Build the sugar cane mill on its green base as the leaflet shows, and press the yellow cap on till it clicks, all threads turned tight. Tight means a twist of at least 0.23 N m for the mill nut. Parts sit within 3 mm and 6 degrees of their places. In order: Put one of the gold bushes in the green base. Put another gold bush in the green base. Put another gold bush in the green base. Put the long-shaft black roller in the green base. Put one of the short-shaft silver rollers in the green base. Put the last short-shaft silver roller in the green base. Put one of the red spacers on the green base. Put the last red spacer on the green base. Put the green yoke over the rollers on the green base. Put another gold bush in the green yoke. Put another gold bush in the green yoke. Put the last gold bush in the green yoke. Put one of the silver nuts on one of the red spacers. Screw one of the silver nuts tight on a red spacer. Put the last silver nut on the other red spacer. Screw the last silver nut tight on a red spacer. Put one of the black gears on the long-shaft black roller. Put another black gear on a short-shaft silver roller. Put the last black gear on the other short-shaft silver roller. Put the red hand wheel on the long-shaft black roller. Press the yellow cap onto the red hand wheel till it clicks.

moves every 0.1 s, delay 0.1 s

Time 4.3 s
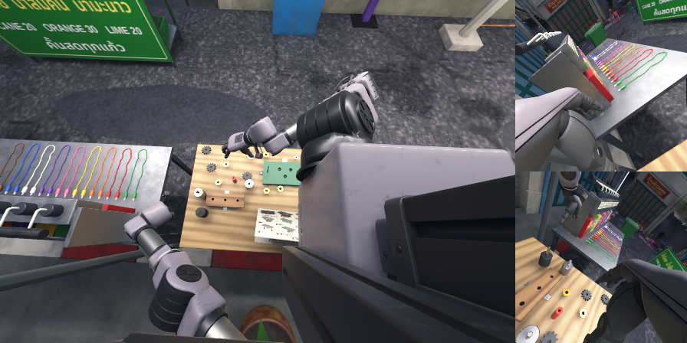C572 R479673326500600500400500505096t515488623i526605624m505606625r484606622l460602603e578602348 L387696264500600500600500494096t515512623i526395624m505394625r484394622l460398603e460599215 E413572

hold
B499498500
B495493500
B489486500
B483478500
B477471500
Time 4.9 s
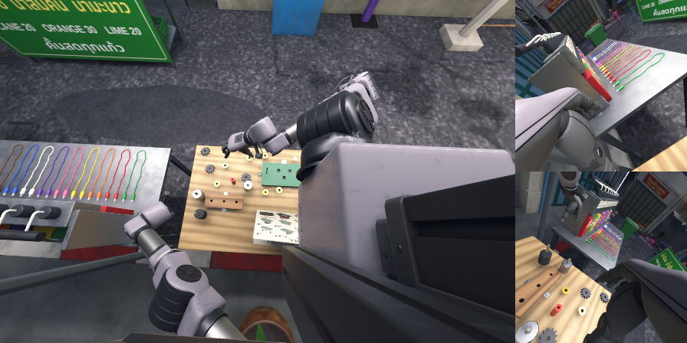C572 R478673326500600500400500505096t515488623i526605624m505606625r484606622l460602603e577602347 L387696264500600500600500494096t515512623i526395624m505394625r484394622l460398603e459599214 E413572

B472465500
B468459500
B465454500
B462450500
B458446500
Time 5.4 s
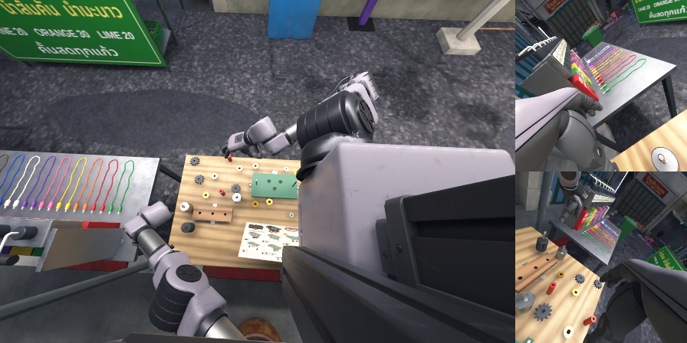C572 R478673326500600500400500505096t515488623i526605624m505606625r484606622l460602603e576602345 L387696264500600500600500494096t515512623i526395624m505394625r484394622l460398603e458599212 E413572

B457444500
B456443500
B456443500
B456443500
B457444500
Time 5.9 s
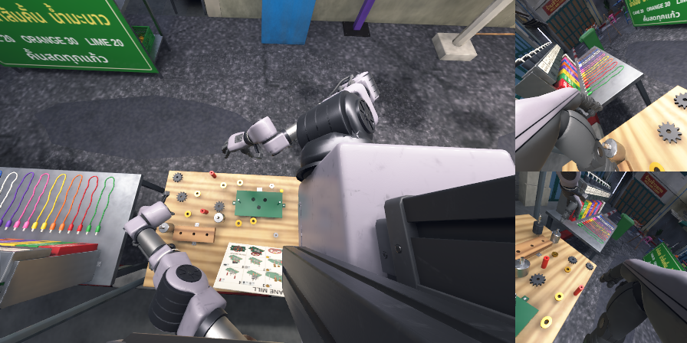C572 R479673326500600500400500505096t515488623i526605624m505606625r484606622l460602603e576602345 L387696264500600500600500494096t515512623i526395624m505394625r484394622l460398603e457599212 E413572

B458446500
B460449500
B463452500
B467457500
B472463500
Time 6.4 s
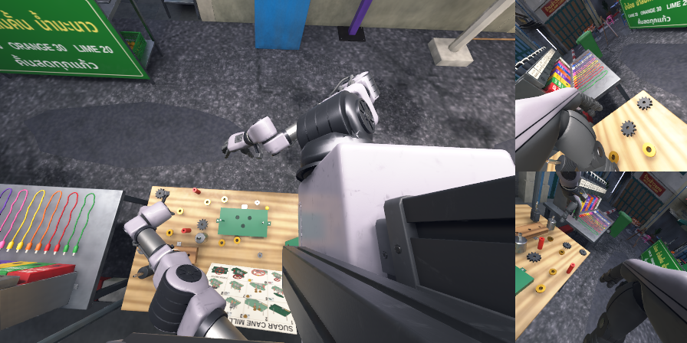C572 R479673326500600500400500505096t515488623i526605624m505606625r484606622l460602603e576602346 L387696264500600500600500494096t515512623i526395624m505394625r484394622l460398603e458599212 E413572

B477470500
B481476500
B487483500
B493490500
hold
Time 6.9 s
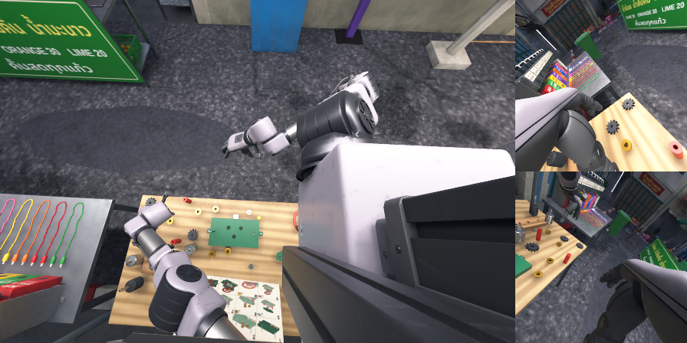C572 R479673326500600500400500505096t515488623i526605624m505606625r484606622l460602603e578602347 L387696264500600500600500494096t515512623i526395624m505394625r484394622l460398603e459599214 E413572

hold
hold
hold
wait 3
L498501498500499501500
L495502496501498503500
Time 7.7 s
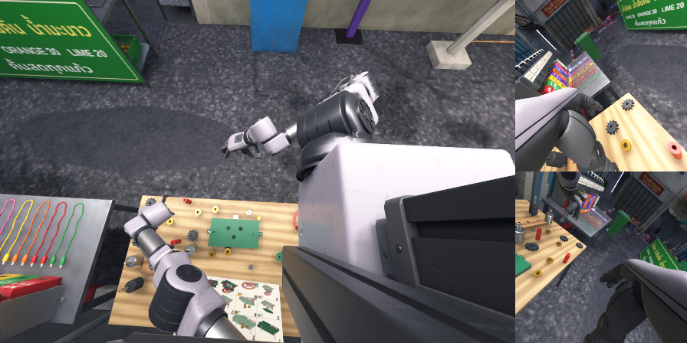C572 R479673326500600500400500505096t515488623i526605624m505606625r484606622l460602603e578602348 L387696264500600500600500494096t515512623i526395624m505394625r484394622l460398603e460599215 E413572

L491504492501497505500
L488505488502496506500
L485507483503495508500
L482508478503494511500
L481508473503493513500
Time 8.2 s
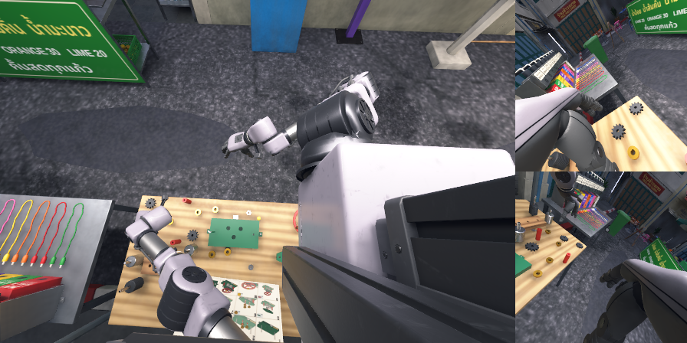C572 R479673326500600500400500506096t515488623i526605624m505606625r484606622l460602603e578602348 L382698260491600503600509500096t515512623i526395624m505394625r484394622l460398603e462605212 E413572

L482508469503493515500
L482507463504493516500
L486506459504494517500
L490503453503494518500
L495501450502496518500
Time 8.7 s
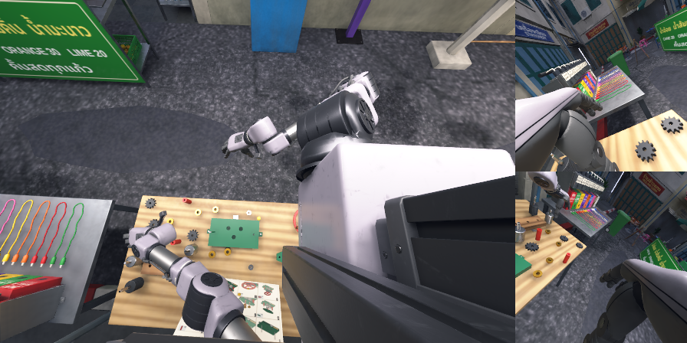C572 R478673326500600500400500505096t515488623i526605624m505606625r484606622l460602603e578602348 L372701243465593507593534513096t515512623i526395624m505394625r484394622l460398603e471619206 E413572

L501498447502497518500
L507495444501499518500
L516491444500501516500
L522487446499503515500
L529484447498504513500
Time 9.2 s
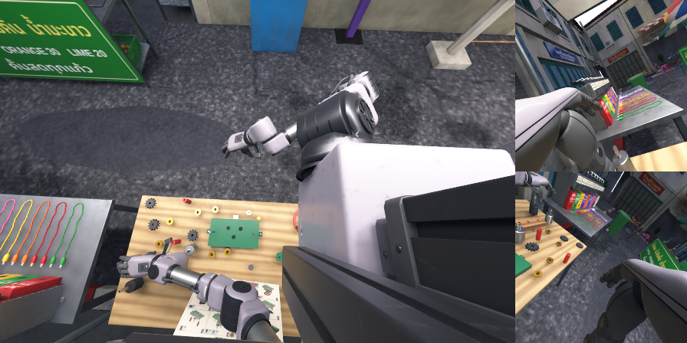C572 R479673326500600500400500505096t515488623i526605624m505606625r484606622l460602603e578602348 L372699216439579508579559517096t515512623i526395624m505394625r484394622l460398603e490636197 E413572

L535480450497505511500e555521479
L539476454496506508500e556517480
L543474459495507506500e556512479
L547471462494507504500
L548469466494507502500
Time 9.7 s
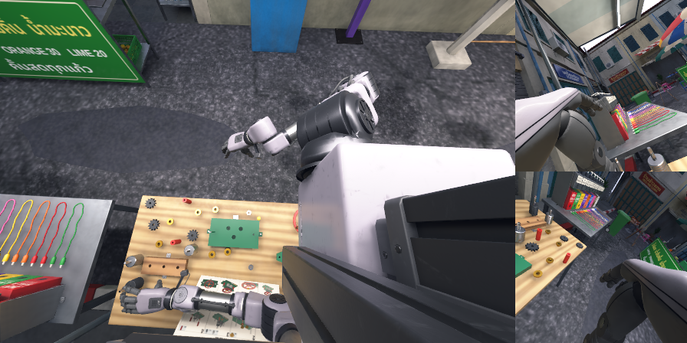C572 R479673326500600500400500505096t515488623i526605624m505606625r484606622l460602603e578602348 L389689191427568511569573506096t515512623i526395624m505394625r484394622l460398603e517646185 E413572

L547467472494506500500
L546466475494504499500
L546465478494503498500
L542465481494502498500
L539465484494501498500
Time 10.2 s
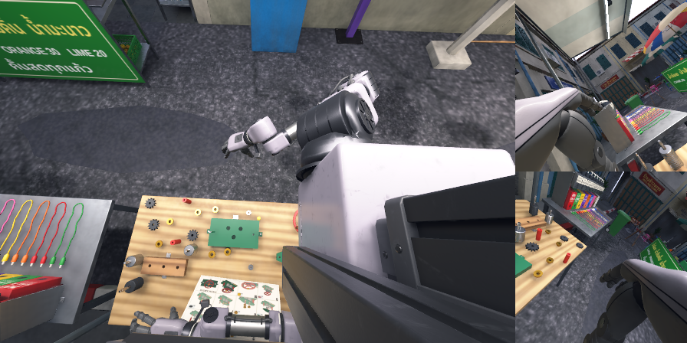C572 R479673326500600500400500505096t515488623i526605624m505606625r484606622l460602603e578602348 L414672176429570510569572491096t515512623i526395624m505394625r484394622l460398603e544645175 E413572

L535467487495500498500
L531467489496500498500
L528469490497499498500
L524473492498499498500
L520477495498499499500
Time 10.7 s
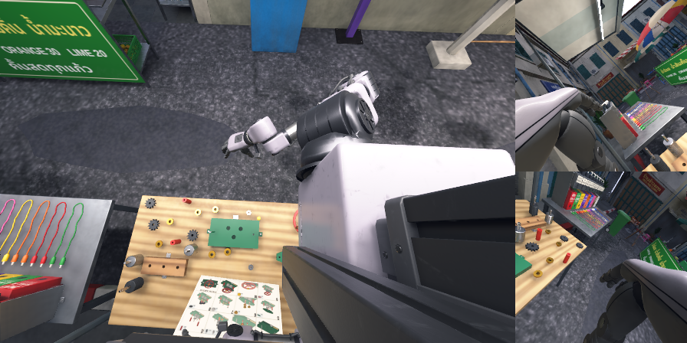C572 R479673326500600500400500505096t515488623i526605624m505606625r484606622l460602603e578602348 L432655169432573504572568485096t515512623i526395624m505394625r484394622l460398603e562638167 E413572

L514482496498499500500
L511486497
L506492498
hold
L500500500
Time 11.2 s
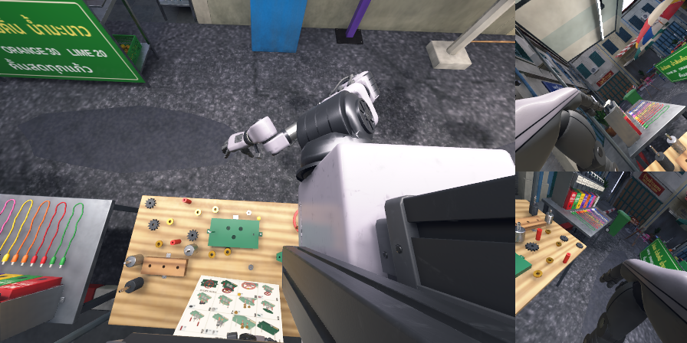C572 R479673326500600500400500505096t515488623i526605624m505606625r484606622l460602603e578602348 L440646167433574501573567484096t515512623i526395624m505394625r484394622l460398603e570634164 E413572

hold
hold
B500500501
B498500506
B495499514
B491498523
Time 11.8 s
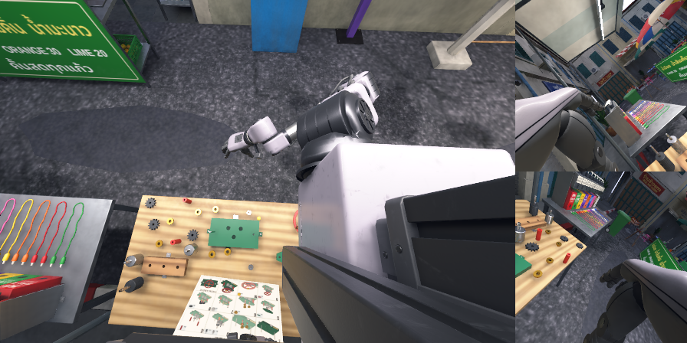C572 R478673326500600500400500505096t515488623i526605624m505606625r484606622l460602603e578602348 L439646167433574502573567484096t515512623i526395624m505394625r484394622l460398603e570634163 E413572

B488496532
B485495540
B483494548
B480494555
B478493562
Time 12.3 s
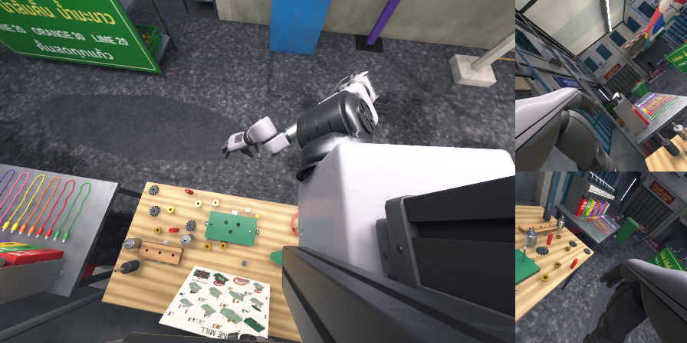C572 R479673326500600500400500505096t515488623i526605624m505606625r484606622l460602603e578602348 L440646167433574502573567484096t515512623i526395624m505394625r484394622l460398603e570634163 E413572

B475492569
B474491573
B472490578
B471490580
B469489585
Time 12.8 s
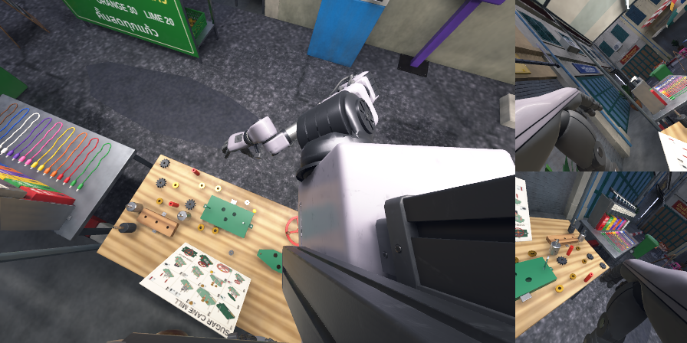C572 R479673326500600500400500505096t515488623i526605624m505606625r484606622l460602603e578602348 L440646167433574502573567484096t515512623i526395624m505394625r484394622l460398603e570634163 E413572

B469489587
B469489586
B469489587
B468489588
B469489586
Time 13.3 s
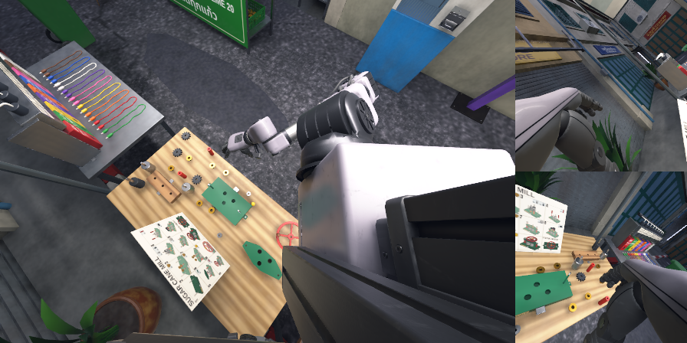C572 R479673326500600500400500505096t515488623i526605624m505606625r484606622l460602603e578602348 L440646167433574502573567484096t515512623i526395624m505394625r484394622l460398603e570634163 E413572

B470489583
B472490578
B473491575
B475492569
B477492565
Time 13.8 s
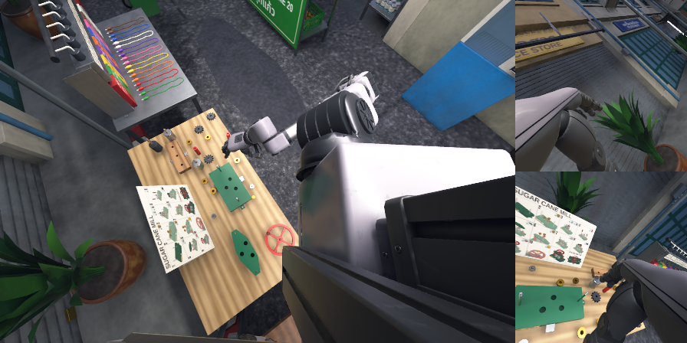C572 R479673326500600500400500505096t515488623i526605624m505606625r484606622l460602603e578602348 L440646167433574502573567484096t515512623i526395624m505394625r484394622l460398603e570634163 E413572

B479493558
B482494552
B484495544
B487496536
B490497526
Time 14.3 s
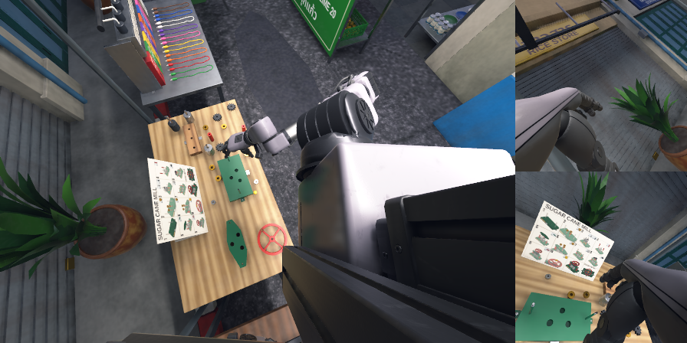C572 R479673326500600500400500505096t515488623i526605624m505606625r484606622l460602603e578602348 L440646167433574502573567484096t515512623i526395624m505394625r484394622l460398603e570634163 E413572

B493498518
B497499509
hold
hold
hold
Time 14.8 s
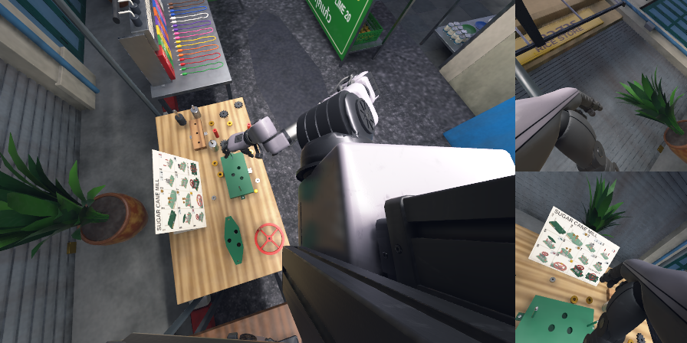C572 R479673326500600500400500505096t515488623i526605624m505606625r484606622l460602603e578602348 L440646167433574502573567484096t515512623i526395624m505394625r484394622l460398603e570634163 E413572

hold
hold
E509500
E532498
E565497
E600495
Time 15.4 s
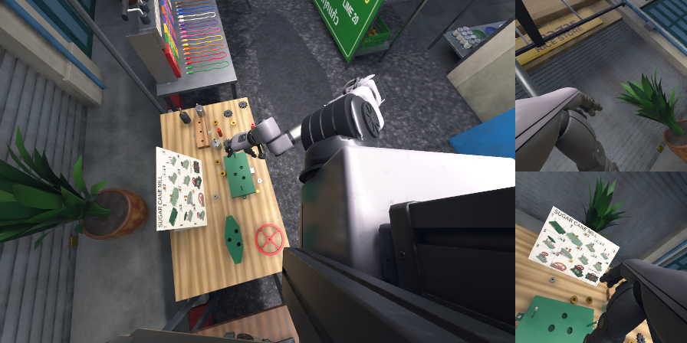C572 R485673327500600500401500512096t515488623i526605624m505606625r484606622l460602603e585602343 L435646171433574506572567480096t515512623i526395624m505394625r484394622l460398603e565634159 E417571

E627494
E642493
E643493
E631494
E604495
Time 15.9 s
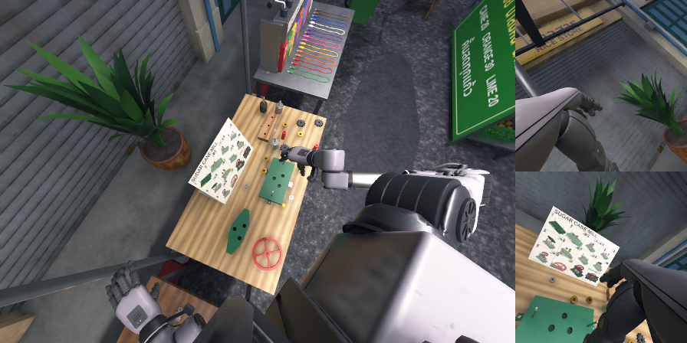C570 R545673316500600500429500570096t515488623i526605624m505606625r484606622l460602603e634603266 L410647223451574546544567440096t515512623i526395624m505394625r484394622l460398603e505635134 E455570

E567497
hold
hold
hold
hold
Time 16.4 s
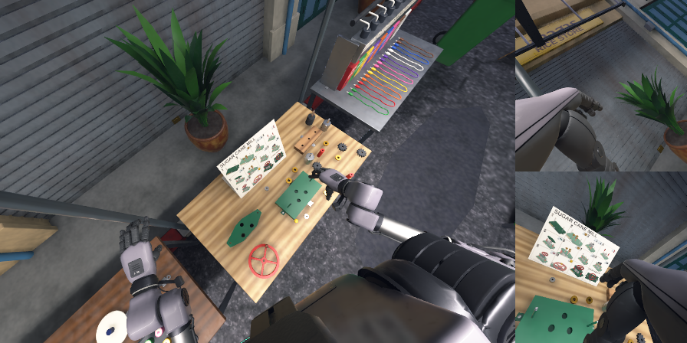C569 R568674299500600500453500588096t515488623i526605624m505606625r484606622l460602603e638603225 L411647249466574558524567430096t515512623i526395624m505394625r484394622l460398603e476635136 E472569

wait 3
R500503500e500503500 L500503500e500503500
R500510500e500510500 L500510500e500510500
R500518500e500518500 L500518500e500518500
R500524500e497526497 L500524500e500522500
R500528500e492534491 L500528500e501522500
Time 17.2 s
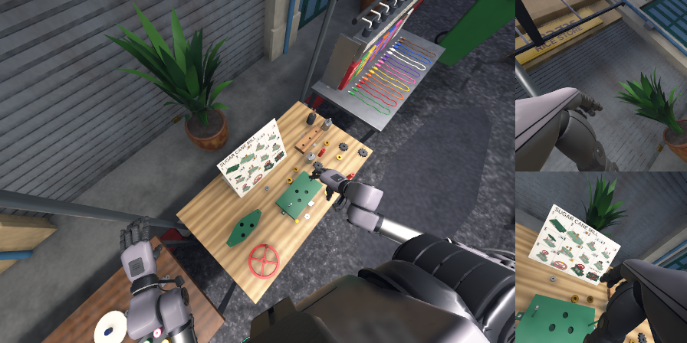C569 R568674298500600500453500588096t515488623i526605624m505606625r484606622l460602603e638603224 L411648250466574558524567430096t515512623i526395624m505394625r484394622l460398603e476635136 E472569

R500526500e494530493 L500525500e501521500
R500522500e499523498 L500522500e500521500
R500519500e502519502 L500519500e500521500
R500520500e501520502 L500521500e500522500
R500522500e500522500 L500521500e500522500
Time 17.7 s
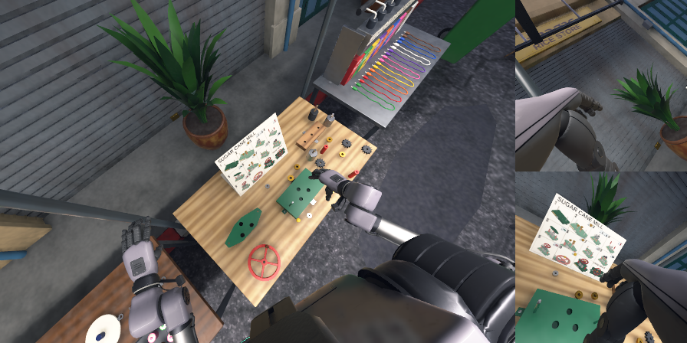C569 R568675299500600500453500588096t515488623i526605624m505606625r484606622l460602603e636606222 L411649250466574558524567430096t515512623i526395624m505394625r484394622l460398603e476635137 E472569

R500521500e500521500 L500521500e500521500
R499519500e503518503 L500519500e499521500
R500513500e508508511 L500513500e498520499
Re507502509 L500506500
hold
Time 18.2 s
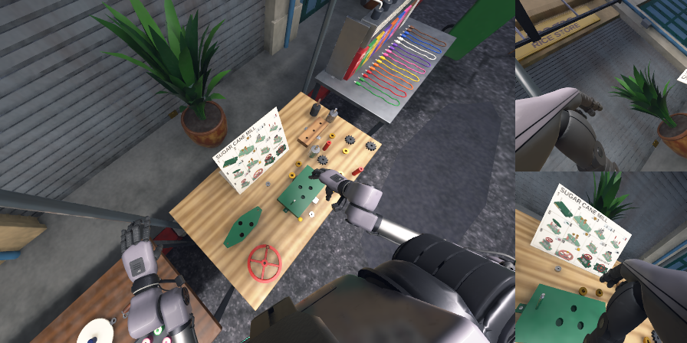C569 R568674299500600500453500588096t515488623i526605624m505606625r484606622l460602603e638604224 L411648250467574558524567430096t515512623i526395624m505394625r484394622l460398603e476635136 E472569

hold
hold
hold
hold
Rr500498500
Rr502475500l502490504
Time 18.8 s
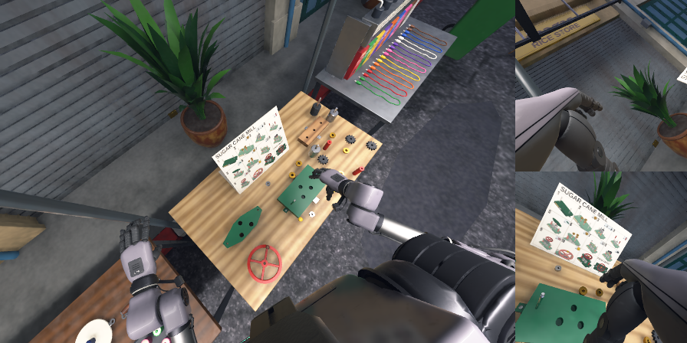C569 R568674298500600500453500588096t515488623i526605624m505606625r484606622l460602603e638603225 L411647250466574558524567430096t515512623i526395624m505394625r484394622l460398603e475635136 E472569

Rr505445484l508461504
Rr504443458l512440482
Rr502465447l509451455
Rr500489467l504479459
Rr500498489l500499478
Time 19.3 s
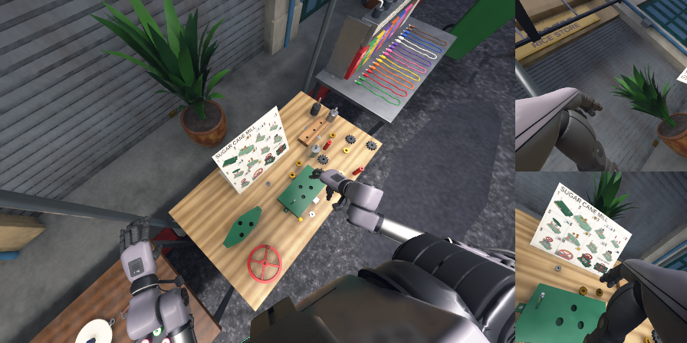C569 R568674299500600500453500588096t515488623i526605624m505606625r489541581l473539584e638603225 L411647250466574558524567430096t515512623i526395624m505394625r484394622l460398603e475635136 E472569

Rr500500495l500500494
R501499502500501500500t500502501i500498501m500498500l500500496
R506495509500504500500t500505501i499495501m500494500l500500497
R512496518500508500500t500508501i499492501m500491500
R521510528500513500500t500510501i499491500m500490500
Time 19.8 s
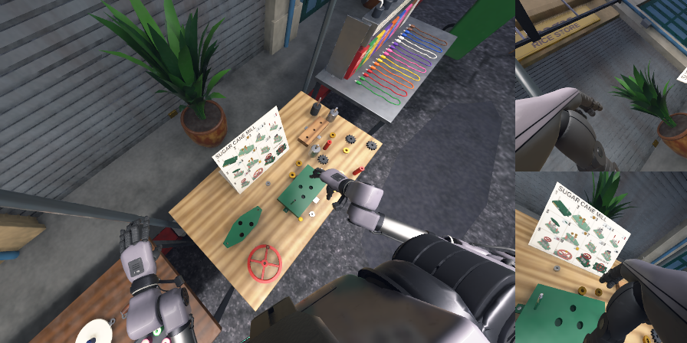C569 R569673300500600500455500589096t515490624i526603625m505604625r489540566l473537560e640600228 L411647249466574558524567429096t515512623i526395624m505394625r484394622l460398603e475635136 E472569

R525527530500517500500t500510500i499491500m500490500
R528537525500519500500t500510500i499490500m500490500
R532539521500519499500t500504500i500500499m500499500
R537541517501519499500t500518500i499491500m500491499r500501499l500500499
R537540510501519500500t500502500i500499500m500498500r500501500l500500499
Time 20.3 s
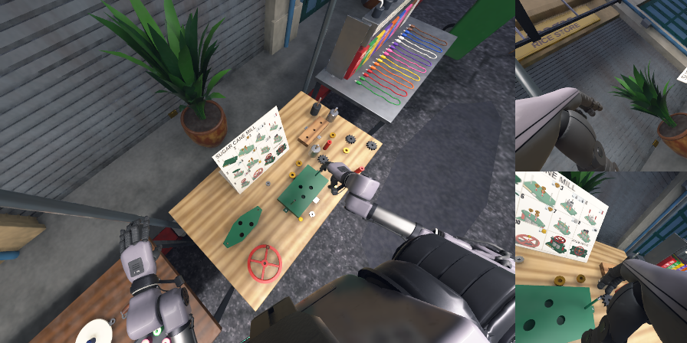C569 R582686313500600499482501598069t515505624i524589625m505589625r489540566l473537560e634610228 L411647250466574558524567430096t515512623i526395624m505394625r484394622l460398603e475635136 E472569

R538540502500519500500t500501500i500496500m500496500r500500501l500501500
R538540497500519499500l500500501
R538540491501518499500
R536538487501517499500
R529534487500513500500
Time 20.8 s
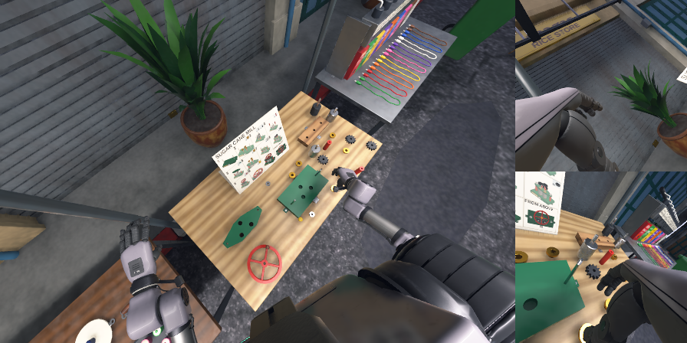C569 R601706314500600500516500599060t515510625i524585625m505585625r489540566l473538560e626620223 L411647250466574558524567430096t515512623i526395624m505394625r484394622l460398603e475635136 E472569

R520528491500509500500
R510517495
hold
hold
hold
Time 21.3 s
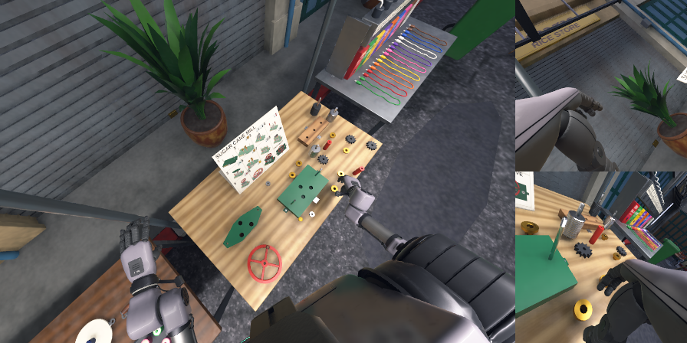C569 R610718310500600500529500596060t515510625i524585625m505585625r489540566l473537560e621624221 L411647250466574558524567430096t515512623i526395624m505394625r484394622l460398603e475635136 E472569

hold
R498506502500507500500t500501500i500498500m500498500
R496512504500515500500t500504500i500495500m500495500
R494515504500519500500
R495515504500517499500t500500499i500499500m500499500
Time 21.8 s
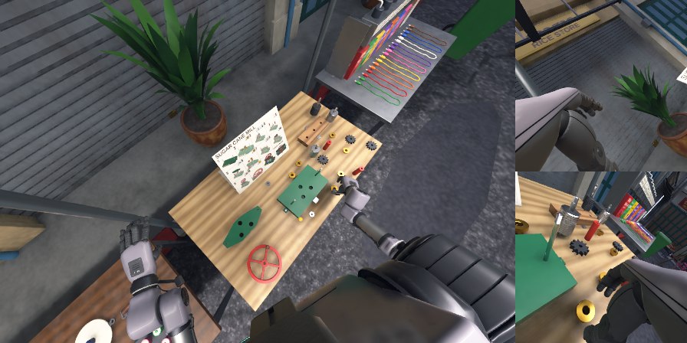C569 R609721311499600500542500591055t515512625i524581625m505581625r489540566l473537560e617628221 L411647250466574558524567430096t515512623i526395624m505394625r484394622l460398603e475635136 E472569

R498515502500510499500t500511499i500494500m500495499r500500498l500500498
R499516501500504500500t500501500i500499500m500499500r500500499l500500499
R500512500
R500508500r500500501l500500501
Ri500501500
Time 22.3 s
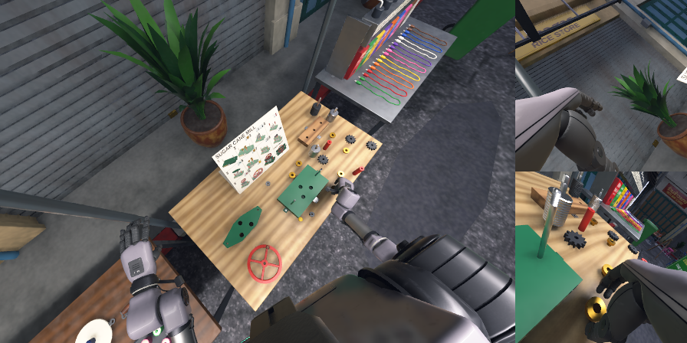C569 R608728312500600500553500585049t515515625i523579625m505579625r489540565l473537559e608634224 L411647250466574558524567430096t515512623i526395624m505394625r484394622l460398603e475635136 E472569

hold
hold
R500501500t500504500i500497500m500497500
Rt500505500i500495500m500495500
R500501500t500505500m500495500
Rt500505500i500495500m500495500
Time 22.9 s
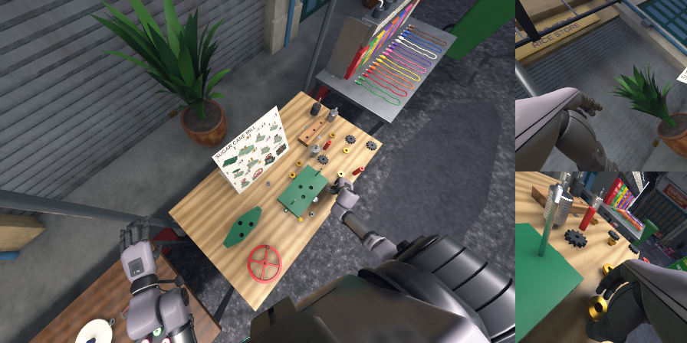C569 R608729312500600500553500585043t515518625i523576625m505575625r489540566l473538560e607635224 L411647250466574558524567430096t515512623i526395624m505394625r484394622l460398603e475635136 E472569

Rt500505500i500495500m500495500
Rt500504500i500495500m500495500
Rt500505500i500495500m500495500
Rt500500499i500499500m500495500
Rt500503499i500499500m500499500
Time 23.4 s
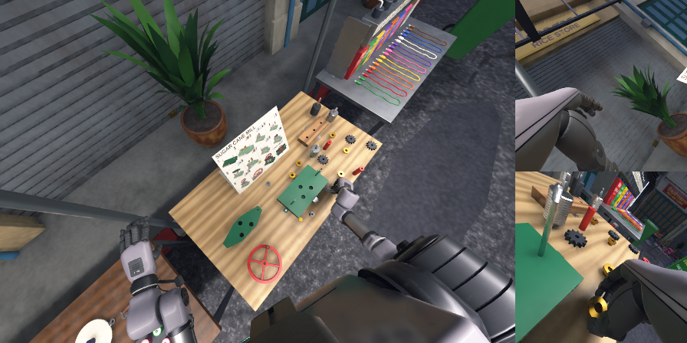C569 R608729312500600500553500585032t515522625i523570626m505569625r489540566l473538560e607635224 L411647250466574558524567430096t515512623i526395624m505394625r484394622l460398603e475635136 E472569

Rt501510498i500497499m500498499r500500498l500500498
Rt501515497i500494499m500496498r500500497
Rt500511498i500495499m500496498r500500497l500500497
Ri500494499m500495498r500500497
Rm500494498r500500497l500500498
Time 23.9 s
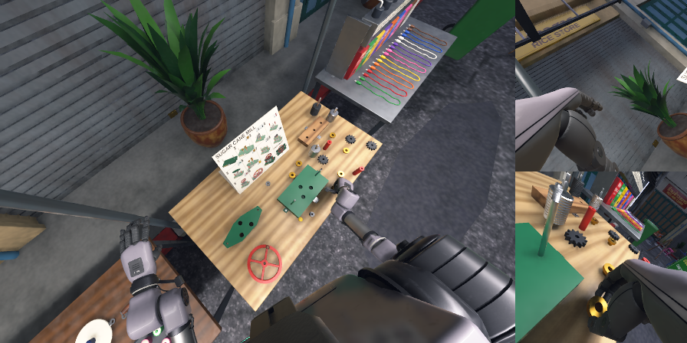C569 R608729312500600500553500585030t515524624i523570625m505569625r489540563l473538557e607635224 L411647250466574558524567430096t515512623i526395624m505394625r484394622l460398603e475635136 E472569

R500498500t501511498r500500497l500500498
R497487500500501500500r500500497l500500498
R492476500500503500500r500501497l500501498
R477473501500507500500l500501498
R462478502500512500500t502512497i499493498m500494498r500501498l500501498
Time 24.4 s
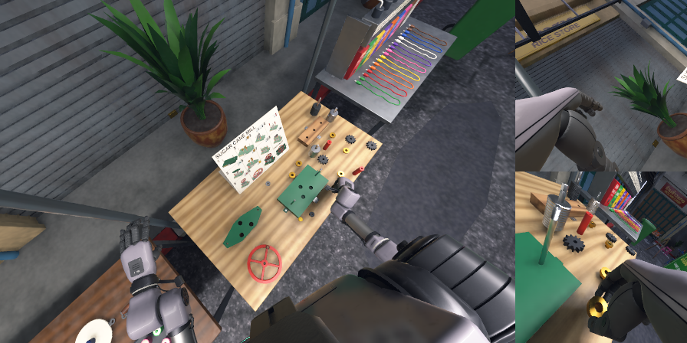C569 R606722312500600500555500583030t515524624i522569625m505569625r488541558l473538554e609633223 L411647250467574558524567430096t515512623i526395624m505394625r484394622l460398603e475635136 E472569

R450486503500515500500t502514497m500493498r500501498l500501498
R448492503500515500500r500501499
R449496503500515500500t501514497r500502499l500501499
R450498503500516500500l500501499
R449500503499516500500
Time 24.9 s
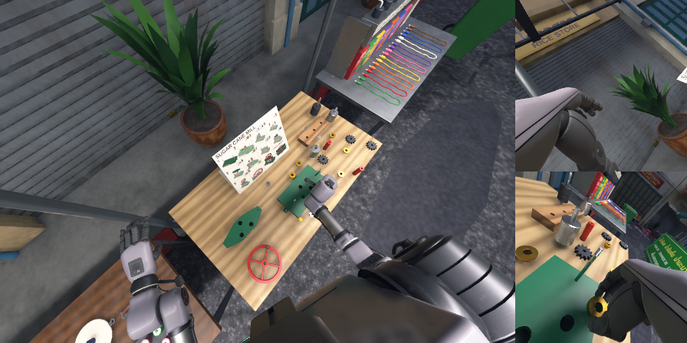C569 R582717313500600500575500566030t515524624i522569625m505568625r488543556l472540551e590642222 L411647250466574558524567430096t515512623i526395624m505394625r484394622l460398603e476635136 E472569

R452501502499515500500
R459502502500513500500
R468503501500510500500
R482504501
R494504501
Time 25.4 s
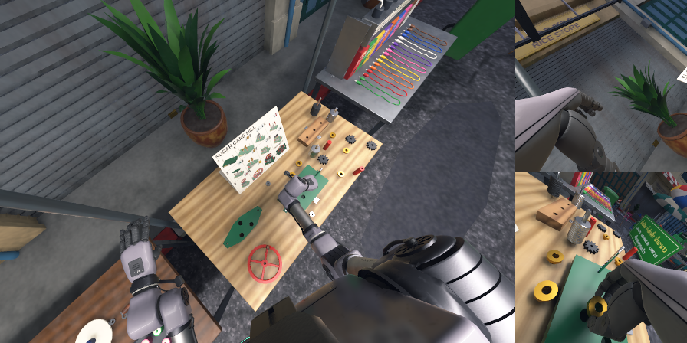C569 R560718314500600500588500547030t515524624i522569625m505568625r488543555l472540551e565647227 L411647250466574558524567430096t515512623i526395624m505394625r484394622l460398603e476635136 E472569

hold
hold
hold
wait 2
R500502500
R499503500
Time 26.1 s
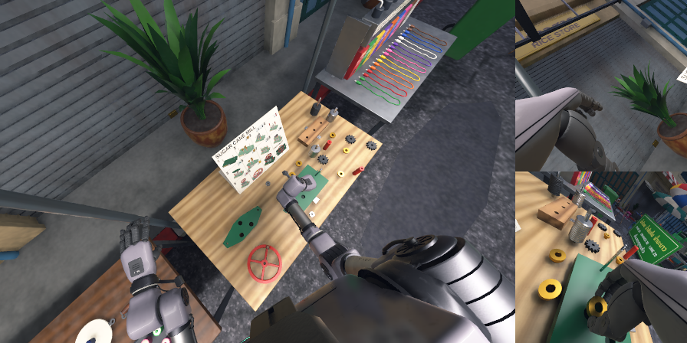C569 R560719314500600500588500547030t515524624i522569625m505568625r488543555l472540551e563647228 L411647250466574558524567430096t515512623i526395624m505394625r484394622l460398603e475635136 E472569

R499504500
R499504500
R500505500
R500505500
R500505500
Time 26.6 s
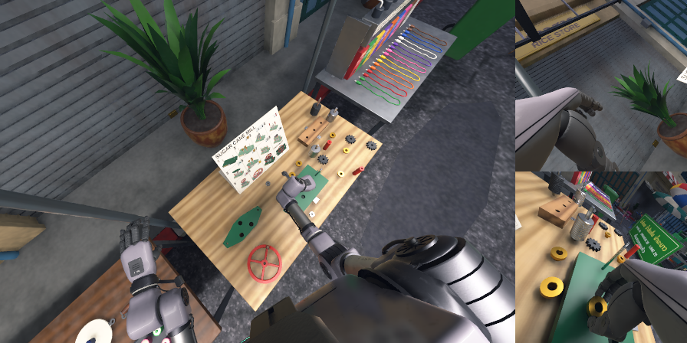C569 R560721314500600500588500547030t515524624i522569625m505568625r488543555l472540551e563647229 L411647250466574558524567430096t515512623i526395624m505394625r484394622l460398603e475635136 E472569

R500505500
R500500500
hold
hold
hold
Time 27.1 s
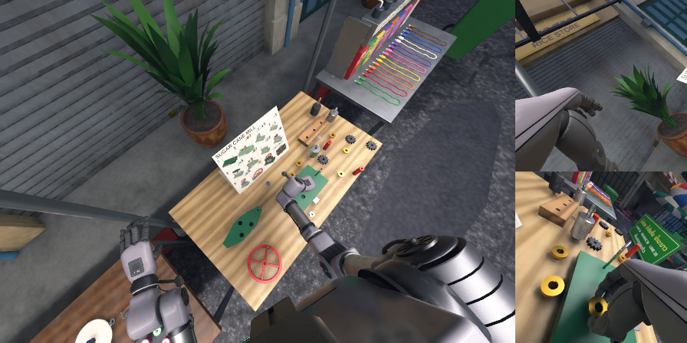C569 R560722314500600500588500547029t515524624i522569625m505568625r488543555l472540551e563647229 L411647250466574558524567430096t515512623i526395624m505394625r484394622l460398603e475635136 E472569

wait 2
R500499500500501500500
R500499499500505500500
R500499500500509500500
R500500500500512500500
R500500500500513500500
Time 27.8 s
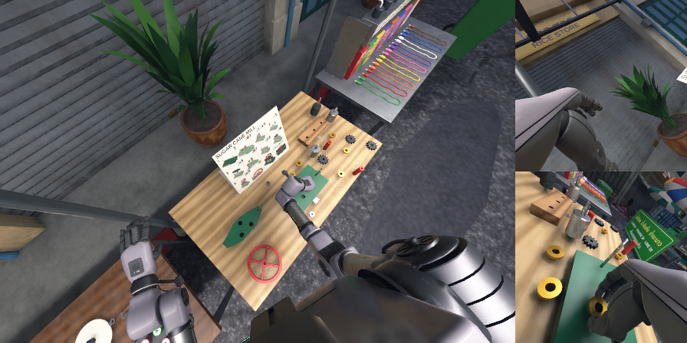C569 R560722314500600500592500540029t515524624i522569625m505569625r488543555l472540551e562647230 L411647250466574558524567430096t515512623i526395624m505394625r484394622l460398603e475635136 E472569

R500501500500510500500
R500503500
R500505500
R500500500
R500497500
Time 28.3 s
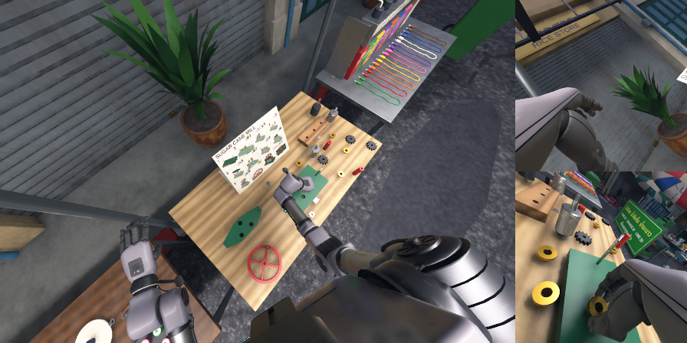C569 R560723314500600500596500529029t515524624i522569625m505569625r488543555l472540551e560647233 L411647250466574558524567430096t515512623i526395624m505394625r484394622l460398603e475635136 E472569

hold
hold
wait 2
R500500500500501500500t502516496i499493499m500491497
R500500500500505500500t503525492i499488497m500487495r500499501
R500500500500510500500t503527491i499487496m500486494
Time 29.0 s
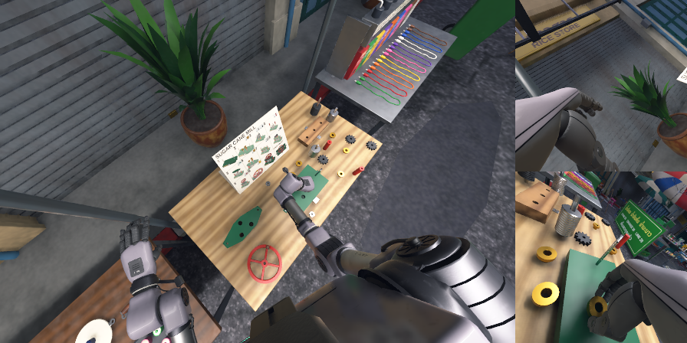C569 R560722314500600500596500529029t515524624i522569625m505568625r488543555l472540551e560647233 L411647250466574558524567430096t515512623i526395624m505394625r484394622l460398603e475635136 E472569

R500499500500512500500t503528491i499486496m500485494
R500500500500512500500
R500502500500508500500r500501499
R499503500500504500500
R499505500
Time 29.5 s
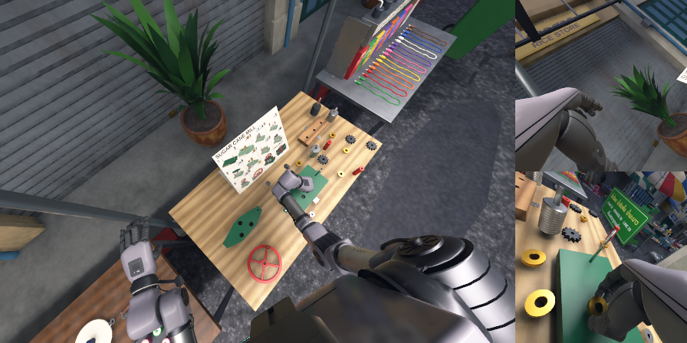C569 R560722314500600500599500512028t515525624i522568625m505568625r488543556l472540551e558647237 L411647250466574558524567430096t515512623i526395624m505394625r484394622l460398603e475635136 E472569

R499506500
R500500500
R500499499
hold
hold
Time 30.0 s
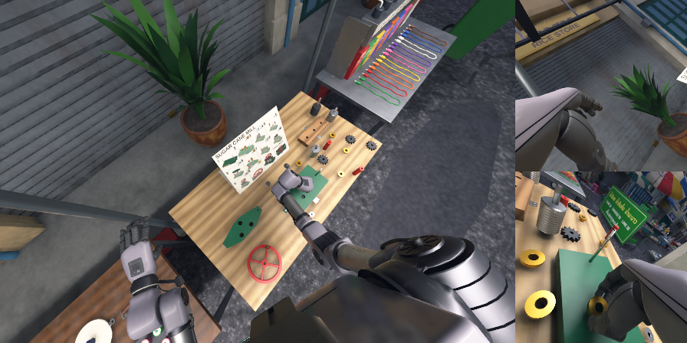C569 R560722314500600500599500511028t515525624i522568625m505568625r488543555l472540551e558647238 L411647250467574558524567430096t515512623i526395624m505394625r484394622l460398603e475635136 E472569

hold
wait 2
R499500499500505500500
R499500499500510500500
R499500500500513500500
R499500500499513500500
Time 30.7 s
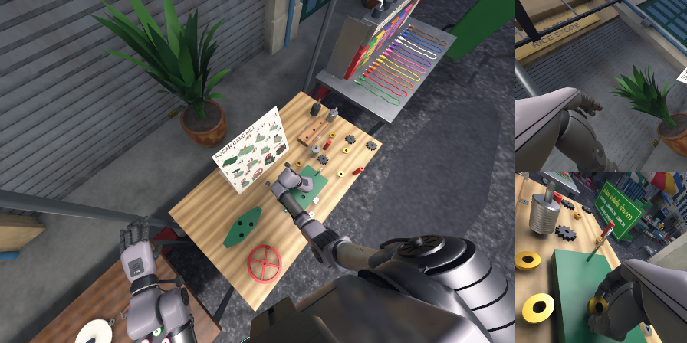C569 R560722314500600500600500502028t515525624i522568625m505568625r488543555l472540551e557647239 L411647250466574558524567430096t515512623i526395624m505394625r484394622l460398603e475635136 E472569

R500501500499509500500
R500503500
R499504499
R499506499
R499507499
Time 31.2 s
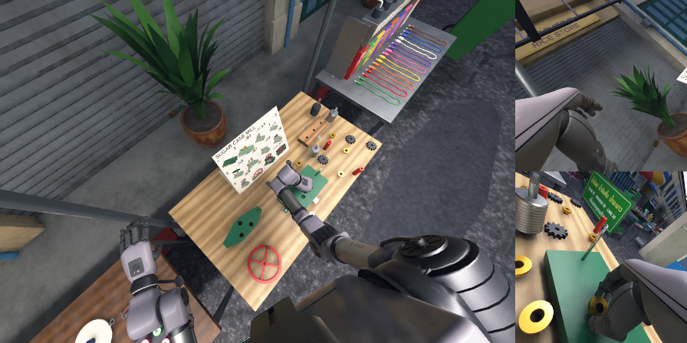C569 R560723314500600499600500492028t514525624i522568625m505568625r488543555l472540551e556646243 L411647250467574558524567430096t515512623i526395624m505394625r484394622l460398603e475635136 E472569

R499500499
hold
hold
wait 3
R500499499t503524492i499489497m500487495
Rt501510498i500495499m500495498
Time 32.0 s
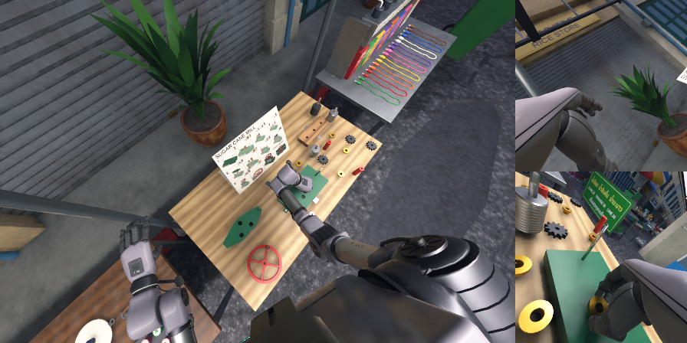C569 R560723314500600499600500492028t515525624i522568625m505568625r488543555l472540551e556646243 L411647250467574558524567430096t515512623i526395624m505394625r484394622l460398603e475635136 E472569

R500499500t499500500i500501500m500501500
R500498500t500499500
R500495500
R500493500t500499500i500500499m500501500
R500492500t500498500i500502500m500502500
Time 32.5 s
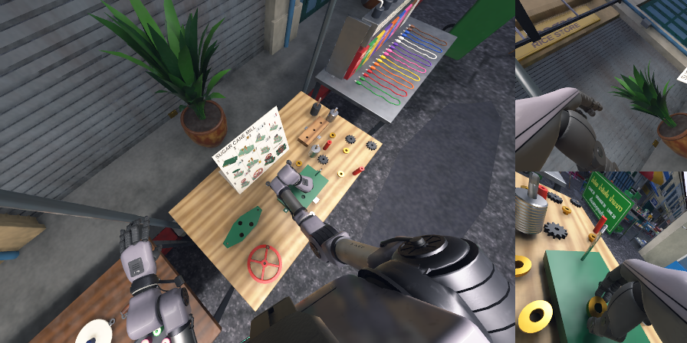C569 R560722314500600499600500492032t515522624i523570625m505570625r488543555l472540551e556646243 L411647250466574558524567430096t515512623i526395624m505394625r484394622l460398603e475635136 E472569

R500492500t500495500i501506500m500505500r500499502l500499502
R500495500i500505501r500499505l500499504
Rm500503500r500499505l500499504
R500500500t500499500r500499505l500499505
Rr500499505l500499504
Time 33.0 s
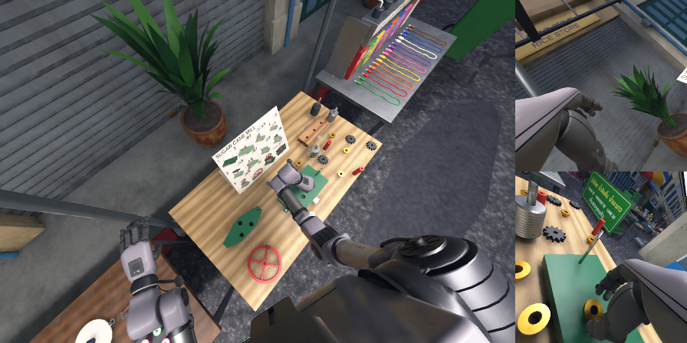C569 R560719314500600499600500492042t515518624i523575626m505575625r488542560l473539554e557647242 L411647250466574558524567430096t515512623i526395624m505394625r484394622l460398603e475635136 E472569

Rt500503500i500498500m500499500r500498505l500499504
R500500500501500500500t500507500i499494500m500495500
R500501500t500510500i499491500m500492500
Rt500510500i499494500m500490500
R500501500t500504500i499494500m500495500
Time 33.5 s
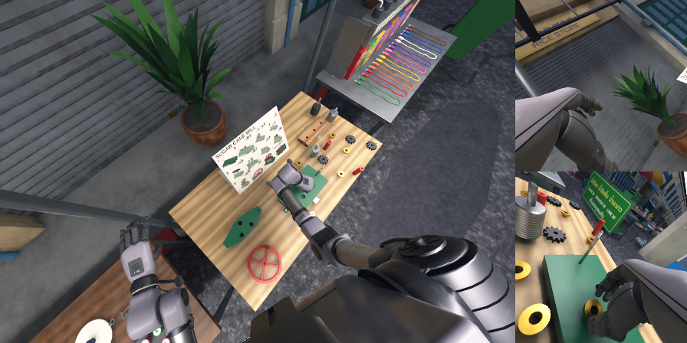C569 R560719314500600500600500492030t515524624i522569626m505570625r489540566l473538559e557647242 L411647250466574558524567430096t515512623i526395624m505394625r484394622l460398603e475635136 E472569

R500501500i500498500
R500501500t500506498i500495499m500498499r500500499l500500499
R500501500t500501500i500498500m500499500r500500501l500499500
R500502501t500502500i500497500m500499500r500500501l500499500
R500505500t501511497i499493498m500494498r500500498l500500499
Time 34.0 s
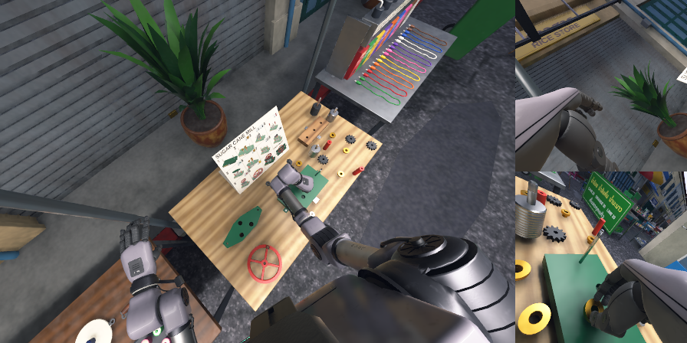C569 R560720314500600500600500492016t515532624i522562625m505564625r489540566l473537559e557647242 L411647250466574558524567430096t515512623i526395624m505394625r484394622l460398603e475635136 E472569

R500507500t500501500i500500499m500499500r500500499l500501500
R499508499t499497501i500503500
R499510499t499492502i500505501r500500501l500500501
R499512498t499491503i500505502m500503503
R498513497t499490503i500505502
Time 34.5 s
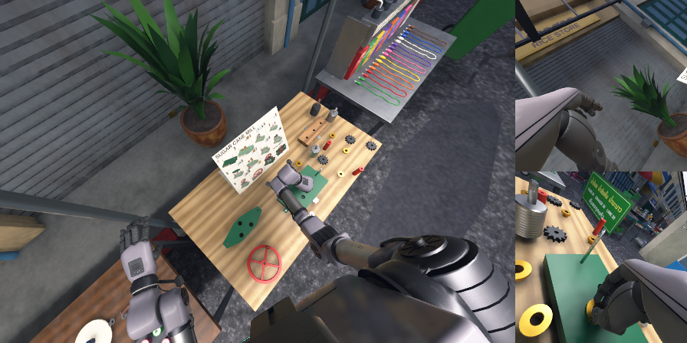C569 R560721315501600501600499492008t516537623i522560624m505560623r489540565l473538559e556647243 L411647250467574559524567430096t515512623i526395624m505394625r484394622l460398603e475635136 E472569

Rt499489503i500505502m500505504
Rt499488503i500502501
Rt500487502i500499499m500507504
Rt500486502i500498499m500508504
Rt500486503m500509505
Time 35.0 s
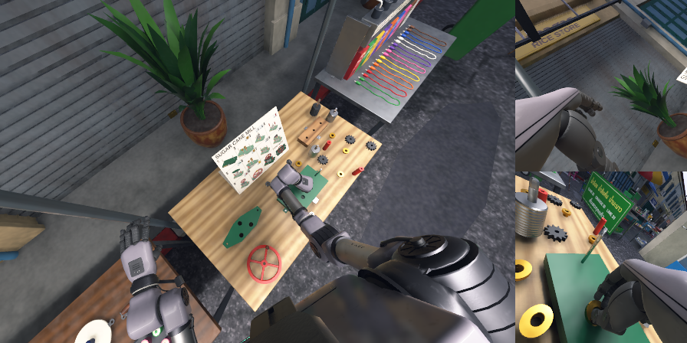C569 R560722315501600500600499492012t515534623i522564626m505559623r489540566l473537560e556646243 L411648250467574559524567430096t515512623i526395624m505394625r484394622l460398603e475635136 E472569

R497512497t499487503i500499500m500510505
R497514497m500511505
Rm500511506
Rt500501500m500511506
Rt501508499m500512507
Rt501509498
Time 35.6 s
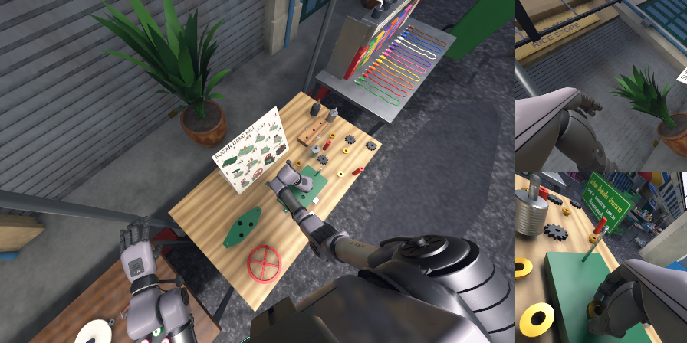C569 R560723315501600500600499492025t514521626i522563625m505560623r489540566l473537560e556646244 L411647250467574559524567430096t515512623i526395624m505394625r484394622l460398603e475635136 E472569

Rt500509498m500513508
Rt500509498
R499508497t500506498i500501499m500515507
R500499501500497501500t501502498i501505499m500520506
R501489506500493501500t501496498i501510499m500525505
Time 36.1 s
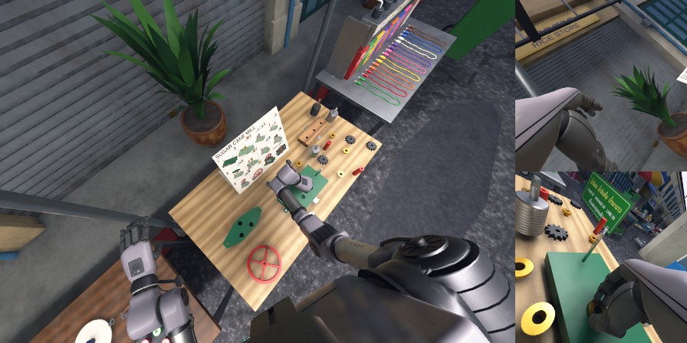C569 R560722315501600500600499492020t515528625i522564625m505562624r489540566l473537560e556646244 L411647250467574559524567430096t515512623i526395624m505394625r484394622l460398603e475635136 E472569

R502486515500488501500t500489500i501511500m500527502
R502488523500485501500t500486501i501510501m500506497
R501493527500483500500t500487501i501510501m500498496
R501496527501483500500t500490500i501508500
R502497526501483500500t500494500
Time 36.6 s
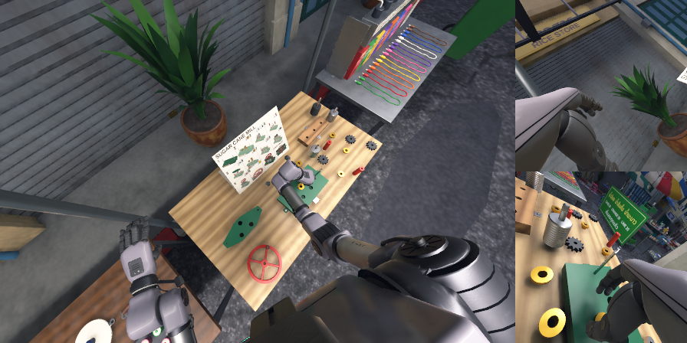C569 R560717324500600499599500513052t515515624i523579625m505586626r489540566l473537560e558646245 L411647250466574558524567430096t515512623i526395624m505394625r484394622l460398603e475635136 E472569

R502497526500482500500i500502500
R501498526500483500500
R501498527500482500500
R502498526500483501500
R502499526501483501500
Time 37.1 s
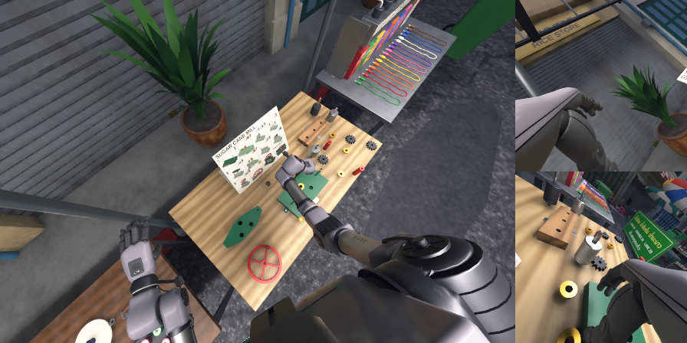C569 R561716337501600499590500543060t515509624i524584625m505584625r489540566l473537560e560645251 L411647250466574558524567430096t515512623i526395624m505394625r484394622l460398603e475635136 E472569

R502504525501484500500
R501508522500485500500
R500506513500491500500
hold
R500501499
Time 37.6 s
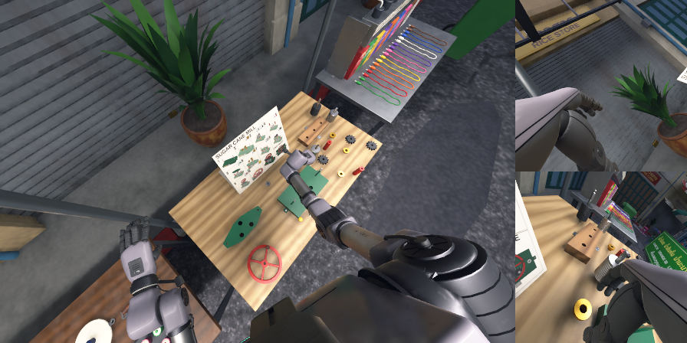C569 R562718349500600500576500564060t515509624i524584625m505584625r489540566l473537560e562644257 L411647250466574559524567430096t515512623i526395624m505394625r484394622l460398603e475635136 E472569

hold
R500501501500499500500t500503500i500498500m500498500
R499506503500493500500t500502500i500499500m500499500
R499512504500486500500t500509500i500496500m500496500r500500499l500500499
R500515505500482500500t500502500i500499500m500499500r500500501l500501500
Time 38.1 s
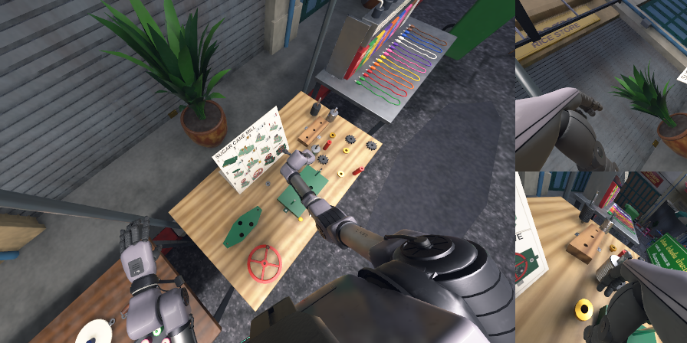C569 R562719349500600500574500567057t515511624i524583625m505583625r489540566l473537560e563644257 L411647250466574558524567430096t515512623i526395624m505394625r484394622l460398603e475635136 E472569

R500516505501482500500t500502500i500498500m500498500r500500501l500501500
R499516504501489501500t500499500m500498500l500500501
R499516501t500499500l500499500
R499512500i500499500m500499500
R500508500500500500500
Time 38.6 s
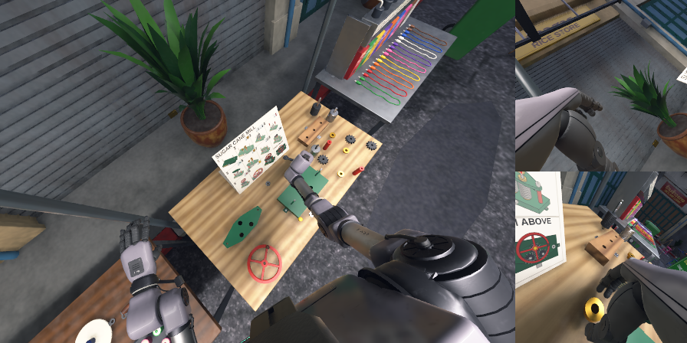C569 R561727351500600500557500582051t515514624i524581625m505580625r489540566l473538560e564643259 L411647250466574558524567430096t515512623i526395624m505394625r484394622l460398603e475635136 E472569

hold
hold
hold
R500501500t500503500i500497500m500496500
Rt500505500i500495500m500495500
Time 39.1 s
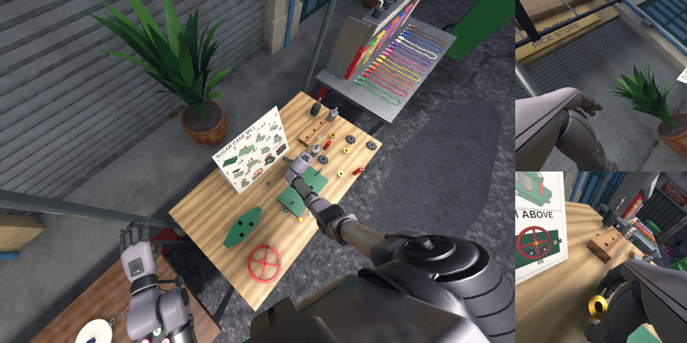C569 R561729351500600500557500582051t515514624i523580625m505580625r489540566l473537559e563643260 L411647250466574558524567430096t515512623i526395624m505394625r484394622l460398603e475635136 E472569

Ri500495500m500495500
Rt500504500i500495500m500495500
Rt500504500i500495500m500495500
Rt500504500i500495500m500495500
Rt500504500i500495500m500495500
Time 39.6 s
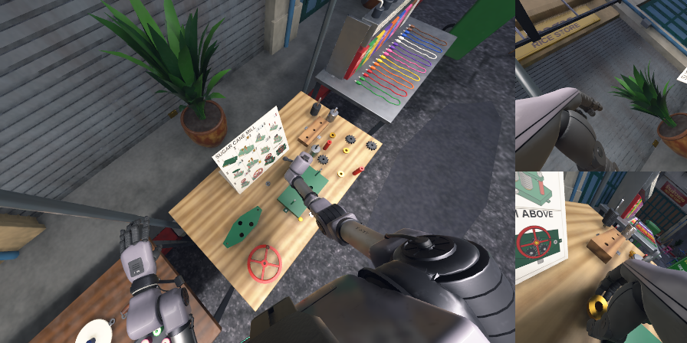C569 R561729351500600500557500582036t515520624i523572625m505571625r489540566l473537559e563643260 L411647250466574558524567430096t515512623i526395624m505394625r484394622l460398603e475635136 E472569

Rt500504500i500495500m500495500
Rt500501500i500499500m500499500
Rt500507499i500497499m500498499r500500498l500500499
Rt501513497i500495498m500495497r500500497l500500497
Rt501515496i500494498m500494497r500500497
Rt501515497i499492499m500493498r500500497l500500497
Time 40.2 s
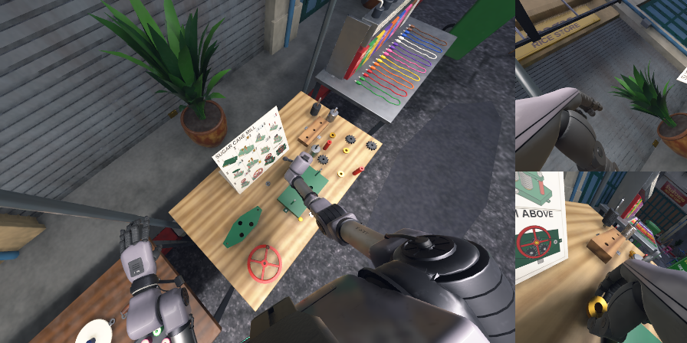C569 R561729351500600500557500582031t515523624i522569625m505568625r489540564l473537557e563643260 L411647250466574558524567430096t515512623i526395624m505394625r484394622l460398603e475635136 E472569

Ri499492499r500500497
R500498500m500492498r500500497l500500498
R500486497r500500497l500500498
R500474491
R501471475r500501497l500501498
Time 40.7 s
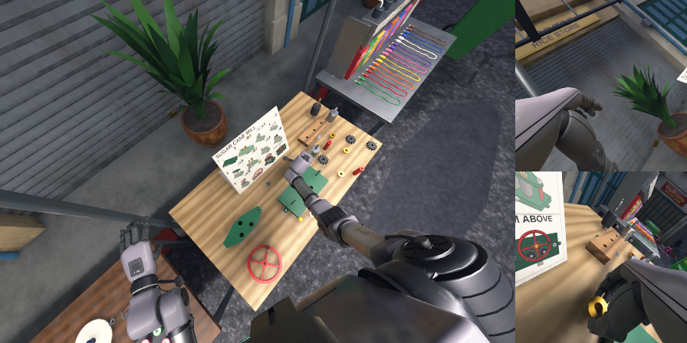C569 R561725350500600500557500582030t515523624i522568626m505568625r489540559l473537554e564643258 L411647250466574558524567430096t515512623i526395624m505394625r484394622l460398603e475635136 E472569

R501475459
R501483450
R501488447t502514497r500501499l500501499
R501495446
R501499444
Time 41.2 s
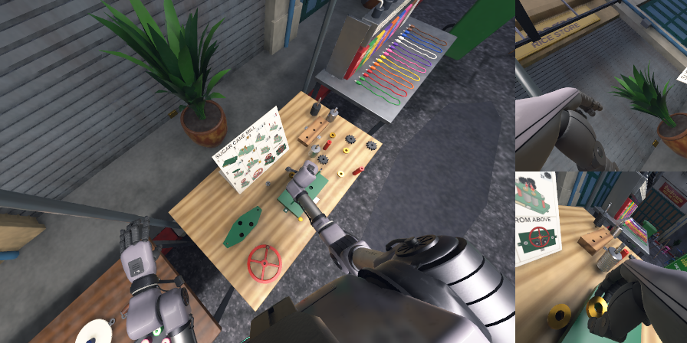C569 R562715328500600500557500582030t515523624i522568626m505568625r488542557l473539552e572647235 L411647250467574558524567430096t515512623i526395624m505394625r484394622l460398603e475635136 E472569

R501503445r500501499l500501499
R501504448
R500507456
R500510466
R500508482
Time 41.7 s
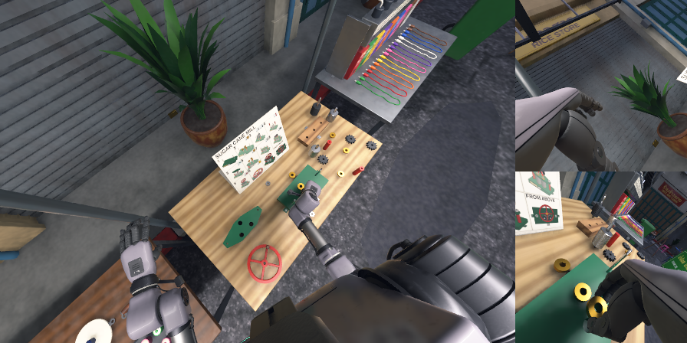C569 R562717303500600500557500582030t515523624i522568626m505568625r488543556l472540551e574644210 L411647250467574558524567429096t515512623i526395624m505394625r484394622l460398603e475635136 E472569

R501505494
hold
R500501501
hold
hold
hold
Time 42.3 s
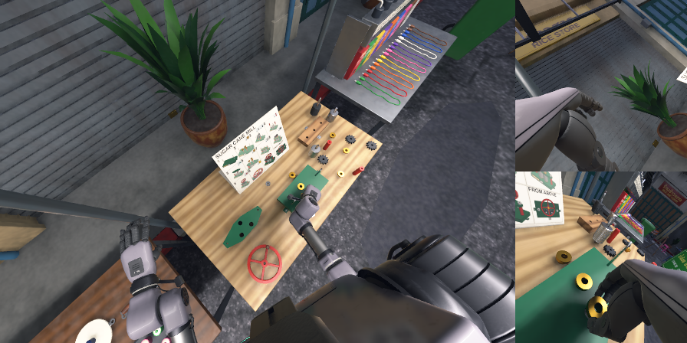C569 R562719300500600500557500582030t515523624i522568626m505568625r488543556l472540551e574643207 L411647250466574558524567430096t515512623i526395624m505394625r484394622l460398603e475635136 E472569

R500501501
R501503501
R501503501500500501500
R501504501
R501504500
R500505500
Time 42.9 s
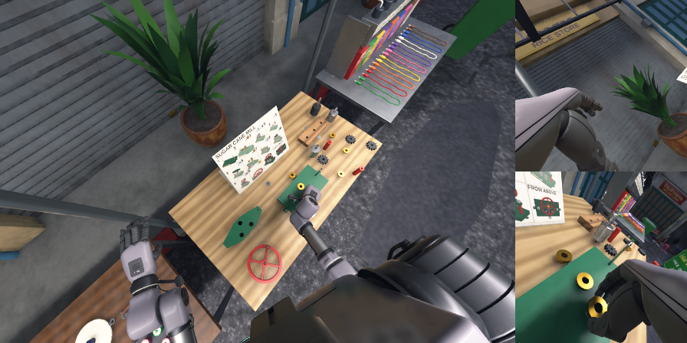C569 R563721300499600500557501582030t515523624i522568626m505568625r488543556l472540551e575643208 L411647250466574558524567430096t515512623i526395624m505394625r484394622l460398603e475635136 E472569

R500505500
R500505500
R500505500
R500505500
R500505500
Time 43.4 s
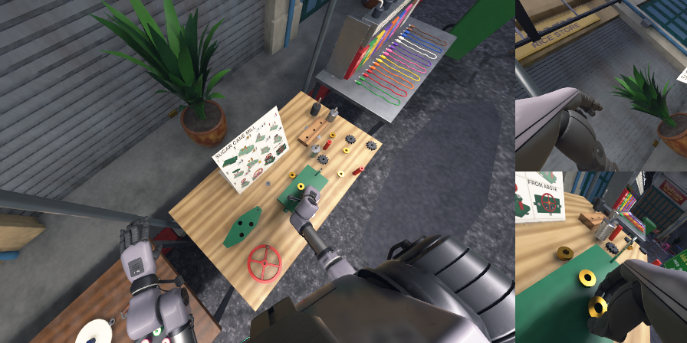C569 R563724300499600500557501582030t515523624i522568626m505568625r488543556l472540551e574643209 L411647250466574558524567430096t515512623i526395624m505394625r484394622l460398603e475635136 E472569

R500505500
R500500500
hold
hold
hold
hold
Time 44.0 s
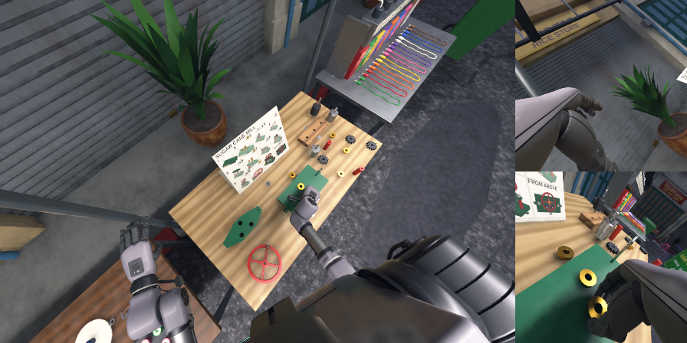C569 R563724300499600500557501582030t515522624i522568626m505567625r488543556l472540551e574643209 L411647250466574558524567430096t515512623i526395624m505394625r484394622l460398603e475635136 E472569

hold
R500499500t501510498i500496499m500496499
Rt500502500i500499500m500499500
R500498500t500499500i500501500m500501500
R500498500
R500496500t500499500i500501500
R500493500i500501500m500501500
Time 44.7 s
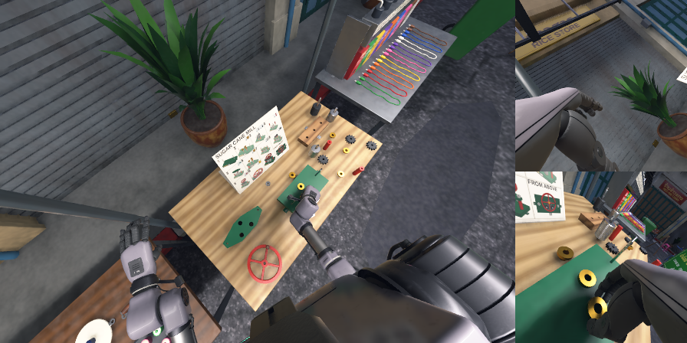C569 R563724300499600500557501582034t515520625i522569626m505569626r488543556l472540551e574643209 L411647250466574558524567430096t515512623i526395624m505394625r484394622l460398603e475635136 E472569

R500492500t500497500i500503500m500504500
R500492499t500496500i501506500m500507500r500499504l500499503
Rt500498500r500499505l501498505
Rr500499505l501498506
Rt500501500r500499505l500499505
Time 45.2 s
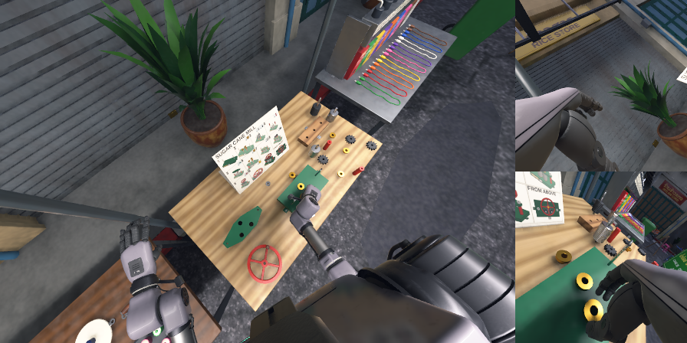C569 R563720300499600500557501582043t515517625i523575626m505575626r488542559l473539554e575643207 L411647250466574558524567430096t515512623i526395624m505394625r484394622l460398603e475635136 E472569

Rr500499505
Rt500503500i500497500m500498500r500499504l500500502
R499499500t500506500i499494500m500494500
R498499500500500499500t500509500i499491500m500491500
R498500500t500510500
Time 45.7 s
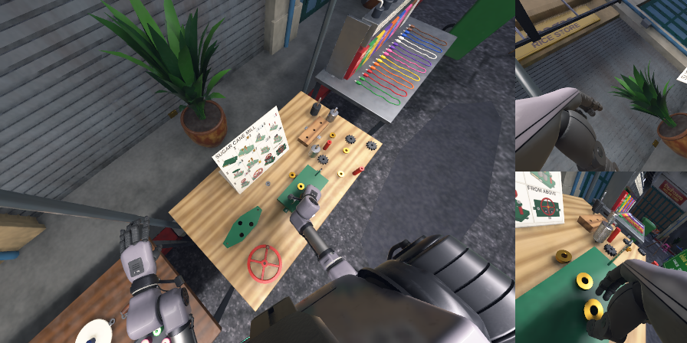C569 R563720300499600500557501582037t515520625i523573626m505573626r489540566l473537559e575643207 L411647250466574558524567430096t515512623i526395624m505394625r484394622l460398603e475635136 E472569

R499501500t500505500i499493500m500494500
R500501500i500498500m500498500
R500501500t501504499i500496499m500497499
R500502500t500501500i500499500m500498500
R500502500t500502499i500498499m500498499
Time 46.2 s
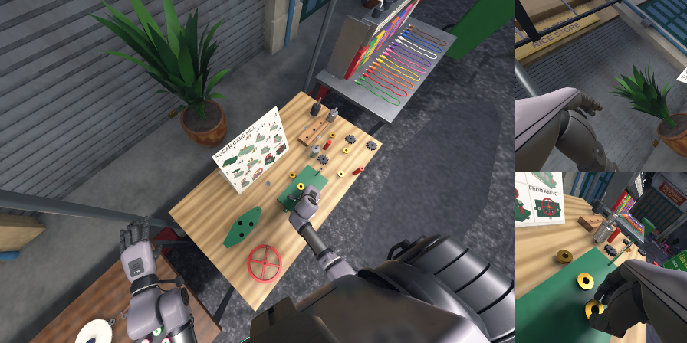C569 R562720300500600500557500582020t515530624i522564626m505565625r489540566l473537559e574643208 L411647250466574558524567430096t515512623i526395624m505394625r484394622l460398603e475635136 E472569

R500505500t500507498i500496499m500496499r500500498l500500499
R500508500t500500501i500501500m500499500r500500501l500500501
R500509500t500498501i500502501m500501501r500500501l500500501
R501510500t501501500i500500501m500499500r500500501
Rt501499500i500501500m500501500
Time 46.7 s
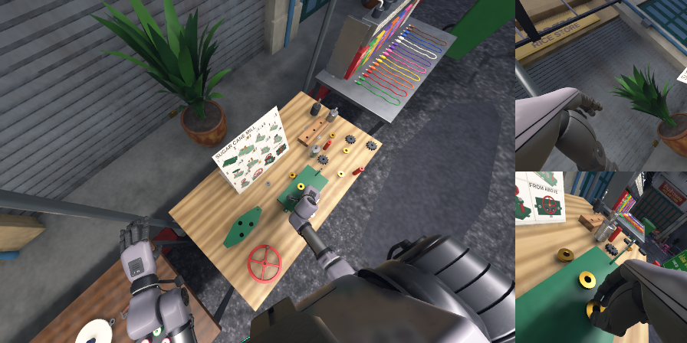C569 R562722300500600500557500582015t514531624i522562625m505562625r489540566l473537560e574643208 L411647250466574558524567430096t515512623i526395624m505394625r484394622l460398603e475635136 E472569

Ri500503500
Rt502501500
Ri500503501
R501506498t502498501i501506501m500505501
R507496501500501499500t503494501i501511501m500509501
R516486506500502499500t503489501i501516501m500514501
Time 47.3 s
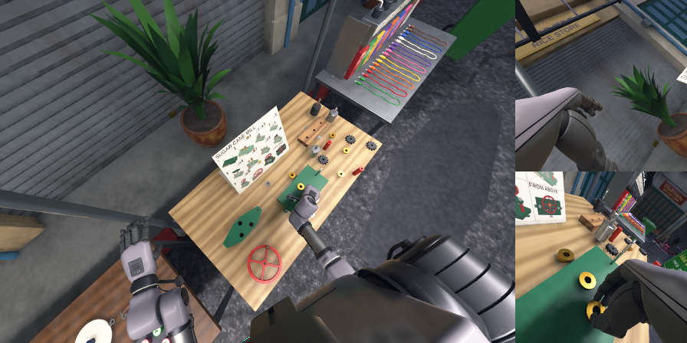C569 R562722300499600500557501582019t515529624i522563625m505563625r489540566l473537560e574643209 L411647250466574558524567430096t515512623i526395624m505394625r484394622l460398603e475635136 E472569

R531484516501504500500t500489500i501513500m500513500
R542489523501505500500t499489500i501508500m500510500
R549495526500506500500t498490500i501507500m500508500
R549496527500506500500t499492500i501506500m500506500
R550497527500506499500
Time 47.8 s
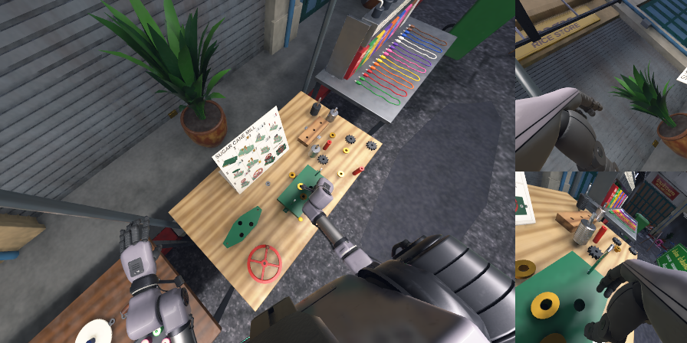C569 R581717310499600500563500577054t515513625i524582626m505582625r489540566l473537560e588642215 L411647250467574559524567430096t515512623i526395624m505394625r484394622l460398603e475635136 E472569

R549497527500506499500i500501500
R549497527500507500500
R548496527500507500500
R549497526500506499500
R548498525500506499500
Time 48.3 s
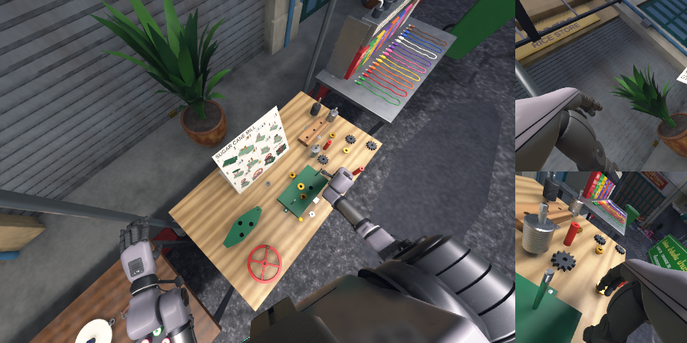C569 R606716324499600500572500569060t515509625i524584625m505584625r489540566l473537560e605636231 L411647250467574559524567430096t515512623i526395624m505394625r484394622l460398603e475635136 E472569

R540503521500505500500
R529508517500504500500
R516508508
hold
hold
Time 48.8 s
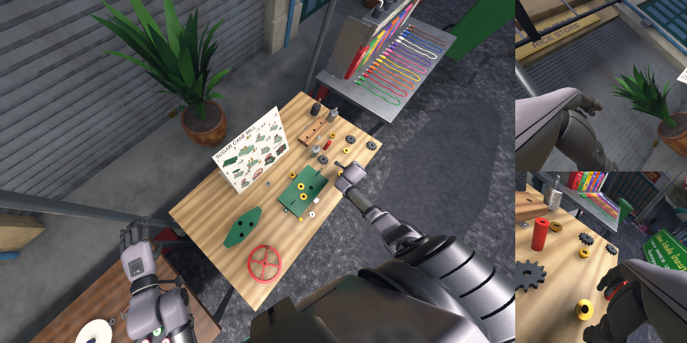C569 R622718332500600500576501565060t515509625i524584625m505584625r489540566l473537560e610633242 L411647250466574559524567430096t515512623i526395624m505394625r484394622l460398603e475635136 E472569

R499500500
R499502501i500498500m500498500
R500513505t500504500i500495500m500495500
R500523508m500495500
R499524507i500495500m500495500
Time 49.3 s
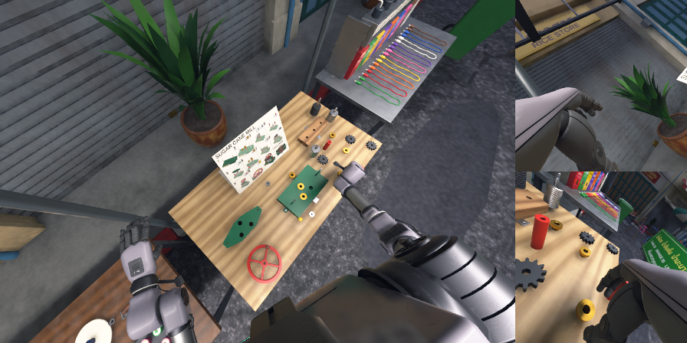C569 R622721333500600500576500565054t515511625i524581625m505581625r489540566l473537560e608634243 L411647250466574558524567430096t515512623i526395624m505394625r484394622l460398603e475635136 E472569

R499519503t500503500i500495500m500495500
R501513500t500504500i500495500m500495500
R500509499i500495500m500495500
Rt500505500i500495500m500495500
R500502500t500505500i500495500m500495500
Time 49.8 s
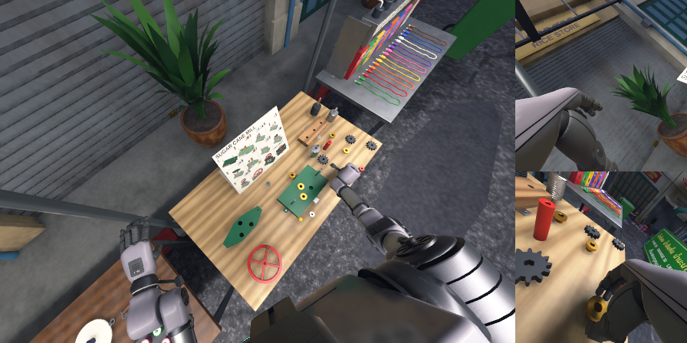C569 R622729334500600500576500565042t515516625i523573625m505573625r489540566l473537560e600637248 L411647250466574558524567430096t515512623i526395624m505394625r484394622l460398603e475635136 E472569

Rt500506500i499495500m500495500
Rt500506500i499494500m500495500
Rt500506500i499494500m500495500
Rt500504499i500498499m500499499
Rt501510497i500496498m500497498r500500498l500500498
R500500500t501516496i500494498m500495498r500500497
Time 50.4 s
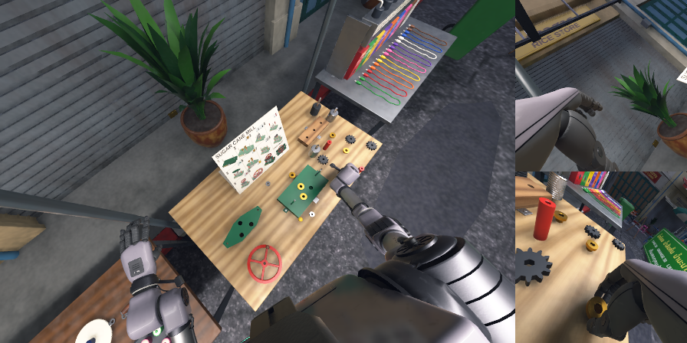C569 R622729334500600500576500565031t515521625i522567626m505567626r489540566l473537560e600638249 L411647250466574558524567430096t515512623i526395624m505394625r484394622l460398603e475635136 E472569

Rt501516496i499492498m500494498r500500497l500500497
Rm500493498r500500497
Rr500500497l500500498
Rt502514497r500500497l500500498
R500497499
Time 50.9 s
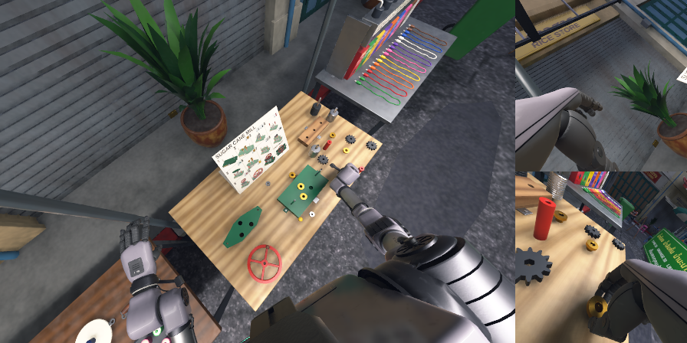C569 R622729334500600500576500565029t514524624i522568625m505567625r489540561l473538556e600638249 L411647250466574558524567430096t515512623i526395624m505394625r484394622l460398603e475635136 E472569

R498485495r500501497l500500498
R494474488501498500500
R484476473500496500500r500501498l500501498
R473487460500494500500
R463493457500493500500r500501499l500501498
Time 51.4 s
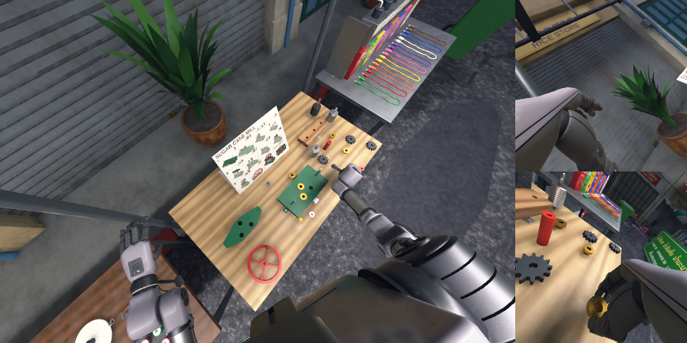C569 R619721329500600500575500567029t515523624i522568625m505567625r488541557l473538553e607635240 L411647250467574559524567430096t515512623i526395624m505394625r484394622l460398603e475635136 E472569

R457495461500492500500
R451495471499492501500
R446496480499492501500r500501499l500501499
R444497491500492501500
R445498499500492500500
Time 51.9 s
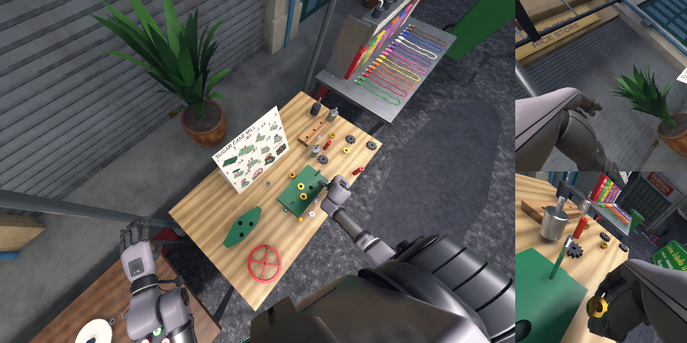C569 R596718312500600500565500576029t515523624i522568625m505567625r488542556l472539551e602637221 L411647250466574558524567430096t515512623i526395624m505394625r484394622l460398603e475635136 E472569

R452500505500493500500
R462503507500495500500
R478505505
R493504502
R501502500
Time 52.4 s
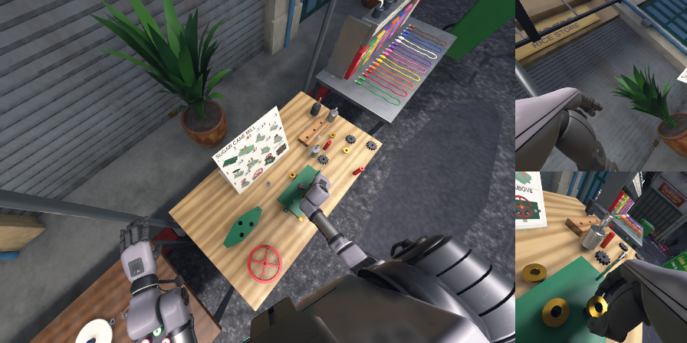C569 R574719313501600500557499582029t515523624i522568625m505567625r488543556l472540551e585644219 L411647250466574558524567430096t515512623i526395624m505394625r484394622l460398603e476635136 E472569

R501501500500500501500
R500500500
hold
hold
hold
R500501500
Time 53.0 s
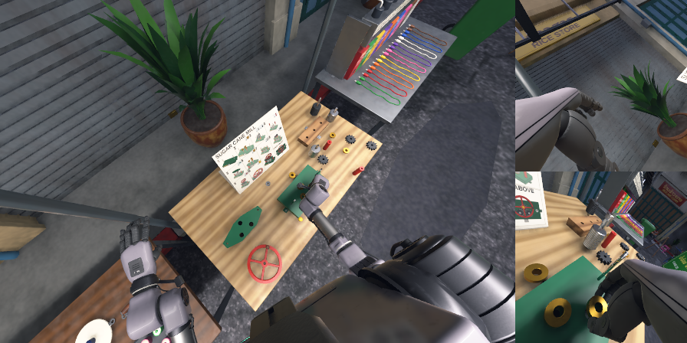C569 R574719313500600500557500582029t515523624i522568625m505567625r488543556l472540551e585644219 L411647250466574558524567430096t515512623i526395624m505394625r484394622l460398603e475635136 E472569

R501502499
R501503499500500499500
R501504499
R500504500
R500505500
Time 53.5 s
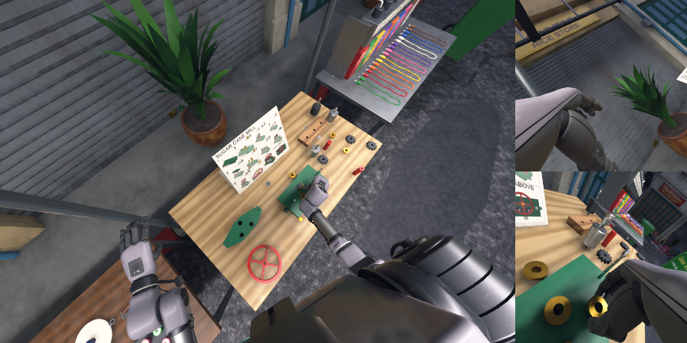C569 R575721313501600500557499582029t515523624i522568625m505567625r488543556l472540551e584644219 L411647250466574558524567430096t515512623i526395624m505394625r484394622l460398603e475635136 E472569

R500505500
R500505500
R500505500
R500499500
hold
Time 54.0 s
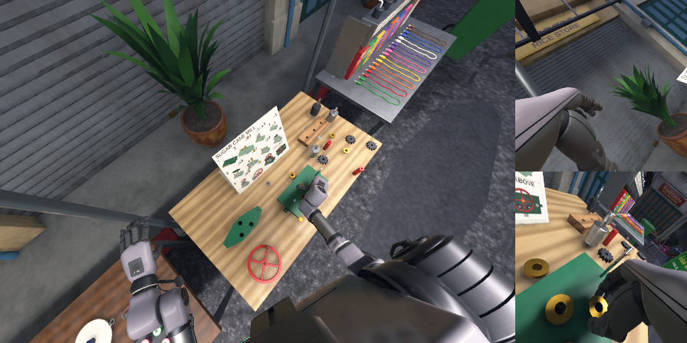C569 R575723313501600500557499582029t515523624i522568625m505567625r488543556l472540551e584644220 L411647250466574558524567430096t515512623i526395624m505394625r484394622l460398603e475635136 E472569

hold
hold
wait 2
R500499500500499500500
R500499500500494500500
R500499500500489500500
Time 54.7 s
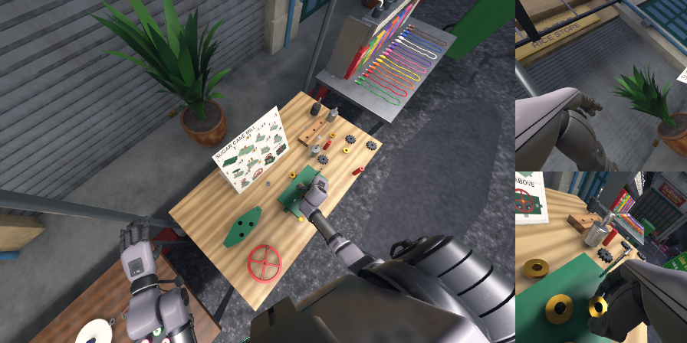C569 R575722313501600500557499582029t515523624i522568625m505567625r488543556l472540551e584644220 L411647250466574558524567430096t515512623i526395624m505394625r484394622l460398603e475635136 E472569

R500500500500487500500
R500500500500488500500
R500502500500493500500
R500504500500497500500
R500505500
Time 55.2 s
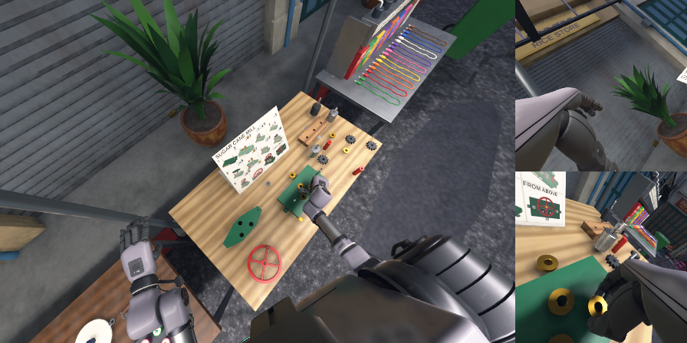C569 R575722313501600500541499591029t515523624i522568625m505567625r488543556l472540551e587643218 L411647250467574558524567430096t515512623i526395624m505394625r484394622l460398603e475635136 E472569

R500499500
hold
hold
R500499500
hold
hold
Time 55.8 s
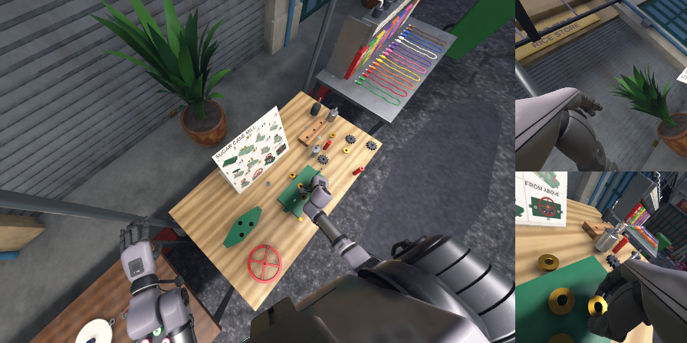C569 R575722313501600500540499592029t515523624i522568625m505567625r488543556l472540551e588643219 L411647250466574558524567430096t515512623i526395624m505394625r484394622l460398603e475635136 E472569

R500499500500497500500t503522494i499488497m500490496
R500499500500492500500t504528492i499485496m500487495
R501499500500488500500t504528491i499484495
R500499500500487501500t503528491i499483495l500501500
R500500500500490501500t502528491m500487495
R500502500500495500500
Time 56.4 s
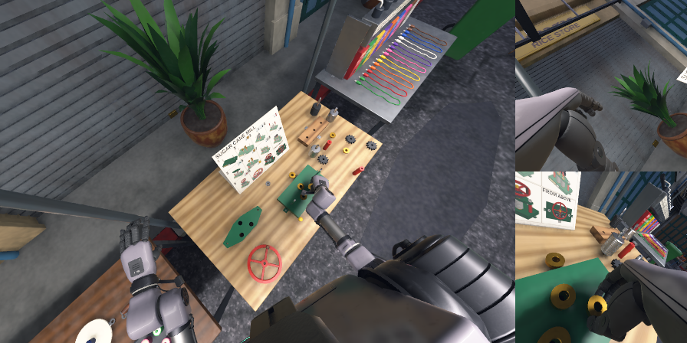C569 R575722313501600500527499596028t516524624i522568625m505566625r488543556l472540551e591641218 L411647250467574558524567430096t515512623i526395624m505394625r484394622l460398603e475635136 E472569

R500504500
R500505500
R500506499
R500499499
hold
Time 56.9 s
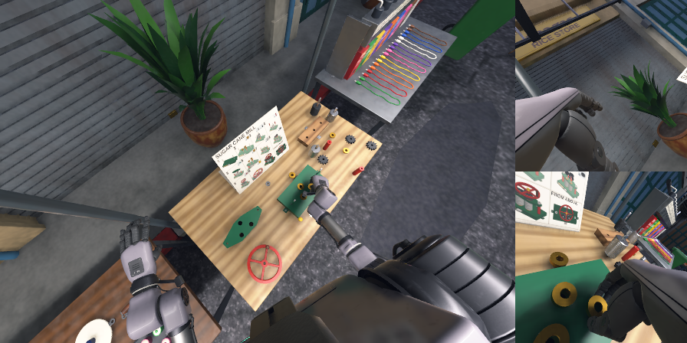C569 R575723313501600501522499597028t515523624i522567625m505565625r488543556l472541551e591641218 L411647250467574558524567430096t515512623i526395624m505394625r484394622l460398603e475635136 E472569

hold
R500500500
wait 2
R500500500500497500500
R500500500500492500500
R500500500500488500500
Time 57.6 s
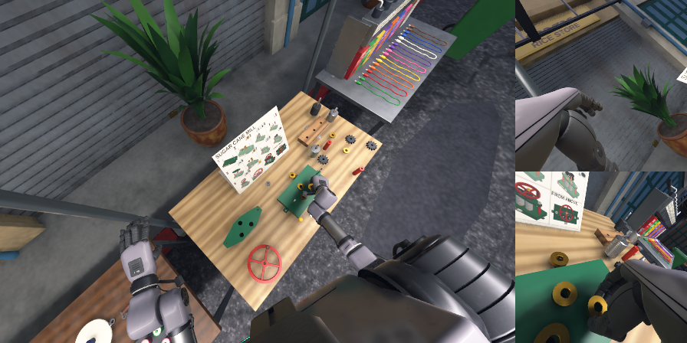C569 R575723313501600501521499598028t515524625i522567625m505565625r488543556l472541551e592641218 L411647250466574558524567430096t515512623i526395624m505394625r484394622l460398603e475635136 E472569

R500499500500487500500
R500500500500489500500
R500502500
R500504500
R500504500
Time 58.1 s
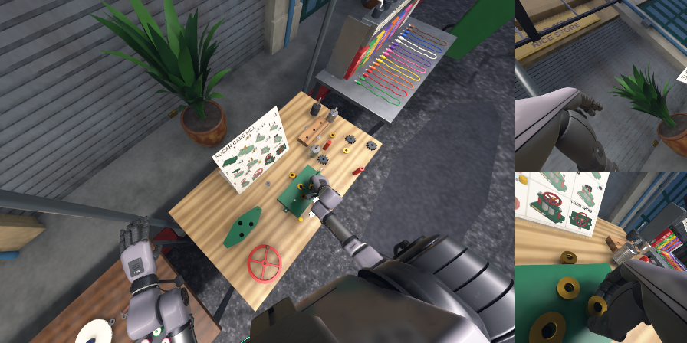C569 R575723313501600501503499600028t515523625i522567625m505565625r488543556l472541551e595640218 L411647250467574558524567430096t515512623i526395624m505394625r484394622l460398603e475635136 E472569

R500503501
R500504500
hold
R500500500
hold
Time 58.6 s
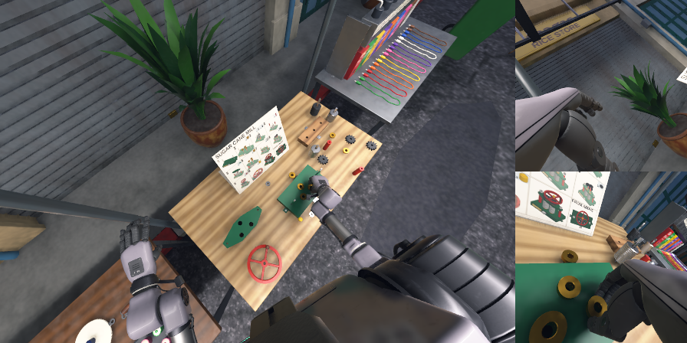C569 R575724313501600500503500600028t515523625i522567625m505565625r488543556l472541551e595640219 L411647250466574558524567430096t515512623i526395624m505394625r484394622l460398603e475635136 E472569

hold
hold
Rt502529490m500488495
hold
Rt502525493i499487496m500490496
Rt501511498i500494499m500496499
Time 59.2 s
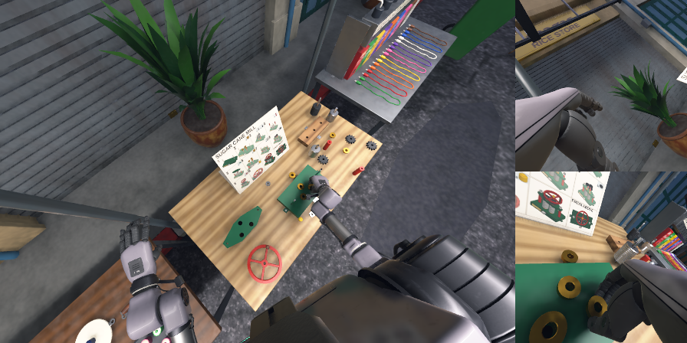C569 R575724313501600501504499600028t515524624i522567625m505565625r488543556l472541551e595640219 L411647250466574558524567430096t515512623i526395624m505394625r484394622l460398603e475635136 E472569

R500499500t501500500i500501500m500499500
Rt501499500m500500499
R500498499
R500496500t500500499i500501500m500501500
R500493500t500498500i500502500m500502500
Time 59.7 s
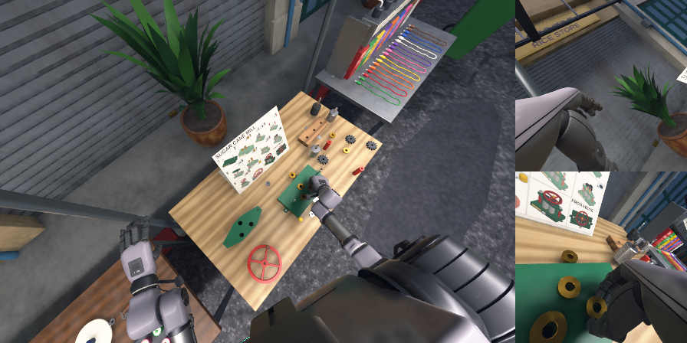C569 R575724313501600501504499600032t515521625i522569626m505567625r488543556l472541551e595640218 L411647250466574558524567430096t515512623i526395624m505394625r484394622l460398603e475635136 E472569

R500492500t500495500i501506500m500508500r500499502l500499502
R500492500t500496500r500499505l501498505
R500494500t500498500r500499505l501498506
Rr500499505l500499505
Rt500501500r500499505l500499503
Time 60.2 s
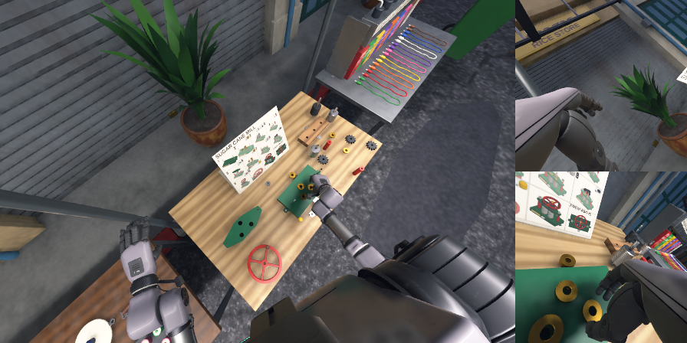C569 R575720313501600501504499600042t515517624i523575626m505575625r488542560l473538556e597639217 L411647250467574558524567430096t515512623i526395624m505394625r484394622l460398603e475635136 E472569

Rr500499504l500499502
Rt499500500i500501500m500501501r500499503
R500490500t500496500i500505500m500505500l500500501
R501476501t500492500i501508500m500508500
R502463502t500490500i501510500m500510500
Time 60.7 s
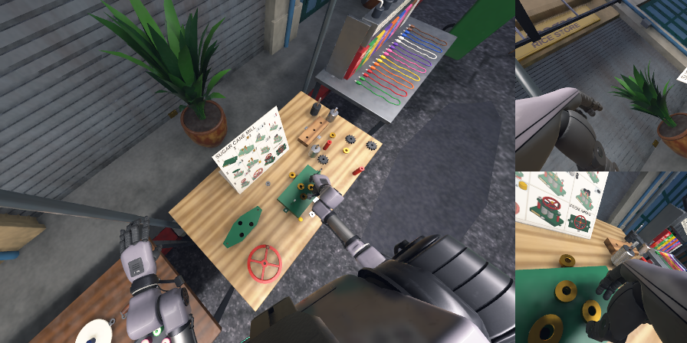C569 R575719313501600501504499600045t515517624i523577626m505577625r489540566l473537559e597639217 L411647250466574558524567430096t515512623i526395624m505394625r484394622l460398603e475635136 E472569

R502456503500501500500t500489500i501510500m500511500
R506455508499503500500t500489500i501510500m500511500
R511458516499506500500t500491500i501508500m500509500
R518467526500509500500m500505500
R523478534500513500500
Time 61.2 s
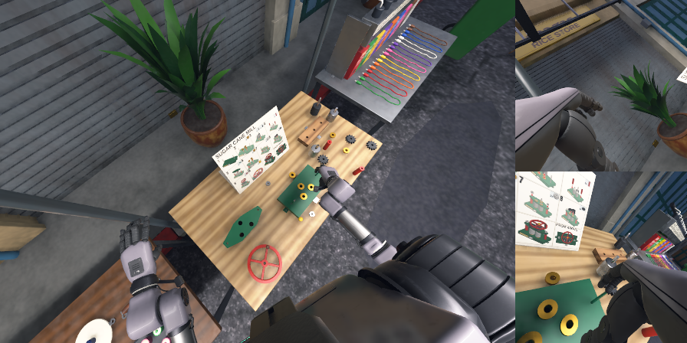C569 R577698316501600500508500600078t515501625i525593626m505593625r489540566l473537559e610633219 L411647250467574559524567430096t515512623i526395624m505394625r484394622l460398603e475635136 E472569

R526486539500515500500
R526489540500515500500
R523490534500512500500
R520492527500510500500
R512495516500506500500
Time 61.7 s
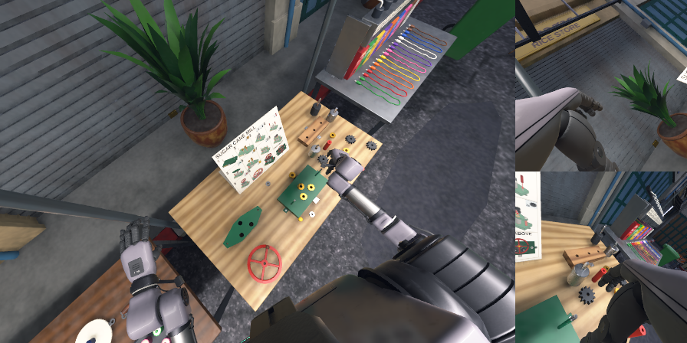C569 R589690334500600500531500595082t515498624i525595626m505595625r489540566l473537559e617628237 L411647250467574559524567430096t515512623i526395624m505394625r484394622l460398603e475635136 E472569

R505499506
hold
hold
hold
B501497502
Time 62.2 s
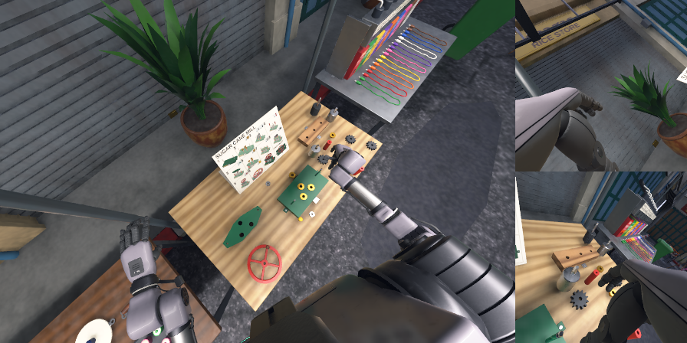C569 R593688339500600500536500593082t515498624i525595626m505595625r489540566l473537559e618627241 L411647250466574558524567430096t515512623i526395624m505394625r484394622l460398603e475635136 E472569

B504489505
R500499501 B508479510
B512470515
B516461520
B519454523
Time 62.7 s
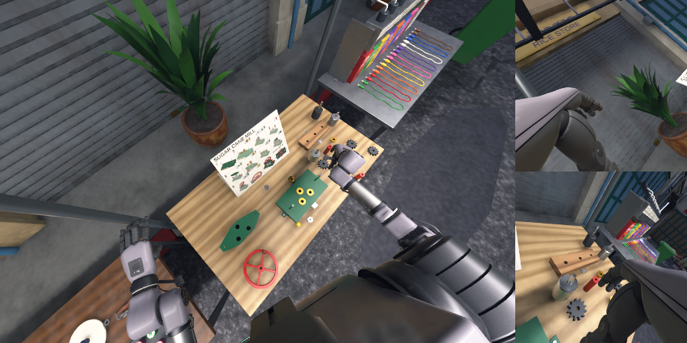C569 R592688339500600500536500593082t515498624i525595626m505595625r489540566l473537559e616628239 L411647250467574558524567430096t515512623i526395624m505394625r484394622l460398603e474635135 E472569

B521447526
B523441529
B525438531
B528434534
B528433534
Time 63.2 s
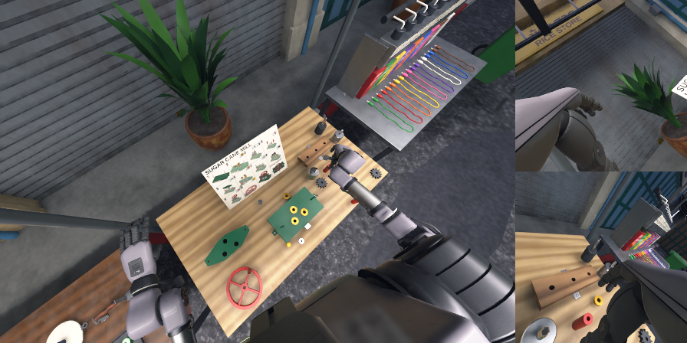C569 R592689338500600500536500593082t515498624i525595626m505595625r489540566l473537559e615628237 L411647249467574558524567429096t515512623i526395624m505394625r484394622l460398603e472635134 E472569

B527434534
B527435533
B526437532
B524441530
B522446528
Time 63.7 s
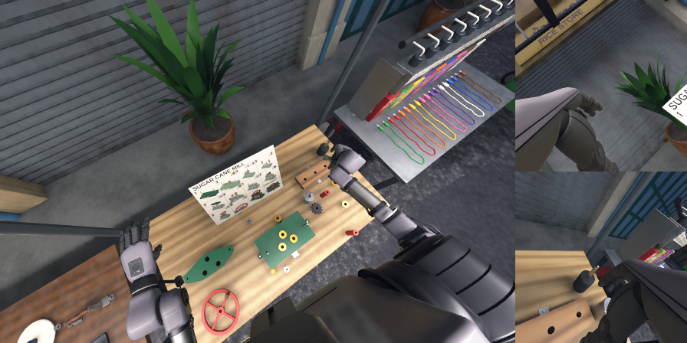C569 R592688339500600500536500593082t515498624i525595626m505595625r489540566l473537559e616628237 L411647250467574559524567430096t515512623i526395624m505394625r484394622l460398603e472635134 E472569

B519453524
B516460520
B512469515
B509478511
B505486507
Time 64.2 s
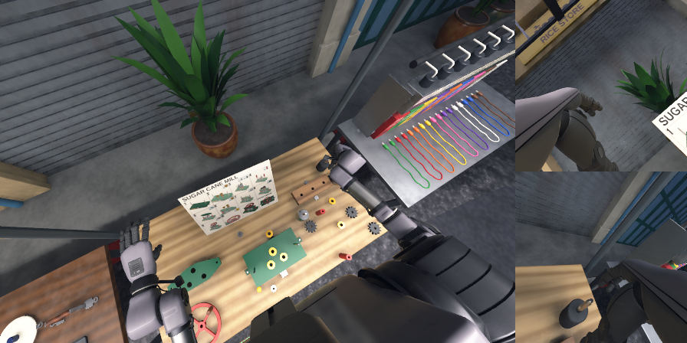C569 R593688339500600500536500593082t515498624i525595626m505595625r489540566l473537559e617628240 L411647250466574558524567430096t515512623i526395624m505394625r484394622l460398603e474635135 E472569

hold
hold
hold
hold
hold
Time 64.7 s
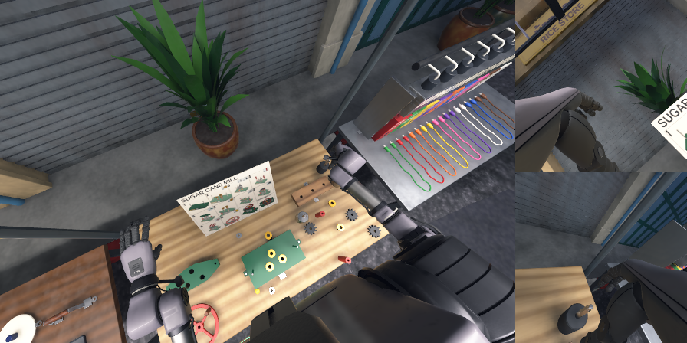C569 R592688339500600500536500593082t515498624i525595626m505595625r489540566l473537559e618627241 L411647250466574558524567430096t515512623i526395624m505394625r484394622l460398603e475635136 E472569

hold
R501518503500507500500t500501500m500499500
R501536505500515500500t500504500i500497500m500495500
R499548505500519500500t500505500i500496500
R499545505501517500500t500504500m500495500
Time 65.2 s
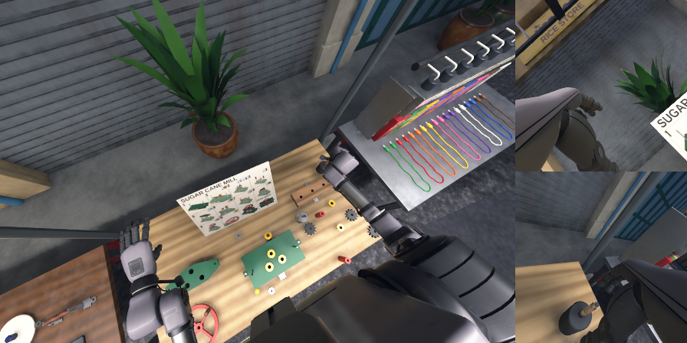C569 R593698340499600500548501588077t515501624i525593626m505592625r489540566l473537559e610633241 L411647250466574558524567430096t515512623i526395624m505394625r484394622l460398603e476635136 E472569

R501538504500511499500t500504500i500496500m500495500
R500528501t500504500i500496500m500495500
R500518500t500504500i500496500m500495500
R500511500501500500500t500504500i500496500m500495500
Rt500504500i500496500m500495500
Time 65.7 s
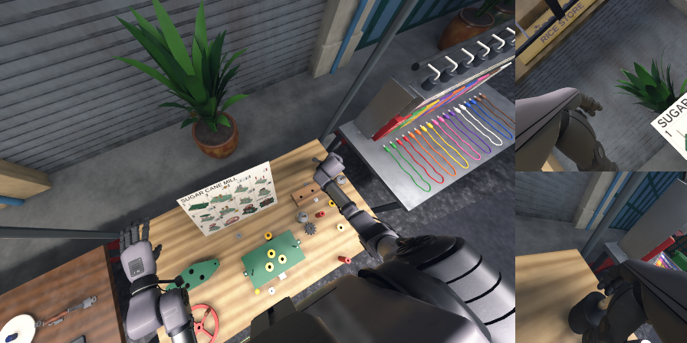C569 R593713341500600499559500581064t515507624i524587626m505584625r489540566l473537559e595640244 L411647250466574558524567430096t515512623i526395624m505394625r484394622l460398603e475635136 E472569

Rt500504500i500496500m500495500
Rt500504500i500496500m500495500
Rt500504500i500495500m500495500
Rt500504500i500495500m500495500
Rt500499500i500495500m500499500
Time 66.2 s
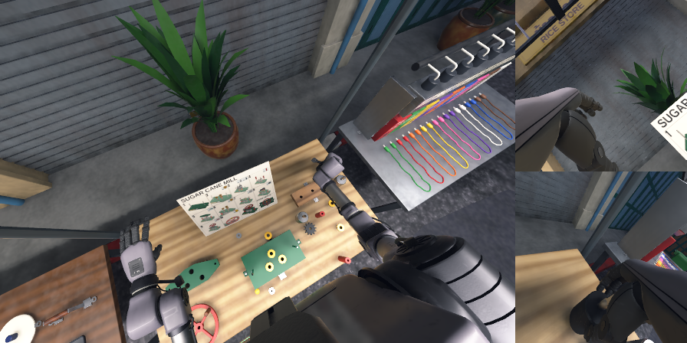C569 R593714341500600500559500581051t515512625i523580626m505577625r489540566l473537559e595641244 L411647250466574558524567430096t515512623i526395624m505394625r484394622l460398603e475635136 E472569

Ri500495500
Ri499494500
Rt500510499i500496499m500495499
Rt502527496i499490498m500488497r500500497l500500498
Rt503541489i499483496m500482494
Rt504543487i498479495m500480493r500500497l500500497
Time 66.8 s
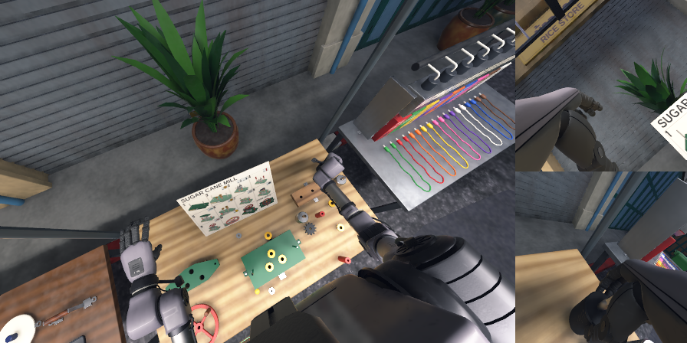C569 R593714341500600500559500581047t515513624i523576625m505575625r489540565l473538559e595641244 L411647250466574558524567430096t515512623i526395624m505394625r484394622l460398603e475635136 E472569

Rt504543486i498477494m500477492r500500497
Rr500500497l500500498
R500498499r500500497l500500498
R500487498r500501497l500500498
R498474495t504539488i498479495m500479493l500501498
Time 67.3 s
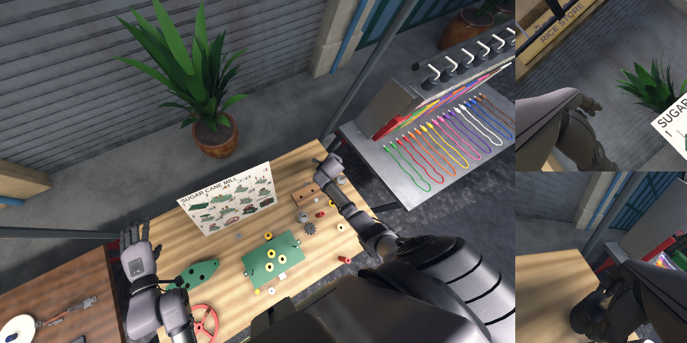C569 R593714341500600500559500581046t515515624i523575625m505575625r489540560l473538555e595641244 L411647250466574558524567430096t515512623i526395624m505394625r484394622l460398603e475635136 E472569

R493462489t505543486i498477494m500477492r500501498l500501498
R488455481r500501498l500501498
R484457472l500501498
R483461468m500477491r500501499
R482464467
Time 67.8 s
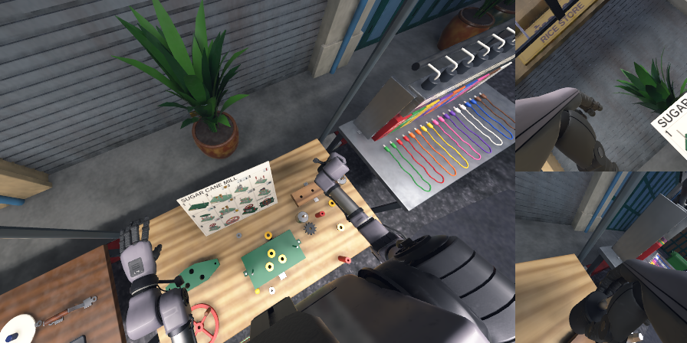C569 R589698332500600500559500581046t515514625i523575626m505575626r488542557l473539552e603638236 L411647250467574558524567429096t515512623i526395624m505394625r484394622l460398603e475635136 E472569

R483466469
R485470473
R489476480
R494485489
hold
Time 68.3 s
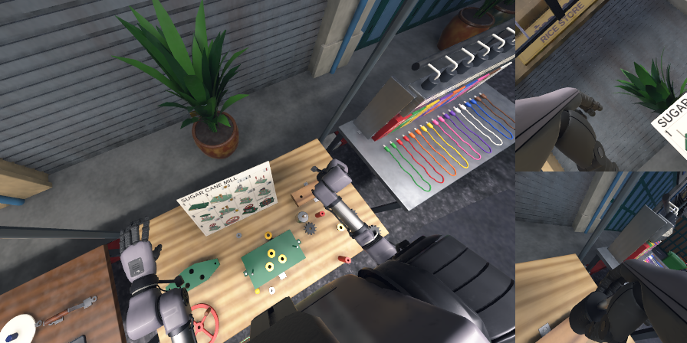C569 R581683317500600500559500581046t515514625i523575626m505575626r488542556l472539551e603637223 L411647249466574558524567429096t515512623i526395624m505394625r484394622l460398603e475635136 E472569

R500497501
hold
R500496501 B500501500
B498505500
B494513500
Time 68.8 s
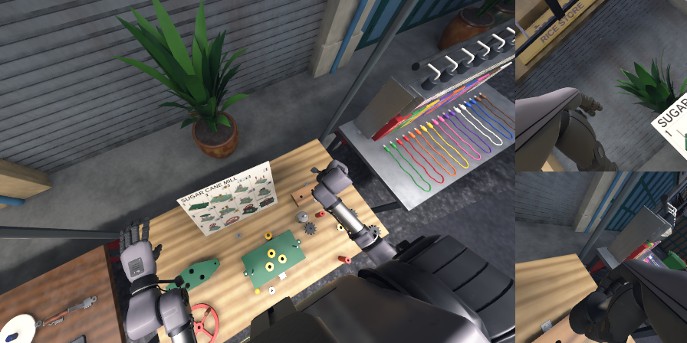C569 R580683316500600500559500581046t515514625i523575626m505575626r488542556l472539551e603637222 L411647250466574558524567430096t515512623i526395624m505394625r484394622l460398603e475635136 E472569

B489523500
B485533500
B481542500
R499498500 B478548500
B475555500
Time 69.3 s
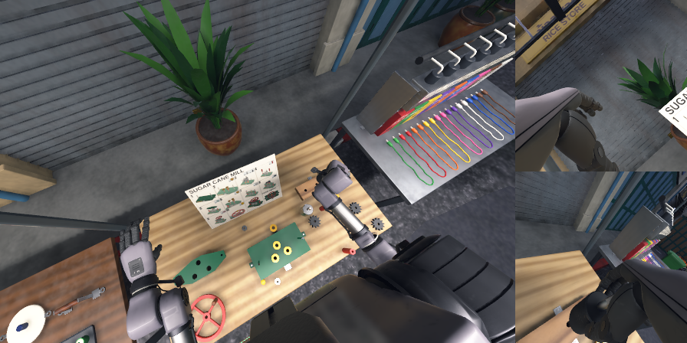C569 R580682316500600500559500581046t515514625i523575626m505575626r488542556l472539551e603637222 L411647250466574558524567430096t515512623i526395624m505394625r484394622l460398603e475635136 E472569

B473559500
B471564500
B470564500
B470564500
B471563500
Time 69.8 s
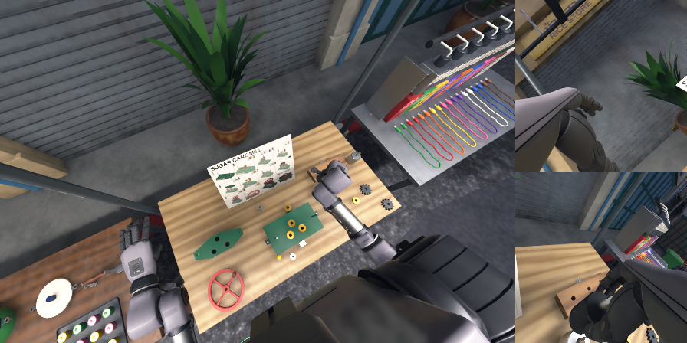C569 R580683316500600500559500581046t515514625i523575626m505575626r488542556l472539551e603637223 L411647249466574558524567429096t515512623i526395624m505394625r484394622l460398603e476635136 E472569

B472561500
B474557500
B477551500
B480544500
B483536500
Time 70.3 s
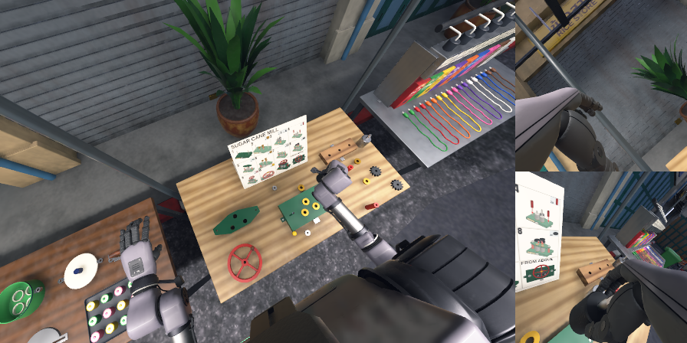C569 R580683316500600500559500581046t515514625i523575626m505575626r488542556l472539551e603637223 L411647249466574558524567429096t515512623i526395624m505394625r484394622l460398603e475635137 E472569

B487528500
B492518500
B496508500
hold
hold
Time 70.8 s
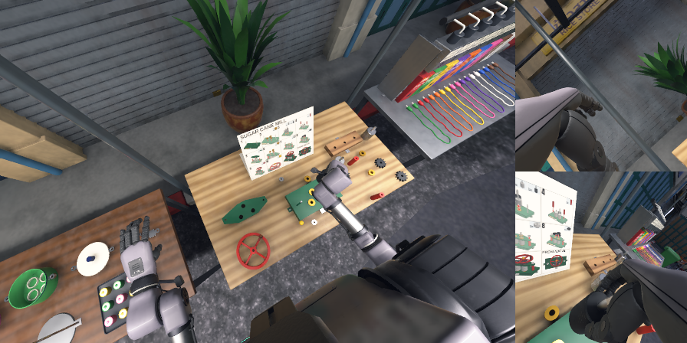C569 R580683316500600500559500581046t515514625i523575626m505575626r488542556l472539551e603637222 L411647249466574558524567429096t515512623i526395624m505394625r484394622l460398603e475635136 E472569

hold
hold
hold
hold
R497505494
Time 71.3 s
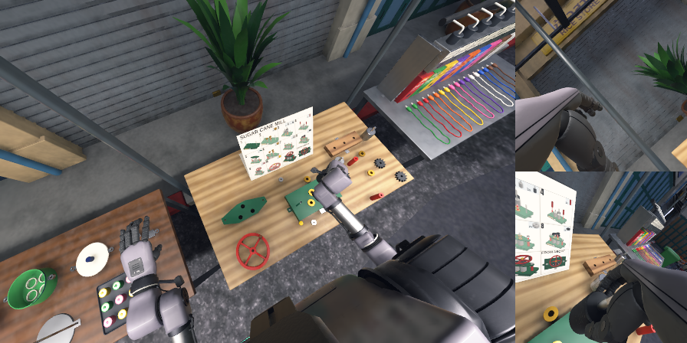C569 R580683316500600500559500581046t515514625i523575626m505575626r488542556l472539551e603637222 L411647249466574558524567429096t515512623i526395624m505394625r484394622l460398603e475635136 E472569

R493515487
R489525480
R488527479
R490525482
R493520486
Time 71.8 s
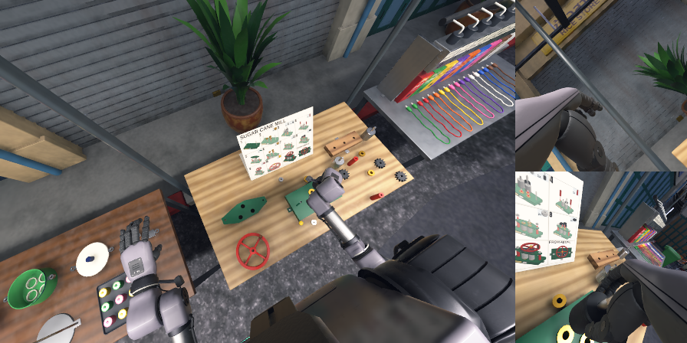C569 R576692309500600500559500581046t515514625i523575626m505575626r488542556l472539551e594639214 L411647250466574558524567429096t515512623i526395624m505394625r484394622l460398603e476635136 E472569

R497512493
R499504499
hold
hold
hold
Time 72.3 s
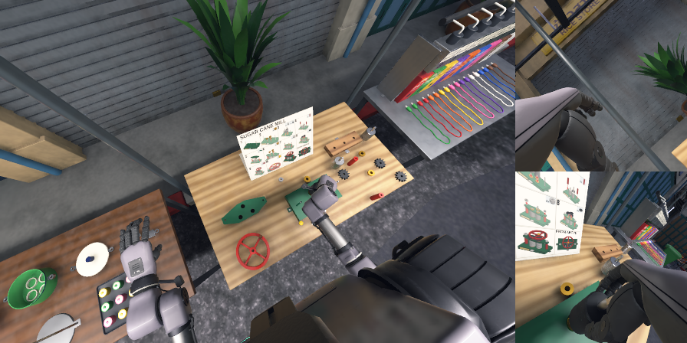C569 R574700305500600500559500581046t515514625i523575626m505575626r488542556l472539551e589640209 L411647250466574558524567430096t515512623i526395624m505394625r484394622l460398603e475635136 E472569

hold
hold
hold
R501496502
hold
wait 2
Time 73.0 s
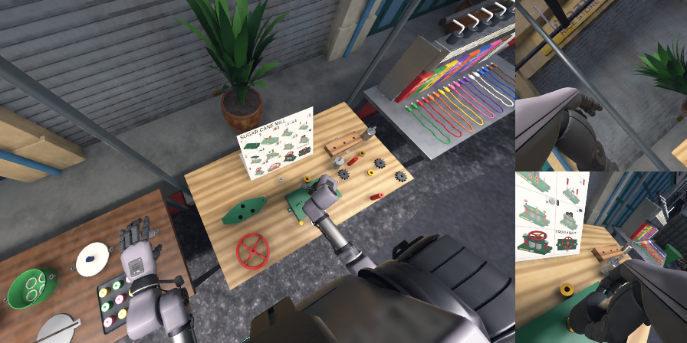C569 R575699306500600500559500581046t515514625i523575626m505575626r488542556l472539551e590640210 L411647250466574558524567429096t515512623i526395624m505394625r484394622l460398603e475635136 E472569

R500503501500500499500
R500509501500500497500
R500507501
hold
hold
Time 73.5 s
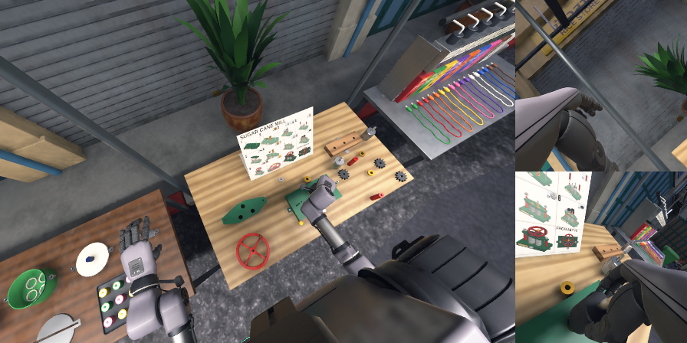C569 R574703306503600500559499581046t515514625i523575626m505575626r488542556l472539551e588641210 L411647249466574558524567429096t515512623i526395624m505394625r484394622l460398603e475635136 E472569

hold
hold
R500498500
R500500500
R500501501
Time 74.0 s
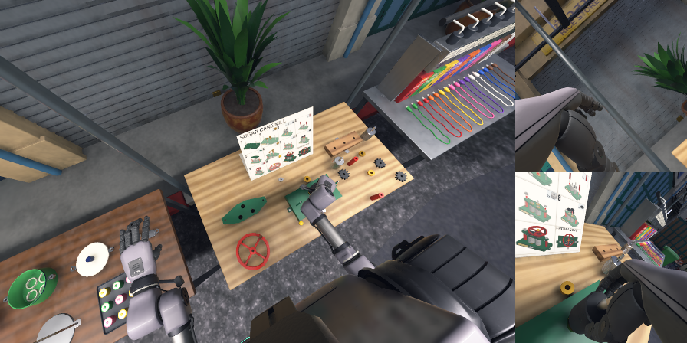C569 R575703306503600500559498581046t515514625i523575626m505575626r488542556l472539551e588641210 L411647250466574558524567430096t515512623i526395624m505394625r484394622l460398603e475635136 E472569

R501501501
R501502501
R501502501
R500502501
R500501501
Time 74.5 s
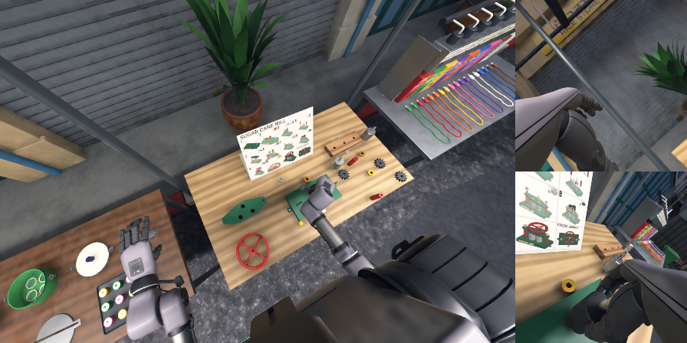C569 R575706306503600500559499581046t515514625i523575626m505575626r488542556l472539551e587641211 L411647249466574558524567429096t515512623i526395624m505394625r484394622l460398603e475635136 E472569

R500502501
R500502501
R500502501
R501501501
R501502501
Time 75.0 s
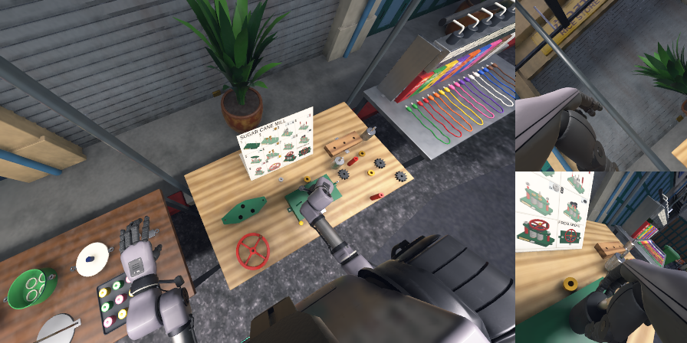C569 R574708306503600500559498581046t515514625i523575625m505575626r488542556l472539551e586641211 L411647250466574558524567429096t515512623i526395624m505394625r484394622l460398603e475635136 E472569

R500504501
R500505500
R500507499t506544485i498478494l500501499
R501496499
hold
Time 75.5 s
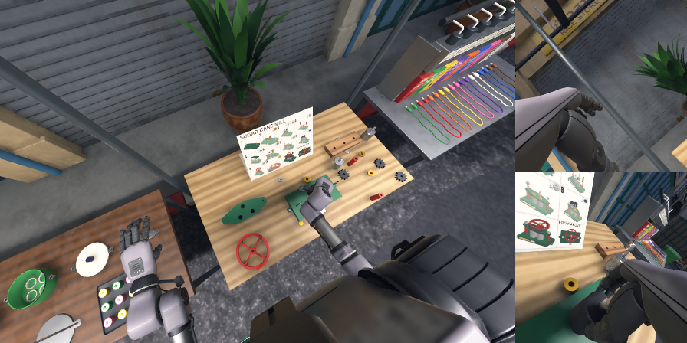C569 R574709306502600500559498581046t514514624i523574625m505574625r488542556l472540551e586641211 L411647250467574558524567430096t515512623i526395624m505394625r484394622l460398603e475635136 E472569

hold
hold
R500497501
hold
R501500501t502524496i499489498m500488497
Rt500499500i500499500m500499500
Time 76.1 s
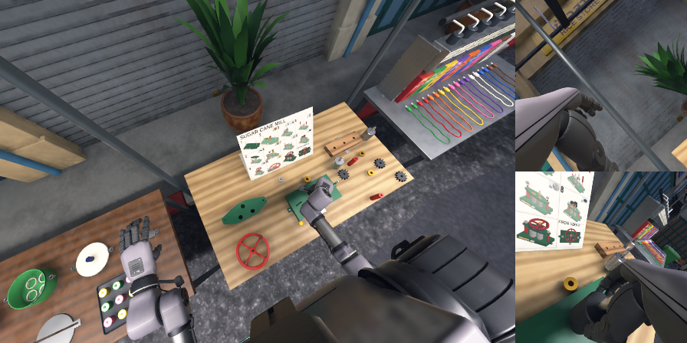C569 R575709306503600500559499581046t516514624i523575625m505574625r488542556l472540550e586641211 L411647250466574558524567430096t515512623i526395624m505394625r484394622l460398603e475635136 E472569

R500498500i500501500m500501500
hold
Rt500501500i500501500m500501500
Rt501500500i500501500
Rt500496500i500505500m500504500
Rt500495499i501508499m500509499r500498505l500499504
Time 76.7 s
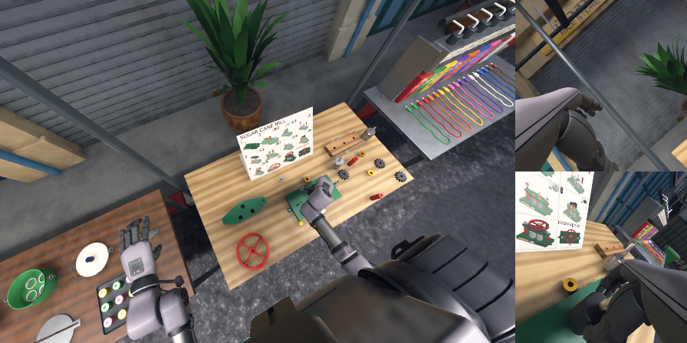C569 R575708306503600500559498581052t516511625i523577626m505577626r488542556l472540550e586641211 L411647250466574558524567430096t515512623i526395624m505394625r484394622l460398603e475635136 E472569

Rt499495500i501509500m500510500r500498506l501497505
Rt499498500i500505500m500506500r500498506l501498506
Rr500500505l500499505
R500500499t500501500
Rt500501500m500499500r500500502l500500502
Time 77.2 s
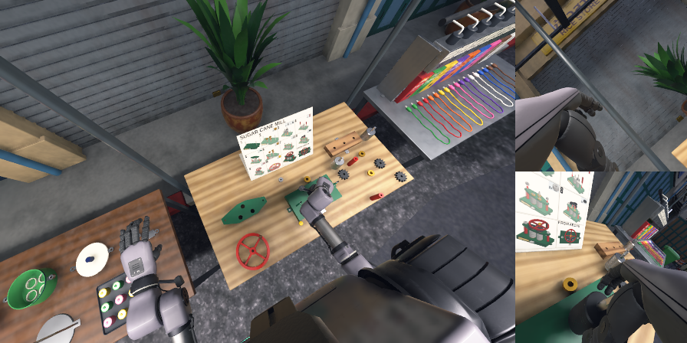C569 R575708306503600500559498581066t515506624i524586625m505587626r489540564l473538558e586641211 L411647250466574558524567430096t515512623i526395624m505394625r484394622l460398603e475635136 E472569

R500500499t500501500
Rr500500501
hold
R500497500t500499500i500502500m500502500
R501483500t500495500i500505500m500506500
R504467501500501500500i501505500
R512456502500503500500t500496500
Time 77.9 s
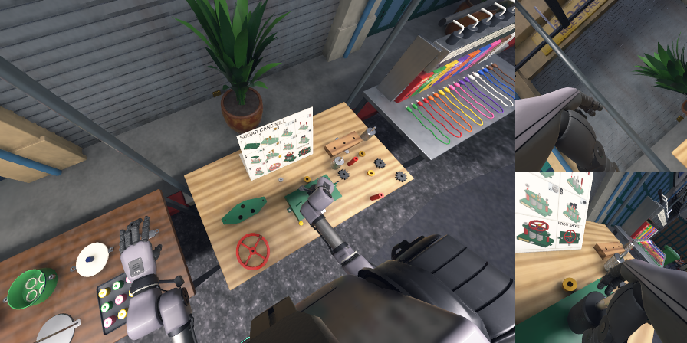C569 R575706306503600500559498581068t515505624i524589626m505589626r489540566l473538559e587641210 L411647250466574558524567430096t515512623i526395624m505394625r484394622l460398603e475635136 E472569

R522453504500505500500
R537466509500509500500
R548484515500512500500
R551499523500514501500
R549505530500515501500
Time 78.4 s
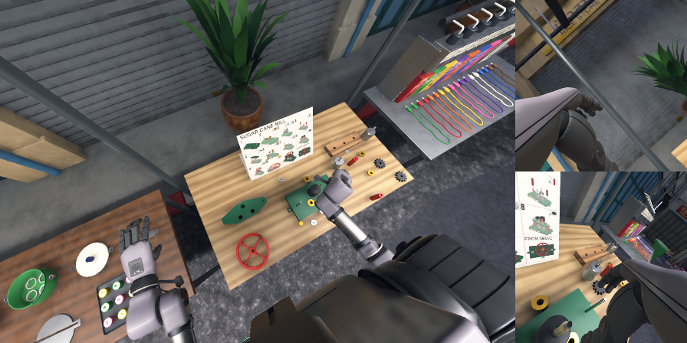C569 R589688309502600500568498573075t515501624i525592625m505592626r489540566l473538559e608633217 L411647250467574559524567430096t515512623i526395624m505394625r484394622l460398603e475635136 E472569

R542508539500516500500
R536508546500516500500
R527508551500515500500
R521508552500514500500
R512512546500512500500
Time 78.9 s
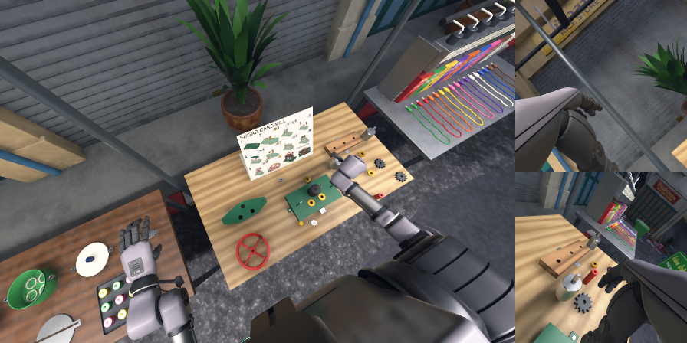C569 R610692329500600500585500552076t515501624i525592625m505592626r489540566l473538559e617628240 L411647250467574559524567430096t515512623i526395624m505394625r484394622l460398603e475635136 E472569

R505515534500508500500
R501512518501504500500
R499505506
hold
hold
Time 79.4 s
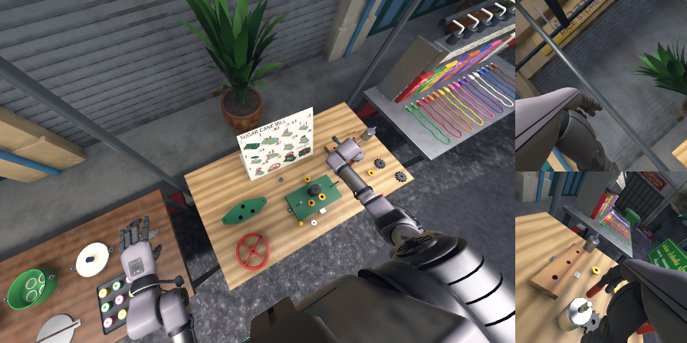C569 R613697344499600500591500541076t515501624i525592625m505592626r489540566l473538559e606633254 L411647250466574558524567430096t515512623i526395624m505394625r484394622l460398603e475635136 E472569

hold
hold
R502521506t500504500i500497500m500497500
R503541512t500505500i500495500m500495500
R500544509t500505500
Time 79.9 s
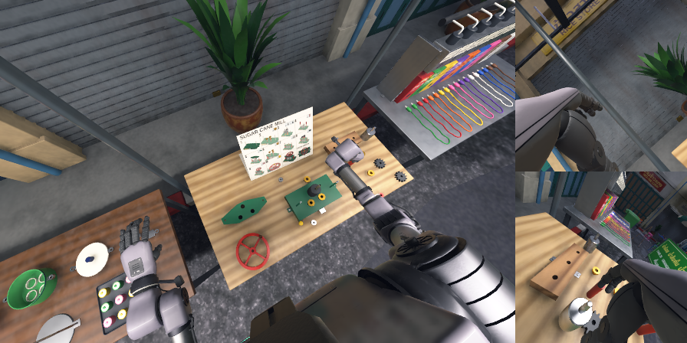C569 R614699345500600500591500541074t515502624i525591625m505591626r489540566l473538559e604634255 L411647250467574558524567430096t515512623i526395624m505394625r484394622l460398603e475635136 E472569

R499533504t500505500i500495500m500495500
R500522500t500505500i500495500m500495500
R500512500t500505500i500495500m500495500
Rt500504500i500495500m500495500
Rt500504500i500495500m500495500
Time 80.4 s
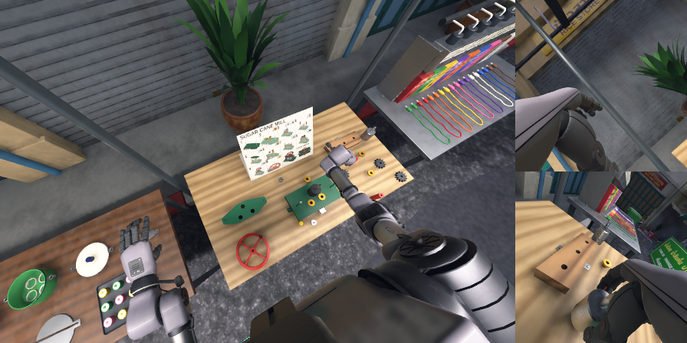C569 R614715347500600500591500541058t515510624i524583625m505583626r489540566l473538559e593637260 L411647250466574558524567430096t515512623i526395624m505394625r484394622l460398603e475635136 E472569

Rt500504500i500495500m500494500
Rt500504500i500495500m500494500
Rt500506500i500497500m500496499
Rt502523496i499490499m500490497r500500498l500500498
R499501500t503538489i499483496m500483494r500500497
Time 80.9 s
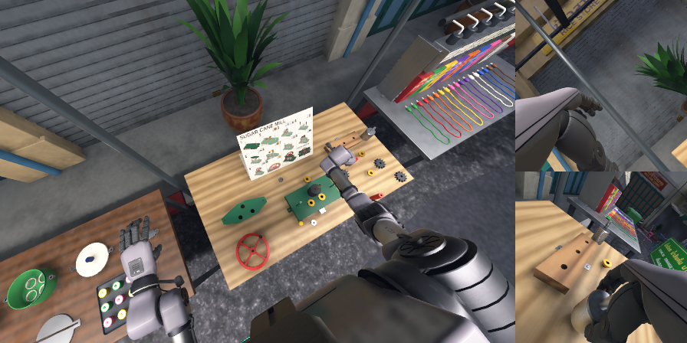C569 R614715347500600500591500541049t515514625i523578626m505578626r489540566l473538559e593637260 L411647250466574558524567430096t515512623i526395624m505394625r484394622l460398603e475635136 E472569

Rt504542486i498479495m500480493r500500497l500500497
Rt504542485i498477494m500477492r500500497
Rt504542486r500500497l500500498
Rr500500497l500500498
Rr500500497l500500498
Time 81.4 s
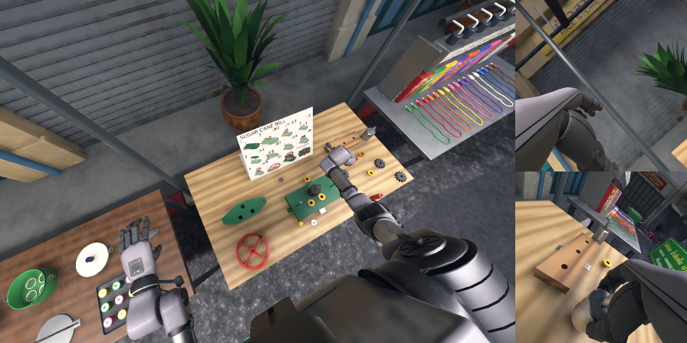C569 R614715348500600500591500541046t514516624i523577625m505577625r489540561l473538555e593637260 L411647250467574558524567430096t515512623i526395624m505394625r484394622l460398603e475635136 E472569

hold
Rt506542485r500501497l500501498
R500498499
R498485497
R495470493r500501499l500501499
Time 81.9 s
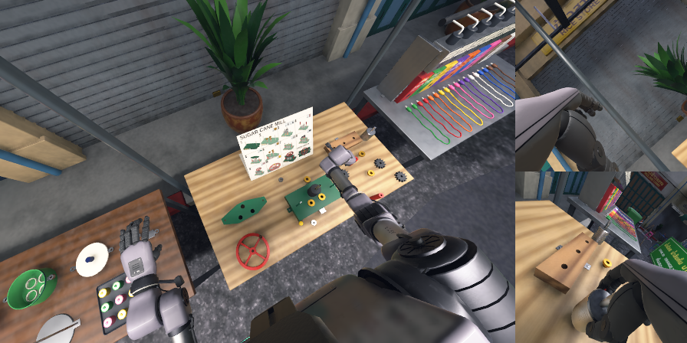C569 R614715347500600500591500541046t515516624i523577625m505577626r488541557l473538552e593637260 L411647250466574558524567430096t515512623i526395624m505394625r484394622l460398603e475635136 E472569

R488458485
R481452476
R473455466r500501500l500501499
R471458464
R472461464
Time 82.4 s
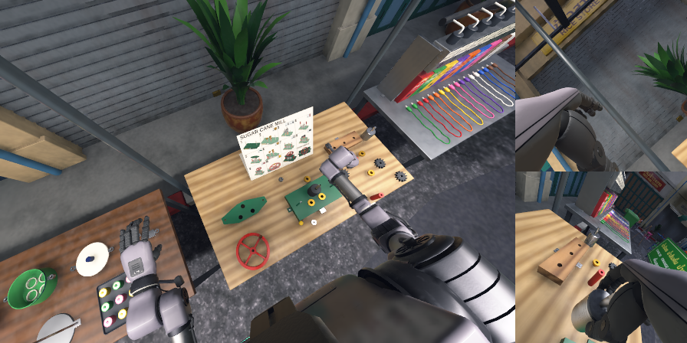C569 R604696334500600500591500541046t515516624i523577625m505577626r488543556l472540551e604636247 L411647249467574558524567429096t515512623i526395624m505394625r484394622l460398603e475635136 E472569

R472461464
R472463463
R471466463
R471466463
R470468462
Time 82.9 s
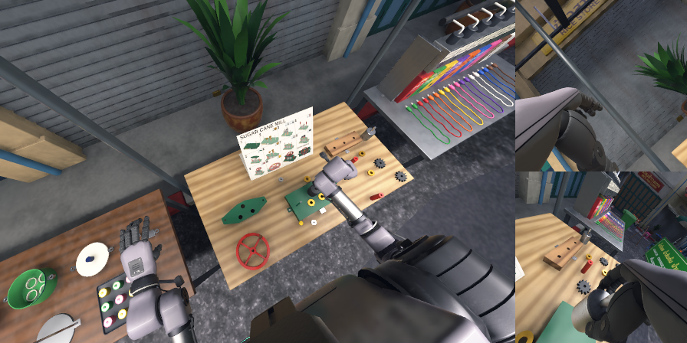C569 R590680315500600500591500541046t515516624i523577625m505577626r488543556l472540551e604637232 L411647250466574558524567429096t515512623i526395624m505394625r484394622l460398603e475635136 E472569

R469475460
R469489460
R474511465
R480530473
R487537482
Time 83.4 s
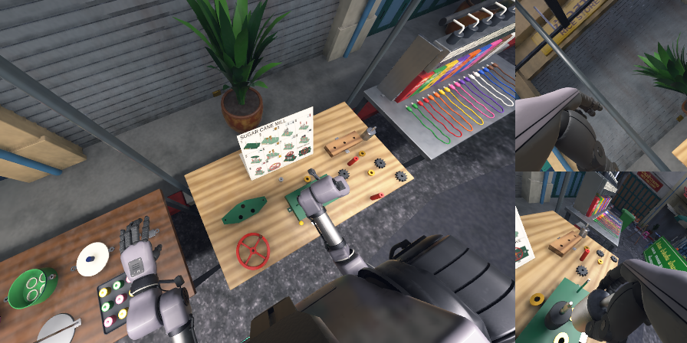C569 R575677295500600500591500541046t515516624i523577625m505577626r488543556l472540551e581643211 L411647250466574558524567429096t515512623i526395624m505394625r484394622l460398603e476635137 E472569

R492533489
R496520496
R499507500
hold
hold
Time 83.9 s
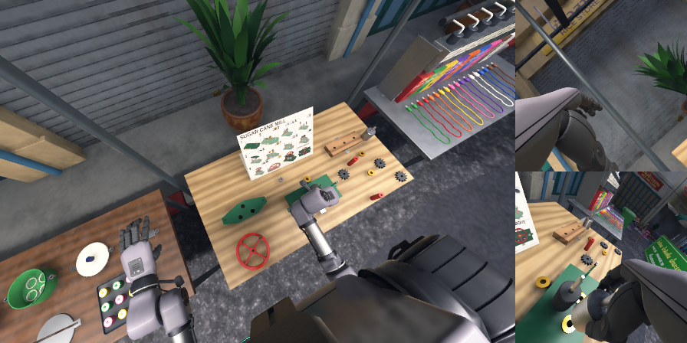C569 R572690291500600500591500541046t515516624i523577625m505577626r488543556l472540551e573641202 L411647250466574558524567430096t515512623i526395624m505394625r484394622l460398603e475635136 E472569

hold
hold
R502500500499500501500
R502507500499500502500
R502521501
R501532501500500501500
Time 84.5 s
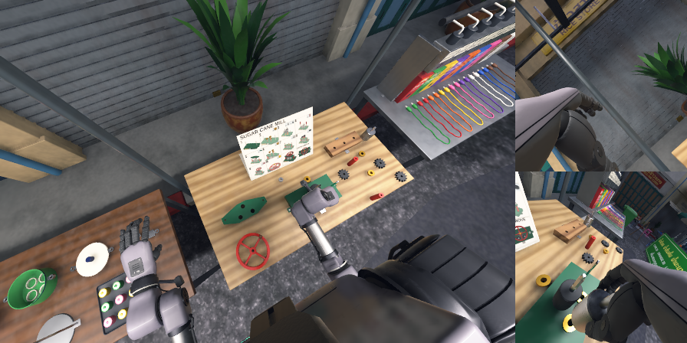C569 R572693291498600499591502541046t515516624i523577625m505577626r488543556l472540551e575641203 L411647250467574558524567429096t515512623i526395624m505394625r484394622l460398603e475635136 E472569

R500528500
R501517500
R501505501
hold
R500496501
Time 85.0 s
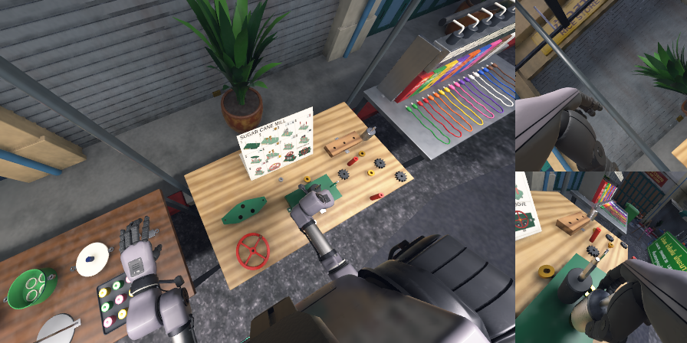C569 R572705291497600499591503541046t515516624i523577625m505577626r488543556l472540551e576642204 L411647250466574558524567430096t515512623i526395624m505394625r484394622l460398603e475635136 E472569

hold
hold
R500499501
R500501501
R500502501
R500502501t503542485
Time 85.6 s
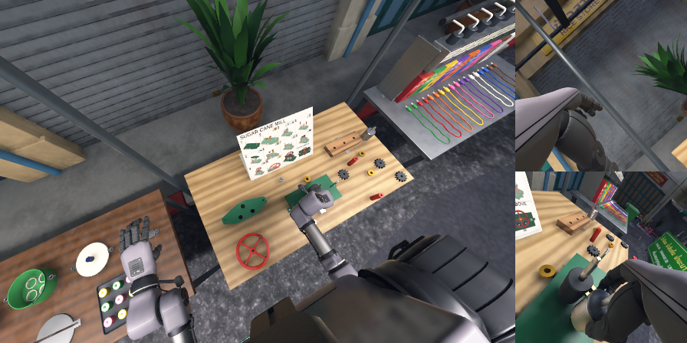C569 R572705291497600499591503541046t515516624i523577625m505577626r488543556l472540551e575642204 L411647250466574558524567430096t515512623i526395624m505394625r484394622l460398603e475635136 E472569

R501503501
R501502501
R501502500
R500502500
R500503500
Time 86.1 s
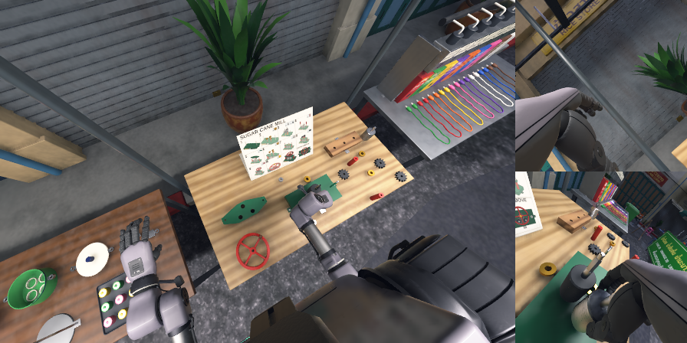C569 R572708291497600499591503541046t514516624i523577625m505577626r488543556l472540551e575642205 L411647250466574558524567430096t515512623i526395624m505394625r484394622l460398603e475635136 E472569

R500502501
R501502501
R501502501
R501505500
R500506500t506543485i498478495m500478493
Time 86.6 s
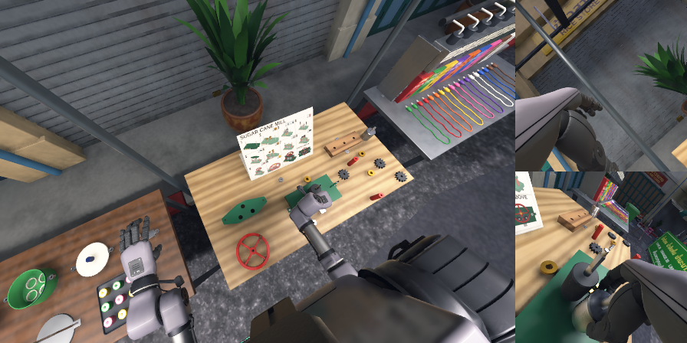C569 R572710291498600500591502541046t513516624i523576625m505577625r488543556l472540551e575642206 L411647250466574558524567430096t515512623i526395624m505394625r484394622l460398603e475635136 E472569

R500496500500500500500
R500496499
hold
hold
hold
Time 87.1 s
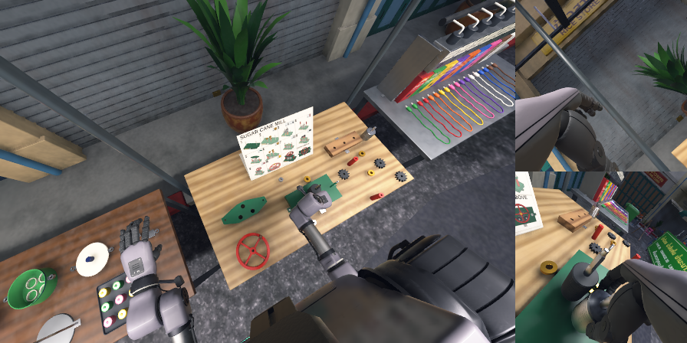C569 R572710291498600500591502541046t514515624i523576625m505577626r488543556l472540551e575642205 L411647250466574558524567430096t515512623i526395624m505394625r484394622l460398603e475635136 E472569

hold
R501497500499500500500t505538488i499482496m500481494
R501500500t502517497i499492499m500492498
R500499500t499500500i500501500m500500501
Rt499500500m500501500
Rt500501500i500501500m500501500
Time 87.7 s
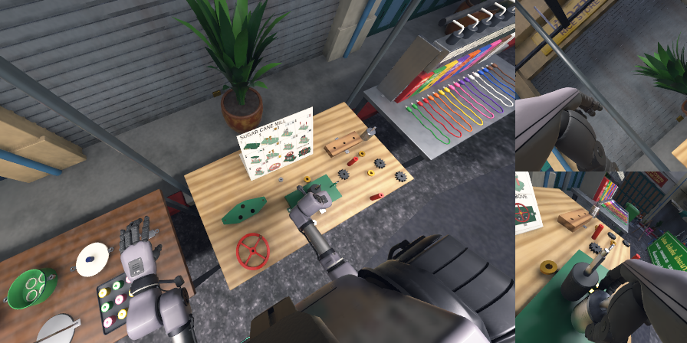C569 R572710291498600499591502541049t514513624i523577625m505577626r488543556l472540551e575642206 L411647250466574558524567430096t515512623i526395624m505394625r484394622l460398603e475635136 E472569

Rt500501500i500501500m500501499
Rt500499500i500502500m500502500
Rt501495500i501505500m500505500r500499502l500499502
Rt501493500i501508500m500508500r500499505l500499504
Ri501508500m500507500r500499505l500499504
Rt501498500i500504500m500504500r500499505l500499505
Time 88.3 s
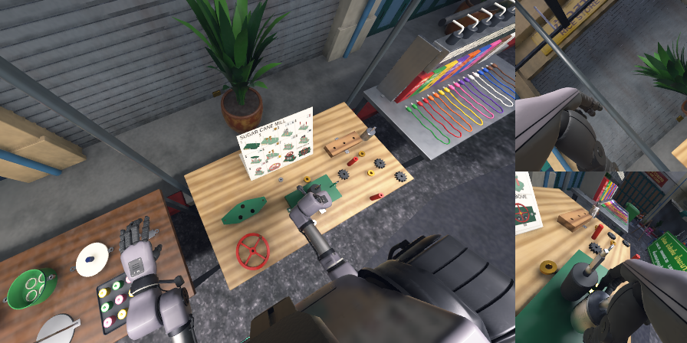C569 R572710291498600499591502541063t514507624i524585625m505585626r488542560l473539554e575642205 L411647250466574558524567430096t515512623i526395624m505394625r484394622l460398603e475635136 E472569

R500497500i500502500r500499504l500499504
R500485500t500497500i500504500m500504500r500499504l500499503
R500471501t500496500i500505500m500505500l500499502
R500458505500498500500t500496500
R500453511500496500500
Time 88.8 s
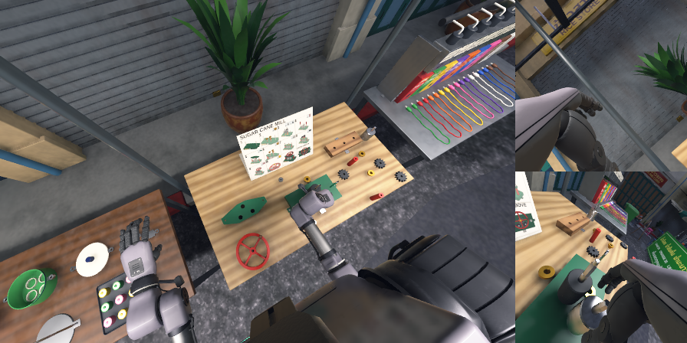C569 R572702291498600499591503541074t515503624i525591626m505591626r489541566l473537559e575642204 L411647250467574558524567430096t515512623i526395624m505394625r484394622l460398603e475635136 E472569

R500458522500493500500
R500467533500489499500
R499485544500486499500
R499501550500484499500
R499511552501483500500
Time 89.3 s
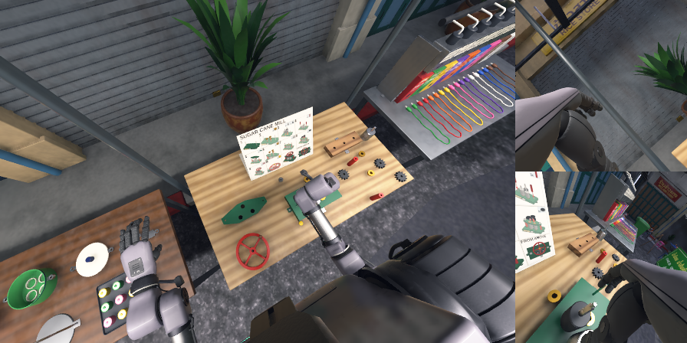C569 R572687307499600499583502556076t515501624i525592625m505592626r489541566l473537559e580644214 L411647250467574558524567430096t515512623i526395624m505394625r484394622l460398603e475635136 E472569

R500514551501482500500
R500515550501483499500
R500514549501484499500
R499512542501486500500
R500510533501488500500
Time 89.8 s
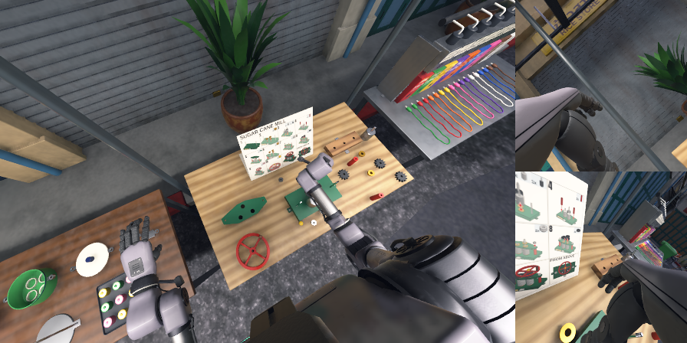C569 R572693333500600499562501578076t515501624i525592625m505592626r489541566l473537559e585645234 L411647250466574558524567430096t515512623i526395624m505394625r484394622l460398603e475635136 E472569

R500506518
R500503507501498500500
hold
hold
hold
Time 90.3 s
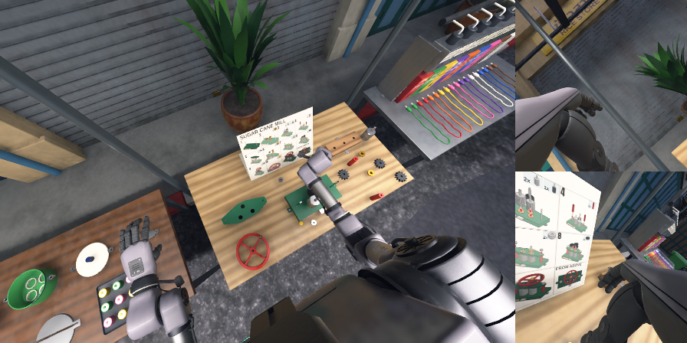C569 R572695340500600500556500583076t515501624i525592625m505592626r489541566l473537559e585644241 L411647250466574558524567430096t515512623i526395624m505394625r484394622l460398603e475635136 E472569

hold
B501498499
B505492496
B510484492
B516475487
B521465482
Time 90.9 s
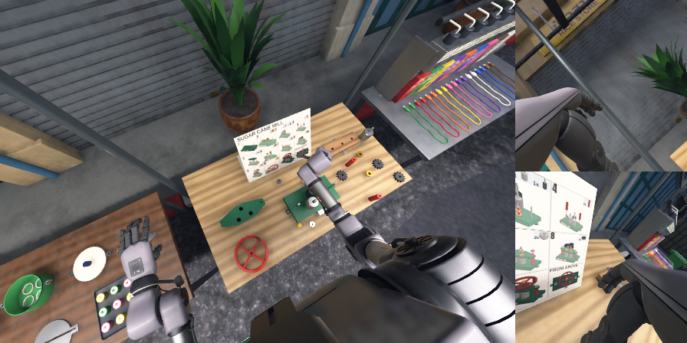C569 R572696339500600500556500583076t515501624i525592625m505592626r489541566l473537559e584644240 L411647249466574558524567429096t515512623i526395624m505394625r484394622l460398603e475635135 E472569

R501499501 B526457478
B529452476
B532447473
B535442471
B537440469
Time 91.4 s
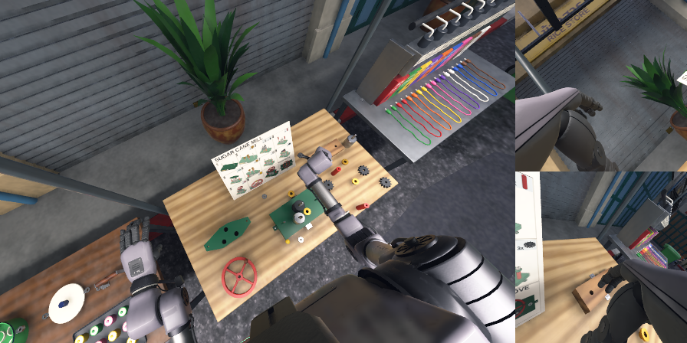C569 R572696339500600500556500583076t515501624i525592625m505592626r489541566l473537559e583644239 L411647249466574558524567429096t515512623i526395624m505394625r484394622l460398603e474635133 E472569

B537439469
B537439468
B535441470
B534443471
B532447473
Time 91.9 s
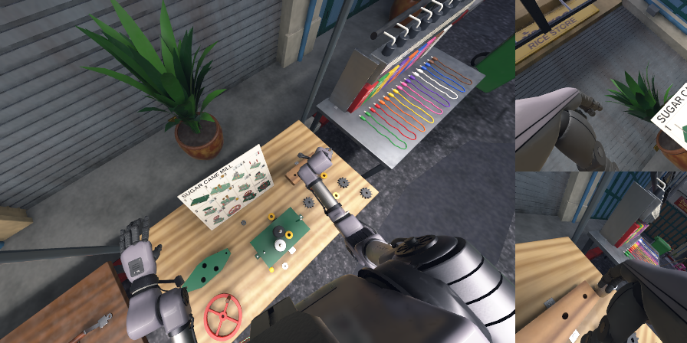C569 R572695339500600500556500583076t515501624i525592625m505592626r489541566l473537559e583644238 L411647250466574558524567430096t515512623i526395624m505394625r484394622l460398603e474635133 E472569

B529453476
B524460479
B520468483
B516475487
B510484492
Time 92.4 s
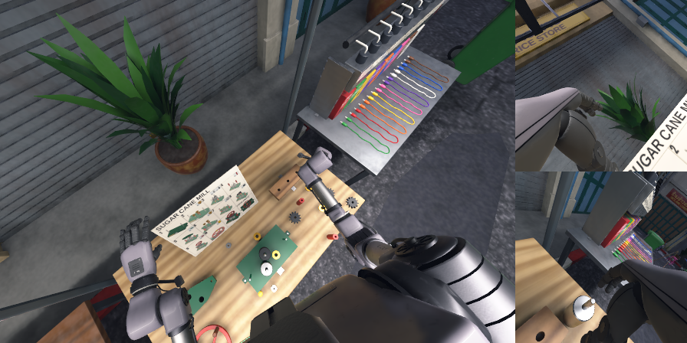C569 R572695339500600500556500583076t515501624i525592625m505592626r489541566l473537559e584644240 L411647250466574558524567430096t515512623i526395624m505394625r484394622l460398603e475635135 E472569

hold
hold
hold
hold
hold
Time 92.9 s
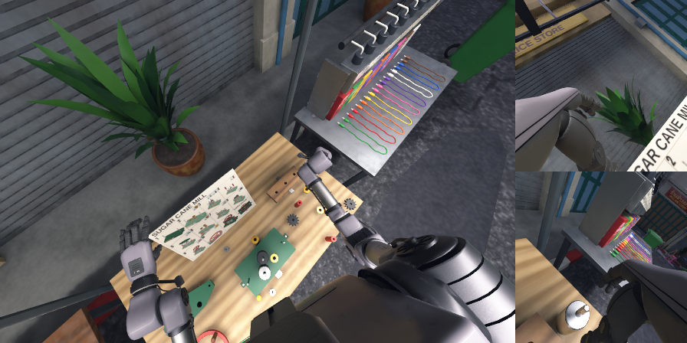C569 R572695339500600500556500583076t515501624i525592625m505592626r489541566l473537559e585644241 L411647250466574558524567429096t515512623i526395624m505394625r484394622l460398603e475635136 E472569

hold
hold
R498511502500493500500t500503500i500497500m500497500
R496523503500486500500t500504500i500498500m500498499
R495529503500482500500t501518500i499492500m500492499r500500498l500501499
R495529503500482501500t500502500i500498500m500498500r500499500l500501500
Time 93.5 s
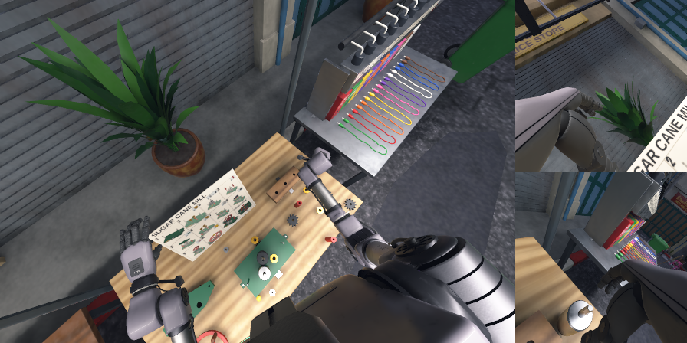C569 R571700340500600500548500588071t515503624i524590625m505590625r489541566l473537559e585644241 L411647250466574558524567430096t515512623i526395624m505394625r484394622l460398603e475635136 E472569

R497529503500489501500t500509500i500495500m500495500
R499528502t500494500i500502500m500502500l500500501
R499520500r500500501
R500511500t500494500
hold
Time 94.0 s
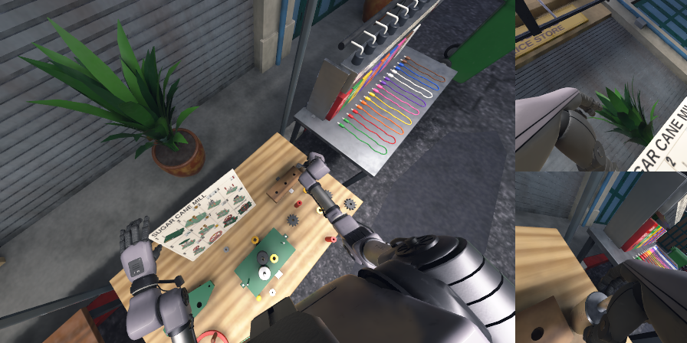C569 R570714341500600499533501594064t515508625i524587626m505587625r489540566l473538560e583645242 L411647250466574558524567430096t515512623i526395624m505394625r484394622l460398603e475635136 E472569

R500501500
hold
hold
hold
R500500500500499500500
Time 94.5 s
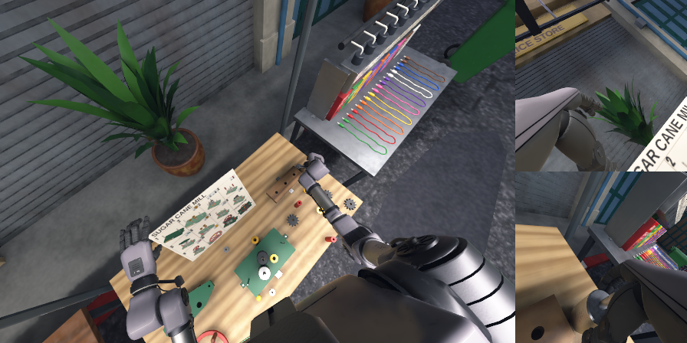C569 R570715341500600500533500594067t515506625i524588626m505588625r489540566l473538560e583645242 L411647250466574558524567430096t515512623i526395624m505394625r484394622l460398603e475635136 E472569

Rt500502500i500497500m500497501
R500501500t500503500i500496500m500495501
Ri500495500m500495500
Rt500503500i500495500m500495500
Rt500503500i500495500m500495500
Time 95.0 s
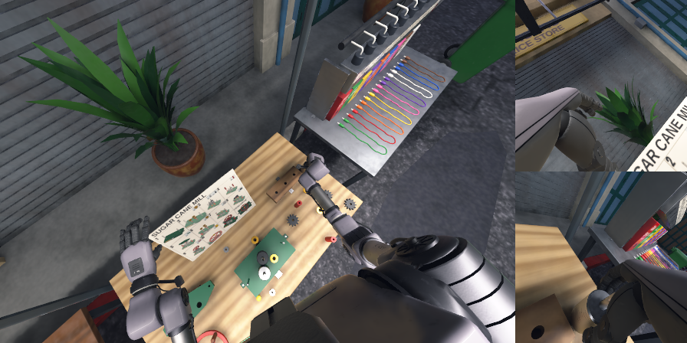C569 R570715341500600500532500595060t515508625i524584625m505583626r489540566l473538560e583645242 L411647250466574558524567430096t515512623i526395624m505394625r484394622l460398603e475635136 E472569

Ri500495500m500495500
Rt500503500i500495500m500494500
Rt500503500i500495500m500494500
Rt500504500i500495500m500499500
Rt500508499m500496498r500500499
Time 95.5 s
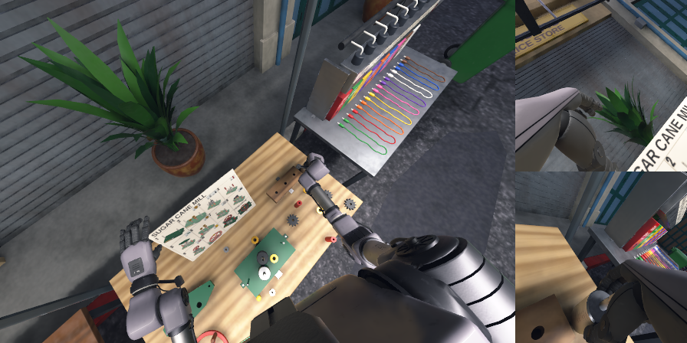C569 R570715341500600500532500595050t515511625i523577626m505576626r489540566l473538560e583645242 L411647250466574558524567430096t515512623i526395624m505394625r484394622l460398603e475635136 E472569

Rt501525496i499490498m500488496r500500497l500500498
Rt503539489i499481495m500481493
Rt504542487i498479494m500479492r500500497l500500497
Rt504543486i498477494m500476492r500500497
Rr500500497l500500498
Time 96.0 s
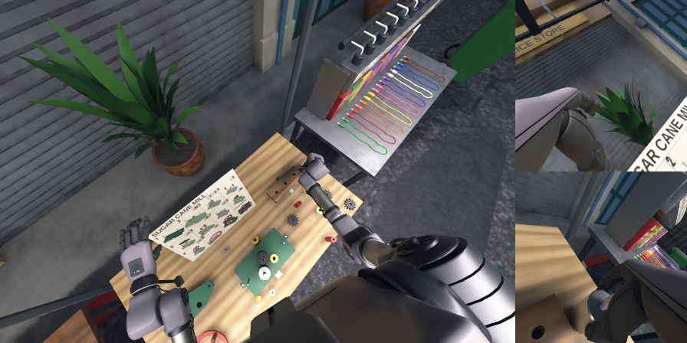C569 R570715341500600500532500595046t515514624i523575625m505576625r489540563l473538557e583645242 L411647250466574558524567430096t515512623i526395624m505394625r484394622l460398603e475635136 E472569

Rr500500497l500500498
Rr500501497l500500498
R500492499
R500479497r500501498l500501498
R497465492501498500500
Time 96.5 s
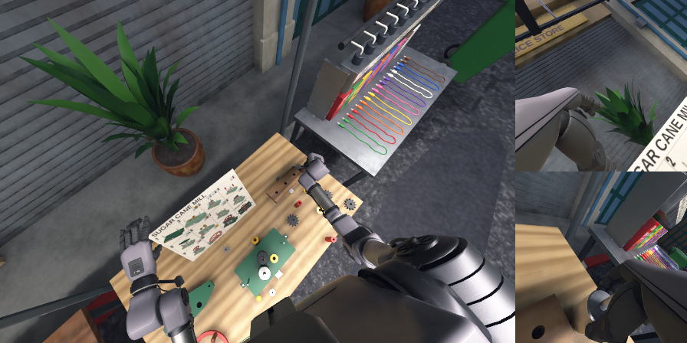C569 R570715340500600499532501595046t515514625i523575625m505576626r488541558l473538554e583645241 L411647250466574558524567430096t515512623i526395624m505394625r484394622l460398603e475635136 E472569

R494453483501496500500
R491453473500495500500r500501499l500501498
R489457467500494500500
R488460465500494500500
R488461465500494500500
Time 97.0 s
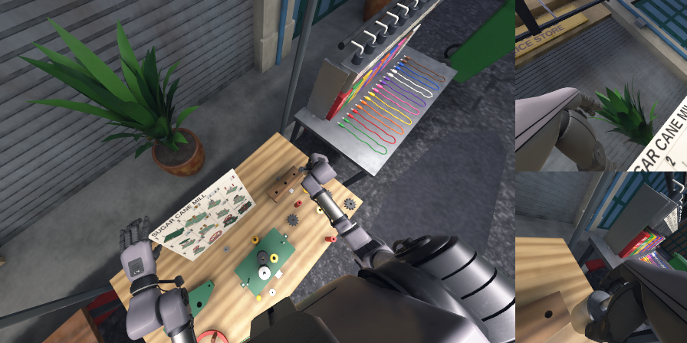C569 R566696330500600500526500597046t515514625i523575625m505576626r488542556l472540551e590643230 L411647249467574558524567429096t515512623i526395624m505394625r484394622l460398603e475635136 E472569

R490464468499494500500
R492469474499495500500
R494479484500497500500
R497488493
R499495499
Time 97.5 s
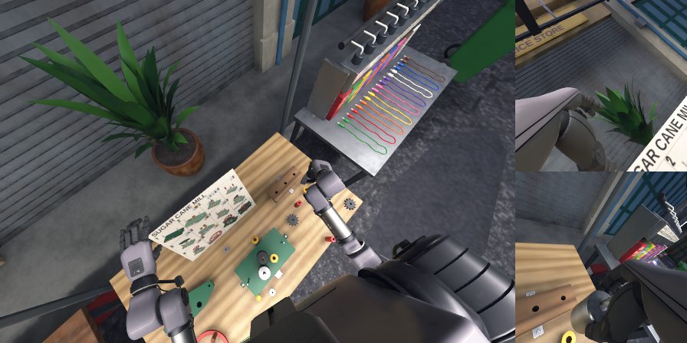C569 R562681315500600500518500598046t515514625i523575625m505575626r488542556l472540551e591641216 L411647249467574558524567429096t515512623i526395624m505394625r484394622l460398603e475635136 E472569

hold
hold
B498502501
B492507505
B484514511
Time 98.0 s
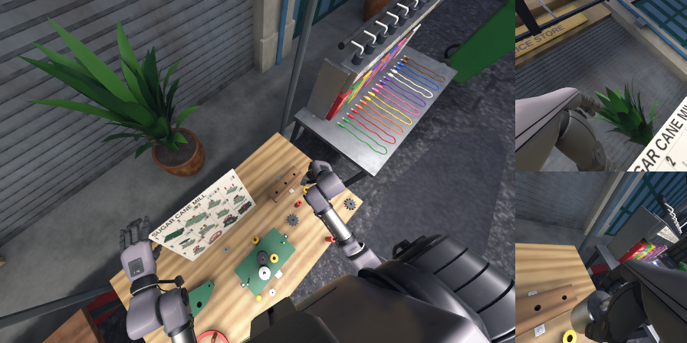C569 R561681314500600500517500598046t515514625i523575625m505575626r488542556l472540551e591641216 L411647250466574558524567430096t515512623i526395624m505394625r484394622l460398603e475635136 E472569

B475521516
B467527521
R500498499 B460533526
B454537530
Rt506543486r500501499 B450540532
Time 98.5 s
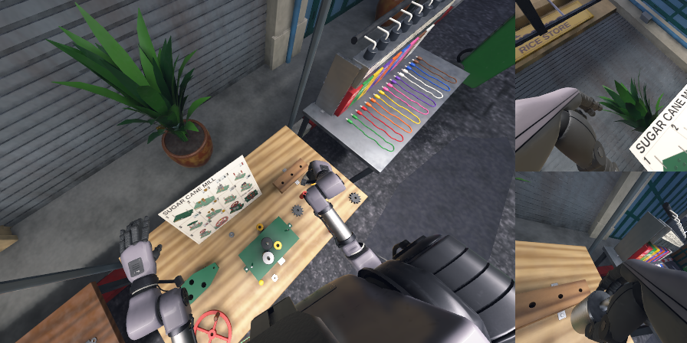C569 R562681314500600500517500598046t515514625i523575625m505575626r488542556l472540551e591641216 L411647250467574558524567430096t515512623i526395624m505394625r484394622l460398603e475635136 E472569

B446543534
B445544535
B445545535
B447543534
B451539531
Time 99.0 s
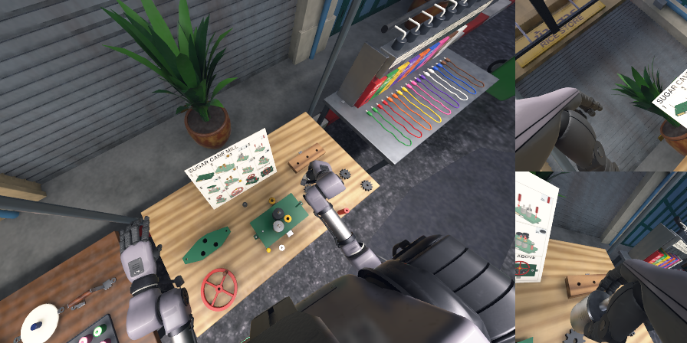C569 R561681314500600500517500598046t516514625i523575625m505575626r488543555l472540551e591641216 L411647249467574558524567429096t515512623i526395624m505394625r484394622l460398603e475635136 E472569

B456535528
B462530524
B469526521
B478519515
Rt503543485 B486512509
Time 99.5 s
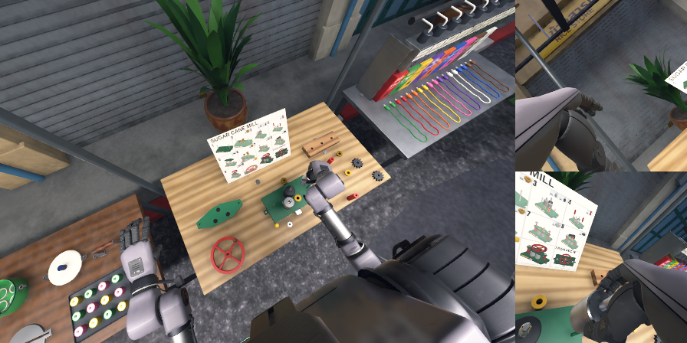C569 R561681314500600500517500598046t516514625i523575625m505575626r488543555l472540551e591641216 L411647249467574558524567429096t515512623i526395624m505394625r484394622l460398603e475635137 E472569

hold
hold
hold
hold
hold
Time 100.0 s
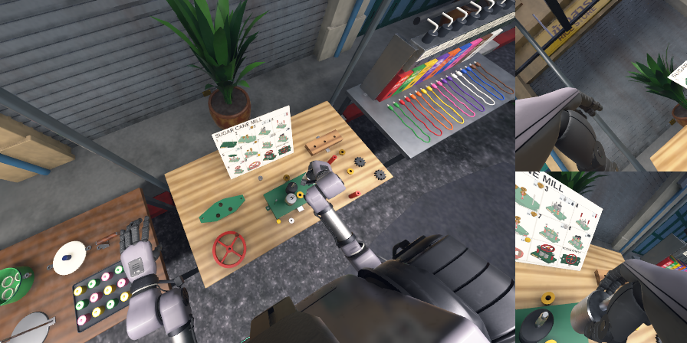C569 R562681314500600500517500598046t516514624i523575625m505575626r488543555l472540551e591641216 L411647250467574559524567430096t515512623i526395624m505394625r484394622l460398603e475635136 E472569

hold
R500497499
R497503488500498500500
R493511476500496500500
R492516470500495500500
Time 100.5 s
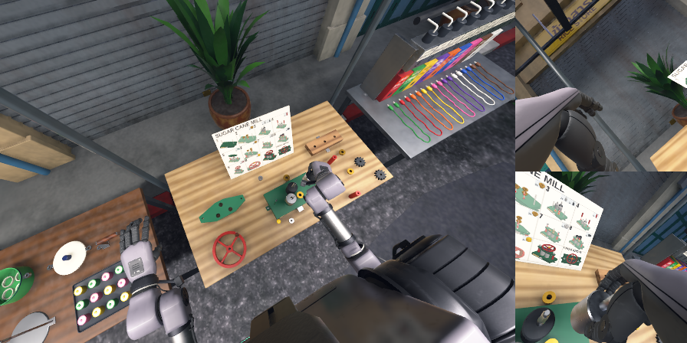C569 R561682313500600500516500599046t516514624i523575625m505575626r488543555l472540551e590641213 L411647250466574558524567430096t515512623i526395624m505394625r484394622l460398603e475635136 E472569

R493516474500495500500
R496509485
R498503495
R500498501
hold
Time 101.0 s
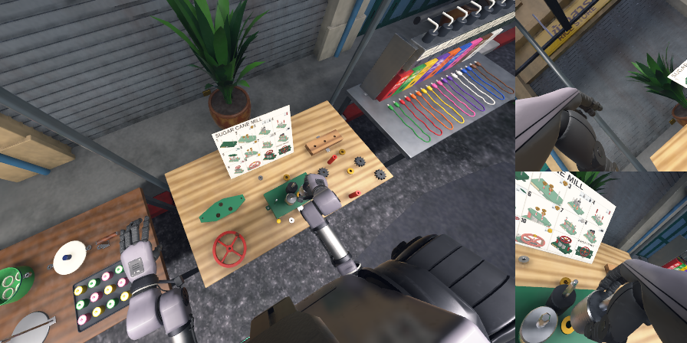C569 R558689302500600500510500599046t516514624i523575625m505575626r488543555l472540551e584639201 L411647249466574558524567429096t515512623i526395624m505394625r484394622l460398603e475635136 E472569

Rt503543486
hold
hold
hold
hold
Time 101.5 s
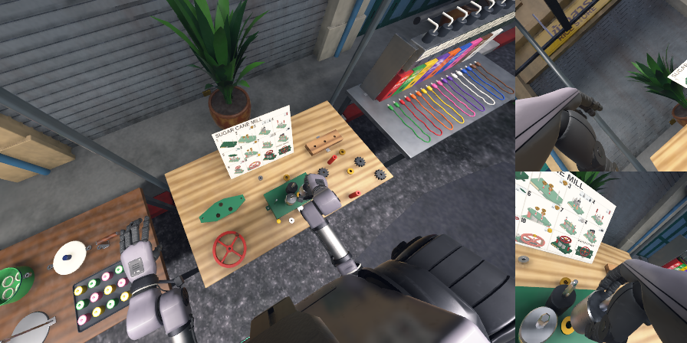C569 R558689302500600500510500599046t515514624i523575625m505575626r488543555l472540551e584639201 L411647250466574558524567430096t515512623i526395624m505394625r484394622l460398603e475635136 E472569

R500496502
hold
hold
hold
R501501502499500500500
R500507503498500500500
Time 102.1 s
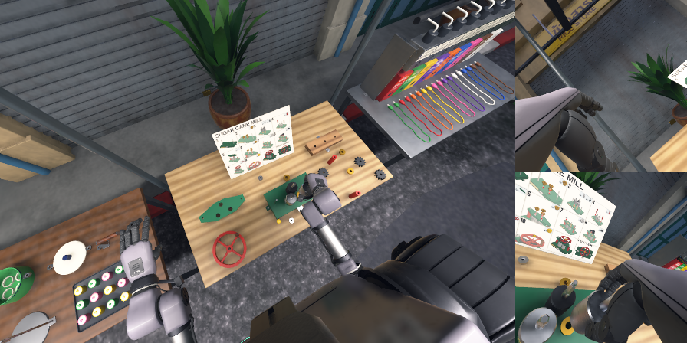C569 R558689302500600500510500599046t515514624i523575625m505575626r488543555l472540551e585639202 L411647249466574558524567429096t515512623i526395624m505394625r484394622l460398603e475635136 E472569

R500522503
R500534501
R500531499
R500517500
R500505502
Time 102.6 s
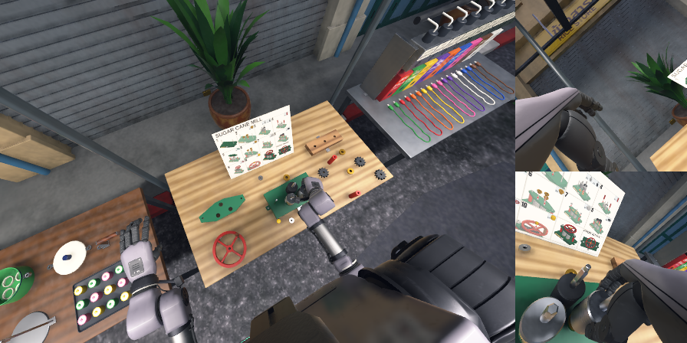C569 R558703303500600498510502599046t515514624i523575625m505575626r488543555l472540551e584640204 L411647249466574558524567429096t515512623i526395624m505394625r484394622l460398603e475635136 E472569

hold
hold
hold
R500498500
R500500500
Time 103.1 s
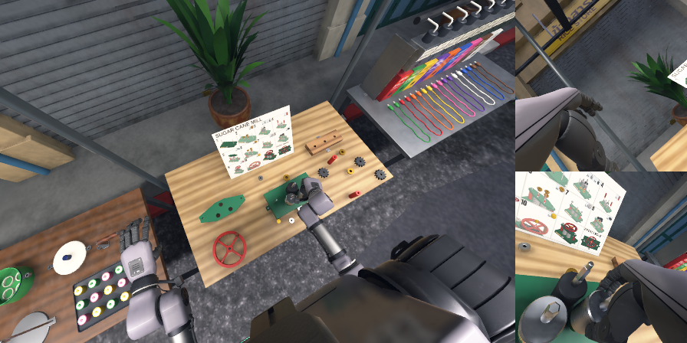C569 R558704303500600498510502599046t515514624i523575625m505575626r488543555l472540551e583640204 L411647250466574558524567430096t515512623i526395624m505394625r484394622l460398603e475635136 E472569

R500502501
R500502501
R500502501500500499500
R500502501
R500503501
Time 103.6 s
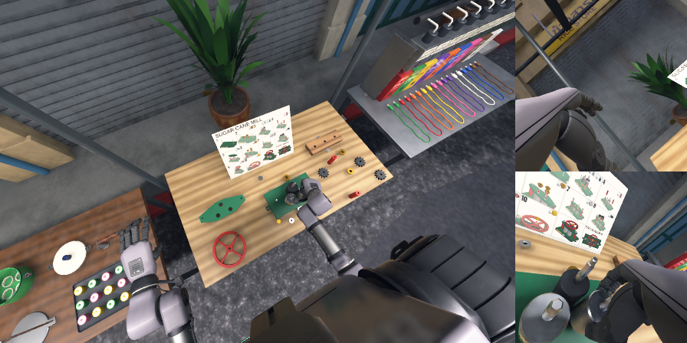C569 R558707303501600498510502599046t515514624i523575625m505575626r488543555l472540551e583640205 L411647250466574558524567429096t515512623i526395624m505394625r484394622l460398603e475635136 E472569

R501502501
R501502501
R500502501
R500502501
R500502501
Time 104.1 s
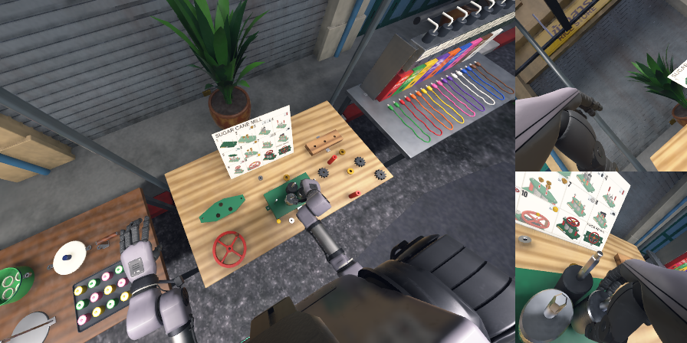C569 R558710303501600498510502599046t515514624i523575625m505575626r488543555l472540551e582641205 L411647250466574558524567429096t515512623i526395624m505394625r484394622l460398603e475635136 E472569

R500504500t505543486
R500506500
R501507500
R500496500
Rt506545486i499481495m500480493
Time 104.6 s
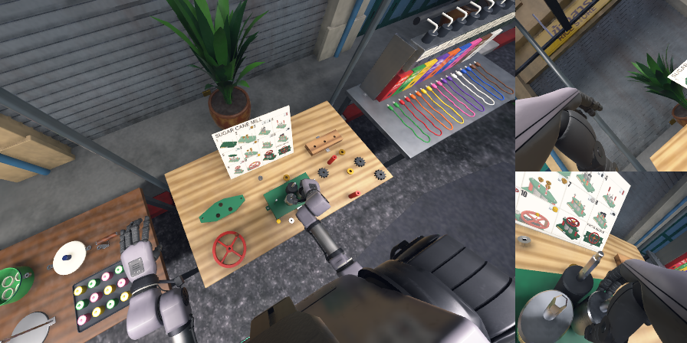C569 R558711303501600499510501599046t514512624i523573625m505573625r488543555l472540551e582641206 L411647250466574558524567430096t515512623i526395624m505394625r484394622l460398603e475635136 E472569

hold
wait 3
R501500500t503529495i499488498m500487496
Rt500505500i500498500m500498500
R501499500t500499500i500501500m500501500
R501498500
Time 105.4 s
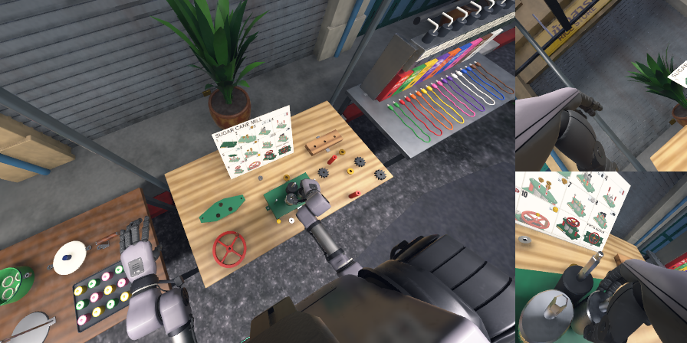C569 R558710303501600498510501599048t516511625i523574626m505574626r488543555l472540551e582641205 L411647250466574558524567430096t515512623i526395624m505394625r484394622l460398603e475635136 E472569

Ri500501500m500501500
Rt500500499i500501500m500501500
Rt500497500i500504500m500504500
Rt500497500i501507500m500507500r500498504l500499503
Rt500496500i501509500m500509500r500499505l501498505
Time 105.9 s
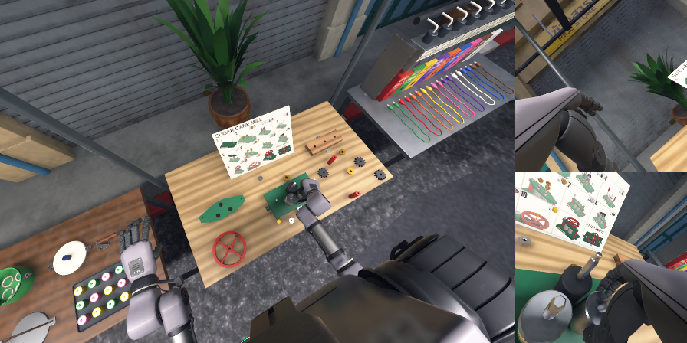C569 R558710303501600498510502599053t515508624i523577626m505577626r488543555l472540551e582641205 L411647250466574558524567430096t515512623i526395624m505394625r484394622l460398603e475635136 E472569

Rt500499500r500499505l501498505
R500500499r500499506l500499505
R499501499t500501500
R499501499r500499504
Rl500500501
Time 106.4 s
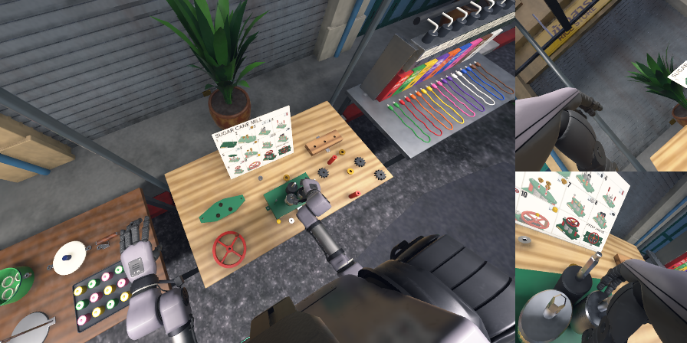C569 R558710303501600498510502599065t515506624i524586626m505586626r489540564l473537558e582641205 L411647250466574558524567430096t515512623i526395624m505394625r484394622l460398603e475635136 E472569

hold
hold
R503484500t500505501i500497500m500496500
R509468502t500506501i500496500m500495500
R524461507t499505500i500496500m500495500
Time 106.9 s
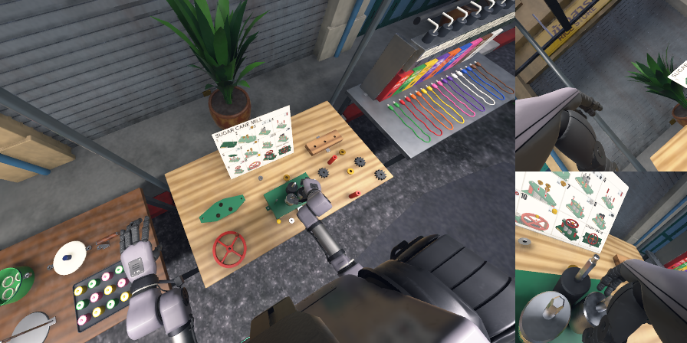C569 R559706303501600498510502599060t516509625i524584626m505584626r489540566l473537559e583640205 L411647250466574558524567430096t515512623i526395624m505394625r484394622l460398603e475635136 E472569

R538467511500500500500i500495500m500496500
R548480517t500503500
R551493521t500504500m500497499
R550503527t501516498i499492499m500491498r500500498l500500498
R547507531501500500500t500501500i500499500m500500499r500500501l500500501
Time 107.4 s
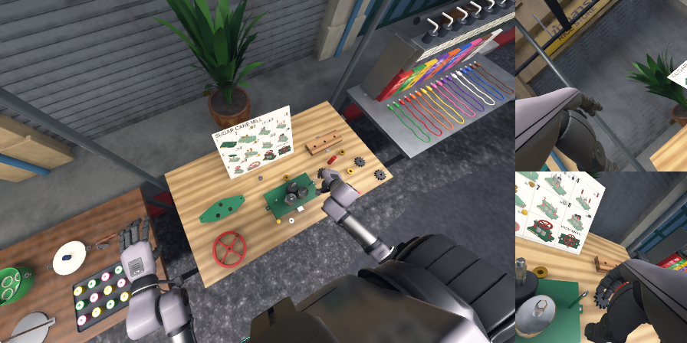C569 R580695311501600498510502599047t515516625i523578626m505577625r489540566l473537559e611630214 L411647250467574559524567430096t515512623i526395624m505394625r484394622l460398603e475635136 E472569

R544508536i500502500m500503500r500500501l500500501
R542508540r500500501
R536507543t500497500m500502501
R533507547501500500500
R528507550
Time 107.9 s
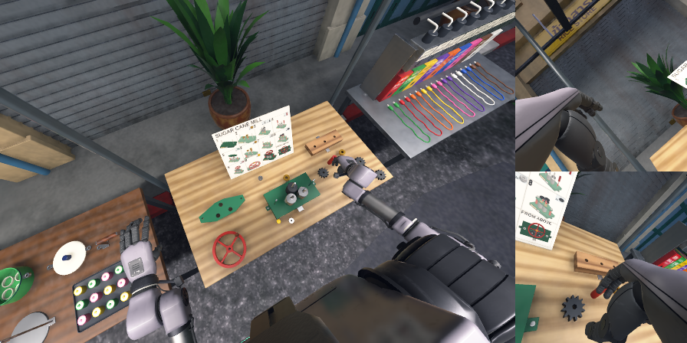C569 R601699331500600499510501599048t515515625i523578625m505579625r489540566l473537560e627619234 L411647250467574559524567430096t515512623i526395624m505394625r484394622l460398603e475635136 E472569

R523508550
R516512543
R510515533
R504512517
hold
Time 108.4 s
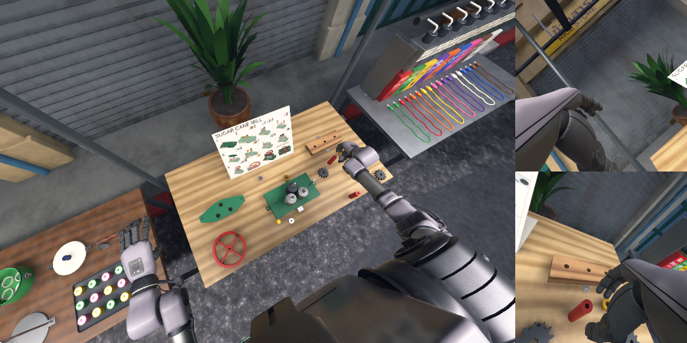C569 R611705352500600499510501599048t515515625i523578625m505579626r489540566l473537560e617625251 L411647250466574558524567430096t515512623i526395624m505394625r484394622l460398603e475635136 E472569

hold
hold
R498505501501493500500t500503500i500498500m500498500
R497509503500486500500t500501500i500499500
R497511504500482500500t501511499i500495500m500495499r500500499l500500499
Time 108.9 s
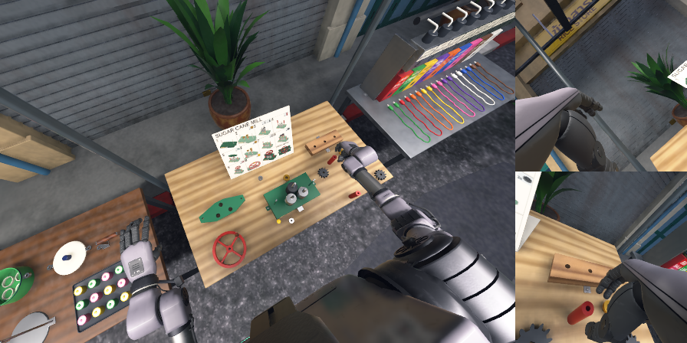C569 R611707353500600500504500600046t515516625i523577625m505578625r489540566l473537560e615627253 L411647250466574558524567430096t515512623i526395624m505394625r484394622l460398603e475635136 E472569

R497513504500483500500t500501500i500499500m500498500r500500499l500500499
R499528502500489500500t500505499i500497499m500497499
R499541501t499498500i500499500m500499500r500500501l500500501
R497533500l500500501
R499517500
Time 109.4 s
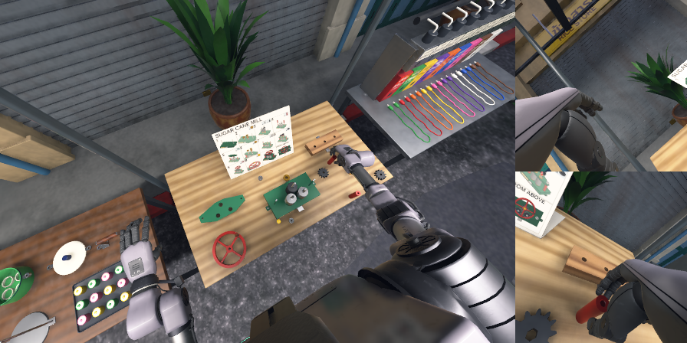C569 R609720354500600500484500599038t515521624i523574625m505574625r489540566l473537559e607630260 L411647250466574558524567430096t515512623i526395624m505394625r484394622l460398603e476635136 E472569

hold
R501501500
hold
hold
R500501500t500501500i500498500m500499500
Rt500504500i500495500m500496500
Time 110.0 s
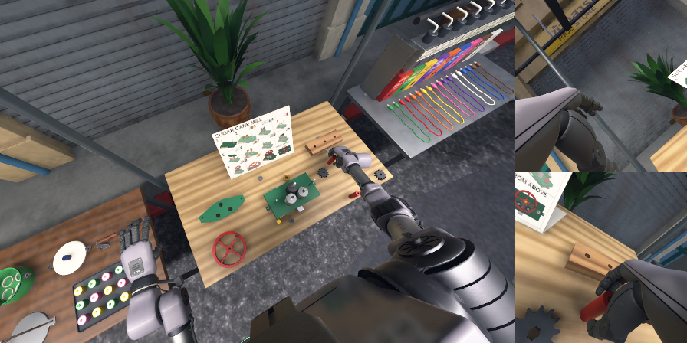C569 R610722354500600500484500599039t515520624i523574625m505574625r489540566l473537560e603631262 L411647250466574558524567430096t515512623i526395624m505394625r484394622l460398603e475635136 E472569

Rm500496500
Rt500504500i500495500m500496500
Rt500504500i500495500m500496500
Ri500495500m500496500
Rt500504500i500495500m500496500
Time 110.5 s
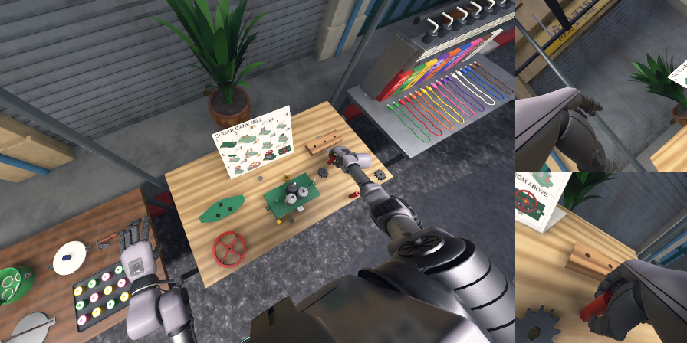C569 R609723354500600500484500599026t515526624i522566625m505568625r489540566l473537560e603631263 L411647250466574558524567430096t515512623i526395624m505394625r484394622l460398603e475635136 E472569

Rt500504500i500495500m500496500
Rt500504500i500499500m500496500
Rt500499500m500496500
Rm500495500
Rt501506499i500495499m500499499r500500499l500500499
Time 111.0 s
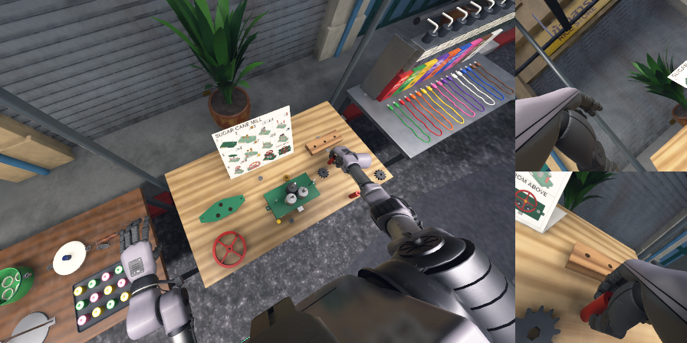C569 R609723354500600500484500599021t515527625i522564626m505562625r489540566l473537560e603631263 L411647250466574558524567430096t515512623i526395624m505394625r484394622l460398603e475635136 E472569

Rt501513497i499493498m500498498r500500497l500500498
Rt501511498i500495499m500499499l500500497
R500498500t501511497i500494498m500497499r500500497
R497484498501499500500r500500497l500500498
R492470494501497500500t501511497i499493498r500500497l500500498
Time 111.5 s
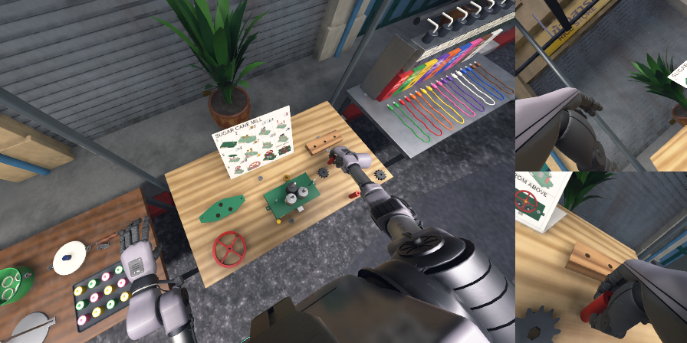C569 R609722354500600500484500599019t515529624i522563626m505562625r489540563l473537557e603631262 L411647250466574558524567430096t515512623i526395624m505394625r484394622l460398603e475635136 E472569

R479464484500492500500m500496498r500500497l500500498
R466466475499488500500t501512497i499492498m500495498r500501497l500500498
R458470469499486501500t502513497i499491498r500501497l500501498
R457472468500485501500t502514496i499491497m500495498l500501498
R458473469500485501500r500501498l500501498
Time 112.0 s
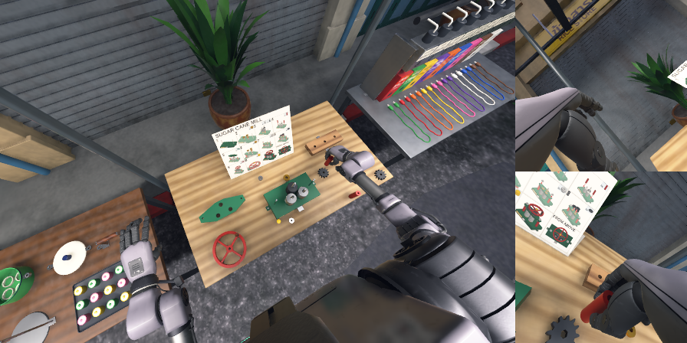C569 R595705343501600500468500595018t514529624i522563626m505562625r488541558l473538553e618626248 L411647250467574558524567430096t515512623i526395624m505394625r484394622l460398603e475635136 E472569

R458473470500485501500
R458473470499485501500
R457472469499485500500r500501499l500501499
R457472469499485500500
R458473469500485501500
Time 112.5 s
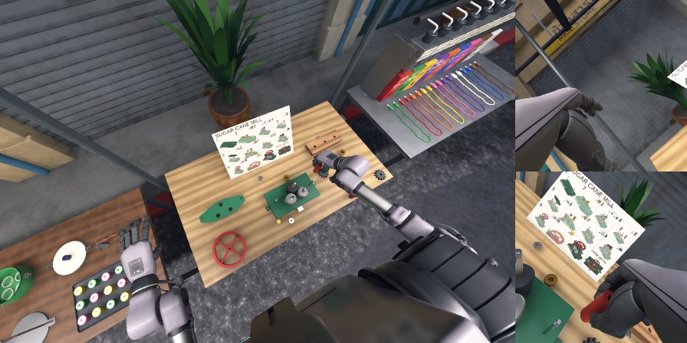C569 R573691327501600500444500583018t515529624i522563626m505562625r488542556l472539551e625621239 L411647250466574558524567430096t515512623i526395624m505394625r484394622l460398603e475635136 E472569

R457473469500485501500
R456473468499485500500
R456476469499484500500
R456480469499484501500
R454492467499484501500
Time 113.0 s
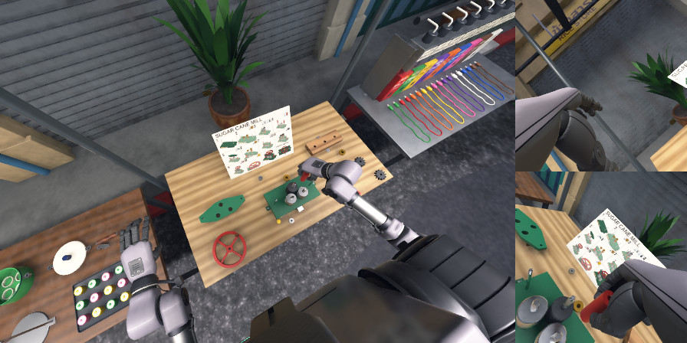C569 R551678311501600501424500565018t515529624i522563626m505562625r488543556l472540551e619627231 L411647250466574558524567430096t515512623i526395624m505394625r484394622l460398603e475635136 E472569

R453505467499484500500
R453515467500484500500
R455518468500484500500
R462520472499486501500
R471517480499490501500
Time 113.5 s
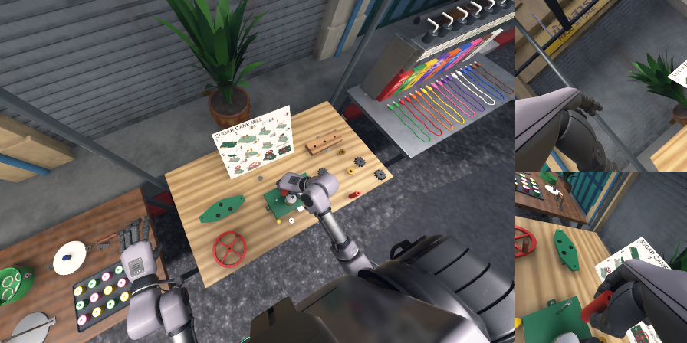C569 R528682294501600501409500542018t515529624i522563626m505562625r488543556l472540551e583643213 L411647250466574558524567430096t515512623i526395624m505394625r484394622l460398603e476635137 E472569

R484512489500494500500
R494506496
hold
hold
R500500500
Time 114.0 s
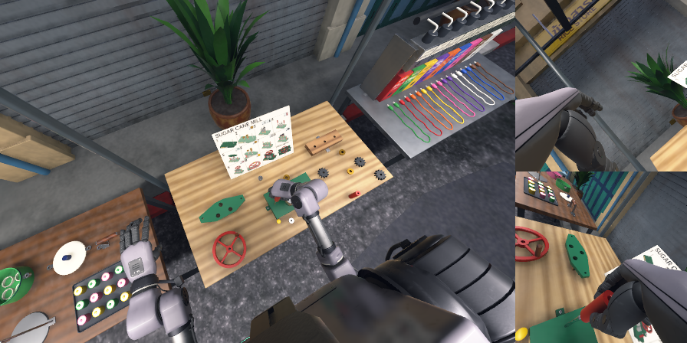C569 R523687290500600501406500535018t515530624i522563626m505562625r488543556l472540551e570643208 L411647250466574558524567430096t515512623i526395624m505394625r484394622l460398603e475635136 E472569

hold
hold
R500501500499500501500
R500503500
R501505500498500501500
R501505499
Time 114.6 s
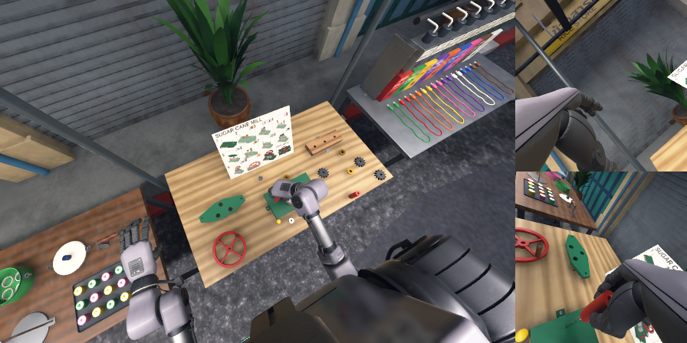C569 R523688290499600499406500535018t515530624i522563626m505562625r488543556l472540551e571644208 L411647250467574558524567430096t515512623i526395624m505394625r484394622l460398603e475635136 E472569

R500504500
R499504500
R499505500
R500504500
hold
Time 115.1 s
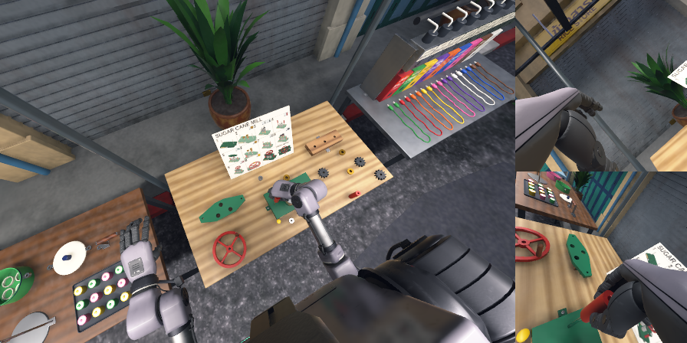C569 R523690290499600498406500535018t515530624i522563626m505562625r488543556l472540551e572644209 L411647250466574558524567430096t515512623i526395624m505394625r484394622l460398603e475635136 E472569

R500501500
hold
hold
R501508500
R501517500
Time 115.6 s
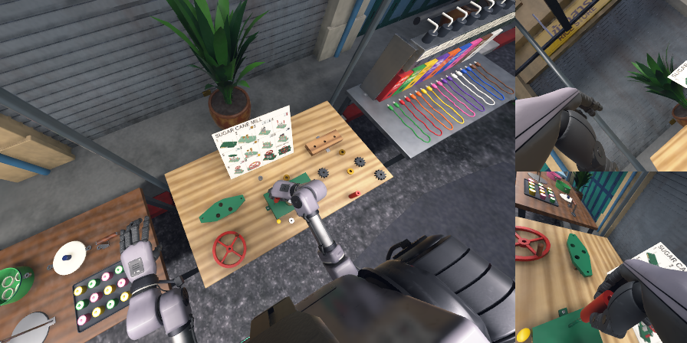C569 R523691290499600498406500535018t515530624i522563626m505562625r488543556l472540551e572644209 L411647250466574558524567430096t515512623i526395624m505394625r484394622l460398603e475635136 E472569

R500528500
R500534500
R500539500
R500538500
R500530500
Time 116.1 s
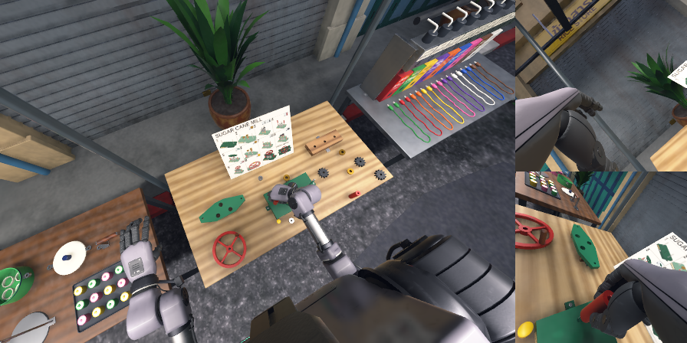C569 R523708290499600498406500535018t515530624i522563626m505562625r488543556l472540551e573644210 L411647250466574558524567430096t515512623i526395624m505394625r484394622l460398603e475635136 E472569

R500518500
R500511500
R500507500
hold
hold
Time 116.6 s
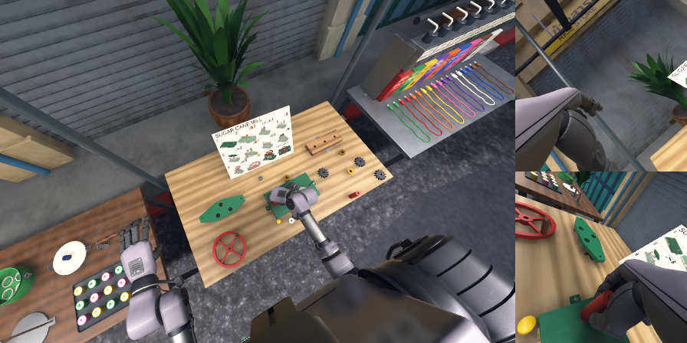C569 R523715290499600498406499535018t515529624i522563625m505561624r488543556l472540551e572644212 L411647250466574558524567430096t515512623i526395624m505394625r484394622l460398603e475635136 E472569

hold
Rt501507499i500495499m500498500
Rt501500500i500499500m500499500
R500500499t500499500i500501500m500501500
hold
Rt500500499i500501500m500502500
R500499500t500499500i500501500m500502500
Rt500495500i501505500m500505500r500500501
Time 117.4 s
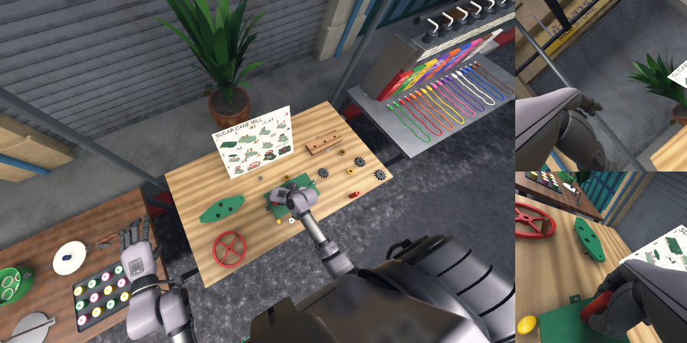C569 R523715290499600498406500535021t515527624i522564626m505563625r488543556l472540551e572644212 L411647250466574558524567430096t515512623i526395624m505394625r484394622l460398603e475635136 E472569

Rt500492500i501509500m500509500r500498505l500499504
Rt500494500r500497506
Rt500498500r500498506l500499505
R500498500i500500499r500500505l500499504
R500485500t501498500i500503499m500504500r500500504l500499504
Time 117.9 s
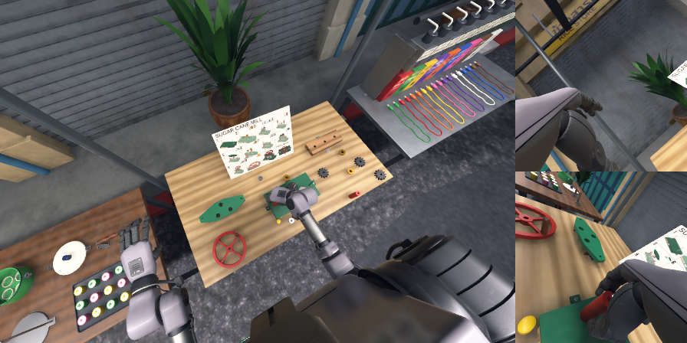C569 R523715290499600498406500535038t514520624i523573626m505572625r489540562l473538555e572644212 L411647250466574558524567430096t515512623i526395624m505394625r484394622l460398603e475635136 E472569

R501469500t501495500i501505500m500506500
R504455502500502500500t500495500
R509451505500504500500
R522456512500509500500
R536467519500514500500
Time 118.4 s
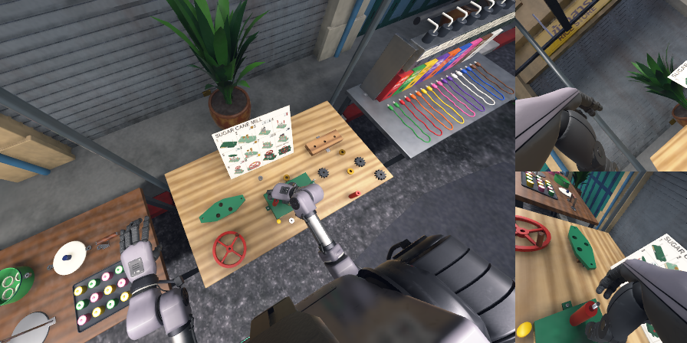C569 R524699291499600499407499538047t515515624i523578625m505578625r489540566l473538559e575643209 L411647250467574558524567430096t515512623i526395624m505394625r484394622l460398603e475635136 E472569

R545475524500517500500
R547479525500518500500
R547485526500518500500
R548494526500519500500
R548505526500519500500
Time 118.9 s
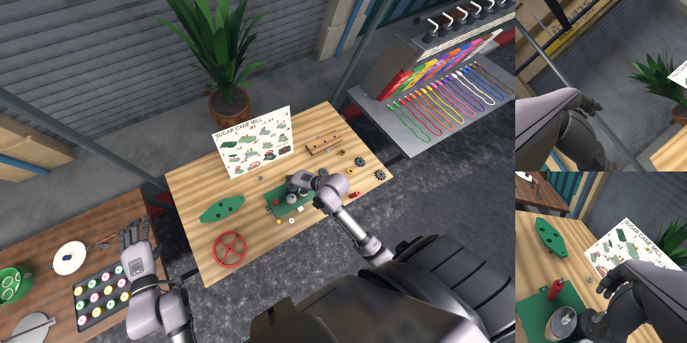C569 R545686302499600499422500562048t515515624i523578625m505578625r489540566l473538559e606635219 L411647250467574559524567430096t515512623i526395624m505394625r484394622l460398603e475635136 E472569

R546514524501519499500
R546520524501518499500
R547523524501519499500
R547523525501518499500
R546523524500518499500
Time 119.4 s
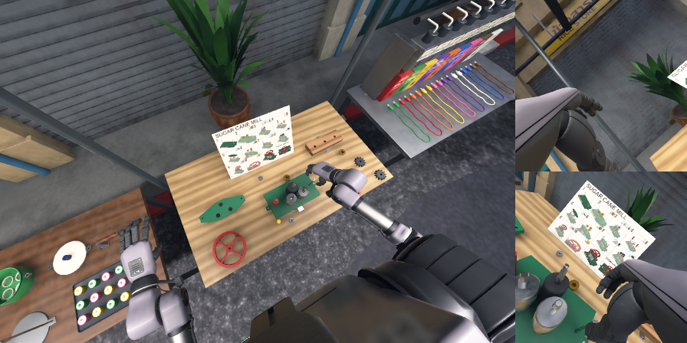C569 R570692315499600499446500584048t515515624i523578625m505578625r489540566l473538559e625621228 L411647250467574559524567430096t515512623i526395624m505394625r484394622l460398603e475635136 E472569

R546523525500519499500
R544522523501518499500
R538520520501515499500
R530516515501512499500
R517510509500507499500
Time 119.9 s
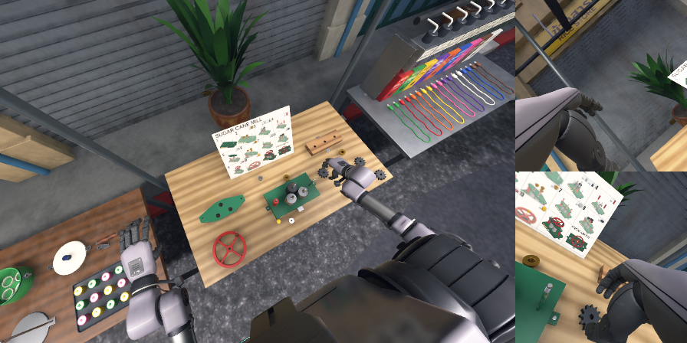C569 R592703327499600500474500597048t515515624i523578625m505578625r489540566l473538559e626621234 L411647250467574558524567430096t515512623i526395624m505394625r484394622l460398603e475635136 E472569

R506505502500503499500
R501501500
hold
B500500499
B500500490
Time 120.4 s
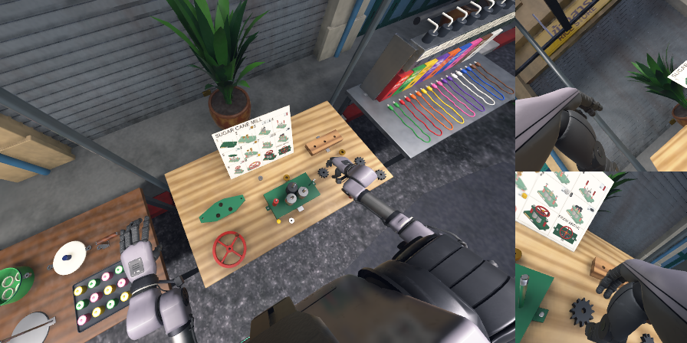C569 R597705329500600500480500598048t515515624i523578625m505578625r489540566l473538559e624622235 L411647250466574558524567430096t515512623i526395624m505394625r484394622l460398603e475635136 E472569

B500500474
B499500455
B499500442
B499500434
B500500436
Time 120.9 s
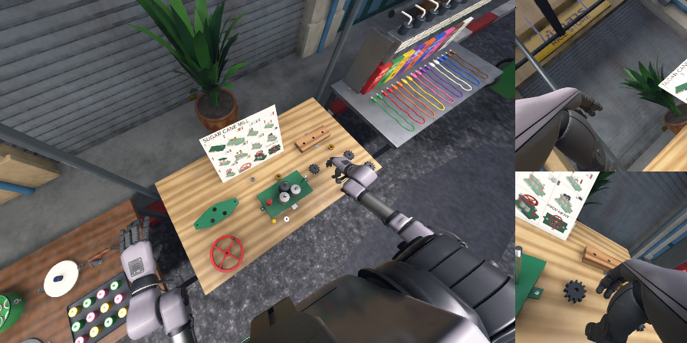C569 R597705329500600500480500598048t515515624i523578625m505578625r489540566l473538559e624622235 L411647250466574558524567430096t515512623i526395624m505394625r484394622l460398603e475635136 E472569

B500500441
B500500455
B499500473
hold
hold
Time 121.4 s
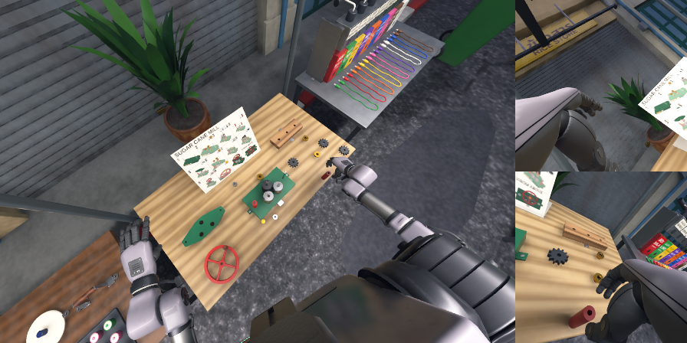C569 R597705329500600500480500598048t515515624i523578625m505578625r489540566l473538559e624622235 L411647250466574558524567429096t515512623i526395624m505394625r484394622l460398603e475635136 E472569

hold
hold
hold
R500504501500507500500t500502500i500499500m500499500
R499509503500515500500t500505500i500496500m500496500
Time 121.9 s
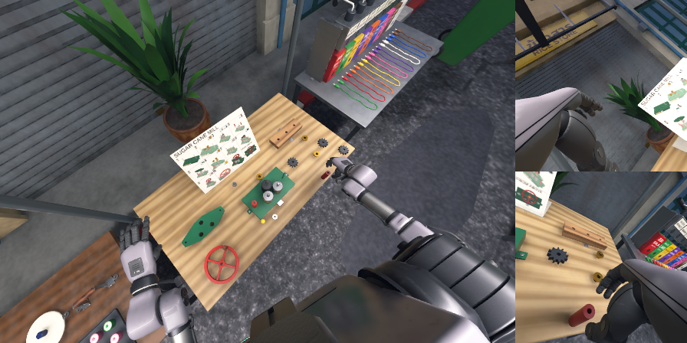C569 R597705329500600500480500598048t515515624i523578625m505578625r489540566l473538559e624622235 L411647250466574558524567430096t515512623i526395624m505394625r484394622l460398603e475635136 E472569

R498512503500518500500t500501500i500499500m500499500
R499515503500517500500t500505500i500498500m500499500
R501529502500511500500t500501500m500499500
R500541501t500502500m500499500
R499534499t501507499i500496500m500496500r500500499l500500499
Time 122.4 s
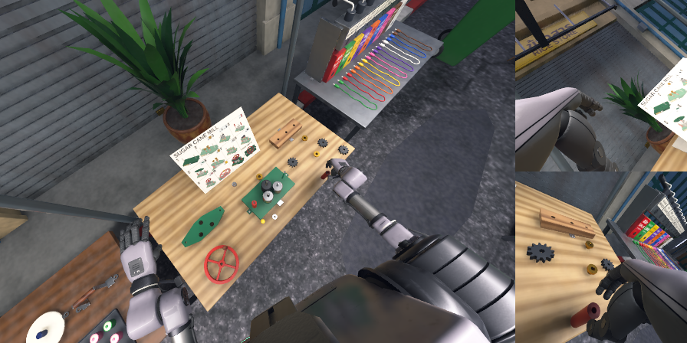C569 R597713331500600500506500600041t515520624i523575625m505576625r489540566l473538559e614631234 L411647250466574558524567430096t515512623i526395624m505394625r484394622l460398603e475635136 E472569

R500517499t500499500i500499500m500498500r500500501l500500501
R501505500t500498500r500500501l500500501
hold
hold
hold
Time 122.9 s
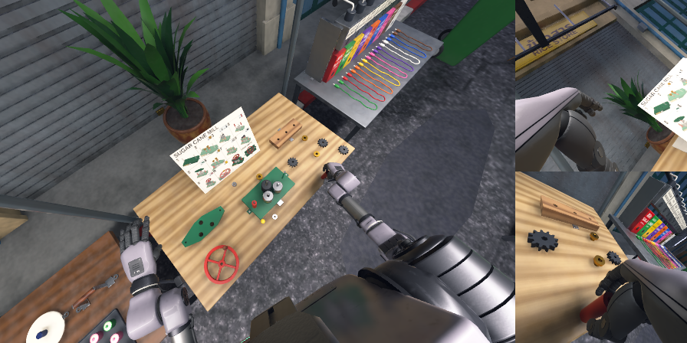C569 R596722331500600500506500600038t515520624i523574625m505573625r489540566l473538560e607636235 L411647250466574558524567430096t515512623i526395624m505394625r484394622l460398603e475635136 E472569

Rt500501500i500498500m500499500
R500501500t500504500i500495500m500496500
hold
Rt500504500i500495500m500496500
Rt500504500i500495500m500496500
Ri500495500m500496500
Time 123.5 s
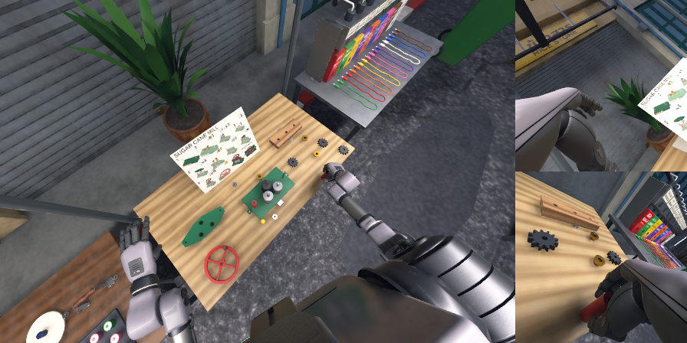C569 R596723331500600500506500600029t515524624i522568625m505569625r489540566l473538560e606636236 L411647250466574558524567430096t515512623i526395624m505394625r484394622l460398603e475635136 E472569

Rt500504500i499495500m500496500
Rt500504500i499495500m500496500
Rt500501500i499494500m500496500
Rt500499500i500499500m500496501
Rm500496500
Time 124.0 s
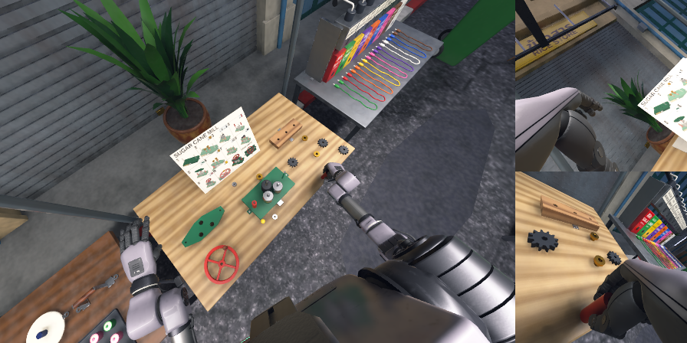C569 R596722331500600500506500600021t515526625i522561626m505562625r489540566l473538560e606636235 L411647250466574558524567430096t515512623i526395624m505394625r484394622l460398603e475635136 E472569

Ri500501499m500498500
Rt500507499i500495499m500499499r500500499l500500499
Rt501512497i499492498m500497498r500500497l500500497
Rt501515496i499491498m500495497
Rt501512497i499493498m500495498r500500497l500500497
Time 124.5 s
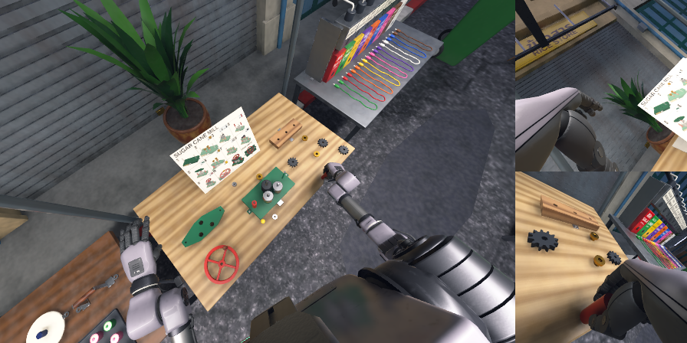C569 R596723331500600500506500600018t515527624i522560625m505561625r489540564l473538558e606636236 L411647250466574558524567430096t515512623i526395624m505394625r484394622l460398603e475635136 E472569

Rt501510498m500496498r500500497
Rr500500497l500500498
Rr500500497l500500498
hold
Rm500496499r500501497l500501498
hold
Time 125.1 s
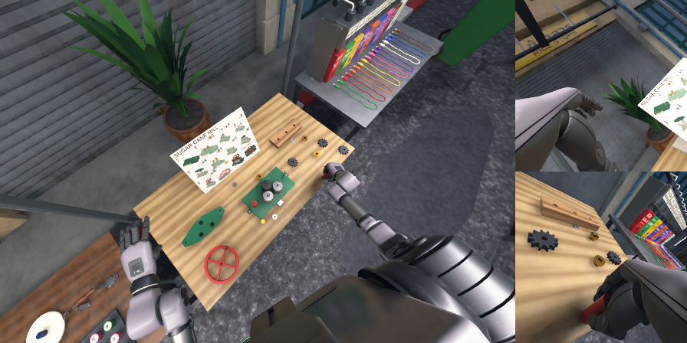C569 R596723331500600500506500600018t515527624i522560626m505561625r489540559l473538554e606636236 L411647250466574558524567430096t515512623i526395624m505394625r484394622l460398603e475635136 E472569

hold
R496485500r500501499l500501498
R490470499500499500500
R476464499500497500500t502512497r500501499
R460467498500495500500t502513497i499493498m500495498r500501499l500501499
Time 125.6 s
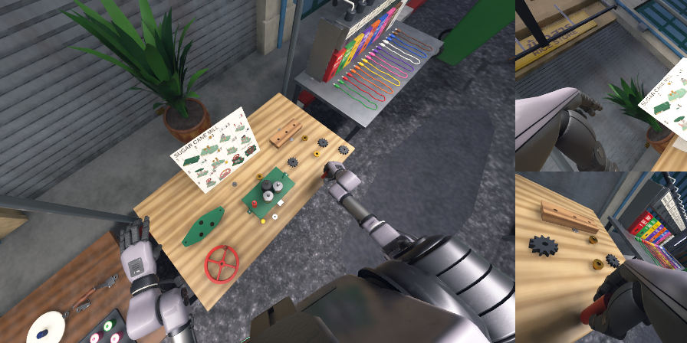C569 R595717331500600500506500600018t515527624i522560626m505561625r488542557l472539552e610634234 L411647250467574558524567430096t515512623i526395624m505394625r484394622l460398603e475635136 E472569

R449470498500494500500t502514496i499492497m500494497
R449473497500494500500t502515496i499491497
R449474497500494501500
R449474497499493501500
R448474498499493500500
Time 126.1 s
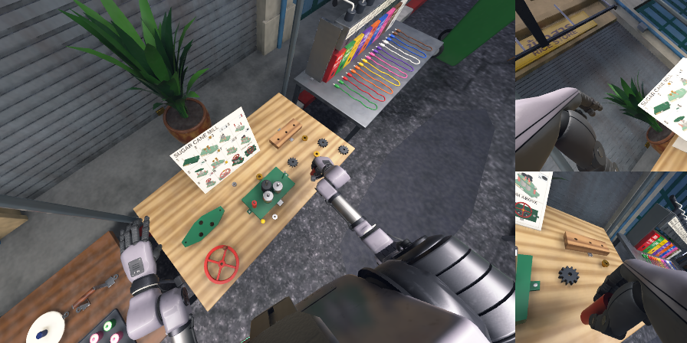C569 R571701329500600501496499600017t515528624i522560626m505560625r488543556l472540551e602638230 L411647250466574558524567430096t515512623i526395624m505394625r484394622l460398603e475635136 E472569

R449473498500493500500
R448474497500494500500
R450475497500494500500
R455482498500495500500
R464490499500495501500
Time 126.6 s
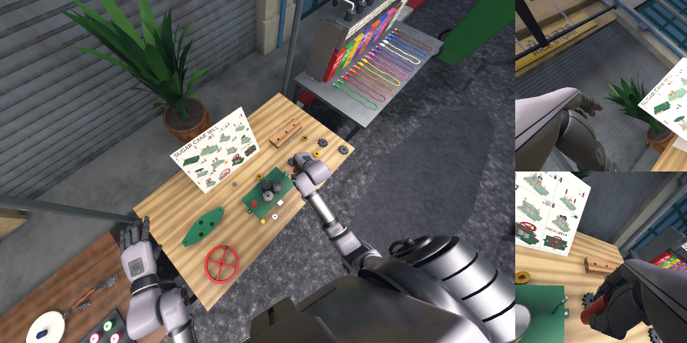C569 R545688328500600500485500599017t515528624i522560626m505561625r488543556l472540551e578646228 L411647250466574558524567430096t515512623i526395624m505394625r484394622l460398603e476635137 E472569

R478498499
R493502500
hold
R501501500
hold
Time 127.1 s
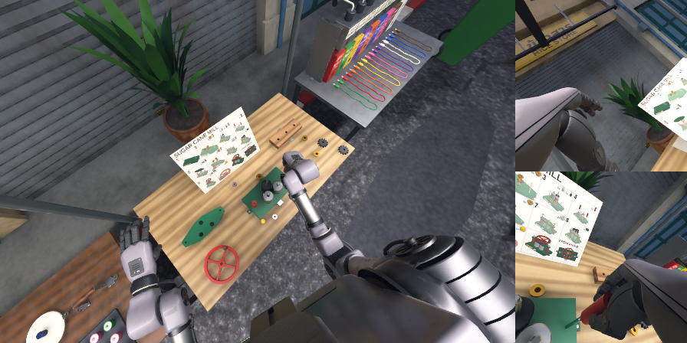C569 R535686327500600500480500598017t515528624i522560626m505560625r488543556l472540551e567647227 L411647250466574558524567430096t515512623i526395624m505394625r484394622l460398603e475635136 E472569

hold
hold
R500502500
R500504500500500501500
R499505500500500502500
R499504500500500502500
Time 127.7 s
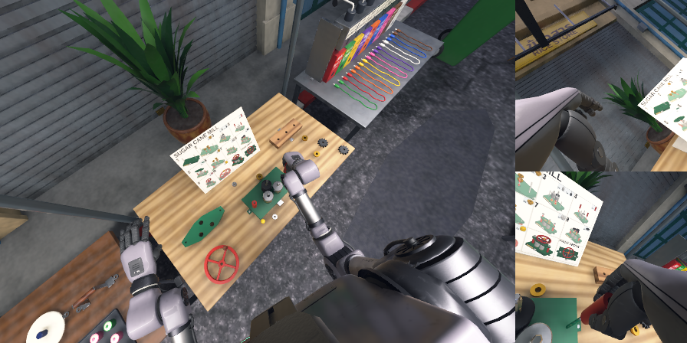C569 R535687327499600500480500598017t515528624i522560626m505560625r488543556l472540551e567647227 L411647250466574558524567430096t515512623i526395624m505394625r484394622l460398603e475635136 E472569

R499504501
R500504501
R500504500
R500504500
R500503500
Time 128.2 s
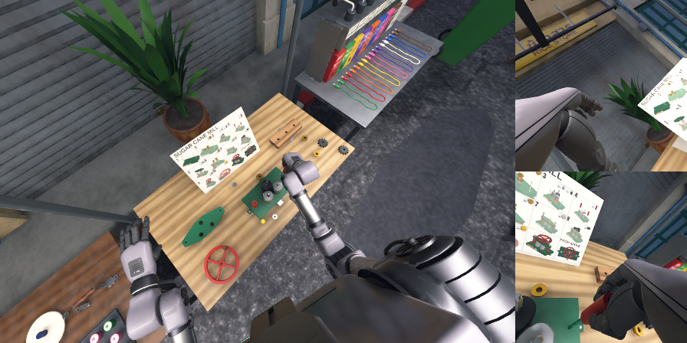C569 R535690327497600500480499598017t515528624i522560626m505560625r488543556l472540551e568647227 L411647250466574558524567430096t515512623i526395624m505394625r484394622l460398603e475635136 E472569

hold
hold
hold
R500508500
R500517500
R500528499
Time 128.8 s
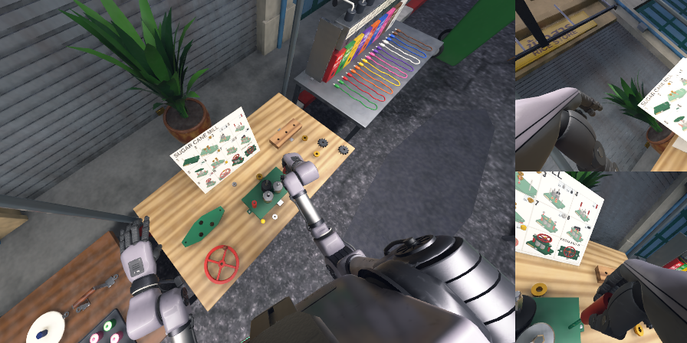C569 R535691328497600500480499598017t515528624i522560626m505560625r488543556l472540551e568647227 L411647250466574558524567430096t515512623i526395624m505394625r484394622l460398603e475635136 E472569

R500535500
R500540500i499491497m500495498
R500537500
R500530499
R500519499
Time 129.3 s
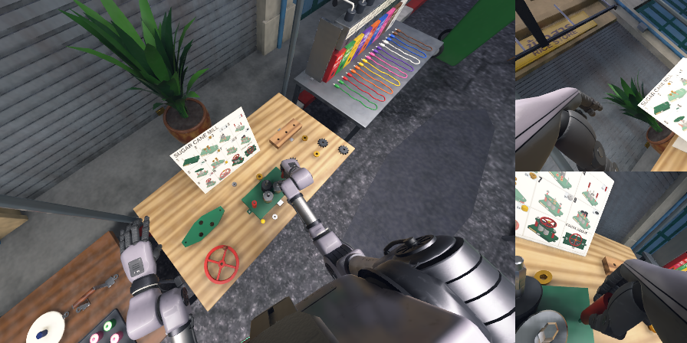C569 R535709327497600500480499598017t515528624i522560626m505561625r488543556l472540551e567647228 L411647250466574558524567430096t515512623i526395624m505394625r484394622l460398603e475635136 E472569

R500511500
R500507500
R500504500
hold
hold
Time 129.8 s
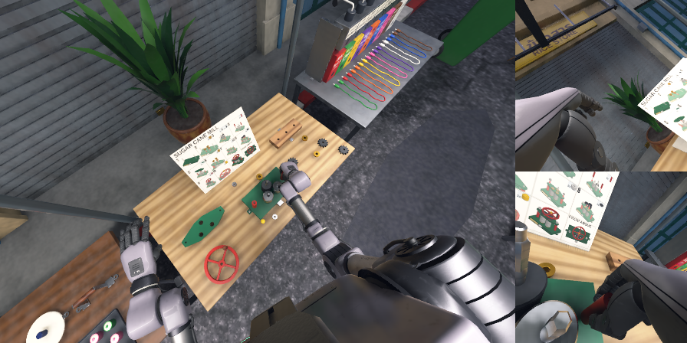C569 R535715327497600500480499598018t515527624i522560625m505561625r488543556l472540551e566647229 L411647250466574558524567430096t515512623i526395624m505394625r484394622l460398603e475635136 E472569

Rt501507498i500495498m500498499
R500500499t500499500i500499500m500499500
Ri500501500m500501500
R500499500i500501500
Rt500499500i500501500m500501500
Ri500501500m500501500
Rt500495500i500505500m500505500
Rt500493500i501511500m500509500r500498505l500499504
Ri501511500m500509500r500499505l501497505
Rt500498500r500499505l501498506
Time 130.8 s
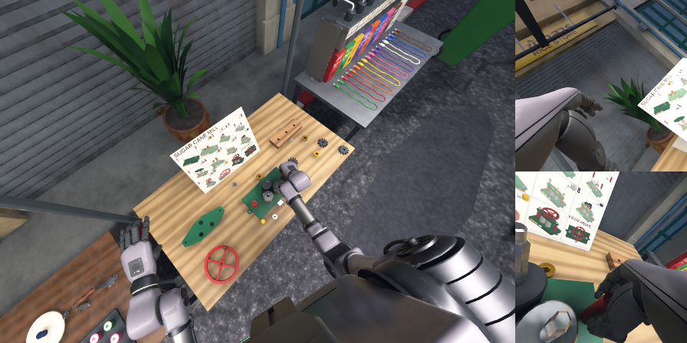C569 R535715327497600500480499598034t515520624i522569626m505569625r488541559l472539553e566647229 L411647250466574558524567430096t515512623i526395624m505394625r484394622l460398603e475635136 E472569

Rt500501500i500502500r500499505l500499505
R500498500m500501500r500499505
R500485500t500497500i500503500m500504500
R501470499t500493500i501507500m500508500l500500501
R502457498t500490500i501510500m500510500
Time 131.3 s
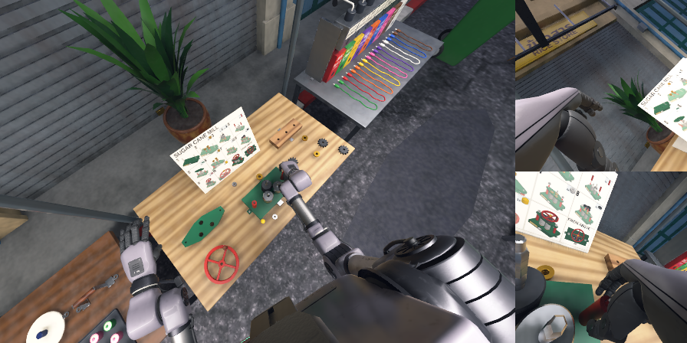C569 R534711327497600500480499598042t515518624i523575626m505575625r489540566l473538559e567647229 L411647250466574558524567430096t515512623i526395624m505394625r484394622l460398603e475635136 E472569

R503451495t500489500i501511500m500510500
R508454485t500489500i501510500m500510500
R514460476499500499500t500489500i501510500m500511500
R517470473499500498500t500489500i501510500m500511500
R514477478t500489500i501511500m500511500
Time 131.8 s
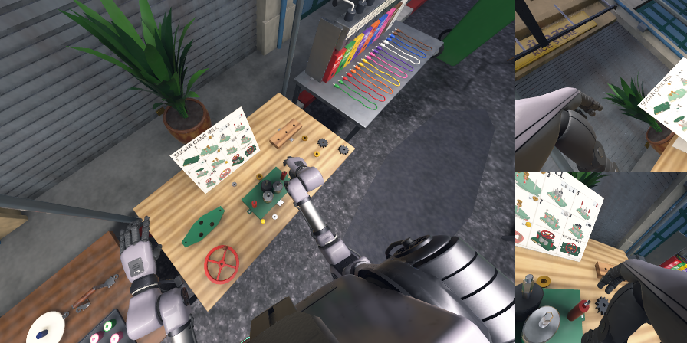C569 R539688320498600500480499598076t515501625i525592626m505593625r489540566l473538560e571646221 L411647250467574558524567429096t515512623i526395624m505394625r484394622l460398603e475635136 E472569

R508487487t501490499i501510499m500510500
Rt501493499i501506499m500508500
R500500500i500503499
hold
B500501501
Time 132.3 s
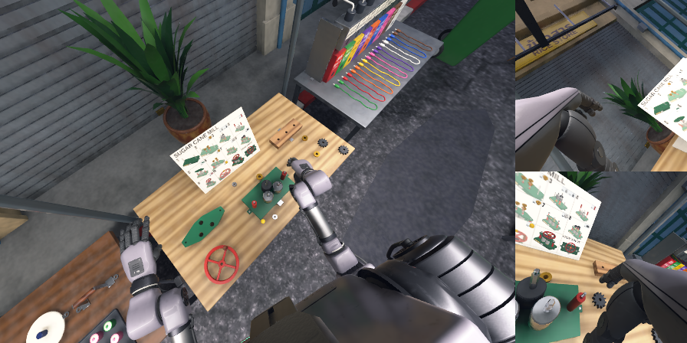C569 R542684316499600500480500598096t515489623i526604625m505606626r489540566l473538560e575645216 L411647250466574558524567430096t515512623i526395624m505394625r484394622l460398603e475635136 E472569

B500505507
B500514519
B499525534
B499536548
B498545559
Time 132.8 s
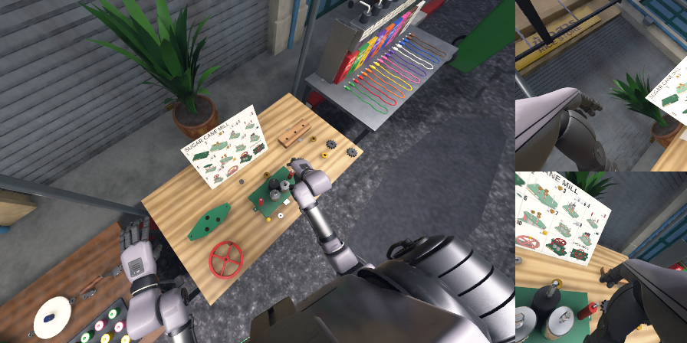C569 R542684316499600500480500598096t515488623i526605625m505606626r489540566l473538560e576645216 L411647250466574558524567430096t515512623i526395624m505394625r484394622l460398603e476635138 E472569

B497551568
B496555575
B496557578
B496559580
B496557577
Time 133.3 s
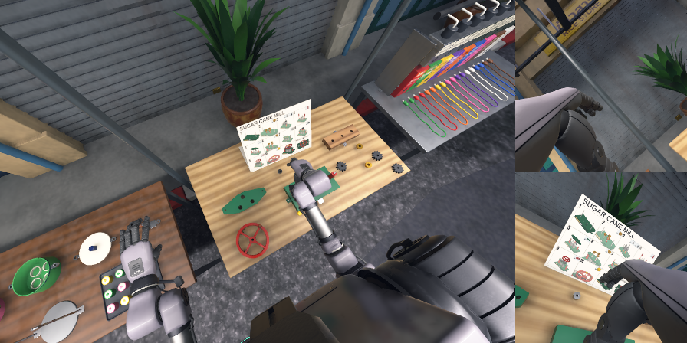C569 R542684316499600500480500598096t515488623i526605625m505606626r489540566l473538560e578645216 L411647250467574559524567430096t515512623i526395624m505394625r484394622l460398603e476635139 E472569

B497553572
B497547563
B498540554
B499530541
B499520528
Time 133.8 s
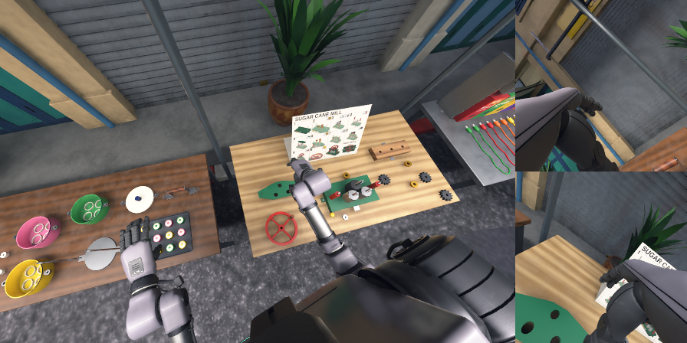C569 R541684315499600500481500598096t515488623i526605625m505606626r489540566l473538560e576645216 L411647249467574559524567430096t515512623i526395624m505394625r484394622l460398603e476635138 E472569

B500510513
hold
hold
hold
hold
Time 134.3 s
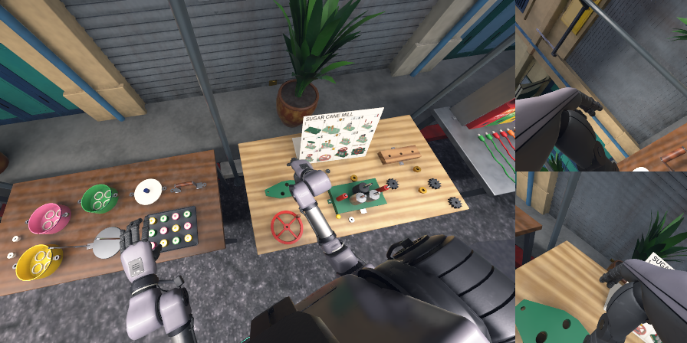C569 R542684316499600500480500598096t515488623i526605625m505606626r489540566l473538560e574645216 L411647250467574559524567430096t515512623i526395624m505394625r484394622l460398603e475635136 E472569

hold
hold
R501512498
R502525495
R503537492
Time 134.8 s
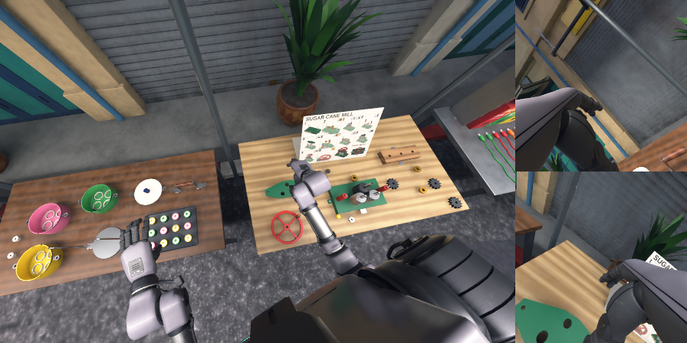C569 R542687315499600500480500598096t515488623i526605625m505606626r489540566l473538560e575645216 L411647250466574558524567430096t515512623i526395624m505394625r484394622l460398603e475635136 E472569

R503542492500500499500
R503545492
R503543492
R503537494
R502528496
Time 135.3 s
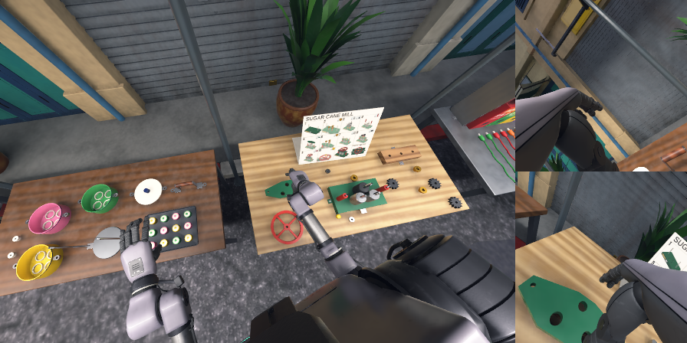C569 R544708311500600499480500598096t515488623i526605625m505606626r489540566l473538560e575644213 L411647250466574558524567430096t515512623i526395624m505394625r484394622l460398603e475635136 E472569

R501516499
R500506500
hold
hold
R496511502
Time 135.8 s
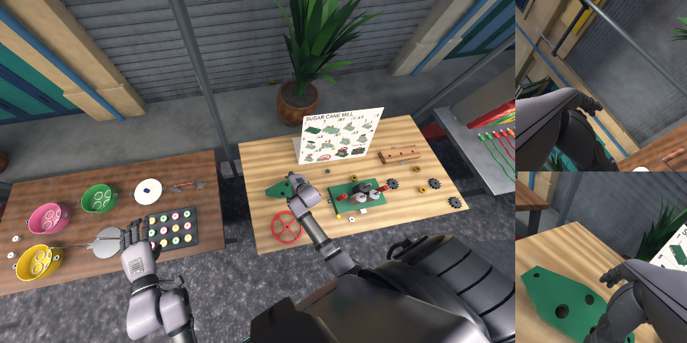C569 R544714311500600500480500598096t515488623i526605625m505606626r489540566l473538560e575644213 L411647250466574558524567430096t515512623i526395624m505394625r484394622l460398603e475635136 E472569

R492522503
R493524503
R497519501
R501513500
R500508500
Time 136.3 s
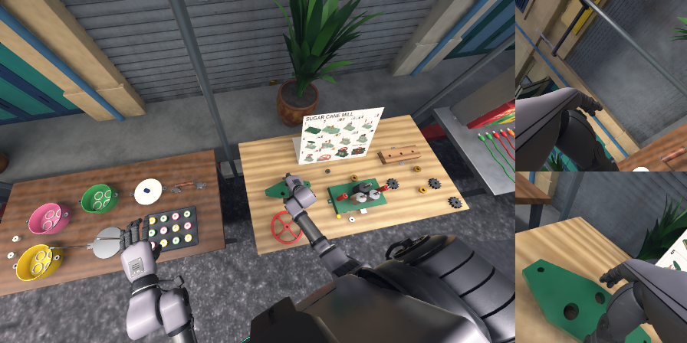C569 R542723312500600500480500598096t515488623i526605625m505606626r489540566l473538560e571645216 L411647250466574558524567430096t515512623i526395624m505394625r484394622l460398603e475635136 E472569

R500503500
hold
hold
R500500500
Rt500506502i500498501m500499500
R500501500t500509501i500495501m500495500
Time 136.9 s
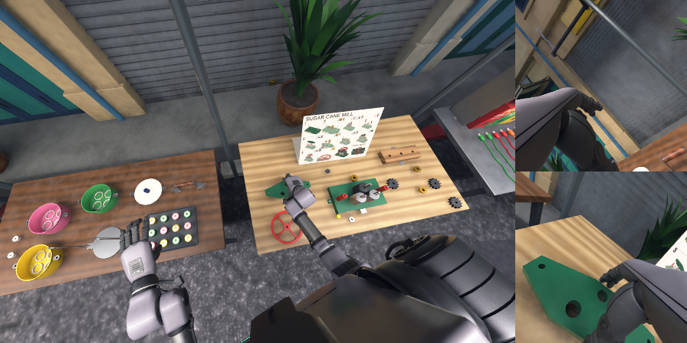C569 R542725311500600500480500598096t515488623i526605625m505606626r489540566l473538560e571646217 L411647250466574558524567430096t515512623i526395624m505394625r484394622l460398603e475635136 E472569

hold
Rt500501500i500495500m500496500
R500500501t500498500i500496500m500496500
Ri500501500m500496500
Rm500495500
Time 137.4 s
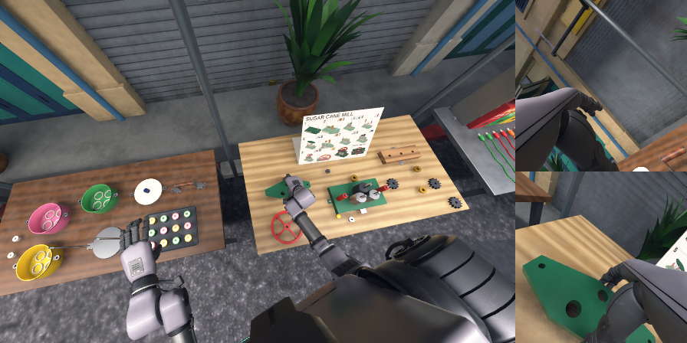C569 R542725312500600500480500598091t515493624i525598625m505599625r489540566l473538560e571646217 L411647250466574558524567430096t515512623i526395624m505394625r484394622l460398603e475635136 E472569

R500500500m500495500
Rt500509502i500496501m500497500
Rt500527503i499487502m500489500r500500498l500500498
Rt501543500i499480502m500481499r500500497
Rt502547497i498479501m500477497r500500497l500500497
Ri499479501r500500497
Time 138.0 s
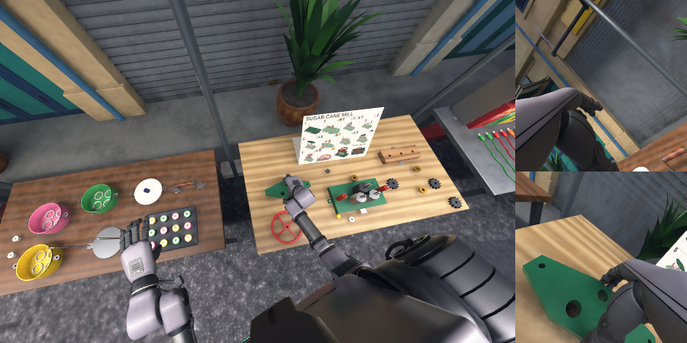C569 R542725311500600500481500598085t515496625i525597626m505596625r489540563l473538558e571646217 L411647250466574558524567430096t515512623i526395624m505394625r484394622l460398603e475635136 E472569

Rr500500497l500500498
Rr500500497l500500498
R500498500r500501497l500500498
R500487499500499500500
R501473498500497500500r500501497l500501498
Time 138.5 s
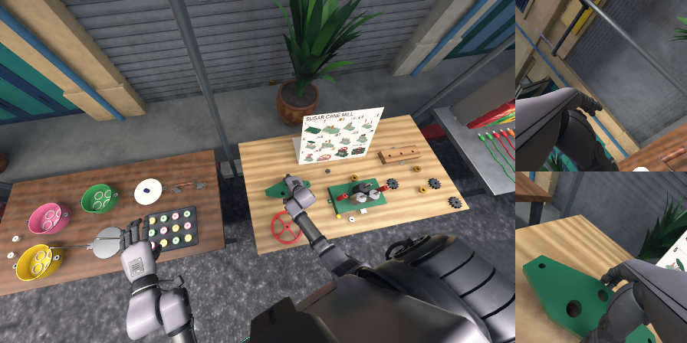C569 R542725311500600499481501598085t514497625i525597626m505597625r488541559l473538554e571646217 L411647250466574558524567430096t515512623i526395624m505394625r484394622l460398603e475635136 E472569

R503459496501494500500
R506450493500492500500
R507449491500490500500t504544497i498478501r500501499l500501498
R507450491500489500500
R507452490500489500500
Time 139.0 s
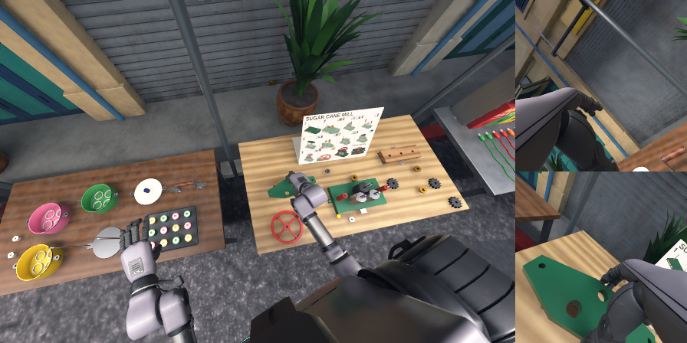C569 R544703308500600500468500595085t514497625i525597626m505597625r488542556l473539552e578643210 L411647250467574558524567430096t515512623i526395624m505394625r484394622l460398603e475635136 E472569

R506453490499489500500
R505459492499491500500
R504467494499493500500
R502482497500496500500
R501492499
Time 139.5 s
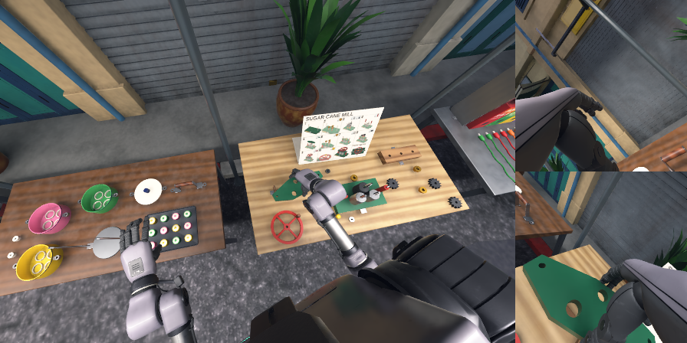C569 R547684303500600500453500588085t515497625i525597626m505597625r488543556l472539551e590639208 L411647250467574558524567430096t515512623i526395624m505394625r484394622l460398603e475635136 E472569

hold
hold
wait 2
R501499501
R502499502
hold
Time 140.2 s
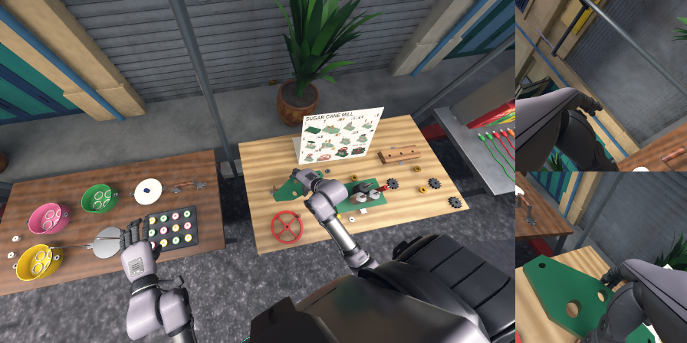C569 R547683303500600500453500588085t515497625i525597626m505597625r488543556l472539551e591639208 L411647250466574558524567430096t515512623i526395624m505394625r484394622l460398603e475635136 E472569

hold
hold
B500499499
B499493495
B497481487
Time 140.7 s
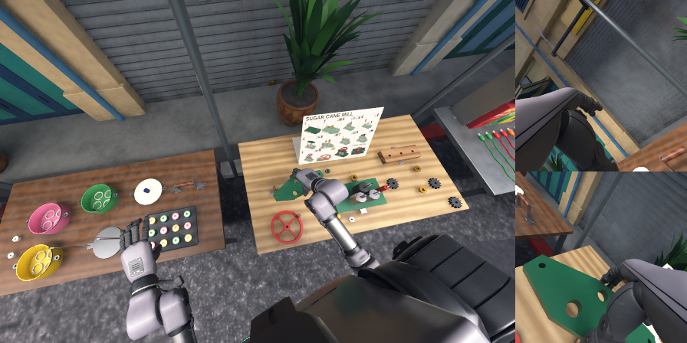C569 R547683303500600500453500588085t515497625i525597626m505597625r488543556l472539551e592639209 L411647250466574558524567429096t515512623i526395624m505394625r484394622l460398603e475635136 E472569

B494468478
B492455469
B490446463
B489439458
R501498501 B488436456
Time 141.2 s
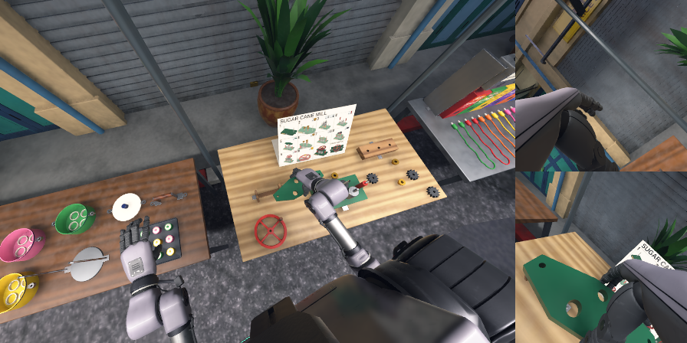C569 R547683303500600500453500588085t515497625i525597626m505597625r488543556l472539551e589639209 L411647250466574558524567429096t515512623i526395624m505394625r484394622l460398603e473635135 E472569

B488436455
B488436456
B489442460
B491451466
B493463473
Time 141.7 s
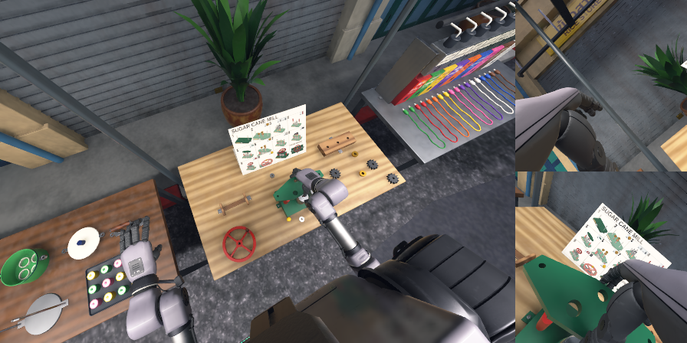C569 R548683304500600500453500588085t515497625i525597626m505597625r488543556l472539551e590639209 L412647250467574558524567430096t515512623i526395624m505394625r484394622l460398603e474635135 E472569

B495474481
B498488491
hold
Rt504544498m500476498l500501500
hold
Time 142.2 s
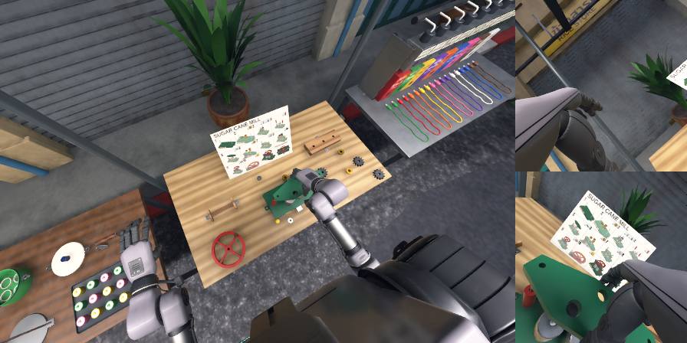C569 R547683304500600500453500588085t515497625i525597626m505597625r488543556l472539551e592639209 L411647250466574558524567430096t515512623i526395624m505394625r484394622l460398603e476635137 E472569

hold
hold
hold
R500504500500499499500
R499509500
R499513500
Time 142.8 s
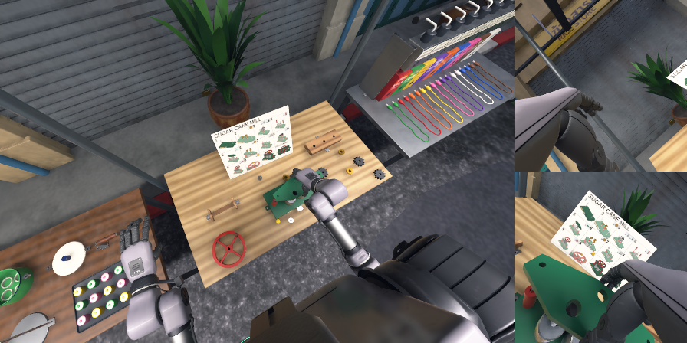C569 R547684304501600500453500588085t516496625i525596626m505596625r488543556l472540551e592639209 L411647250466574558524567430096t515512623i526395624m505394625r484394622l460398603e475635136 E472569

R500513500
R500515500
R500516500
R500514500
R500511500501500499500
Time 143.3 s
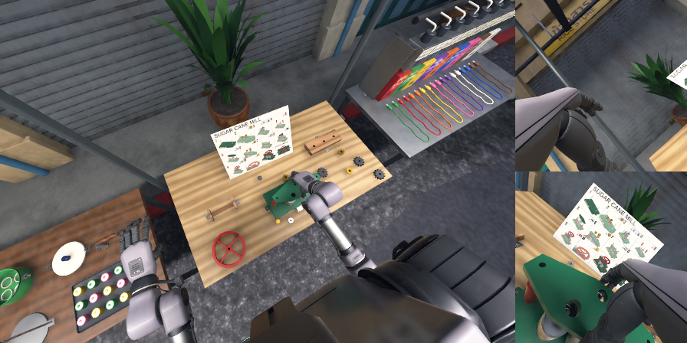C569 R547692303501600500452501588085t516496625i525596626m505596625r488543556l472540551e589640208 L411647250466574558524567430096t515512623i526395624m505394625r484394622l460398603e475635136 E472569

R500506500
R499501501500500500500
Rt502544498
R501498501
hold
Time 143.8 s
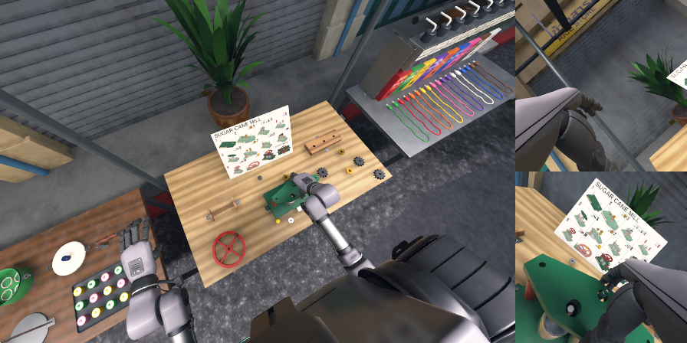C569 R547696304502600500452501588085t516496625i525596626m505596625r488543556l472540551e588640208 L411647250466574558524567430096t515512623i526395624m505394625r484394622l460398603e475635136 E472569

R500499500
R499500501
R499501501
R499502500
R500502500
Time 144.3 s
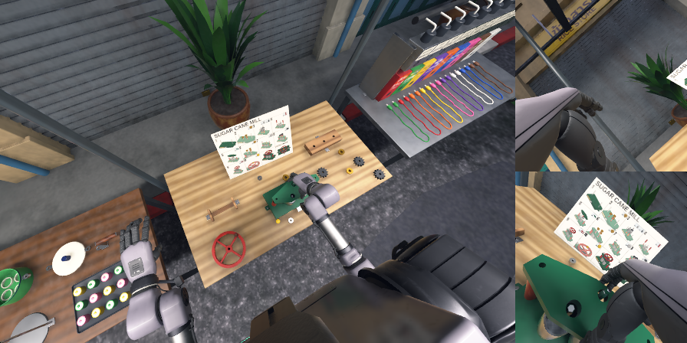C569 R547697303502600500452501588085t515496625i525596626m505596625r488543556l472540551e588640208 L411647250466574558524567430096t515512623i526395624m505394625r484394622l460398603e475635136 E472569

R500502500
R500502501
R500502501
hold
hold
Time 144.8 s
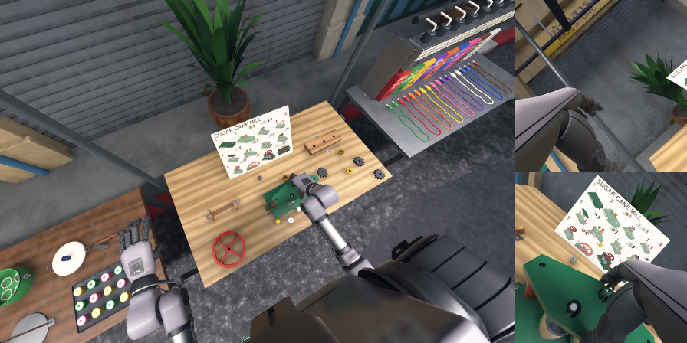C569 R547699303502600500452501588085t515496625i525596626m505596625r488543556l472540551e587640208 L411647250466574558524567430096t515512623i526395624m505394625r484394622l460398603e475635136 E472569

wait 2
R500498500
R499498500
hold
R499497500
hold
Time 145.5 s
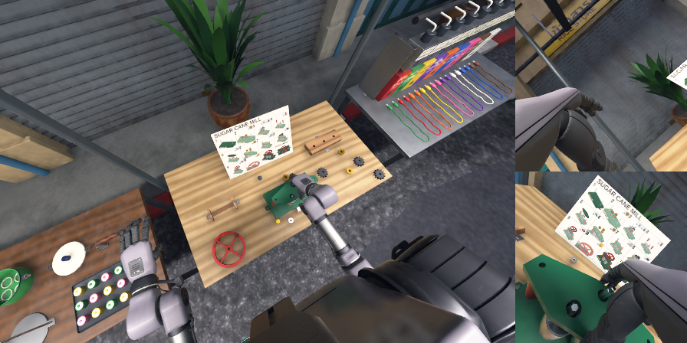C569 R546699303501600500452501588085t515496625i525596626m505596625r488543556l472540551e587640208 L411647250466574558524567430096t515512623i526395624m505394625r484394622l460398603e475635136 E472569

R500498500
R500500500
R500504500
R500508501
R500509501
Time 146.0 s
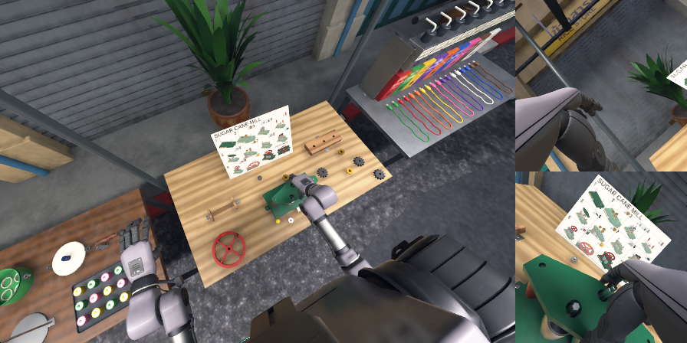C569 R546701303502600500452501588085t515496625i525596626m505596625r488543556l472540551e586640208 L411647250466574558524567430096t515512623i526395624m505394625r484394622l460398603e475635136 E472569

R500507501
R500504500
R500502500
hold
hold
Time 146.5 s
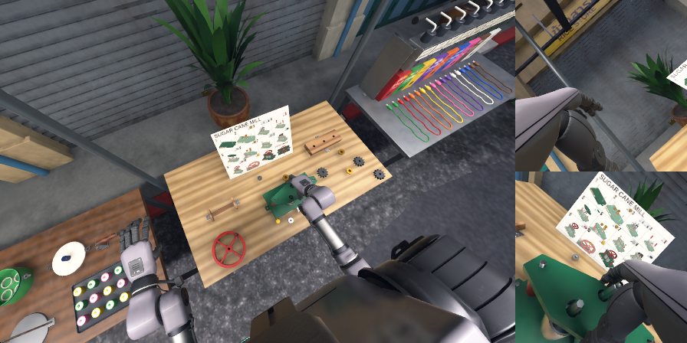C569 R546704303501600500452500588085t515496625i525596626m505596625r488543556l472540551e585641208 L411647250466574558524567430096t515512623i526395624m505394625r484394622l460398603e475635136 E472569

R501502499t502532500i499484501m499482499
R501501499t500511501i500495501m500494500
Rt500499500i500501500m500501500
R500500500
R500499500m500501500
Rt500501500i500501500
Rt500499500i500503500m500503500
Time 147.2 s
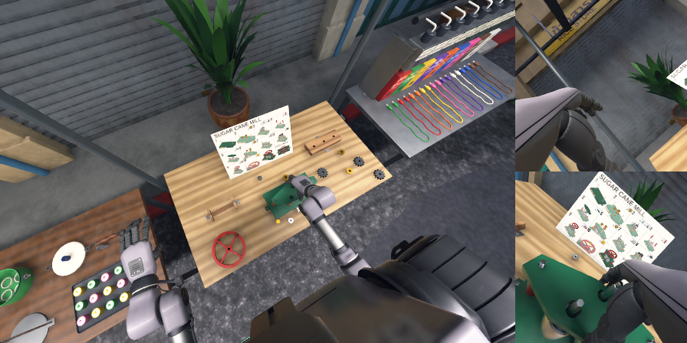C569 R546704303501600500452500588090t515493624i525598626m505598625r488543556l472540551e586641208 L411647250466574558524567430096t515512623i526395624m505394625r484394622l460398603e475635136 E472569

R500500500t500495499i501506499m500508500r500499503l500499502
Rt500495499m500507500r500498506l500499504
Rt500497499m500503500r500497506l500499504
R500497500t500504501i500497501m500498500r500499507l500498507
R501483500t500508501i499494501m500494500
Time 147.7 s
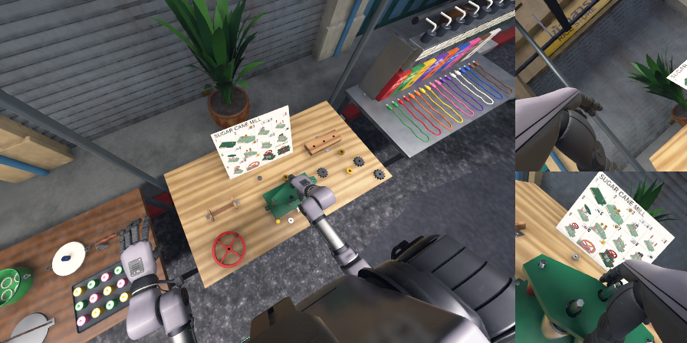C569 R546704303502600500452501588096t515489623i526605625m505606625r489540561l473539555e586641208 L411647250466574558524567430096t515512623i526395624m505394625r484394622l460398603e475635136 E472569

R505469502500501500500t500511501i499491501m500491500l500499503
R517464507500506500500t500511500i499491500m500490500
R531470512500510500500t500511500i499491499m500490500
R544488516500514500500t500505500i499491499m500490500
R550506518500516501500t500505500i500497500m500495500
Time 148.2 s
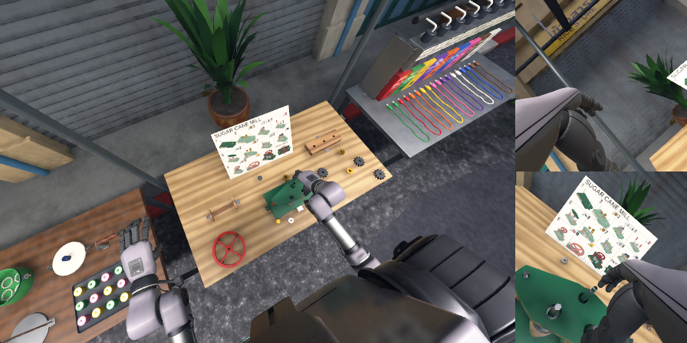C569 R553691306501600500459500591073t515504624i525591626m505593625r489540566l473537560e597637210 L411647250467574559524567430096t515512623i526395624m505394625r484394622l460398603e475635136 E472569

R552515519500518501500i500497500m500495500
R553516519500518500500t500505500i500497500m500498500
R552516519501518500500t501518499i499490500m500492499r500500498l500500498
R552517519501518500500t499500500i500499500m500499500r500500501l500501500
R553517519500518500500t500495500r500500501l500500501
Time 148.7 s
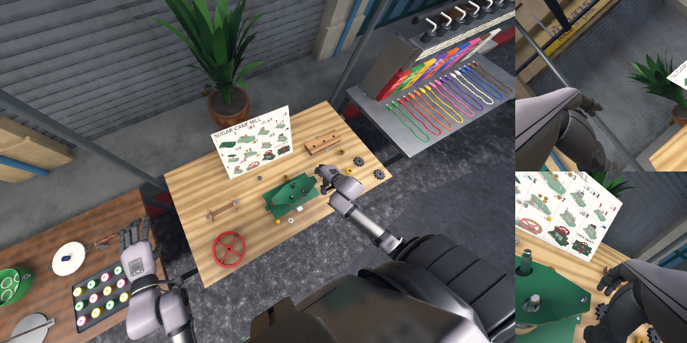C569 R579696315500600500488500599054t515514625i524583625m505584625r489540565l473537559e619626222 L411647250467574559524567430096t515512623i526395624m505394625r484394622l460398603e475635136 E472569

R553516519500517499500l500500501
R553516519501517499500
R552517519501518500500t500499500
R552517519500518500500
R552516519500518499500
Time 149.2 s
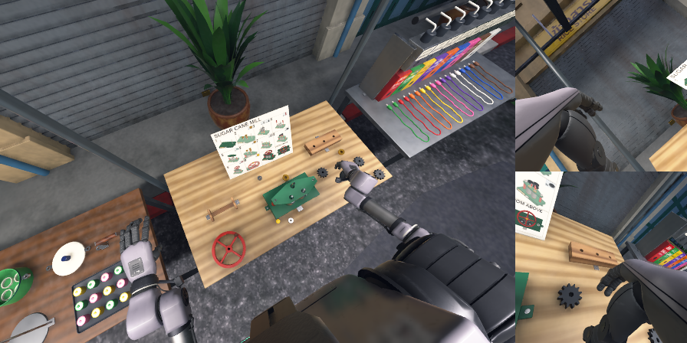C569 R607705325500600500520500598060t515509625i524584625m505584625r489540566l473538560e626620232 L411647250467574558524567430096t515512623i526395624m505394625r484394622l460398603e475635136 E472569

R552516519500518499500
R550517518501517500500
R541519515501514500500
R529520511500510499500
R514515505500506499500
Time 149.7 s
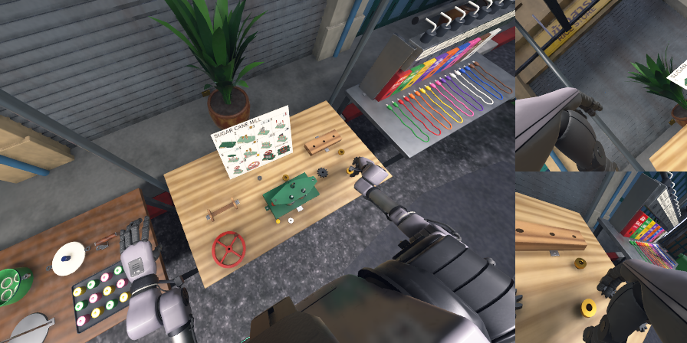C569 R633714335499600500548500588060t515509625i524584625m505584625r489540566l473538560e622623242 L411647250467574558524567430096t515512623i526395624m505394625r484394622l460398603e475635136 E472569

hold
hold
hold
hold
R500500500
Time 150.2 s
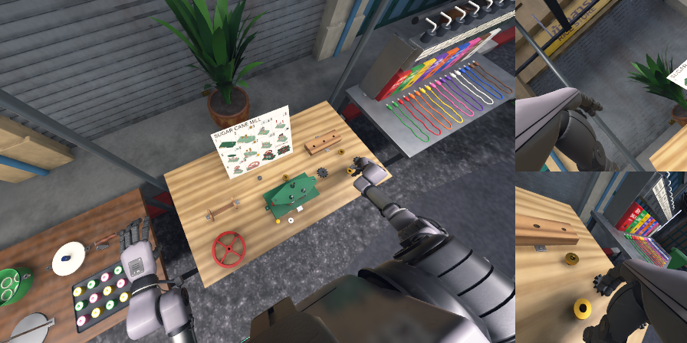C569 R637717336500600500552500585060t515509625i524584625m505584625r489540566l473538560e618626245 L411647250466574558524567430096t515512623i526395624m505394625r484394622l460398603e475635136 E472569

R500503502500504500500t500503500i500496500m500496500
R498509505500511500500t500504500i500498500m500498500
R496514507500516500500t501518498i499491499m500492498r500500498l500500498
R495516507500518500500t500501500i500498500m500498500r500499500l500499500
R497516506500515500500t500508499i500495500m500495499r500500499l500500499
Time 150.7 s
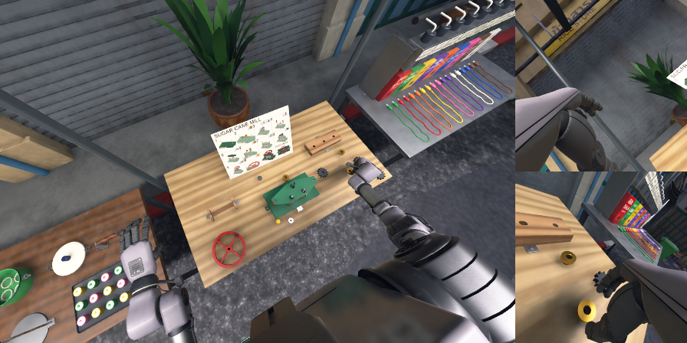C569 R636721338500600500565500576043t516520624i523578625m505579624r489540565l473538559e613630249 L411647250466574558524567430096t515512623i526395624m505394625r484394622l460398603e476635136 E472569

R498517503t499494501i500502501m500502501r500500501l500500501
R500514500i500502500
R500510499t500494500
R500505500
hold
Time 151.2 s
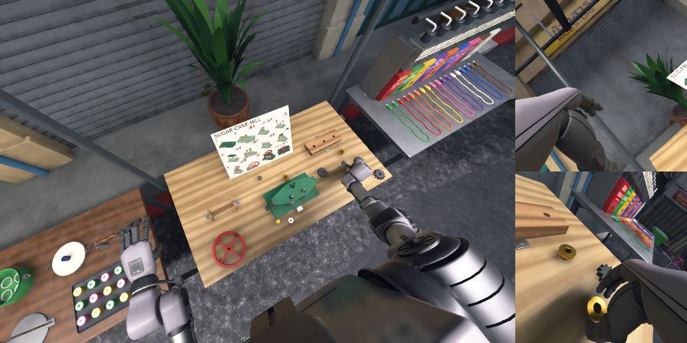C569 R635728339500600500572500569050t515514624i523579625m505580625r489540566l473537559e603634256 L411647250466574558524567430096t515512623i526395624m505394625r484394622l460398603e475635136 E472569

hold
R500500500
hold
Rt500505500i500497500m500496500
R500501500t500506500i500495500m500495500
Rm500495500
Rt500504500i500495500m500495500
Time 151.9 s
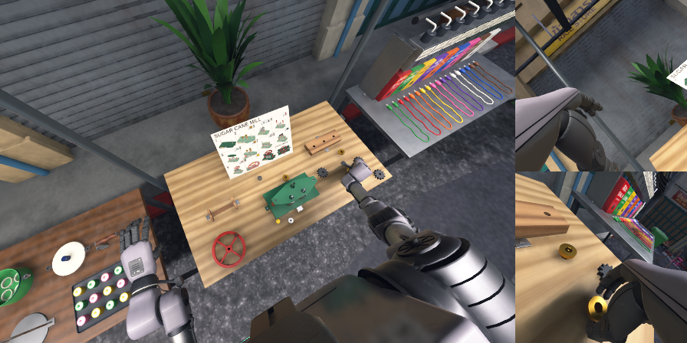C569 R635729339500600500572500569043t515518624i523576625m505576625r489540566l473537560e602634256 L411647250466574558524567430096t515512623i526395624m505394625r484394622l460398603e475635136 E472569

Rt500504500i500495500m500495500
Ri500495500m500495500
Rt500504500i500495500m500495500
Rt500504500i500495500m500495500
Rt499500500i500499500m500499500
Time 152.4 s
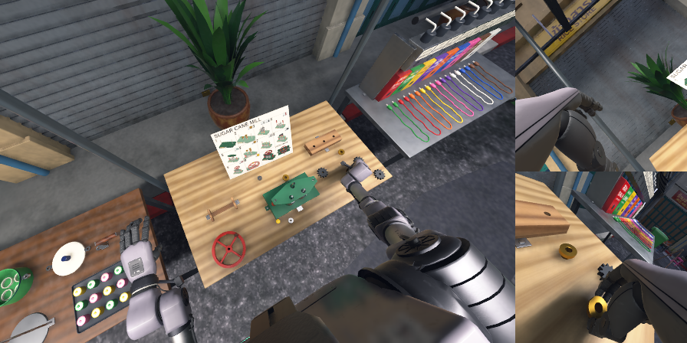C569 R635729339500600500572500569032t515522624i522569625m505569626r489540566l473537560e602634256 L411647250466574558524567430096t515512623i526395624m505394625r484394622l460398603e475635136 E472569

Rt500506499i500498500m500498499r500500499l500500499
Rt501512498i500496499m500495498r500500497l500500498
Rt502515496i500494498m500493497l500500497
Rr500500497
Rt501515496i499492498m500492497r500500497l500500498
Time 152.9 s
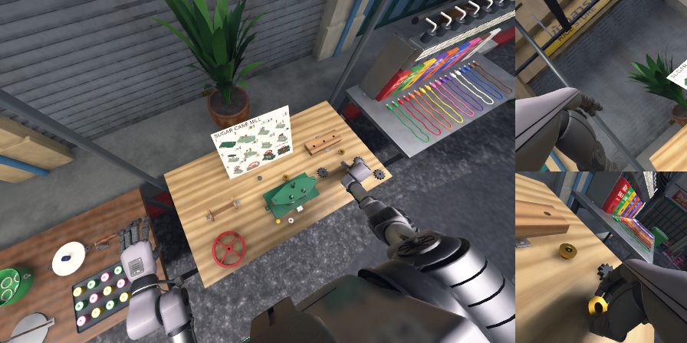C569 R635729339500600500572500569030t515524624i522569625m505568625r489540563l473537557e602634256 L411647250466574558524567430096t515512623i526395624m505394625r484394622l460398603e475635136 E472569

Rt501514497r500500497l500500498
R499491500r500500497l500500498
R495477499500499500500m500492498r500501497l500500498
R484468495500494500500
R468468489499489500500r500501498l500501498
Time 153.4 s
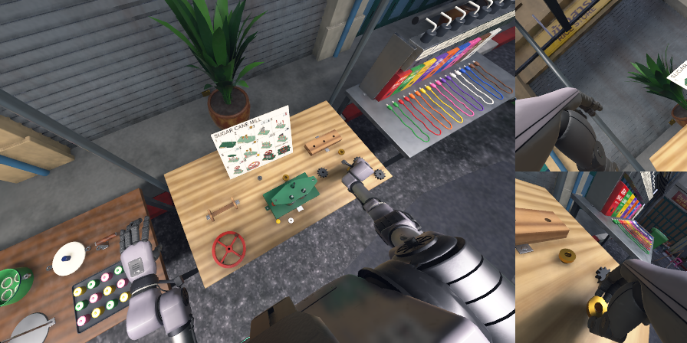C569 R634723339500600500571500570029t515524624i522568625m505568625r488541558l473537554e606633253 L411647250467574558524567430096t515512623i526395624m505394625r484394622l460398603e475635136 E472569

R455472484499486500500
R449474483500484500500
R450476483500483501500t501515497r500501499l500501499
R449476483500483501500
R451477484500483501500
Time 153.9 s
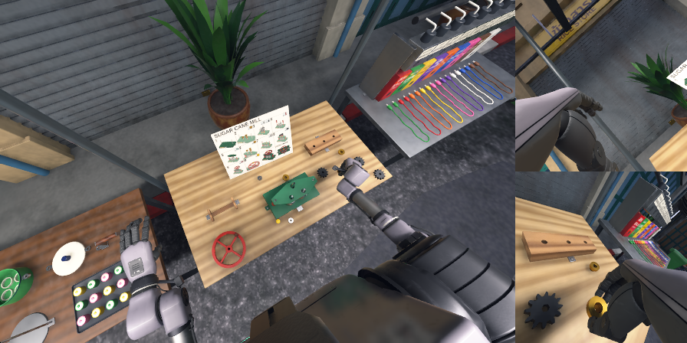C569 R611709331500600500550500586029t515523624i522568625m505568625r488542556l473539552e616629237 L411647250467574558524567430096t515512623i526395624m505394625r484394622l460398603e475635136 E472569

R450477484500483501500r500501499l500501499
R450476484499483500500
R449476483500483500500
R449477483500483501500
R449477483500483501500
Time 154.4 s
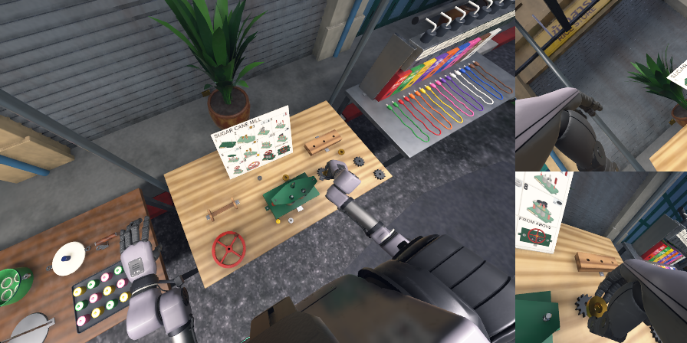C569 R585696322501600501523499597029t515523624i522568625m505568626r488543555l472540551e615630226 L411647250466574558524567430096t515512623i526395624m505394625r484394622l460398603e475635136 E472569

R449478484499483501500
R449480484499483501500
R448481483500483500500
R448481483500483500500
R452484484500484501500
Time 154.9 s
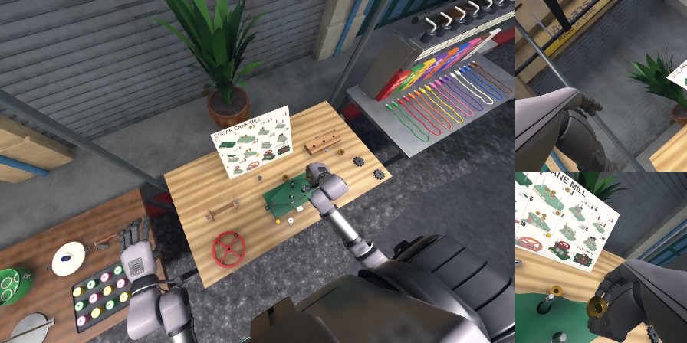C569 R559686313501600501493500600029t515523624i522568625m505568626r488543555l472540551e597638216 L411647250466574558524567430096t515512623i526395624m505394625r484394622l460398603e476635136 E472569

R460490487500487501500
R472496491500491500500
R487501496499495500500
hold
hold
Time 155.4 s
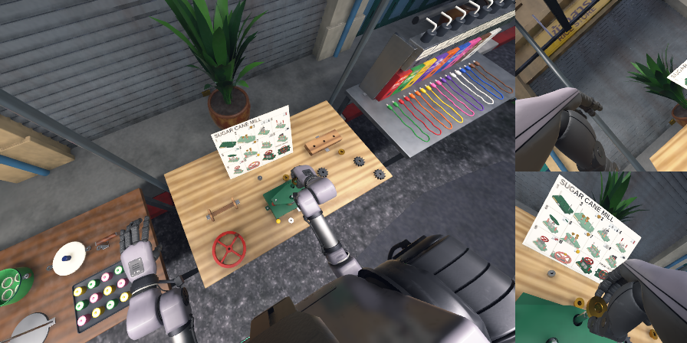C569 R544682308500600500476500597029t515523624i522568625m505568626r488543555l472540551e576643209 L411647250466574558524567430096t515512623i526395624m505394625r484394622l460398603e476635136 E472569

R500501500
hold
hold
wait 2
R500501500
R500503500
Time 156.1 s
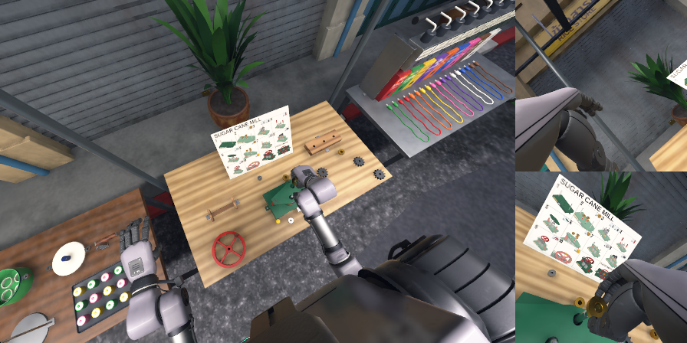C569 R544683308500600500476500597029t515523624i522568625m505568626r488543555l472540551e577643209 L411647250466574558524567430096t515512623i526395624m505394625r484394622l460398603e475635136 E472569

R499505500
R499505500501500499500
R499504500
R500504500
R501504500
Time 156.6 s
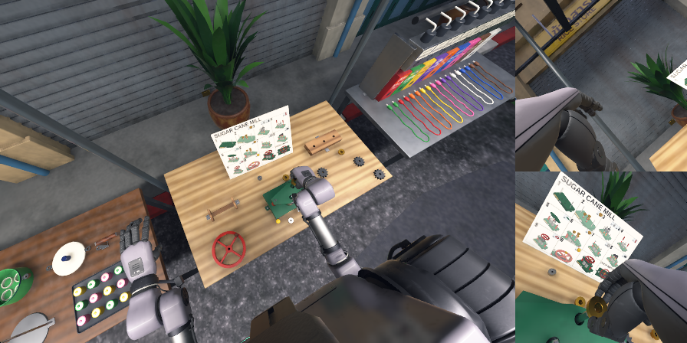C569 R544685308501600501476499597029t515523624i522568625m505568626r488543555l472540551e576643208 L411647250466574558524567430096t515512623i526395624m505394625r484394622l460398603e475635136 E472569

R500504500
hold
hold
Rt502515497
hold
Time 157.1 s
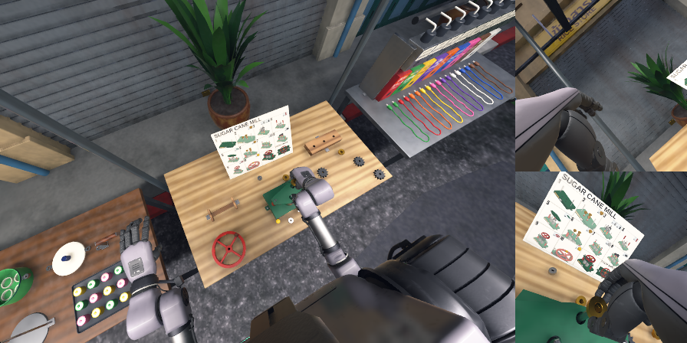C569 R544686308501600501476499597029t515523624i522568625m505568626r488543555l472540551e576643208 L411647250466574558524567430096t515512623i526395624m505394625r484394622l460398603e475635136 E472569

R500502500
R500515500
R501528500
R500528499
R500517500
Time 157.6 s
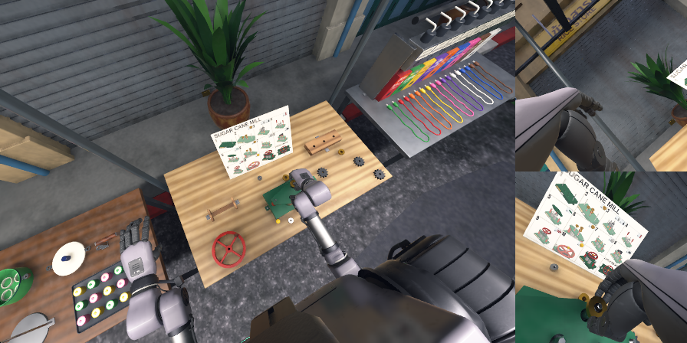C569 R544694308501600501476500597029t515523624i522568625m505568626r488543555l472540551e576643208 L411647250466574558524567430096t515512623i526395624m505394625r484394622l460398603e475635136 E472569

R499507500
hold
hold
hold
R500501500
R500503500
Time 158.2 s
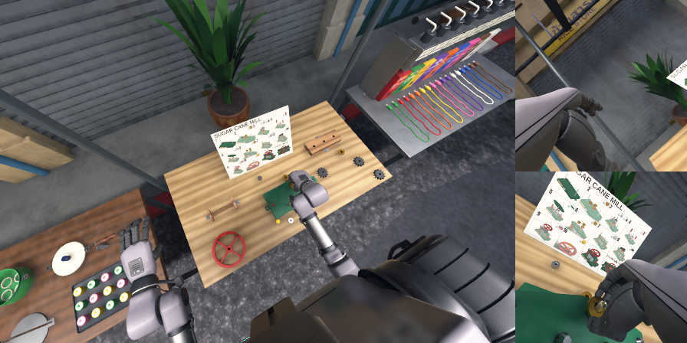C569 R544697308501600501476499597029t515523624i522568625m505568626r488543555l472540551e576643208 L411647250466574558524567430096t515512623i526395624m505394625r484394622l460398603e475635136 E472569

R500504500
R500505500
R500506500
R500505500
R500505500
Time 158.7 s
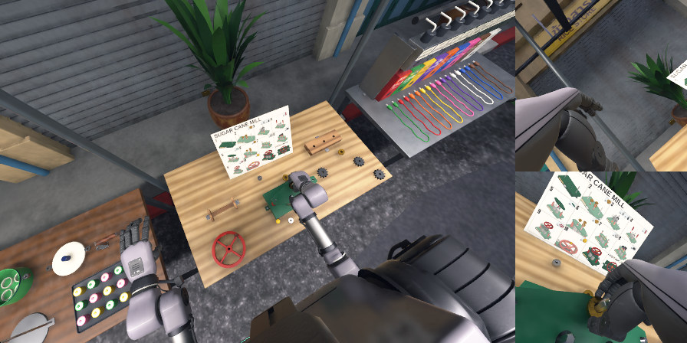C569 R544699308501600501476499597029t515523624i522568625m505568625r488543555l472540551e576643208 L411647250466574558524567430096t515512623i526395624m505394625r484394622l460398603e475635136 E472569

R500505500
R500504500
R500500500
hold
hold
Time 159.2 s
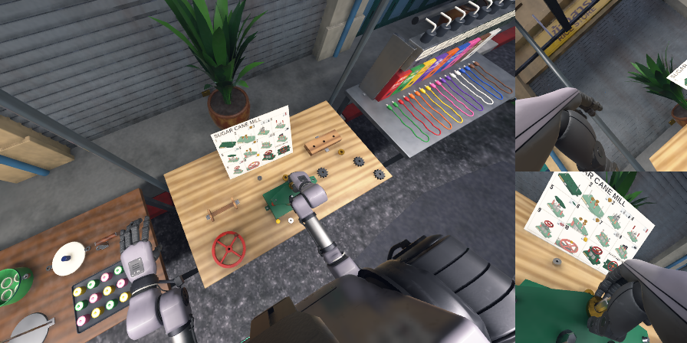C569 R544700308501600500476500597029t515523624i522568625m505567625r488543555l472540551e576643209 L411647250466574558524567430096t515512623i526395624m505394625r484394622l460398603e475635136 E472569

hold
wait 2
R499500499t501510498i500495499m500495498
R499499499t500502500i500499500m500499500
Rt500499500i500501500m500501500
R500498500
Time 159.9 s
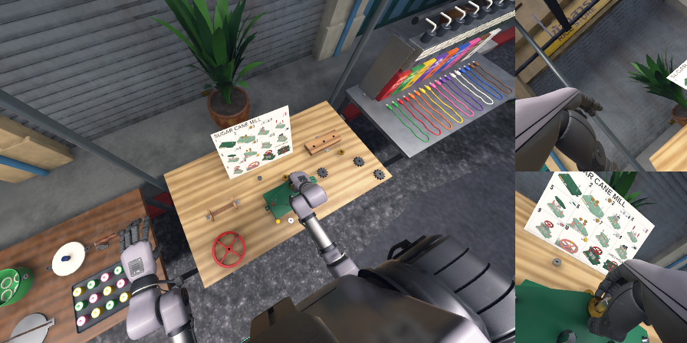C569 R543700308501600501476499597031t515522625i522569625m505569626r488543555l472540551e575643208 L411647250466574558524567430096t515512623i526395624m505394625r484394622l460398603e475635136 E472569

Rt500499500i500501500
Ri500501500m500501500
Rt501496500i500504500m500504500
Rt500496500i500505500m500507500r500498504l500499503
Rt500497500m500505500r500497506l501498505
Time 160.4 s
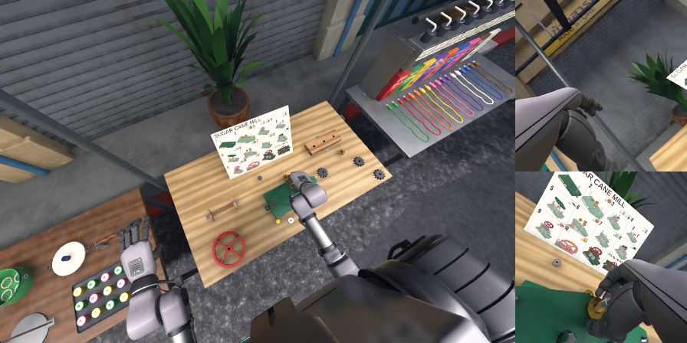C569 R543700308501600501476499597038t515519625i523572625m505572626r488543556l472540551e576643208 L411647250466574558524567430096t515512623i526395624m505394625r484394622l460398603e475635136 E472569

Rt499500500r500498508l501498506
Rl500499505
Rr500500504
Rl500500502
hold
Rr500500501
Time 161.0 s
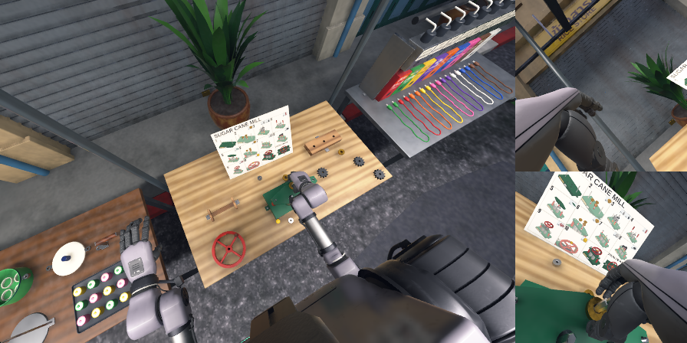C569 R543700308501600501476499597042t515518625i523575625m505576626r489540565l473538559e576643208 L411647250466574558524567430096t515512623i526395624m505394625r484394622l460398603e475635136 E472569

hold
R500492500t500497500i500503500m500502500
R501478500t500494500i501507500m500506500
R506469507500498500500t500491500i501509500m500508500
R515470518500495500500m500506499
R523483530500492500500i500503500
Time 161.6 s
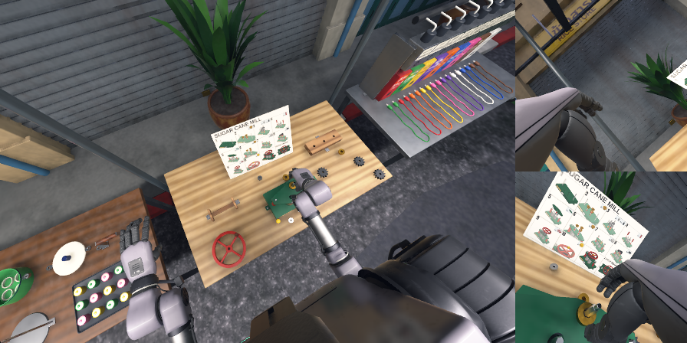C569 R545691310501600501474499597056t515511625i524583625m505583626r489540566l473538559e578643209 L411647250466574558524567430096t515512623i526395624m505394625r484394622l460398603e475635136 E472569

R529501536499491500500
R528513534499491501500
R524515529500492501500
R518511520500495500500
R508504509500498500500
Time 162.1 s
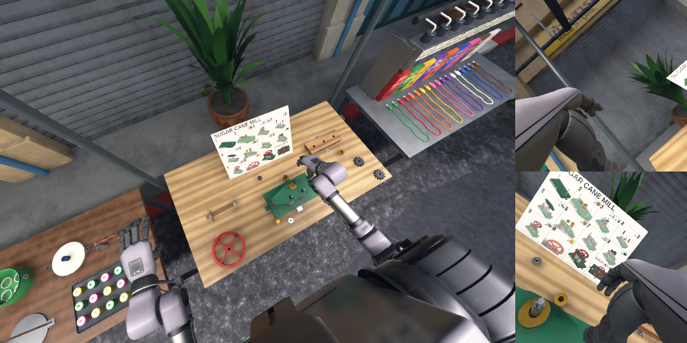C569 R558693326500600500460500592060t514509625i524584625m505584625r489540566l473538559e601638229 L411647250467574559524567430096t515512623i526395624m505394625r484394622l460398603e475635136 E472569

R501501502
hold
hold
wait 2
B500494500
B500483500
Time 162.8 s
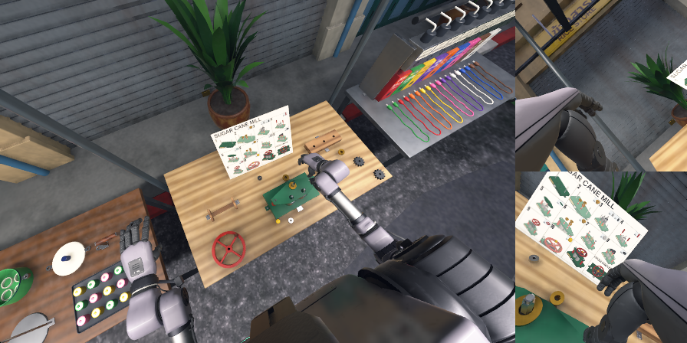C569 R559694327500600500459500591060t514509625i524584625m505584625r489540566l473538559e603637232 L411647250466574558524567430096t515512623i526395624m505394625r484394622l460398603e475635136 E472569

B500470500
B500459500
B500449501
B500441501
B500435501
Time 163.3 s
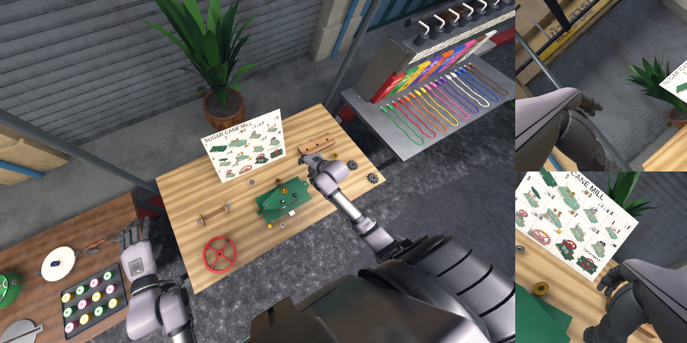C569 R559694327500600500459500591060t514509625i524584625m505584625r489540566l473538559e603637232 L411647250467574558524567429096t515512623i526395624m505394625r484394622l460398603e475635136 E472569

B500433500
B501430500
B501432500
B500437501
B500444501
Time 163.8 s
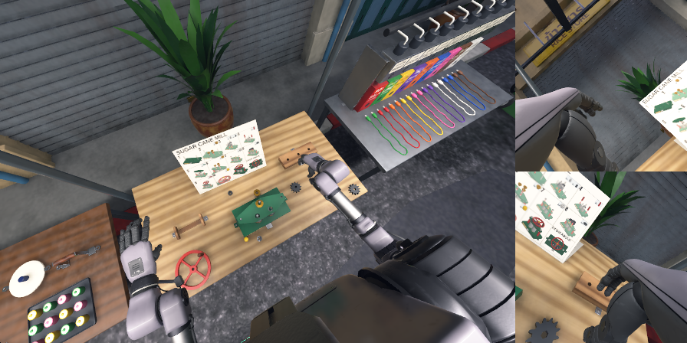C569 R559694327500600500459500591060t514509625i524584625m505584625r489540566l473538559e603637232 L411647250467574558524567430096t515512623i526395624m505394625r484394622l460398603e475635136 E472569

B500452501
B500461500
B500473500
B500486500
hold
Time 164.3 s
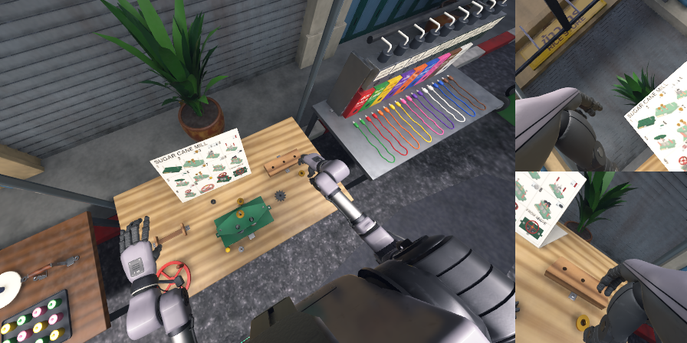C569 R559694327500600500459500591060t514509625i524584625m505584625r489540566l473538559e603637232 L411647250467574558524567430096t515512623i526395624m505394625r484394622l460398603e475635136 E472569

hold
hold
hold
hold
hold
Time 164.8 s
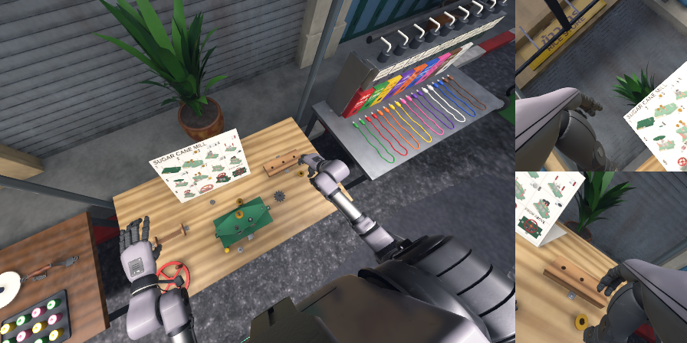C569 R559694327500600500459500591060t514509625i524584625m505584625r489540566l473538559e603637232 L411647250466574558524567430096t515512623i526395624m505394625r484394622l460398603e475635136 E472569

R504514505500499500500
R509529511500497500500
R513540515500496500500
R515544517500495500500
R512542514500496500500
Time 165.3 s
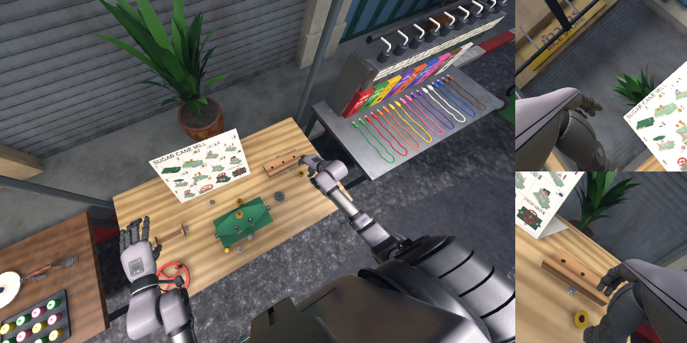C569 R562704331500600500456500590060t514509625i524584625m505584625r489540566l473538559e601638235 L411647250466574558524567430096t515512623i526395624m505394625r484394622l460398603e475635136 E472569

R508534510501497500500
R503519504
hold
R500500500
hold
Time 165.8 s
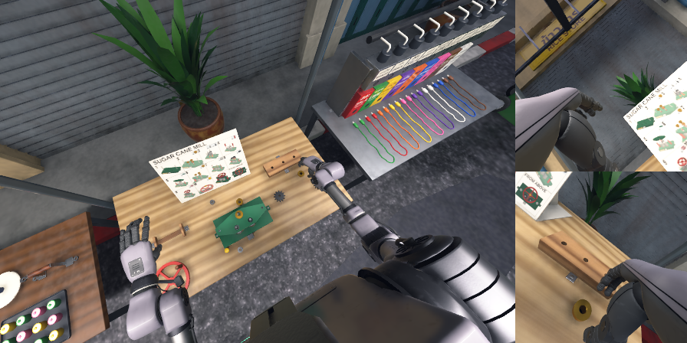C569 R566718335500600500452500588060t514509625i524584625m505584625r489540566l473538559e597640241 L411647250466574558524567430096t515512623i526395624m505394625r484394622l460398603e475635136 E472569

R500501500500499500500t501501500i500498500m500498500
R498506500500493500500t501505500i500495500m500496500
R495512500500486500500
R494515500500482500500i500499500m500499500
R494515500500483500500t500508499i500496500m500496500r500500498l500500499
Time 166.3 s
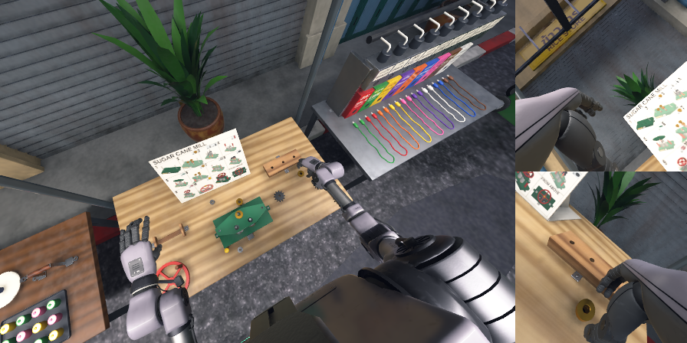C569 R565721335500600500441500581052t515513625i523580625m505581625r489540566l473538559e596640243 L411647250466574558524567430096t515512623i526395624m505394625r484394622l460398603e475635136 E472569

R496515500499489500500t499500500i500499500m500500501r500499500l500500501
R498515501m500500501r500500501
R499512500t500497500i500502500m500501500r500500501l500500501
R500508500i500501500
hold
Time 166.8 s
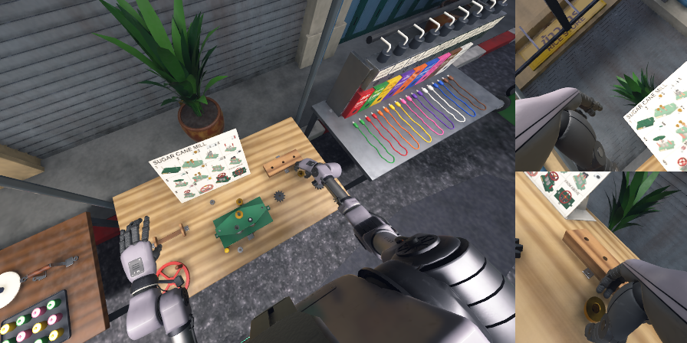C569 R563728335500600499431500573051t515514624i523579625m505580626r489540566l473538560e592641249 L411647250466574558524567430096t515512623i526395624m505394625r484394622l460398603e475635136 E472569

R500501500
R500500500
hold
Rt500502500i500498500m500498500
Rt500505500i500495500m500495500
R500501500m500495500
Rt500504500i500495500m500495500
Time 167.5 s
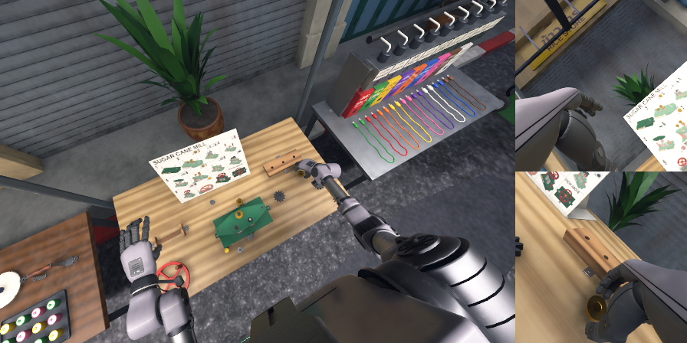C569 R563729335500600499431500573044t515517624i523576625m505577625r489540566l473538560e592641249 L411647250466574558524567430096t515512623i526395624m505394625r484394622l460398603e475635136 E472569

Rt500504500i500495500m500495500
Rt500504500i500495500m500495500
Rt500504500i500495500m500495500
Rt500504500i500495500m500495500
Rt500499500i500499500m500495500
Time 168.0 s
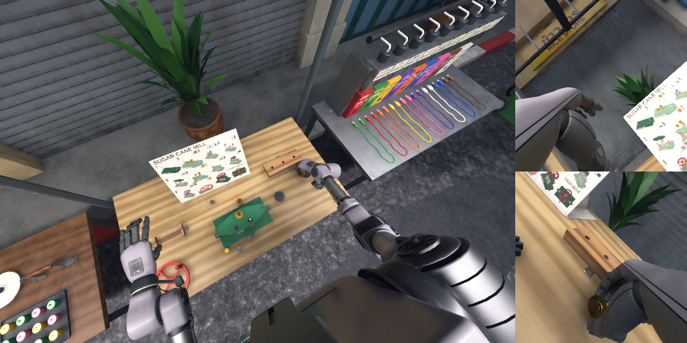C569 R563729335500600499431500573032t515522625i522569626m505569625r489540566l473538560e592641250 L411647250466574558524567430096t515512623i526395624m505394625r484394622l460398603e475635136 E472569

Rm500495500
Rt500506499i500496499m500498499r500500499l500500499
Rt501514497i499494498m500498498r500500497l500500497
Rt501511498i500496499m500499499
Rt501511498i500495499m500497499r500500497l500500497
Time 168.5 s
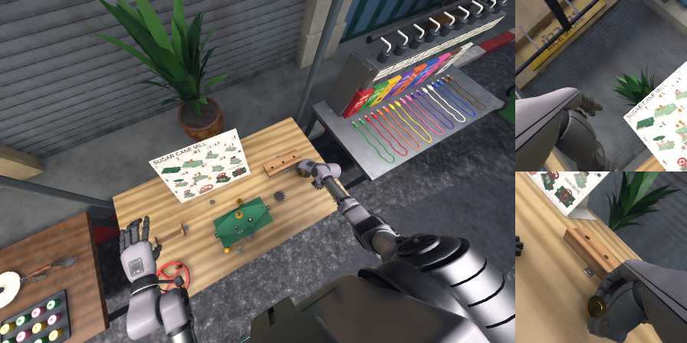C569 R563729335500600499431500573029t515523624i522568625m505567625r489540564l473538558e592641250 L411647250466574558524567430096t515512623i526395624m505394625r484394622l460398603e475635136 E472569

Ri499493499m500496499r500500497
R500497500r500500497l500500498
R499485497501499500500t501511498r500500497l500500498
R496473493500498500500r500501497l500500498
R490468480500495500500m500496498r500501497l500501498
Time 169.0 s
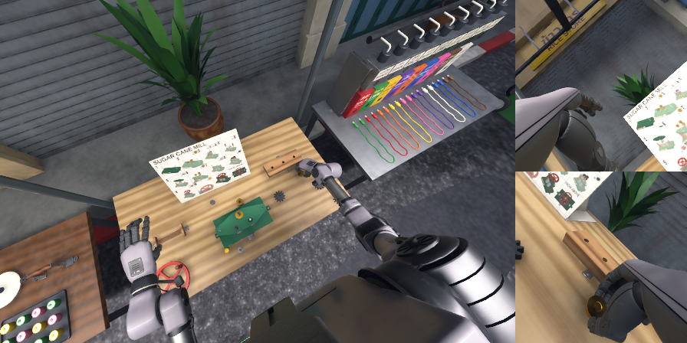C569 R563725334500600500431500572029t515523624i522568626m505567625r489540560l473538555e593640248 L411647250466574558524567430096t515512623i526395624m505394625r484394622l460398603e475635136 E472569

R483468468500492500500t502513497i499492498m500495498l500501498
R479472458500490500500t502514497i499491498m500494498r500501498l500501498
R478474457499490500500
R478475457499490501500r500501499l500501499
R477475457499490501500m500495498r500501499
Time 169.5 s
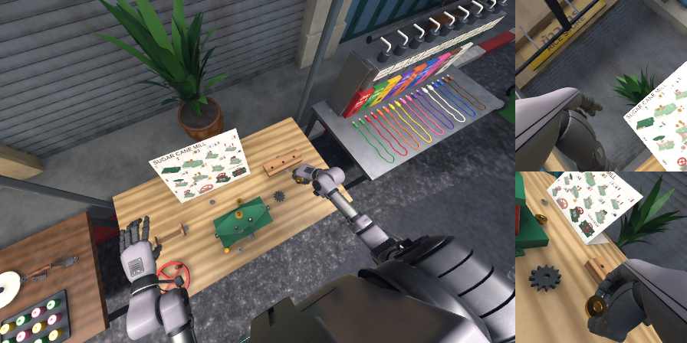C569 R554710317501600500421501561029t515523624i522568626m505566625r488542556l473539552e601638233 L411647250467574558524567430096t515512623i526395624m505394625r484394622l460398603e475635136 E472569

R478476457500490500500
R477476457500490500500
R477475456499489501500
R477475456499489501500
R478475458499490500500
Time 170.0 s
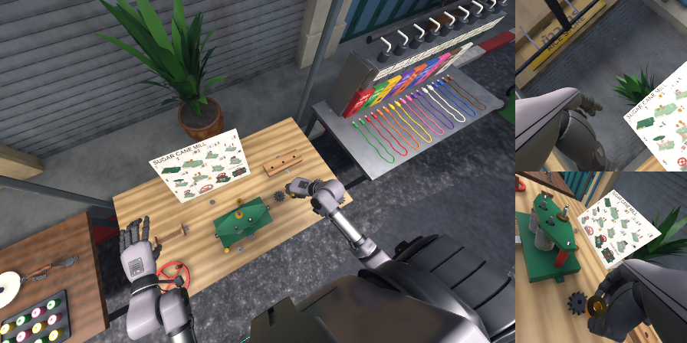C569 R542697294500600500411500546028t515523624i522568626m505566625r488543555l472539551e600637215 L411647250466574558524567430096t515512623i526395624m505394625r484394622l460398603e475635136 E472569

R478476459499490500500
R482480465499491500500
R486484472499493500500
R491491484499496500500
hold
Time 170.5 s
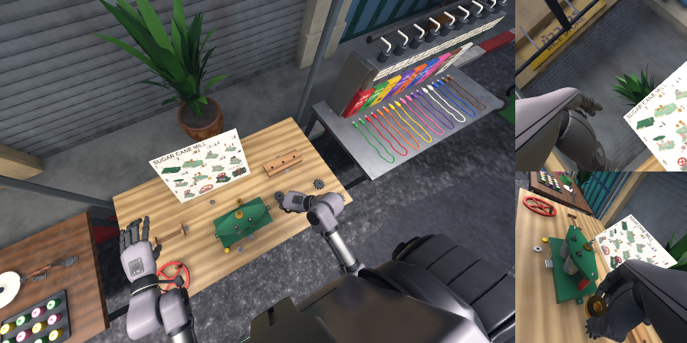C569 R533686276501600500405501533028t515523624i522568626m505566625r488543555l472539551e585636197 L411647250466574558524567430096t515512623i526395624m505394625r484394622l460398603e475635136 E472569

hold
hold
hold
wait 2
R499500500
hold
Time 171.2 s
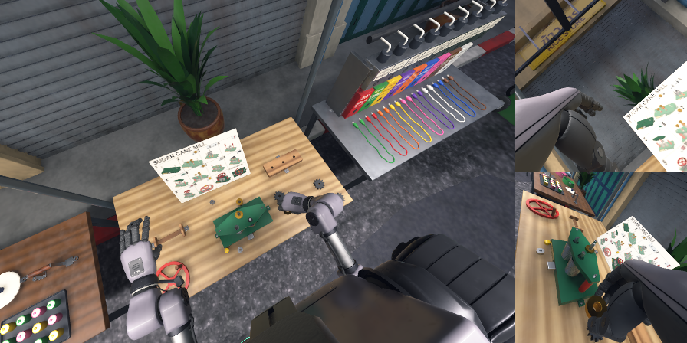C569 R533686276501600499405501532028t515523624i522568626m505566625r488543555l472539551e583636196 L411647250466574558524567430096t515512623i526395624m505394625r484394622l460398603e475635136 E472569

hold
hold
B500501501
B501509509
B503523525
B504539542
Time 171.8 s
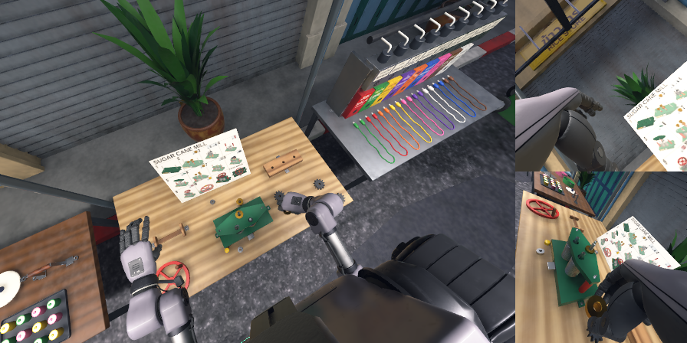C569 R533686276501600499405501532028t515523624i522568626m505566625r488543555l472539551e583637195 L412647250467574559524567430096t515512623i526395624m505394625r484394622l460398603e475635136 E472569

B505551556
B506558564
B506557563
B505552558
B504541546
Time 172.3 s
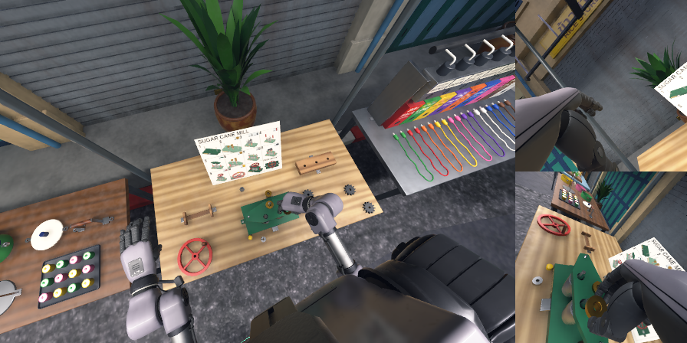C569 R533686276501600499405501532028t515523624i522568626m505566625r488543555l472539551e583637195 L411647250467574559524567430096t515512623i526395624m505394625r484394622l460398603e475635136 E472569

B503526530
B501511512
hold
hold
R501500500500500501500
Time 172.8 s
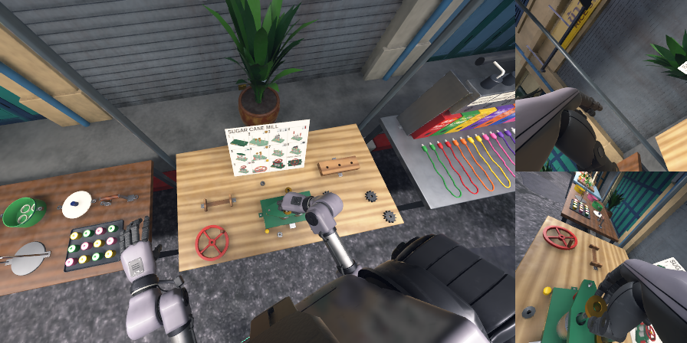C569 R533686276501600499405501532028t515523624i522568626m505566625r488543555l472539551e583637195 L411647250467574559524567430096t515512623i526395624m505394625r484394622l460398603e475635136 E472569

hold
hold
hold
R499505500
R498509500i499491497m500496499l500501499
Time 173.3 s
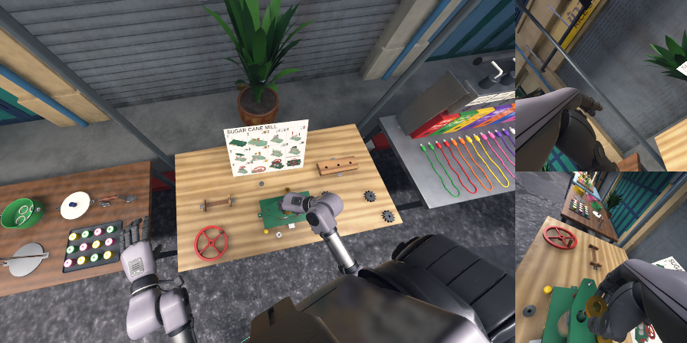C569 R533686276500600499405500532028t515523624i522568626m505566625r488543555l472539551e584636196 L411647250466574558524567430096t515512623i526395624m505394625r484394622l460398603e475635136 E472569

R498508500
R499505500
hold
hold
hold
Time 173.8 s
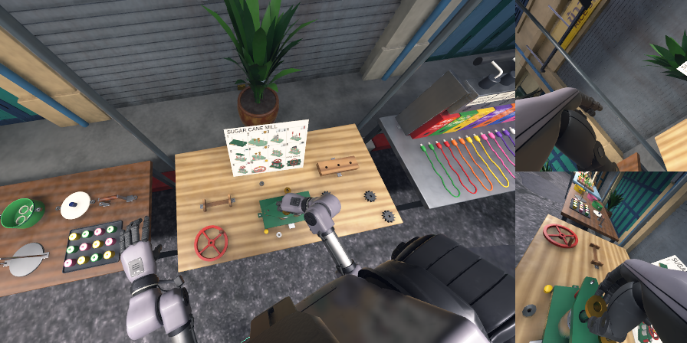C569 R532690276500600499405500532029t515523624i522568625m505566625r488543555l472540550e582637195 L411647250466574558524567430096t515512623i526395624m505394625r484394622l460398603e475635136 E472569

R500500500500499500500
hold
R501502501
R501503502
R501504502
R501504502
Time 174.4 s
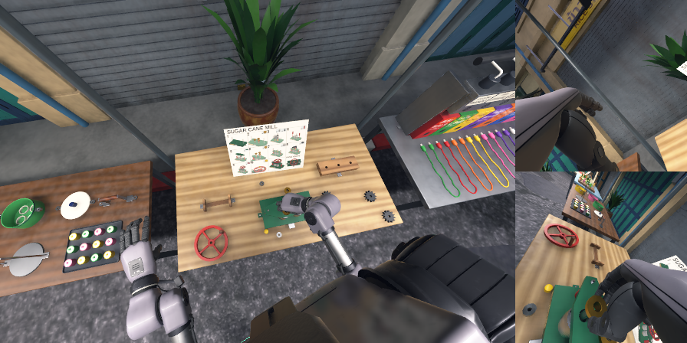C569 R532690276500600499405500531029t515523624i522568625m505566625r488543555l472540550e583637196 L411647250466574558524567430096t515512623i526395624m505394625r484394622l460398603e475635136 E472569

R501505501
R500505501
R500505500
R500504500
R500505500
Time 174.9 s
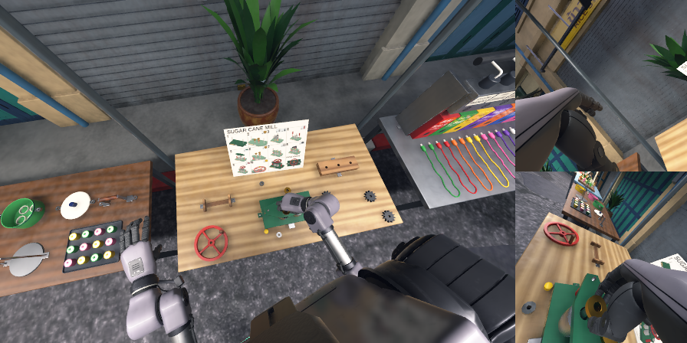C569 R532693277500600499405500531029t515523624i522568625m505566625r488543555l472540550e584637197 L411647250466574558524567430096t515512623i526395624m505394625r484394622l460398603e475635136 E472569

R500505500
R500505500
R501505501
R500505501
R500504501
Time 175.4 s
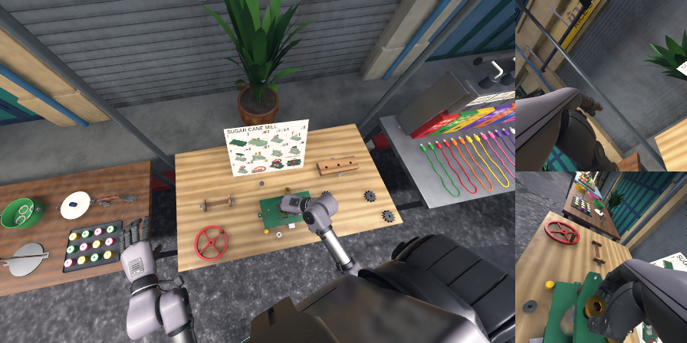C569 R533696276500600499405500531028t515524624i522568625m505566625r488543555l472540550e584637197 L411647250466574558524567430096t515512623i526395624m505394625r484394622l460398603e475635136 E472569

R500505501
R500505501
R500505501
R500505500
R500506500
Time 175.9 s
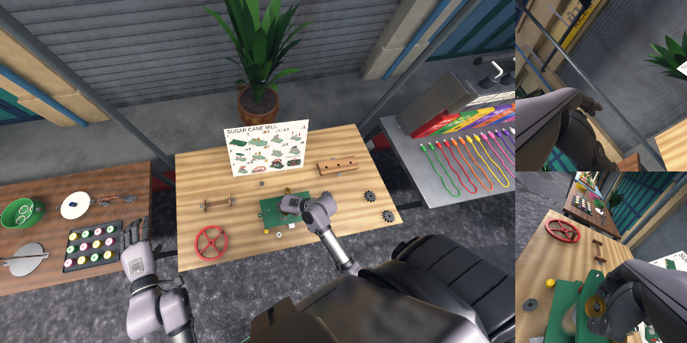C569 R532698276500600499405500531028t516524624i522568625m505566625r488543555l472540550e583637197 L411647250466574558524567430096t515512623i526395624m505394625r484394622l460398603e475635136 E472569

R500499500
hold
hold
hold
hold
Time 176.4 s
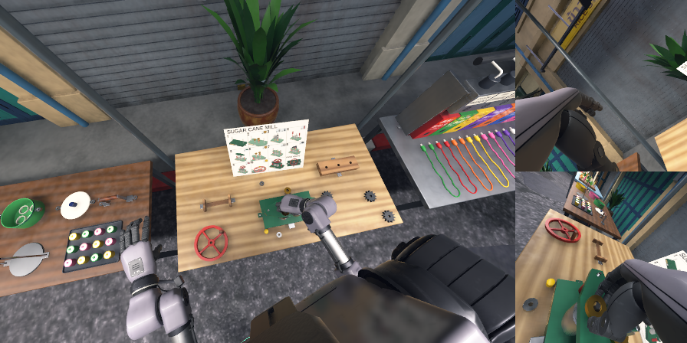C569 R533699276500600499405500531028t516524624i522568625m505566625r488543555l472540550e583637197 L411647250466574558524567430096t515512623i526395624m505394625r484394622l460398603e475635136 E472569

hold
R501499501500499500500
R501499501500494500500
R500499500500489500500
R500499500500487500500
R500500500500488500500t499514497
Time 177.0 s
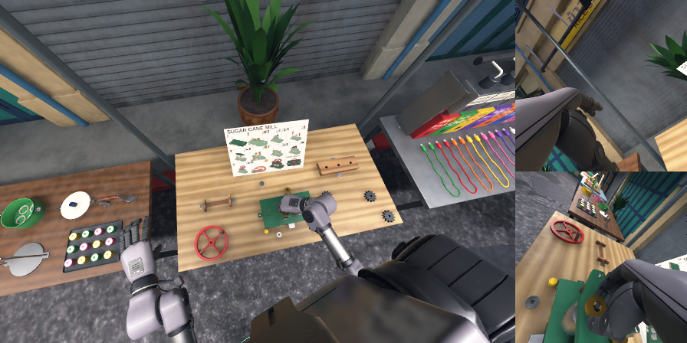C569 R533699276500600499403500524028t516524624i522568625m505566625r488543555l472540550e585638200 L411647250466574558524567430096t515512623i526395624m505394625r484394622l460398603e475635136 E472569

R500502501500493500500
R500504501
R500500500500500500500
hold
hold
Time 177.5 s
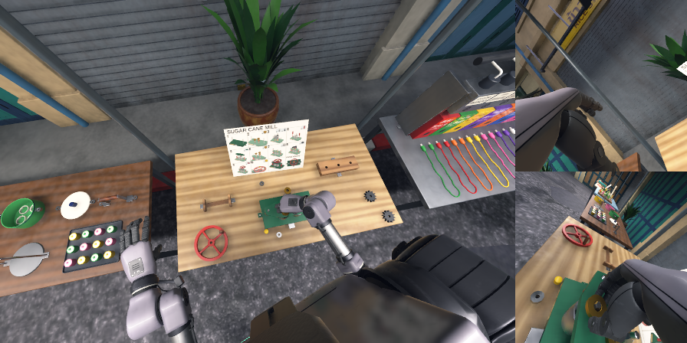C569 R532699276500600500401500513028t515524624i522568625m505566625r488543555l472540550e586639203 L411647250466574558524567430096t515512623i526395624m505394625r484394622l460398603e475635136 E472569

hold
hold
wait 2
R500499501500495500500
R500499501500490500500t502514497
R500499501500487500500
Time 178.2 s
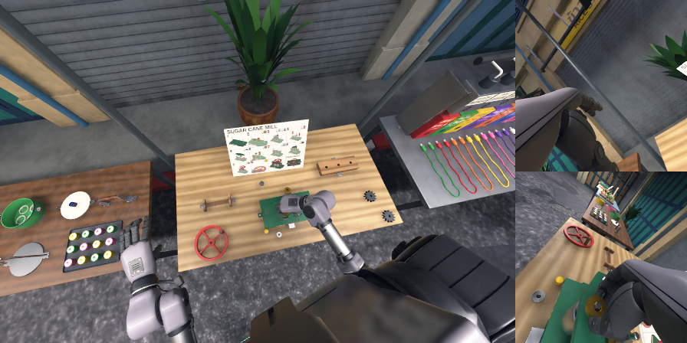C569 R532699276500600499400500509028t514524624i522568625m505566625r488543555l472540550e586639203 L411647250466574558524567430096t515512623i526395624m505394625r484394622l460398603e475635136 E472569

R500500501500487500500
R500501501500491500500
R500503501
R500504501500499500500
R500505501
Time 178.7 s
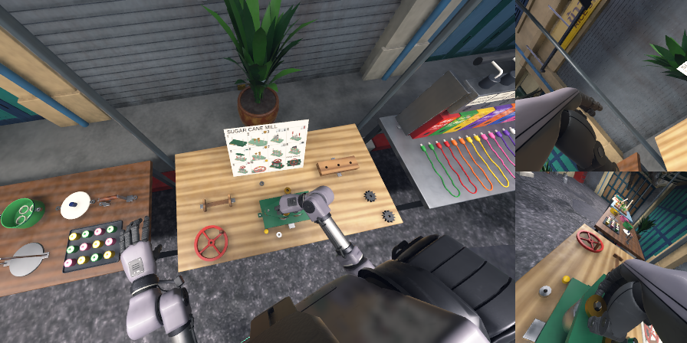C569 R532699276500600500400500494028t515524624i522568625m505566625r488543555l472540550e587640208 L411647250466574558524567430096t515512623i526395624m505394625r484394622l460398603e475635136 E472569

R500505501
R500504501
R500500500
hold
hold
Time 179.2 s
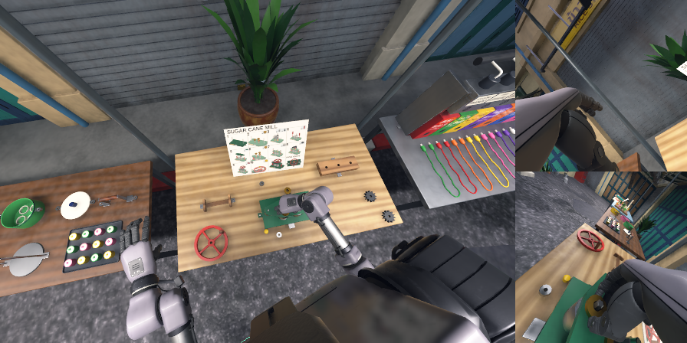C569 R532700276500600500400500494028t515524624i522568625m505566625r488543555l472540550e587640208 L411647250466574558524567430096t515512623i526395624m505394625r484394622l460398603e475635136 E472569

hold
hold
hold
R500500501
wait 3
R500499501t501512497i499491498
Rt500506499i500496499m500498499
R500498500t500499500i500501500m500501500
hold
R500496500m500501500
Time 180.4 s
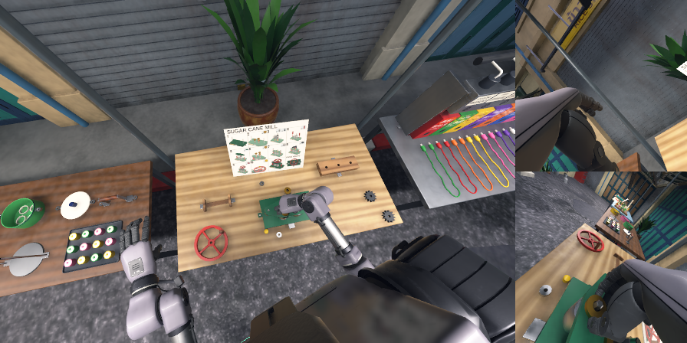C569 R532700276500600500400500494031t515522624i523570625m505567625r488543555l472540550e587640208 L411647250466574558524567430096t515512623i526395624m505394625r484394622l460398603e475635136 E472569

R500493500t500499500i500501500m500501500
R501492500t500498500i500502500m500503500r500500501
R500492500t500495500i501506500m500508500r500498505l500499504
R500495500t500496500i500504500r500497506l500499505
Rt500498500r500498507l500499504
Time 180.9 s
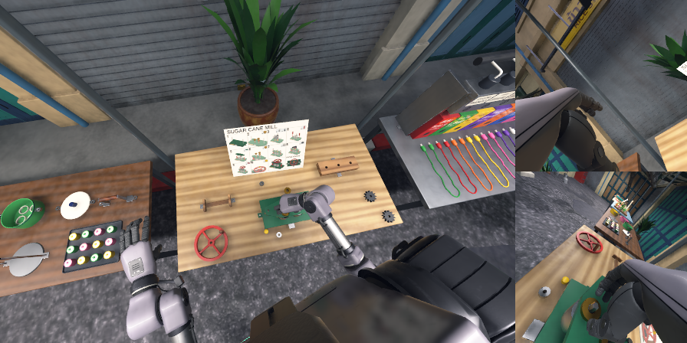C569 R532697276500600500400500494039t515519624i523574625m505573625r488541559l472540553e588640208 L411647250467574558524567430096t515512623i526395624m505394625r484394622l460398603e475635136 E472569

Rr500500505l500499504
Rr500500504l500499504
Rl500499503
Rl500499502
hold
R501500500
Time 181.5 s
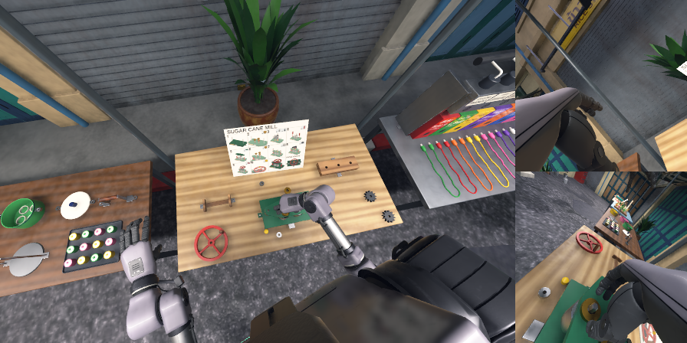C569 R533697276500600500400500494042t515518624i523575625m505575625r489540566l473538559e588640208 L411647250466574558524567430096t515512623i526395624m505394625r484394622l460398603e475635136 E472569

hold
hold
hold
R501486505t500498500i500502500m500502500
R504473512t500496500i500505500m500504500
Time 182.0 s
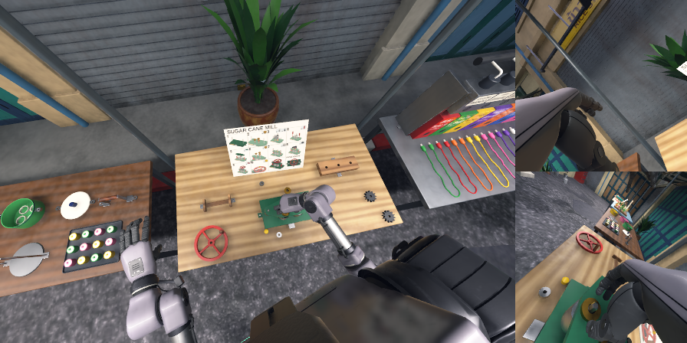C569 R533696276500600499400500494042t515518624i523575625m505575625r489540566l473538559e588640208 L411647250466574558524567430096t515512623i526395624m505394625r484394622l460398603e475635136 E472569

R509471528
R512481540
R514503544
R513524541
R511538536
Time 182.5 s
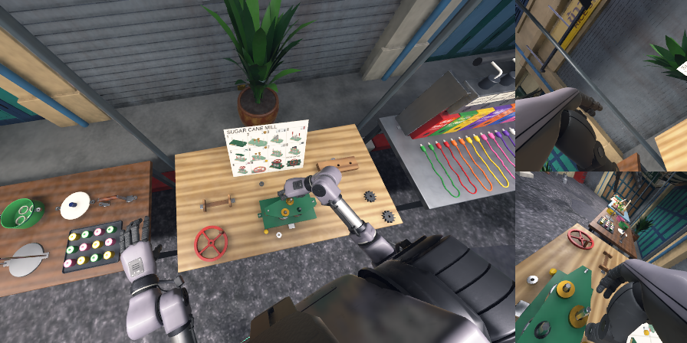C569 R538689293500600499400500494050t515514624i523579625m505579625r489540566l473538559e601638226 L411647250467574559524567430096t515512623i526395624m505394625r484394622l460398603e475635136 E472569

R510542533
R510543530
R509543528501500500500
R507538522
R504531515
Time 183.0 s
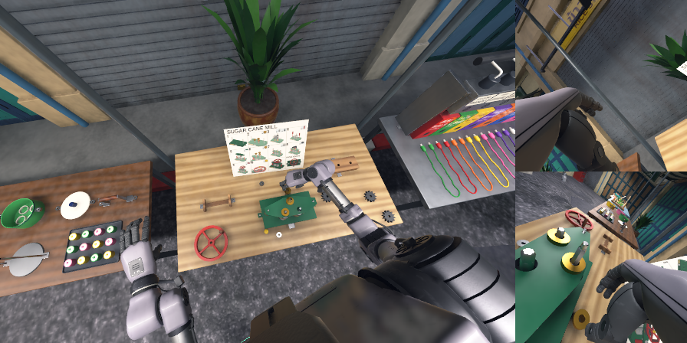C569 R543711309500600499400500494050t515514624i523580625m505579625r489540566l473538559e595641240 L411647250466574558524567430096t515512623i526395624m505394625r484394622l460398603e475635136 E472569

R502519507
R501507502
hold
hold
R497512496m500501500
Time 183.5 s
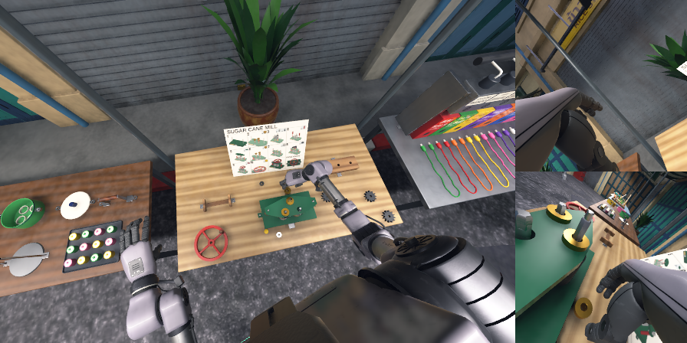C569 R544718312500600500400500494050t515514624i523580625m505579625r489540566l473538559e591642245 L411647250466574558524567430096t515512623i526395624m505394625r484394622l460398603e475635136 E472569

R494524492
R494526492
R498519497
R501512500
R501508500
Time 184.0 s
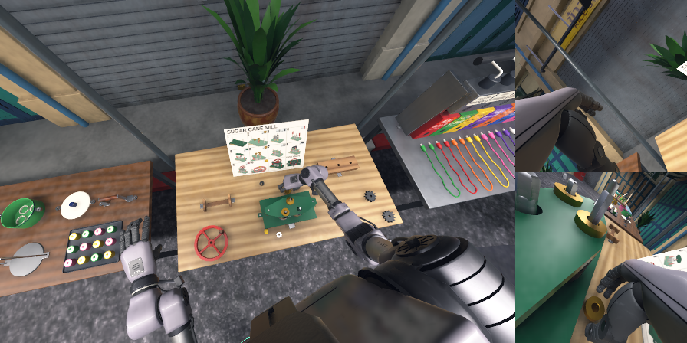C569 R542727310500600500400500494051t515514624i523580625m505580625r489540566l473538559e585644245 L411647250466574558524567430096t515512623i526395624m505394625r484394622l460398603e475635136 E472569

hold
hold
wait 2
R500501500t500502500i500498500m500498500
Rt500505500i500495500m500495500
Rt500505500m500495500
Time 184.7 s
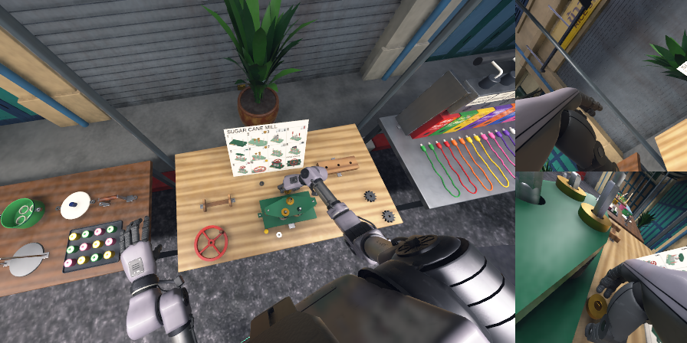C569 R543729310500600500400500494050t515514624i523579625m505580625r489540566l473538559e584644245 L411647250466574558524567430096t515512623i526395624m505394625r484394622l460398603e475635136 E472569

Rt500504500i500495500m500495500
Rt500504500i500495500m500495500
Rt500504500i500495500m500495500
Rt500504500i500495500m500495500
Rt500504500i500495500m500495500
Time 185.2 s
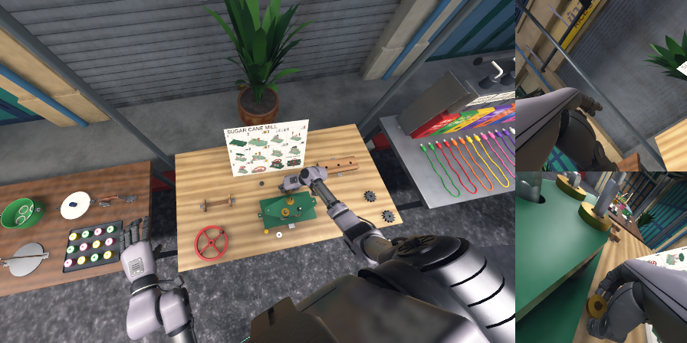C569 R542729310500600500400500494035t515521624i523571625m505571625r489540566l473538559e584644245 L411647250466574558524567430096t515512623i526395624m505394625r484394622l460398603e475635136 E472569

Rt500499500i500501500m500495500
Rt500503500i500499500m500499500
Rt501509498i500496499m500498499r500500499l500500499
Rt501513497i500494498m500497498r500500497l500500497
Rt501509498i500495499
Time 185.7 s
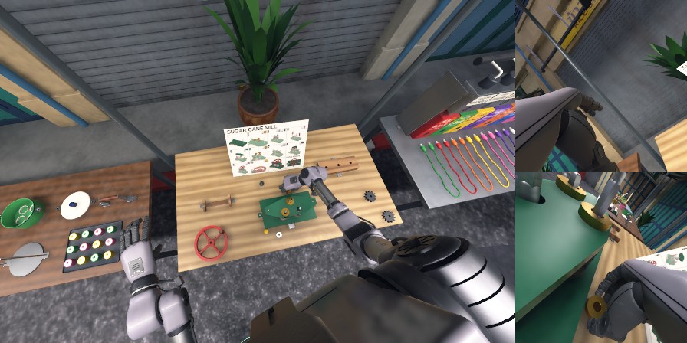C569 R542729310500600500400500494031t515523625i522570626m505567625r489540566l473538559e584644245 L411647250466574558524567430096t515512623i526395624m505394625r484394622l460398603e475635136 E472569

Rt501509499i500494499r500500497l500500497
R500497500t501509498r500500497
R500483499l500500498
R501467497r500500497l500500498
R502453493
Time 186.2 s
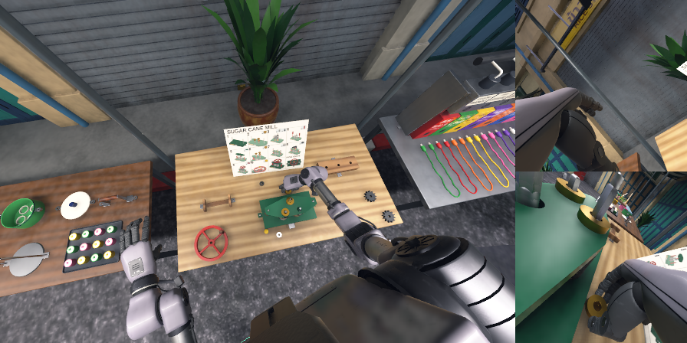C569 R542727310500600500400500494029t515524624i522570625m505567625r489540561l473538555e586644244 L411647250466574558524567430096t515512623i526395624m505394625r484394622l460398603e475635136 E472569

R503447488t501510498i499493499m500496499r500501497l500501498
R504443484t501512497i499492498m500495498l500501498
R506443482t501513497
R507446478r500501499l500501499
R507451473
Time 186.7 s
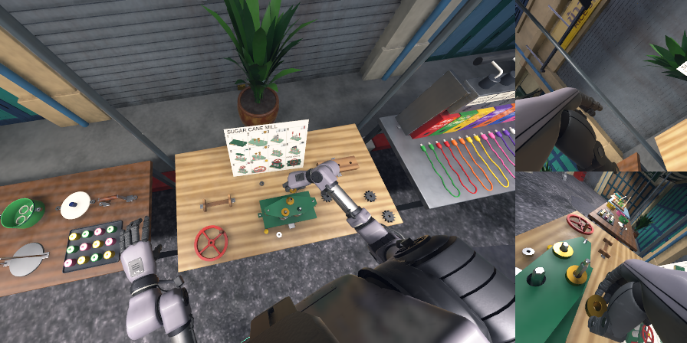C569 R544700303500600501400500494029t515524624i522569625m505567625r488541557l473538552e603638236 L411647250467574559524567430096t515512623i526395624m505394625r484394622l460398603e475635136 E472569

R509466461r500501499l500501499
R512484453
R512503455
R509513466
R504513481
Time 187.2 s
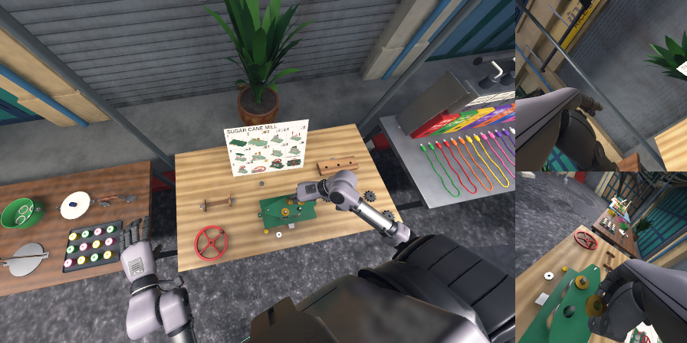C569 R549686284500600500400500494029t515524624i522569625m505567624r488542556l472540551e622623226 L411647250467574558524567429096t515512623i526395624m505394625r484394622l460398603e475635136 E472569

R502508493
hold
hold
hold
hold
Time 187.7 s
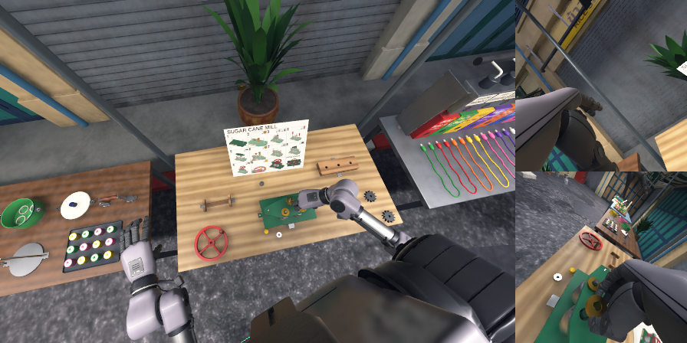C569 R551690279500600500400500494029t515524624i522569625m505567624r488542556l472540551e622623221 L411647250466574558524567430096t515512623i526395624m505394625r484394622l460398603e475635136 E472569

R499502501
R498503501499500500500
R498504501
R498504501499500499500
R499505501
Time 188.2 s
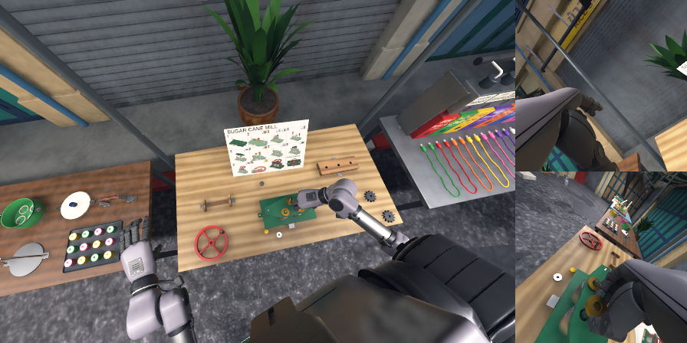C569 R550691280500600499400500494029t515524624i522569625m505567624r488542556l472540551e620625221 L411647250466574558524567430096t515512623i526395624m505394625r484394622l460398603e475635136 E472569

R499505500
R501505500
R501504500
R500504501
R499505500
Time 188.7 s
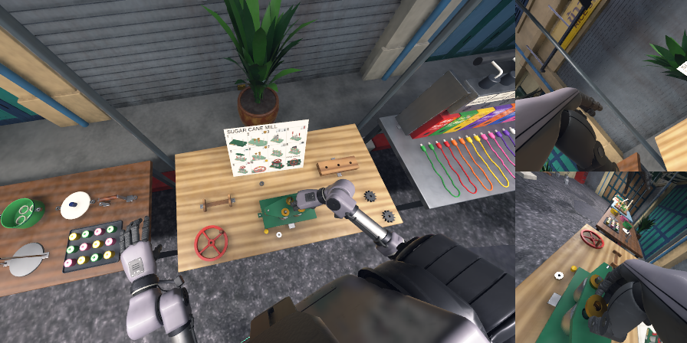C569 R550694280501600498400501494029t515524624i522569625m505567624r488542556l472540551e618627220 L411647250466574558524567430096t515512623i526395624m505394625r484394622l460398603e475635136 E472569

R500505500
R500505500
R500505500
R500504500
R500505500
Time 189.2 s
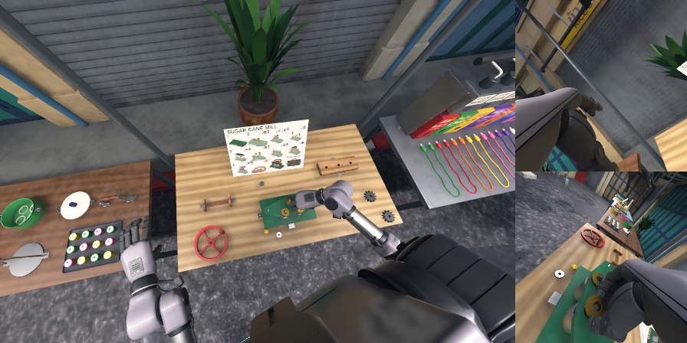C569 R550696280501600498400501494029t515524624i522569625m505567624r488542556l472540551e615628219 L411647250466574558524567430096t515512623i526395624m505394625r484394622l460398603e475635136 E472569

R501505500
R500506500
R500505500
R500505501
R500499500
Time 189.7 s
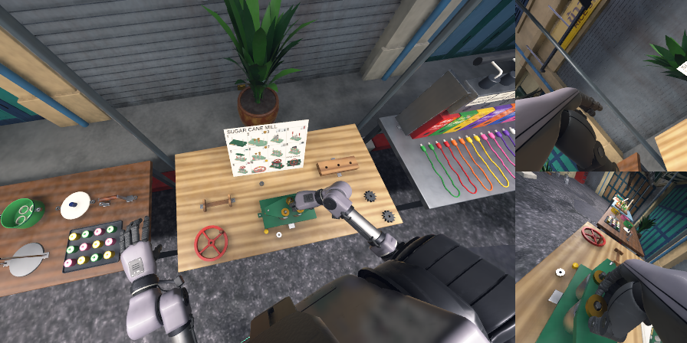C569 R550699280501600498400501494028t515524624i522569625m505566624r488542556l472540551e614630218 L411647250466574558524567430096t515512623i526395624m505394625r484394622l460398603e475635136 E472569

hold
hold
hold
hold
hold
R500499500500498500500
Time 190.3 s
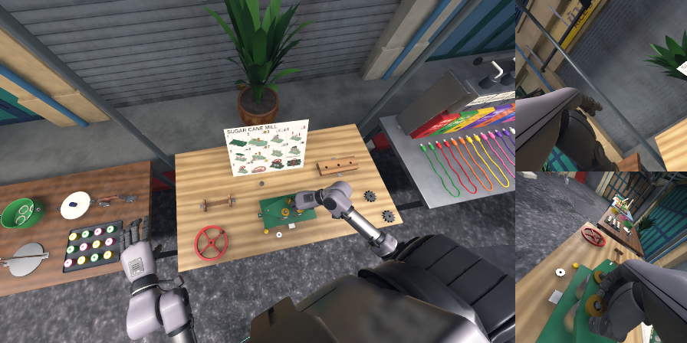C569 R550699280501600498400501494028t514524624i522569625m505566624r488542556l472540551e614629218 L411647250466574558524567430096t515512623i526395624m505394625r484394622l460398603e475635136 E472569

R500499500500493500500
R500500501500488500500
R500500501500486500500i499492498m500496499r500501500l500501500
R500500500500489500500
R500502500
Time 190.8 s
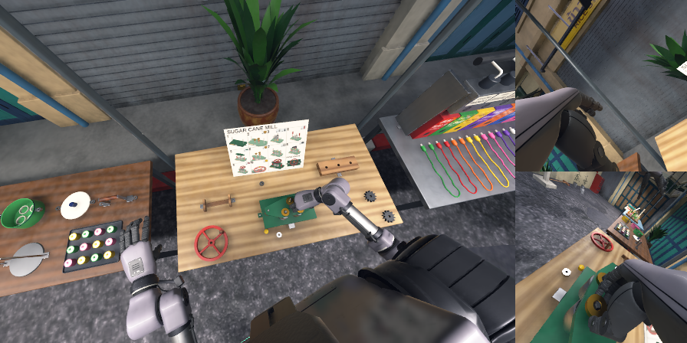C569 R550698280501600499402501478028t515525624i522569625m505566624r488543556l472540551e613631221 L411647250466574558524567430096t515512623i526395624m505394625r484394622l460398603e475635136 E472569

R501504500
R500500500
hold
hold
hold
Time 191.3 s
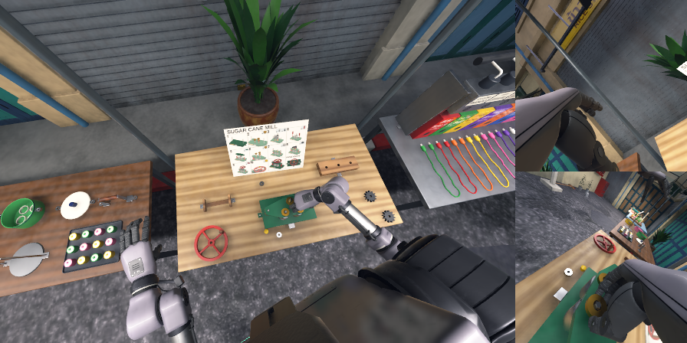C569 R550699280501600499403501476028t515525624i522569625m505566624r488543556l472541551e612631222 L411647250466574558524567430096t515512623i526395624m505394625r484394622l460398603e475635136 E472569

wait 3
R501499500500496500500
R501499500500491500500
R500500500500488500500
R500500500500487500500
R500501500500490500500
R500503500500495500500
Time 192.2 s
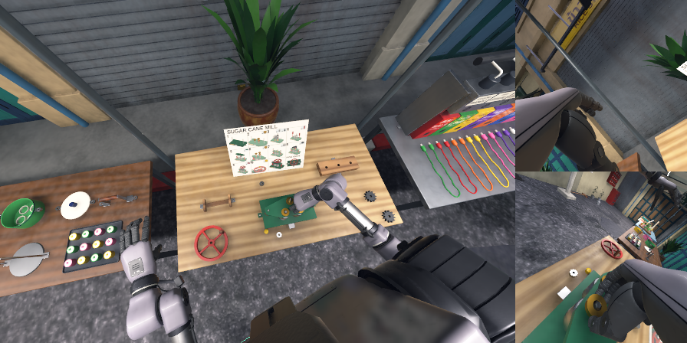C569 R550699280501600499408501462028t515525624i522570625m505566624r488543556l472541551e610633225 L411647250466574558524567430096t515512623i526395624m505394625r484394622l460398603e475635136 E472569

R501504500
R501506500
R501499500
hold
hold
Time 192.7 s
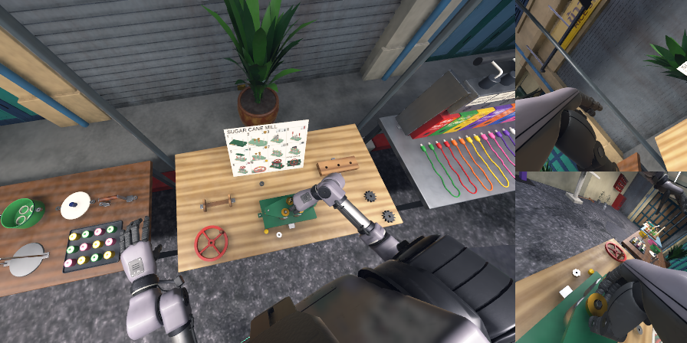C569 R550699280501600499410500457028t514525624i523570625m505566624r488543556l472541551e609634226 L411647250466574558524567430096t515512623i526395624m505394625r484394622l460398603e475635136 E472569

R500499500
hold
hold
R501499500500497499500
R501499500500492499500
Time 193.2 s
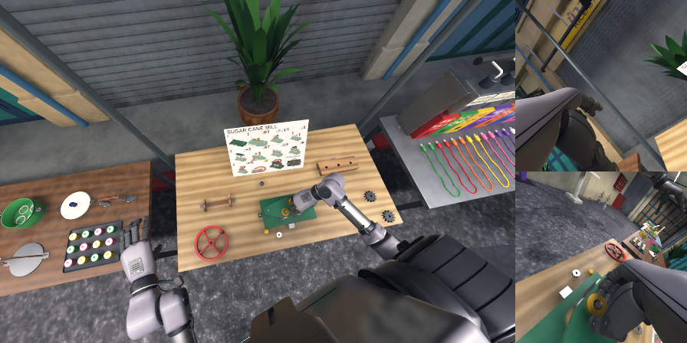C569 R550699280501600499410501457028t514525624i523570625m505566625r488543556l472541551e609634226 L411647250466574558524567430096t515512623i526395624m505394625r484394622l460398603e475635136 E472569

R500500500500488500500
R500500500499487500500
R501500500499489500500i499490498m500497500
R501502500
R501504500
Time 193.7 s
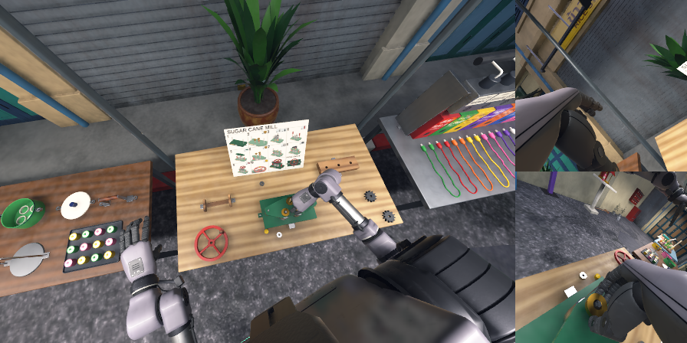C569 R549699280501600499419500441028t515525624i523570625m505566625r488543556l472541551e604637228 L411647250466574558524567430096t515512623i526395624m505394625r484394622l460398603e476635136 E472569

R501505500
R500499500
R501498500
hold
hold
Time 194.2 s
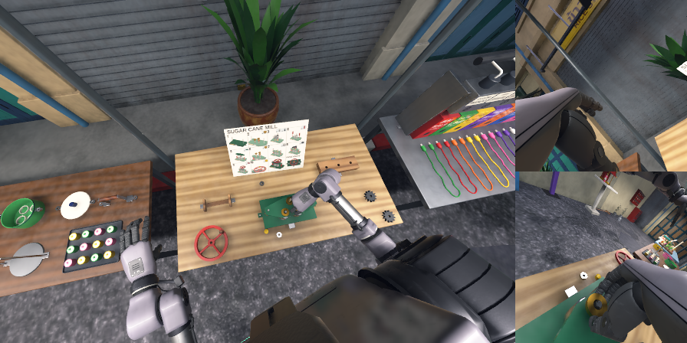C569 R549699280501600499419500441028t514525624i523570625m505567626r488543556l472541551e604637228 L411647250466574558524567430096t515512623i526395624m505394625r484394622l460398603e475635136 E472569

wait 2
Rt501508499i499493499m500497499
R500499500t500502500i500498500m500499500
R500498500t500499500i500501500m500501500
R500497500
R500495500i500501500m500501500
R500493500t500499500m500501500
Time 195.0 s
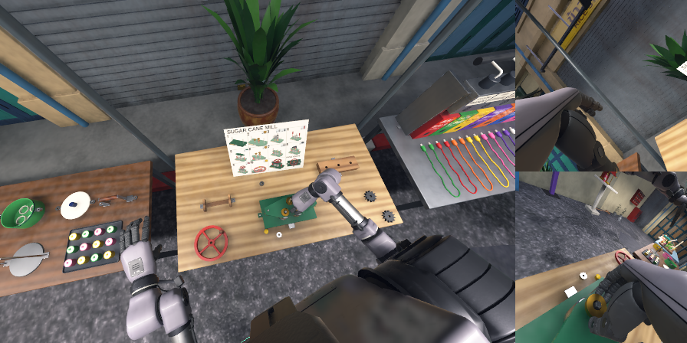C569 R549698280501600499419500441031t514524624i523572626m505568626r488543556l472541551e604637228 L411647250466574558524567430096t515512623i526395624m505394625r484394622l460398603e475635136 E472569

R500492500t500497500i500503500m500503500
R500492500t501494500i500504500m500507500r500499503l500499503
Rt501496500r500497506l500499504
Rr500497507l500499504
Ri500500499r500499505l500499504
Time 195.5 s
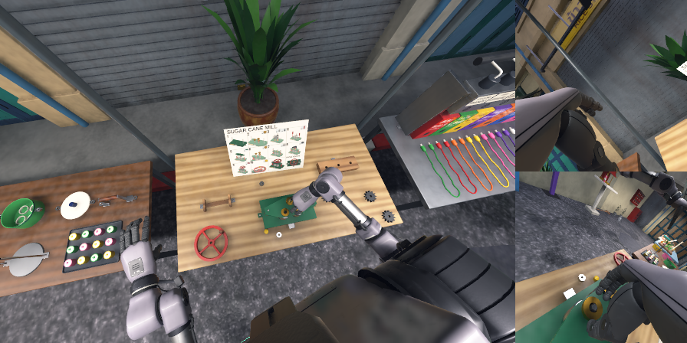C569 R549695280502600499419501441041t515519624i523576626m505575626r489541560l472540554e606636229 L411647250467574558524567430096t515512623i526395624m505394625r484394622l460398603e475635136 E472569

Rm500500499r500500504l500499504
Rt500502501i500497500m500497500r500500503l500498504
R501499498501500501500t500505500i499494500m500494499
R502498496t500509500i499491500m500491500
R502499497501500501500t500510500i500495500m500495500
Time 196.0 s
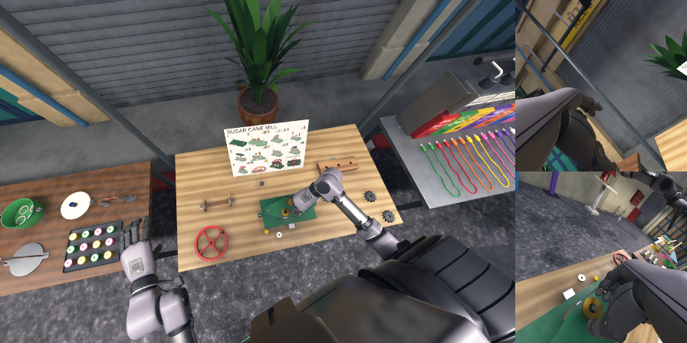C569 R549695280501600500419500441034t515522624i523571625m505571625r489540566l473537560e607636229 L411647250466574558524567430096t515512623i526395624m505394625r484394622l460398603e475635136 E472569

Rt500504500i500495500m500495500
R500501501t500503500i500496500m500496500
R500501500t500502499i500498499m500498499l500500499
R500501500t501500500i500499500m500499500l500501500
R500502500t501500500
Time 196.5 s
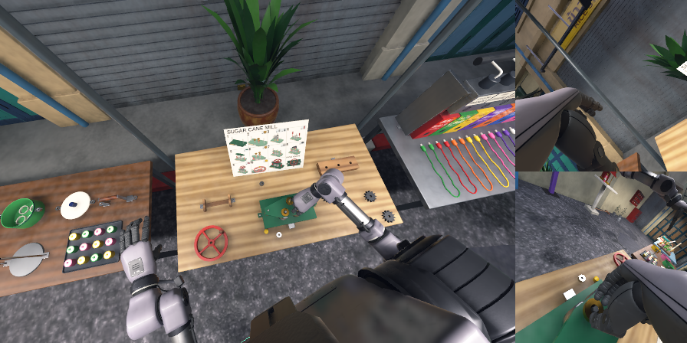C569 R550695279500600500419500441019t515530624i522564625m505564625r489540566l473537559e608635228 L411647250466574558524567430096t515512623i526395624m505394625r484394622l460398603e475635136 E472569

R500505500t500505499i500497500m500497500r500500499l500500499
R500508500t499500500i500499500m500499500r500500501l500499500
R500509500t500501500i500499500m500499500r500500501
R501510500t500506499i500497499m500498499r500500498l500500499
R501511499t500507498i500496499l500500498
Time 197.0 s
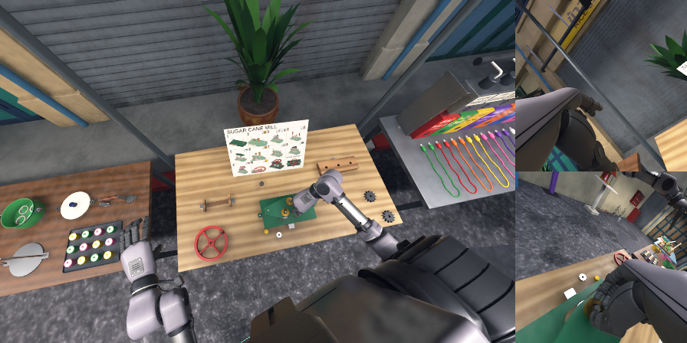C569 R550697279500600500419500441017t516531624i522564625m505562624r489540567l473537559e606636228 L411647250466574558524567430096t515512623i526395624m505394625r484394622l460398603e475635136 E472569

R500512499t500508498m500497499r500500497l500500497
R500511499t500508498i500494499r500500497
Rt500510498m500498500r500500497l500500498
Rt500511497i499493498r500500497l500500498
Rt501512496m500497499r500500497l500500498
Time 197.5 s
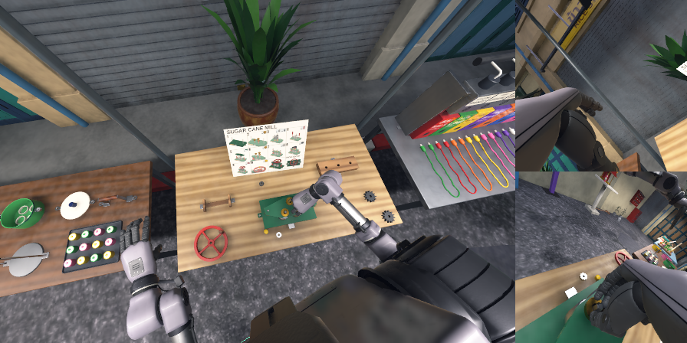C569 R550699279500600500419500441015t516532624i522564625m505560624r489540561l473537556e605636227 L411648250467574558524567430096t515512623i526395624m505394625r484394622l460398603e475635136 E472569

hold
Rr500501497l500501498
R500505500t501512497
R499492501t500505499i500498500m500502501r500500501l500500501
R496477504500501500500t499492500i501508500m500513502r500499506l500499504
R486465513500504500500t499482501i501515500m500520502r500500507l500500506
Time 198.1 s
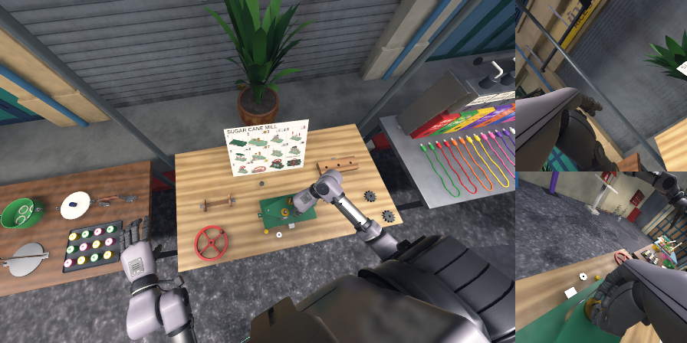C569 R550696279500600500419500441012t516535623i522563625m505560624r488541558l473538554e606636228 L411647250466574558524567430096t515512623i526395624m505394625r484394622l460398603e475635136 E472569

R477465523500508500500t500481501m500516501r500500506
R468481531500511500500t500489501
R465499535500513500500l500500501
R463516536500513500500i500501500
R465526535500512500500
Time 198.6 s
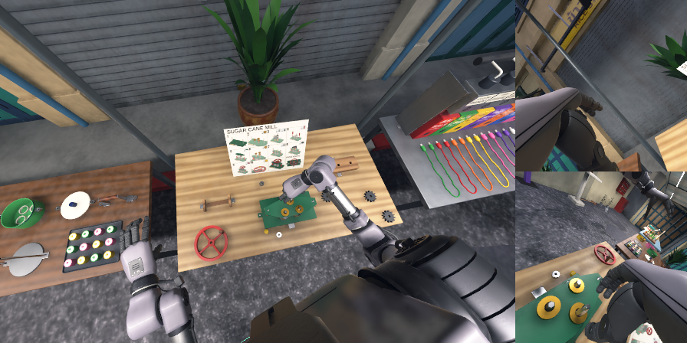C569 R536687293500600500410500456049t515515625i523579625m505579625r489540566l473538559e597640236 L411647250466574558524567430096t515512623i526395624m505394625r484394622l460398603e476635136 E472569

R468531532500511500500
R469533532501511500500
R470534531501511500500
R469534531501511500500
R470533531501511500500
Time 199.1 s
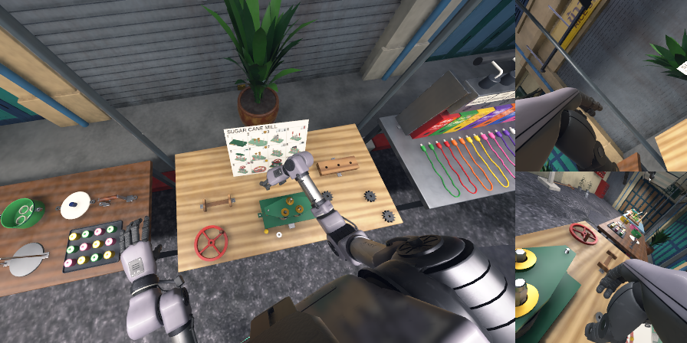C569 R519703310500600499403499475050t515514625i523579625m505579625r489540566l473538559e571646244 L411647250466574558524567430096t515512623i526395624m505394625r484394622l460398603e476635136 E472569

R471533530501510500500
R477532524502508500500
R484529517502506499500
R493518508
R498507503501501500500
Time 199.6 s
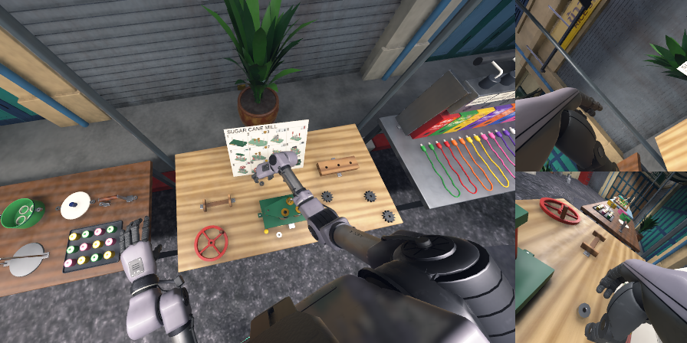C569 R507719322500600499401500489050t515514625i523579625m505579625r489540566l473538559e556644256 L411647250466574558524567430096t515512623i526395624m505394625r484394622l460398603e476635136 E472569

hold
hold
hold
hold
R498513495t500504500i500497500m500496500
R496524491t500505500i500495500m500495500
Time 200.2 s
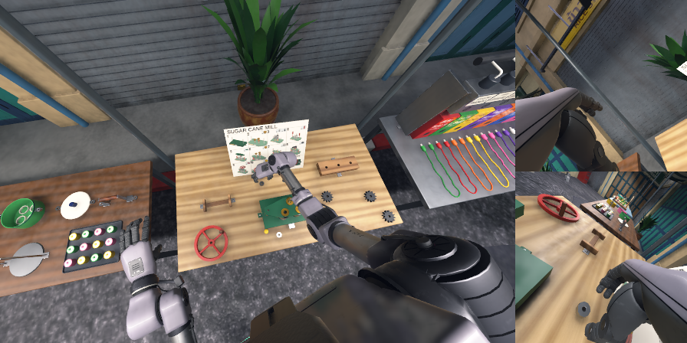C569 R507719322500600500401500489050t515514625i523579625m505579625r489540566l473538559e555643257 L411647250466574558524567430096t515512623i526395624m505394625r484394622l460398603e475635136 E472569

R496525492t500505500m500495500
R499520497t500505500i500495500m500495500
R500513500t500505500i500495500m500495500
R500509500t500505500i500496500m500495500
Rt500505500i500495500m500495500
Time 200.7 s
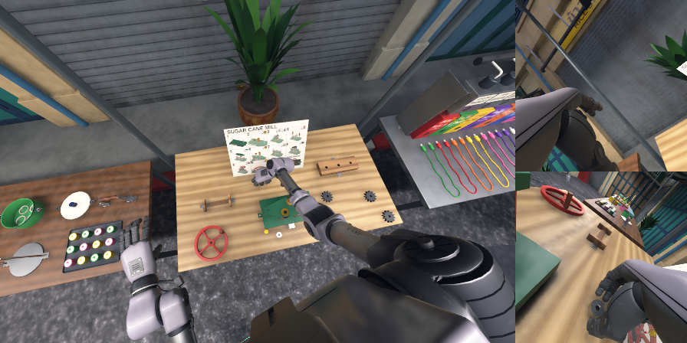C569 R506729320500600500401500489035t515522625i523572625m505571625r489540566l473538559e552642259 L411647250466574558524567430096t515512623i526395624m505394625r484394622l460398603e475635136 E472569

Rt500505500i500496500m500495500
Rt500505500i500495500m500495500
Rt500505500i500495500m500495500
Rt500501500i500495500m500499500
Rt500503499i500499500m500499499
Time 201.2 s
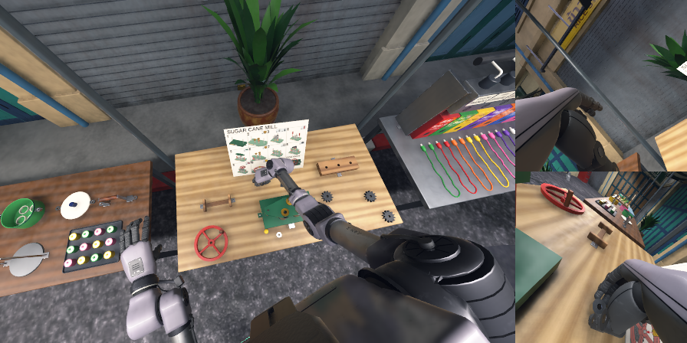C569 R506730320500600500401500489022t515528625i522565625m505565626r489540566l473538559e551642260 L411647250466574558524567430096t515512623i526395624m505394625r484394622l460398603e475635136 E472569

Rt500508497i500499499m500497498r500500499l500500499
Rt501513497i500497499m500495498r500500497l500500497
Rt501509498
Rr500500497l500500498
R500498500i500496499m500494498r500500497l500500498
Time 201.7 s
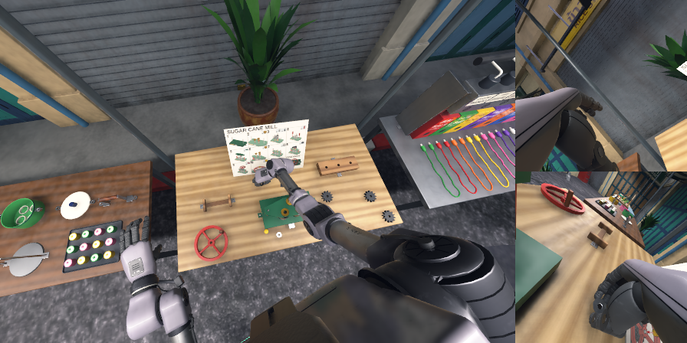C569 R506731320500600500401500489021t515529624i522565625m505565625r489540563l473538557e551642260 L411647250466574558524567430096t515512623i526395624m505394625r484394622l460398603e475635136 E472569

R503484499500499500500t500509498l500500498
R508469496500498500500i500495499r500500497l500500498
R520461490500493500500l500501498
R532460484499489500500t501511497m500494498r500501497l500501498
R540461481499486500500t501512497i500495498m500493498l500501498
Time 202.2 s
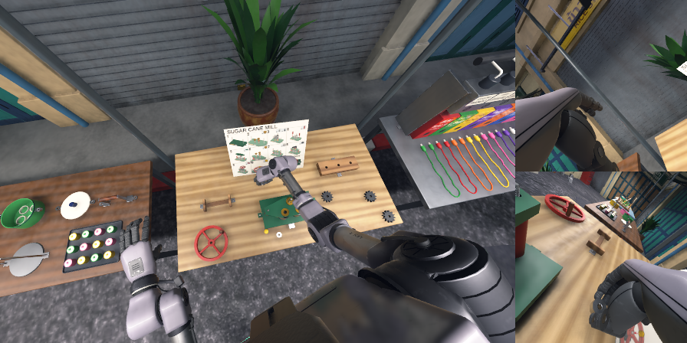C569 R509720318500600501401500485020t515529625i522564625m505565625r489540559l473538554e557645253 L411647250467574558524567430096t515512623i526395624m505394625r484394622l460398603e475635136 E472569

R542463480499485500500r500501498l500501498
R541464479500485500500r500501499
R541463479500485500500r500501499l500501499
R542463479499484500500
R543465479499484500500
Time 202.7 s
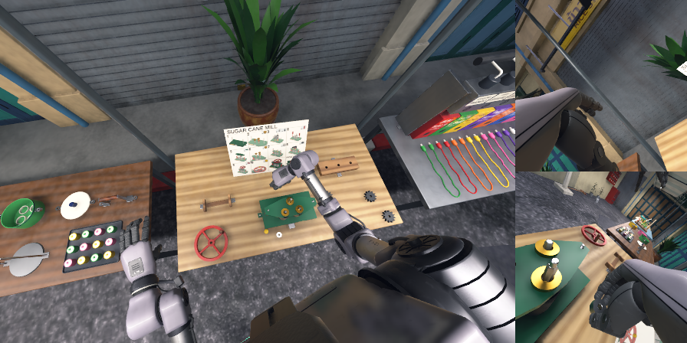C569 R530701308500600502408500461020t515529624i522564625m505564626r488542556l472540551e580645246 L411647250467574559524567429096t515512623i526395624m505394625r484394622l460398603e475635136 E472569

R546473478499483500500
R550483475499482500500
R552496474499481500500
R550506475499482500500
R543511478499484500500
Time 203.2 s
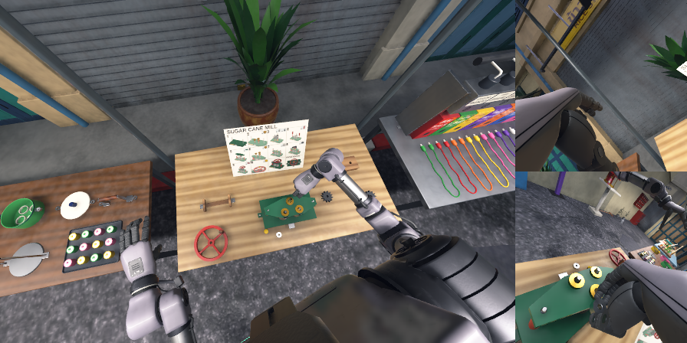C569 R554689296500600501424501435020t515529624i522564625m505564626r488542556l472540551e610632245 L411647250467574559524567430096t515512623i526395624m505394625r484394622l460398603e475635136 E472569

R534512483499488499500
R519509490499493500500
R506505497
R501502500
hold
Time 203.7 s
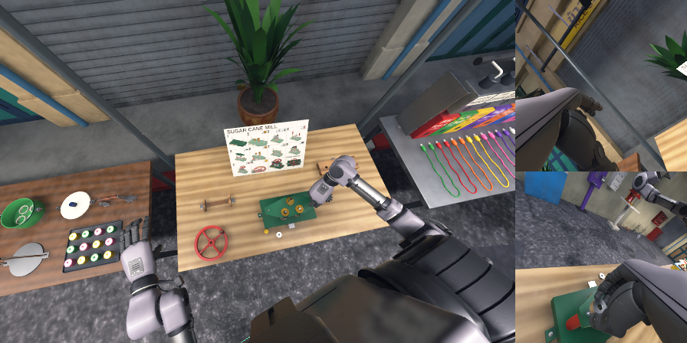C569 R568694288499600500437500422020t515529624i522564625m505564626r488542556l472540551e620625243 L411647250467574558524567430096t515512623i526395624m505394625r484394622l460398603e475635136 E472569

hold
hold
hold
R500502500
R500504500
R500505500
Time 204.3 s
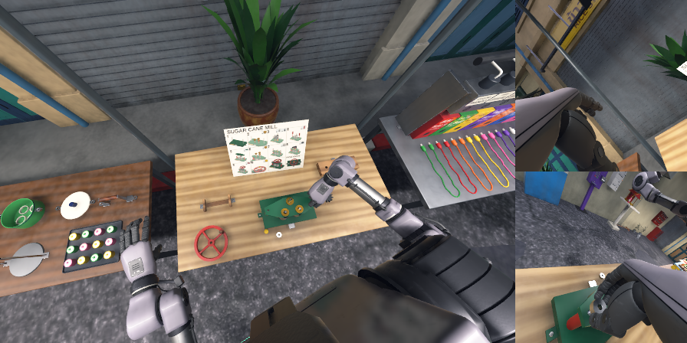C569 R568695288500600500437500422020t515529624i522564625m505564626r488542556l472540551e620625243 L411647250466574558524567430096t515512623i526395624m505394625r484394622l460398603e475635136 E472569

R500505500
R500504500500500499500
R500504500
R500504500
R500505500
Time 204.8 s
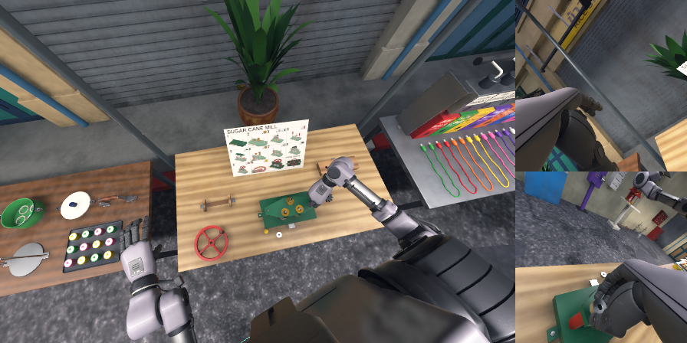C569 R568697288500600500437500422020t515529624i522564625m505564626r488542556l472540551e618627242 L411647250466574558524567430096t515512623i526395624m505394625r484394622l460398603e475635136 E472569

R500505500
R500504500
R500500500
hold
R501500500
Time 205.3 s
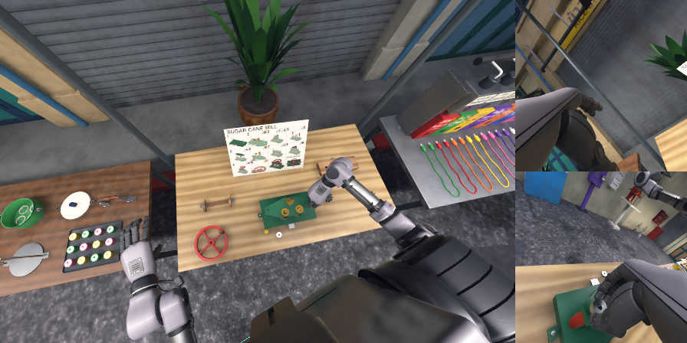C569 R568698288500600500437500422020t515529624i522564625m505564626r488542556l472540551e616628242 L411647250466574558524567430096t515512623i526395624m505394625r484394622l460398603e475635136 E472569

hold
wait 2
R501500500500523500500
R501500500500546500500
R501500500501558500500
R500501500501559500500t503511497m500492497r500501500
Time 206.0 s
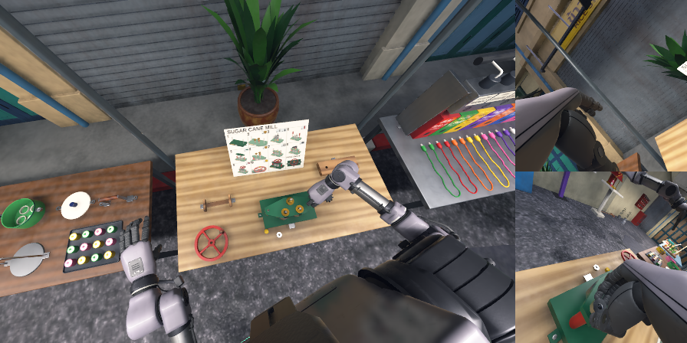C569 R568698288501600500416501445020t514530624i522564625m505565626r488542556l472540551e625621241 L411647250467574559524567430096t515512623i526395624m505394625r484394622l460398603e475635136 E472569

R501500500501560501500
R501500500501558501500
R501500500501558501500
R500500500501556500500t500509498
R500500500501536500500
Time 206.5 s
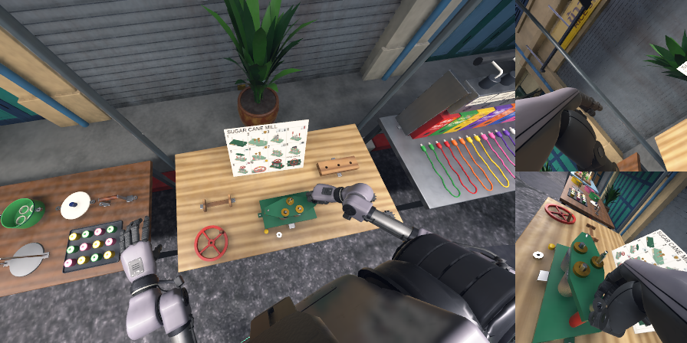C569 R568698288500600499410501544020t517530624i522565625m505565626r488543556l472540551e632612222 L411647250467574558524567430096t515512623i526395624m505394625r484394622l460398603e475635136 E472569

R501500500501516500500
hold
R501500500
Rt499510497
hold
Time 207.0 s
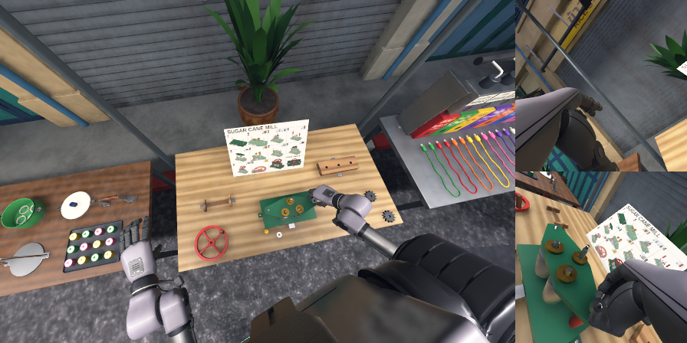C569 R568698288500600500429500570020t516530625i522565625m505564626r488543556l472540551e625617209 L411647250466574558524567430096t515512623i526395624m505394625r484394622l460398603e475635136 E472569

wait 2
Ri500495499m500493497
Rt500504499i500498500m500497499
Rt500499500i500501500m500501500
hold
Rt500499500
Rt500499500i500501500m500501500
Rt500498500i500501500m500502500
Rt500496500i500504500m500505500
Ri500504500m500503500
Rt500497500m500502500r500499501l500500501
Rt499498500i500500499r500498505l500499504
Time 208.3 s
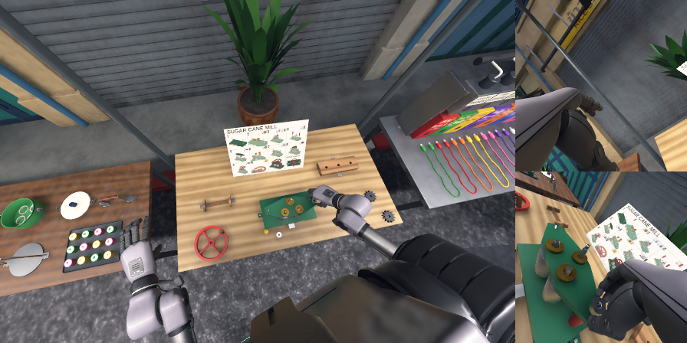C569 R568698288500600500429500570031t516524625i523571625m505570626r488543556l472540551e625617209 L411647250466574558524567430096t515512623i526395624m505394625r484394622l460398603e475635136 E472569

R502500498t499499500i500499500r500497506l501498505
R506500495500499500500r500498506l501498506
R514500500r500499505
R521500511500499500500
R510501520500499499500i500495499m500499499l500500501
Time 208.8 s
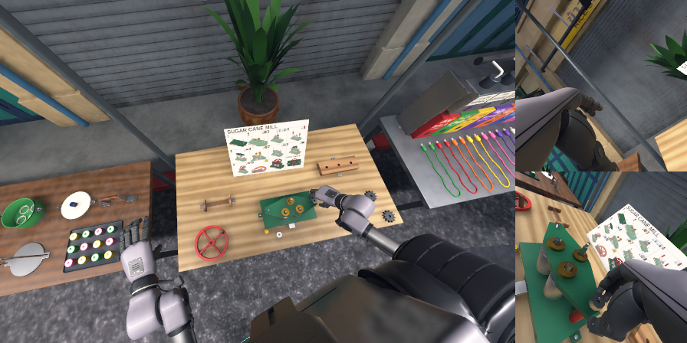C569 R571698288499600500428500570035t515523624i523576626m505571626r489540564l473537558e628614211 L411647250466574558524567430096t515512623i526395624m505394625r484394622l460398603e475635136 E472569

R488501522500498499500i499492499
R467500505i500498500
R463500482500499500500r500500501
R481500465500499500500i500501500
R501500462t509509500
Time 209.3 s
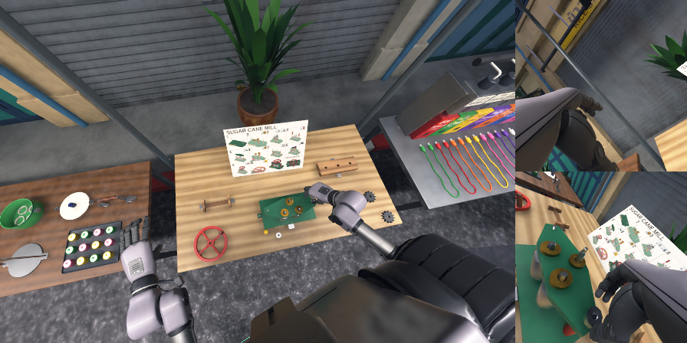C569 R563699289501600500426501568041t509514625i523570625m505571625r489540566l473537559e621621211 L412647250467574558524567430096t515512623i526395624m505394625r484394622l460398603e475635136 E472569

R519500484500499500500t504507499
R525500508t501502499
R522500524500499500500t499500500
R526500525500499500500m500493498
R512501523m500494499
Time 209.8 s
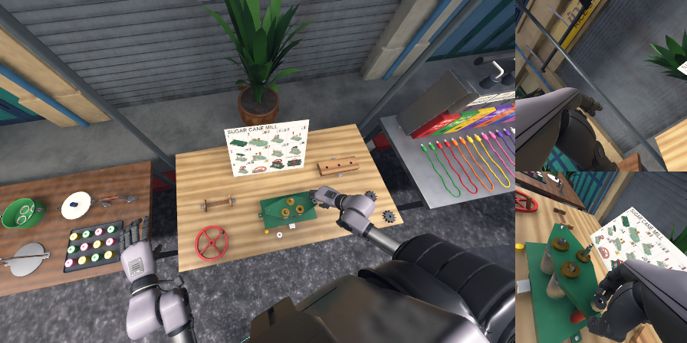C569 R571698288500600500425500566035t515524624i523575626m505572625r489540566l473537559e628614211 L411647250466574559524567430096t515512623i526395624m505394625r484394622l460398603e475635136 E472569

R487501522i499494499m500499500
R466501505500499500500i500498500l500500501
R463500480
R483500464500499500500
R502500461499499501500t510508500
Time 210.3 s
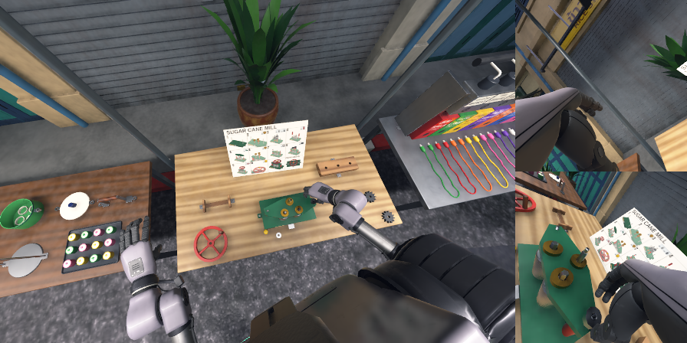C569 R563699290501600500424501565041t508514625i523570625m505570625r489540566l473537560e621621212 L412647250467574559524567430096t515512623i526395624m505394625r484394622l460398603e475635136 E472569

R519500484500499500500t506508499
R525499510500499500500t501502500
R522500524500499500500t499500500
R525501527m500493499
R511501524500499499500m500494499
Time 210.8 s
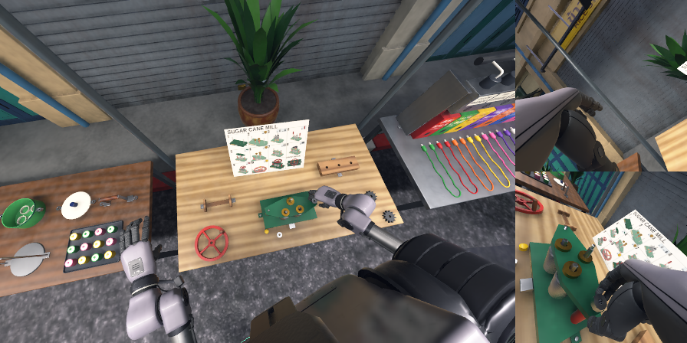C569 R571698288500600500422500563035t515524624i523575626m505572625r489540566l473537560e629613213 L411647250466574559524567430096t515512623i526395624m505394625r484394622l460398603e475635136 E472569

R487501521m500499500
R466501503500499500500m500501500
R464500479500499500500
R484500464500499500500
R504500461t509509500
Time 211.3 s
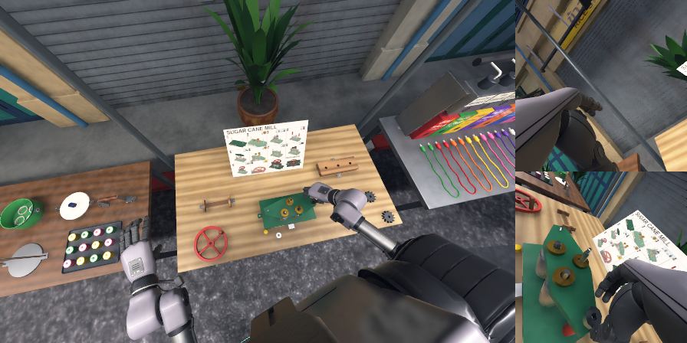C569 R563699289501600500421501561042t508514625i523570625m505570625r489540566l473538560e622621213 L412647250467574559524567430096t515512623i526395624m505394625r484394622l460398603e475635136 E472569

R520500484500499500500t505508499
R523500511t501502500
R521500526500499500500
R524501528500499500500t499499500m500493498
R511501524m500494499
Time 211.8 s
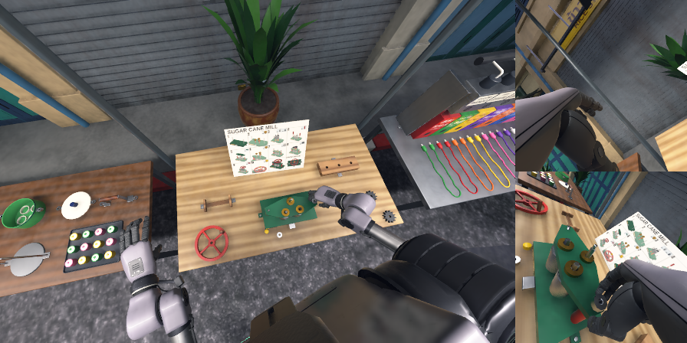C569 R571699289500600500420500560035t516524624i523575626m505572626r489540566l473538560e630613214 L411647250466574558524567430096t515512623i526395624m505394625r484394622l460398603e475635136 E472569

R486501521500499499500i499494499m500499500
R466500502500499500500
R464500477
R486500462499499500500m500501500
R506500462499499501500t510509500
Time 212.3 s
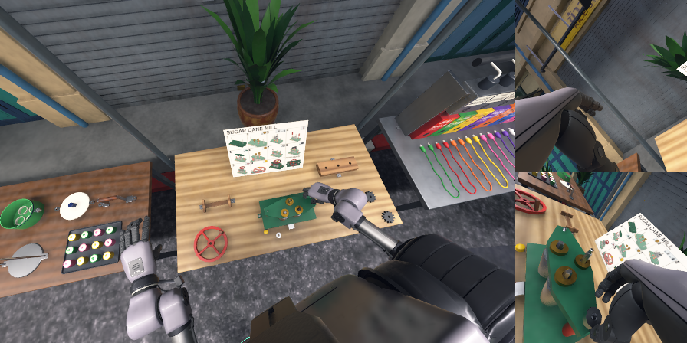C569 R563699289501600500419500558041t508514624i523570625m505570625r489540566l473538560e623620214 L412647250467574559524567430096t515512623i526395624m505394625r484394622l460398603e475635136 E472569

R520500486i500501500
R523500512500499500500t501502500
R519500526
R523501529500499499500t499499500m500493499
R509501525i500497500m500494499
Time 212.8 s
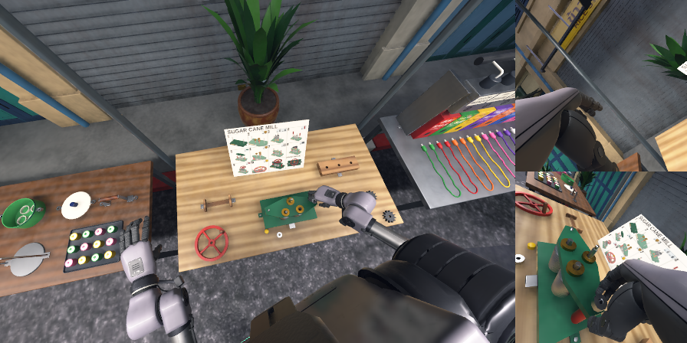C569 R571699289500600500418500557035t516524624i523575626m505572626r489540566l473538560e631612216 L411647250466574559524567430096t515512623i526395624m505394625r484394622l460398603e475635136 E472569

R485501520500499499500i499493499m500499499
R467500500i500498500m500501500
R466500476500499500500
R487500463500499500500t501501500
R508500464t509510500
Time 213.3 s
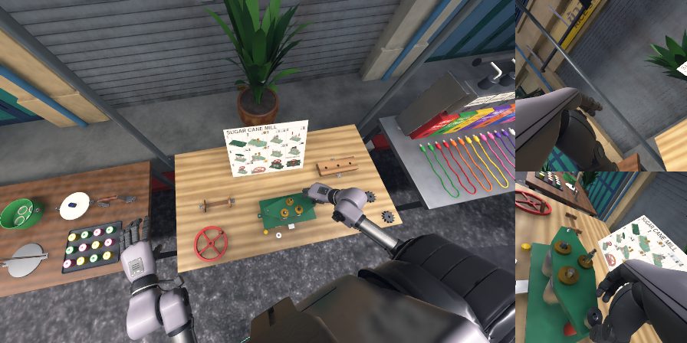C569 R563699289501600500416501555041t509514624i523570625m505570625r489540566l473538560e623620215 L412647250467574558524567430096t515512623i526395624m505394625r484394622l460398603e475635136 E472569

R522500486500499501500
R522500512t501502500
R518500527500499500500t499500500
R522501530500499499500m500493499
R508501525m500494499
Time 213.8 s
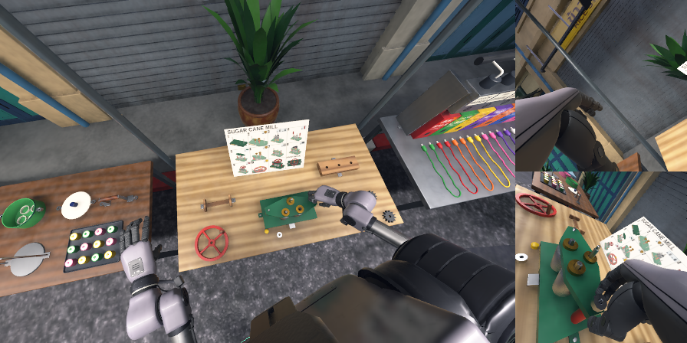C569 R571699289500600500415499553035t515524624i523575626m505572626r489540566l473538560e632611217 L411647250466574559524567430096t515512623i526395624m505394625r484394622l460398603e475635136 E472569

R484501520500499499500i499493499m500499500
R466500499500499500500i500498500
R467500474
R489500462499499500500t501500500
R509501463499499501500t510508500
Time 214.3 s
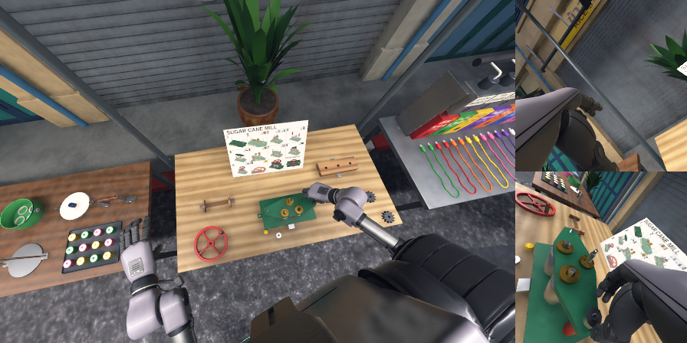C569 R563699289501600500414501552041t508514625i523570626m505570625r489540566l473538560e624620216 L412647250467574559524567430096t515512623i526395624m505394625r484394622l460398603e475635136 E472569

R522500487t506508500
R523500513500499500500t501502500
R517500528t499500500
R520500531500499500500m500493498
R507500525m500494498
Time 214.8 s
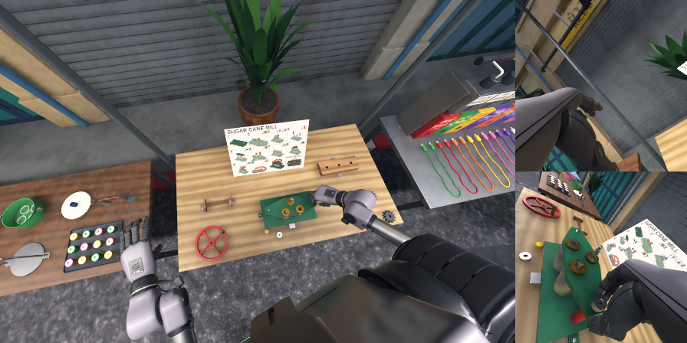C569 R571699289500600500413500550035t515524625i523575626m505572626r489540566l473538560e633611219 L411647250466574559524567430096t515512623i526395624m505394625r484394622l460398603e475635136 E472569

R483501519500499499500i499494499m500499500
R466501497
R468500473500499500500
R492500462500499500500
R511500463t510509500
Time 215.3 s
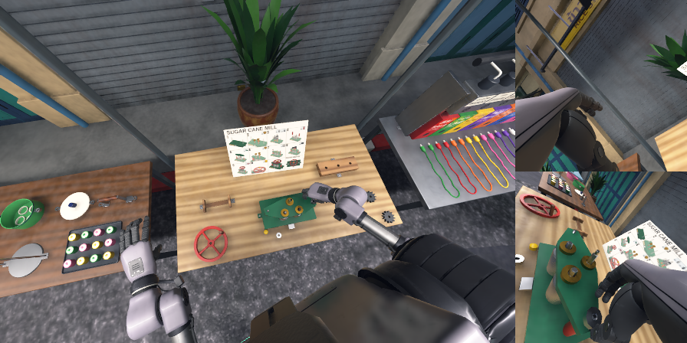C569 R563699288501600500412501548041t508514625i523570625m505570625r489540566l473538560e625619218 L412647250467574559524567430096t515512623i526395624m505394625r484394622l460398603e475635136 E472569

R521500488500499500500
R522500514t501502500
R516500529500499500500t499500500
R520501532500499500500m500493498
R506501526m500494498
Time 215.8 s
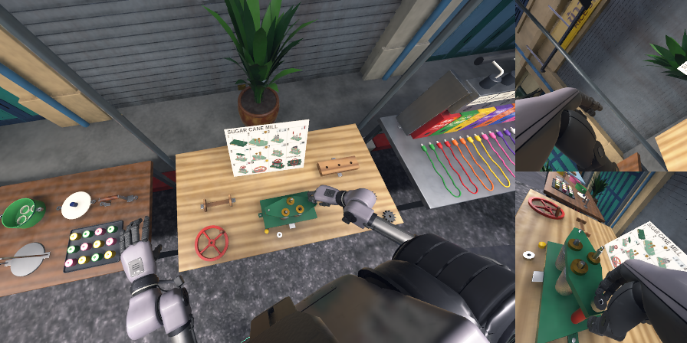C569 R571699289500600500411500546035t515524625i523575626m505572626r489540566l473538560e633610220 L411647250466574558524567430096t515512623i526395624m505394625r484394622l460398603e475635136 E472569

R482501518500499499500m500499500
R466500496500499500500
R469500472500499500500
R483500468m500501500
R489500480t510508500
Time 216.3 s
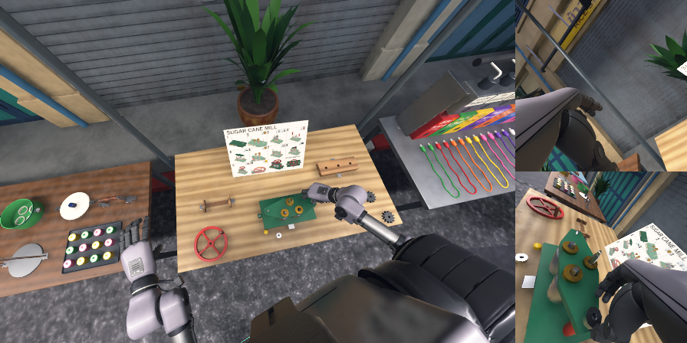C569 R563700289501600500410501544042t506513625i523570625m505570625r489540566l473538560e625619218 L412647250467574559524567430096t515512623i526395624m505394625r484394622l460398603e475635136 E472569

Rt507510499
Rt502503500
Rt499500500
hold
R504500497
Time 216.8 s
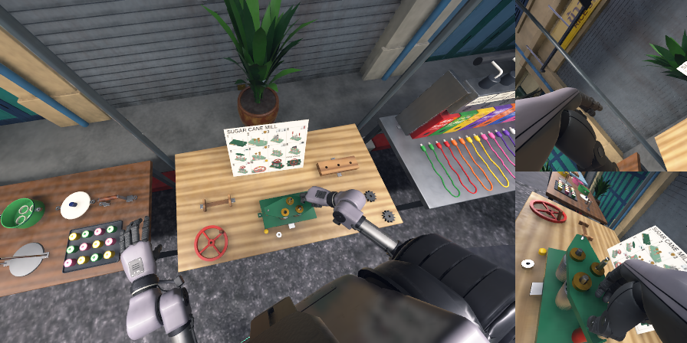C569 R561699286500600500411500545031t516524624i523570625m505570625r489540566l473538560e623620214 L411647250466574558524567430096t515512623i526395624m505394625r484394622l460398603e475635136 E472569

R517500488500499500500
R526500485
R524500502500499500500
R516500522500499500500
R516501533m500494499
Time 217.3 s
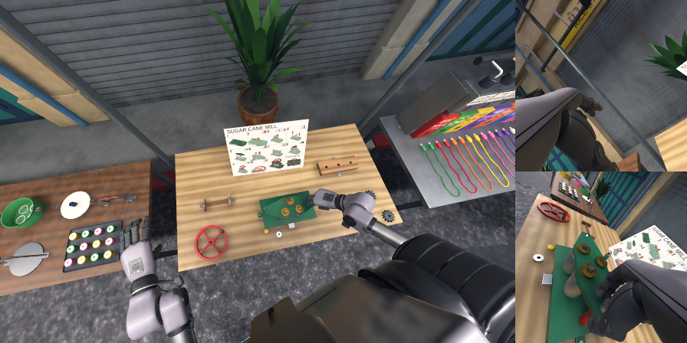C569 R569699284500600500410500543035t515523624i523570625m505577627r489540566l473538560e632611217 L411647249467574558524567429096t515512623i526395624m505394625r484394622l460398603e475635136 E472569

R514500530500499499500m500492498
R493500522m500497499
R475500509500499500500i500496499m500499500
R480500489i500499500m500501501
R498500478m500501500
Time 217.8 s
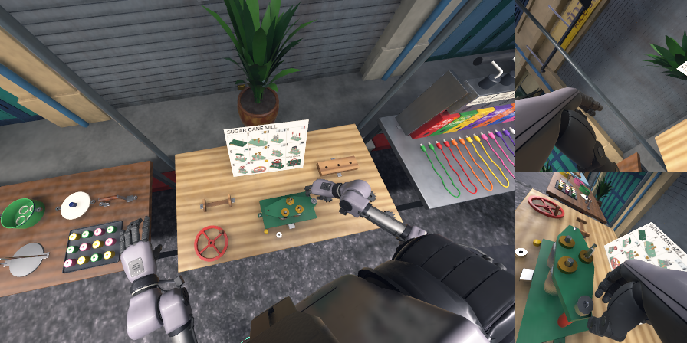C569 R566700294500600500409500542031t515523624i522570625m505569625r489540566l473538560e630615226 L411647250466574558524567430096t515512623i526395624m505394625r484394622l460398603e476635136 E472569

R506500481i500501500
hold
hold
hold
hold
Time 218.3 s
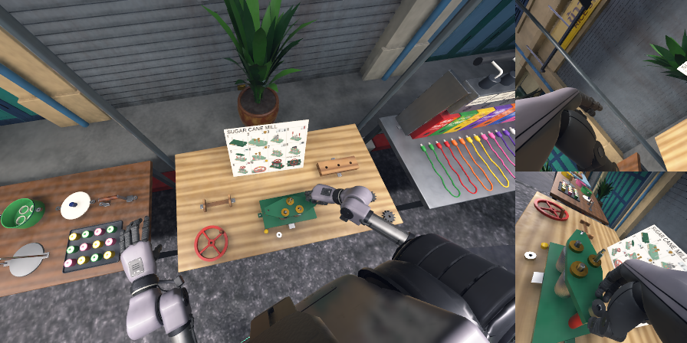C569 R567699289500600500409500542032t515523624i523570625m505570625r489540566l473538560e631614221 L411647250466574558524567430096t515512623i526395624m505394625r484394622l460398603e475635136 E472569

Rt500501500
Rt500505500i500496500m500496500
Rt500505500
Rt500505500i500496500m500496500
Rt501500500i500496500m500496500
Rt500499500i500496500m500496500
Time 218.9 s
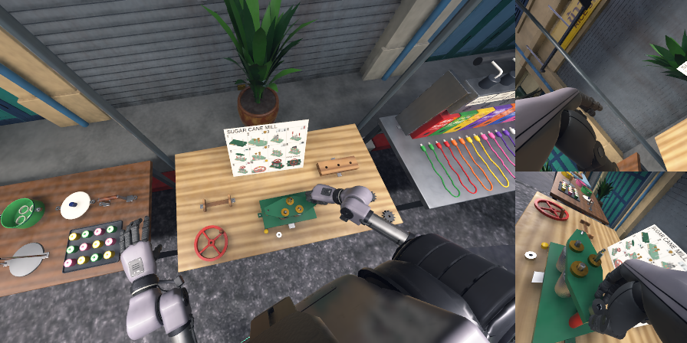C569 R567699289500600500409500542025t515527625i522567625m505566625r489540566l473538560e631614221 L411647250466574558524567430096t515512623i526395624m505394625r484394622l460398603e475635136 E472569

Ri500495500m500496500
Ri500501500m500495500
Ri500501500m500495500
Rt501513497i499494498m500496498r500500499l500500499
Rt503527491i499486496m500490495r500500497l500500497
Rm500490494
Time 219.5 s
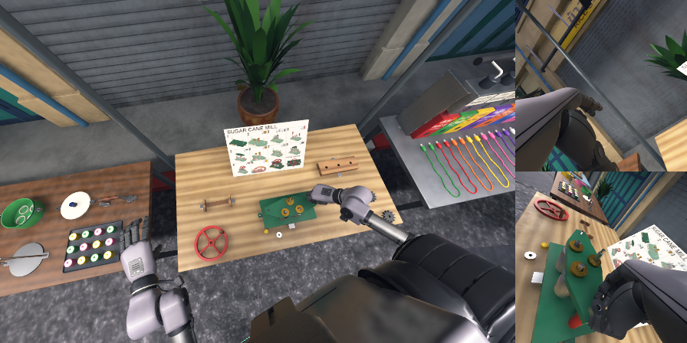C569 R567699289500600500409500542020t515527624i522563625m505561625r489540565l473538559e631614221 L411647250466574558524567430096t515512623i526395624m505394625r484394622l460398603e475635136 E472569

Rt503527490i499486495m500488494r500500497l500500497
R500500500500507500500t504528490i499485495r500500497
R500500500500517500500m500488494r500500497l500500498
R499500500500524500500t504528489m500487494r500500497l500500498
R500500500500526500500t507532487i499483494m500485493r500501497l500500498
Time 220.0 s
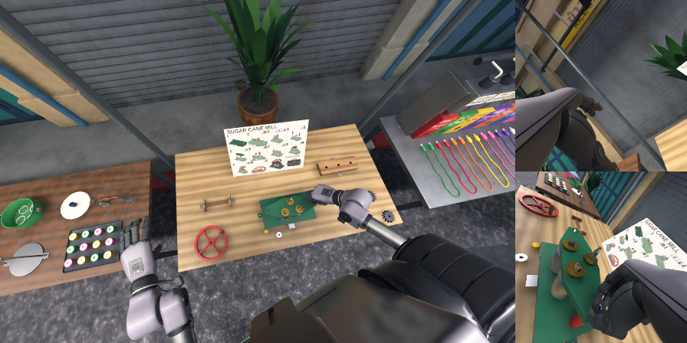C569 R567699289500600500416500555018t512529624i522562625m505561625r489540560l473538555e629615218 L411647250466574558524567430096t515512623i526395624m505394625r484394622l460398603e475635136 E472569

R500500500500526500500t509536484i499482493m500483491r500501497l500501498
R500500500501526500500t512538482i498481492m500481490l500501498
R501500500501522499500r500501498
R500500500500494500500t514538482l500501499
Rt515538482r500502499l500501499
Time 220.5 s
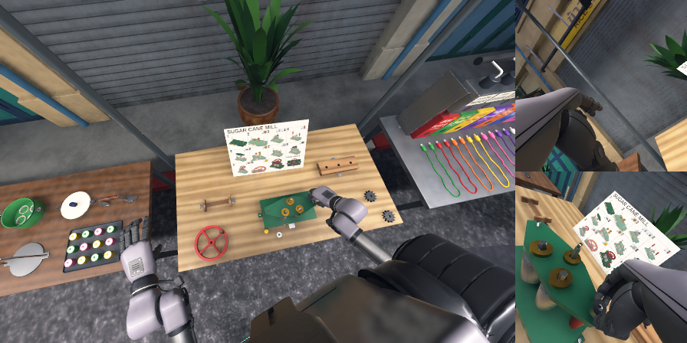C569 R567700289500600500444500583017t508529623i522561625m505562625r488541556l473539552e618621203 L411647250466574558524567430096t515512623i526395624m505394625r484394622l460398603e476635136 E472569

hold
hold
hold
R499500499499508500500
R499500499499517500500
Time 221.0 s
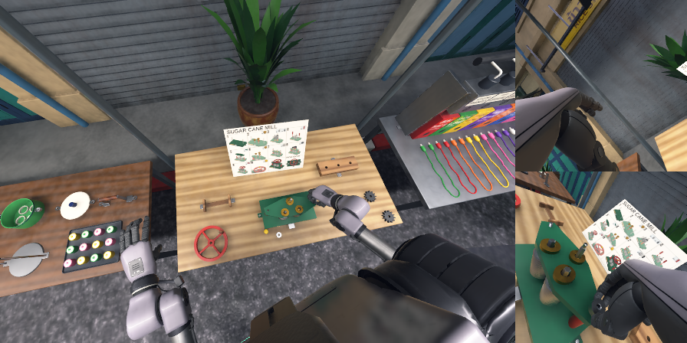C569 R567699289500600500434500575017t512529624i522562625m505561625r488543556l472539551e622619207 L411647250467574558524567430096t515512623i526395624m505394625r484394622l460398603e475635136 E472569

R499500499500521500500
R499500499500520500500t514538482l500501499
R499500499500513500500
hold
R499500499500502500500t516538482i498480492
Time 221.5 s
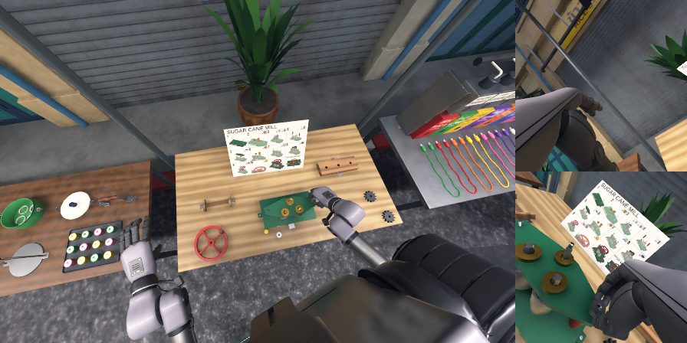C569 R567699289500600499456500590017t510529624i522562625m505561625r488543556l472540550e613623200 L411647250466574558524567430096t515512623i526395624m505394625r484394622l460398603e475635136 E472569

hold
R498500499500502500500
R498500499500506500500
R498500499500510500500t516539481i498479491
R498500499500508500500
hold
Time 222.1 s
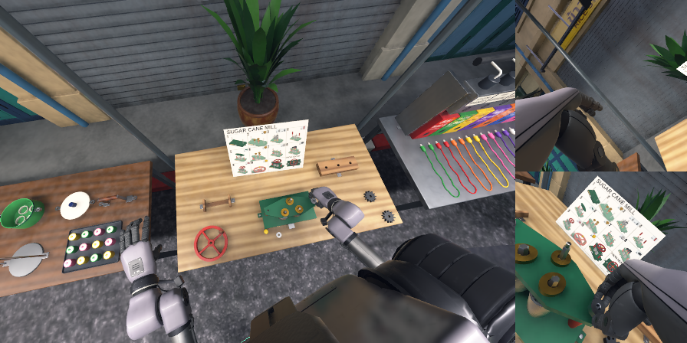C569 R568699289500600500462500593017t511529624i522563625m505561625r488543556l472540550e611624198 L411647250467574558524567430096t515512623i526395624m505394625r484394622l460398603e475635136 E472569

hold
R498499499t514530488i498483494m500487493
Rt505511497i499494498m500495498
R498498499t500499500i500501500m500501500
R498498499
R498498499t501500500
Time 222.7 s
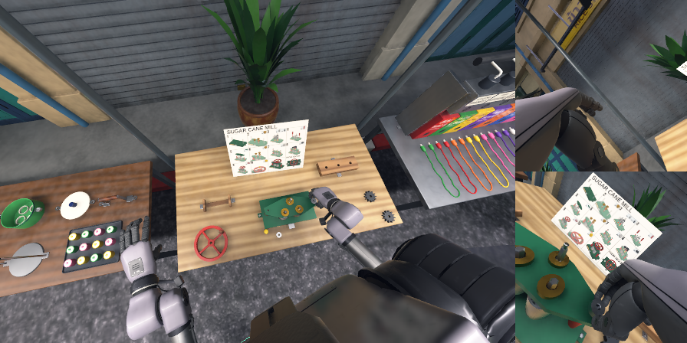C569 R568699289500600500465500594022t510527624i522565626m505563625r488543556l472540550e610624197 L411647250467574558524567430096t515512623i526395624m505394625r484394622l460398603e475635136 E472569

R499498499t501500500i500500499m500500499
Rt501498499i500503499m500501499
Rt502495499i501507500m500505499r500499503l500499503
Rt503492500i501510501m500510500r500498506l501498505
Rt503494501i501507501r500497507l501498506
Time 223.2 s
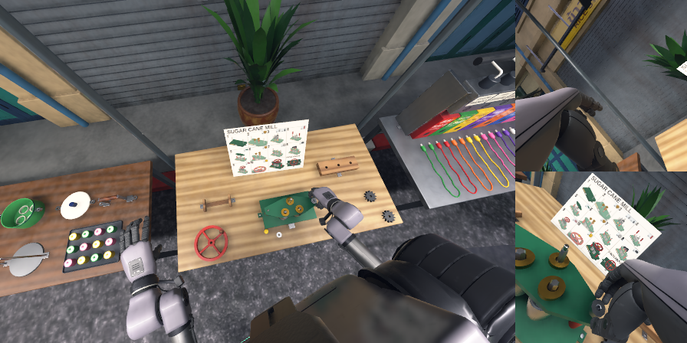C569 R567699288500600500465500594031t512523623i523570625m505568624r488542558l472540552e610624197 L411647250466574558524567430096t515512623i526395624m505394625r484394622l460398603e475635136 E472569

Rt502497501i500503500r500498506l500499505
R500498501r500499504l500499504
R500488504500495500500t501497500i500503500m500504500
R500479507500490500500t501496500i500505500m500505500r500500501l500500501
R500480510500486500500
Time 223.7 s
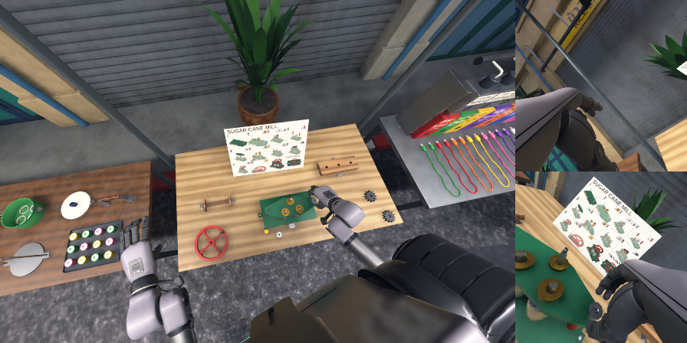C569 R567695289500600500461500592045t515517624i523577625m505577625r489540565l473537559e612623198 L411647250466574558524567430096t515512623i526395624m505394625r484394622l460398603e475635136 E472569

R499487511499483500500t500498500i500502500r500500501
R499492511499482500500
R500494512500482500500
R500495512500482500500
R500495513500482501500
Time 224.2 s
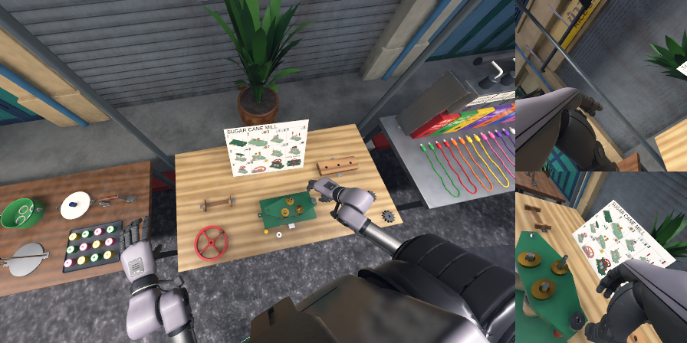C569 R567690295500600499435501576050t515514624i523579625m505580625r489540566l473538559e627616213 L411647250467574558524567430096t515512623i526395624m505394625r484394622l460398603e475635136 E472569

R500495513500482501500
R500495513500481500500
R500496513500481500500
R500496512500482500500
R500496512500482500500
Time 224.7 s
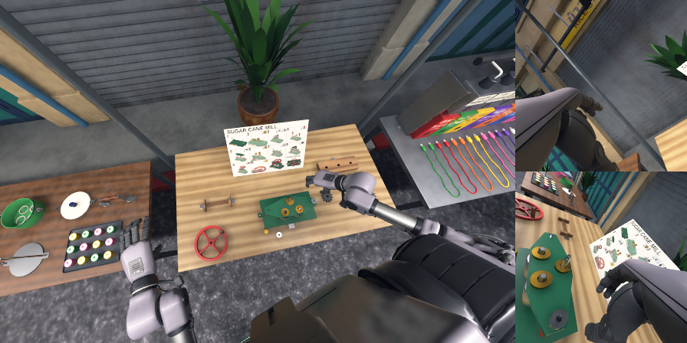C569 R567688302500600500414500551050t515514624i523579625m505580625r489540566l473538559e636607233 L411647250467574558524567430096t515512623i526395624m505394625r484394622l460398603e475635136 E472569

R499495512499481500500
R500495513499481500500
R500495513500481500500
R500495512500482500500
R499496511500483500500
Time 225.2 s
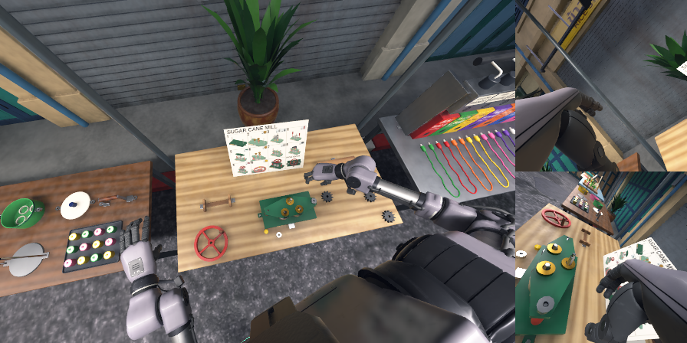C569 R567685308500600500402500520050t515514624i523579625m505580625r489540566l473538559e638601248 L411647250466574558524567430096t515512623i526395624m505394625r484394622l460398603e475635136 E472569

R499497507500489500500
hold
R501500500499499500500
hold
hold
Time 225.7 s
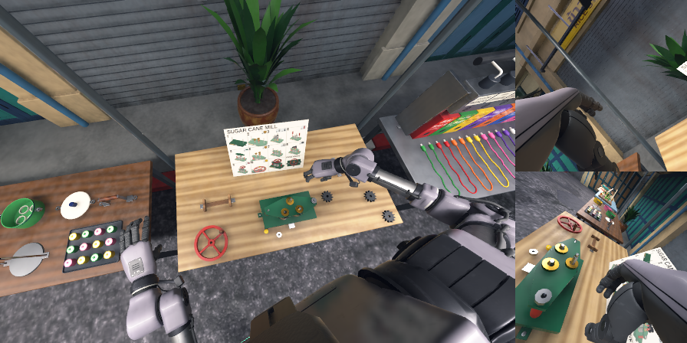C569 R567684310500600499400500507050t515514624i523579625m505580625r489540566l473538559e636603253 L411647250466574558524567430096t515512623i526395624m505394625r484394622l460398603e475635136 E472569

B500501499
B501508494
B503520483
B506535470
B509547459
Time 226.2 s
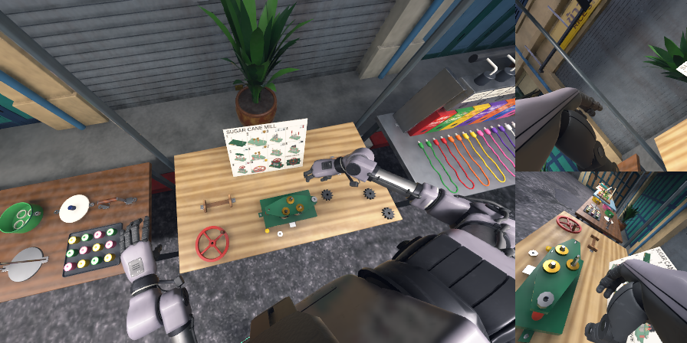C569 R567684311500600499400500507050t515514624i523579625m505580625r489540566l473538559e637603255 L412647250466574558524567430096t515512623i526395624m505394625r484394622l460398603e478635136 E472569

B511556452
B512562447
B512562447
B511558450
B510550456
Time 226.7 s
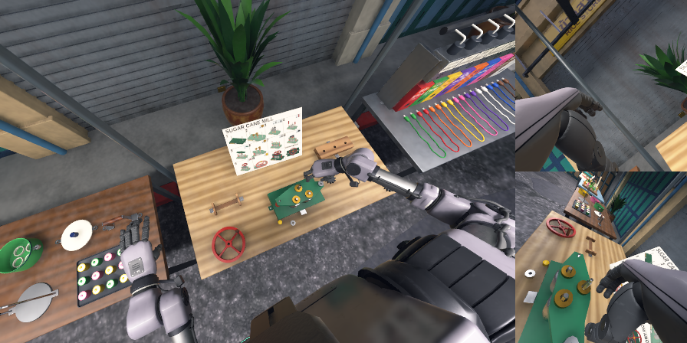C569 R567684310500600499400500507050t515514624i523579625m505580625r489540566l473538559e638602256 L411647249466574558524567429096t515512623i526395624m505394625r484394622l460398603e480635137 E472569

B507540465
B505526477
B502511490
R502499501 B499508492
B497518484
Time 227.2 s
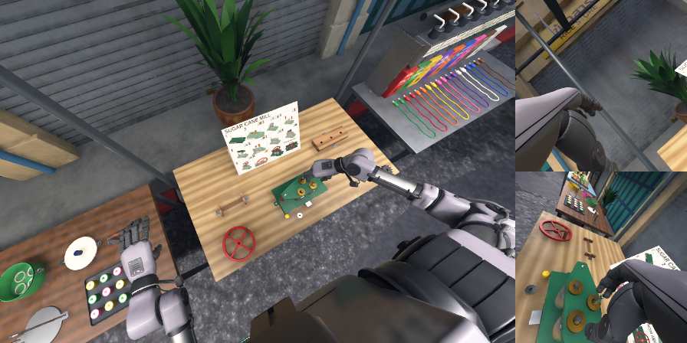C569 R567684311500600499400500507050t515514624i523580625m505580625r489540566l473538559e636603253 L411647250467574558524567429096t515512623i526395624m505394625r484394622l460398603e475635136 E472569

B495535470
B494549460
B493558452
B493562448
B493563447
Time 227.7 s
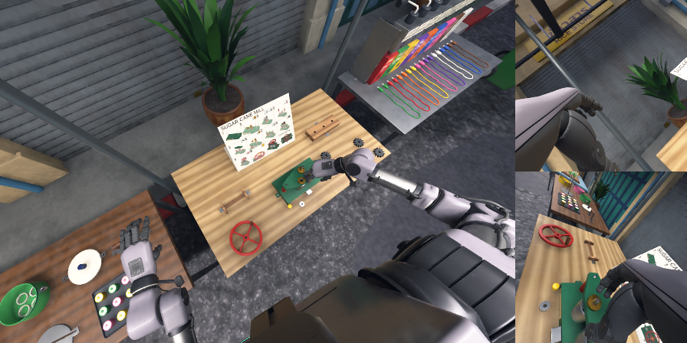C569 R567684310500600499400500507050t515514624i523579625m505580625r489540566l473538559e637603257 L411647250466574558524567430096t515512623i526395624m505394625r484394622l460398603e479635138 E472569

B494559450
B495551456
B496539466
B497525479
hold
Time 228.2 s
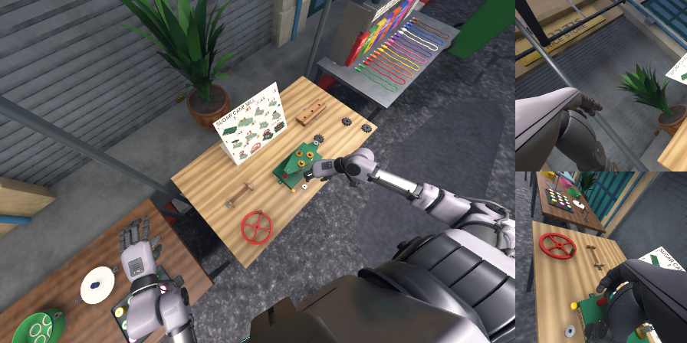C569 R567684310500600499400500507050t515514624i523579625m505580625r489540566l473538559e637603255 L411647250466574558524567429096t515512623i526395624m505394625r484394622l460398603e477635137 E472569

hold
hold
hold
hold
hold
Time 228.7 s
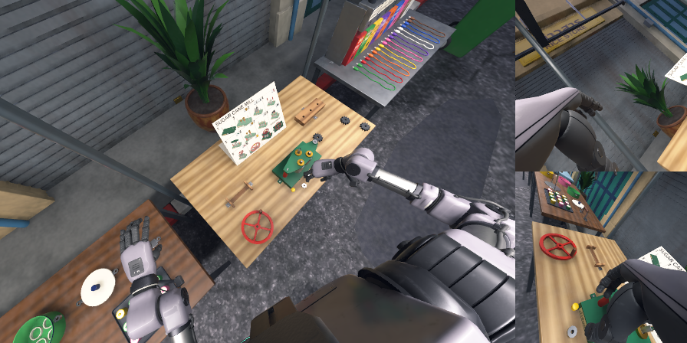C569 R567684310500600499400500507050t515514624i523579625m505580625r489540566l473538559e636603253 L411647250466574558524567430096t515512623i526395624m505394625r484394622l460398603e475635136 E472569

R501502501500499500500
R501514505500493500500
R501527509500486500500
R499535511500482500500
R500537512501481500500
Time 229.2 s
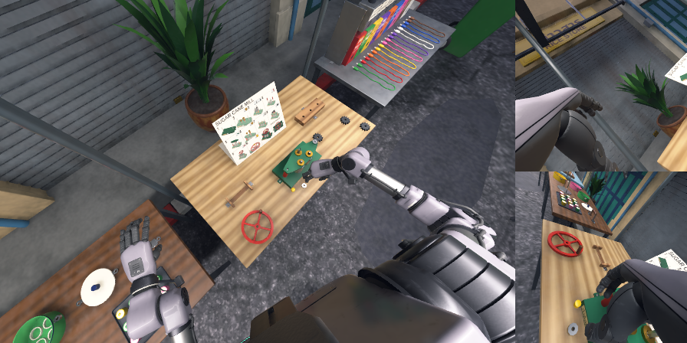C569 R567691313500600499400500494050t515514624i523580625m505580625r489540566l473538559e630612251 L411647250466574558524567430096t515512623i526395624m505394625r484394622l460398603e476635136 E472569

R500538513501480500500
R500539513500480500500
R499537511500483500500
R500532507500488499500
R501521503501493499500
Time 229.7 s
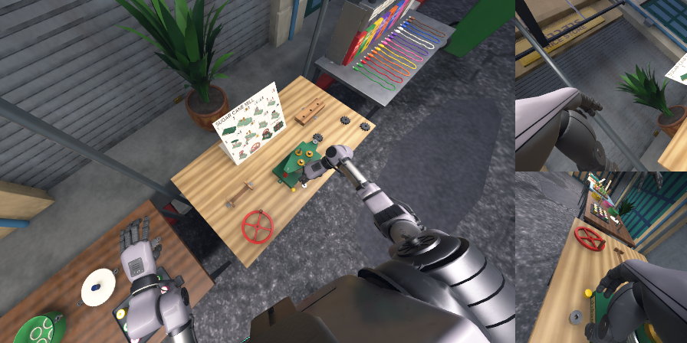C569 R567711319499600500407499462050t515514624i523579625m505580625r489540566l473538559e605632258 L411647250466574558524567430096t515512623i526395624m505394625r484394622l460398603e476635136 E472569

hold
hold
hold
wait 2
R501500501
hold
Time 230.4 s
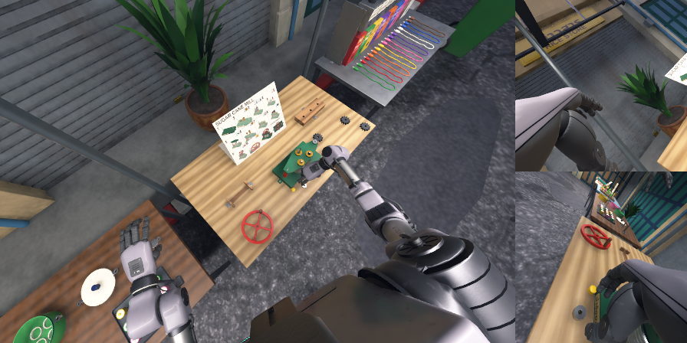C569 R567714319500600500409500459050t515514624i523580625m505580625r489540566l473538559e600634260 L411647250466574558524567430096t515512623i526395624m505394625r484394622l460398603e475635136 E472569

hold
hold
R499521495t500502500i500498500m500499500
R498540491t500506500i500495500m500495500
R497541491499500500500
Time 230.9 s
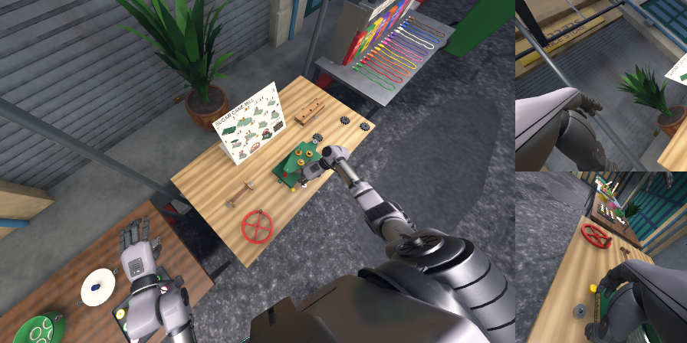C569 R567717319500600501409500459050t515515624i523579625m505580625r489540566l473538559e598635260 L411647250467574558524567430096t515512623i526395624m505394625r484394622l460398603e475635136 E472569

R499525497t500504500i500495500m500495500
R501514501t500504500i500495500m500495500
R500509500i499495500m500495500
Rt500504500i499495500m500495500
R500501500t500504500i499494500m500495500
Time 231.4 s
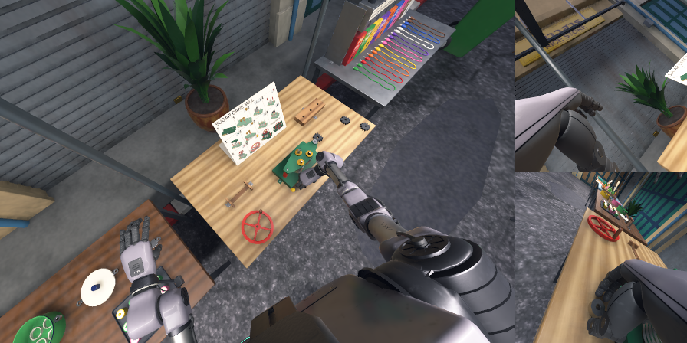C569 R567730317500600500409500459034t515522624i523571625m505571625r489540566l473538559e589637264 L411647250466574558524567430096t515512623i526395624m505394625r484394622l460398603e475635136 E472569

Rt500504500i499494500m500495500
Rt500504500i499494500m500495500
Rt500504500i499494500m500495500
Rt500499500i500499500m500495500
Rt500502500i500497499m500499500
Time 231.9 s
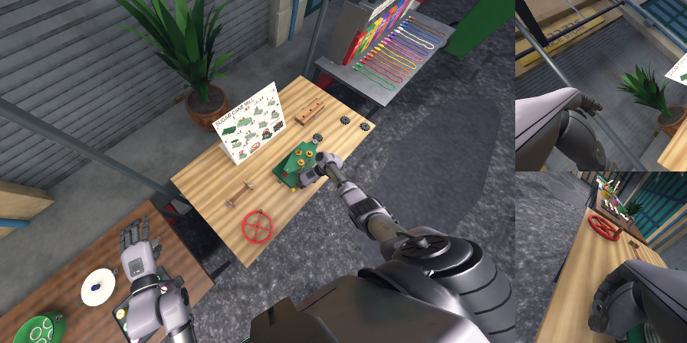C569 R567730317500600500409500459022t515526625i522563626m505564625r489540566l473538559e589637264 L411647250466574558524567430096t515512623i526395624m505394625r484394622l460398603e475635136 E472569

Rt500507498i500496498m500499499r500500499
Rt501512497i500495498m500498498r500500497l500500497
hold
Rt501509498i499494499m500496499r500500497
Rr500500497l500500498
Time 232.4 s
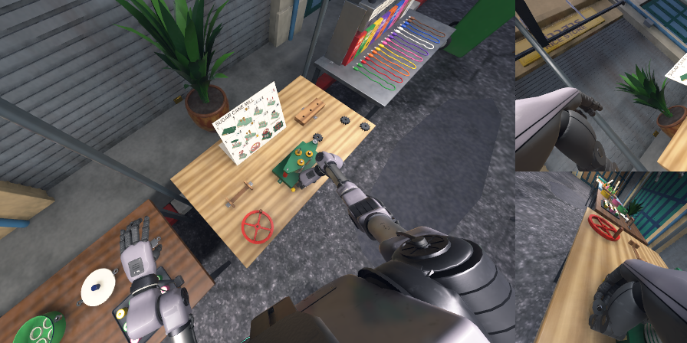C569 R567730317500600500409500459021t515527624i522563625m505563625r489540564l473538557e589637264 L411647250466574558524567430096t515512623i526395624m505394625r484394622l460398603e475635136 E472569

R500498500t501509498r500500497l500500498
R500487500m500496498r500500497l500500498
R499473501t501510498i499493498r500501497l500501498
R497462502500499500500r500501497l500501498
R492456504500498500500t501511498l500501498
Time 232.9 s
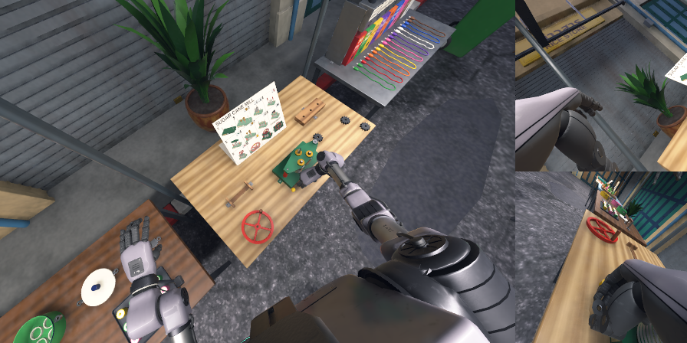C569 R566725317500600500409500459020t515527624i522562626m505563625r489540559l473538554e593637261 L411647250467574558524567430096t515512623i526395624m505394625r484394622l460398603e475635136 E472569

R483457508500496500500t501512497m500495498r500501498l500501498
R476460512500493500500
R470462516499492501500r500502499l500501499
R468464517499492501500
R466469518499491500500
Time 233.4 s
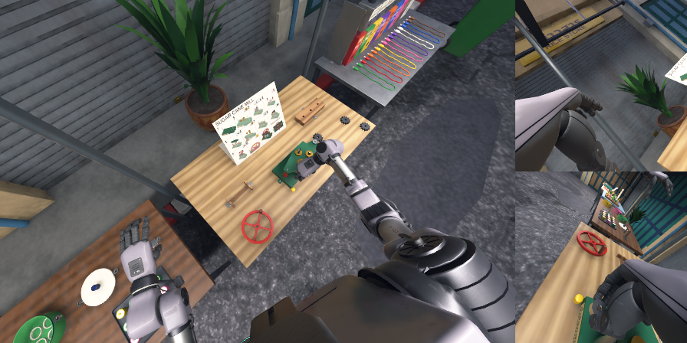C569 R557704322500600500413500451020t515527624i522562626m505563625r488542556l472540551e596635262 L411647250466574558524567430096t515512623i526395624m505394625r484394622l460398603e475635136 E472569

R465477518500490500500
R466486517500491500500
R473494514500493500500
R485500508500495500500
R495502503500498500500
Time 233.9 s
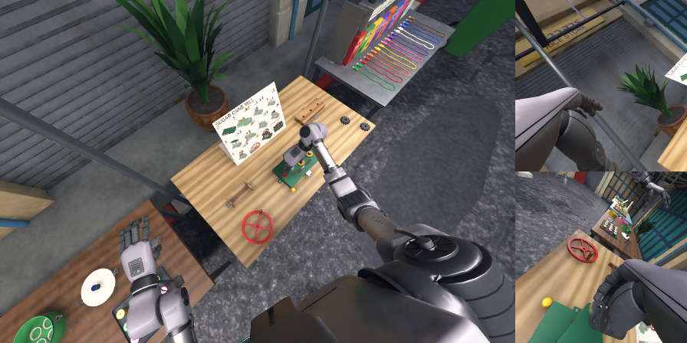C569 R541693330500600500421500438020t515527624i522562626m505563625r488543556l472540551e578636272 L411647250466574558524567430096t515512623i526395624m505394625r484394622l460398603e476635136 E472569

hold
hold
R500501500
hold
hold
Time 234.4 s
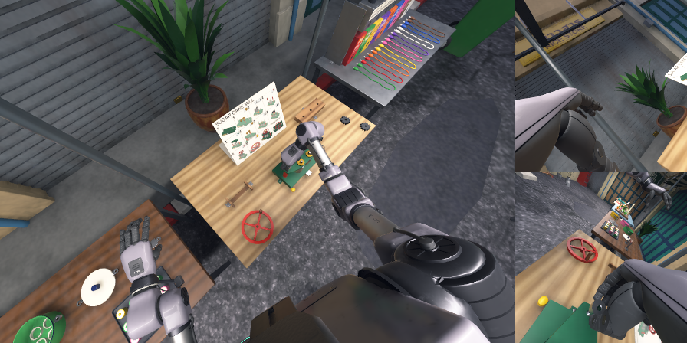C569 R539694331500600500422500437020t515527624i522562626m505563625r488543556l472540551e576636273 L411647250466574558524567430096t515512623i526395624m505394625r484394622l460398603e475635136 E472569

R500501500
R500504499
R500505499
R499505499
R499505500
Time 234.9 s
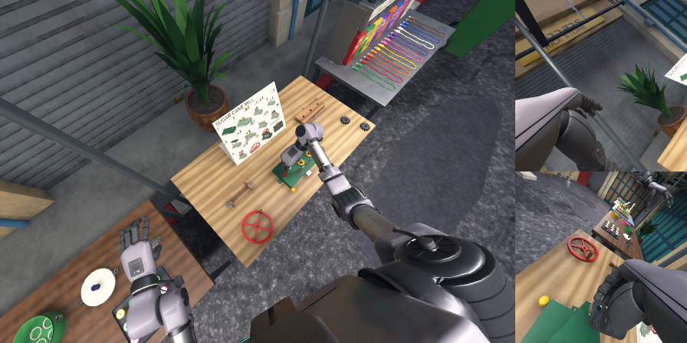C569 R539696331500600500422500437020t515527624i522562626m505563625r488543556l472540551e575636273 L411647250466574558524567430096t515512623i526395624m505394625r484394622l460398603e475635136 E472569

R500505500
R500504500
R500504500
R500504500
R500505500
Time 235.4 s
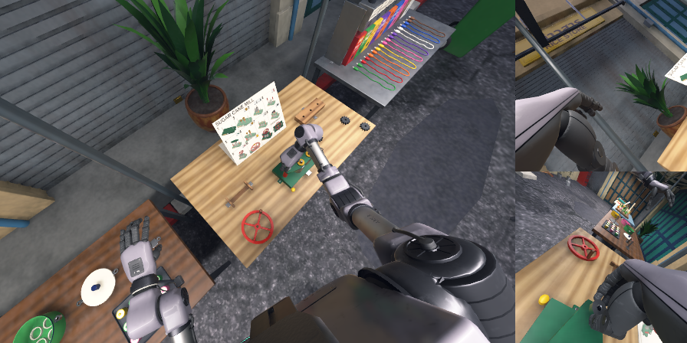C569 R539698331500600500422500437020t515527624i522562626m505563625r488543556l472540551e574637273 L411647250466574558524567430096t515512623i526395624m505394625r484394622l460398603e475635136 E472569

R500500500
hold
hold
hold
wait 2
R500500500500523499500
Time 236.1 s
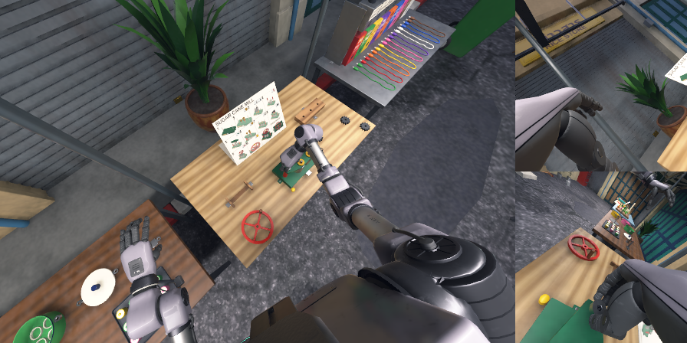C569 R539698331500600500422500437020t515527624i522562626m505563625r488543556l472540551e574637273 L411647250466574558524567430096t515512623i526395624m505394625r484394622l460398603e475635136 E472569

R501500500500546499500
R501500500501559500500
R501500500501560501500t503511497i499492497
R501500500501560501500
R501500500501559500500
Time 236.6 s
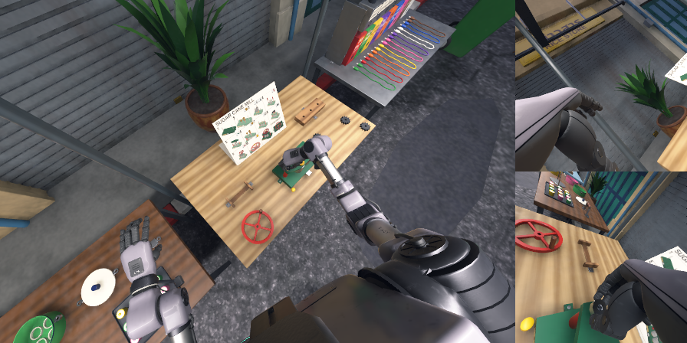C569 R539698331501600500400501504020t514528624i522563626m505563625r488543556l472540551e589640257 L411647250467574558524567429096t515512623i526395624m505394625r484394622l460398603e475635136 E472569

R501500499501560500500
R501500499501554500500
R501499499501537500500
hold
hold
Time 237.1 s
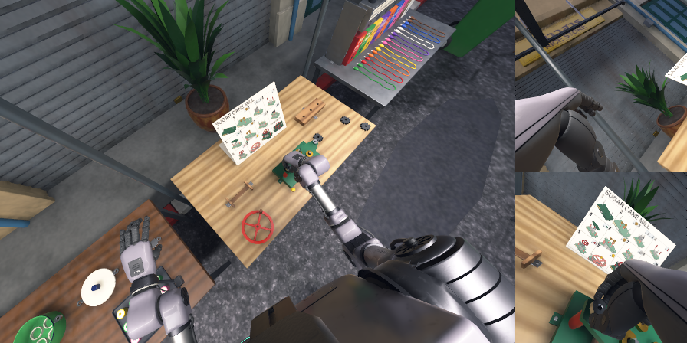C569 R539698331499600500443500582020t515529624i522563626m505564625r488543556l472540551e582645236 L411647250466574558524567430096t515512623i526395624m505394625r484394622l460398603e476635136 E472569

hold
R501500500500500500500
Rt501509498m500493498
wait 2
R500500500
hold
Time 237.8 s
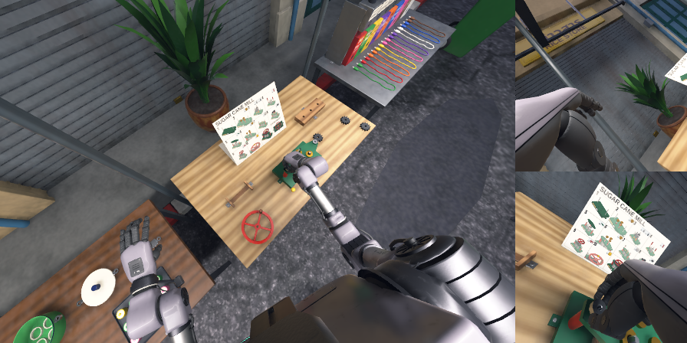C569 R539698331499600500445499583020t516528624i522563626m505564625r488543556l472540551e582645236 L411647250466574558524567430096t515512623i526395624m505394625r484394622l460398603e475635136 E472569

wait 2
Rt500510498i499492498
Rt500505499i500496499m500497499
Rt501500500i500501500m500501500
Rt500499500
Ri500501500m500501500
Rt500499500
Rt500498500i500501500m500501500
Rt500495500i501505500m500505500r500500501l500500501
Rt500496500i501507499m500506500r500498505l500499504
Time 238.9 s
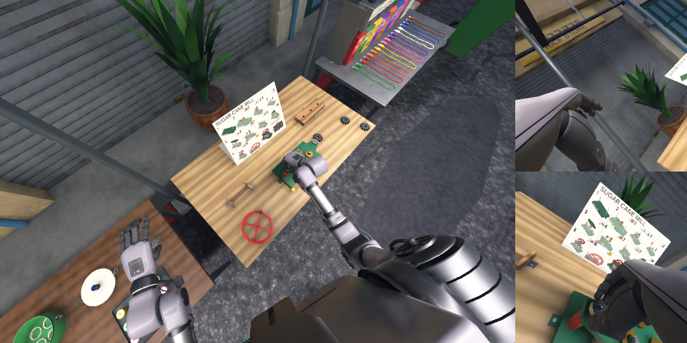C569 R539698331500600500445500583025t516525624i522565626m505566626r488543556l472540551e581645236 L411647250466574558524567430096t515512623i526395624m505394625r484394622l460398603e475635136 E472569

Rt500499500i500505500m500504500r500499505l501498505
Ri500502500r500499505l501498506
R503500497r500499505
R506500493t499501500i500499500r500499504l500500503
R514500496500499500500r500499503
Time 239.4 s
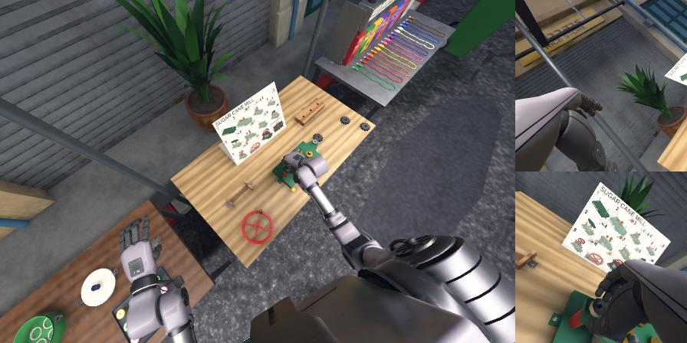C569 R540698330500600500445500583033t516523624i523571626m505571626r489541564l473537558e582645236 L411647250466574558524567430096t515512623i526395624m505394625r484394622l460398603e475635136 E472569

R523500506
R516501517500499499500m500498499
R495501525500499499500i499493499
R470500515500498500500i500497499
R460499492i500500499
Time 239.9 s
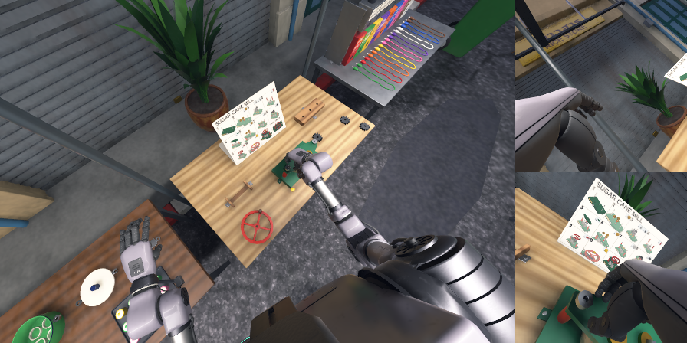C569 R542698337500600500443500582031t515524624i523570625m505570625r489540566l473538559e586644241 L411647250466574558524567430096t515512623i526395624m505394625r484394622l460398603e475635136 E472569

R473501470t501500500i500501500
R491501461500500501500t510507500
R510500477500499500500t507509499
R525500501t501502500
R528499518500499500500
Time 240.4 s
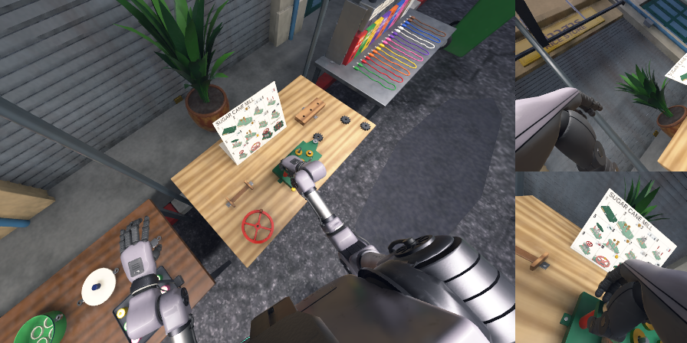C569 R537698326500600500441500581033t516524624i523570625m505573625r489540566l473538559e579646231 L411647249467574558524567429096t515512623i526395624m505394625r484394622l460398603e475635137 E472569

R532500520500499500500
R519501520m500495499
R494501524499499500500i499494499m500499500
R469500513500499500500
R460500491
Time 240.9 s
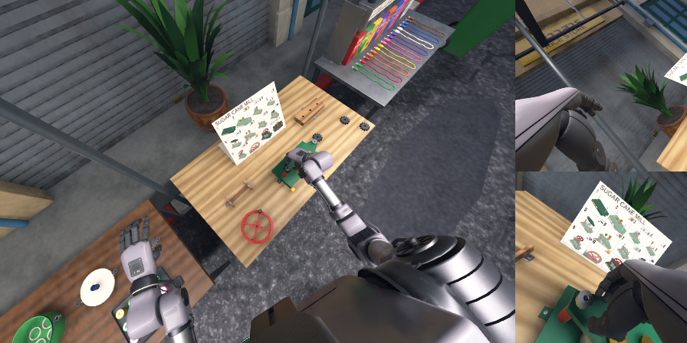C569 R542698337499600500439500580032t515523624i523570625m505570625r489540566l473538559e587643242 L411647250466574558524567430096t515512623i526395624m505394625r484394622l460398603e475635136 E472569

R474501469500499500500i500501500m500501500
R492501460t509507500
R512500477500499500500t506509499
R525500502t501502499
R527500519500499500500t499500500
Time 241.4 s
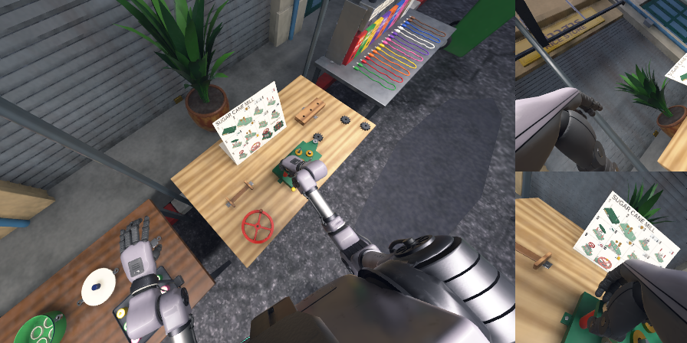C569 R537699325500600500438500578033t516524624i523571625m505574626r489540566l473538559e580646232 L411647249467574558524567429096t515512623i526395624m505394625r484394622l460398603e475635137 E472569

R531500522500499500500m500494499
R518501521i500498500m500495499
R493501524500499499500i499493500m500499500
R469500512500499500500i500497500
R460500489500499500500i500499500
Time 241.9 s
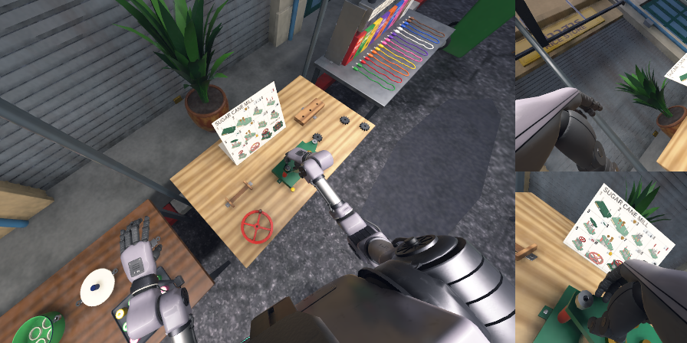C569 R542699337500600500436500577032t515523624i523570625m505570625r489540566l473538559e587643242 L411647250466574558524567430096t515512623i526395624m505394625r484394622l460398603e475635136 E472569

R476501469500499500500i500501500
R494501460t510507500i500501500
R513500478500499500500t508510499
R525500503t502502500
R526499520500499500500t499500500
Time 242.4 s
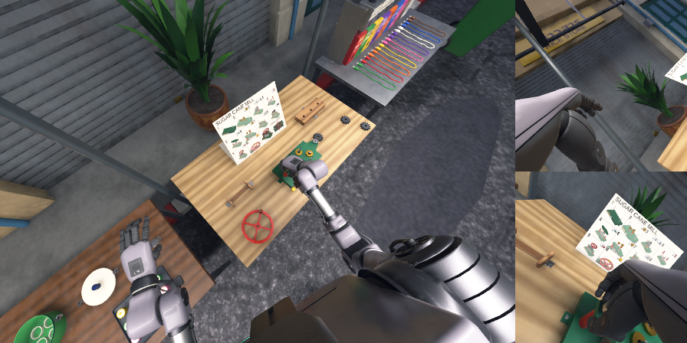C569 R537699326500600500435500576033t517524624i523570625m505573626r489540566l473538559e581645233 L411647249467574558524567429096t515512623i526395624m505394625r484394622l460398603e475635137 E472569

R530500523500499500500
R517501521m500495499
R492501523i499494499m500499500
R469500512500499500500
R461500488i500499500
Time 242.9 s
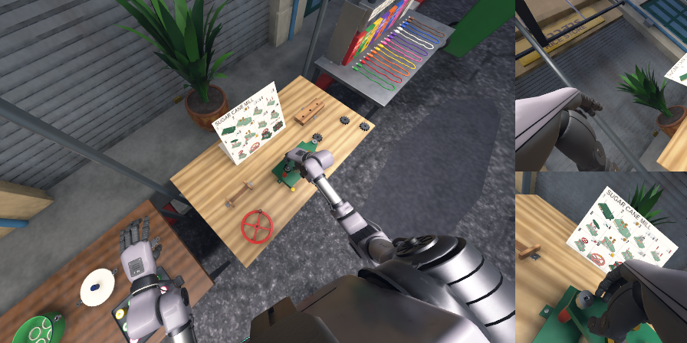C569 R541699337500600500434500575031t515524624i523570625m505570625r489540566l473538559e588643243 L411647250466574558524567430096t515512623i526395624m505394625r484394622l460398603e475635136 E472569

R477501468500499500500
R495501460499499501500t509507500i500501500
R514500479t507509500
R525500504500499500500t501502500
R525500521
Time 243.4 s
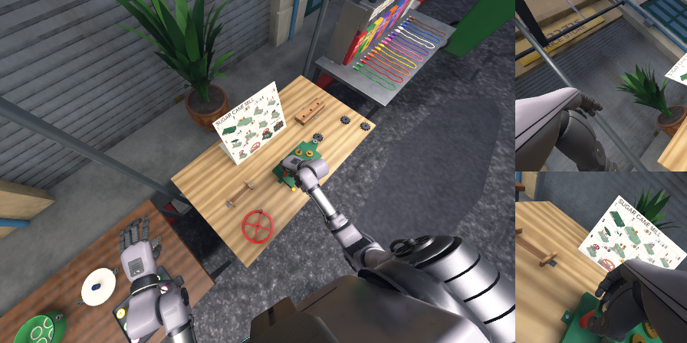C569 R538699325500600500432500573033t516524624i523570625m505573626r489540566l473538559e583645234 L411647249467574558524567429096t515512623i526395624m505394625r484394622l460398603e475635136 E472569

R529500524500499500500
R516500522500499499500m500495499
R491501523i499494500m500499500
R468500510500499500500
R462500486i500499500
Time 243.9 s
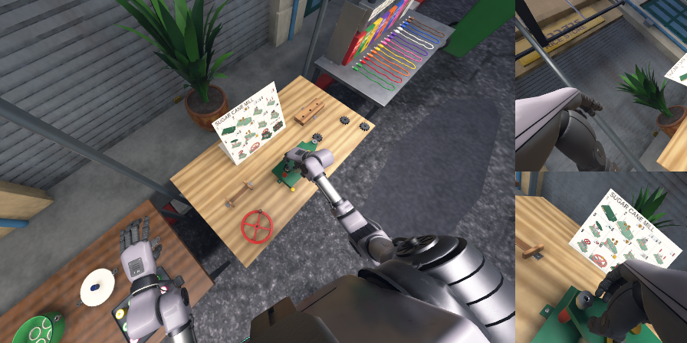C569 R541699337500600500431500572031t515524624i523570626m505570625r489540566l473538559e588643244 L411647250466574558524567430096t515512623i526395624m505394625r484394622l460398603e475635136 E472569

R478501466500499500500
R497501460t509507500i500501500
R515500479500499501500t506509500
R525500506t501502500
R524500523500499500500t499500500
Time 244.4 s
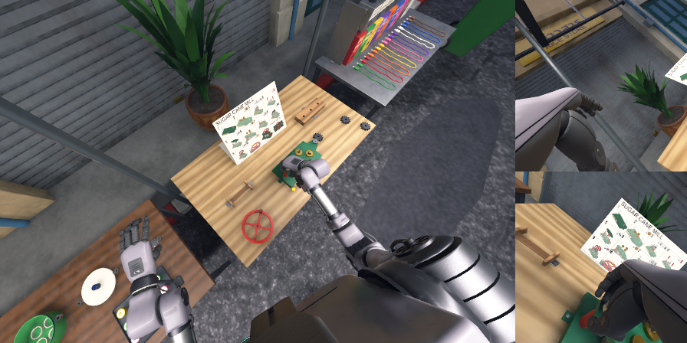C569 R538699325499600500429499570033t516524625i523570626m505573626r489540566l473538559e584645234 L411647249467574558524567429096t515512623i526395624m505394625r484394622l460398603e475635136 E472569

R528500525500499499500m500494498
R515500522m500495498
R490501522499499500500i499494499m500499500
R468500509
R462500485500499500500i500499500
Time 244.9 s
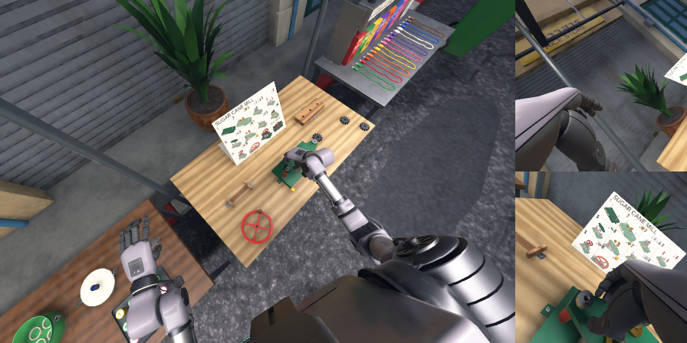C569 R541699337499600500428500569031t515524625i523570625m505570625r489540566l473538559e589642245 L411647250466574558524567430096t515512623i526395624m505394625r484394622l460398603e475635136 E472569

R479501466500499499500
R498501460500499501500t509507500
R516500480t507509499
R526500505500499500500t501502500
R524500523500499500500
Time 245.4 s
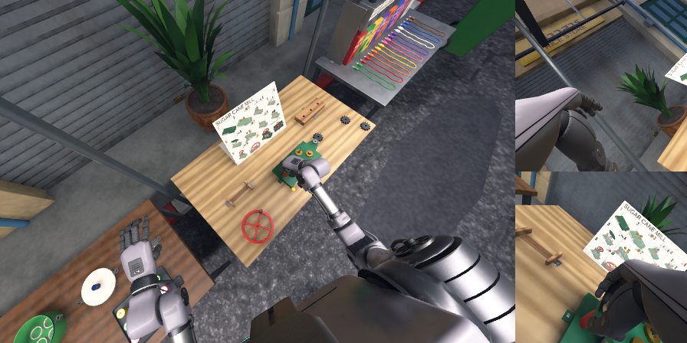C569 R538699325499600500426499568033t516524624i523570626m505573626r489540566l473538559e585644235 L411647249467574558524567429096t515512623i526395624m505394625r484394622l460398603e475635136 E472569

R527500526500499499500m500494498
R514500524500499499500m500494498
R490501523m500499500
R468501507500499500500
R463500482500499500500
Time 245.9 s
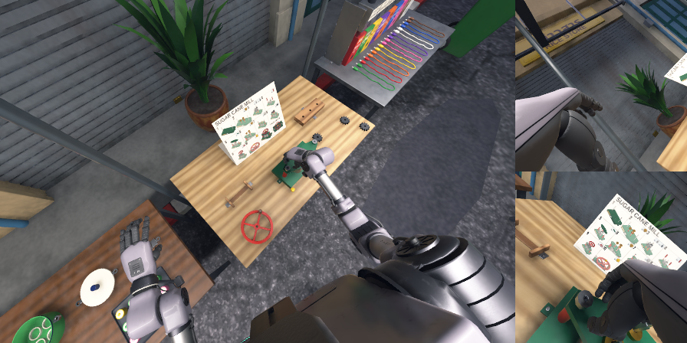C569 R541699338500600500425500566032t515523625i523570626m505570625r489540566l473538559e589642246 L411647250466574558524567430096t515512623i526395624m505394625r484394622l460398603e475635136 E472569

R480501465500499500500
R500501460499499501500t509507500
R516500480t506509499
R525500507500499500500t501502500
R522500524
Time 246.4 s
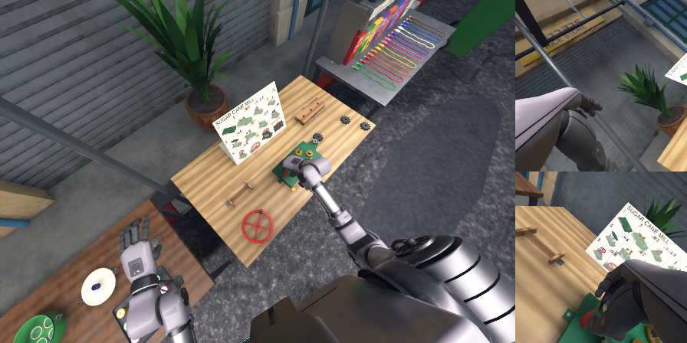C569 R538699325500600500423500564032t516524624i523570626m505573626r489540566l473538559e586644236 L411647249467574558524567429096t515512623i526395624m505394625r484394622l460398603e475635136 E472569

R526500528t499499500
R513500524500499499500m500494498
R489501522m500499500
R468500505500499500500
R464500481500499500500m500501500
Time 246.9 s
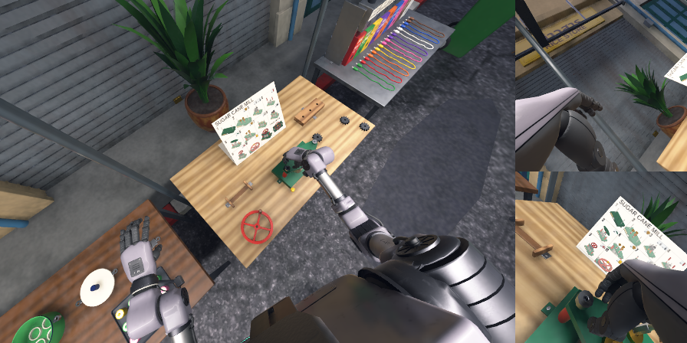C569 R540700337500600500422500563032t515523624i523570626m505570625r489540566l473538559e589642247 L411647250466574558524567430096t515512623i526395624m505394625r484394622l460398603e475635136 E472569

R476500473
R483501480t508508500
Rt507512499
Rt502504500
R502500500t499500500
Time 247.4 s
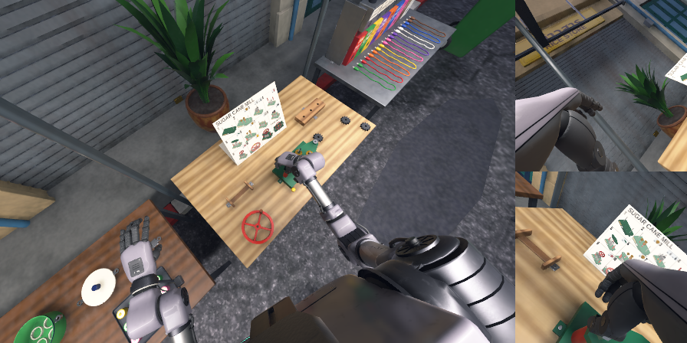C569 R532699330500600500422500562030t516525624i523570626m505570625r489540566l473538559e579645241 L411647250466574559524567430096t515512623i526395624m505394625r484394622l460398603e475635136 E472569

hold
R500500500
R499500499t500499500
hold
hold
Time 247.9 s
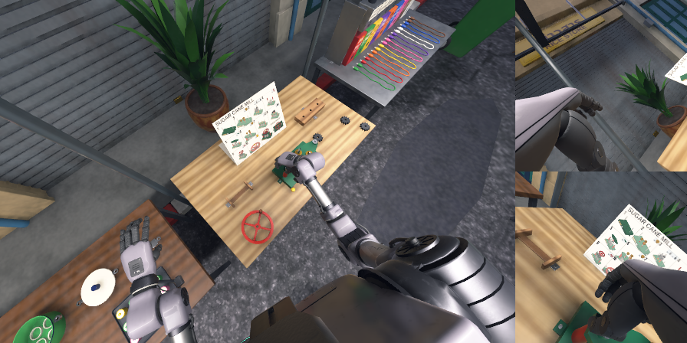C569 R532699330500600500422500562031t515524624i523570626m505570625r489540566l473538559e579645241 L411647250466574558524567430096t515512623i526395624m505394625r484394622l460398603e475635136 E472569

hold
R512500487500499500500
R523500478
R527501491500499500500
R521500516500499500500
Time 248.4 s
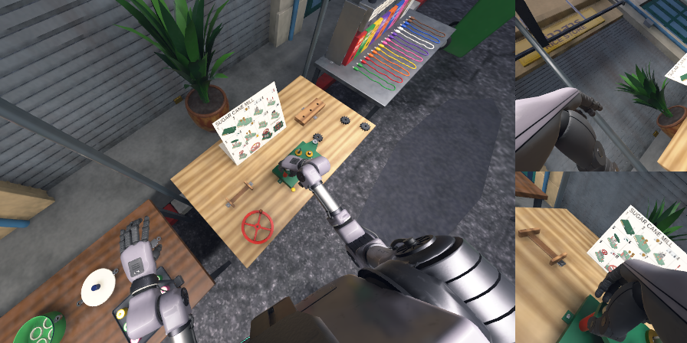C569 R538700324500600500421500562032t515523624i523570626m505571625r489540566l473538559e585644237 L411647249467574558524567429096t515512623i526395624m505394625r484394622l460398603e475635136 E472569

R521500530
R522499528500499499500m500493499
R503500523m500496499
R481500518500499500500m500499500
R477500499m500501500
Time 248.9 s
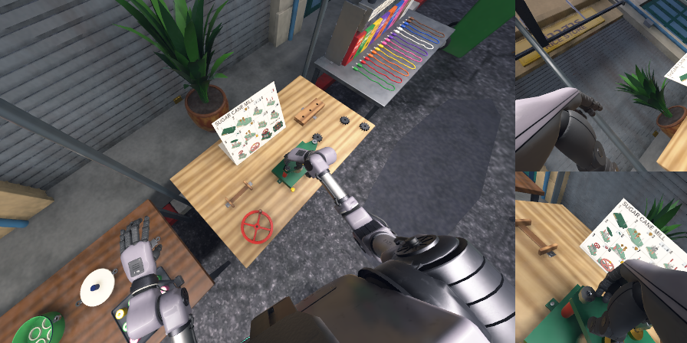C569 R543700336500600500420500560032t515523624i523571626m505569625r489540566l473538559e591641247 L411647250467574558524567430096t515512623i526395624m505394625r484394622l460398603e475635136 E472569

R490500480
R501501478
hold
hold
hold
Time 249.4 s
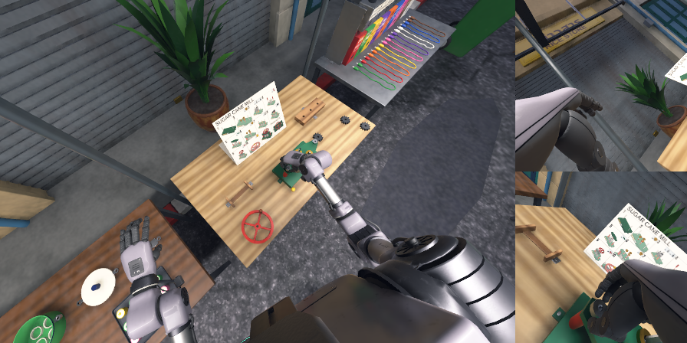C569 R539699331500600500420500560032t515523624i523570626m505570625r489540566l473538559e587643243 L411647250466574558524567430096t515512623i526395624m505394625r484394622l460398603e475635136 E472569

hold
R500500499
Rt500504500i500495500m500497500
Rt500505500i499494500m500495500
Rt500505500i499494500m500495500
Rt500500499i499494500m500495500
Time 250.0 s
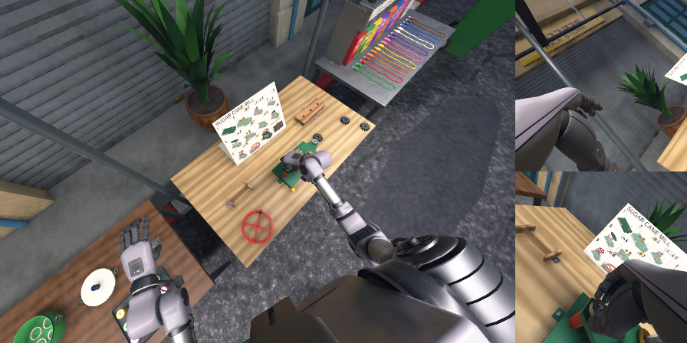C569 R539699331500600500420500560026t515525625i522566626m505568625r489540566l473538559e587643243 L411647250466574558524567430096t515512623i526395624m505394625r484394622l460398603e475635136 E472569

Rt500499500i499493500m500495500
Ri500499499m500495500
Rm500495500
Rt501509498i499492498m500497498
Rt502522494i499485496m500492496r500500497l500500498
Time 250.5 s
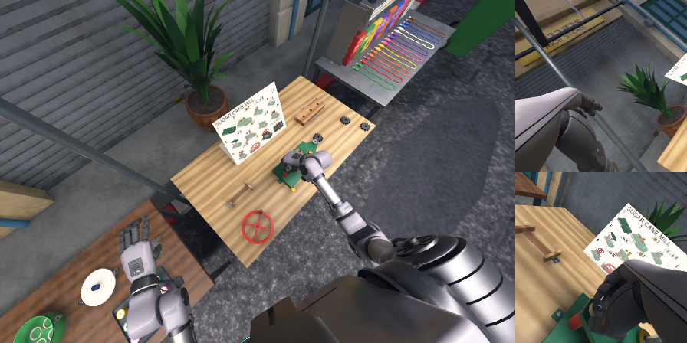C569 R539699331500600500420500560023t515524625i522563626m505562626r489540566l473538559e587643243 L411647250466574558524567430096t515512623i526395624m505394625r484394622l460398603e475635136 E472569

Rt503526491i499483495m500489494
R500500500500505500500t503529490i498482494m500488494r500500497l500500497
R500500500500515500500i498482493m500488494r500500497
R500500499500523500500l500500498
R500500500500526500500t505528490r500500497l500500498
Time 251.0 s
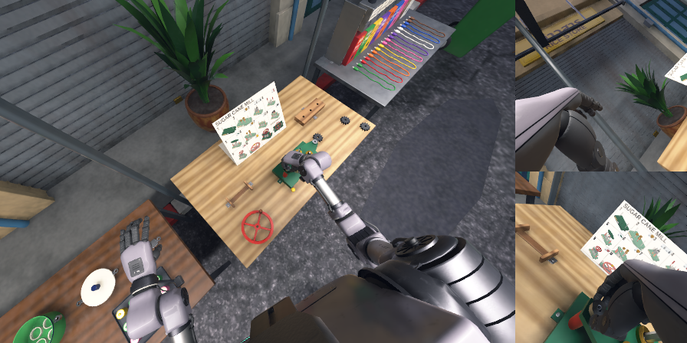C569 R539699331500600500425500566019t513527624i522561626m505560625r489540562l473538556e586644241 L411647250466574558524567430096t515512623i526395624m505394625r484394622l460398603e475635136 E472569

R501500500500526500500t507532487i498480492m500486493r500501497l500500498
R501500499500526500500t507535485i498479491m500485492l500501498
R500500499500526499500t507539482i498477490m500483491r500501498l500501498
R500500499500526499500t507538483i498476490r500501498l500501498
R500500499500526499500l500501498
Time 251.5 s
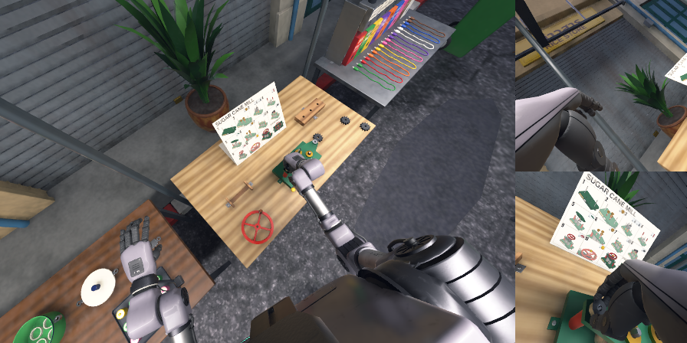C569 R539699331499600500463500593018t513528624i522561626m505561625r488541558l473539553e576646233 L411647250466574558524567430096t515512623i526395624m505394625r484394622l460398603e475635136 E472569

R500500499500526500500r500501499
R500500499500527500500
R499500499500527500500
R499500499499526499500
R499500499499525499500
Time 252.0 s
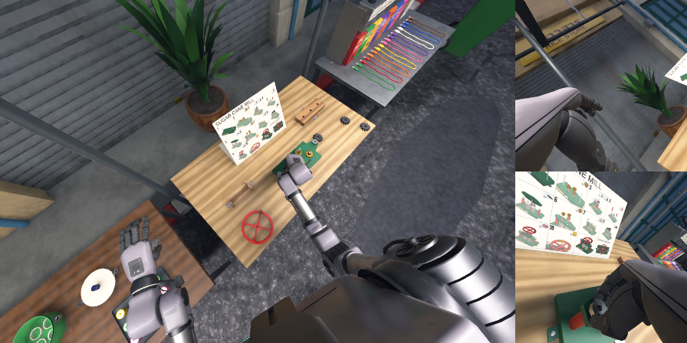C569 R539699332499600501508499600018t513528624i522561626m505561625r488542556l472540551e564647230 L411647250466574558524567430096t515512623i526395624m505394625r484394622l460398603e475635136 E472569

R499500498500526500500t509537483i498475489r500501500l500501500
R499500498500526500500
R499500498499526500500
R498500499499526500500
R498500499499527500500
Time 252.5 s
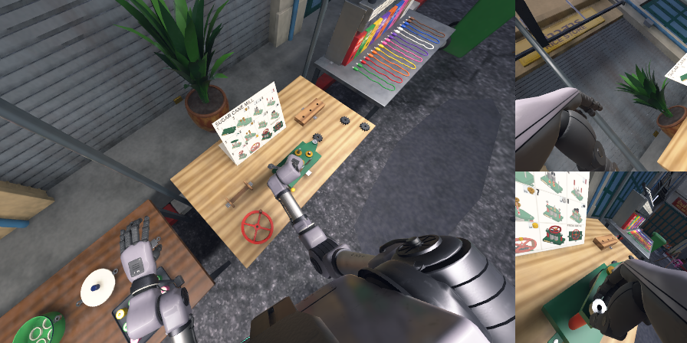C569 R539699331500600501551499586018t514528624i522562626m505561625r488543556l472540551e555647233 L411647250466574558524567430096t515512623i526395624m505394625r484394622l460398603e475635136 E472569

R498500499499526500500
R498500499499526500500
R498500499500526500500
R498500499500527500500
R497500499499527501500
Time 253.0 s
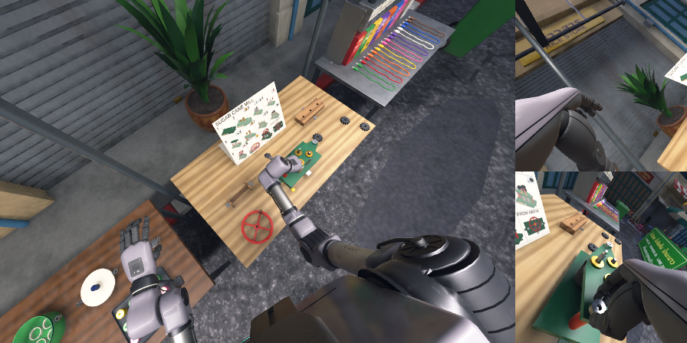C569 R539700331500600501584499555018t515528624i522562626m505561625r488543556l472540551e547645241 L411647250466574558524567430096t515512623i526395624m505394625r484394622l460398603e475635136 E472569

R497500499499527501500
R497500499499526501500
R497500499499521500500
R498500499499511500500
hold
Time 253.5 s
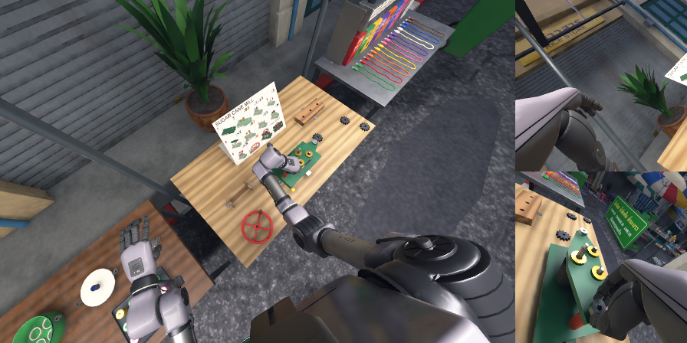C569 R539699331501600501599499514018t514528624i522562626m505561625r488543556l472540551e542643251 L411647250467574559524567430096t515512623i526395624m505394625r484394622l460398603e475635136 E472569

hold
R497500499499507501500
R497500499499515501500
R497500499499519501500
R497500499500517501500
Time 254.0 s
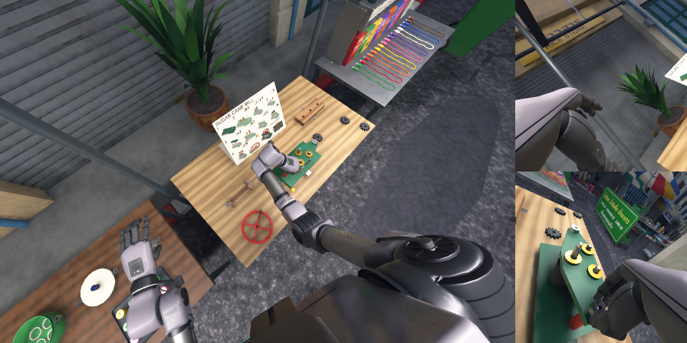C569 R539700331501600501600499501018t514528624i522562626m505561625r488543556l472540551e541641255 L411647250467574558524567430096t515512623i526395624m505394625r484394622l460398603e475635136 E472569

R497500499500511501500
R497500499499505501500
hold
hold
R497500499499508501500
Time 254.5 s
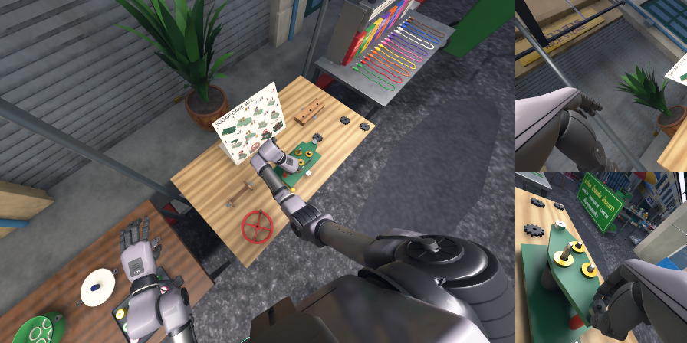C569 R539700331501600501599499485018t513528624i522561626m505561625r488543556l472540551e540640259 L411647250467574558524567430096t515512623i526395624m505394625r484394622l460398603e475635136 E472569

R497500499500515501500
R497500500500512501500
Rt511537483
hold
R497500499499501501500
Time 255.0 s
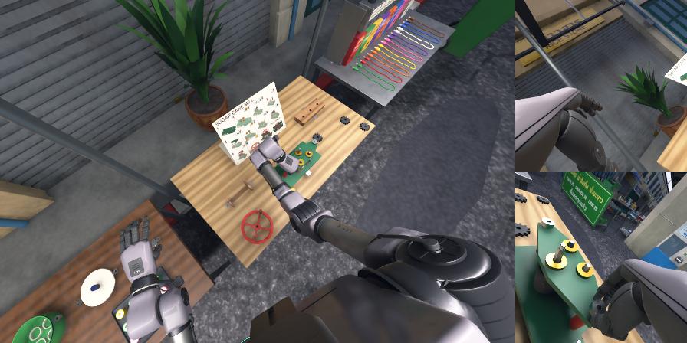C569 R539700331501600501596499472018t512529624i522561626m505561625r488543556l472540551e539639262 L411647250467574558524567430096t515512623i526395624m505394625r484394622l460398603e475635136 E472569

hold
hold
R497500500500505502500
R497500500500508502500
R497500500499506501500
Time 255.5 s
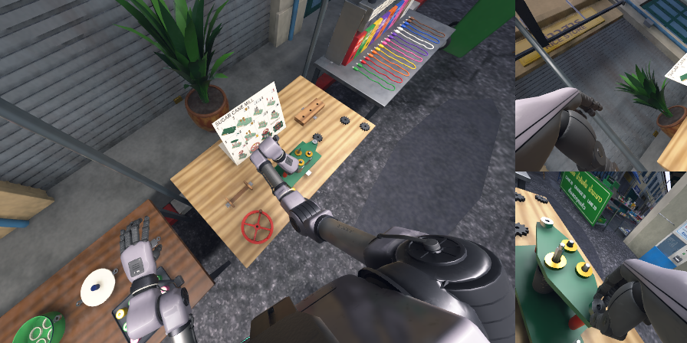C569 R539700331501600501595499470018t514528624i522562626m505561624r488543556l472540551e539638263 L411647250467574558524567430096t515512623i526395624m505394625r484394622l460398603e475635136 E472569

hold
hold
R497499500500501501500t508529489i498480492m500487494
Rt503510497i499493498m500496498
R497498500t500499500i500501500m500501500
hold
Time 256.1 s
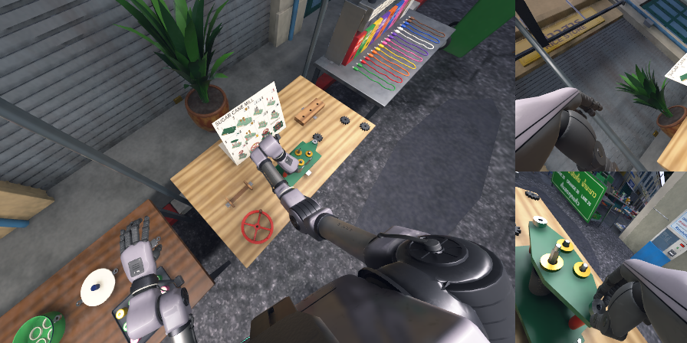C569 R539699331501600501594499465020t513528624i522563627m505562625r488543556l472540551e539638264 L411647250467574558524567430096t515512623i526395624m505394625r484394622l460398603e475635136 E472569

R498498500t500499500
R499498501t500499500i500499500m500500499
Rt500497500i500501499m500502499
Rt501495500i501506499m500506500r500499503l500499502
R499499500t501493500i501510498m500511500r500498506l501498505
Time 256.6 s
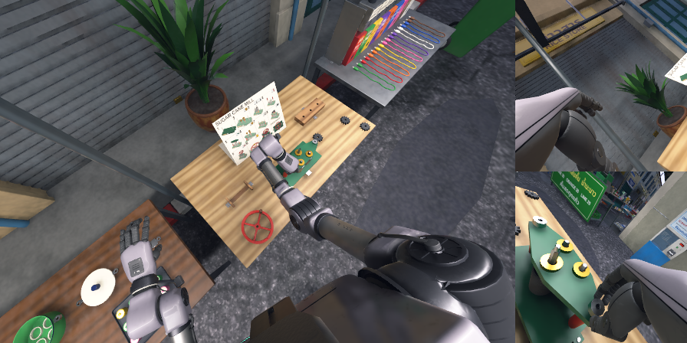C569 R539699331500600500593500464026t513525624i522566626m505565625r488543556l472540551e539638264 L411647250466574558524567430096t515512623i526395624m505394625r484394622l460398603e475635136 E472569

Rt501494500i501509498r500497507l501498506
Rt501497500i500504499m500505500r500498506l500499505
R501498501i500501501l500499503
R505487507t500496501i500503501m500503501r500500502
R512476515500501500500t500493500i501506500m500507500l500500501
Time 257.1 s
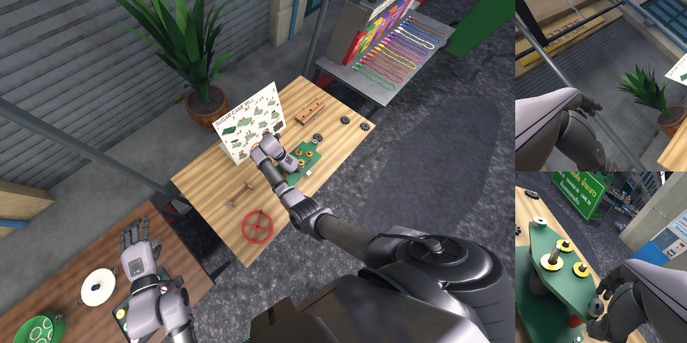C569 R539698331500600500593500464042t515518624i523576625m505575625r489540565l473538559e539638264 L411647250466574558524567430096t515512623i526395624m505394625r484394622l460398603e475635136 E472569

R522475528500502500500t500491500i501509500m500510500r500500501l500500501
R531479538500502500500t500490500i501510500m500511500
R538482542500502500500t500489500i501511500m500511500
R540485540500502500500t500489500i501510500m500510500
R543491537500503500500t500492500i501507500m500507500
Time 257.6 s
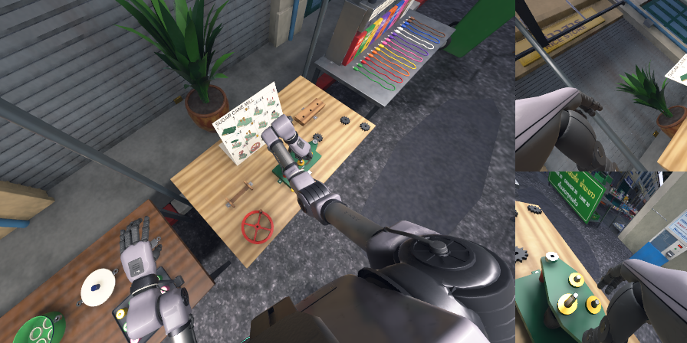C569 R553687348500600500592500461072t515504624i524591625m505591625r489540566l473538560e546633276 L411647250467574559524567430096t515512623i526395624m505394625r484394622l460398603e475635136 E472569

R546496535500503500500m500504500
R548501529500503500500
R553504523500503500500i500501500
R554505512501504500500
R555506501501504500500
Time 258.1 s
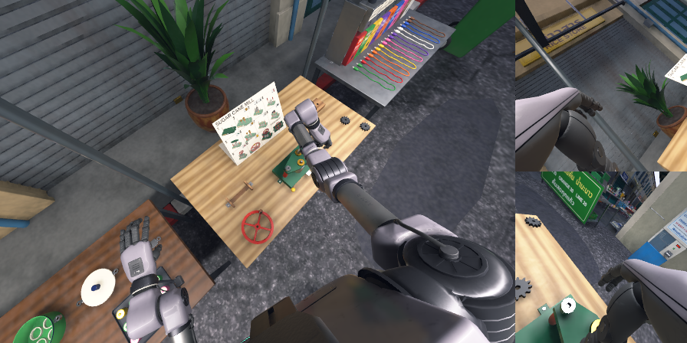C569 R578686363500600499590500456084t514497624i525596626m505596625r489540566l473538560e556622293 L411647250467574559524567430096t515512623i526395624m505394625r484394622l460398603e475635136 E472569

R555507487500504500500
R553507477500504500500
R546506467500503499500
R542506460500503499500
R536506456500503500500
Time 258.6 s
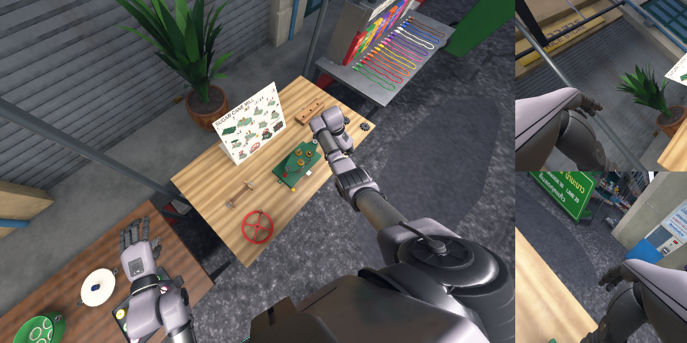C569 R604689353500600500587500450084t514497624i525596626m505596625r489540566l473538560e576627287 L411647250467574559524567430096t515512623i526395624m505394625r484394622l460398603e475635136 E472569

R534505454500503500500
R530504452500503500500
R527504451
R523503456499502501500
R517502464
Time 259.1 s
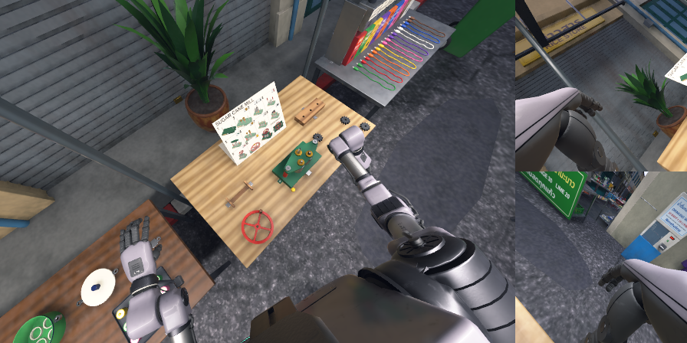C569 R620692328501600501584500446084t514498624i525596626m505596625r489540566l473538560e604631264 L411647250467574559524567429096t515512623i526395624m505394625r484394622l460398603e475635136 E472569

R509501480
hold
hold
hold
hold
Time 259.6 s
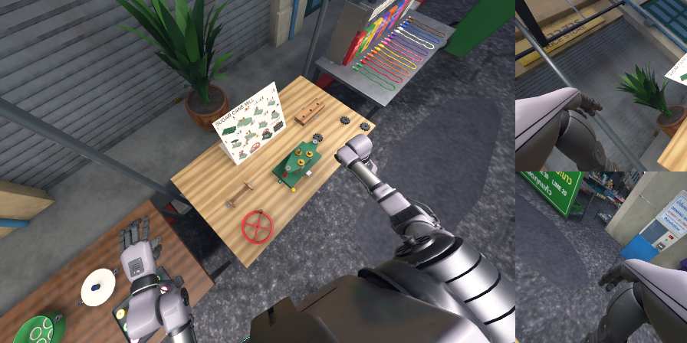C569 R624692321500600500584500446084t514498624i525596626m505596625r489540566l473538560e614626256 L411647250467574558524567430096t515512623i526395624m505394625r484394622l460398603e475635136 E472569

hold
B500498503
B500491512
B500481526
B501471540
B502463552
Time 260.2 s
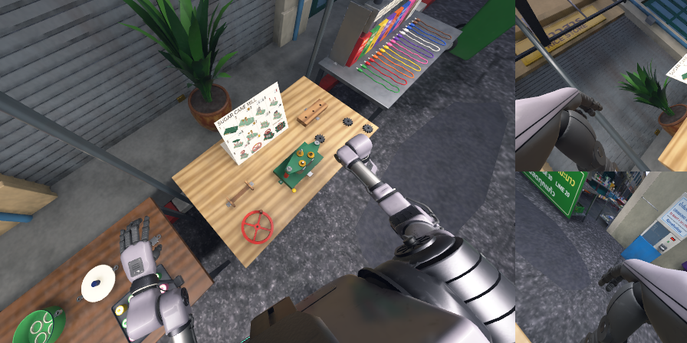C569 R623693321500600500584500445084t514498624i525596626m505596625r489540566l473538560e614626256 L411647249466574558524567429096t515512623i526395624m505394625r484394622l460398603e475635136 E472569

B503455563
B504449572
B505445577
B505444579
B504444578
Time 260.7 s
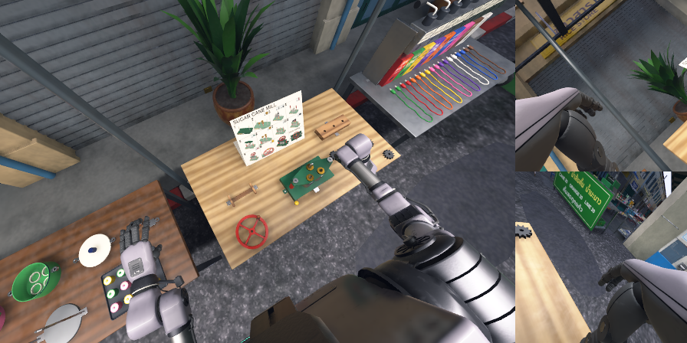C569 R624692321500600500584500445084t514498624i525596626m505596625r489540566l473538560e614627256 L411647249467574559524567430096t515512623i526395624m505394625r484394622l460398603e475635136 E472569

B504446576
B503450570
B503457562
B502464552
B501472540
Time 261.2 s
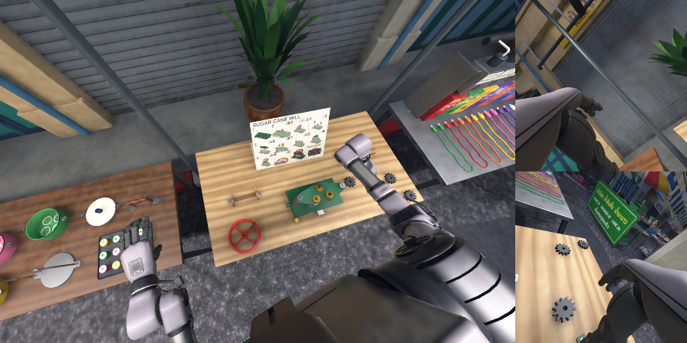C569 R624692321500600500584500445084t514498624i525596626m505596625r489540566l473538560e614627256 L411647250467574559524567430096t515512623i526395624m505394625r484394622l460398603e475635136 E472569

B500482525
B500492512
hold
hold
hold
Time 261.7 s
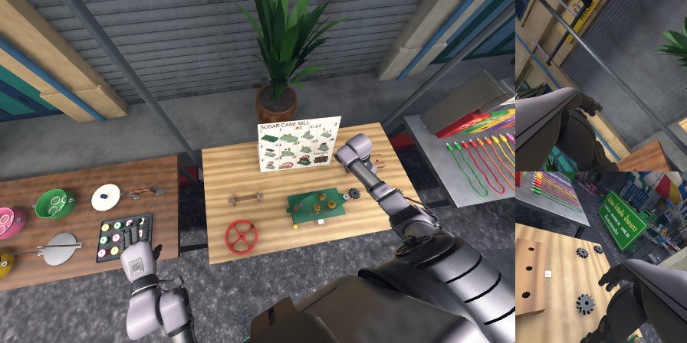C569 R624692321500600500584500445084t514498624i525596626m505596625r489540566l473538560e614626256 L411647250466574559524567430096t515512623i526395624m505394625r484394622l460398603e475635136 E472569

hold
hold
hold
R505511493
R510522485
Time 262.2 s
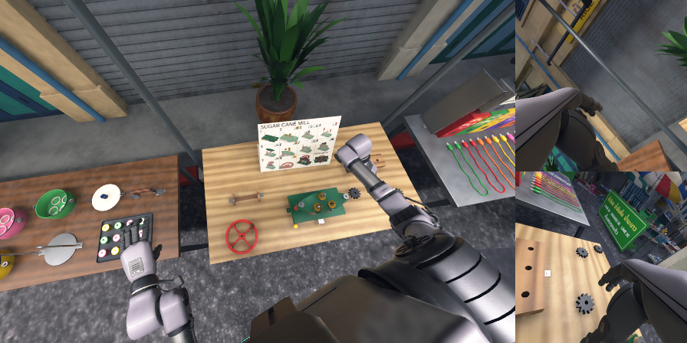C569 R624693321500600500584500446084t514497624i525596626m505596625r489540566l473538560e614626256 L411647250466574558524567430096t515512623i526395624m505394625r484394622l460398603e475635136 E472569

R515533476500501500500
R517537474
R517539474
R516539475
R513535479
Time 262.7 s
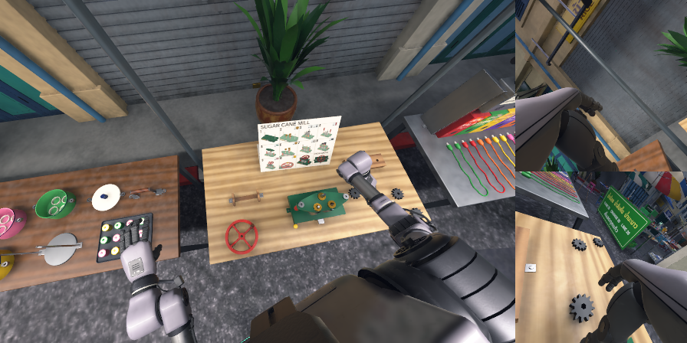C569 R632710309500600500583500445084t514498624i525596626m505596625r489540566l473538560e614629249 L411647250467574558524567430096t515512623i526395624m505394625r484394622l460398603e475635136 E472569

R508527486
R504516494
R501506498500501499500
hold
hold
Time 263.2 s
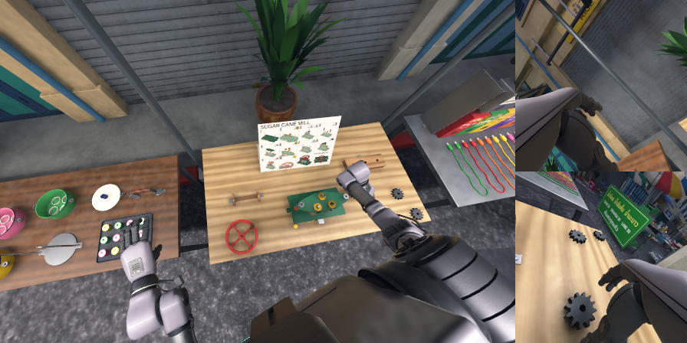C569 R635720304500600500583500444084t514498624i525596626m505596625r489540566l473538560e610632246 L411647250466574558524567430096t515512623i526395624m505394625r484394622l460398603e475635136 E472569

R505511503t501502500i500499500m500498500
R509523505500501500500t501505500i500495500m500495500
R506525504t500505500m500495500
R502519502t500505500i500496500m500495500
R501514500t500505500i500495500m500495500
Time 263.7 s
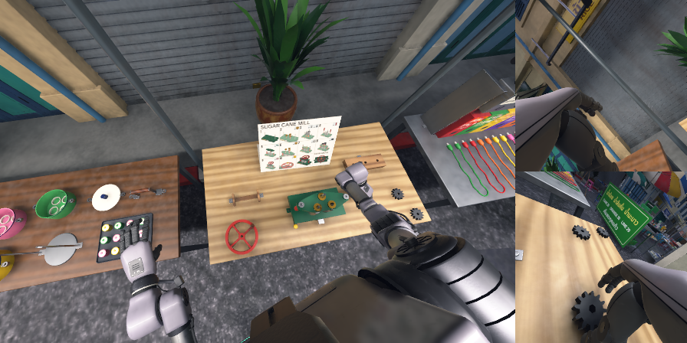C569 R637728305500600499582500443074t515502624i525592625m505591625r489540566l473538560e603635251 L411647250466574558524567430096t515512623i526395624m505394625r484394622l460398603e475635136 E472569

R500510500t500505500m500495500
Rt500505500i500495500m500495500
Rt500505500i500495500m500495500
Rt500504500i500495500m500495500
Rt500504500i500495500m500495500
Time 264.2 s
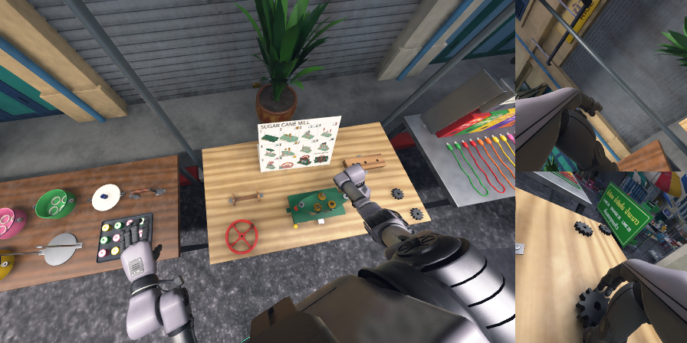C569 R637731306500600500582500443059t515510624i524584625m505583625r489540566l473538560e599636254 L411647250466574558524567430096t515512623i526395624m505394625r484394622l460398603e475635136 E472569

Rt500499500i500495500m500495500
Ri500495500m500495500
Ri500500499m500495500
Ri500501500m500495500
Rt500502500i500499500m500499500
Rt500508500i500495500m500498499r500500499l500500499
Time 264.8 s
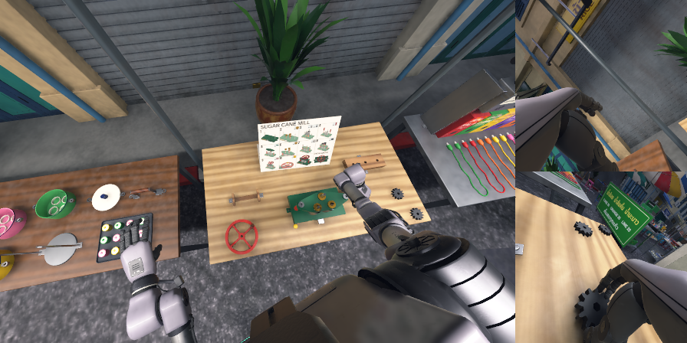C569 R637731305500600500582499443054t515509624i524580625m505576625r489540566l473538560e599636254 L411647250466574558524567430096t515512623i526395624m505394625r484394622l460398603e475635136 E472569

Rt501515499i499492499m500495498r500500497l500500497
Rt501518498i499492499m500492498
Rt501516498r500500497l500500497
Rt501517498i499490499m500490498r500500497
R500497500r500500497l500500498
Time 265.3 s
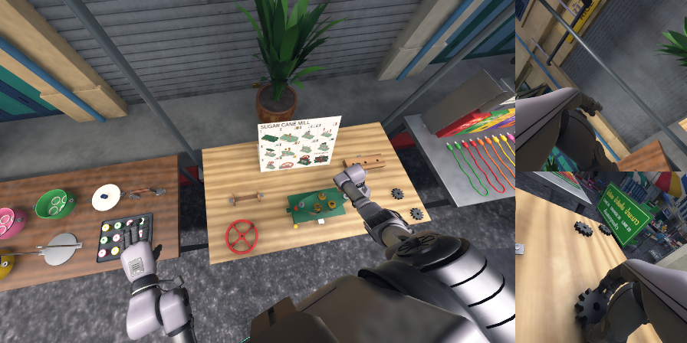C569 R637731306500600500582500443047t515514624i523577625m505575625r489540563l473538556e599636254 L411647250466574558524567430096t515512623i526395624m505394625r484394622l460398603e475635136 E472569

R499485500500499500500t501518498r500500497l500500498
R496469500501498500500r500501497l500501498
R488457498500495500500
R477451495500491501500t502518497r500501498l500501498
R469450494500488501500
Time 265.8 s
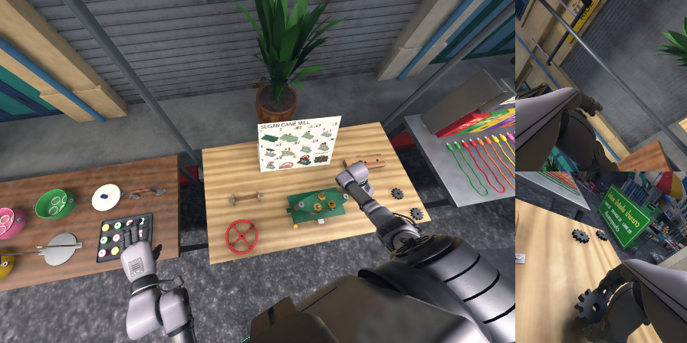C569 R635721305501600500584499446046t514513625i523576625m505574625r488541558l473538553e608633247 L411647250467574558524567430096t515512623i526395624m505394625r484394622l460398603e475635136 E472569

R469452493499488500500
R468454494499488500500r500501499l500501499
R465455493499487501500
R459463492500484501500
R454473491500482500500
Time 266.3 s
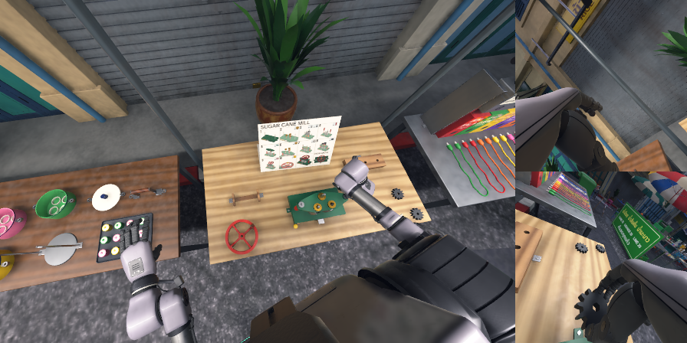C569 R619696302501600500594500466046t515513624i523576625m505574625r488542556l472540551e621625236 L411647250467574558524567430096t515512623i526395624m505394625r484394622l460398603e475635136 E472569

R449480490499481500500
R447482490499480500500
R449486490500481500500
R450489490500481500500
R456494491500483500500
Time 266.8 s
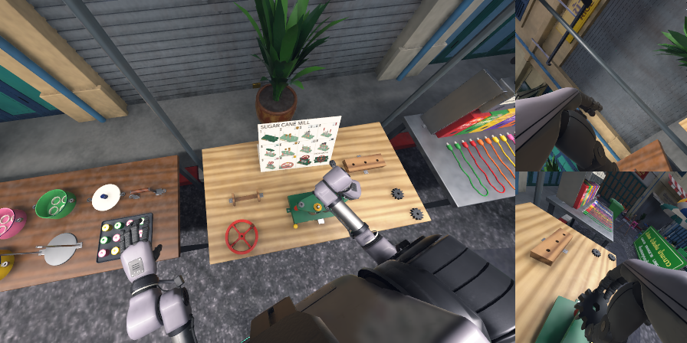C569 R594685297501600500600499498046t515513624i523576625m505574625r488542556l472540551e600638222 L411647250466574558524567430096t515512623i526395624m505394625r484394622l460398603e476635136 E472569

R465499493500486500500
R480503496501492500500
R492503499
R500502501
hold
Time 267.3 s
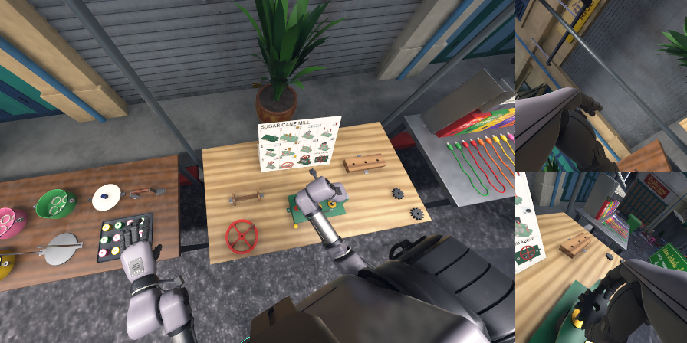C569 R579685294501600500598499518046t515513624i523576625m505574625r488542556l472540551e580643212 L411647250466574558524567430096t515512623i526395624m505394625r484394622l460398603e476635136 E472569

hold
hold
R502502499500494501500
R503505499501489501500
R503504498501491500500
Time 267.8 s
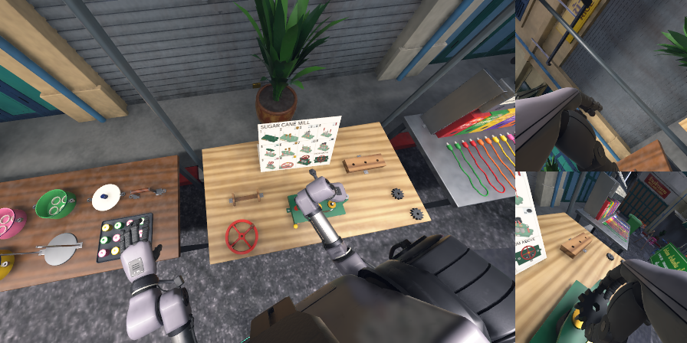C569 R579685294500600500598500521046t515513624i523576625m505574625r488542556l472540551e581643212 L411647250466574558524567430096t515512623i526395624m505394625r484394622l460398603e475635136 E472569

hold
hold
hold
R500500500
R500502500
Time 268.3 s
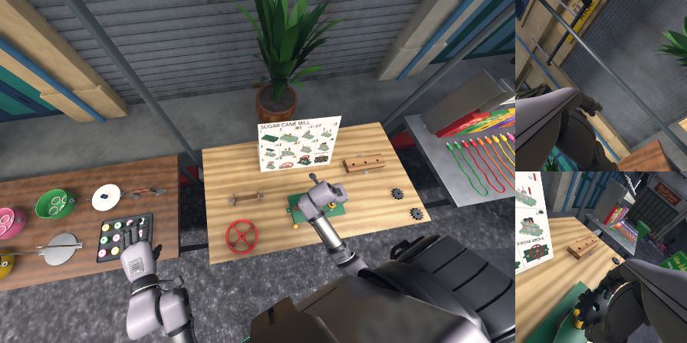C569 R579687294500600501596500528046t515513624i523576625m505574625r488542556l472540551e583642209 L411647250466574558524567430096t515512623i526395624m505394625r484394622l460398603e475635136 E472569

R500504500
R500505500
R500505500
R500504501
R500504500
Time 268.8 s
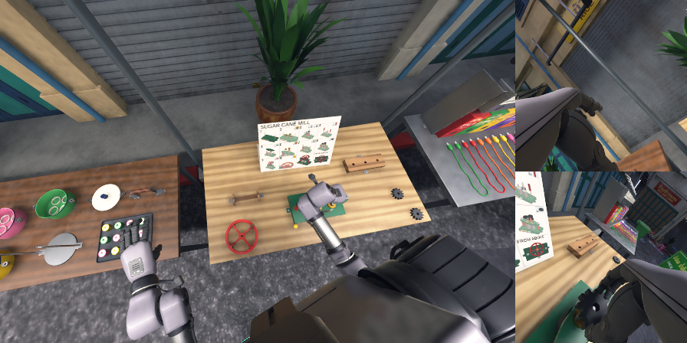C569 R579689294500600501596500528046t515513624i523576625m505574625r488542556l472540551e582642209 L411647250466574558524567430096t515512623i526395624m505394625r484394622l460398603e475635136 E472569

R500505500
R500505500
R500499500
hold
hold
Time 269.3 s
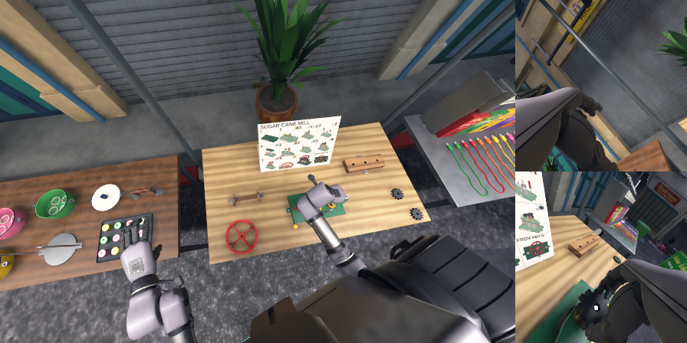C569 R579690294500600501596499528045t515515624i523575625m505574625r488542556l472540551e582642209 L411647250466574558524567430096t515512623i526395624m505394625r484394622l460398603e475635136 E472569

hold
hold
hold
hold
R500500500500496500500
R500501500500488500500
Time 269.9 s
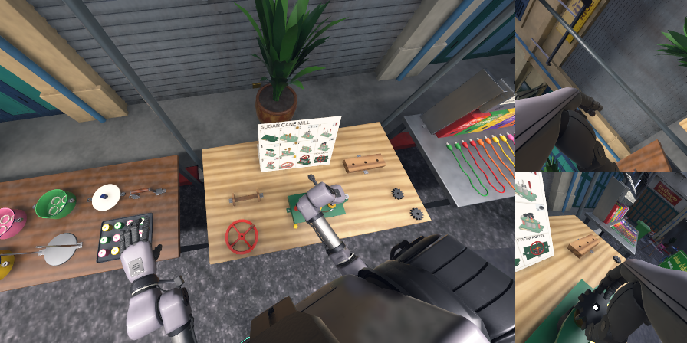C569 R579690294500600501596500529045t515515624i523575625m505574625r488542556l472540551e582642209 L411647250466574558524567430096t515512623i526395624m505394625r484394622l460398603e475635136 E472569

R500502500500482500500
R500501500500480500500
R500501501500481501500
R500501501500481501500
R500501500500481500500
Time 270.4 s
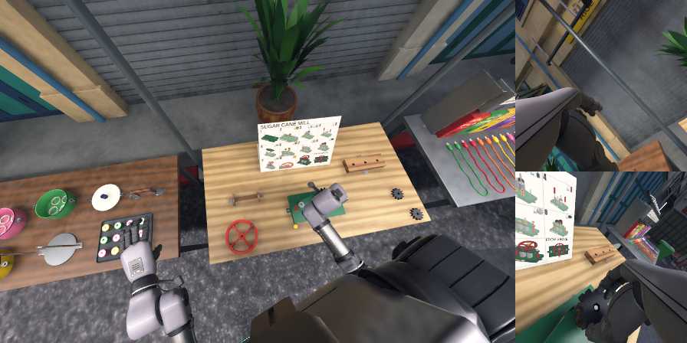C569 R580691294500600501583500556045t515514624i523575625m505574625r488542556l472540551e588638203 L411647250467574558524567430096t515512623i526395624m505394625r484394622l460398603e475635136 E472569

R500501500500481500500
R500501501500481500500
R500500501500481501500
R500500501500481501500
R501500501501481500500
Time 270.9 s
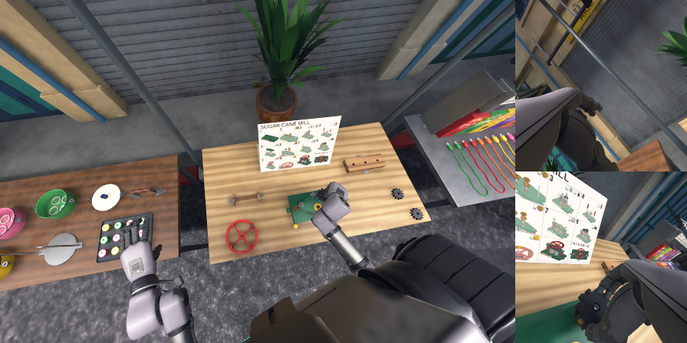C569 R580691295499600501559500581045t515514624i523575625m505574625r488542556l472540551e597633199 L411647250467574558524567430096t515512623i526395624m505394625r484394622l460398603e475635136 E472569

R500501501501481500500
R500502501500481500500
R500502501500481500500
R500502501500481501500
R500501501500485501500
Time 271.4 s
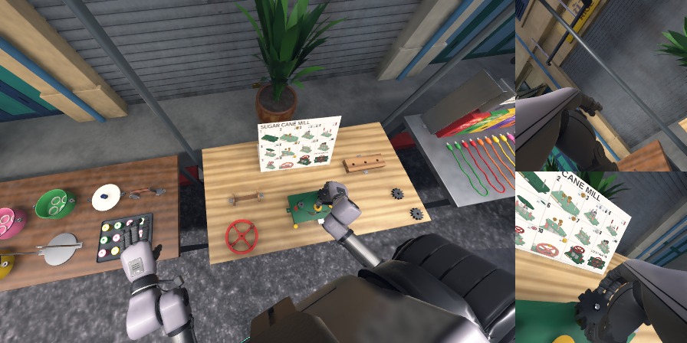C569 R580692295499600501528499596045t515514624i523575625m505573625r488542556l472540551e609627199 L411647250467574558524567430096t515512623i526395624m505394625r484394622l460398603e475635136 E472569

hold
hold
R500499500500500500500
hold
R500501501
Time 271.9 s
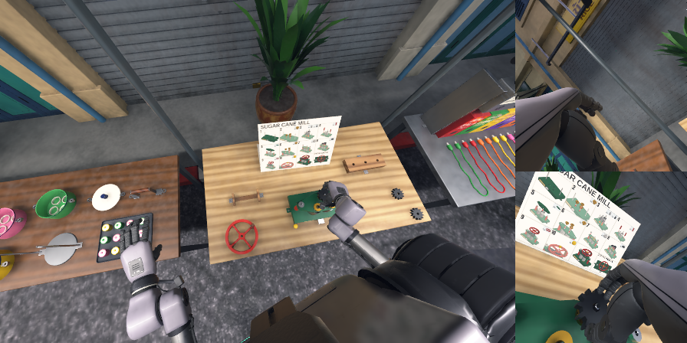C569 R580692295499600501518499598045t515514624i523575625m505573625r488542556l472540551e614623201 L411647250466574558524567430096t515512623i526395624m505394625r484394622l460398603e475635136 E472569

R501503501
R501505500
R500505500
R500505500
R501505500
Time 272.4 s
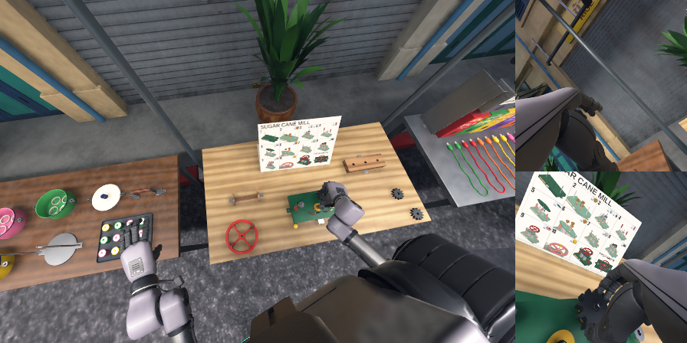C569 R580695295499600501519500598045t515514624i523575625m505573625r488542556l472540551e613624201 L411647250466574558524567430096t515512623i526395624m505394625r484394622l460398603e475635136 E472569

R501505501
R501505500
R500506500
R500506500
hold
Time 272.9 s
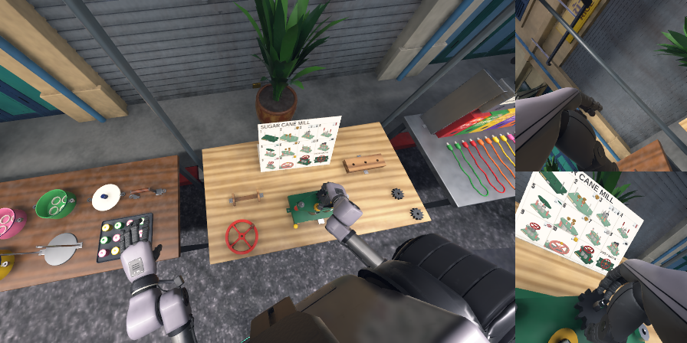C569 R580698295499600501519499598045t515514624i523575625m505573625r488542556l472540551e611625200 L411647250466574558524567430096t515512623i526395624m505394625r484394622l460398603e475635136 E472569

R501502500
hold
hold
Rm500493498r500501500
R500501499t500511499i500499500m500499499r500500502l500500502
Rt500499500i501508500m500509500r500499505l501498505
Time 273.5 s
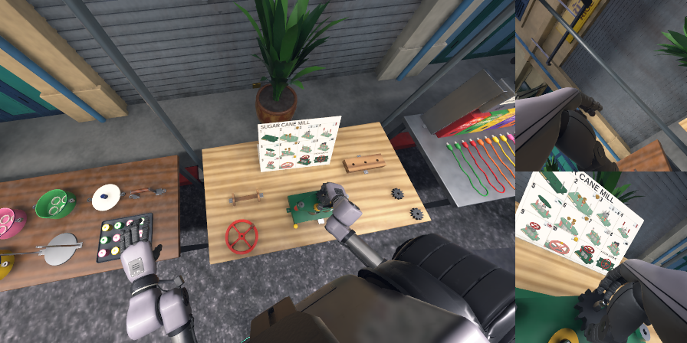C569 R580698295499600501519499598045t515514624i523574625m505573625r488543556l472540551e611626200 L411647250466574558524567430096t515512623i526395624m505394625r484394622l460398603e475635136 E472569

R500500500t500492500i501513500m500515500r500496508l501498506
Rt500490500i501513500m500515500r500498507l500498506
Rt500490500i501507500m500508500r500499505l500500504
Rt500496500
Rt500499500
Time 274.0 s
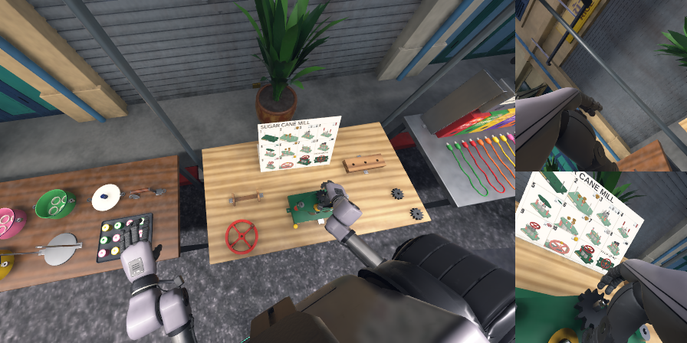C569 R580698295499600501519500598069t515505624i524589625m505589625r489540565l473537559e611626200 L411647250466574558524567430096t515512623i526395624m505394625r484394622l460398603e475635136 E472569

R501498500i500501500m500501500
R503487502500501500500t500497500i500504500m500504500
R506475506500503500500t500494500i501507500m500507500
R516472517500506500500
R525480525499509499500
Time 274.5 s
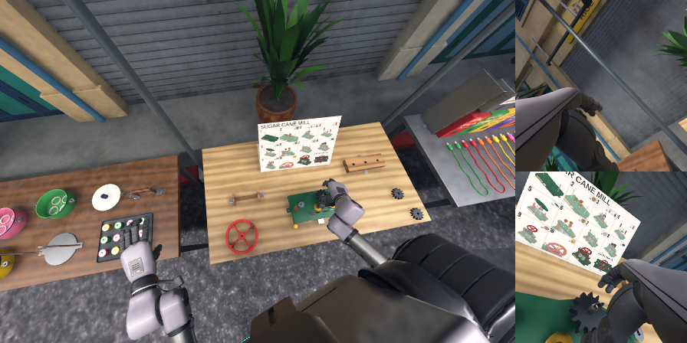C569 R581693296499600501520499598078t515501624i525593625m505593625r489540566l473538560e615623202 L411647250467574558524567430096t515512623i526395624m505394625r484394622l460398603e475635136 E472569

R526493527500510499500
R520506522500508500500
R511509511500505500500
hold
hold
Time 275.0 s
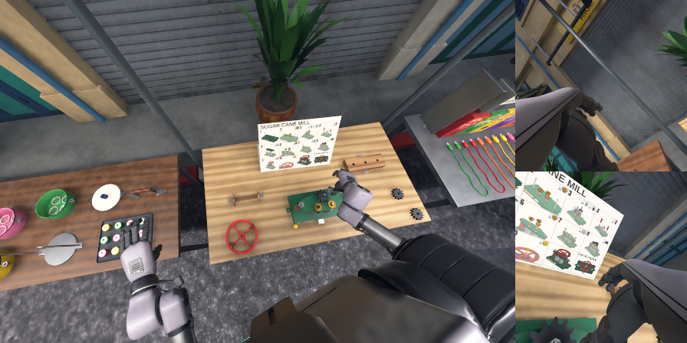C569 R591690307499600500534500594084t515497624i525596625m505596625r489540566l473538560e626618217 L411647250467574558524567430096t515512623i526395624m505394625r484394622l460398603e475635136 E472569

R500500500
B500499499
B499492493
R500500500 B496480482
B493465469
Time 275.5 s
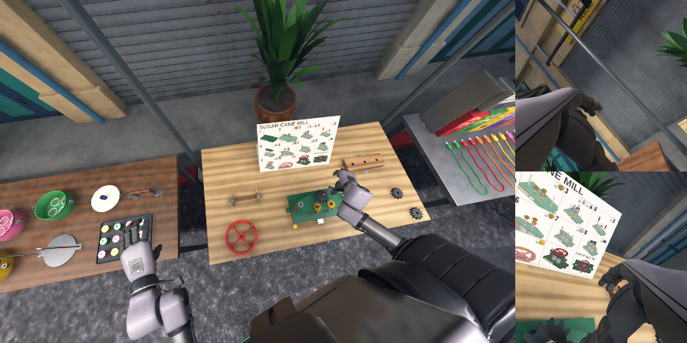C569 R591690307499600501534500594084t515497624i525596625m505596625r489540566l473538560e625618217 L411647250466574558524567429096t515512623i526395624m505394625r484394622l460398603e475635136 E472569

B490453458
B488443449
B487439446
B487438445
B487442448
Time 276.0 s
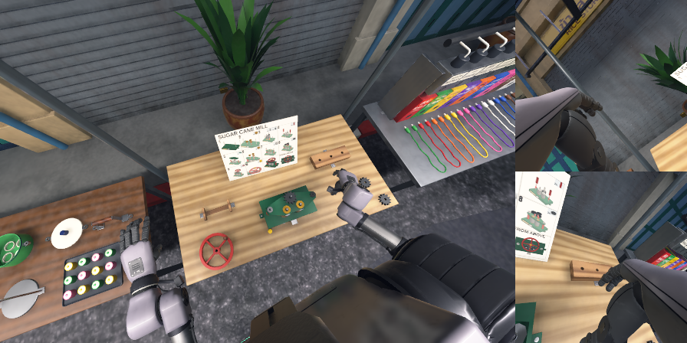C569 R591690307499600501534500594084t515497624i525596625m505596625r489540566l473538560e623618218 L411647250467574558524567430096t515512623i526395624m505394625r484394622l460398603e473635134 E472569

B489449453
B491460463
B495474476
B497487488
hold
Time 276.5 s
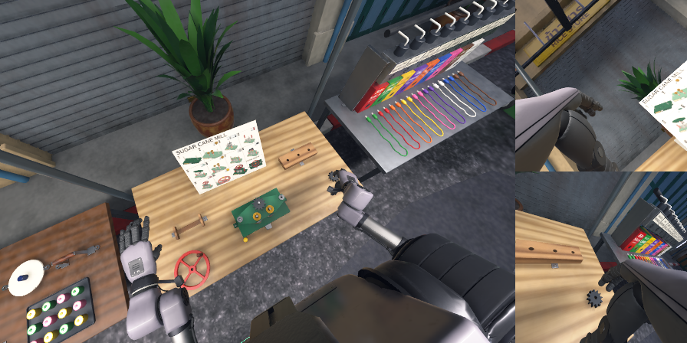C569 R592690307499600501534500594084t515497624i525596625m505596625r489540566l473538560e625618217 L412647250466574558524567430096t515512623i526395624m505394625r484394622l460398603e475635136 E472569

hold
hold
hold
hold
hold
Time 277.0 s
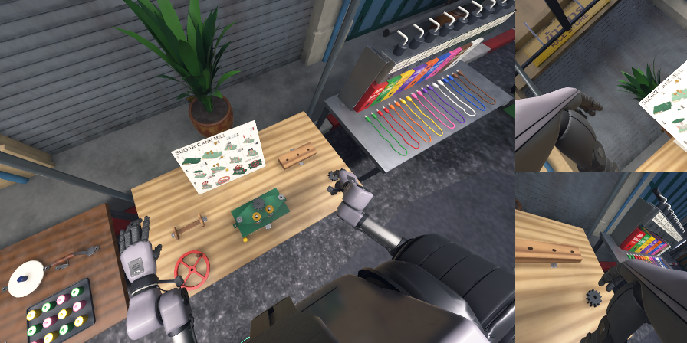C569 R591690307499600501534500594084t515497624i525596625m505596625r489540566l473538560e626618217 L411647250466574558524567430096t515512623i526395624m505394625r484394622l460398603e475635136 E472569

R507509507500503500500
R515518515500506500500
R522526522500508500500
R525529525500509500500
R527532527500510499500
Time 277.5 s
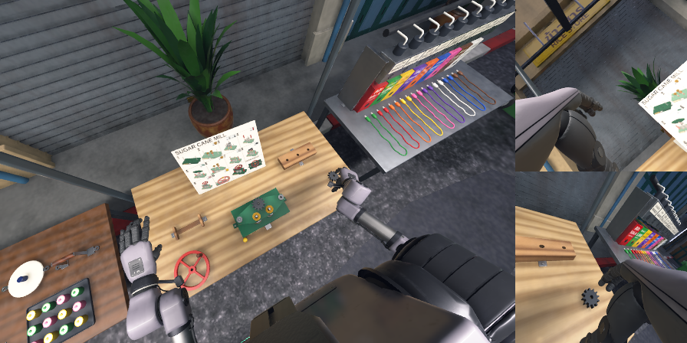C569 R598698313499600500542500591084t515497624i525596625m505596625r489540566l473538560e624621221 L411647250466574558524567430096t515512623i526395624m505394625r484394622l460398603e475635136 E472569

R526532527500511499500
R526533526500510499500
R525532525500510500500
R519529520500508500500
R513525513500505499500
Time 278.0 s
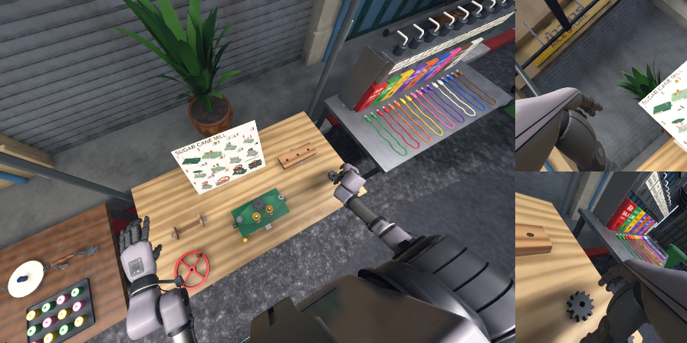C569 R611715327499600500557501582084t515497624i525596625m505596625r489540566l473538560e614631232 L411647250466574558524567430096t515512623i526395624m505394625r484394622l460398603e475635136 E472569

R507516506
R502506502
hold
hold
hold
hold
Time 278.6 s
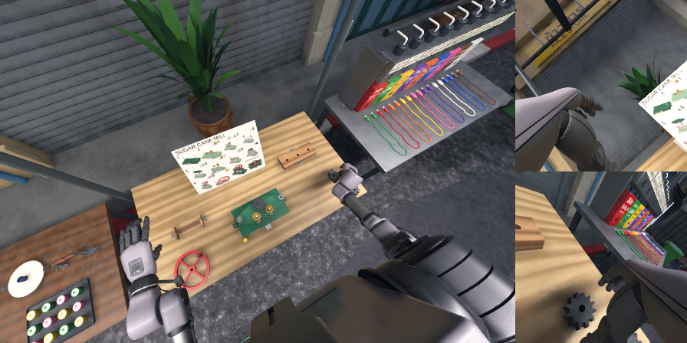C569 R613720329500600500560500580084t515497624i525596625m505596625r489540566l473538560e609634237 L411647250466574558524567430096t515512623i526395624m505394625r484394622l460398603e475635136 E472569

R499503501500508500500t500504500i500496500m500496500
R498506502500515500500i500498500m500498500
R497507503501518500500t500510501i500495500m500495500r500501498l500500498
R498507502500518500500t500502500i500499500m500499500r500501500l500500499
R498507502500518500500t500499500i500499500m500499500
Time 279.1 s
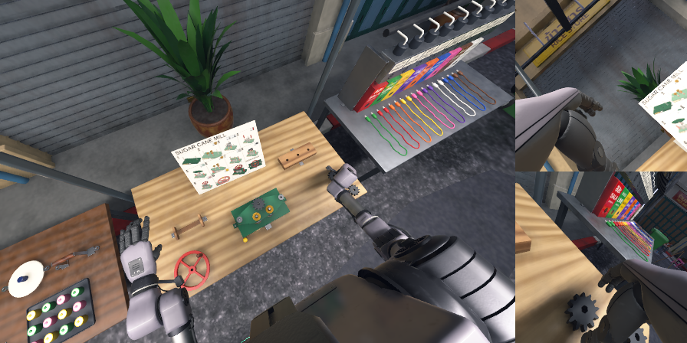C569 R613722330500600500574500567072t515504625i525592625m505592625r489540565l473538559e604637240 L411647250466574558524567430096t515512623i526395624m505394625r484394622l460398603e475635136 E472569

R497508503500518500500r500500501l500500501
R498508503500518500500
R498508502500517500500
R499510502500511499500
R499514500
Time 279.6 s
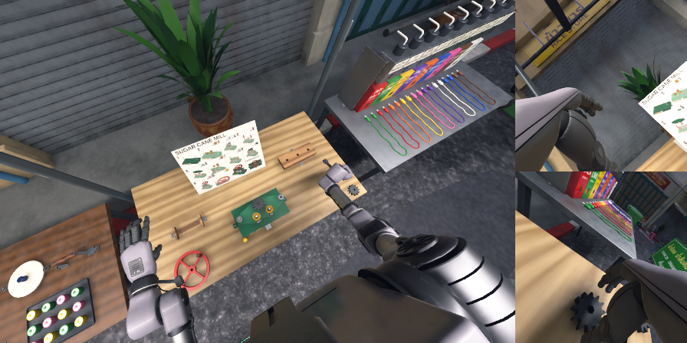C569 R612726331500600500591500541075t515502624i525592625m505592625r489541566l473538559e594640247 L411647250466574558524567430096t515512623i526395624m505394625r484394622l460398603e475635136 E472569

R500512500
R500508500
hold
R500502499
hold
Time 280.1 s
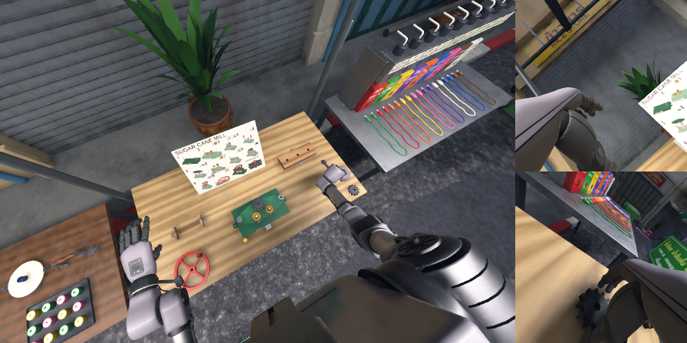C569 R612731331500600500592500540075t515502624i525592625m505592625r489541566l473538559e590641250 L411647250466574558524567430096t515512623i526395624m505394625r484394622l460398603e475635136 E472569

hold
Rt500502500i500498500m500498500
Rt500505500i500495500m500495500
R500501500i500495500m500495500
Rt500505500i500495500m500495500
Rt500504500i500495500m500495500
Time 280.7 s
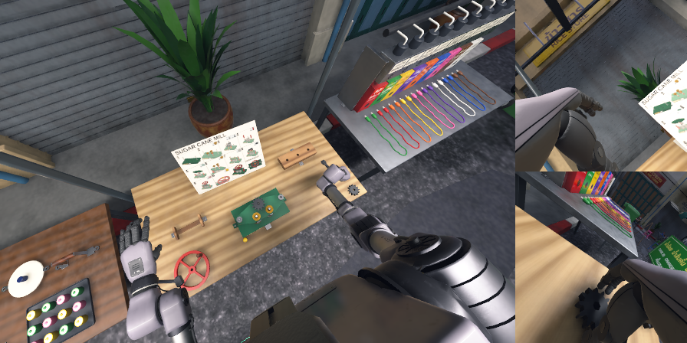C569 R612731331500600500592500540067t515506624i524587625m505588625r489541566l473538559e590641250 L411647250466574558524567430096t515512623i526395624m505394625r484394622l460398603e475635136 E472569

Rt500504500i500495500m500495500
Rt500504500i500495500m500495500
Rt500504500i500495500m500495500
Rt500504500i500495500m500495500
Rt500499500i500499500m500495500
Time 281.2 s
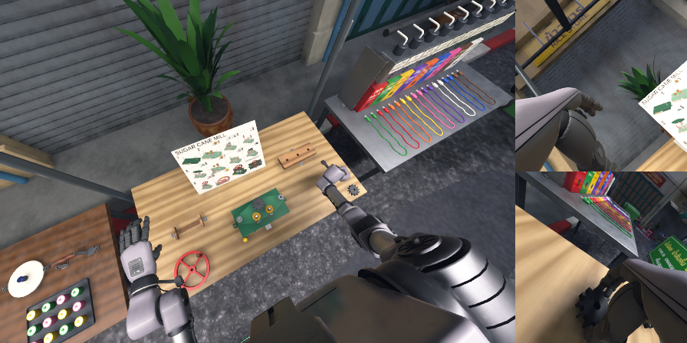C569 R612731331500600500592500540054t515511624i523580625m505580625r489541566l473538559e590641250 L411647250466574558524567430096t515512623i526395624m505394625r484394622l460398603e475635136 E472569

Ri500501500m500495500
Rt500501500i500499500m500501500
Rt501510500i500496500m500499500r500500499l500500499
Rt501517498i499492499m500496499r500500497l500500497
Rt501518497i499491499m500492498
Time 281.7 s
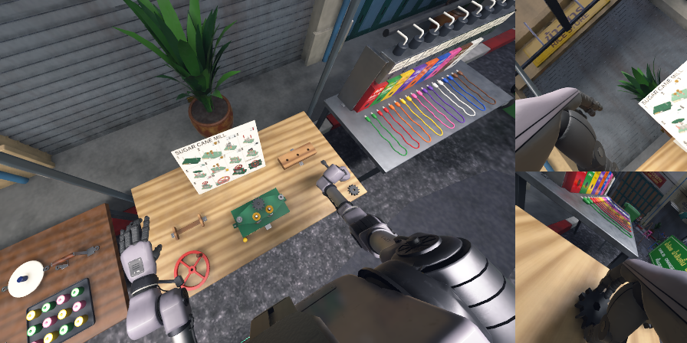C569 R612731331500600500592500540050t515512625i523579625m505577625r489541566l473538559e589641250 L411647250466574558524567430096t515512623i526395624m505394625r484394622l460398603e475635136 E472569

Rr500500497l500500498
Rt501517498i499489499m500490498r500500497l500500498
Rl500500498
R500497500t501518497r500500497l500500498
R497484499500501500500
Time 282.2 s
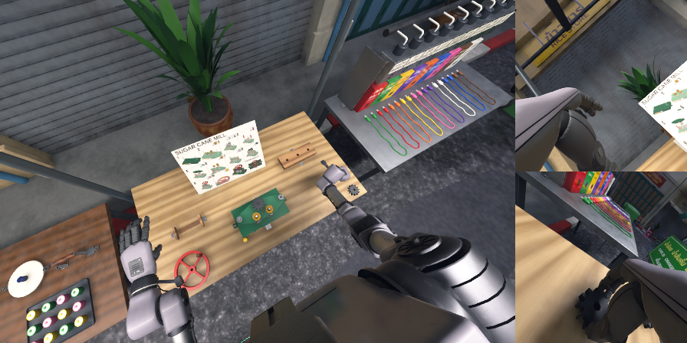C569 R612731331500600500592500540045t515516624i523576626m505575625r489541561l473538555e589641250 L411647250466574558524567430096t515512623i526395624m505394625r484394622l460398603e475635136 E472569

R493470497500502500500r500501497l500501498
R482463490500504500500
R470462483500506500500
R461465478500508501500r500501498l500501498
R459465478499509501500
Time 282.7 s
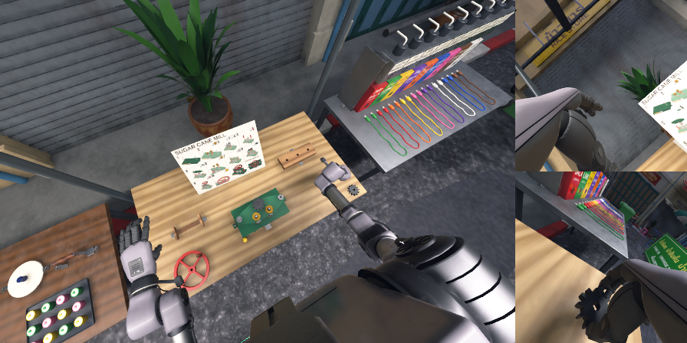C569 R605718327501600501594499535045t514516624i523576626m505575625r488542557l473539553e594641242 L411647250467574558524567430096t515512623i526395624m505394625r484394622l460398603e475635136 E472569

R460467478499509500500
R458466478500509500500
R458468477500509500500
R459467478499509500500
R458466478499509500500
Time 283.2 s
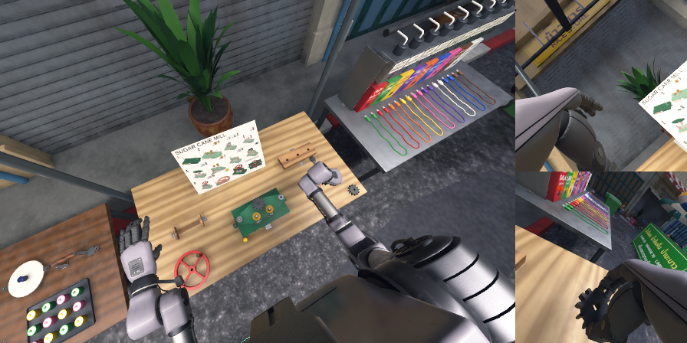C569 R584701316500600501598500520045t514516624i523576626m505575625r488542556l472540551e584645232 L411647250466574558524567430096t515512623i526395624m505394625r484394622l460398603e475635136 E472569

R459467479500509500500
R465472481500508500500
R473478485499506500500
R484487492
R494495497500501500500
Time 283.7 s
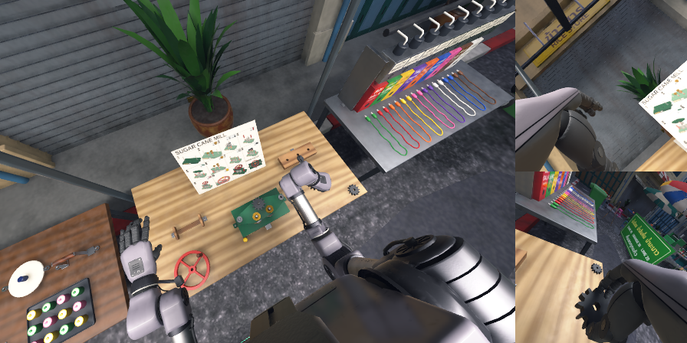C569 R566686306500600500600500506045t514516624i523576626m505575625r488542556l472540551e564647227 L411647250466574558524567430096t515512623i526395624m505394625r484394622l460398603e476635136 E472569

hold
hold
R500500501 B500501500
B500507500
B500517500
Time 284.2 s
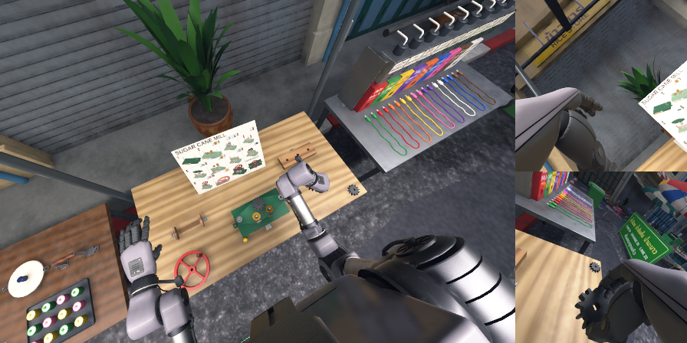C569 R564685305500600500600500505045t514516624i523576626m505575625r488542556l472540551e562647226 L411647250466574558524567430096t515512623i526395624m505394625r484394622l460398603e475635136 E472569

B500529500
B500541500
B500551500
B500560499
B500565499
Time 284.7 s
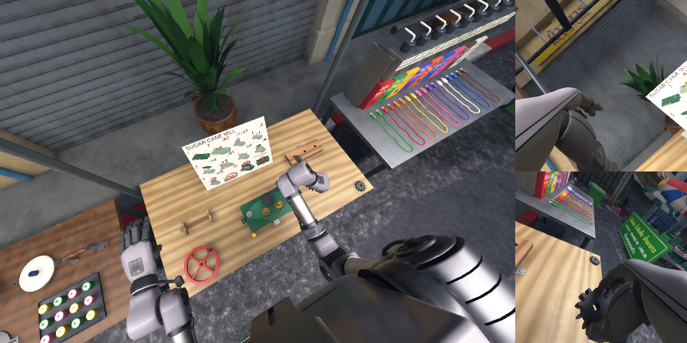C569 R564684305500600500600500505045t514516624i523576626m505575625r488542556l472540551e562647226 L411647250466574558524567430096t515512623i526395624m505394625r484394622l460398603e475635136 E472569

B500568499
B500567500
B500566500
B500562500
B500555499
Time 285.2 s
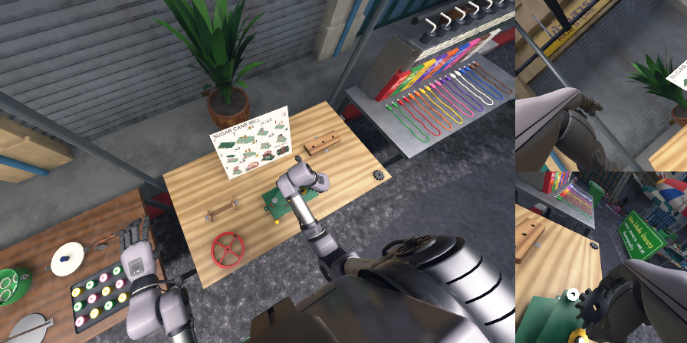C569 R564685305500600500600500505045t514516624i523576626m505575625r488542556l472540551e562647226 L411647250466574558524567430096t515512623i526395624m505394625r484394622l460398603e475635136 E472569

B500547499
B500536500
B500525500
B500512500
hold
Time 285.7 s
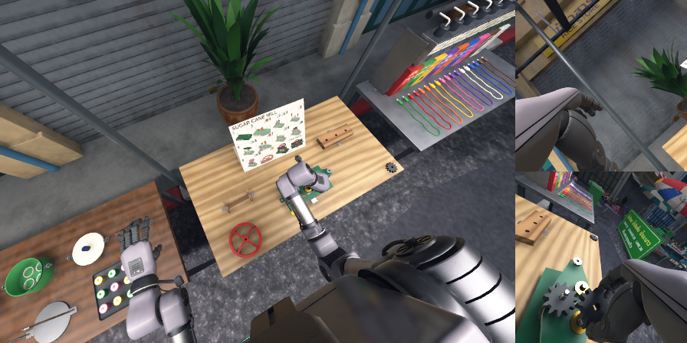C569 R564685305500600500600500505045t514516624i523576626m505575625r488542556l472540551e563647226 L411647249466574558524567429096t515512623i526395624m505394625r484394622l460398603e475635136 E472569

hold
hold
hold
hold
hold
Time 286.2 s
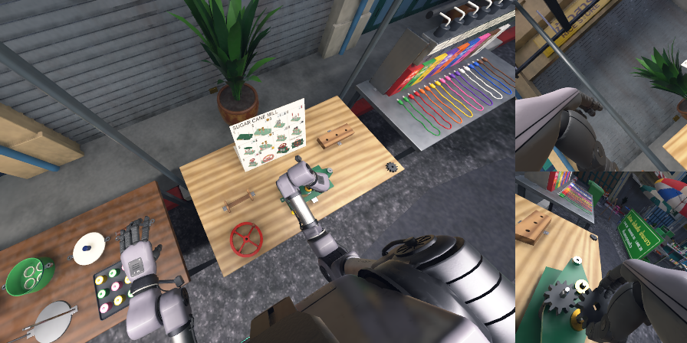C569 R564685305500600500600500505045t514516624i523576626m505575625r488542556l472540551e562647226 L411647250466574558524567430096t515512623i526395624m505394625r484394622l460398603e475635136 E472569

R499506500
R497513499
R497516499
R497513499
R499509500
R499505500
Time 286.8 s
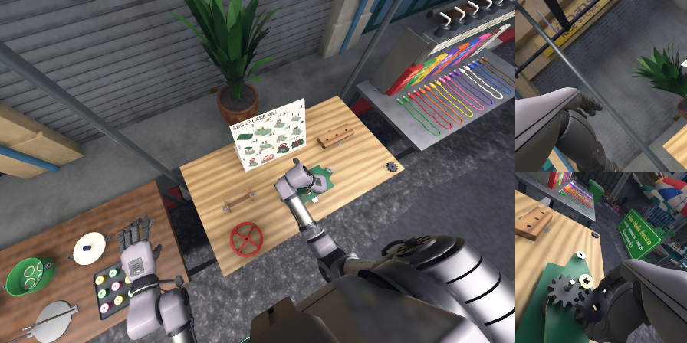C569 R563690305500600500600500505045t514516624i523576626m505575625r488542556l472540551e562647225 L411647250466574558524567430096t515512623i526395624m505394625r484394622l460398603e475635136 E472569

hold
R500500500
hold
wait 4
R501499501
hold
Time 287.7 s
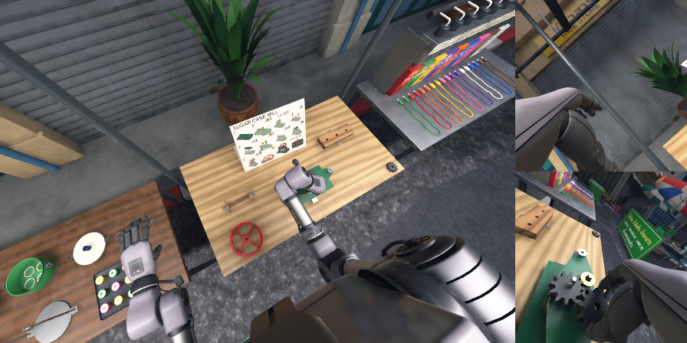C569 R563692304500600500600500505045t514516624i523576626m505575625r488542556l472540551e561647225 L411647250466574558524567430096t515512623i526395624m505394625r484394622l460398603e475635136 E472569

hold
R500499500
hold
R500500500
R501501499
R501503499
R502503499501499500500
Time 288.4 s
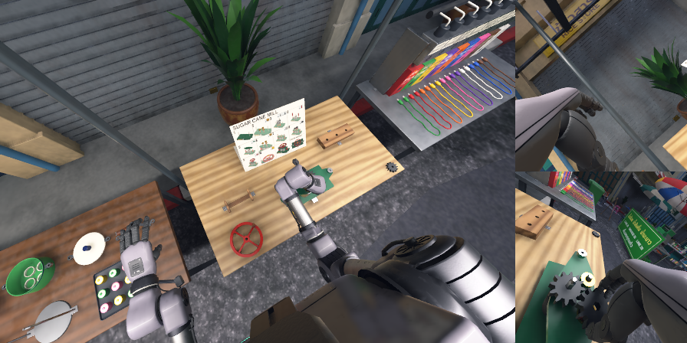C569 R563692305500600500600500505045t514516624i523576626m505575625r488542556l472540551e562647225 L411647250466574558524567430096t515512623i526395624m505394625r484394622l460398603e475635136 E472569

R501503500
R501504500
R500504500
R500504500
R500504500
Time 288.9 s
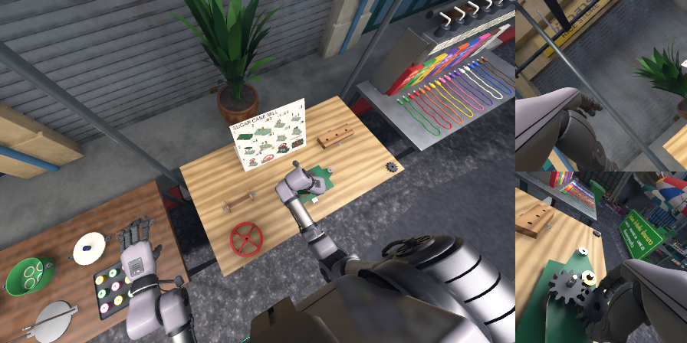C569 R564695304500600501600500506045t514516624i523576626m505575625r488542556l472540551e563647224 L411647250466574558524567430096t515512623i526395624m505394625r484394622l460398603e475635136 E472569

R500505501
R500505501
R500504500
R500504500
R500504500
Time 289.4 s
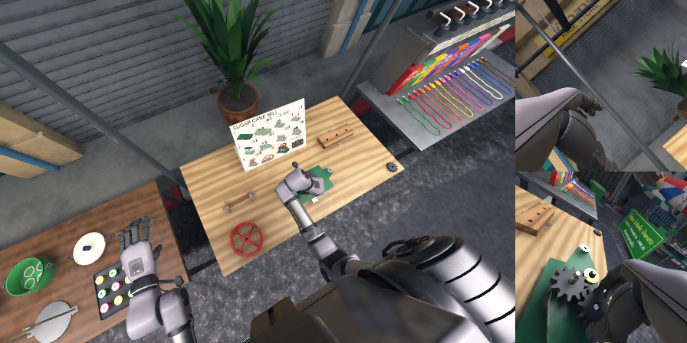C569 R564697304500600501600500506045t514516624i523576626m505575625r488542556l472540551e563647224 L411647250466574558524567430096t515512623i526395624m505394625r484394622l460398603e475635136 E472569

R500503500
R500499500
hold
hold
hold
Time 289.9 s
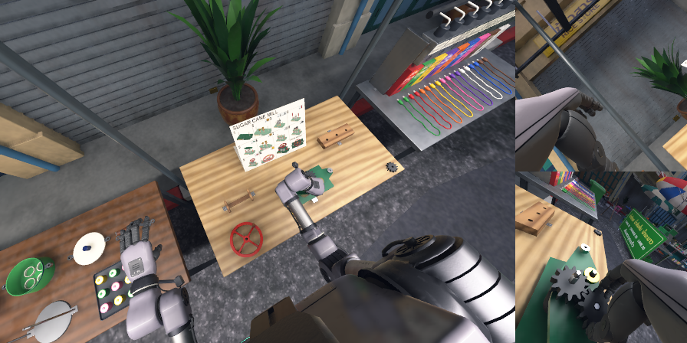C569 R564698304500600501600500506045t514516624i523576626m505575625r488542556l472540551e563647224 L411647250466574558524567430096t515512623i526395624m505394625r484394622l460398603e475635136 E472569

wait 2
Rt502516498i499492499m500492498
Rt501506499i500500499m500500499r500499504l500499503
R500498500t501494500i501509500m500509500r500498508l500499506
Rt501489500i501512500m500513500r500499507l500499506
Rt500487500i501511500m500512500r500499506l500499505
Rt500492500i500505500m500505500l500499503
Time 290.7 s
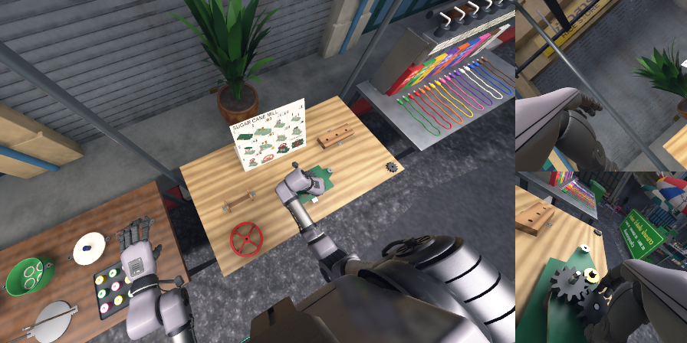C569 R564697304500600501600500506059t515510624i524584626m505584625r489541563l473538556e563647224 L411647250466574558524567430096t515512623i526395624m505394625r484394622l460398603e475635136 E472569

Rt500498500i500501500
Rt500501500
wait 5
R501489500t500496500i500503500m500504500
R505478502500498500500t500493500i501507500m500508500
R517477506500494500500
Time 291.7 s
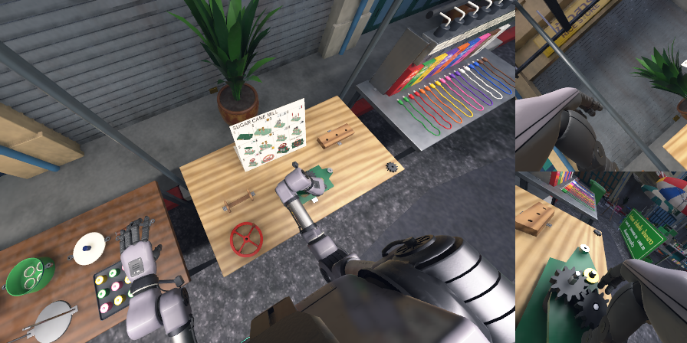C569 R564696304500600501600500506071t515504624i524590626m505590625r489540566l473537559e563647224 L411647250466574558524567430096t515512623i526395624m505394625r484394622l460398603e475635136 E472569

R528485509499491500500
R531495509499490500500m500501500
R525502508500492500500
R514505504500495500500
hold
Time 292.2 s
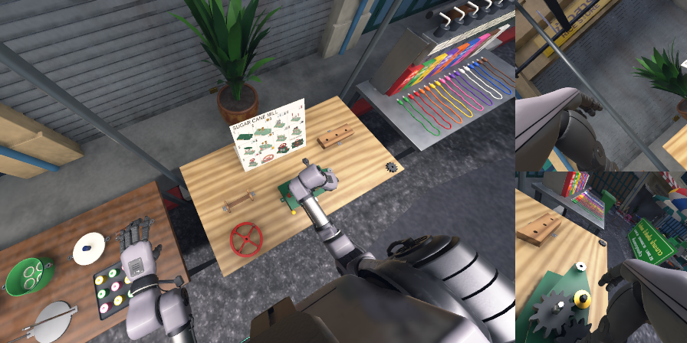C569 R575690308500600500598500519084t515497624i525596626m505597625r489540566l473537559e577646225 L411647250467574559524567430096t515512623i526395624m505394625r484394622l460398603e475635136 E472569

hold
hold
R500500500
B502495497
B505486493
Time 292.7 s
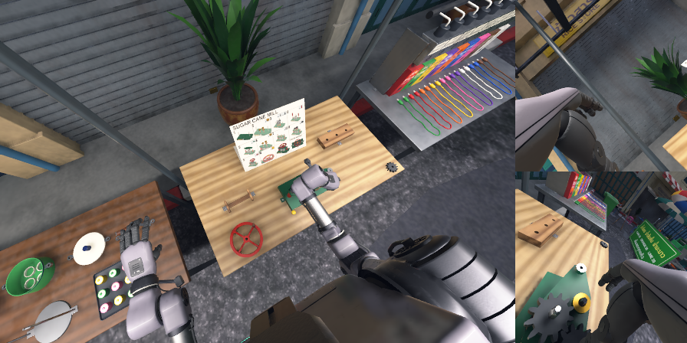C569 R577690308500600500598500521084t515497624i525596626m505597625r489540566l473537559e579646225 L411647250466574558524567430096t515512623i526395624m505394625r484394622l460398603e475635136 E472569

B509474487
B512464482
B515455477
B517448474
B519441471
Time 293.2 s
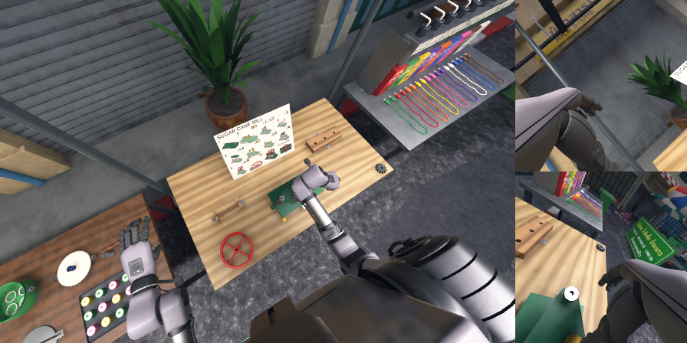C569 R576691308500600500598500521084t515497624i525596626m505597625r489540566l473537559e577646224 L411647250466574558524567429096t515512623i526395624m505394625r484394622l460398603e474635134 E472569

B521436468
B521434467
B522432466
B522432466
B521436468
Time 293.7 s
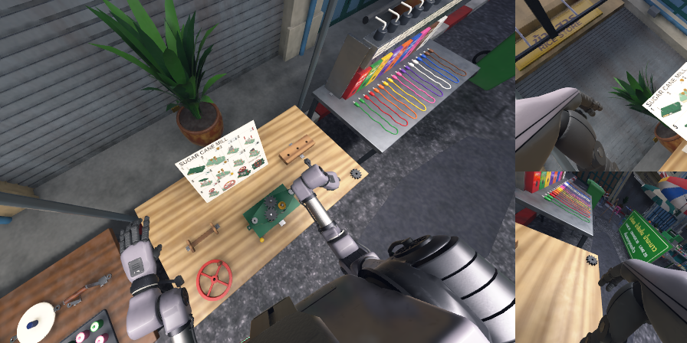C569 R577690309500600501598500521084t515497624i525596626m505597625r489540566l473537559e576646223 L411647250467574558524567430096t515512623i526395624m505394625r484394622l460398603e474635133 E472569

B519441470
B517447473
B515454477
B512464482
B509474487
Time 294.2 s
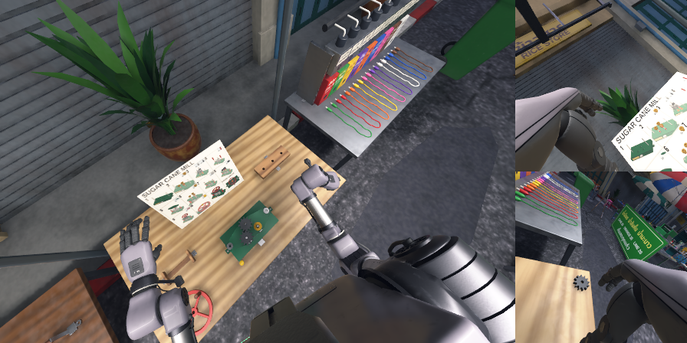C569 R577690309500600501598500521084t515497624i525596626m505597625r489540566l473537559e577646224 L411647250466574558524567430096t515512623i526395624m505394625r484394622l460398603e474635135 E472569

B506484491
hold
hold
hold
hold
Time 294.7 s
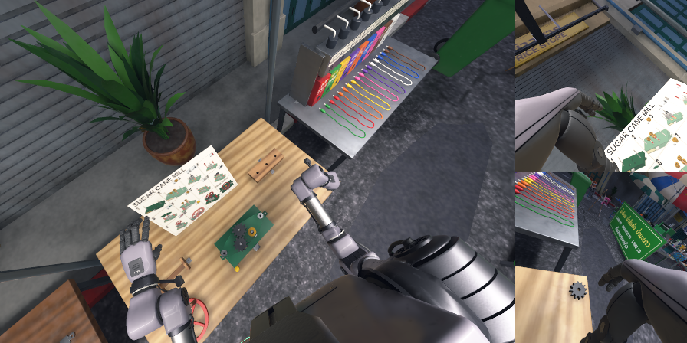C569 R576691308500600500598500521084t515497624i525596626m505597625r489540566l473537559e579646226 L411647250466574558524567429096t515512623i526395624m505394625r484394622l460398603e476635137 E472569

hold
hold
R511512504500496500500
R523524508500493500500
R535534510500490500500
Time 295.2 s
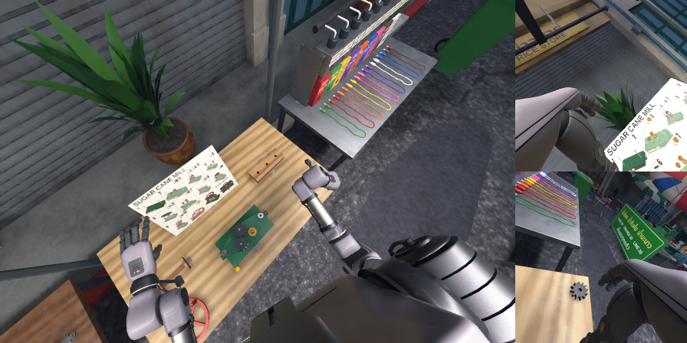C569 R579694309500600500597500524084t515497624i525596626m505597625r489540566l473537559e580645226 L411647250466574558524567430096t515512623i526395624m505394625r484394622l460398603e475635136 E472569

R538538512500488500500
R539540513500487500500
R538540513500488500500
R530536510500490500500
R520531507501493500500
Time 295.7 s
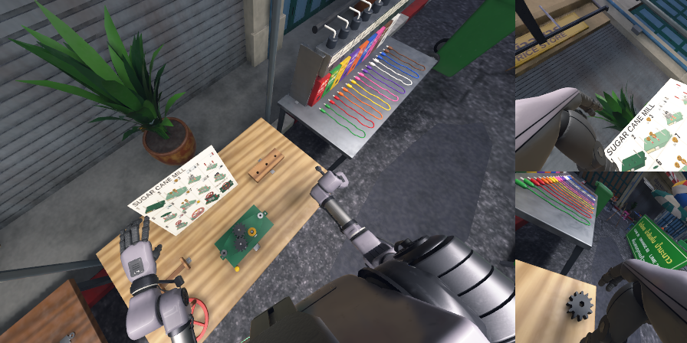C569 R598713316500600499590500543084t515497624i525596626m505597625r489540566l473537559e596641229 L411647250467574558524567430096t515512623i526395624m505394625r484394622l460398603e475635136 E472569

R510520504501496500500
hold
R500500500
hold
hold
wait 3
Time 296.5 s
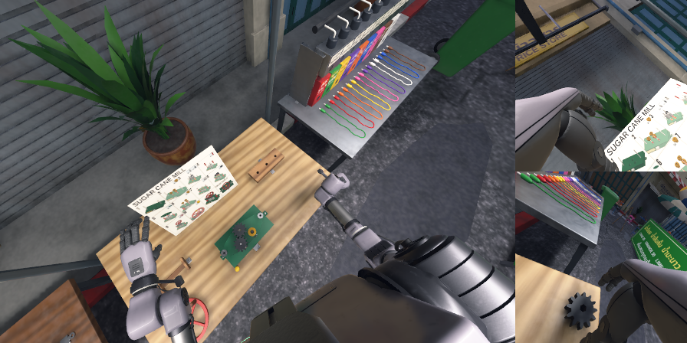C569 R602720317500600500588500548084t515497624i525596626m505597625r489540566l473537559e597640231 L411647250466574558524567430096t515512623i526395624m505394625r484394622l460398603e475635136 E472569

hold
R500503501500493500500t500504500i500497500m500497500
R500506503500486500500t500502500i500499500m500499500
R501508503500482500500t500508501i500497500m500496500r500500499l500500499
R501507504500481500500t500502500r500500501l500500501
R501507504500481500500t500504500m500498500r500501500l500501500
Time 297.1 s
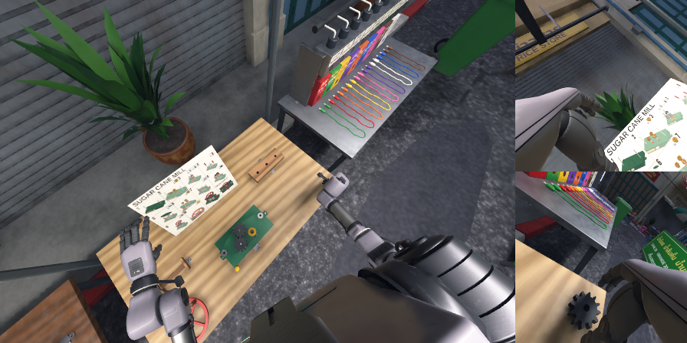C569 R602723318500600500577500564075t515503625i525593626m505593625r489540565l473537559e599640230 L411647250467574558524567430096t515512623i526395624m505394625r484394622l460398603e475635136 E472569

R501507503500482500500t500510500i500495500m500495500r500500498l500500498
R501507503500482500500t500501500i500499500m500499500r500499500l500499500
R501507503500483501500t500495500m500501500r500500501l500500501
R501511502500489501500r500500501
R500514501
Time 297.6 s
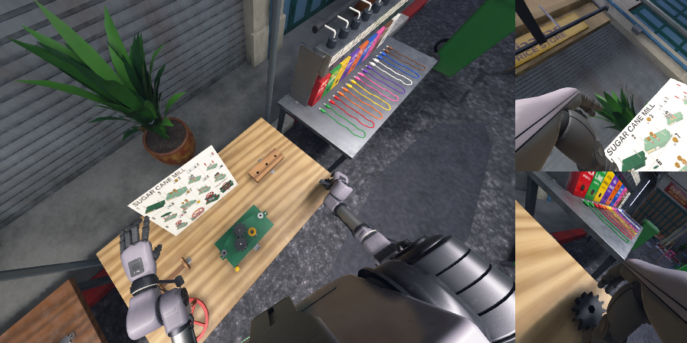C569 R603726320500600499553500585072t515504625i525591626m505591625r489540566l473537559e603638229 L411647250467574558524567430096t515512623i526395624m505394625r484394622l460398603e475635136 E472569

R499512500
R499508500
hold
R500501500
hold
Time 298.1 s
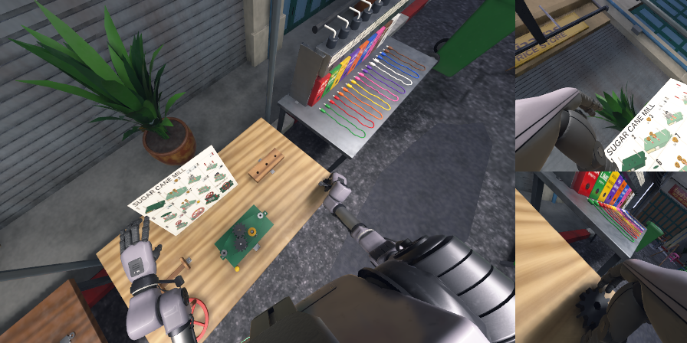C569 R602731320500600500552500585075t515502625i525591626m505592625r489540566l473538560e600639230 L411647250466574558524567430096t515512623i526395624m505394625r484394622l460398603e475635136 E472569

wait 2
R500501500i500499500m500498500
Rt500503500i500496500m500495500
Rm500495500
Ri500496500m500495500
Rt500503500i500496500m500495500
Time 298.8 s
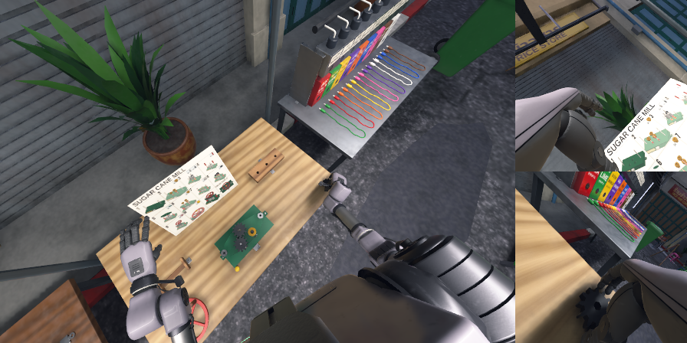C569 R603731320500600500552500585069t515504625i524588626m505588625r489540566l473538560e600639231 L411647250466574558524567430096t515512623i526395624m505394625r484394622l460398603e475635136 E472569

Ri500496500m500495500
Rt500503500i500496500m500495500
Rt500503500i500496500m500495500
Rt500503500i500495500m500495500
Rt500503500i500495500m500495500
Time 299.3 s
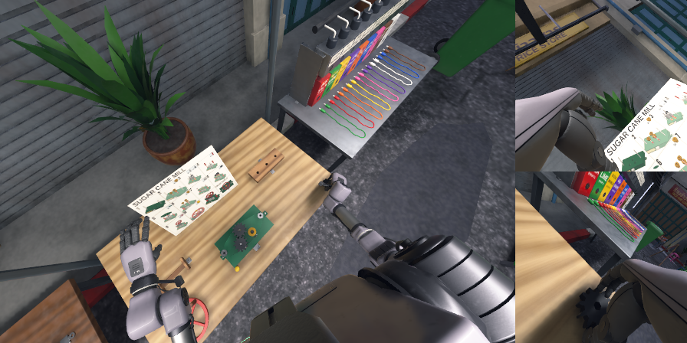C569 R603731320500600500552500585058t515508625i524582626m505580625r489540566l473538560e600639231 L411647250466574558524567430096t515512623i526395624m505394625r484394622l460398603e475635136 E472569

Rt500503500i500500499m500495500
Rt500504500i500501500m500499500
Rt500504500m500501500
Rt500502499i500498500m500497499
Rt501509499i500494499m500493498r500500498l500500498
Rt501515498i499491499m500491498r500500497
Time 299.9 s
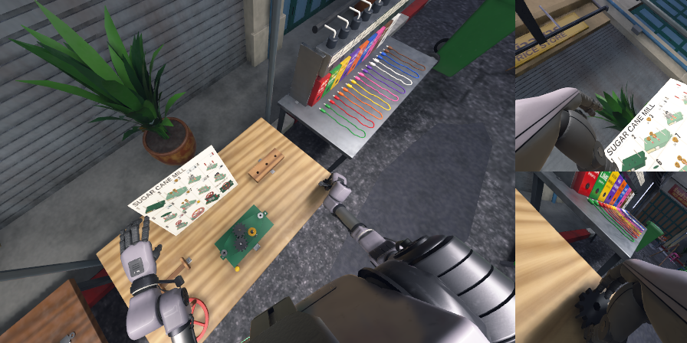C569 R603731320500600500552500585051t515512624i523579625m505575625r489540566l473538560e600639231 L411647250466574558524567430096t515512623i526395624m505394625r484394622l460398603e475635136 E472569

Rt501517498m500491498r500500497l500500497
Rt501518498i499491499m500490498r500500497
R499498500t501518498m500489498r500500497l500500498
R498486499500499500500r500500497l500500498
R495473496500497500500r500501497l500500498
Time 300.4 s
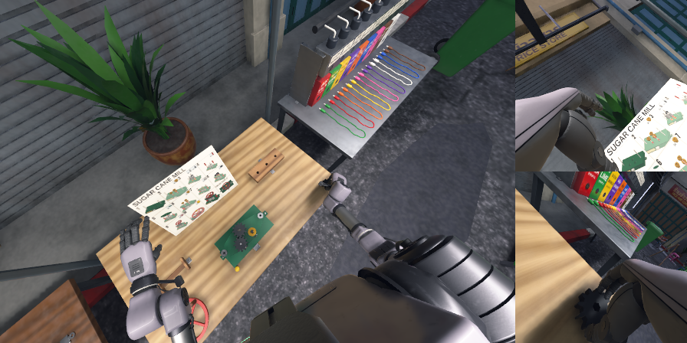C569 R602731320500600500552501585047t515513624i523576625m505573626r489540561l473538556e600639231 L411647250466574558524567430096t515512623i526395624m505394625r484394622l460398603e475635136 E472569

R488465489500493500500
R478464480500489500500m500490497r500501498l500501498
R471466474500486500500
R469468472500484500500r500501498l500501498
R469470473500484500500
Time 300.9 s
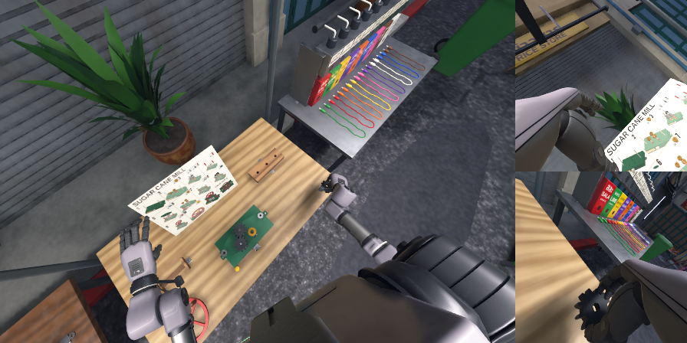C569 R593714311500600500537500593047t515513624i523576625m505573626r488541557l473539553e608633219 L411647250467574558524567430096t515512623i526395624m505394625r484394622l460398603e475635136 E472569

R468469473499484501500
R468470473499484501500r500501499l500501499
R468470472500484501500
R470471473500485500500
R470471474500485500500
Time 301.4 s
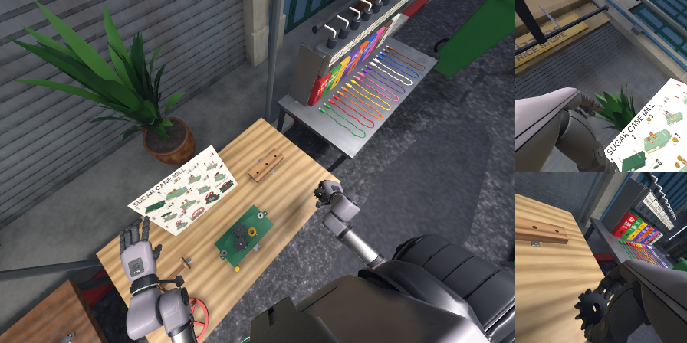C569 R576698297500600500510500600047t515513624i523576625m505573626r488543555l472540551e609628203 L411647250466574558524567430096t515512623i526395624m505394625r484394622l460398603e475635136 E472569

R474475478499487500500
R480481482499489501500
R489489490
R497496497
hold
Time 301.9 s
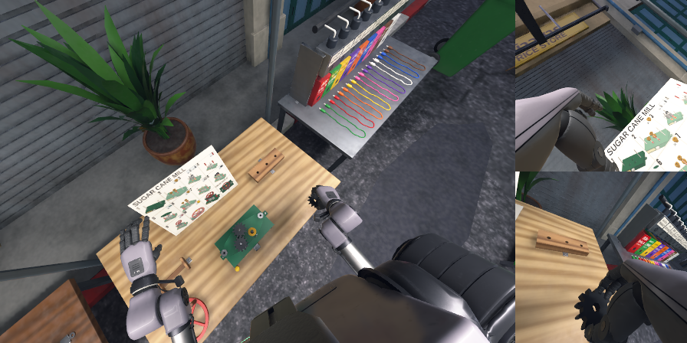C569 R567688288500600499492501600047t515513624i523576625m505573626r488543555l472540551e602626191 L411647250466574558524567430096t515512623i526395624m505394625r484394622l460398603e475635136 E472569

hold
hold
hold
B499503502
B498512508
B496526517
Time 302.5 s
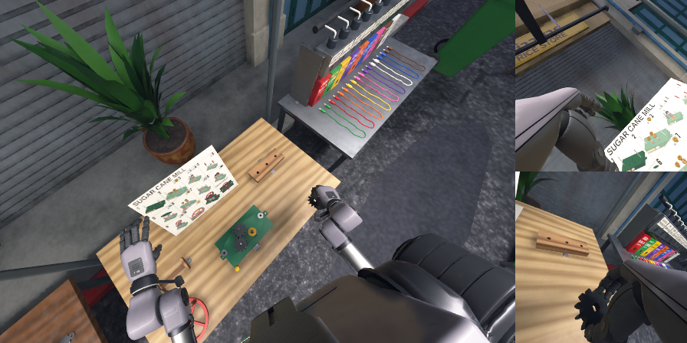C569 R567688288500600499492501600047t515513624i523576625m505573626r488543555l472540551e602626191 L411647250467574559524567430096t515512623i526395624m505394625r484394622l460398603e475635137 E472569

B493539527
B491549534
R499500499 B489558540
B488563543
B487566546
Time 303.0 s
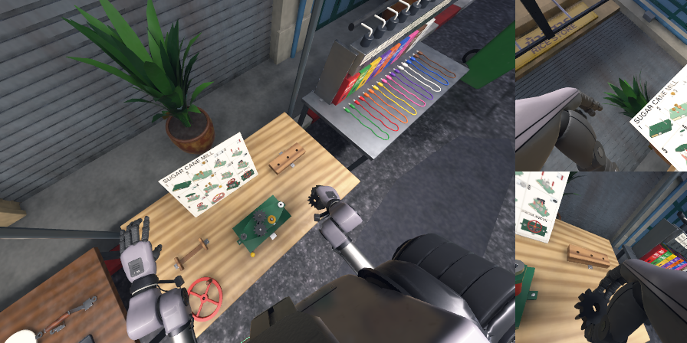C569 R567688288500600499492501600047t515513624i523576625m505573626r488543555l472540551e605626192 L411647250467574559524567430096t515512623i526395624m505394625r484394622l460398603e477635139 E472569

B487564545
B488560542
B490554538
B492543530
B495531522
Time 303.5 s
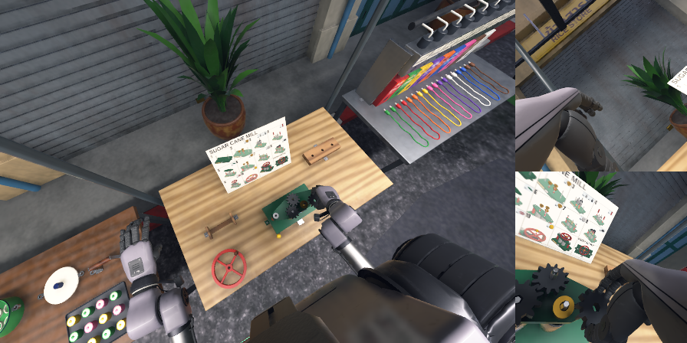C569 R566689288500600499492501600047t515513624i523576625m505573626r488543555l472540551e604626191 L411647249466574558524567429096t515512623i526395624m505394625r484394622l460398603e477635138 E472569

B497519514
hold
hold
hold
hold
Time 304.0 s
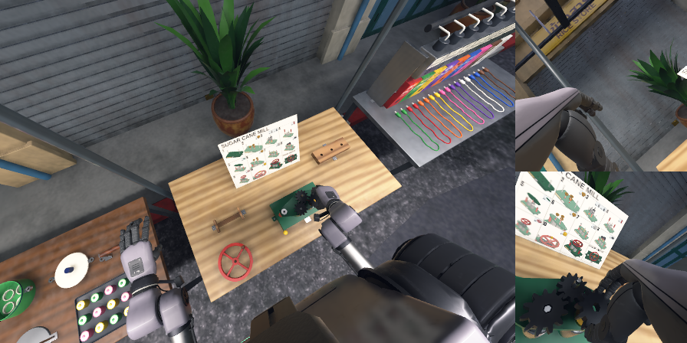C569 R567688288500600499492501600047t515513624i523576625m505573626r488543555l472540551e602626191 L411647250467574559524567430096t515512623i526395624m505394625r484394622l460398603e475635136 E472569

hold
hold
R501504500
R502508500
R502508500
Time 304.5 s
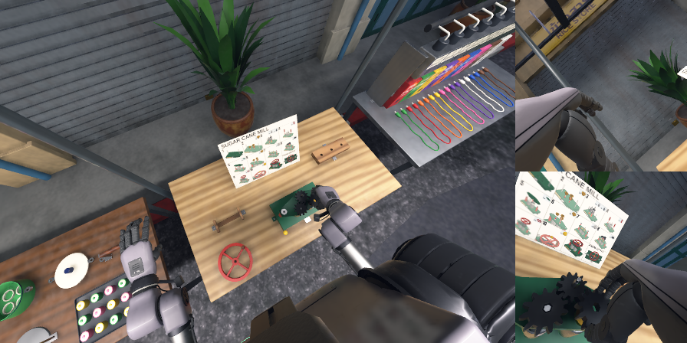C569 R567690288500600499492501600047t515513624i523576625m505573626r488543555l472540551e602626191 L411647250466574558524567430096t515512623i526395624m505394625r484394622l460398603e475635136 E472569

R501505501
hold
R500500500
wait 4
R501499500
hold
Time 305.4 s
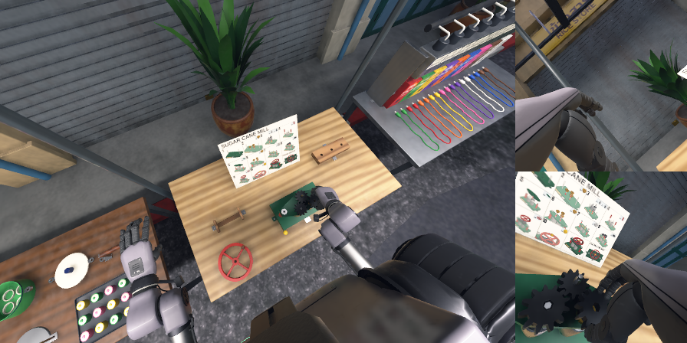C569 R567692288500600499492501600047t515513624i523576625m505573626r488543555l472540551e602626191 L411647250466574558524567430096t515512623i526395624m505394625r484394622l460398603e475635136 E472569

R501499501
hold
Ri500494499m500489496
hold
R500501500500499500500
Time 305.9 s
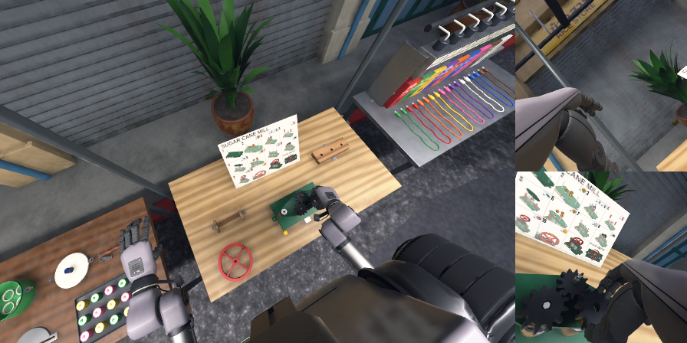C569 R567692288500600499492501600047t515513624i523576625m505573626r488543555l472540551e603626192 L411647250466574558524567430096t515512623i526395624m505394625r484394622l460398603e475635136 E472569

R500502501
R500503502500499500500
R500503502500499500500
R500504501
R500504501
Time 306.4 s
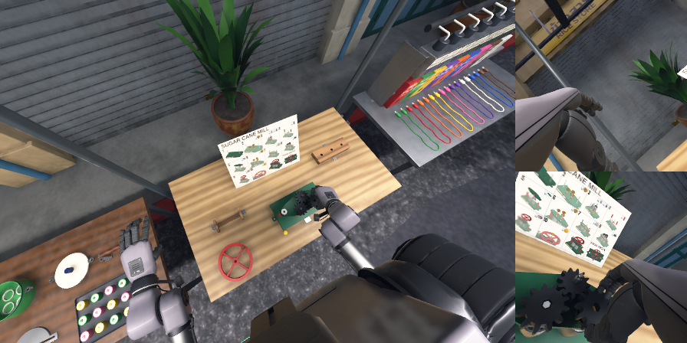C569 R567693289500600499491501600047t515513624i523576625m505573625r488543555l472540551e603626192 L411647250466574558524567430096t515512623i526395624m505394625r484394622l460398603e475635136 E472569

R500504500
R500504500
R500505500
R500499500
R501496500
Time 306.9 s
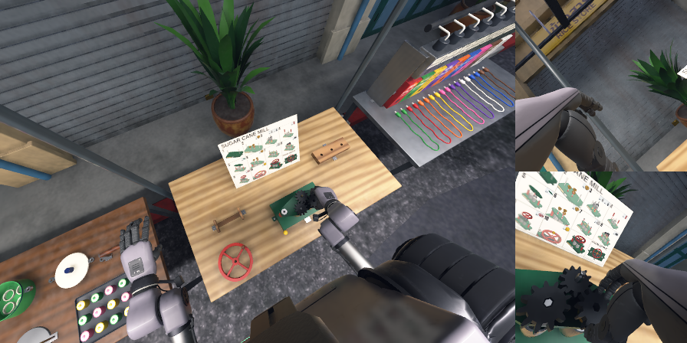C569 R567696289500600499491501600046t515513624i523575625m505573625r488543555l472540551e602627193 L411647250466574558524567430096t515512623i526395624m505394625r484394622l460398603e475635136 E472569

hold
hold
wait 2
Rt499518498i500494500
R501500501500495500500
R501501501500487500500
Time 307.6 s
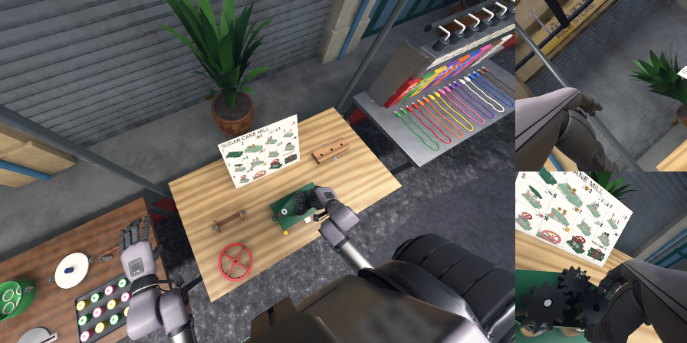C569 R567695289500600499490501599046t514513624i523576625m505573625r488543555l472540551e602627193 L411647250466574558524567430096t515512623i526395624m505394625r484394622l460398603e475635136 E472569

R501501501500492500500
R501500500500505500500
R501500500500516500500
R502501500500519500500
R501501500500510500500
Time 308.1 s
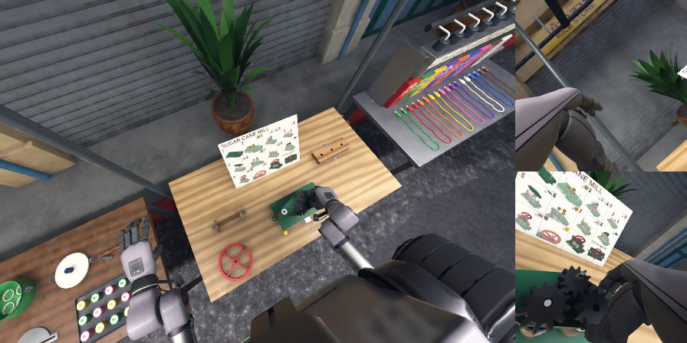C569 R567695289499600499495501600046t514512625i523575626m505573625r488543555l472540551e602627193 L411647250466574558524567430096t515512623i526395624m505394625r484394622l460398603e475635136 E472569

R501500500500494499500
R502500501500489499500
R501500501500493500500
hold
R501499500
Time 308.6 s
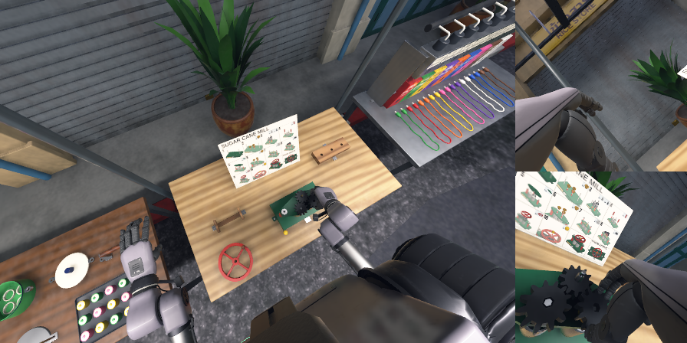C569 R567696289500600499491501600046t514512625i523575626m505573625r488543555l472540551e602627193 L411647250466574558524567430096t515512623i526395624m505394625r484394622l460398603e475635136 E472569

hold
R501500500
R501501501
R501503501
R501504500
R501504500t501518498i500495499
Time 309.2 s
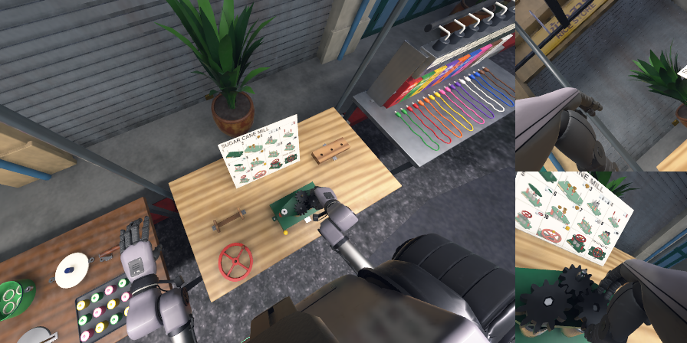C569 R567697289499600499491501600046t514513625i523575626m505573625r488543555l472540551e602627193 L411647250466574558524567430096t515512623i526395624m505394625r484394622l460398603e475635136 E472569

R501503500
R501503500
hold
R500499500
R501499500
hold
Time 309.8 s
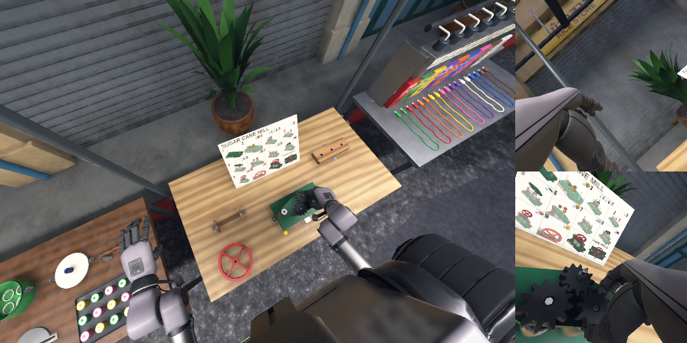C569 R567697289500600499491501600046t515512625i523575625m505573625r488543555l472540551e601628193 L411647250466574558524567430096t515512623i526395624m505394625r484394622l460398603e475635136 E472569

hold
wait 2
R501499500t500515498i500496499m500492498
Rt500506500i500498500m500497500
Rt500499500i500501500m500500499
R500498500m500500499
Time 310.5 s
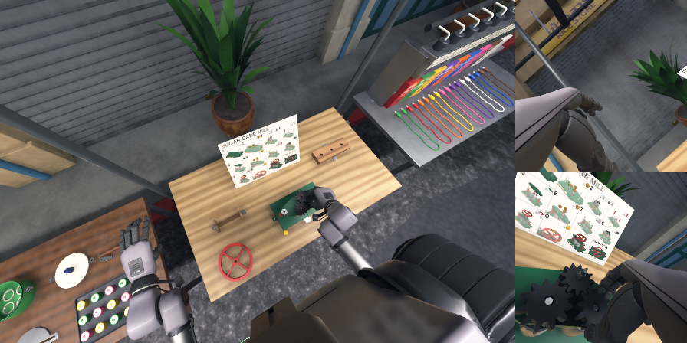C569 R567697289500600499491501600047t515512625i523575625m505573626r488543555l472540551e602628193 L411647250466574558524567430096t515512623i526395624m505394625r484394622l460398603e475635136 E472569

Ri500501500m500501500
Rt499500500i500501500
Rt499498500i500502500m500502500
Rt499495500i501508500m500508500r500499503l500499502
Rt500492500i501510500m500513500r500498506l500499504
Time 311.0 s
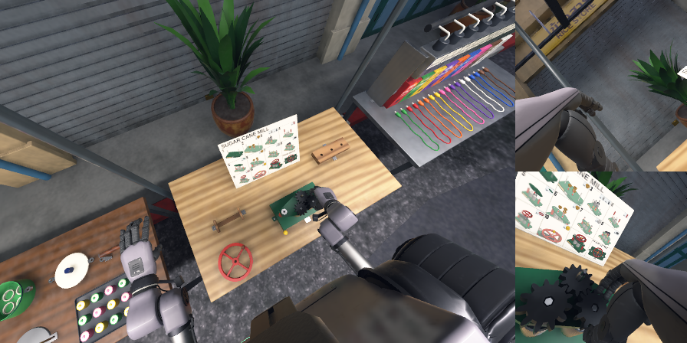C569 R567697289500600499490501600054t515509625i523578625m505576625r488543556l472540551e602627193 L411647250466574558524567430096t515512623i526395624m505394625r484394622l460398603e475635136 E472569

Ri501509500m500511500r500497507l500499504
Rt500498500r500499506l500499505
R500498500i500498500m500497500r500500505l500499505
R497486498500499500500t500505500i500495500m500495500r500500503
R494474496500498500500t500508500m500495500
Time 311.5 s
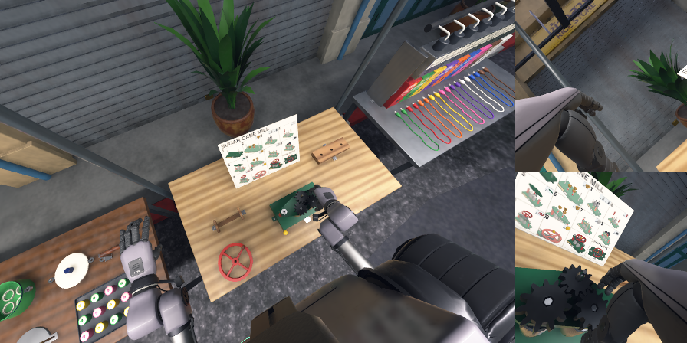C569 R567696289500600499490501600068t515503625i524587625m505586625r489540565l473538559e602627193 L411647250466574558524567430096t515512623i526395624m505394625r484394622l460398603e475635136 E472569

R490469494500496500500t500501500i500499500m500499500
R488473492500496500500t500505500i500496500m500496499r500500499l500500499
R491484494500497500500t500500499i500498500m500499500r500500501l500499500
Rt500502500r500500501
Rt500502500i500499500m500499500r500500501
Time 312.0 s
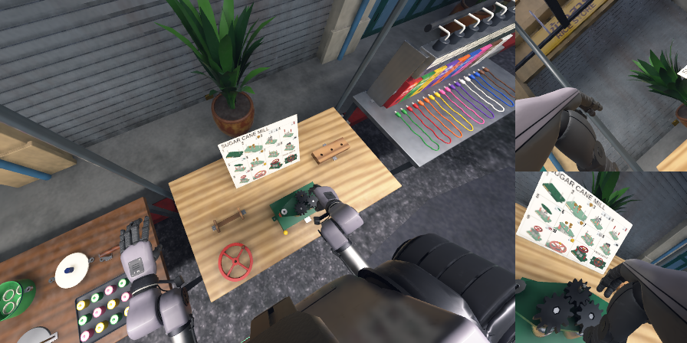C569 R563684286500600499485501599057t515509624i524582625m505582625r489540566l473537559e599626188 L411647250466574558524567430096t515512623i526395624m505394625r484394622l460398603e475635136 E472569

Ri500501500m500501500
R500500500m500501500
Ri500501500
B500502500
B498509500
B497519500
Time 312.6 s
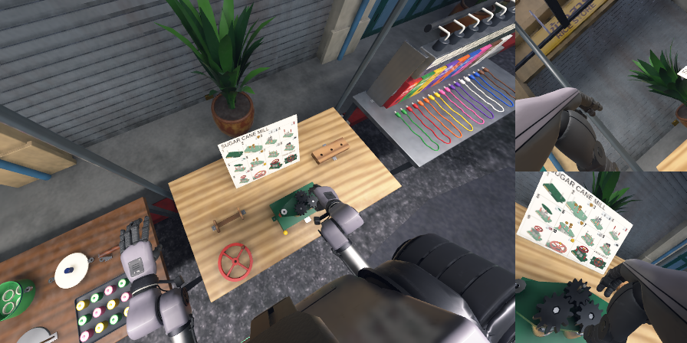C569 R563684286500600499485501599056t515511625i524582625m505582625r489540567l473537560e599626188 L411647250467574558524567430096t515512623i526395624m505394625r484394622l460398603e475635136 E472569

B495529500
B493539499
B492548499
B491556499
B490562500
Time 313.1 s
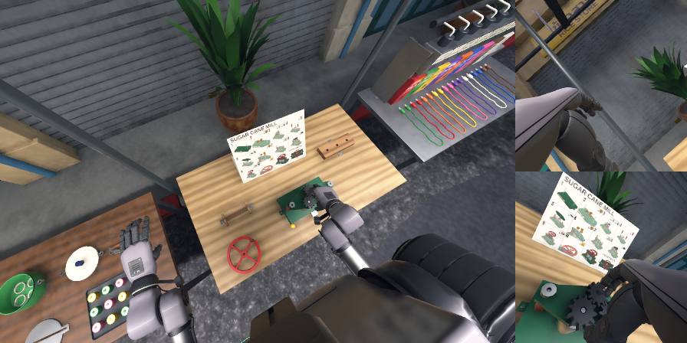C569 R563684286500600499485501599056t515511625i524582625m505582625r489540567l473537560e599626188 L411647250466574558524567430096t515512623i526395624m505394625r484394622l460398603e475635136 E472569

R499500500 B488566500
B488568500
B488571499
B488570499
B488570499
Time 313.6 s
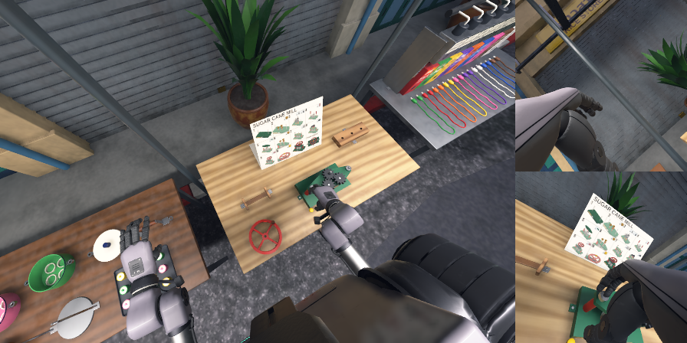C569 R563684286500600499485501599056t515511625i524582625m505582625r489540567l473537560e599626188 L411647250466574558524567430096t515512623i526395624m505394625r484394622l460398603e475635136 E472569

B489567499
B490562499
B491556500
B491549500
B492542500
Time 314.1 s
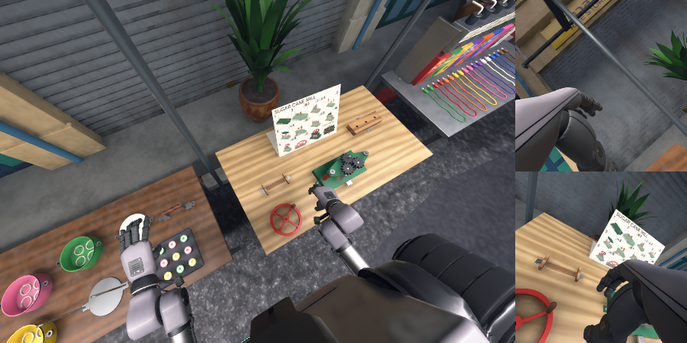C569 R563684286500600499485501599056t515511625i524582625m505582625r489540567l473537560e599626188 L411647250466574558524567430096t515512623i526395624m505394625r484394622l460398603e475635136 E472569

B494532499
B497523500
B498512500
hold
hold
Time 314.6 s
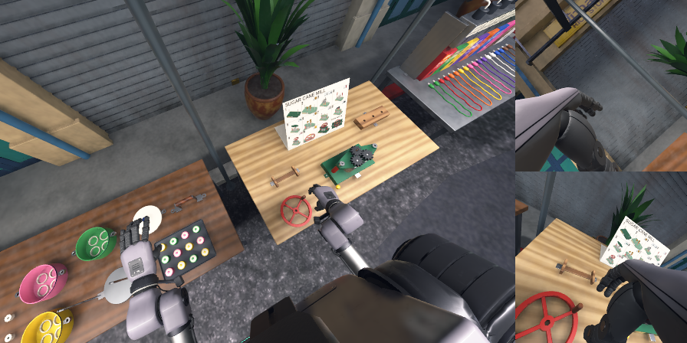C569 R563684286500600499485501599056t515511625i524582625m505582625r489540567l473537560e599626188 L411647250466574558524567430096t515512623i526395624m505394625r484394622l460398603e475635136 E472569

hold
hold
hold
hold
R496515498500499500500
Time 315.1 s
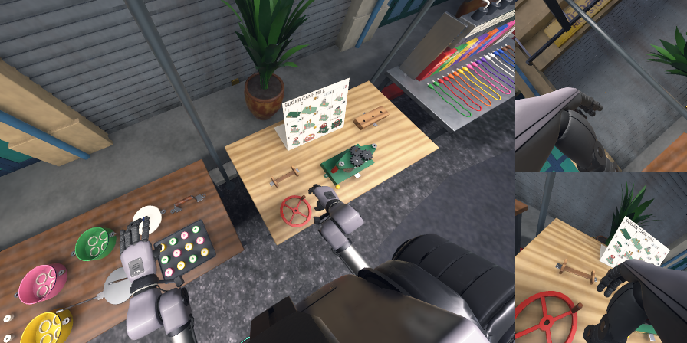C569 R563684286500600499485501599056t515511625i524582625m505582625r489540567l473537560e599626188 L411647250466574558524567430096t515512623i526395624m505394625r484394622l460398603e475635136 E472569

R491530495500497500500
R487544492500496500500
R486550491501495500500
R486551491501495500500
R486550491500496500500
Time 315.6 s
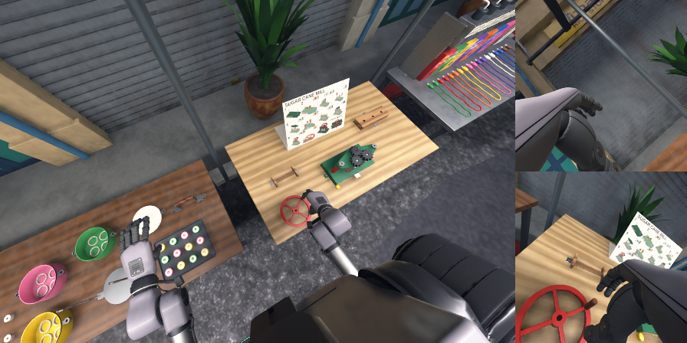C569 R558700283500600500480500598056t515511625i524582625m505582625r489540567l473537560e589629187 L411647250466574558524567430096t515512623i526395624m505394625r484394622l460398603e476635136 E472569

R489543494500497500500
R493536496
R498520498500499500500
hold
hold
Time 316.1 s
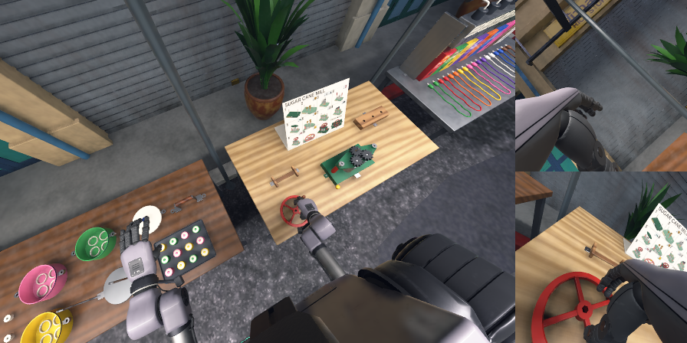C569 R553720281500600500475500597056t515511625i524582625m505582625r489540567l473537560e582634190 L411647250466574558524567430096t515512623i526395624m505394625r484394622l460398603e475635136 E472569

hold
R495510502t500501500i500498500m500498500
R492521504t500505500i500495500m500495500
R493524504501500501500m500495500
R498521501t500504500i500495500m500495500
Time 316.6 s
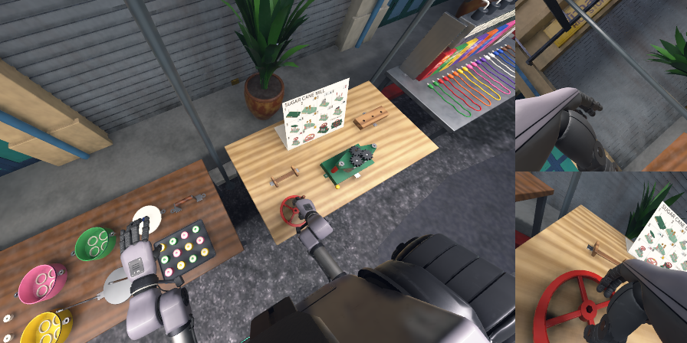C569 R552724281500600500475500597053t515513625i524580626m505580625r489540567l473537560e580635192 L411647250466574558524567430096t515512623i526395624m505394625r484394622l460398603e475635136 E472569

R501515500500500500500t500504500i500495500m500495500
R500509500t500504500i500495500m500495500
R499504501t500504500i499495500m500495500
Rt500505500i499495500m500495500
Rt500505500i499494500m500495500
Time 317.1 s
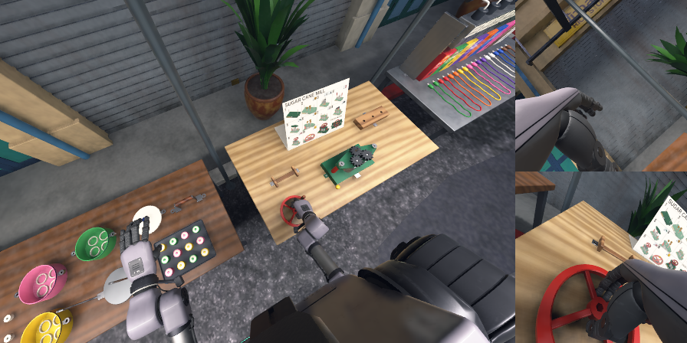C569 R551731282500600500475500597038t515519625i523572626m505572625r489540567l473537560e579637195 L411647250466574558524567430096t515512623i526395624m505394625r484394622l460398603e475635136 E472569

Rt500505500i499494500m500499500
Rt500505499i500497499m500498499r500500499
Rt501515496i500493498m500493497r500500497l500501498
Rt502521494i499491497m500490496l500500497
Rr500500497
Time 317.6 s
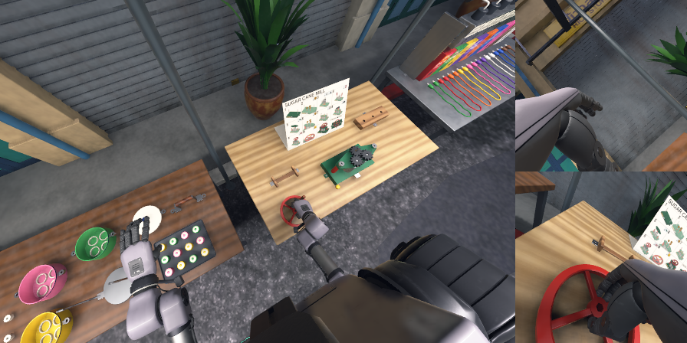C569 R551731282500600500475500597030t515524624i522568625m505569625r489540565l473538558e579637195 L411647250466574558524567430096t515512623i526395624m505394625r484394622l460398603e475635136 E472569

R500500500i499489497m500489497r500500497l500500498
Rr500500497l500500498
Rt502519495m500490497r500500497l500500498
hold
R501497500t502520495r500501497l500501498
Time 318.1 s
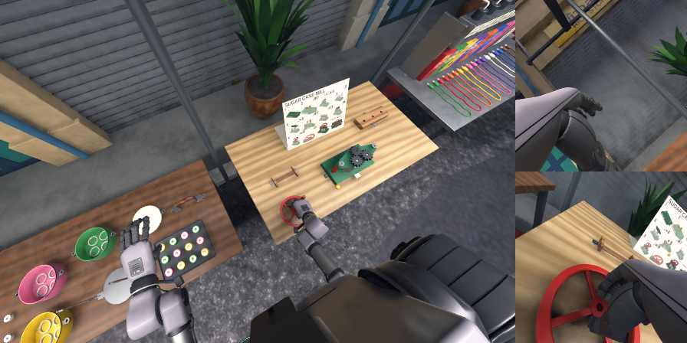C569 R551731282500600500475500597029t515524624i522567625m505568625r489540560l473537555e579637195 L411647250466574558524567430096t515512623i526395624m505394625r484394622l460398603e475635136 E472569

R503485502500501500500
R506472506500503500500t502521494r500501498l500501498
R516466517500508500500t502524493i499488497m500489496r500501498l500501498
R526467525500513500500t502527491i499486496m500487495
R534469532501517500500t503528491r500501499l500501499
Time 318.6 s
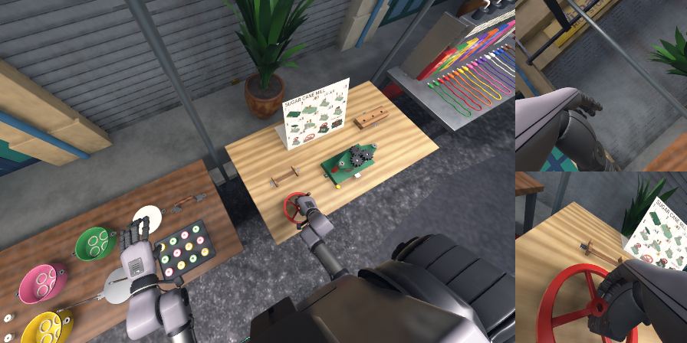C569 R556721286500600500482500598028t515524624i522567625m505568625r488542556l473539552e582636194 L411647250467574558524567429096t515512623i526395624m505394625r484394622l460398603e475635136 E472569

R536471534500518500500l500501499
R536473534500519499500r500501500
R535473535500518499500
R535474534501518499500
R536473534501518499500
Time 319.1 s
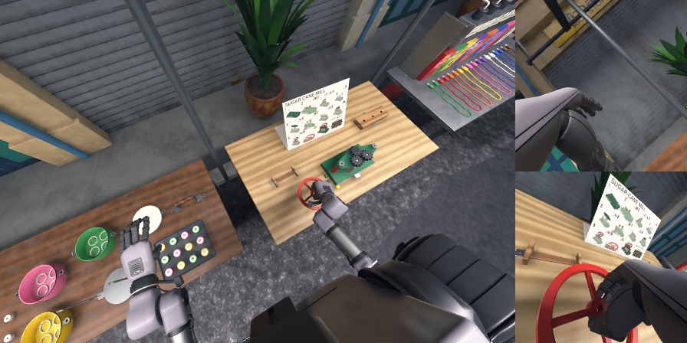C569 R574707303499600500514500599028t515524624i522567625m505568625r488543556l472540551e599635205 L411647250467574559524567430096t515512623i526395624m505394625r484394622l460398603e475635136 E472569

R536474533500518500500
R536473534500518500500
R536476534500518499500
R536477535500519499500
R536481534500519499500
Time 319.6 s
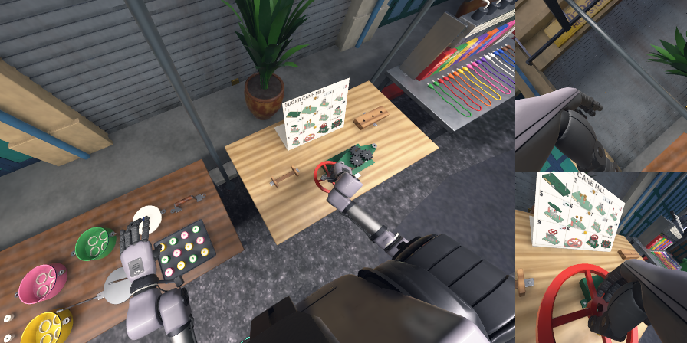C569 R592694320499600500545500589028t515525624i522567625m505568625r488543556l472540551e616628224 L411647250467574559524567430096t515512623i526395624m505394625r484394622l460398603e475635136 E472569

R537483535500519499500
R537485535500518499500
R537485535501518499500
R537486534501519499500
R536488534500519499500
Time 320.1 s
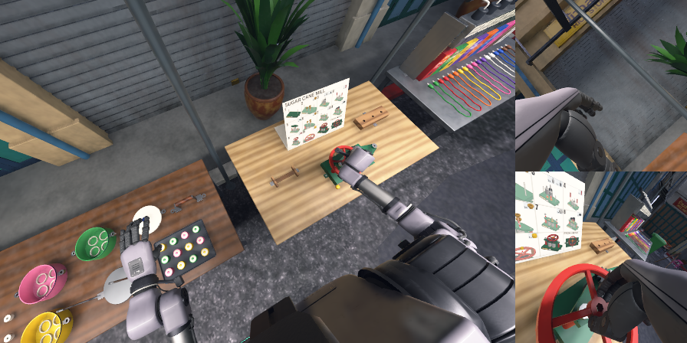C569 R611687338500600500572500570028t515525624i522567625m505568625r488543556l472540551e625620244 L411647250467574559524567430096t515512623i526395624m505394625r484394622l460398603e475635136 E472569

R536490535500519500500
R535492533500518500500
R531496528500515499500
R526499524500513499500
R515502514
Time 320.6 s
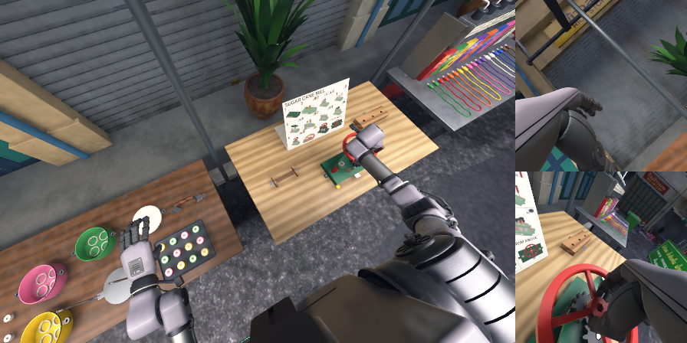C569 R629683354499600500590501544028t515525624i522567625m505568625r488543556l472540551e620620260 L411647250466574558524567430096t515512623i526395624m505394625r484394622l460398603e475635136 E472569

R505502505500502499500
R500502500
hold
hold
hold
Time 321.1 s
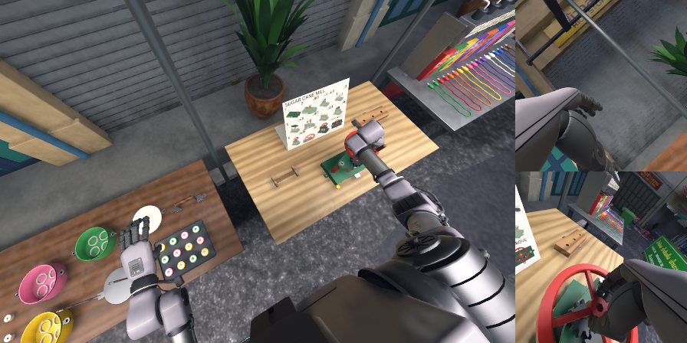C569 R631684356500600500592500540028t515525624i522567625m505568625r488543556l472540551e616622264 L411647250466574558524567430096t515512623i526395624m505394625r484394622l460398603e475635136 E472569

hold
R500501500499500499500
R500502501
R500503501498500499500
R501503501498499499500
R501503501498499498500
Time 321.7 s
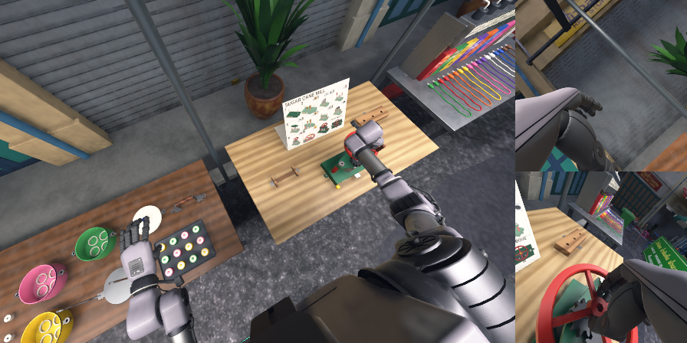C569 R631685356501600498592500540028t515525624i522567625m505568625r488543556l472540551e614623265 L411647250466574558524567430096t515512623i526395624m505394625r484394622l460398603e475635136 E472569

R501503501
R500504500499500499500
R500504500
R500504500
R500504501
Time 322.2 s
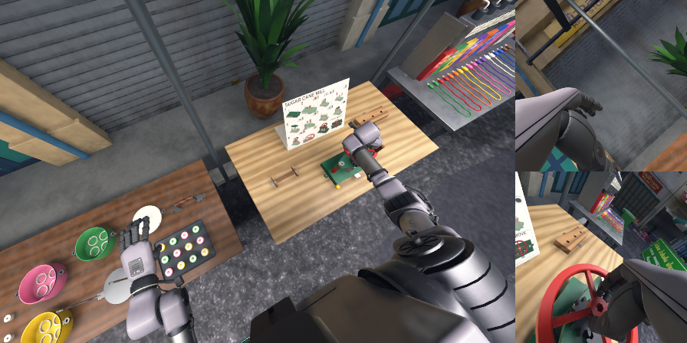C569 R632688356503600496591499541028t515525624i522567625m505568625r488543556l472540551e611625266 L411647250466574558524567430096t515512623i526395624m505394625r484394622l460398603e475635136 E472569

R500504501
R500504500
R501504500
R501505500
R500504501
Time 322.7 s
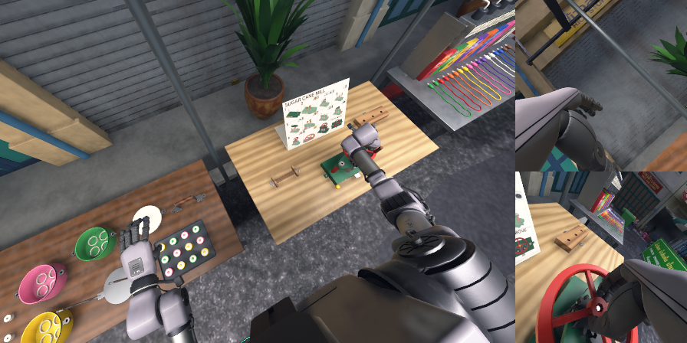C569 R632691356503600496591499541028t515525624i522567625m505568625r488543556l472540551e609626267 L411647250466574558524567430096t515512623i526395624m505394625r484394622l460398603e475635136 E472569

R500499500
R500498500
hold
hold
hold
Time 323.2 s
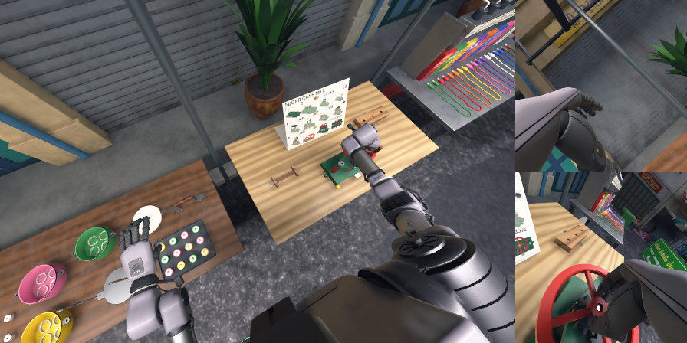C569 R632691356503600496591499541028t515524624i522567625m505568625r488543556l472540551e609626267 L411647250466574558524567430096t515512623i526395624m505394625r484394622l460398603e475635136 E472569

hold
R500499500500499500500
R500500501500493500500
R500501500500485500500
R500501500500481500500
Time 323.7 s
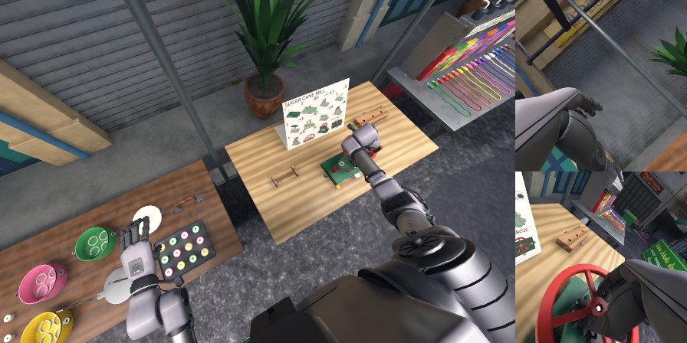C569 R632691356503600496590499544028t515524624i522567625m505568625r488543556l472540551e610625266 L411647250466574558524567430096t515512623i526395624m505394625r484394622l460398603e475635136 E472569

R500501500500480500500
R500501500500480500500
R500501500500480500500
R500501500500480500500
R500501500500480500500
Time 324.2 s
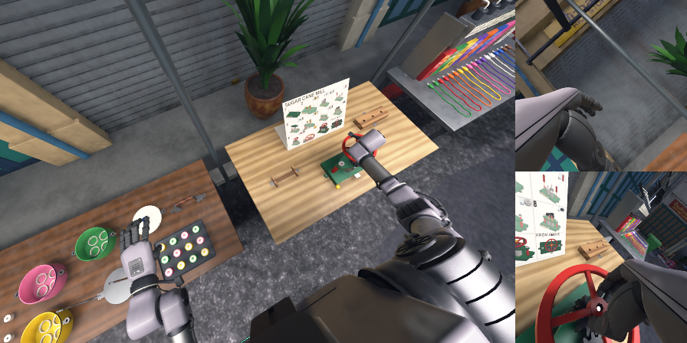C569 R632691356505600497569499572028t515524624i522567625m505567625r488543556l472540551e618621260 L411647250467574558524567430096t515512623i526395624m505394625r484394622l460398603e475635136 E472569

R500500500500480500500
R500500500500480501500
R500501500500480501500
R500501500500480500500
R500500500501480500500
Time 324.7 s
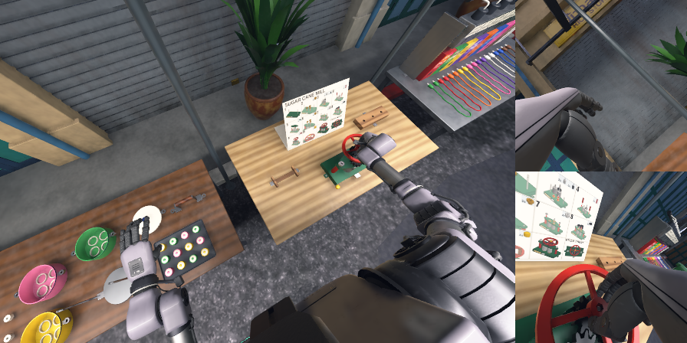C569 R631691356505600498539500592028t515524624i522567625m505567625r488543556l472540551e626615257 L411647250467574558524567430096t515512623i526395624m505394625r484394622l460398603e475635136 E472569

R500499500501480500500
R501499500500480500500
R500500501500483500500
R500501500500494500500
R500501500500508500500
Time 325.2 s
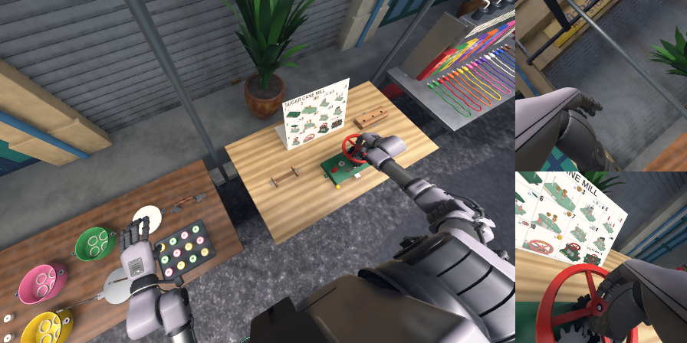C569 R632692356505600501506499600028t515524624i522567625m505567625r488543556l472540551e630610257 L411647250467574558524567430096t515512623i526395624m505394625r484394622l460398603e475635136 E472569

R500501500500517500500
R500501500500519500500
R500501500500512500500
hold
R501499500500501500500
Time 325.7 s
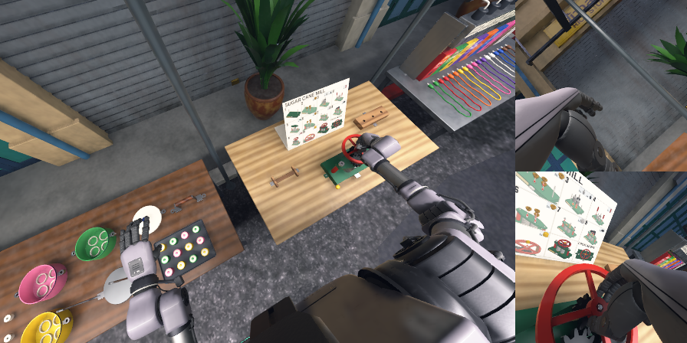C569 R632692356505600499526499597028t515524624i522567625m505567625r488543556l472540551e627614256 L411647250466574558524567430096t515512623i526395624m505394625r484394622l460398603e475635136 E472569

hold
R500499500
R500501500
R500503500
R500505500
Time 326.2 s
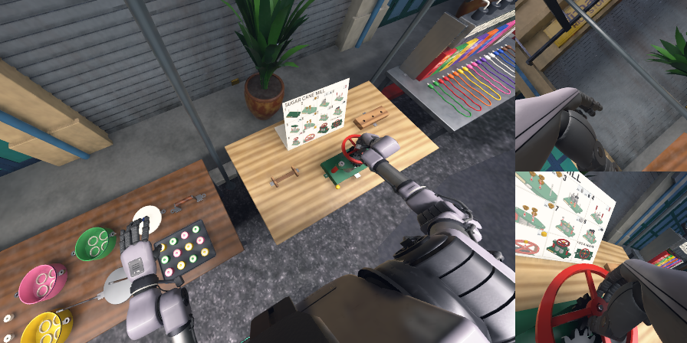C569 R632693356505600499527499596028t515525624i522567625m505567625r488543556l472540551e626615256 L411647250466574558524567430096t515512623i526395624m505394625r484394622l460398603e475635136 E472569

R500505500
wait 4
R500501500t502516496i499492498m500493498
Rt500501500i500499500m500499500
Rt500499500i500501500m500501500
R500500499
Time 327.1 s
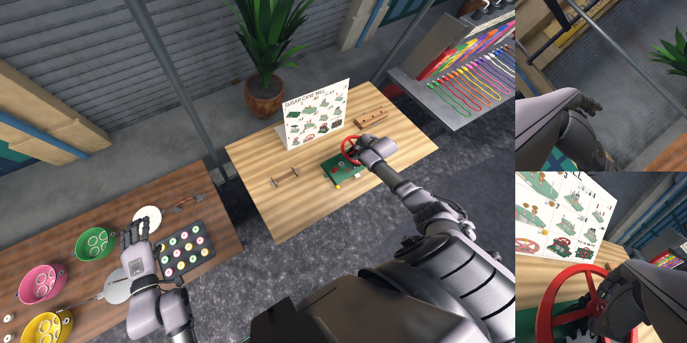C569 R632694356505600500527499596030t515523625i522568625m505568625r488543556l472540551e625616256 L411647250466574558524567430096t515512623i526395624m505394625r484394622l460398603e475635136 E472569

Ri500501500m500501500
Rt500499500i500501500m500501500
Rt500496500i500504500m500504500
Rt500492500i501509500m500509500r500498504l500499504
Ri501510500m500509500r500499505l501498505
Rt500497500i500505500m500505500r500499505l501498506
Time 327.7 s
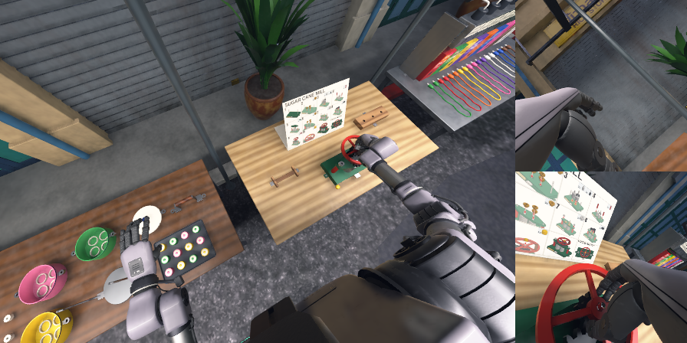C569 R632694356505600499527499596044t515517625i523576626m505576625r488542558l473539553e625616256 L411647250466574558524567430096t515512623i526395624m505394625r484394622l460398603e475635136 E472569

Rm500501500r500499505l500499504
Ri500499500m500499500r500499505l500500503
Rr500499504l500500502
hold
R500499500
hold
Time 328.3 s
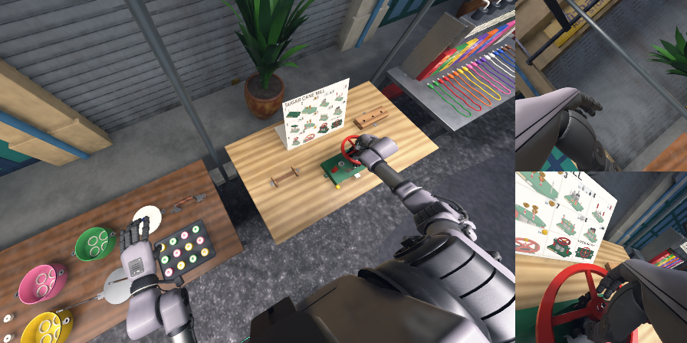C569 R632694356505600499527499596048t515515625i523579626m505578625r489540566l473538559e625616256 L411647250466574558524567430096t515512623i526395624m505394625r484394622l460398603e475635136 E472569

hold
hold
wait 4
R499486497500503500500t500501500i500499500m500499500
R497474492500507500500t500508499i500496499m500496499r500500499l500500499
R495473486500512500500t500501500i500498500m500498500r500499500l500500501
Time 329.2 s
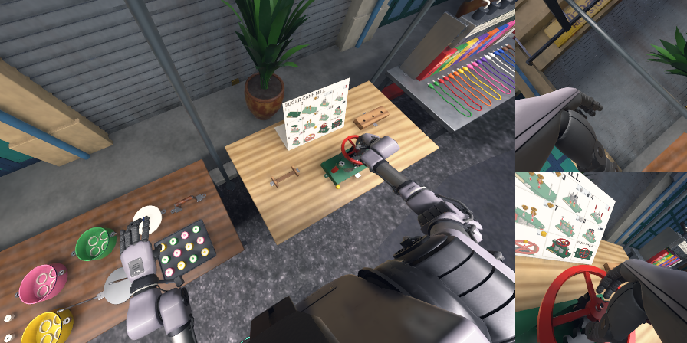C569 R631691355505600499530499595047t515516624i523578625m505578625r489540566l473538559e627615256 L411647250466574558524567430096t515512623i526395624m505394625r484394622l460398603e475635136 E472569

R492484482500516501500t500507499i500496500m500496499r500500499l500500499
R490493479500518501500t500498500i500501500m500501500r500500501l500500501
R491497479500519501500i500501500
R491500479500519501500
R491502479500518501500
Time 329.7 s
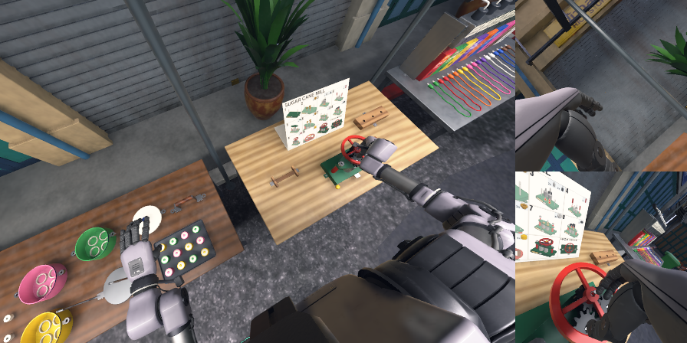C569 R627684346504600499556499583043t515518624i523576625m505576625r489540566l473537560e634605252 L411647250467574558524567430096t515512623i526395624m505394625r484394622l460398603e475635136 E472569

R491503479500518501500
R491504479500518501500
R491504479500518500500
R491504479500519500500
R491506479500519501500
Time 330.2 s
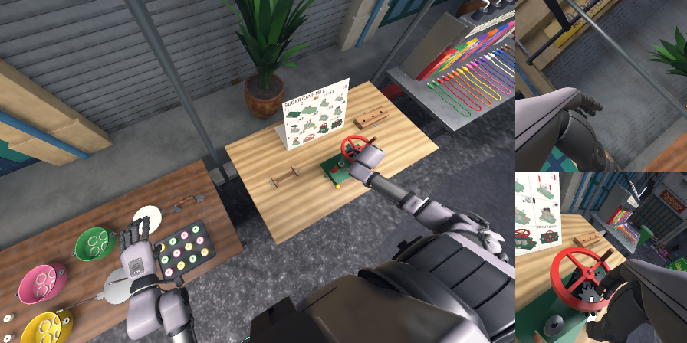C569 R622686335502600499580499560044t515518624i523576625m505577625r489540567l473537560e632611247 L411647250466574558524567430096t515512623i526395624m505394625r484394622l460398603e475635136 E472569

R491509479500518501500
R491517479500518500500
R491525479500518500500
R491535479501518500500
R491542479501519500500
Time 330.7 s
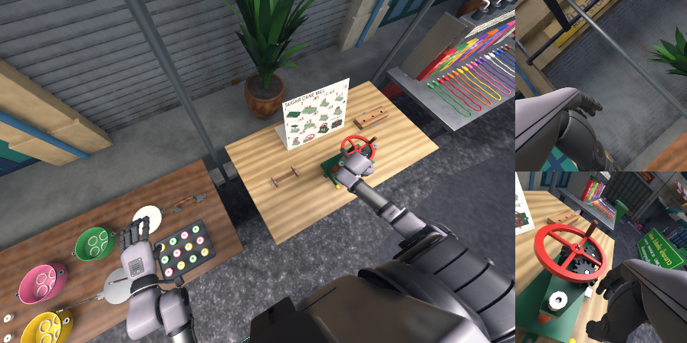C569 R618694324501600499595500530044t515518624i523576625m505577625r489540567l473537560e622624241 L411647250466574558524567430096t515512623i526395624m505394625r484394622l460398603e476635136 E472569

R491546479500519500500
R491544480500517500500
R494539484501513500500
R496532489501509500500
R498519495500505500500
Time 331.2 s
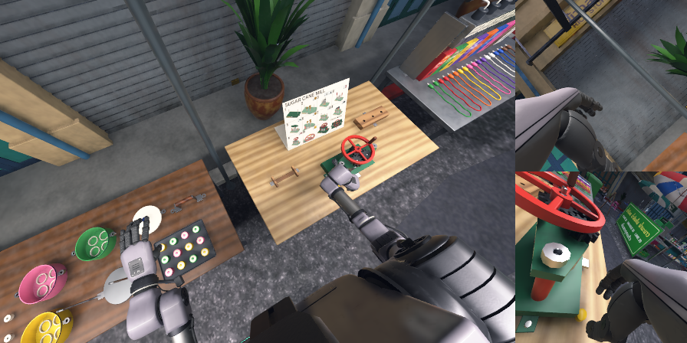C569 R614716314500600500600500502044t515518624i523576625m505577625r489540567l473537560e602638238 L411647250466574558524567430096t515512623i526395624m505394625r484394622l460398603e476635136 E472569

hold
hold
hold
R503511504t500501500i500498500m500499500
R506522508t500505500i500495500m500496500
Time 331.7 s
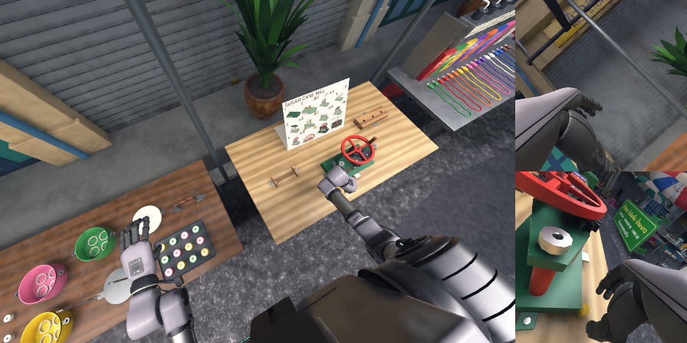C569 R613720313500600500600500499044t515518624i523576625m505577625r489540567l473537560e599639239 L411647250466574558524567430096t515512623i526395624m505394625r484394622l460398603e475635136 E472569

R504525507
R501520503t500504500i500495500m500496500
R500513500t500503500i500495500m500496500
R500509500t500503500i500495500m500496500
Rt500503500i500495500m500496500
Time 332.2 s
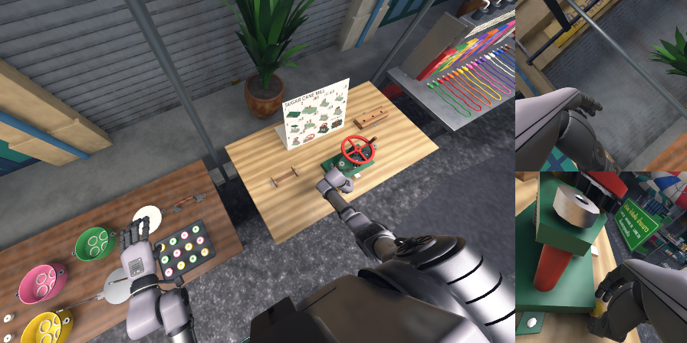C569 R615730316500600500600500499031t515524624i522568625m505570625r489540567l473537560e593641244 L411647250466574558524567430096t515512623i526395624m505394625r484394622l460398603e475635136 E472569

Rt500503500i500495500m500496500
R500500500t500503500i500495500m500496500
Rt500504500i500495500m500496500
Rt500504500i500495500m500496500
Rt500504500i500495500m500496500
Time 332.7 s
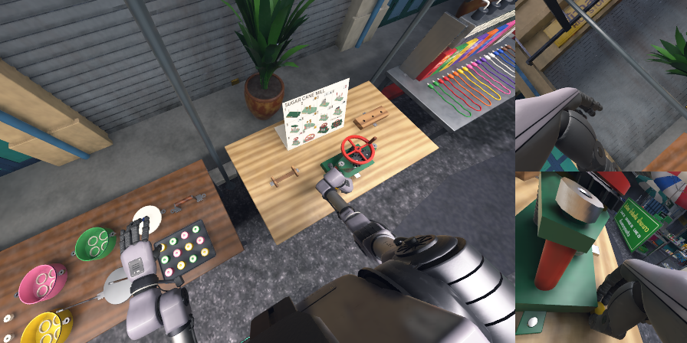C569 R615731316500600500600500499019t515528624i522561625m505564625r489540567l473537560e592642245 L411647250466574558524567430096t515512623i526395624m505394625r484394622l460398603e475635136 E472569

Rt500499500i500499500m500496500
Rm500496500
Rt501506499i500496499m500499500r500500499l500500499
Rt501516496i499492497m500497498r500500497l500500498
Rt502520494i499490497m500494497l500500497
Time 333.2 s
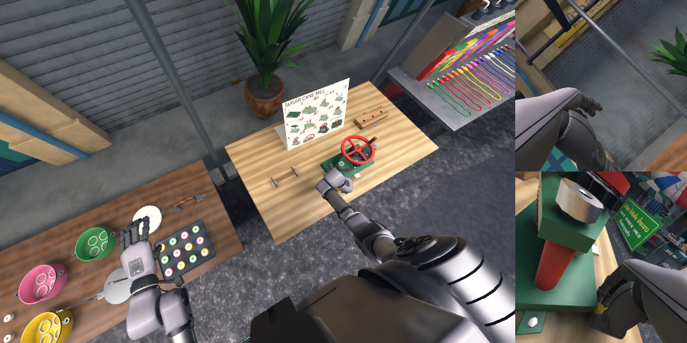C569 R615731316500600500600500499016t515529624i521558626m505561625r489540566l473538559e592642245 L411647250466574558524567430096t515512623i526395624m505394625r484394622l460398603e475635136 E472569

Rr500500497
R500497500i499490497m500492497r500500497l500500498
R500484500i499489496m500492496r500500497l500500498
R501468502t502517495m500491496r500500497l500500498
R504456507t502519494r500500497l500500498
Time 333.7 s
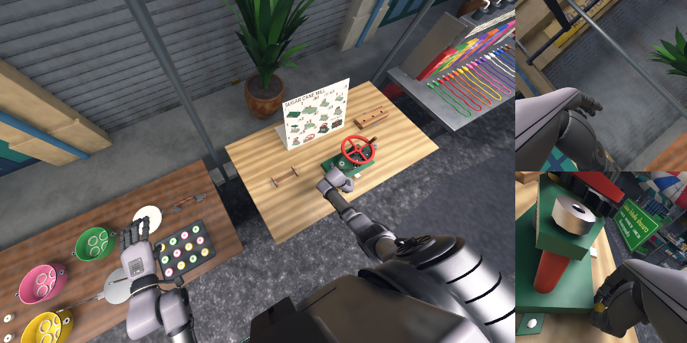C569 R615727316500600500600500499013t515531624i521558626m505561625r489540561l473538556e593641244 L411647250466574558524567430096t515512623i526395624m505394625r484394622l460398603e475635136 E472569

R506449514t502522492i499488495m500490495r500501497l500501498
R508447519t502523492i499487495l500501498
R509447522r500501498l500501498
R510448524r500501499l500501498
R511451526r500501499
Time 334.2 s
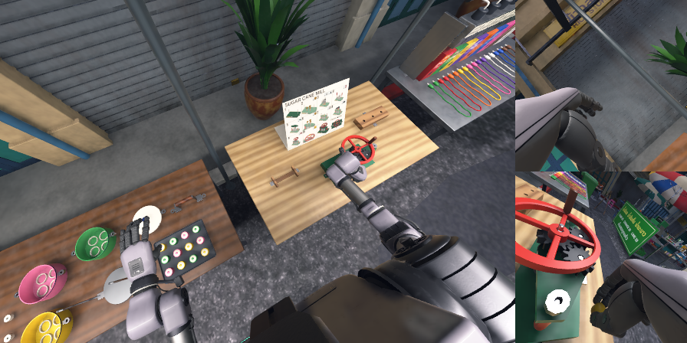C569 R618700324500600500600500499013t514531624i521557625m505560624r488541557l473539552e609633245 L411647250467574559524567430096t515512623i526395624m505394625r484394622l460398603e475635136 E472569

R514461533
R517471543
R520482549
R521489550
R519496544
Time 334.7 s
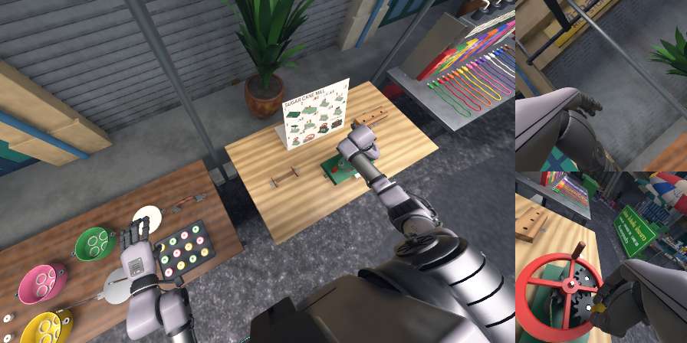C569 R627684344500600500600500499013t514531624i521557625m505560624r488542556l472539551e613625261 L411647250466574559524567430096t515512623i526395624m505394625r484394622l460398603e475635136 E472569

R514500535
R507503519
R503504507
hold
R500502500
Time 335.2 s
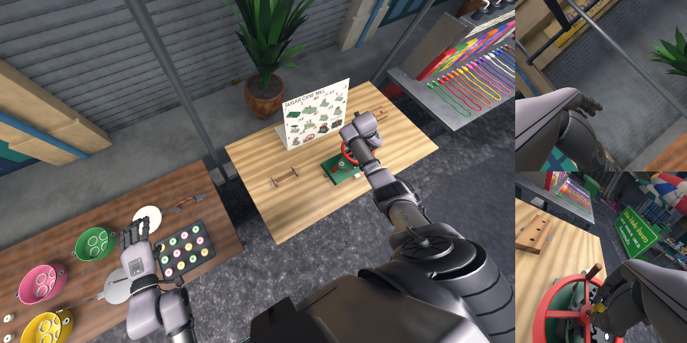C569 R632685356500600499600500499013t514531624i521557625m505560624r488542556l472539551e604625274 L411647250466574558524567430096t515512623i526395624m505394625r484394622l460398603e475635136 E472569

hold
Rt504524492r500501499l500501499
Rt504528489i499486494m500488495
R500502500t505535484i499482492m500484492r500501500l500501500
R500503502t505535483
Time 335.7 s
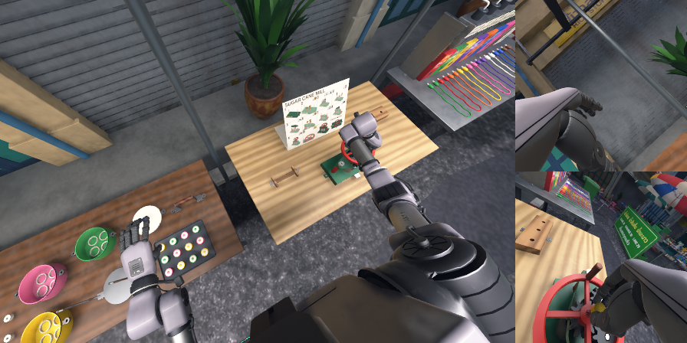C569 R632685356500600500600500499012t515531624i521557625m505560625r488543555l472540551e603625274 L411647250466574558524567430096t515512623i526395624m505394625r484394622l460398603e475635136 E472569

R500504502t505536483i498480491m500482491
R500504502
R501505501
R500505501
R500504501
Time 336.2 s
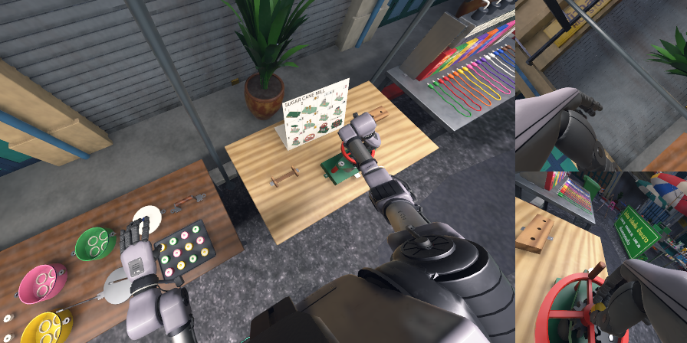C569 R632687357500600500600500499011t515532624i521556625m505560625r488543556l472540551e602625275 L411647250466574558524567430096t515512623i526395624m505394625r484394622l460398603e475635136 E472569

R500504500
R500505500
R500505500
R500505500
R500504500
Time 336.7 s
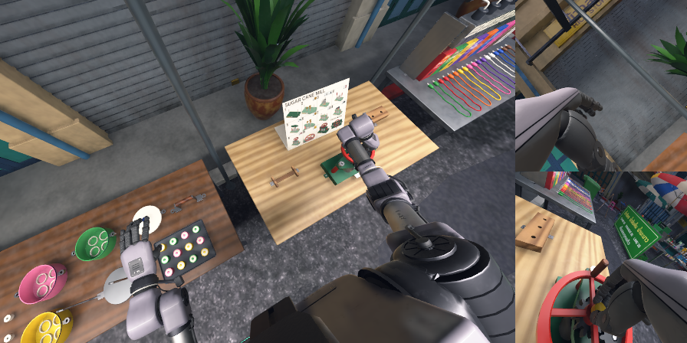C569 R632689357500600500600500499011t515532624i521556625m505560625r488543556l472540551e600626276 L411647250466574558524567430096t515512623i526395624m505394625r484394622l460398603e475635136 E472569

hold
R500500500
R500500499
hold
hold
hold
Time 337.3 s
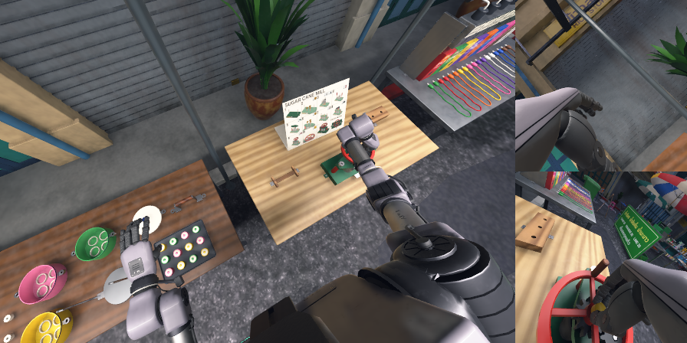C569 R632690357500600500600500499011t515532624i521556625m505560625r488543556l472540551e600626276 L411647250466574558524567430096t515512623i526395624m505394625r484394622l460398603e475635136 E472569

hold
R500503500
R500505500t506541479i498478490m500480490
R500507499t507542477i498478489m500479489
R500509499
R500511498t507543477
R500513498
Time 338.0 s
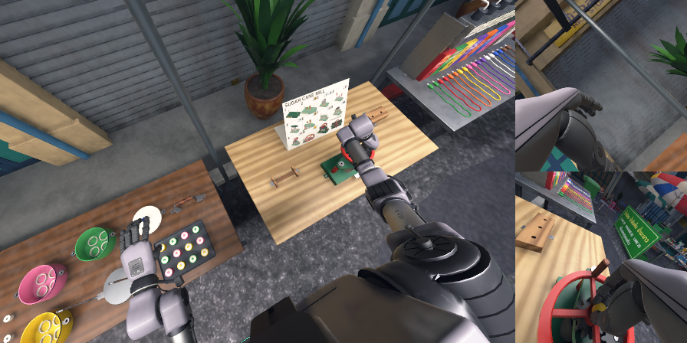C569 R632690357500600500600500499010t514532624i521555625m505560624r488543556l472540551e599626277 L411647250466574559524567430096t515512623i526395624m505394625r484394622l460398603e475635136 E472569

hold
hold
Rt506542477i499484493m500478489
R499508495t505538478i499490495m500477488
Rt504530486i499492496m500482492
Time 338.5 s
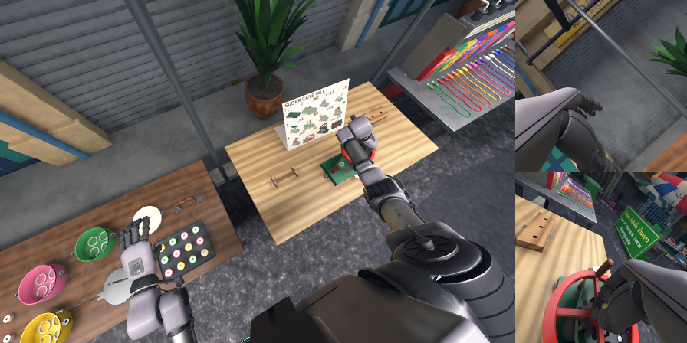C569 R632691358500600500600500499001t515536623i520543620m505560624r488543556l472540551e598626277 L411647250467574559524567430096t515512623i526395624m505394625r484394622l460398603e475635136 E472569

R499506495t501511497i500497498m500494498
R499504495t501500500i500500499m500501500
R499504496t500500499i500501499
hold
R499504497t499499500i500502500m500501500
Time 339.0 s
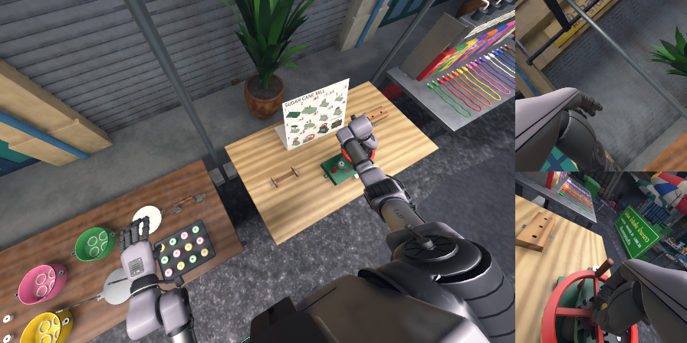C569 R632691358500600500600500499004t516534623i520544620m505562624r488543556l472540551e598626277 L411647250467574559524567430096t515512623i526395624m505394625r484394622l460398603e475635136 E472569

Rt499498500i500504501m500503500
Rt499493501i501514503m500508501r500499503l500499502
Rt498487501i502525505m500512501r500498506l500499504
Rt498485501i503531505m500514501r500497507l500499504
Rt500494501i502522503m500514502r500498506l500499504
Ri501508501m500505501l500499504
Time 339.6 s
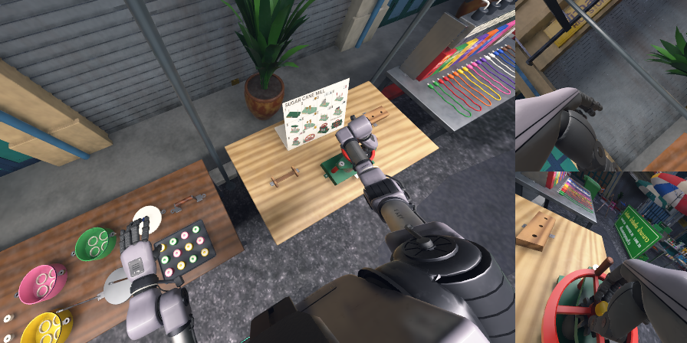C569 R632692357500600500600500499032t515523624i522568624m505572624r489541562l472539555e598626277 L411647250466574558524567430096t515512623i526395624m505394625r484394622l460398603e475635136 E472569

Ri500503501m500497500r500500502l500499503
Rt500501500m500494500l500499502
Rt500501500i500501501m500494500r500500501
Ri500501501
R500501499t500497500i500503501m500501500
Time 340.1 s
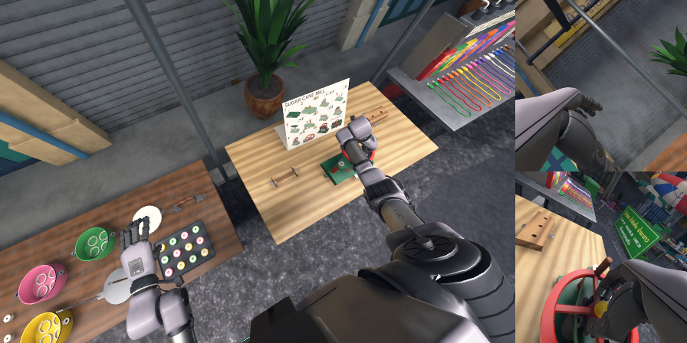C569 R632692357500600500600500499037t515522624i523574625m505573625r489540566l473538559e598626277 L411647250466574558524567430096t515512623i526395624m505394625r484394622l460398603e475635136 E472569

R500490498t500494500i501507500m500506500
R499475497t500491500i501512500m500509500
R493465488t500489500i501510500m500510500
R484466475t500489500i501508500m500511500
R476473461t500489500i501507500m500511500
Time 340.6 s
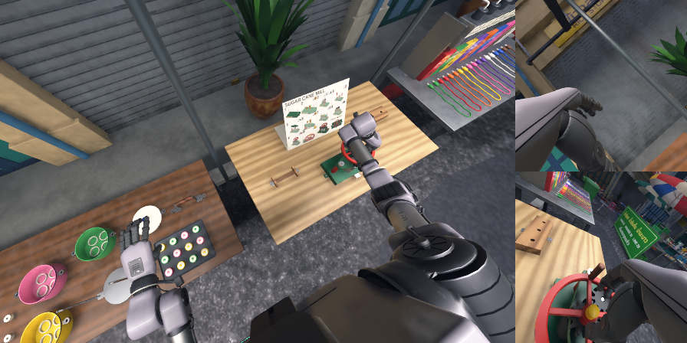C569 R631683356501600500600499499055t515513625i524585626m505581625r489540566l473538559e605625273 L411647250467574559524567430096t515512623i526395624m505394625r484394622l460398603e475635136 E472569

R472479456t500489500i501508500m500511500
R471482455t500489500i501509500m500511500
R472483456t500489500i501510500m500510500
R475485460t500490499i501510499m500510500
R480488468t500493499m500507500
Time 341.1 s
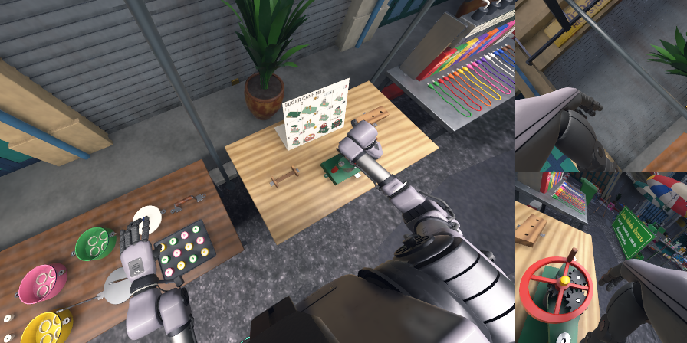C569 R618672334501600501600499499090t515494625i525599626m505599625r489540566l473538559e622619257 L411647250467574558524567430096t515512623i526395624m505394625r484394622l460398603e475635136 E472569

R487492480m500504500
hold
hold
hold
hold
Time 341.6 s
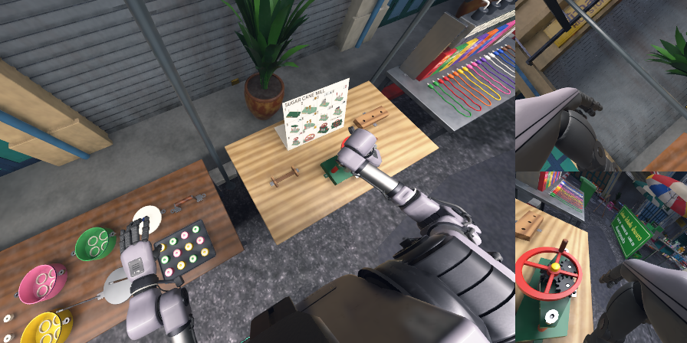C569 R612668325500600500600500499096t515488623i526604625m505606625r489540566l473538559e626616253 L411647250467574558524567430096t515512623i526395624m505394625r484394622l460398603e475635136 E472569

hold
hold
hold
hold
hold
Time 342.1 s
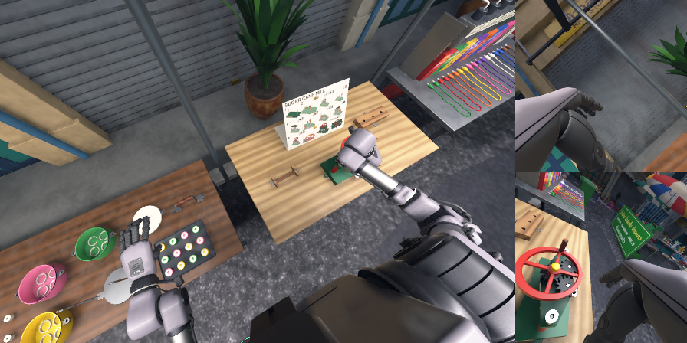C569 R612668325500600500600500499096t515488623i526604625m505606625r489540566l473538559e626616254 L411647250466574558524567430096t515512623i526395624m505394625r484394622l460398603e475635136 E472569

hold
hold
hold
hold
hold
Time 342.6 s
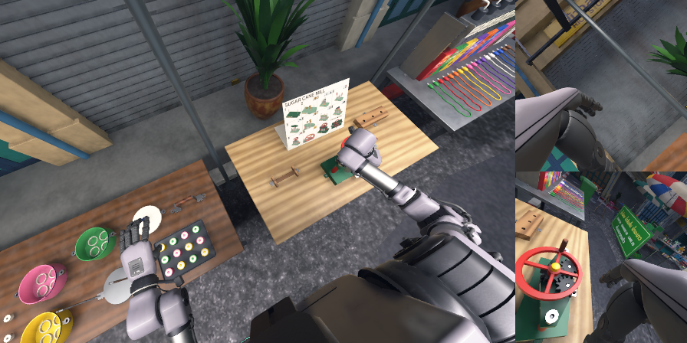C569 R612668325500600500600500499096t515488623i526604625m505606625r489540566l473538559e626616254 L411647250466574558524567430096t515512623i526395624m505394625r484394622l460398603e475635136 E472569

done
